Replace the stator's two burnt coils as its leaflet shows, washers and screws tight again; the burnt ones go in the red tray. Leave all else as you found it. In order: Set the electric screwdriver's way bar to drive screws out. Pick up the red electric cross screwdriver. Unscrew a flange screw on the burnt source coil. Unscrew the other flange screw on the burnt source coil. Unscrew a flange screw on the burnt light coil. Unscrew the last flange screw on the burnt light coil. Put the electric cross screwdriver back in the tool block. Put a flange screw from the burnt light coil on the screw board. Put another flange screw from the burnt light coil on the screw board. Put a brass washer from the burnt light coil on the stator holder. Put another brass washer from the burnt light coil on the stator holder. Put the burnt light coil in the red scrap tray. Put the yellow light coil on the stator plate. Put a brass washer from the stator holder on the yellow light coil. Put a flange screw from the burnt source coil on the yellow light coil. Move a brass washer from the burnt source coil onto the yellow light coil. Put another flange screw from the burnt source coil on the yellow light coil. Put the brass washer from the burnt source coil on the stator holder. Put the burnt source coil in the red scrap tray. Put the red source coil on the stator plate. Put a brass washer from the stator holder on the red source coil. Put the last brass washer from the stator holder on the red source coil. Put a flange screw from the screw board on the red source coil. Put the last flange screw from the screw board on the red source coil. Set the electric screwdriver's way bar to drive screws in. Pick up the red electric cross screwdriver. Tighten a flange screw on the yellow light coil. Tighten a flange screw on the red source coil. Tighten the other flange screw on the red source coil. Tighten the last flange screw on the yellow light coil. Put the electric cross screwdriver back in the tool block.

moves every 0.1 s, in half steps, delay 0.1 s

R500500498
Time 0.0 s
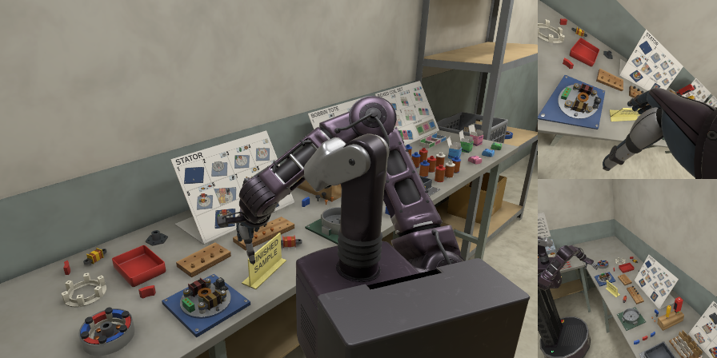C524 R481636457500600500471500596081t513490603i518589604m503590605r489590602l476588586e547562451

R500496498
R500488498e500488500
R498476500e500476500
R498462500e498462500
R498452498e500454500
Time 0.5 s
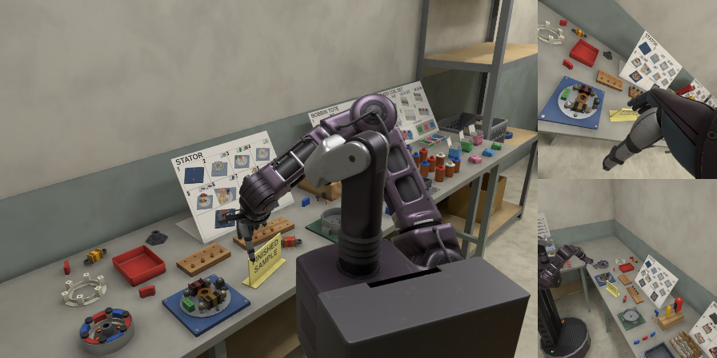C524 R481633457500600500471500596081t513490603i518589604m503590605r489590602l476588586e547558451

R500442498e504448498
R500444498e504450498
R500448500e502452500
R500452500e500454502
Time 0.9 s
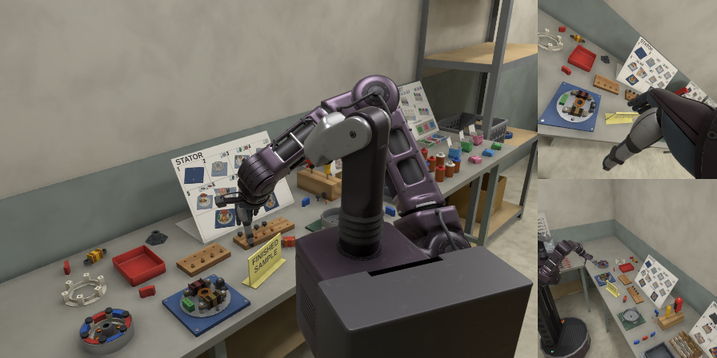C524 R481621457500600500471500596081t513490603i518589604m503590605r489590602l476588586e548548450

R498454500e500454500
R498456498e498456500
R500456498e500456500
R500454498e500454500
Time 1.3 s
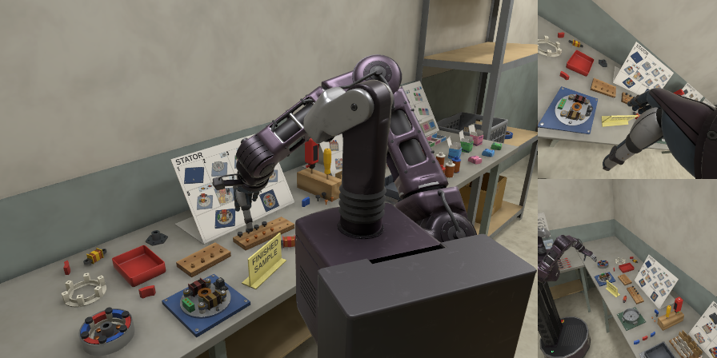C524 R481613457500600500471500596081t513490603i518589604m503590605r489590602l476588586e548540450

R500452498e500454500
R498452498e500452500
R498454498e500452500
R500454498e500454500
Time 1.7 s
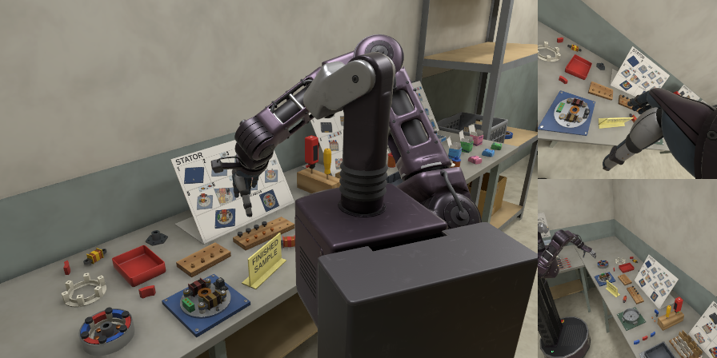C524 R481603457500600500471500596081t513490603i518589604m503590605r489590602l476588586e548530450

R500454498e500454500
R500454500e500454500
R498456500e498454500
R498460498e498456500
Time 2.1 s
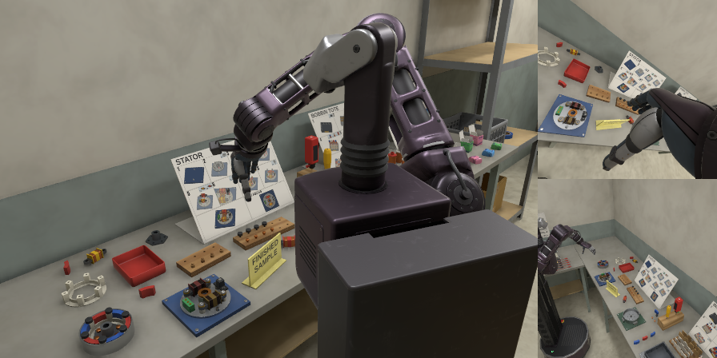C524 R481594457500600500471500596081t513490603i518589604m503590605r489590602l476588586e548521450

R500466498e494460502
R500478498e496470502
hold
hold
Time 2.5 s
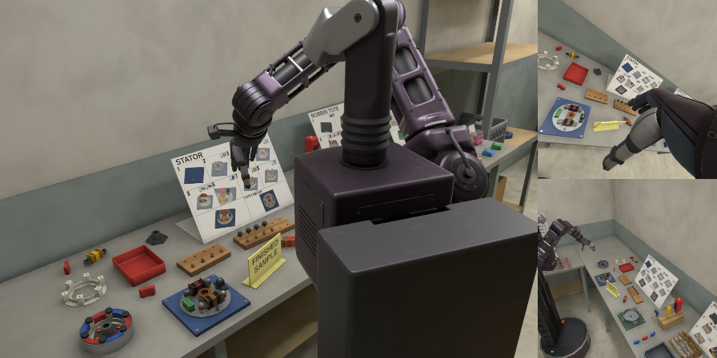C524 R481590457500600500471500596081t513490603i518589604m503590605r489590602l476588586e547515451

hold
hold
hold
B500500501
B503497507
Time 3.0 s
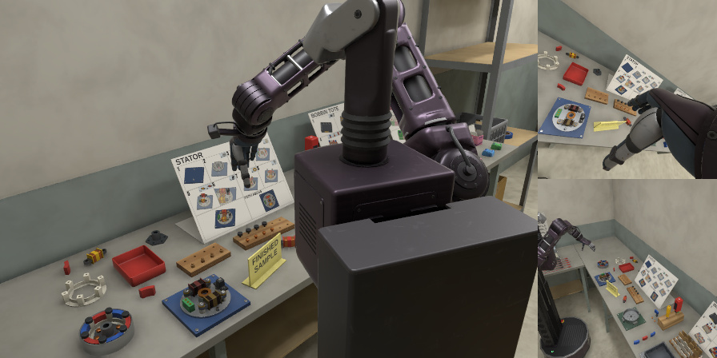C524 R481590457500600500471500596081t513490603i518589604m503590605r489590602l476588586e547516451

B506493517
B511489529
B515486540
B519482550
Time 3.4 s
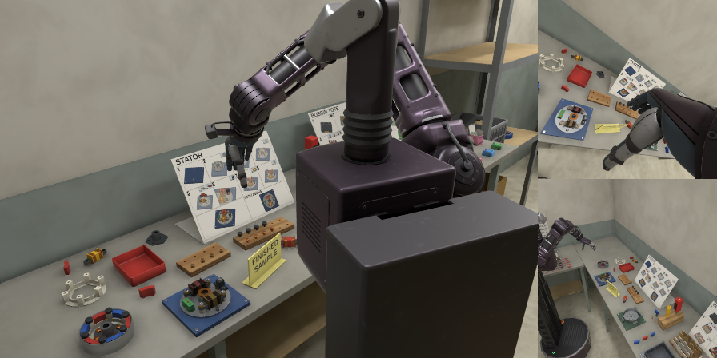C524 R477589457500600500464500593081t513490603i518589604m503590605r489590602l476588586e544516456

B522479558
B525476566
B527474573
B529472578
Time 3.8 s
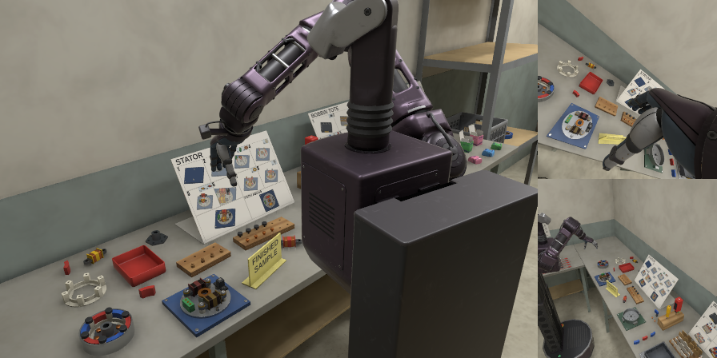C524 R469589458500600500448500585081t513490603i518589604m503590605r489590602l476588586e534516469

B531471581
B532471583
B532471583
B531471581
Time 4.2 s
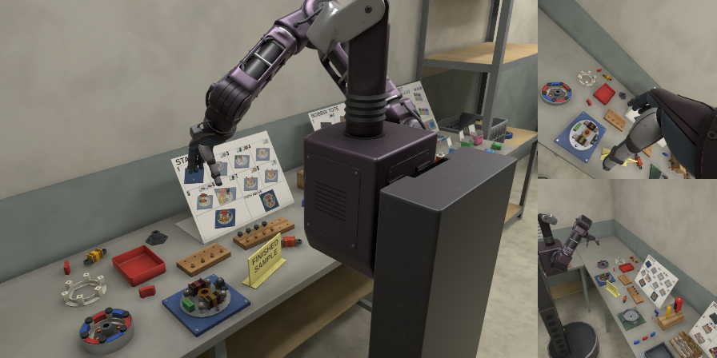C524 R457590457500600500427500568081t513490603i518589604m503590605r489590602l476588586e519516483

B531471580
B529474574
B526476567
B523478561
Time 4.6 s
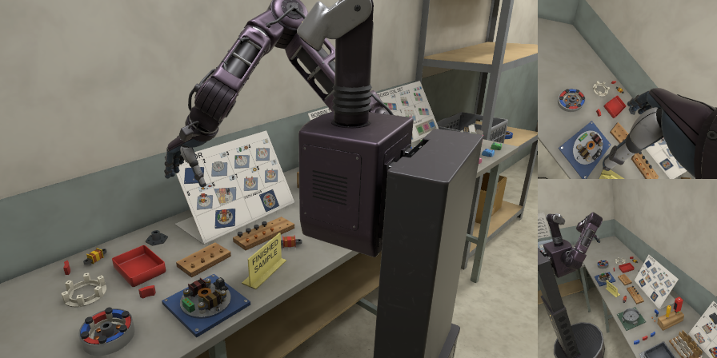C524 R449590454500600500416500554081t513490603i518589604m503590605r489590602l476588586e503516492

B519481552
B515485543
B511489531
B507492520
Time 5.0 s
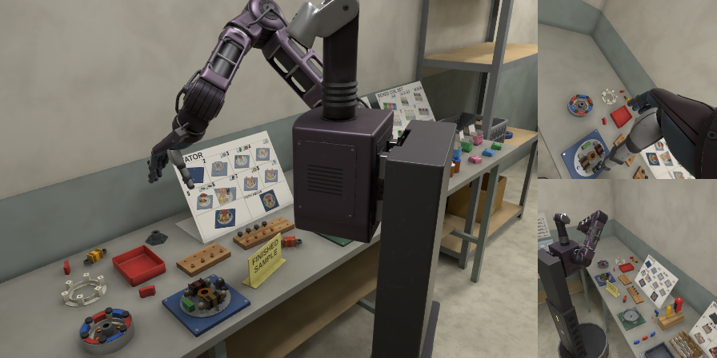C524 R443590451500600500409500542081t513490603i518589604m503590605r489590602l476588586e492516496

B504496509
hold
hold
hold
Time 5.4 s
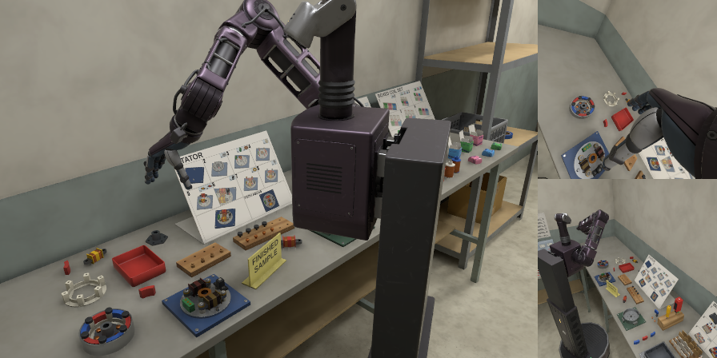C524 R443590450500600500409500541081t513490603i518589604m503590605r489590602l476588586e491516496

hold
hold
hold
hold
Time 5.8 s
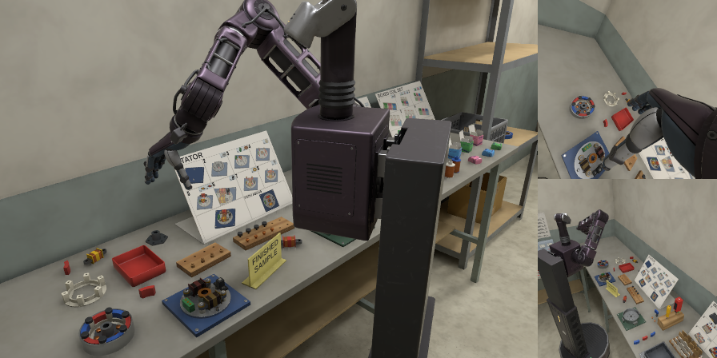C524 R443590450500600500409500541081t513490603i518589604m503590605r489590602l476588586e491516496

R502500494498498500500
R501502490496494498500e493512515
R501502486492490497500e486522527
R501504484488486495500e481532539
R501502482484482495500e477540548
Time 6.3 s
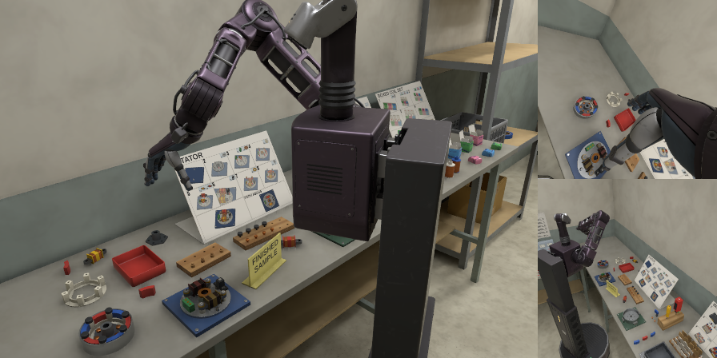C524 R443590448502600496407503537081t513490603i518589604m503590605r489590602l476588586e489519500

R501500480480478497500e474552558
R499496482476476500500e474564566
R495494486472478500500e477578572
R490492497468480502500e481594577
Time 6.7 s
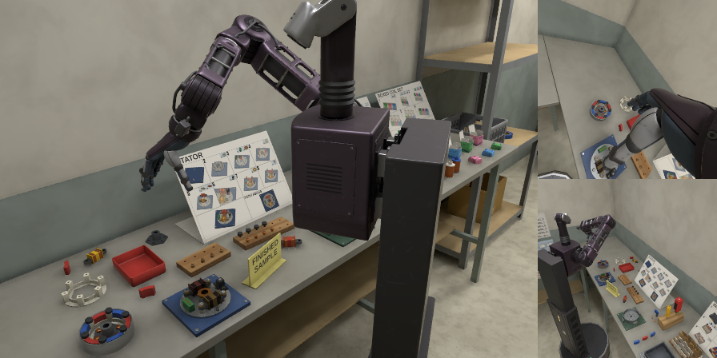C524 R443589444505598480402509520081t513490603i518589604m503590605r489590602l476588586e484531512

R483490509468482506500e488606581
R478490524467486510500e496620582
R473492542469492512500e510626584
R468500562471498514500e523634579
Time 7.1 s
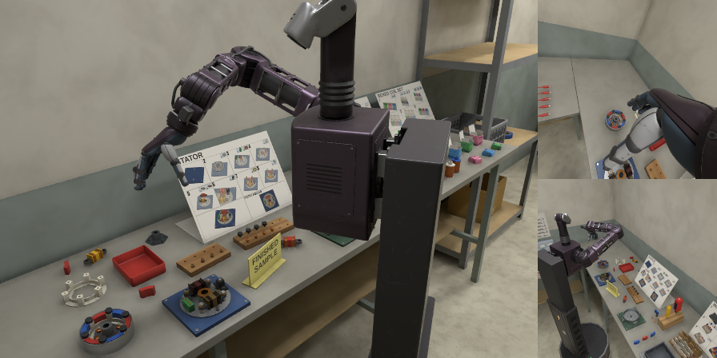C524 R439587448503592460401507508081t513490603i518589604m503590605r489590602l476588586e483552528

R466508585475506516500e539638573
R467520604479514517500
R472534624485520517500e572632559
R481546638493524517500e586632552
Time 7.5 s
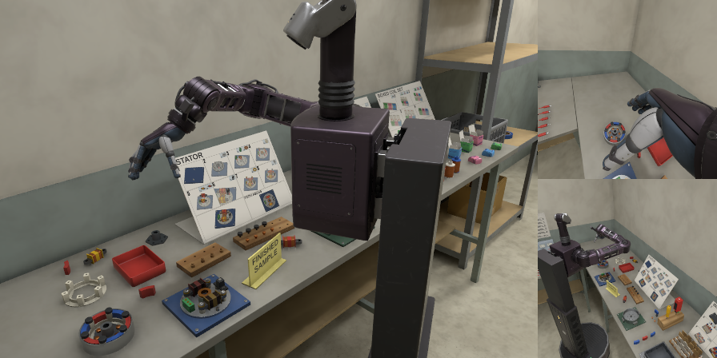C524 R432589464492585448401499513081t513490603i518589604m503590605r489590602l476588586e493576542

R494562649503530512500e595624542
R507570656511532509500e604596533
R523574657518534505500e610582527
R539576658524534500500e614566520
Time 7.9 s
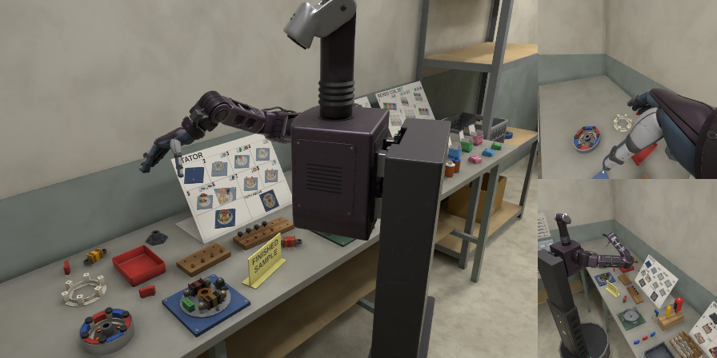C524 R431601494476585453406491532081t513490603i518589604m503590605r489590602l476588586e512597548

R552574651528532496500e611548516
R562566640532528492500e605532511
R569558628535524490500e599518507
R570546615535522488500e591506506
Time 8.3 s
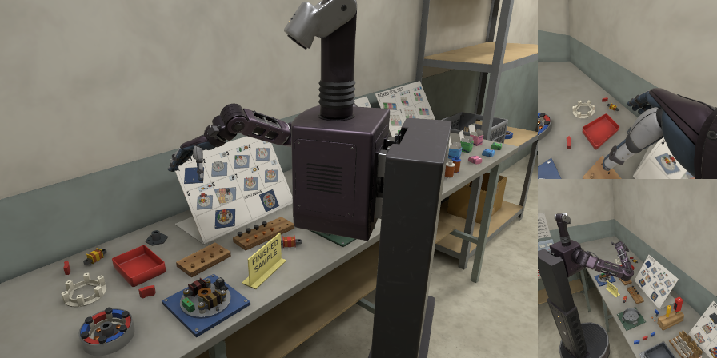C524 R441615524471592475413486548081t513490603i518589604m503590605r489590602l476588586e533605551

R567538600533518488500e579498505
R562528584531514486500e566492503
R555520568529510486500e552492500
R546512553523508488500e544488501
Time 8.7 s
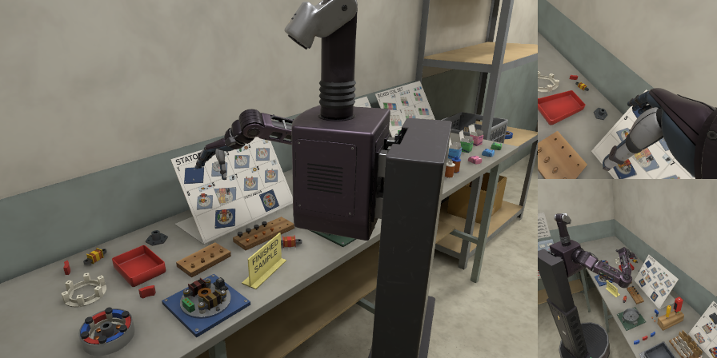C524 R455622545478598501418481554081t513490603i518589604m503590605r489590602l476588586e546603552

R537508540519506491500e532490500
R524502526514504493500e526490502
R513500515e512492501
R504500506504502498500e508496501
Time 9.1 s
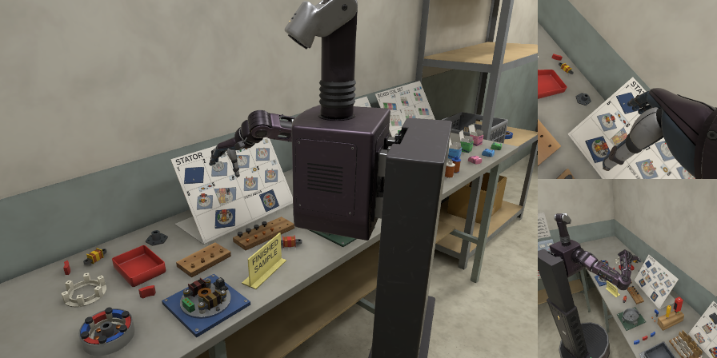C524 R461624552483598511418480554081t513490603i518589604m503590605r489590602l476588586e551602552

Re502500500
hold
hold
hold
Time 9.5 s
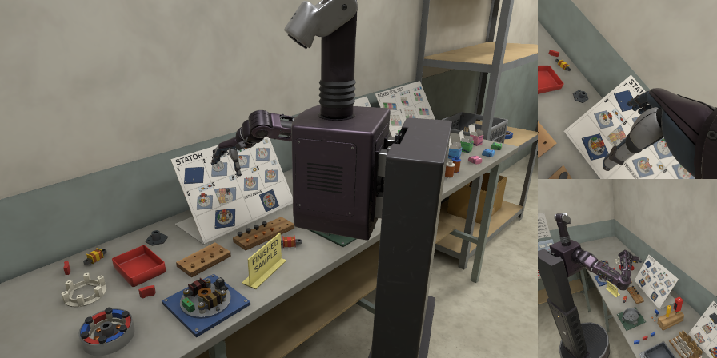C524 R461624553483598511419480554081t513490603i518589604m503590605r489590602l476588586e551602552

hold
hold
R498498494
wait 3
R528518530506518502500t500506501i500494501m500493500r500493500l500495503e534470506
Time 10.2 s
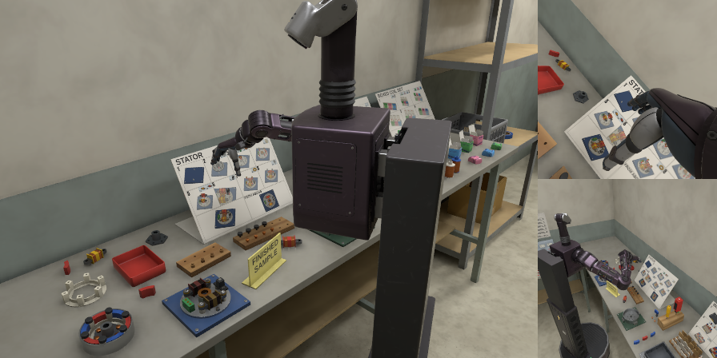C524 R461623552483598511419480554081t513490603i518589604m503590605r489590602l476588586e551602552

R554534560510534505500m500498500r500494500l500496502e559452506
R572544581514544505500t500525504i500487503m500492501r500493500l500494503e564448504
R572544581514546505500t500506500i500495500m500495500r500495500l500496502
R572546581516548505500r500496500
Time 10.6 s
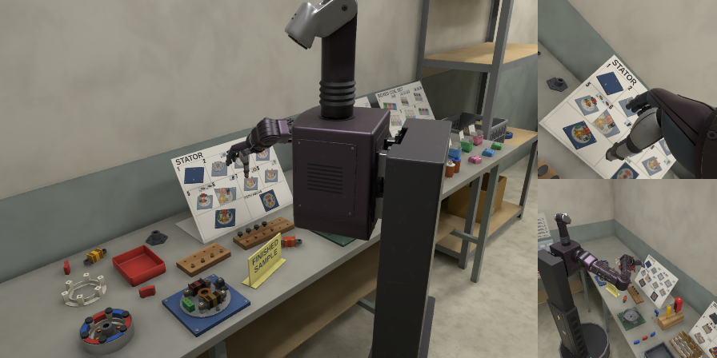C524 R473631567485596523436472572061t513506607i518578607m503582606r490582602l477580590e561594552

R570546581516548505500t500493498m500497500
R570546581516548505500t500507500i500497500m500496500r500499500
R570546583516548505500t500499500i500501500m500498500
R570546583516548505500i500501500
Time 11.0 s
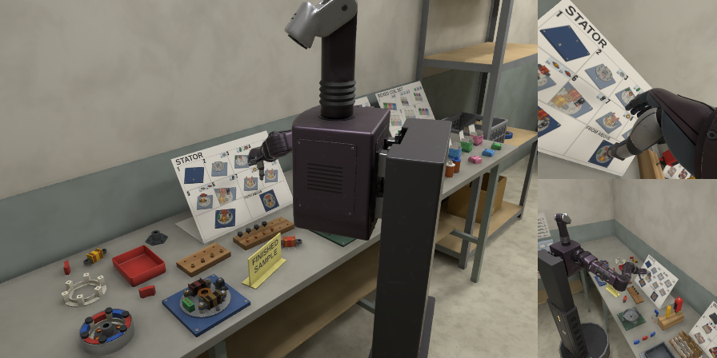C524 R488641585492592539465461585061t513504605i518578606m503578606r490580602l476580590e566592551

R570546583516548505500
R572546583516548505500
R572548583516548505500
R572548583514548505500
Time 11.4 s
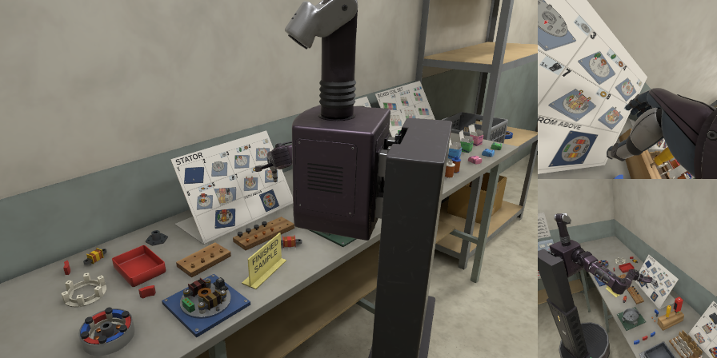C524 R502650603502587549494451587065t513501605i518579606m503578605r490579602l476580590e567600549

R568546582514548505500
R563542576514544503500
R553536567512538503500
R539526547510528501500
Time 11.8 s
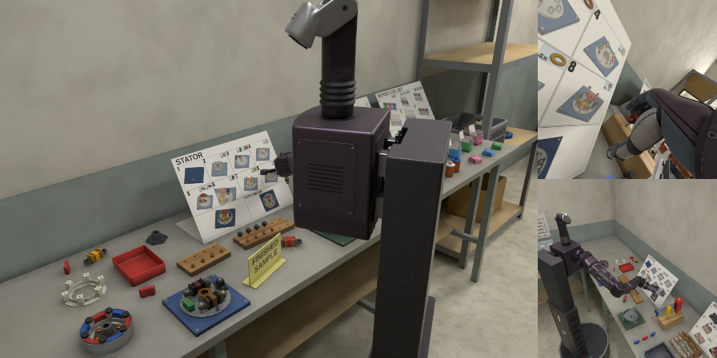C524 R514658617514583554519445581065t513501605i518579606m503578605r490579602l476580590e562610545

R524518528506518502500
R511508511
R502504502502504500500
hold
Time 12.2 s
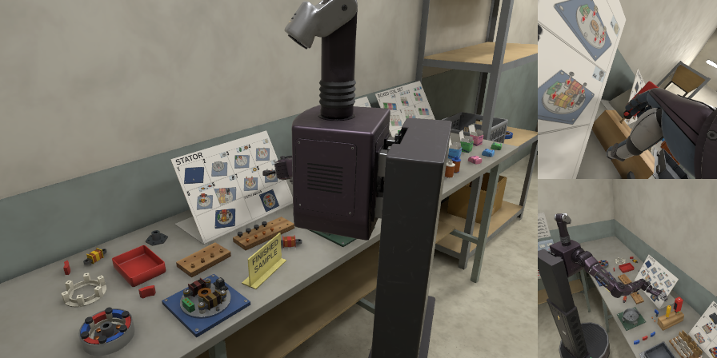C524 R517659620517582555524443578065t513501605i518579606m503578605r490579602l476580590e559613544

hold
R500498498
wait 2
R507514520
R517530541
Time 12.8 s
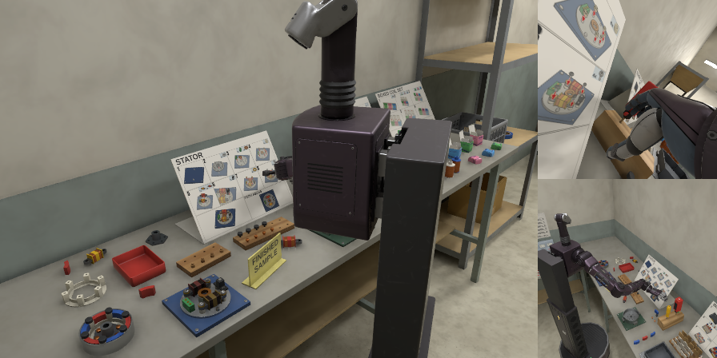C524 R517659620517582555524443578065t513501605i518579606m503578605r490579602l476580590e558614544

R524540554
R524536553500498502500
R525524542
R524510532
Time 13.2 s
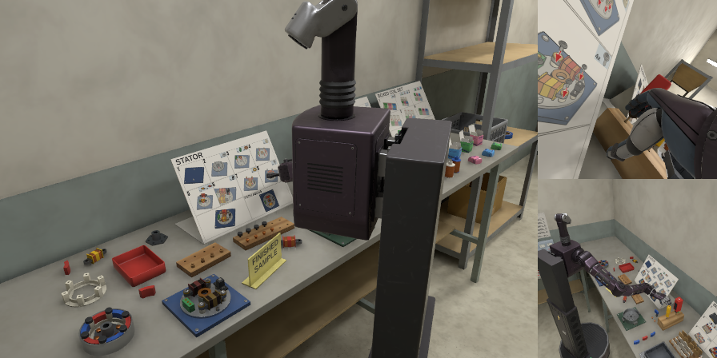C524 R522667632516582555524443579065t513501605i518579606m503578605r490579602l476580590e552617544

R522502523
R517498515
R515498511
R513498509m500501500
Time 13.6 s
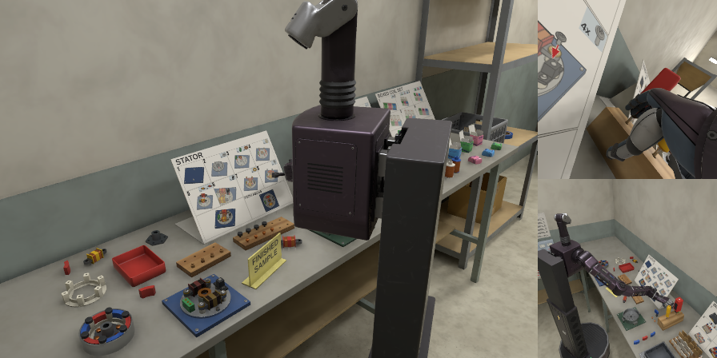C524 R525667635516582555524443579064t513501605i518579606m504576605r490579602l476580590e551616544

R511500507
hold
hold
hold
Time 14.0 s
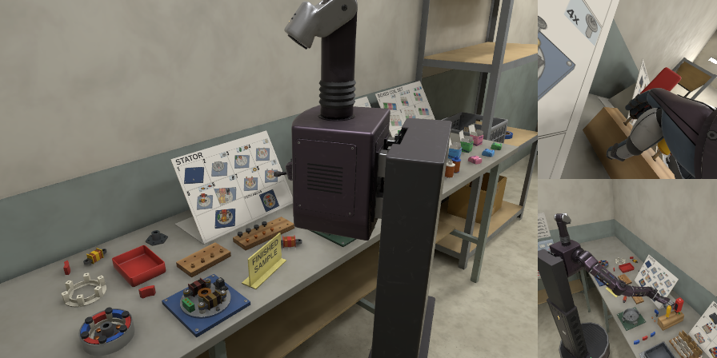C524 R526667636516582555524443578066t513501605i518579606m504579605r490578602l476580590e551616544

hold
hold
Rr499502500
hold
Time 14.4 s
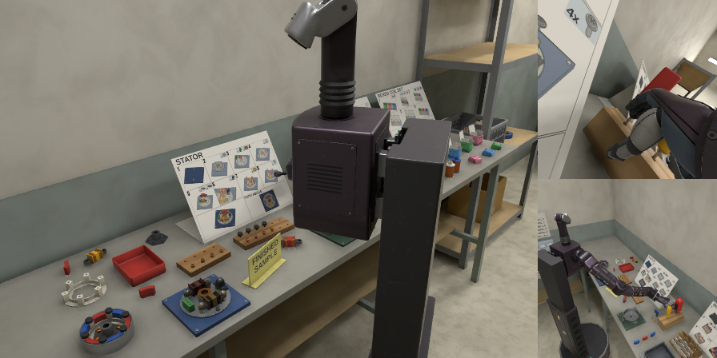C524 R526668636516582555524443578066t513501605i518579606m504579605r490578602l476580590e551616544

hold
hold
R476486476
R453472453r500502499e516492505
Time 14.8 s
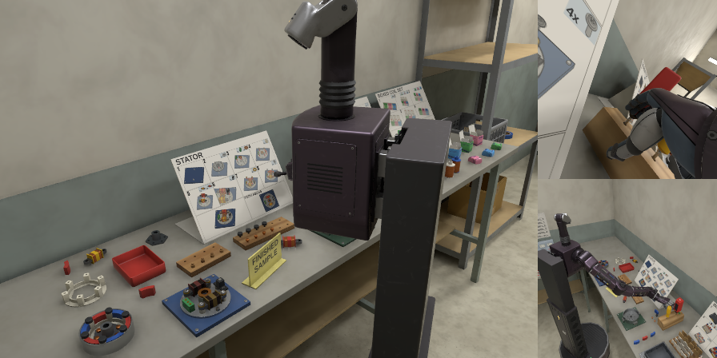C524 R526667636516582555524443578066t513501605i518579606m504579605r489579602l476580590e552616544

R442452444500500498500
R451436451500502498500r500499500
R463412464
R476398478
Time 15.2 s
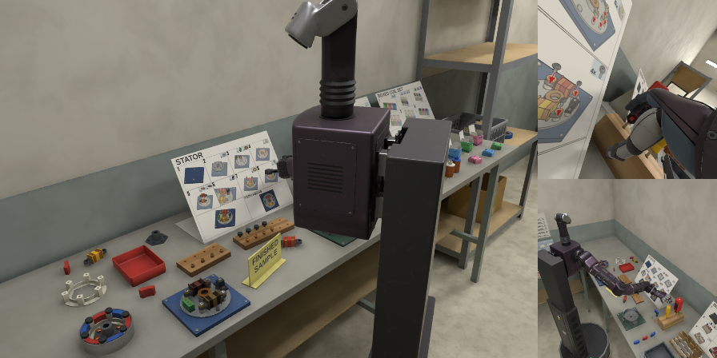C524 R516656626517582555524442578066t513501605i518579606m504579605r489579602l476580590e556612546

R487406487
R489426491
R487440491498498500500e501524486
R489444493e490564467
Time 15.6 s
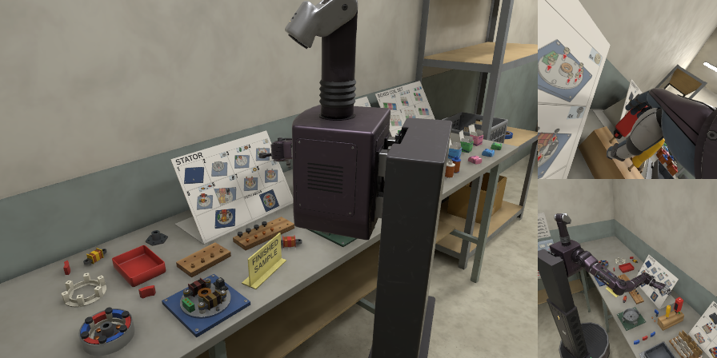C524 R513640625516582555524443579066t513501605i518579606m504579605r489579602l476580590e559608548

R502462494500502500500e486562467
R504478498e491530485
Re496508496
hold
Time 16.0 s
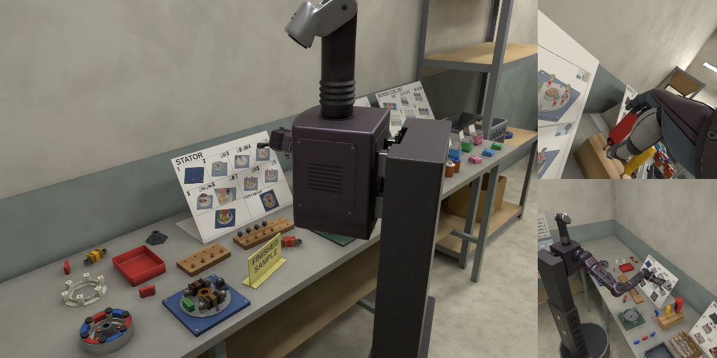C524 R513635624517582554524443579066t513501605i518579606m504579605r489579602l476580590e557615543

hold
R500498496
R500486496e500488498
R500468498e500470500
R500452498e500456500
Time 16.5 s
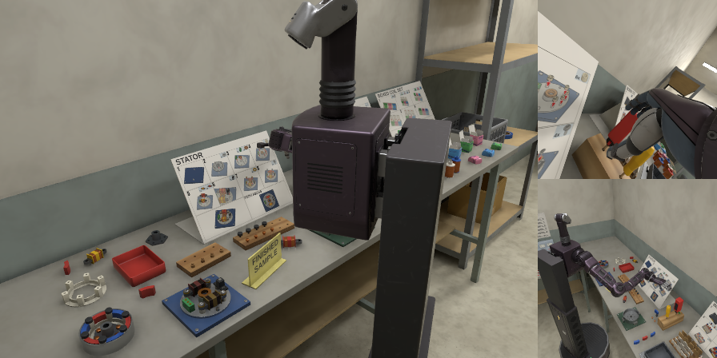C524 R513632624517582554524443578066t513501605i518579606m504579605r489579602l476580590e557613543

R500444498e500450502
R500442498e500450502
R500448498e500452502
R500464498e500458498
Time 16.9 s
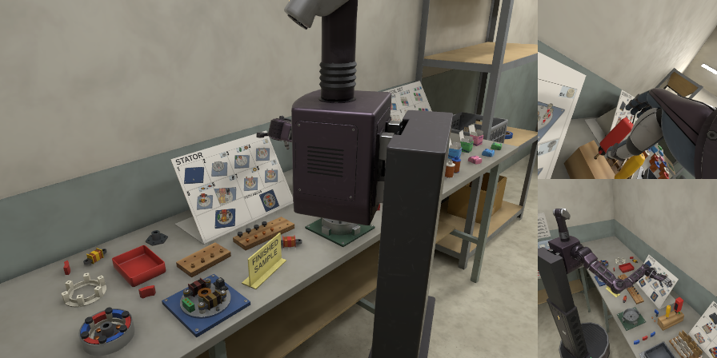C524 R513623624517582555524443578066t513501605i518579606m504579605r489579602l476580590e557604544

Re500474496
hold
R498500496
hold
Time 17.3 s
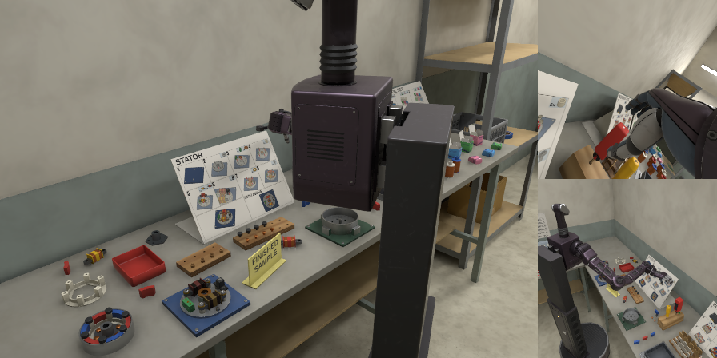C524 R513620624517582554524443578066t513501605i518579606m504579605r489579602l476580590e557600543

hold
hold
B499498501
B497494502
B493487504
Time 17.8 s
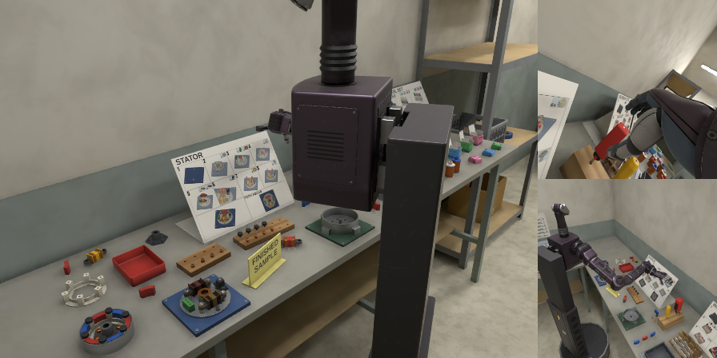C524 R513620624517582555524443578066t513501605i518579606m504579605r489579602l476580590e558600544

B489480506
B485473508
B481467509
B478462511
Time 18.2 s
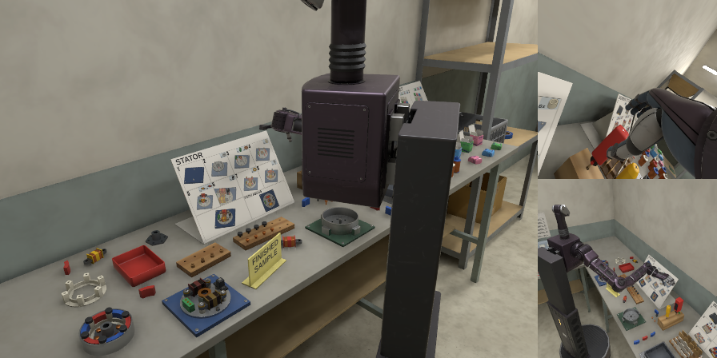C524 R518620630516582555523443579066t513501605i518579606m504579605r489579602l476580590e565600551

B475457513
B473453514
B471448515
B470445516
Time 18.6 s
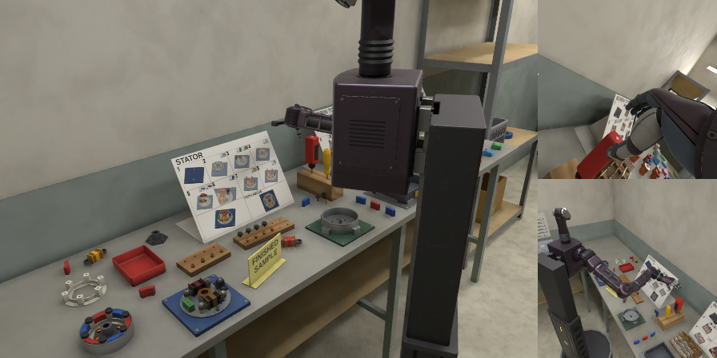C524 R528620642514582555520443580066t513501605i518579606m504579605r489579602l476580590e578600566

B468442517
B467441518
B466440518
B466439518
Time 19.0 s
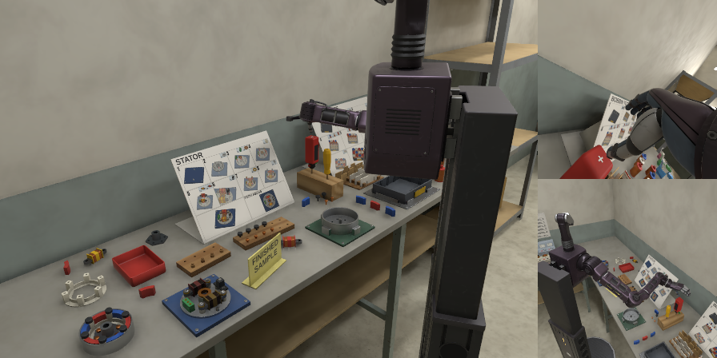C524 R539620658511582556516443581066t513501605i518579606m504579605r489579602l476580590e594600584

B466439517
B467440517
B468443517
B469445516
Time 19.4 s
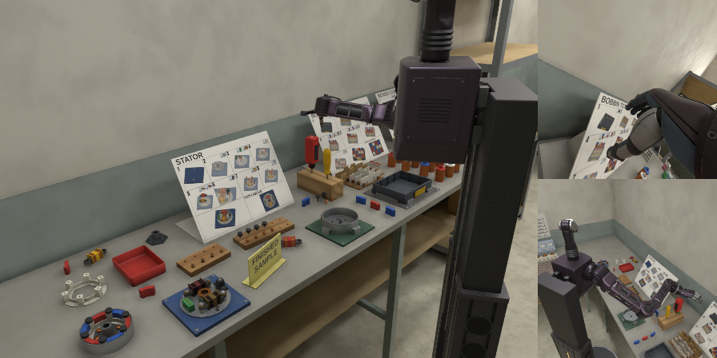C524 R551620675508582556512443581066t513501605i518579606m504579605r489579602l476580590e609600604

B471450515
B474453514
R498498496 B476458513
B479463511
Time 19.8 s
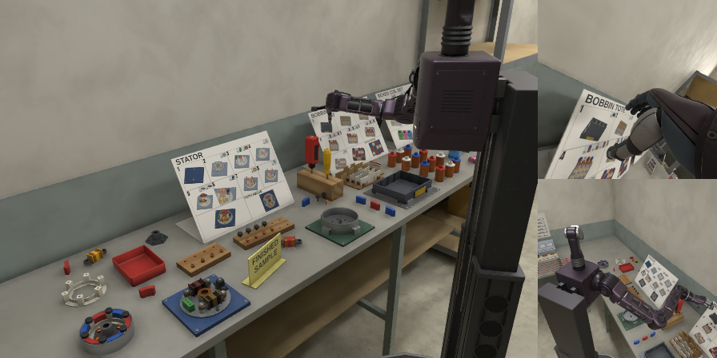C524 R560620689506582557508443582066t513501605i518579606m504579605r489579602l476580590e620600620

B482469509
B486475507
B489481505
B493488503
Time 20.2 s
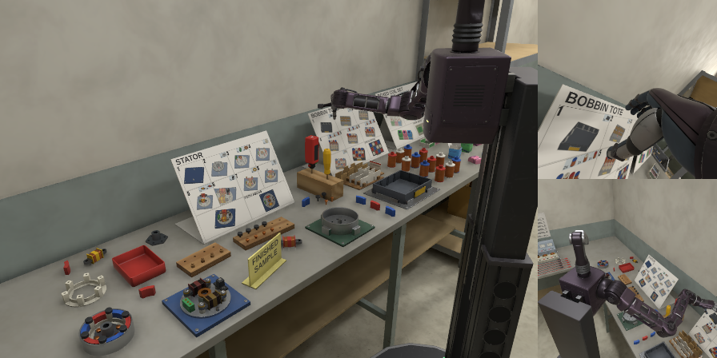C524 R566620699504582557506443582066t513501605i518579606m504579605r489579602l476580590e626600629

hold
hold
hold
hold
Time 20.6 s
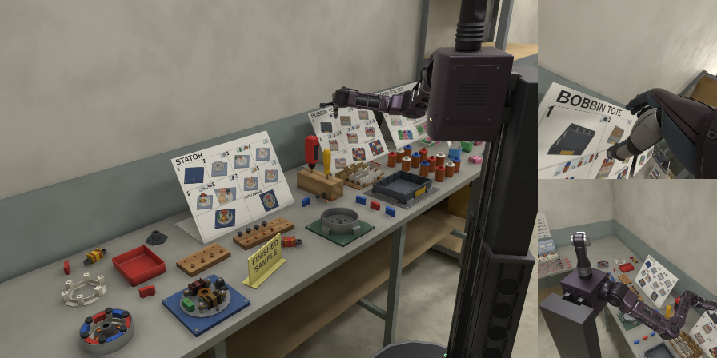C524 R566620699504582557506443582066t513501605i518579606m504579605r489579602l476580590e627600631

hold
hold
hold
hold
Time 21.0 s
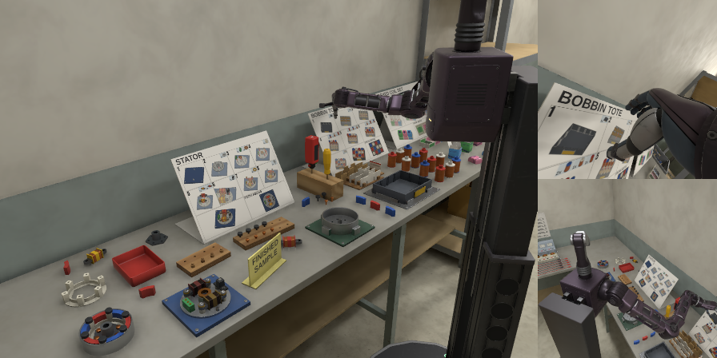C524 R566620700504582557506443582066t513501605i518579606m504579605r489579602l476580590e627600631

hold
R498498498e496508494
R496496498500498502500e487526483
Re478546465
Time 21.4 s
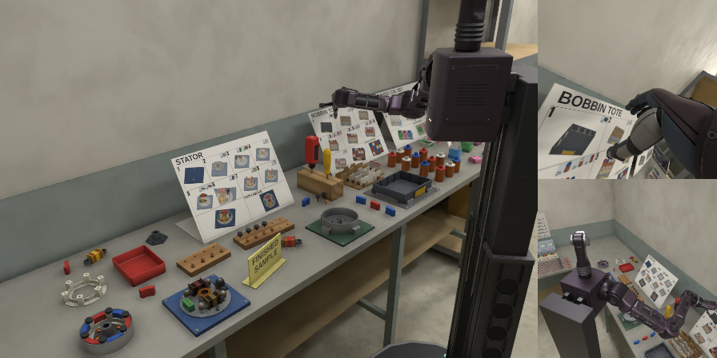C524 R566620700504582557506443582066t513501605i518579606m504579605r489579602l476580590e626602629

R500500498500500500500e471554458
R504504498500502498500e473542464
Re485522481
hold
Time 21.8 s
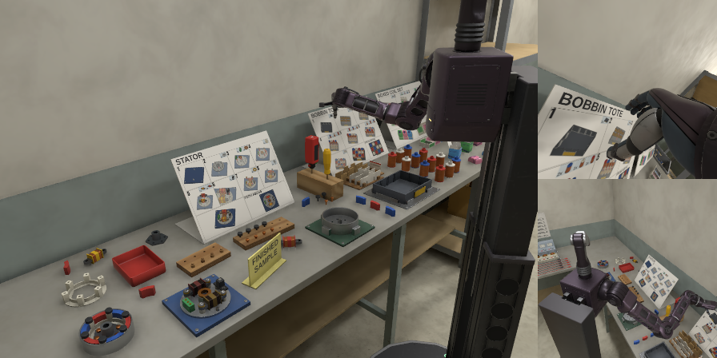C524 R566620700504583556506444582066t513501605i518579606m504579605r489579602l476580590e622610623

hold
hold
hold
R489500479497478492500t500498500i500501500m500501500r500501500l500501500e515512487
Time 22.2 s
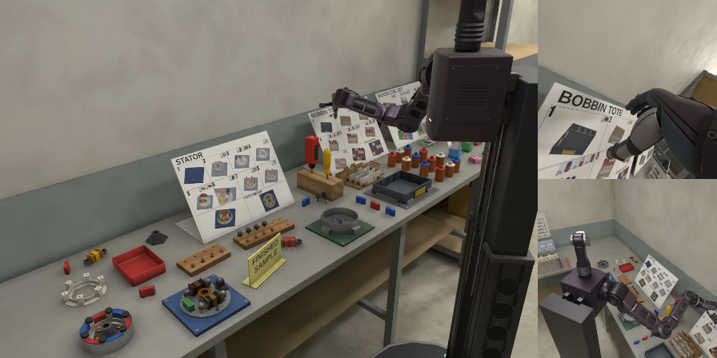C524 R566620700504582556506443582066t513501605i518579606m504579605r489579602l476580590e622610623

R477504461495454486500e539512489
R472506450493440482500
R472504450491438481500
R471504450491438481500
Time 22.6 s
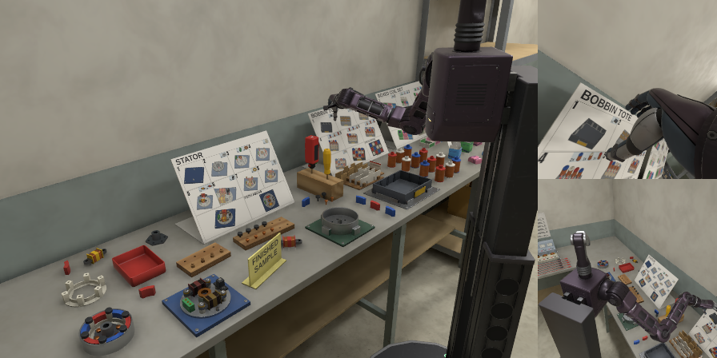C524 R562621693496584553477447582068t513499605i518580606m504579605r489580602l477580590e631611622

R469504450491436481500
R467506450489438483500
R467506450489438481500
R469506450489438481500e533426542
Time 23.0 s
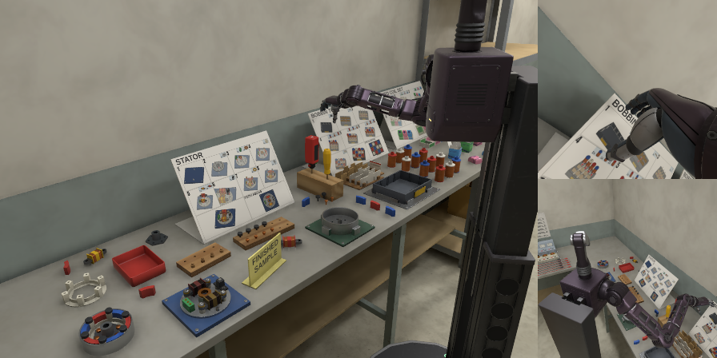C524 R555622683486589544440457567068t513499605i518580606m504579605r489580602l477580590e640603628

R469504452491436481500e525414546
R467504452489436483500
R467506450489438483500
R467506450489438481500
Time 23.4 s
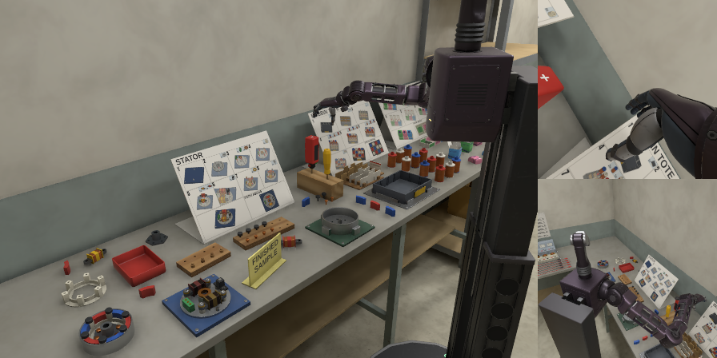C524 R549624674482593532412470538068t513499605i518580606m504579605r489580602l477580590e642586636

R465506450489438481500e459380543
R469504458491442481500e454422527
R471502462491446483500e458494507
R471504458491442483500
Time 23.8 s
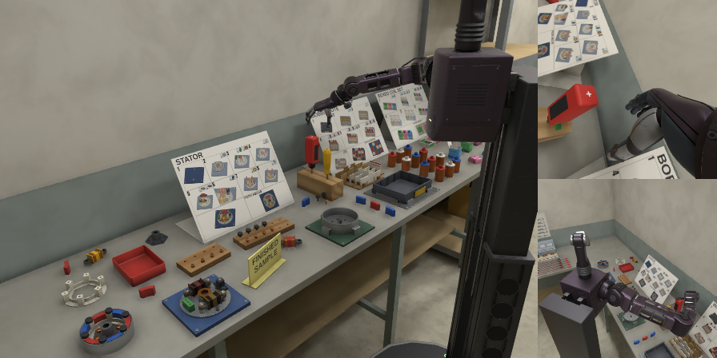C524 R543625665485597519401484502068t513499605i518580606m504579605r489580602l477580590e635572641

R467506450489438483500
R464506448491436483500
R464504448491438481500
R467504452493442482500e409524484
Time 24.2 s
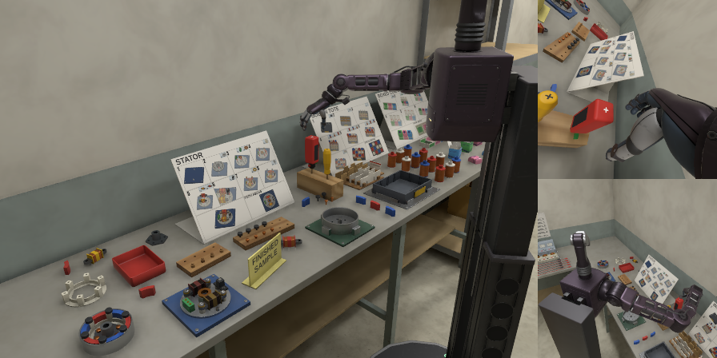C524 R536627655492599506409495458068t513499605i518580606m504579605r489580602l477580590e621584639

R469504458493448484500e413502488
R478502469495460488500e433492491
R487500479495474492500e453492493
R495498488498488496500
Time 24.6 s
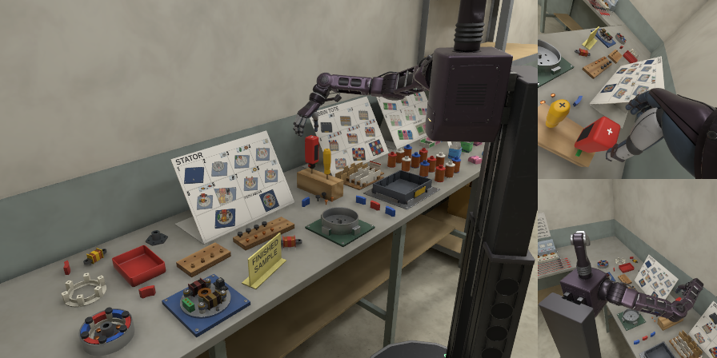C524 R531628648499600501425500434068t513499605i518580606m504579605r489580602l477580590e607584637

hold
hold
hold
hold
hold
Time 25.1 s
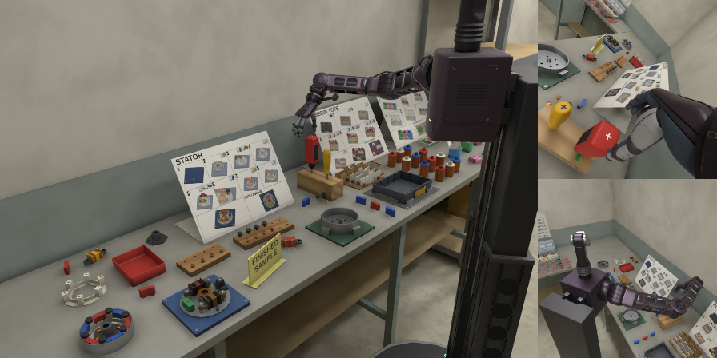C524 R531628648500600500426500433068t513499605i518580606m504579605r489580602l477580590e606584636

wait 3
R504498498
hold
hold
R502500496
hold
hold
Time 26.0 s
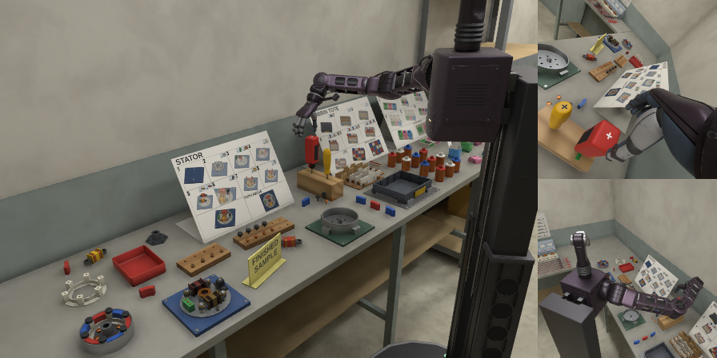C524 R532628648500600500426500433068t513499605i518580606m504579605r489580602l477580590e607584637

R514504497
R528512496500498500500e529490510
R532524498e531492510
R524534498
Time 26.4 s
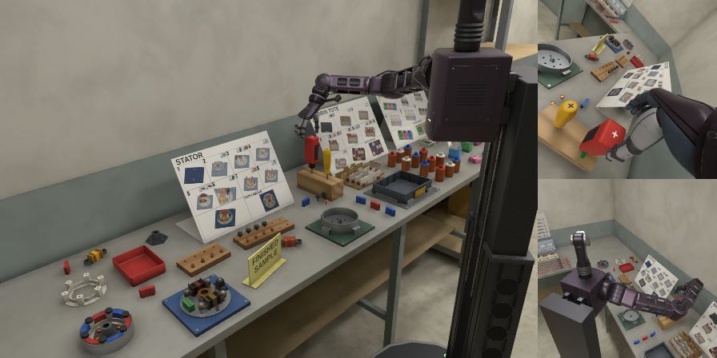C524 R535630648500600500426500433068t513499605i518580606m504579605r489580602l477580590e611583638

R512544497
R504550496
R500550496
R500544498
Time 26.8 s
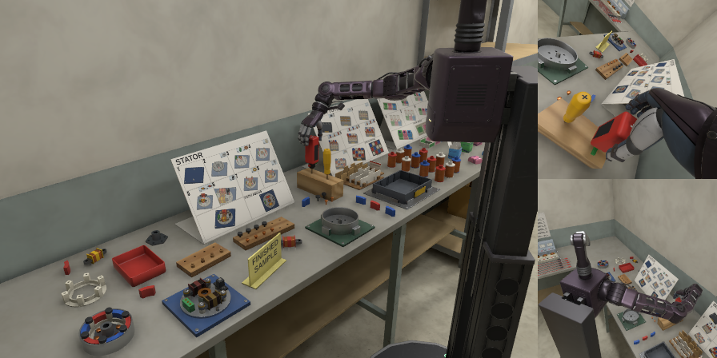C524 R537641647500600500426500433068t513499605i518580606m504579605r489580602l477580590e611586637

R502530498
R502518498
R502508498
hold
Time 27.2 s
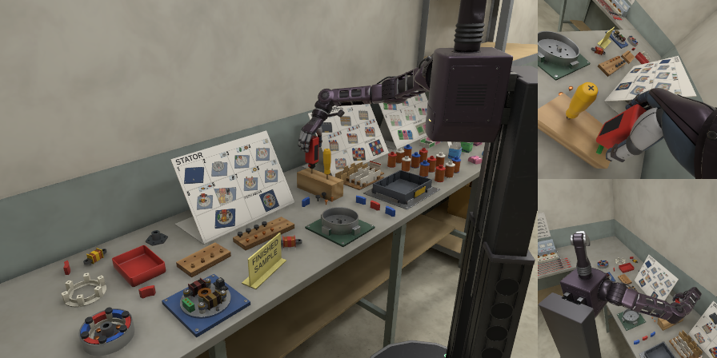C524 R537644648500600500426500433068t513499605i518580606m504579605r489580602l477580590e610588636

R500500498
hold
hold
Rt500510500i500489500m500488500r500488500l500489502
Rl500488502
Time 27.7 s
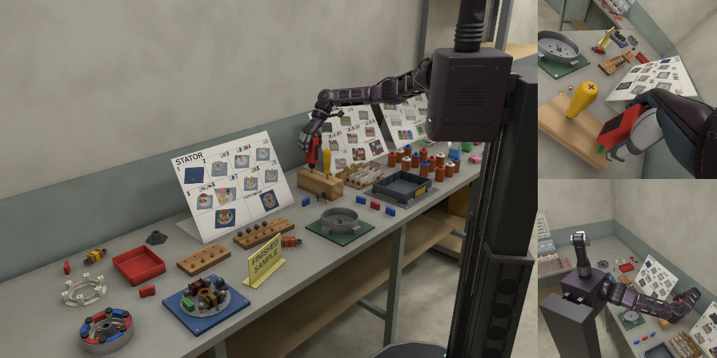C524 R537644648500600500426500433068t513499605i518579606m504579605r489579602l477579590e610588636

Rt500510500i500490500m500488500r500488500l500488501
Rt500509500i500489500m500488500r500488500l500493499
Rt500509500i500488500m500488500r500488500l500493499
Rt500509500i500487500m500488500r500494500l500490500
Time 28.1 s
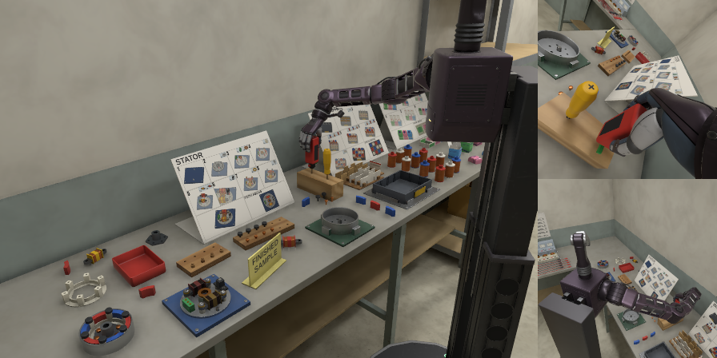C524 R537644648500600500426500433039t513510605i518562606m504562606r489562603l477563592e610588636

Rt500509499i500497499m500499499r501498499l500497500
Rt502531492i499488496m500495497r501495499
Rt504548479i499479491m500489494r501493498
Rt505550476i499475490m500486494
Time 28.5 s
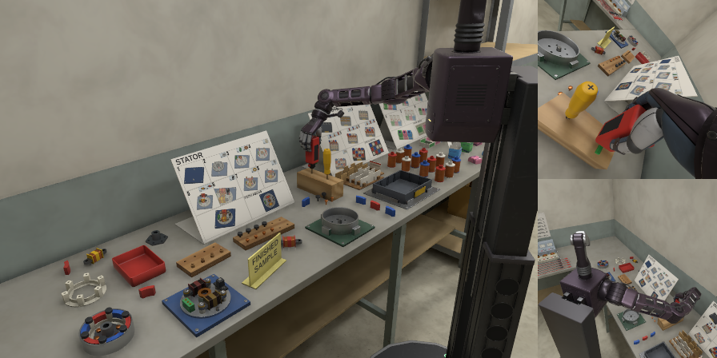C524 R537644648500600500426500433036t514513605i517562605m503562605r489562603l477560592e610588635

R500486494t504550474i500469488m501480493r501492498l500498500
R497466492l500495500
R495440492r501492498
R498416494i502468488
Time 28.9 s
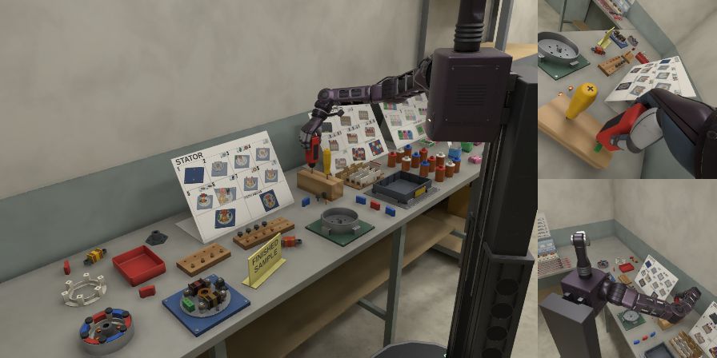C524 R536639647500600500426500433035t517515605i514562605m503562606r489561602l477556592e611586637

R497406492500502500500
R493410484t500549474e507454516
R479434463500506500500e501466510
R459466435500512500500e488484503
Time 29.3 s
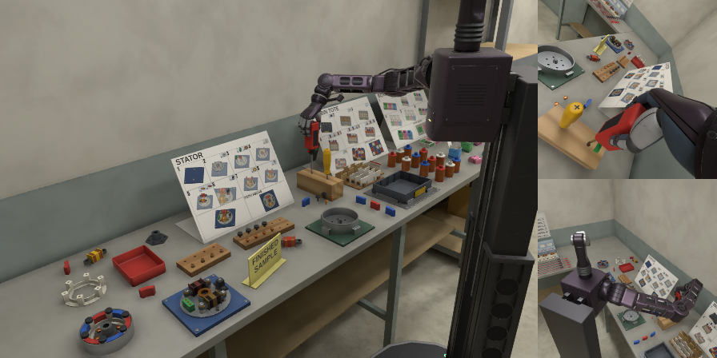C524 R535625646500600501425501433035t516514605i519561606m504561606r490561602l477555592e612579639

R444494408498518500500
R437502398498520502500
R435502396500520502500
R437502400500520502500
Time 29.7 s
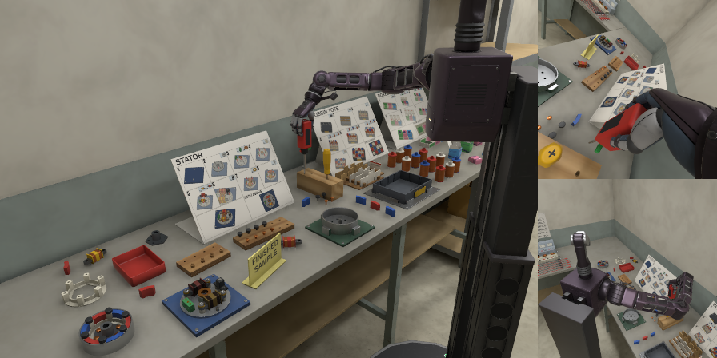C524 R525623629500600500418500443035t515513605i519561606m504561606r490562602l477555592e607581637

R437504400500520500500
R437502398500520500500
R439502400500518502500
R439502398500518502500
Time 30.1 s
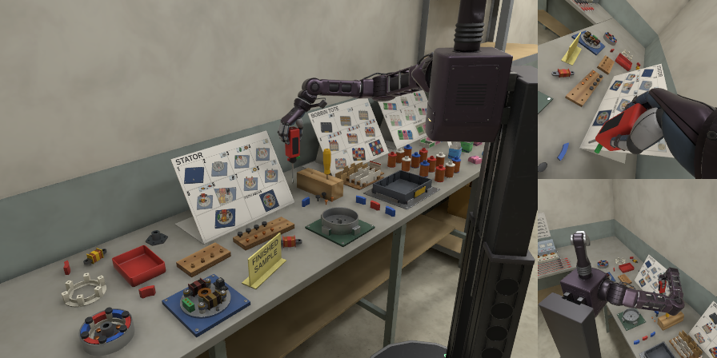C524 R510625608501600500411501455035t514513605i519561606m504561606r490562602l477555592e595587631

R439502400500518502500
R439500400500520500500
R439502400500520502500
R439502400500520502500t501550473i497470488
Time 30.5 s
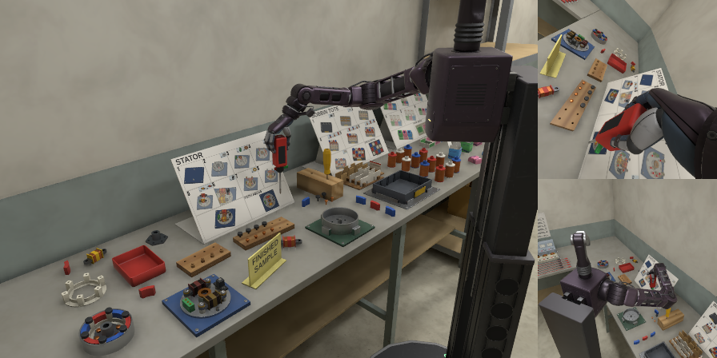C524 R500625591501600500406501466035t514513605i519561606m504561606r490562602l477555592e581591621

R439502398500520502500
R439502398500520500500
R439502400500518500500t505551474i496473489r500492498
R439502400500518502500
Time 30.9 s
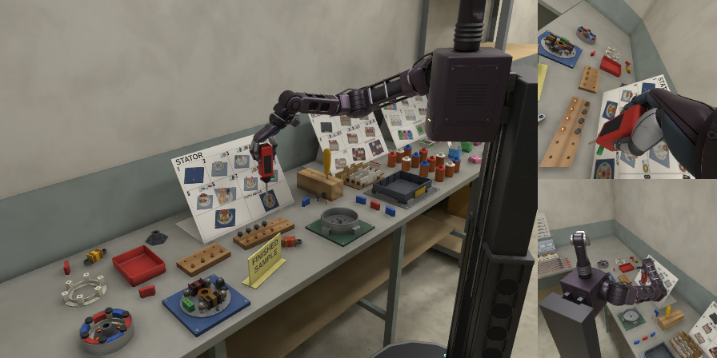C524 R488627572501600500402501478035t508512604i521558605m504561606r490564602l477555592e568592605

R439502400502520502500t509551474
R439502400502520502500
R452502419502516500500
R477500455t509551474i503472489
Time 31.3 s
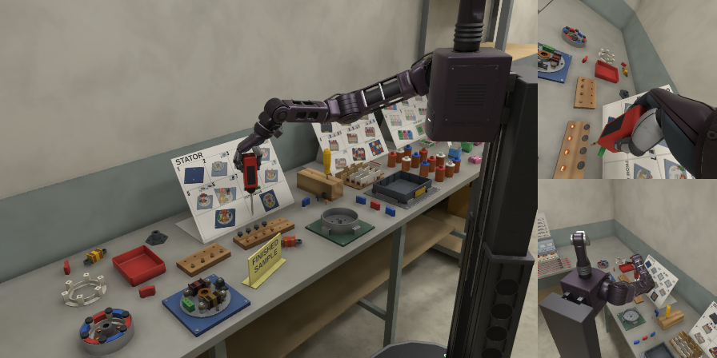C524 R474628551501600500400501492035t509513604i514560605m503561606r489563602l477555592e557590585

R495496486
hold
hold
hold
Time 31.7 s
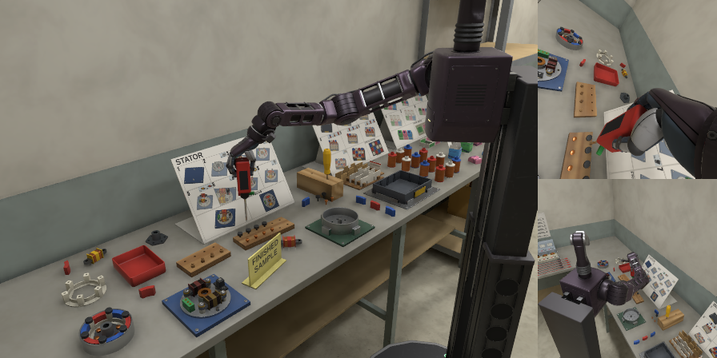C524 R473628550501600500400501493035t511513604i515560605m503561606r489562602l477555592e556589583

hold
B502502504
B507507515
B515514531
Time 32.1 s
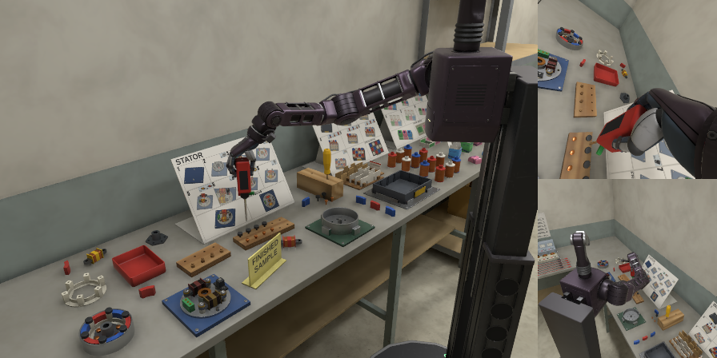C524 R473628548500600500400500492035t511513604i514560605m503561606r489562602l477555592e554589581

B523521547
B528527559
B532533569
B533534573
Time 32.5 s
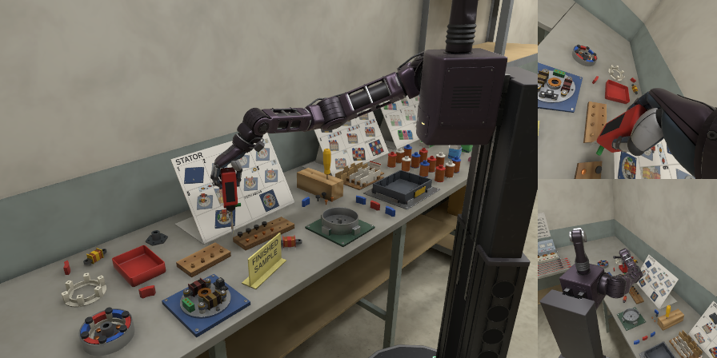C524 R457628511501600500403501476035t511513604i514560605m503561606r489562602l477555592e534589558

B534534573
B531532568
B527527558
B521521545
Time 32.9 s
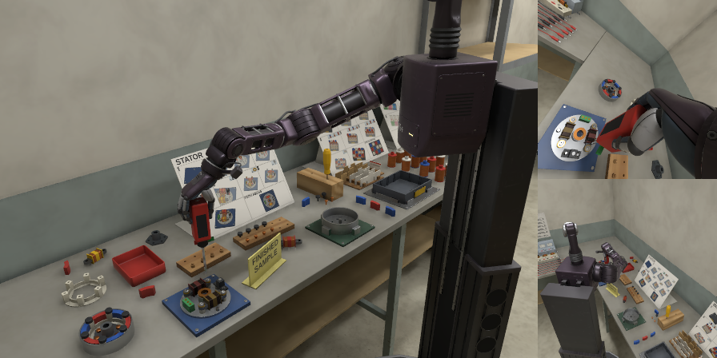C524 R449628470501600501409501459035t511513604i515560605m503561606r489562602l477555592e514589528

B514513530
B506506513
hold
hold
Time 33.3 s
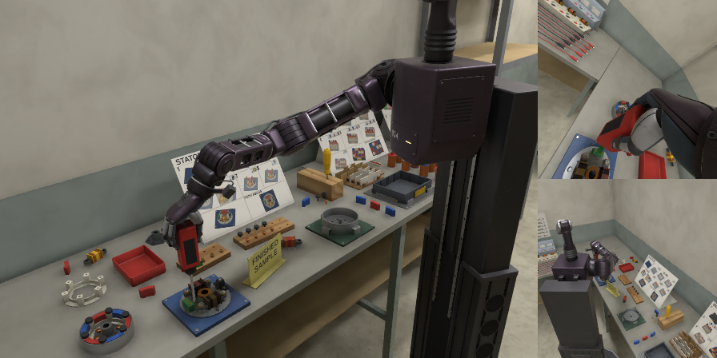C524 R448628453500600501412501453035t512513604i514560605m503561606r489562602l477555592e510589518

hold
hold
hold
Ri502471488r500494499
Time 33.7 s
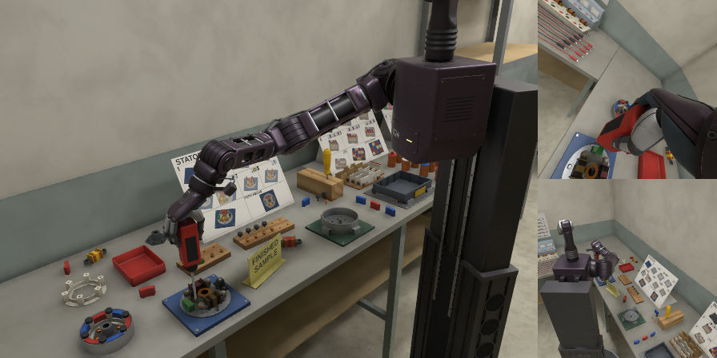C524 R447628454501600500412501453035t512513604i514560605m503561606r489562602l477555592e510589518

hold
hold
Rt507551474i498473490
hold
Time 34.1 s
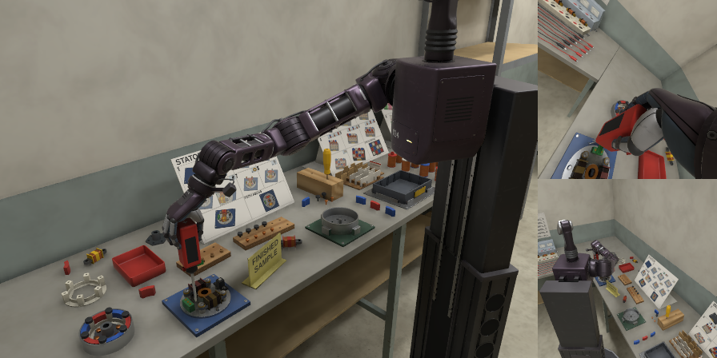C524 R448628454500600500412501453035t512512604i520560606m504561606r489563602l477555592e510589518

hold
R508496493
R509496491500498500500
R511496489
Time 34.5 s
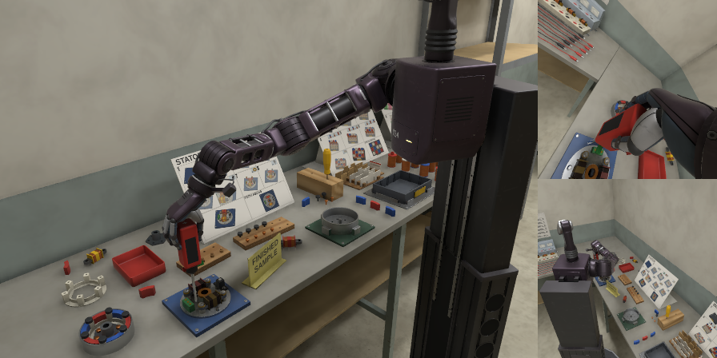C524 R448628453500600500412501453035t512513604i521560606m505561606r488562602l477555592e510589518

hold
hold
R504496500500500502500
hold
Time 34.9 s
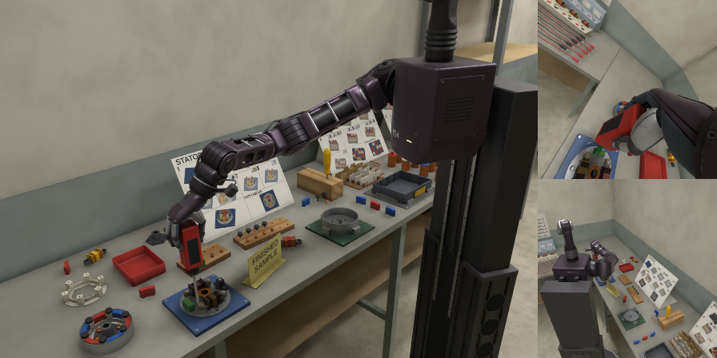C524 R449628452501600500412501452035t512513604i521560606m505561606r488562602l477555592e510589518

hold
hold
R502496498t507551473i495473489m499481492r501492498
hold
hold
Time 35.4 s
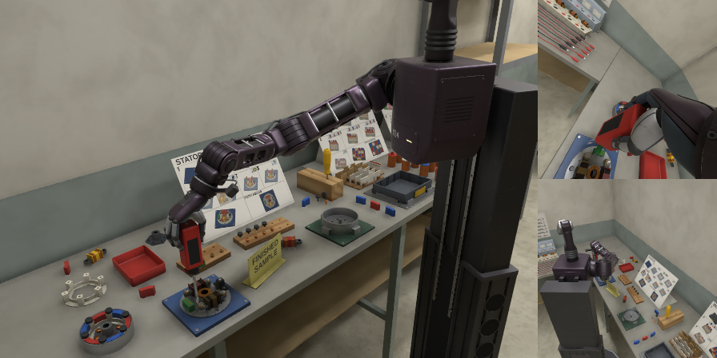C524 R449628452500600500412500452035t513512604i523559606m504561606r488562602l477555592e510589518

hold
R503508514
R504518530
R503526540
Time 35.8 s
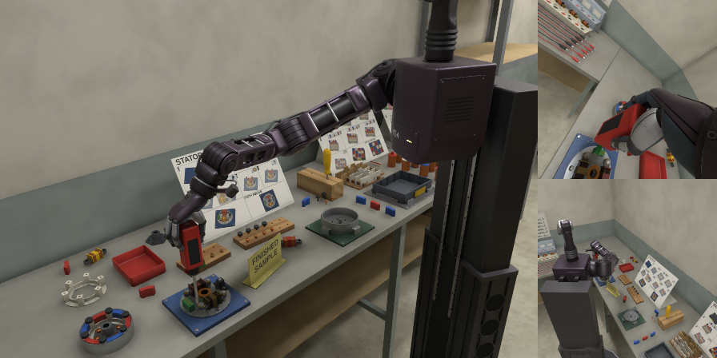C524 R449630455500600500412500452035t513512604i523559606m504561606r489562602l477555592e510591520

R503522538
R504518524
R503510510t507551473i493472488
R504504498
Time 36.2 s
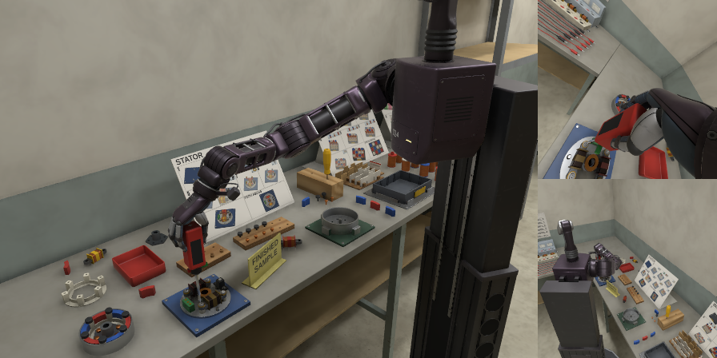C524 R449634460500600500412500452035t514512604i523559606m504561606r489561602l477555592e511594525

R504504498
R504506498
R502510500
R502516500
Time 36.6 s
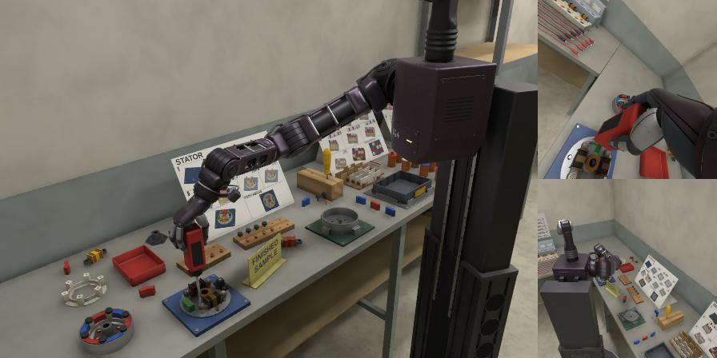C524 R449634460499600500412499452035t516512604i523560606m504561605r489561602l477555592e511594524

R502520500i494471487r502493499
hold
hold
Rt501550474i500470488
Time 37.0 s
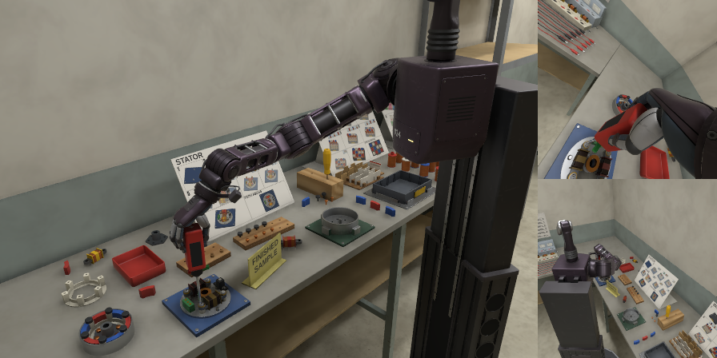C524 R449635460499600500412499452034t521514604i515561605m502559605r490558602l477555592e511594524

hold
Rt496549475i501469488m502483493r500495499
hold
R500516500
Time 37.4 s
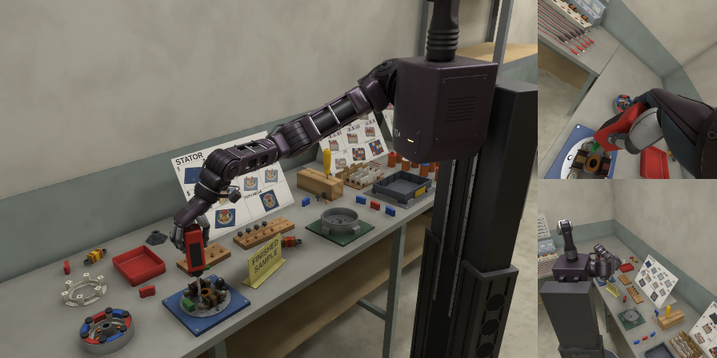C524 R449635460499600500412499452034t520514604i516561605m502559605r490558602l477555592e511594524

R500514500t496549475
hold
Rt495549475
hold
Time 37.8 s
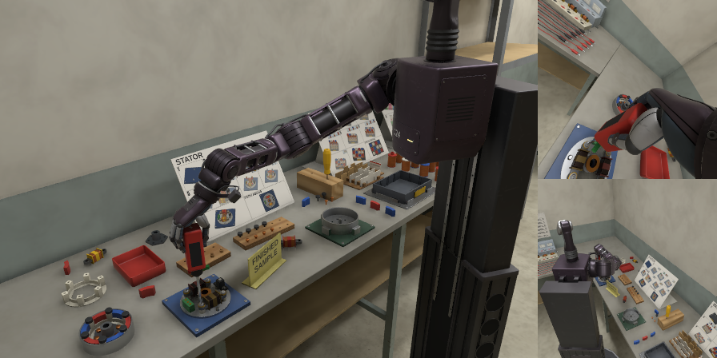C524 R449635460499600500412499452035t517514604i516561605m502560605r489559602l477555592e511594524

hold
hold
R502514500
R502512500
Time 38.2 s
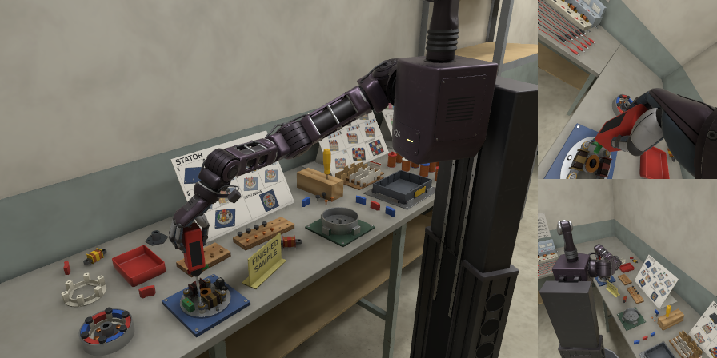C524 R449635460499600500412499452035t513513604i517561605m502561605r489561603l477555592e511594524

hold
hold
hold
hold
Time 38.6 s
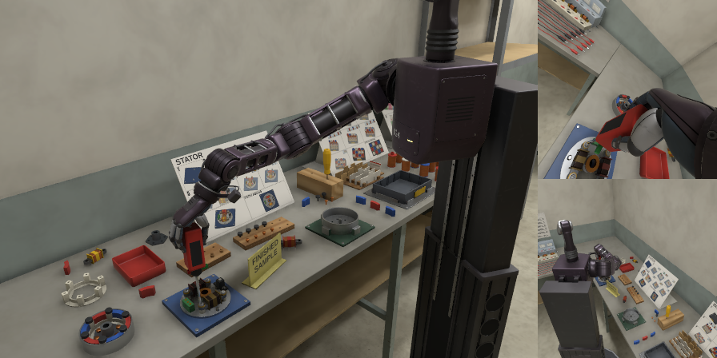C524 R449634460499600500412499452035t512513604i517561605m502561605r489561603l477555592e511594524

hold
R502514500
hold
hold
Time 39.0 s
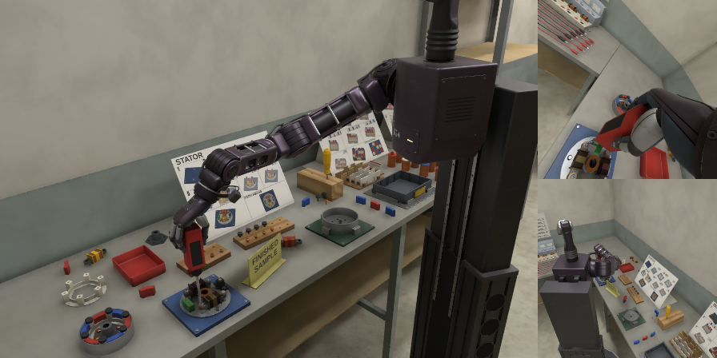C524 R449635460499600500412499452035t512513604i517561605m502561605r489561603l477555592e511594524

hold
hold
R502512500
hold
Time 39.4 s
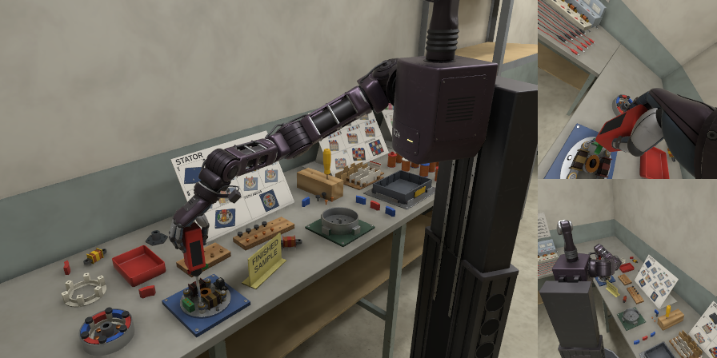C524 R449634460499600500412499452035t512513604i517561605m502561605r489561603l477555592e511594524

hold
hold
hold
R502502502
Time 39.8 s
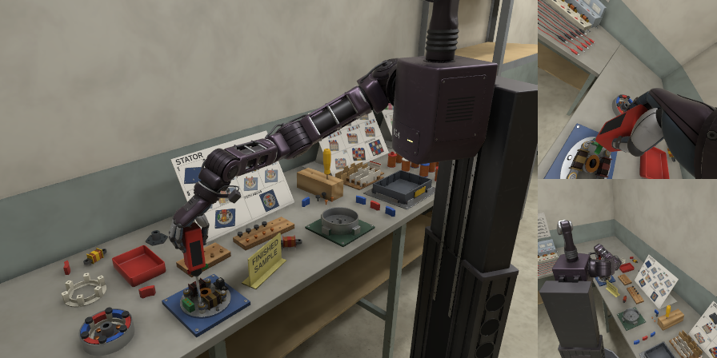C524 R449634460499600500412499452035t512513604i517561605m502561605r489561603l477555592e511594524

R502492502
R502490500
hold
hold
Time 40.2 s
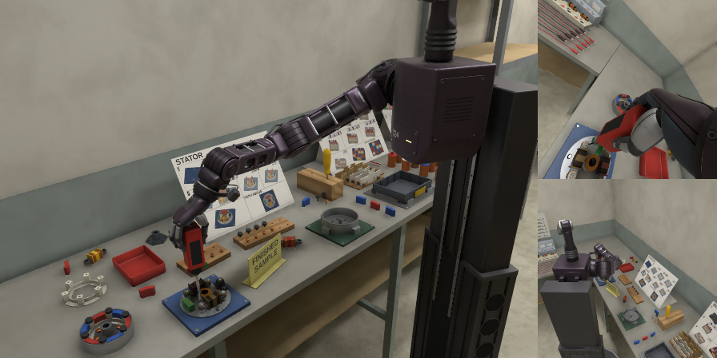C524 R449634460500600500412500452035t511513604i517560605m503561605r489562603l477555592e511594525

hold
hold
hold
R502494496
R502490494
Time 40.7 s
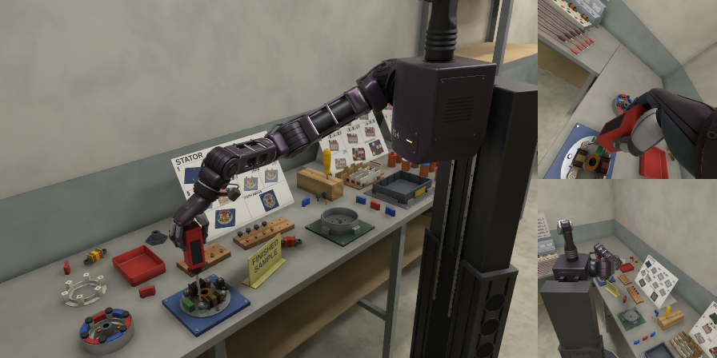C524 R449634460500600500412500452035t511513604i517560605m503561605r489562603l477555592e511594525

R502492494502498502500
R504498496
hold
hold
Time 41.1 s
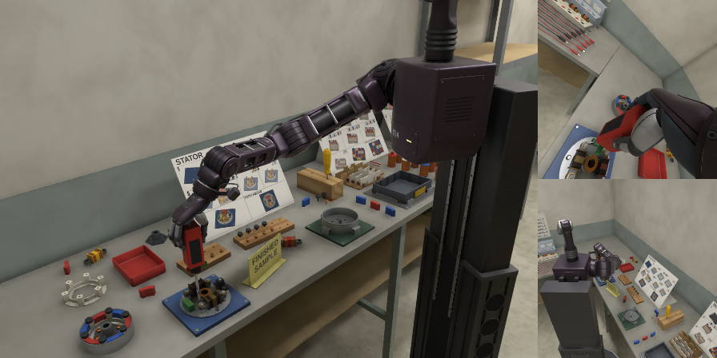C524 R449633460499600501413500451035t511513604i517560605m503561605r489562603l477555592e511594524

hold
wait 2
Ri500471488m502480492r500490497
hold
hold
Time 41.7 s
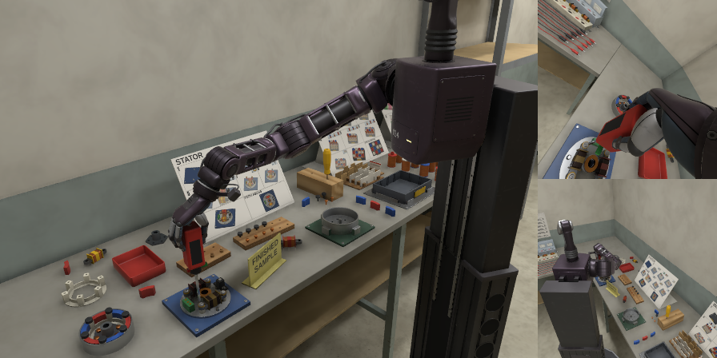C524 R449633460499600501413500451035t511513604i518560605m504561605r489562603l477555592e511594524

R506498498
R508498495m500481492r501491497
R506500496
R504500498
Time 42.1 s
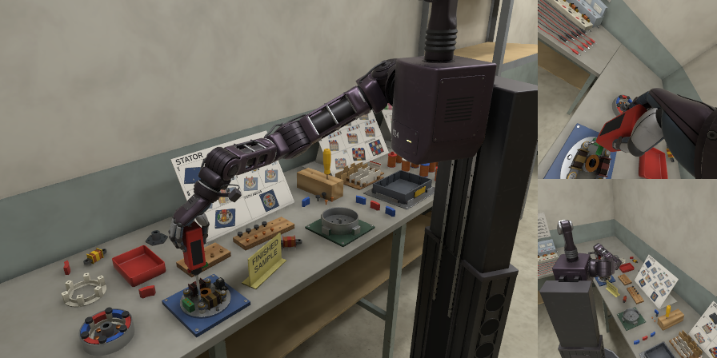C524 R449634459499600501413500451035t510513604i518560605m504561605r490563602l477555592e511594524

R504502498
R504502500t506551476i499472489r500491498
R504506500
R502508500t507551475
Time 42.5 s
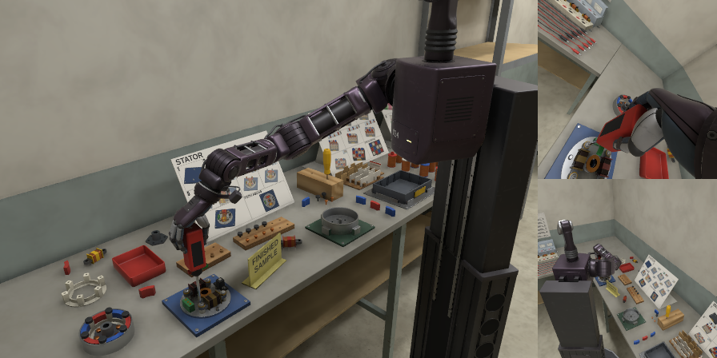C524 R449634459499600501413500451035t510513604i518560605m504561605r490563602l477555592e511594524

R502514500
R502518498
R502520500
hold
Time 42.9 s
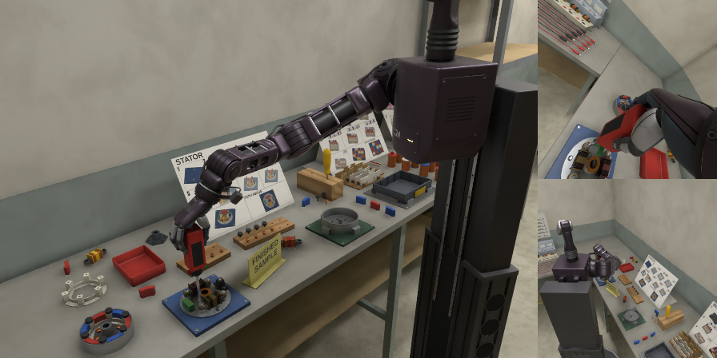C524 R450635459498600501413499451035t510512604i518560605m504561605r490562602l477555592e512594523

hold
Rt508551475
R500516502
hold
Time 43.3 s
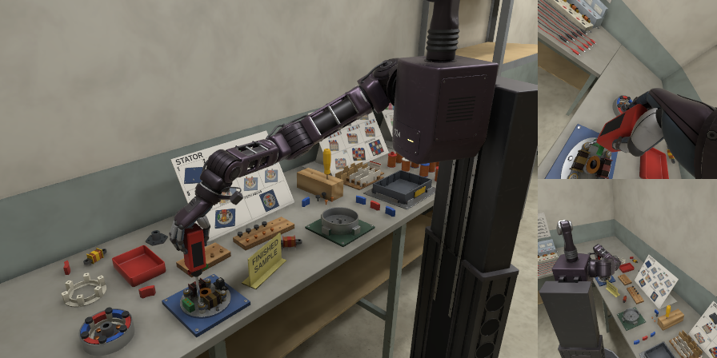C524 R450635459498600501413499451035t512512604i518560605m504561605r490562602l477555592e512594523

R500514502
hold
hold
hold
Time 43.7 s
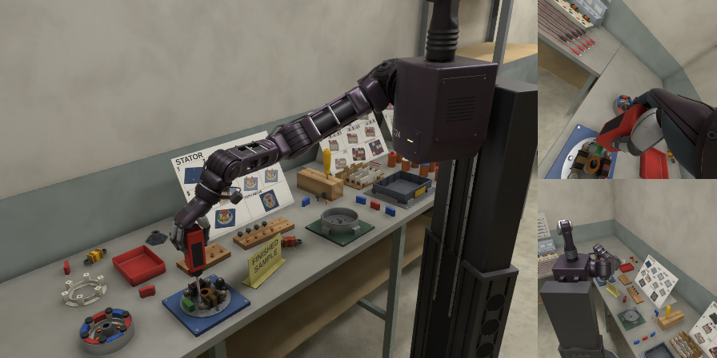C524 R450635459499600501413499451035t513512604i518560605m504560605r490561602l477555592e512594523

hold
hold
hold
R502512502
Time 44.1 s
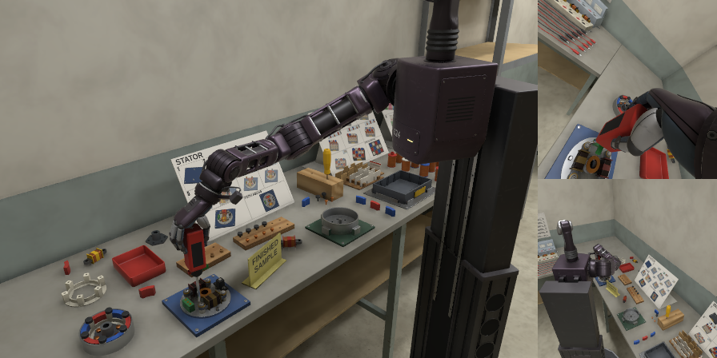C524 R449635459498600501413499451035t513512604i518560605m504560605r490561602l477555592e512594523

hold
hold
hold
hold
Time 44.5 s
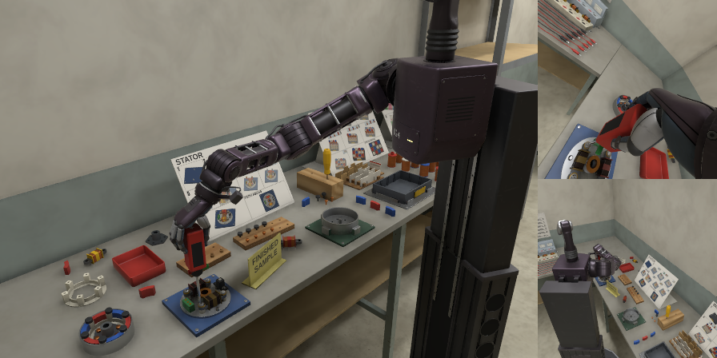C524 R450635459499600501413499451035t513512604i518560605m504561605r490561602l477555592e512594524

hold
R500514500
hold
hold
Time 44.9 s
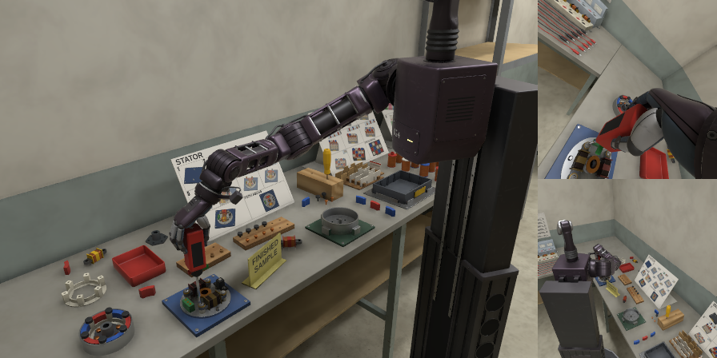C524 R449635459499600501413499451035t513512604i518560605m504560605r490561602l477555592e512594523

hold
hold
hold
hold
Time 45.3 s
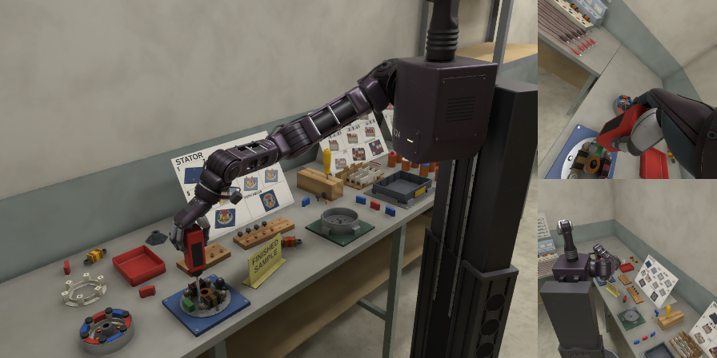C524 R449635459499600501413499451035t513512604i518560605m504560605r490561602l477555592e512594523

R502512502
hold
hold
R489496515502502498500
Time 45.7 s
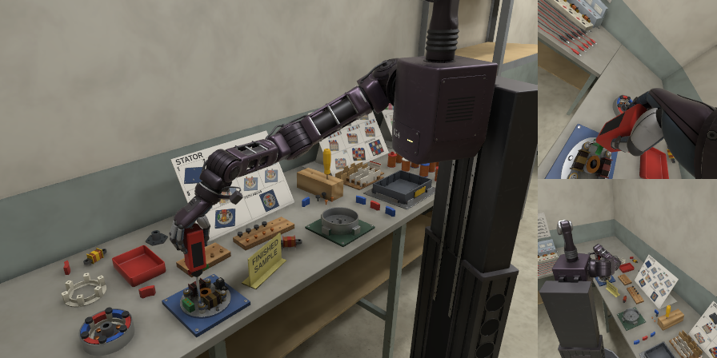C524 R450635459499600501413499451035t513512604i518560605m504560605r490561602l477555592e512594523

R476480530
R457478549
R450484560
R454496557502502500500
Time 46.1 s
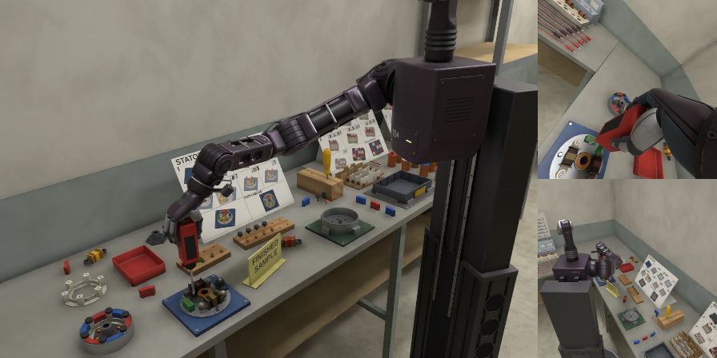C524 R441632469500600502412501452035t513512604i518560605m504561605r490561602l477555592e510591526

R467500542
R483506521
R494506506
hold
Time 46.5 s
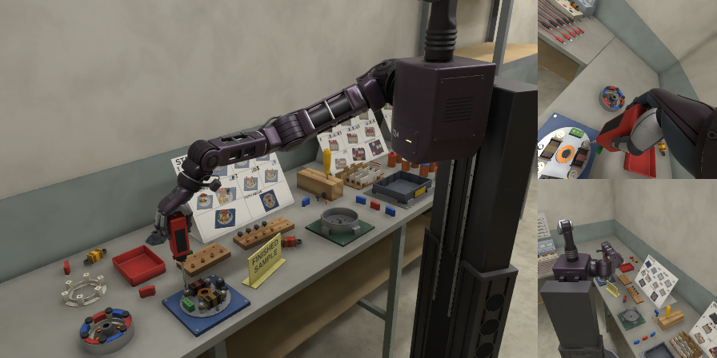C524 R437634473500600502412501452035t513512604i518560605m504561605r490561602l477555592e509590527

hold
hold
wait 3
R506496496
R507496491
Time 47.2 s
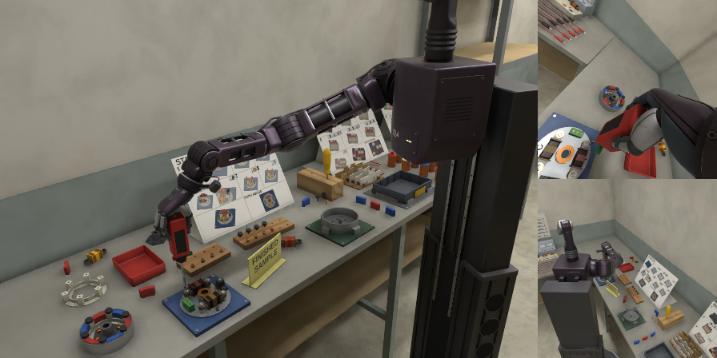C524 R437634473500600502412501452035t513512604i518560605m504560605r490561602l477555592e509590527

hold
hold
R504498498
R504502498
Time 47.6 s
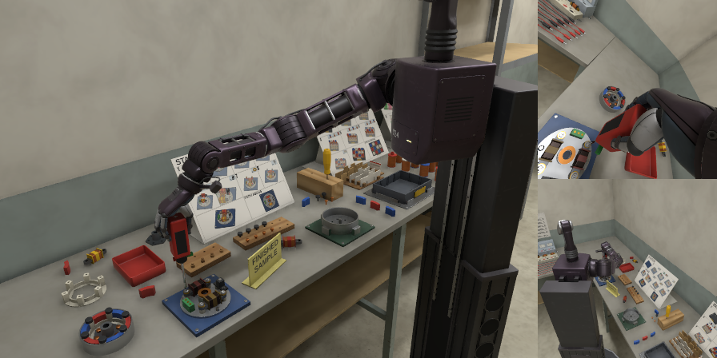C524 R438634472500600502412501452035t513512604i518560605m504561605r490561602l477555592e509590526

R504506498
R504508498
R504510500
R504512500
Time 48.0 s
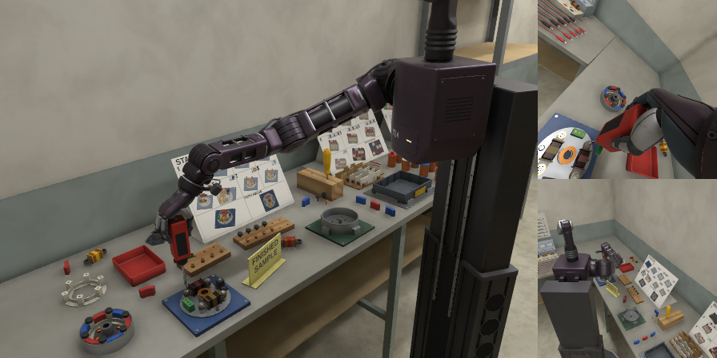C524 R438635472500600502412501452035t513512604i518560605m504560605r490561602l477555592e509591526

R502512500
hold
hold
Rt504552474m500483494r499494498
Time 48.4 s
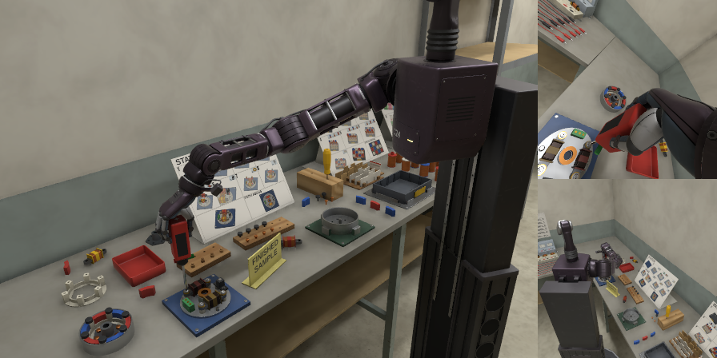C524 R438635472500600502412501452035t515512604i517560605m504560605r490560602l477555592e509591525

R502512500
hold
R502514502
hold
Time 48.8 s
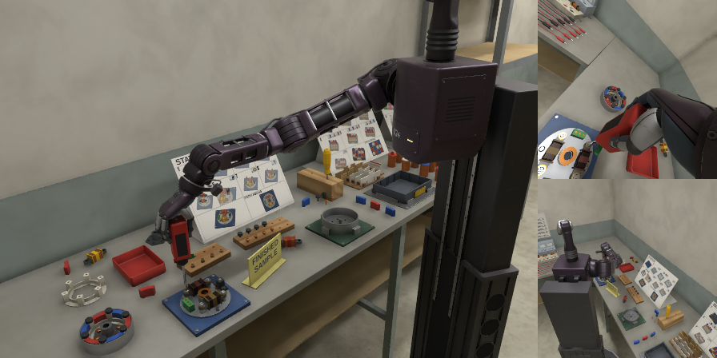C524 R438635472500600502412501452035t516512604i517560605m503560605r488559601l477555592e509591525

Rt502552474
hold
hold
R500514502
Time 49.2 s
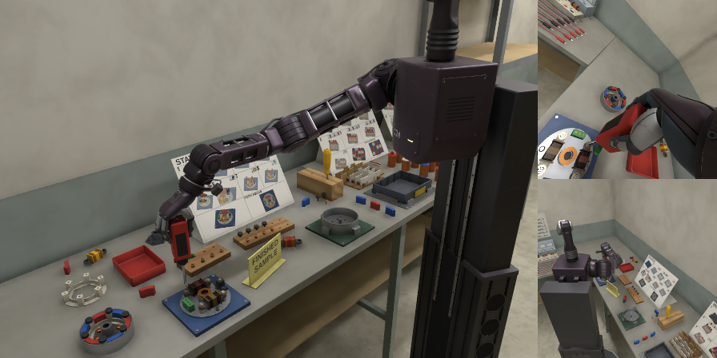C524 R438635472500600502412500452035t516512604i517560605m503560605r488559601l477555592e509591525

hold
Rt501552474
hold
hold
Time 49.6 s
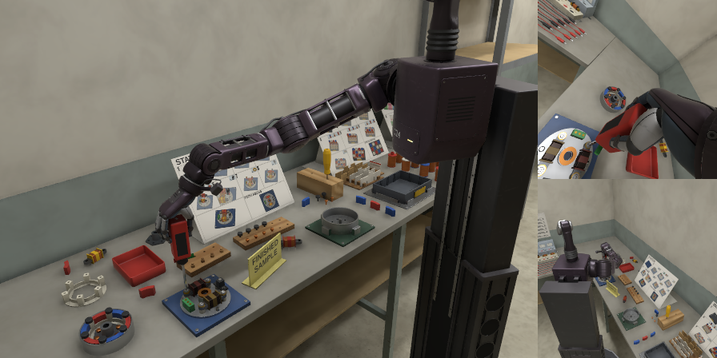C524 R438635472500600502412500452035t514512604i517560605m503560605r488560601l477555592e509590525

Rt501551474r501495499
R500516502
hold
hold
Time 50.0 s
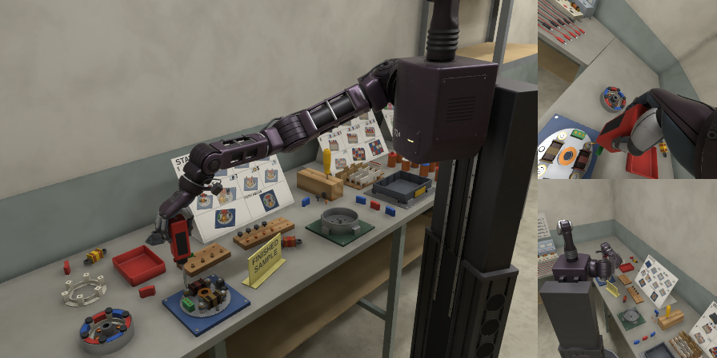C524 R438635472499600502412500452035t512512604i517560605m503560605r489561602l477555592e509590525

hold
R502516502
hold
R500516504
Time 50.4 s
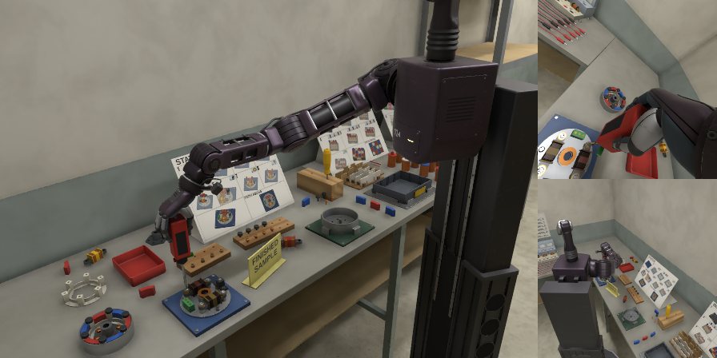C524 R438634471499600502412500452035t511512604i517560605m503561605r489562602l477555592e509590525

R500516504
Rt506551475m501481493
hold
hold
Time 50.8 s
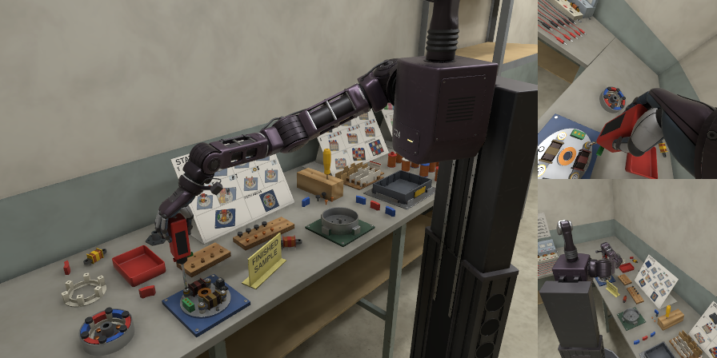C524 R438634472499600502412500452035t511512604i517560605m504561605r489562602l477555592e509590526

R502514502
hold
hold
hold
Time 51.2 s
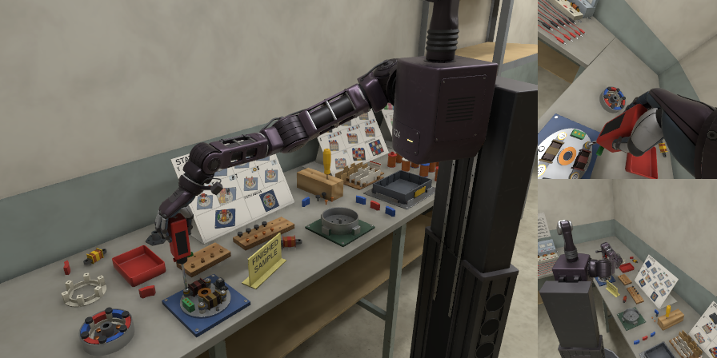C524 R438634472499600502412500452035t511512604i517560605m504561605r489562602l477555592e509590526

hold
hold
R511496511500500498500t507551475r500493498
R524482524
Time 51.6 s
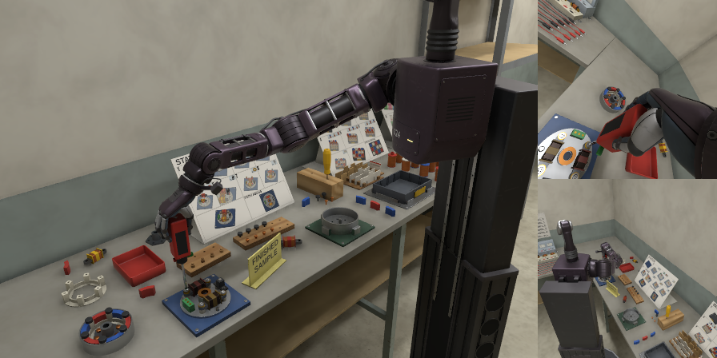C524 R439634473500600502412501452035t512512604i517560605m504561605r489562602l477555592e509591527

R543478545
R558482556500498498500
R558494554
R543502537
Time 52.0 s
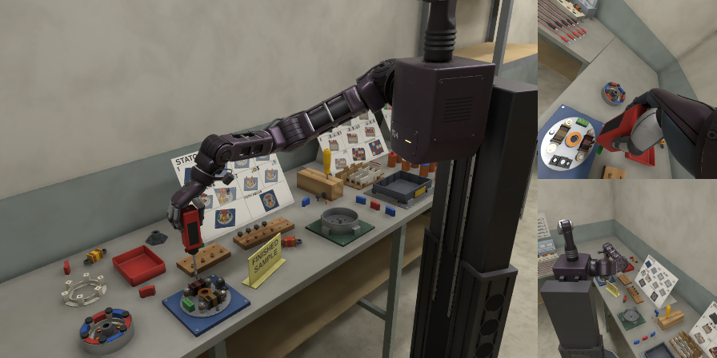C524 R447632482500600501412501452035t512512604i518560605m504561606r489561601l477555592e513596542

R523506516500500498500
R508506503
R502504498
hold
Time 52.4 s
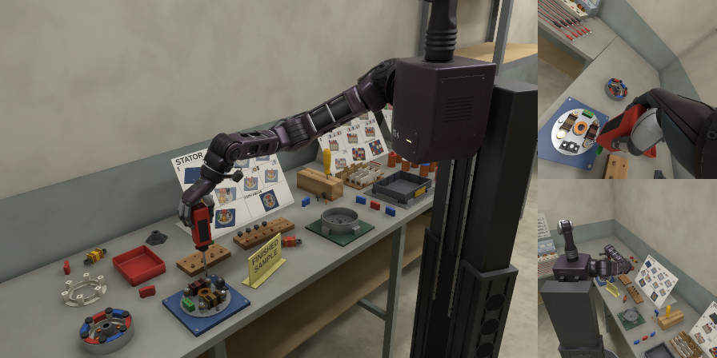C524 R449634484501600501412502452035t512512604i518560605m504561606r489562601l477555592e514597545

hold
R504496500
R504496500
hold
hold
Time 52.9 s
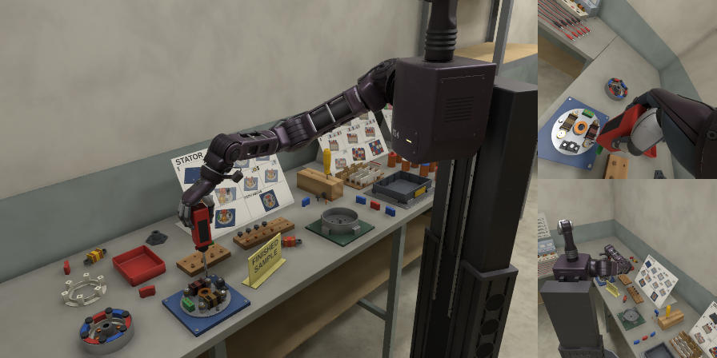C524 R450634484501600501412502452035t512512604i518560605m504561606r489562601l477555592e514597545

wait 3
R504496496
R504496494
R503498492
hold
R504500498
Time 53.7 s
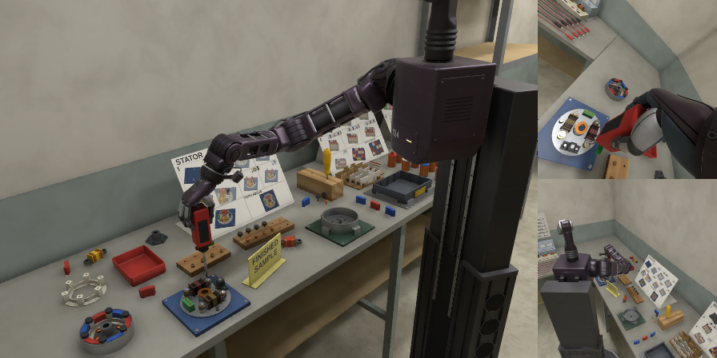C524 R450634483501600501412502452035t512512604i518560605m504561606r489562601l477555592e514597545

R504502500
R504506500
R502508498
R502510498
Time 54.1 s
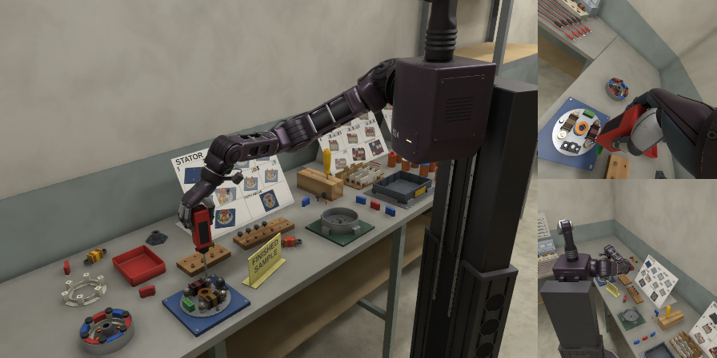C524 R450635484501600501412502452035t512512604i518560605m504561606r489561601l477555592e514598545

R504514498
hold
R502514500
hold
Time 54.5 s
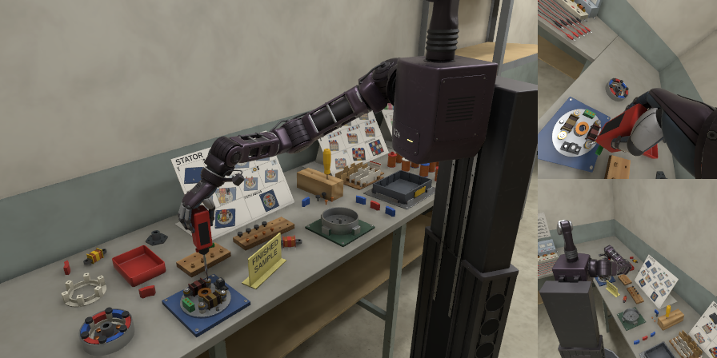C524 R450635483501600501412501452035t513512604i517560605m504561605r489561601l477555592e514598544

hold
hold
hold
Rt505552474i499472488m500482492r500495499
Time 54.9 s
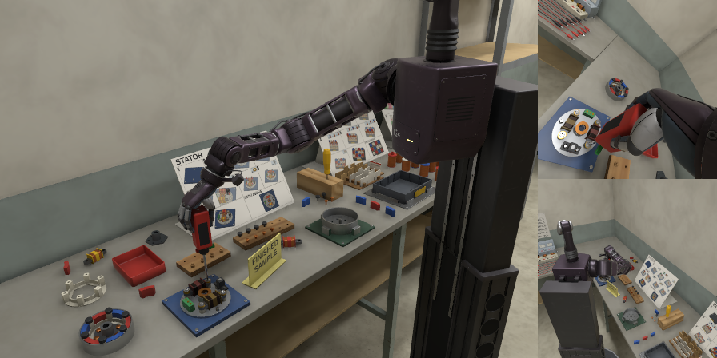C524 R450635483501600501412501452035t514512604i517560605m504560605r489561601l477555592e514598544

hold
hold
Rt504552474i495474489
hold
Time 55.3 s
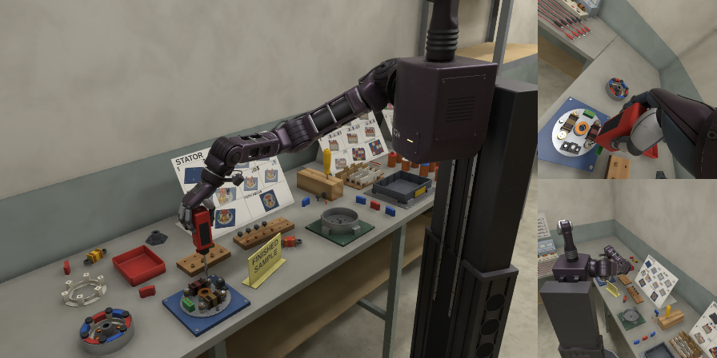C524 R450635483501600501412501452035t514512604i524559605m505561605r488561601l477555592e514598544

hold
Rt509552474i489478491r501494499
hold
Rt512552474i490476490m498480492
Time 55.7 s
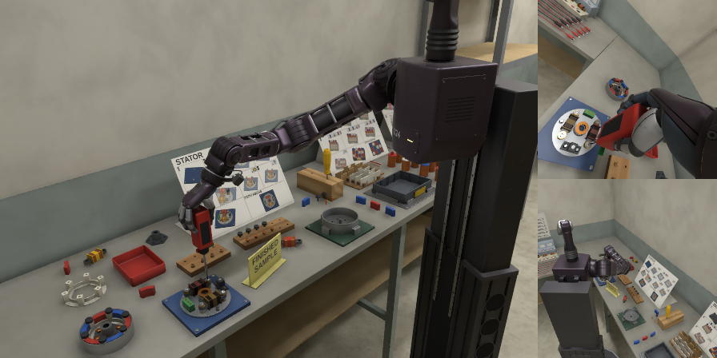C524 R450635483501600501412501452035t509512604i525558605m506561605r488562602l477555592e514598544

R502512500
Ri496472489
Rt503550475i502470488r501496499
Rt497549475i502468487r501497500
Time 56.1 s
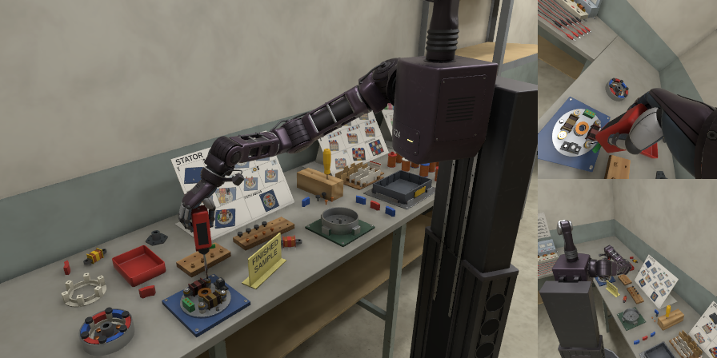C524 R450635483501600501412501452034t522514604i516562605m502559604r489557601l477555592e514598544

hold
hold
Rt496549475r500496499
R502514500
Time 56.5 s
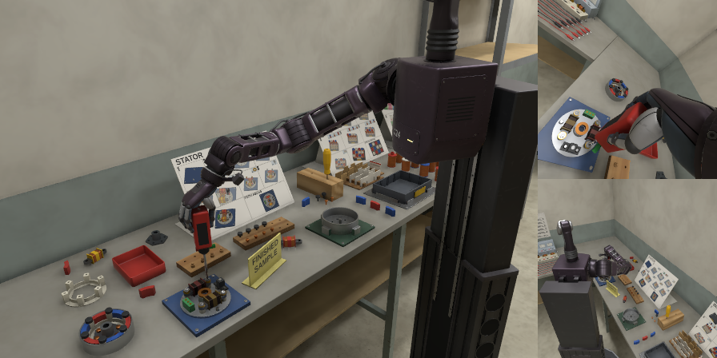C524 R450635483501600501412501452034t520514604i518562605m502559605r490558601l477555592e514598544

hold
R502514500
Rt497550475
R502514500
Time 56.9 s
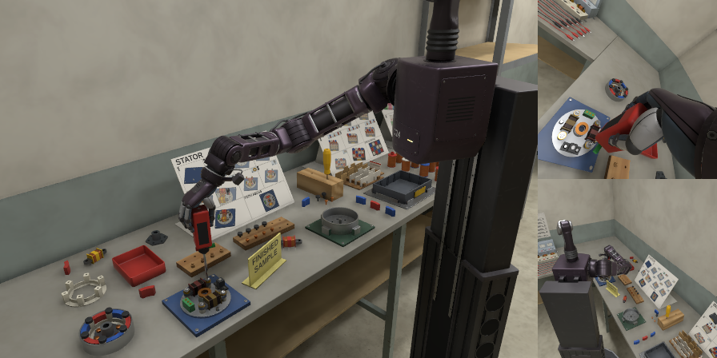C524 R450635483501600501412501452035t518513604i518561605m502559605r489558602l477555592e514598544

hold
hold
Ri498470488
R502514500
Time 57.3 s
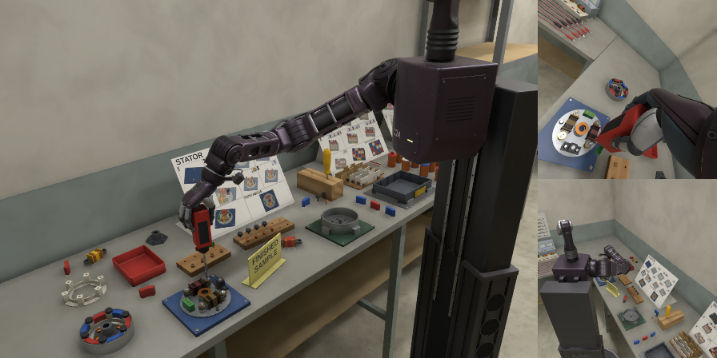C524 R450634483501600501412501452035t512513604i519560605m502560605r489561602l477555592e514598544

hold
R500512500
hold
hold
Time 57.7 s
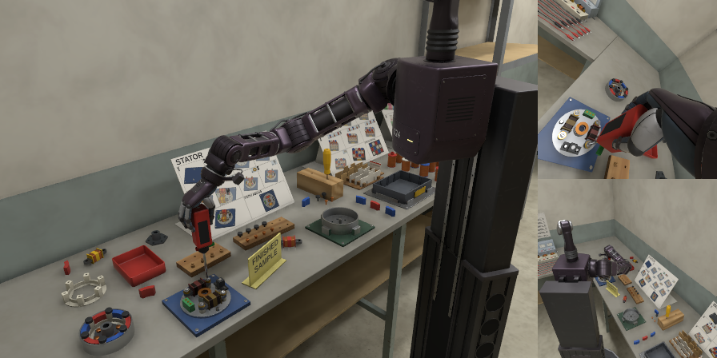C524 R450634483501600501412501452035t511512604i519560605m503560605r489561602l477555592e514598544

hold
R513494487
R526480472
R545476451
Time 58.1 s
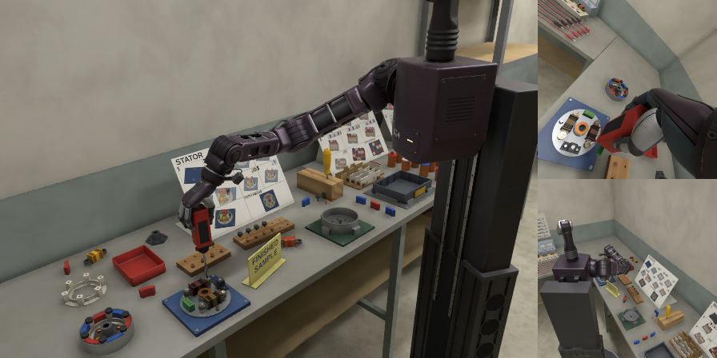C524 R451634482501600501412502452035t510512604i519560605m503561605r489561602l477555592e514598544

R558482438t507551475i498472488e499502482
R558494442e497498486
R541502457e497498488
R522508476498500498500e499502492
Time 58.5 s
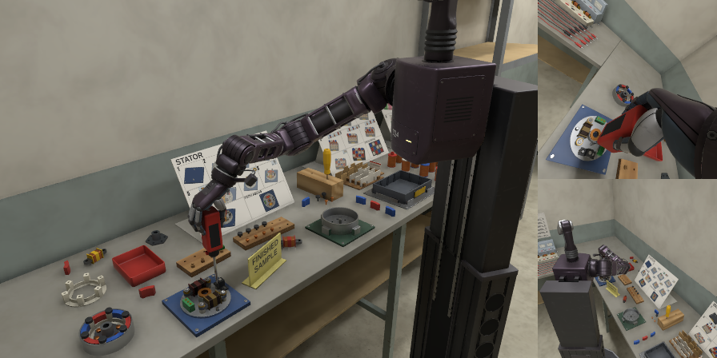C524 R461632471501600501412501452035t510512604i517560605m502561605r489562602l477555592e514598541

R509508489
R504504498t508551475
hold
hold
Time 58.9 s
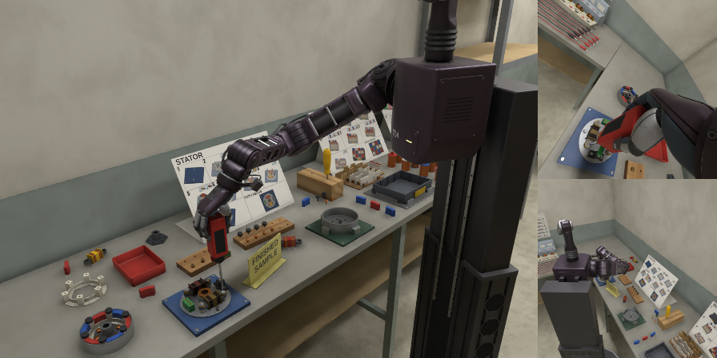C524 R462633470502600500412502452035t511512604i517560605m502561605r489561602l477555592e514599540

hold
hold
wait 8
R502498496
R500498494
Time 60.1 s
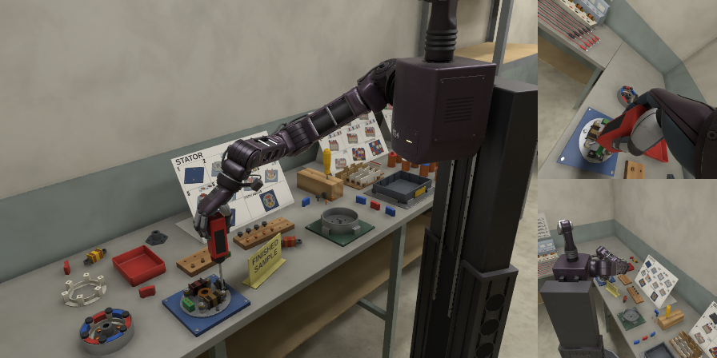C524 R462634470502600500412502452035t512512604i517560605m502560605r489561602l477555592e514599540

hold
R502498498
R502500498t507552474m502481492
R502502500
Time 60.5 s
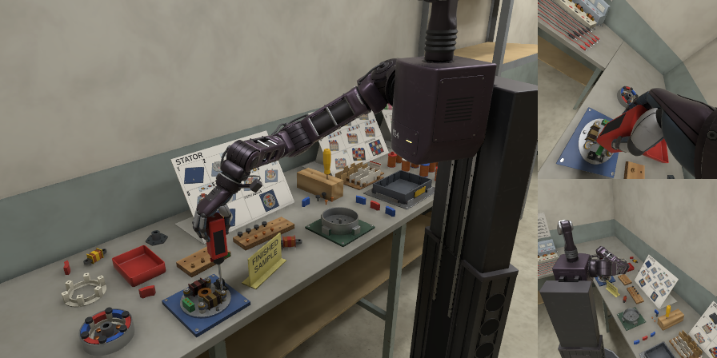C524 R461634470502600500412502452035t512512604i517560605m503560605r489561602l477555592e514599540

R504506498
R504510498
R504512498
R502516500
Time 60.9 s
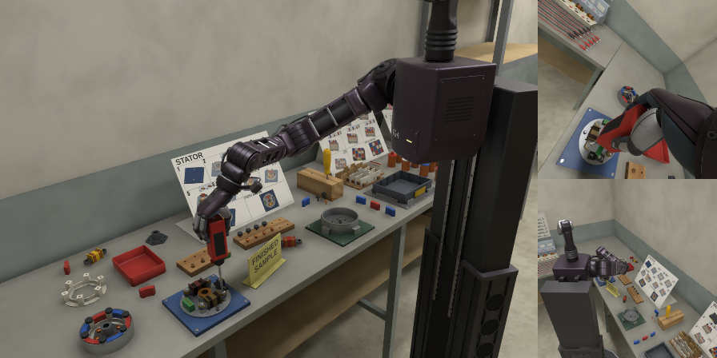C524 R461635470501600500412501452035t513512604i518560605m504560605r489560602l477555592e514599540

R502518500502500500500
hold
hold
hold
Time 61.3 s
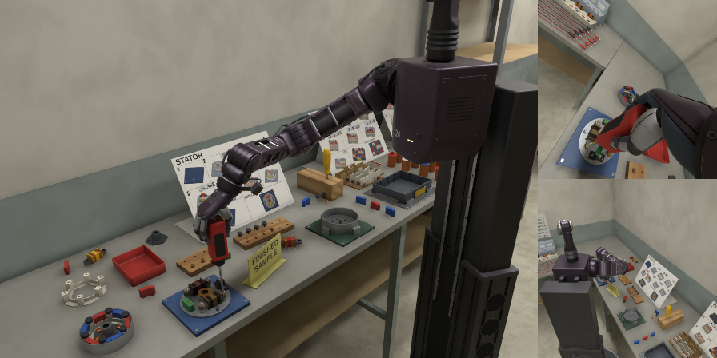C524 R461635470501600500412501452035t515512604i517560605m504559605r489559602l477555592e514599539

R502512500
hold
hold
Rt502552474m501483493
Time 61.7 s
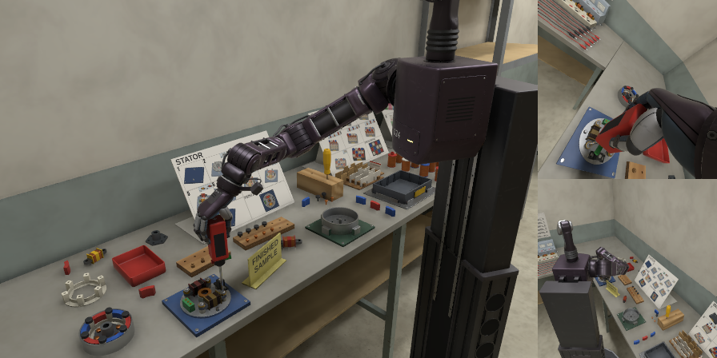C524 R462635470501600500412501452035t516512604i517560605m504559605r489559602l477555592e514599539

hold
hold
hold
R500512500
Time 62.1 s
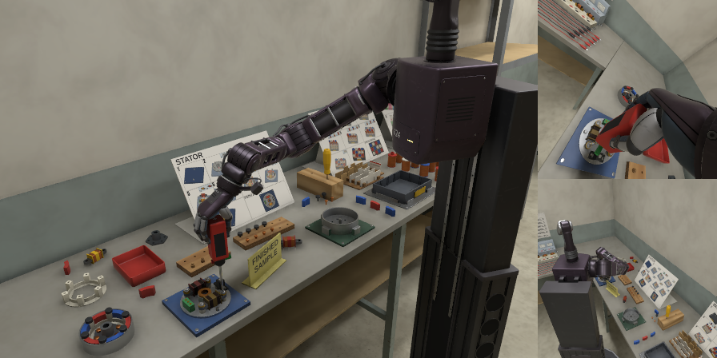C524 R462635470501600500412501452035t515512604i517560605m505559605r489559602l477555592e514599539

hold
Rt501552474
hold
hold
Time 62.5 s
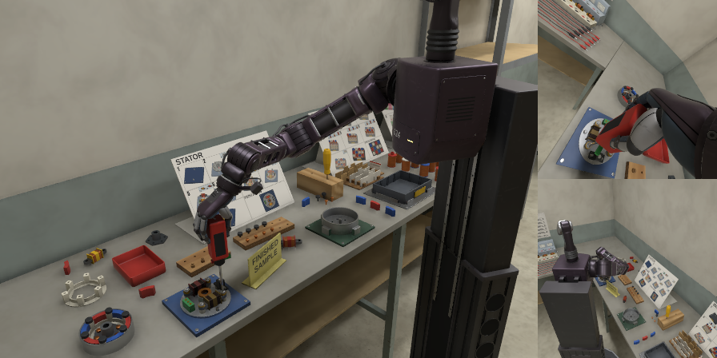C524 R461635470501600500412501452035t513512604i518560605m505560605r489560602l477555592e514599539

hold
R502512500
hold
hold
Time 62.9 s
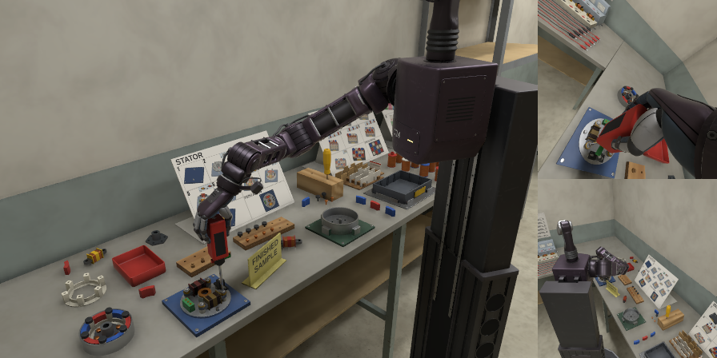C524 R462635470501600500413501452035t512512604i518560605m505560605r489560602l477555592e514599539

hold
hold
R500514500
Rt505552475
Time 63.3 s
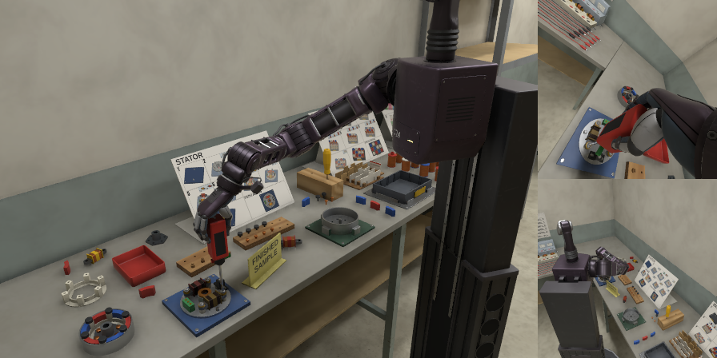C524 R462635470501600500412501452035t512512604i518560605m505560605r489560602l477555592e514599539

R500514500
R500512500
hold
hold
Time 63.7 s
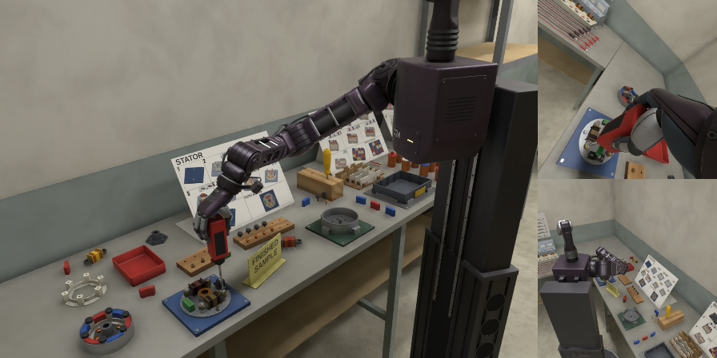C524 R461634470501600500412501452035t512512604i518560605m505560605r489560602l477555592e514599539

R502496500
R502476500e491482509
R500452498e479458515
R502436498e471442516
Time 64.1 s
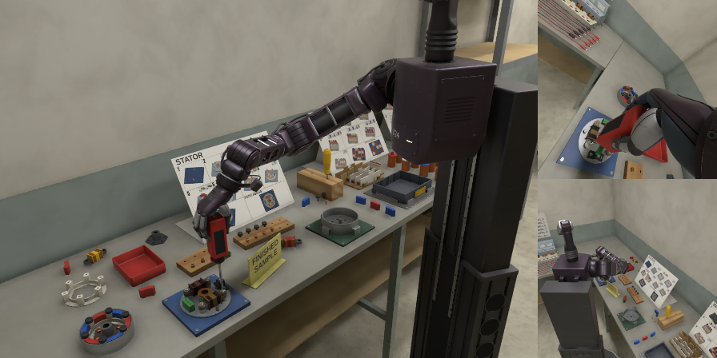C524 R461629470502600501413502452035t512512604i518560605m505560605r489561602l477555592e512596540

R504450500e479456511
Re490478505
Rt506552474m499483493
hold
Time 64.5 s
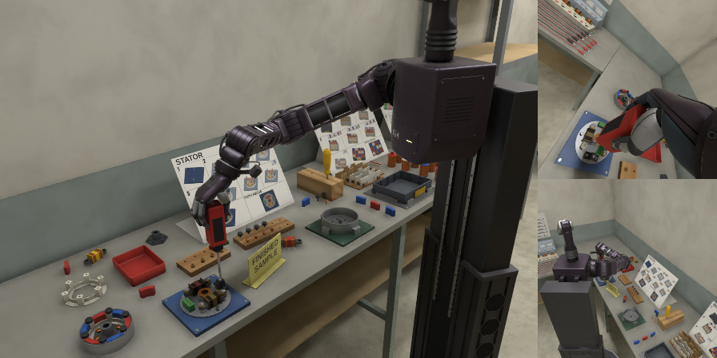C524 R461625470502600501412502452035t512512604i518560605m504560605r489561602l477555592e510590542

hold
hold
hold
hold
R485506481
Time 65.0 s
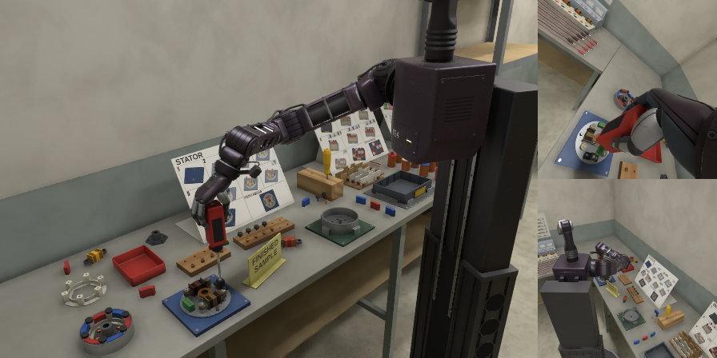C524 R461625470502600501412502452035t512512604i517560605m503560605r489560602l477555592e510590542

R463516462
R450524449500500502500
R452524449
R465522462
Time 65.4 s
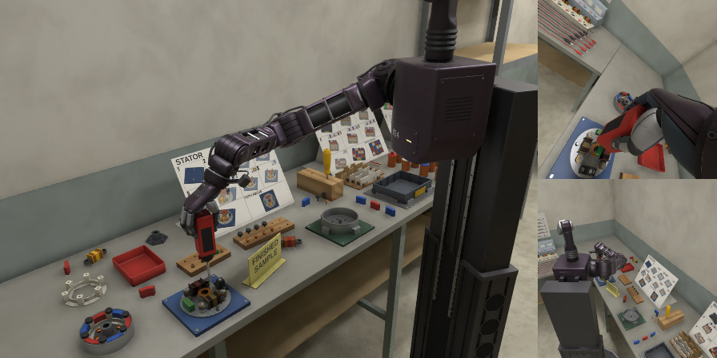C524 R453630462502600501413502452035t512512604i517560605m503560605r489560602l477555592e509590531

R480518477
R493512490
R500506494498500502500
R502502498
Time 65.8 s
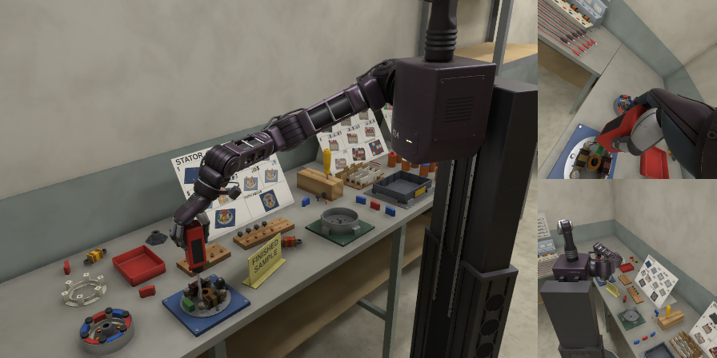C524 R450633459501600500413501452035t512512604i517560605m503560605r489560602l477555592e509590526

hold
hold
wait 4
R502502498
R502506498
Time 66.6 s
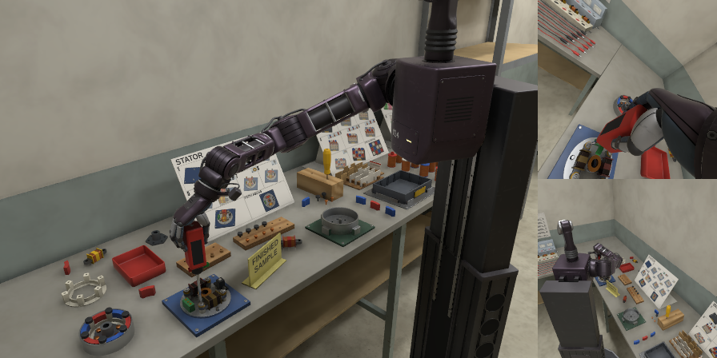C524 R450633459501600500413500452035t512512604i517560605m503560605r489560602l477555592e509590526

R504510500
R504510500
R504512500
R504514498
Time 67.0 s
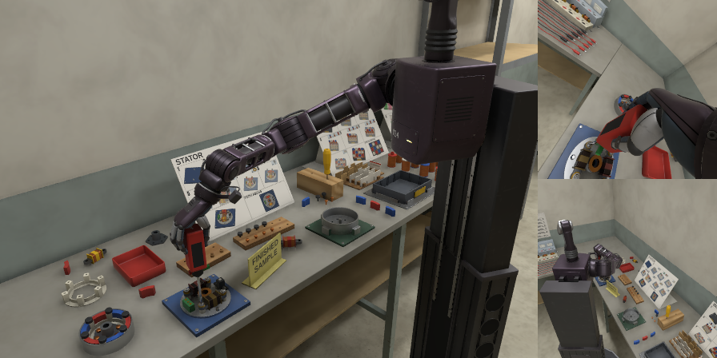C524 R450635459501600500413500452035t512512604i517560605m503560605r489560602l477555592e510591526

hold
R502514500
R500512500
hold
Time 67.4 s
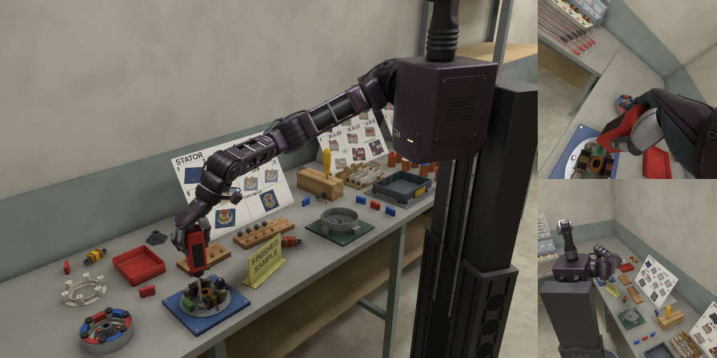C524 R450635459500600499412500452035t514512604i517560605m503560605r489559602l477555592e510591525

hold
hold
hold
hold
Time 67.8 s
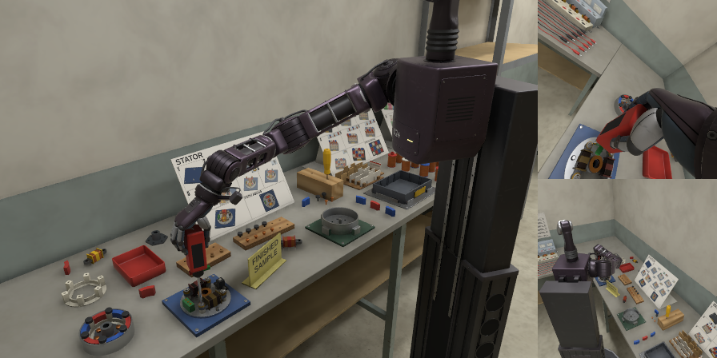C524 R450635459500600499412500452035t514512604i517560605m503560605r489559602l477555592e510591525

hold
hold
hold
hold
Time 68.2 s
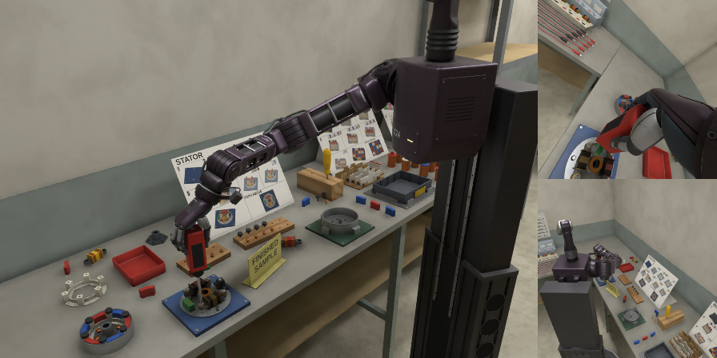C524 R450635459500600499412500452035t514512604i517560605m503560605r489559602l477555592e510591525

Rt503552474m502483494
hold
hold
hold
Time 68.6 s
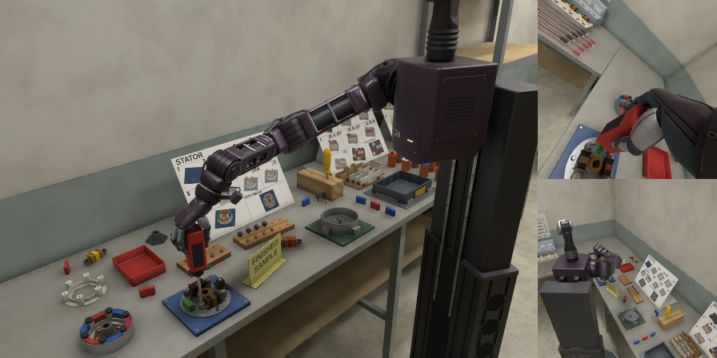C524 R450635459500600499412500452035t514512604i517560605m504560605r489560602l477555592e510591525

hold
hold
R500514502
hold
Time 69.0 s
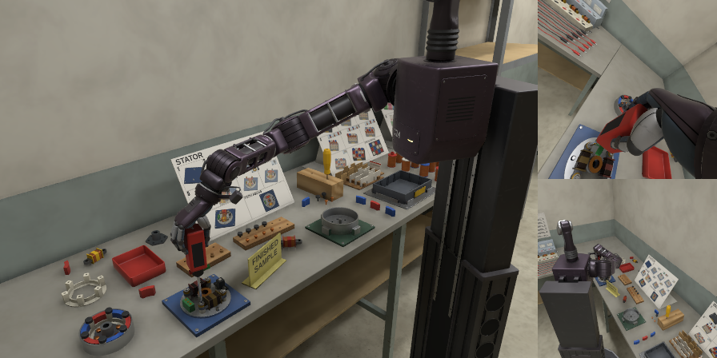C524 R450635459500600499413500452035t513512604i517560605m504560605r489560602l477555592e510591525

R500514500
hold
hold
hold
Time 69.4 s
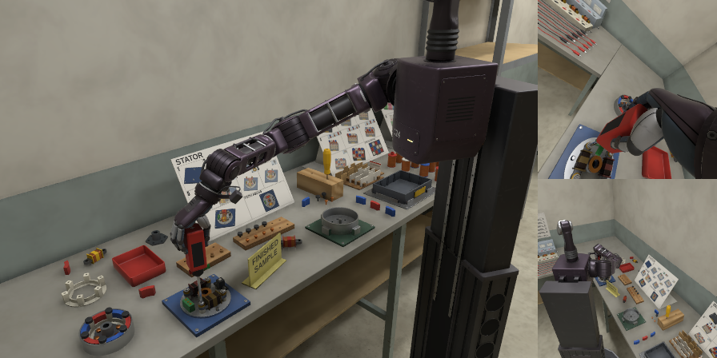C524 R450635459500600499412500452035t513512604i517560605m504560605r489560602l477555592e509591525

R500514502
R500514502
R500514502
hold
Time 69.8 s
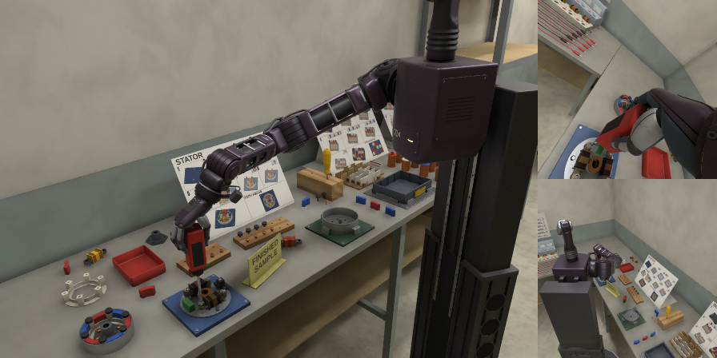C524 R450634459500600499413500452035t513512604i517560605m504560605r489560602l477555592e509591525

hold
R502496500
R502476500
R500452498
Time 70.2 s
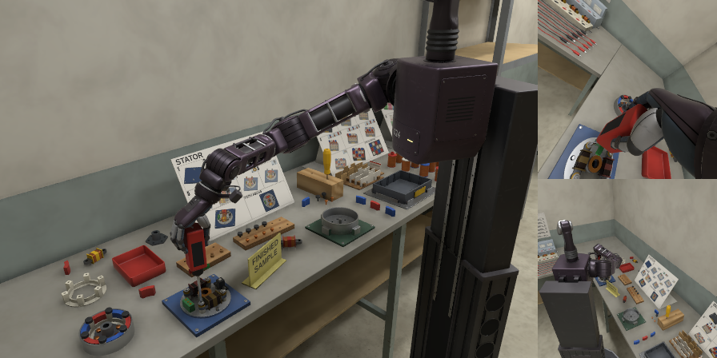C524 R450633459501600500412501452035t513512604i518560605m504560605r489560602l477555592e509590526

R502434498
R506448500
hold
hold
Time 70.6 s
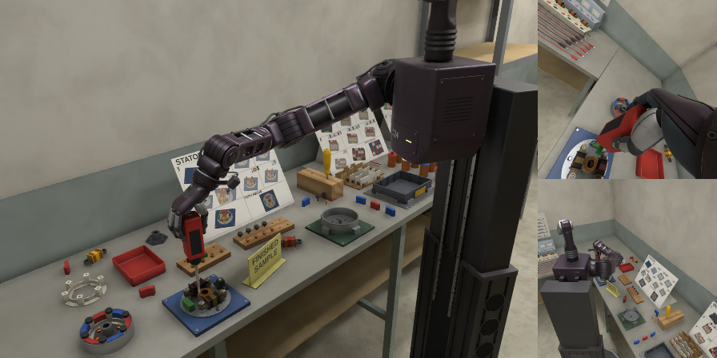C524 R450625459501600500413500452035t512512604i518560605m504560605r489560602l477555592e508587527

hold
hold
hold
hold
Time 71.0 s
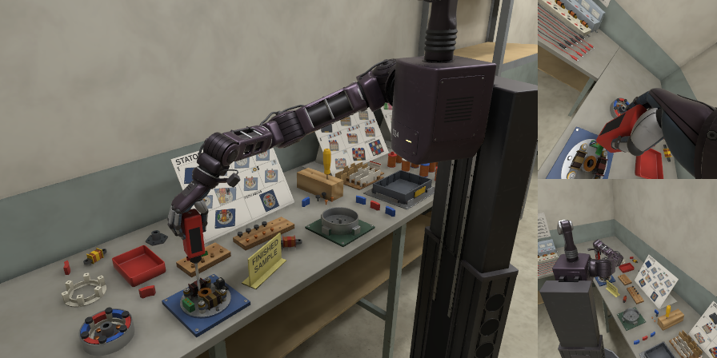C524 R450625459501600500413500452035t512512604i518560605m504560605r489560602l477555592e508587527

hold
B498498496
B492493485
B484486468
B476480452
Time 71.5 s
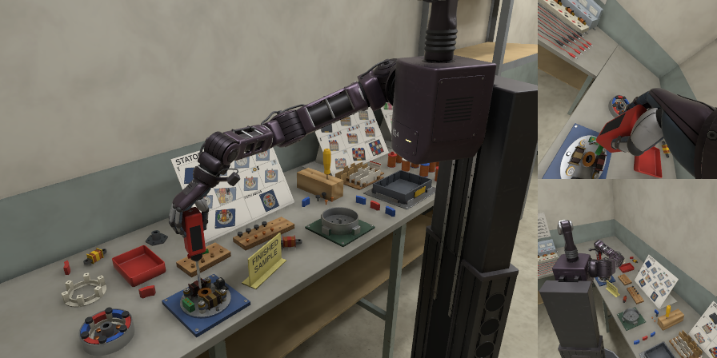C524 R450625468501600500411501455035t512512604i518560605m504560605r489560602l477555592e511587534

B469474439
B464471431
B462470429
B463471430
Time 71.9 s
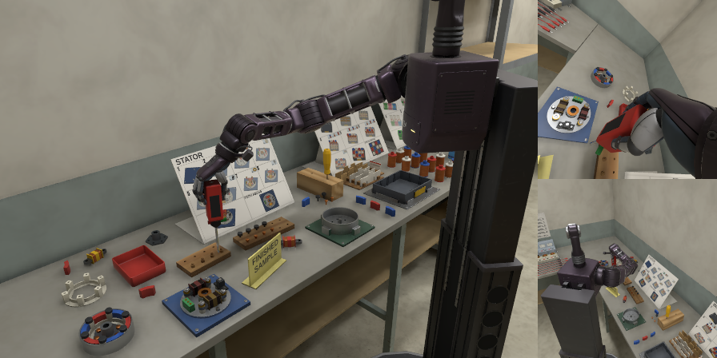C524 R460625513501600499404500473035t512512604i518560605m504560605r489560602l477555592e532587566

B466473435
B472477445
B479482458
B487489475
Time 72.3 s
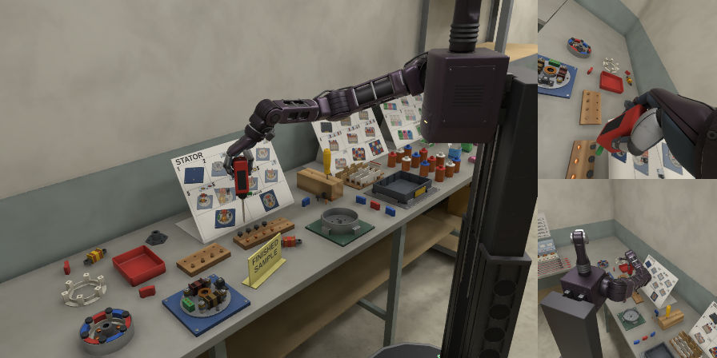C524 R475625549500600499401500489035t512512604i518560605m504560605r489560602l477555592e554587588

hold
hold
hold
hold
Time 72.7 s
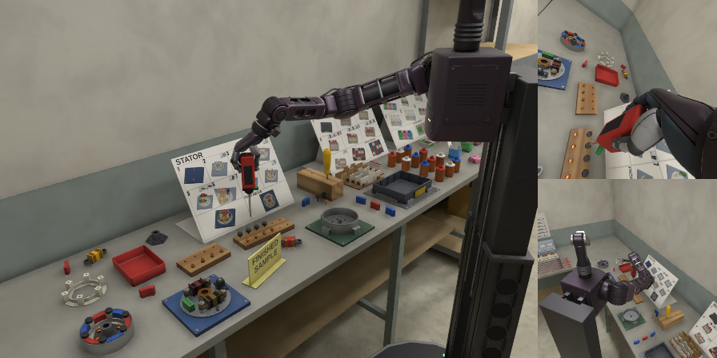C524 R476625551501600500400501490035t512512604i518560605m504560605r489560602l477555592e556587590

hold
hold
hold
hold
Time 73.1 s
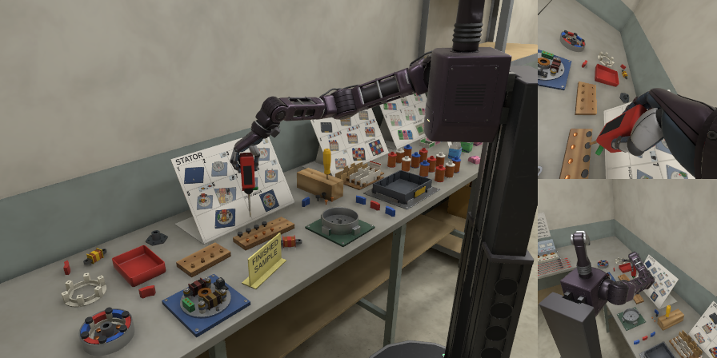C524 R476625552500600499400500491035t512512604i518560605m504560605r489560602l477555592e557587590

hold
hold
hold
R526496534500492500500
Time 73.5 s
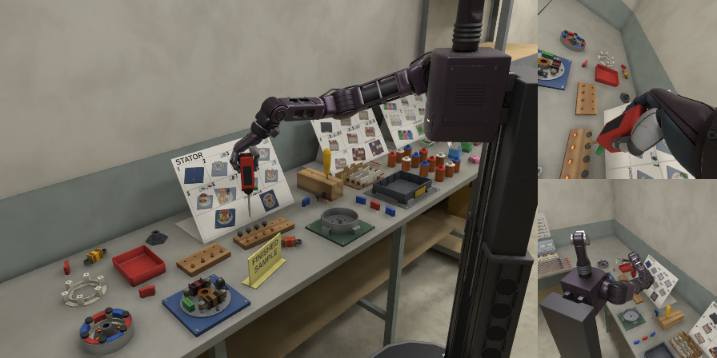C524 R476625551501600499400500491035t512512604i518560605m504560605r489560602l477555592e557587590

R549496571500486500500
R565494598500482500500
R567494600500480500500
R565494598500480500500
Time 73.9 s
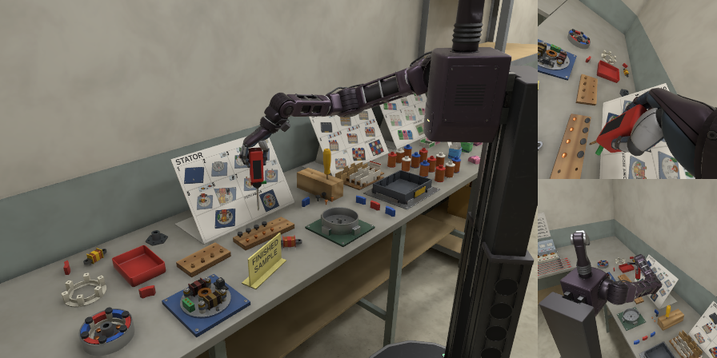C524 R486624567500600499402500480035t512512604i518560605m504560605r489561602l477555592e566589607

R563494594500480498500
R563494594500482498500
R565494596500480498500t506552474i499472489r500492497
R565494596500480500500e575478567
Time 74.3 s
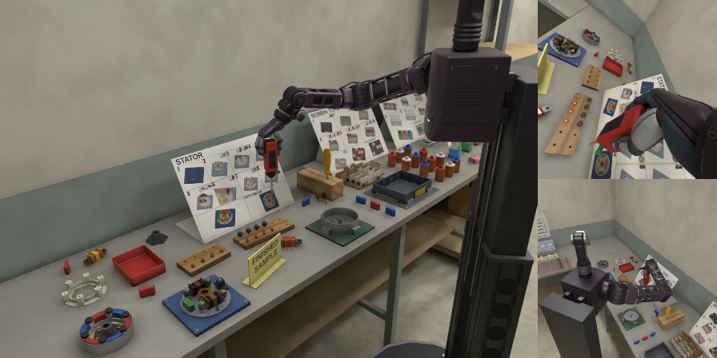C524 R500624589501600499406500466035t512512604i520560605m505560605r489561602l477555592e580588622

R565494596502480500500e572470561
R565494596502482498500i496473489r500493498
R563494594500482498500
R563494594500482500500
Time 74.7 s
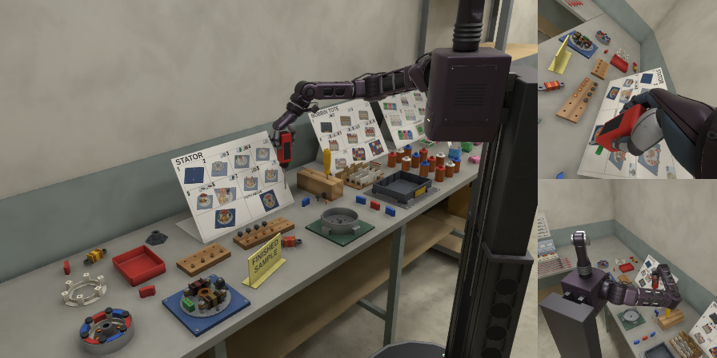C524 R510624605501600500410501456035t511512604i527558605m507561606r488562602l477555592e594583633

R563496594500480500500
R563494596500480498500t510552474i489476490
R563492596500482498500
R563494594502482498500t511552474i493473489m497481492r502492498
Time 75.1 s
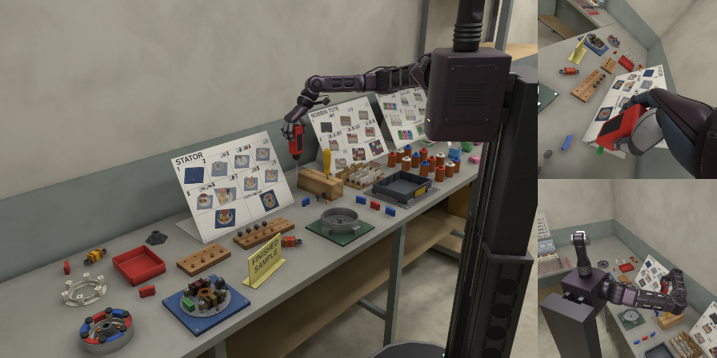C524 R523623627501600499417501444035t514513605i514561605m505560606r488560601l477555592e605578638

R562494592502482500500
R558494584500482500500
R551494575500484500500t500550474i502469488r501495499
R536496552500488500500
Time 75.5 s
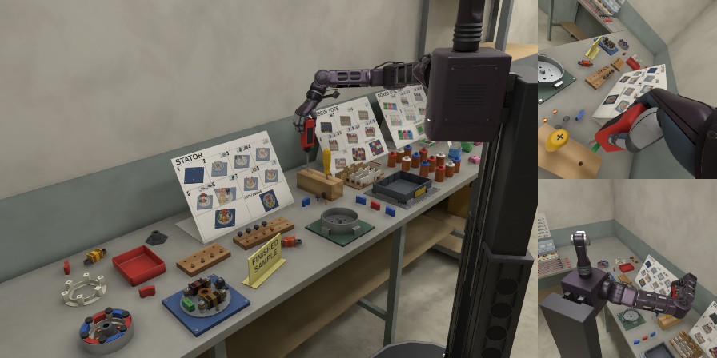C524 R533623642501600499424500435034t520514605i515561606m503560605r489558601l477555592e612575640

R522498531t498550474i502469487
R511496513
Rt497550474
R502496498
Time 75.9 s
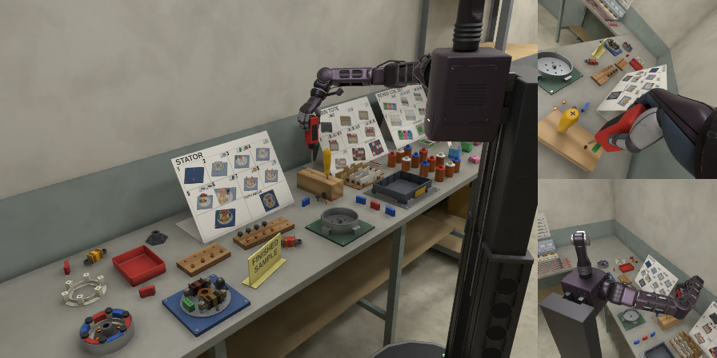C524 R536623646501600499425500433034t518514605i514561605m503560605r489558601l477555592e612575641

hold
hold
Rt498550474
hold
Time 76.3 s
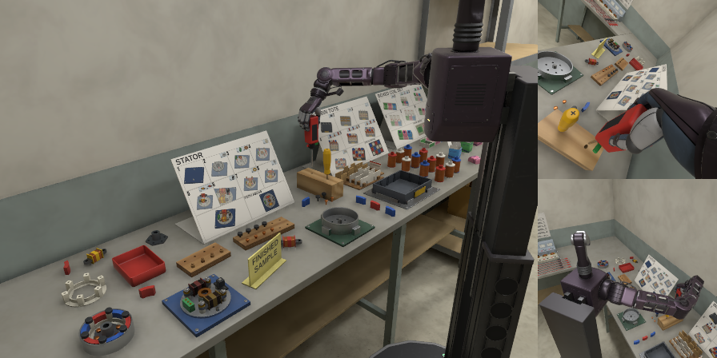C524 R536623646501600500425501433035t516514605i514561605m503560605r489559601l477555592e612575641

hold
hold
hold
hold
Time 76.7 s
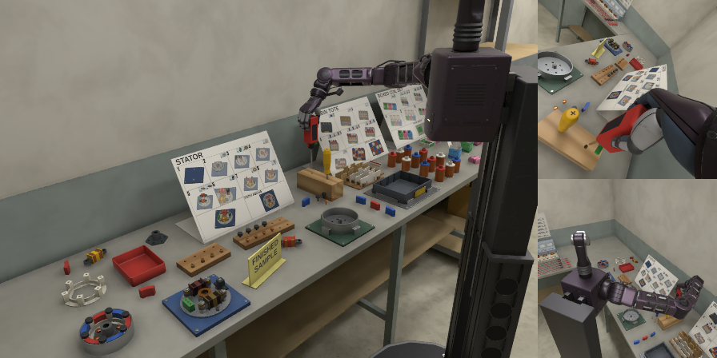C524 R536623646501600500425501433035t513513605i515561605m503561605r489560601l477555592e612575641

hold
hold
hold
Rt501550474m501481492r500494498
hold
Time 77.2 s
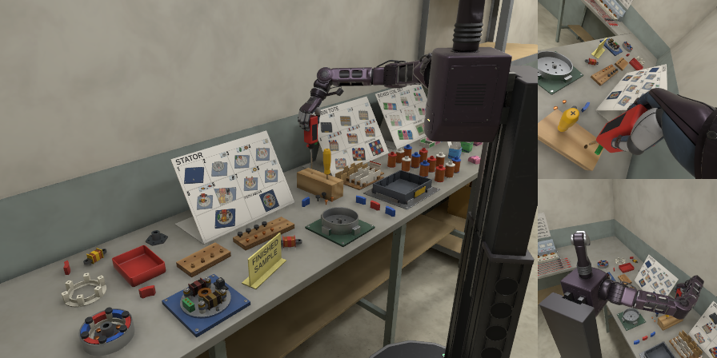C524 R536623646501600500425501433035t511513604i515561605m502561605r489561601l477555592e612575641

hold
R504512498502498500500
R506526498504498502500t507551475i502471488r501493499
R508532497
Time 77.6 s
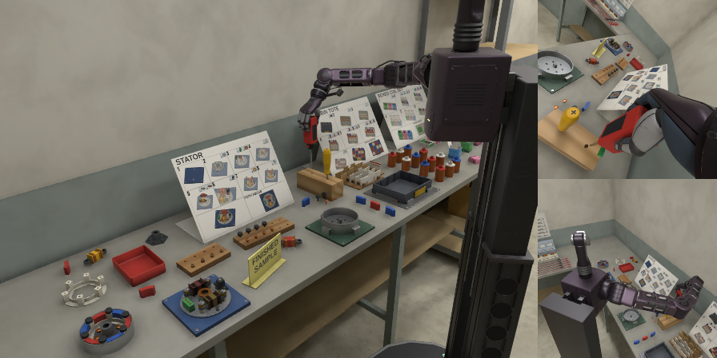C524 R536626646501600501426501433035t507513604i517560605m503561605r489563602l477555592e612576640

R506526496
R504524496t509551475i499473489
R502522496
R500514498
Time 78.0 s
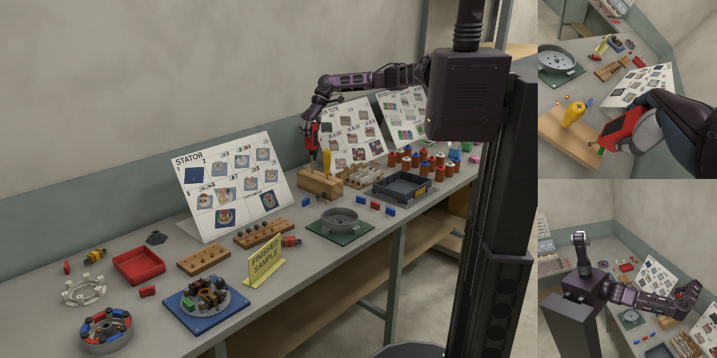C524 R536631646501600501426501433035t508513604i515560605m502561605r489563602l477555592e613578640

Rt509551475i502471488
hold
hold
R502518496
R502542496
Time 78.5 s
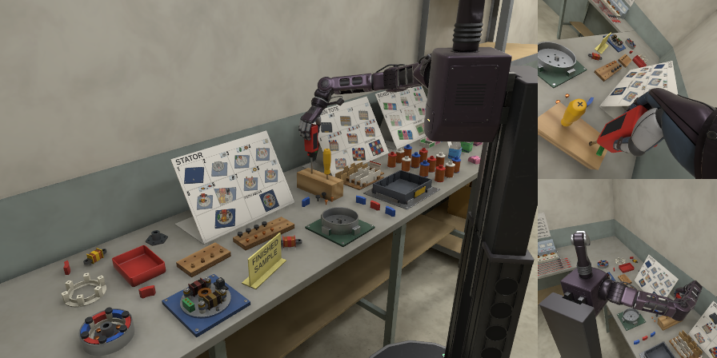C524 R536633646500600501426501433035t509513604i516560605m503561605r489562602l477555592e612579640

R504554496t509551474r500493498
R502546498
R502532498502500502500
R502520498
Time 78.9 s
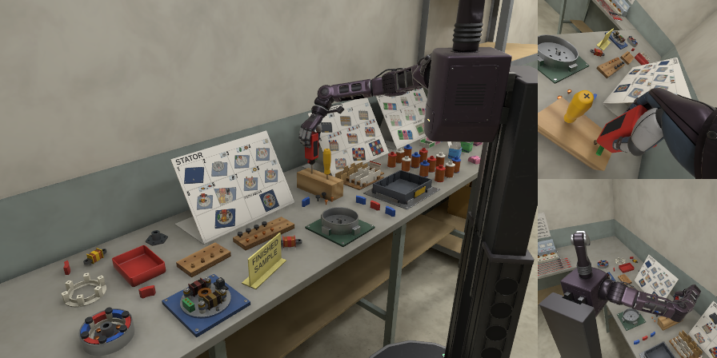C524 R536642646501600501426501433035t511512604i515560605m502561605r488561601l477555592e611583638

hold
hold
hold
R502498496t502530492i501485496m501490497r500497500
Rt499500500i500499500m500499500r500499500
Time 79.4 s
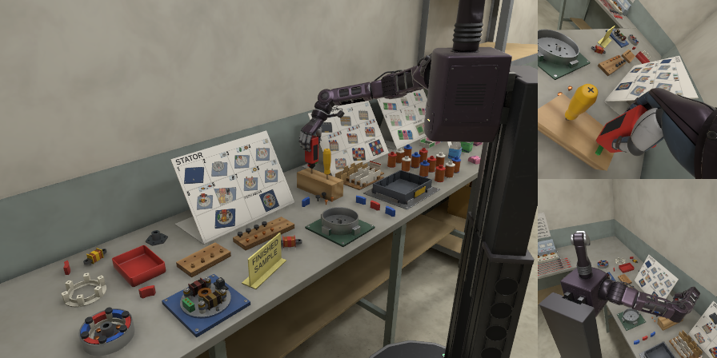C524 R537644646500600502426501433036t511512604i516561605m503561605r488561601l477555592e611584638

Rt500498500i500502500m500502500r500502500l500502500
Rt500497499i499504500m500504500r500504500l500505500
Rt501492499i500511500m500511500r500510500l500515500
Rt501484499i501520500m500519500r501519501l500522498
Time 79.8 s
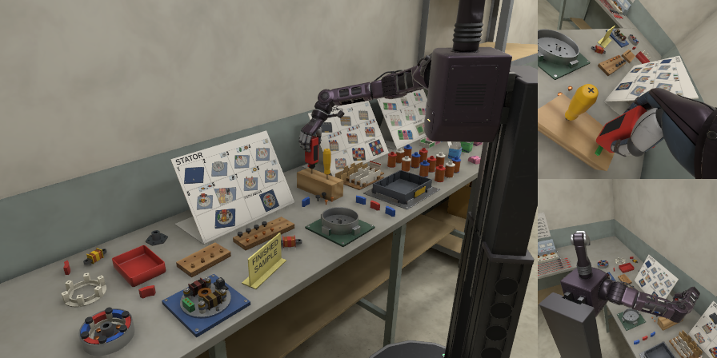C524 R537644646500600502426501433051t512505604i515569606m503569606r488568602l476565592e611584638

Rt501489500i502514500m501513500r501513501
Rt501496500i502506499r501507500
Rt500502501l500503499
Rt500503501
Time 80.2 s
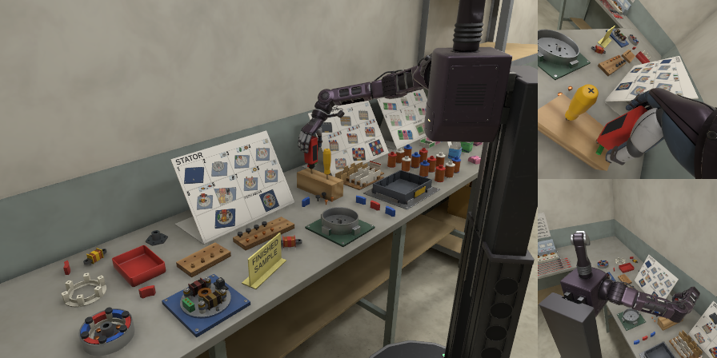C524 R537644646500600502426501433068t512498604i517578605m503579606r489579602l477579590e611584638

R500480498
R500448498e507470512
R500420498498502500500
R502408498
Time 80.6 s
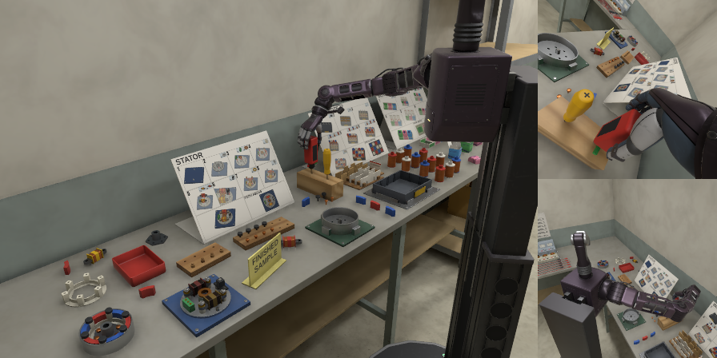C524 R536636646500600502426501433066t512500605i517578605m504579606r489579602l476579590e612579639

R502426496
R502460496
R500488498
hold
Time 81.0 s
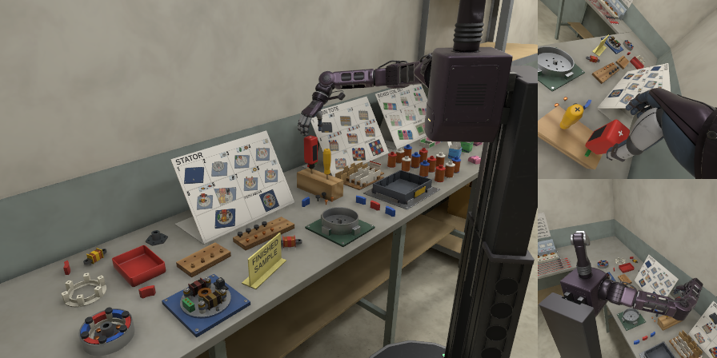C524 R537626646500600501425500433066t512500605i517578605m504579606r489579602l476579590e614575641

hold
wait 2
Ri500501501m500499500
Rt500498500i499503501m500489498r500494500l501499501
Rt500494499i497507500m500469485r501473492l501487503
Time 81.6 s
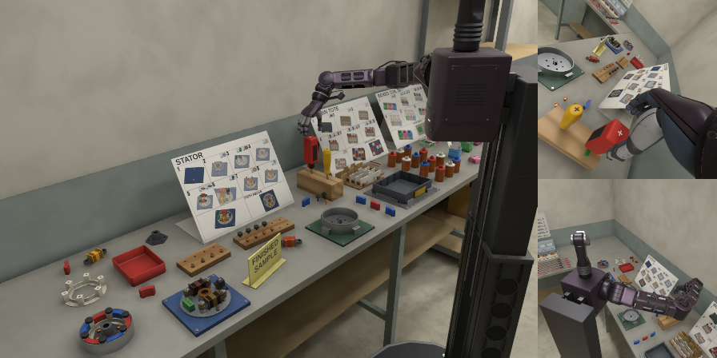C524 R537626646500600501425500433066t512499605i517580606m504576605r489578602l477579590e614575641

Rt500491499i496508499m501463469r502457473l505461494
Rt500492498i496506498m502471465r502464459l506454472
Ri498503499m501488475r502484465l503470457
Rr501497480l500493468
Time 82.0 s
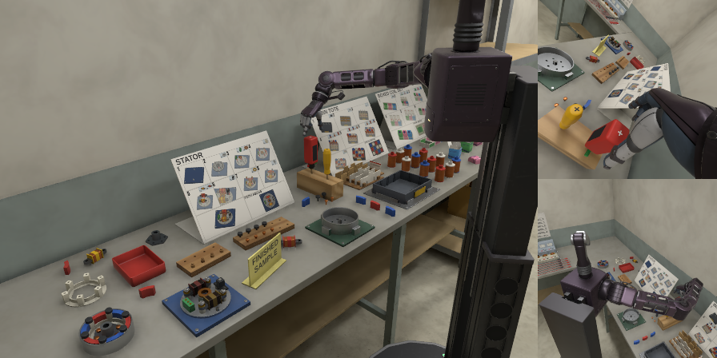C524 R537626646500600501425500433060t512490603i513587605m505537569r491534564l483531565e614575641

Rm500499494l500502487
Rt501499500m500500496r500499497l501501496
B501501500
Rr500500499 B502505499
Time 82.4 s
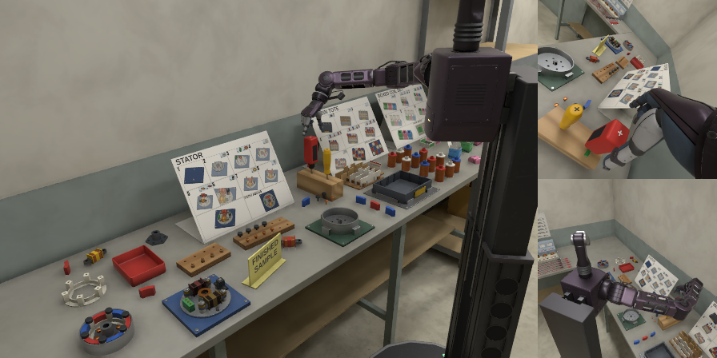C524 R536626646500600501425500433061t513489603i513589604m505537563r492534556l482533551e614575641

Rl500500499 B504511498
Rt499500500 B507517496
B510523495
B513529494
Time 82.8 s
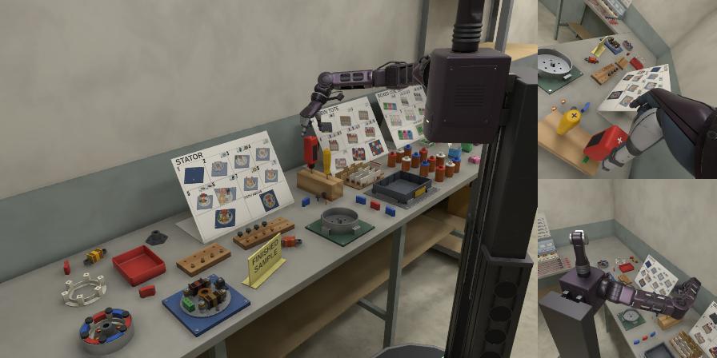C524 R534626642500600501425500434061t512489603i513589604m505537563r492534556l482533550e611575635

B515534493
B517539492
B519544491
B521548490
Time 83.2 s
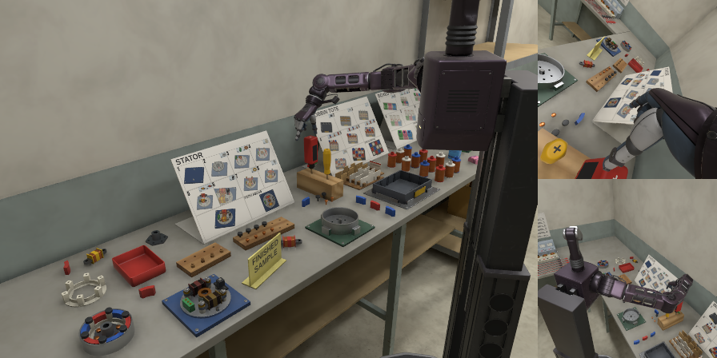C524 R526626628500600501423500436061t512489603i513589604m505537563r492534556l482533550e604575621

B523552489
B525557489
B527561488
B527562487
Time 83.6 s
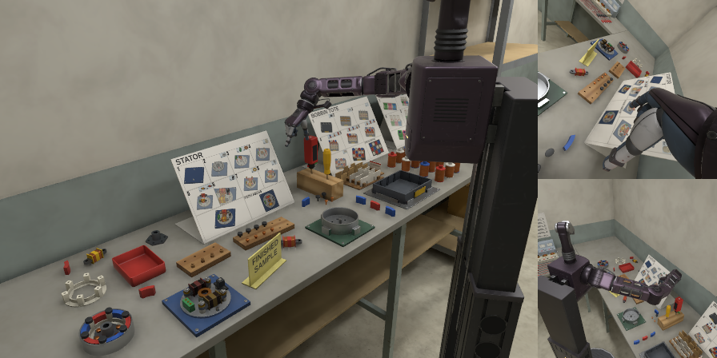C524 R516626612500600501421500438061t512489603i513589604m505537563r492534556l482533550e593575601

B529565486
B530568486
B530569486
B531570486
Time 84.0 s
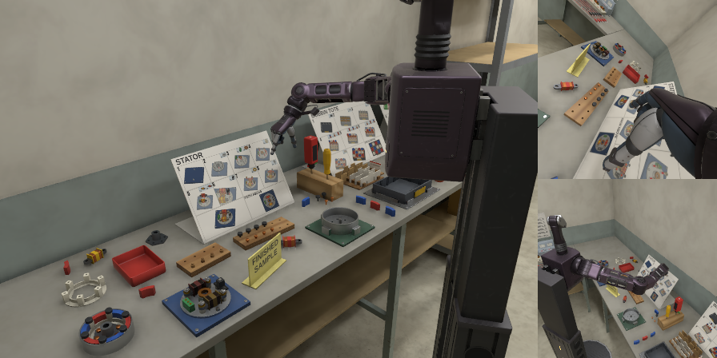C524 R501626589500600501419500442061t512489603i513589604m505537563r492534556l482533550e579575578

B531570486
B531570486
R500500498 B531570486
B531569485
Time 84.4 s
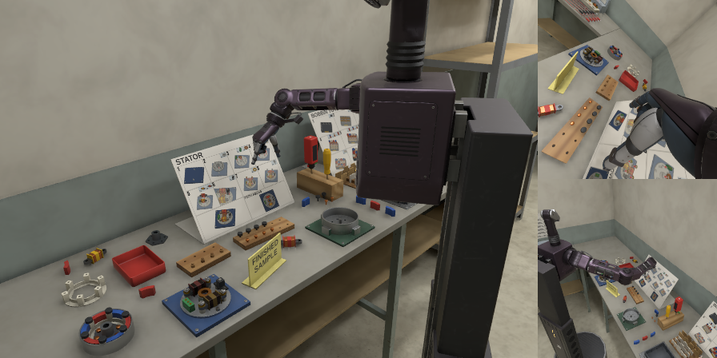C524 R485626568500600501416500445061t512489603i513589604m505537563r492534556l482533550e563575554

B530567486
B529565487
B528563487
B526560487
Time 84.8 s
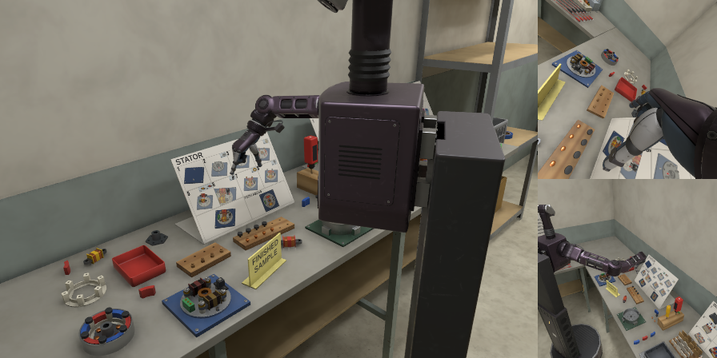C524 R472626552500600501414500448061t512489603i513589604m505537563r492534556l482533550e547575532

B525557488
B523553490
B522550490
B519544491
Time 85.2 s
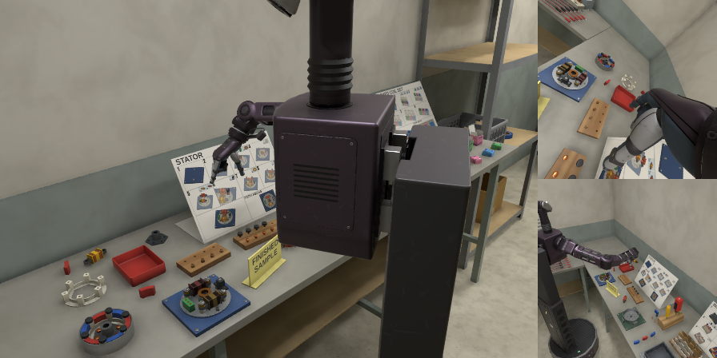C524 R458626535500600501413500451061t512489603i513589604m505537563r492534556l482533550e534575514

B517540492
B515535493
B513529494
B510523495
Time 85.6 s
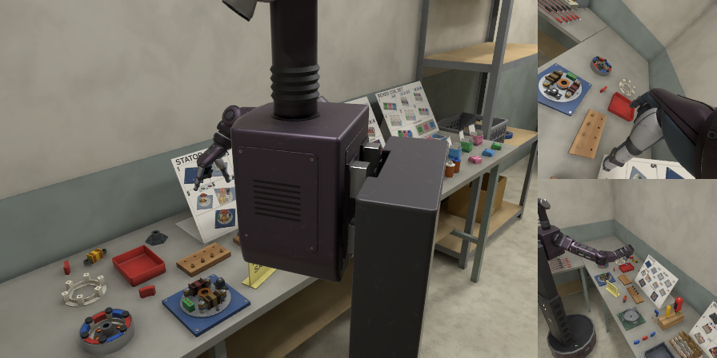C524 R450626527500600501412500453061t512489603i513589604m505537563r492534556l482533550e524575503

B508518496
B505512497
B503506499
hold
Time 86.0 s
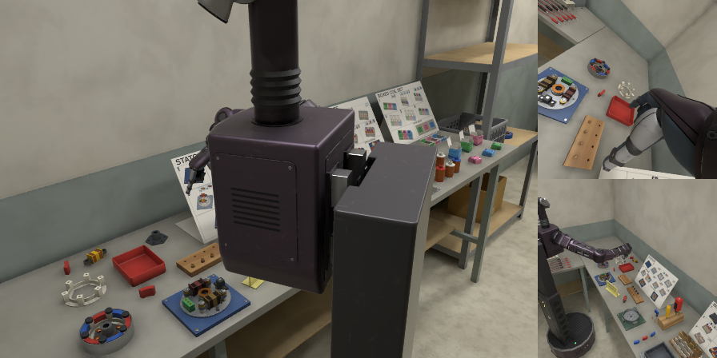C524 R447626523500600501411500454061t512489603i513589604m505537563r492534556l482533550e521575499

hold
hold
hold
hold
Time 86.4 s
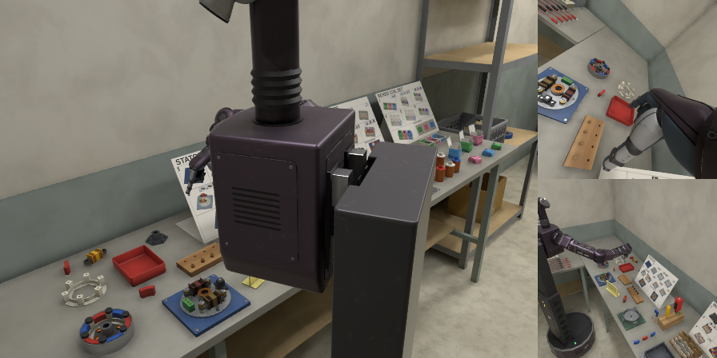C524 R447626524500600501411500454061t512489603i513589604m505537563r492534556l482533550e521575499

R502524464500522500500t501507501i500493502
R503550434500542500500t501513498i500488497
R510566409500556500500t500515491i500489496
R510566407500556500500t500513487i500488486
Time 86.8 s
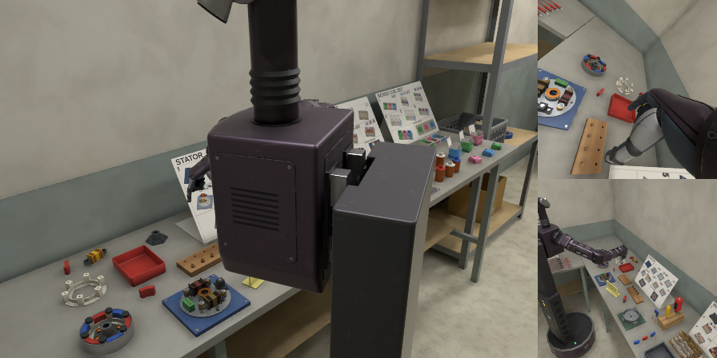C524 R448636512501600501402501479040t513504599i513576601m505537563r492534556l482533550e529573498

R508566409500554500500t500510489i500490489
R504566412498552502500t501511494i501490492
R502564412498552502500t501511498i501490498e509538489
R504566408498556502500t500507498i501494498m500500499r500500499l500500499e505566482
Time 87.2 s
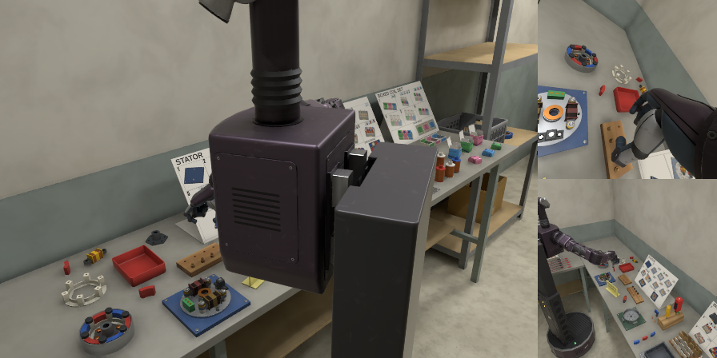C524 R450649495501600500401501514020t514517591i514562592m505537563r492534556l482533550e533575497

R504566412500558502500t500499500i500498500m501500500l500500499
R504566412502558502500t500499500i500498500l500501500
R502566412502558502500t500500501l500500501
R502566412502558502500t500503500r500500501
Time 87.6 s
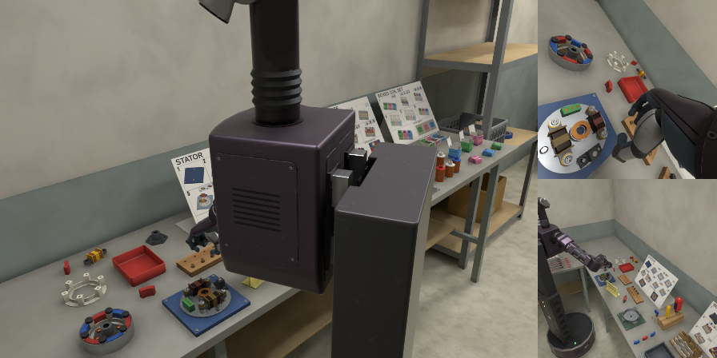C524 R451660480500600500411501546019t514517591i514560591m506537562r492534555l482533550e532594490

R503562420502554500500t500508498i501491497m500500499r500500499l500500499
R505556427502546500500t500501500i500500501m499500500r500500501l500500499
R504542446500534500500t501500500i499502501
R503530462500524500500t500498501r500500501l500500501
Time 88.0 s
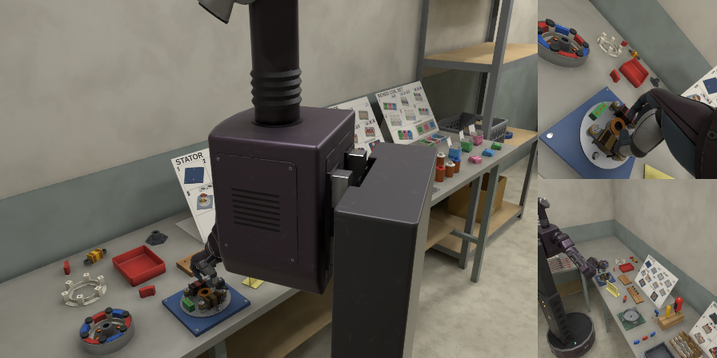C524 R452671465500600500431500573015t514520590i514558592m505537562r492534556l482533549e530613476

R501516480i500502500
hold
hold
hold
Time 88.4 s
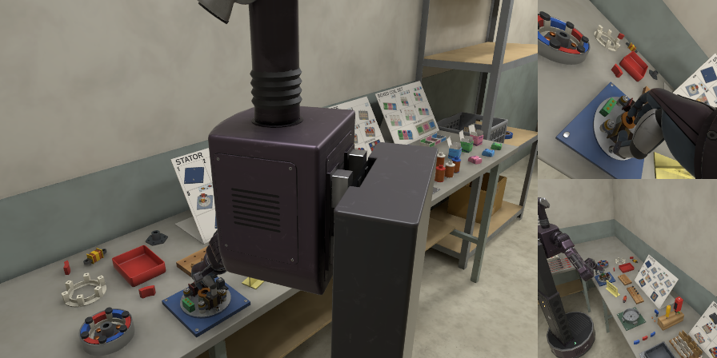C524 R452673464500600500433500575016t514520591i514559592m505537562r492534556l482533550e529616473

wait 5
R498500500
R496502500
hold
hold
hold
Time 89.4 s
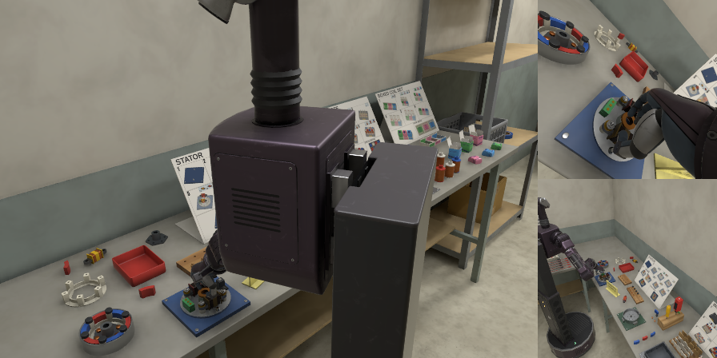C524 R451673464500600500433500575016t514520591i514559592m505537562r492534556l482533550e529616473

R494508494500502500500
R489516491
R487522487
R489522489
R491522493
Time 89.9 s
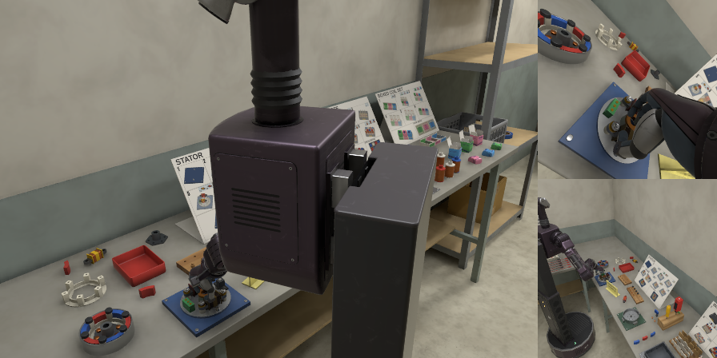C524 R450676462500600500434500575016t514520591i514559592m505537562r492534556l482533550e527618470

R496518496
R498514498
R500508498
R500504498
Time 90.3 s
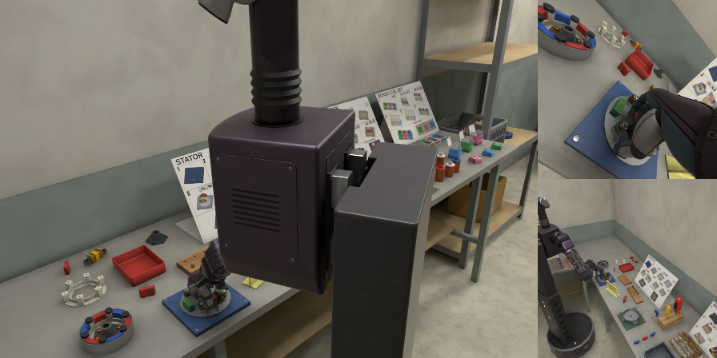C524 R449680462500600500434500575016t514520591i514559592m505537562r492534556l482533550e526619469

hold
hold
hold
Rt501505500i501490500
hold
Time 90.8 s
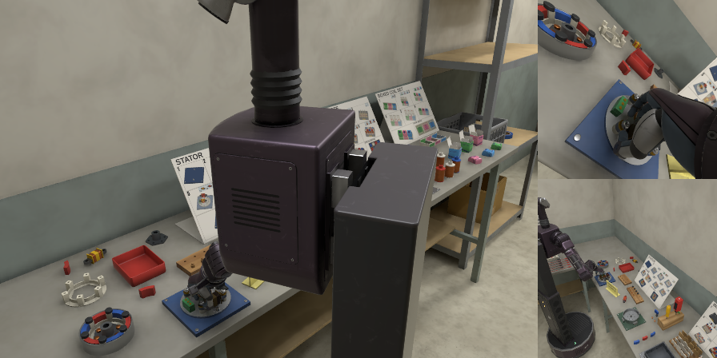C524 R449680462500600500434500575011t514522591i515555592m505537562r492534556l482533550e527619469

Ri501495500
Ri500497500
Rt500501500
Rt500502500
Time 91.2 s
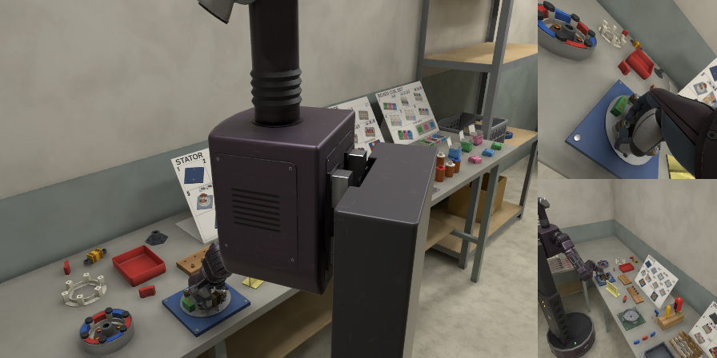C524 R449680462500600500434500575006t515525591i515551592m505537562r492534556l482533550e527619469

Rt500504500
Rt500500499i500499499
Rt500502498i501496498m500500499r500500499l501500499
Rt500503498i501495498m500500497r500500497l501500498
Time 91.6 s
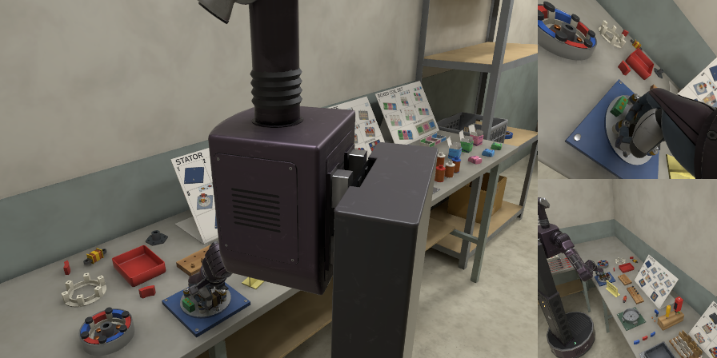C524 R449680462500600500434500575005t515526590i515550592m505537562r492534556l482533550e527619469

hold
Rt500504499m500500497l500500498
Rm500500497r500500498l500500498
Ri500496499r500500498
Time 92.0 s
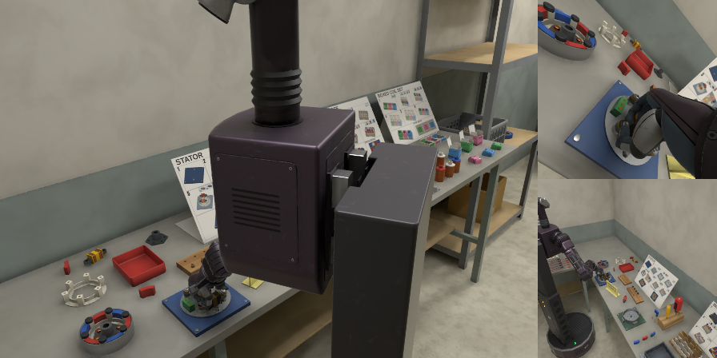C524 R449680462500600500434500575003t514527590i516548591m505537558r492534553l482533548e527619469

Rm500500497r500500498l500500498
hold
R500500498t501503499m500500498r500500498l500501498
R500498498
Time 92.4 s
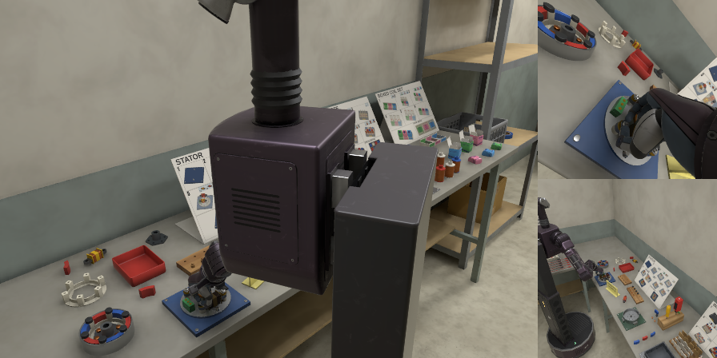C524 R449679462500600500434500575003t514527590i515548592m505537555r492533550l482534545e527619469

R500494498
R498492498m500501499r500501499l500501499
R498492498i501498499m500501500
Rt500502499i500498499
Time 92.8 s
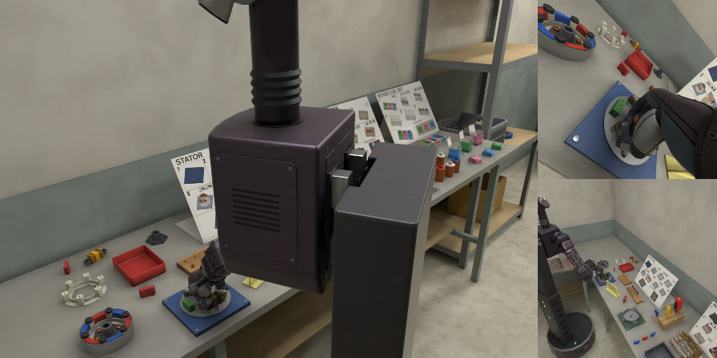C524 R449678462500600500434500575003t515527590i515548592m505537554r492534549l482535544e527619469

Ri500499499m500500501r499501500l500500501
Rm500499502r499501501l500499501
hold
Rt501502499m500500502r500500501l500499501
Ri500497498m500500501
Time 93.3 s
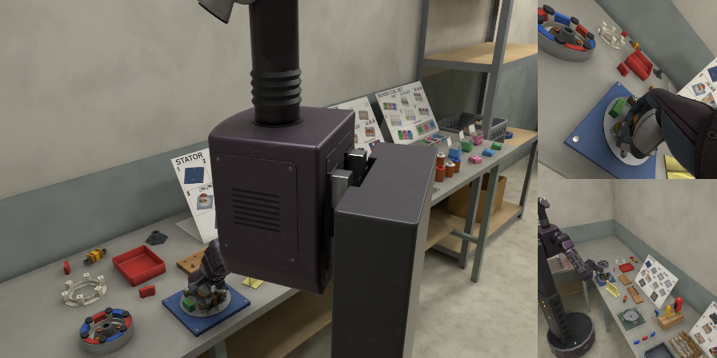C524 R449678462500600500434500575003t514527590i515548592m505537556r491535550l482534545e527619469

Rt501503499m500500499l501500500
Rt501504499i501496498r500500499l501501499
R500490498m500501498
R500474498r500501498l500501499e499490512
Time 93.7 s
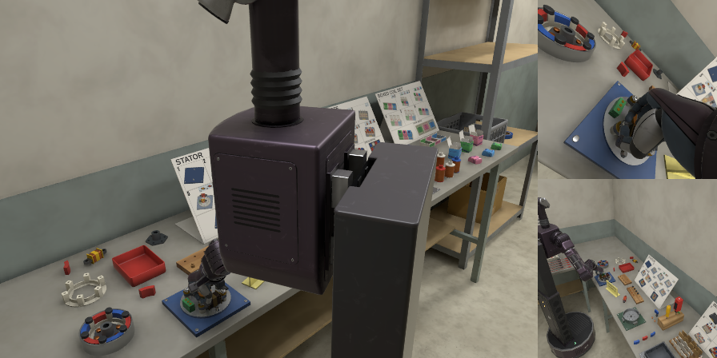C524 R449678462500600500434500575003t515527590i515548591m505537555r491535550l482534545e527619470

R497460508502502500500e495484520
R488454527502508500500
R477458552500514498500i500497499
R467468578500520498500
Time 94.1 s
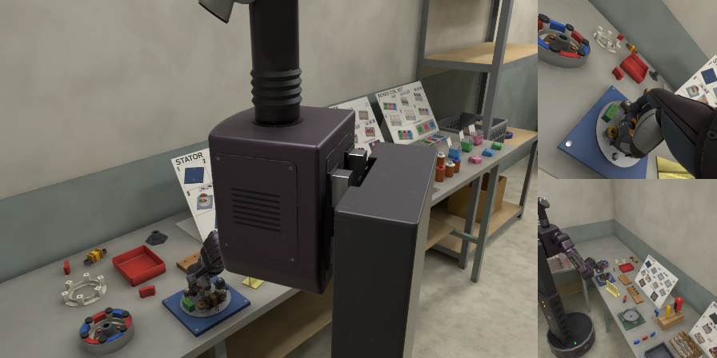C524 R448671465500600501437499577003t515527590i516548591m505538554r492536548l482535544e525616473

R461478597500522500500t500503499m500499501r500499501
R457484605500524500500l500499501
R457488605500524500500t500502499i500498499m500499502r500499502
R457496605502526500500m500500502l500499502
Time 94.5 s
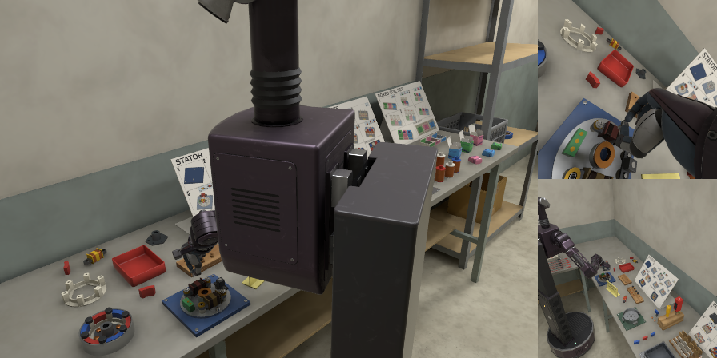C524 R439667487501600500450500587003t515527591i515548592m505537556r492535550l482534545e518614477

R459506603502526500500t500501499m500500503r500500502
R459514603502526500500r500500502l501500502
R459518601500526502500t500501500i500499500m500500502r500500502e432492503
R461522601502526502500m500500502
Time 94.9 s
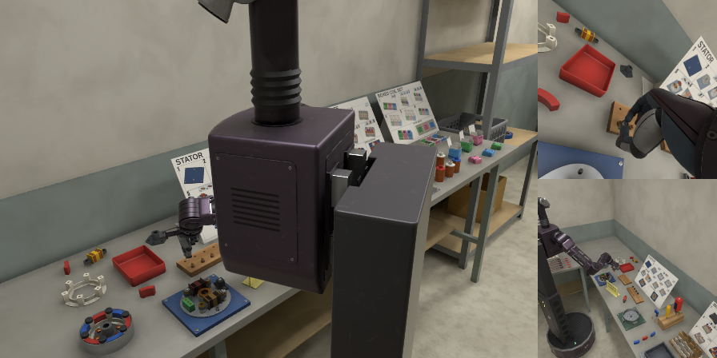C524 R432668504501600500464501593003t515527590i515548592m505536558r492535552l482534547e506613478

R468526582502520500500
R479532550502512500500
R491530519l500499501
R498524502r500499501
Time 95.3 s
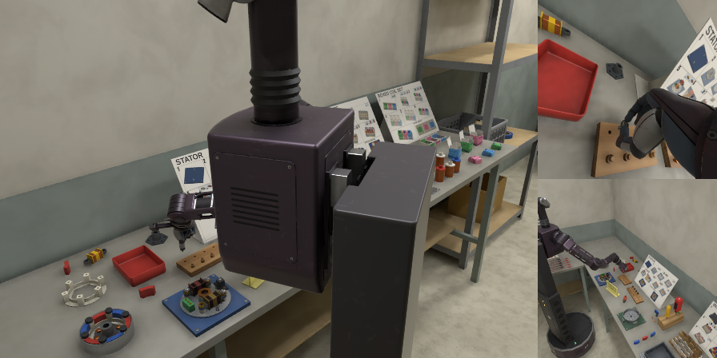C524 R427674518501600499476501597003t515527591i515548592m505536560r492535553l482534547e495612476

R502514500
Rm500500501
hold
hold
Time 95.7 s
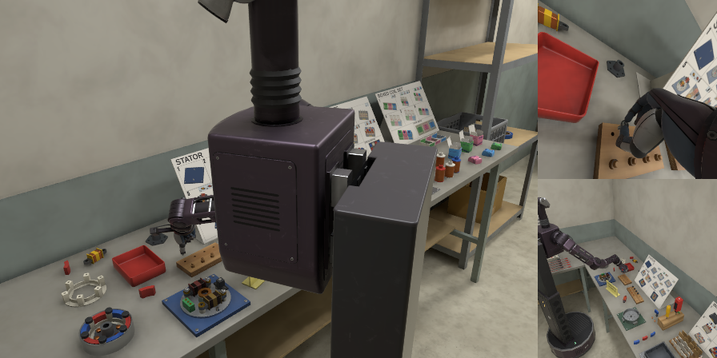C524 R427677519500600500476500597002t515527591i515548592m505536560r492534553l482533548e495613476

Rt500500499
Rr500500501
hold
hold
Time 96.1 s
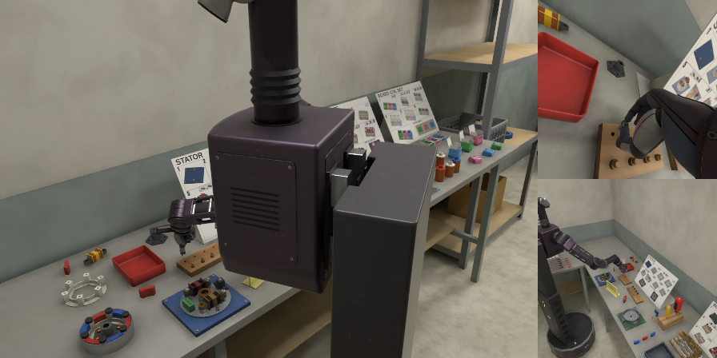C524 R427677519500600500475500597003t514527590i515548592m505536560r492534554l482533548e495613476

hold
hold
R502498496
hold
hold
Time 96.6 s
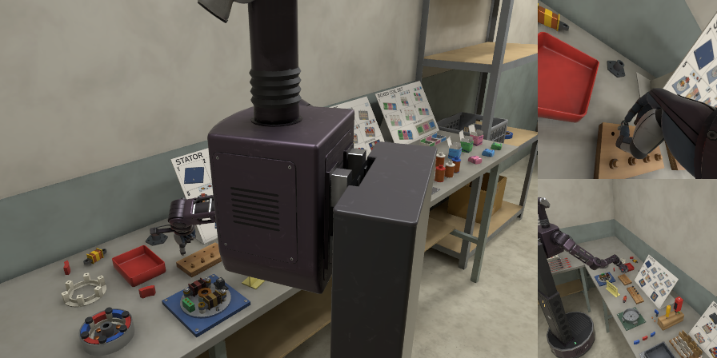C524 R427677519500600500476500597003t514527590i515548592m505536560r492534554l482533548e495613476

Ri500499499l500500501
hold
Rt500501500
R502504496i500498499r500500499
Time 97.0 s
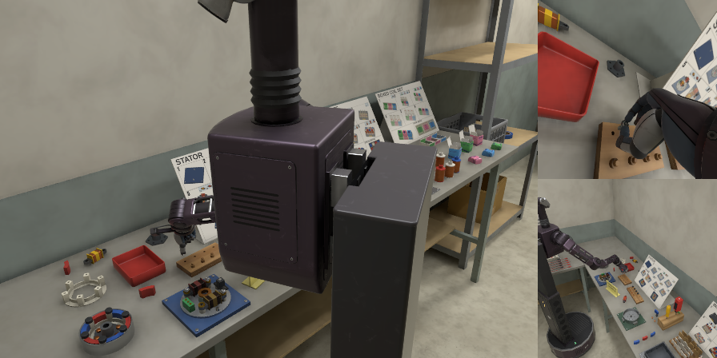C524 R427677519500600500476500597003t514527590i515548592m505536560r492534554l482533549e495613476

R506518496t501503500m500500499l500501499
R508526495i501497499m500501498r500500498l501501498
R506524498
R502516498t500502499r500501498
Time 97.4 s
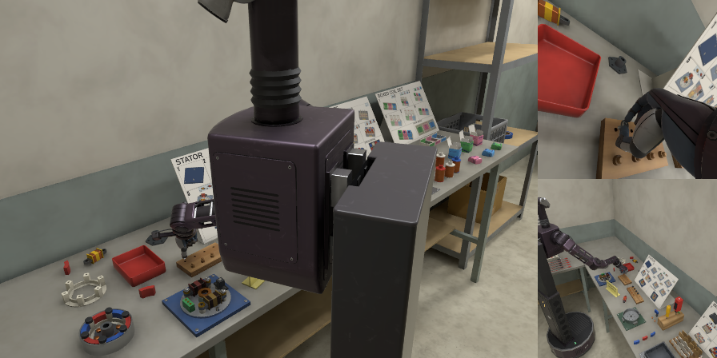C524 R428681518500600500475500597003t515527591i516548592m505537559r492534553l482534548e495614474

R500510500i500498499r500501499
R500504498
Rt500501499m500500501r500500501
Ri500499499
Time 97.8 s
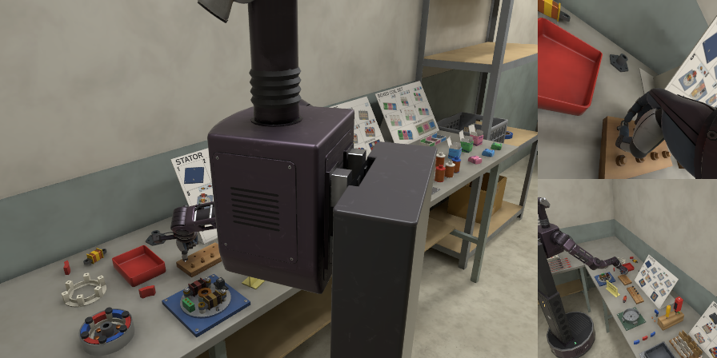C524 R428682518500600500475500597003t515527591i516548592m505537559r492534552l483534547e494614474

Rl500499501
R500500498m500500501r500500501
hold
hold
R502502498504500502500
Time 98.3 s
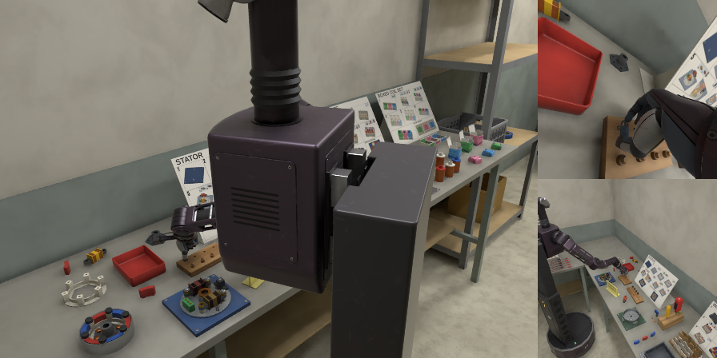C524 R428682518500600500476500597003t515527590i515548592m505537560r492534553l482533548e494614474

R502506496506500504500t500502500
R502508496508500505500
R502506496
R502504498504500502500
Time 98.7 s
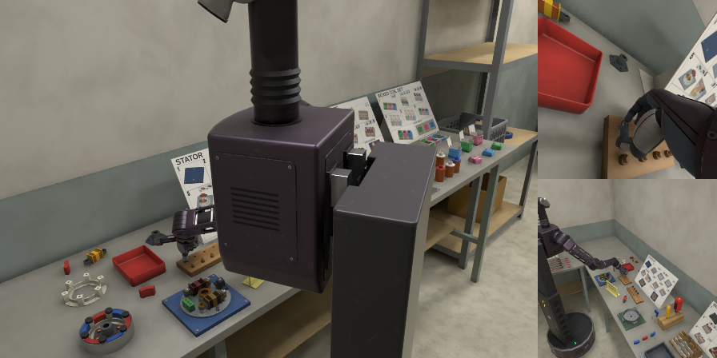C524 R428684518498600504476496597003t515527591i515548592m505537560r492534553l482533548e495615473

hold
hold
Rt500501499
hold
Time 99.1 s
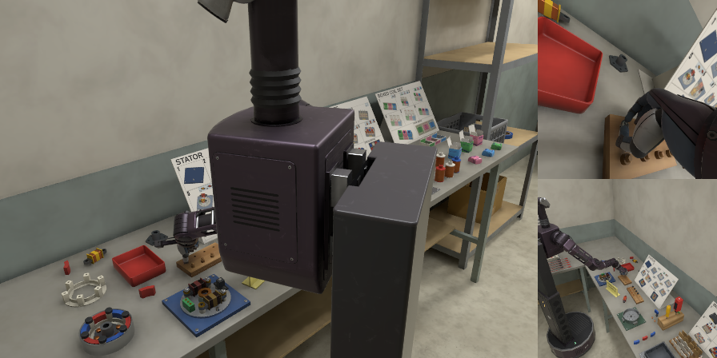C524 R428684518498600505476495597003t515527591i515548592m505537560r492534553l482533548e495615472

Ri500499500
Rt500500501i500500501
Rt500498500i500502500
Rt500495500i500505499
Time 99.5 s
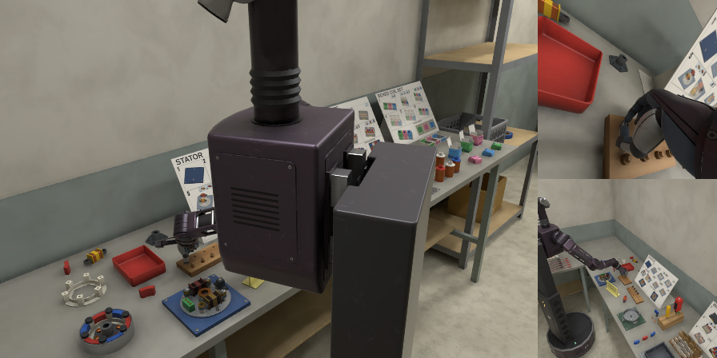C524 R428684518498600505476495597004t515527591i515549592m505537560r492534553l482533548e495615472

Rt499490500i498512499m500500501
Rt500494500i499510499r500500501l500500501
Ri499506500m500500502
Rr500500502l500500501
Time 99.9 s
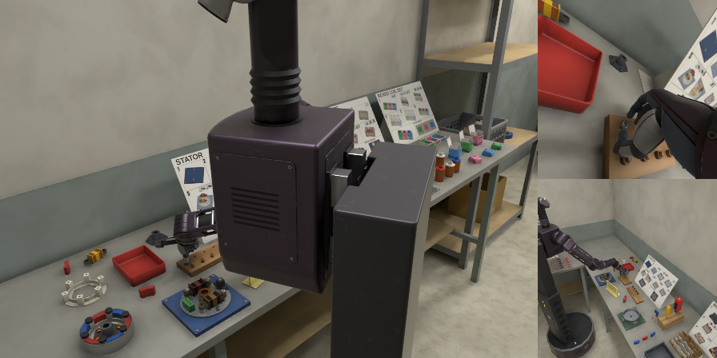C524 R428684518498600505476495597016t514519591i514559591m505537561r492534554l482533549e495615472

R500492498l500500501
R500480498
R501464492500498500500
R503448484500494500500
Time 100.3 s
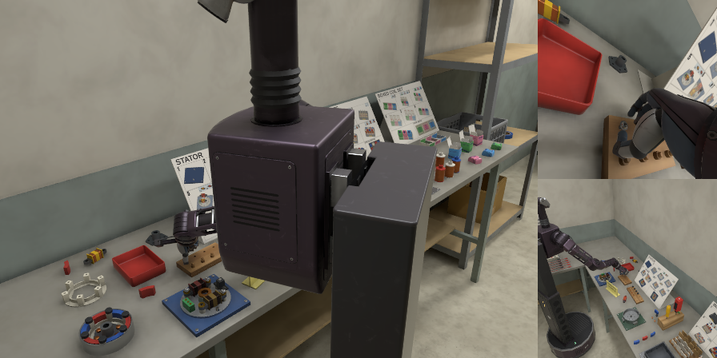C524 R428682518498600505476494597016t515519591i514560591m505537562r492534555l482533550e496615474

R513448463500484500500
R534464438498470498500e580490527
R554484416498460498500e598486525
R566494409498458496500
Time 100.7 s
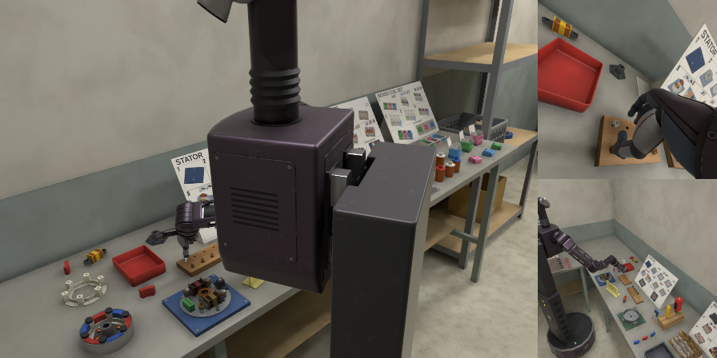C524 R432674510498600505463495593016t515519591i514560591m505537562r492534555l482533550e510613478

R570500407496458496500
R570502407496458496500
R572502407496456498500
R572502407496456498500
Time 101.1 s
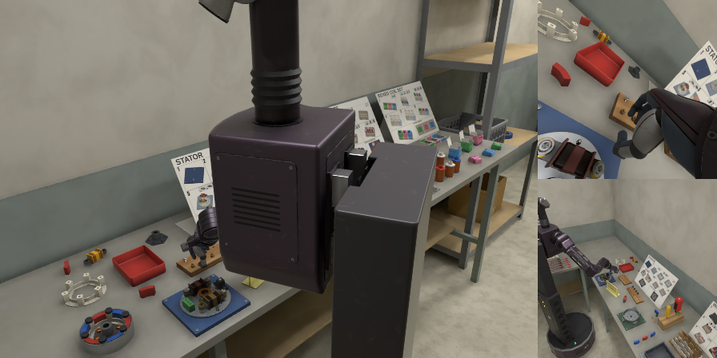C524 R445673493498600503438497579016t515519591i514560591m505537562r492534555l482533550e527609480

R568502413496460496500
R561502422498464496500e547464513
R548502437498470498500
R533502456498478498500
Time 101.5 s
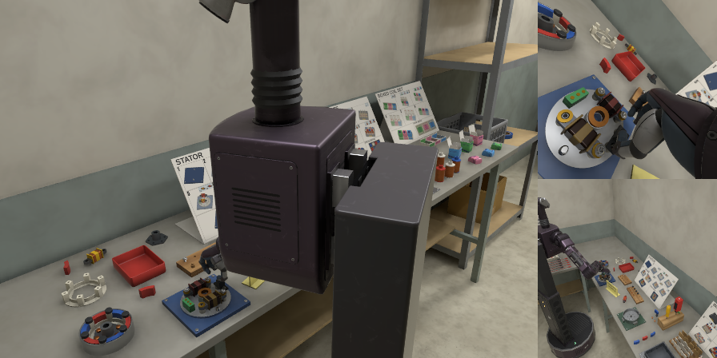C524 R459673476499600501419499558016t515519591i514560591m505537562r492534555l482533550e537602482

R516500475
hold
R500500496500498500500
hold
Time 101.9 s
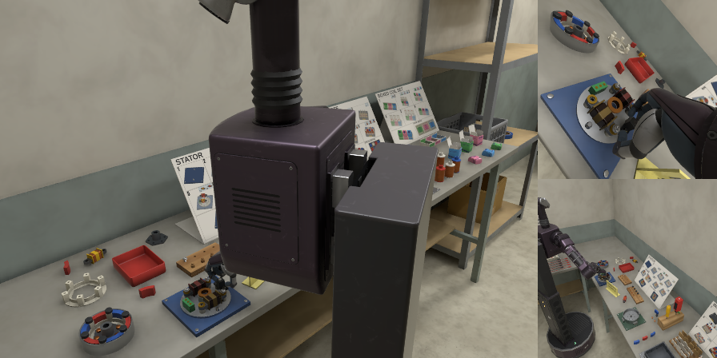C524 R462673473500600500416500554016t515519591i514560591m505537562r492534555l482533550e539601483

hold
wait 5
R498500500
hold
hold
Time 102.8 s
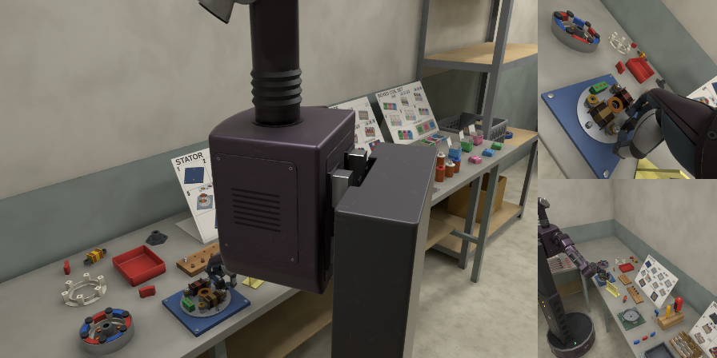C524 R461674473500600500416500554016t515519591i514560591m505537562r492534555l482533550e539601483

R498500498
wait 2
R500514498
R500526496
R500530496
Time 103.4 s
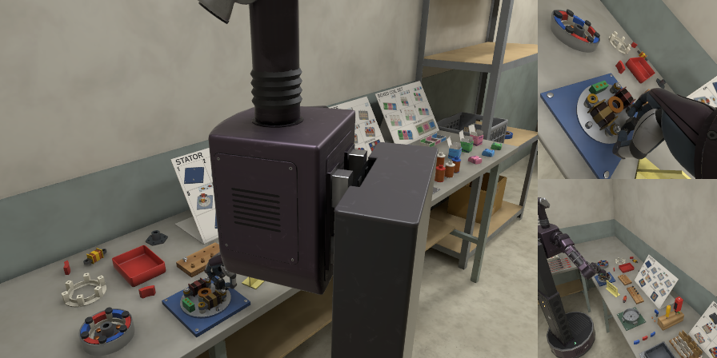C524 R461677473500600500416500554016t515519591i514560591m505537562r492534555l482533550e539603482

R500524496
R500518498
R500510498
R500504500
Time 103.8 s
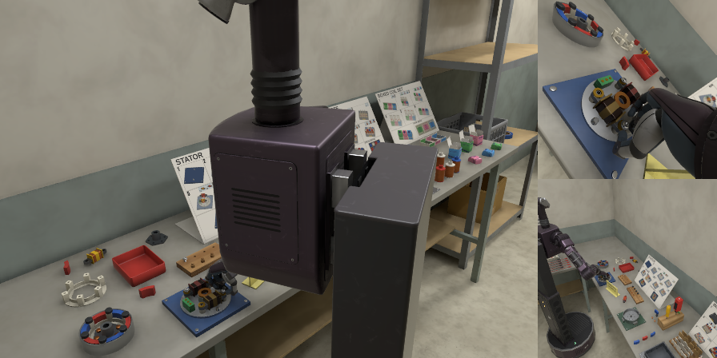C524 R462680473500600500416500554016t515519591i514560591m505537562r492534555l482533550e539605480

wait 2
R498500498
hold
Rt500510500i501490500
Rt499503499i500497499r500500499
Rt500503500i500497500r500499500
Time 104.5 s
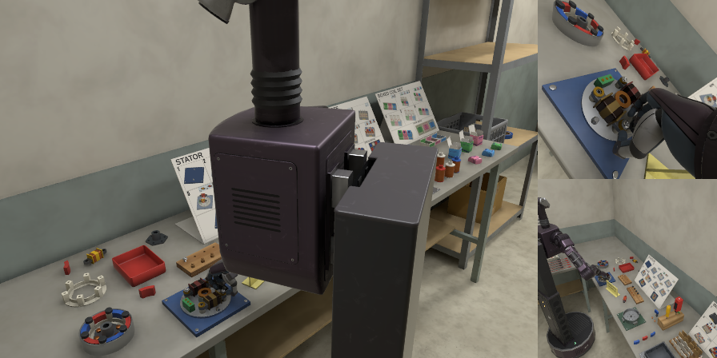C524 R462680473500600500416500554010t514523591i514555592m505537562r492534555l482533550e538605480

Rt500501500i500495500
Ri500496500
Rt500502500i500495500
Rt500503500i500498500
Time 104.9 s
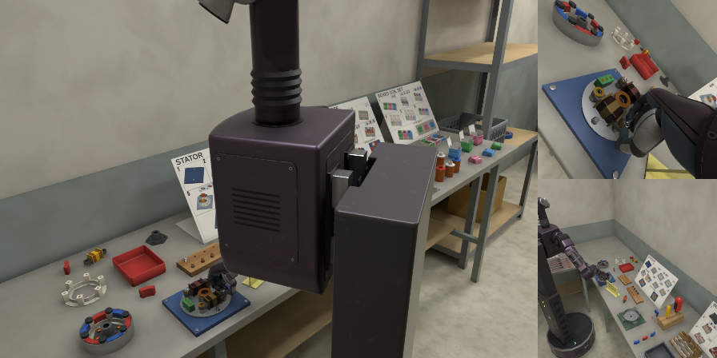C524 R462680473500600500416500554006t514525591i515551592m505537562r492533555l482533550e538605480

Rt500500499i500499499r500501500
Rt501502498i501497498m500500498r500501498l500500498
Rm500500497r500500497l501500498
Rt501503499i501496499
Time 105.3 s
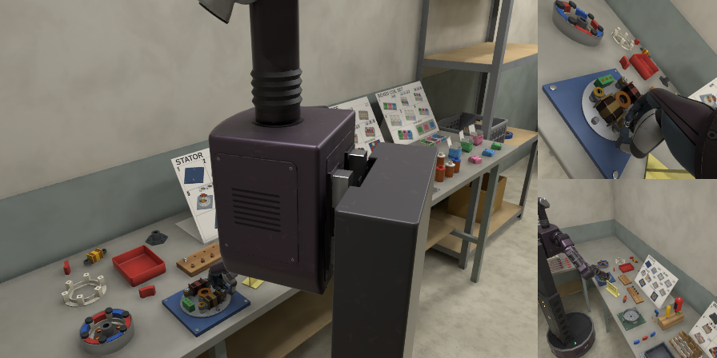C524 R461680473500600500416500554004t515526590i516549591m505537560r492534554l482533548e538605480

Rt500503499m500500497r500500498l501500498
Rr500500498
Rt500504499i500497499m500500497r500500498l500500498
Ri500496499r500500498l500500498
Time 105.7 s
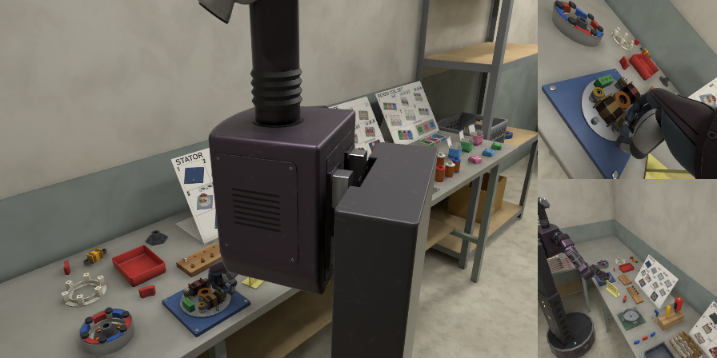C524 R461680473500600500416499554004t515527589i516549591m505537557r492534551l483533546e538605480

Rm500500498r500500498
R500500498
R500496498
R500494498
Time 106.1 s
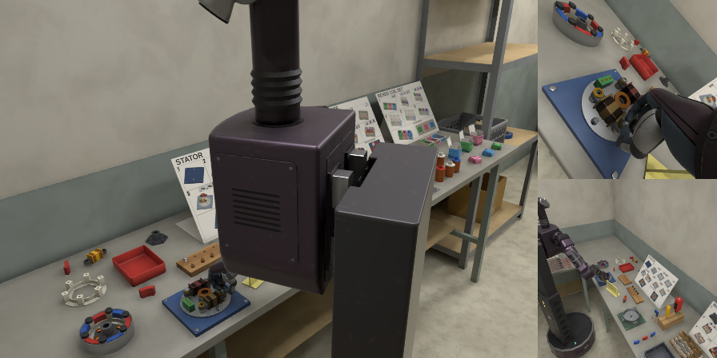C524 R462679473500600500416500554003t514527590i515548591m505537555r492533550l482533545e539605480

R498492500
R498492498
hold
R500498498
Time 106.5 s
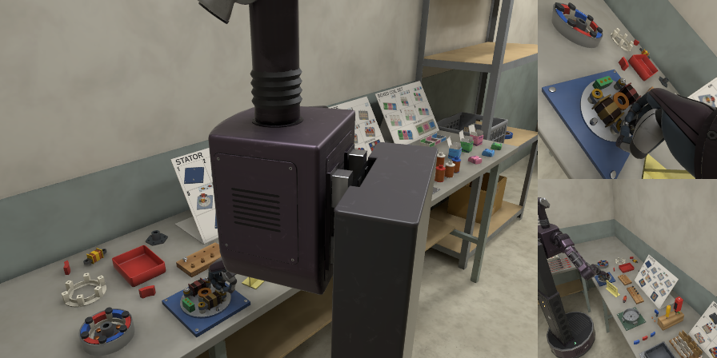C524 R461678473500600500416500554003t514527590i515548591m505537555r492533550l482533545e539604481

Rt501504499i501496498m500500499r499501499l500501499
hold
hold
R500484498
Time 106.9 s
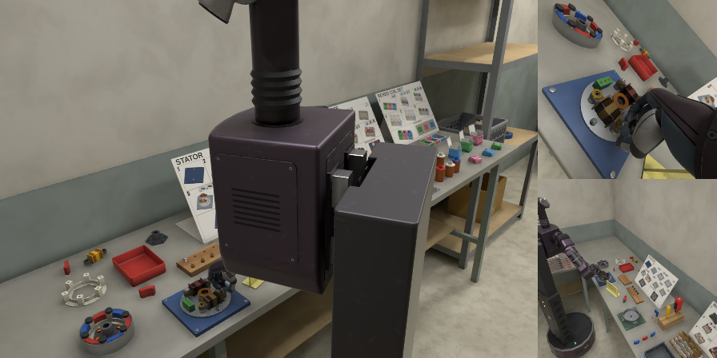C524 R462678473500600500416500554003t515527590i516548591m505537554r492534549l482534544e539604481

R498466502500502500500t500503499r500501500l500501500
R493458515500510500500i500497499m500500501
R488460531500520498500t500502499m500500502r500501501l500500501
R478474558500536500500i500498499r500500502l500499502
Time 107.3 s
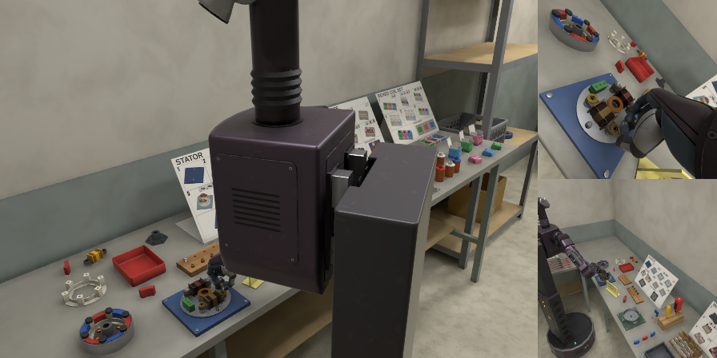C524 R461672476500600500419500559003t515527591i515548592m505537555r492535549l482535544e539601483

R472488582500548500500t500501499m500500502
R466498595500556500500i500499499m500500503r500499502l501499502e462522499
R467500597500558500500e452526497
R465500597500560500500i500499500m500500502r500500502l501500502e445528494
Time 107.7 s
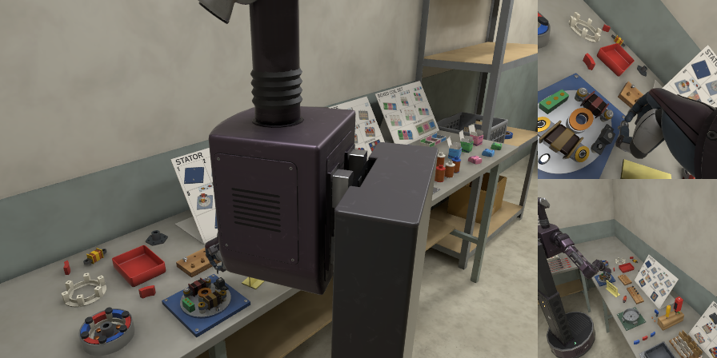C524 R456670491500600500440500580003t514527590i515548591m505537558r492534551l482533546e532604483

R467500597502560500500t500502499l500500501
R466498595502558498500t500503499i500497499
R467498597502558498500m500500499r500500499l500500499
R467498597502558500500t500502500i500498499
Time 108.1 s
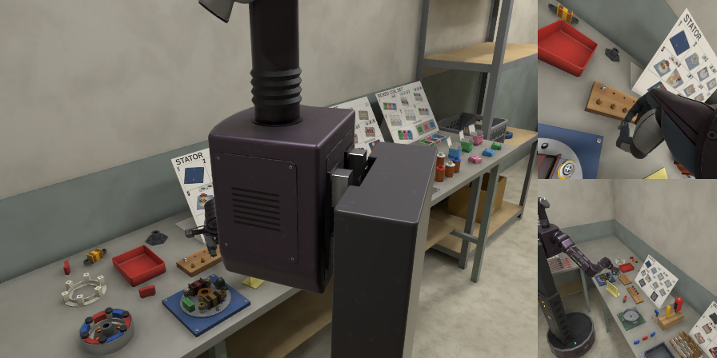C524 R449670509500600499476501597003t514527590i515548592m505537559r492535553l482533548e519610481

R468502594502558500500
R472512586502558500500t500501500m500500501
R475522570502556500500i500499499r500500501l500500501
R485532539502538500500m500500502
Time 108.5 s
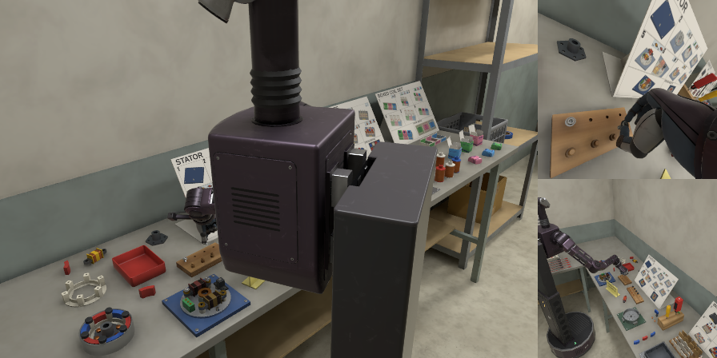C524 R443672527500600499515501599003t514527591i515548592m506537558r492534552l482533547e499611478

R495536514502518500500
R502532502r500500501
R502520498l500500501
R500508498502500500500m500500501
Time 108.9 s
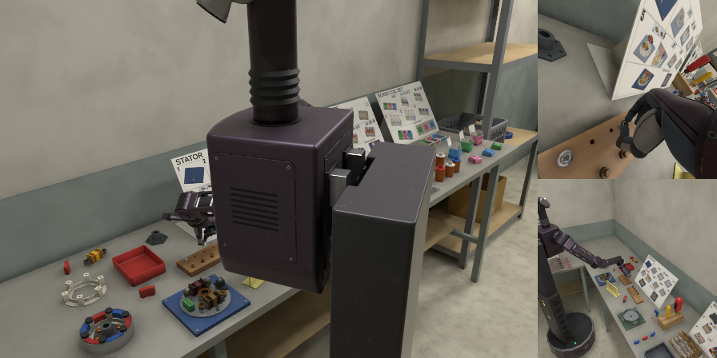C524 R442679531500600499527501596003t514527591i515548592m506537560r492534553l482533548e491611476

hold
hold
hold
hold
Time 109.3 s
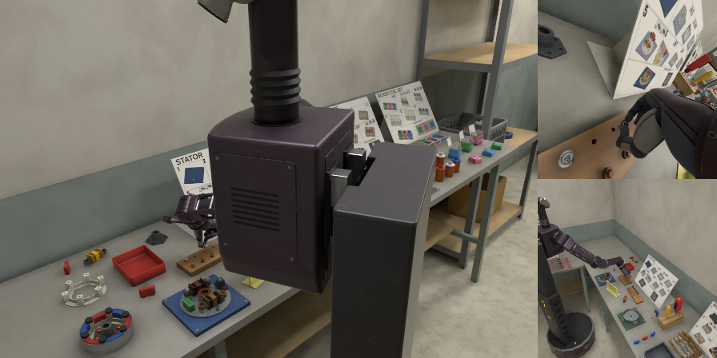C524 R442679531500600499527501596003t514527591i515548592m506536561r492534553l482533549e491611475

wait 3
R502498498
R504498496
hold
hold
R500498498
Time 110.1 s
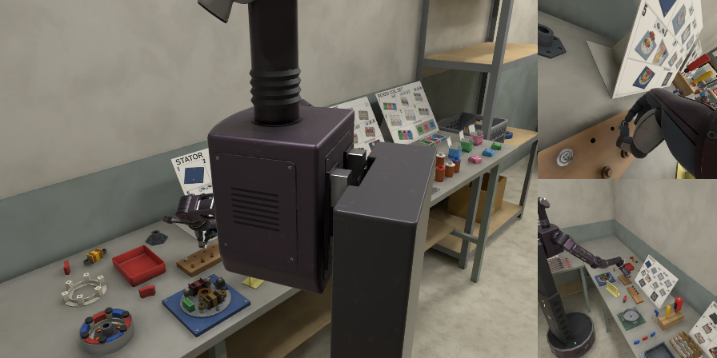C524 R442679531500600499527501596003t514527591i515548592m506536561r492534553l482533549e492612476

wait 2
R494504496
R490510495
R492512495
R498510498
R502508498
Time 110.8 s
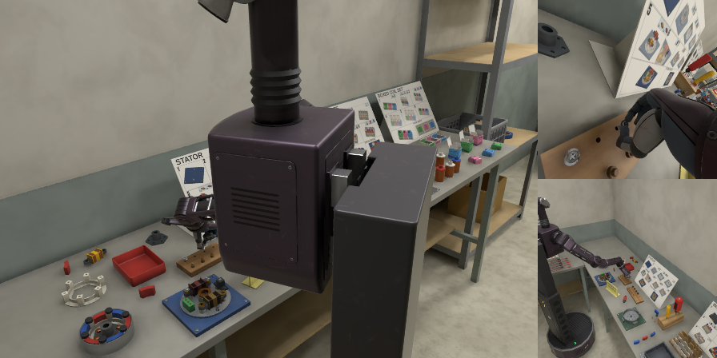C524 R441681530500600499527501596003t514527591i515548592m506536561r492534553l482533549e489612474

R502506500
hold
hold
hold
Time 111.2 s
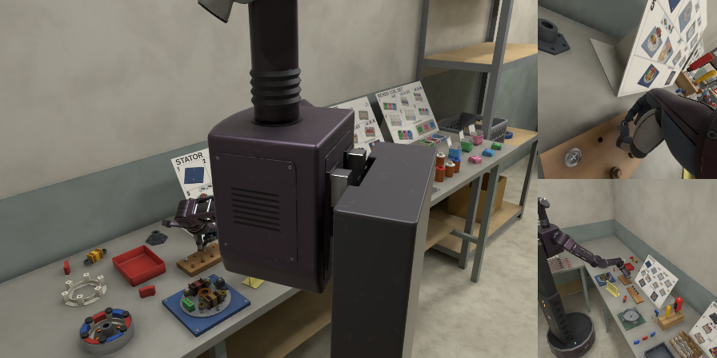C524 R441682531500600499527501596003t514527591i515548592m506536561r492534553l482533549e488611474

R502502498498500500500
R502506498496500502500
R502508498494500502500
R502506498494500502500i500499500
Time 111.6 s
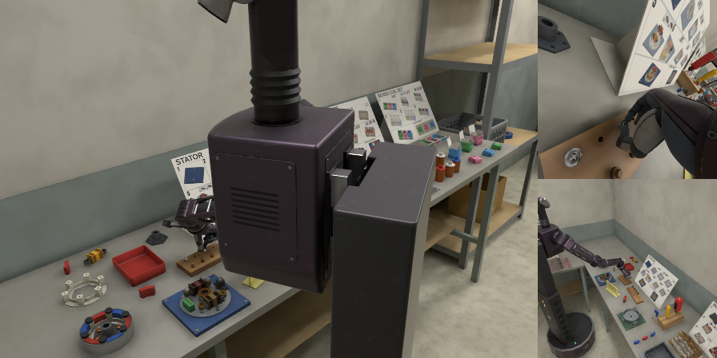C524 R441684531499600497527503596003t514527591i515548592m506536561r492534553l482533549e487611474

hold
hold
Rt501501499
hold
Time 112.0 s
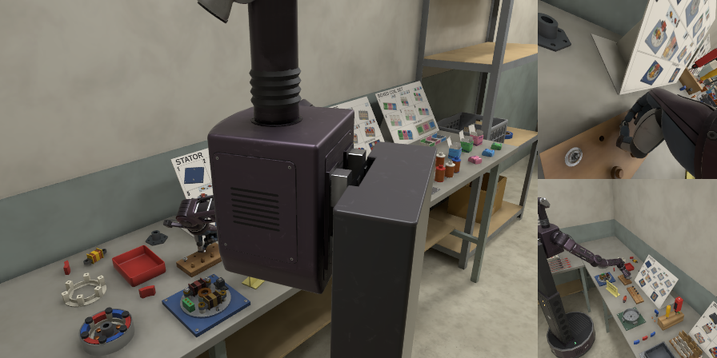C524 R441684531499600495527505596003t514527591i515548592m506536561r492534553l482533549e487611474

hold
hold
Rt499500500i500499500
Rt500498500i500502500
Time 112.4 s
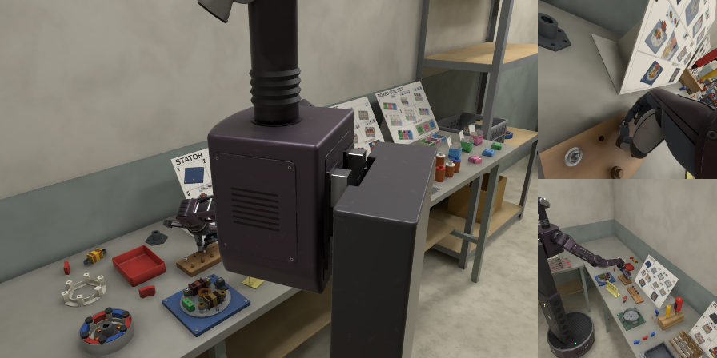C524 R441684531499600495527505596003t514527590i515548592m506536561r492534553l482533549e487611474

Rt500495501i500505500
Rt499490500i498512499
Rt499489500m500500501r500500501l500500501
Rt500496500i499506500
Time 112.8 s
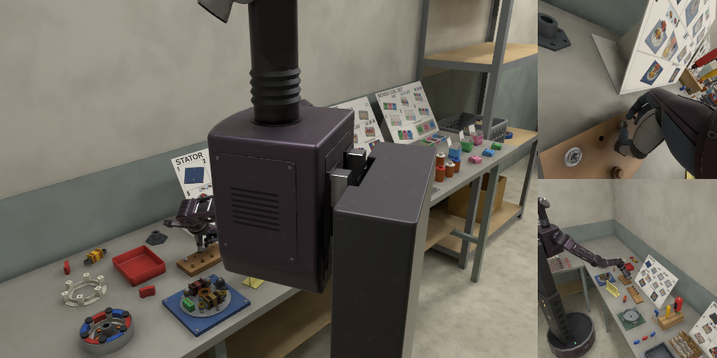C524 R441684531499600495527505596016t514518591i514558591m506536561r492534554l482533549e487611474

Rt500501500m500500501r500500501
R500492498r500500501l501500501
R500480498m500500501
R501464492500496500500r500499501
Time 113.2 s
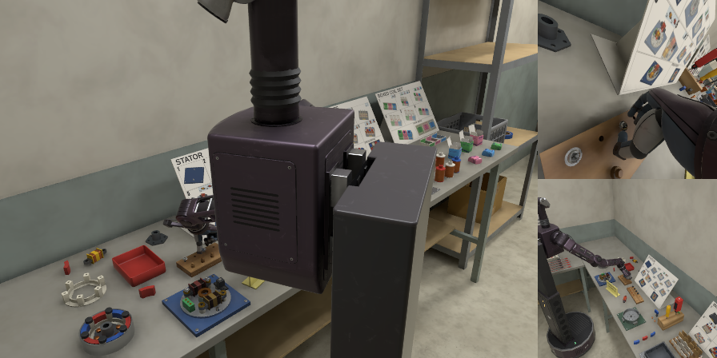C524 R441683531499600495527505596016t514519591i514559592m506536562r492534555l482533550e488611475

R502450478500492500500
R507446453502480500500e577506519
R509450421502468502500e593508518
R511458397502456502500e596492527
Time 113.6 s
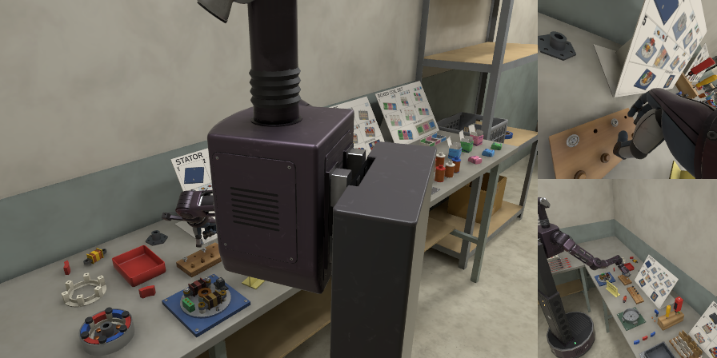C524 R442672521499600497512503599016t514519591i514559592m506536562r492533556l482533550e502612478

R512468385502452500500e581470539
R514482381500452500500e563460538
R516496381498454498500e548472523
R514502381500452500500e539488507
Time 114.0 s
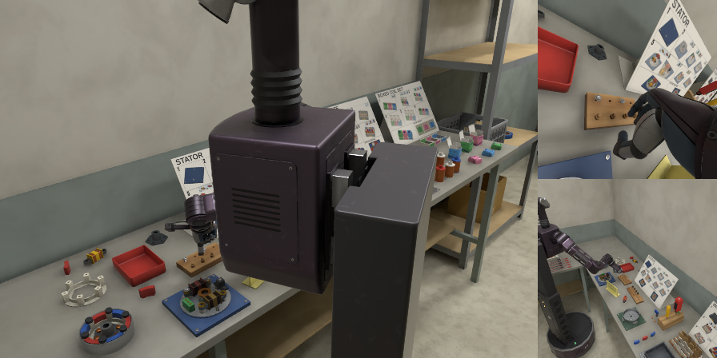C524 R445669501500600498484502599016t514519591i514559592m506536562r492533556l482533550e515607484

R512502381500452500500e532498498
R512506381500452500500e526506492
R512512383500454500500e519512489
R512518389502456500500
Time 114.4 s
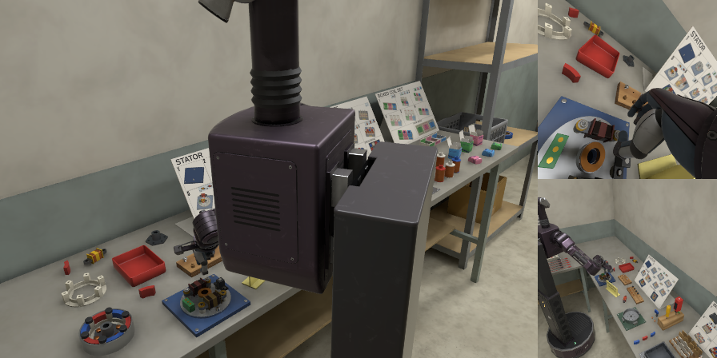C524 R448670476500600500451500587016t514519591i514559592m506536562r492533556l482533550e520608482

R511522401502460500500
R509520421500468500500
R506514445500478500500
R502508468500486500500
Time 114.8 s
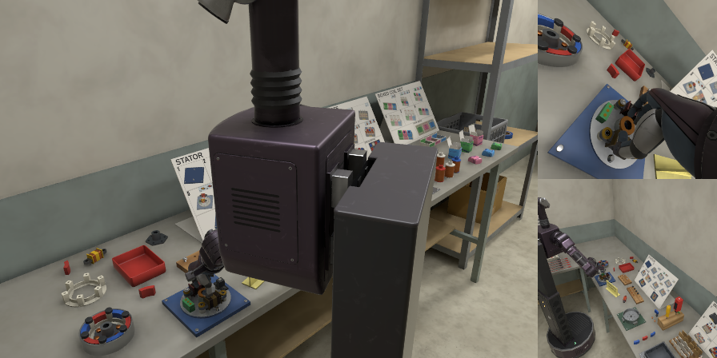C524 R449673463500600500436500577016t514519591i514559592m506536562r492533556l482533550e521612479

R501504486500494500500
R500502496
hold
hold
hold
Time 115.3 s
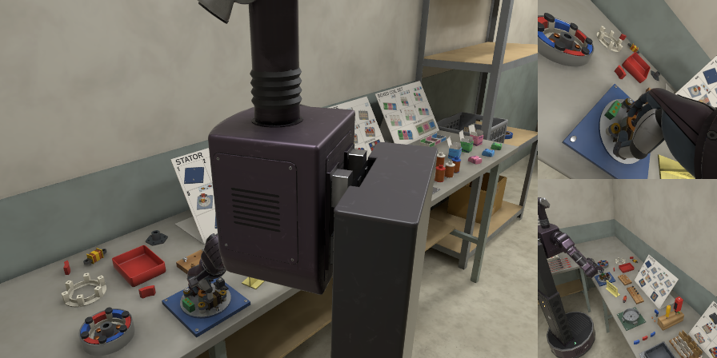C524 R450674462500600500434500575016t514519591i514559592m506536562r492533556l482533550e522612478

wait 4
R498500498
R498502498
hold
hold
hold
R498512498
R498524496
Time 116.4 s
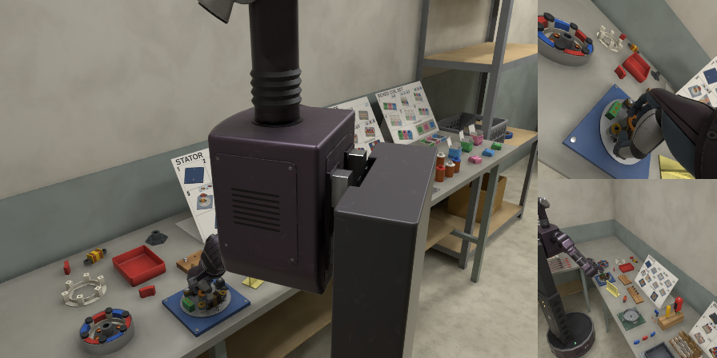C524 R449674462500600500434500575016t514519591i514559592m506536562r492533556l482533550e521613478

R500530496
R500526496
R498518498
R498510498
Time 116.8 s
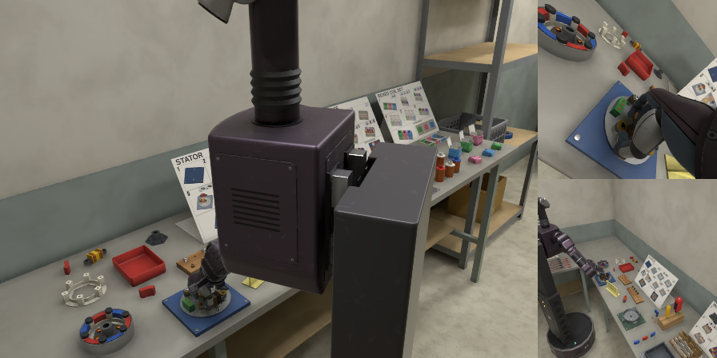C524 R449680461500600500434500575016t514519591i514559592m506536562r492533556l482533550e521615476

R500504500
hold
hold
hold
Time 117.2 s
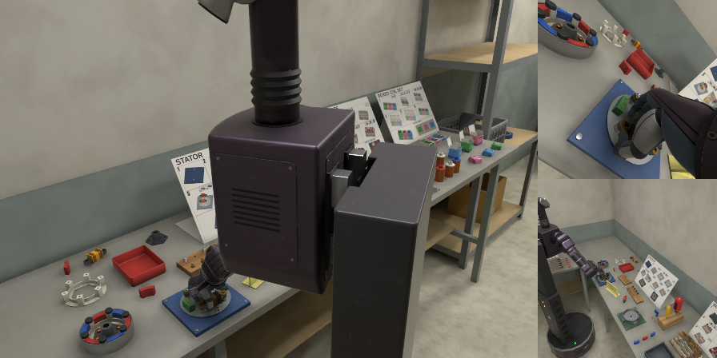C524 R449681462500600500434500575016t514519591i514559592m506536562r492533556l482533550e521615476

Rt501505500i501495500
hold
Ri501495500
Ri500495500
Rt500501500i500496500
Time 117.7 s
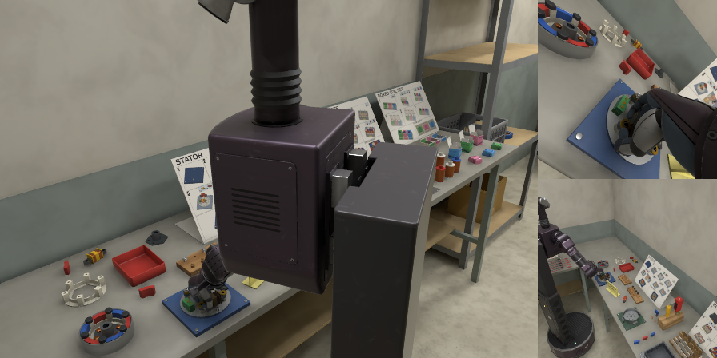C524 R449681462500600500434500575009t515524591i515554592m506536562r492533556l482533550e521615476

Rt500502500
Rt500503500
Rt500500499i501498499
Rt500502499i501496498m500500498r500500498l500500498
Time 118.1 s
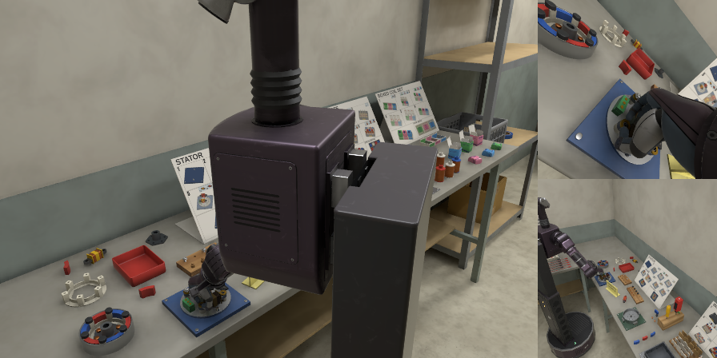C524 R449681462500600500434500575006t515525591i515552592m506536562r492533556l482533550e521615476

Rm500500497
Rr500500497
Ri500497499m500500497l500500498
Rr500500498
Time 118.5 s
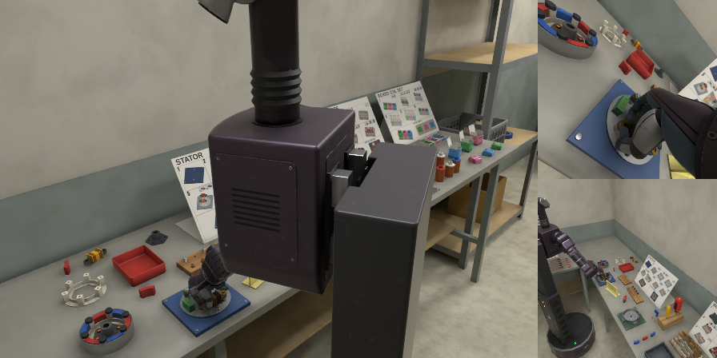C524 R449681462500600500434500575006t514525591i515551592m506537560r492533553l482533548e521615476

Rm500500498r500501498
Rl500501499
hold
R498498498
R500492498498500500500
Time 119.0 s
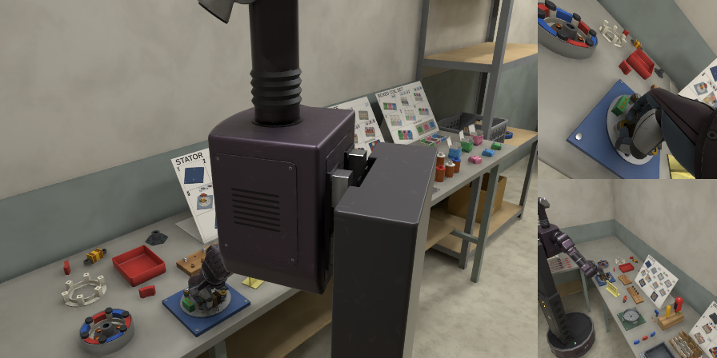C524 R449681462500600500434500575006t514525591i515551592m506537557r492534551l482534546e521615476

R500480498
R500468498
R501468518500494500500e504472528
R506480556500482500500e515446547
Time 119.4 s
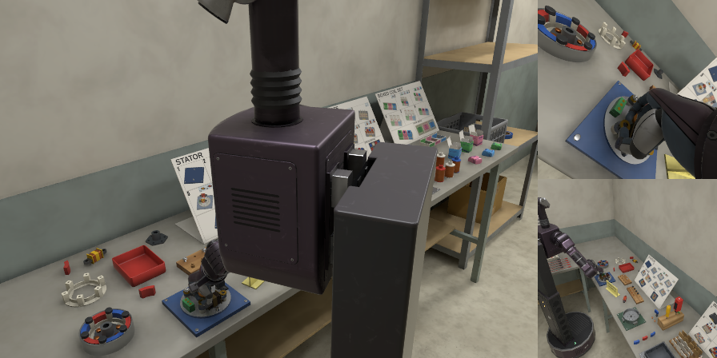C524 R449676462500600499434500575006t514525591i515550592m506537557r492534551l482534546e522612479

R510492590500470500500
R513498607500464500500
R514498609500462500500
R514500609500462500500t501504498i501496499
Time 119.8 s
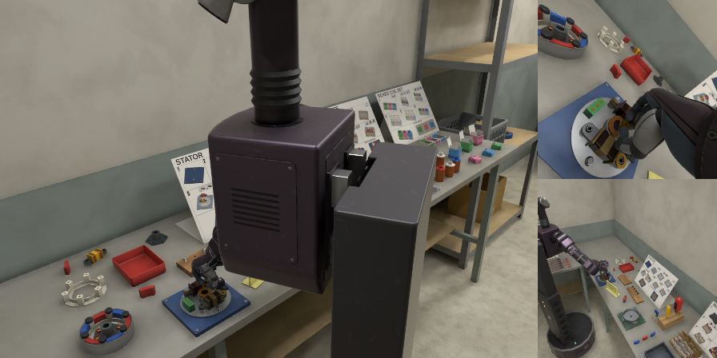C524 R451675479500600499420500560006t514525591i515550592m506537557r492534551l482534546e527598489

R510508592500466500500m500500499l500500499
R506522564500476502500t501505498r500501499
R504536532500486502500i501495498m500501498r500501498
R501540510l500500499
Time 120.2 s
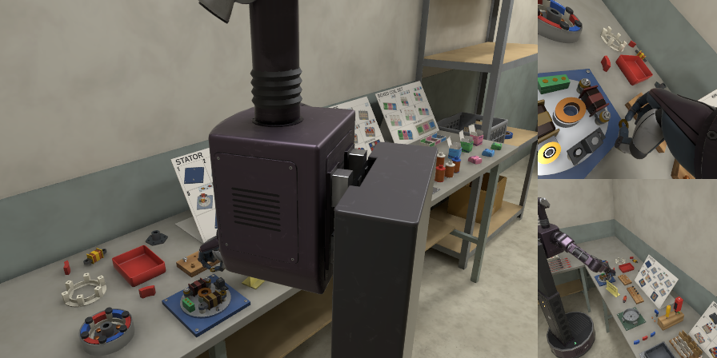C524 R453678495500600499410500543006t515525590i515550593m506537556r492535550l482534545e527593491

R500536500m500501498
R498526496t500504499i500496498m500500499
R500514498t500503499m500499501
Rr500500501l501500501
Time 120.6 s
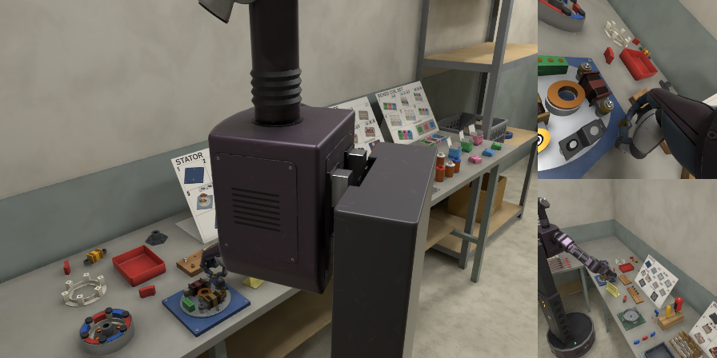C524 R453684496499600499409500542006t515525591i515550593m506538555r492535549l482534545e526597490

Rm500500502
hold
hold
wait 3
R500506498
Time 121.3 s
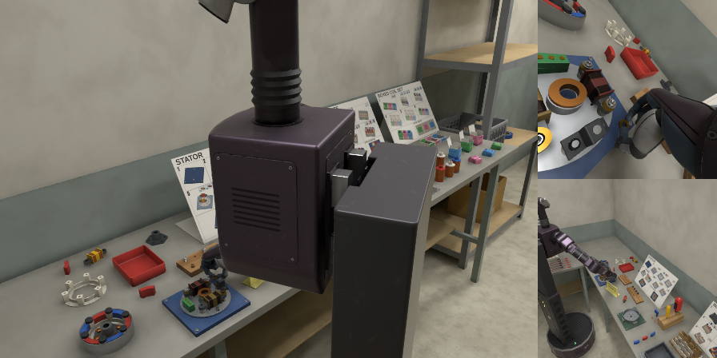C524 R453685496499600499409500542006t515525591i515550593m506537557r492535550l482534546e526597490

R500512500500500498500
R498514500
R498510500
R500508498
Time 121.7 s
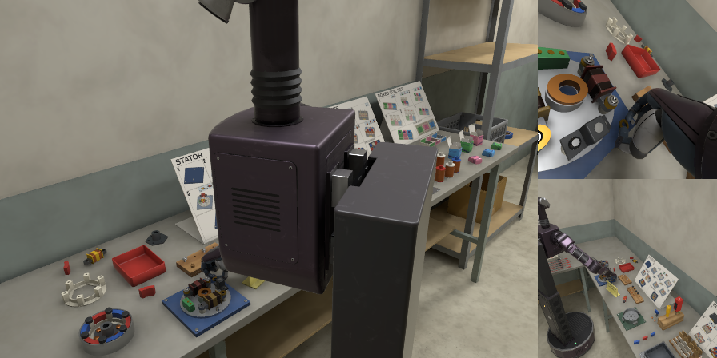C524 R453687496500600499409501542006t515525591i515550593m506537557r492535550l482534546e525598489

R500504498502500500500
hold
hold
hold
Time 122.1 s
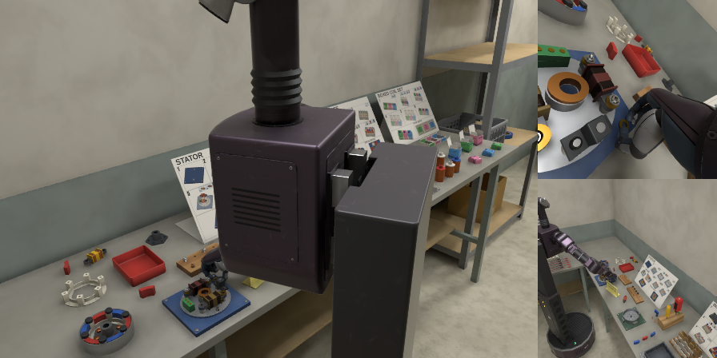C524 R453687496500600500409500542006t515525591i515550592m506537557r492535550l482534546e525599489

Rt500502499i500498499
Rt500501500i500499500
Rt500498500i500502500
Rt500495501i500505500
Rt499491500i499511500m500500501r500500501l500500501
R500500498t499495500m500499503r500499503
Rt499498499i499507499m500499504r500498503l500500501
Rm500500504r500498503l500500501
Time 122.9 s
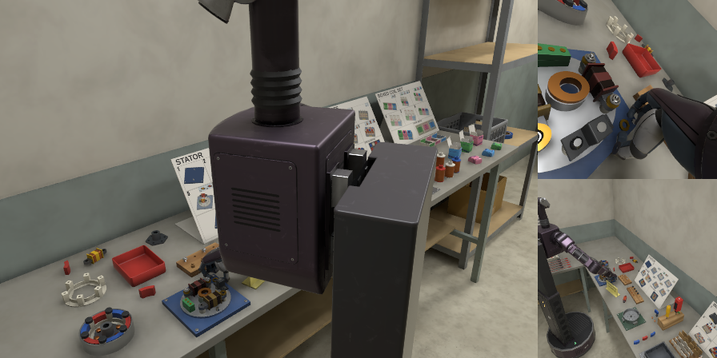C524 R453688496500600500409500542018t514517591i514559592m506537559r492535552l482534546e525599488

R500494498t500501500i499502500r500500502l500500501
R500482498t500501500i500499500r500500502l500500501
R500466498l500499503
R498450498i500498500
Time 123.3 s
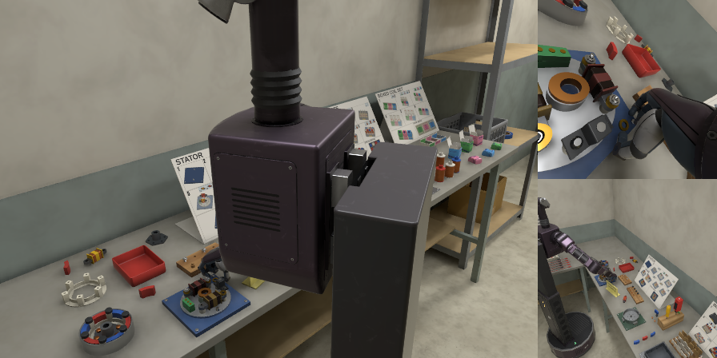C524 R453686496500600500409500542018t514519591i514561591m506537562r492533555l482534548e526597490

R501446490
R506448476500502500500e515464515
R517464451500508500500e519478507
R527480424500514500500
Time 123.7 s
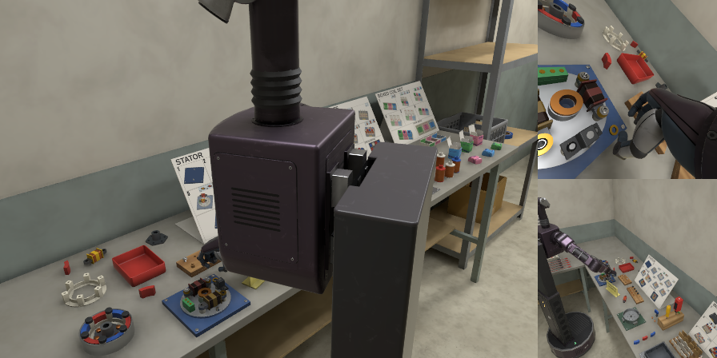C524 R454676493500600500410500543017t514519591i514560591m506537562r492533555l482533550e529591492

R532494410498516500500
R530498412500516500500
R523498428500512500500
R515498451500508500500
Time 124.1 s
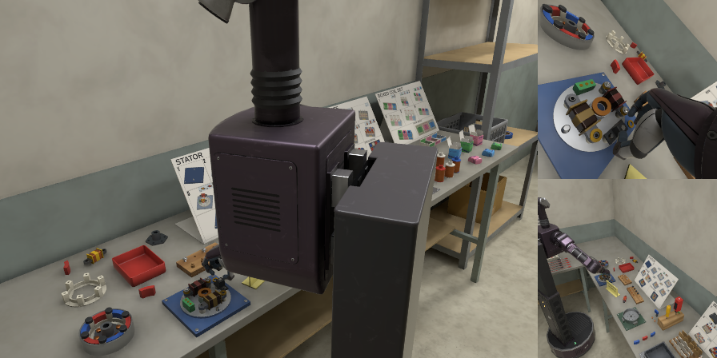C524 R460674477500600500415500552017t514519591i514560591m506537562r492533555l482533550e533595489

R508500473
R503502488
hold
hold
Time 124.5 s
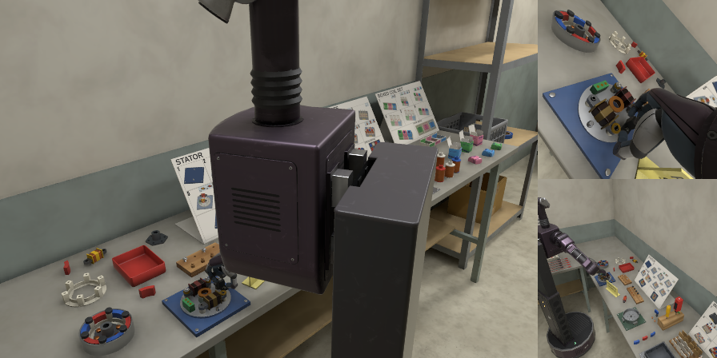C524 R462674472500600500416500554017t514519591i514560591m506537562r492533555l482533550e533596488

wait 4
R498512498500502500500
R498526498
R498532498
R498526498
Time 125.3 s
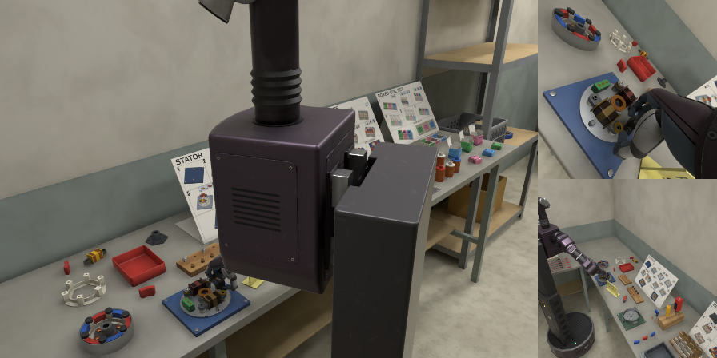C524 R462678472500600500416500555017t514519591i514560591m506537562r492533555l482533550e533599487

R500518498
R500512498
hold
hold
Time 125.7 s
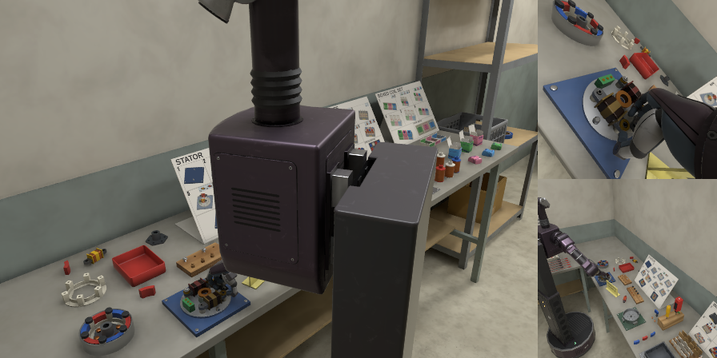C524 R462681472500600500416500555017t514519591i514560591m506537562r492533555l482533550e532600486

hold
Rt501510500i501495500
hold
hold
Rt500499500i500495501
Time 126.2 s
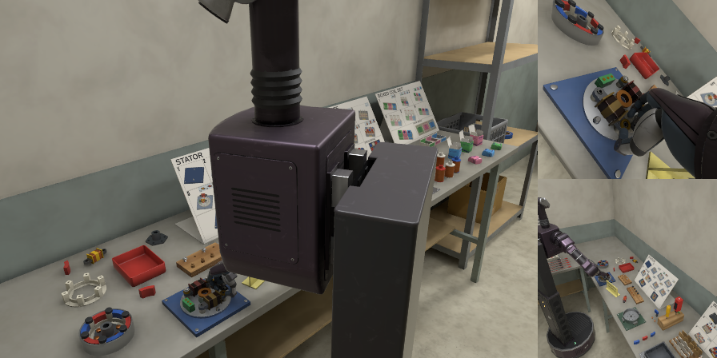C524 R462681472500600500416500555007t515527591i515555591m506537562r492533555l482533550e532600486

Rt499493500
Rt500495500i500500499
Rt500502498i500497498m500500499r500501499l500500499
Rt501506498i501496498m500500497r500500497l501500498
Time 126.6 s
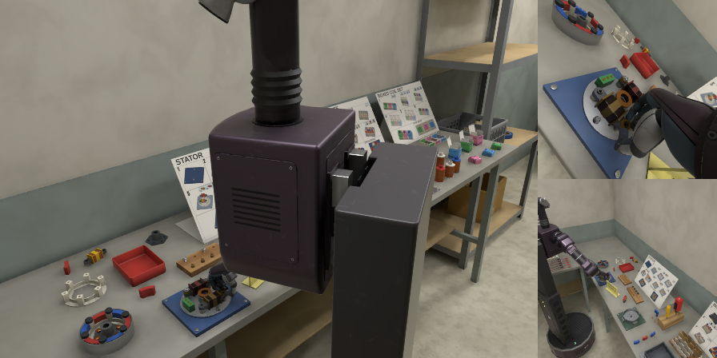C524 R462681473500600500416500555009t514523591i515553591m506537562r492534555l482533550e532600486

hold
Rt500499501i500501501m500500502r500500501l500500501
Rt500502500i500498500m500500502l500500501
Rt500503499i500497499m500500499r499501499l500500499
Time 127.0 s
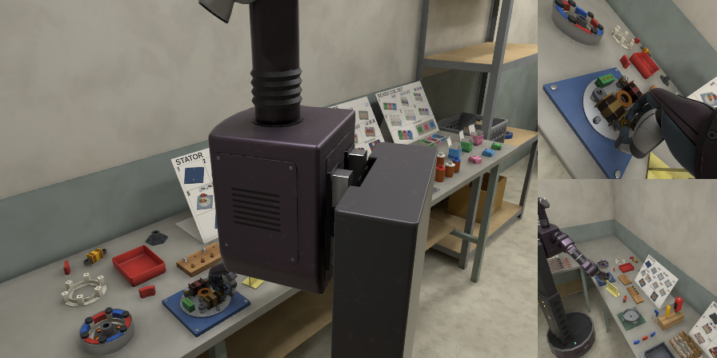C524 R462681472500600500416500555006t515525590i515551591m506537561r492534554l482533549e532600486

Rt500504499i500496499
hold
Ri501496498m500500497r500500498l500500498
Rt500504498r500500498
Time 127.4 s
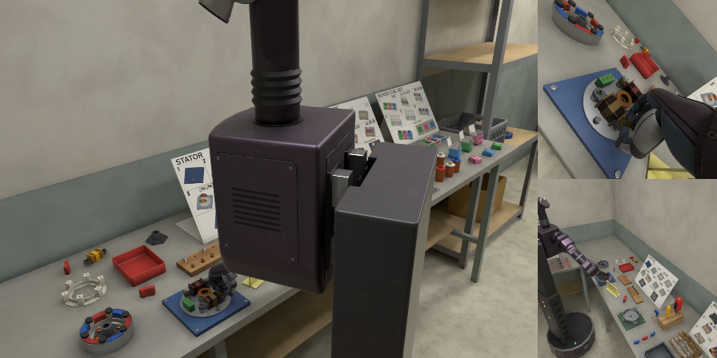C524 R462681472500600500416500555006t515526591i515551592m506537558r491534552l482533547e532600486

Rm500500497r500500498l501501498
hold
R498494498m500500498r500501498l500501498
R500486498
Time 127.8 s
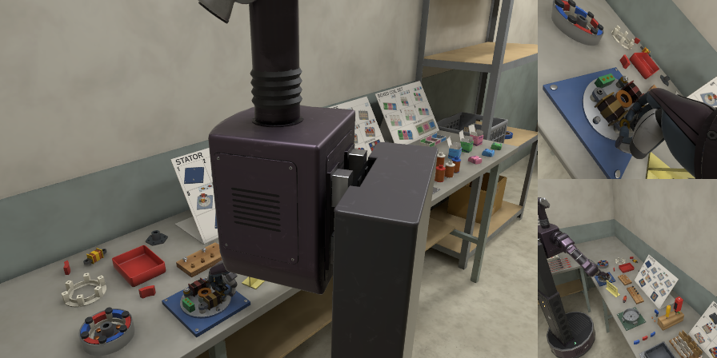C524 R462680472500600500416500555006t515526590i515551591m506537555r491534550l482534545e532600486

R500474498
R502464500502504498500
R510462503502522498500
R520464505500540500500
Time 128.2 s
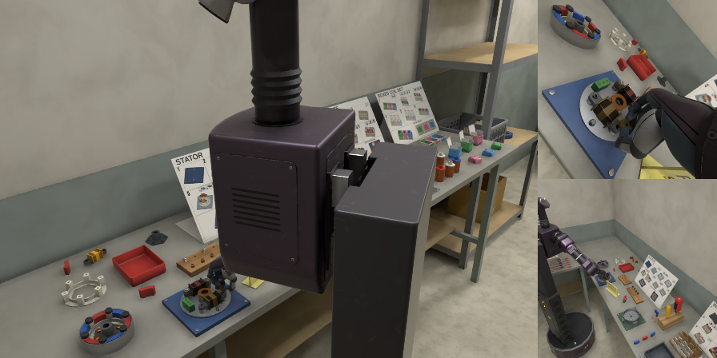C524 R462674473501600501419500559006t515526590i515551591m506537554r492535549l482534544e533597487

R528478504500552500500
R530488506500558500500e503512490
R528508506500560500500
R529524508502558500500
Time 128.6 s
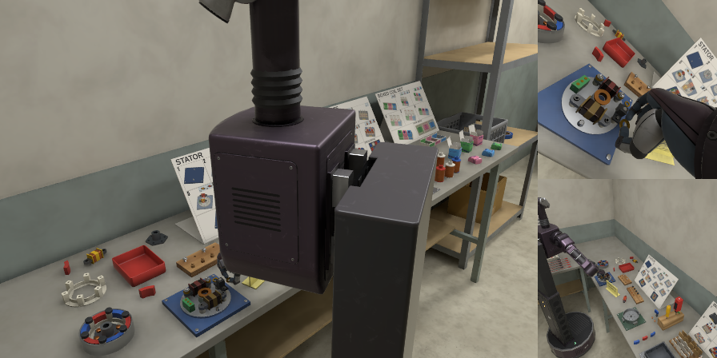C524 R468672474500600500446500584006t515526590i515551591m506537554r492535549l482534544e535599485

R522538504502544500500
R514542503502530500500
R508544501
R502540500
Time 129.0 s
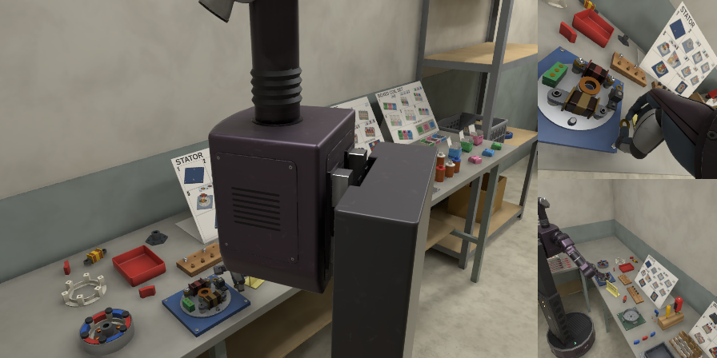C524 R472680475500600500467500594006t515526590i515551591m506537554r492535549l482534544e534606480

R500530498500500500500
R500520498
hold
hold
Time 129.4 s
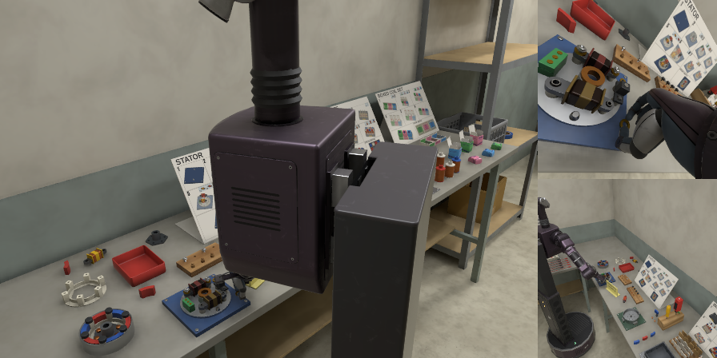C524 R472684475500600500467500594006t515526590i515551591m506537554r492535549l482534544e534608479

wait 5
R498506498
R498512498
R498516498
R500514498
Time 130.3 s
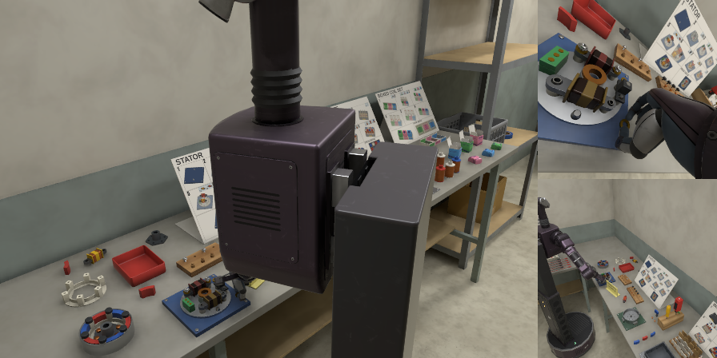C524 R472686475500600500467500594006t515526590i515551591m506537554r492535549l482534544e534609478

R500510498
R500506498
R498502498
hold
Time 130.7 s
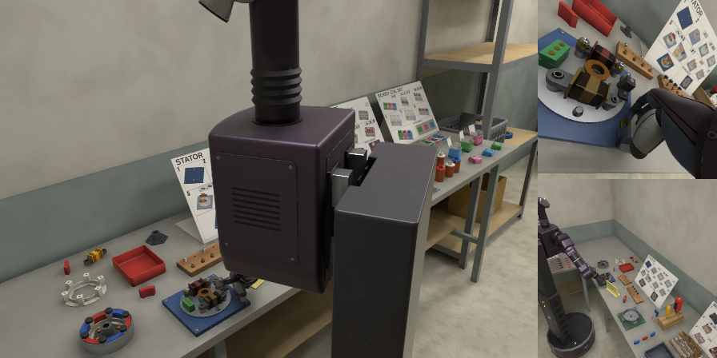C524 R472687475500600500467500594006t515526590i515551591m506537554r492535549l482534544e534610477

hold
Rt500502499i500498499
Rt501500500i500499500
Rt500498500i500502500
Rt500495501i500505500
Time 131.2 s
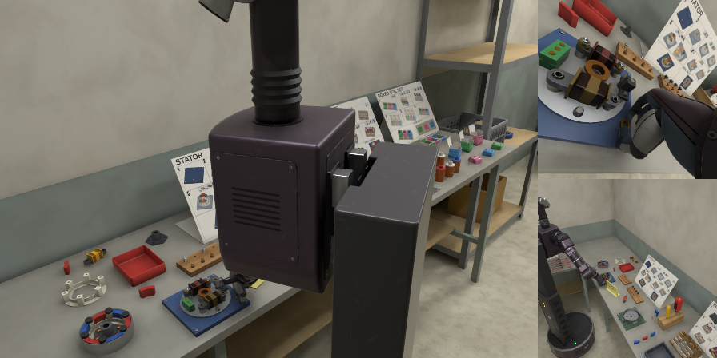C524 R472687475500600500467500594006t515525590i515551591m506537554r492535549l482534544e533610477

Rt499492501i499509500m500500502r500500502l500500501
Rt499495500m500500505r500499504l500500502
Rr500500503l500499503
Rm499500505r500500503l500500503
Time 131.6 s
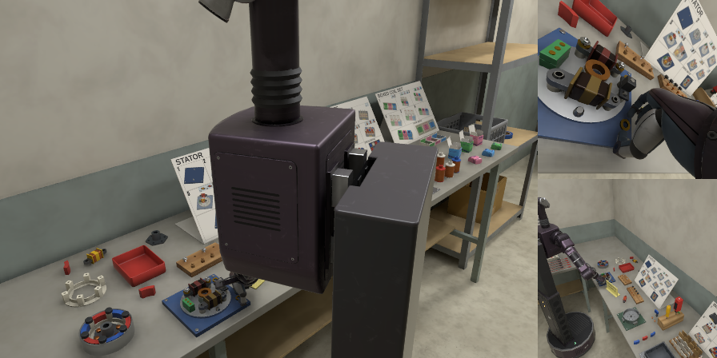C524 R472688475500600500467500594017t514519591i514559591m506537558r492534551l482534546e533610477

R500494498l500500501
R500484498m500500503r500500502l500500501
R500468498l500500501
R498454498m500500501r500500501e502474524
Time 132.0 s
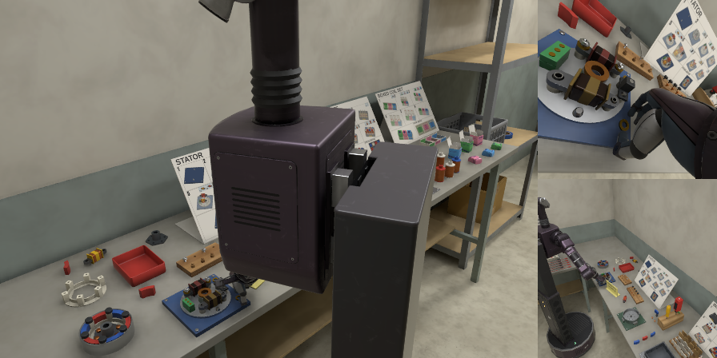C524 R472685475500600500467500594017t514519590i514560591m505537562r492535554l481534548e534609478

R494446496r500500501e520490503
R489448493498498500500l501500501e553526450
R494450494r500499501e579564388
R504454502502500500500e571570363
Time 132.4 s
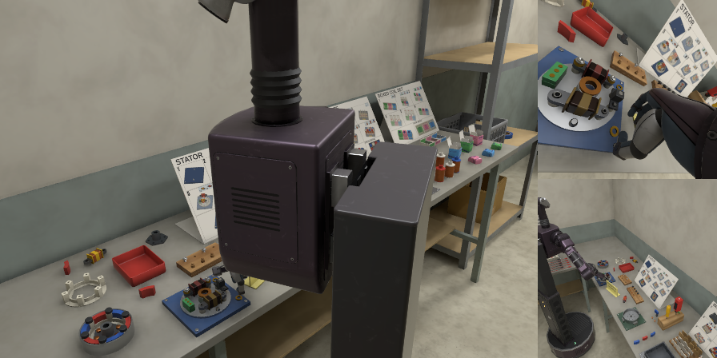C524 R470675474500600498466501594017t514519590i514560591m505537562r492534555l482534549e542612471

R510470505504502498500l500499501e543548397
R508490503e517520449
hold
R498502502
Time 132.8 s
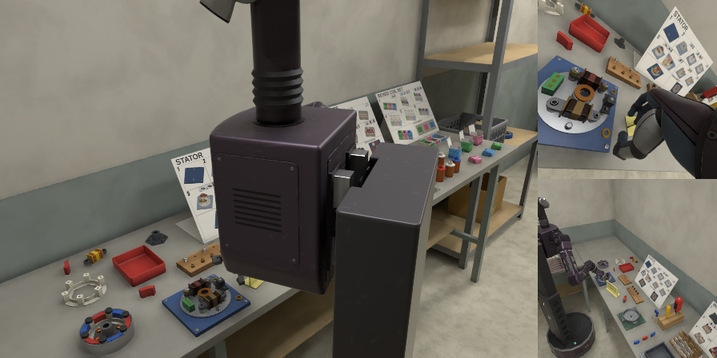C524 R472671475501600500466500594017t514519590i514560591m505537562r492534555l482533550e547618458

hold
hold
hold
Rt500498504i499503505m500500504
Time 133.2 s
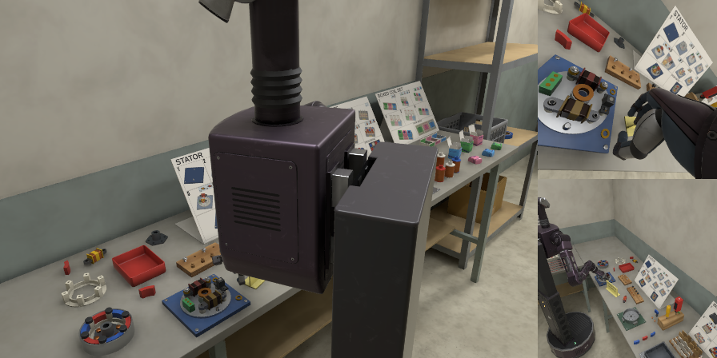C524 R472671475501600500467500594017t514519590i514560591m505537562r492534555l482533550e547618458

Rt500491511i500512512m499504519
Rt501480514i503522513m499521536
Rt500475509i504523507m500541536
Rt499480502i504513501m501542523
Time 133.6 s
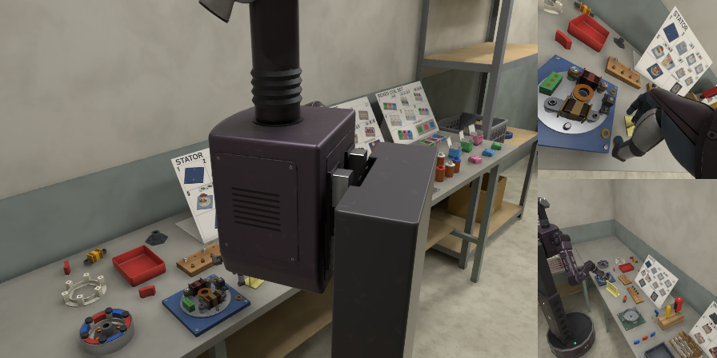C524 R472671475501600500467500594045t514505604i515579605m504546591r492534555l482533550e547618458

Ri504507499m501534507
Rt499496499m501518501
hold
hold
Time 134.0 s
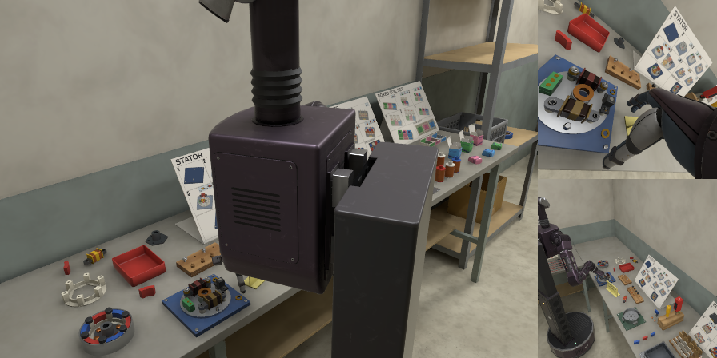C524 R472671475501600500467500594081t513490603i520590604m505588606r492534555l482533550e547618458

hold
R498500498e502512476
Re503524450
Re501530434
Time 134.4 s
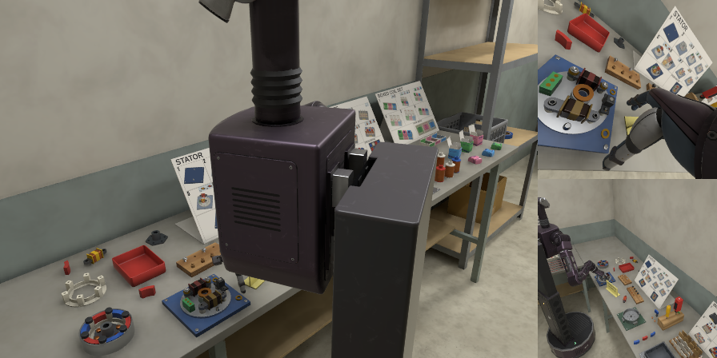C524 R472671476501600500467500594081t513490603i520589604m506589606r492534555l482533550e547620453

Re499526434
hold
hold
hold
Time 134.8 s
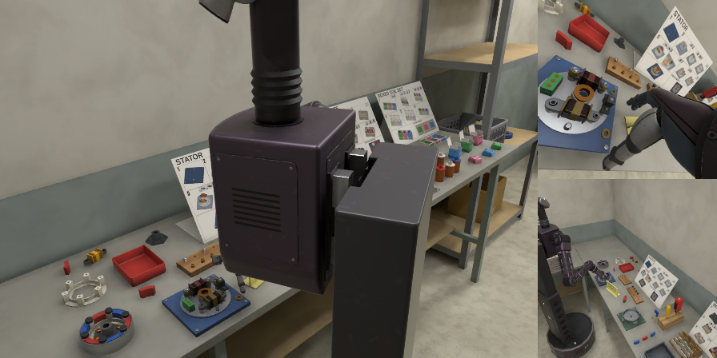C524 R472671475501600500466500594081t513490603i520589604m506589606r492534555l482533550e547624445

R492500497500478502500t500504501i500496501m500496499
R485498493500454502500t500511501i500488501m500488499
R481498491500438502500t500513501i500487501m500489500
R481498491500438502500t500513500i500488500m500487500
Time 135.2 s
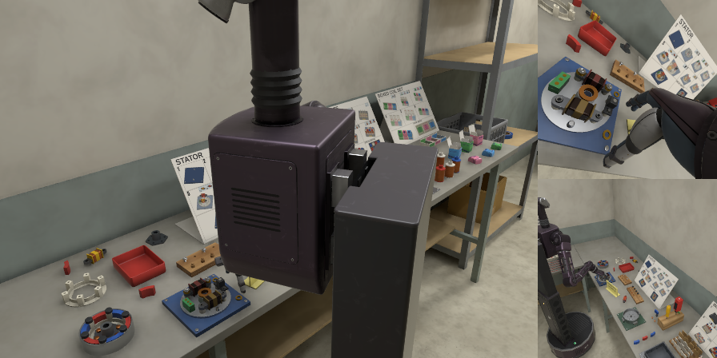C524 R470671475500600500450500586072t513497605i520581606m505582605r492534555l482533550e551619452

R481500491500438502500t500511500i500490500m500489500
R481498489500438502500t500504500i500498500m500496500
R481498489500436502500t500504500i500497500m500496500
R479498489500436502500t500504500m500499500
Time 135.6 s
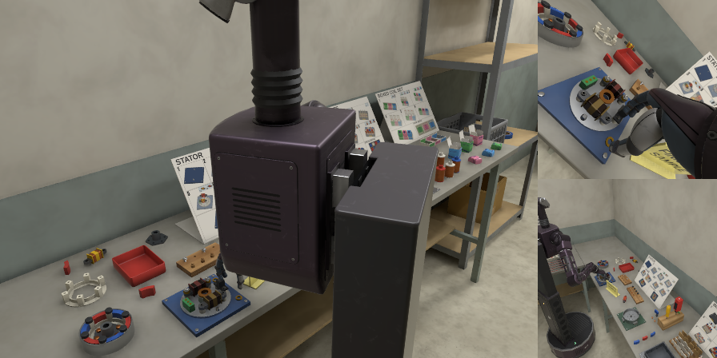C524 R466671473498600500416499554051t513508605i520571606m505571605r492534555l482533550e552610465

R479498491498436502500t500509500i499496500m500496500r500500498l501500498
R479498491498438502500t500502500i500499500m500499500r500501500l501500500
R481498491498438502500t500498500i500499500r500500501
R481498491500438502500r500500501l500500501
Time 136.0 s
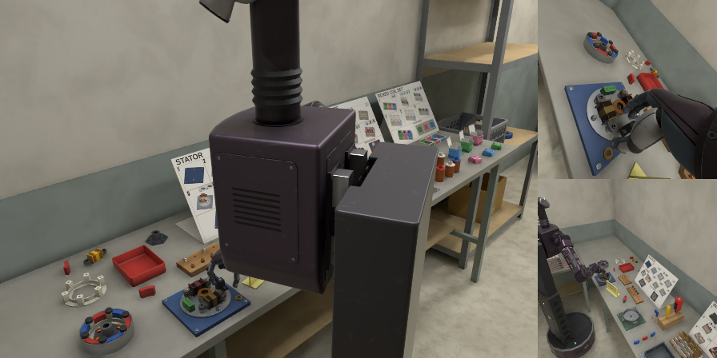C524 R463671471497600499401497515044t513512605i520569606m505568605r492534555l483533550e547600479

R481498491500436502500
R481498491500438502500
R483498493498440502500
R484498495498440500500
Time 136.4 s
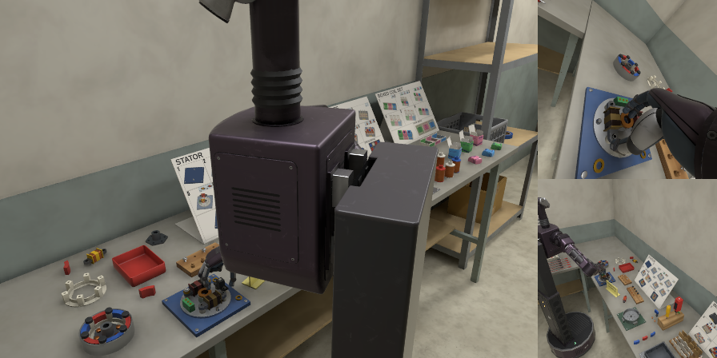C524 R459670469496600498404496474046t513510605i520568606m505569605r492534556l482533550e536590491

R484498497500442500500
R484496495502444502500
R483496491500446502500
R483496489498448502500
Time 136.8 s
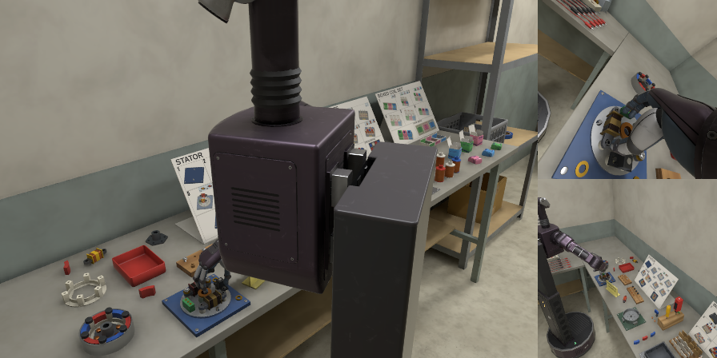C524 R457670469497600498417496444046t513510605i520568606m505569605r492534556l482533550e526586495

R485496489498458502500
R491498493500472502500
R496498496500486500500
hold
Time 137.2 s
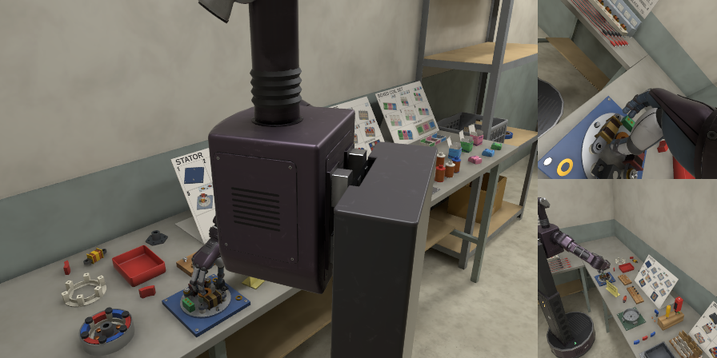C524 R455670468496600496434495425046t513510605i520568606m505569605r492534556l482533550e523589494

hold
hold
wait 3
R500512496
R500522494
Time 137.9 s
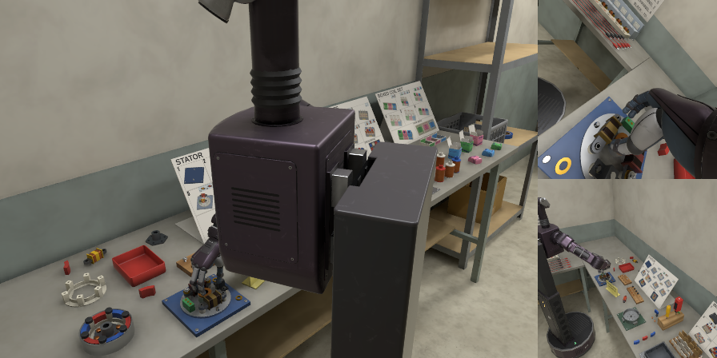C524 R455671468497600496435494424046t513510605i520568606m505569605r492534556l482533550e523589494

R500528494
R500526496502500500500
R500522498
R500518498
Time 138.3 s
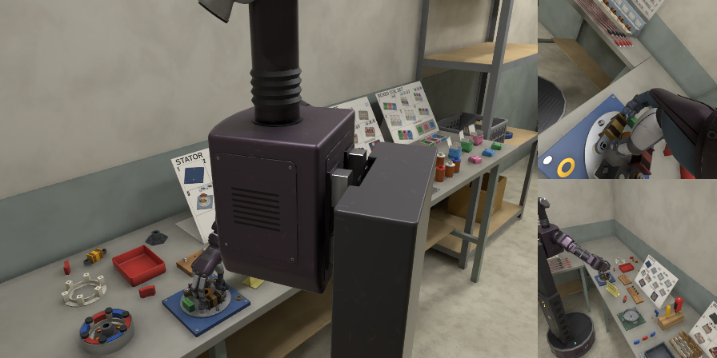C524 R455676467497600496435495424046t513510605i520568606m505569605r492534556l482533550e521593493

R500512498
hold
R500504498
hold
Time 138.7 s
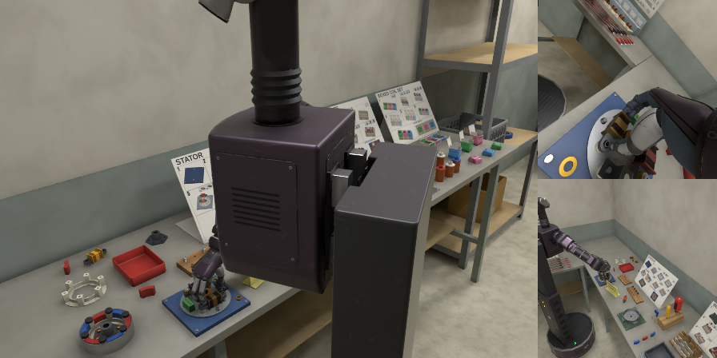C524 R455677467497600497435495424046t513510605i520568606m505569605r492534556l482533550e521594492

hold
Rt499505500i500495500m500495500
hold
Ri500495500m500495500
Rt500505500i500499500m500495500
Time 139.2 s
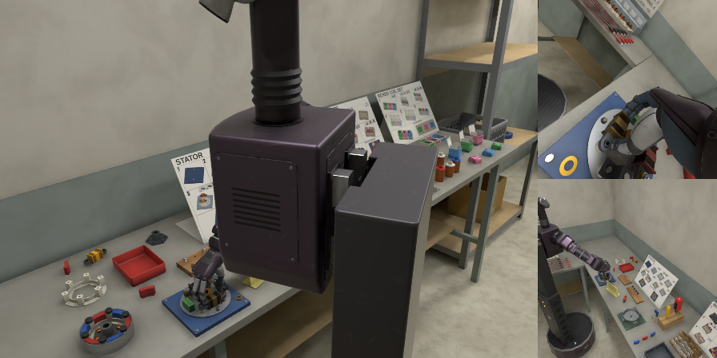C524 R455677467497600497435496424040t513512605i520565606m506563606r492534556l482533550e521594492

Rm500495500
Rt500505500m500501500
Rt500505500m500501500
Rt500505500
Rt500505500
Rt500505500
Rt500504499i500497499m500498499
Rt500508499i499495499m500495499r500500498l500500499
Rt501512498i499493499m500493498l500500498
Rt501513498r500500497l501500498
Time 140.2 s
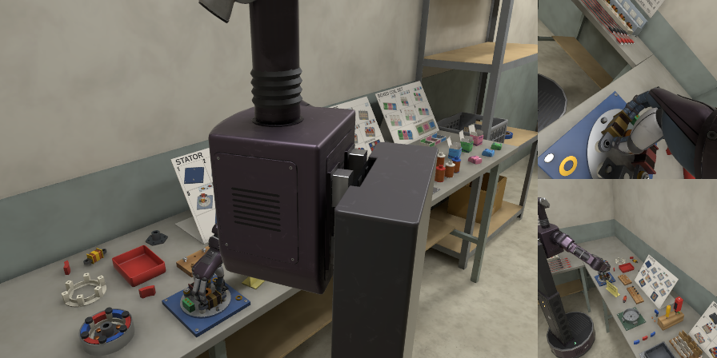C524 R455677467497600497435496424037t513514604i520565605m506563605r492534554l482533549e521594492

R500502498i500493499l501500498
R500496498r500500498l501500498
R500488498498498502500r500500498l500500498
R500484498r500500498l500500498
R500482498
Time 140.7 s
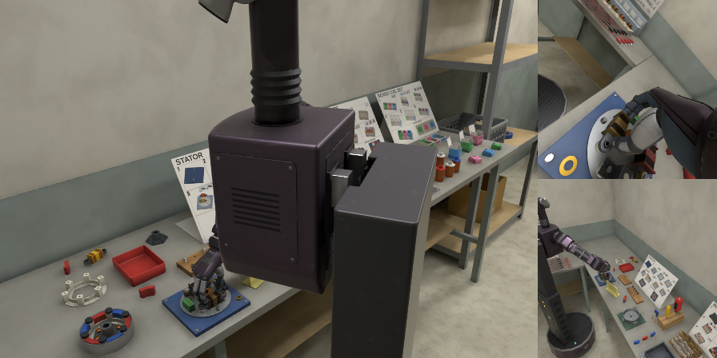C524 R455676468496600496435494424036t513515604i520564605m506563605r492533551l482533546e522593492

Rr500500498l500500498
R500492498
hold
Rr500501498l500501499
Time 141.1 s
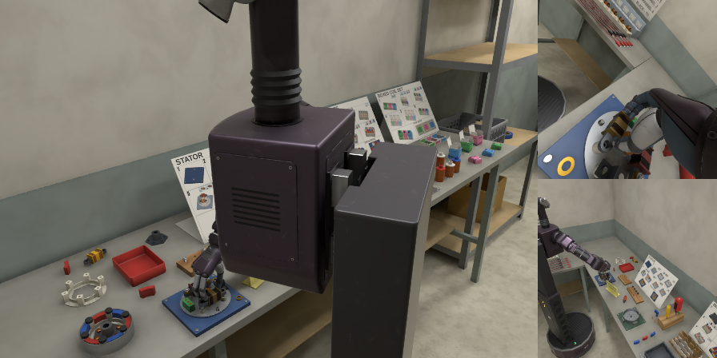C524 R455674468496600496435494424036t513515604i520564605m506563605r492534549l482533544e522592493

hold
hold
R498488496500502498500
R498472496
R496446498r499501499l500501499
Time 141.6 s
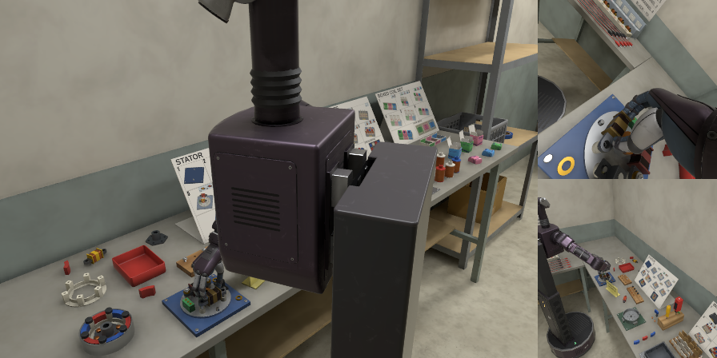C524 R454672467497600496435495424036t513515604i520564605m506563605r492534548l482534543e522591493

R490428503500502498500
R465430520500514498500
R435444541502528498500e477480512
R413456554502538498500e462490509
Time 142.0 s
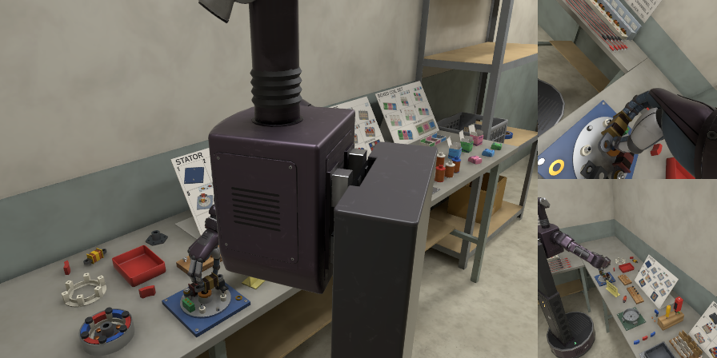C524 R449660471497600497428496430036t513515604i520564605m506563605r491535547l482535543e522585496

R408458558502540498500
R408458558500542498500
R408458558502542500500
R410460556502540500500
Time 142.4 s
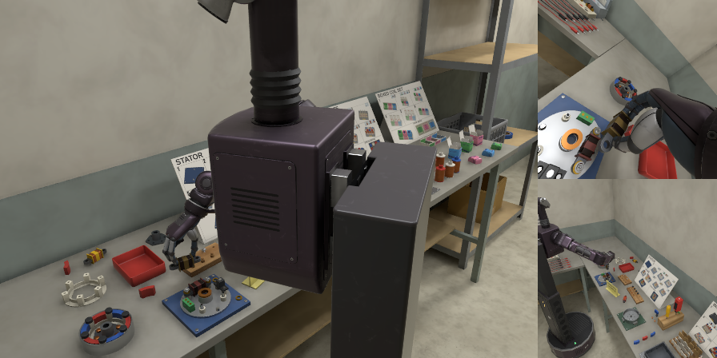C524 R431652483498600497412497452036t513515604i520564605m506563605r491535547l482535543e513585497

R410460558502540498500
R410460558502540498500
R410458558504540498500
R410458556504540500500
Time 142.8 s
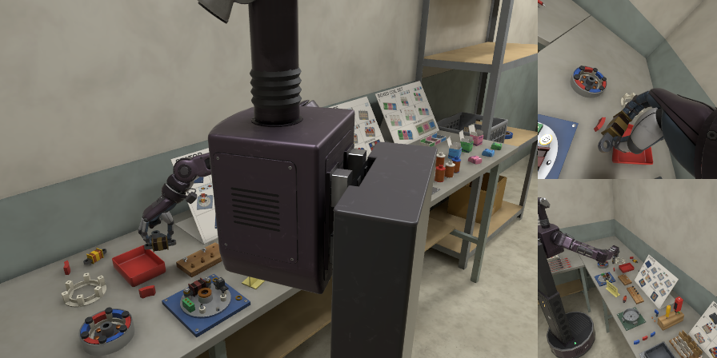C524 R413645495499600498403499477036t513515604i520564605m506563605r491535547l482535543e500585495

R410458556502540500500e417484486
R410460556502540500500e410482478
R415460554504538498500
R444474534504524498500
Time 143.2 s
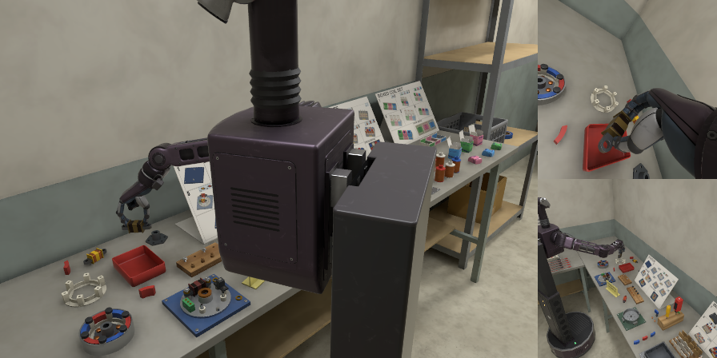C524 R398638505500600499400500500036t513515604i520564605m506563605r491535547l482535543e483582491

R477486514502510500500
hold
hold
hold
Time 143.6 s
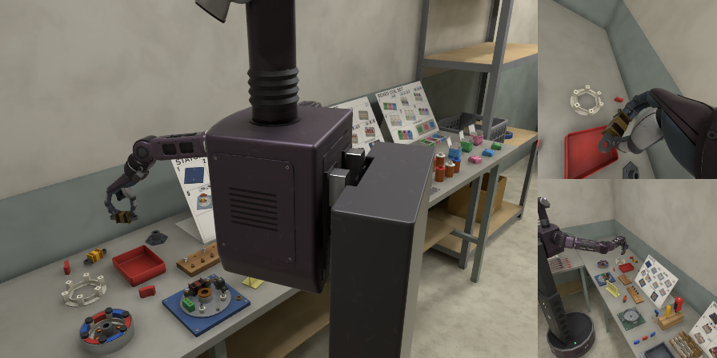C524 R393635508500600499400500508036t513515604i520564605m506563605r491535547l482535543e479582490

R500500496502500500500
hold
R502506496e500508502
R502518496e502520502
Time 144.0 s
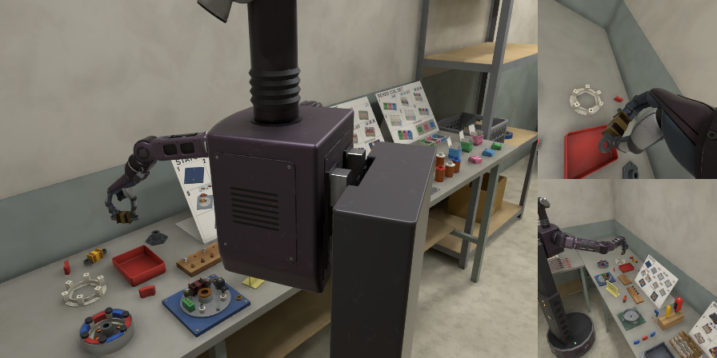C524 R393636508501600500400501508036t513515604i520564605m506563605r491535547l482535543e479582490

R502534498e500538502
R502546498e500550500
R502558498e500556496
R502554496e498550496
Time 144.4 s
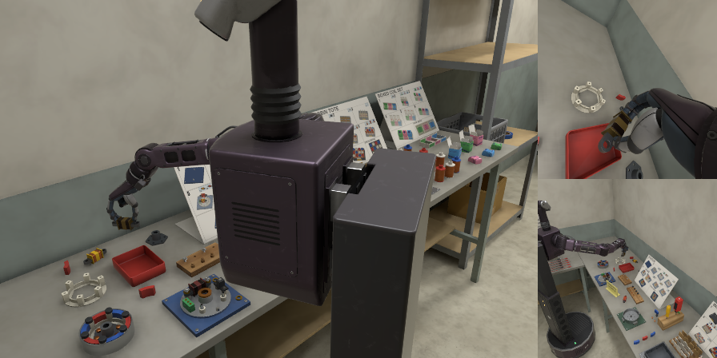C524 R393645508501600500400501508036t513515604i520564605m506563605r491535547l482535543e479591490

R502544496e498542498
R500534496t502513498m499495499r500501500e500538502
R502538496e500542502
R502540498e500544502
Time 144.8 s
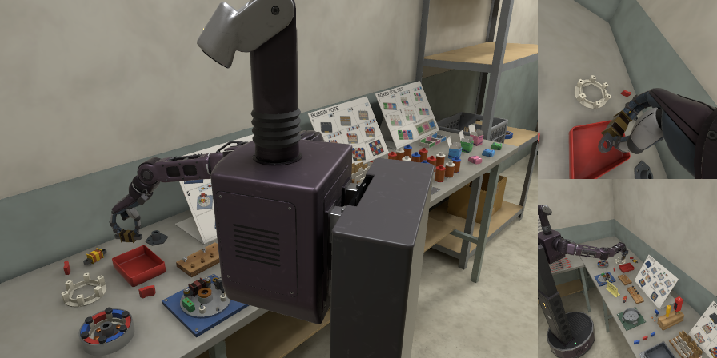C524 R393654508500600500400500508036t513515604i520564605m505563605r491536547l482535543e479599490

R502544498e500546500
R500542498e500546500
R500542496e500546500
R502534496e502544504
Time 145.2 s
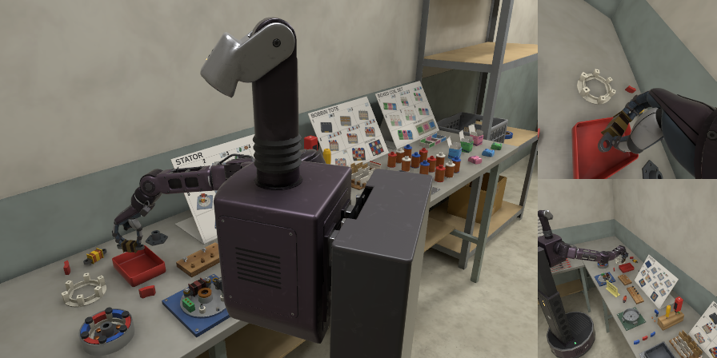C524 R393663508501600500400501508036t513515604i520564605m505563605r491536547l482535543e479608489

R502520498e500528504
hold
hold
hold
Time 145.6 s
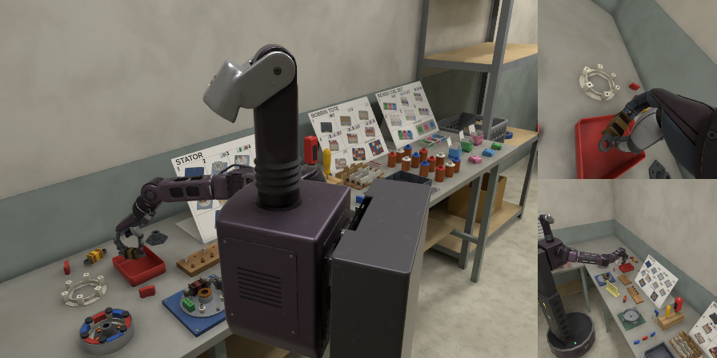C524 R393666508501600500400501508036t513515604i520564605m505563605r491536547l482535543e479611490

R502496494
R504496494
R504496496
R504496496
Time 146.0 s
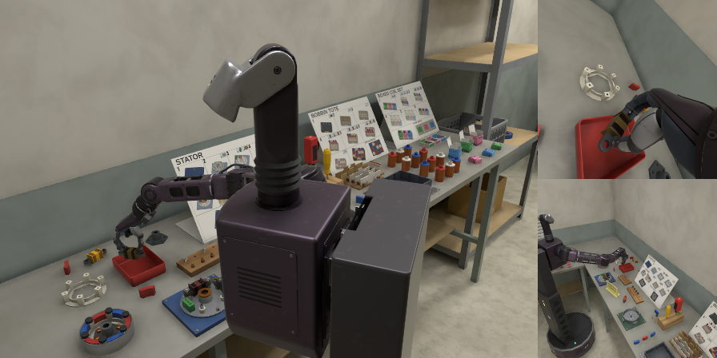C524 R393665508501600500400501508036t513515604i520564605m505563605r491536547l482535543e480611490

hold
hold
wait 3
Rt500513498
hold
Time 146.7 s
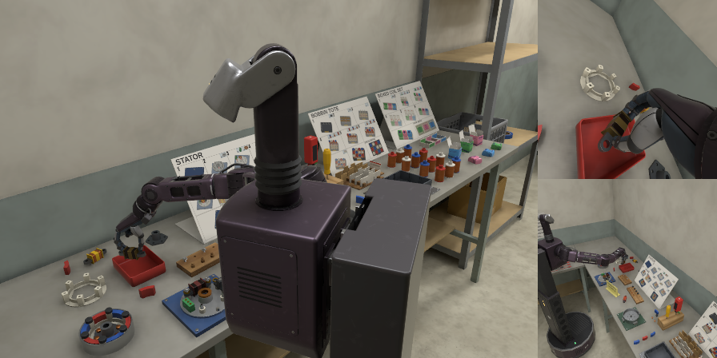C524 R393665508501600500400501508036t513515604i520564605m505563605r491536547l482535543e480611490

hold
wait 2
R502496496
hold
hold
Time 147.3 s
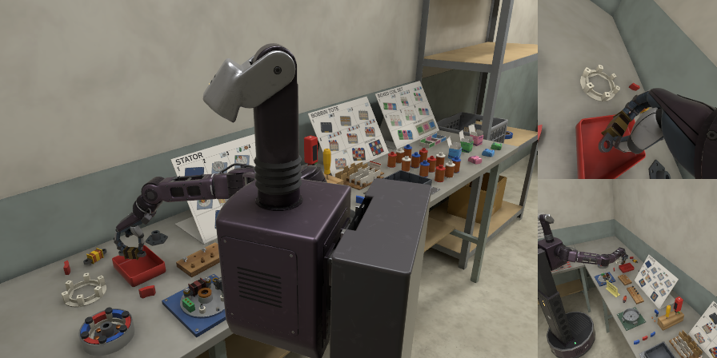C524 R393665508501600500400501508036t512515604i520564605m505563605r491536547l482535543e480611490

hold
R506514504500500502500
R509532509500498502500
R511546509
R506546506
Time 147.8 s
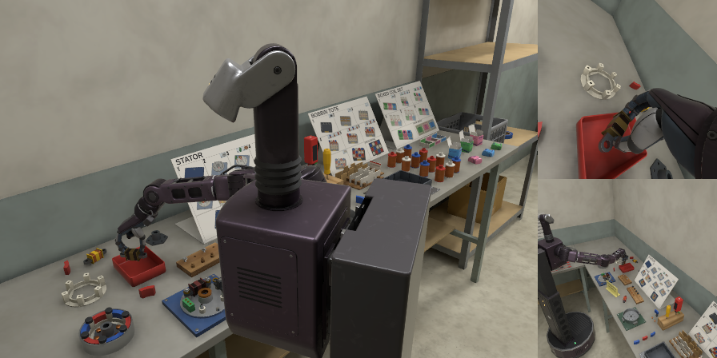C524 R394669509500600500400500507036t512515604i520564605m505563605r491536547l482535543e480614490

R504546500500498500500
R502542498
R502532496
R500520496
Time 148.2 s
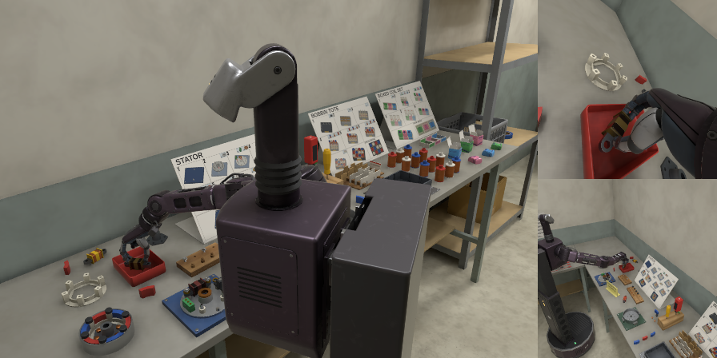C524 R395679510500600500400500506036t512515604i520564605m505563605r491536547l482535543e478618487

R500512498
R502508498
hold
hold
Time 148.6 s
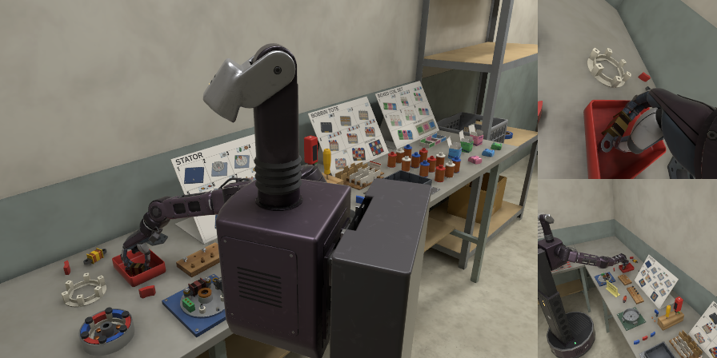C524 R395681510500600500400500506036t512515604i520564605m505563605r491536547l482535543e477619486

hold
R500500496
R500500496502500500500
R500500496
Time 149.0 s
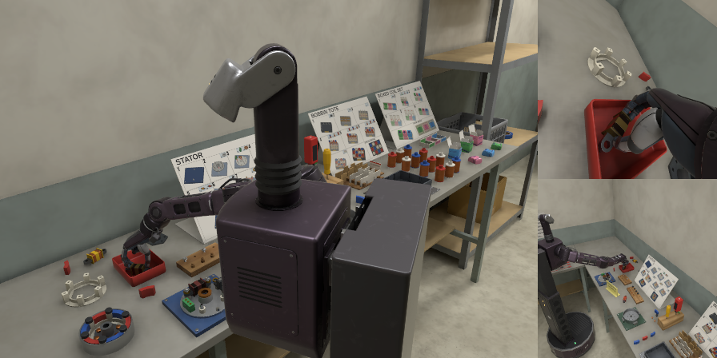C524 R395681510500600500400500506036t512515604i520564605m505563605r491536547l482535543e477619486

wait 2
Rt501506499i499497500m500497500
Rt500501500i500500501m500499500
Rt500498500i500502500m500502500
R502500498t500496500i500504500m500504500
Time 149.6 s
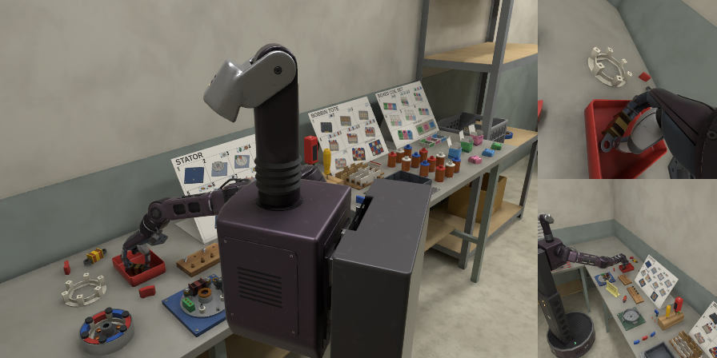C524 R395681510500600500400500506039t512513605i520565606m505563605r491536547l482535543e477619485

Rt500496500i500505500m500505500
Ri500503500
Rt500498500m500503500
hold
R500490498t500499500
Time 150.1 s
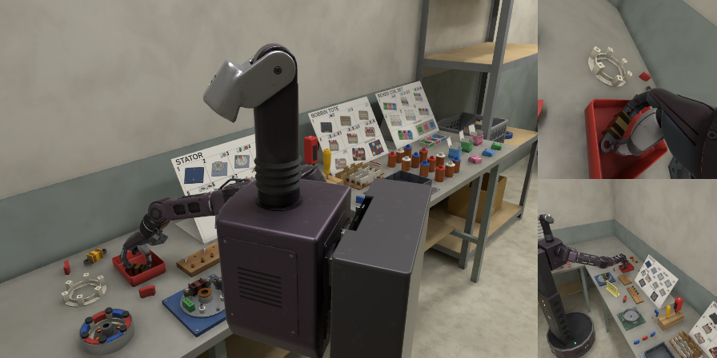C524 R395681510500600500400500506047t512509605i520569606m505569605r491536547l482535543e477619485

R500472498
R500450498r500499502l500500501
R502432498r500498505l500498504
R502436498t501500500r500500504l500499503
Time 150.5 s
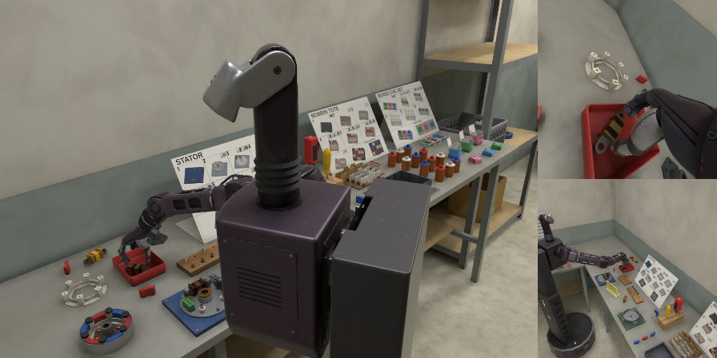C524 R394672510500600501400500506048t512509605i520569606m505569605r491534550l481534545e479616488

R502462496r500500502l501499505
Rr500500502
Rr500500503l501499503
Rr500500502
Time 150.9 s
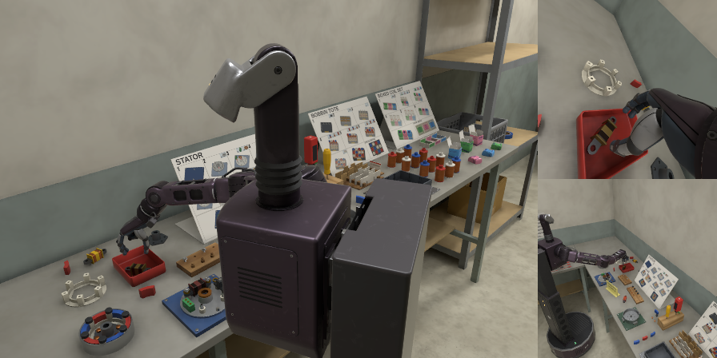C524 R395669510500600501400500506048t513509605i520569606m505569605r491535553l482533549e480614490

Rr500500502l500500501
Rl500500501 B501499507
B504497519
Rr500499501 B507494533
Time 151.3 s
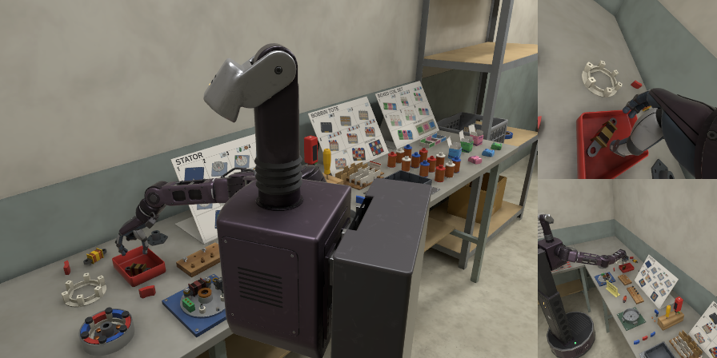C524 R390669506500600501400500503048t513509605i520569606m505569605r491534555l482533550e478614490

B510492545
B512491557
B514490566
R500498496500500498500 B515488573
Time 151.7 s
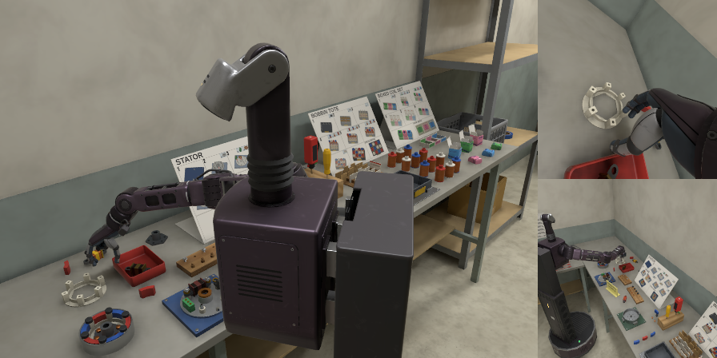C524 R370669493500600500401500489048t513509605i520569606m505569605r492534555l482533550e458614488

B516487578
B517487580
B517488578
B516488574
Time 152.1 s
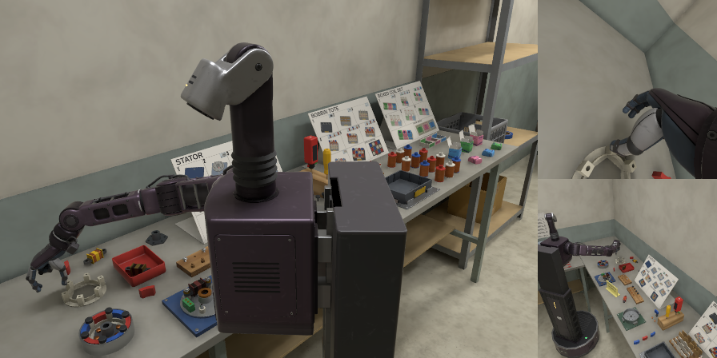C524 R341669462501600500407501464048t513509605i520569606m505569605r492534555l482533550e431613481

B515489570
B513490561
B510492550
B507494538
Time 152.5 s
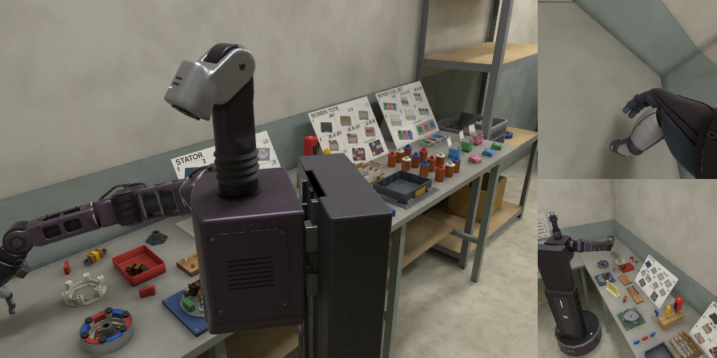C524 R327669438501600500414501449048t513509605i520569606m505569605r492534555l482533550e410613471

B505496524
B502498510
hold
hold
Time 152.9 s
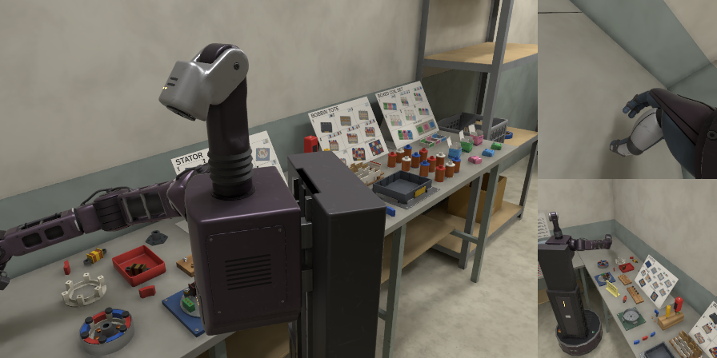C524 R325669434500600500416501446048t513509605i520569606m505569605r492534555l482533550e406613468

hold
hold
hold
R515490541500516500500t500502500i500499500m500499500
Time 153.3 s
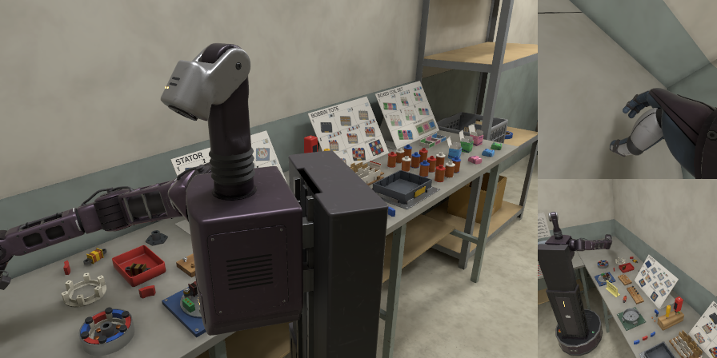C524 R325669434500600500416501447048t513509605i520569606m505569605r492534555l482533550e406613467

R526480584500532500500t500507500i500497500m500496500r500500499l500500499
R536476614500542500500t500502500i500499500m500499500r500500501l501500500
R536476614500542500500t500506499i500496499m500496499r500500499l500500499
R534484610500542500500t500502500i500498500m500498500r500500501l500500501
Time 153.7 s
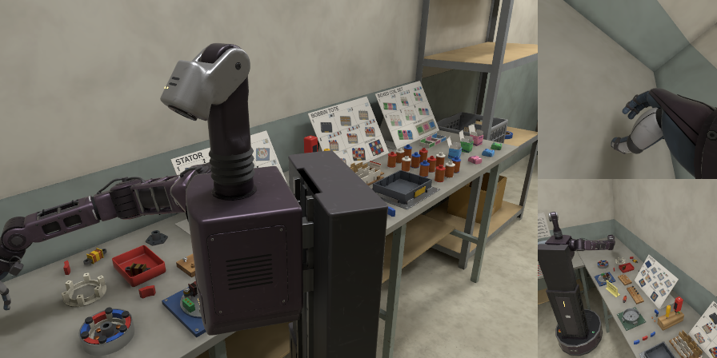C524 R331665455500600500404501471039t513514604i520566605m505566605r492534555l482533550e414611481

R532486610500542500500t500507499i500497499m500496499r500500499l500500499
R534492610500542500500t500498500i500500501m500501500r500500501l500500501
R534494614500542500500m500501500
R536498614500540500500i500501500
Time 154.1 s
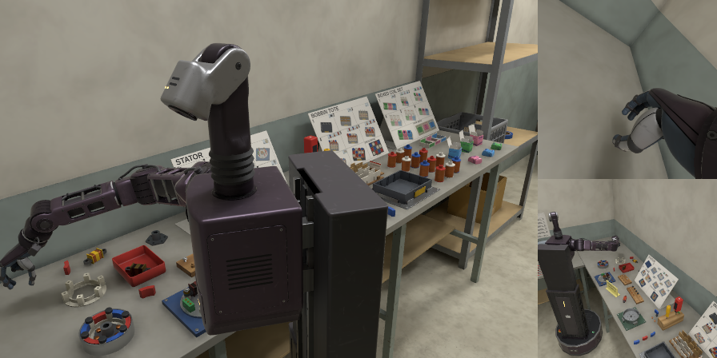C524 R336664474500600500400500496038t513515604i520565606m505565605r492533556l482533550e423607492

R534498614502540500500
R534498614502542500500
R534502612502542500500
R534506610500542502500e525484520
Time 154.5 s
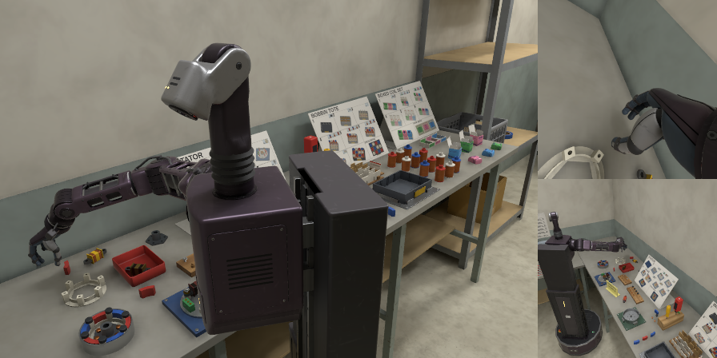C524 R342664497500600500403500524040t513513604i520566605m505565605r492534556l482533551e431604498

R533512608500542502500e519488515
R532520610500542500500
R531528606500542500500
R529530596502538500500
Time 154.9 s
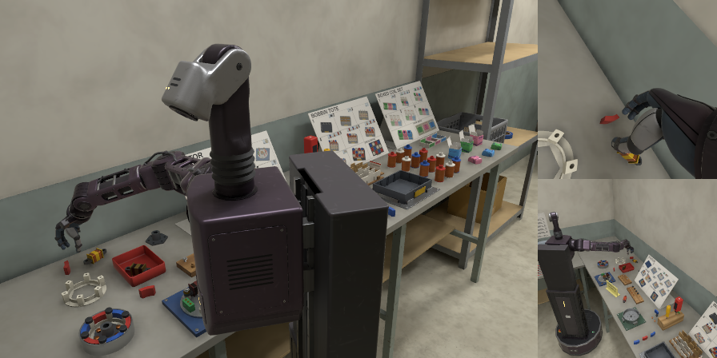C524 R349669521500600499415500553040t513513604i520566605m505565605r492534556l482533551e433604499

R526528582502532500500
R518520559502524500500
R512512535502516500500
R507506516502508500500
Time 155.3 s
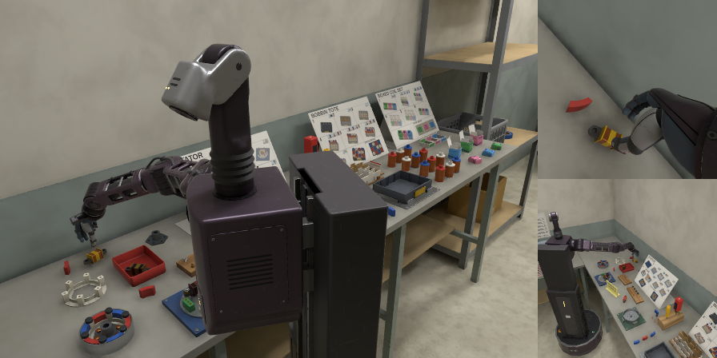C524 R352672531500600500423500564040t513513604i520566605m505565605r492534556l482533551e432606498

hold
hold
hold
hold
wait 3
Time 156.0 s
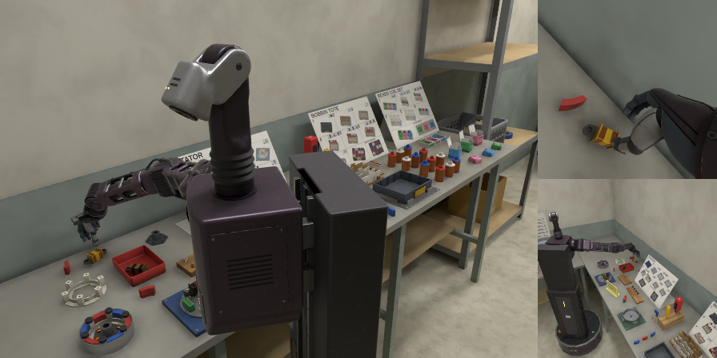C524 R352673532500600500424500565040t513513604i520566605m505565605r492534556l482533551e431607498

hold
R500498496
hold
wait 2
R505508492500484500500t500501500
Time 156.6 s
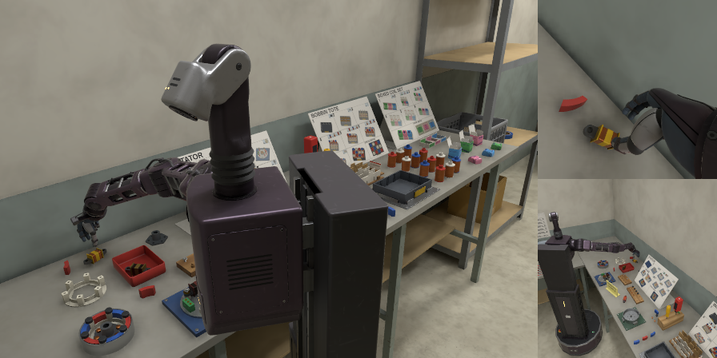C524 R352673532500600500424500565040t513513604i520566605m505565605r492534556l482533551e431607497

R509520485500470500500t500506500i500498500m500498500r500500499l500500499
R511528485500470500500t500501500i500500501m500500501
R507530489500478500500t500504500i500497500m500498500
R504528494t500499500i500499500m500499500
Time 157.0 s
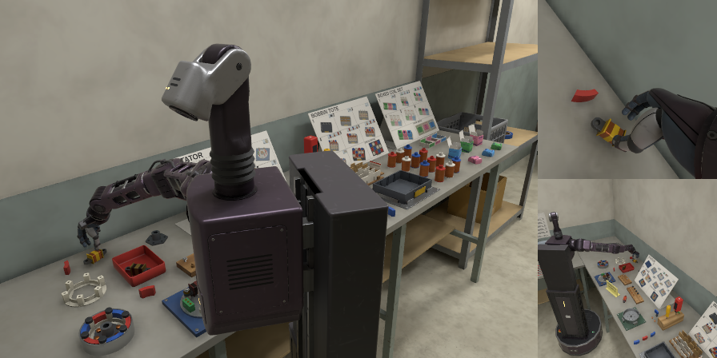C524 R353679530500600500413500550035t513517604i520564605m505564605r492534555l482533550e432608498

R502528496r500500501
R502520496
R502512496
R502504498
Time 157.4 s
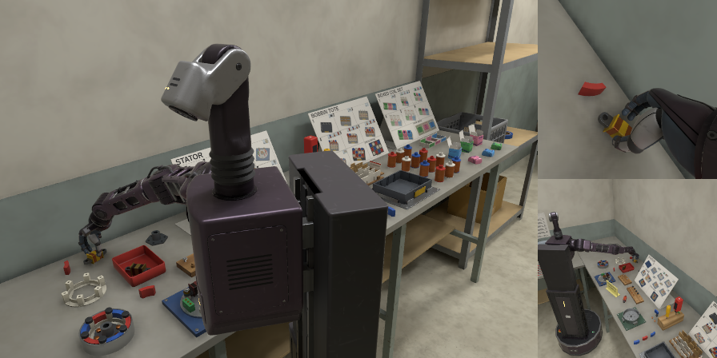C524 R353682530500600500413500549036t513515604i520564605m505564605r492533556l482533550e431611496

hold
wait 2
Rt500504500i500495500m500495500
hold
Rt500504500i500495500m500495500
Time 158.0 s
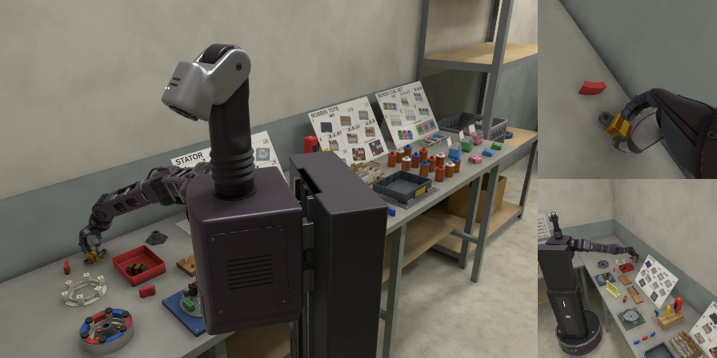C524 R353683530500600500413500550030t513518604i520560605m505560605r492533556l482533550e431612496

Rt500504500i500495500m500495500
Ri500495500m500495500
Rt500504500i500495500m500495500
Rt500499500i500495500m500495500
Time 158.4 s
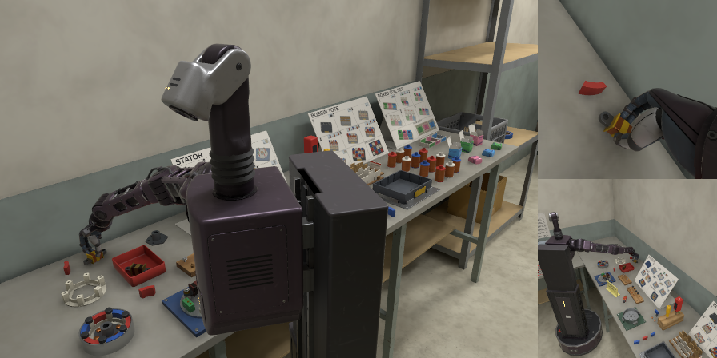C524 R353683530500600500413500550021t513521604i520555605m505555605r492533556l482533550e431612496

Rt499500500i500498500m500499500
Rt500507499i499497499m500497499r500500499
R504498496t501516496i499495498m500495497r500500497l501500498
Rt502520494i499493497m500493496
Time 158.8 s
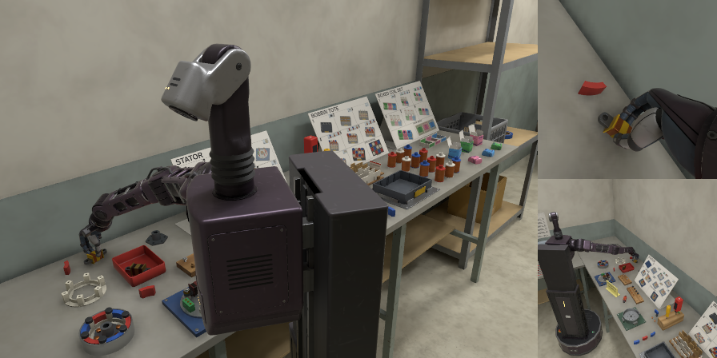C524 R353683530500600500413500550019t512521605i520553605m505553605r492533555l482533549e431612496

hold
R502490498t502518495i499491498m499491497r500500498l501500498
R504472496500498500500r500500498
R504446496i498490497r500500498l500500498
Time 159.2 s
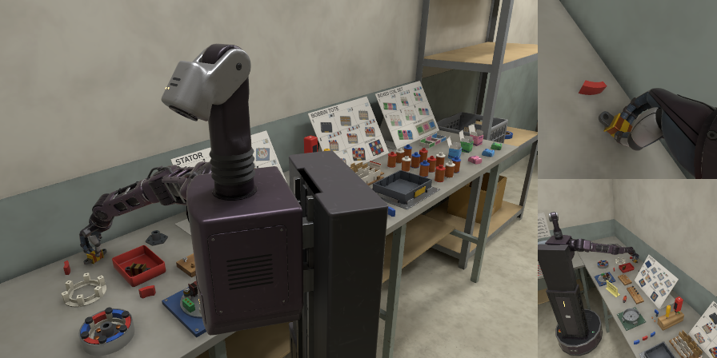C524 R353682530500600500413500549018t513523604i520553605m505554605r492533552l483533547e432610497

R504422496
R507420479m500491496r500500498l500500498
R512438445498498502500
R520466410498496500500
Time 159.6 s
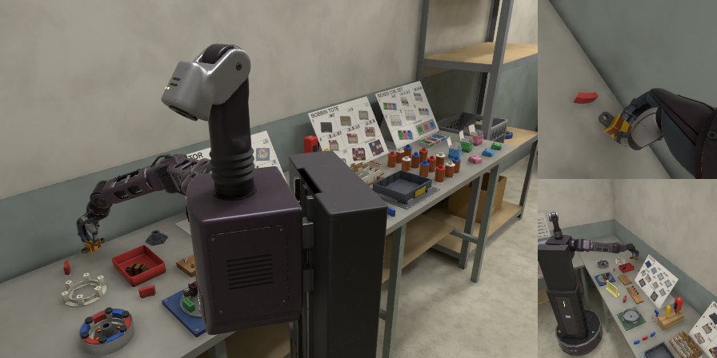C524 R354669528500600500413500549018t513522604i520553605m505553605r492533550l482533545e438602502

R524486388500494500500i499491497r500501498l500501499
R526496376500494500500
R525500374498494500500
R525500374498494498500
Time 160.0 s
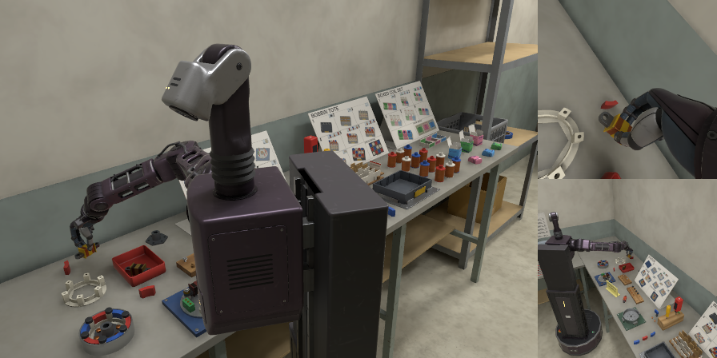C524 R358666507499600500411499546018t513522604i520553605m505553605r492534548l482534544e443598505

R526500376
R525500374500494498500
R525500374500494500500e479512489
R521498400e477512488
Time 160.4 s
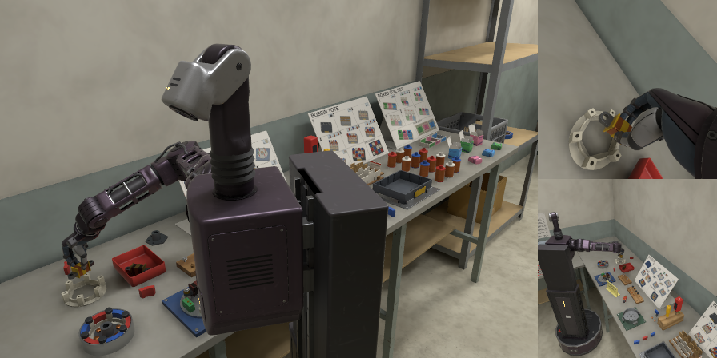C524 R364666481500600500409500542018t513522604i520553605m505553605r492534548l482534544e441600504

R512498445e487508493
R505500484
hold
hold
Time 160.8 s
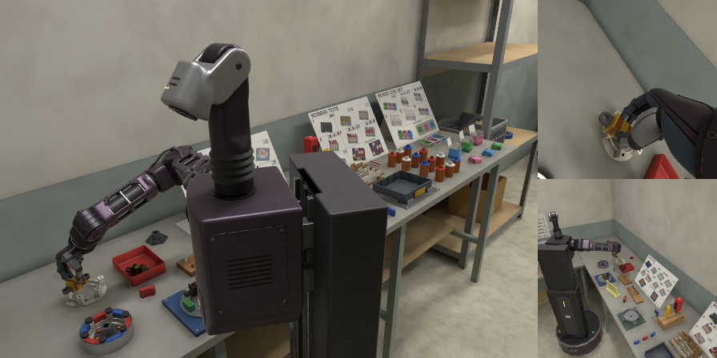C524 R365666474500600500409500542018t513522605i520553605m505553605r492534548l482534544e439601503

hold
B496505495
B489513486
B480522476
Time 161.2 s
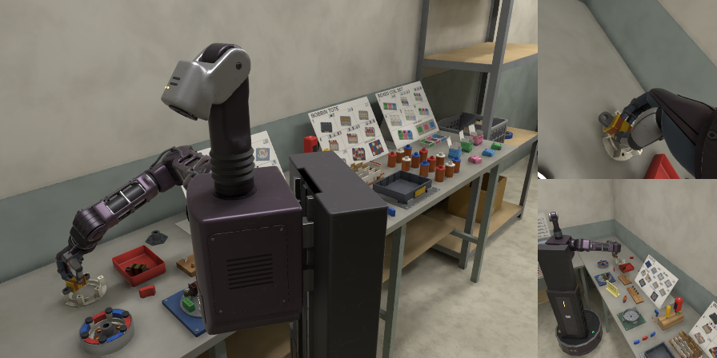C524 R366667475500600500409500542018t513522605i520553605m505553605r492534548l482534544e443601502

R510492493 B473531467
B467539459
B462545452
B459550448
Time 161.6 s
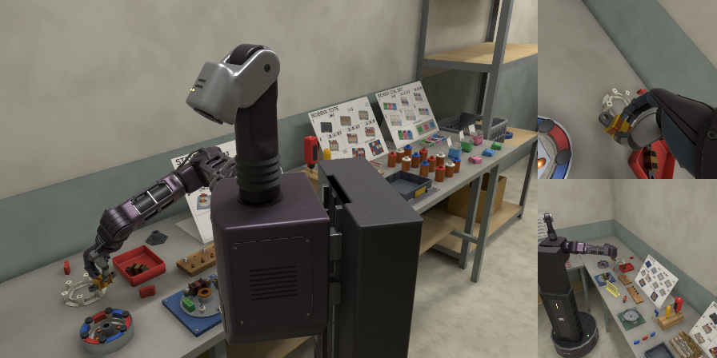C524 R390666476500600500414500551018t513522605i520553605m505553605r492534548l482534544e471601495

B457552446
B457552445
B458551446
B462547451
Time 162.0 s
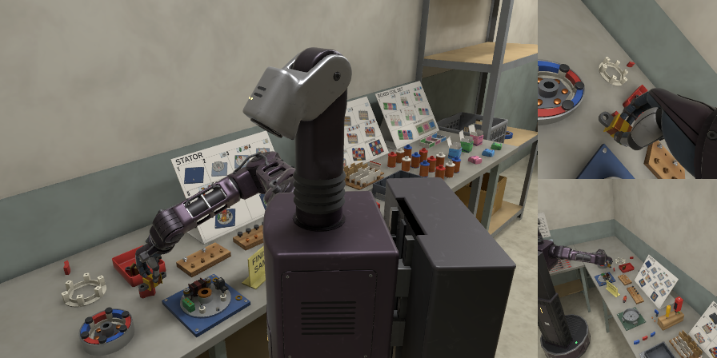C524 R429666472500600500425500566018t513522605i520553605m505553605r492534548l482534544e508601479

B466541457
B471534463
B477527471
B485517481
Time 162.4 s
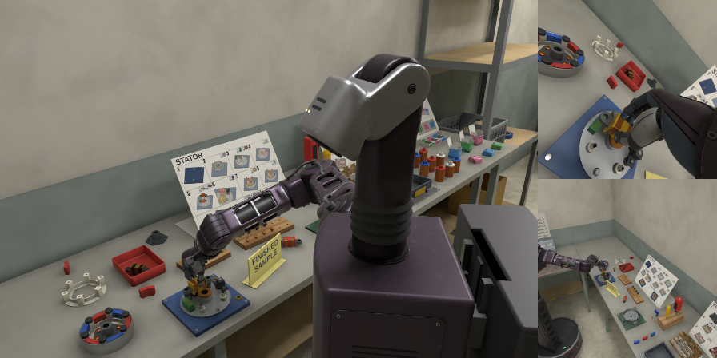C524 R451666467500600500432500573018t513522605i520553605m505553605r492534548l482534544e531601465

B493508491
hold
hold
hold
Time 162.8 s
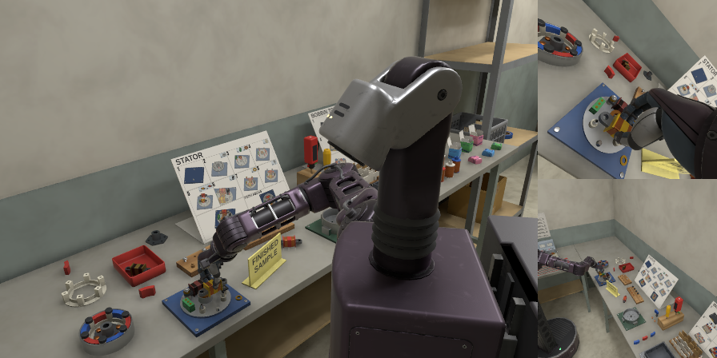C524 R455666466500600500433500575018t513522605i520553605m505553605r492534548l482534544e535601463

hold
hold
hold
hold
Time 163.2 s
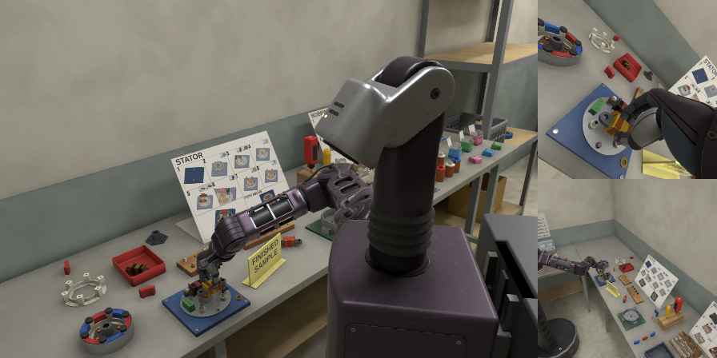C524 R455666466500600500433500575018t513522605i520553605m505553605r492534548l482534544e535601463

R498514502
R498528504
R500530504
R500520500t501519494m500492497r500501499l500501499
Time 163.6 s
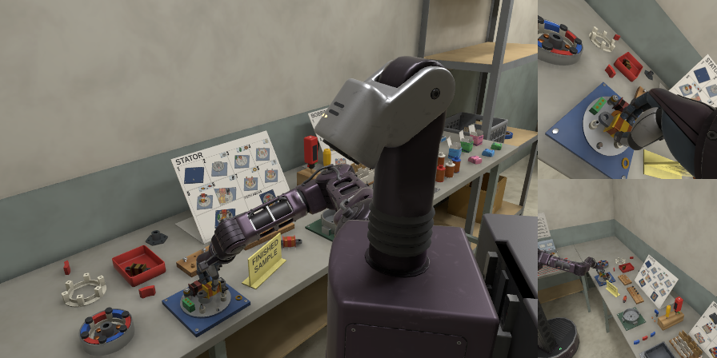C524 R455669467500600500433500575018t513522605i520553605m505553605r492534548l482534544e534603463

hold
hold
hold
Ri499492497r499501499
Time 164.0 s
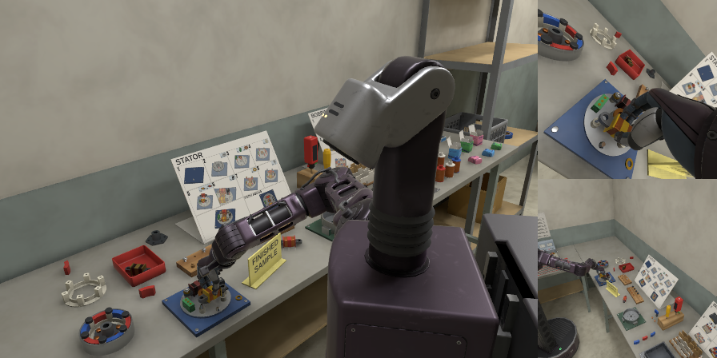C524 R455671467500600500433500575018t512522604i520553605m506553605r492535547l482535543e533603463

hold
hold
hold
R500506498498504500500
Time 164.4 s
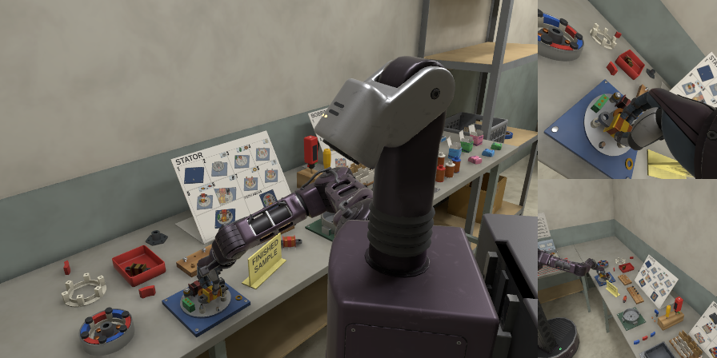C524 R455671467500600500433500575018t512523604i520553605m506553605r491536547l482535543e533603463

R498516498498506502500
R498520498
R500516498
R500510498
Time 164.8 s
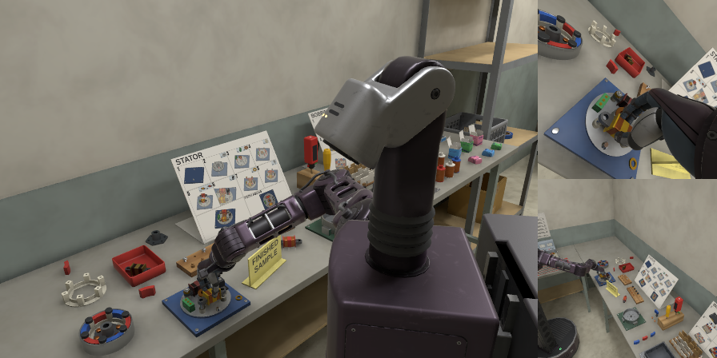C524 R455675467499600499435500576018t512523604i520553605m506553605r491536547l482535543e533605462

R500506498
R500502498
hold
hold
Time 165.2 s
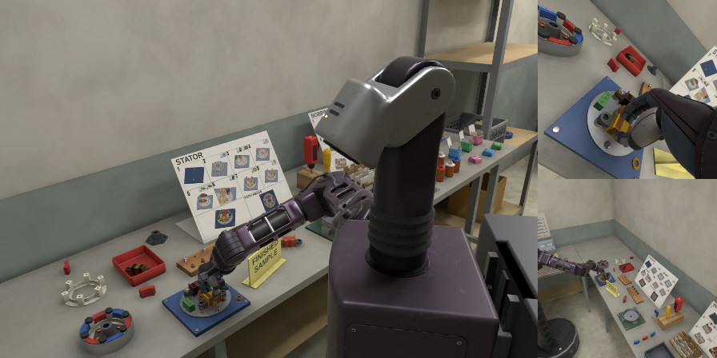C524 R455676467499600499435500576018t512522604i520553605m506553605r491536547l482535543e532606462

hold
R500498498
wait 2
R500502498t503519494i499492498m499491496
R500506498
R500508498500502500500
hold
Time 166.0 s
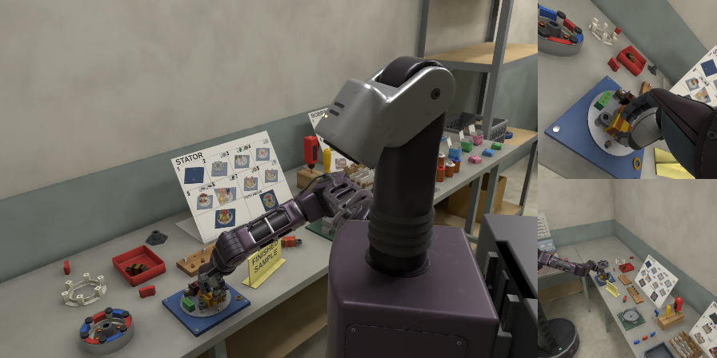C524 R455677467499600499436500576018t513523604i520553605m505553605r491536547l482535543e532606462

R500502498
hold
hold
Rt502514496i499494498m500493497
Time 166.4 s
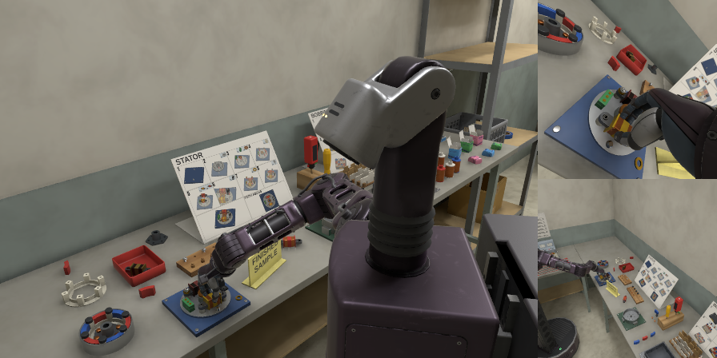C524 R455677467499600499436500577018t513522604i520553605m505553605r491536547l482535543e532606462

Rt501505499i500498499m500498499
Rt500499500i500501500m500501500
Rt500497500i500503500m500503500
Rt500495500i500505500m500505500
Rt500495500i500508500m500508500r500500503l500500502
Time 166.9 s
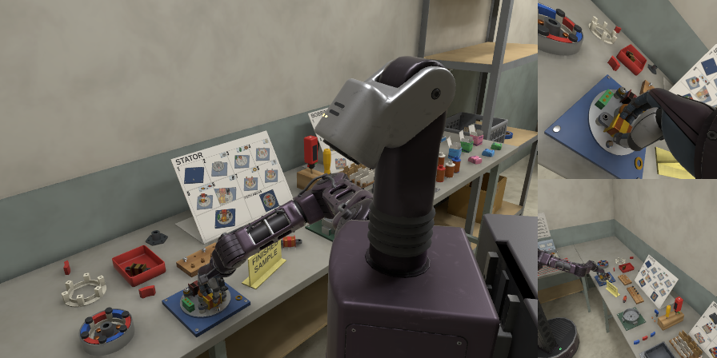C524 R455677467499600499436500577023t513519605i520555605m505555605r491536547l482535543e532606462

Rt500498500i499509500m500508500r500499503l500499503
Ri499509501m500508501r500498506l501498505
Rt500501500i499508501m500506501r500500504l500499503
R498492502i500508501m500505501r500500503l500500503
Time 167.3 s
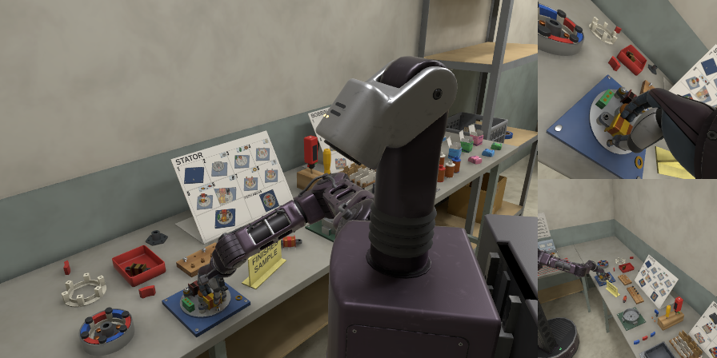C524 R455677466499600499436500577032t513517605i519561605m505562605r491534552l482533547e532606462

R500484500r500500502l500500501
R500470498i501501500m500500501r500500502l501500501
R500462496i501496500m500497500l501500501
R500458496m500496500r500500501
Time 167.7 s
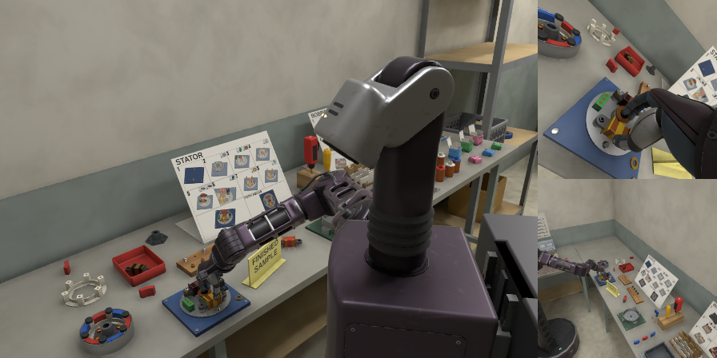C524 R455671467499600499436500577033t513517605i520563606m505563606r491535554l482533549e533604462

R500460498l500500501
R500468498r500499501
R500480498
R500490498
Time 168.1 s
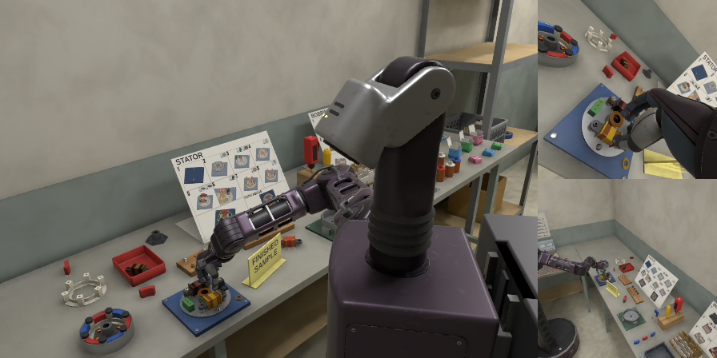C524 R455666467499600499436500577031t513517605i520561605m505561606r491534555l482533550e534602463

R500496498
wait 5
R500500498
hold
hold
Ri500501500
Rt499494501i498508501m500492495
Rt500484501i496518501m499479480
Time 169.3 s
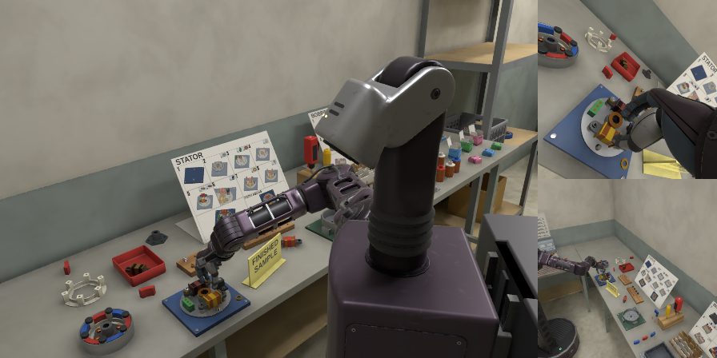C524 R455666467499600499436500577031t513517605i520562606m505561605r491534556l482533550e534602463

Rt500476499i494523499m500478468
Rt501478498i495519497m500486466
Ri498510497m500495480
Rt500494498i498504498m501498491
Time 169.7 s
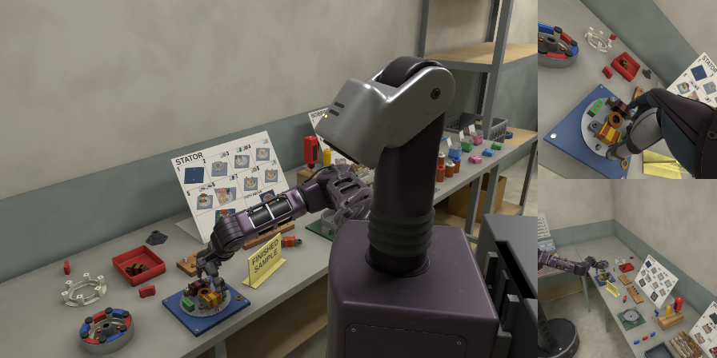C524 R455666467499600499436500577057t513493604i514587605m505537570r491534556l482533550e534602463

Rm500500495
hold
hold
hold
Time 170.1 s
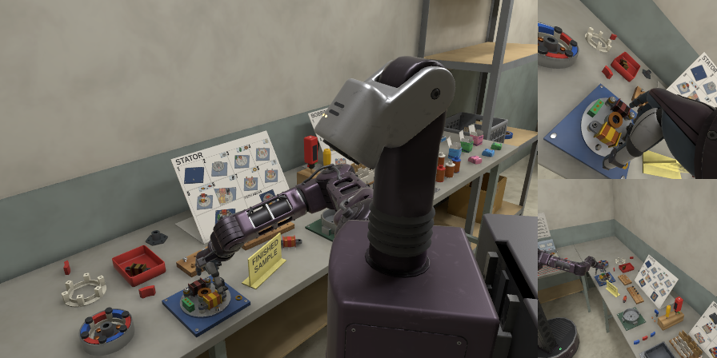C524 R455666467499600499436500577061t513490603i513589603m505537562r491534556l482533550e534602463

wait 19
Re506512498
hold
Re510524495
Re512530493
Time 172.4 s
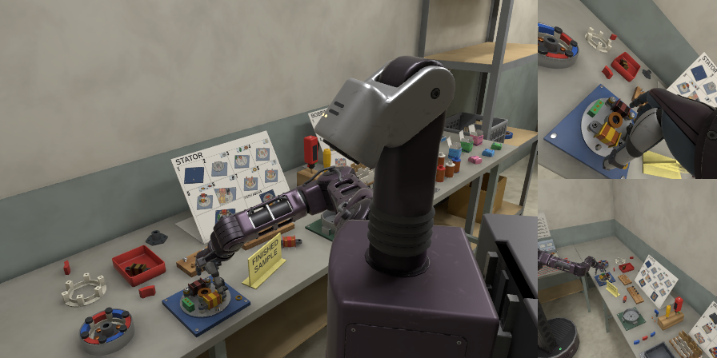C524 R455666467499600499436500577061t513490603i513589603m505537562r491534556l482533550e535604463

Re511536491
Re511532491
Re511536489
Re511546485
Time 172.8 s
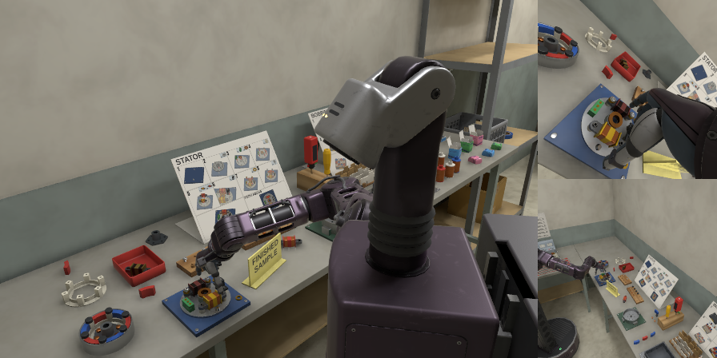C524 R455666467499600499436500577061t513490603i513589603m505537562r491534556l482533550e537611461

Re511550481
hold
hold
hold
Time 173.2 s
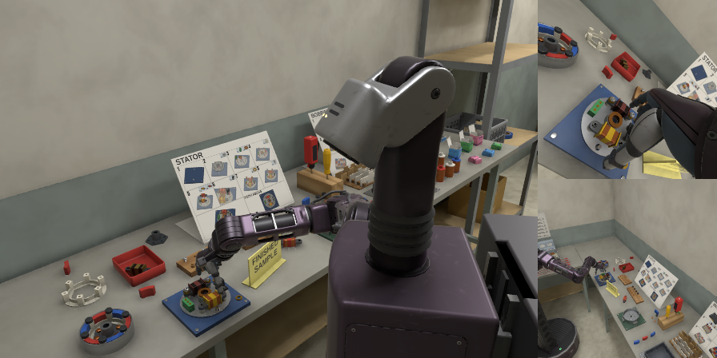C524 R455666467499600499436500577061t513490603i513589603m505537562r491534556l482533550e538617458

R535506516502518500500t500504501i500495501
R568516533502538500500t500511499i499486495
R585538540502550498500t500516493i500482488e542484503
R572556533502548498500t500516488i500486488e526504496
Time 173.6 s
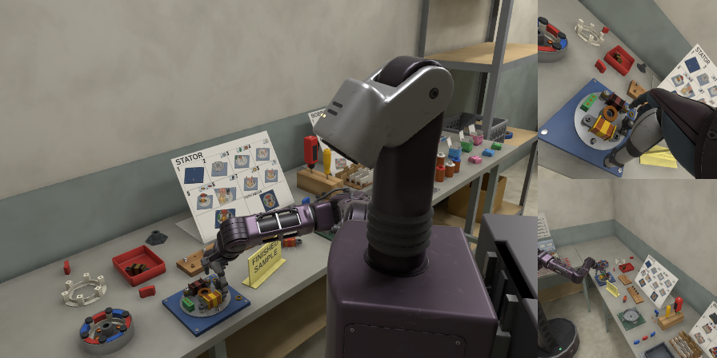C524 R465669472499600500452500588043t513500602i512574599m505537562r491534556l482533550e544614459

R548562521502534498500t500511488i501490492e512510495
R523552510t500510493i501491498
R506534502500506500500t501509497i501495499
R502520500500502500500t501506500i501496500
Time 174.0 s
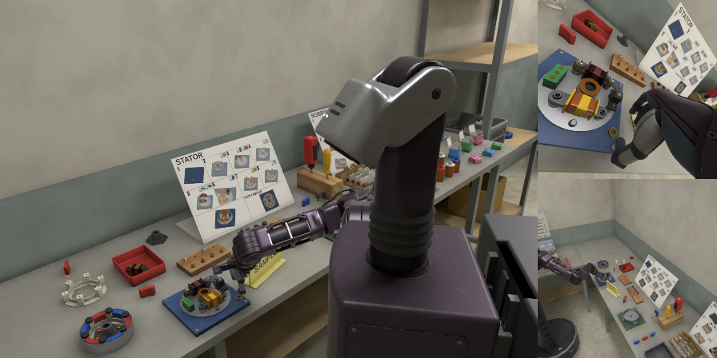C524 R471680475500600500467499594022t513514591i514562592m505537562r491534556l482533550e545616458

R502508498i500498500
Rt500501500
R500500498
Rt499499499i500498499
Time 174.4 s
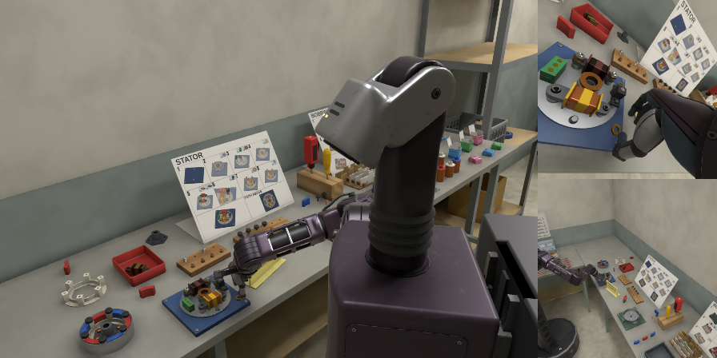C524 R471681475500600500467500594018t514518591i514560591m505537562r491534556l482533550e545617458

Rt500503499i501495499m500500498r500500498l500500499
Rt500501500i500501500m501500500r501500500l501500500
Ri500502501m500500501
Rm500500501r500500501l500500501
hold
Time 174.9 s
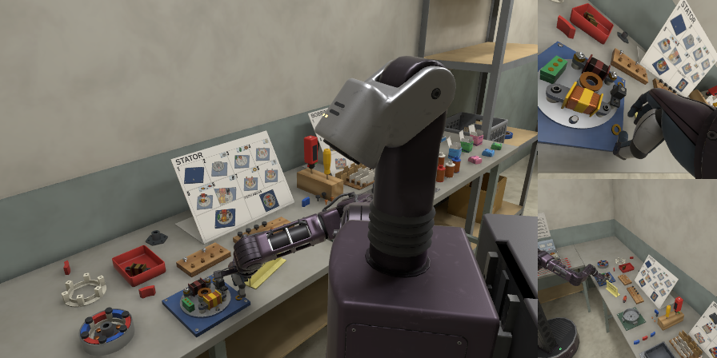C524 R471681475500600500467499594017t514519590i514560592m505537562r492534555l482533550e545617458

hold
R500510498
R502520498
R502526496
R500524496
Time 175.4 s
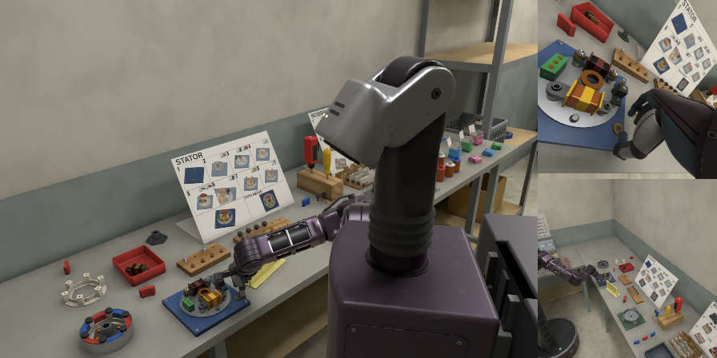C524 R472684475500600500467500594017t514519590i514560592m505537562r492534556l482533550e545619457

R500518498
R500514498
R500510498
R500506498
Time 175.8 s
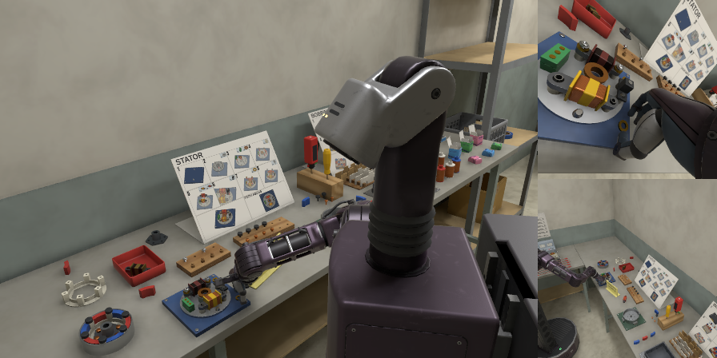C524 R472687475500600500467500594017t514519590i514560592m505537562r492534556l482533550e545622456

hold
R500500498
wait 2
R500500498500500498500
hold
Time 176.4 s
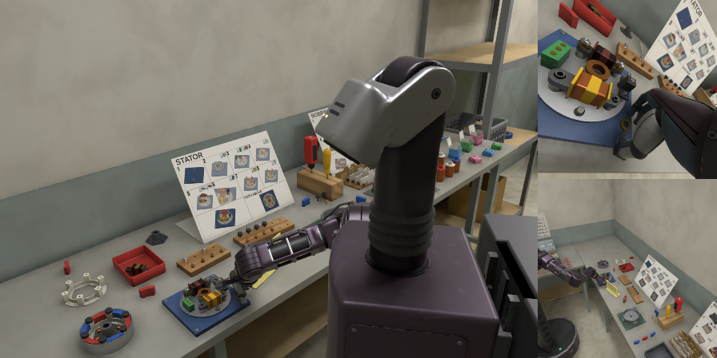C524 R472688475500600500467499594017t514519590i514560592m505537562r492534556l482533550e545622456

hold
Rt501506500i500494500
Rt501504500i500498499
Rt500504499i500496499m500500498r500500498l501500499
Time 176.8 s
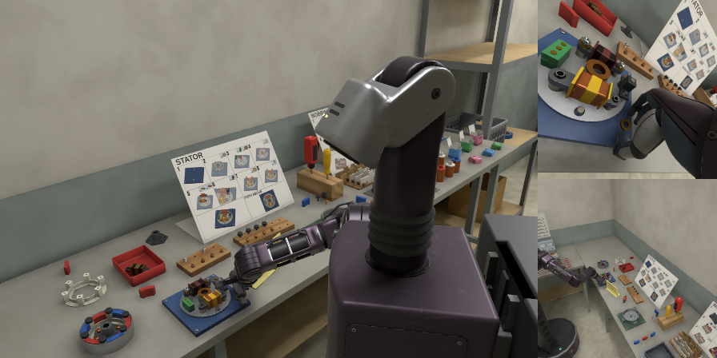C524 R472688475500600500467500594014t514521590i514558592m505537562r492534556l482533550e544622456

R500500498t500503499i500497499m500500497l501500498
Rr500500497
Rt500501501i500497501m500500502r500500501l500500501
Rt500502501i500496501
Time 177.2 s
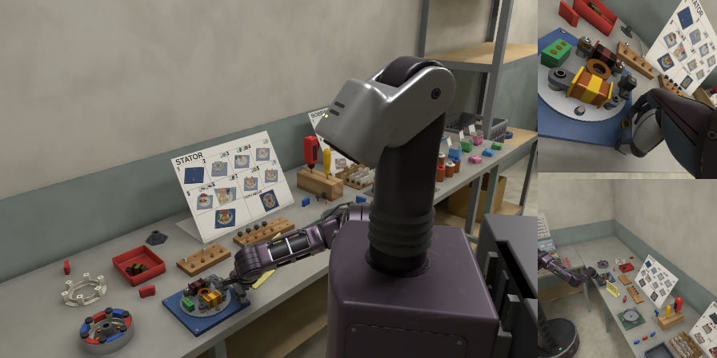C524 R472688475500600500467500594008t514525590i515554591m505537560r492533553l482533548e544622456

hold
Rt500503500i500497500
Rt500499499i500499499
Rt501502498i501497498m500500498r500500499l500500499
Ri501496498m500500497r500500497l500500498
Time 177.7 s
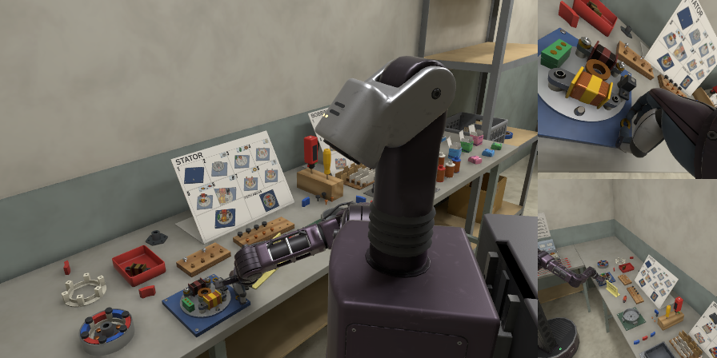C524 R472688475500600500467500594006t514526590i515552591m505537562r492534555l482533550e544622456

Rt501503499
Rt500503499m500500497l501500498
Ri500496499r500500498l501500498
Rt500504499m500500497r500500498
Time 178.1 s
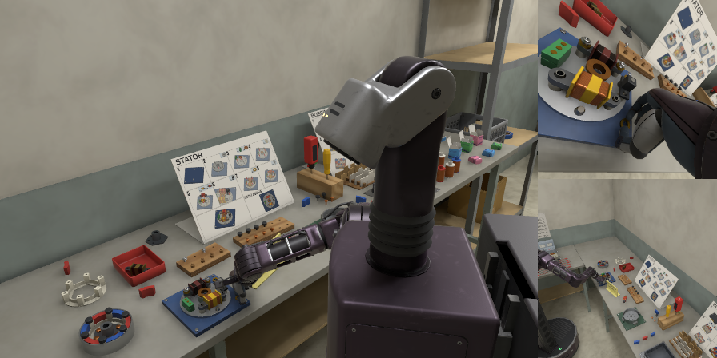C524 R472688475500600500467500594006t515526590i515551591m505537558r492533552l482533547e544622456

Rr500500498l500500498
hold
R500496498498500500500m500500498r500501498l500500498
R500488498
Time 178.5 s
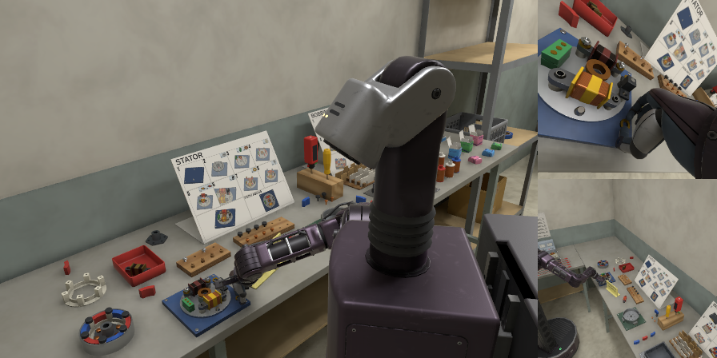C524 R472687475500600500467500594005t515526590i515551591m505537556r492534550l482533545e544622456

R500472498
R500454498
R492444497
R476444496t500505498i501495498m500501499r500501499l500501500
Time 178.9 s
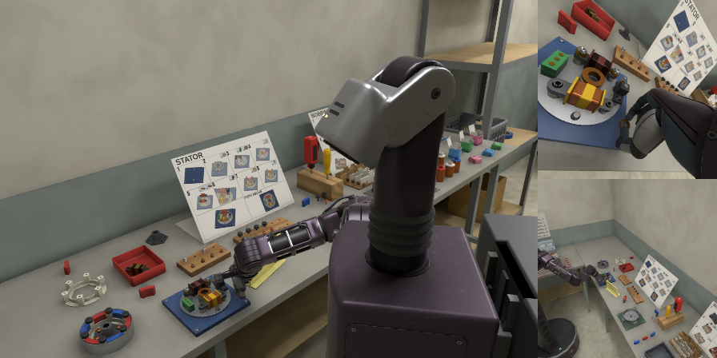C524 R471680475500600499467501594005t514526590i515551592m505537555r492534549l482533544e545617458

R468458494500490500500
R466478494500470500500
R474492496500452500500
R482498495500444502500
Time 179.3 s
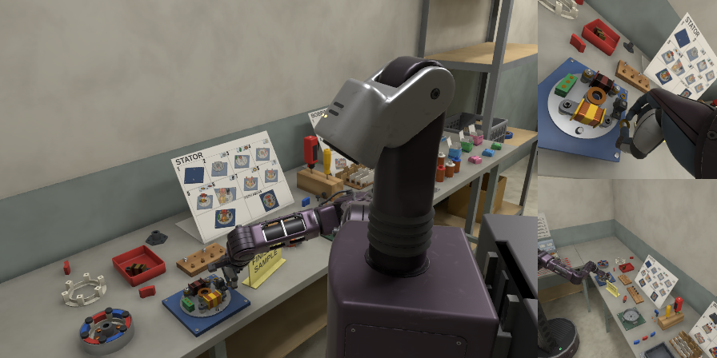C524 R465675474500600499452501587006t514526590i515551592m505538554r492535548l482534544e543615459

R486498495500444502500
R486500495500442500500
R486502497500448500500
R488508497500460502500
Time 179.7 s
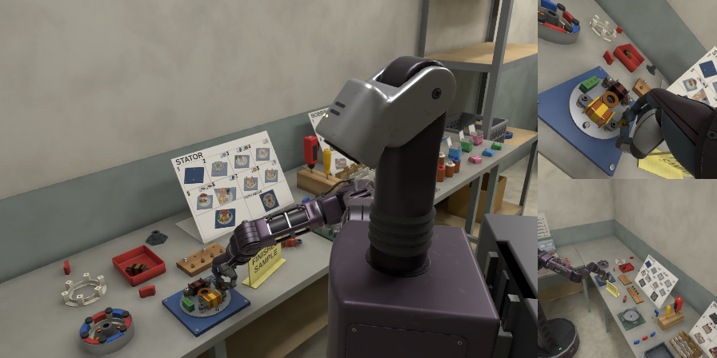C524 R462675474500600500421500561006t514526590i515550592m505538554r492535548l482534544e545609461

R494512496500476502500
R498514498500488500500
R500510498
R500506498
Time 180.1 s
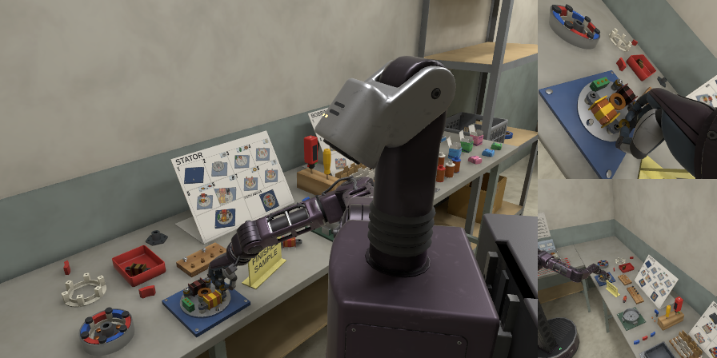C524 R462677474500600500416500554006t514526590i515550592m505538554r492535548l482534544e545609461

hold
hold
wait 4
R498506494492500499500
R497514492484500497500
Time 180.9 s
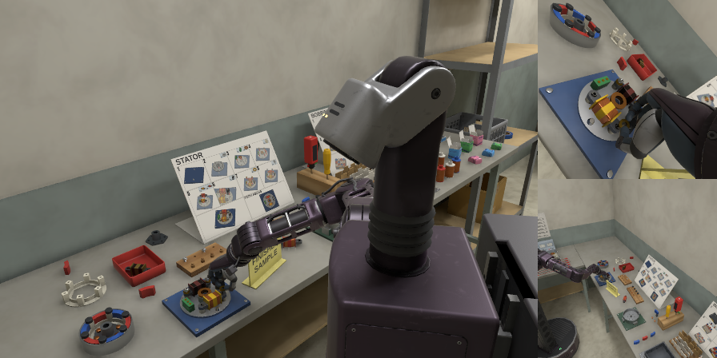C524 R462678473500600498416501555006t514526590i515550592m505538554r492535548l482534544e545610461

R498514494486500497500
R498508498
R498504498
R500504498
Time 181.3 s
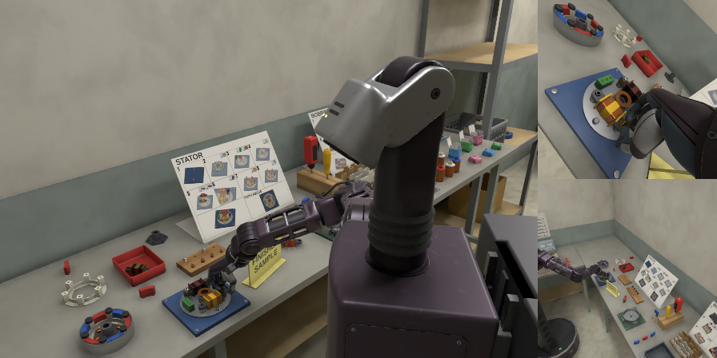C524 R461680473502600492416506554006t514526590i515550592m505538554r492535548l482534544e544611460

R500504498
hold
hold
Rt500503499i500497498
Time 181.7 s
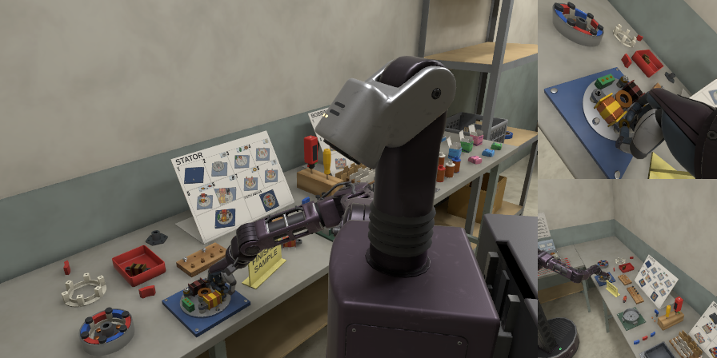C524 R461681473502600492416506554006t514526590i515550592m505538554r492535548l482534544e543612460

Rt500501500i500499500
Rt500499500i500501500
Rt500497500i500504500
Rt500494500i500506500
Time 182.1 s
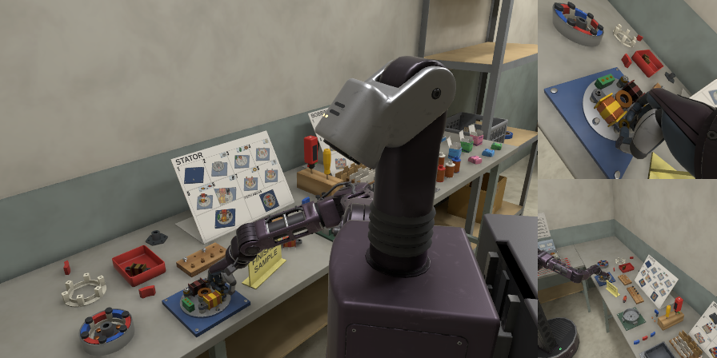C524 R461681473502600492416506554006t514525591i515551591m505538554r492535548l482534544e543612460

Ri499507500m500500503r500500502l500500501
Rt500497500m500501505r500499503
Rm500500506l500499505
R500498500m500500505r500498503
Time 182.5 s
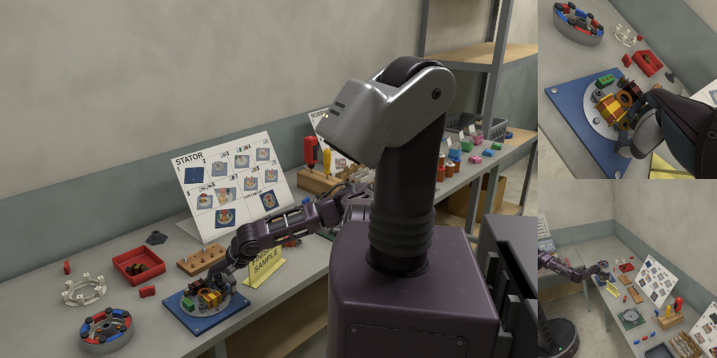C524 R461681473502600492416506554015t514520591i514558591m505538557r492535550l482534545e543612460

R500488500m500500505r500498503
R498476498m500500506
R490462499500502500500m500499504r500500502
R476458500502508500500m500499500r500501502l501500501
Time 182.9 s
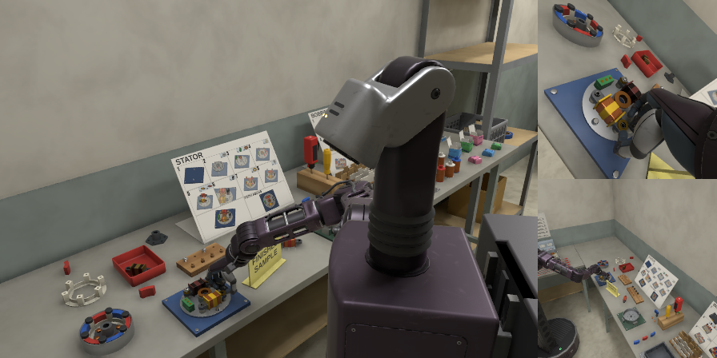C524 R461678473502600492416506554015t514520591i514559591m505537564r492532554l482533549e544609461

R444470504506518500500
R414488508508528501500
R402498509510532501500
R410500506510530501500
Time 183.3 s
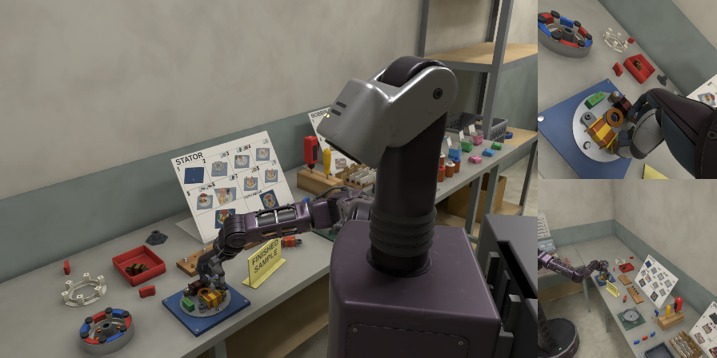C524 R450673474500600495424504565015t514520591i514559591m505536563r492533555l483533550e532621457

R434500503508522499500
R458500501506514500500
R482500499
R494498498502502502500
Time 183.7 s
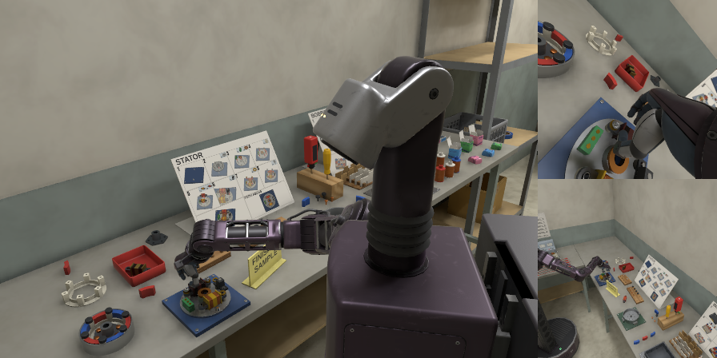C524 R438674475501600499433501575015t514520591i514559591m505536563r492533555l483533550e521627452

R500498498
hold
hold
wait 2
R502512498i500501500
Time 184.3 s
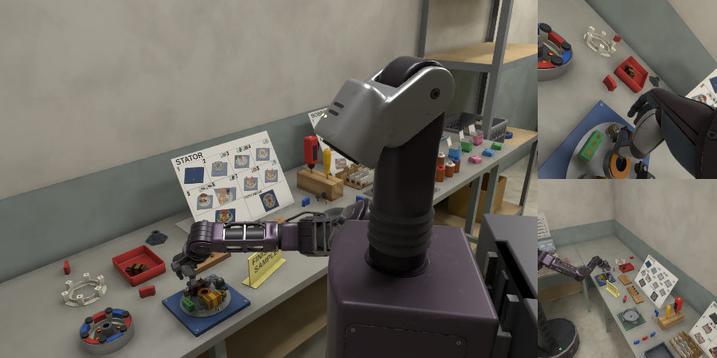C524 R437674475500600500434500575015t514520591i514559591m505536563r492533555l483533550e521627452

R502524498
R500530498
R500524498
R500516498
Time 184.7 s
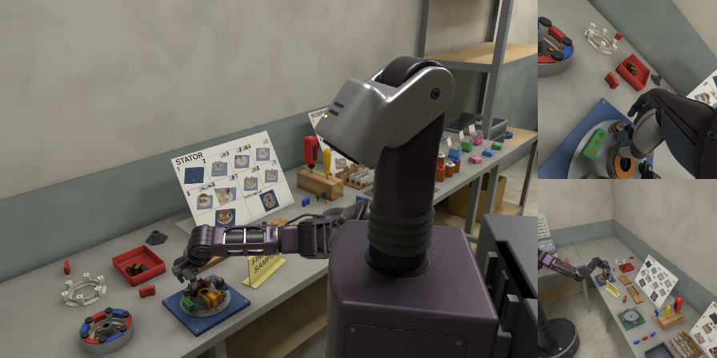C524 R437678475500600500434500575015t514520591i514559592m505536563r492533555l483533550e521629451

R502510498
Re500496502
hold
hold
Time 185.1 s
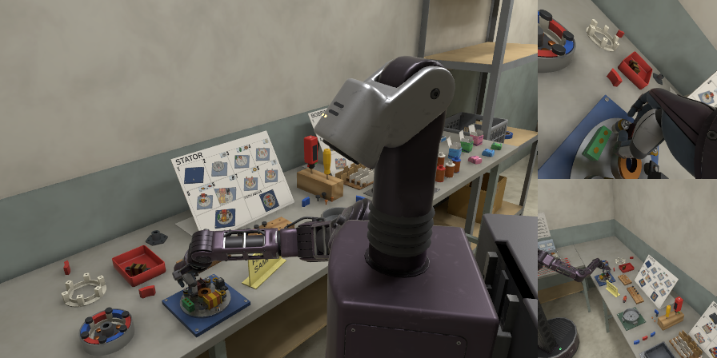C524 R437680475500600500434500575015t514520591i514559592m505536563r492533555l483533550e521628451

hold
Rt500505500i500494500
Ri501490500
Ri501495500
Ri501495500
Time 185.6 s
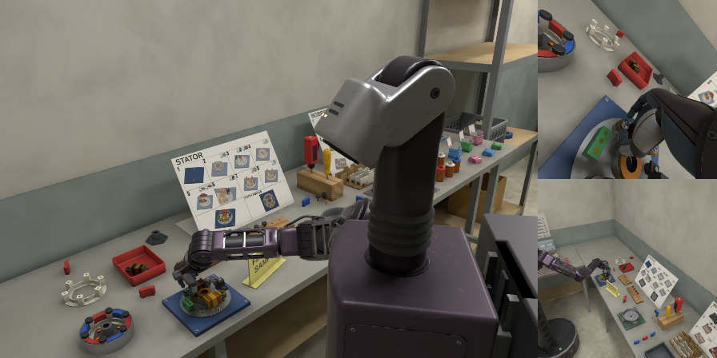C524 R437680475500600500434500575007t514524591i515552592m505536563r492533555l483533550e521628451

hold
Rt500502500
Rt501503500
hold
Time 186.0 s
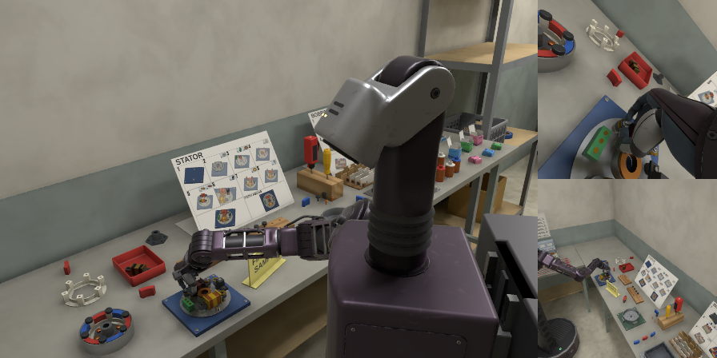C524 R437680475500600500434500575005t514526591i515550592m505536563r492533555l483533550e521628451

Rt500499499i500498499
Rt500502498i500495498m500500498r500501498l500500498
Rm500500497r500500497
Rt501503499l500500498
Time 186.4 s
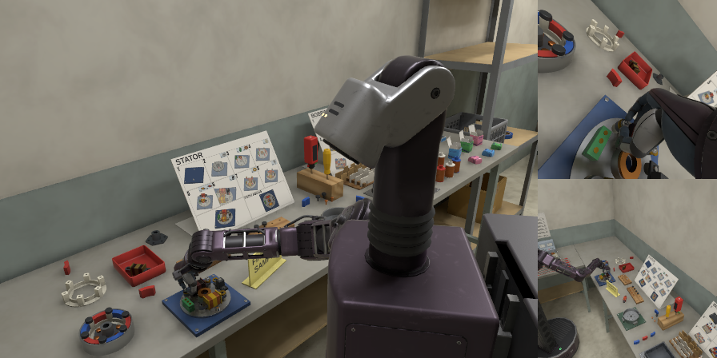C524 R437680476500600500434500575003t514526590i515549591m505536561r492534554l482533549e521628451

Ri501496499m500500497r500500498l500500498
Rr500500498l500500498
Rt500503499m500500497r500500498
Rm500500497r500500498l500500498
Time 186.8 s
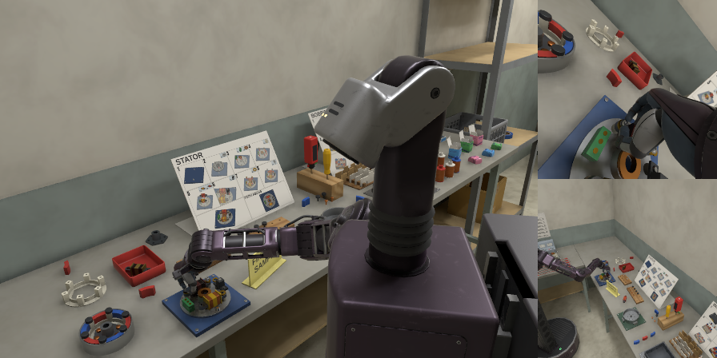C524 R437680476500600500434500575003t515527590i516549592m505536558r492534551l482533547e521628451

hold
R502496496
R502492496i500496498m500501498r499501499l500501499
R500490498t500504499i500495498l500501499
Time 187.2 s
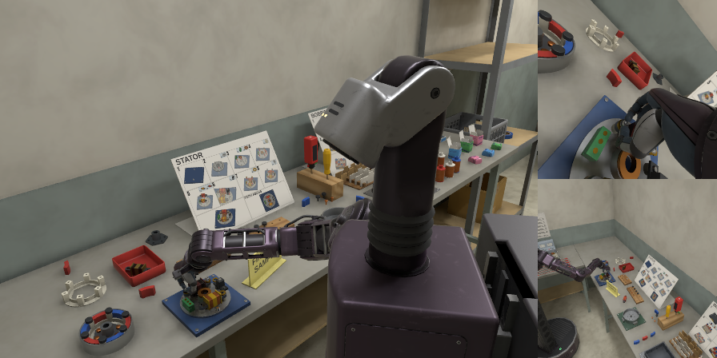C524 R438679475500600500434500575003t515527590i516549592m505537555r492534550l482534545e521628451

R500490498
hold
Rr500501499
Rt501503498i501497498m500500501r500501500
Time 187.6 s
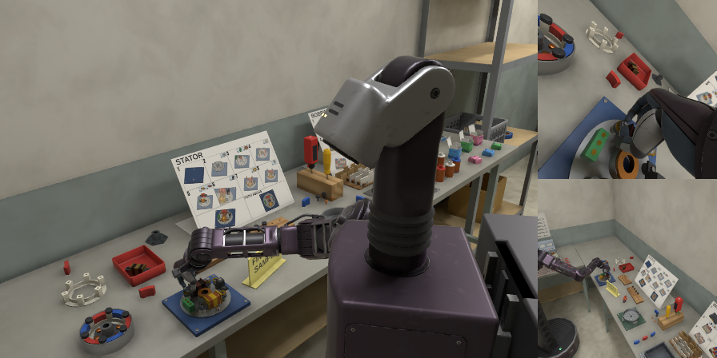C524 R437678475500600500434500575004t514526591i515548592m505537554r491535549l482534544e521628451

Rt500503499m500500502l500500501
Rt500502499i500498499m500500503r500500502
Ri500498499l501499502
Rm500500502
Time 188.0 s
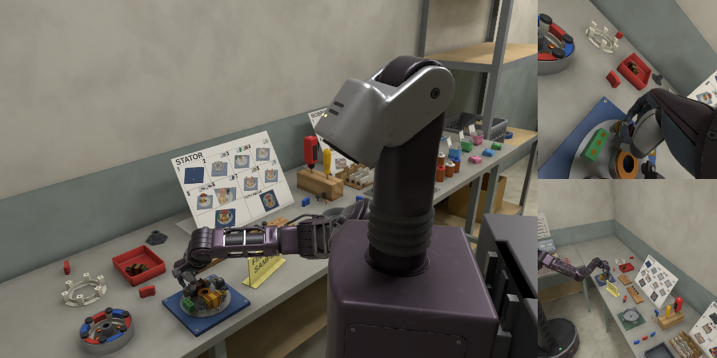C524 R437678475500600500434500575004t515526591i515548592m505537557r492535551l482534546e521628451

Rr500500501
R502496498
R502484498
R504468498
R512458497502496500500
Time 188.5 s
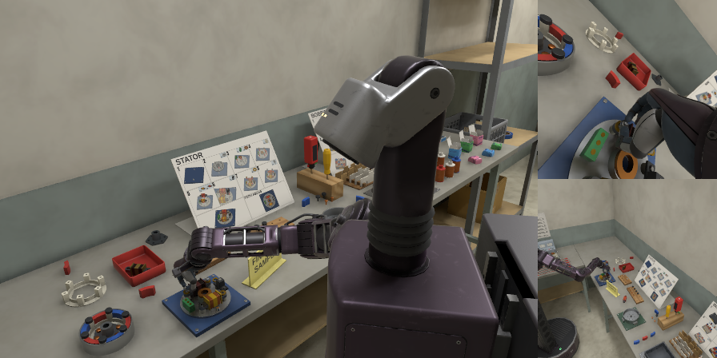C524 R438677475500600500434500575004t515526591i515548592m505537558r492535551l482533546e521627452

R528456496502492500500
R558472492500482500500t500503499
R586488490500472500500
R601500487500466500500
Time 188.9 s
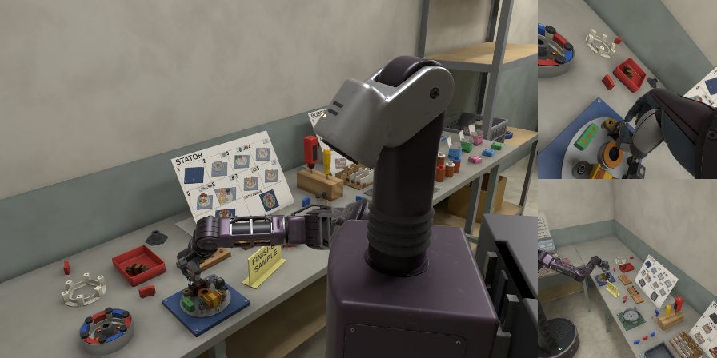C524 R447670475500600501426499568004t514527591i515548592m505537558r492535551l482533546e533620457

R597506485500466500500
R567516487498476498500
R534524492
R510524495
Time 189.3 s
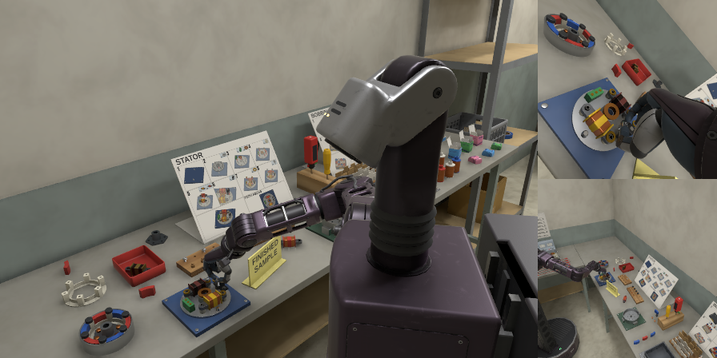C524 R461672473500600501416500555003t514527591i515548592m505537558r492535551l482533546e545606461

R502518498500500500500
hold
hold
R500500498
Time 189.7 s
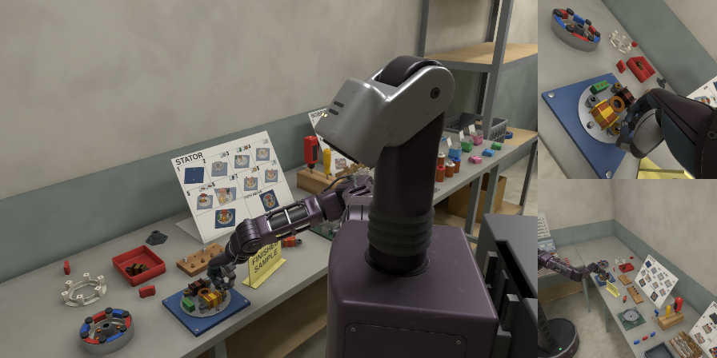C524 R461675473500600500416500554003t514527591i515548592m505537558r492535551l482533546e545608461

hold
hold
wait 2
R502500498
R502502498
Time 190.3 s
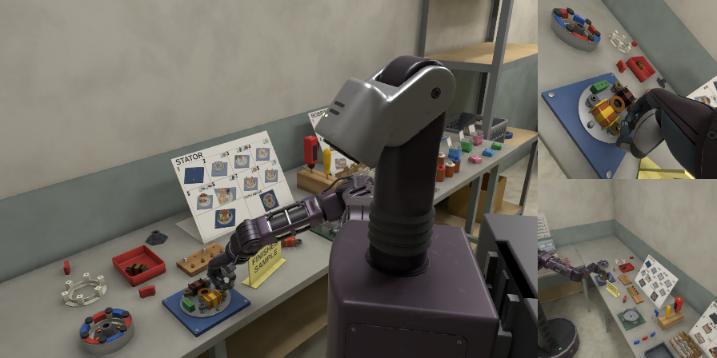C524 R462675473500600500416500555003t514527591i515548592m505537558r492535551l482533546e545608461

R500504498
R500504498
R500504498
R500506498
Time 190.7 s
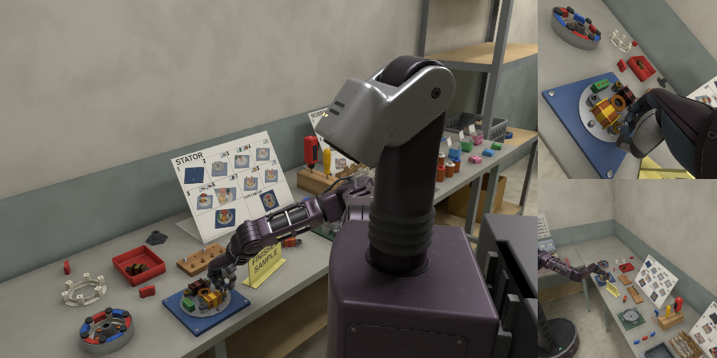C524 R462676473500600500416500555003t514527591i515548592m505537558r492535551l482533546e545608461

hold
hold
hold
R500504498500498502500
R500510498498498502500
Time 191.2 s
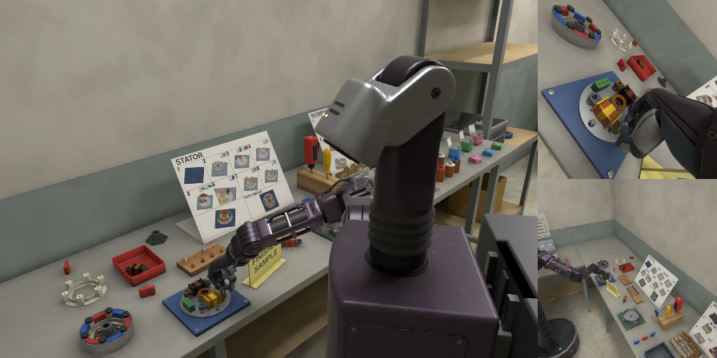C524 R461677473500600500416499554003t514527591i515548592m505537558r492535551l482533546e545609461

R502514498498498502500
R500510498498500502500
hold
R500500498t501502499
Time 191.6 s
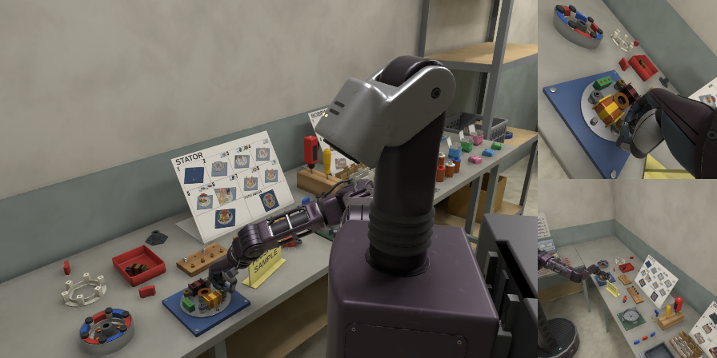C524 R462679473498600499416499554003t514527591i515548592m505537558r492535551l482533546e545610460

hold
hold
hold
Rt500501500i500499500
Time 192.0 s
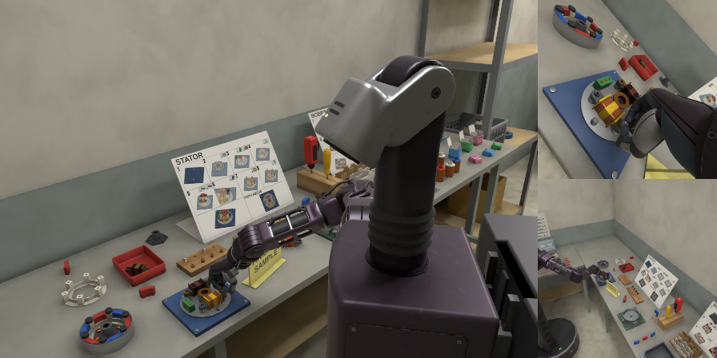C524 R462679473498600499416499554003t515527590i515548592m505537558r492535551l482533546e545610460

Rt499500500i500499500
Rt500498500i500502500
Rt500495500i499505499
Rt500490500i499512499m500500501r500500501l500500501
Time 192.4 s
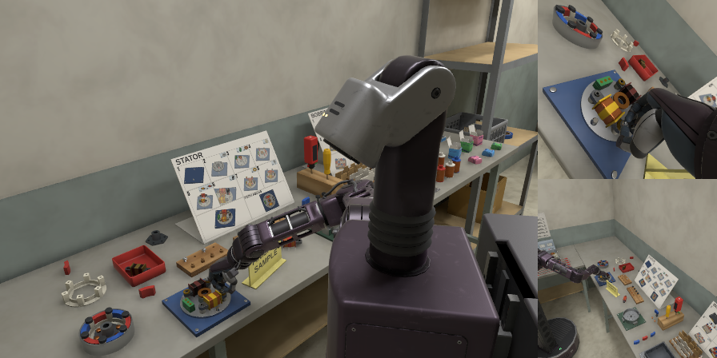C524 R462679473498600499416499554006t514525590i515550592m505537558r492535551l482533546e545610460

Rt500494500m500500502r500499502
Ri499506500m500499504r500499503l500499502
R500500498l500499502
R500494498r500500502
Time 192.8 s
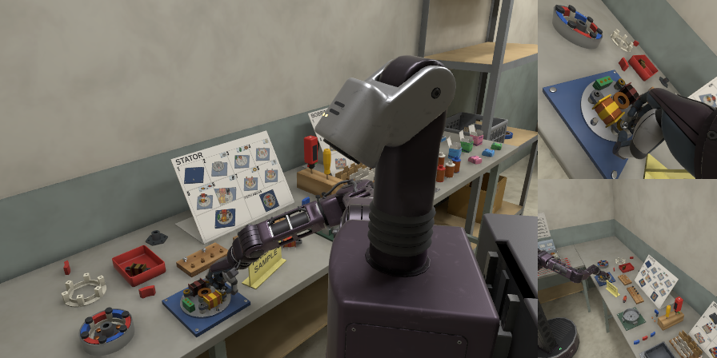C524 R462679473498600499416499554016t514519590i514560591m505536561r492534554l482533548e545610460

R500482498i500499500l500500501
R494470498r500500501l500500501
R484460499500504500500
R458468503500514500500e472524496
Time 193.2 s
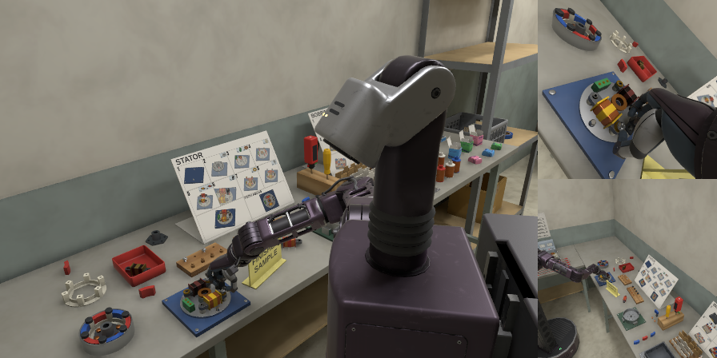C524 R461676473498600499416499554016t514519590i514559591m505536562r492534555l482532550e545608461

R426486507500526498500
R404504507500530498500m500500501
R402508503502530498500
R422506501502524498500
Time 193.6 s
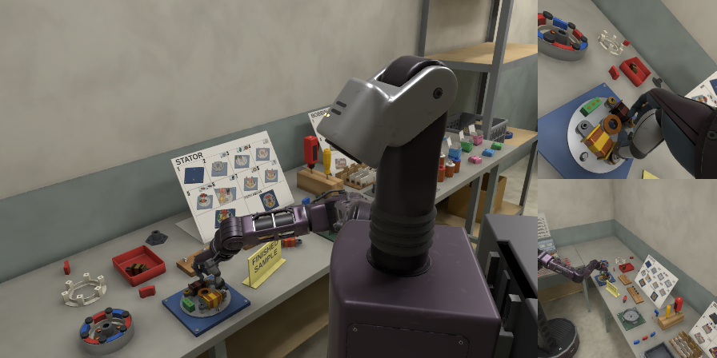C524 R447673474499600499425500567016t514519590i514559591m505536562r492534555l482532550e530622456

R446504500502518500500
R472502500502510500500
hold
R498500500
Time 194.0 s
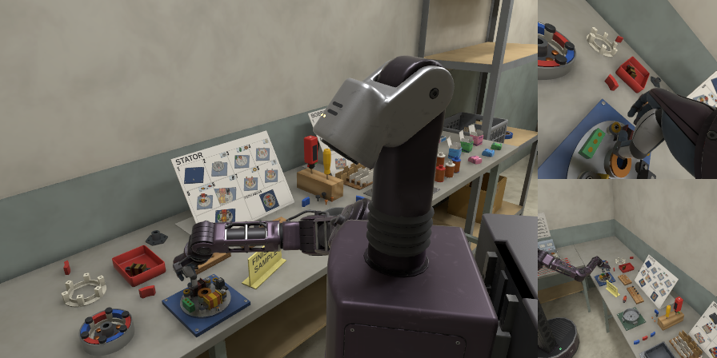C524 R437674475500600499433500574016t514519590i514559591m505536563r492534555l482532550e521627452

hold
R500498498
hold
hold
hold
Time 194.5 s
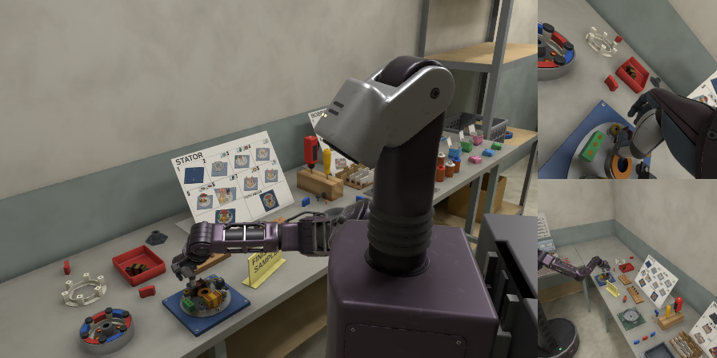C524 R437674475500600500433500574016t514519590i514559591m505536563r492534555l482532550e521627452

R502512498i500501500
R502526498500502500500
R502532498
R500528498
R500518498
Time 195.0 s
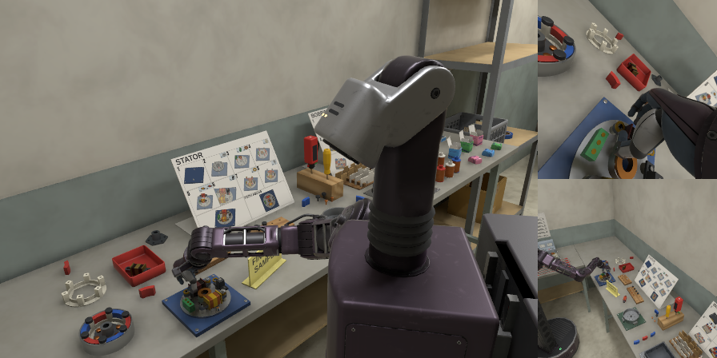C524 R437679475500600500433500575016t514519590i514560591m505536563r492534555l482532550e521629451

R502510498
hold
hold
R500498498
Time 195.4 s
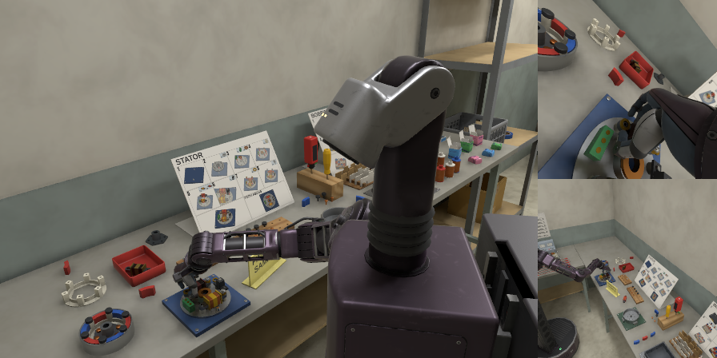C524 R437681475500600500434500575016t514519590i514560591m505536563r492534555l482532550e521629450

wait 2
Rt500505500i500495500
hold
Ri500495500
Ri500495500
Rt500501500i500495500
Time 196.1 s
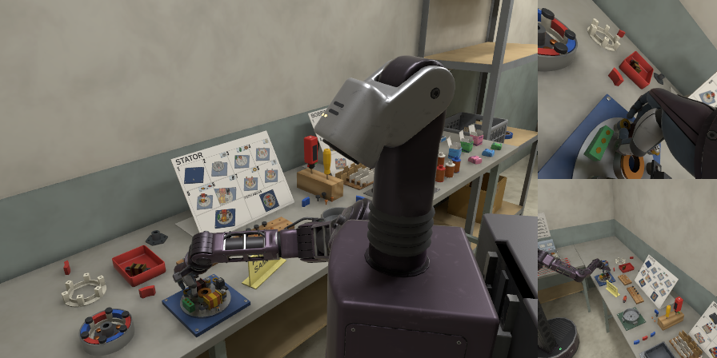C524 R437681475500600500434500575008t514524591i515554592m505536563r492534555l482532550e521629450

Rt500498500i500499500
Rt500501499i500497499m500500499r500500499l501501499
Rt500503500i500499500r500500501l501500500
Rt500504500m500501500
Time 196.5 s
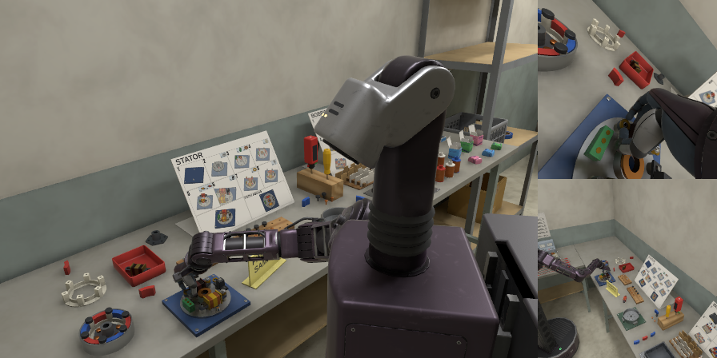C524 R437681475500600500434500575006t514525590i515551591m505536562r492534555l482533549e521629450

Rt501500500i500499500
Rt501502498i501496498m500500499r500500498l500500499
Rt500503498m500500497l500500498
Rt500504498i501495498
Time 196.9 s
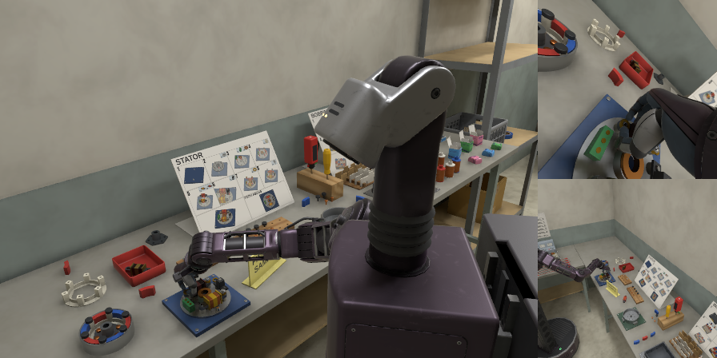C524 R437681475500600500434500575006t515525590i515551591m505537562r492534555l482533549e521629450

Rm500500497r500500497l501500498
Rm500500497l501500498
hold
Rm500500497r500500498l500500498
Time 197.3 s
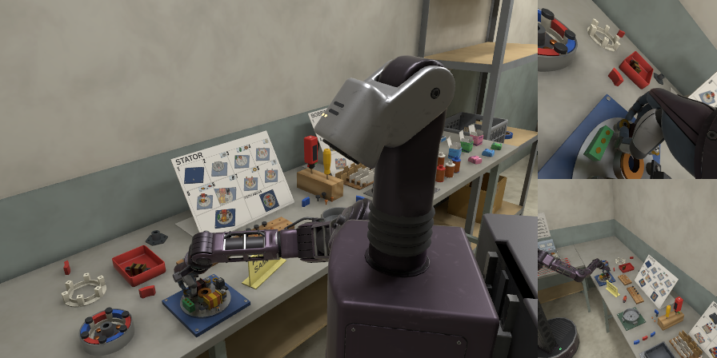C524 R437681475500600500434500575006t515525590i515551592m505537556r492534551l483533546e521629450

hold
R500494498
R502486496m500501499r500501498l500501499
R502470496
R509464489
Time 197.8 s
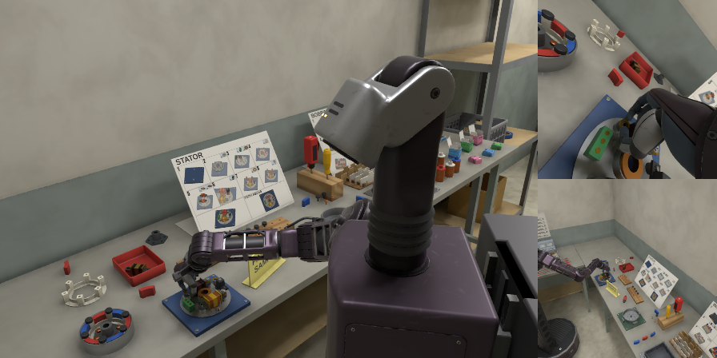C524 R437679475500600500433500575006t515525590i515551592m505537555r492534550l482533545e521629451

R534470466
R560488438
R566502433
R552510446
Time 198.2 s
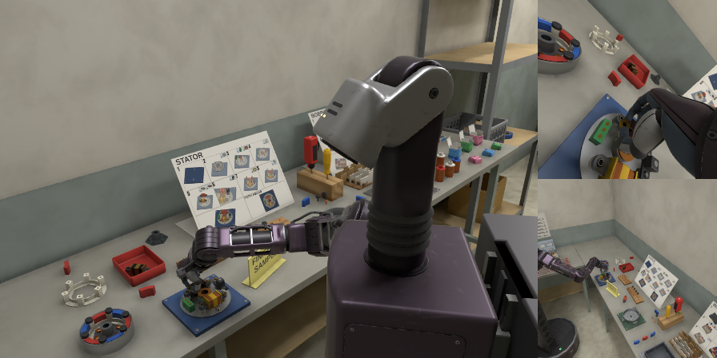C524 R446675466499600500434499575007t515525590i515551592m505538555r492534549l482534545e530626454

R528516468
R509516485
hold
hold
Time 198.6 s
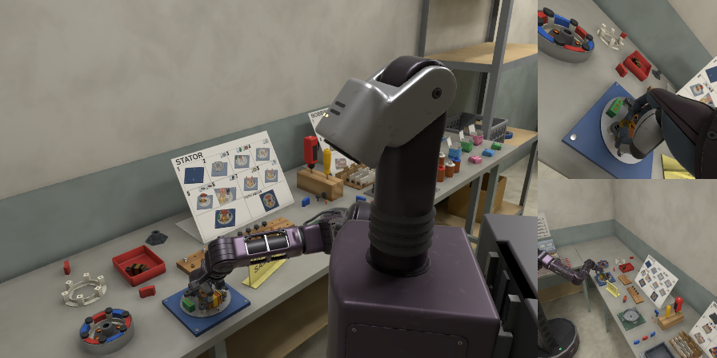C524 R450678462500600500434500575007t515525590i515551592m505538555r492534549l482534545e533627453

hold
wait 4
R500506494504500502500
R499512492506498504500e500504498
R497514492e500504498
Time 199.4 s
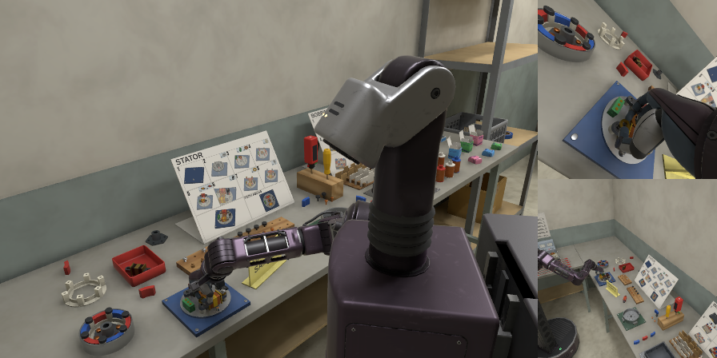C524 R450678462499600501433499575007t515525590i515551592m505538555r492534549l482534545e533628453

R498508500
R500506500
R500506500
hold
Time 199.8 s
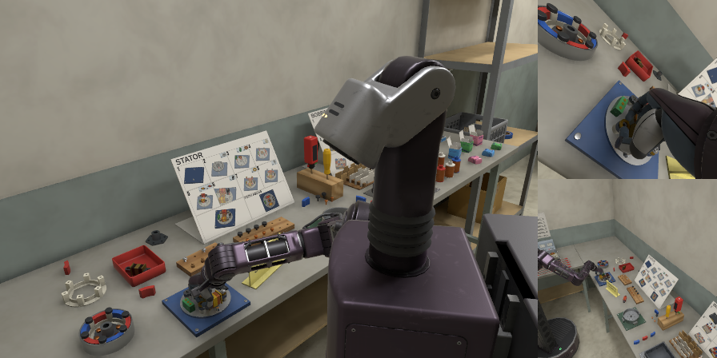C524 R449680462498600502433497574007t515525590i515551592m505538555r492534549l482534545e533628453

hold
hold
Rt500502499i500498499
Rt500500501i500499500
Rt500498500i500502500
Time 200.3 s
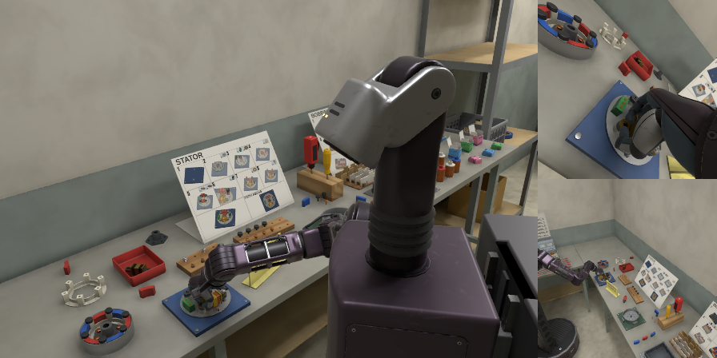C524 R449681462498600502433497574007t515525590i515551592m505538555r492534549l482534545e533628453

Rt500495500i500505500
Rt499493500i499509500m500500502r500500502l500500501
Rt499497500i499506500m500499504r500500503l500499503
Rm500500505r500500503
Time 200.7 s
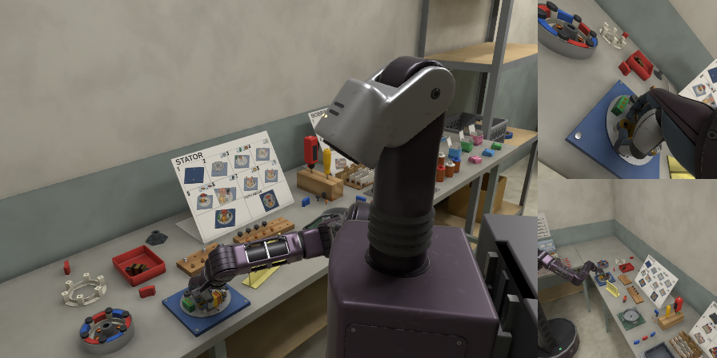C524 R449681462498600502433497574015t514520590i515557592m505538556r492534550l482534545e533628453

Rm500500505r500500503l500500503
R500492498m500500504l500500502
R500482498
R500468504500502500500r500500502l500500502
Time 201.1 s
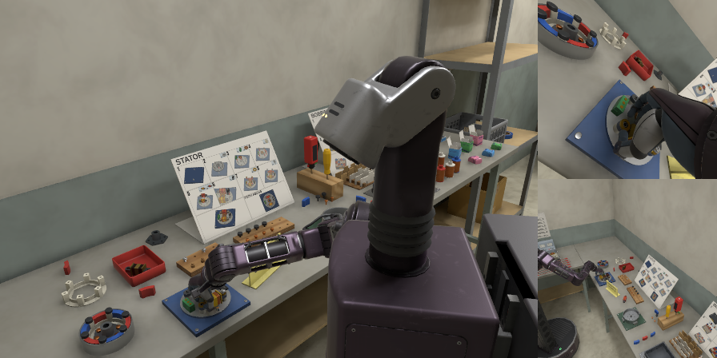C524 R449680462498600502433497574015t514520590i514559592m505537562r492534553l482533549e533628453

R501460514
R501464540500504498500
R503480574498506498500
R502494594498508498500
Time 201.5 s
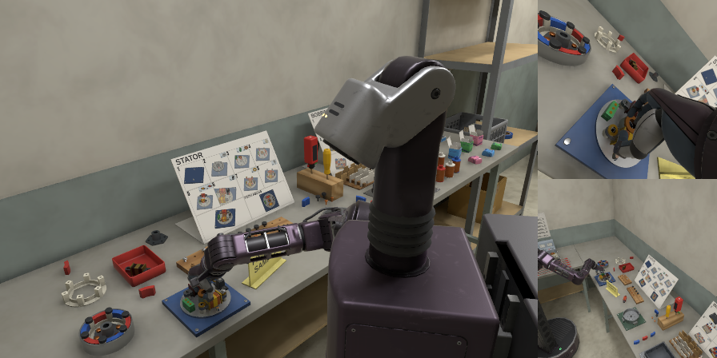C524 R450674467499600502434498575015t514520590i514559592m505537562r492534555l482533550e533623455

R504498594498508498500
R503500574498506498500
R501498550
R502498526500504500500
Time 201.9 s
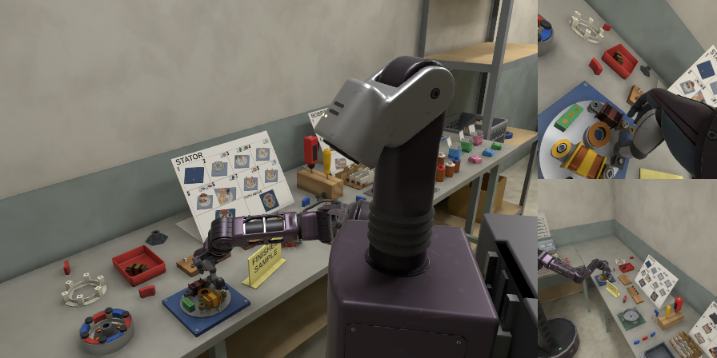C524 R450674485500600500438500578015t514520590i514559592m505537562r492534555l482533550e532621456

R501498510
hold
hold
hold
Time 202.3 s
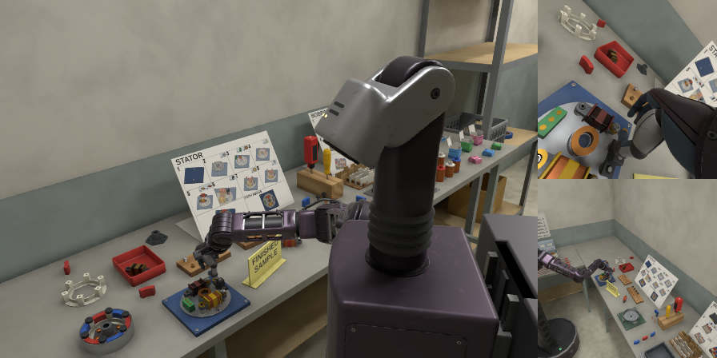C524 R450674486500600500439500579015t514520590i514559592m505537562r492534555l482533550e531621456

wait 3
R500512498500498500500t500499500i500501500
R498524498500496500500
R498528498
R498522498
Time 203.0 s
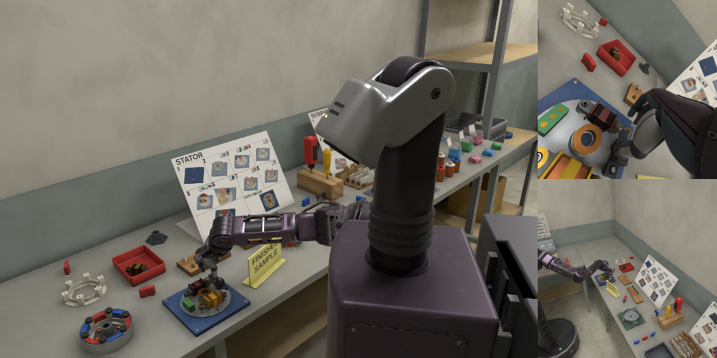C524 R450677486500600500438500578016t514519590i514560592m505537562r492534555l482533550e531623456

R500516498
R500510498
R502504498
hold
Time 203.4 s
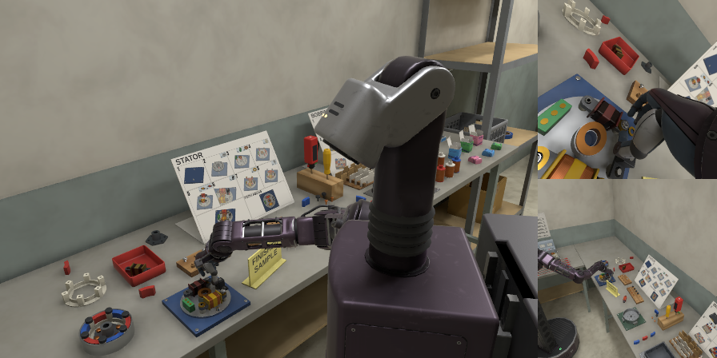C524 R450680486500600500438500578016t514519590i514560592m505537562r492534555l482533550e530624455

hold
hold
Rt501510500i501490500
Rt500503500i500497499l500500499
Rt500503500i500496500l501500500
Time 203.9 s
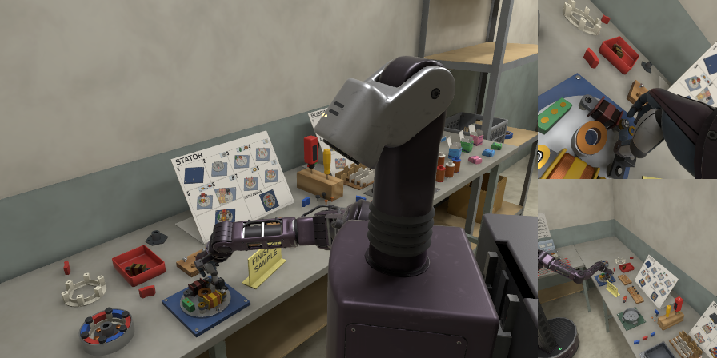C524 R450680486500600500438500578008t514525591i515554592m505537562r492534555l482533550e531624455

Rt501500500i500495500
Rt500501500i500495500
Rt500502500
Rt500504500
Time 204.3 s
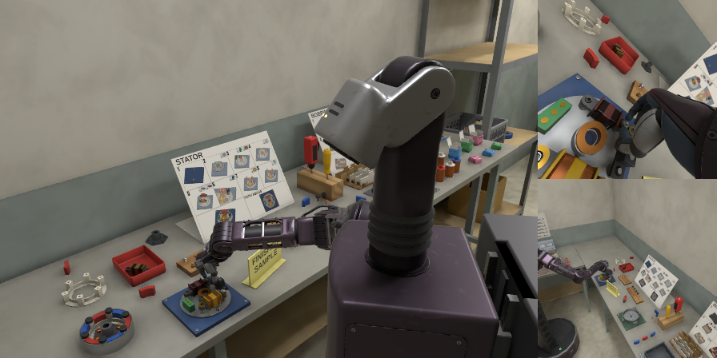C524 R450680486500600500438500578006t514525591i515551592m505537562r492534555l483533550e531624455

Ri500499500
Rt500499500
Rt500500499i500497499l500500499
Rt500502498i501495498m500500497r500500497l500500498
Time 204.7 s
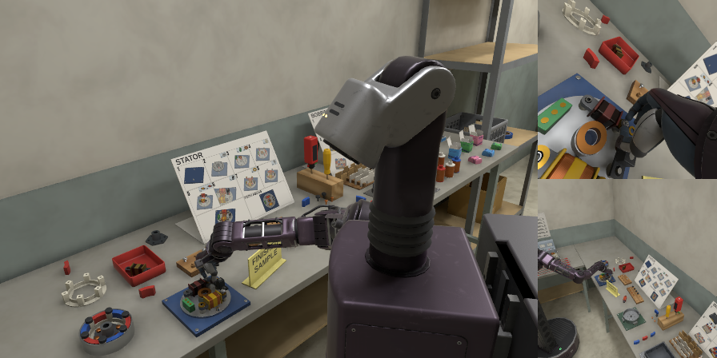C524 R450680486500600500438500578005t514526590i515550592m505537562r492534555l483533550e531624455

hold
Rt501504498i501496498l500500498
Rt501504499m500500497r499500498l500500498
Rr499500498
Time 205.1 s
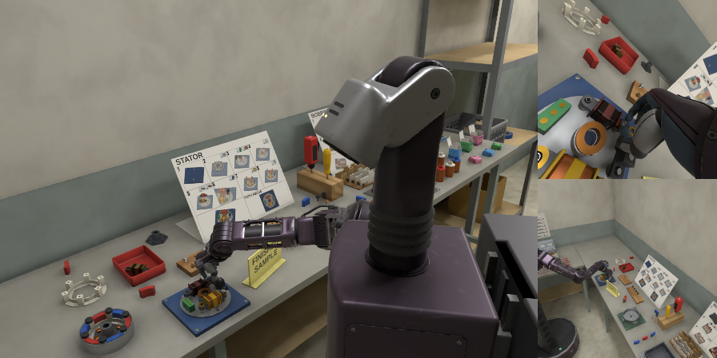C524 R450680486500600500438500578003t515527590i516549591m506537559r492534552l482533547e531624455

Rm500500497r500500498l500500498
Rm500500497r500500498
hold
R500498498r500501498l500501499
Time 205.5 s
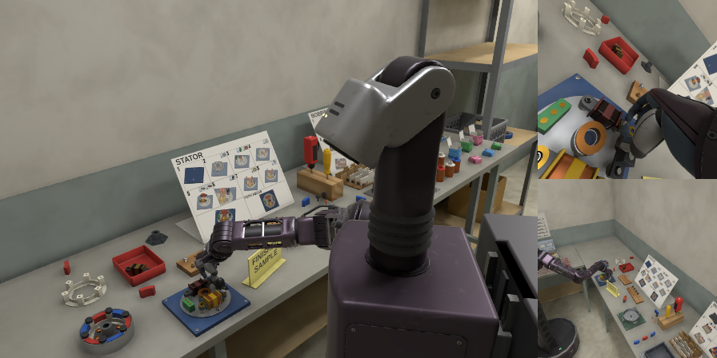C524 R450680486500600500438500578003t515527590i516549591m506537555r492534550l482533545e531624455

R500494498
R500490498
R500488498
hold
hold
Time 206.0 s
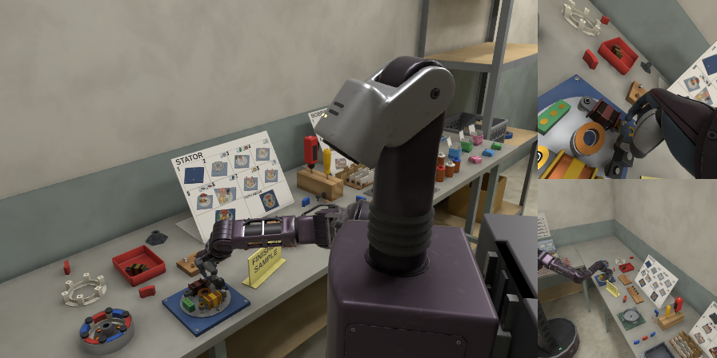C524 R450678486500600500438500578003t515527590i516549591m506537555r492535549l482534545e531623455

hold
hold
hold
R500482496
R500468494
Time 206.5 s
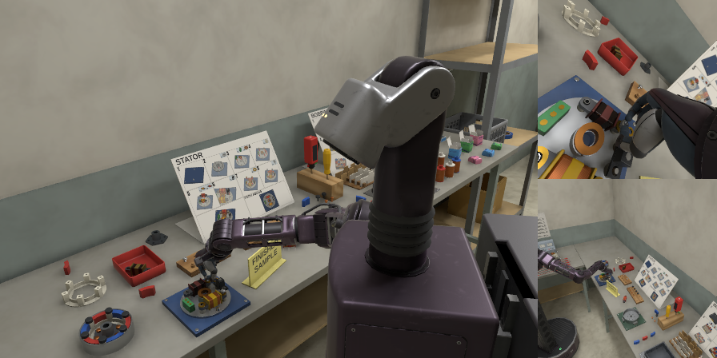C524 R450676486500600500438500578003t515527590i516549591m506537555r492535549l482534545e531623455

R499456484
R500458470500498500500
R500470440500496500500
R500488412500494500500e512498501
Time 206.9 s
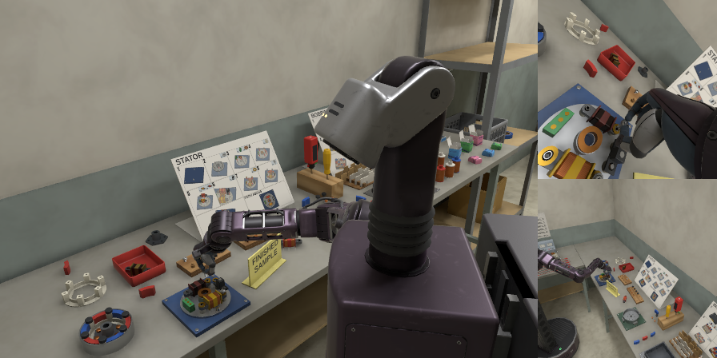C524 R450670481500600500437500577003t515527590i516549591m506537555r492535549l482534545e533620457

R499502396500492500500e506510496
R499508402500492500500e501516492
R499518430
R499526462
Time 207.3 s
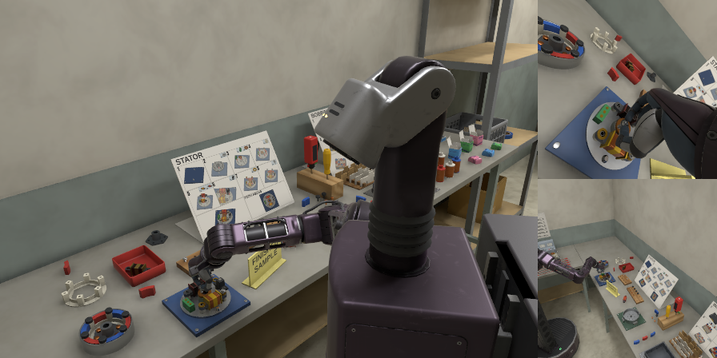C524 R450672462500600501433499574003t515527590i516549591m506537555r492535549l482534545e533623456

R501526486
R500518494
R500508498
hold
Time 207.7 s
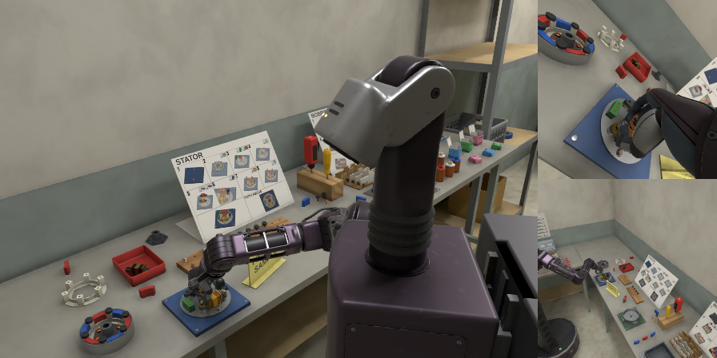C524 R450675461500600500433500574003t515527590i516549591m506537555r492535549l482534545e533625454

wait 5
R500500498
R500502498
hold
R500502498
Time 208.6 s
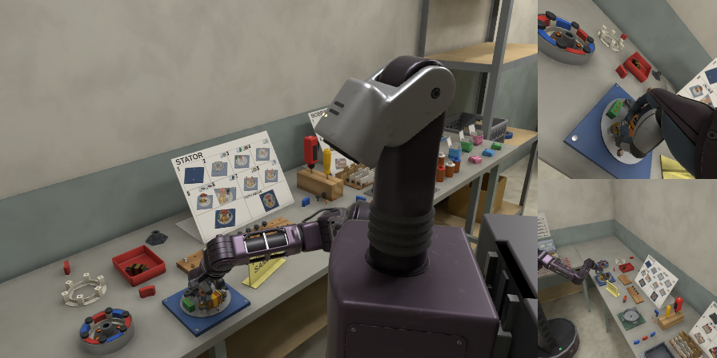C524 R450676462500600500433500574003t515527590i516549591m506537555r492535549l482534545e533625454

R500504498
R500506498
hold
hold
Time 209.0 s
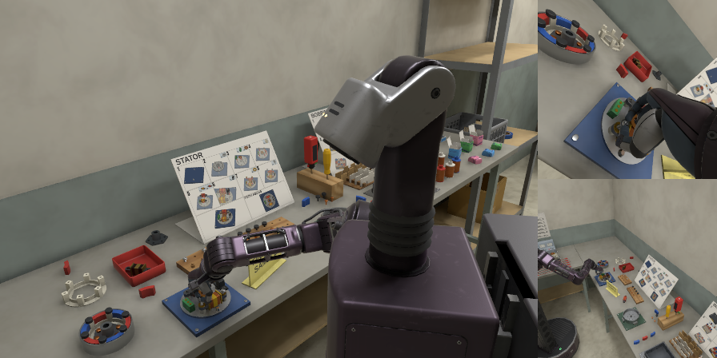C524 R450677462500600500433500574003t515527590i516549591m506537555r492535549l482534545e533626454

hold
R502506498500500502500
R502512498
R502514500500500502500
R502510498500500502500
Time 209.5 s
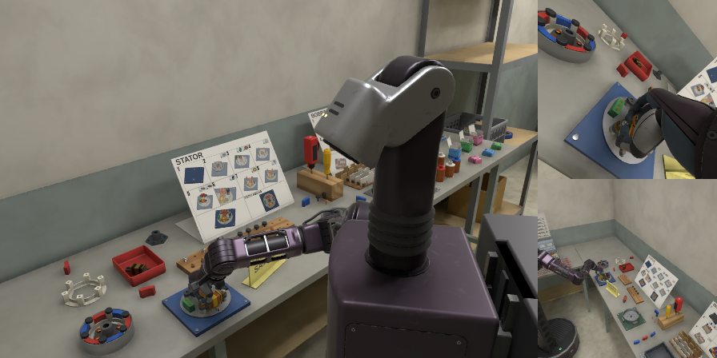C524 R450678462499600500433499574003t515527590i516549591m506537555r492535549l482534545e533627454

hold
hold
hold
Rt500502499i500497499l500500499
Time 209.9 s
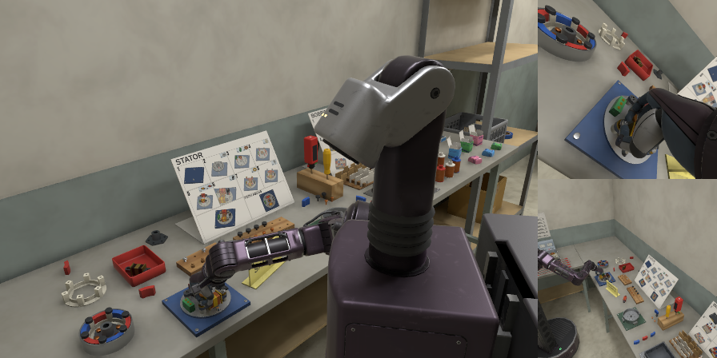C524 R450679462498600500433499575003t515527590i516549591m506537555r492535549l482534545e534627454

Rt500501500i500499500l500500499
Rt500499500i500501500l500500501
Rt500496500i500503500l500500501
Rt500494501i500505499
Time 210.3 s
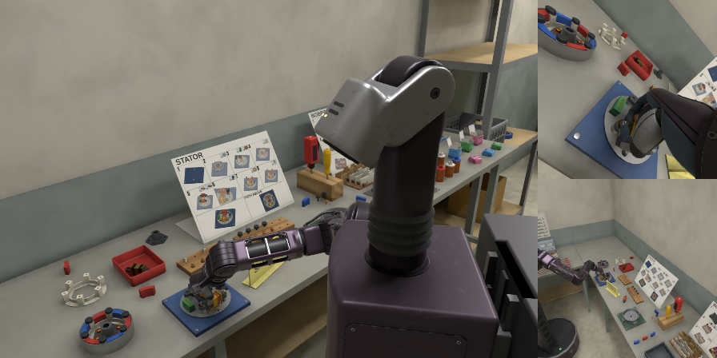C524 R450679462498600500433499575005t515526590i515550592m506537555r492535548l482534545e534627454

Rt499493501i499510499m500500503r500500502l500500501
Rt499495500i499508500m500500505r500500503
Rm500500505r500499503l500500501
R500498500i499501501m500500505r500500502l501498503
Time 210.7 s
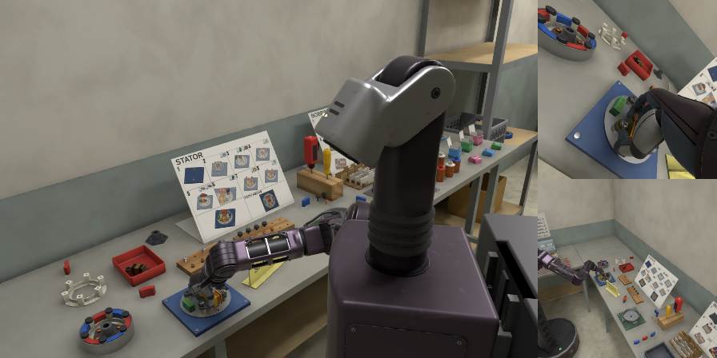C524 R450679462498600500433499574015t514520591i514559591m506537558r492535551l481534546e534627453

R500488498r500500502
R500476500r500500502
R499464508l500500501
R500462524500502500500r500500502l500500501
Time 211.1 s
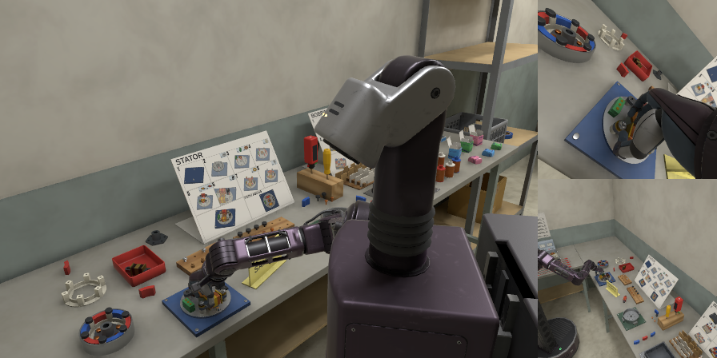C524 R450675462498600500433499574016t514520590i514559592m506537562r492534553l482532549e534625455

R500476556500504498500
R500494586500508498500
R501504596500508498500r500499501l500501501
R500506584500508498500
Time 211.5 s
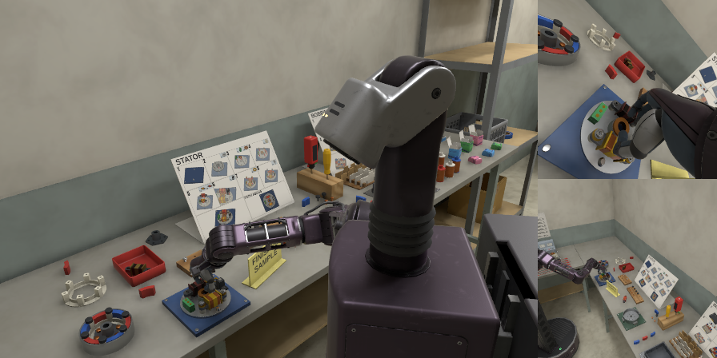C524 R450673477499600500436500577016t514520590i514559592m506537562r492534555l482532549e533622456

R500504562
R501502538502504500500
R501500518
hold
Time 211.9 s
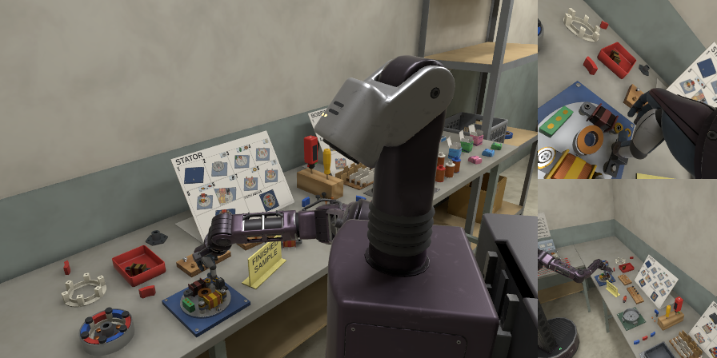C524 R450674486500600500438500579016t514520590i514559592m506537562r492533555l482533550e531621456

hold
hold
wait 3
R500514496
R500526496500498500500
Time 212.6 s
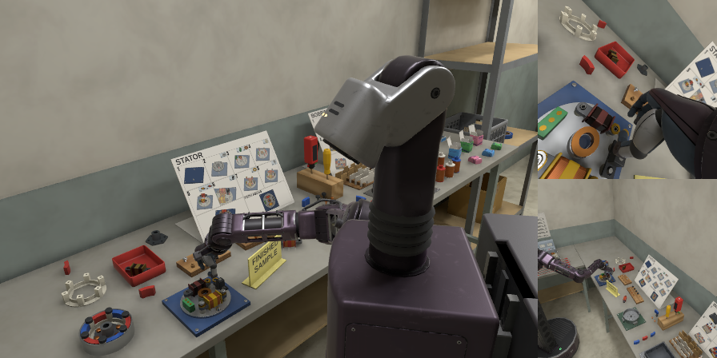C524 R450674486500600500438500579016t514520590i514559592m506537562r492533555l482533550e531622456

R500532496
R500526498
R500518498
R500512498
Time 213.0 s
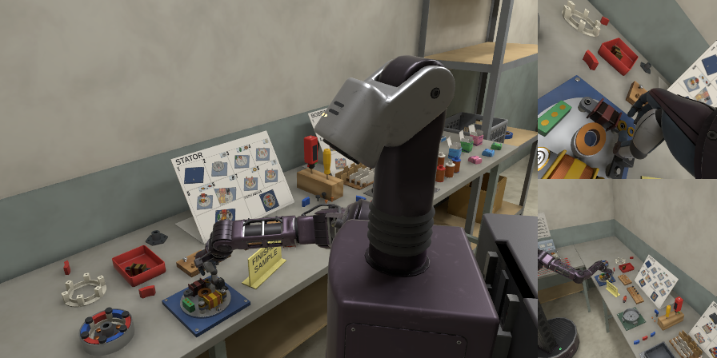C524 R450680486500600500438500578016t514520590i514559592m506537562r492533555l482533550e530624455

hold
hold
hold
Rt501505500i501494499
hold
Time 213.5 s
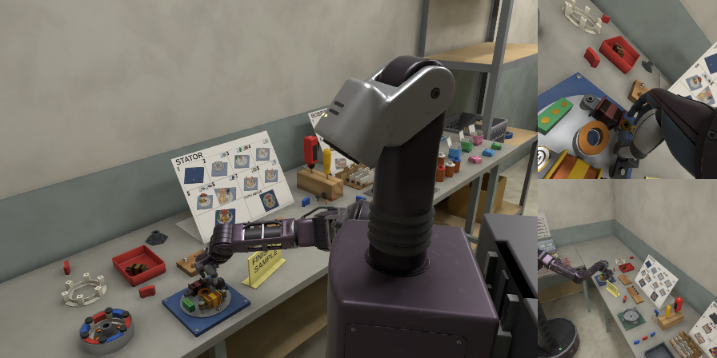C524 R450681486500600500438500578016t514520590i514559592m506537562r492533555l482533550e530625454

Ri501495500
Rt500502500i501495500
hold
Rt500502500
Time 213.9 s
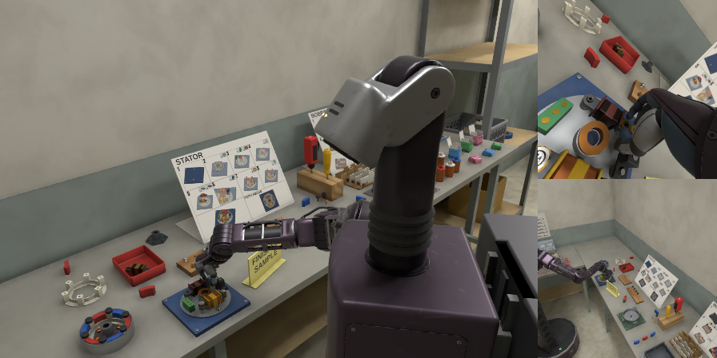C524 R450681486500600500438500578007t515525590i515551592m506537562r492533555l482533550e530625454

Rt500499500
Rt500501499i500497499m500500499r500501499l500500499
Rt500502498m500500497r500500497l501500498
Rt500503499i500496499
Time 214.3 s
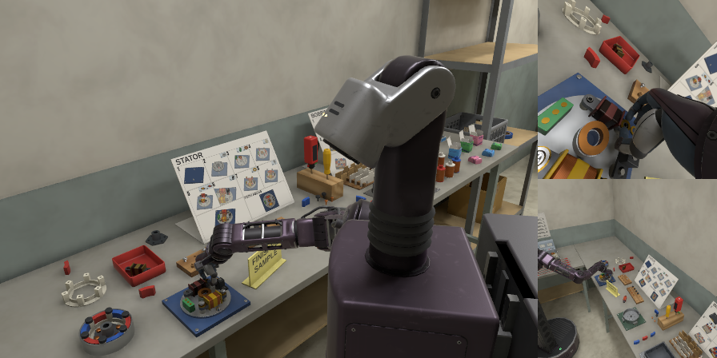C524 R450681486500600500438500578007t515525590i515551591m506537560r492534554l482533549e530625455

Rt500504499m500500497l501500498
Rt500503499m500500497r500500498l500500498
Ri501496498r500500498l500500498
Rt500504498i501495498m500500497r500500498l500500498
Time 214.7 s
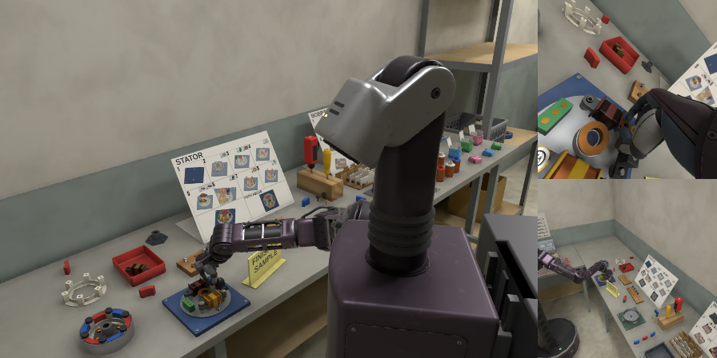C524 R450681486500600500438500578007t515525591i515550592m506537557r492533551l482533546e530625455

R502496498r500501498
R502488498t500503498i501496498l500501498
R502476498500502498500t500502499i500497499l500501499
R504464496m500500501l500501500
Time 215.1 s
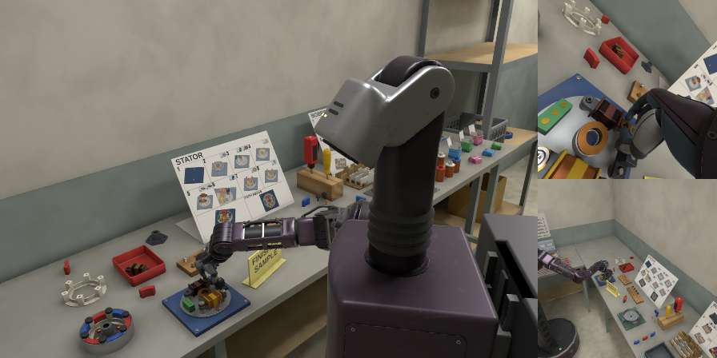C524 R450679486500600500438500579006t515525591i515551592m506537555r492534550l482534545e531624455

R521458487500508500500i500497498r499501501l500500501
R554460472500522500500m500500502e548454523
R581472460500534500500e564450522
R593496454500538500500e561454516
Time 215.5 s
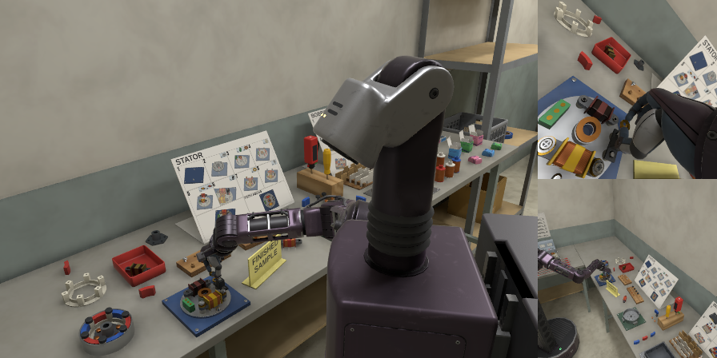C524 R458672482500600500448500586006t515525591i515551592m506537557r491535551l482534546e538617459

R583522458500534500500
R564540468500526498500i501496499
R539548479500516498500t500503498i501496498m500500499r500500499
R517548489t500502499l500500499
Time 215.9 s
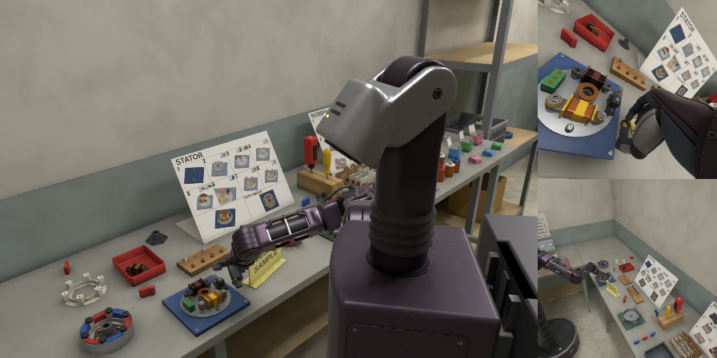C524 R471678476500600500465500594006t515525591i515550592m506537557r491535550l482534546e545614459

R506540496i500497498
R500526498l501500500
R500514498500502500500m500500501r500500501
hold
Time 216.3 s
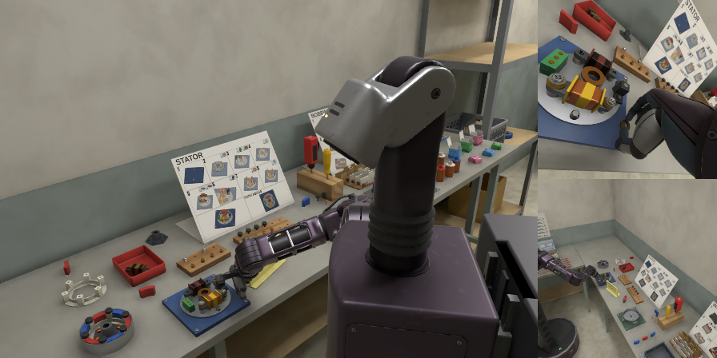C524 R472684475500600500466500594006t514525591i515550591m506537556r491535550l482534545e545619457

hold
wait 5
R498506498
R498512498500498500500
R496516498
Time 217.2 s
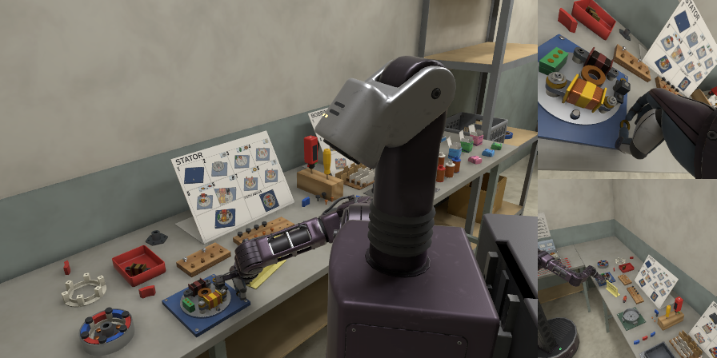C524 R472685475500600500466500594006t514525591i515550591m506537557r491535551l482534545e545620457

R498514500
R498510500
hold
R498502498
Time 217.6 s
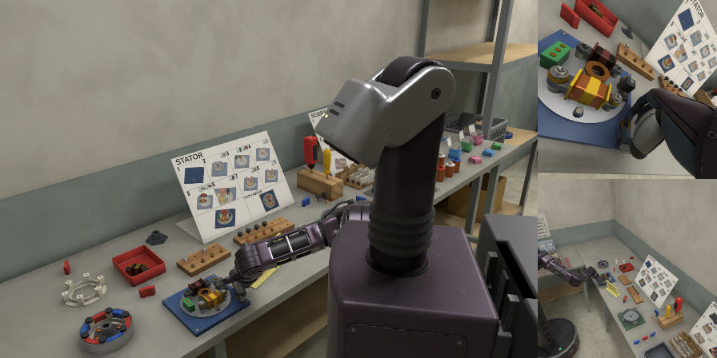C524 R472687476500600500465500594006t514525591i515550591m506537557r491535551l482534545e545621456

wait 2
R500500498
hold
Rt500501499i500498499
Rt499500500i500499500
Rt500498500i500502500
Rt500495500i500505500
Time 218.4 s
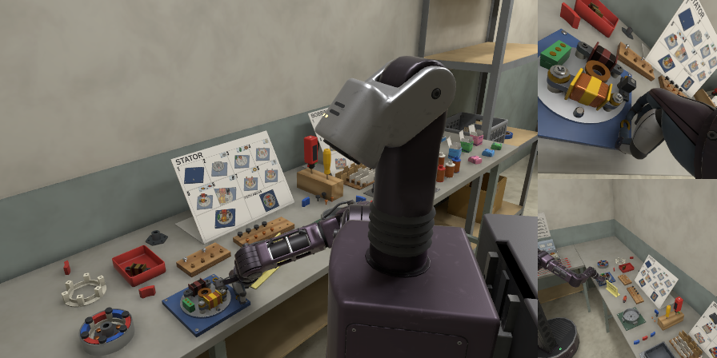C524 R472688476500600500465500594008t514524591i515551591m506537557r491535551l482534545e544621456

Rt500493500i499509500m500500501r500500501l500500501
Rt500496500m500500503r500499502l500499502
Rm500500504r500499503l500499503
Rr500499503l500499503
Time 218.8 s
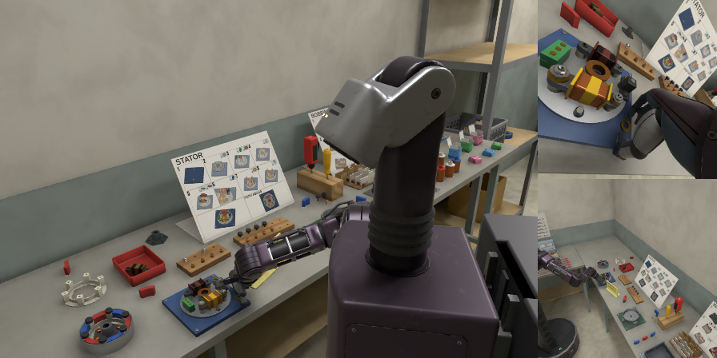C524 R472688476500600500465500594017t514519591i514559591m506537560r492534553l482533548e544621456

R500494498m500500502
R500484498r500500502
R500472498
R500460498m500500501
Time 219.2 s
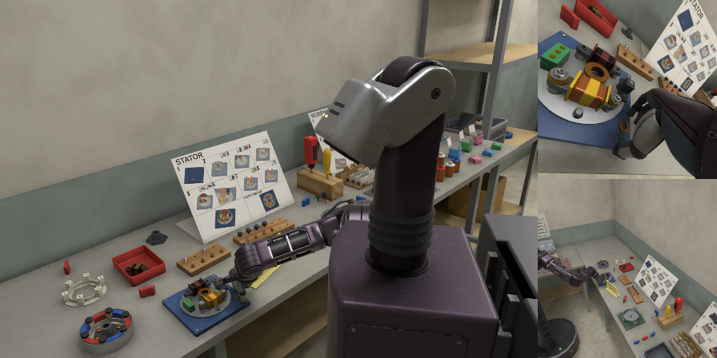C524 R471684476500600500465500594017t514519591i514560591m506537562r492534555l482533549e545620457

R500452498
R500446498l500500501
R500454498
R500474498
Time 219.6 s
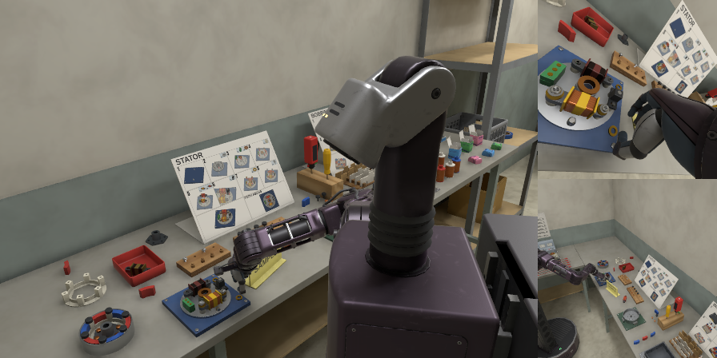C524 R472676476500600500465500594017t514519591i514560591m506537562r492534556l482533550e546613459

hold
R498498498
hold
hold
Re506510496
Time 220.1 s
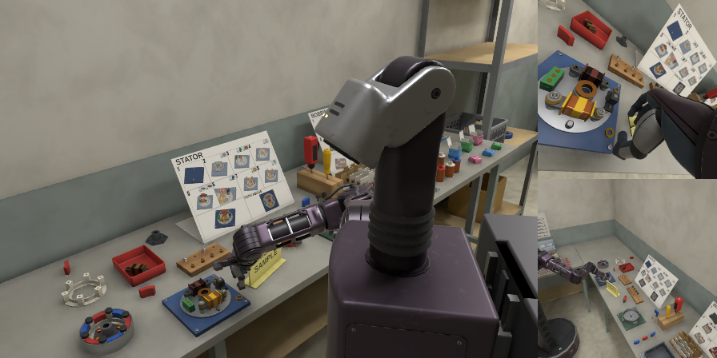C524 R471675476500600500465500594017t514519591i514560591m506537562r492534556l482533550e545613459

Re509530487
Re513544481
Re512550477
hold
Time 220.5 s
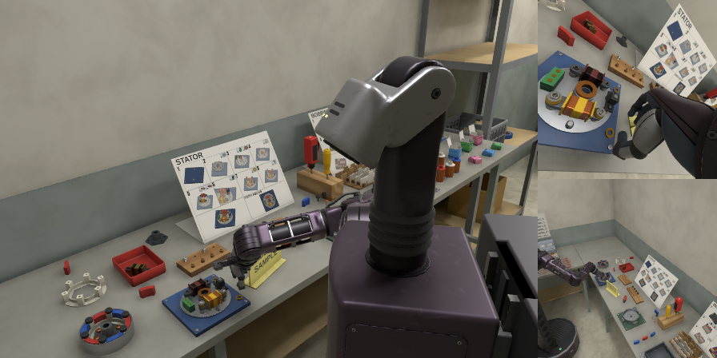C524 R471675476500600500465500594017t514519591i514560591m506537562r492534556l482533550e547620456

hold
hold
R498480494500476502500e511454517
R495464484500454502500e520412531
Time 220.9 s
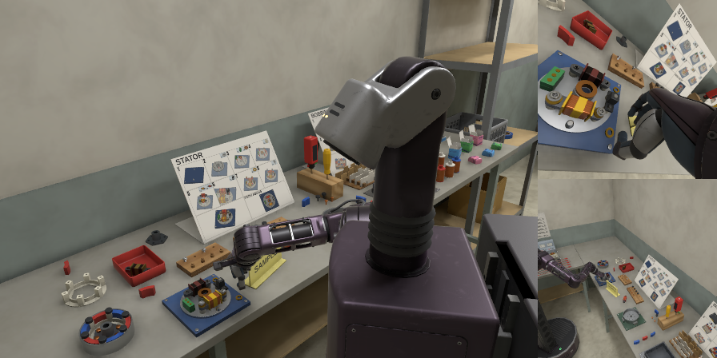C524 R471673475500600500457500590017t514519591i514560591m506537562r492534556l482533550e548619456

R489466463500438502500e518404531
R484486441500438502500
R479498431500438502500
R479500431500438502500
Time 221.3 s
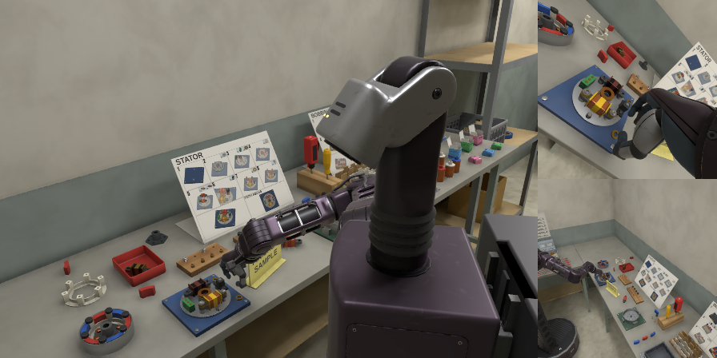C524 R469670466499600501428499569017t514519591i514560591m506537562r492534556l482533550e551606461

R481500431498436500500
R481500431498438500500
R479500431498438502500
R479500431500438502500
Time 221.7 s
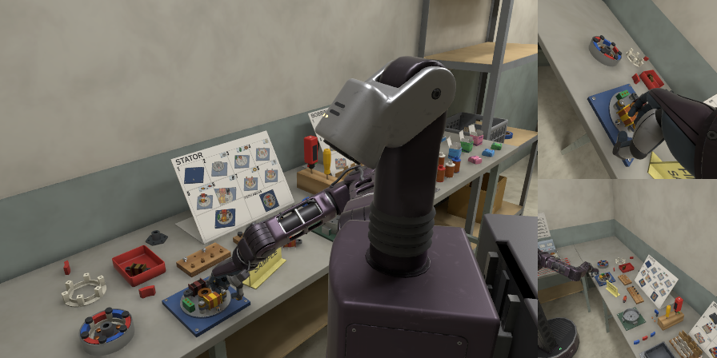C524 R465670452498600499404498529017t514519591i514560591m506537562r492534556l482533550e549602462

R479500431500438502500
R479498431498438502500
R479500431498438502500
R479500433500438502500
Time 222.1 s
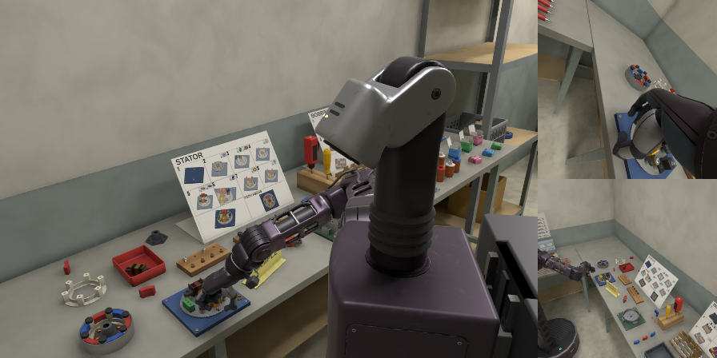C524 R462670440497600498400497493017t514519591i514560591m506537562r492534556l482533550e546605461

R479500431500436502500
R479500431500436502500
R479500431498436500500
R479500433498438500500
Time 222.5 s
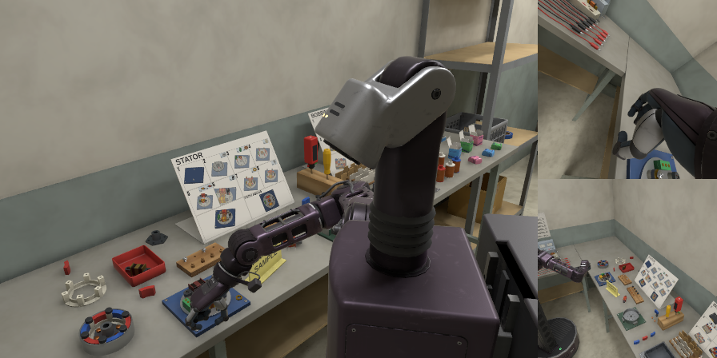C524 R458670427497600497412497453017t514519591i514560591m506537562r492534556l482533550e540613460

R479498431498438502500
R479498429500438502500
R481498429500436502500
R481500431500436502500
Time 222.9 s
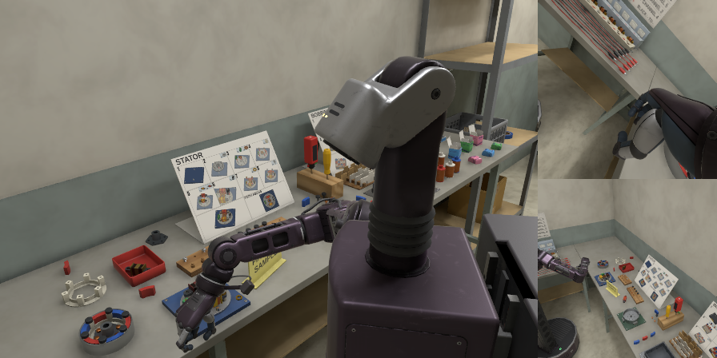C524 R454670414498600496439495421017t514519591i514560591m506537562r492534556l482533550e530623456

R479500433500438502500
R482500437500442502500
R487498457500462502500
hold
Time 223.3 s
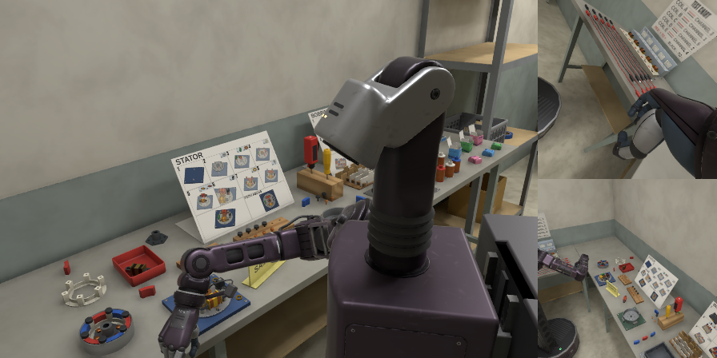C524 R450670403498600495473495404017t514519591i514560591m506537562r492534556l482533550e517629450

R500498496500498500500
hold
hold
Rt500500501i500501502
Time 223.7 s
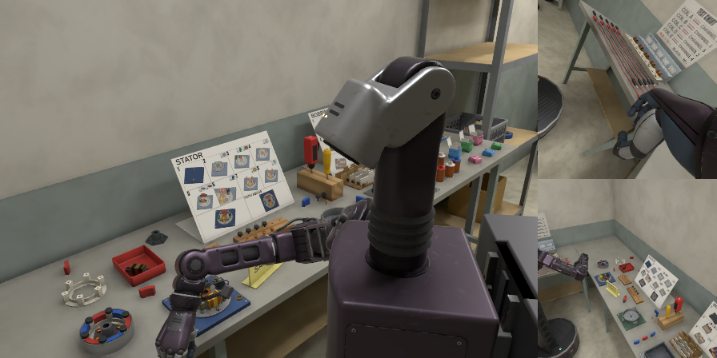C524 R450670403498600495473494404017t514519591i514560592m506537562r492534556l482533550e517629450

Rt500496507i500507509m499501510
R502500498t500485513i501518514m498510528
Rt501475511i504523510m499535539
Rt499477506i506520503m500547531
Rm501541515
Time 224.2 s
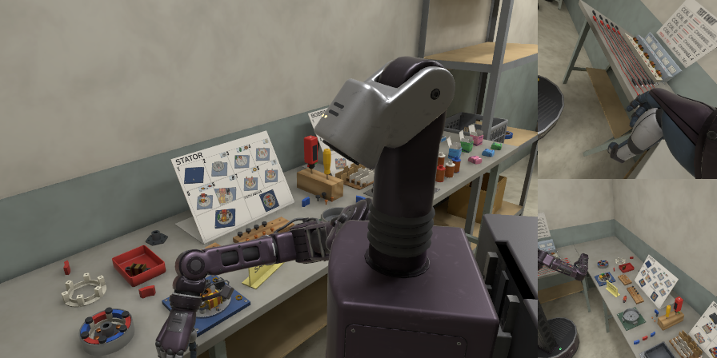C524 R450670403498600495473494404066t514496604i517584605m504566603r492534556l482533550e517629450

Rt498494499i503505499m501524502
hold
hold
Rt500499500 B503499497
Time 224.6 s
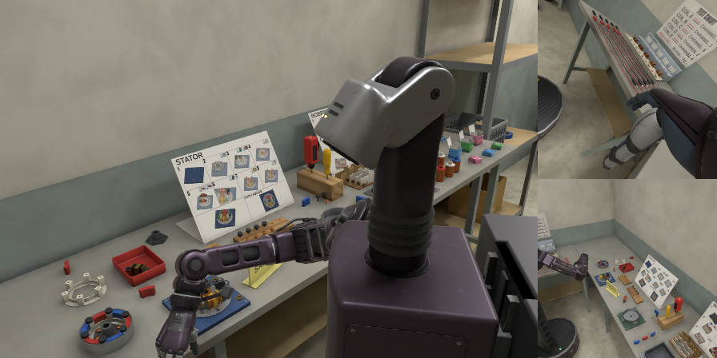C524 R450670403498600495473494404081t513490603i520589604m505589605r492534556l482533550e517629450

B511495488
B523489475
B535483461
B545477450
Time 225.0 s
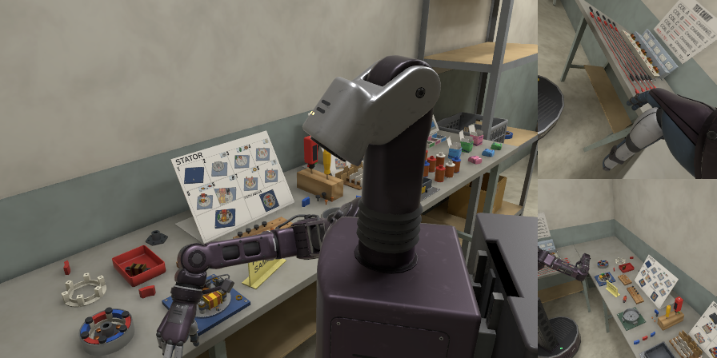C524 R447670417498600495465495407081t513489603i520589604m505590605r492534556l482533550e517629457

B552473441
B556471437
B559470434
B556471437
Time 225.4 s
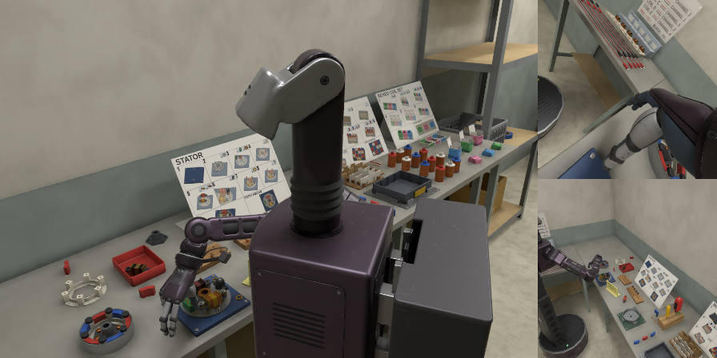C524 R442670452497600495449494414081t513489603i520589604m505590605r492534556l482533550e518629477

B552473441
B546477448
B538481458
B526487471
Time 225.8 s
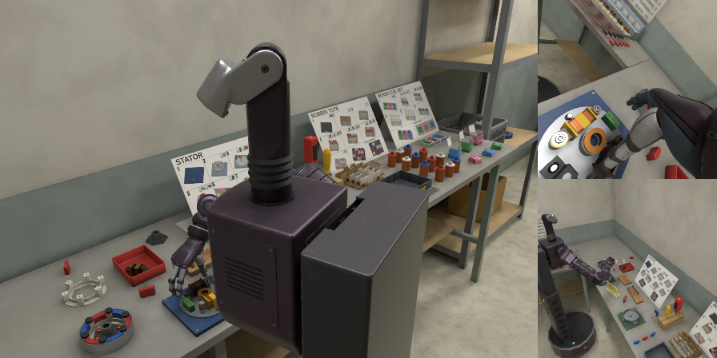C524 R442670478496600496437494423081t513489603i520589604m505590605r492534556l482533550e522629494

B514493485
hold
hold
hold
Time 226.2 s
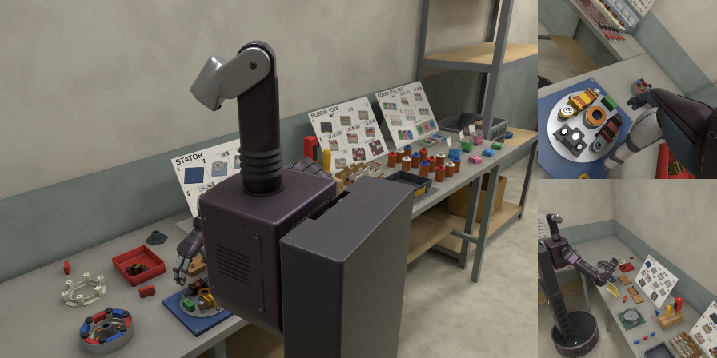C524 R443670480496600496436495423081t513489603i520589604m505590605r492534556l482533550e523629497

R498500500
hold
hold
hold
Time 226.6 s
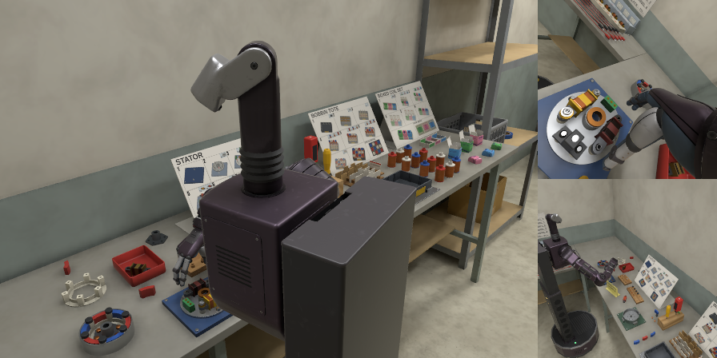C524 R443670481496600496436494423081t513489603i520589604m505590605r492534556l482533550e523629497

Rt500503501i500499501m501498500
R502500496t500513501i500484501m501487500
R504500494t500513501i500484501m500487500
R506498494t500512500m500488500
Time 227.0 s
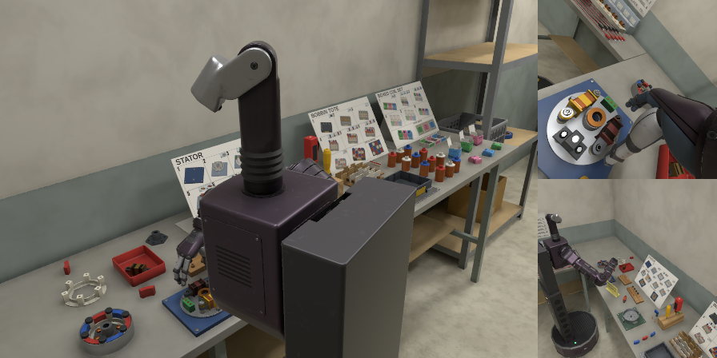C524 R443670481496600496436495423065t513500605i520576606m506579605r492534556l482533550e523629497

Rt500510499i500496499m500489500
Rt500506500i500495500m500495500
Rt500504500m500495500
Rt500505500m500499500l501500499
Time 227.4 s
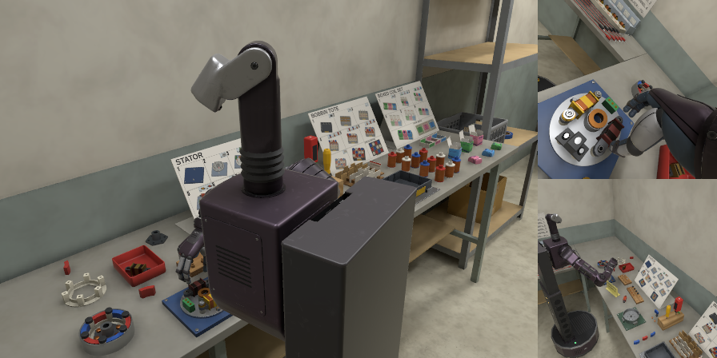C524 R444670480496600496436495423048t513509604i520569605m505570605r492534556l482533550e524629497

Rt500501500i500499500m500500501l501500500
Rm500499500
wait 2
R498512498
R494522500500500498500
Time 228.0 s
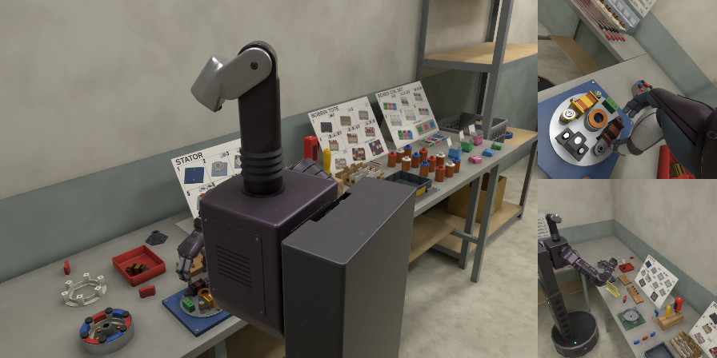C524 R444671480496600496436495423046t513510604i520568605m505569605r492534556l482533550e524629496

R494528500
R494526500
R498522500
R498518500
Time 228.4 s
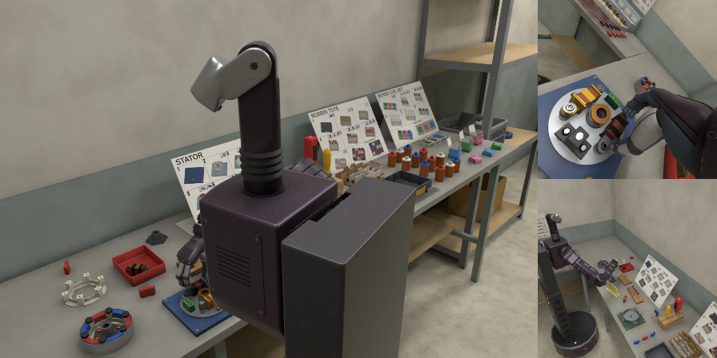C524 R443676481497600496436495423046t513510604i520568605m505569605r492534556l482533550e522631495

R500512498
R500508498
hold
hold
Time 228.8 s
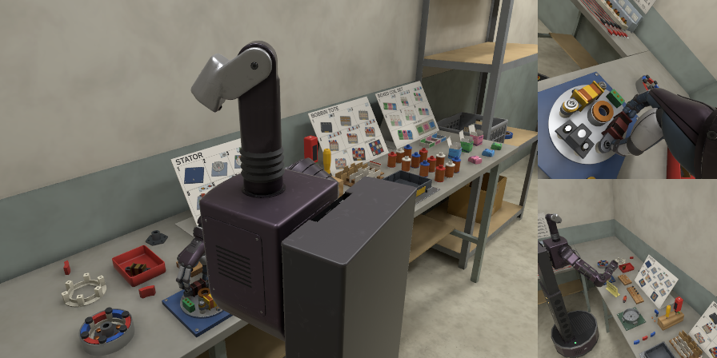C524 R443677481497600496436495423046t513510604i520568605m505569605r492534556l482533550e522632495

Rt500505500i500495500m500495500
hold
Rt500505500i500495500m500495500
Rt500505500i499500500m500495500
Rm500495500
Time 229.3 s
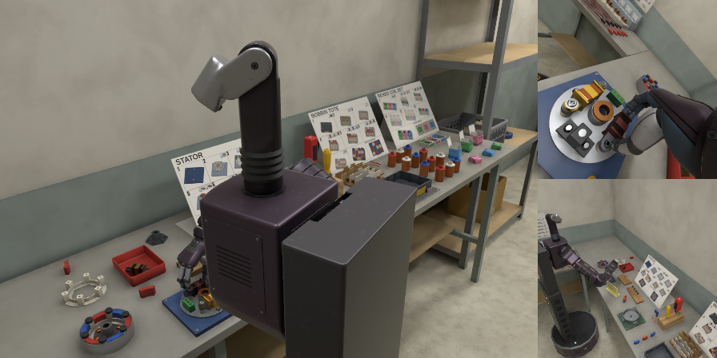C524 R443677481497600496436495423040t512512604i520566605m505563605r492534556l482533550e522631495

Rt500505500i500501500m500501500
Rt500503500i500498500m500499499
Rt501507500i500496500m500496499r500500498l500500499
Rt501511498i500493499m500493498l500500498
Rt501512498r500500497
R500502498t501512498i500493499m500493498l501500498
R500496498r500500498l501500498
R500490498r500500498
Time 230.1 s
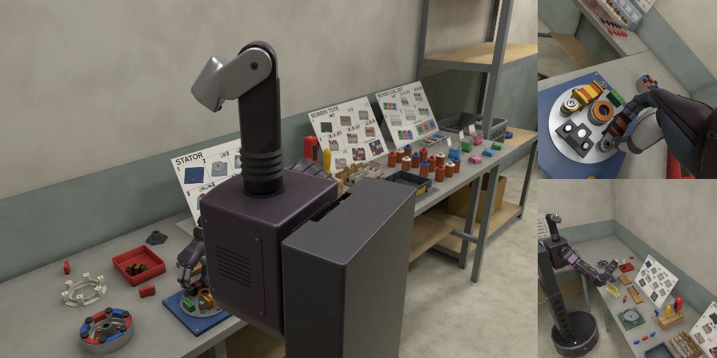C524 R443677481497600496436495423036t513515604i520564605m506562605r492534552l483533547e522631495

R500484498r500500498l500500498
R500482498
Rr500500498l500500498
R498494498
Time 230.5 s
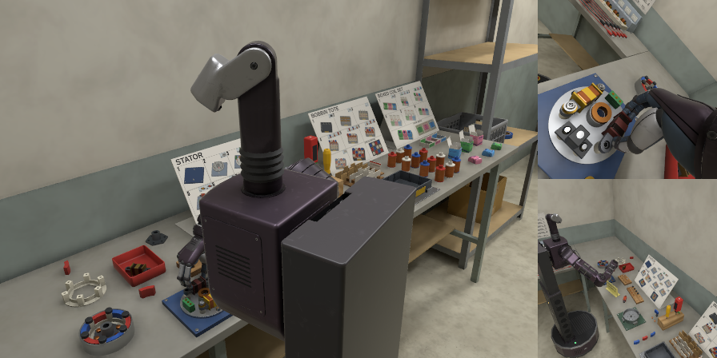C524 R443675481497600496436495423036t513514604i520564605m506562605r492534551l482533546e522631496

hold
Rt501512498r500501498l500501499
R500498498
hold
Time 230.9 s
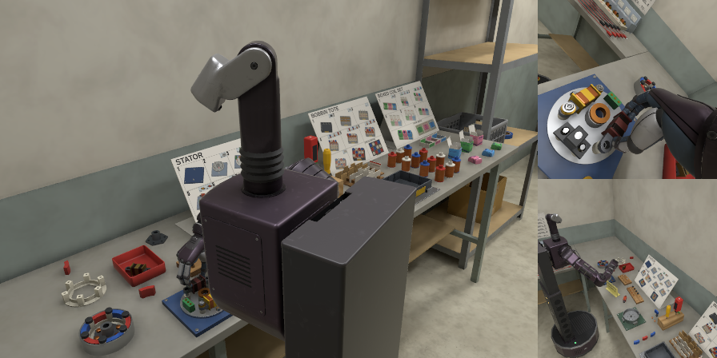C524 R443674481497600496436495423036t513514604i520564605m506562605r492534548l482534544e522631496

hold
R500488498
R500474498502500502500
R500448498e505468520
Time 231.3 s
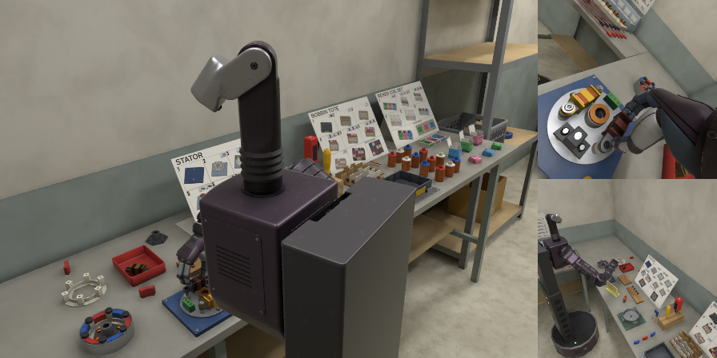C524 R443672481497600496436495424036t513514604i520564605m506562605r492534548l482534544e522630496

R494432502500502500500e500458526
R470444526500520498500
R443468552500542498500
R423490569500556498500
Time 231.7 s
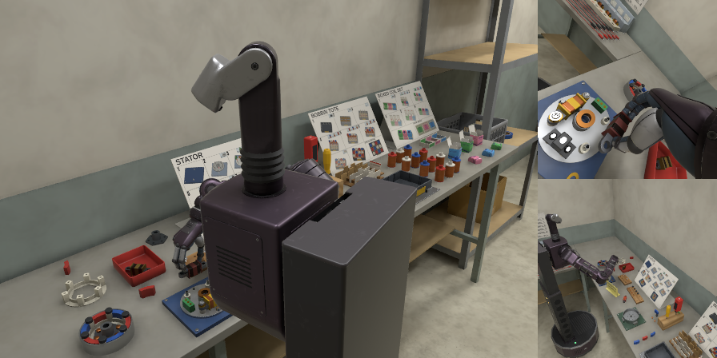C524 R438663486497600497427496432036t513514604i520564605m506562605r492534548l482534544e520624500

R415496576500560498500
R415498578502560498500
R413498578504560498500
R415498578504562500500
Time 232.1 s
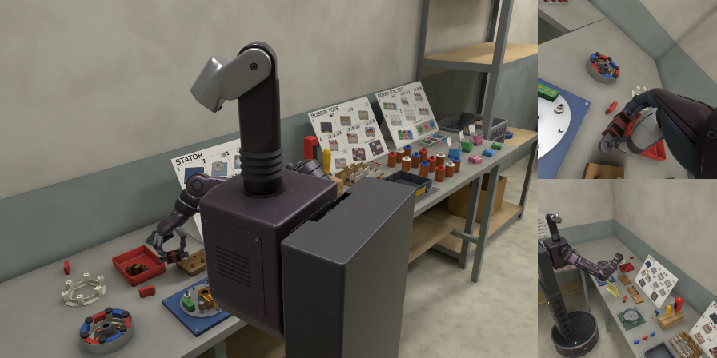C524 R419662503498600498405498470036t513514604i520564605m506562605r492534548l482534544e508625499

R413498578502562500500
R415498576502562500500
R415502572504560498500
R421514553504554498500
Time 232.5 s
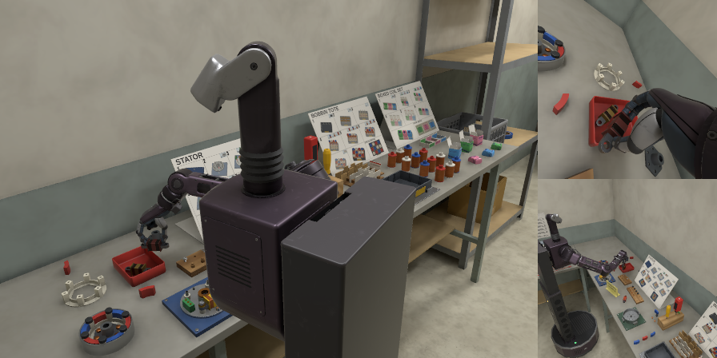C524 R403663517499600499400499510036t513514604i520564605m506562605r492534548l482534544e492624496

R428526535504548498500
R447526518502536500500
R464520506502524500500
R484510501
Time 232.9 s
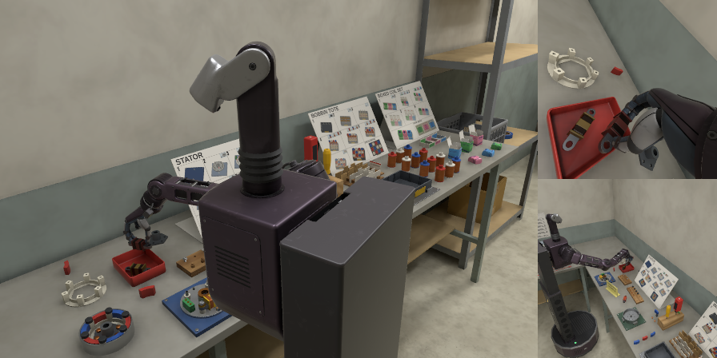C524 R394667521500600499405500530036t513514604i520564605m506562605r492534548l482534544e479622491

hold
R500498498
R500498498502500500500
hold
hold
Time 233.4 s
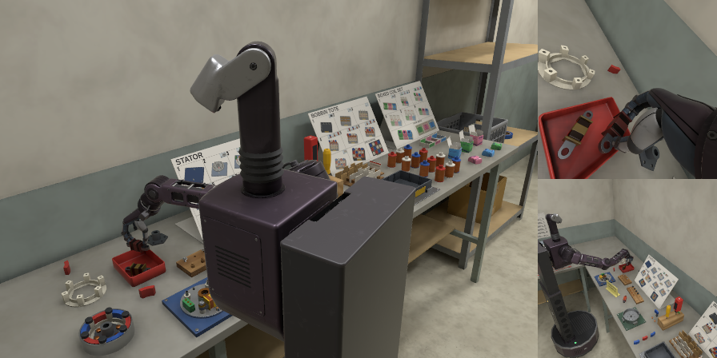C524 R393668521500600500405500532036t513514604i520564605m506562605r492534548l482534544e477622491

hold
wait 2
R504496496
hold
hold
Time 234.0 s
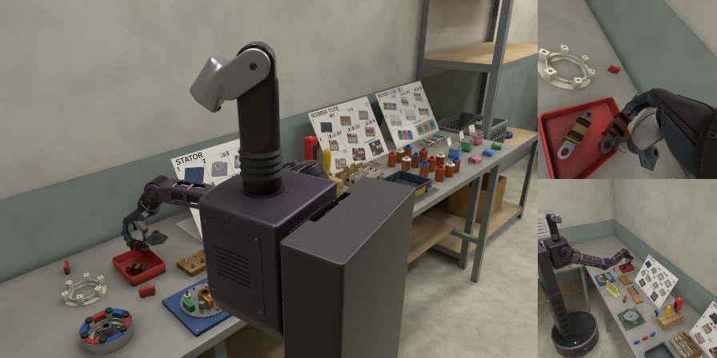C524 R393667521500600500405500532036t513514604i520564605m506562605r492534548l482534544e478622491

hold
R500518498
R498538498500502500500
R498554496
R500550496
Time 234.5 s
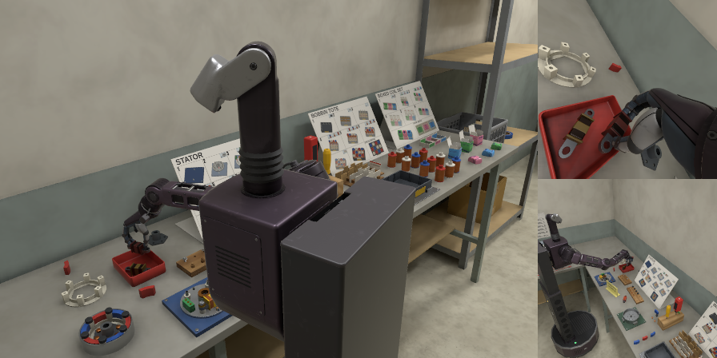C524 R393674521500600500405500532036t513514604i520564605m506562605r492534548l482534544e476624489

R502540496
R502528498
R500516498
R500508498
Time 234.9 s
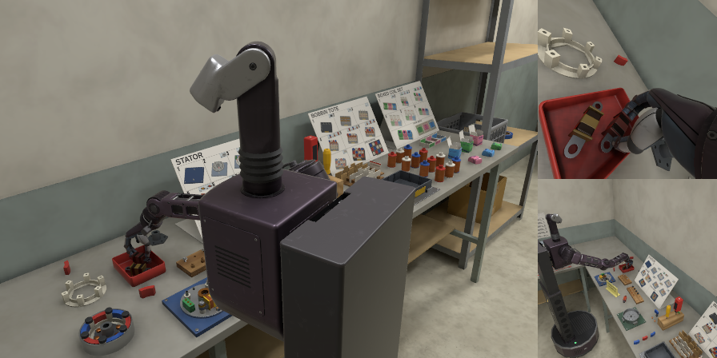C524 R393680521500600500405500532036t513514604i520564605m506562605r492534548l482534544e475626487

hold
hold
R500498496
hold
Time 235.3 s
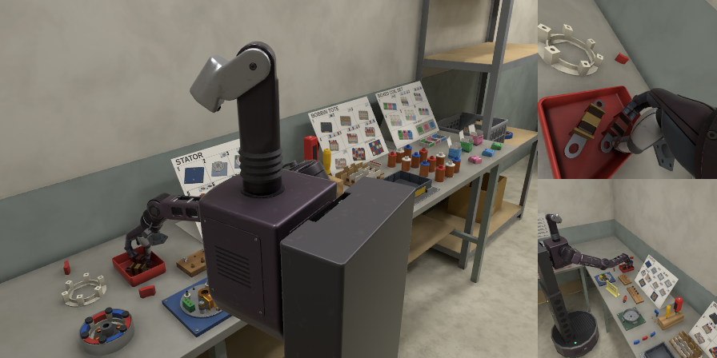C524 R393681521500600500405500533036t513514604i520564605m506562605r492534548l482534544e475626486

hold
hold
R502500498500498500500
R502502498
hold
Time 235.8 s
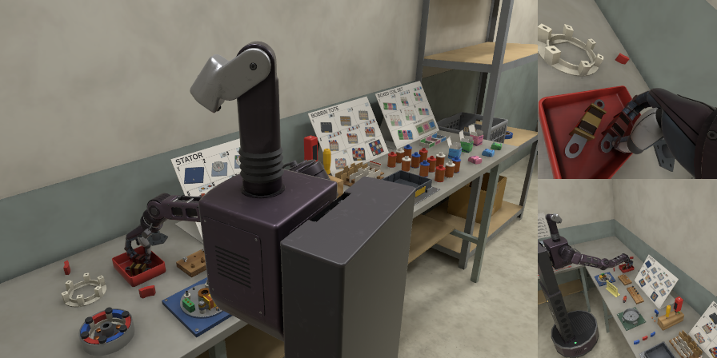C524 R393681521500600500405500532036t513514604i520564605m506562605r492534548l482534544e474626486

hold
Rt501509499i499495500m500496500r500501499l500501499
Rt500503500i500498500m500498500l500501500
Rt500499500i500501500m500501500r500499500l500500501
Rt500497500i500503500m500503500r500499501l500499501
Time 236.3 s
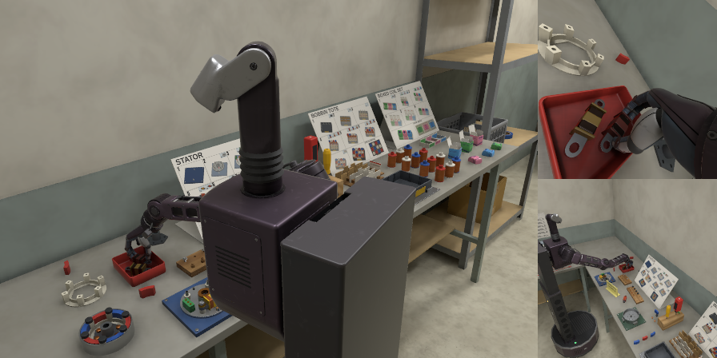C524 R393681521500600500405500532037t513513605i520564605m506562605r492535547l482535543e474626486

Rt500495500i500505500m500505500
Rt500496500
Ri500504500
hold
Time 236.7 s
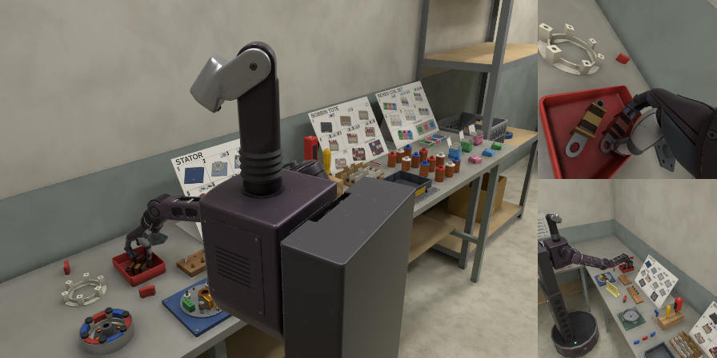C524 R393682521500600500405500532047t513509605i520569605m506567605r492534548l482534544e474626486

R500496498i500501500m500501500
R502482498
R502462500i500499500m500502500r500500501
R502440498r500500503l501499502
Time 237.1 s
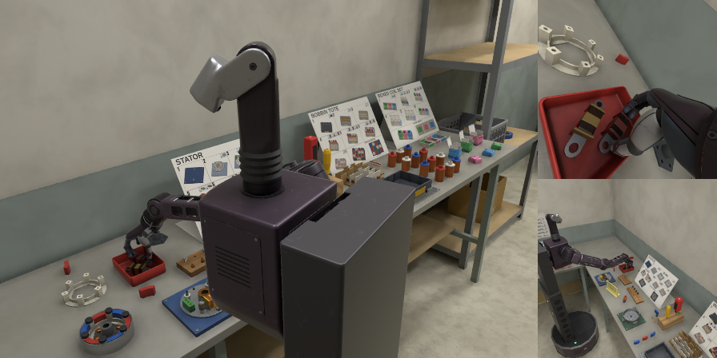C524 R393677522500600500405500532048t513508605i520570605m506568605r492534549l482533544e475625487

R500428498t500501500r500499503l501498502
R500448498r500499503l500500504
R500474498m499501500r500500504
Rl500500502
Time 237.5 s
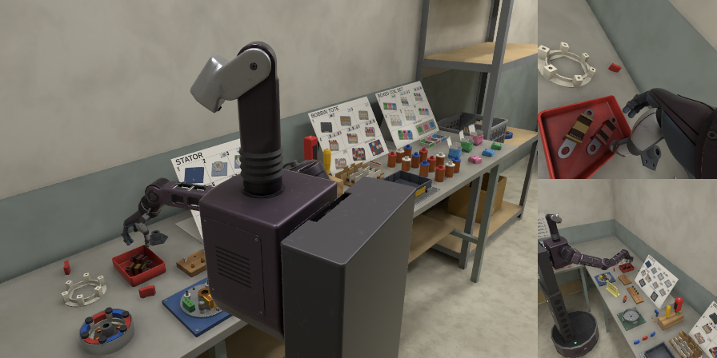C524 R393669522500600500405500532048t513509605i520569605m506569605r492533553l482533548e477623490

Rr500501503l500500501
Rl500500501
R500496496
R500488496l501500501e498488500
R500476498e498474500
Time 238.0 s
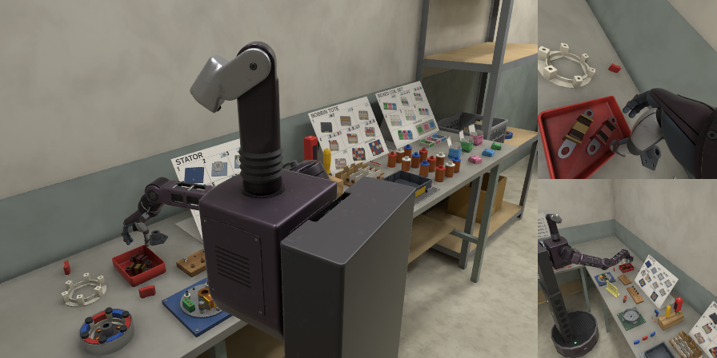C524 R393668521500600500405500532048t513509605i520569605m505570605r492534555l482533549e477622490

R502462498e500460500
R502452496e500454500
R502440496e500448502
R500438498e500446502
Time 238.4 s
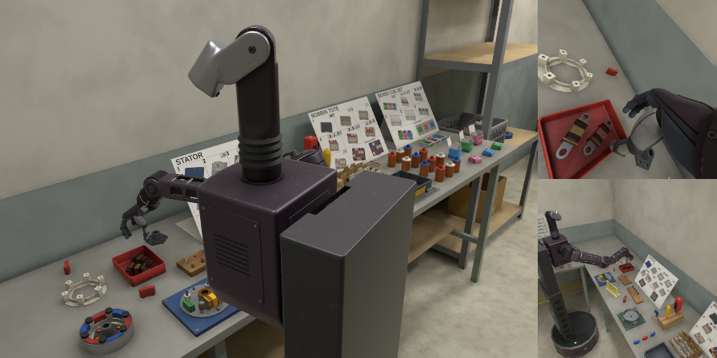C524 R393659521500600500405500532048t513509605i520569605m505570605r492534556l483533550e477614490

R500444498e500448502
R500450498e498452500
R502452496e500454500
R502450496e500452500
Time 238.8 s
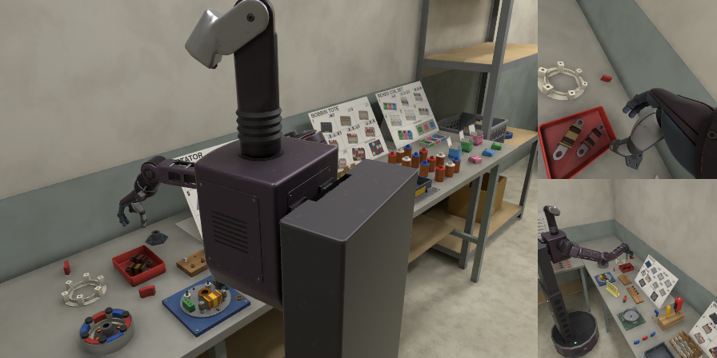C524 R393650522500600500405500532048t513509605i520569605m505570605r492534556l483533550e477604490

R502448496e500450500
R500448498e498448500
R500448498e498450500
R500448496e498450500
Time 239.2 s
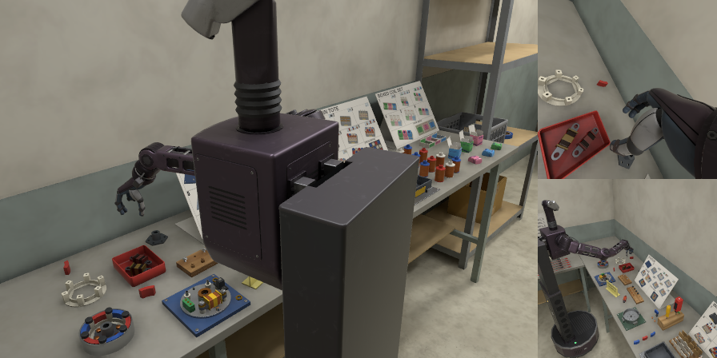C524 R393641522500600500405500532048t513509605i520569605m505570605r492534556l483533550e477594490

R500450496e500450500
R500450496e500450500
R502452498e498452500
R502456498e498452498
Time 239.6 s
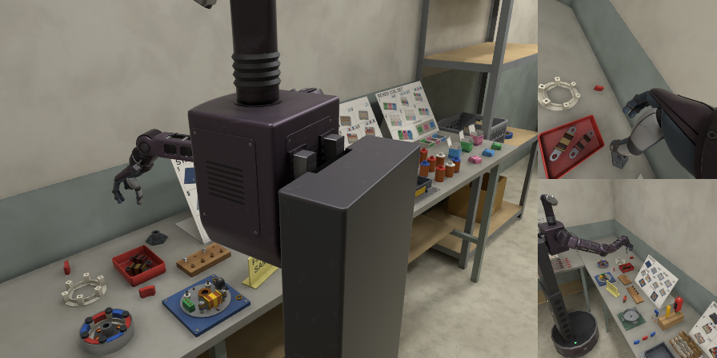C524 R393630522500600500405500532048t513509605i520569605m505570605r492534556l483533550e477585490

R502466496e498456496
R500478496
hold
hold
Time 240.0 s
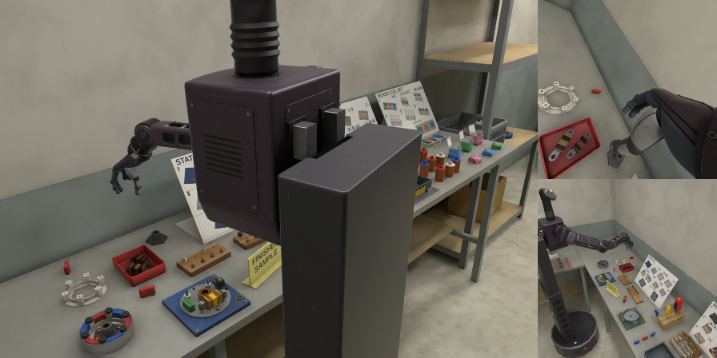C524 R393626521500600500405500532048t513509605i520569605m505570605r492534556l483533550e477579490

hold
hold
hold
R548496505500512500500t500502500i500499500
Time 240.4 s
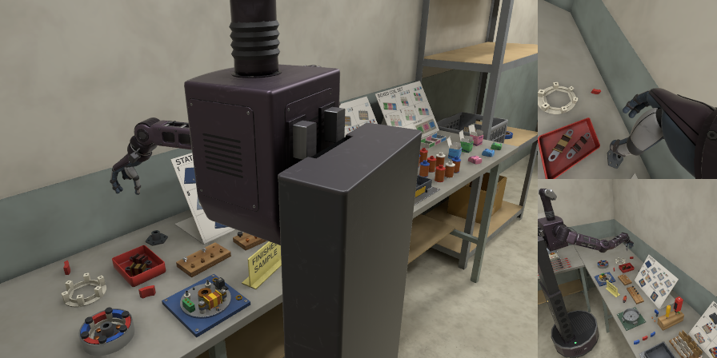C524 R393626522500600500405500532048t513509605i520569605m505570605r492534556l483533550e477579490

R595496512500524500500t500506500i500497500m500497500r500500499l500500499
R627498517500532500500t500504500m500496500r499500500l500500501
R629498517498534500500t500504500m500498500l499500500
R625498515498534500500t499500500i500499500m500498500l500500501
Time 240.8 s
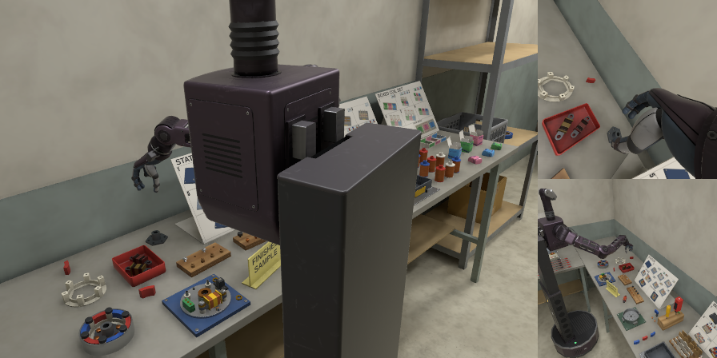C524 R417625526500600500414500551040t513514605i520566605m505567605r491534555l482533550e499585496

R621498516500532498500t500499500i500499500
R623500516500532498500t500499500
R625502517500532498500
R623510518500534500500
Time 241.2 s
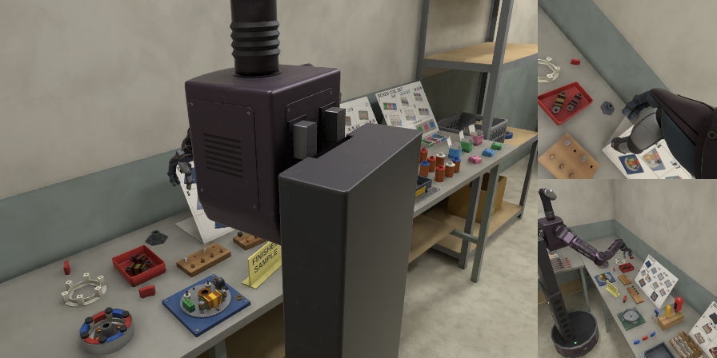C524 R437625529500600500425500566040t513513605i520566605m505566605r491534556l482533550e521584497

R617520516500534500500
R611538514498534500500
R603554513498532498500e575478487
R599568513500532498500e563482486
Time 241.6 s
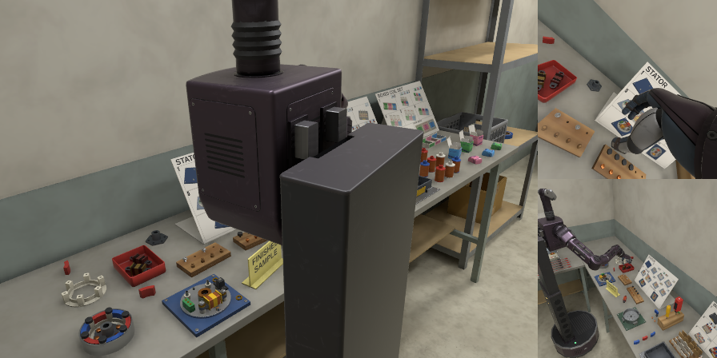C524 R461634533500600499444500583040t513513605i520566605m505566605r491534556l482533550e538580496

R597574513500532498500e553490482
R597578513500532500500
R597578513500532500500
R597578513502532498500
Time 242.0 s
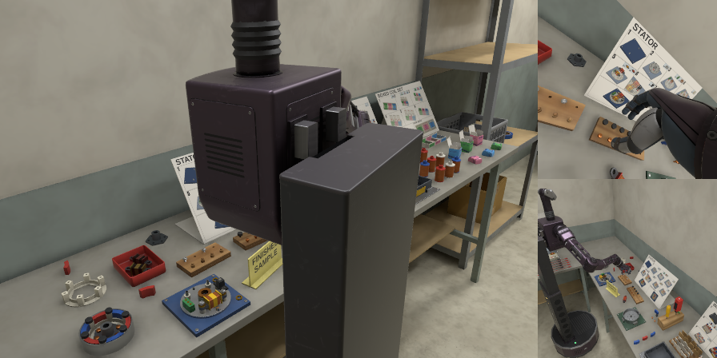C524 R481649536499600499463500593040t513513605i520566605m505566605r491534556l482533550e548579492

R597578513502534498500
R595578514500534498500
R593576514500532500500
R585570512500528500500
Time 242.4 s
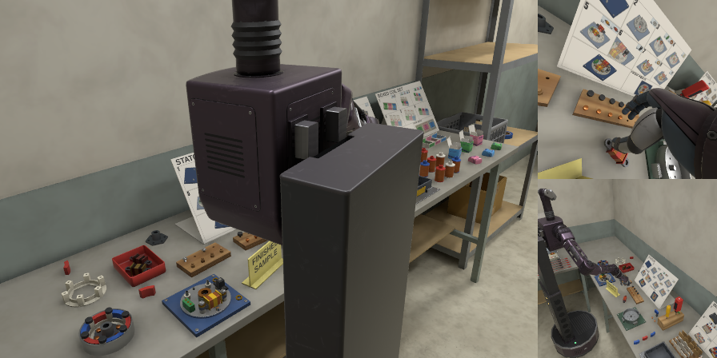C524 R499664539500600499484501599040t513513605i520566605m505566605r491534556l482533550e552583486

R575560511502526500500
R555544506502520498500
R534528502502512498500
R516512501
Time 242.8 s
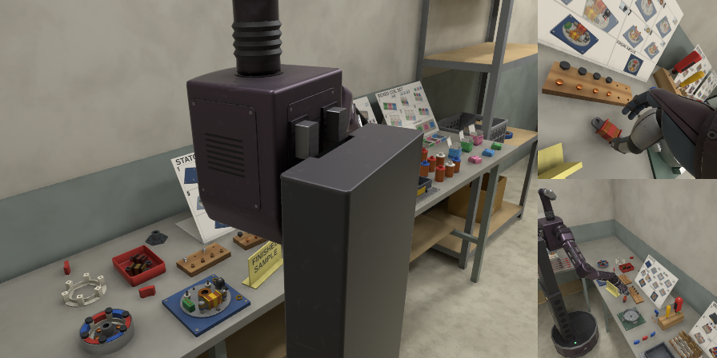C524 R509672540500600500495500600040t513513605i520566605m505566605r491534556l482533550e553588482

R504504500500502500500
hold
hold
hold
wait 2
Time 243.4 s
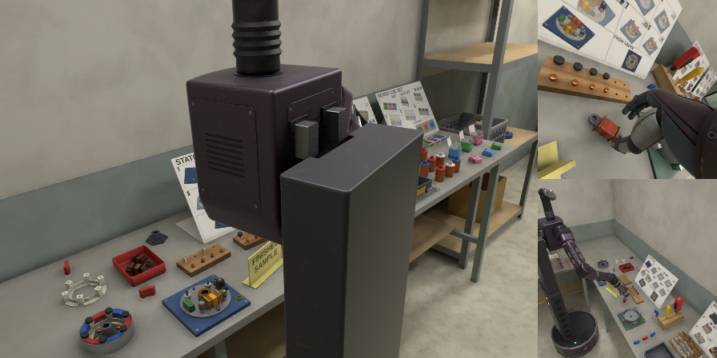C524 R510672541500600500496500600040t513513605i520566605m505566605r491534556l482533550e553588482

hold
hold
R496498500
hold
hold
R498500498
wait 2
R492514501t500503500i500498500m500499500
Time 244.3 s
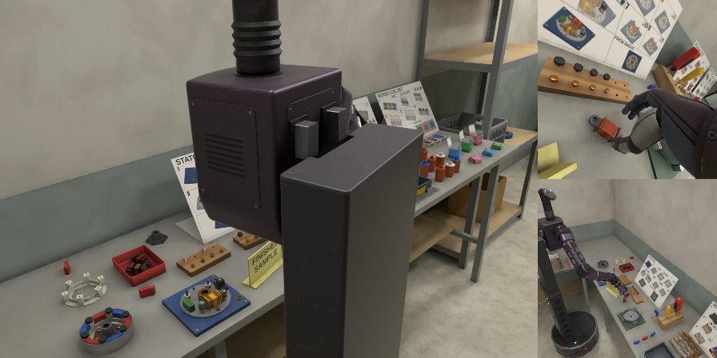C524 R509672541500600500496500600040t513513605i520566605m505566605r491534556l482533550e552588482

R488530503500498500500t500508499i499496499m500497499r500500498l500500498
R488538503t500503500i500498500m500499500r501500500l500500499
R494534502502498500500t500499500m500499500l501500500
R498528500r500500501l500500501
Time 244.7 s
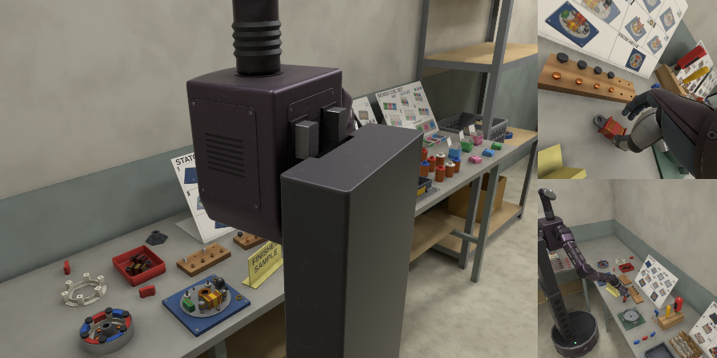C524 R507679542500600500495500600034t513517604i520563605m505564605r492534555l482533549e548593481

R500524498
R498516498
R498510498
hold
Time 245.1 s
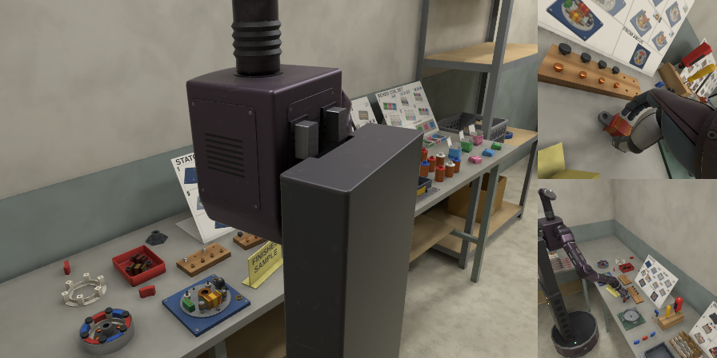C524 R507683542500600500495500600036t512515604i520563605m505564605r491534556l482533550e545596480

hold
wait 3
Rt500505500i500495500m500496500
hold
Rt500505500i500495500m500496500
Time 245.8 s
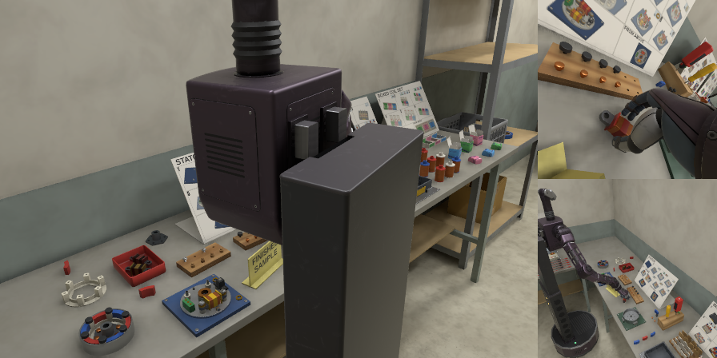C524 R507683542500600500495500600032t513517604i520561605m505562605r491534556l482533550e545596480

Rt500504500i500494500m500496500
Rt500504500i500495500m500496500
Rt500504500i500494500m500496500
Rt500504500i500499500m500496501
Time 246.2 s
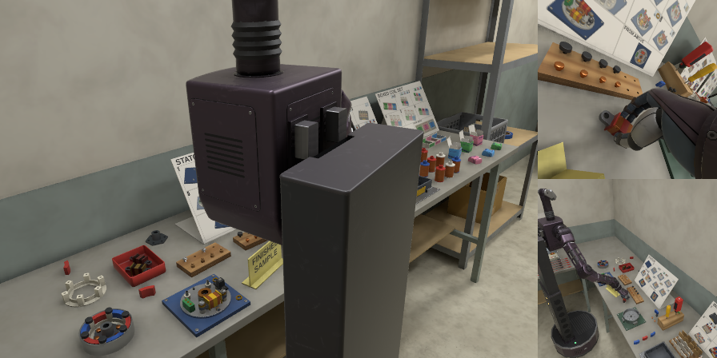C524 R507683542500600500495500600022t513522605i520555606m505557605r491534556l482533550e545596480

Rt500499500m500496501
Rt500502499i499497499m501500500
Rt501509498i499493498m500497498r500500499l501500499
Rt501517496i499490498m500495497r500500497l501500498
Rt502520494i499489497m499492496
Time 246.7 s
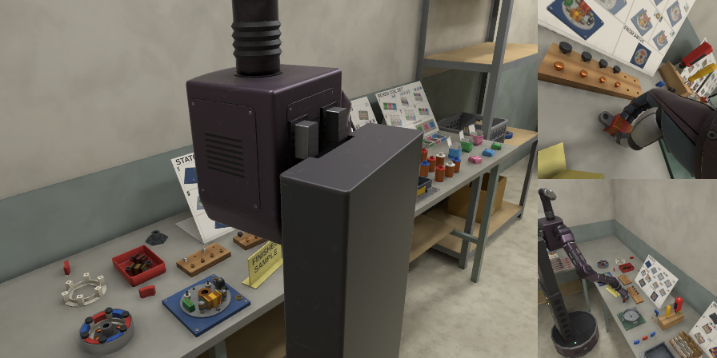C524 R507683542500600500495500600019t513522604i520554605m505555605r492534555l482533550e545596480

R500490498l501500498
R500476498500500498500i498489496m500492497r500500498l501500498
R500452500r500500498e527462520
R498426500r500500498l500500498
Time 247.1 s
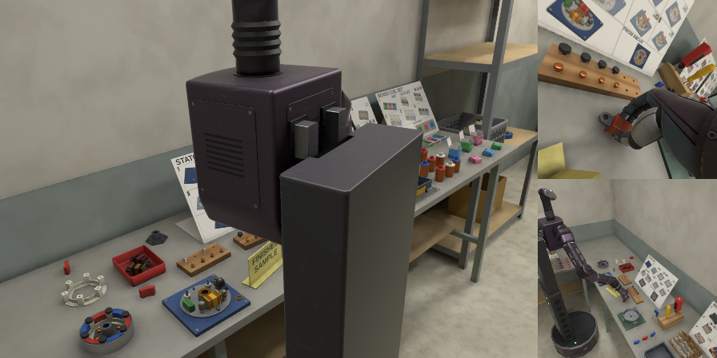C524 R508680541501600500495500600018t512523605i521553606m505554605r492534552l483533547e548593481

R479420493500496500500
R447432484498488500500r500500498l500500498
R414448476498482500500
R394458473500478500500
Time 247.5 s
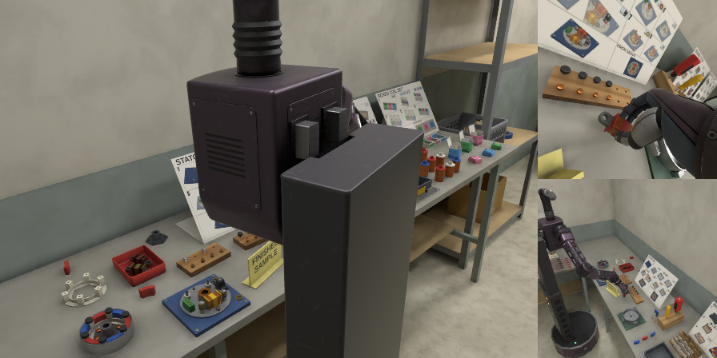C524 R499666539501600500489500599018t512523605i521553606m506554605r492534550l482533545e551586485

R386466472500478500500i498489497r500501498l500501499
R384468470500478500500
R384468470500478500500
R386468468500476500500
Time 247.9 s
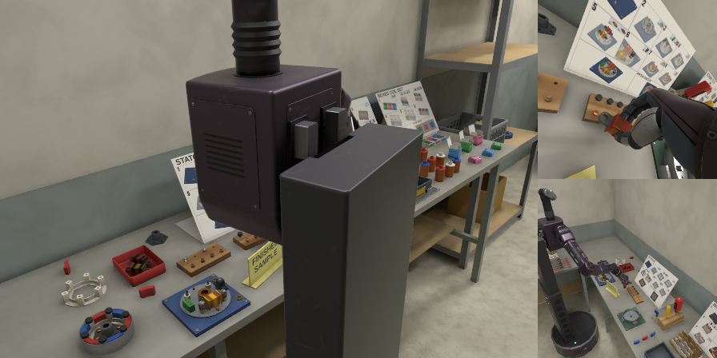C524 R480660535501600500476500597018t512523604i520553606m506554605r492535548l482534544e542591487

R395474459498476502500
R406482446498478502500
R423496429500478502500e466520494
R440508412500478500500
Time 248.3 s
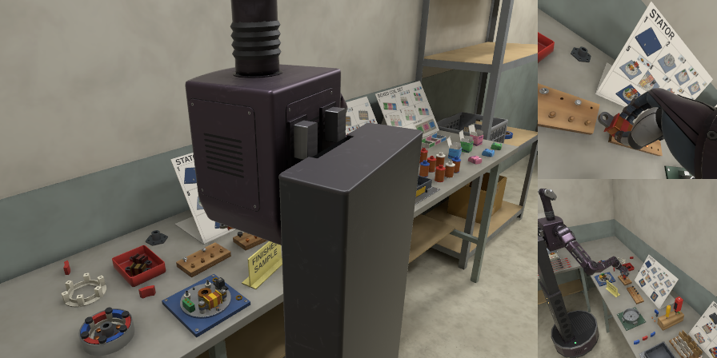C524 R460656526500600500462501592018t512523604i520553606m506554605r492535548l482534544e533596486

R453518397500476500500
R460524388500476500500
R464526386500478500500
R464528384500478500500
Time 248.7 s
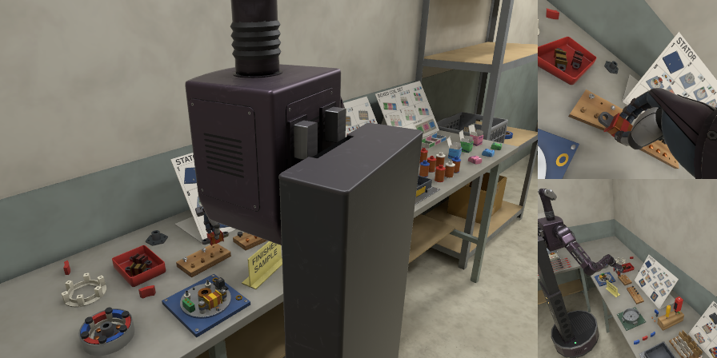C524 R451660504501600500446500584018t512523604i520553606m506554605r492535548l482534544e530602481

R464528384498478500500
R464528388500478500500e479530463
R472530408500480500500
R482534439t504519494r500501499l500501499
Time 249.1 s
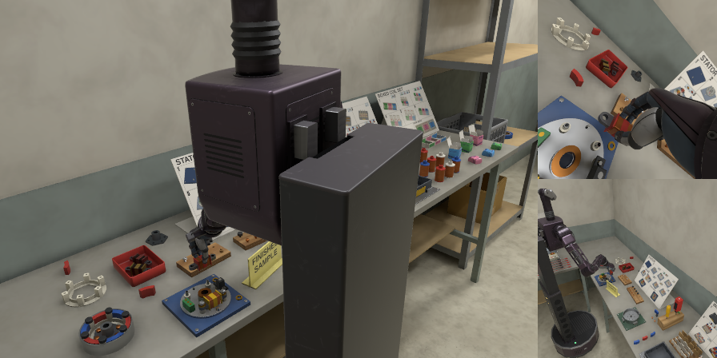C524 R445665485501600500436500577018t512523604i520553606m506554605r492535548l482534544e526608473

R492534470498494500500
R497526490
R500514498
hold
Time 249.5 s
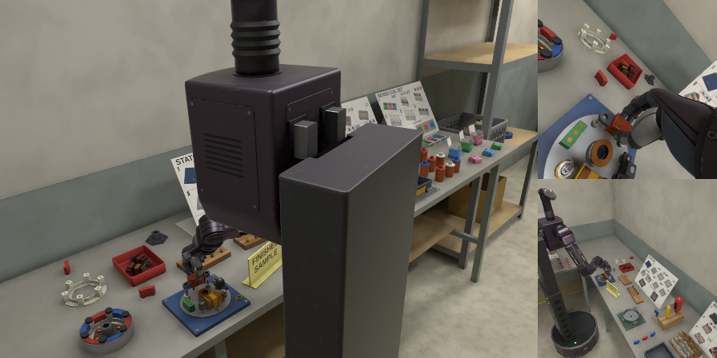C524 R443671480501600500433501574018t514523605i520554606m506554605r492535547l482535543e525610470

hold
hold
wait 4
R498508500496502500500
R496514502494504502500
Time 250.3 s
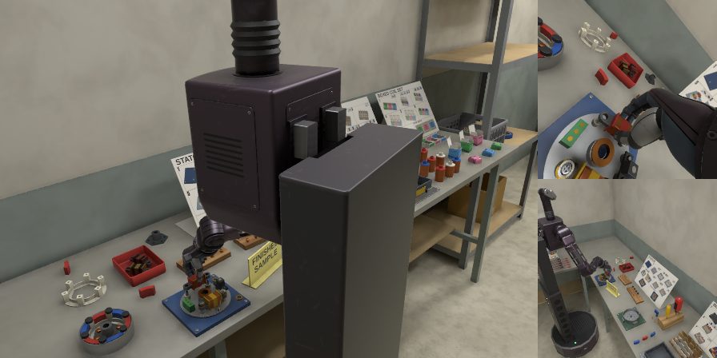C524 R443672480500600498433502574018t514523605i520554606m506554605r492535547l482535543e525610470

R496518502
R498514500
R500512498498500500500
R500508498t502519494m499492497r499501499
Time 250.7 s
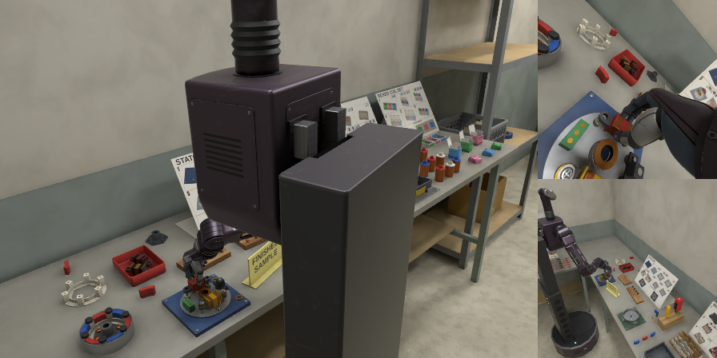C524 R443675480499600496434503575018t514523605i520554606m506554605r492535547l482535543e524611470

hold
hold
hold
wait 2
R500502498
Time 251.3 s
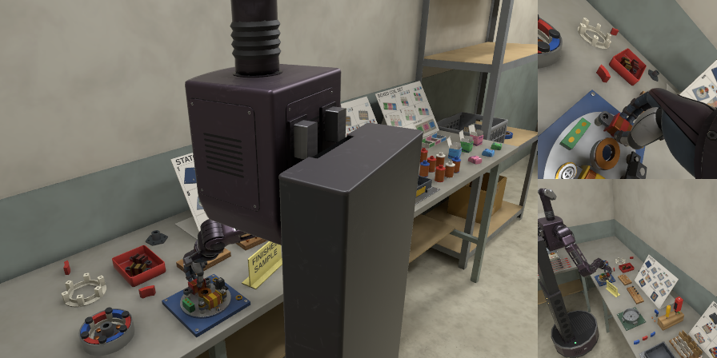C524 R443676480499600496434503575018t513523605i520554606m505554605r491536547l482535543e524611470

R500504498502498498500
R500504496
R498502498
hold
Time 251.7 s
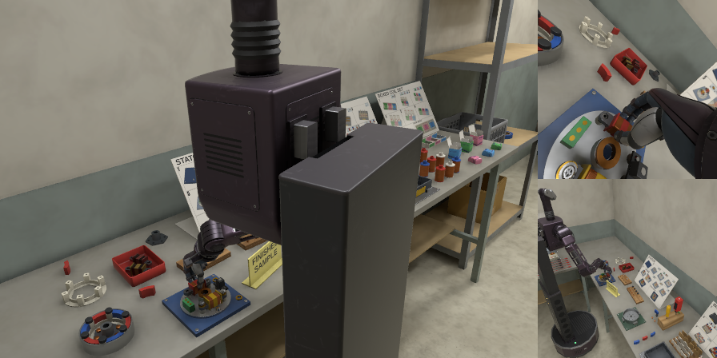C524 R443677480500600496433503574018t513523605i520554606m505554605r491536547l482535543e523611469

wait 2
R500500498t500510498i499494499m500496499
Rt501500500i500499500m500499500
Rt500498500i500502500m500502500
Rt500496500i500504500m500504500
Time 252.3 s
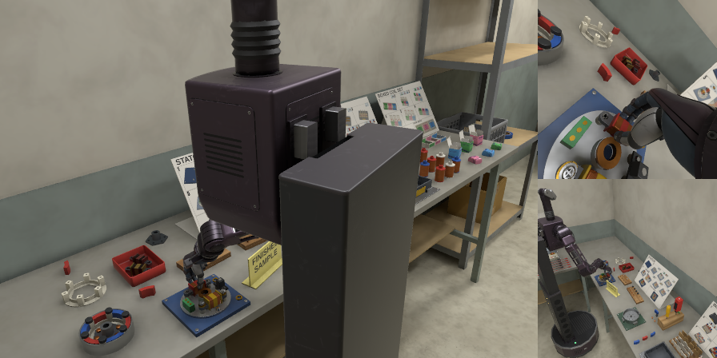C524 R443677480500600496433503574020t513522605i521555607m505555606r491536547l482535543e523611469

Rt500494500i499508499m500506500r500500501l500500501
Rt500494500i499506499m500505500r501497503l500499504
Rt500498500i500503499r500499504
Rr500498504
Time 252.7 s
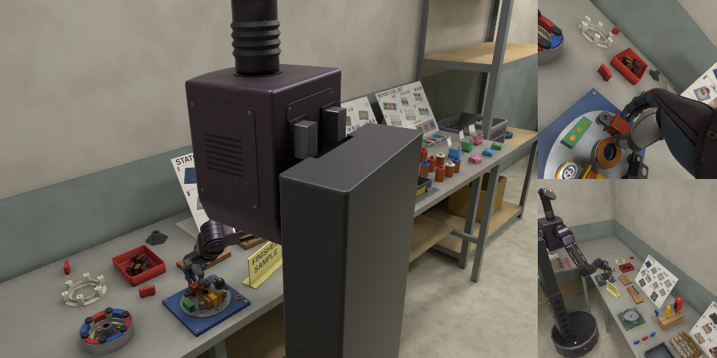C524 R443677480500600496433503574032t513516605i520561605m505561605r492534549l482534546e523611469

R498494498t500502500r500500505l501499503
R500486498
R500476498l501499502
R500468498r500500502l500500501
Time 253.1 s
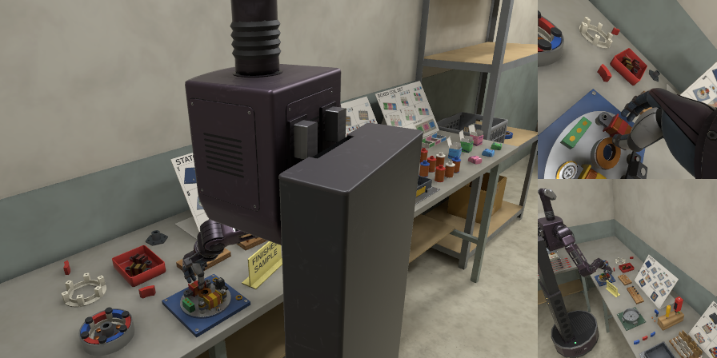C524 R443675480500600496433503574031t513518605i520561605m505561605r492534554l482533548e524610470

R498462498l500500501
R498460498l500500501
R498466498
R498474498
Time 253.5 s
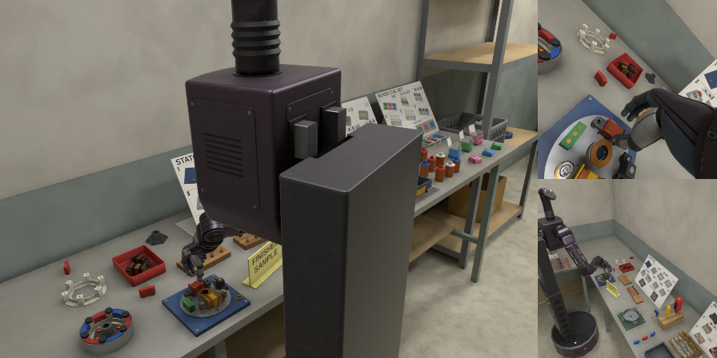C524 R443667480500600496433503574030t513518605i520561605m505561605r492534555l482533550e525609472

R500486498
hold
hold
hold
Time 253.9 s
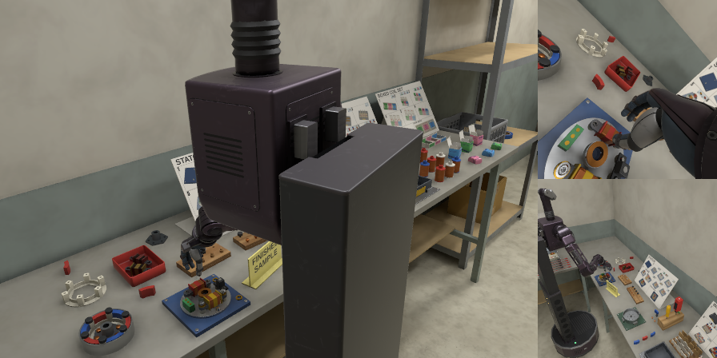C524 R443666480500600496433503574030t513518605i520561605m505561605r492534556l482533550e526609472

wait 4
Rt499497500i499504501m500496498
Rt499488501i497513502m499485489
Rt500479500i496522500m499476472
Rt500476498i495522497m500481465
Rt500482498i495515497m501491470
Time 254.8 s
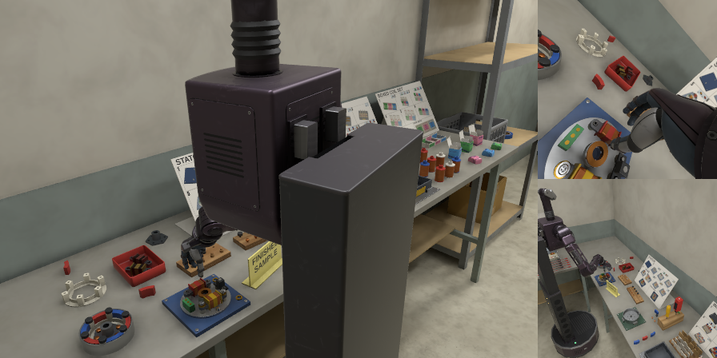C524 R443666480500600496433503574044t513503606i517578607m504541586r492534556l482533550e526609472

Rm501498487
Rm501499495
Rm500500497
hold
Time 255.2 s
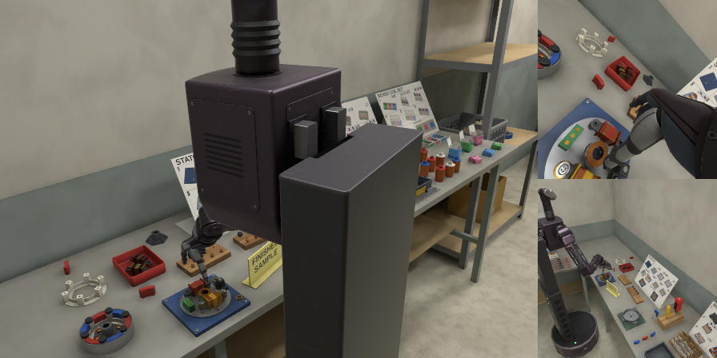C524 R443666480500600496433503574060t512490603i513589604m505536564r492534556l482533550e526609472

hold
hold
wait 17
R538500491502514500500t500506501i499494501e530496496
R577502485502528500500t501511498i500486495e561496486
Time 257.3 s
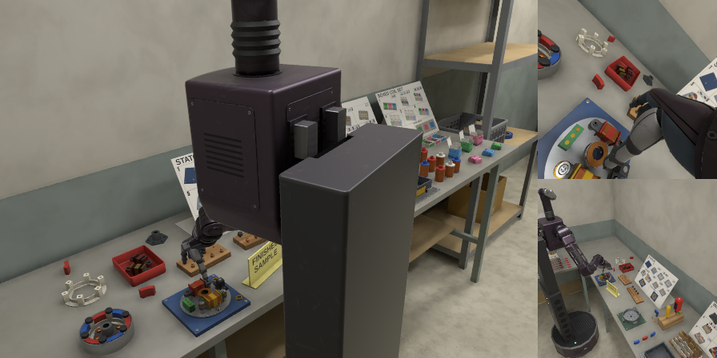C524 R445666480500600497435503576058t512491604i513588604m505536562r492534556l482533550e527609472

R603514481504536500500t500514492i500484490e576498471
R601530481504538500500t500513488i501487487e568502461
R591546482504538500500t500511489i501491492
R579556483504536498500t501511493i501490496
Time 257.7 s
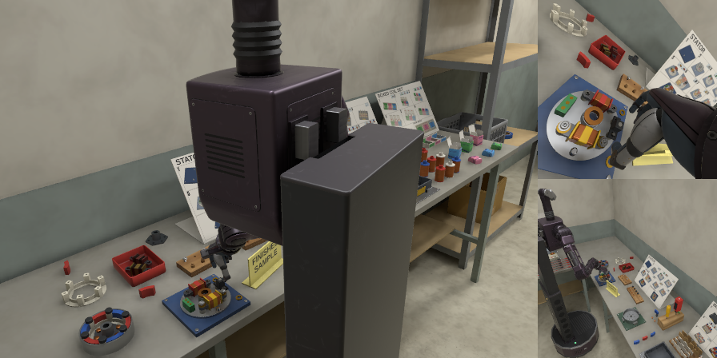C524 R464671477499600499456501590031t513508593i513568592m505536562r492534556l482533550e540609466

R551552488502524498500t501507498i500499500
R528544494t500503499i500495499m500500499r500500499
R508532497t500503500i500497500m500500501r500499500
R500520498r500499500
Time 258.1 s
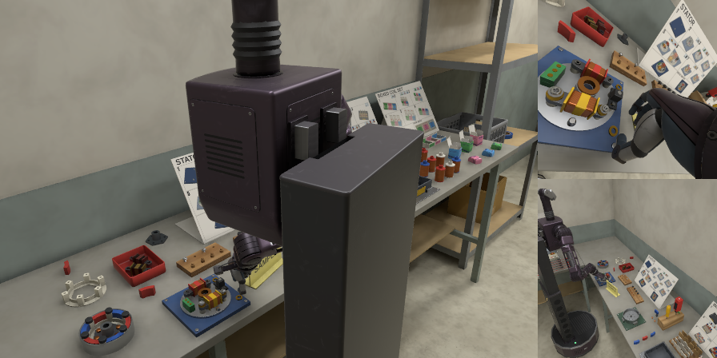C524 R472680475500600499466501594020t514516591i514561592m505536562r492533555l482533550e543610460

R498510498m500500501r500500501
Rt500499499i500498499r500501500
Rt500504498i501494498m500500498r500501498l500500499
Rt500501499i500498499m500500499r500500499l501500500
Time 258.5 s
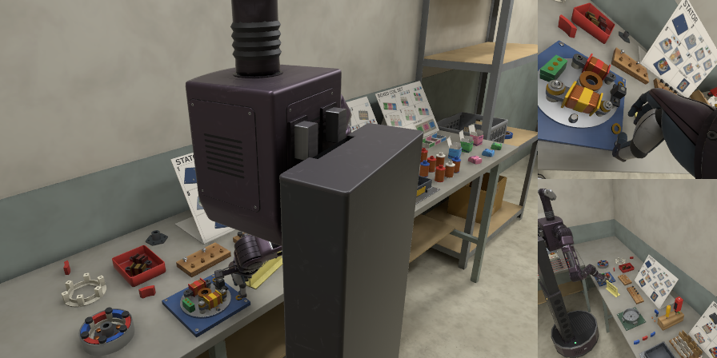C524 R472681475500600499466501594016t514518590i514557590m505536562r492534555l482533549e543610460

Rt500505499i500496499m500500498r500500499l500500499
Rt500499501i499503501m500500501r500500501l500500501
Rt500499501
hold
hold
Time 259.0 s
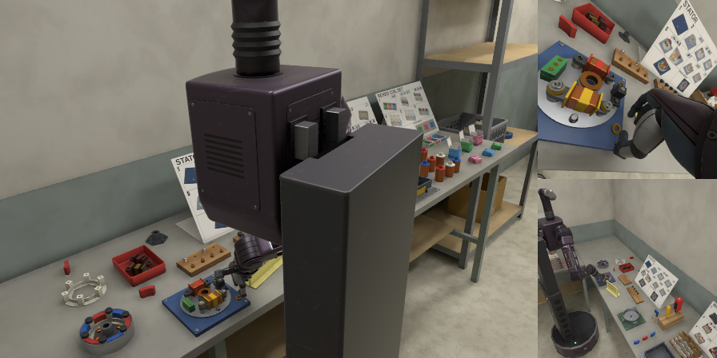C524 R472681475500600499466501594017t514519590i514560591m505536562r492534555l482533550e543610460

R498510500i500501500
R498520500502500500500
R498526498
R500524498
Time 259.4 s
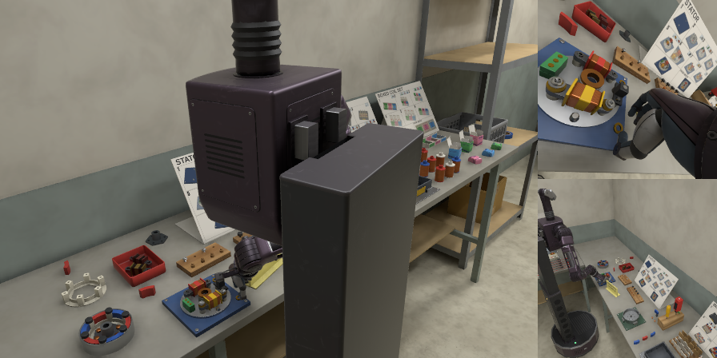C524 R472684475500600500466500594017t514519590i514560591m505536562r492534555l482533550e542611458

R500520500
R500516500
R498510500
R498506498
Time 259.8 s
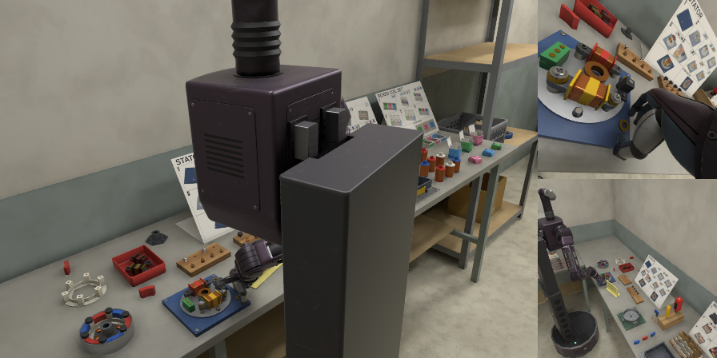C524 R472687475500600500466500594017t514519590i514560591m505536562r492534555l482533550e541612457

hold
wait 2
R500502500
hold
R500502500
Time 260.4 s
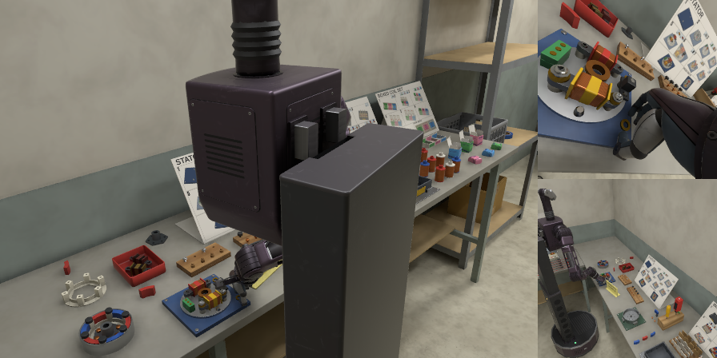C524 R472688476500600500466500594017t514519590i514560591m505536562r492534555l482533550e540612457

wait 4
R500502498i499500501
hold
hold
hold
R500500498
R498500498498500500500
R498500498
hold
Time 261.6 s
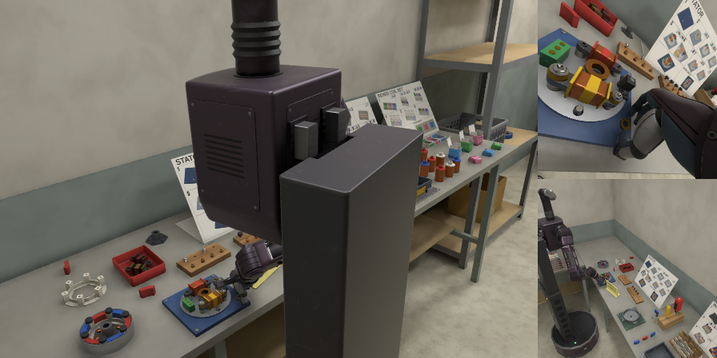C524 R472687475500600500466500594017t514519590i514560592m505536562r492534555l482533550e541612457

Ri500501501
hold
Rt501510500i501495500
hold
Rt501504500i501495500
Ri500495500
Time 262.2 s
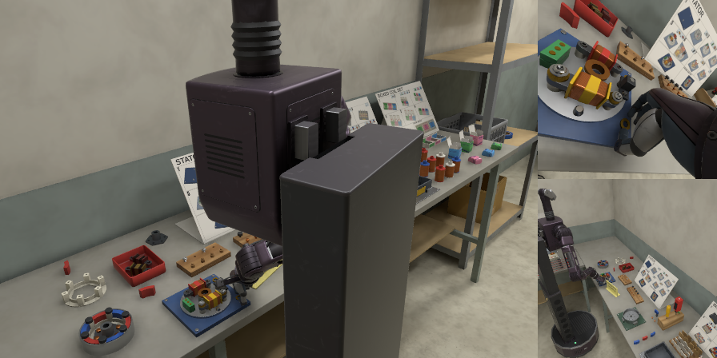C524 R472688475500600500466500594007t514526591i515556592m505536562r492534555l482533550e541612457

Rt500498500i500495500
Rt500501500
Rt500503500
Rt500500499
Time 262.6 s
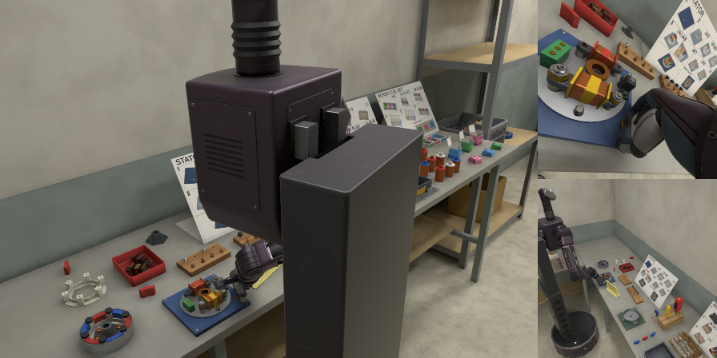C524 R472688475500600499466500594006t515525591i515552592m505536562r492534555l482533550e541612457

Rt500502498i501497498m500500499r500500499l500500499
Rt500503498i501496498m500500497r500500497l501500498
hold
Rm500500497l501500498
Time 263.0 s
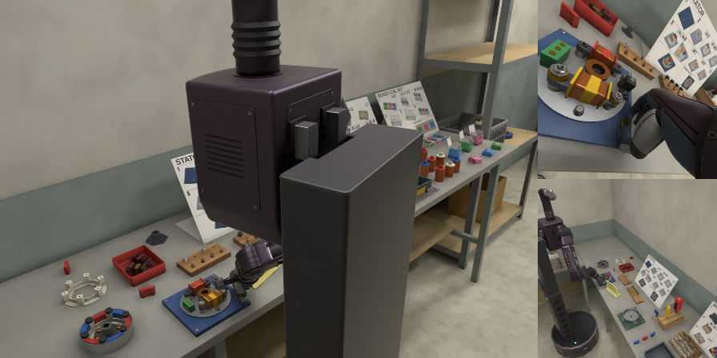C524 R472688475500600499466500594005t514525590i515551591m505536560r492534553l482533549e541612457

Rt501504499i500496499m500500497r500500498l500500498
Rr500500498l500500498
Rm500500497r500500498l500500498
R500500498
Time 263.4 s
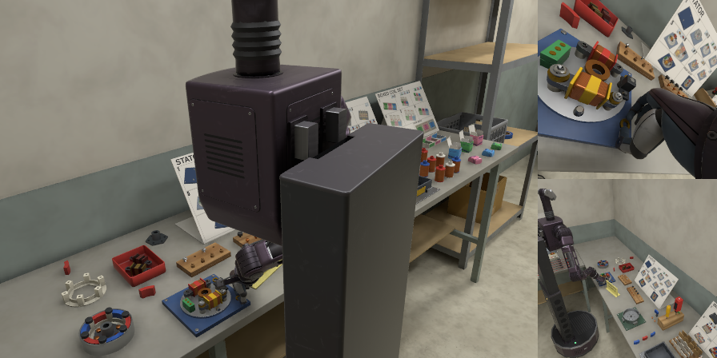C524 R472687475500600500466500594005t514525590i515550591m505536557r492534551l482533546e541612457

R500492498m500500498r500501498l500501498
R498480498502498498500e505492512
R498460500e511488517
R494446500t501505498m500501499r499501499l500501499e513486519
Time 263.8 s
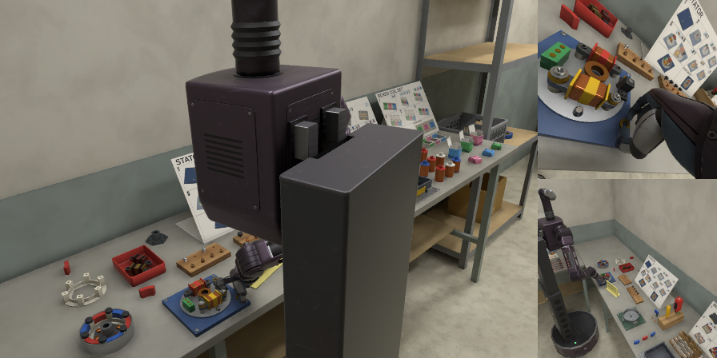C524 R472685475500600500465500594005t515525591i515550591m505536555r492535549l482534545e542611459

R478446500500494500500e503492518
R454456499500486500500e481498519
R420474499500474500500e453508521
R396488499500468500500e429514523
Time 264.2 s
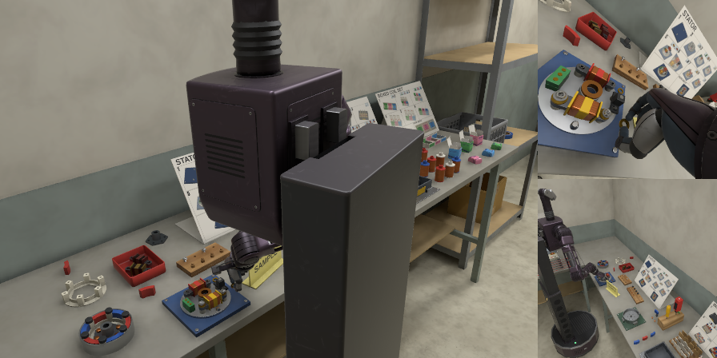C524 R464675475500600500457500590006t515526590i515550592m505537554r491535548l482534544e539610463

R380498500500462500500
R382500500500462500500
R402504501500468500500
R430510499500478500500
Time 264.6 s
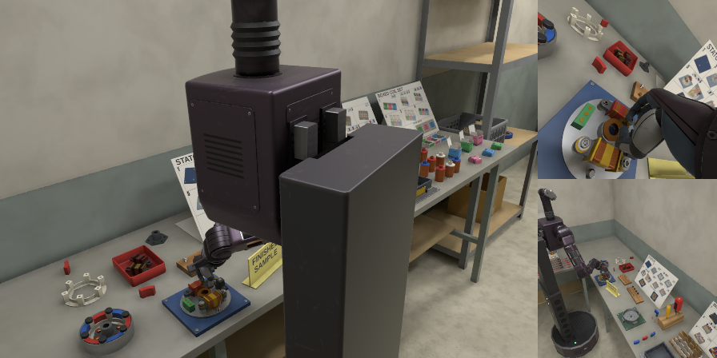C524 R444675476500600501438500579006t515526590i515550592m505537554r491535548l482534544e523613466

R464514498500488500500
R486514499
hold
hold
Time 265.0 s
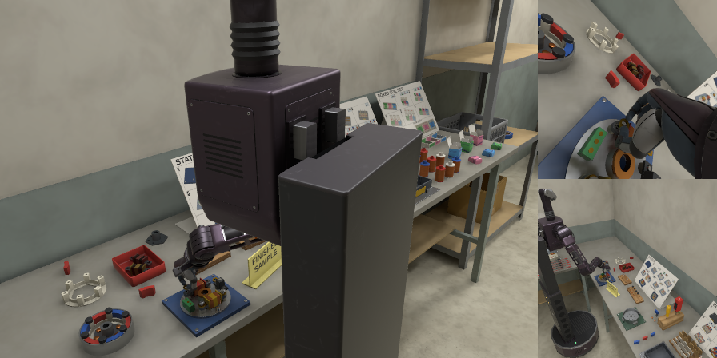C524 R438678476501600501433500574006t515526590i515550592m505537554r491535548l482534544e518613466

R500500498
hold
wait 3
R500506494500500504500
R499512492501502508500
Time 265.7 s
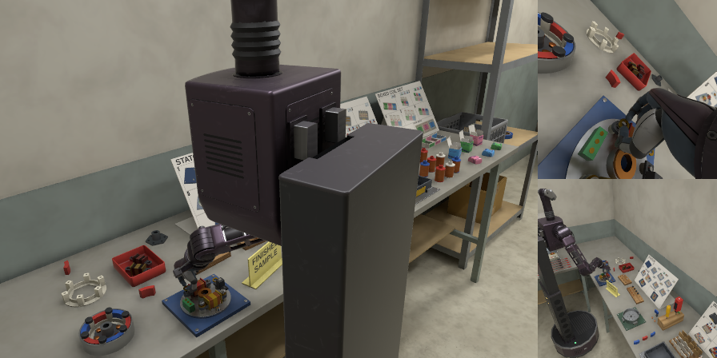C524 R438678476500600501433499574006t515526590i515550592m505537554r491535548l482534544e518614466

R500512494501502508500
R498508498
R498506500
R498506500
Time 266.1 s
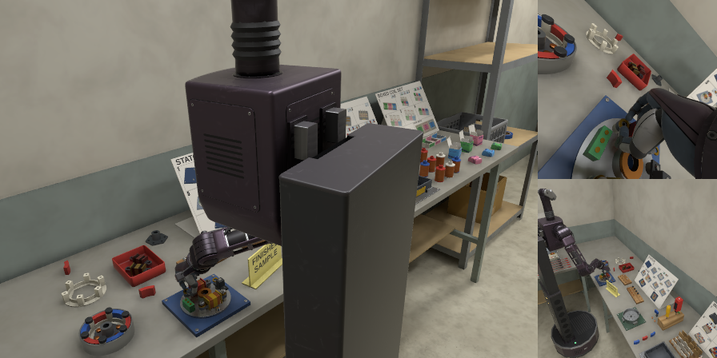C524 R438680475496600501434497575006t515526590i515550592m505537554r491535548l482534544e519614464

R500504500
R500502498
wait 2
Rt500502499i501498499
Rt500499500i500499500
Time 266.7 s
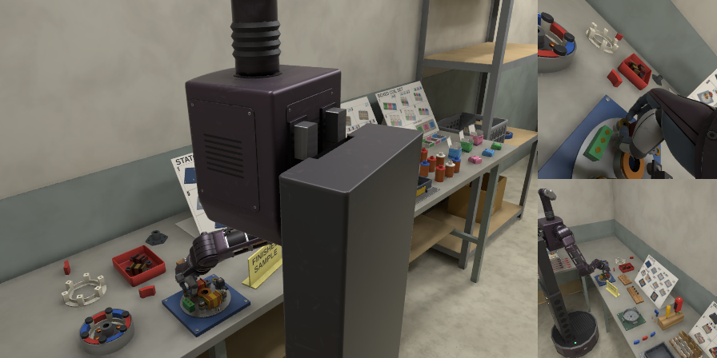C524 R438681475496600501434497575006t515526590i515551592m505537554r491535548l482534544e519614464

Rt500498500i500502500
Rt500495501i499505500
Rt500495500i499509500m500500502r500500502l500500501
Rt499496500i499507500m500499505r500500503
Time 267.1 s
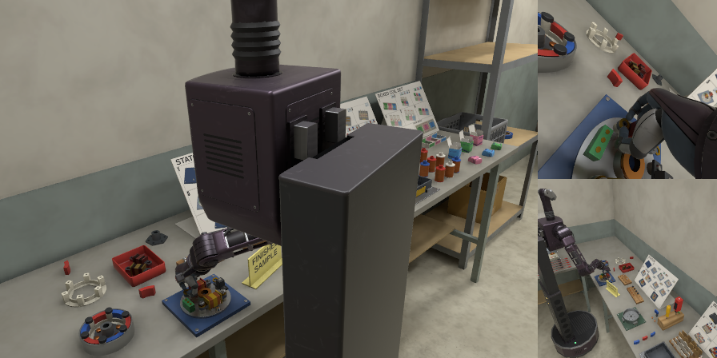C524 R438681475496600501434497575012t515522591i515555591m505537554r491535549l482534544e519614464

Rm500499506r500500503l500499504
Ri500501500m500500505r500500503
R498494498m500500503
R498482498m500500502r500500502
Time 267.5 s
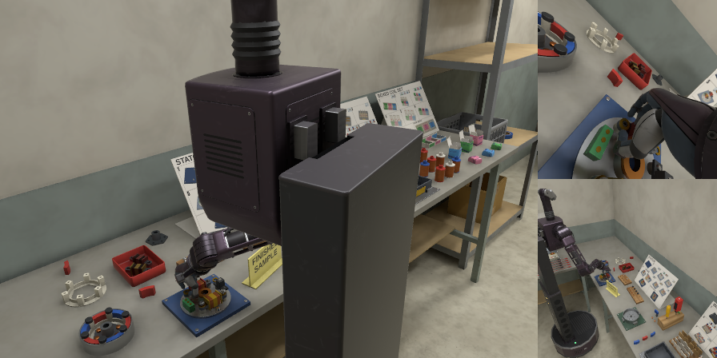C524 R438681475496600501434497575015t514520591i514559592m505536561r491535552l481533547e519614464

R502470504500496500500l501500501
R511460513500490498500
R526466534500480498500r500499501l500500501e536464556
R548482561500464496500l500500501e550444579
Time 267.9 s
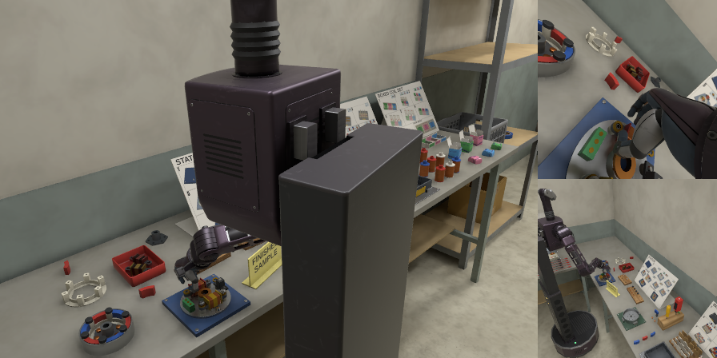C524 R439675477497600501430497572015t514520591i514559592m505536562r491535554l482533549e523611470

R562502580500452494500e552430587
R566514584500446494500r500499501e542424581
R553522571500456496500e524440560
R533528542500476498500e506470530
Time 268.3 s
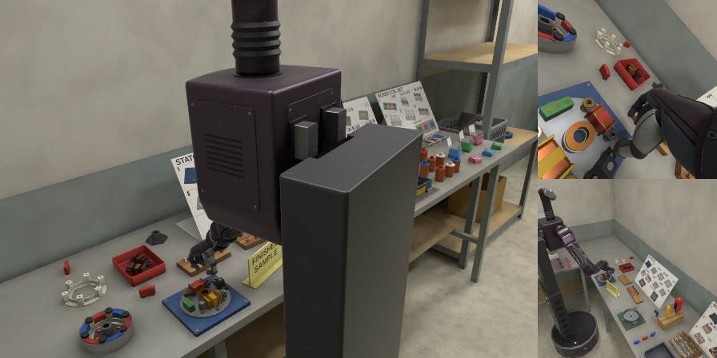C524 R450675491500600500412500547015t514520591i514559592m505536562r491534555l482533549e531598484

R513530517500490500500
R504522504
R500514500
hold
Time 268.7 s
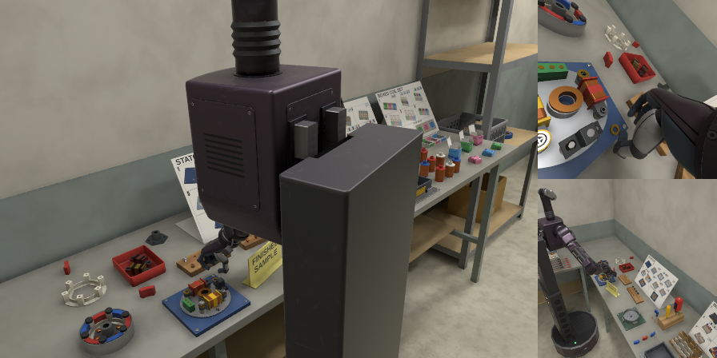C524 R453680496500600500408500540015t514520591i514559592m505536562r491534555l482533549e530598485

hold
hold
hold
hold
hold
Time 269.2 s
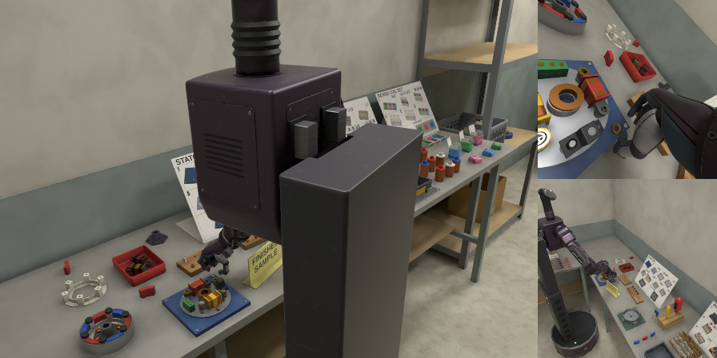C524 R453681495500600500409500540015t514520591i514559592m505536562r491534555l482533549e530598485

hold
R500510498t500499500i500501500
R500520498
R500526498500502500500t500499500
R498524498
R498520498
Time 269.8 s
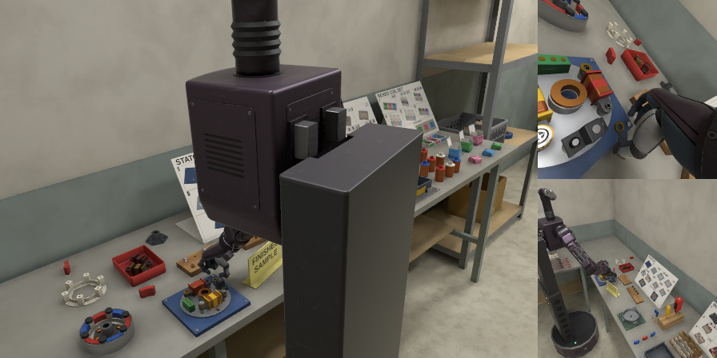C524 R453685495500600500409500541017t514519591i514560592m505536562r491534555l482533549e528601483

R500514498
R500508498
R500506498
hold
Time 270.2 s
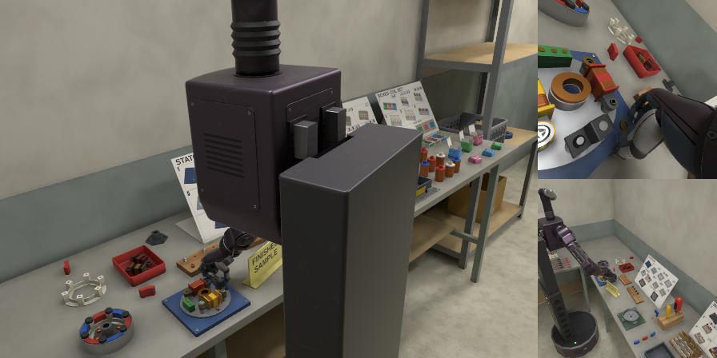C524 R453687495500600500409500541017t514519591i514560592m505536562r491534555l482533549e527602481

hold
hold
Rt500505500i500495500l501499501
hold
Ri500495500
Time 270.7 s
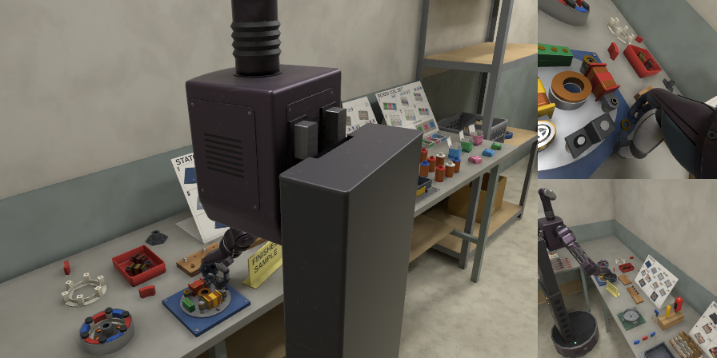C524 R453688495500600500409500541012t514522591i514557591m505536562r491534555l482533550e527602481

Ri500495500
Rt500501500i500495500
Rt500502500
Rt500503500i500498500
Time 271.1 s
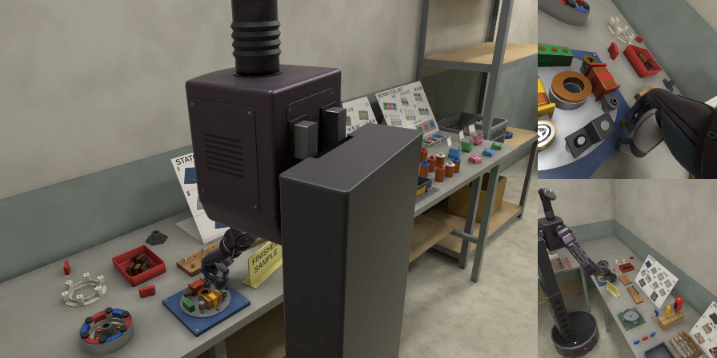C524 R453688495500600500409500541007t514524591i515552592m505536562r491533556l482532550e527602481

Rt500502500
Rt500501499i500497499l500500499
Rt501502498i501495498m500500498r500500498l500500498
Rm500500497
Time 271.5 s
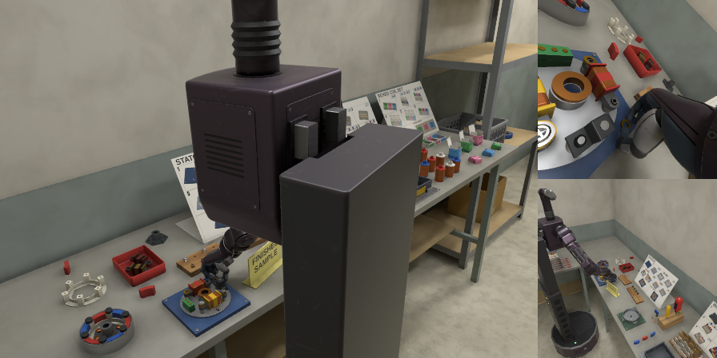C524 R453687495500600500409500541006t514525590i515551592m505536561r491533555l482532549e527602481

Rt501504499i501495498r500500497l501500498
Rt500503499m500500497l501500498
Rt500502500i501497499r500500498
Rt500502499m500500498r500501498
Rl500501499
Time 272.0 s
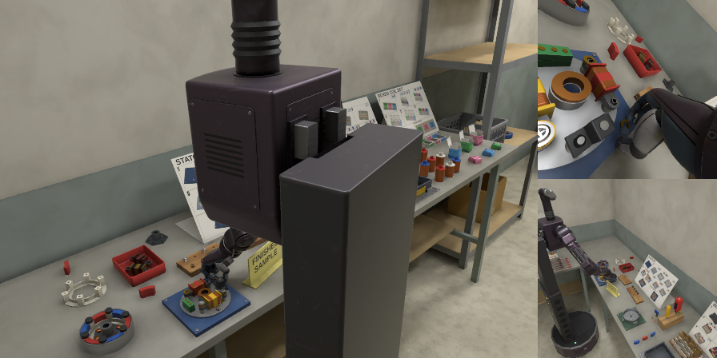C524 R453687495500600500409500541006t515525590i516551592m505536557r491533552l483533547e527602481

R500492498
R500480498498498498500
R498462500
R496448498
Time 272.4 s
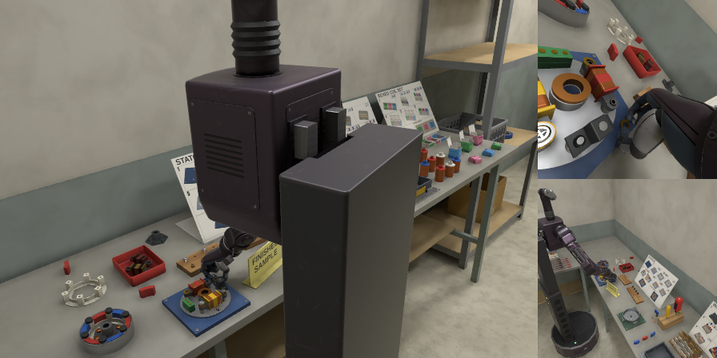C524 R453685495501600500409501541006t515525590i516551592m505536557r492534551l482533546e528600484

R493444484
R490450471500504500500
R490470465500522500500
R488486469500542500500
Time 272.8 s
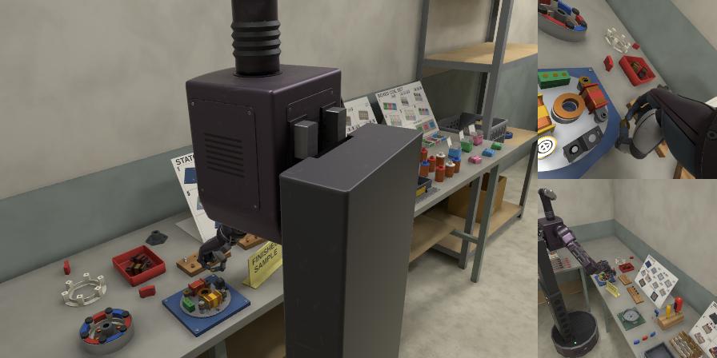C524 R452675491501600499411501545006t515525590i516551592m505536557r492534551l482533546e531598484

R490498475500556500500
R493502478502558500500
R495506484502548500500t500503499i500496498
R495512488502534500500i500496498m500501500r500501499e484526469
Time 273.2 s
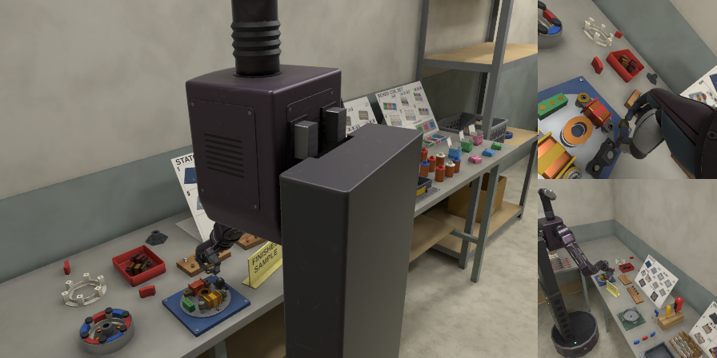C524 R451675488500600499430501571005t515525590i516550592m505536557r492534551l482533546e530607474

R497516492l500501499
R498516496
Ri500497499
R498504498500500500500l500500501
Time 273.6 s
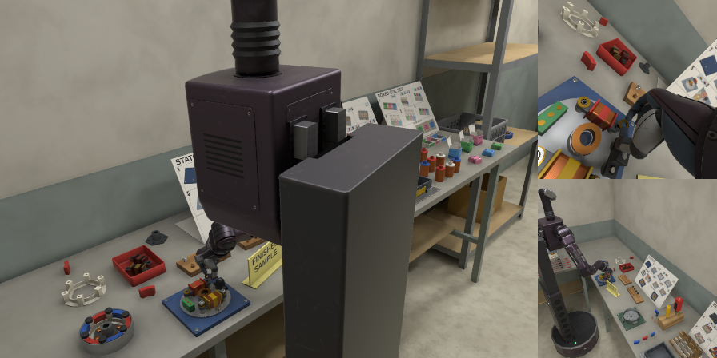C524 R450677487500600500438500578006t515525591i515550592m505537557r492535550l482534545e528609472

Rr500500501
hold
hold
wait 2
R498506498498502506500
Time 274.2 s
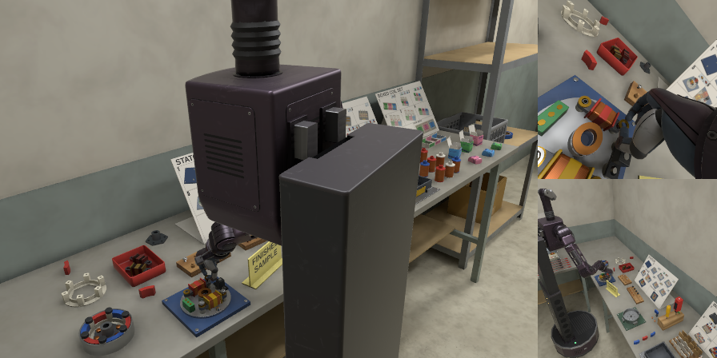C524 R450678487500600499438500578006t515525591i515550592m505537557r492535551l482534546e528609472

R496512496497504512500
R498514496497504510500
R500508500
R500506500
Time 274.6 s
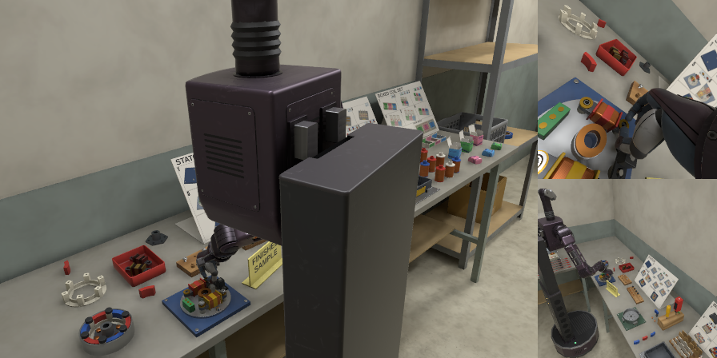C524 R450680486495600498439498580006t515525591i515550592m505537557r492535551l482534546e529609470

R498506500
hold
hold
hold
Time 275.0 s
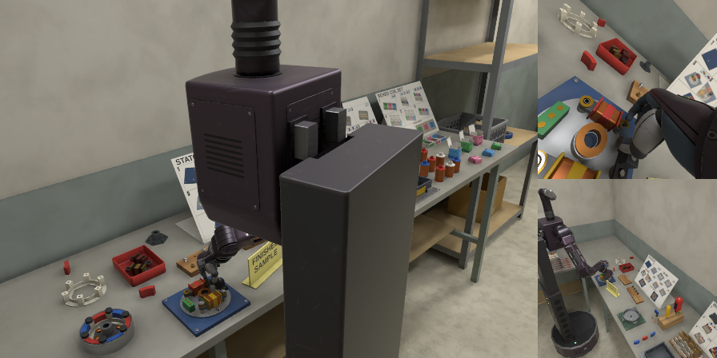C524 R450680486494600498439498580006t515525591i515550592m505537557r492535551l482534546e529610470

Rt500501500i500498499
Rt499500500i500499500
Rt500498500i500502500
Rt500495500i500505500
Rt500493500i499509500m500500501r500500501l500500501
Rt499495500m500499503r500499502l500499502
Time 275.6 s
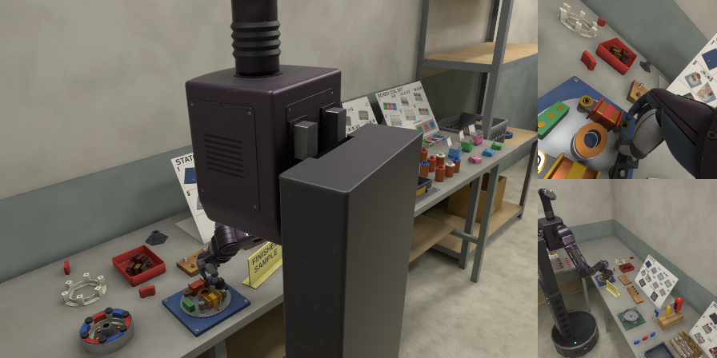C524 R450681487495600498439498580013t515521591i515555592m505537557r492535551l482534546e529610470

R500500498m500499504r500499503l501499502
Rm500500504l501499502
R500494498r500500502l501499502
R500482498l500500501
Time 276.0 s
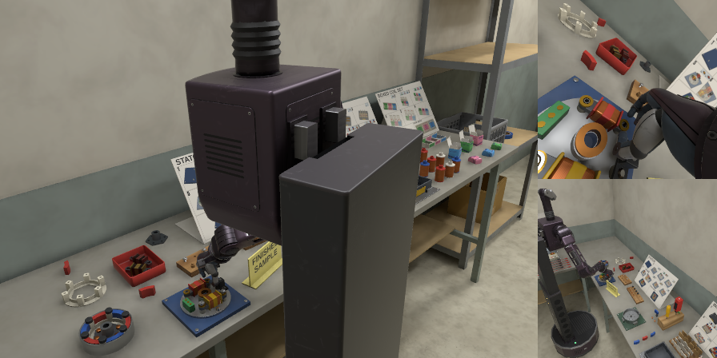C524 R450680486495600498439498580017t514518591i514559592m505537561r492534554l482533549e529610470

R498468506500502500500m500500501r500500501l500500501
R495460520500506500500
R489464549502512500500t500502500
R485480579504520500500
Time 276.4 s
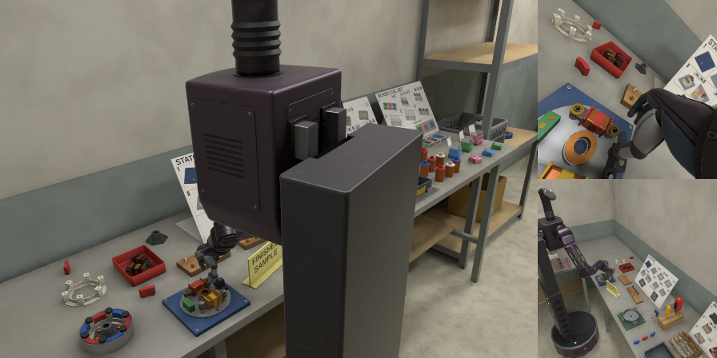C524 R449674491494600498443498582017t514518591i514559592m505537562r492534555l482533550e529608473

R481492606504524502500
R480500614504528502500
R478500616506528502500e444490524
R480498612506528500500
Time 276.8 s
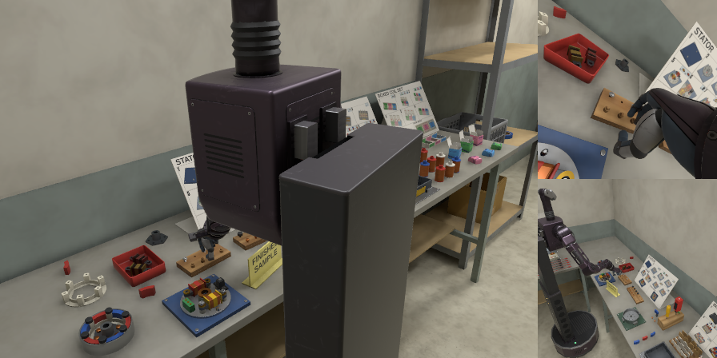C524 R445673515494600503460495591015t514520591i514559592m505537562r492534555l482533550e521607477

R483502601506526500500
R486512581504524500500
R490522553504518502500
R494526524504514502500
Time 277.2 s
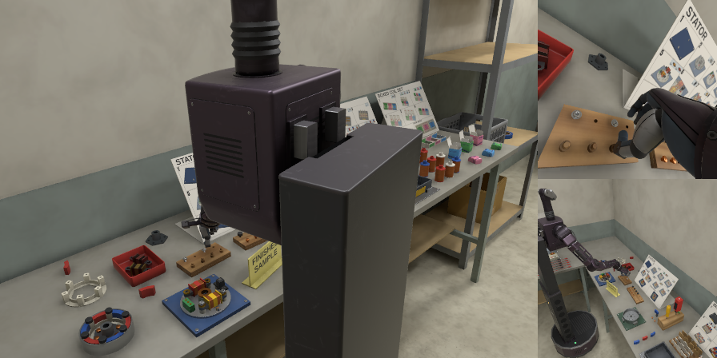C524 R442676529494600505472493596015t514520591i514559592m505537562r492534555l482533550e508605479

R498522504
R500512496
hold
hold
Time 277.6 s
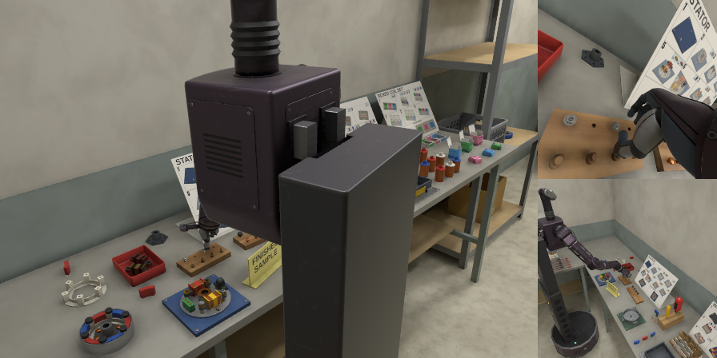C524 R442679530494600507475492597015t514520591i514559592m505537562r492534555l482533550e505606477

hold
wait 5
R502498498
hold
hold
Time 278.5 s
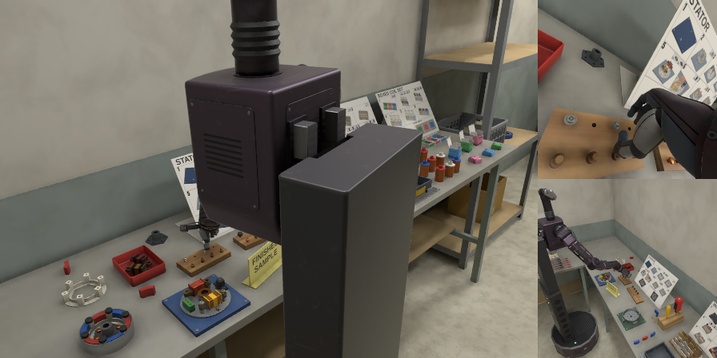C524 R442679530494600507475492597015t514520591i514559592m505537562r492534555l482533550e505606477

R500498498
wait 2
R496510498t500499500
R490520501
R490526501502500498500
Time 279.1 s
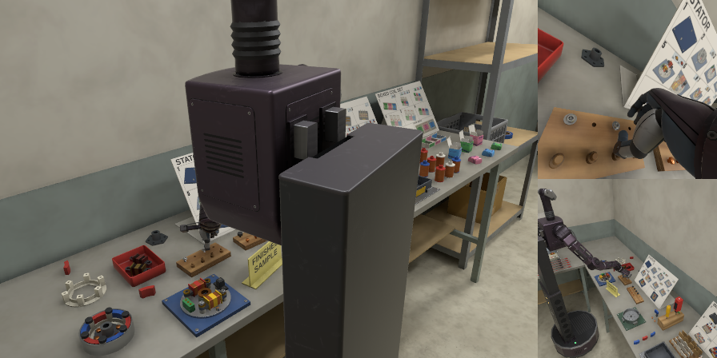C524 R441681530494600506476492597016t514519591i514559592m505537562r492534555l482533550e503606476

R494522502
R498516500
R500508500
hold
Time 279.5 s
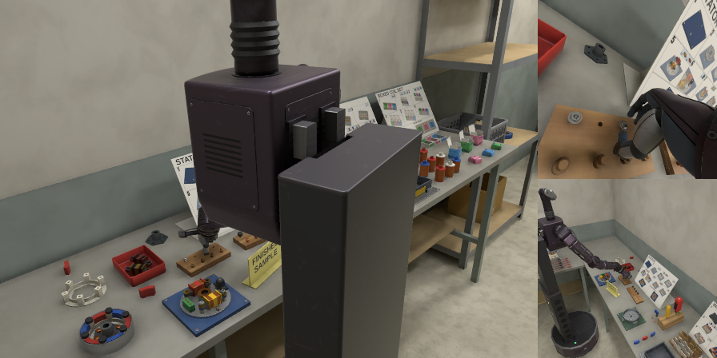C524 R441684531495600507475492597016t514519591i514559592m505537562r492534555l482533550e499606475

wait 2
Rt501510500i501495500
hold
Ri501494500
Rt500499500i500495500
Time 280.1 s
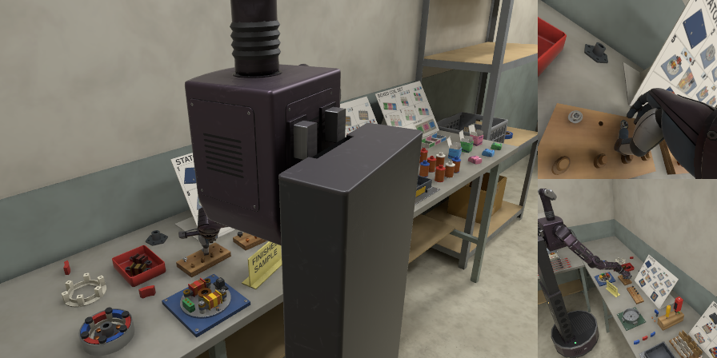C524 R441684531495600507475492597005t515528591i515554592m505537562r492534555l482533550e499606475

Rt500498500i500495500
Rt500499500
Rt500502500
Rt500500499i500499499
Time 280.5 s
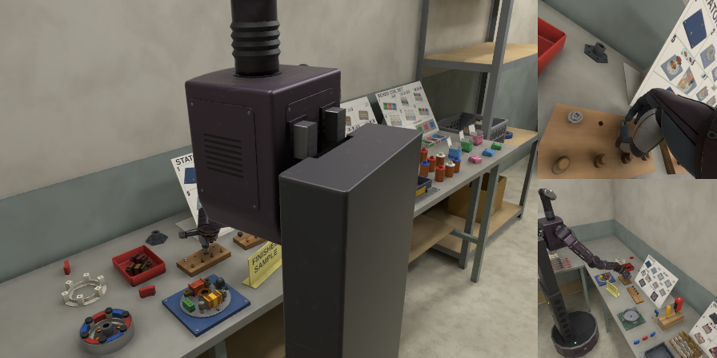C524 R441684531495600507475492597004t515527591i515550592m505537562r492534555l482533550e499606475

Rt500503498i501495498m500500499r500500499l500500499
Rm500500497r500500497l501500498
Rt501504498i501495498
Rm500500497l501500498
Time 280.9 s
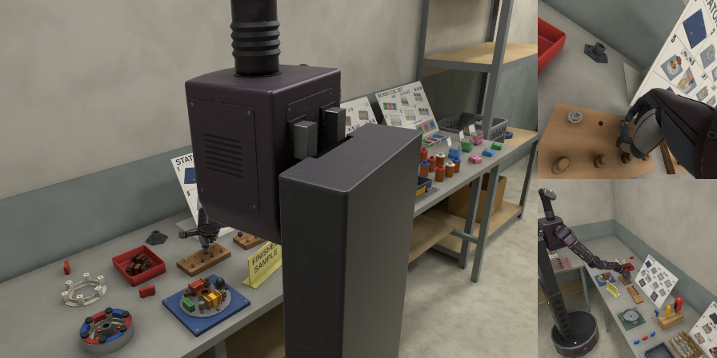C524 R441684531495600507475492597004t514527590i515549592m505537560r492534553l482533549e499606475

Rm500500497r500500498l500500498
Rr500500498l500500498
hold
R500496496m500500497r500500498l500501498
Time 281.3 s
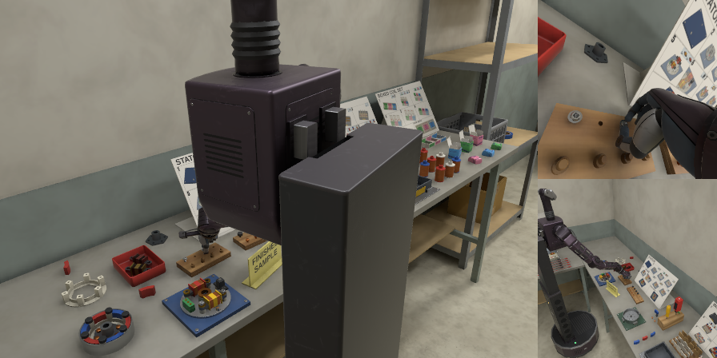C524 R441684531495600507475492597004t515527590i515549592m505537557r492534551l482533546e499606475

R500492496
R500492498
R500494498
Rm500501499r500501499l500501499
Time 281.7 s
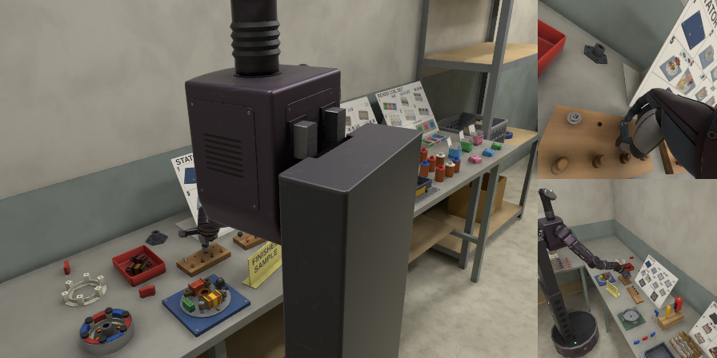C524 R441683530495600507475492597004t515527590i515549592m505537554r492534549l482534545e500606475

hold
hold
hold
R500480498498502502500
R500460498498500502500
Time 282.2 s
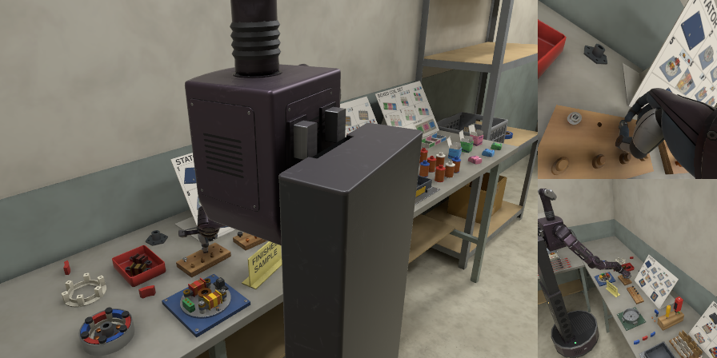C524 R441681530494600507476492597004t515527590i515549592m505538554r492535549l482535544e500606476

R502434500498496500500
R504420494498490498500
R506426468498484496500e564484528
R512448435498478496500e567488517
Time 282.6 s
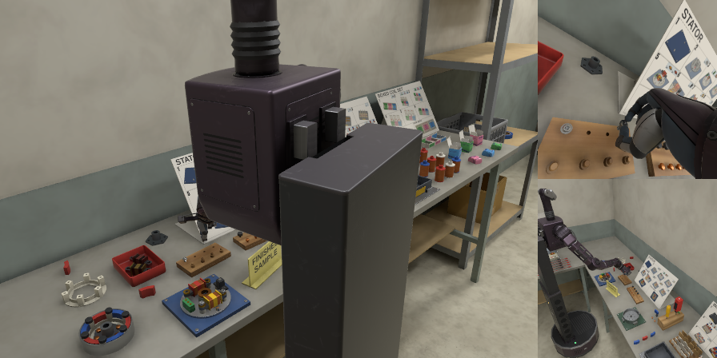C524 R442668527495600505469493595004t515527590i515549592m505538554r492535548l482535544e511604480

R517474403496474494500
R522490384496472496500
R522500376496472494500
R524504376496472494500
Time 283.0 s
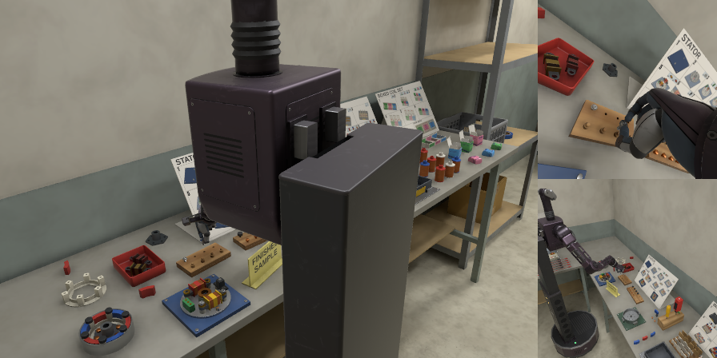C524 R445665509497600503454496589004t515527590i515549592m505538554r492535548l482535544e523604479

R522516380496472494500
R520532388496474496500
R513540421496482498500
R507542453498490498500
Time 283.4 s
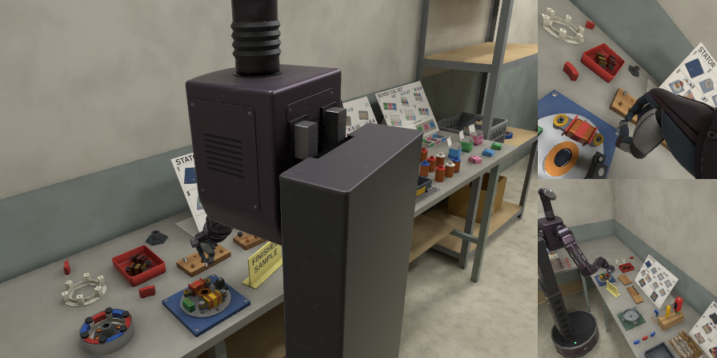C524 R449670488499600500440499580004t515527590i515549592m505538554r492535548l482535544e529607474

R503534480
R499522492
R498510498500498500500
hold
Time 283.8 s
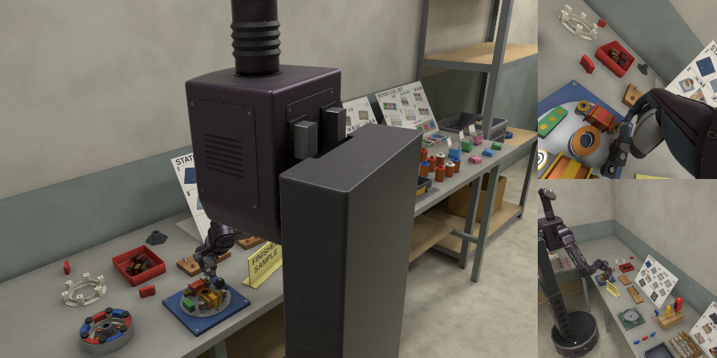C524 R450675486500600500438500579004t515527590i515549592m505538554r492535548l482535544e529609471

hold
hold
hold
R500500500
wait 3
R498502498
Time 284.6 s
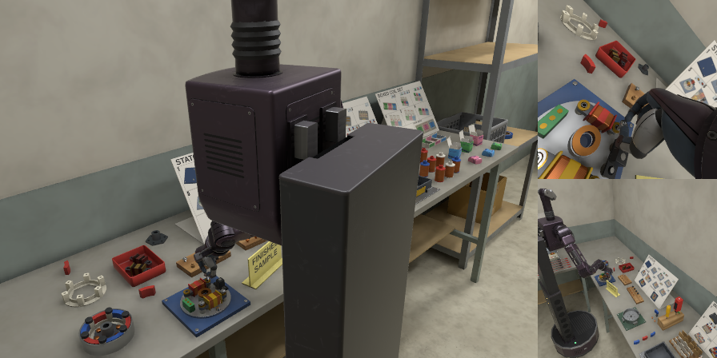C524 R450675486500600500438500578004t515527590i515549592m505538554r492535548l482535544e529609472

R496504500
R496504500
R498504500
R498504500
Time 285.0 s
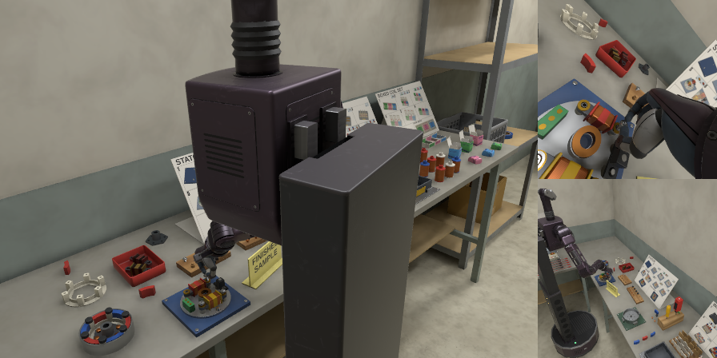C524 R450676486500600500438500578004t515527590i515549592m505538554r492535548l482535544e528609471

R500506500
Re496496506
hold
hold
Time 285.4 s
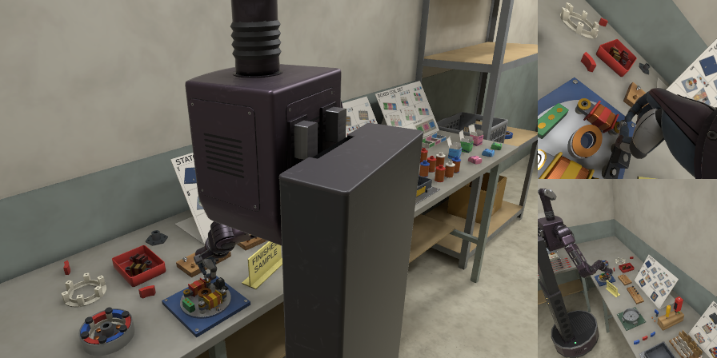C524 R450677487500600500438500578004t515527590i515549592m505538554r492535548l482535544e528608472

R498500498
hold
hold
hold
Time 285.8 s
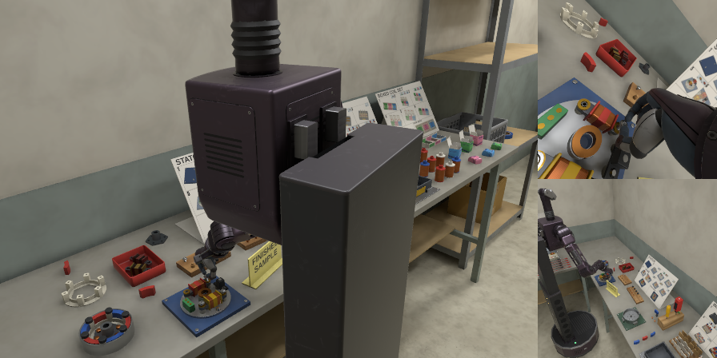C524 R450677487500600500438500578004t515527590i515549592m505538554r492535548l482535544e528608472

R500506498
R500512498498500502500
R500512498498500504500
R500508500
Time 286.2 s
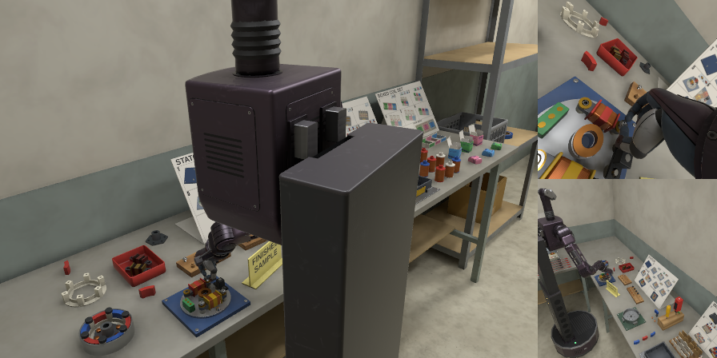C524 R450678487498600499438500579004t515526590i515549592m505538554r492535548l482535544e528609471

R500506498
hold
R498500498
hold
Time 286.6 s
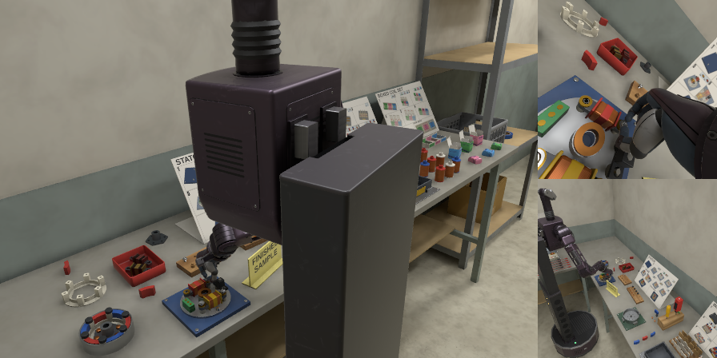C524 R450679487498600499438499579004t515526591i516548592m505538554r492535548l482535544e528609471

hold
Rt500502500i501497499
Rt500501500i500499500
Rt500498500i500502500
Rt500495500i499505500
Rt499491501i498511500m500499502r500500502l500500501
Rt500495500i499509500m500499505l500499503
Rt499498500m500499506r500499505
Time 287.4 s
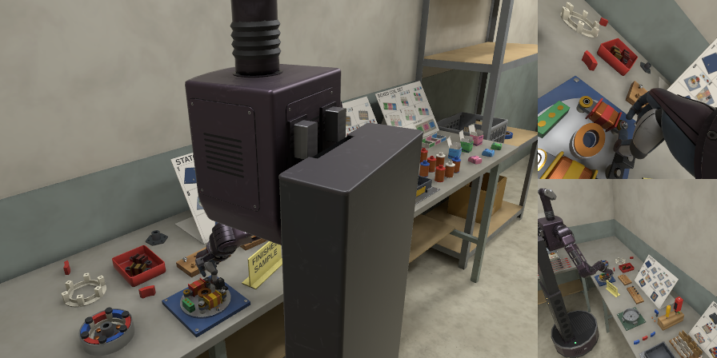C524 R450679487498600499438499578016t514519591i514558592m505537557r492535550l482534546e528609471

Rm500500505l501498504
R500494498m500500504r500499504
R500484498
R498470502500502500500l500500501
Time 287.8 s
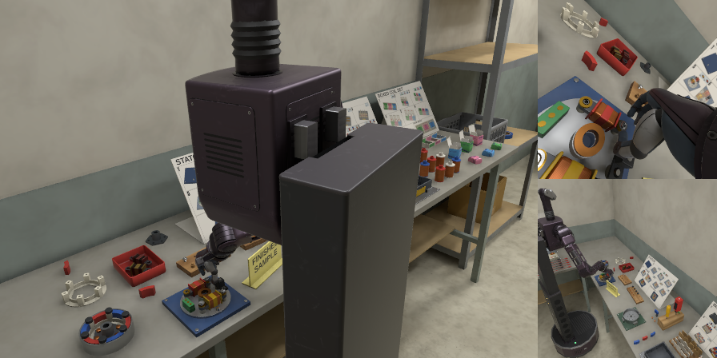C524 R450678486498600499438499578016t514520591i514559592m505536562r492533555l482532549e529609471

R493460509500504500500l500500501
R478464530502510502500
R460478559504520502500
R447494580504528502500
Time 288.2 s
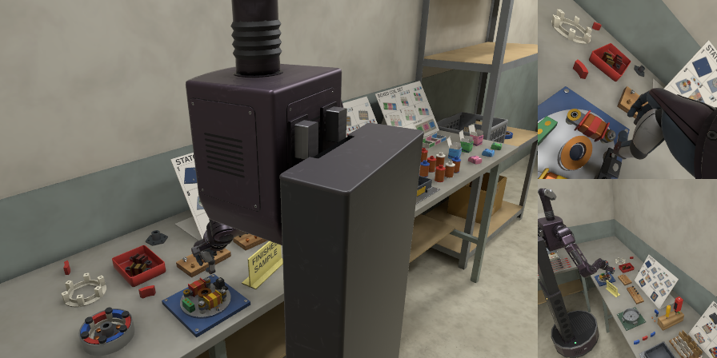C524 R446672492497600501443498582016t514520591i514559592m505537562r492533555l482532550e526608473

R440498586504530504500
R440498588504528504500e418500510
R440498590504530504500e410494510
R449506578504528504500e412492504
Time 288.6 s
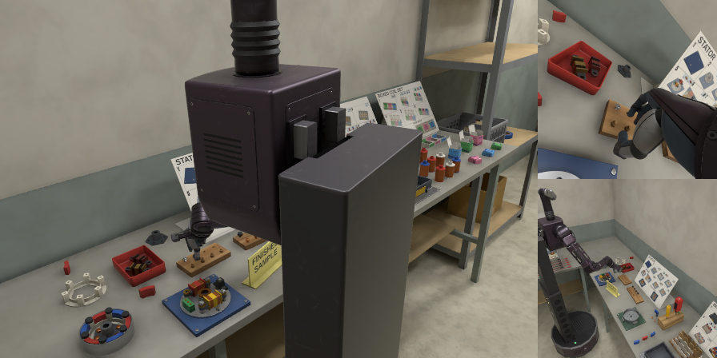C524 R433672512495600503463495593016t514520591i514559592m505537562r492533555l482532550e510608475

R464522555504526504500
R478532530504520502500
R491532511504514502500
R498524500504508502500
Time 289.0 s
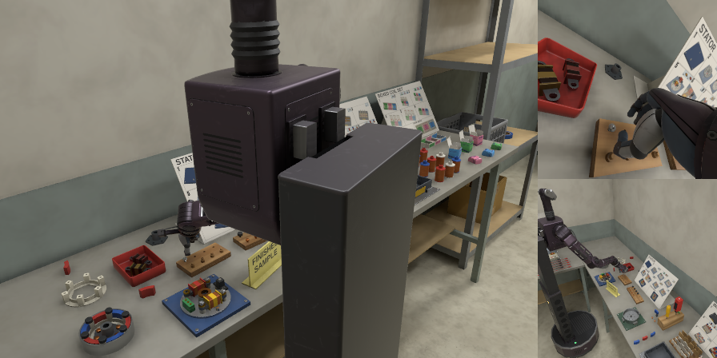C524 R429677518494600506474493596016t514520591i514559592m505537562r492533555l482532550e497608472

hold
hold
R500498496500500500500
hold
hold
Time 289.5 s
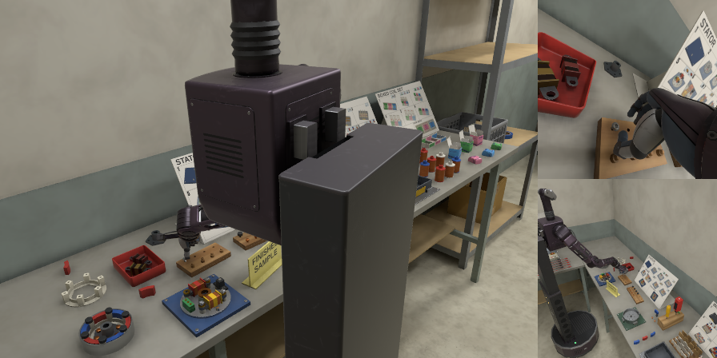C524 R429678518494600507476492597016t514520591i514559592m505537562r492533555l482532550e496608471

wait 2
R498512500494500500500
R494522502490498501500
R492528503490498501500
R494524500
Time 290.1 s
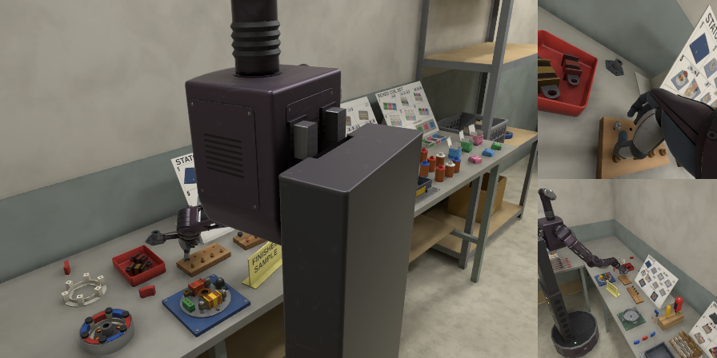C524 R428682518494600502475497597016t514520591i514559592m505537562r492533555l482532550e493607471

R498516498
R500508498
R500502498
R500500498
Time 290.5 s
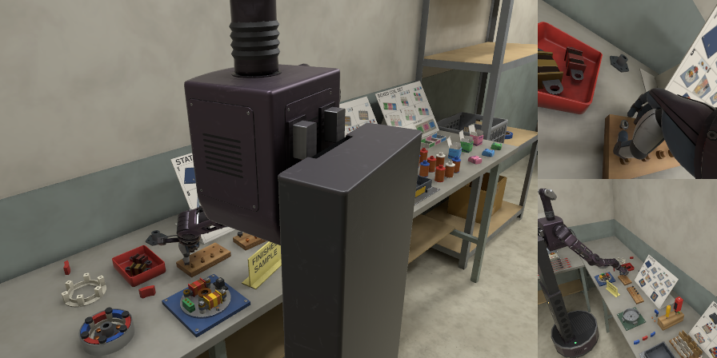C524 R428684518494600501475497597016t514520591i514559592m505537562r492533555l482532550e490607470

hold
hold
Rt501505500i500495500
hold
Ri501495500
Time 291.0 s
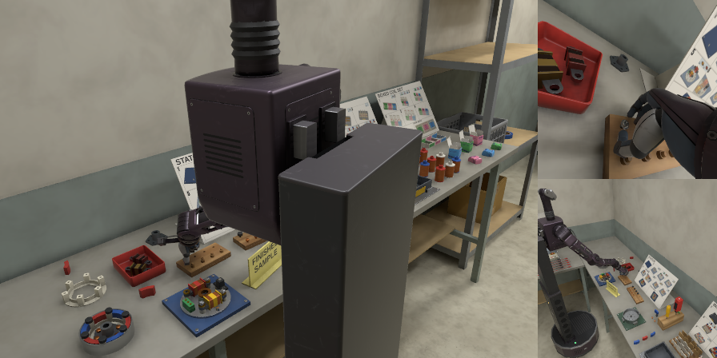C524 R428684518494600501475497597010t514523591i514555592m505537562r492533555l482532550e490607470

Ri501494500
Rt500501500
Rt500498499i500499499
Rt500502498i500497498m500500499
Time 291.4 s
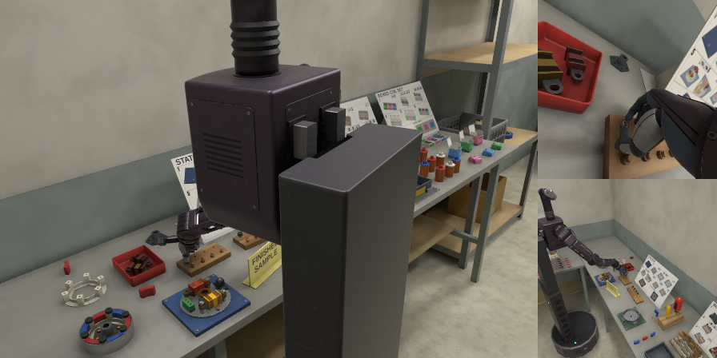C524 R428684518494600501475497597007t515524590i515551591m505537562r492533555l482532550e490607470

Rt500503500i500499500m500500501
hold
Rt500503501m500500501
Rt500500499i500498499
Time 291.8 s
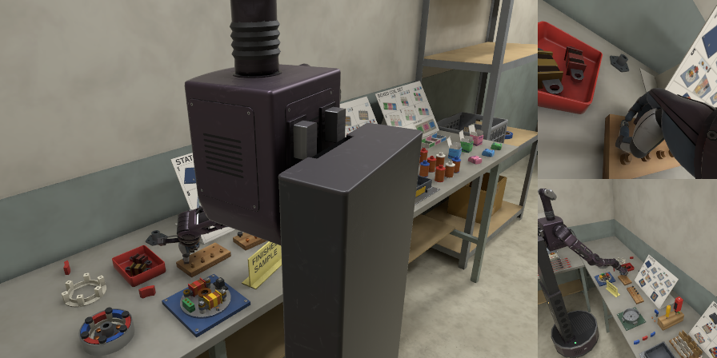C524 R428684518494600501475497597003t515527591i515550592m505536563r492533555l482532550e490607470

Rt501502498i501496498m500500498r500501498l500501498
Rm500500497r500500497l500500498
Rt500504498i501495498
Rm500500497r500500498l501500498
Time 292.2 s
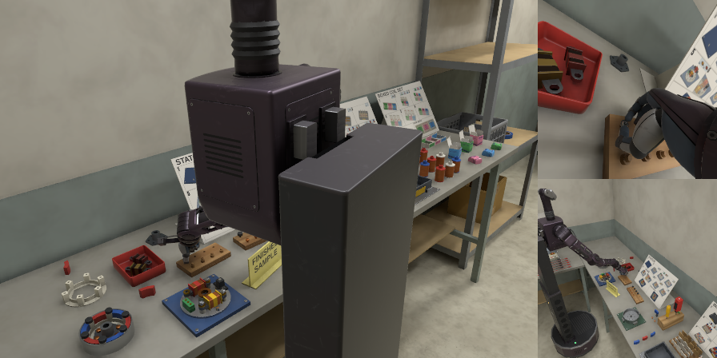C524 R428684518494600501475497597004t515526590i516549591m505536560r492534553l482533548e490607470

Rm500500497r500500498
Rr500500498l501501498
Rm500500497r500500498l500500498
R500498498
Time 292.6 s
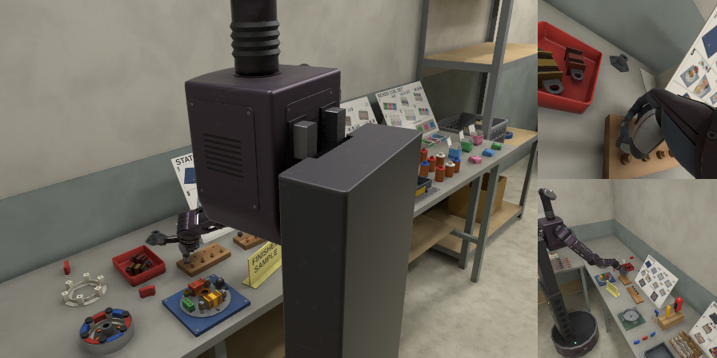C524 R428684518494600501475497597004t514526590i516549592m506537557r492534550l483533546e490607470

R500496498
R500492498m500501498r499501499l500501499
R502492498
R502494498
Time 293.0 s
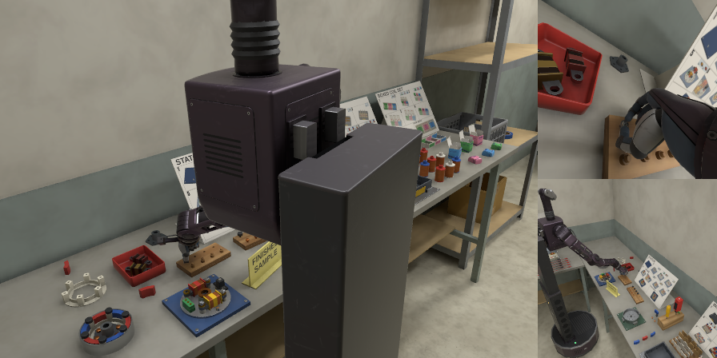C524 R428683518494600501475497597004t514526590i516549592m506537554r492534549l482534544e491607471

hold
Rr500501499
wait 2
R500482498
R500462498500500502500
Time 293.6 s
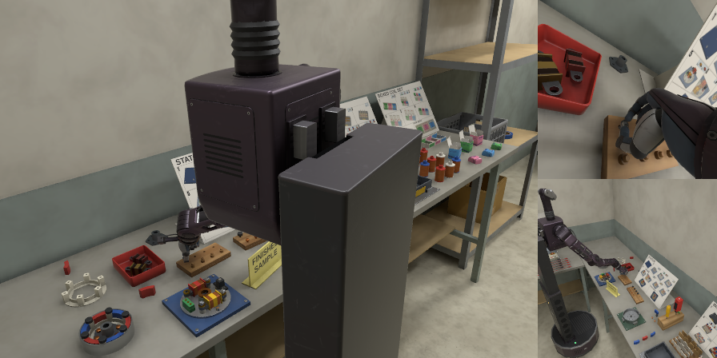C524 R428683518494600501475497597004t514526590i516549592m506538554r492535548l482534544e492607471

R500436498500498502500
R502422494500492500500
R506426470500482498500e558494526
R512444439500472496500e563498518
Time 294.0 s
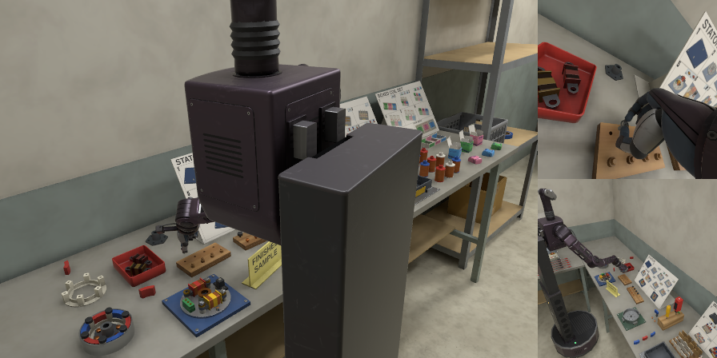C524 R428671518493600501472497596004t514526590i516549592m506538554r492535548l482534544e502607475

R518470407500468494500e562508504
R522488388500468494500e557514490
R524500378500468494500e553516482
R524506378500468496500e545514477
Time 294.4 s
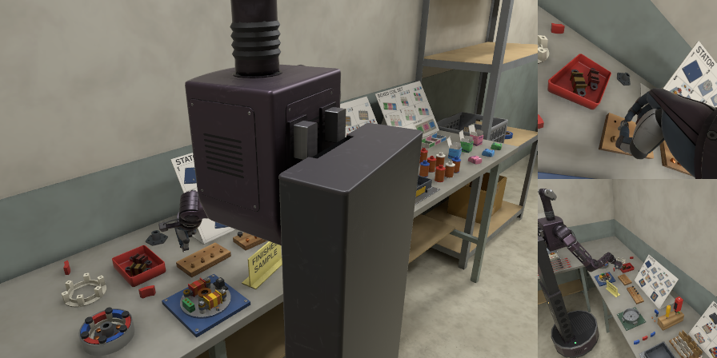C524 R432665501496600500453498588004t514526590i516549592m506538554r492535548l482534544e513609474

R524520380500468494500e538514473
R521532390500470496500e528514472
R515540421500478496500
R509542453500486498500
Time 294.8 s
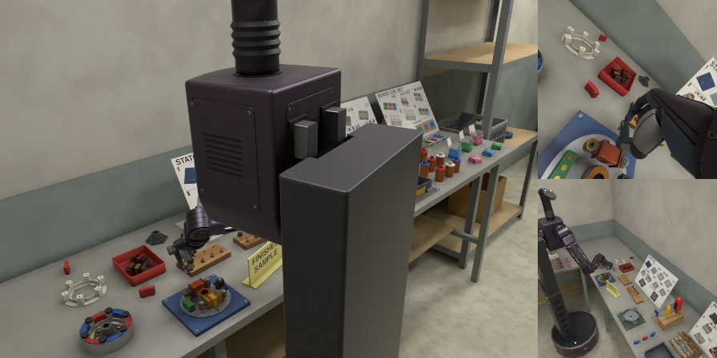C524 R437670477499600500435499576004t514526590i516549592m506538554r492535548l482534544e519612469

R503532482
R499522492
R498510498
hold
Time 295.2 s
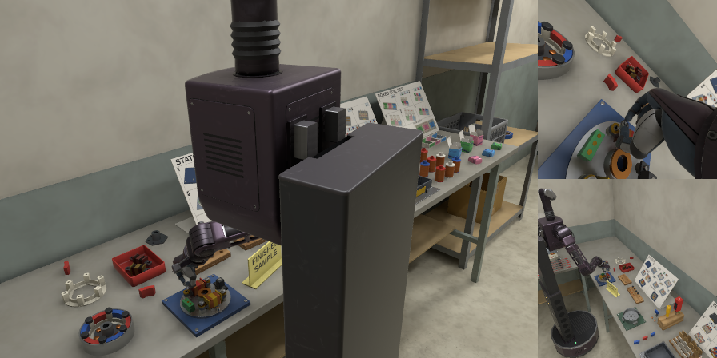C524 R437675475500600500433500574004t514526590i516549592m506538554r492535548l482534544e519613467

hold
hold
Rt501505499l500501500
hold
R500500498
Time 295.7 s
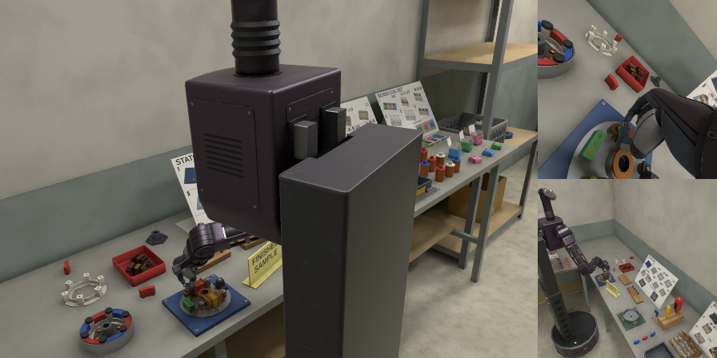C524 R437675475500600500433500574004t515526590i516549592m506538554r492535548l482535544e518613467

hold
hold
R498502498
R496502496
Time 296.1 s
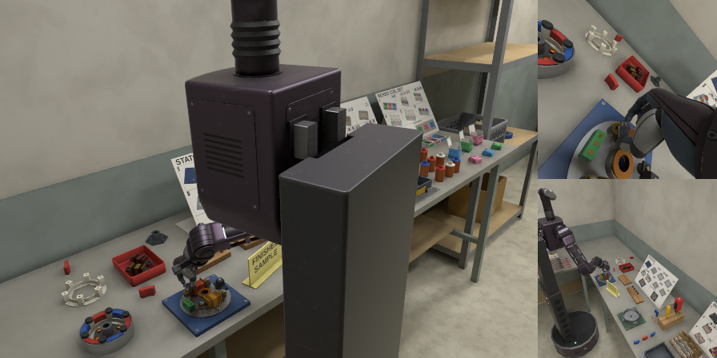C524 R437676475500600500433500574004t515526591i516549592m506538554r492535548l482535544e518613467

R496504496
R498504498
R498504500
R498504500
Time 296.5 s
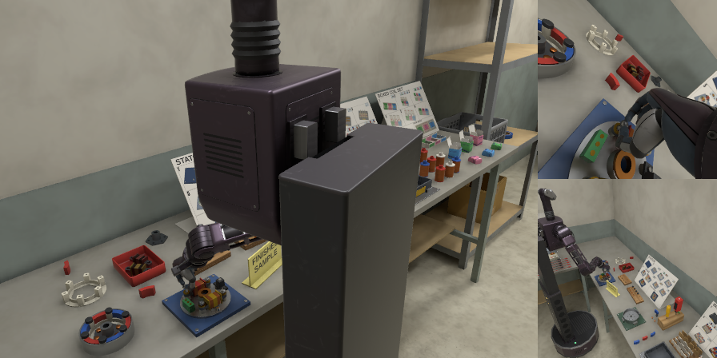C524 R437676475500600500433500574004t515526591i516549592m506538554r492535548l482535544e518613467

hold
hold
hold
hold
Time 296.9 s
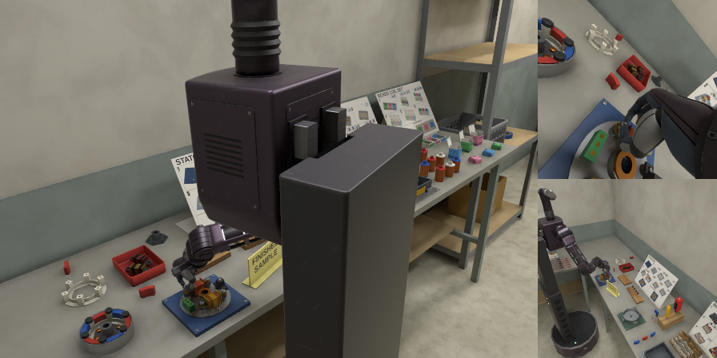C524 R437677475500600500433500574004t515526591i516549592m506538554r492535548l482535544e518613466

hold
R498502500
hold
hold
hold
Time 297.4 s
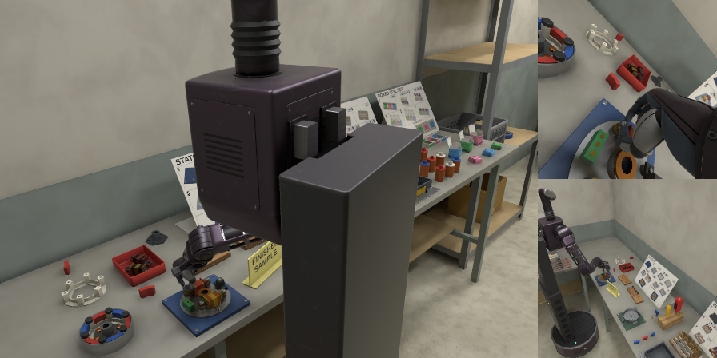C524 R437677475500600500433500574004t515526591i516549592m506538554r492535548l482535544e518613466

R500506498498500504500
R500512500496500506500
R502514500494500506500
R500508500496500506500
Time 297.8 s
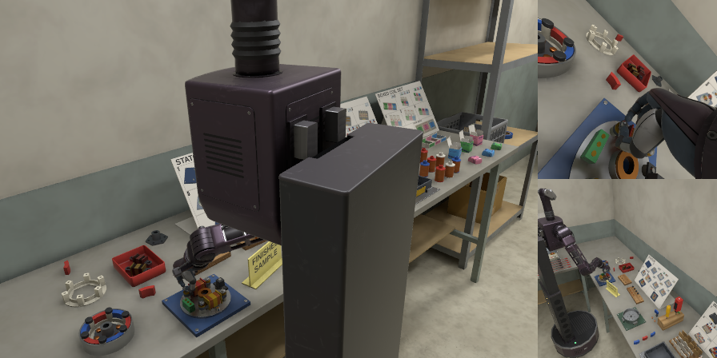C524 R437678475497600498433499574004t515526591i516549592m506538554r492535548l482535544e519613466

hold
R498502498
hold
Ri500498500m500500501
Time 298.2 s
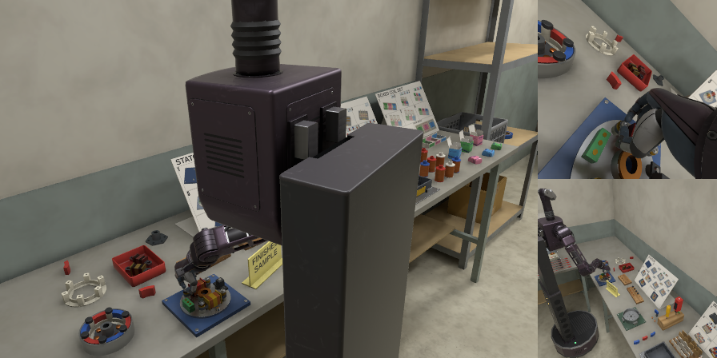C524 R437679475495600497433498574003t515526591i516547591m506537554r492535548l482535544e519613466

Rt501504498r500500501l500499501
Rt501502499i500499500
Rt501500500i500500499m500500499r500500499l500501500
Rt500498500i500502500m500500499r500500499l500501499
Rt500495500i500505500
Rt499491501i499511501m500500502r500500502l500500501
Rt499494500m500500505l501498504
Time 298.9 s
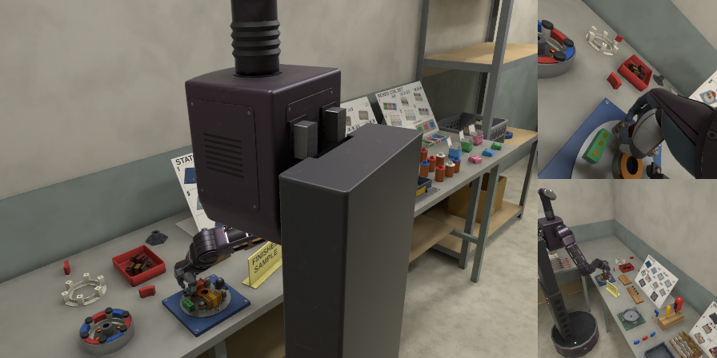C524 R437679475495600497433499574013t514520592i515555591m506537555r492535549l481535544e519613466

Rt499498499r500499505l500499503
Ri499503500m500500505r500500503
R500492500m500499504r500500503l500500501
R500482498r500500502l500500501
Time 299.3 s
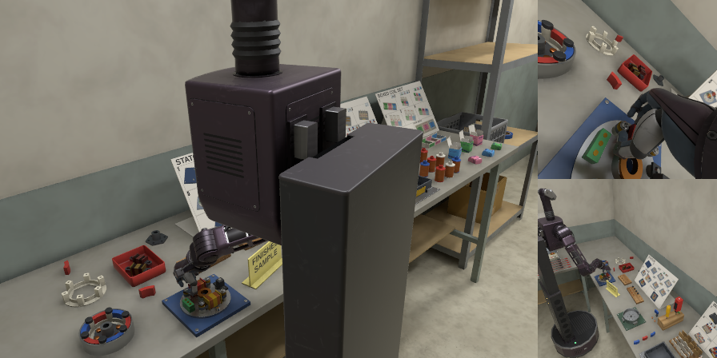C524 R437679475495600497433499574016t514520590i514559591m506537560r492535553l481534547e519613466

R500460498l500500501
R500438498m500500501l500500501
R498414500r500499502l501499502e512482531
R498398500e509478538
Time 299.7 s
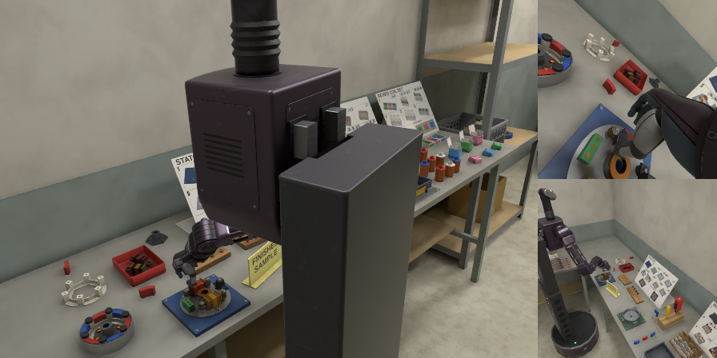C524 R437665475495600497433498574016t514520590i514559591m506536562r492534555l482533549e521611469

R498392498
R498396498
R498406496e484456561
R498440498e480454563
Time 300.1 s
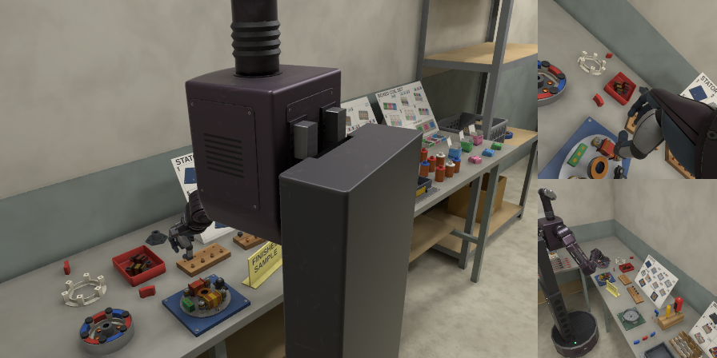C524 R437648475494600497433498574016t514520590i514559591m506536562r492534556l482533550e521606477

Re489468543
R500498500498500498500
hold
hold
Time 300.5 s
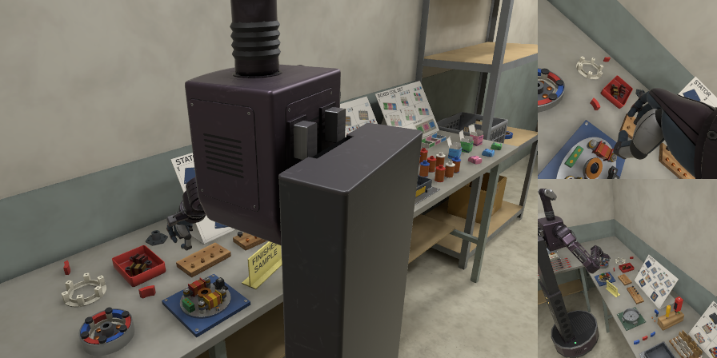C524 R437645476495600497433499574016t514520590i514559591m506536562r492534556l482533550e520602482

hold
hold
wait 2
R502502502498498496500e504502498
R506506504495494492500e508504493
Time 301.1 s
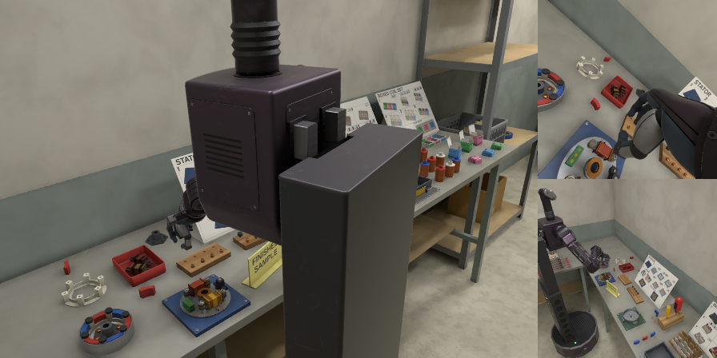C524 R437645476496600496433500574016t514520590i514559591m506536562r492534556l482533550e520602482

R513508507491492489500e513506491
R517510511487488487500e517508489
R523510516483484485500e521510485
R527508520479480485500e525510482
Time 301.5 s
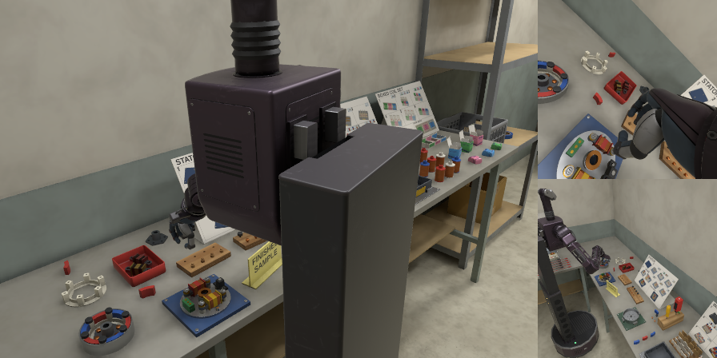C524 R440647477503599490429509570016t514520590i514559591m506536562r492534556l482533550e523604480

R534506522477478488500e529510478
R538502523476474494500e534510476
R544498529474472502500e538512473
R548492535473470512500e544510473
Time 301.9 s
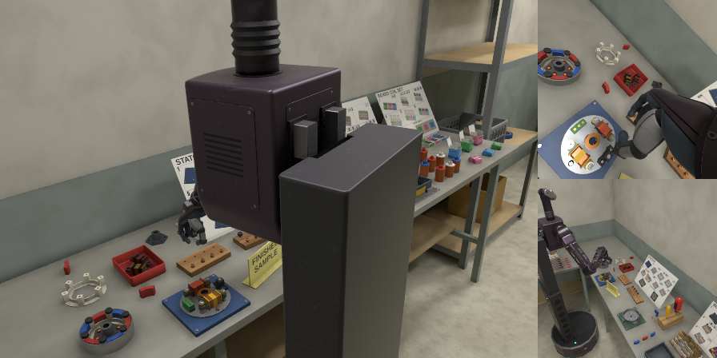C524 R447647482512596475420524555016t514520590i514559591m506536562r492534556l482533550e529606476

R553486542477472520500e546508471
R558476550484472529500e548504469
R564470556490476537500e550502467
R572462561499480542500e552500466
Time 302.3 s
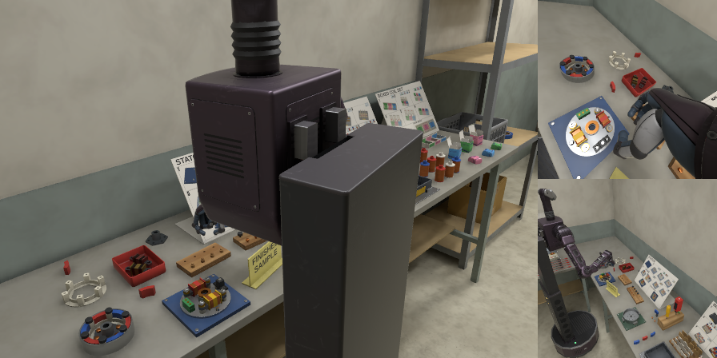C524 R459643492501593463407515533016t514520590i514559591m506536562r492534556l482533550e538607470

R579456569509486547500e554496466
R585450572517490549500e552494466
R589446572525496546500e548490467
R593442570533500544500e546488469
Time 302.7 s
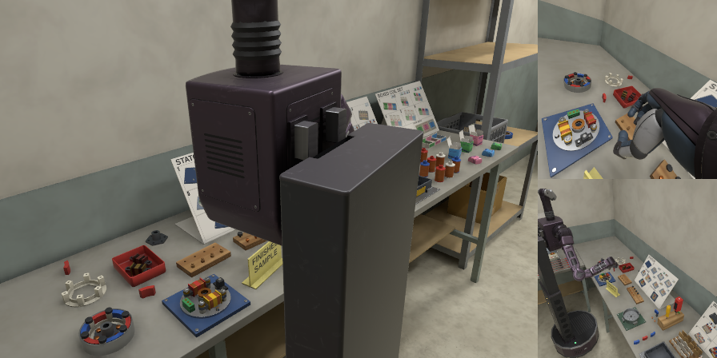C524 R472635504477592469405486527016t514520590i514559591m506536562r492534556l482533550e548606463

R593440568539504539500e544488471
R590440560538508533500e538488473
R584442550538510527500e535488478
R573450541534510522500e529488480
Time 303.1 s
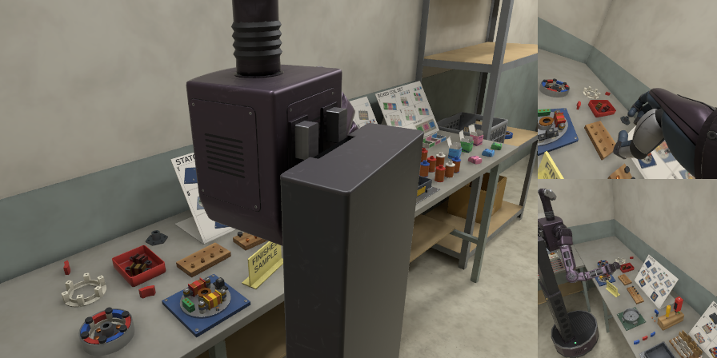C524 R492622519451587495414453522016t514520590i514559591m506536562r492534556l482533550e556604457

R560458532529508516500e521490485
R544468521521506511500e513492491
R525480512514504505500e510496495
Re504498498
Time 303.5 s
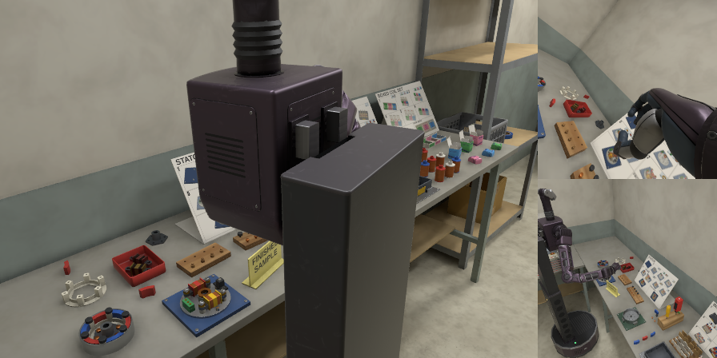C524 R502615525444582511420443518016t514520590i514559591m506536562r492534556l482533550e560602455

hold
hold
hold
hold
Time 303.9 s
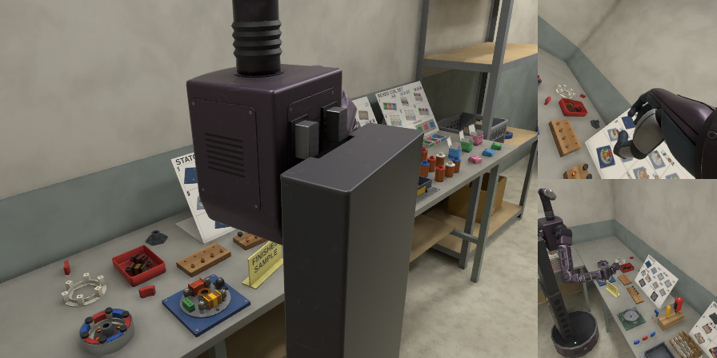C524 R502615525444582512420443517016t514520590i514559591m506536562r492534556l482533550e560602455

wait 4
R496528498
R496556498
R496576498
R498570498
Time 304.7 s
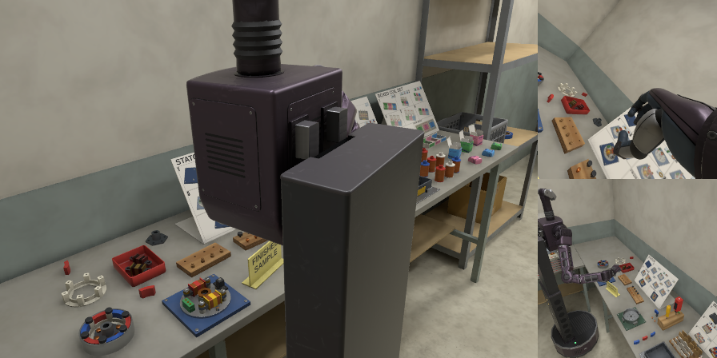C524 R502624525444582512420443517016t514520590i514559591m506536562r492534556l482533550e557604454

R498548498
R498520498500500500500
hold
hold
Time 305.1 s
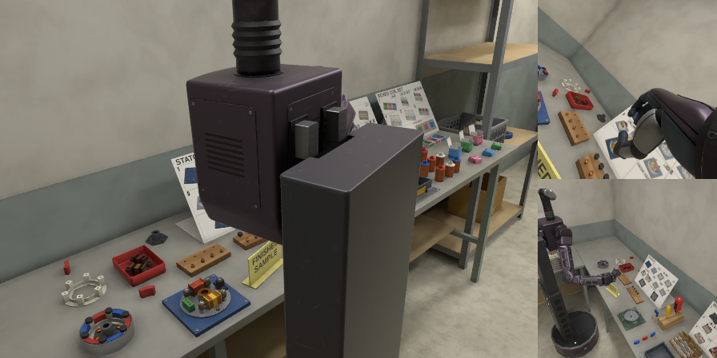C524 R501630525444582512420442517016t514520590i514559591m506536562r492534556l482533550e555606453

hold
Rt500499501i500501502m500500501
Rt501495507i500507509m499501510r500500503l500500501
Rt500484513i501518513m498509527r499500519l501498512
Rt502475512i502524510m498533539r498518541l499508532
Rt499477506i504519504m499550531r498546543l494535539
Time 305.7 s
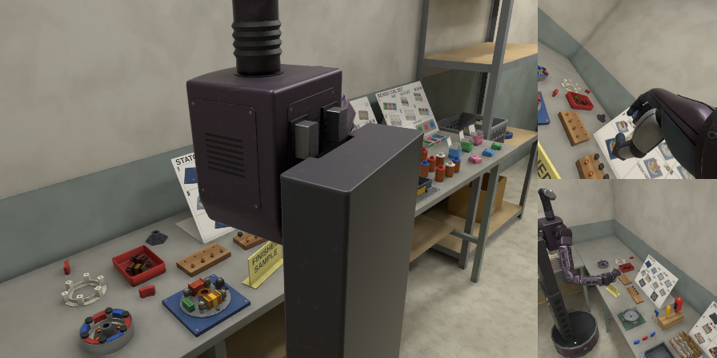C524 R501630525444582512420443517034t514510601i514573603m504540582r491532568l483531557e555606453

Rt498485500m500538515r499555525l493552524
Ri502504499m500524502l495543506
Rm500510499r500518498l499523495
Rm500506500
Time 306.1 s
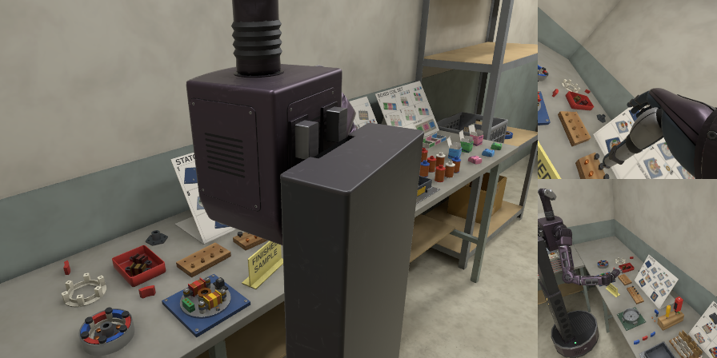C524 R501630525444582512420443517081t513490603i518588604m503587605r490588603l476583589e555606453

Ri500501500l500505497 B499499500
B498496502
B496492504
B494488505
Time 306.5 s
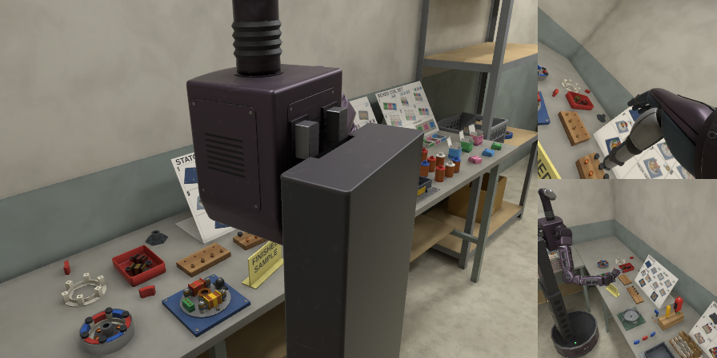C524 R502630525444582512420443517081t512490603i518589604m503590605r490590602l476587586e556606454

B492484507
B490480509
B487476511
B485472512
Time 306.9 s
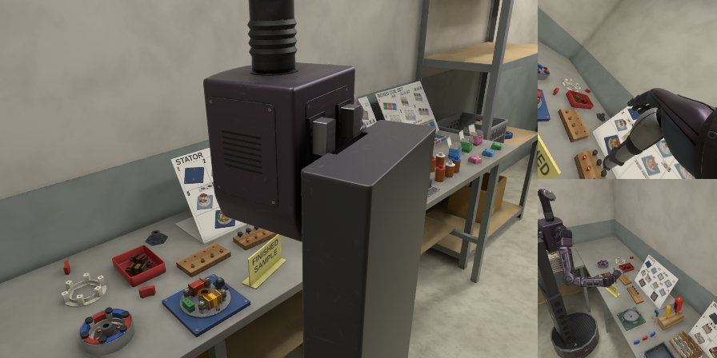C524 R507630529443582510420443515081t512490603i518589604m503590605r490590602l476588586e563606459

B484467514
B482463516
B480460517
B479457519
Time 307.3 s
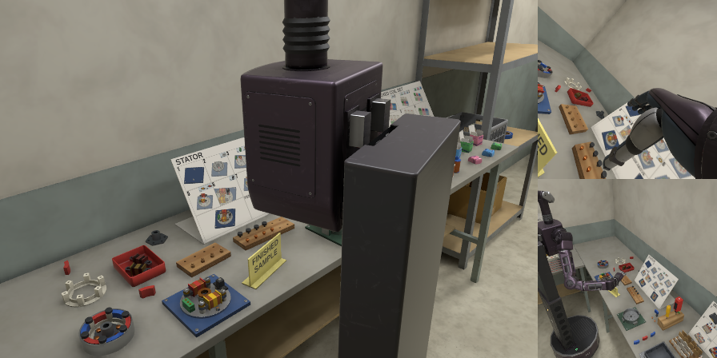C524 R514630536443582508419443512081t512490603i518589604m503590605r490590602l476588586e574606470

B477454520
B476451521
B474449522
B473445524
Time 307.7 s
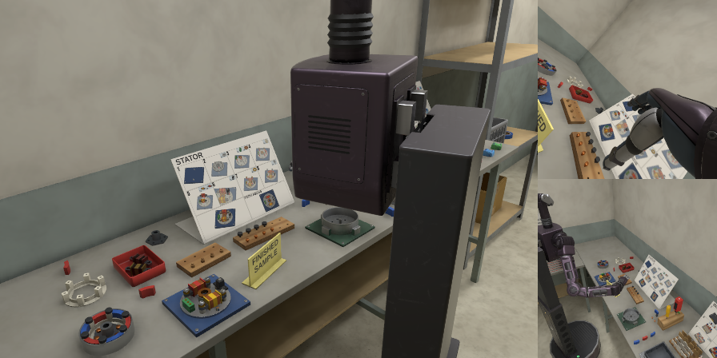C524 R524630546443582505418443507081t512490603i518589604m503590605r490590602l476588586e589606484

B472444525
B471441526
B470439526
B470438526
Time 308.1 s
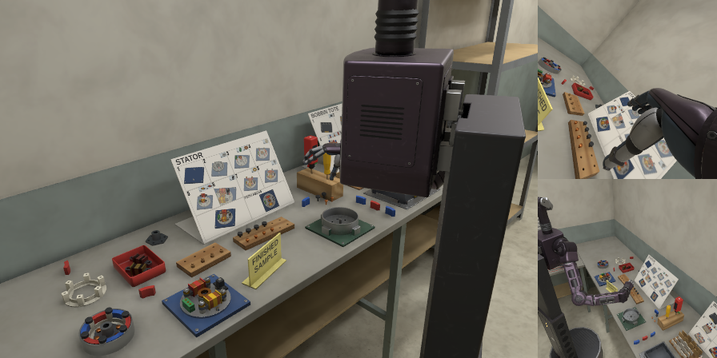C524 R536630560443582500418443501081t512490603i518589604m503590605r490590602l476588586e605606503

B470437527
B469436528
B469436528
B468434529
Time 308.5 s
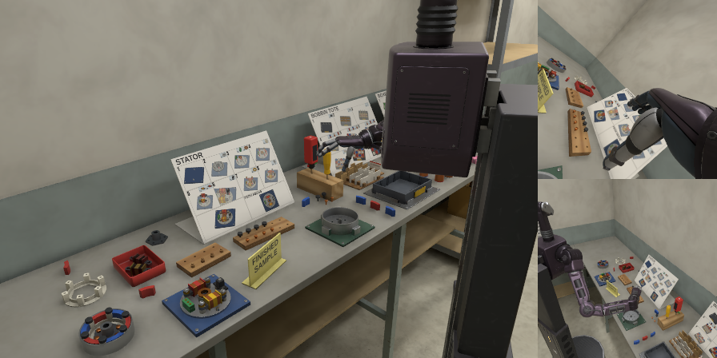C524 R550630578443582495418443494081t512490603i518589604m503590605r490590602l476588586e622606524

B468435528
B468434528
B469435528
B469436528
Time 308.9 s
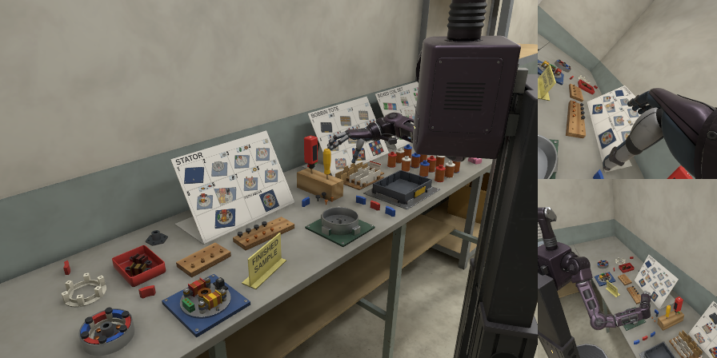C524 R560630593443582491419442488081t512490603i518589604m503590605r490590602l476588586e637606548

B469437527
B470438527
B471440526
B471443525
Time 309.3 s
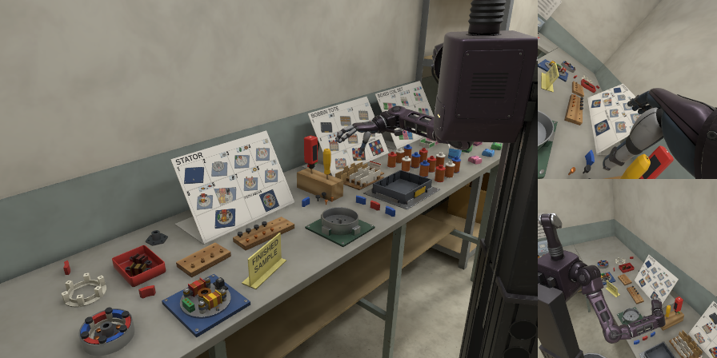C524 R569630611444582487420442482081t512490603i518589604m503590605r490590602l476588586e649606571

B472445524
B474446523
R498500498 B476450522
B476452521
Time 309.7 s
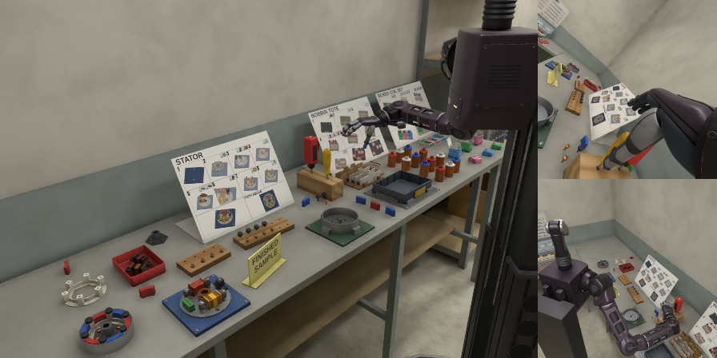C524 R577630628445582483422442476081t512490603i518589604m503590605r490590602l476588586e658606592

B477455520
B479458518
B481462516
B483466515
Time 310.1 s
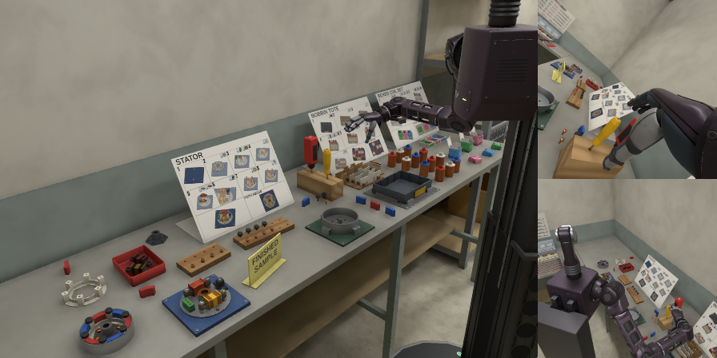C524 R581630641446582480423442472081t512490603i518589604m503590605r490590602l476588586e665606610

B485470514
B486473512
B488476510
B491481508
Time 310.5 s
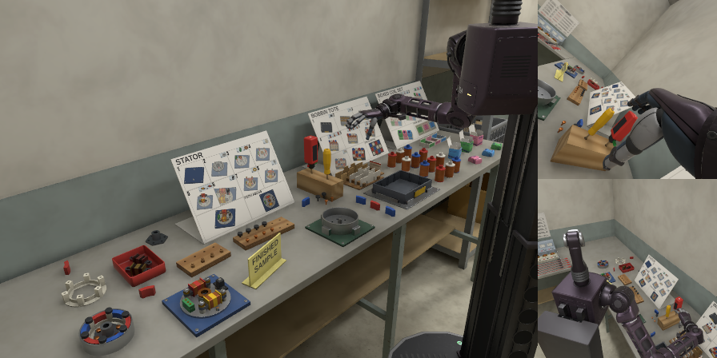C524 R583630649447582478424443469081t512490603i518589604m503590605r490590602l476588586e668606621

B493485506
B495490505
B497494503
hold
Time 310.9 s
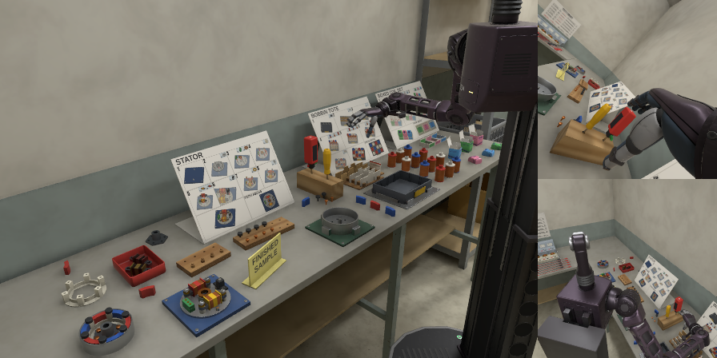C524 R584630653447582477425442468081t512490603i518589604m503590605r490590602l476588586e669606626

hold
hold
hold
hold
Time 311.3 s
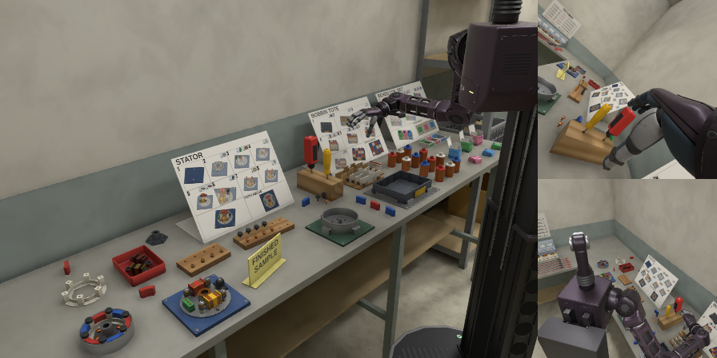C524 R584630653447582477425443468081t512490603i518589604m503590605r490590602l476588586e669606626

R500502498
R500510498e498510500
R498524496e498524502
R498538498e498540502
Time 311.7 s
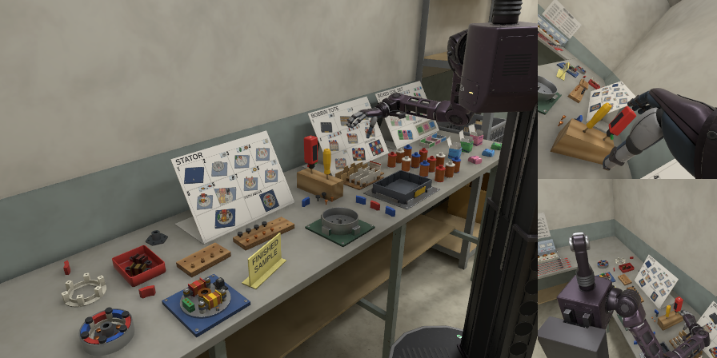C524 R584632653447582477425442468081t512490603i518589604m503590605r490590602l476588586e669608626

R498552498e498548500
R500556498e496550498
R500554496e496548498
R500548498e498546500
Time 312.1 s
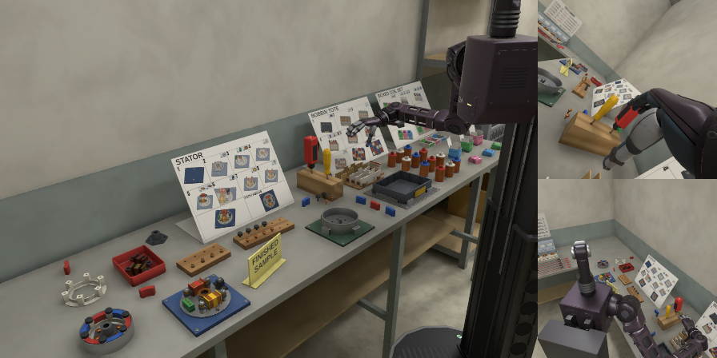C524 R584642653447582477425442468081t512490603i518589604m503590605r490590602l476588586e669617625

R498544498e500544502
R498544498e500544502
R500544498e500544502
R500544498e500546502
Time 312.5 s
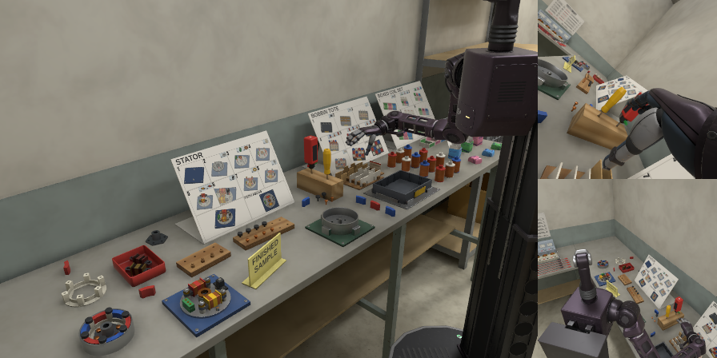C524 R584651653447582477425442468081t512490603i518589604m503590605r490590602l476588586e669626626

R500542498e500546502
R498536498e500544504
R498524498e502532504
hold
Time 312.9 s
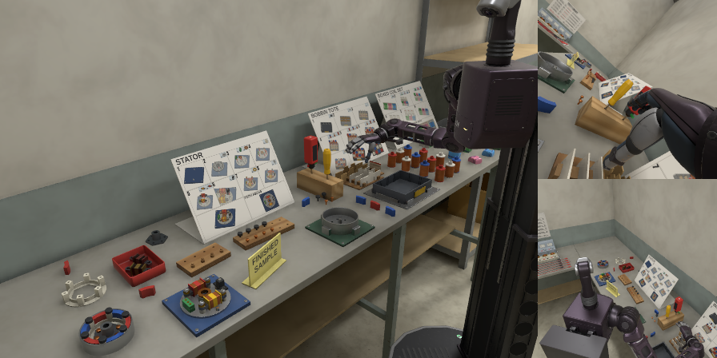C524 R584659653447582477425443468081t512490603i518589604m503590605r490590602l476588586e669634626

R500500498
hold
hold
hold
R461500519t500509501i500495501m500494500r500494500l501496502
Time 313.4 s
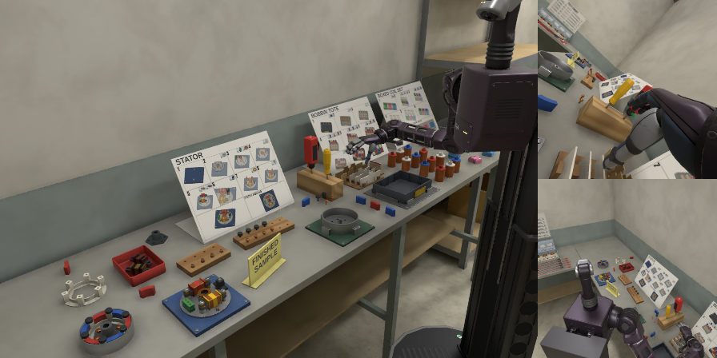C524 R584659653447582477425443468081t512490603i518589604m503590605r490590602l476588586e669635626

R423500541i500490501m500489500r500489500l501492504
R398498557502498500500t500508501i500494501
R398500555i500496500m500496500r500496500e394466557
R407500550t500503500i500499500m500501500r500499500l500499501e399458553
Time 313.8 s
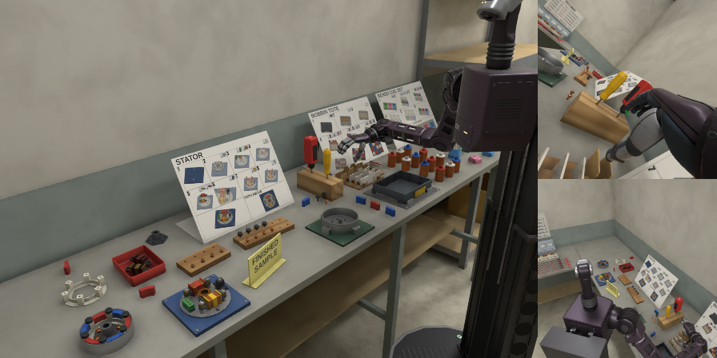C524 R568659662447582476425442467069t512499605i518581606m503580605r490580602l477580589e652631635

R423498543t500508501i500497501m500500499e405458545
R444498534502500500500t500501500i500501500m500499500
R463498521t500505500i500497500m500497500
Rt500499499i500502499m500499500
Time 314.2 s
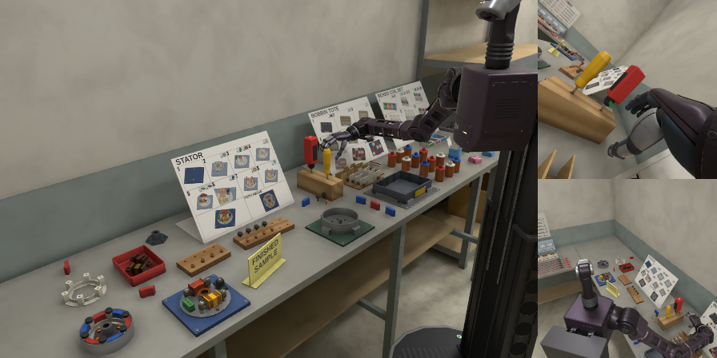C524 R556659669448582476426442466063t512503605i517579606m503579605r490580602l477580590e637624641

R496498500t500497499i500500499
Rt500495500
R500498498i500499500
hold
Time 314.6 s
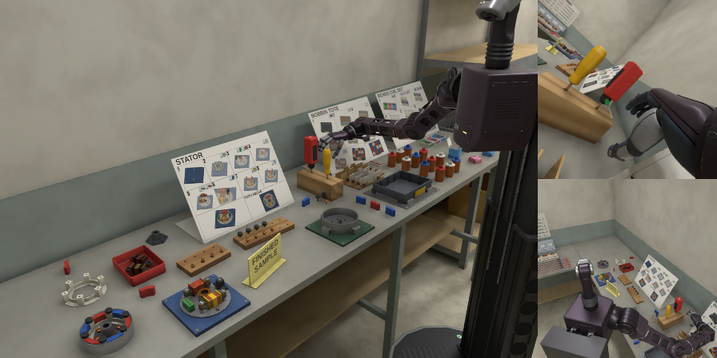C524 R555659670448582477425443466066t512500605i518579605m503579605r490580602l477580590e636624641

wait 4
R502498498
R504498498
hold
hold
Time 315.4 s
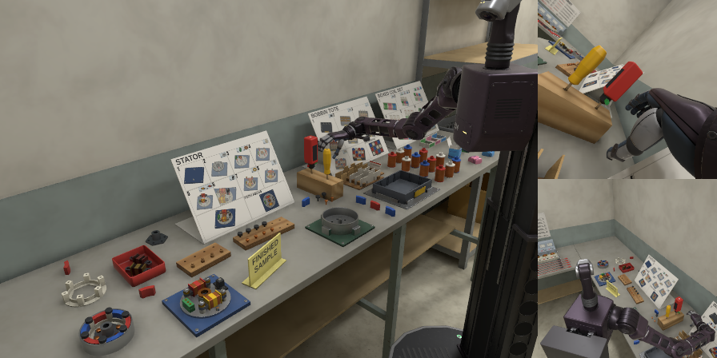C524 R555659670448582477425443466066t512500605i517578605m503579605r490580602l477580590e636624641

hold
R498516478500496500500
R497534458500494500500
R494542444500492500500
R492538446500494498500
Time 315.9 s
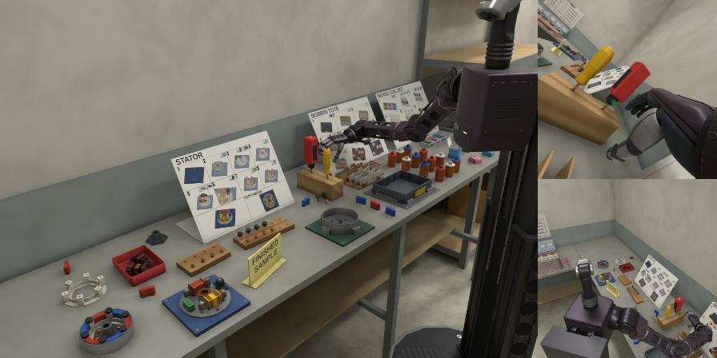C524 R554665663449582475427443463066t512500605i517578605m503579605r490580602l477580590e637627638

R487524457
R482512467500498500500
R480502477
R485500481
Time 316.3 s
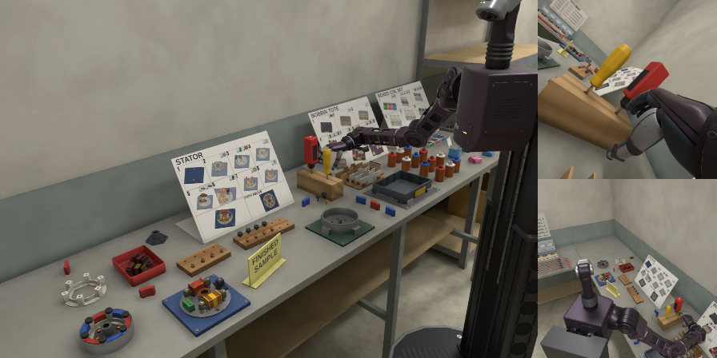C524 R551667657449582474427443462066t512500605i517578605m503579605r490580602l477580590e636630635

R487498485
R489500485
R491500489
hold
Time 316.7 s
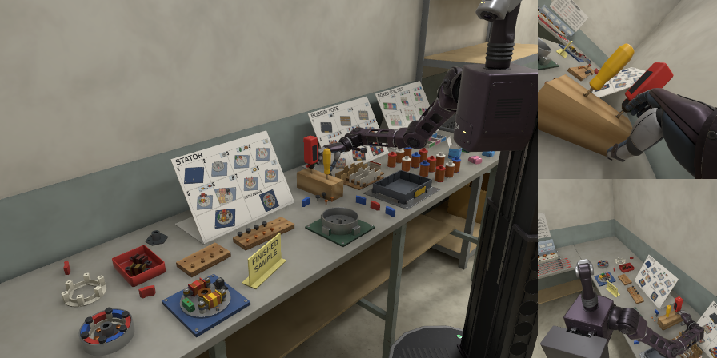C524 R549667655449582474427443462066t512500605i517578605m503578605r490580602l477580590e635631634

hold
hold
hold
R525486520
R549472543
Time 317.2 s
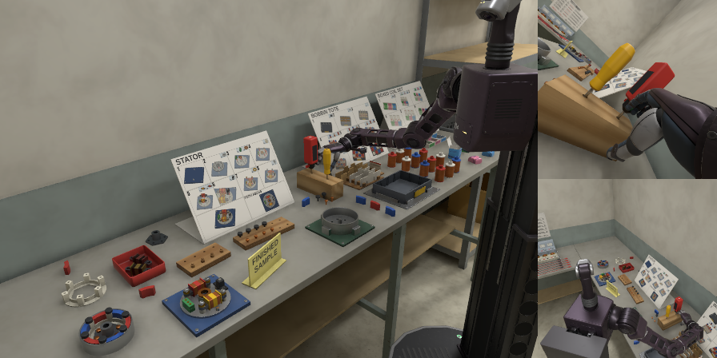C524 R551667656449582474427443462066t512500605i517578605m503579605r490580602l477580590e636630635

R560452552e543474537
R551436545e547464543
R536414530e549462543
R523396518e543462537
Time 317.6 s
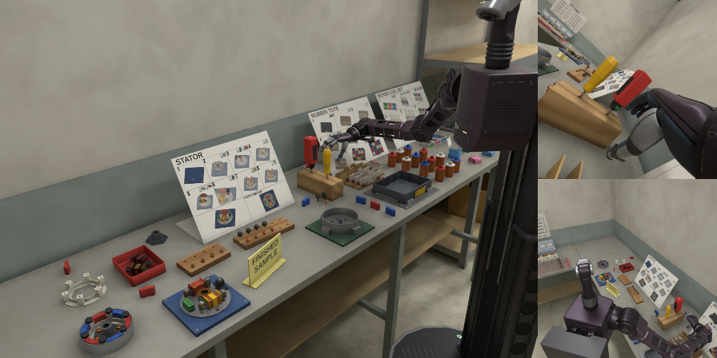C524 R561655665449582474427443462066t512500605i517578605m503579605r490579602l477580590e645624642

R513386509e534462534
R511388507
R506424504
R504466500
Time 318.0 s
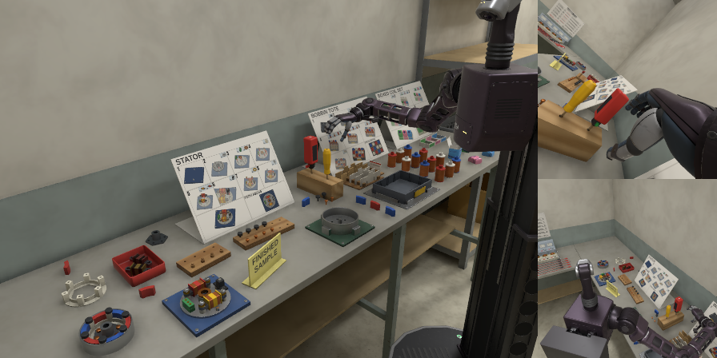C524 R563635667449582474427443462066t512500605i517578605m503579605r490579602l477580590e651618648

hold
hold
hold
hold
Re503490508
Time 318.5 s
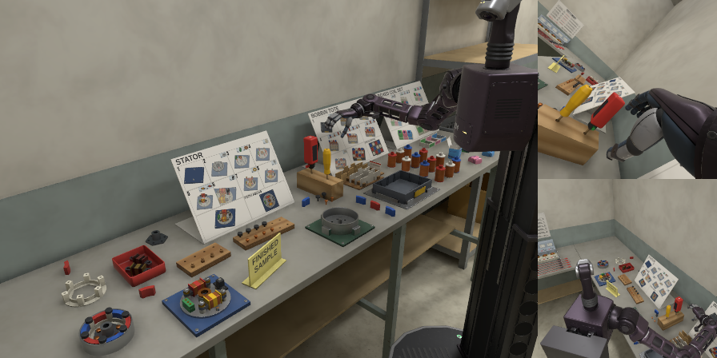C524 R563635667449582474427443462066t512500605i517578605m503579605r490579602l477580590e651618648

Re513472519
Re520456527
Re518448531
Re514446529
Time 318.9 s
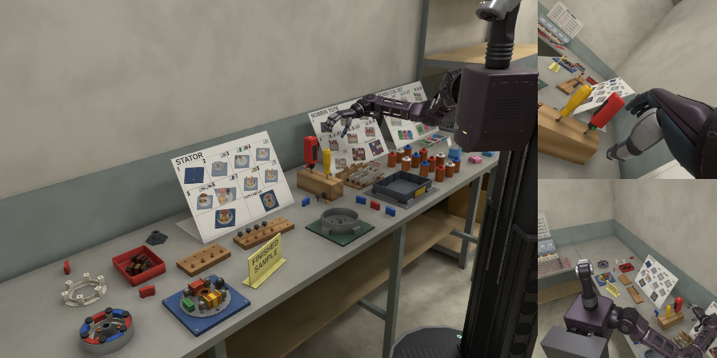C524 R563635668449582474427443462066t512500605i517578605m503579605r490579602l477580590e655611652

Re510452525
hold
hold
hold
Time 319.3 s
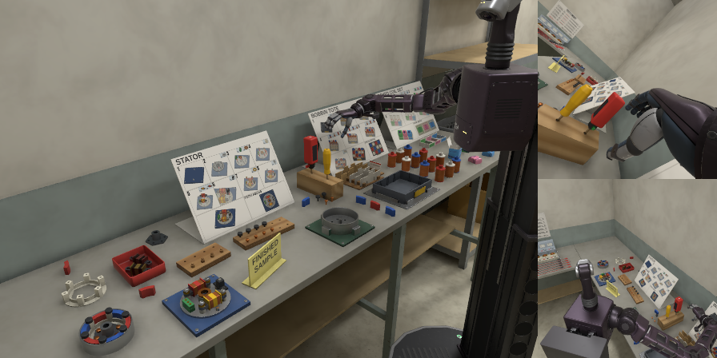C524 R563635668449582474427443462066t512500605i517578605m503579605r490579602l477580590e656604655

R471484480509492487500t500499500i500501500m500501500r500501500l500501500
R443470464518484473500
R433464458522482468500
R443472462520486471500
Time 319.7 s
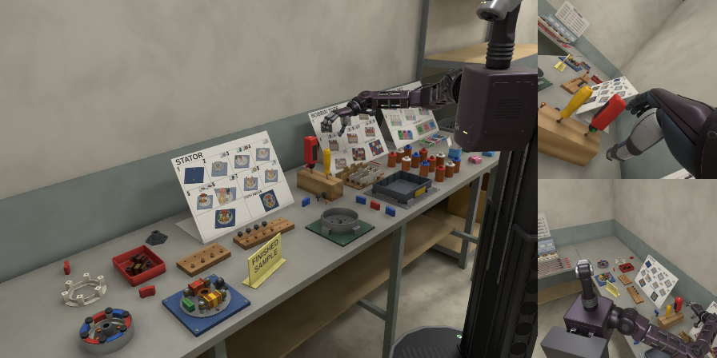C524 R557632663460589477424454454068t512499605i517579605m503579605r490580602l477580590e648594659

R452478467518488475500
R452480467518488475500e427508489
R445484464520486473500e410530476
R437490460520486471500e396524469
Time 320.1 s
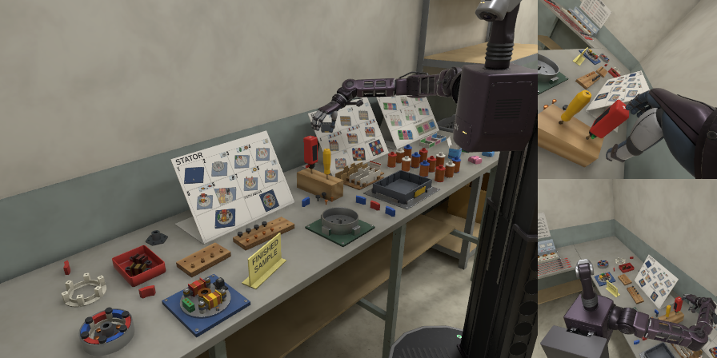C524 R548628658478597485423474442068t512499605i518579605m503580605r490580602l477580590e634593658

R435492458520486473500e394504467
R443494464518488477500e408488470
R462494473515492483500e434484476
R479494483509494491500e461488485
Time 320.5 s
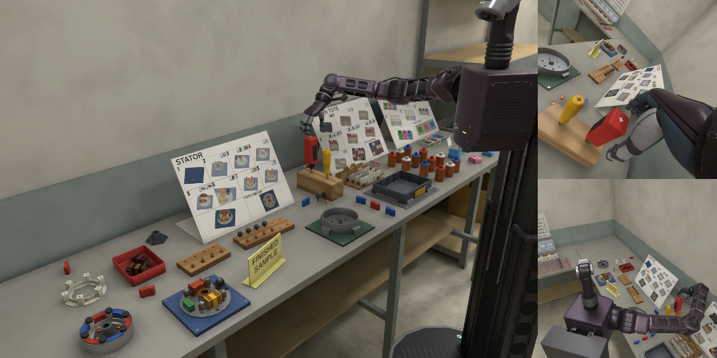C524 R536628651497600497426496433068t512499605i518579605m503580605r490580602l477580590e616592652

hold
hold
hold
hold
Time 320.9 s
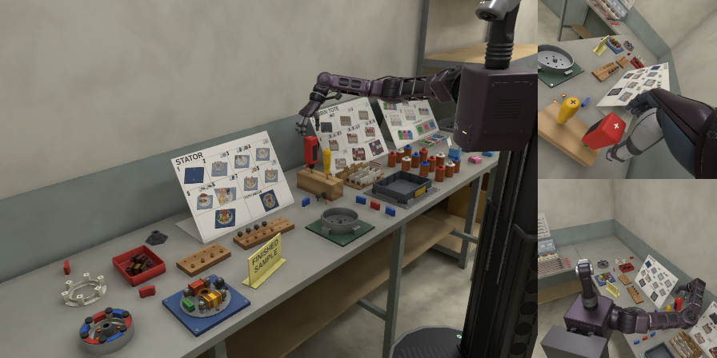C524 R535627650500600500427500432068t512499605i518579605m503580605r490580602l477580590e614591651

hold
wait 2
R503512488500502500500
R506528478e513502507
R507548479e512506505
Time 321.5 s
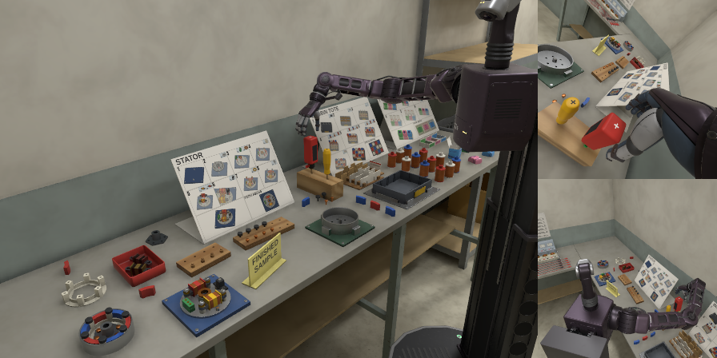C524 R535630648500600500426500433068t512499605i518579605m503580605r490580602l477580590e615592652

R503556490
R502560496
R500552496
R502538496502500500500
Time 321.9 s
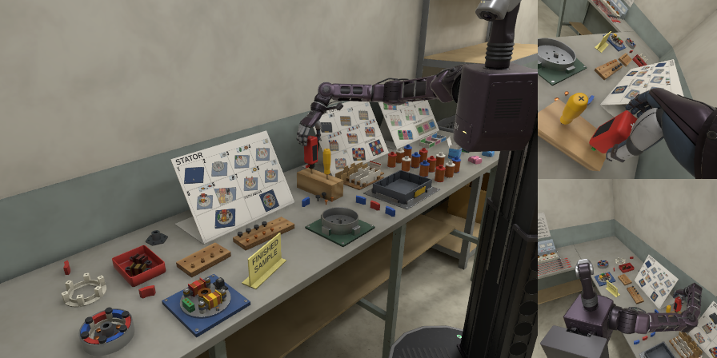C524 R535640647500600500426500433068t512499605i518579605m503580605r490580602l477580590e616595651

R502522498
R502510498
R502502498500500500500
hold
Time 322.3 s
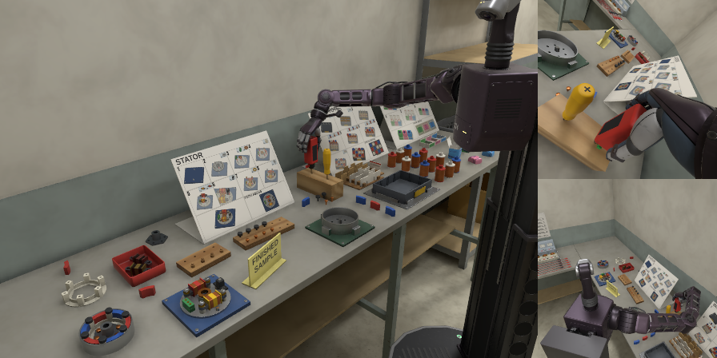C524 R535644647500600500426500433068t512499605i518579605m503580605r490580602l477580590e615596650

hold
Rt500511500i500488500m500488500r500489500l500489502
Rl500488502
Rt500510500i500489500m500488500r500489500l500488501
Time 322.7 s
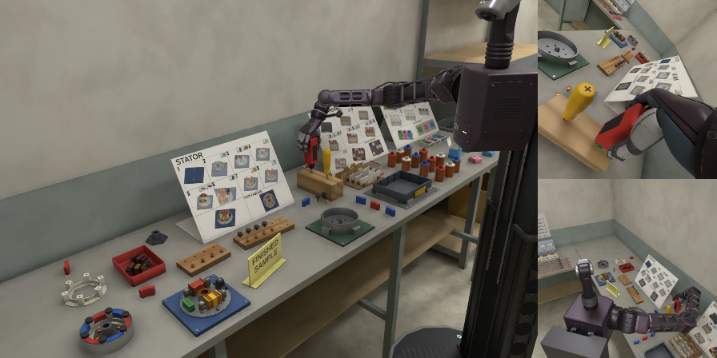C524 R535644647500600500426500433049t512508605i517569605m503569605r490571603l477568593e615596650

Rt500509500i500488500m500488500r500489500l500493499
Rt500509500i500488500m500488500r500488500l500493499
Rt500506500i500488500m500488500r500488500l500490500
Rt501518497i500492498m500498499r500496500l500497500
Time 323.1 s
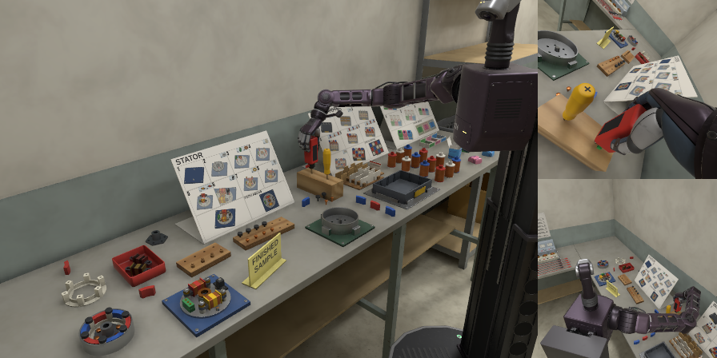C524 R535644647500600500426500433038t513509605i518559606m503559606r490559603l477558592e615596650

Rt504540487i500485495m500495497r500495498
Rt506554473i499477490m500491495r500500499
Rt505550475i499475490m501488495r501492497
R500488496t505550473i499468487m501482494l500495500
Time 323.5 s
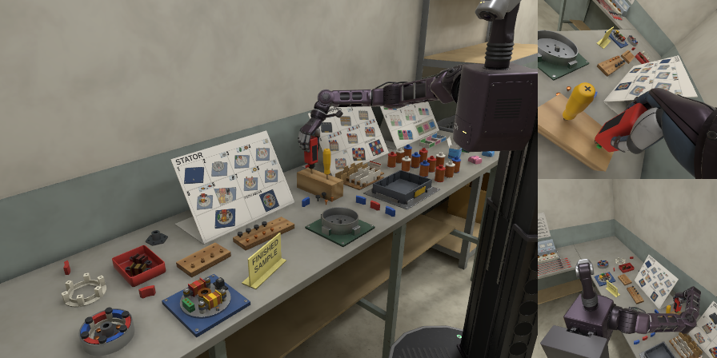C524 R536644647500600500426500433035t514515604i516563606m503563605r489562603l477560592e615596650

R495470492t504548474i501466487m501480493r501491498
R495444492
R498422494m501482494
R502408496
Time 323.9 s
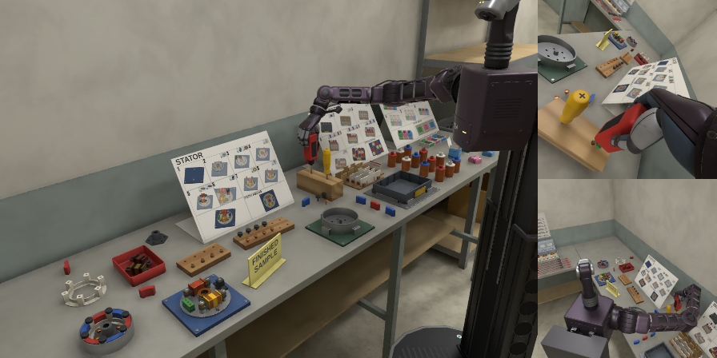C524 R535634646501600500426501433035t515514605i515562605m503561605r489560602l477555592e615593651

R502406496e497458510
R502426498e497462508
R502458498t502550473e498474506
Re500492502
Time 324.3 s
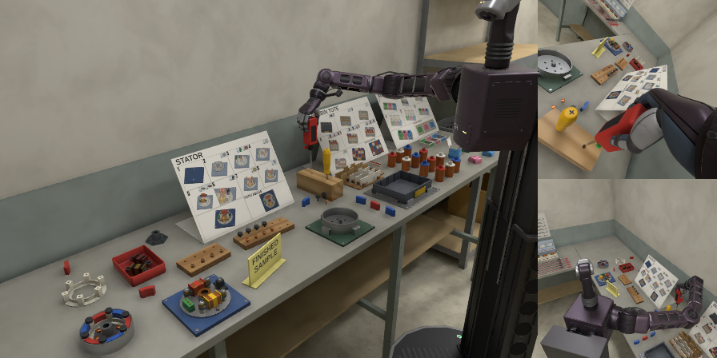C524 R535622646500600500426500433035t515514605i515562605m504561605r489560602l477555592e615587653

hold
hold
Rt501550473
B505503505
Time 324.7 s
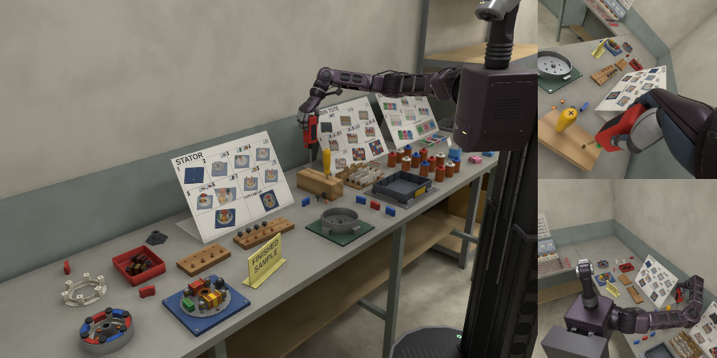C524 R535622646500600500426500433035t514514605i515562605m504561606r489560602l477555592e615587653

B514508513
B525514523
B534520531
B543526539
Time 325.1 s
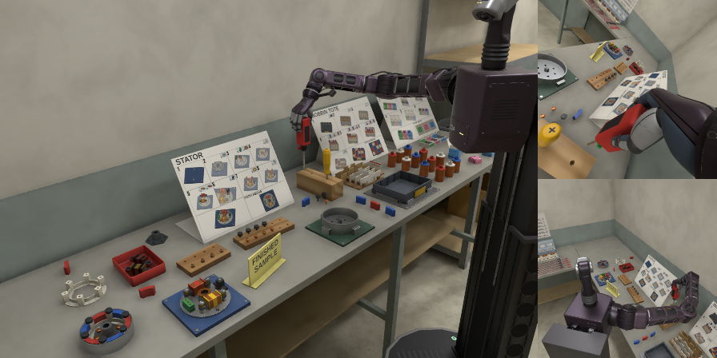C524 R521622634500600500430500428035t514514605i515562605m504562606r489561603l477555592e599587644

B549530545
Rt501550473m500482493 B554534551
B557536554
B558536554
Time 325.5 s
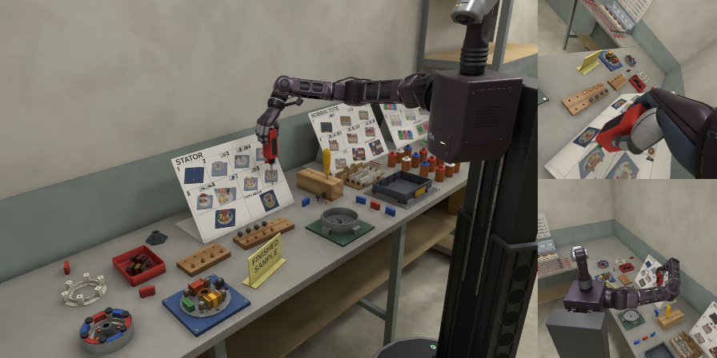C524 R483622593500600500443500418035t510514604i515561605m502562606r489562603l477555592e564587620

B557536554
Rt506550474i502469488 B555535552
B551532548
R508494501 B545528542
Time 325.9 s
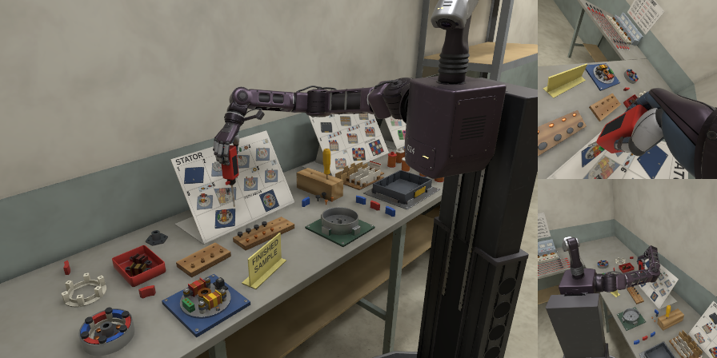C524 R455622551500600500455500411035t508513604i515561605m502562606r489562603l477555592e531587590

B537522535
Rt508551474 B529517526
B519511517
B509505508
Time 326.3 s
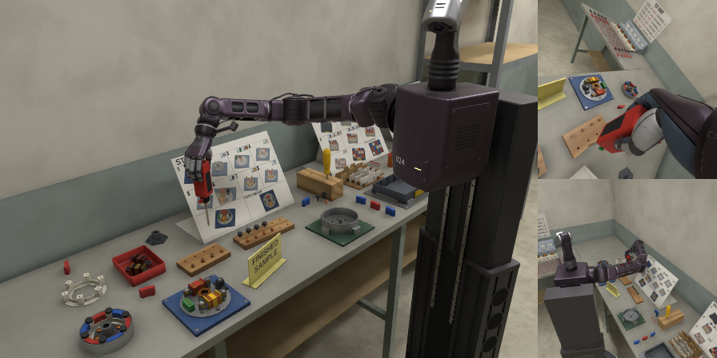C524 R445622531500600500461500408035t508513604i515561605m502562606r489562603l477555592e515587572

hold
hold
Rt509551474
hold
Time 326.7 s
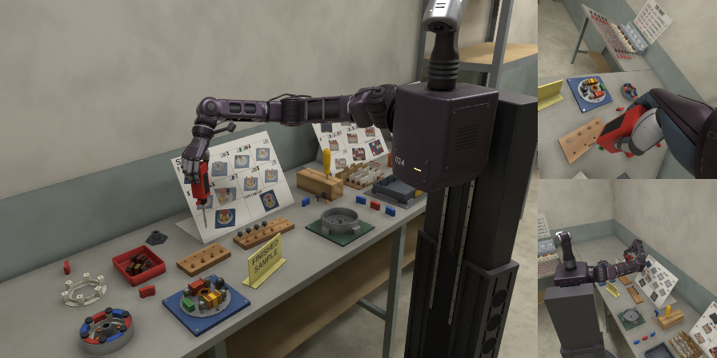C524 R445622532500600500461500408035t509513604i515561605m502562606r489562603l477555592e515587571

hold
hold
hold
hold
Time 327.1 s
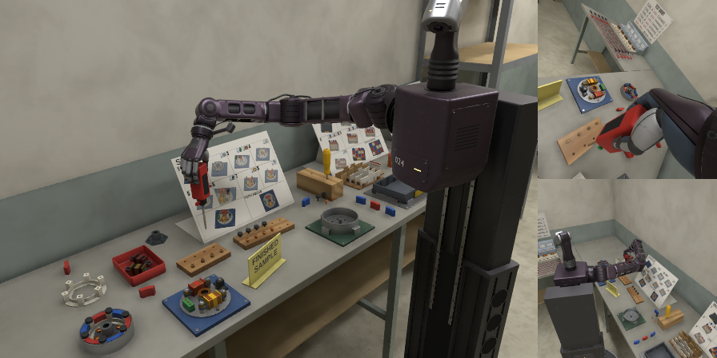C524 R444622531500600500461500408035t511513604i515561605m502561605r489561603l477555592e514587570

R507498455500506500500
R508502411500514500500
R510504381500516500500
R510504383500518502500
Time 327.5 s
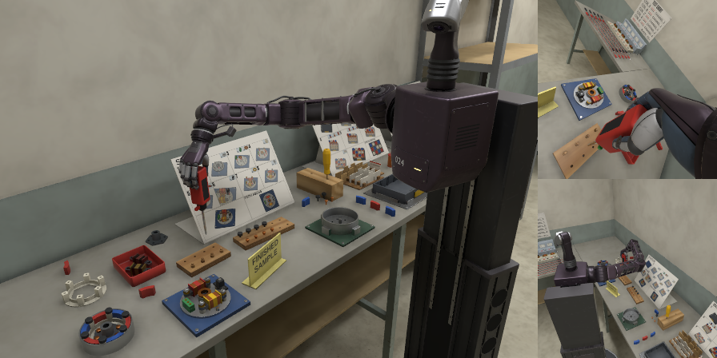C524 R445623518501600500455501411035t511513604i515561605m502561605r489561603l477555592e513589567

R510502385500518502500
R512504385500518502500
R510502385498518500500
R510504385498516500500
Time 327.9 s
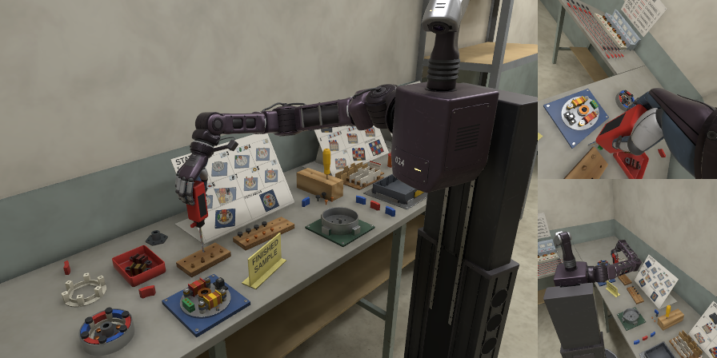C524 R447625496500600500445500417035t511513604i515561605m502561605r489561603l477555592e508592558

R510502385500516502500
R512504385500518502500e471504428
R512504385500518502500
R510502387500518500500t506551473r500493498
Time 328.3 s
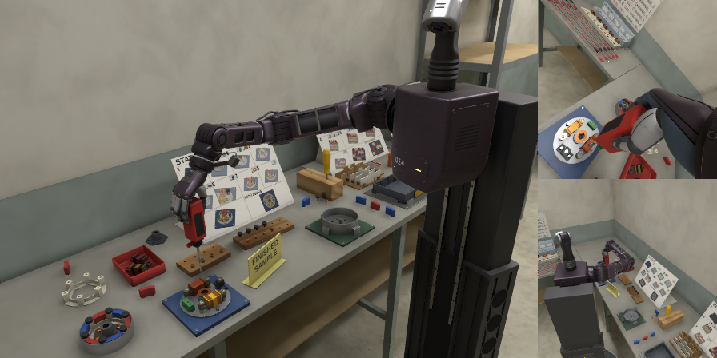C524 R448626474500600500435500424035t511513604i515561605m502561605r489561603l477555592e502593544

R511502395500516500500
R510502409500514502500
R508500435500510502500
R505498460498506502500
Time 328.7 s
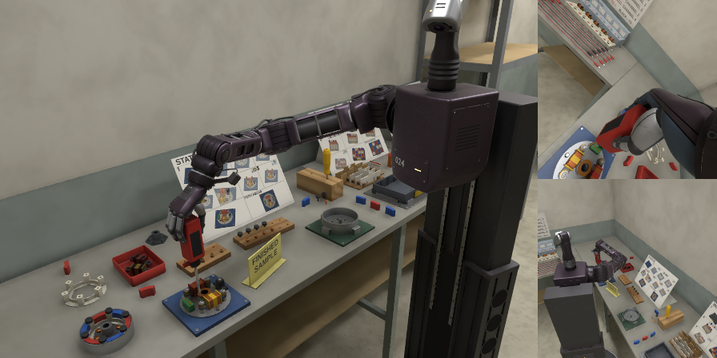C524 R449627455500600501428500431035t511513604i515561605m502561605r488561602l477555592e500594529

R505496482
hold
hold
R504498498
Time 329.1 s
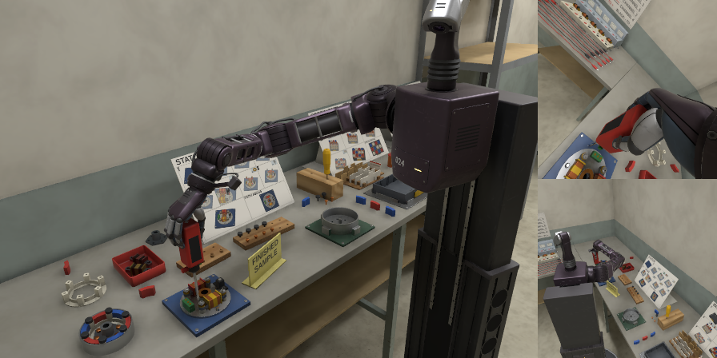C524 R450627453500600500428499431035t511513604i515561605m502561605r488561602l477555592e500595527

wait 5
R504496500
hold
R504496502
hold
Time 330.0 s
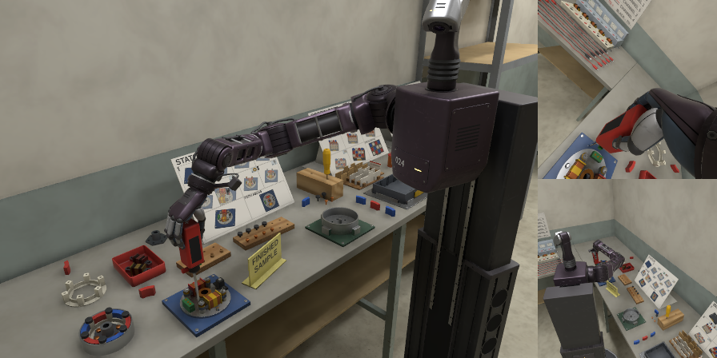C524 R450627453500600500428499431035t511513604i515561605m502561605r488561602l477555592e500595528

R504496500
hold
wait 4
R503504510
R503512520
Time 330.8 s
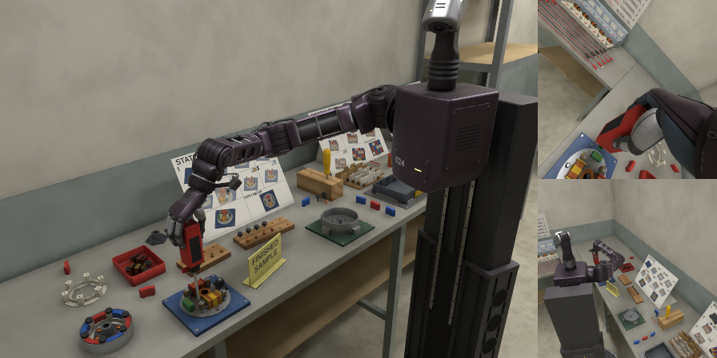C524 R450628454500600500428499431035t511513604i515561605m502561605r488561602l477555592e500595528

R504518528
R504516526500500500500
R503514518
R502510506
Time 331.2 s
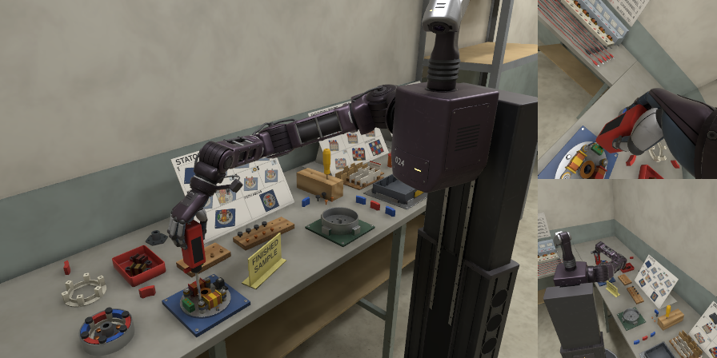C524 R450632459500600500428500431035t511513604i515561605m502561605r488561602l477555592e501597533

R504504500
R504504498
R504506500
R502508500
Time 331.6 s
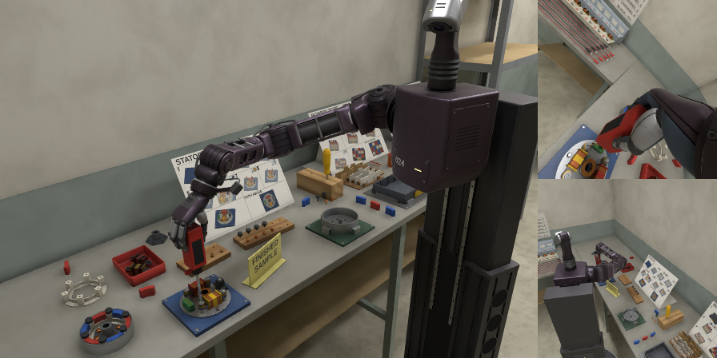C524 R450633459500600500428500431035t511513604i515561605m502561605r488561602l477555592e501598533

R504510500
R504512498
R504514498
hold
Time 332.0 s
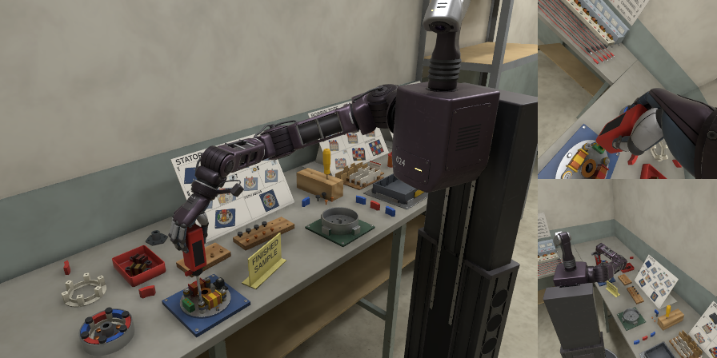C524 R450634459499600499428499431035t511513604i515561605m502561605r488561602l477555592e501598532

Rt505551474i502469487m502482493r500494499
hold
hold
Ri500471488
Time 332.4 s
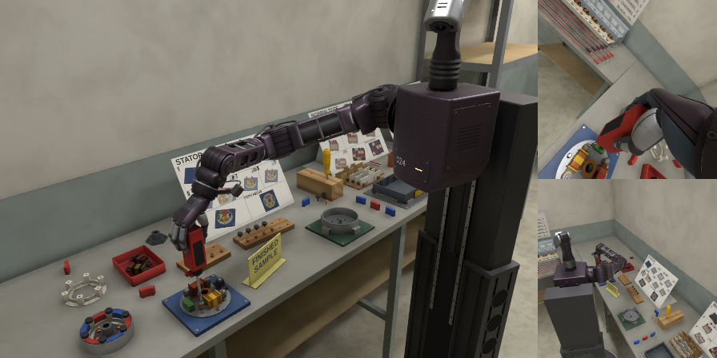C524 R450634459499600499428499431035t509513604i517561605m503561605r488562603l477555592e501598532

hold
hold
hold
Rt508551474
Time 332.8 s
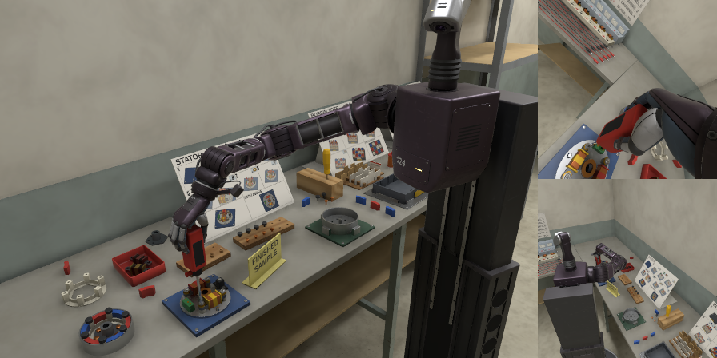C524 R450634459499600499428499431035t509513604i517561605m503562605r488563603l477555592e501598532

hold
R502510500
hold
hold
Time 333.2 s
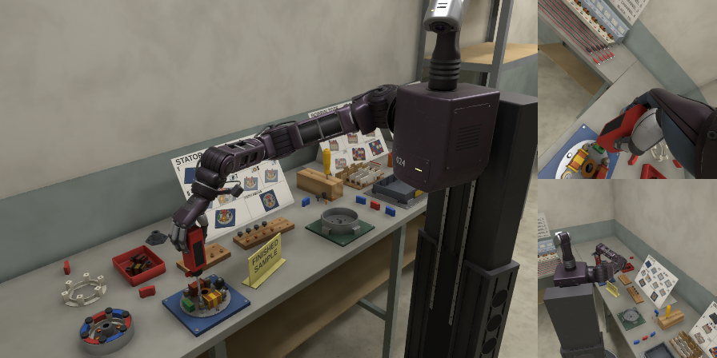C524 R450634459499600499428499431035t509513604i517561605m503562605r488563603l477555592e501598532

R502510500t509551474
hold
R502512500
hold
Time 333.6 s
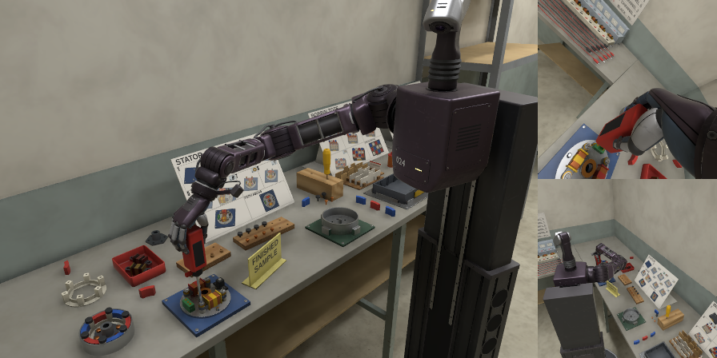C524 R450634459499600499428499431035t510513604i517561605m503561605r488562603l477555592e501598532

hold
hold
hold
hold
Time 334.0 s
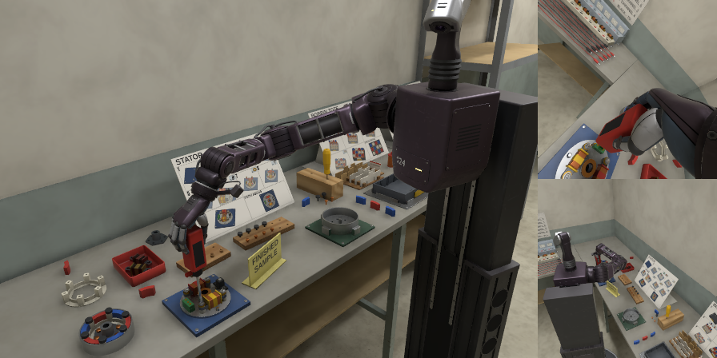C524 R450634459499600499428499431035t510513604i517561605m503561605r488562603l477555592e501599532

hold
R502512500
hold
Rt509551473i500470488
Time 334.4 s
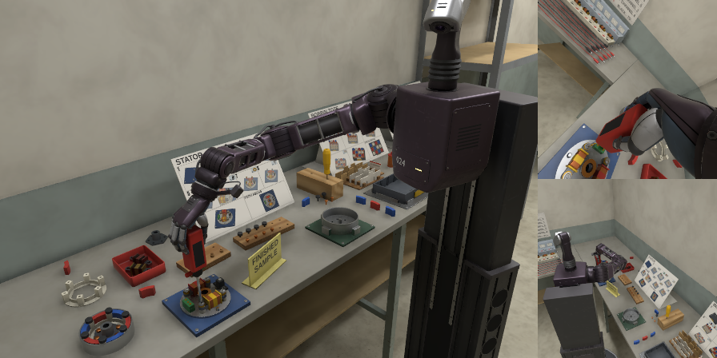C524 R450635459499600499428499431035t510513604i517561605m503561605r488562603l477555592e502599532

hold
hold
hold
hold
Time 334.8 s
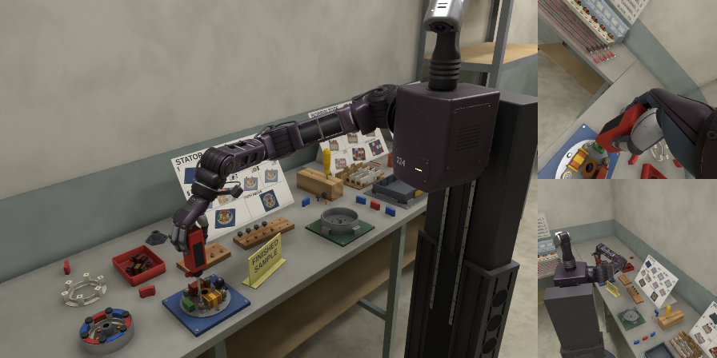C524 R450635459499600499428499431035t513513605i517561605m503561605r488561602l477555592e502599532

R504512498
hold
hold
hold
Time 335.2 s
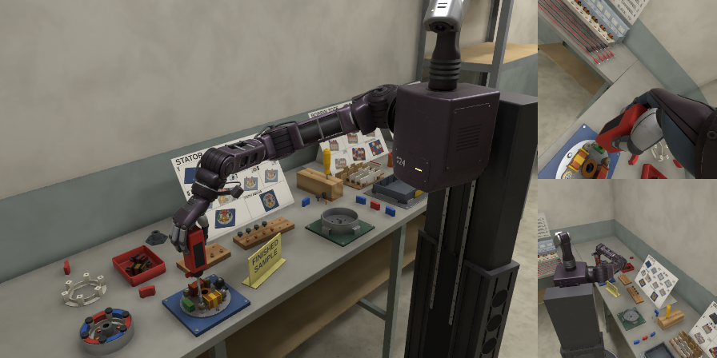C524 R450635459499600500428499431035t513513605i517561606m503561605r488561602l477555592e502599532

hold
R502512500
hold
hold
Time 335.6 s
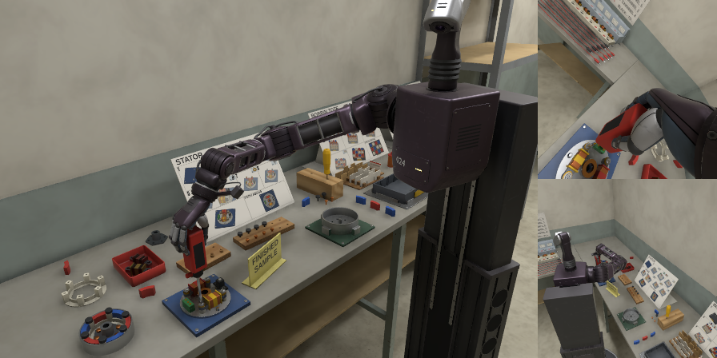C524 R450635459499600499428499431035t510513604i518560605m503561605r488563603l477555592e502599532

hold
Rt511551474i499472489
Rt516551474i499474490m499481492r501490498
Rt522552474i498477491
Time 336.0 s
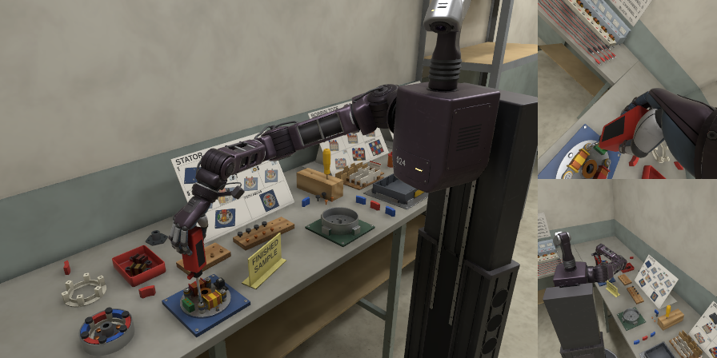C524 R450635459499600499429498430033t497514602i520556605m505562605r488567603l477555592e502599533

hold
Rt527552473i497480492m499480492
R498506502504502498500i499478491
R500500502504496498500
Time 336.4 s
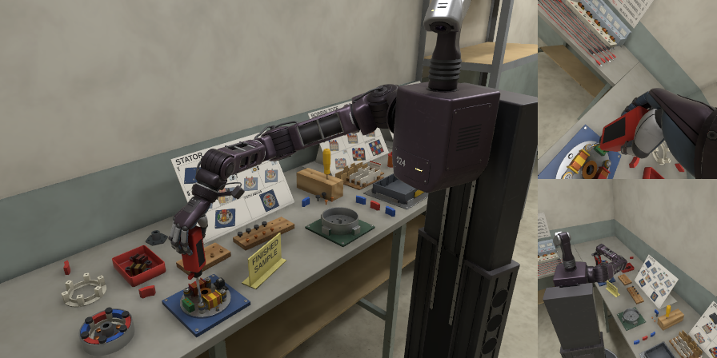C524 R450635459499600498430498429033t498513602i519556605m504562605r488567603l477555592e502599533

R504498500504484500500
R504498502502474500500
R504498502502466500500
R506498502502462500500t523553472i499475490m500481493r501490498
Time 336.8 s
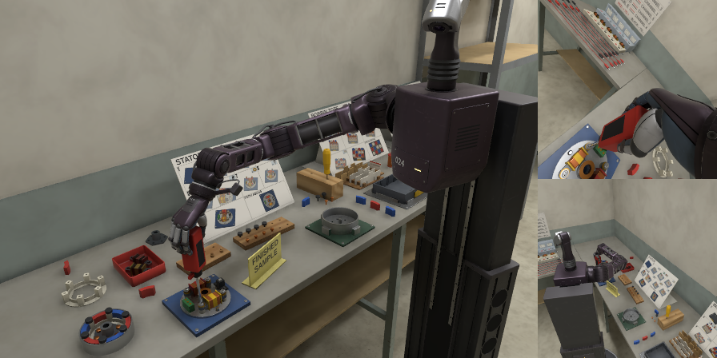C524 R450635459500600499444499417035t505513604i517559605m503562605r487565603l477555592e501598533

R506498500500468500500
R504498498500482500500i501472489m500482493
R504498498
hold
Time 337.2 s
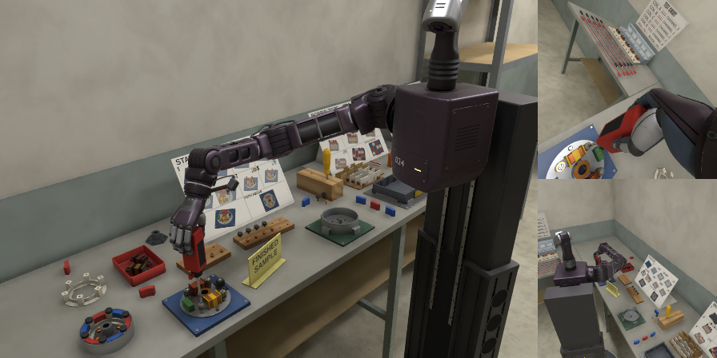C524 R450635459500600500459500409036t511512604i514560605m502561604r487562602l477555592e501597532

Rm501484495
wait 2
R502494500500500500500
R502488500500494500500
R502488500500488500500
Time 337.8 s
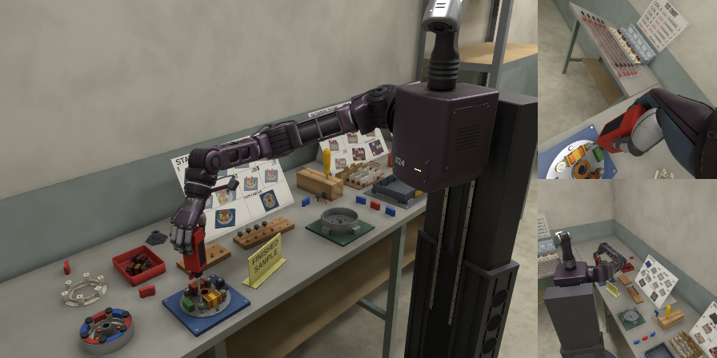C524 R451635459501600500462500408035t512512604i514560605m501561605r487561602l477555592e501597531

R502488500500484500500
R504488500500480502500t511553471i502471488r501494499
R506488500500478502500
R506490500500478500500t507552472i501469487m502485494r501494499
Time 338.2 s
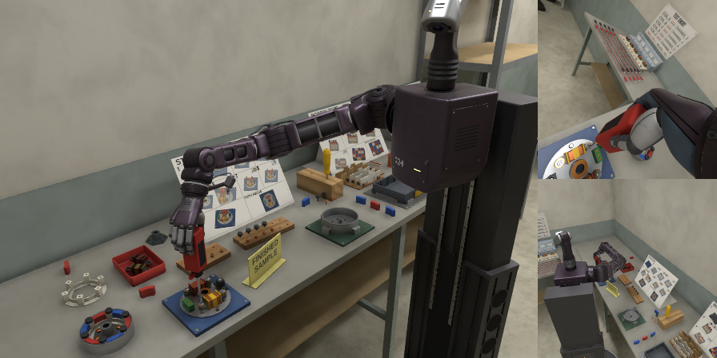C524 R450635460500600500473500404035t519513605i518561606m501560605r488559602l477555592e501597530

R506492500500480500500
R506494500500486500500t500551473i497469487m501485494r501495499
hold
Rt498550473i500467486
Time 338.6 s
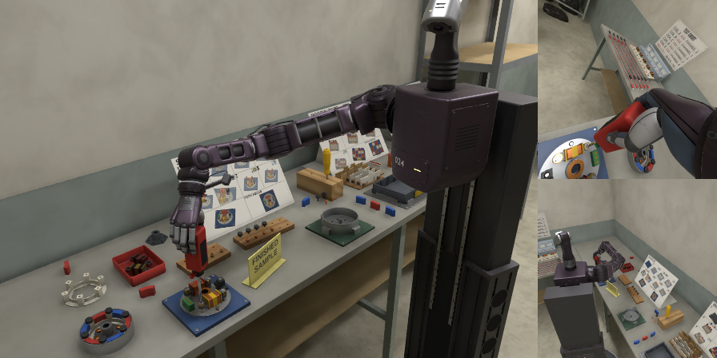C524 R451634459500600499486499401034t523514604i517562606m501559605r488557602l477555592e500596528

hold
Rt496550474r501495499
hold
Rt495550474i499468487
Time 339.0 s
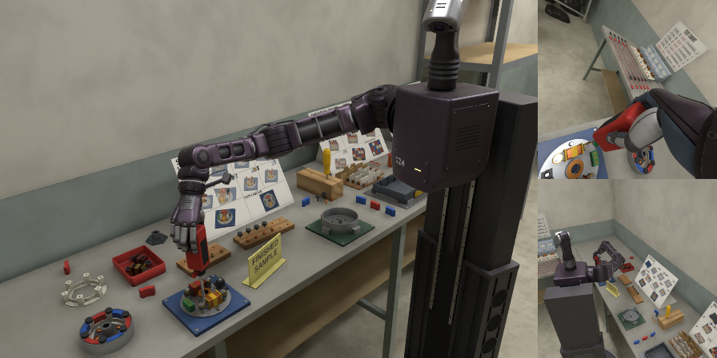C524 R451634460500600499485500401034t522514605i518562606m501559605r488557602l477555592e500596528

hold
R502494502500502500500
R495486508500514500500t496550473m503485493
R483478519500530500500
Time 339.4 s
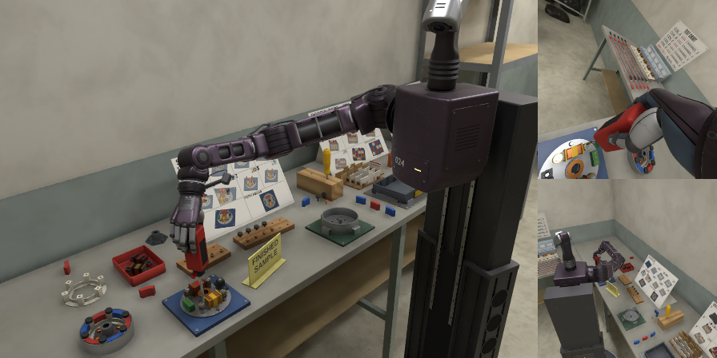C524 R450633460501600500482500402034t519514605i516562606m501560605r488558603l477555592e500596529

R472478530500546500500t496550473i500467486m503484493r502493498
R465484539500556500500
R461490543500562500500t499550474i499469487m502482493
R461494541500562502500t503551474i497472489r501490497
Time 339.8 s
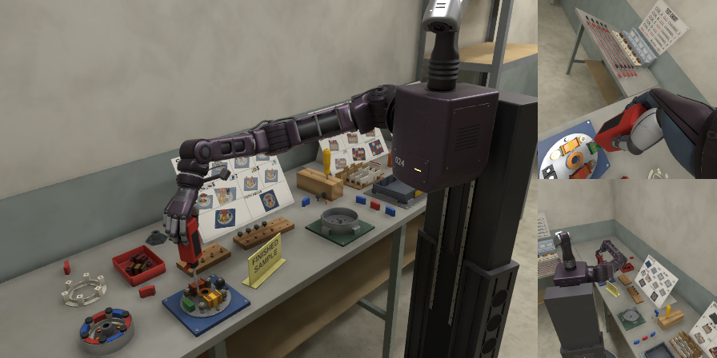C524 R444631466501600499455500411035t510513604i520560606m502561605r489562603l477555592e501595534

R468498534500552502500
R478502524500538502500e501494512
R491504513500522500500t509552474i495476490r501489497
R498504504
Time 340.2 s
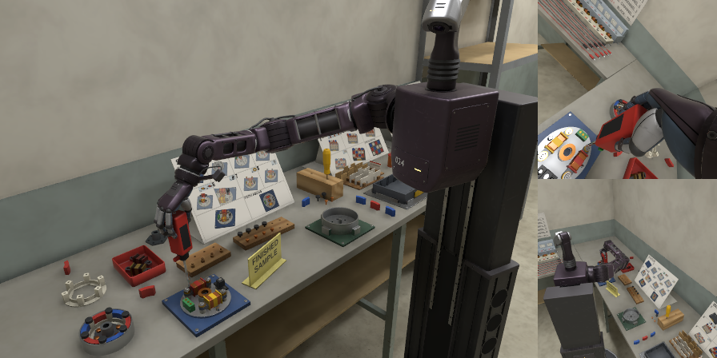C524 R438631472500600499429500430035t506512604i523558605m503562605r489564603l477555592e501594537

R502502500t511552474i494476490
hold
Rt512552474i497474489r500490497
Ri501471489
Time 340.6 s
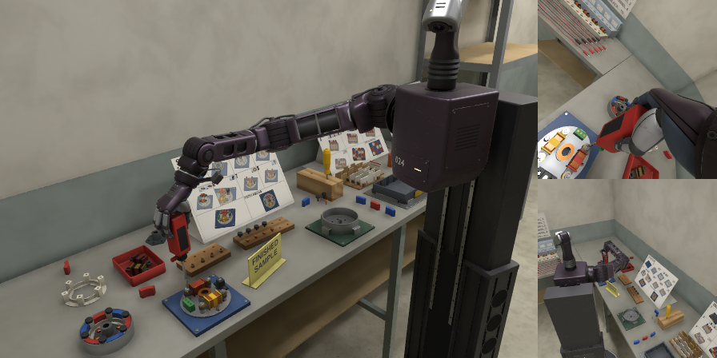C524 R438632473500600499427500431035t510513604i513560605m501561605r489561602l477555592e501594537

hold
Rt505552473i503470488m502484493r501495499
hold
hold
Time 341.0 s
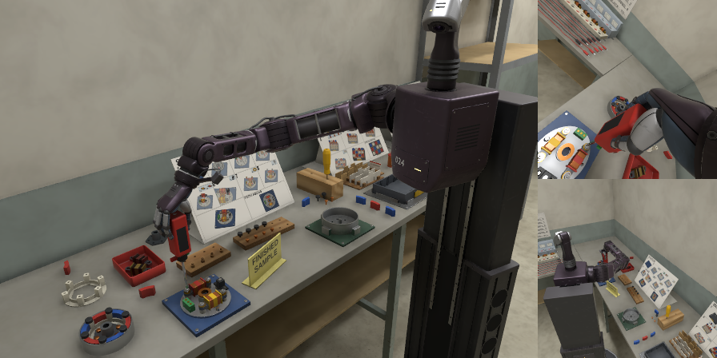C524 R438632473500600499427500431035t513513605i518560606m502560605r489561602l477555592e501594537

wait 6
R502496502
R500496506
hold
R500498502
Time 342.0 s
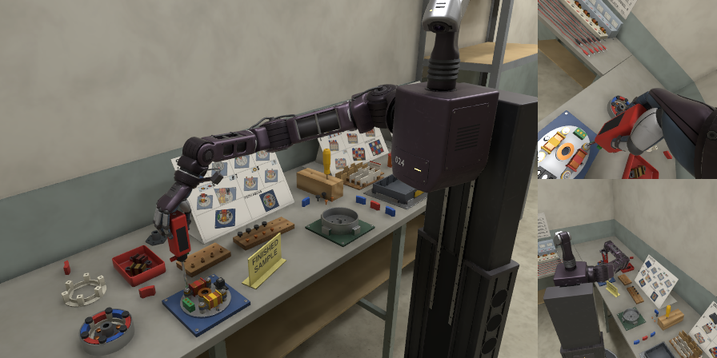C524 R437632473500600499427500431035t513513605i518560606m502561605r489561602l477555592e501594537

hold
R504502498
R504504498
R504508500
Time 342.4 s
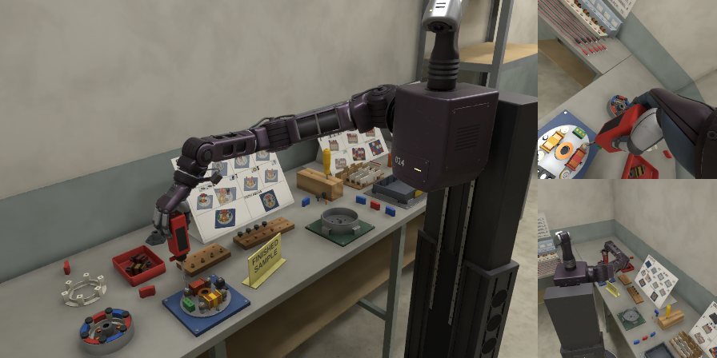C524 R437633473500600499427500431035t513513605i518560606m502561605r489561602l477555592e501595537

R504510500t504552474m502483493
R504512500
hold
hold
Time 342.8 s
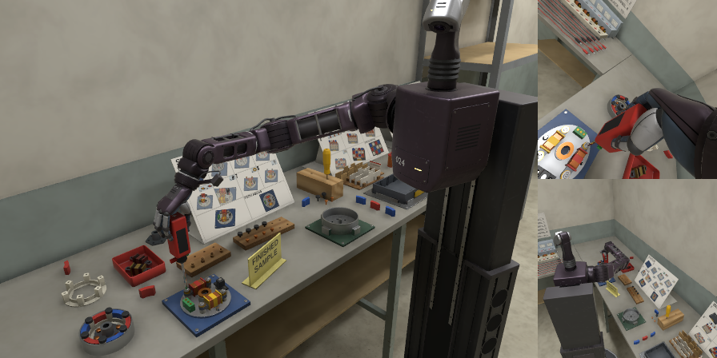C524 R437634473500600499427499431035t512513605i518560606m502561605r489561602l477555592e501595537

hold
hold
R502510500
hold
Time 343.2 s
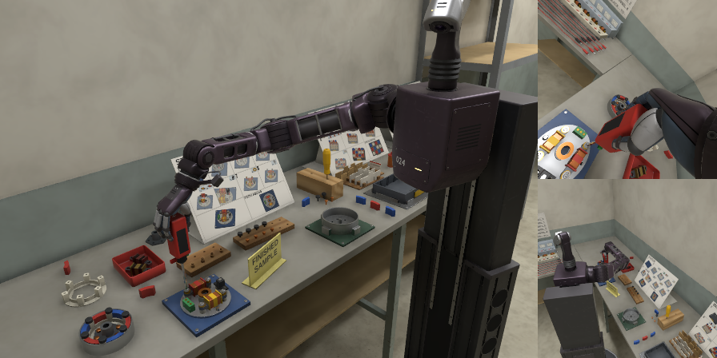C524 R437634473500600499427499431035t511513604i518560605m503561605r490561602l477555592e501595537

hold
R502512498
hold
hold
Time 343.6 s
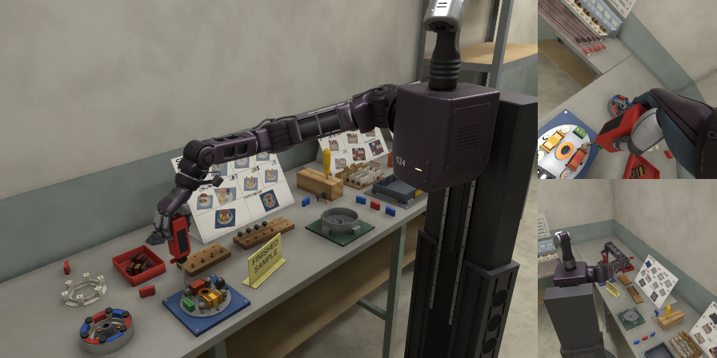C524 R437634473500600499427499431035t511513604i518560605m503561605r490562602l477555592e501595537

R502510500
hold
hold
R502510500
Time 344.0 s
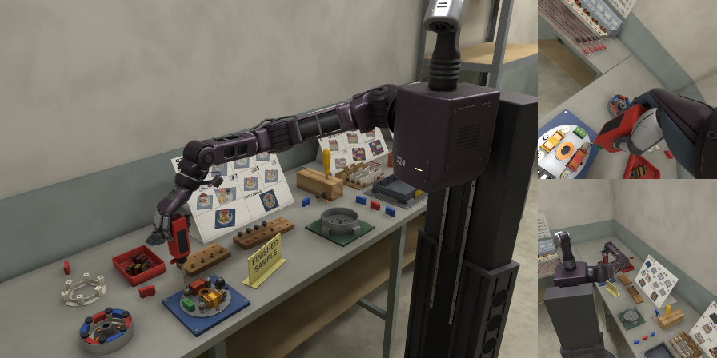C524 R437634473500600499427499431035t511513604i518560605m503561605r490562602l477555592e501595537

hold
R502512500
hold
hold
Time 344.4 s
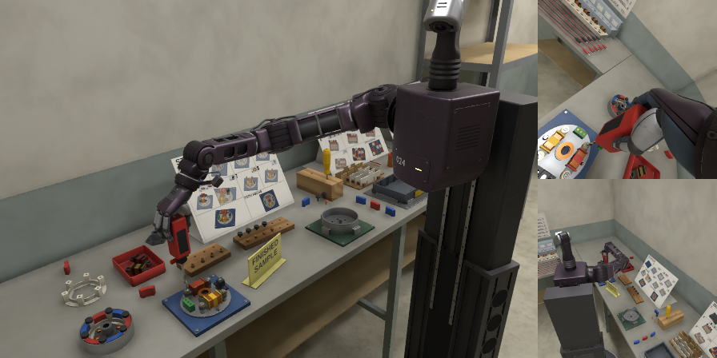C524 R437635473500600499427499431035t511513604i518560605m503561605r490562602l477555592e501596537

Rt507552474
hold
hold
hold
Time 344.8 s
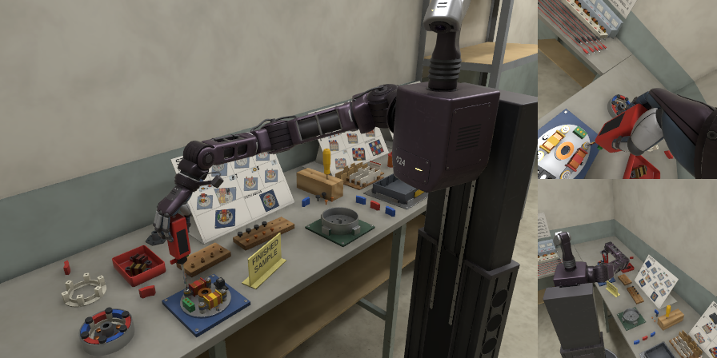C524 R437635473500600499427499431035t512513604i518560605m503561605r490561602l477555592e501596537

hold
hold
R502512500
hold
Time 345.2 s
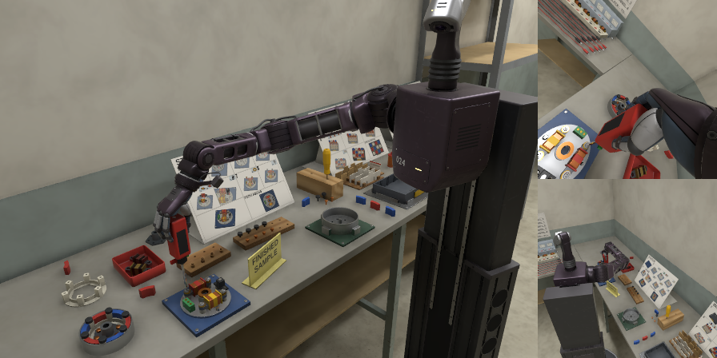C524 R437635473500600499427499431035t512513604i518560605m503561605r490561602l477555592e501596537

hold
hold
hold
hold
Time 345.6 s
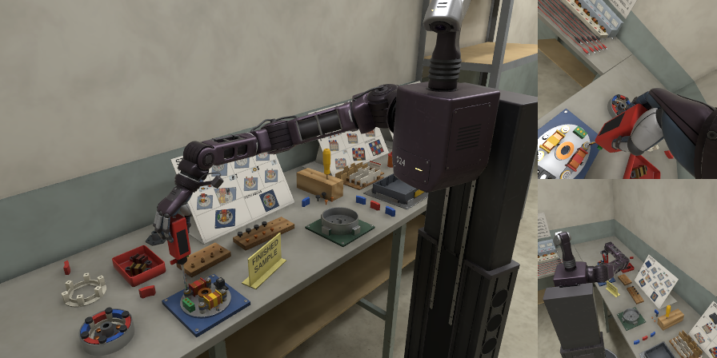C524 R437635473500600499427499431035t512513604i518560605m503561605r490561602l477555592e501596537

R504512498
hold
hold
R502512500
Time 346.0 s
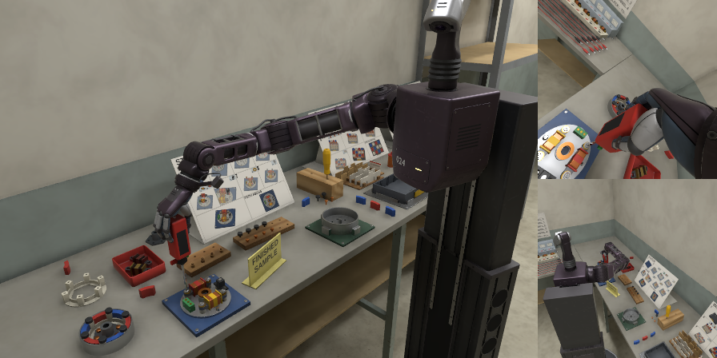C524 R437635473500600499427499431035t511513604i518560605m503561605r490562602l477555592e501596537

hold
Rt510552473r500493499
hold
hold
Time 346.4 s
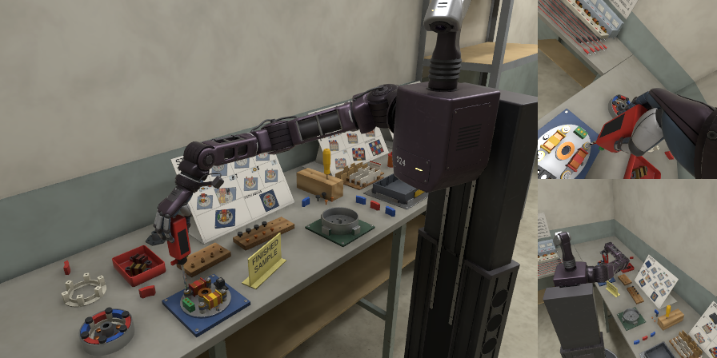C524 R437635473500600499428499431035t506513604i519559605m503562605r490564602l477555592e501596537

R500512500t516552474m501481493
Rt520553473
hold
Rt524553473r500490498
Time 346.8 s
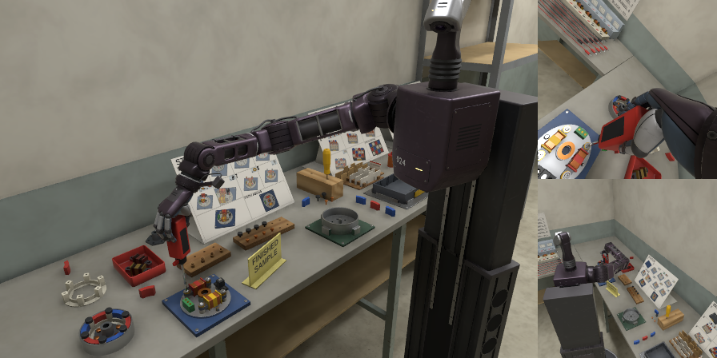C524 R438635473499600498429498430034t500513603i520556605m506562605r489566603l477555592e501596537

R500512500
hold
hold
R500504502504496498500
R500498502504488498500t524553472
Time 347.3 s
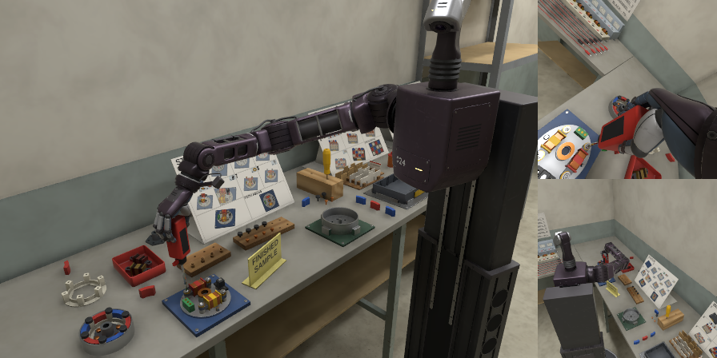C524 R437635473500600498431499427034t502512603i520556605m506562605r489565603l477555592e501596537

R500498500502476500500
R502498500502468500500
R504498500502462500500
R504498498500462500500
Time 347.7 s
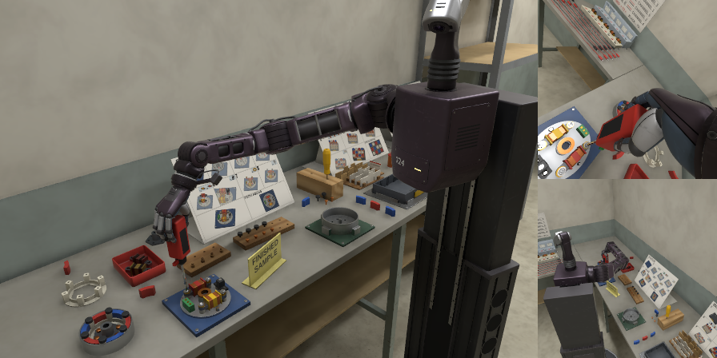C524 R437635474500600499447499415035t511512604i520559605m505561605r489562602l477555592e501595535

R504498498500474500500t515553471i497471487r501492498
hold
R504498500
hold
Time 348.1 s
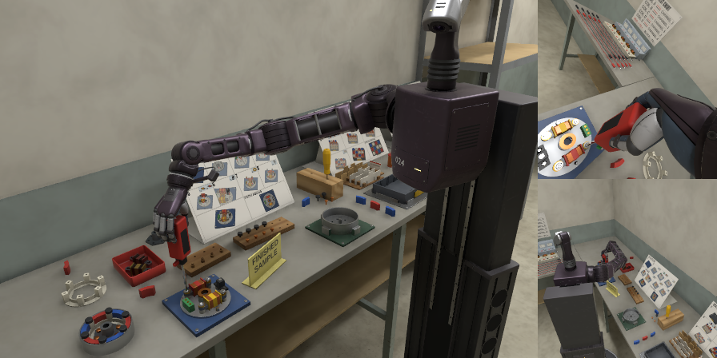C524 R437635473501600499458499409035t516512604i517560605m505560605r488560602l477555592e500594532

hold
R502492500500500500500
R502488500500494500500
R504488498500486500500
R504488498500482500500t508553472r502494499
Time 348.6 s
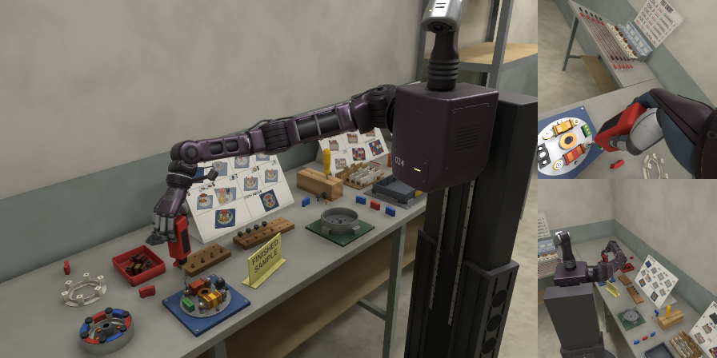C524 R437635473501600499464500407035t518512604i517560605m504560605r488559602l477555592e500594531

R506488498500480500500
R506490500500478502500
R506490500500478502500t503552472r501495499
R506490500500480500500
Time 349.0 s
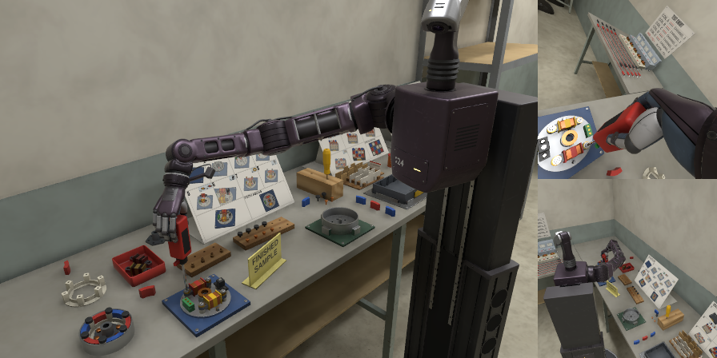C524 R438635474500600499479499402034t522513604i516561605m504559605r490557602l477555592e499593527

R506492498502486500500t499551473m500484493r500495499
R506492498
R504494500502500500500t497550473
Rt496550474r501496499
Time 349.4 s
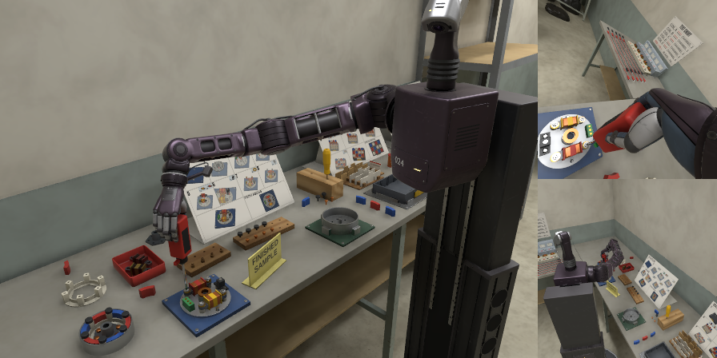C524 R438634473501600499485499401033t523514604i515561605m503558604r489555602l477555592e499591525

hold
Rt495551474
hold
R508492503500508500500t494551474
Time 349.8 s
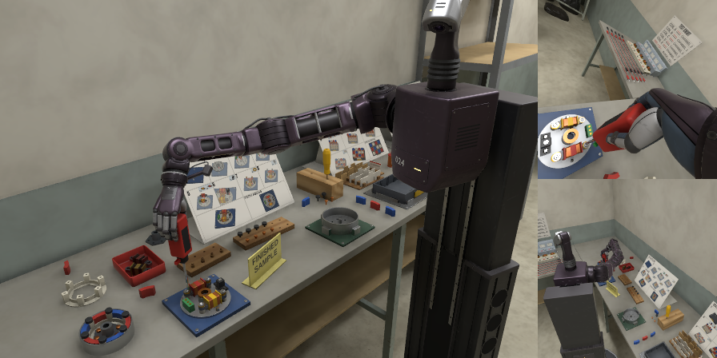C524 R438634473501600499485500401034t521513604i515561605m502558604r490556602l477555592e499591525

R515480511500520500500
R528476522500536500500t495551474
R538482531500552500500
R546490535498560502500
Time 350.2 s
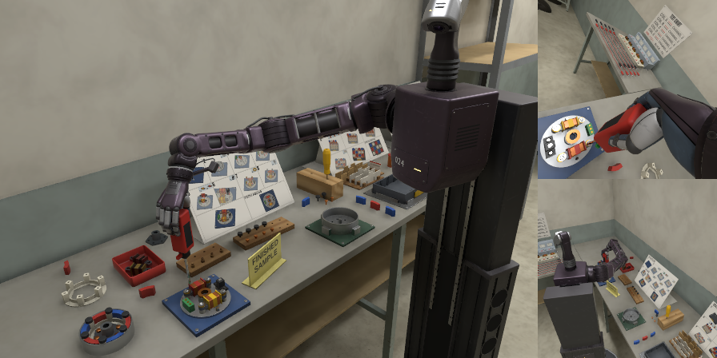C524 R442631478500600500459500409035t515513605i515561605m502560605r489559603l477555592e501594538

R546492533498564502500t498551473
R542494527498556500500e525498570
R534498522498546500500
R523504514500530500500
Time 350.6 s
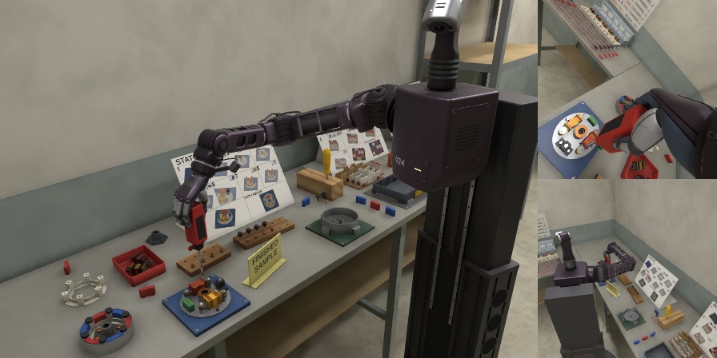C524 R449631483499600499432498427035t508512604i516560605m503561605r489562603l477555592e506595553

R512506505t506552475i501471488r501490497
R506506500500504498500
hold
Rt510552475i499473488r500490497
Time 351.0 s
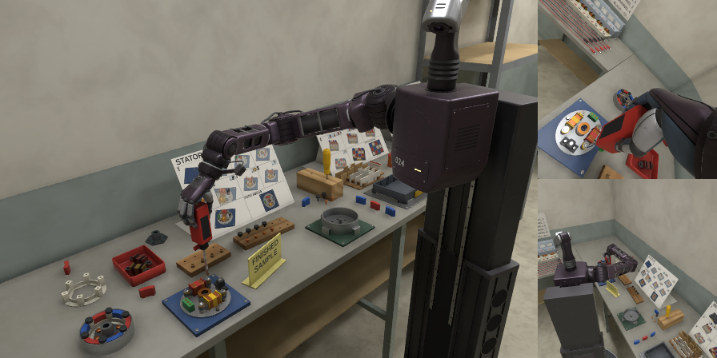C524 R450632484499600499427499431035t505512604i518558605m503561605r490563603l477555592e507596554

hold
hold
Rt511552474r501492498
hold
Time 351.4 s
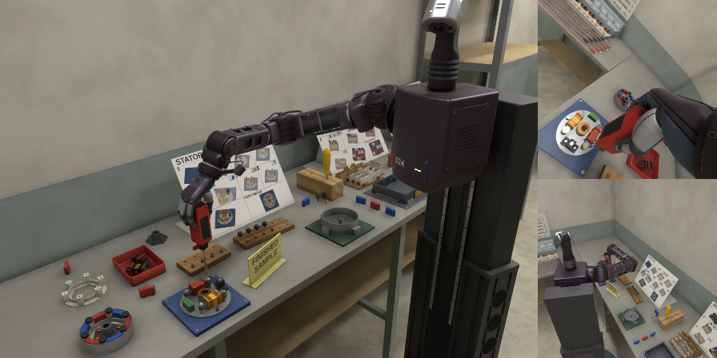C524 R450632484499600499427499431035t507512604i515559605m503561605r489562602l477555592e507596554

hold
Rt510553473m501483493r500493499
hold
hold
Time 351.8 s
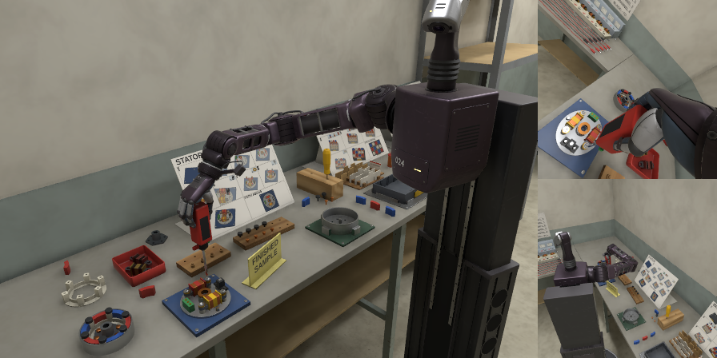C524 R450632484499600499427499431035t510512604i514560605m502560605r489561602l477555592e507596554

hold
hold
hold
hold
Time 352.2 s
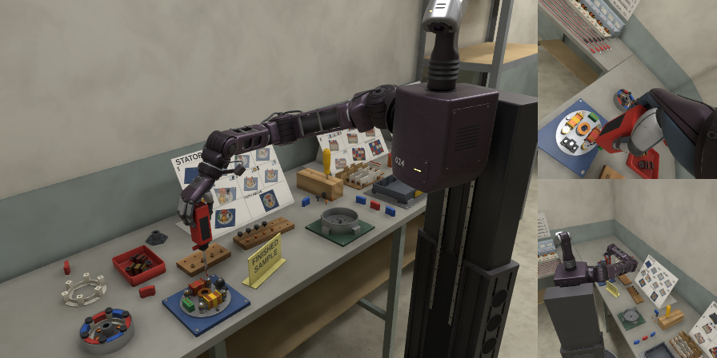C524 R450632484499600499427499431035t511512604i514560605m502560605r489561602l477555592e507596554

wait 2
R502496498
hold
R502500498
R502504498
R502508498
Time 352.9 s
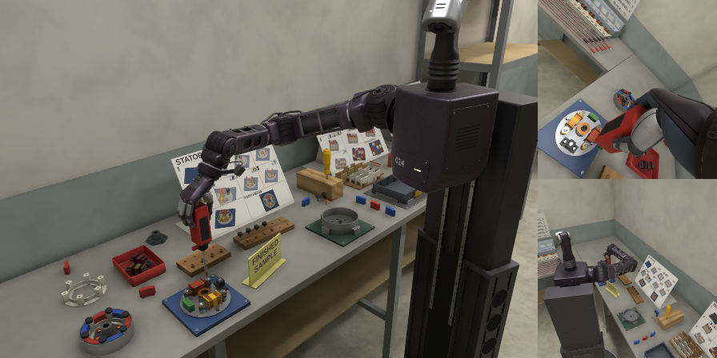C524 R450633484500600499427499431035t511512604i514560605m502560605r489561602l477555592e507596554

R504510498
R504512498
R504512500
R504514500
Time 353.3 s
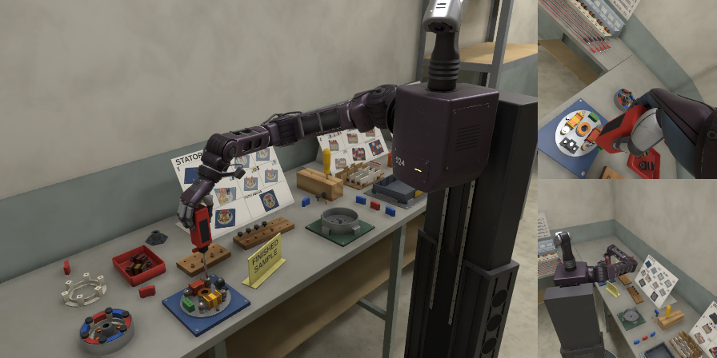C524 R450634484499600498428498431035t511512604i514560605m502560605r489561602l477555592e507597554

hold
hold
hold
Rt507552474i503471488r500493498
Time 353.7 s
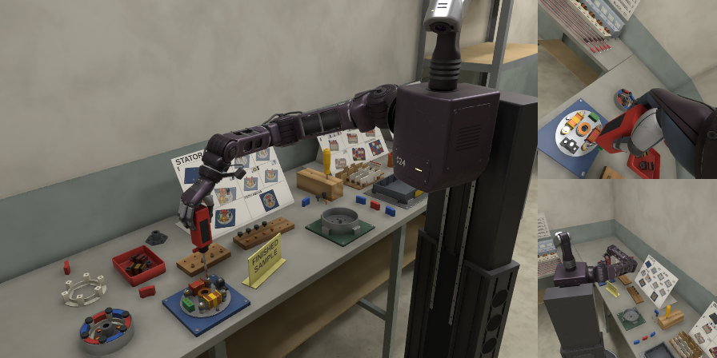C524 R450634484499600498428498431035t511512604i514560605m502560604r489561602l477555592e507597554

hold
hold
hold
hold
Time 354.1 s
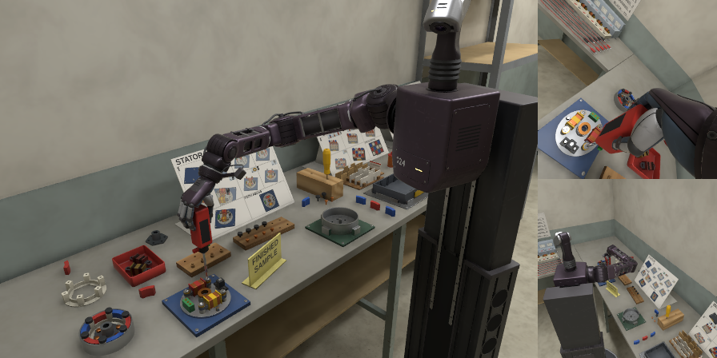C524 R450634484499600498428498431035t511512604i514560605m502560604r488560602l477555592e507597554

hold
hold
hold
R502512500
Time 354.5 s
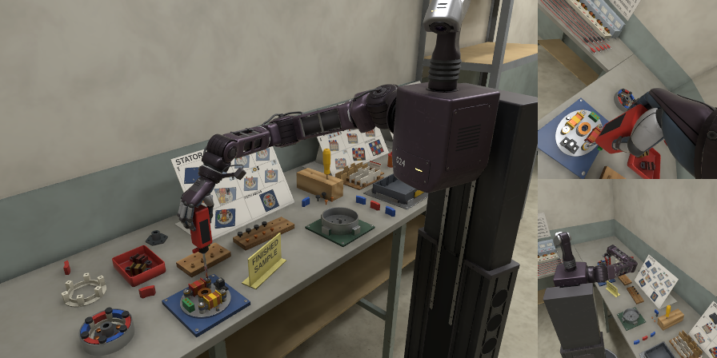C524 R450634484499600498428498431035t511512604i514560605m502560604r488560602l477555592e507597554

hold
hold
hold
R500512500
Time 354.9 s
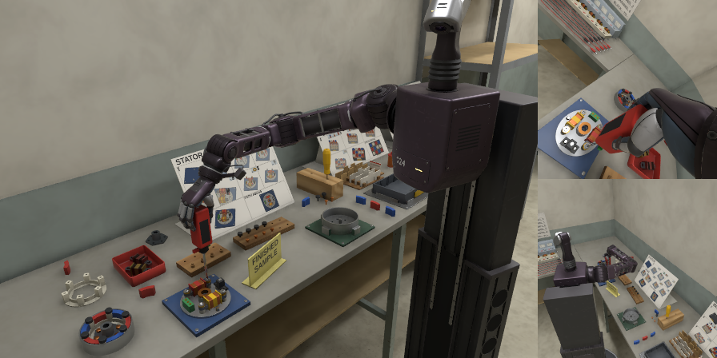C524 R450634484499600498428498431035t511512604i514560605m502560604r488560602l477555592e507597554

hold
R502512498
R502512498
Rt506552473i503470487m502484494r501495499
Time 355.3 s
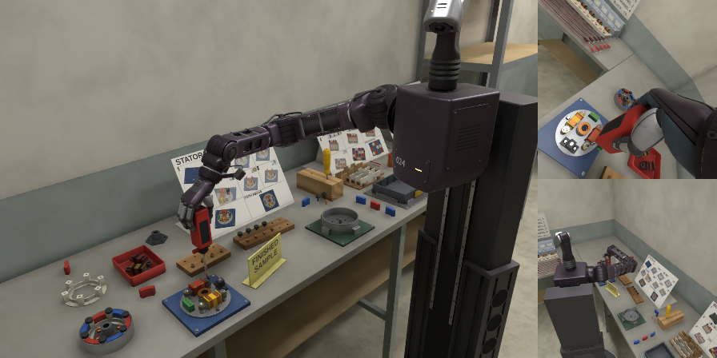C524 R450635484499600498428498431035t511512604i514560605m502560604r488560602l477555592e507597554

hold
hold
hold
R502512500
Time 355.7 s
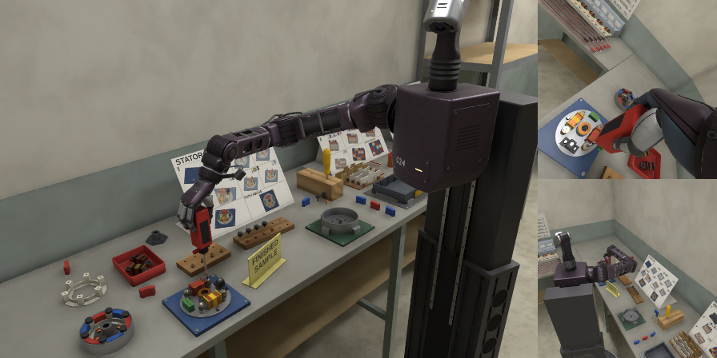C524 R450635484499600498428498431035t510512604i516560605m503560604r489561602l477555592e507597554

Rt507552474i500471488
hold
R502512500
Ri497473489
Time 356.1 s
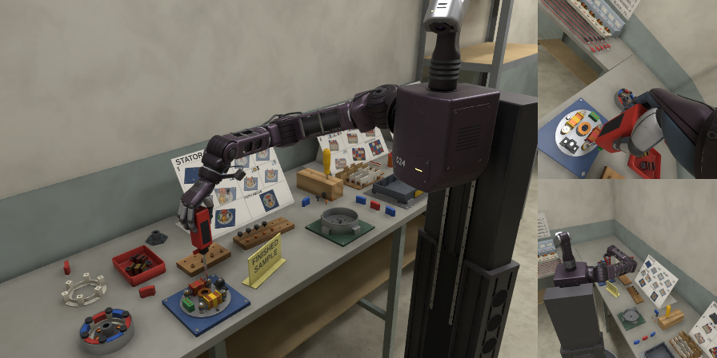C524 R450635484499600498428498431035t510512604i520559605m504561605r489562602l477555592e507597554

hold
hold
R502512500t508552474i499472488
hold
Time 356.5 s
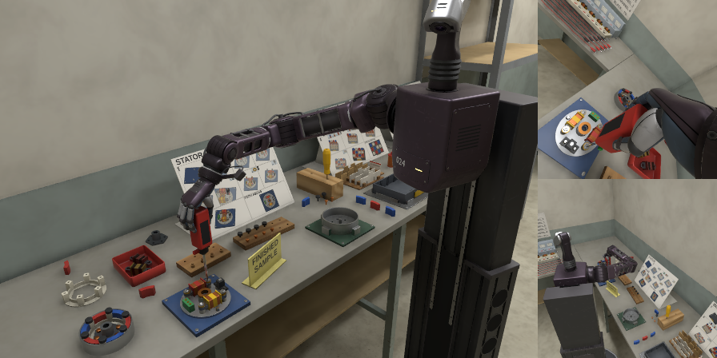C524 R450635484499600498428498431035t510512604i517560605m503561605r489562602l477555592e507597554

R502512500
Ri502471488
hold
hold
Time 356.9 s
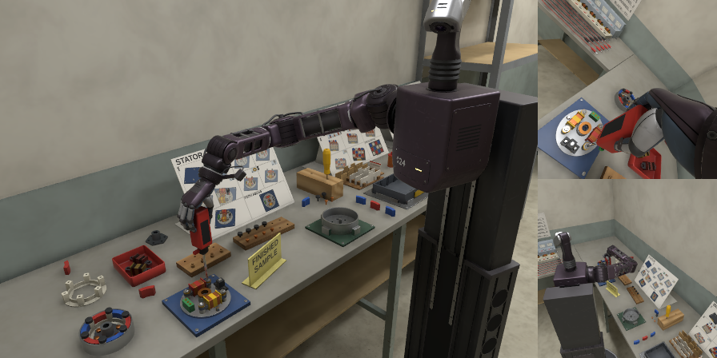C524 R450635484499600498428498431035t505512604i516559605m503561605r489564602l477555592e507597554

R500512500t515552474r500492498
Rt520552474i501474489
Rt524553474i500476490m500482493
Rt526553473r500490498
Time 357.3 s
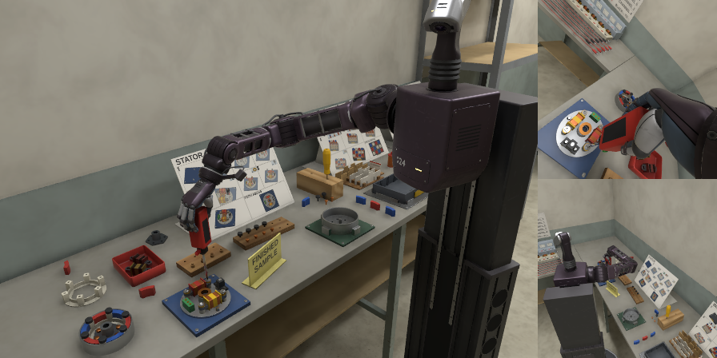C524 R450635484498600497429497430033t500513603i524554604m506562605r488565602l477555592e508597554

R502506500504498498500
R506500498504488500500t524553472i490481492m497479492
R506498500502476500500i489480491r501494499
R504498500502466498500i491477490
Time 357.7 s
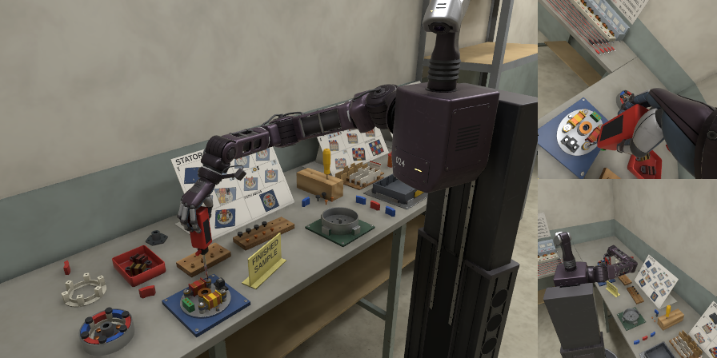C524 R450635484499600498438498422035t505513604i522557605m504563605r486561602l477555592e507597554

R504500502500462498500i495474488m499479492
R504500500500460500500
R504500498500472500500i494471487m501480493r503496500
R504500498t513552472
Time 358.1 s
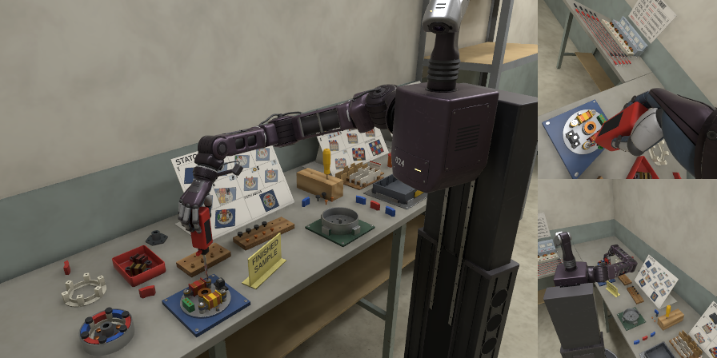C524 R450635484500600498457498410035t515514604i521561606m503562605r486557602l477555592e506597553

hold
Ri496468486m500480492r503496500
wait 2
R502494500500498500500i496467485r503495499
R502488500500494500500t508551472r503494499
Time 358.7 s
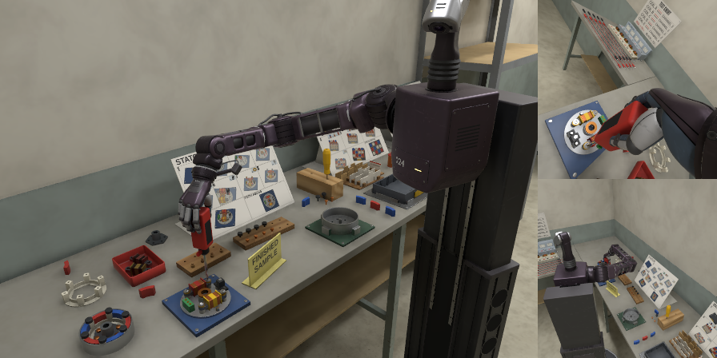C524 R450635484500600498459498409035t516514604i521561606m503562605r486556602l477555592e506596552

R500486498500490500500
R502486498500486500500
R504488498500484500500t506551473r503494498
R506488500500482500500t504550473r503497499
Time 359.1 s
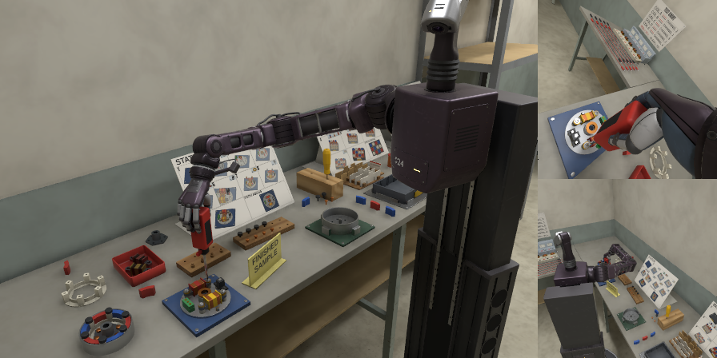C524 R450635484500600499466499406035t519514604i520562606m503562605r487554602l477555592e506596551

R506490500500482500500
R506490500500482500500t501549474i497465485r503499500
R506496500500482500500t499549474i497465484r503501500
R502498500500482500500t497549474r503503501
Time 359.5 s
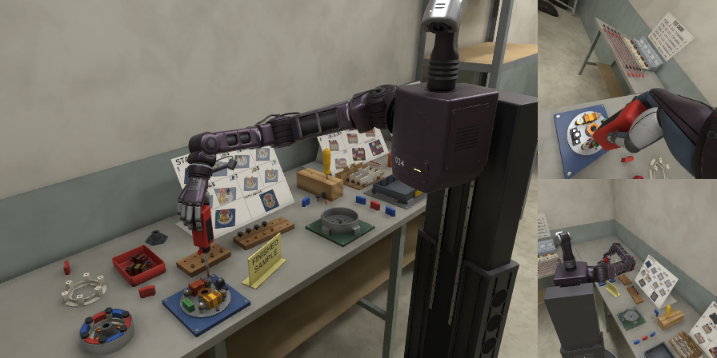C524 R451633484500600498478498402034t523515604i519563606m502561605r487552602l477555592e505596549

R502498498500488500500
hold
Rt497549474r504501500
hold
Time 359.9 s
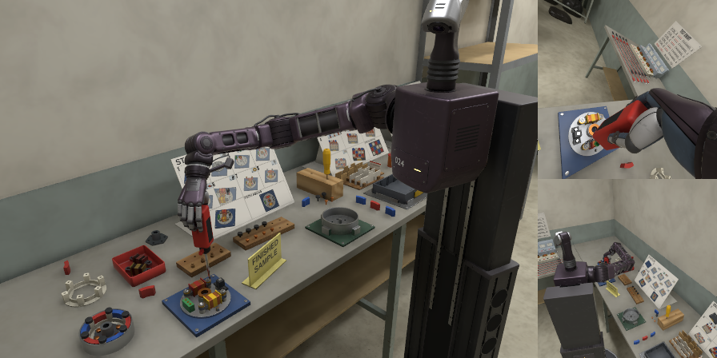C524 R450634484500600498485498401035t520515604i519563606m502562605r487554603l477555592e504596548

hold
Rt500549475i498465485r505496498
Rr505492497
R508492493500508500500
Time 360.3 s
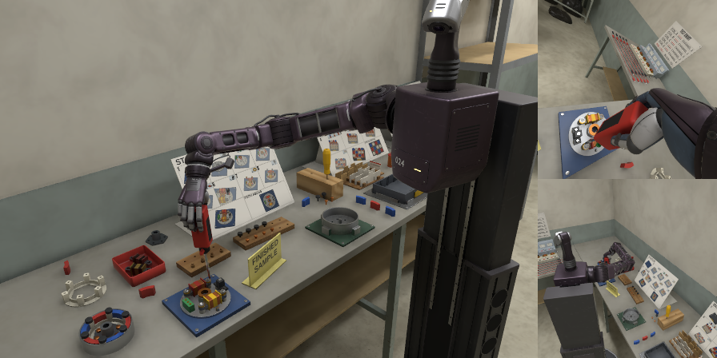C524 R450634484500600498485498401035t514515604i519562606m503563605r486557603l477555592e504596548

R515482485500520500500i498466485r505489496
R526478474500538500500
R536482463498552502500
R541490457498560502500t502549474r505488496
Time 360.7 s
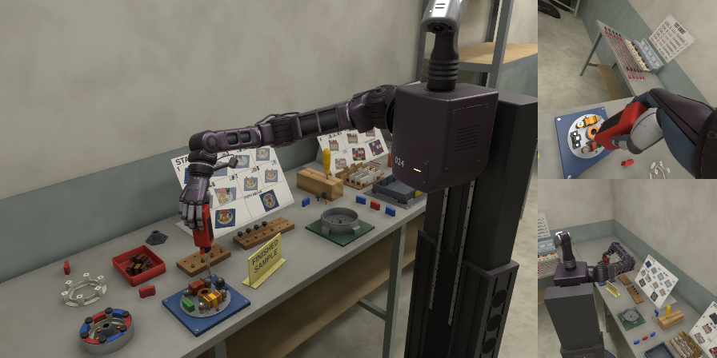C524 R454631480500600498464498407035t514514605i519562606m503563605r486557603l477555592e506596551

R543492455498562500500
R537494459498556500500
R530498466496546500500
R521504479498530500500e499506492
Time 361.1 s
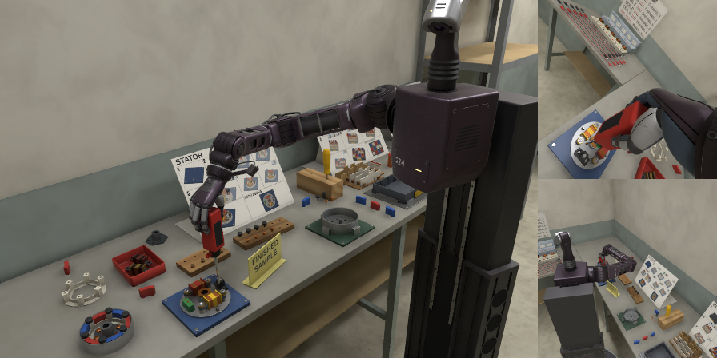C524 R461631473498600497433497426035t513514605i519562605m503563605r486557603l477555592e506598551

R511506489t502549474e500502496
R506504498500504500500e500498500
R504502500
hold
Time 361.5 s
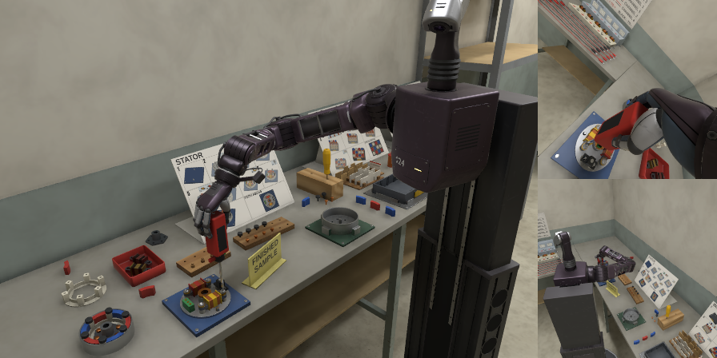C524 R462632471498600497428497431035t511514604i519561605m503563605r486557603l477555592e506598550

hold
hold
hold
hold
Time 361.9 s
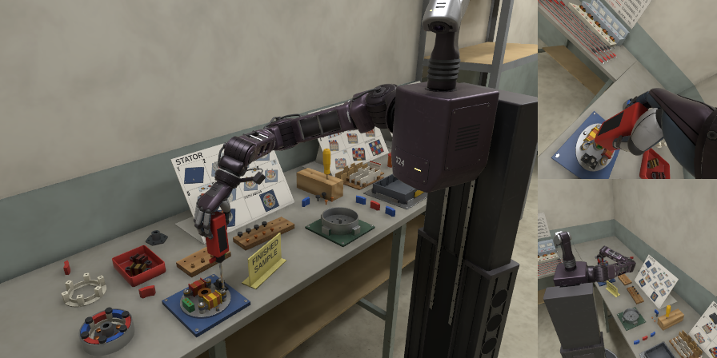C524 R462632471498600497428497431035t510514604i519561605m503563605r486558603l477555592e506598550

hold
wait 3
R504496496504500504500
R506498494509500507500
hold
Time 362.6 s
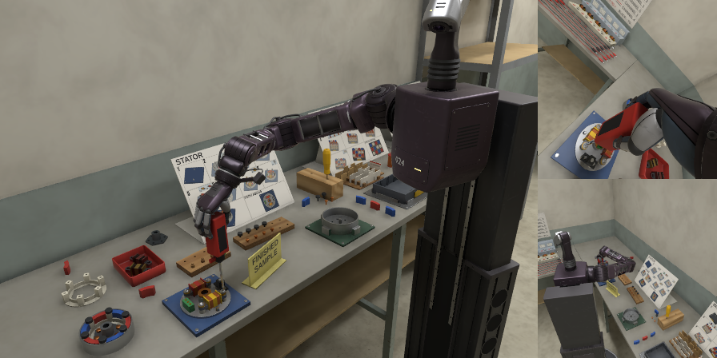C524 R462632471496600499428497431035t510514604i519561605m503563605r486558603l477555592e506598550

R506500496
R504502498
R504504498
R502506500
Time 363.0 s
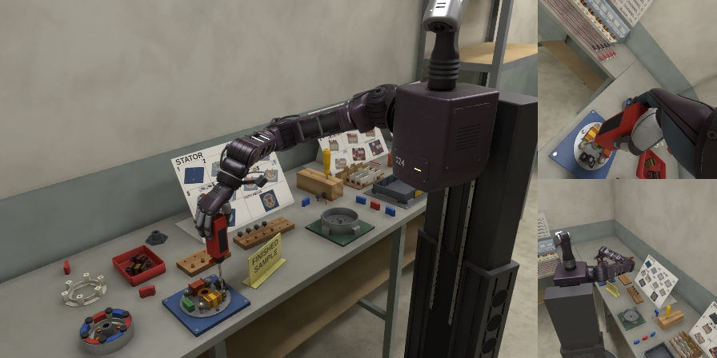C524 R462633471495600500428497431035t510514604i519561605m503563605r486558603l477555592e506598549

R504508500i498468487r505487495
R504512500
R504512500
R502514500
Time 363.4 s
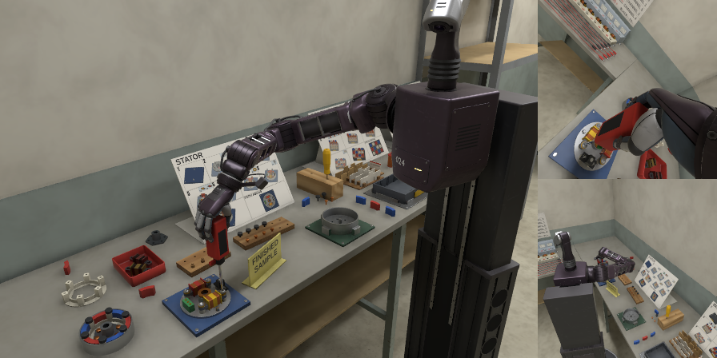C524 R462634471495600500428496431035t509513604i519560605m503563605r486558603l477555592e506599549

hold
Rt508550475i498470487
hold
R502512500
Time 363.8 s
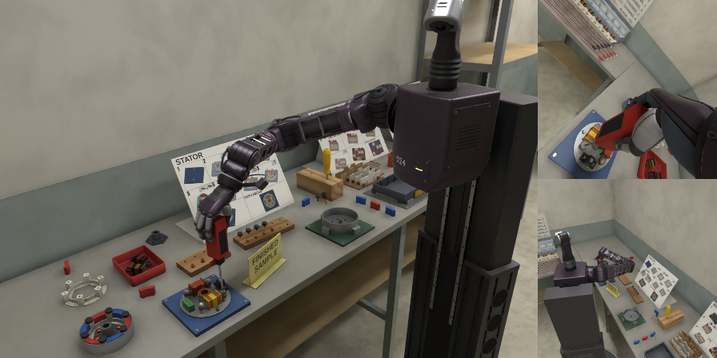C524 R462634471494600500428496431035t508513604i519559605m503563605r486558603l477555592e506599549

hold
Rt510551475
hold
hold
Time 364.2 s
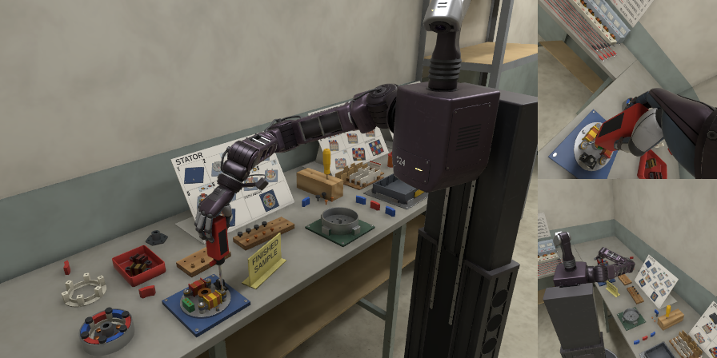C524 R462635471495600500428496431035t509513604i519560605m503563605r486558603l477555592e506599549

hold
hold
hold
hold
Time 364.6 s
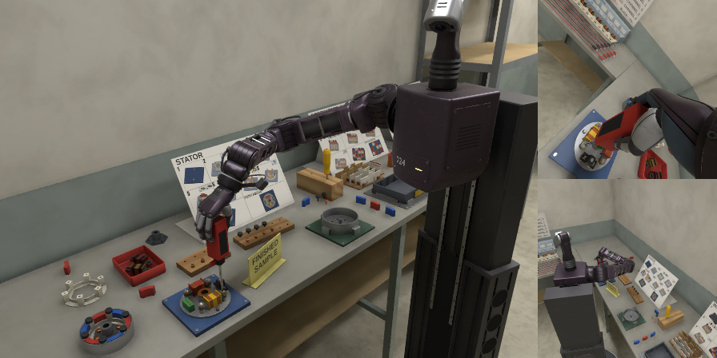C524 R462635471495600500428496431035t509513604i519560605m503563605r486558603l477555592e506599549

R502512500
Rt510551474
hold
hold
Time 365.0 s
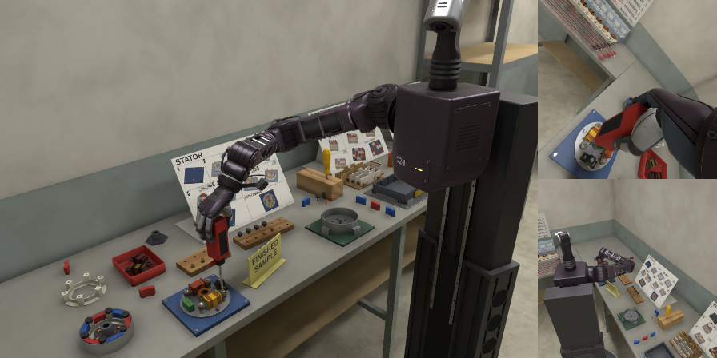C524 R462635471495600500428496431036t512513604i519560605m503562605r486556603l477555592e506599549

hold
hold
hold
R500512498
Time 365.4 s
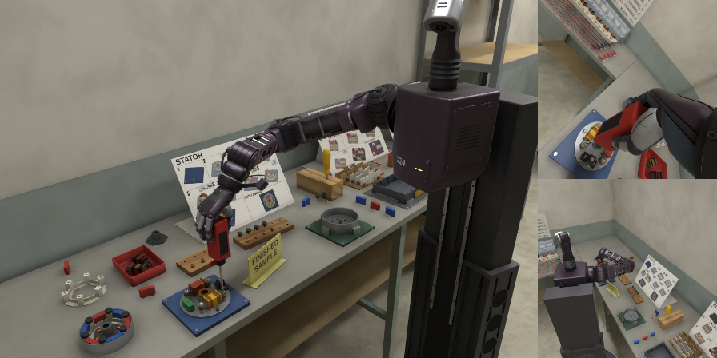C524 R462635471495600500428496431035t514513604i519560605m503561605r487556603l477555592e506599549

hold
hold
hold
hold
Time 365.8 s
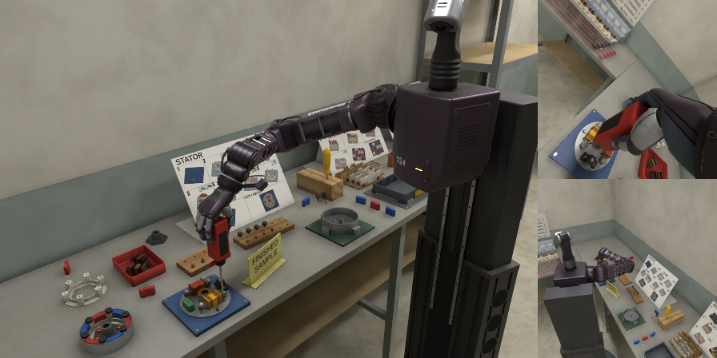C524 R462635471495600500428496431035t514513604i519560605m503561605r487556603l477555592e506599549

Rt504552474i498469487
hold
R502512500
hold
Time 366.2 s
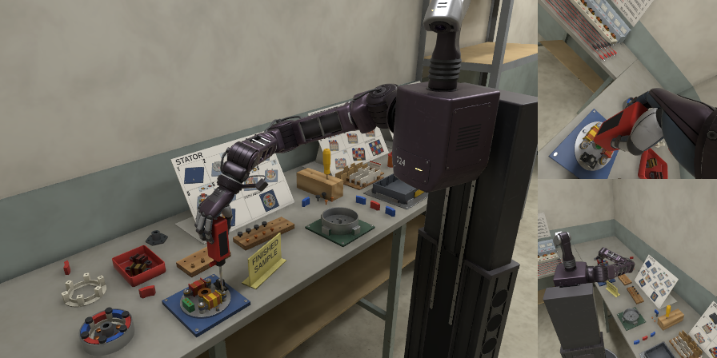C524 R462635471495600500428496431036t513513604i518560605m503562605r487556603l477555592e506599549

hold
hold
Rt516552474i499474488r505487496
Rt521552474i499476489r504487496
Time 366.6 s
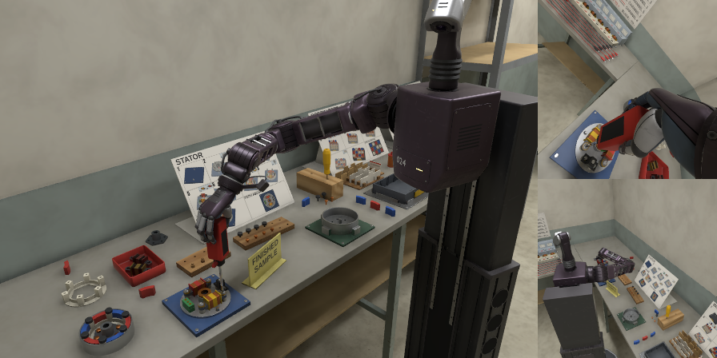C524 R463635470494600499430495429034t499513603i518556605m504563605r488561603l477555592e506600549

R498508504
R500504502504498500500t523553474i501476491r504487496
R502498500504488500500
R504498500504476498500
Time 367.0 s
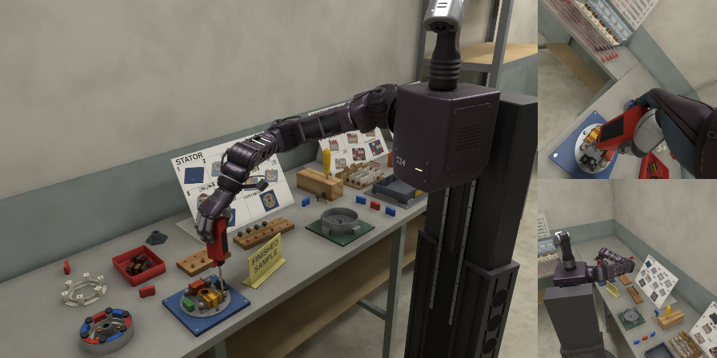C524 R462635470495600499434496425036t505512604i521557605m505563605r490560603l477555592e506599550

R504498498502466498500t520553473i497474488r502490496
R504498500502462500500t517554472i496473487r502491497
R504498500500462500500
R502498500500476500500
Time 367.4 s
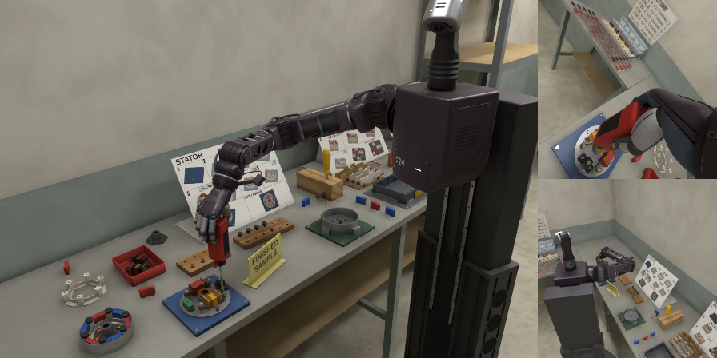C524 R463635471496600499456497410036t516512604i518560605m503561605r489556602l477555592e506597550

hold
Rt506553473r502494498
hold
hold
R502494498500498500500t504553473m500482493
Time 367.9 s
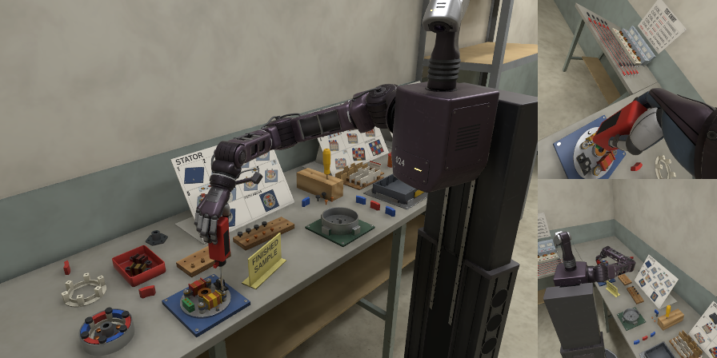C524 R463635471496600499458497409036t517512605i517560605m503561605r489555602l477555592e506597550

R504490498500492500500
R504488500498486502500
R504490500498484502500
R504490500498480502500t502552473r503493498
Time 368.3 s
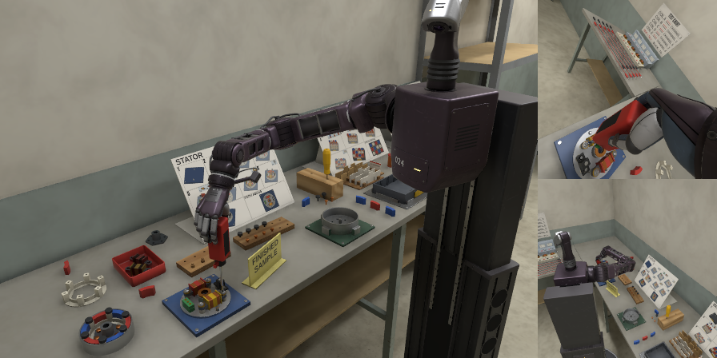C524 R463635471496600499467497406035t519513605i517561605m502561605r489554602l477555592e506597550

R504492498500480500500
R504494500500478500500t499551474i500468487
R504498500500478500500
R504498500500478500500t498551474r503493497
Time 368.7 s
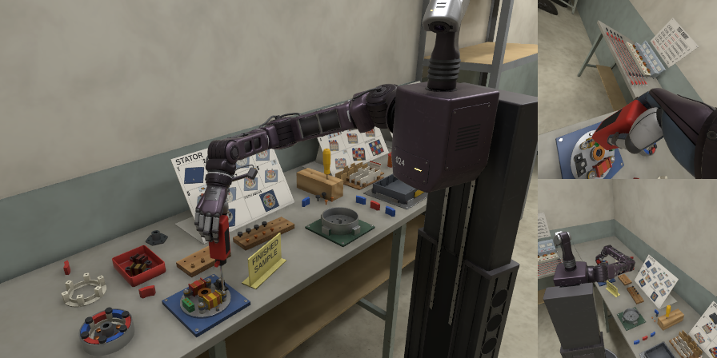C524 R463634471496600498482497402035t520513605i517561606m502561605r489554602l477555592e505597549

R504498500500480500500
hold
R504496500500494502500t497551474
hold
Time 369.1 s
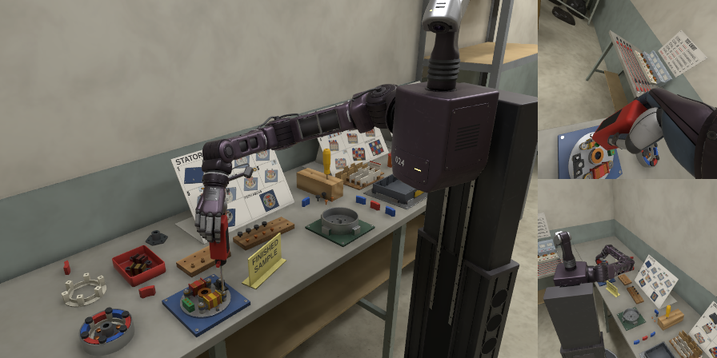C524 R463634471496600497489497401035t518513605i517561606m502561605r489555602l477555592e505597548

R504496500500500500500
hold
Rt498551474m501481492
hold
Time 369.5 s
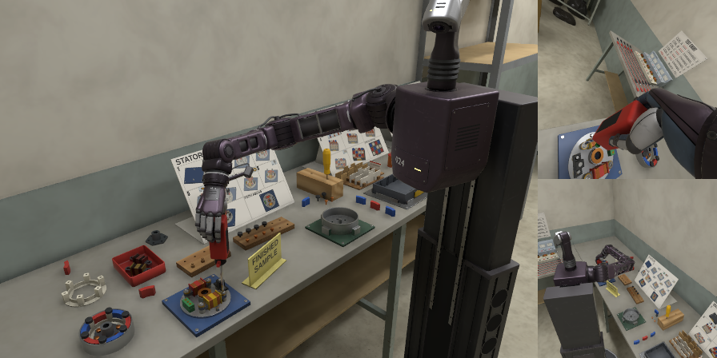C524 R463634471496600497489497401035t516513605i518561606m502562605r489555602l477555592e505597548

R504490498
R504480498
R504462500
R504442500
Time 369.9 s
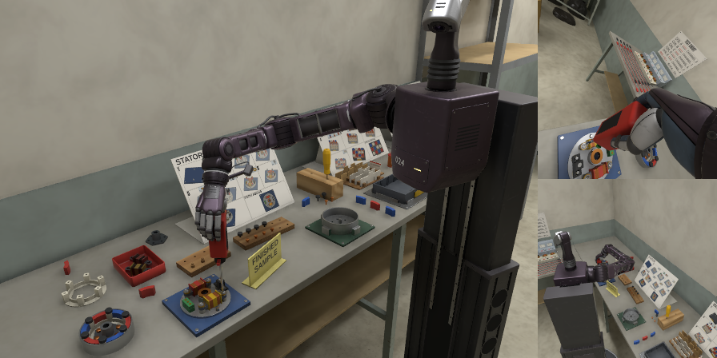C524 R463631471496600497489497401036t513513605i518560606m503562605r488556602l477555592e504595548

R502444500
R502464498
hold
hold
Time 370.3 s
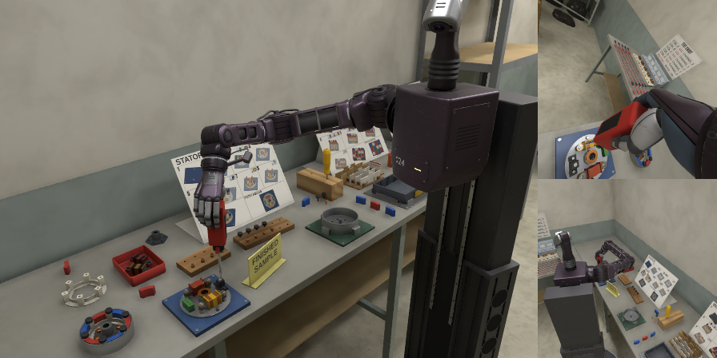C524 R463624471497600497489497401036t513513605i518560606m503562605r488557602l477555592e503593548

hold
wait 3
R495496540500506500500
R484494583500512500500
R476494614500516500500
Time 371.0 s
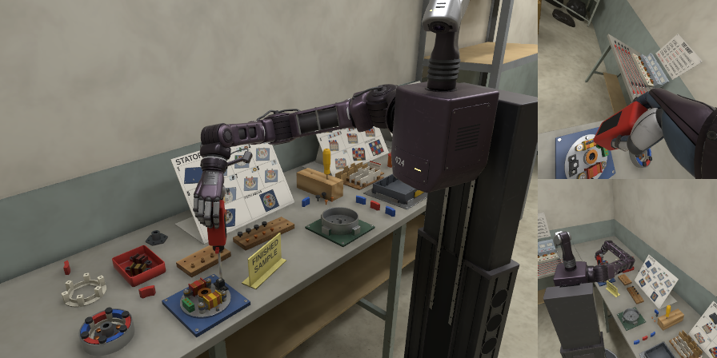C524 R462624475496600497487497401036t513513605i518560606m503562605r488557602l477555592e505592553

R478494616500514498500e531480570
R478494612502514498500t501551474r503491497
R477492604502514498500
R487494567
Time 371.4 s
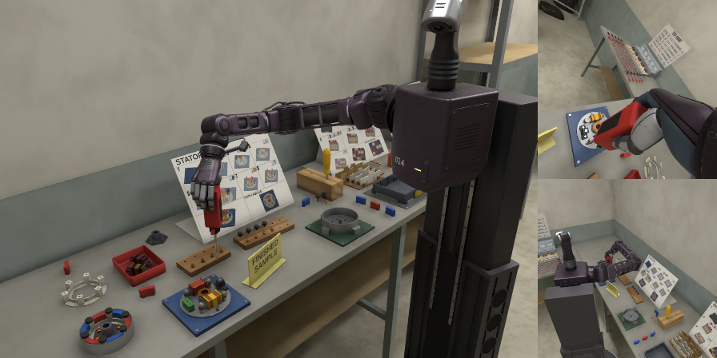C524 R456623500497600498476497403036t510513604i518560606m503562605r488558602l477555592e511589565

R496496528500504500500
Rt507552475i499471488r504490497
hold
R504496498
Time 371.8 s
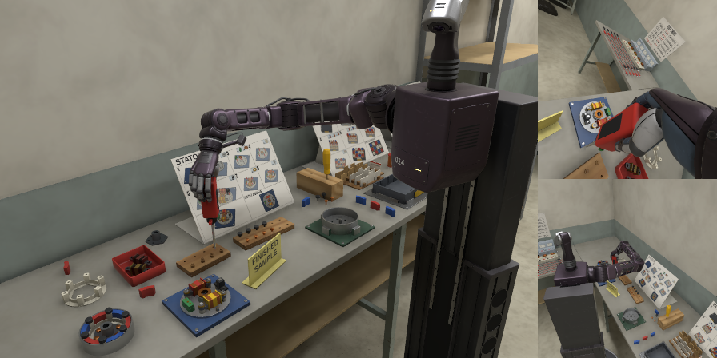C524 R455623503497600498474497403036t506512604i518558605m503563605r488559603l477555592e512588567

Rt510552475r503490497 B498499498
B491495493
B482488485
Rt510553473i499472487 B472482477
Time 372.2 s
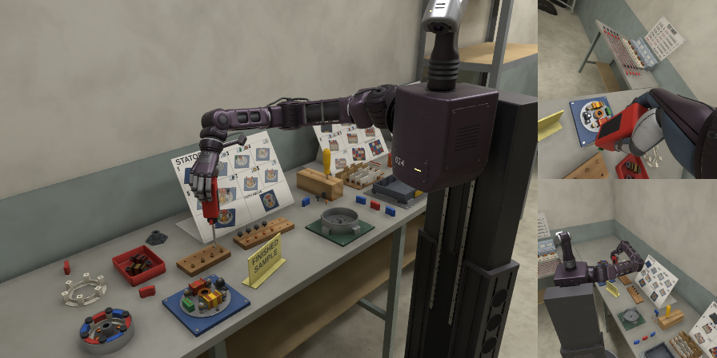C524 R457624509498600498472498404036t508512604i518559606m503562605r488558602l477555592e516588573

B463477470
B455473463
B449470458
B444468454
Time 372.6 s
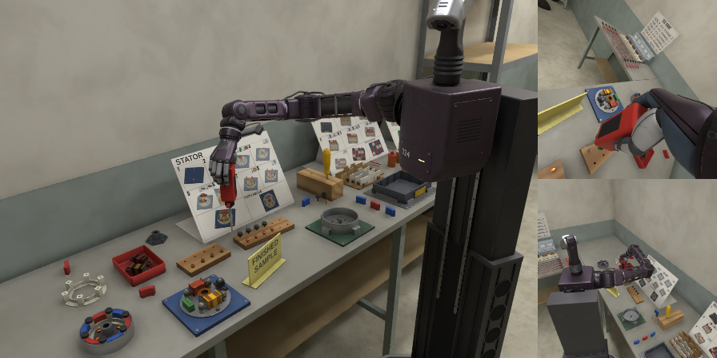C524 R472623542497600498463497407036t508512604i518559605m503562605r488558602l477555592e537588598

B441466452
Rt510553473m501480493 B441465452
B440465451
B442466453
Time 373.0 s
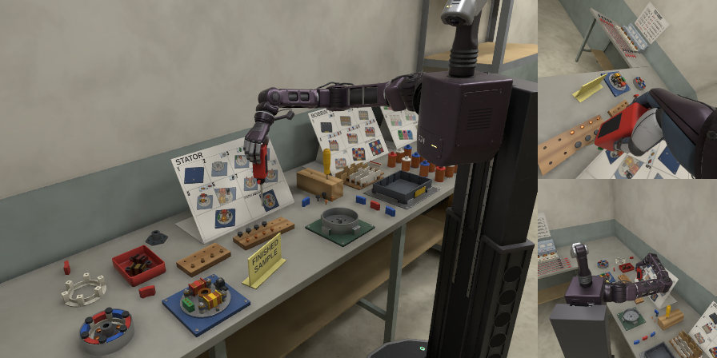C524 R497623583497600498450497413036t510512604i518559605m504562605r489558602l477555592e569588629

B448469457
B454472462
B461477468
B470482475
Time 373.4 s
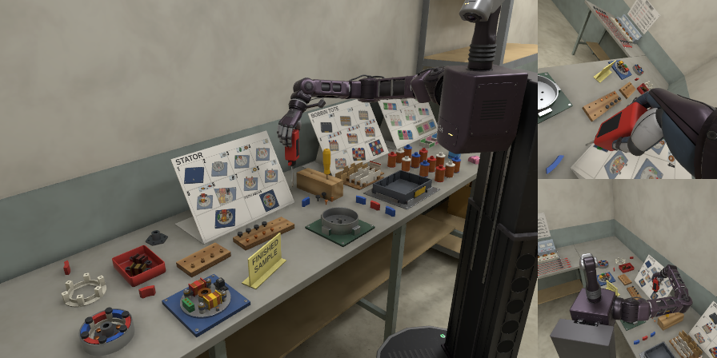C524 R523623613496600499441497420036t510512604i518559605m504562605r489557602l477555592e598588651

Rt509553472 B479487483
B489493491
hold
hold
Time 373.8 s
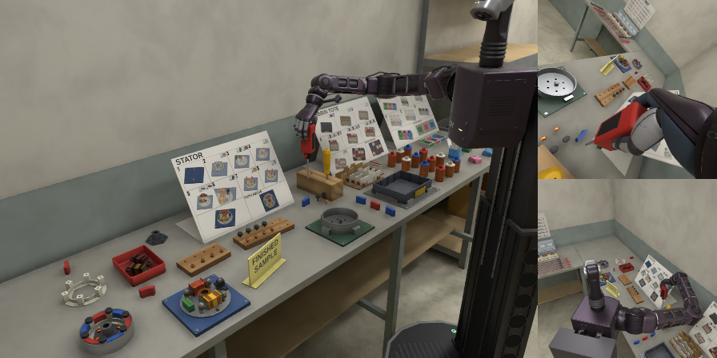C524 R531623621496600499438497422036t513512605i518560605m504562605r489557602l477555592e607588657

hold
hold
hold
hold
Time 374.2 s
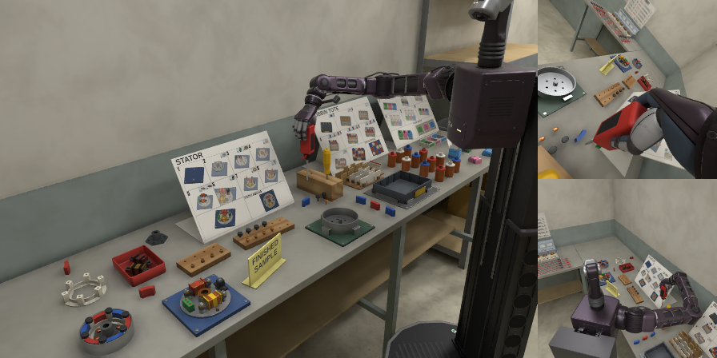C524 R529623621497600499438497422036t514512604i518560605m504562605r489556602l477555592e607588657

Rt505552473i499470487m499480492
hold
hold
hold
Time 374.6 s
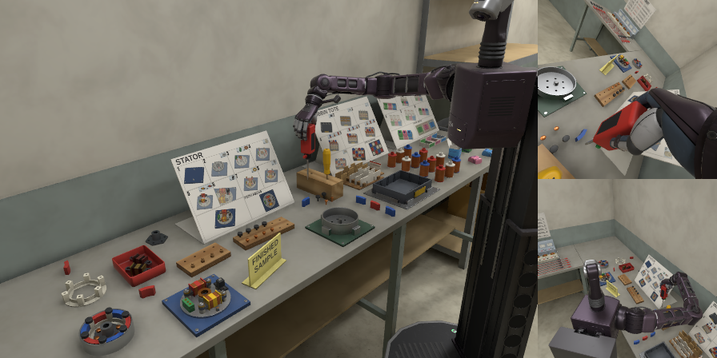C524 R529623621497600499438497422036t515512605i518560605m503562605r489556602l477555592e607588657

R504496504
R507496540500506500500
R511494579500512498500
R515494607500516498500t502552474m501481493
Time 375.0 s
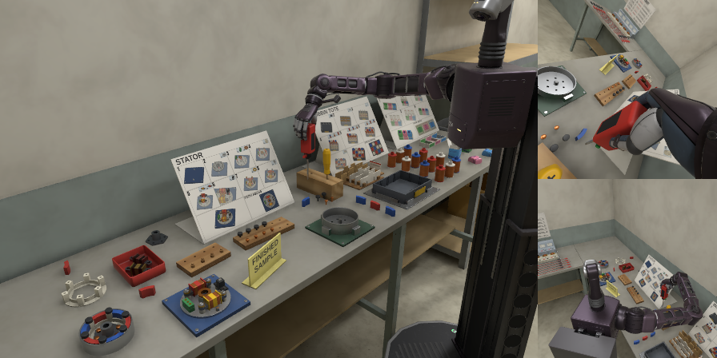C524 R530623625497600499436497423036t516512605i518560605m503561605r489555602l477555592e610588658

R516494609500516498500
R515494599500516500500
R512492583500514500500
R510494559500510500500
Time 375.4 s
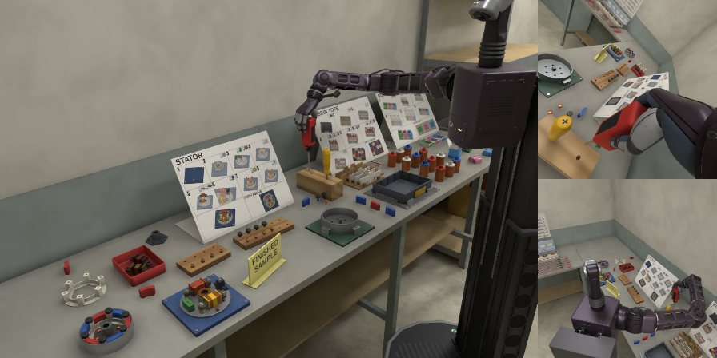C524 R532623646498600498428497430036t515512605i518560605m504561605r489556602l477555592e614586661

R506496536
R505496516
R502496504
hold
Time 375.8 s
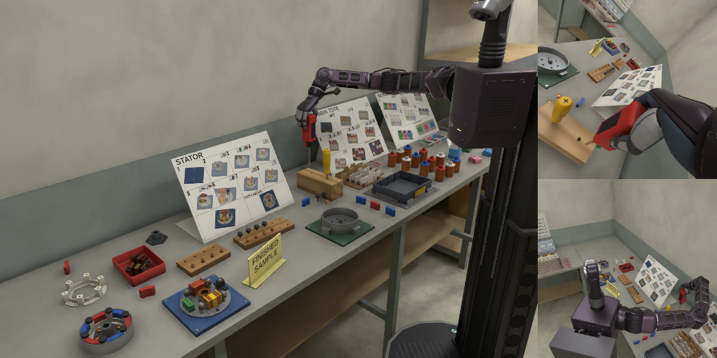C524 R533623653498600498426497432036t515512605i518560605m504561605r489556602l477555592e615585661

hold
Rt502552473m500481492
hold
hold
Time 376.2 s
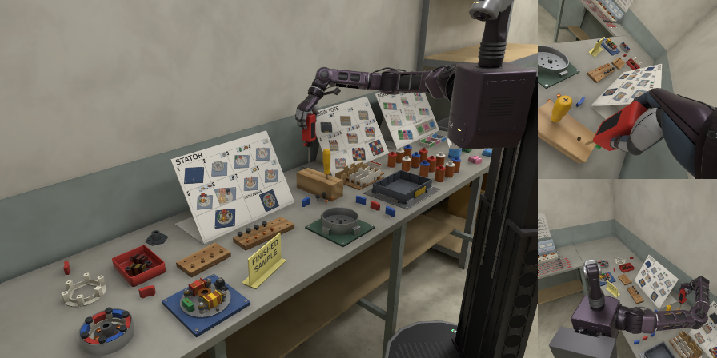C524 R533623653498600498426497432036t513512604i518560605m503562605r489556602l477555592e615585661

hold
hold
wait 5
R507504485
R510514475502502500500
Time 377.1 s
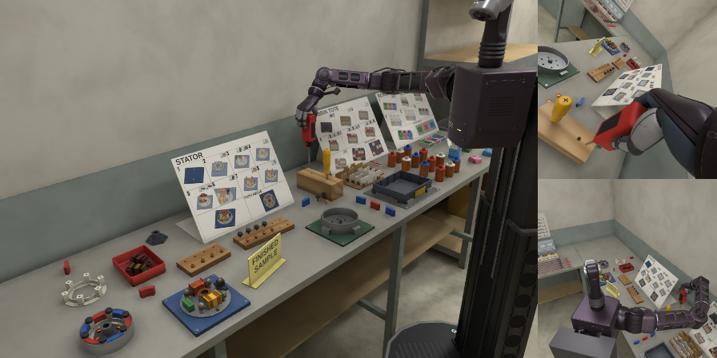C524 R533623653498600498426497432036t513512604i518560605m503562605r489556602l477555592e615586661

R514520469
R512518471502502502500t502552474
R509518479
R505522488
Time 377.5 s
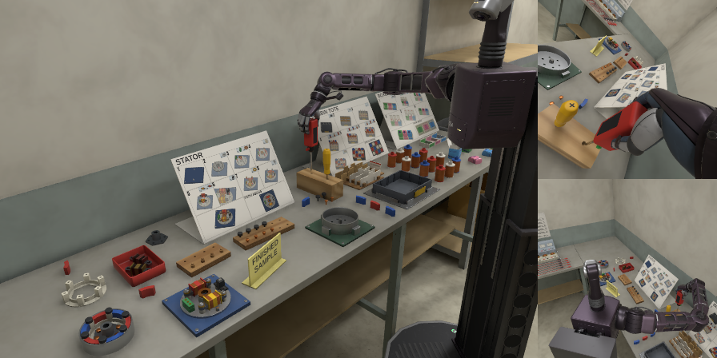C524 R535628648497600500426498433036t511512604i518560605m503562605r489557602l477555592e618586662

R504522496
R502522496
R502512498
hold
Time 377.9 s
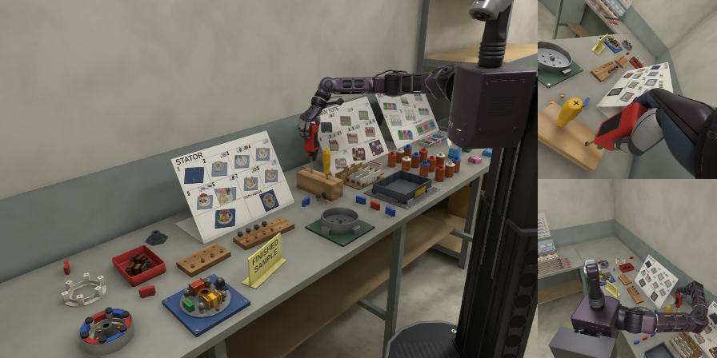C524 R535632647497600499426498433036t510513604i518560605m503562605r489558602l477555592e618588662

hold
Rt507551474
hold
R502508498
R502532498
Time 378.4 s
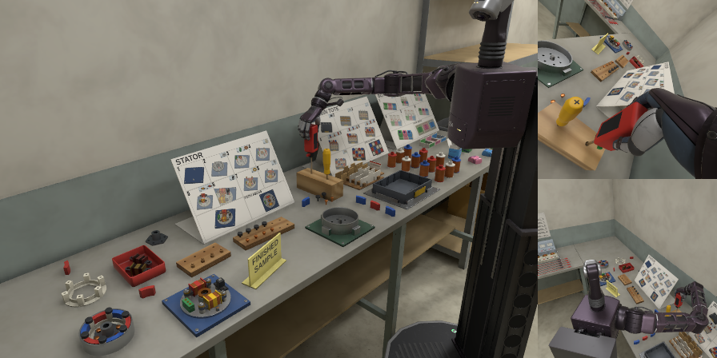C524 R535633648497600499426498433036t510513604i518560605m503562605r489558602l477555592e618588662

R502548498500498502500
R502550498e498514496
R502538498e498510496
R502526498e498504498
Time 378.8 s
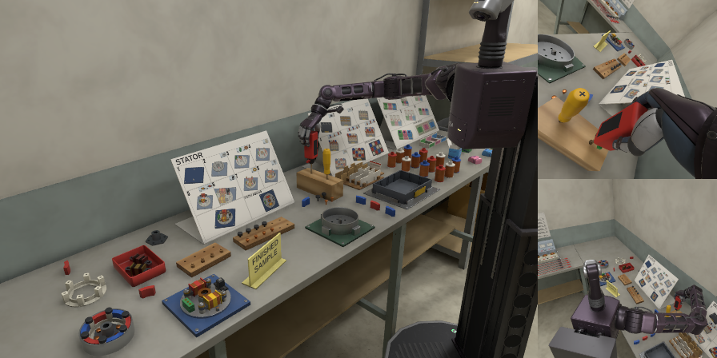C524 R535642648497600499426497433036t510513604i518560605m503562605r489558602l477555592e618591661

R502514498e498504498
Rt507552474
hold
hold
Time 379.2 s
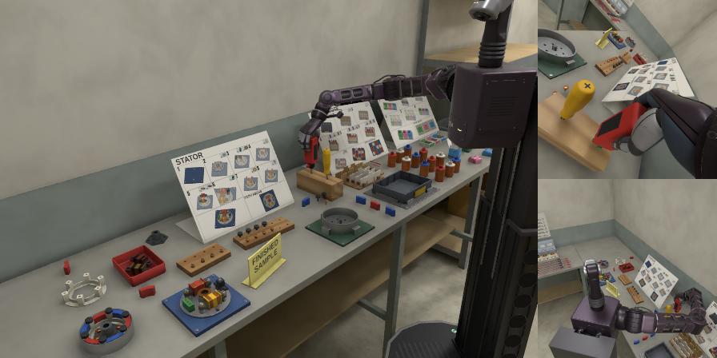C524 R535644648497600499426497433036t511513604i518560605m503562605r489557602l477555592e618592661

hold
hold
R502496496
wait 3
R500498498t503530492i499484495m500489497r501496499
Rt499500500i500499500m500499500r500499500
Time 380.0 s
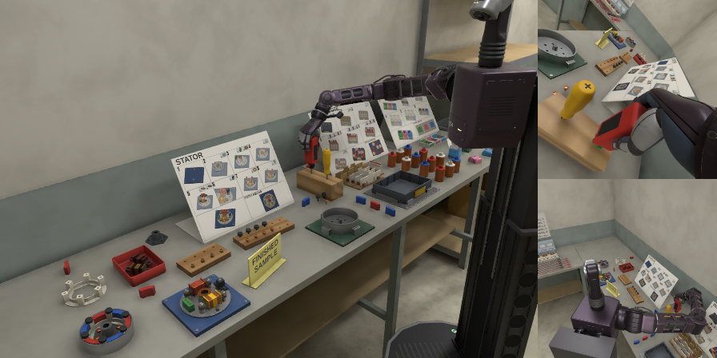C524 R535644648497600499426497433036t511512604i518560605m503562605r489557602l477555592e618592661

Rt500498500i500502500m500502500r500503500l500502500
Rt499497499i500504500m500504500r500505500l500505500
Rt500492499i500510500m500510500r500514500l500515500
Rt501484498i500520499m500522499r501523499l500523498
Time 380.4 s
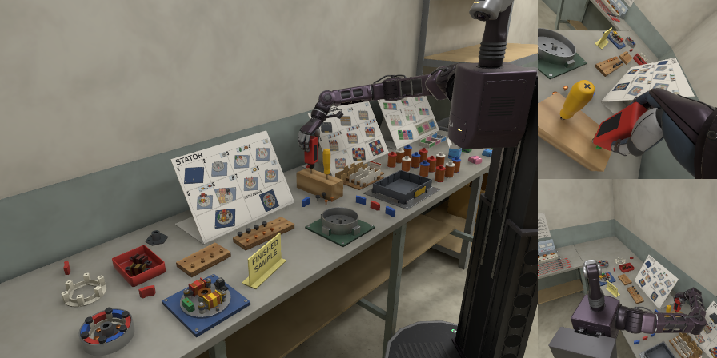C524 R535644648496600499426497433043t511509604i518563606m503566605r488561603l477558592e617592661

Rt501489500i500515500m500515500r501517499
Rt501496501i500508500m500505500
Rt501503501m500497500r501501500
Ri500499500
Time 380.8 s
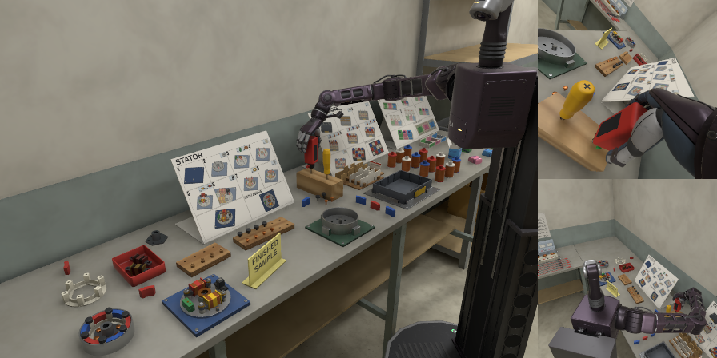C524 R535644648496600499426497433070t512497604i518580606m503580605r489580602l477579590e617592661

hold
Rt500501500
R502480498
R502448498
R502418498
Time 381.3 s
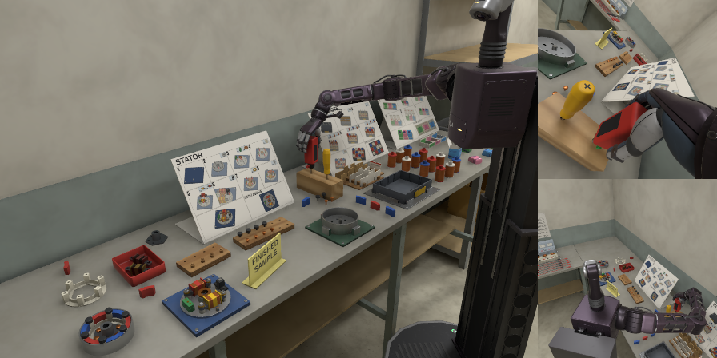C524 R535642648496600499426497433067t513500604i518579606m503579605r490579602l477579590e618590661

R502406496
R502426496
R502460498
hold
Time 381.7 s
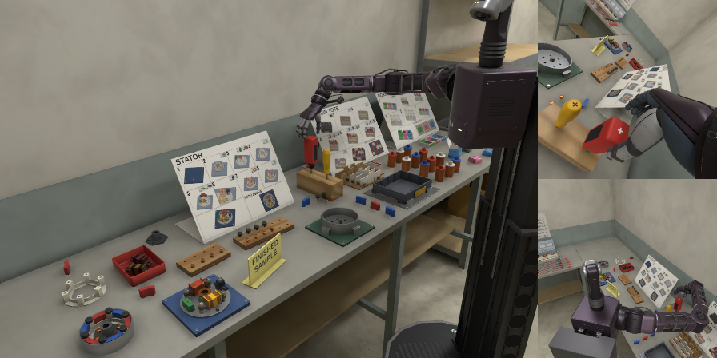C524 R535627647496600500426497433067t513500604i518579606m503579605r490579602l477579590e618586663

R500498498
hold
hold
hold
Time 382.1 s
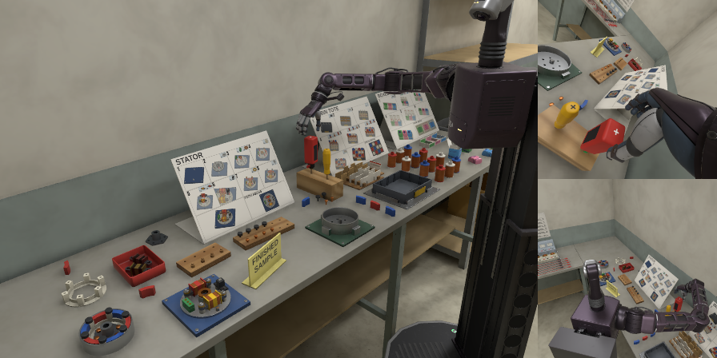C524 R535627647496600499426497433067t513500604i518579606m503579605r490579602l477580590e618586663

R504500496
R509498487500500498500
R520494473498500498500e516506505
R531488458496500498500e529508508
R544482447e539508511
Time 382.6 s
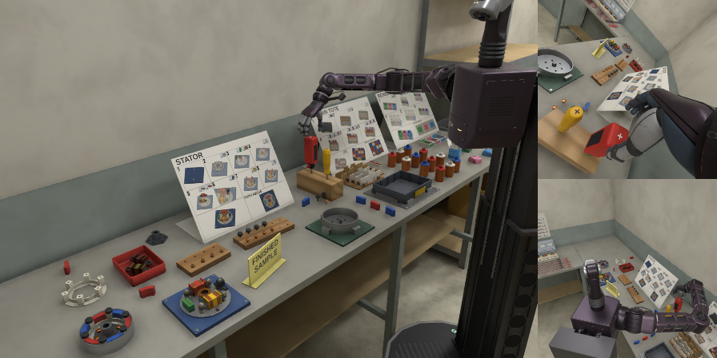C524 R538626643497600498426497433067t513500604i518579606m503579605r490579602l477579590e621586663

R552474440e545502513
R554472438500500500500e541500511
R550472444502500500500e535494510
R541476455502500502500e531496508
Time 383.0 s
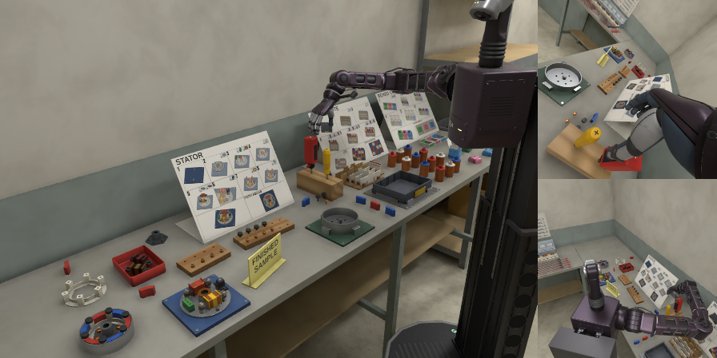C524 R549620631497600499426497433067t513500604i518579606m503579605r490579602l477579590e629586666

R528484470e518496505
R513492483
hold
hold
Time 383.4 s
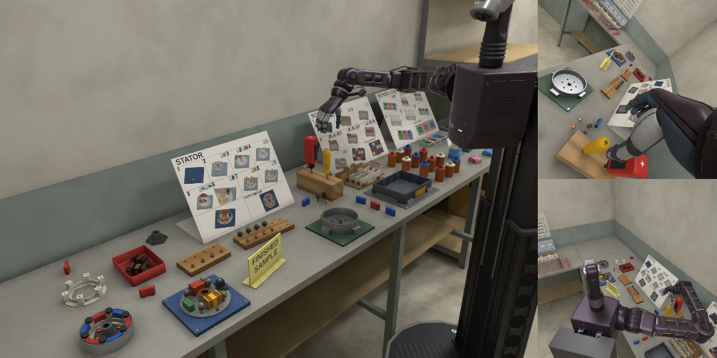C524 R552619629496600499426496433067t513500604i518579606m503579605r490579602l477580590e631586666

hold
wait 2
Rt500495500i500505500m500505500r500505500l500504498
Rt500493500i500507500m500507500r500507500l500506497
hold
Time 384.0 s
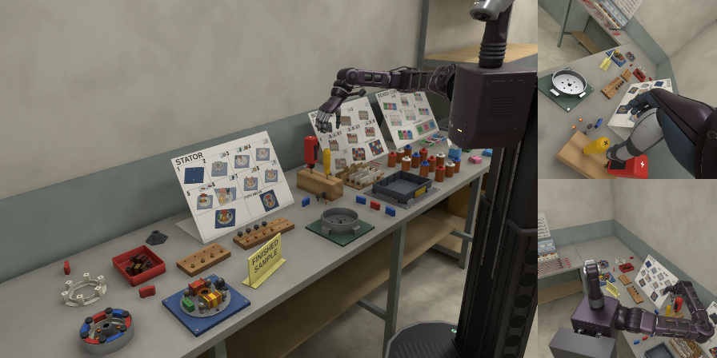C524 R552619629496600499426496433072t513497604i518582606m503582605r490582602l477581589e631586666

hold
hold
hold
hold
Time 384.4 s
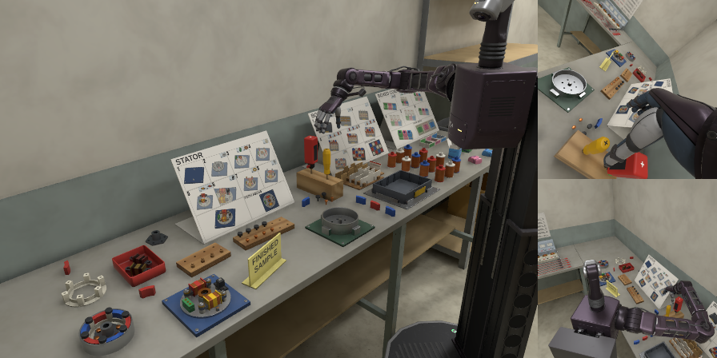C524 R552619629496600499426496433080t513493604i518586605m503586605r490586602l477584588e631586666

hold
hold
hold
hold
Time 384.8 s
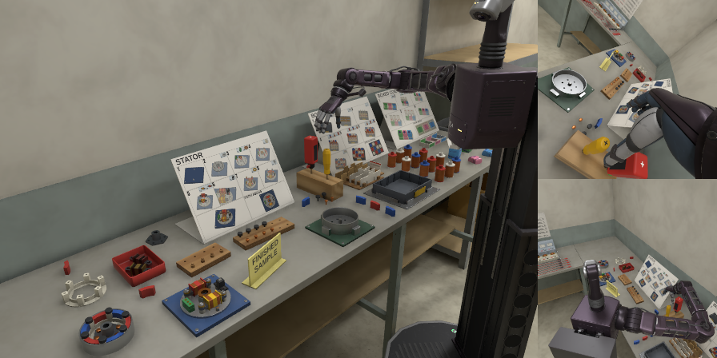C524 R552619629496600499426496433080t513493604i518586605m503586605r490586602l477584588e631586666

hold
hold
hold
hold
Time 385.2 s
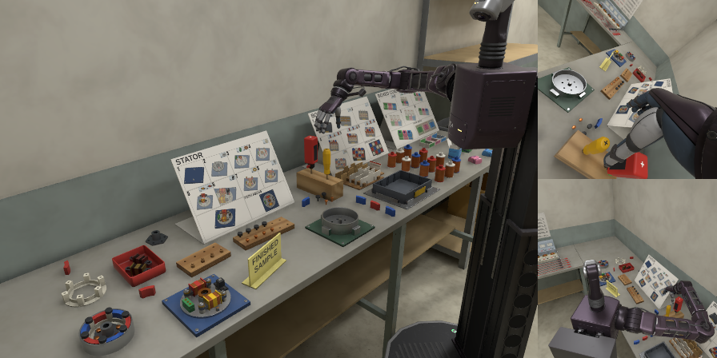C524 R552619629496600499426496433080t513493604i518586605m503586605r490586602l477584588e631586666

done
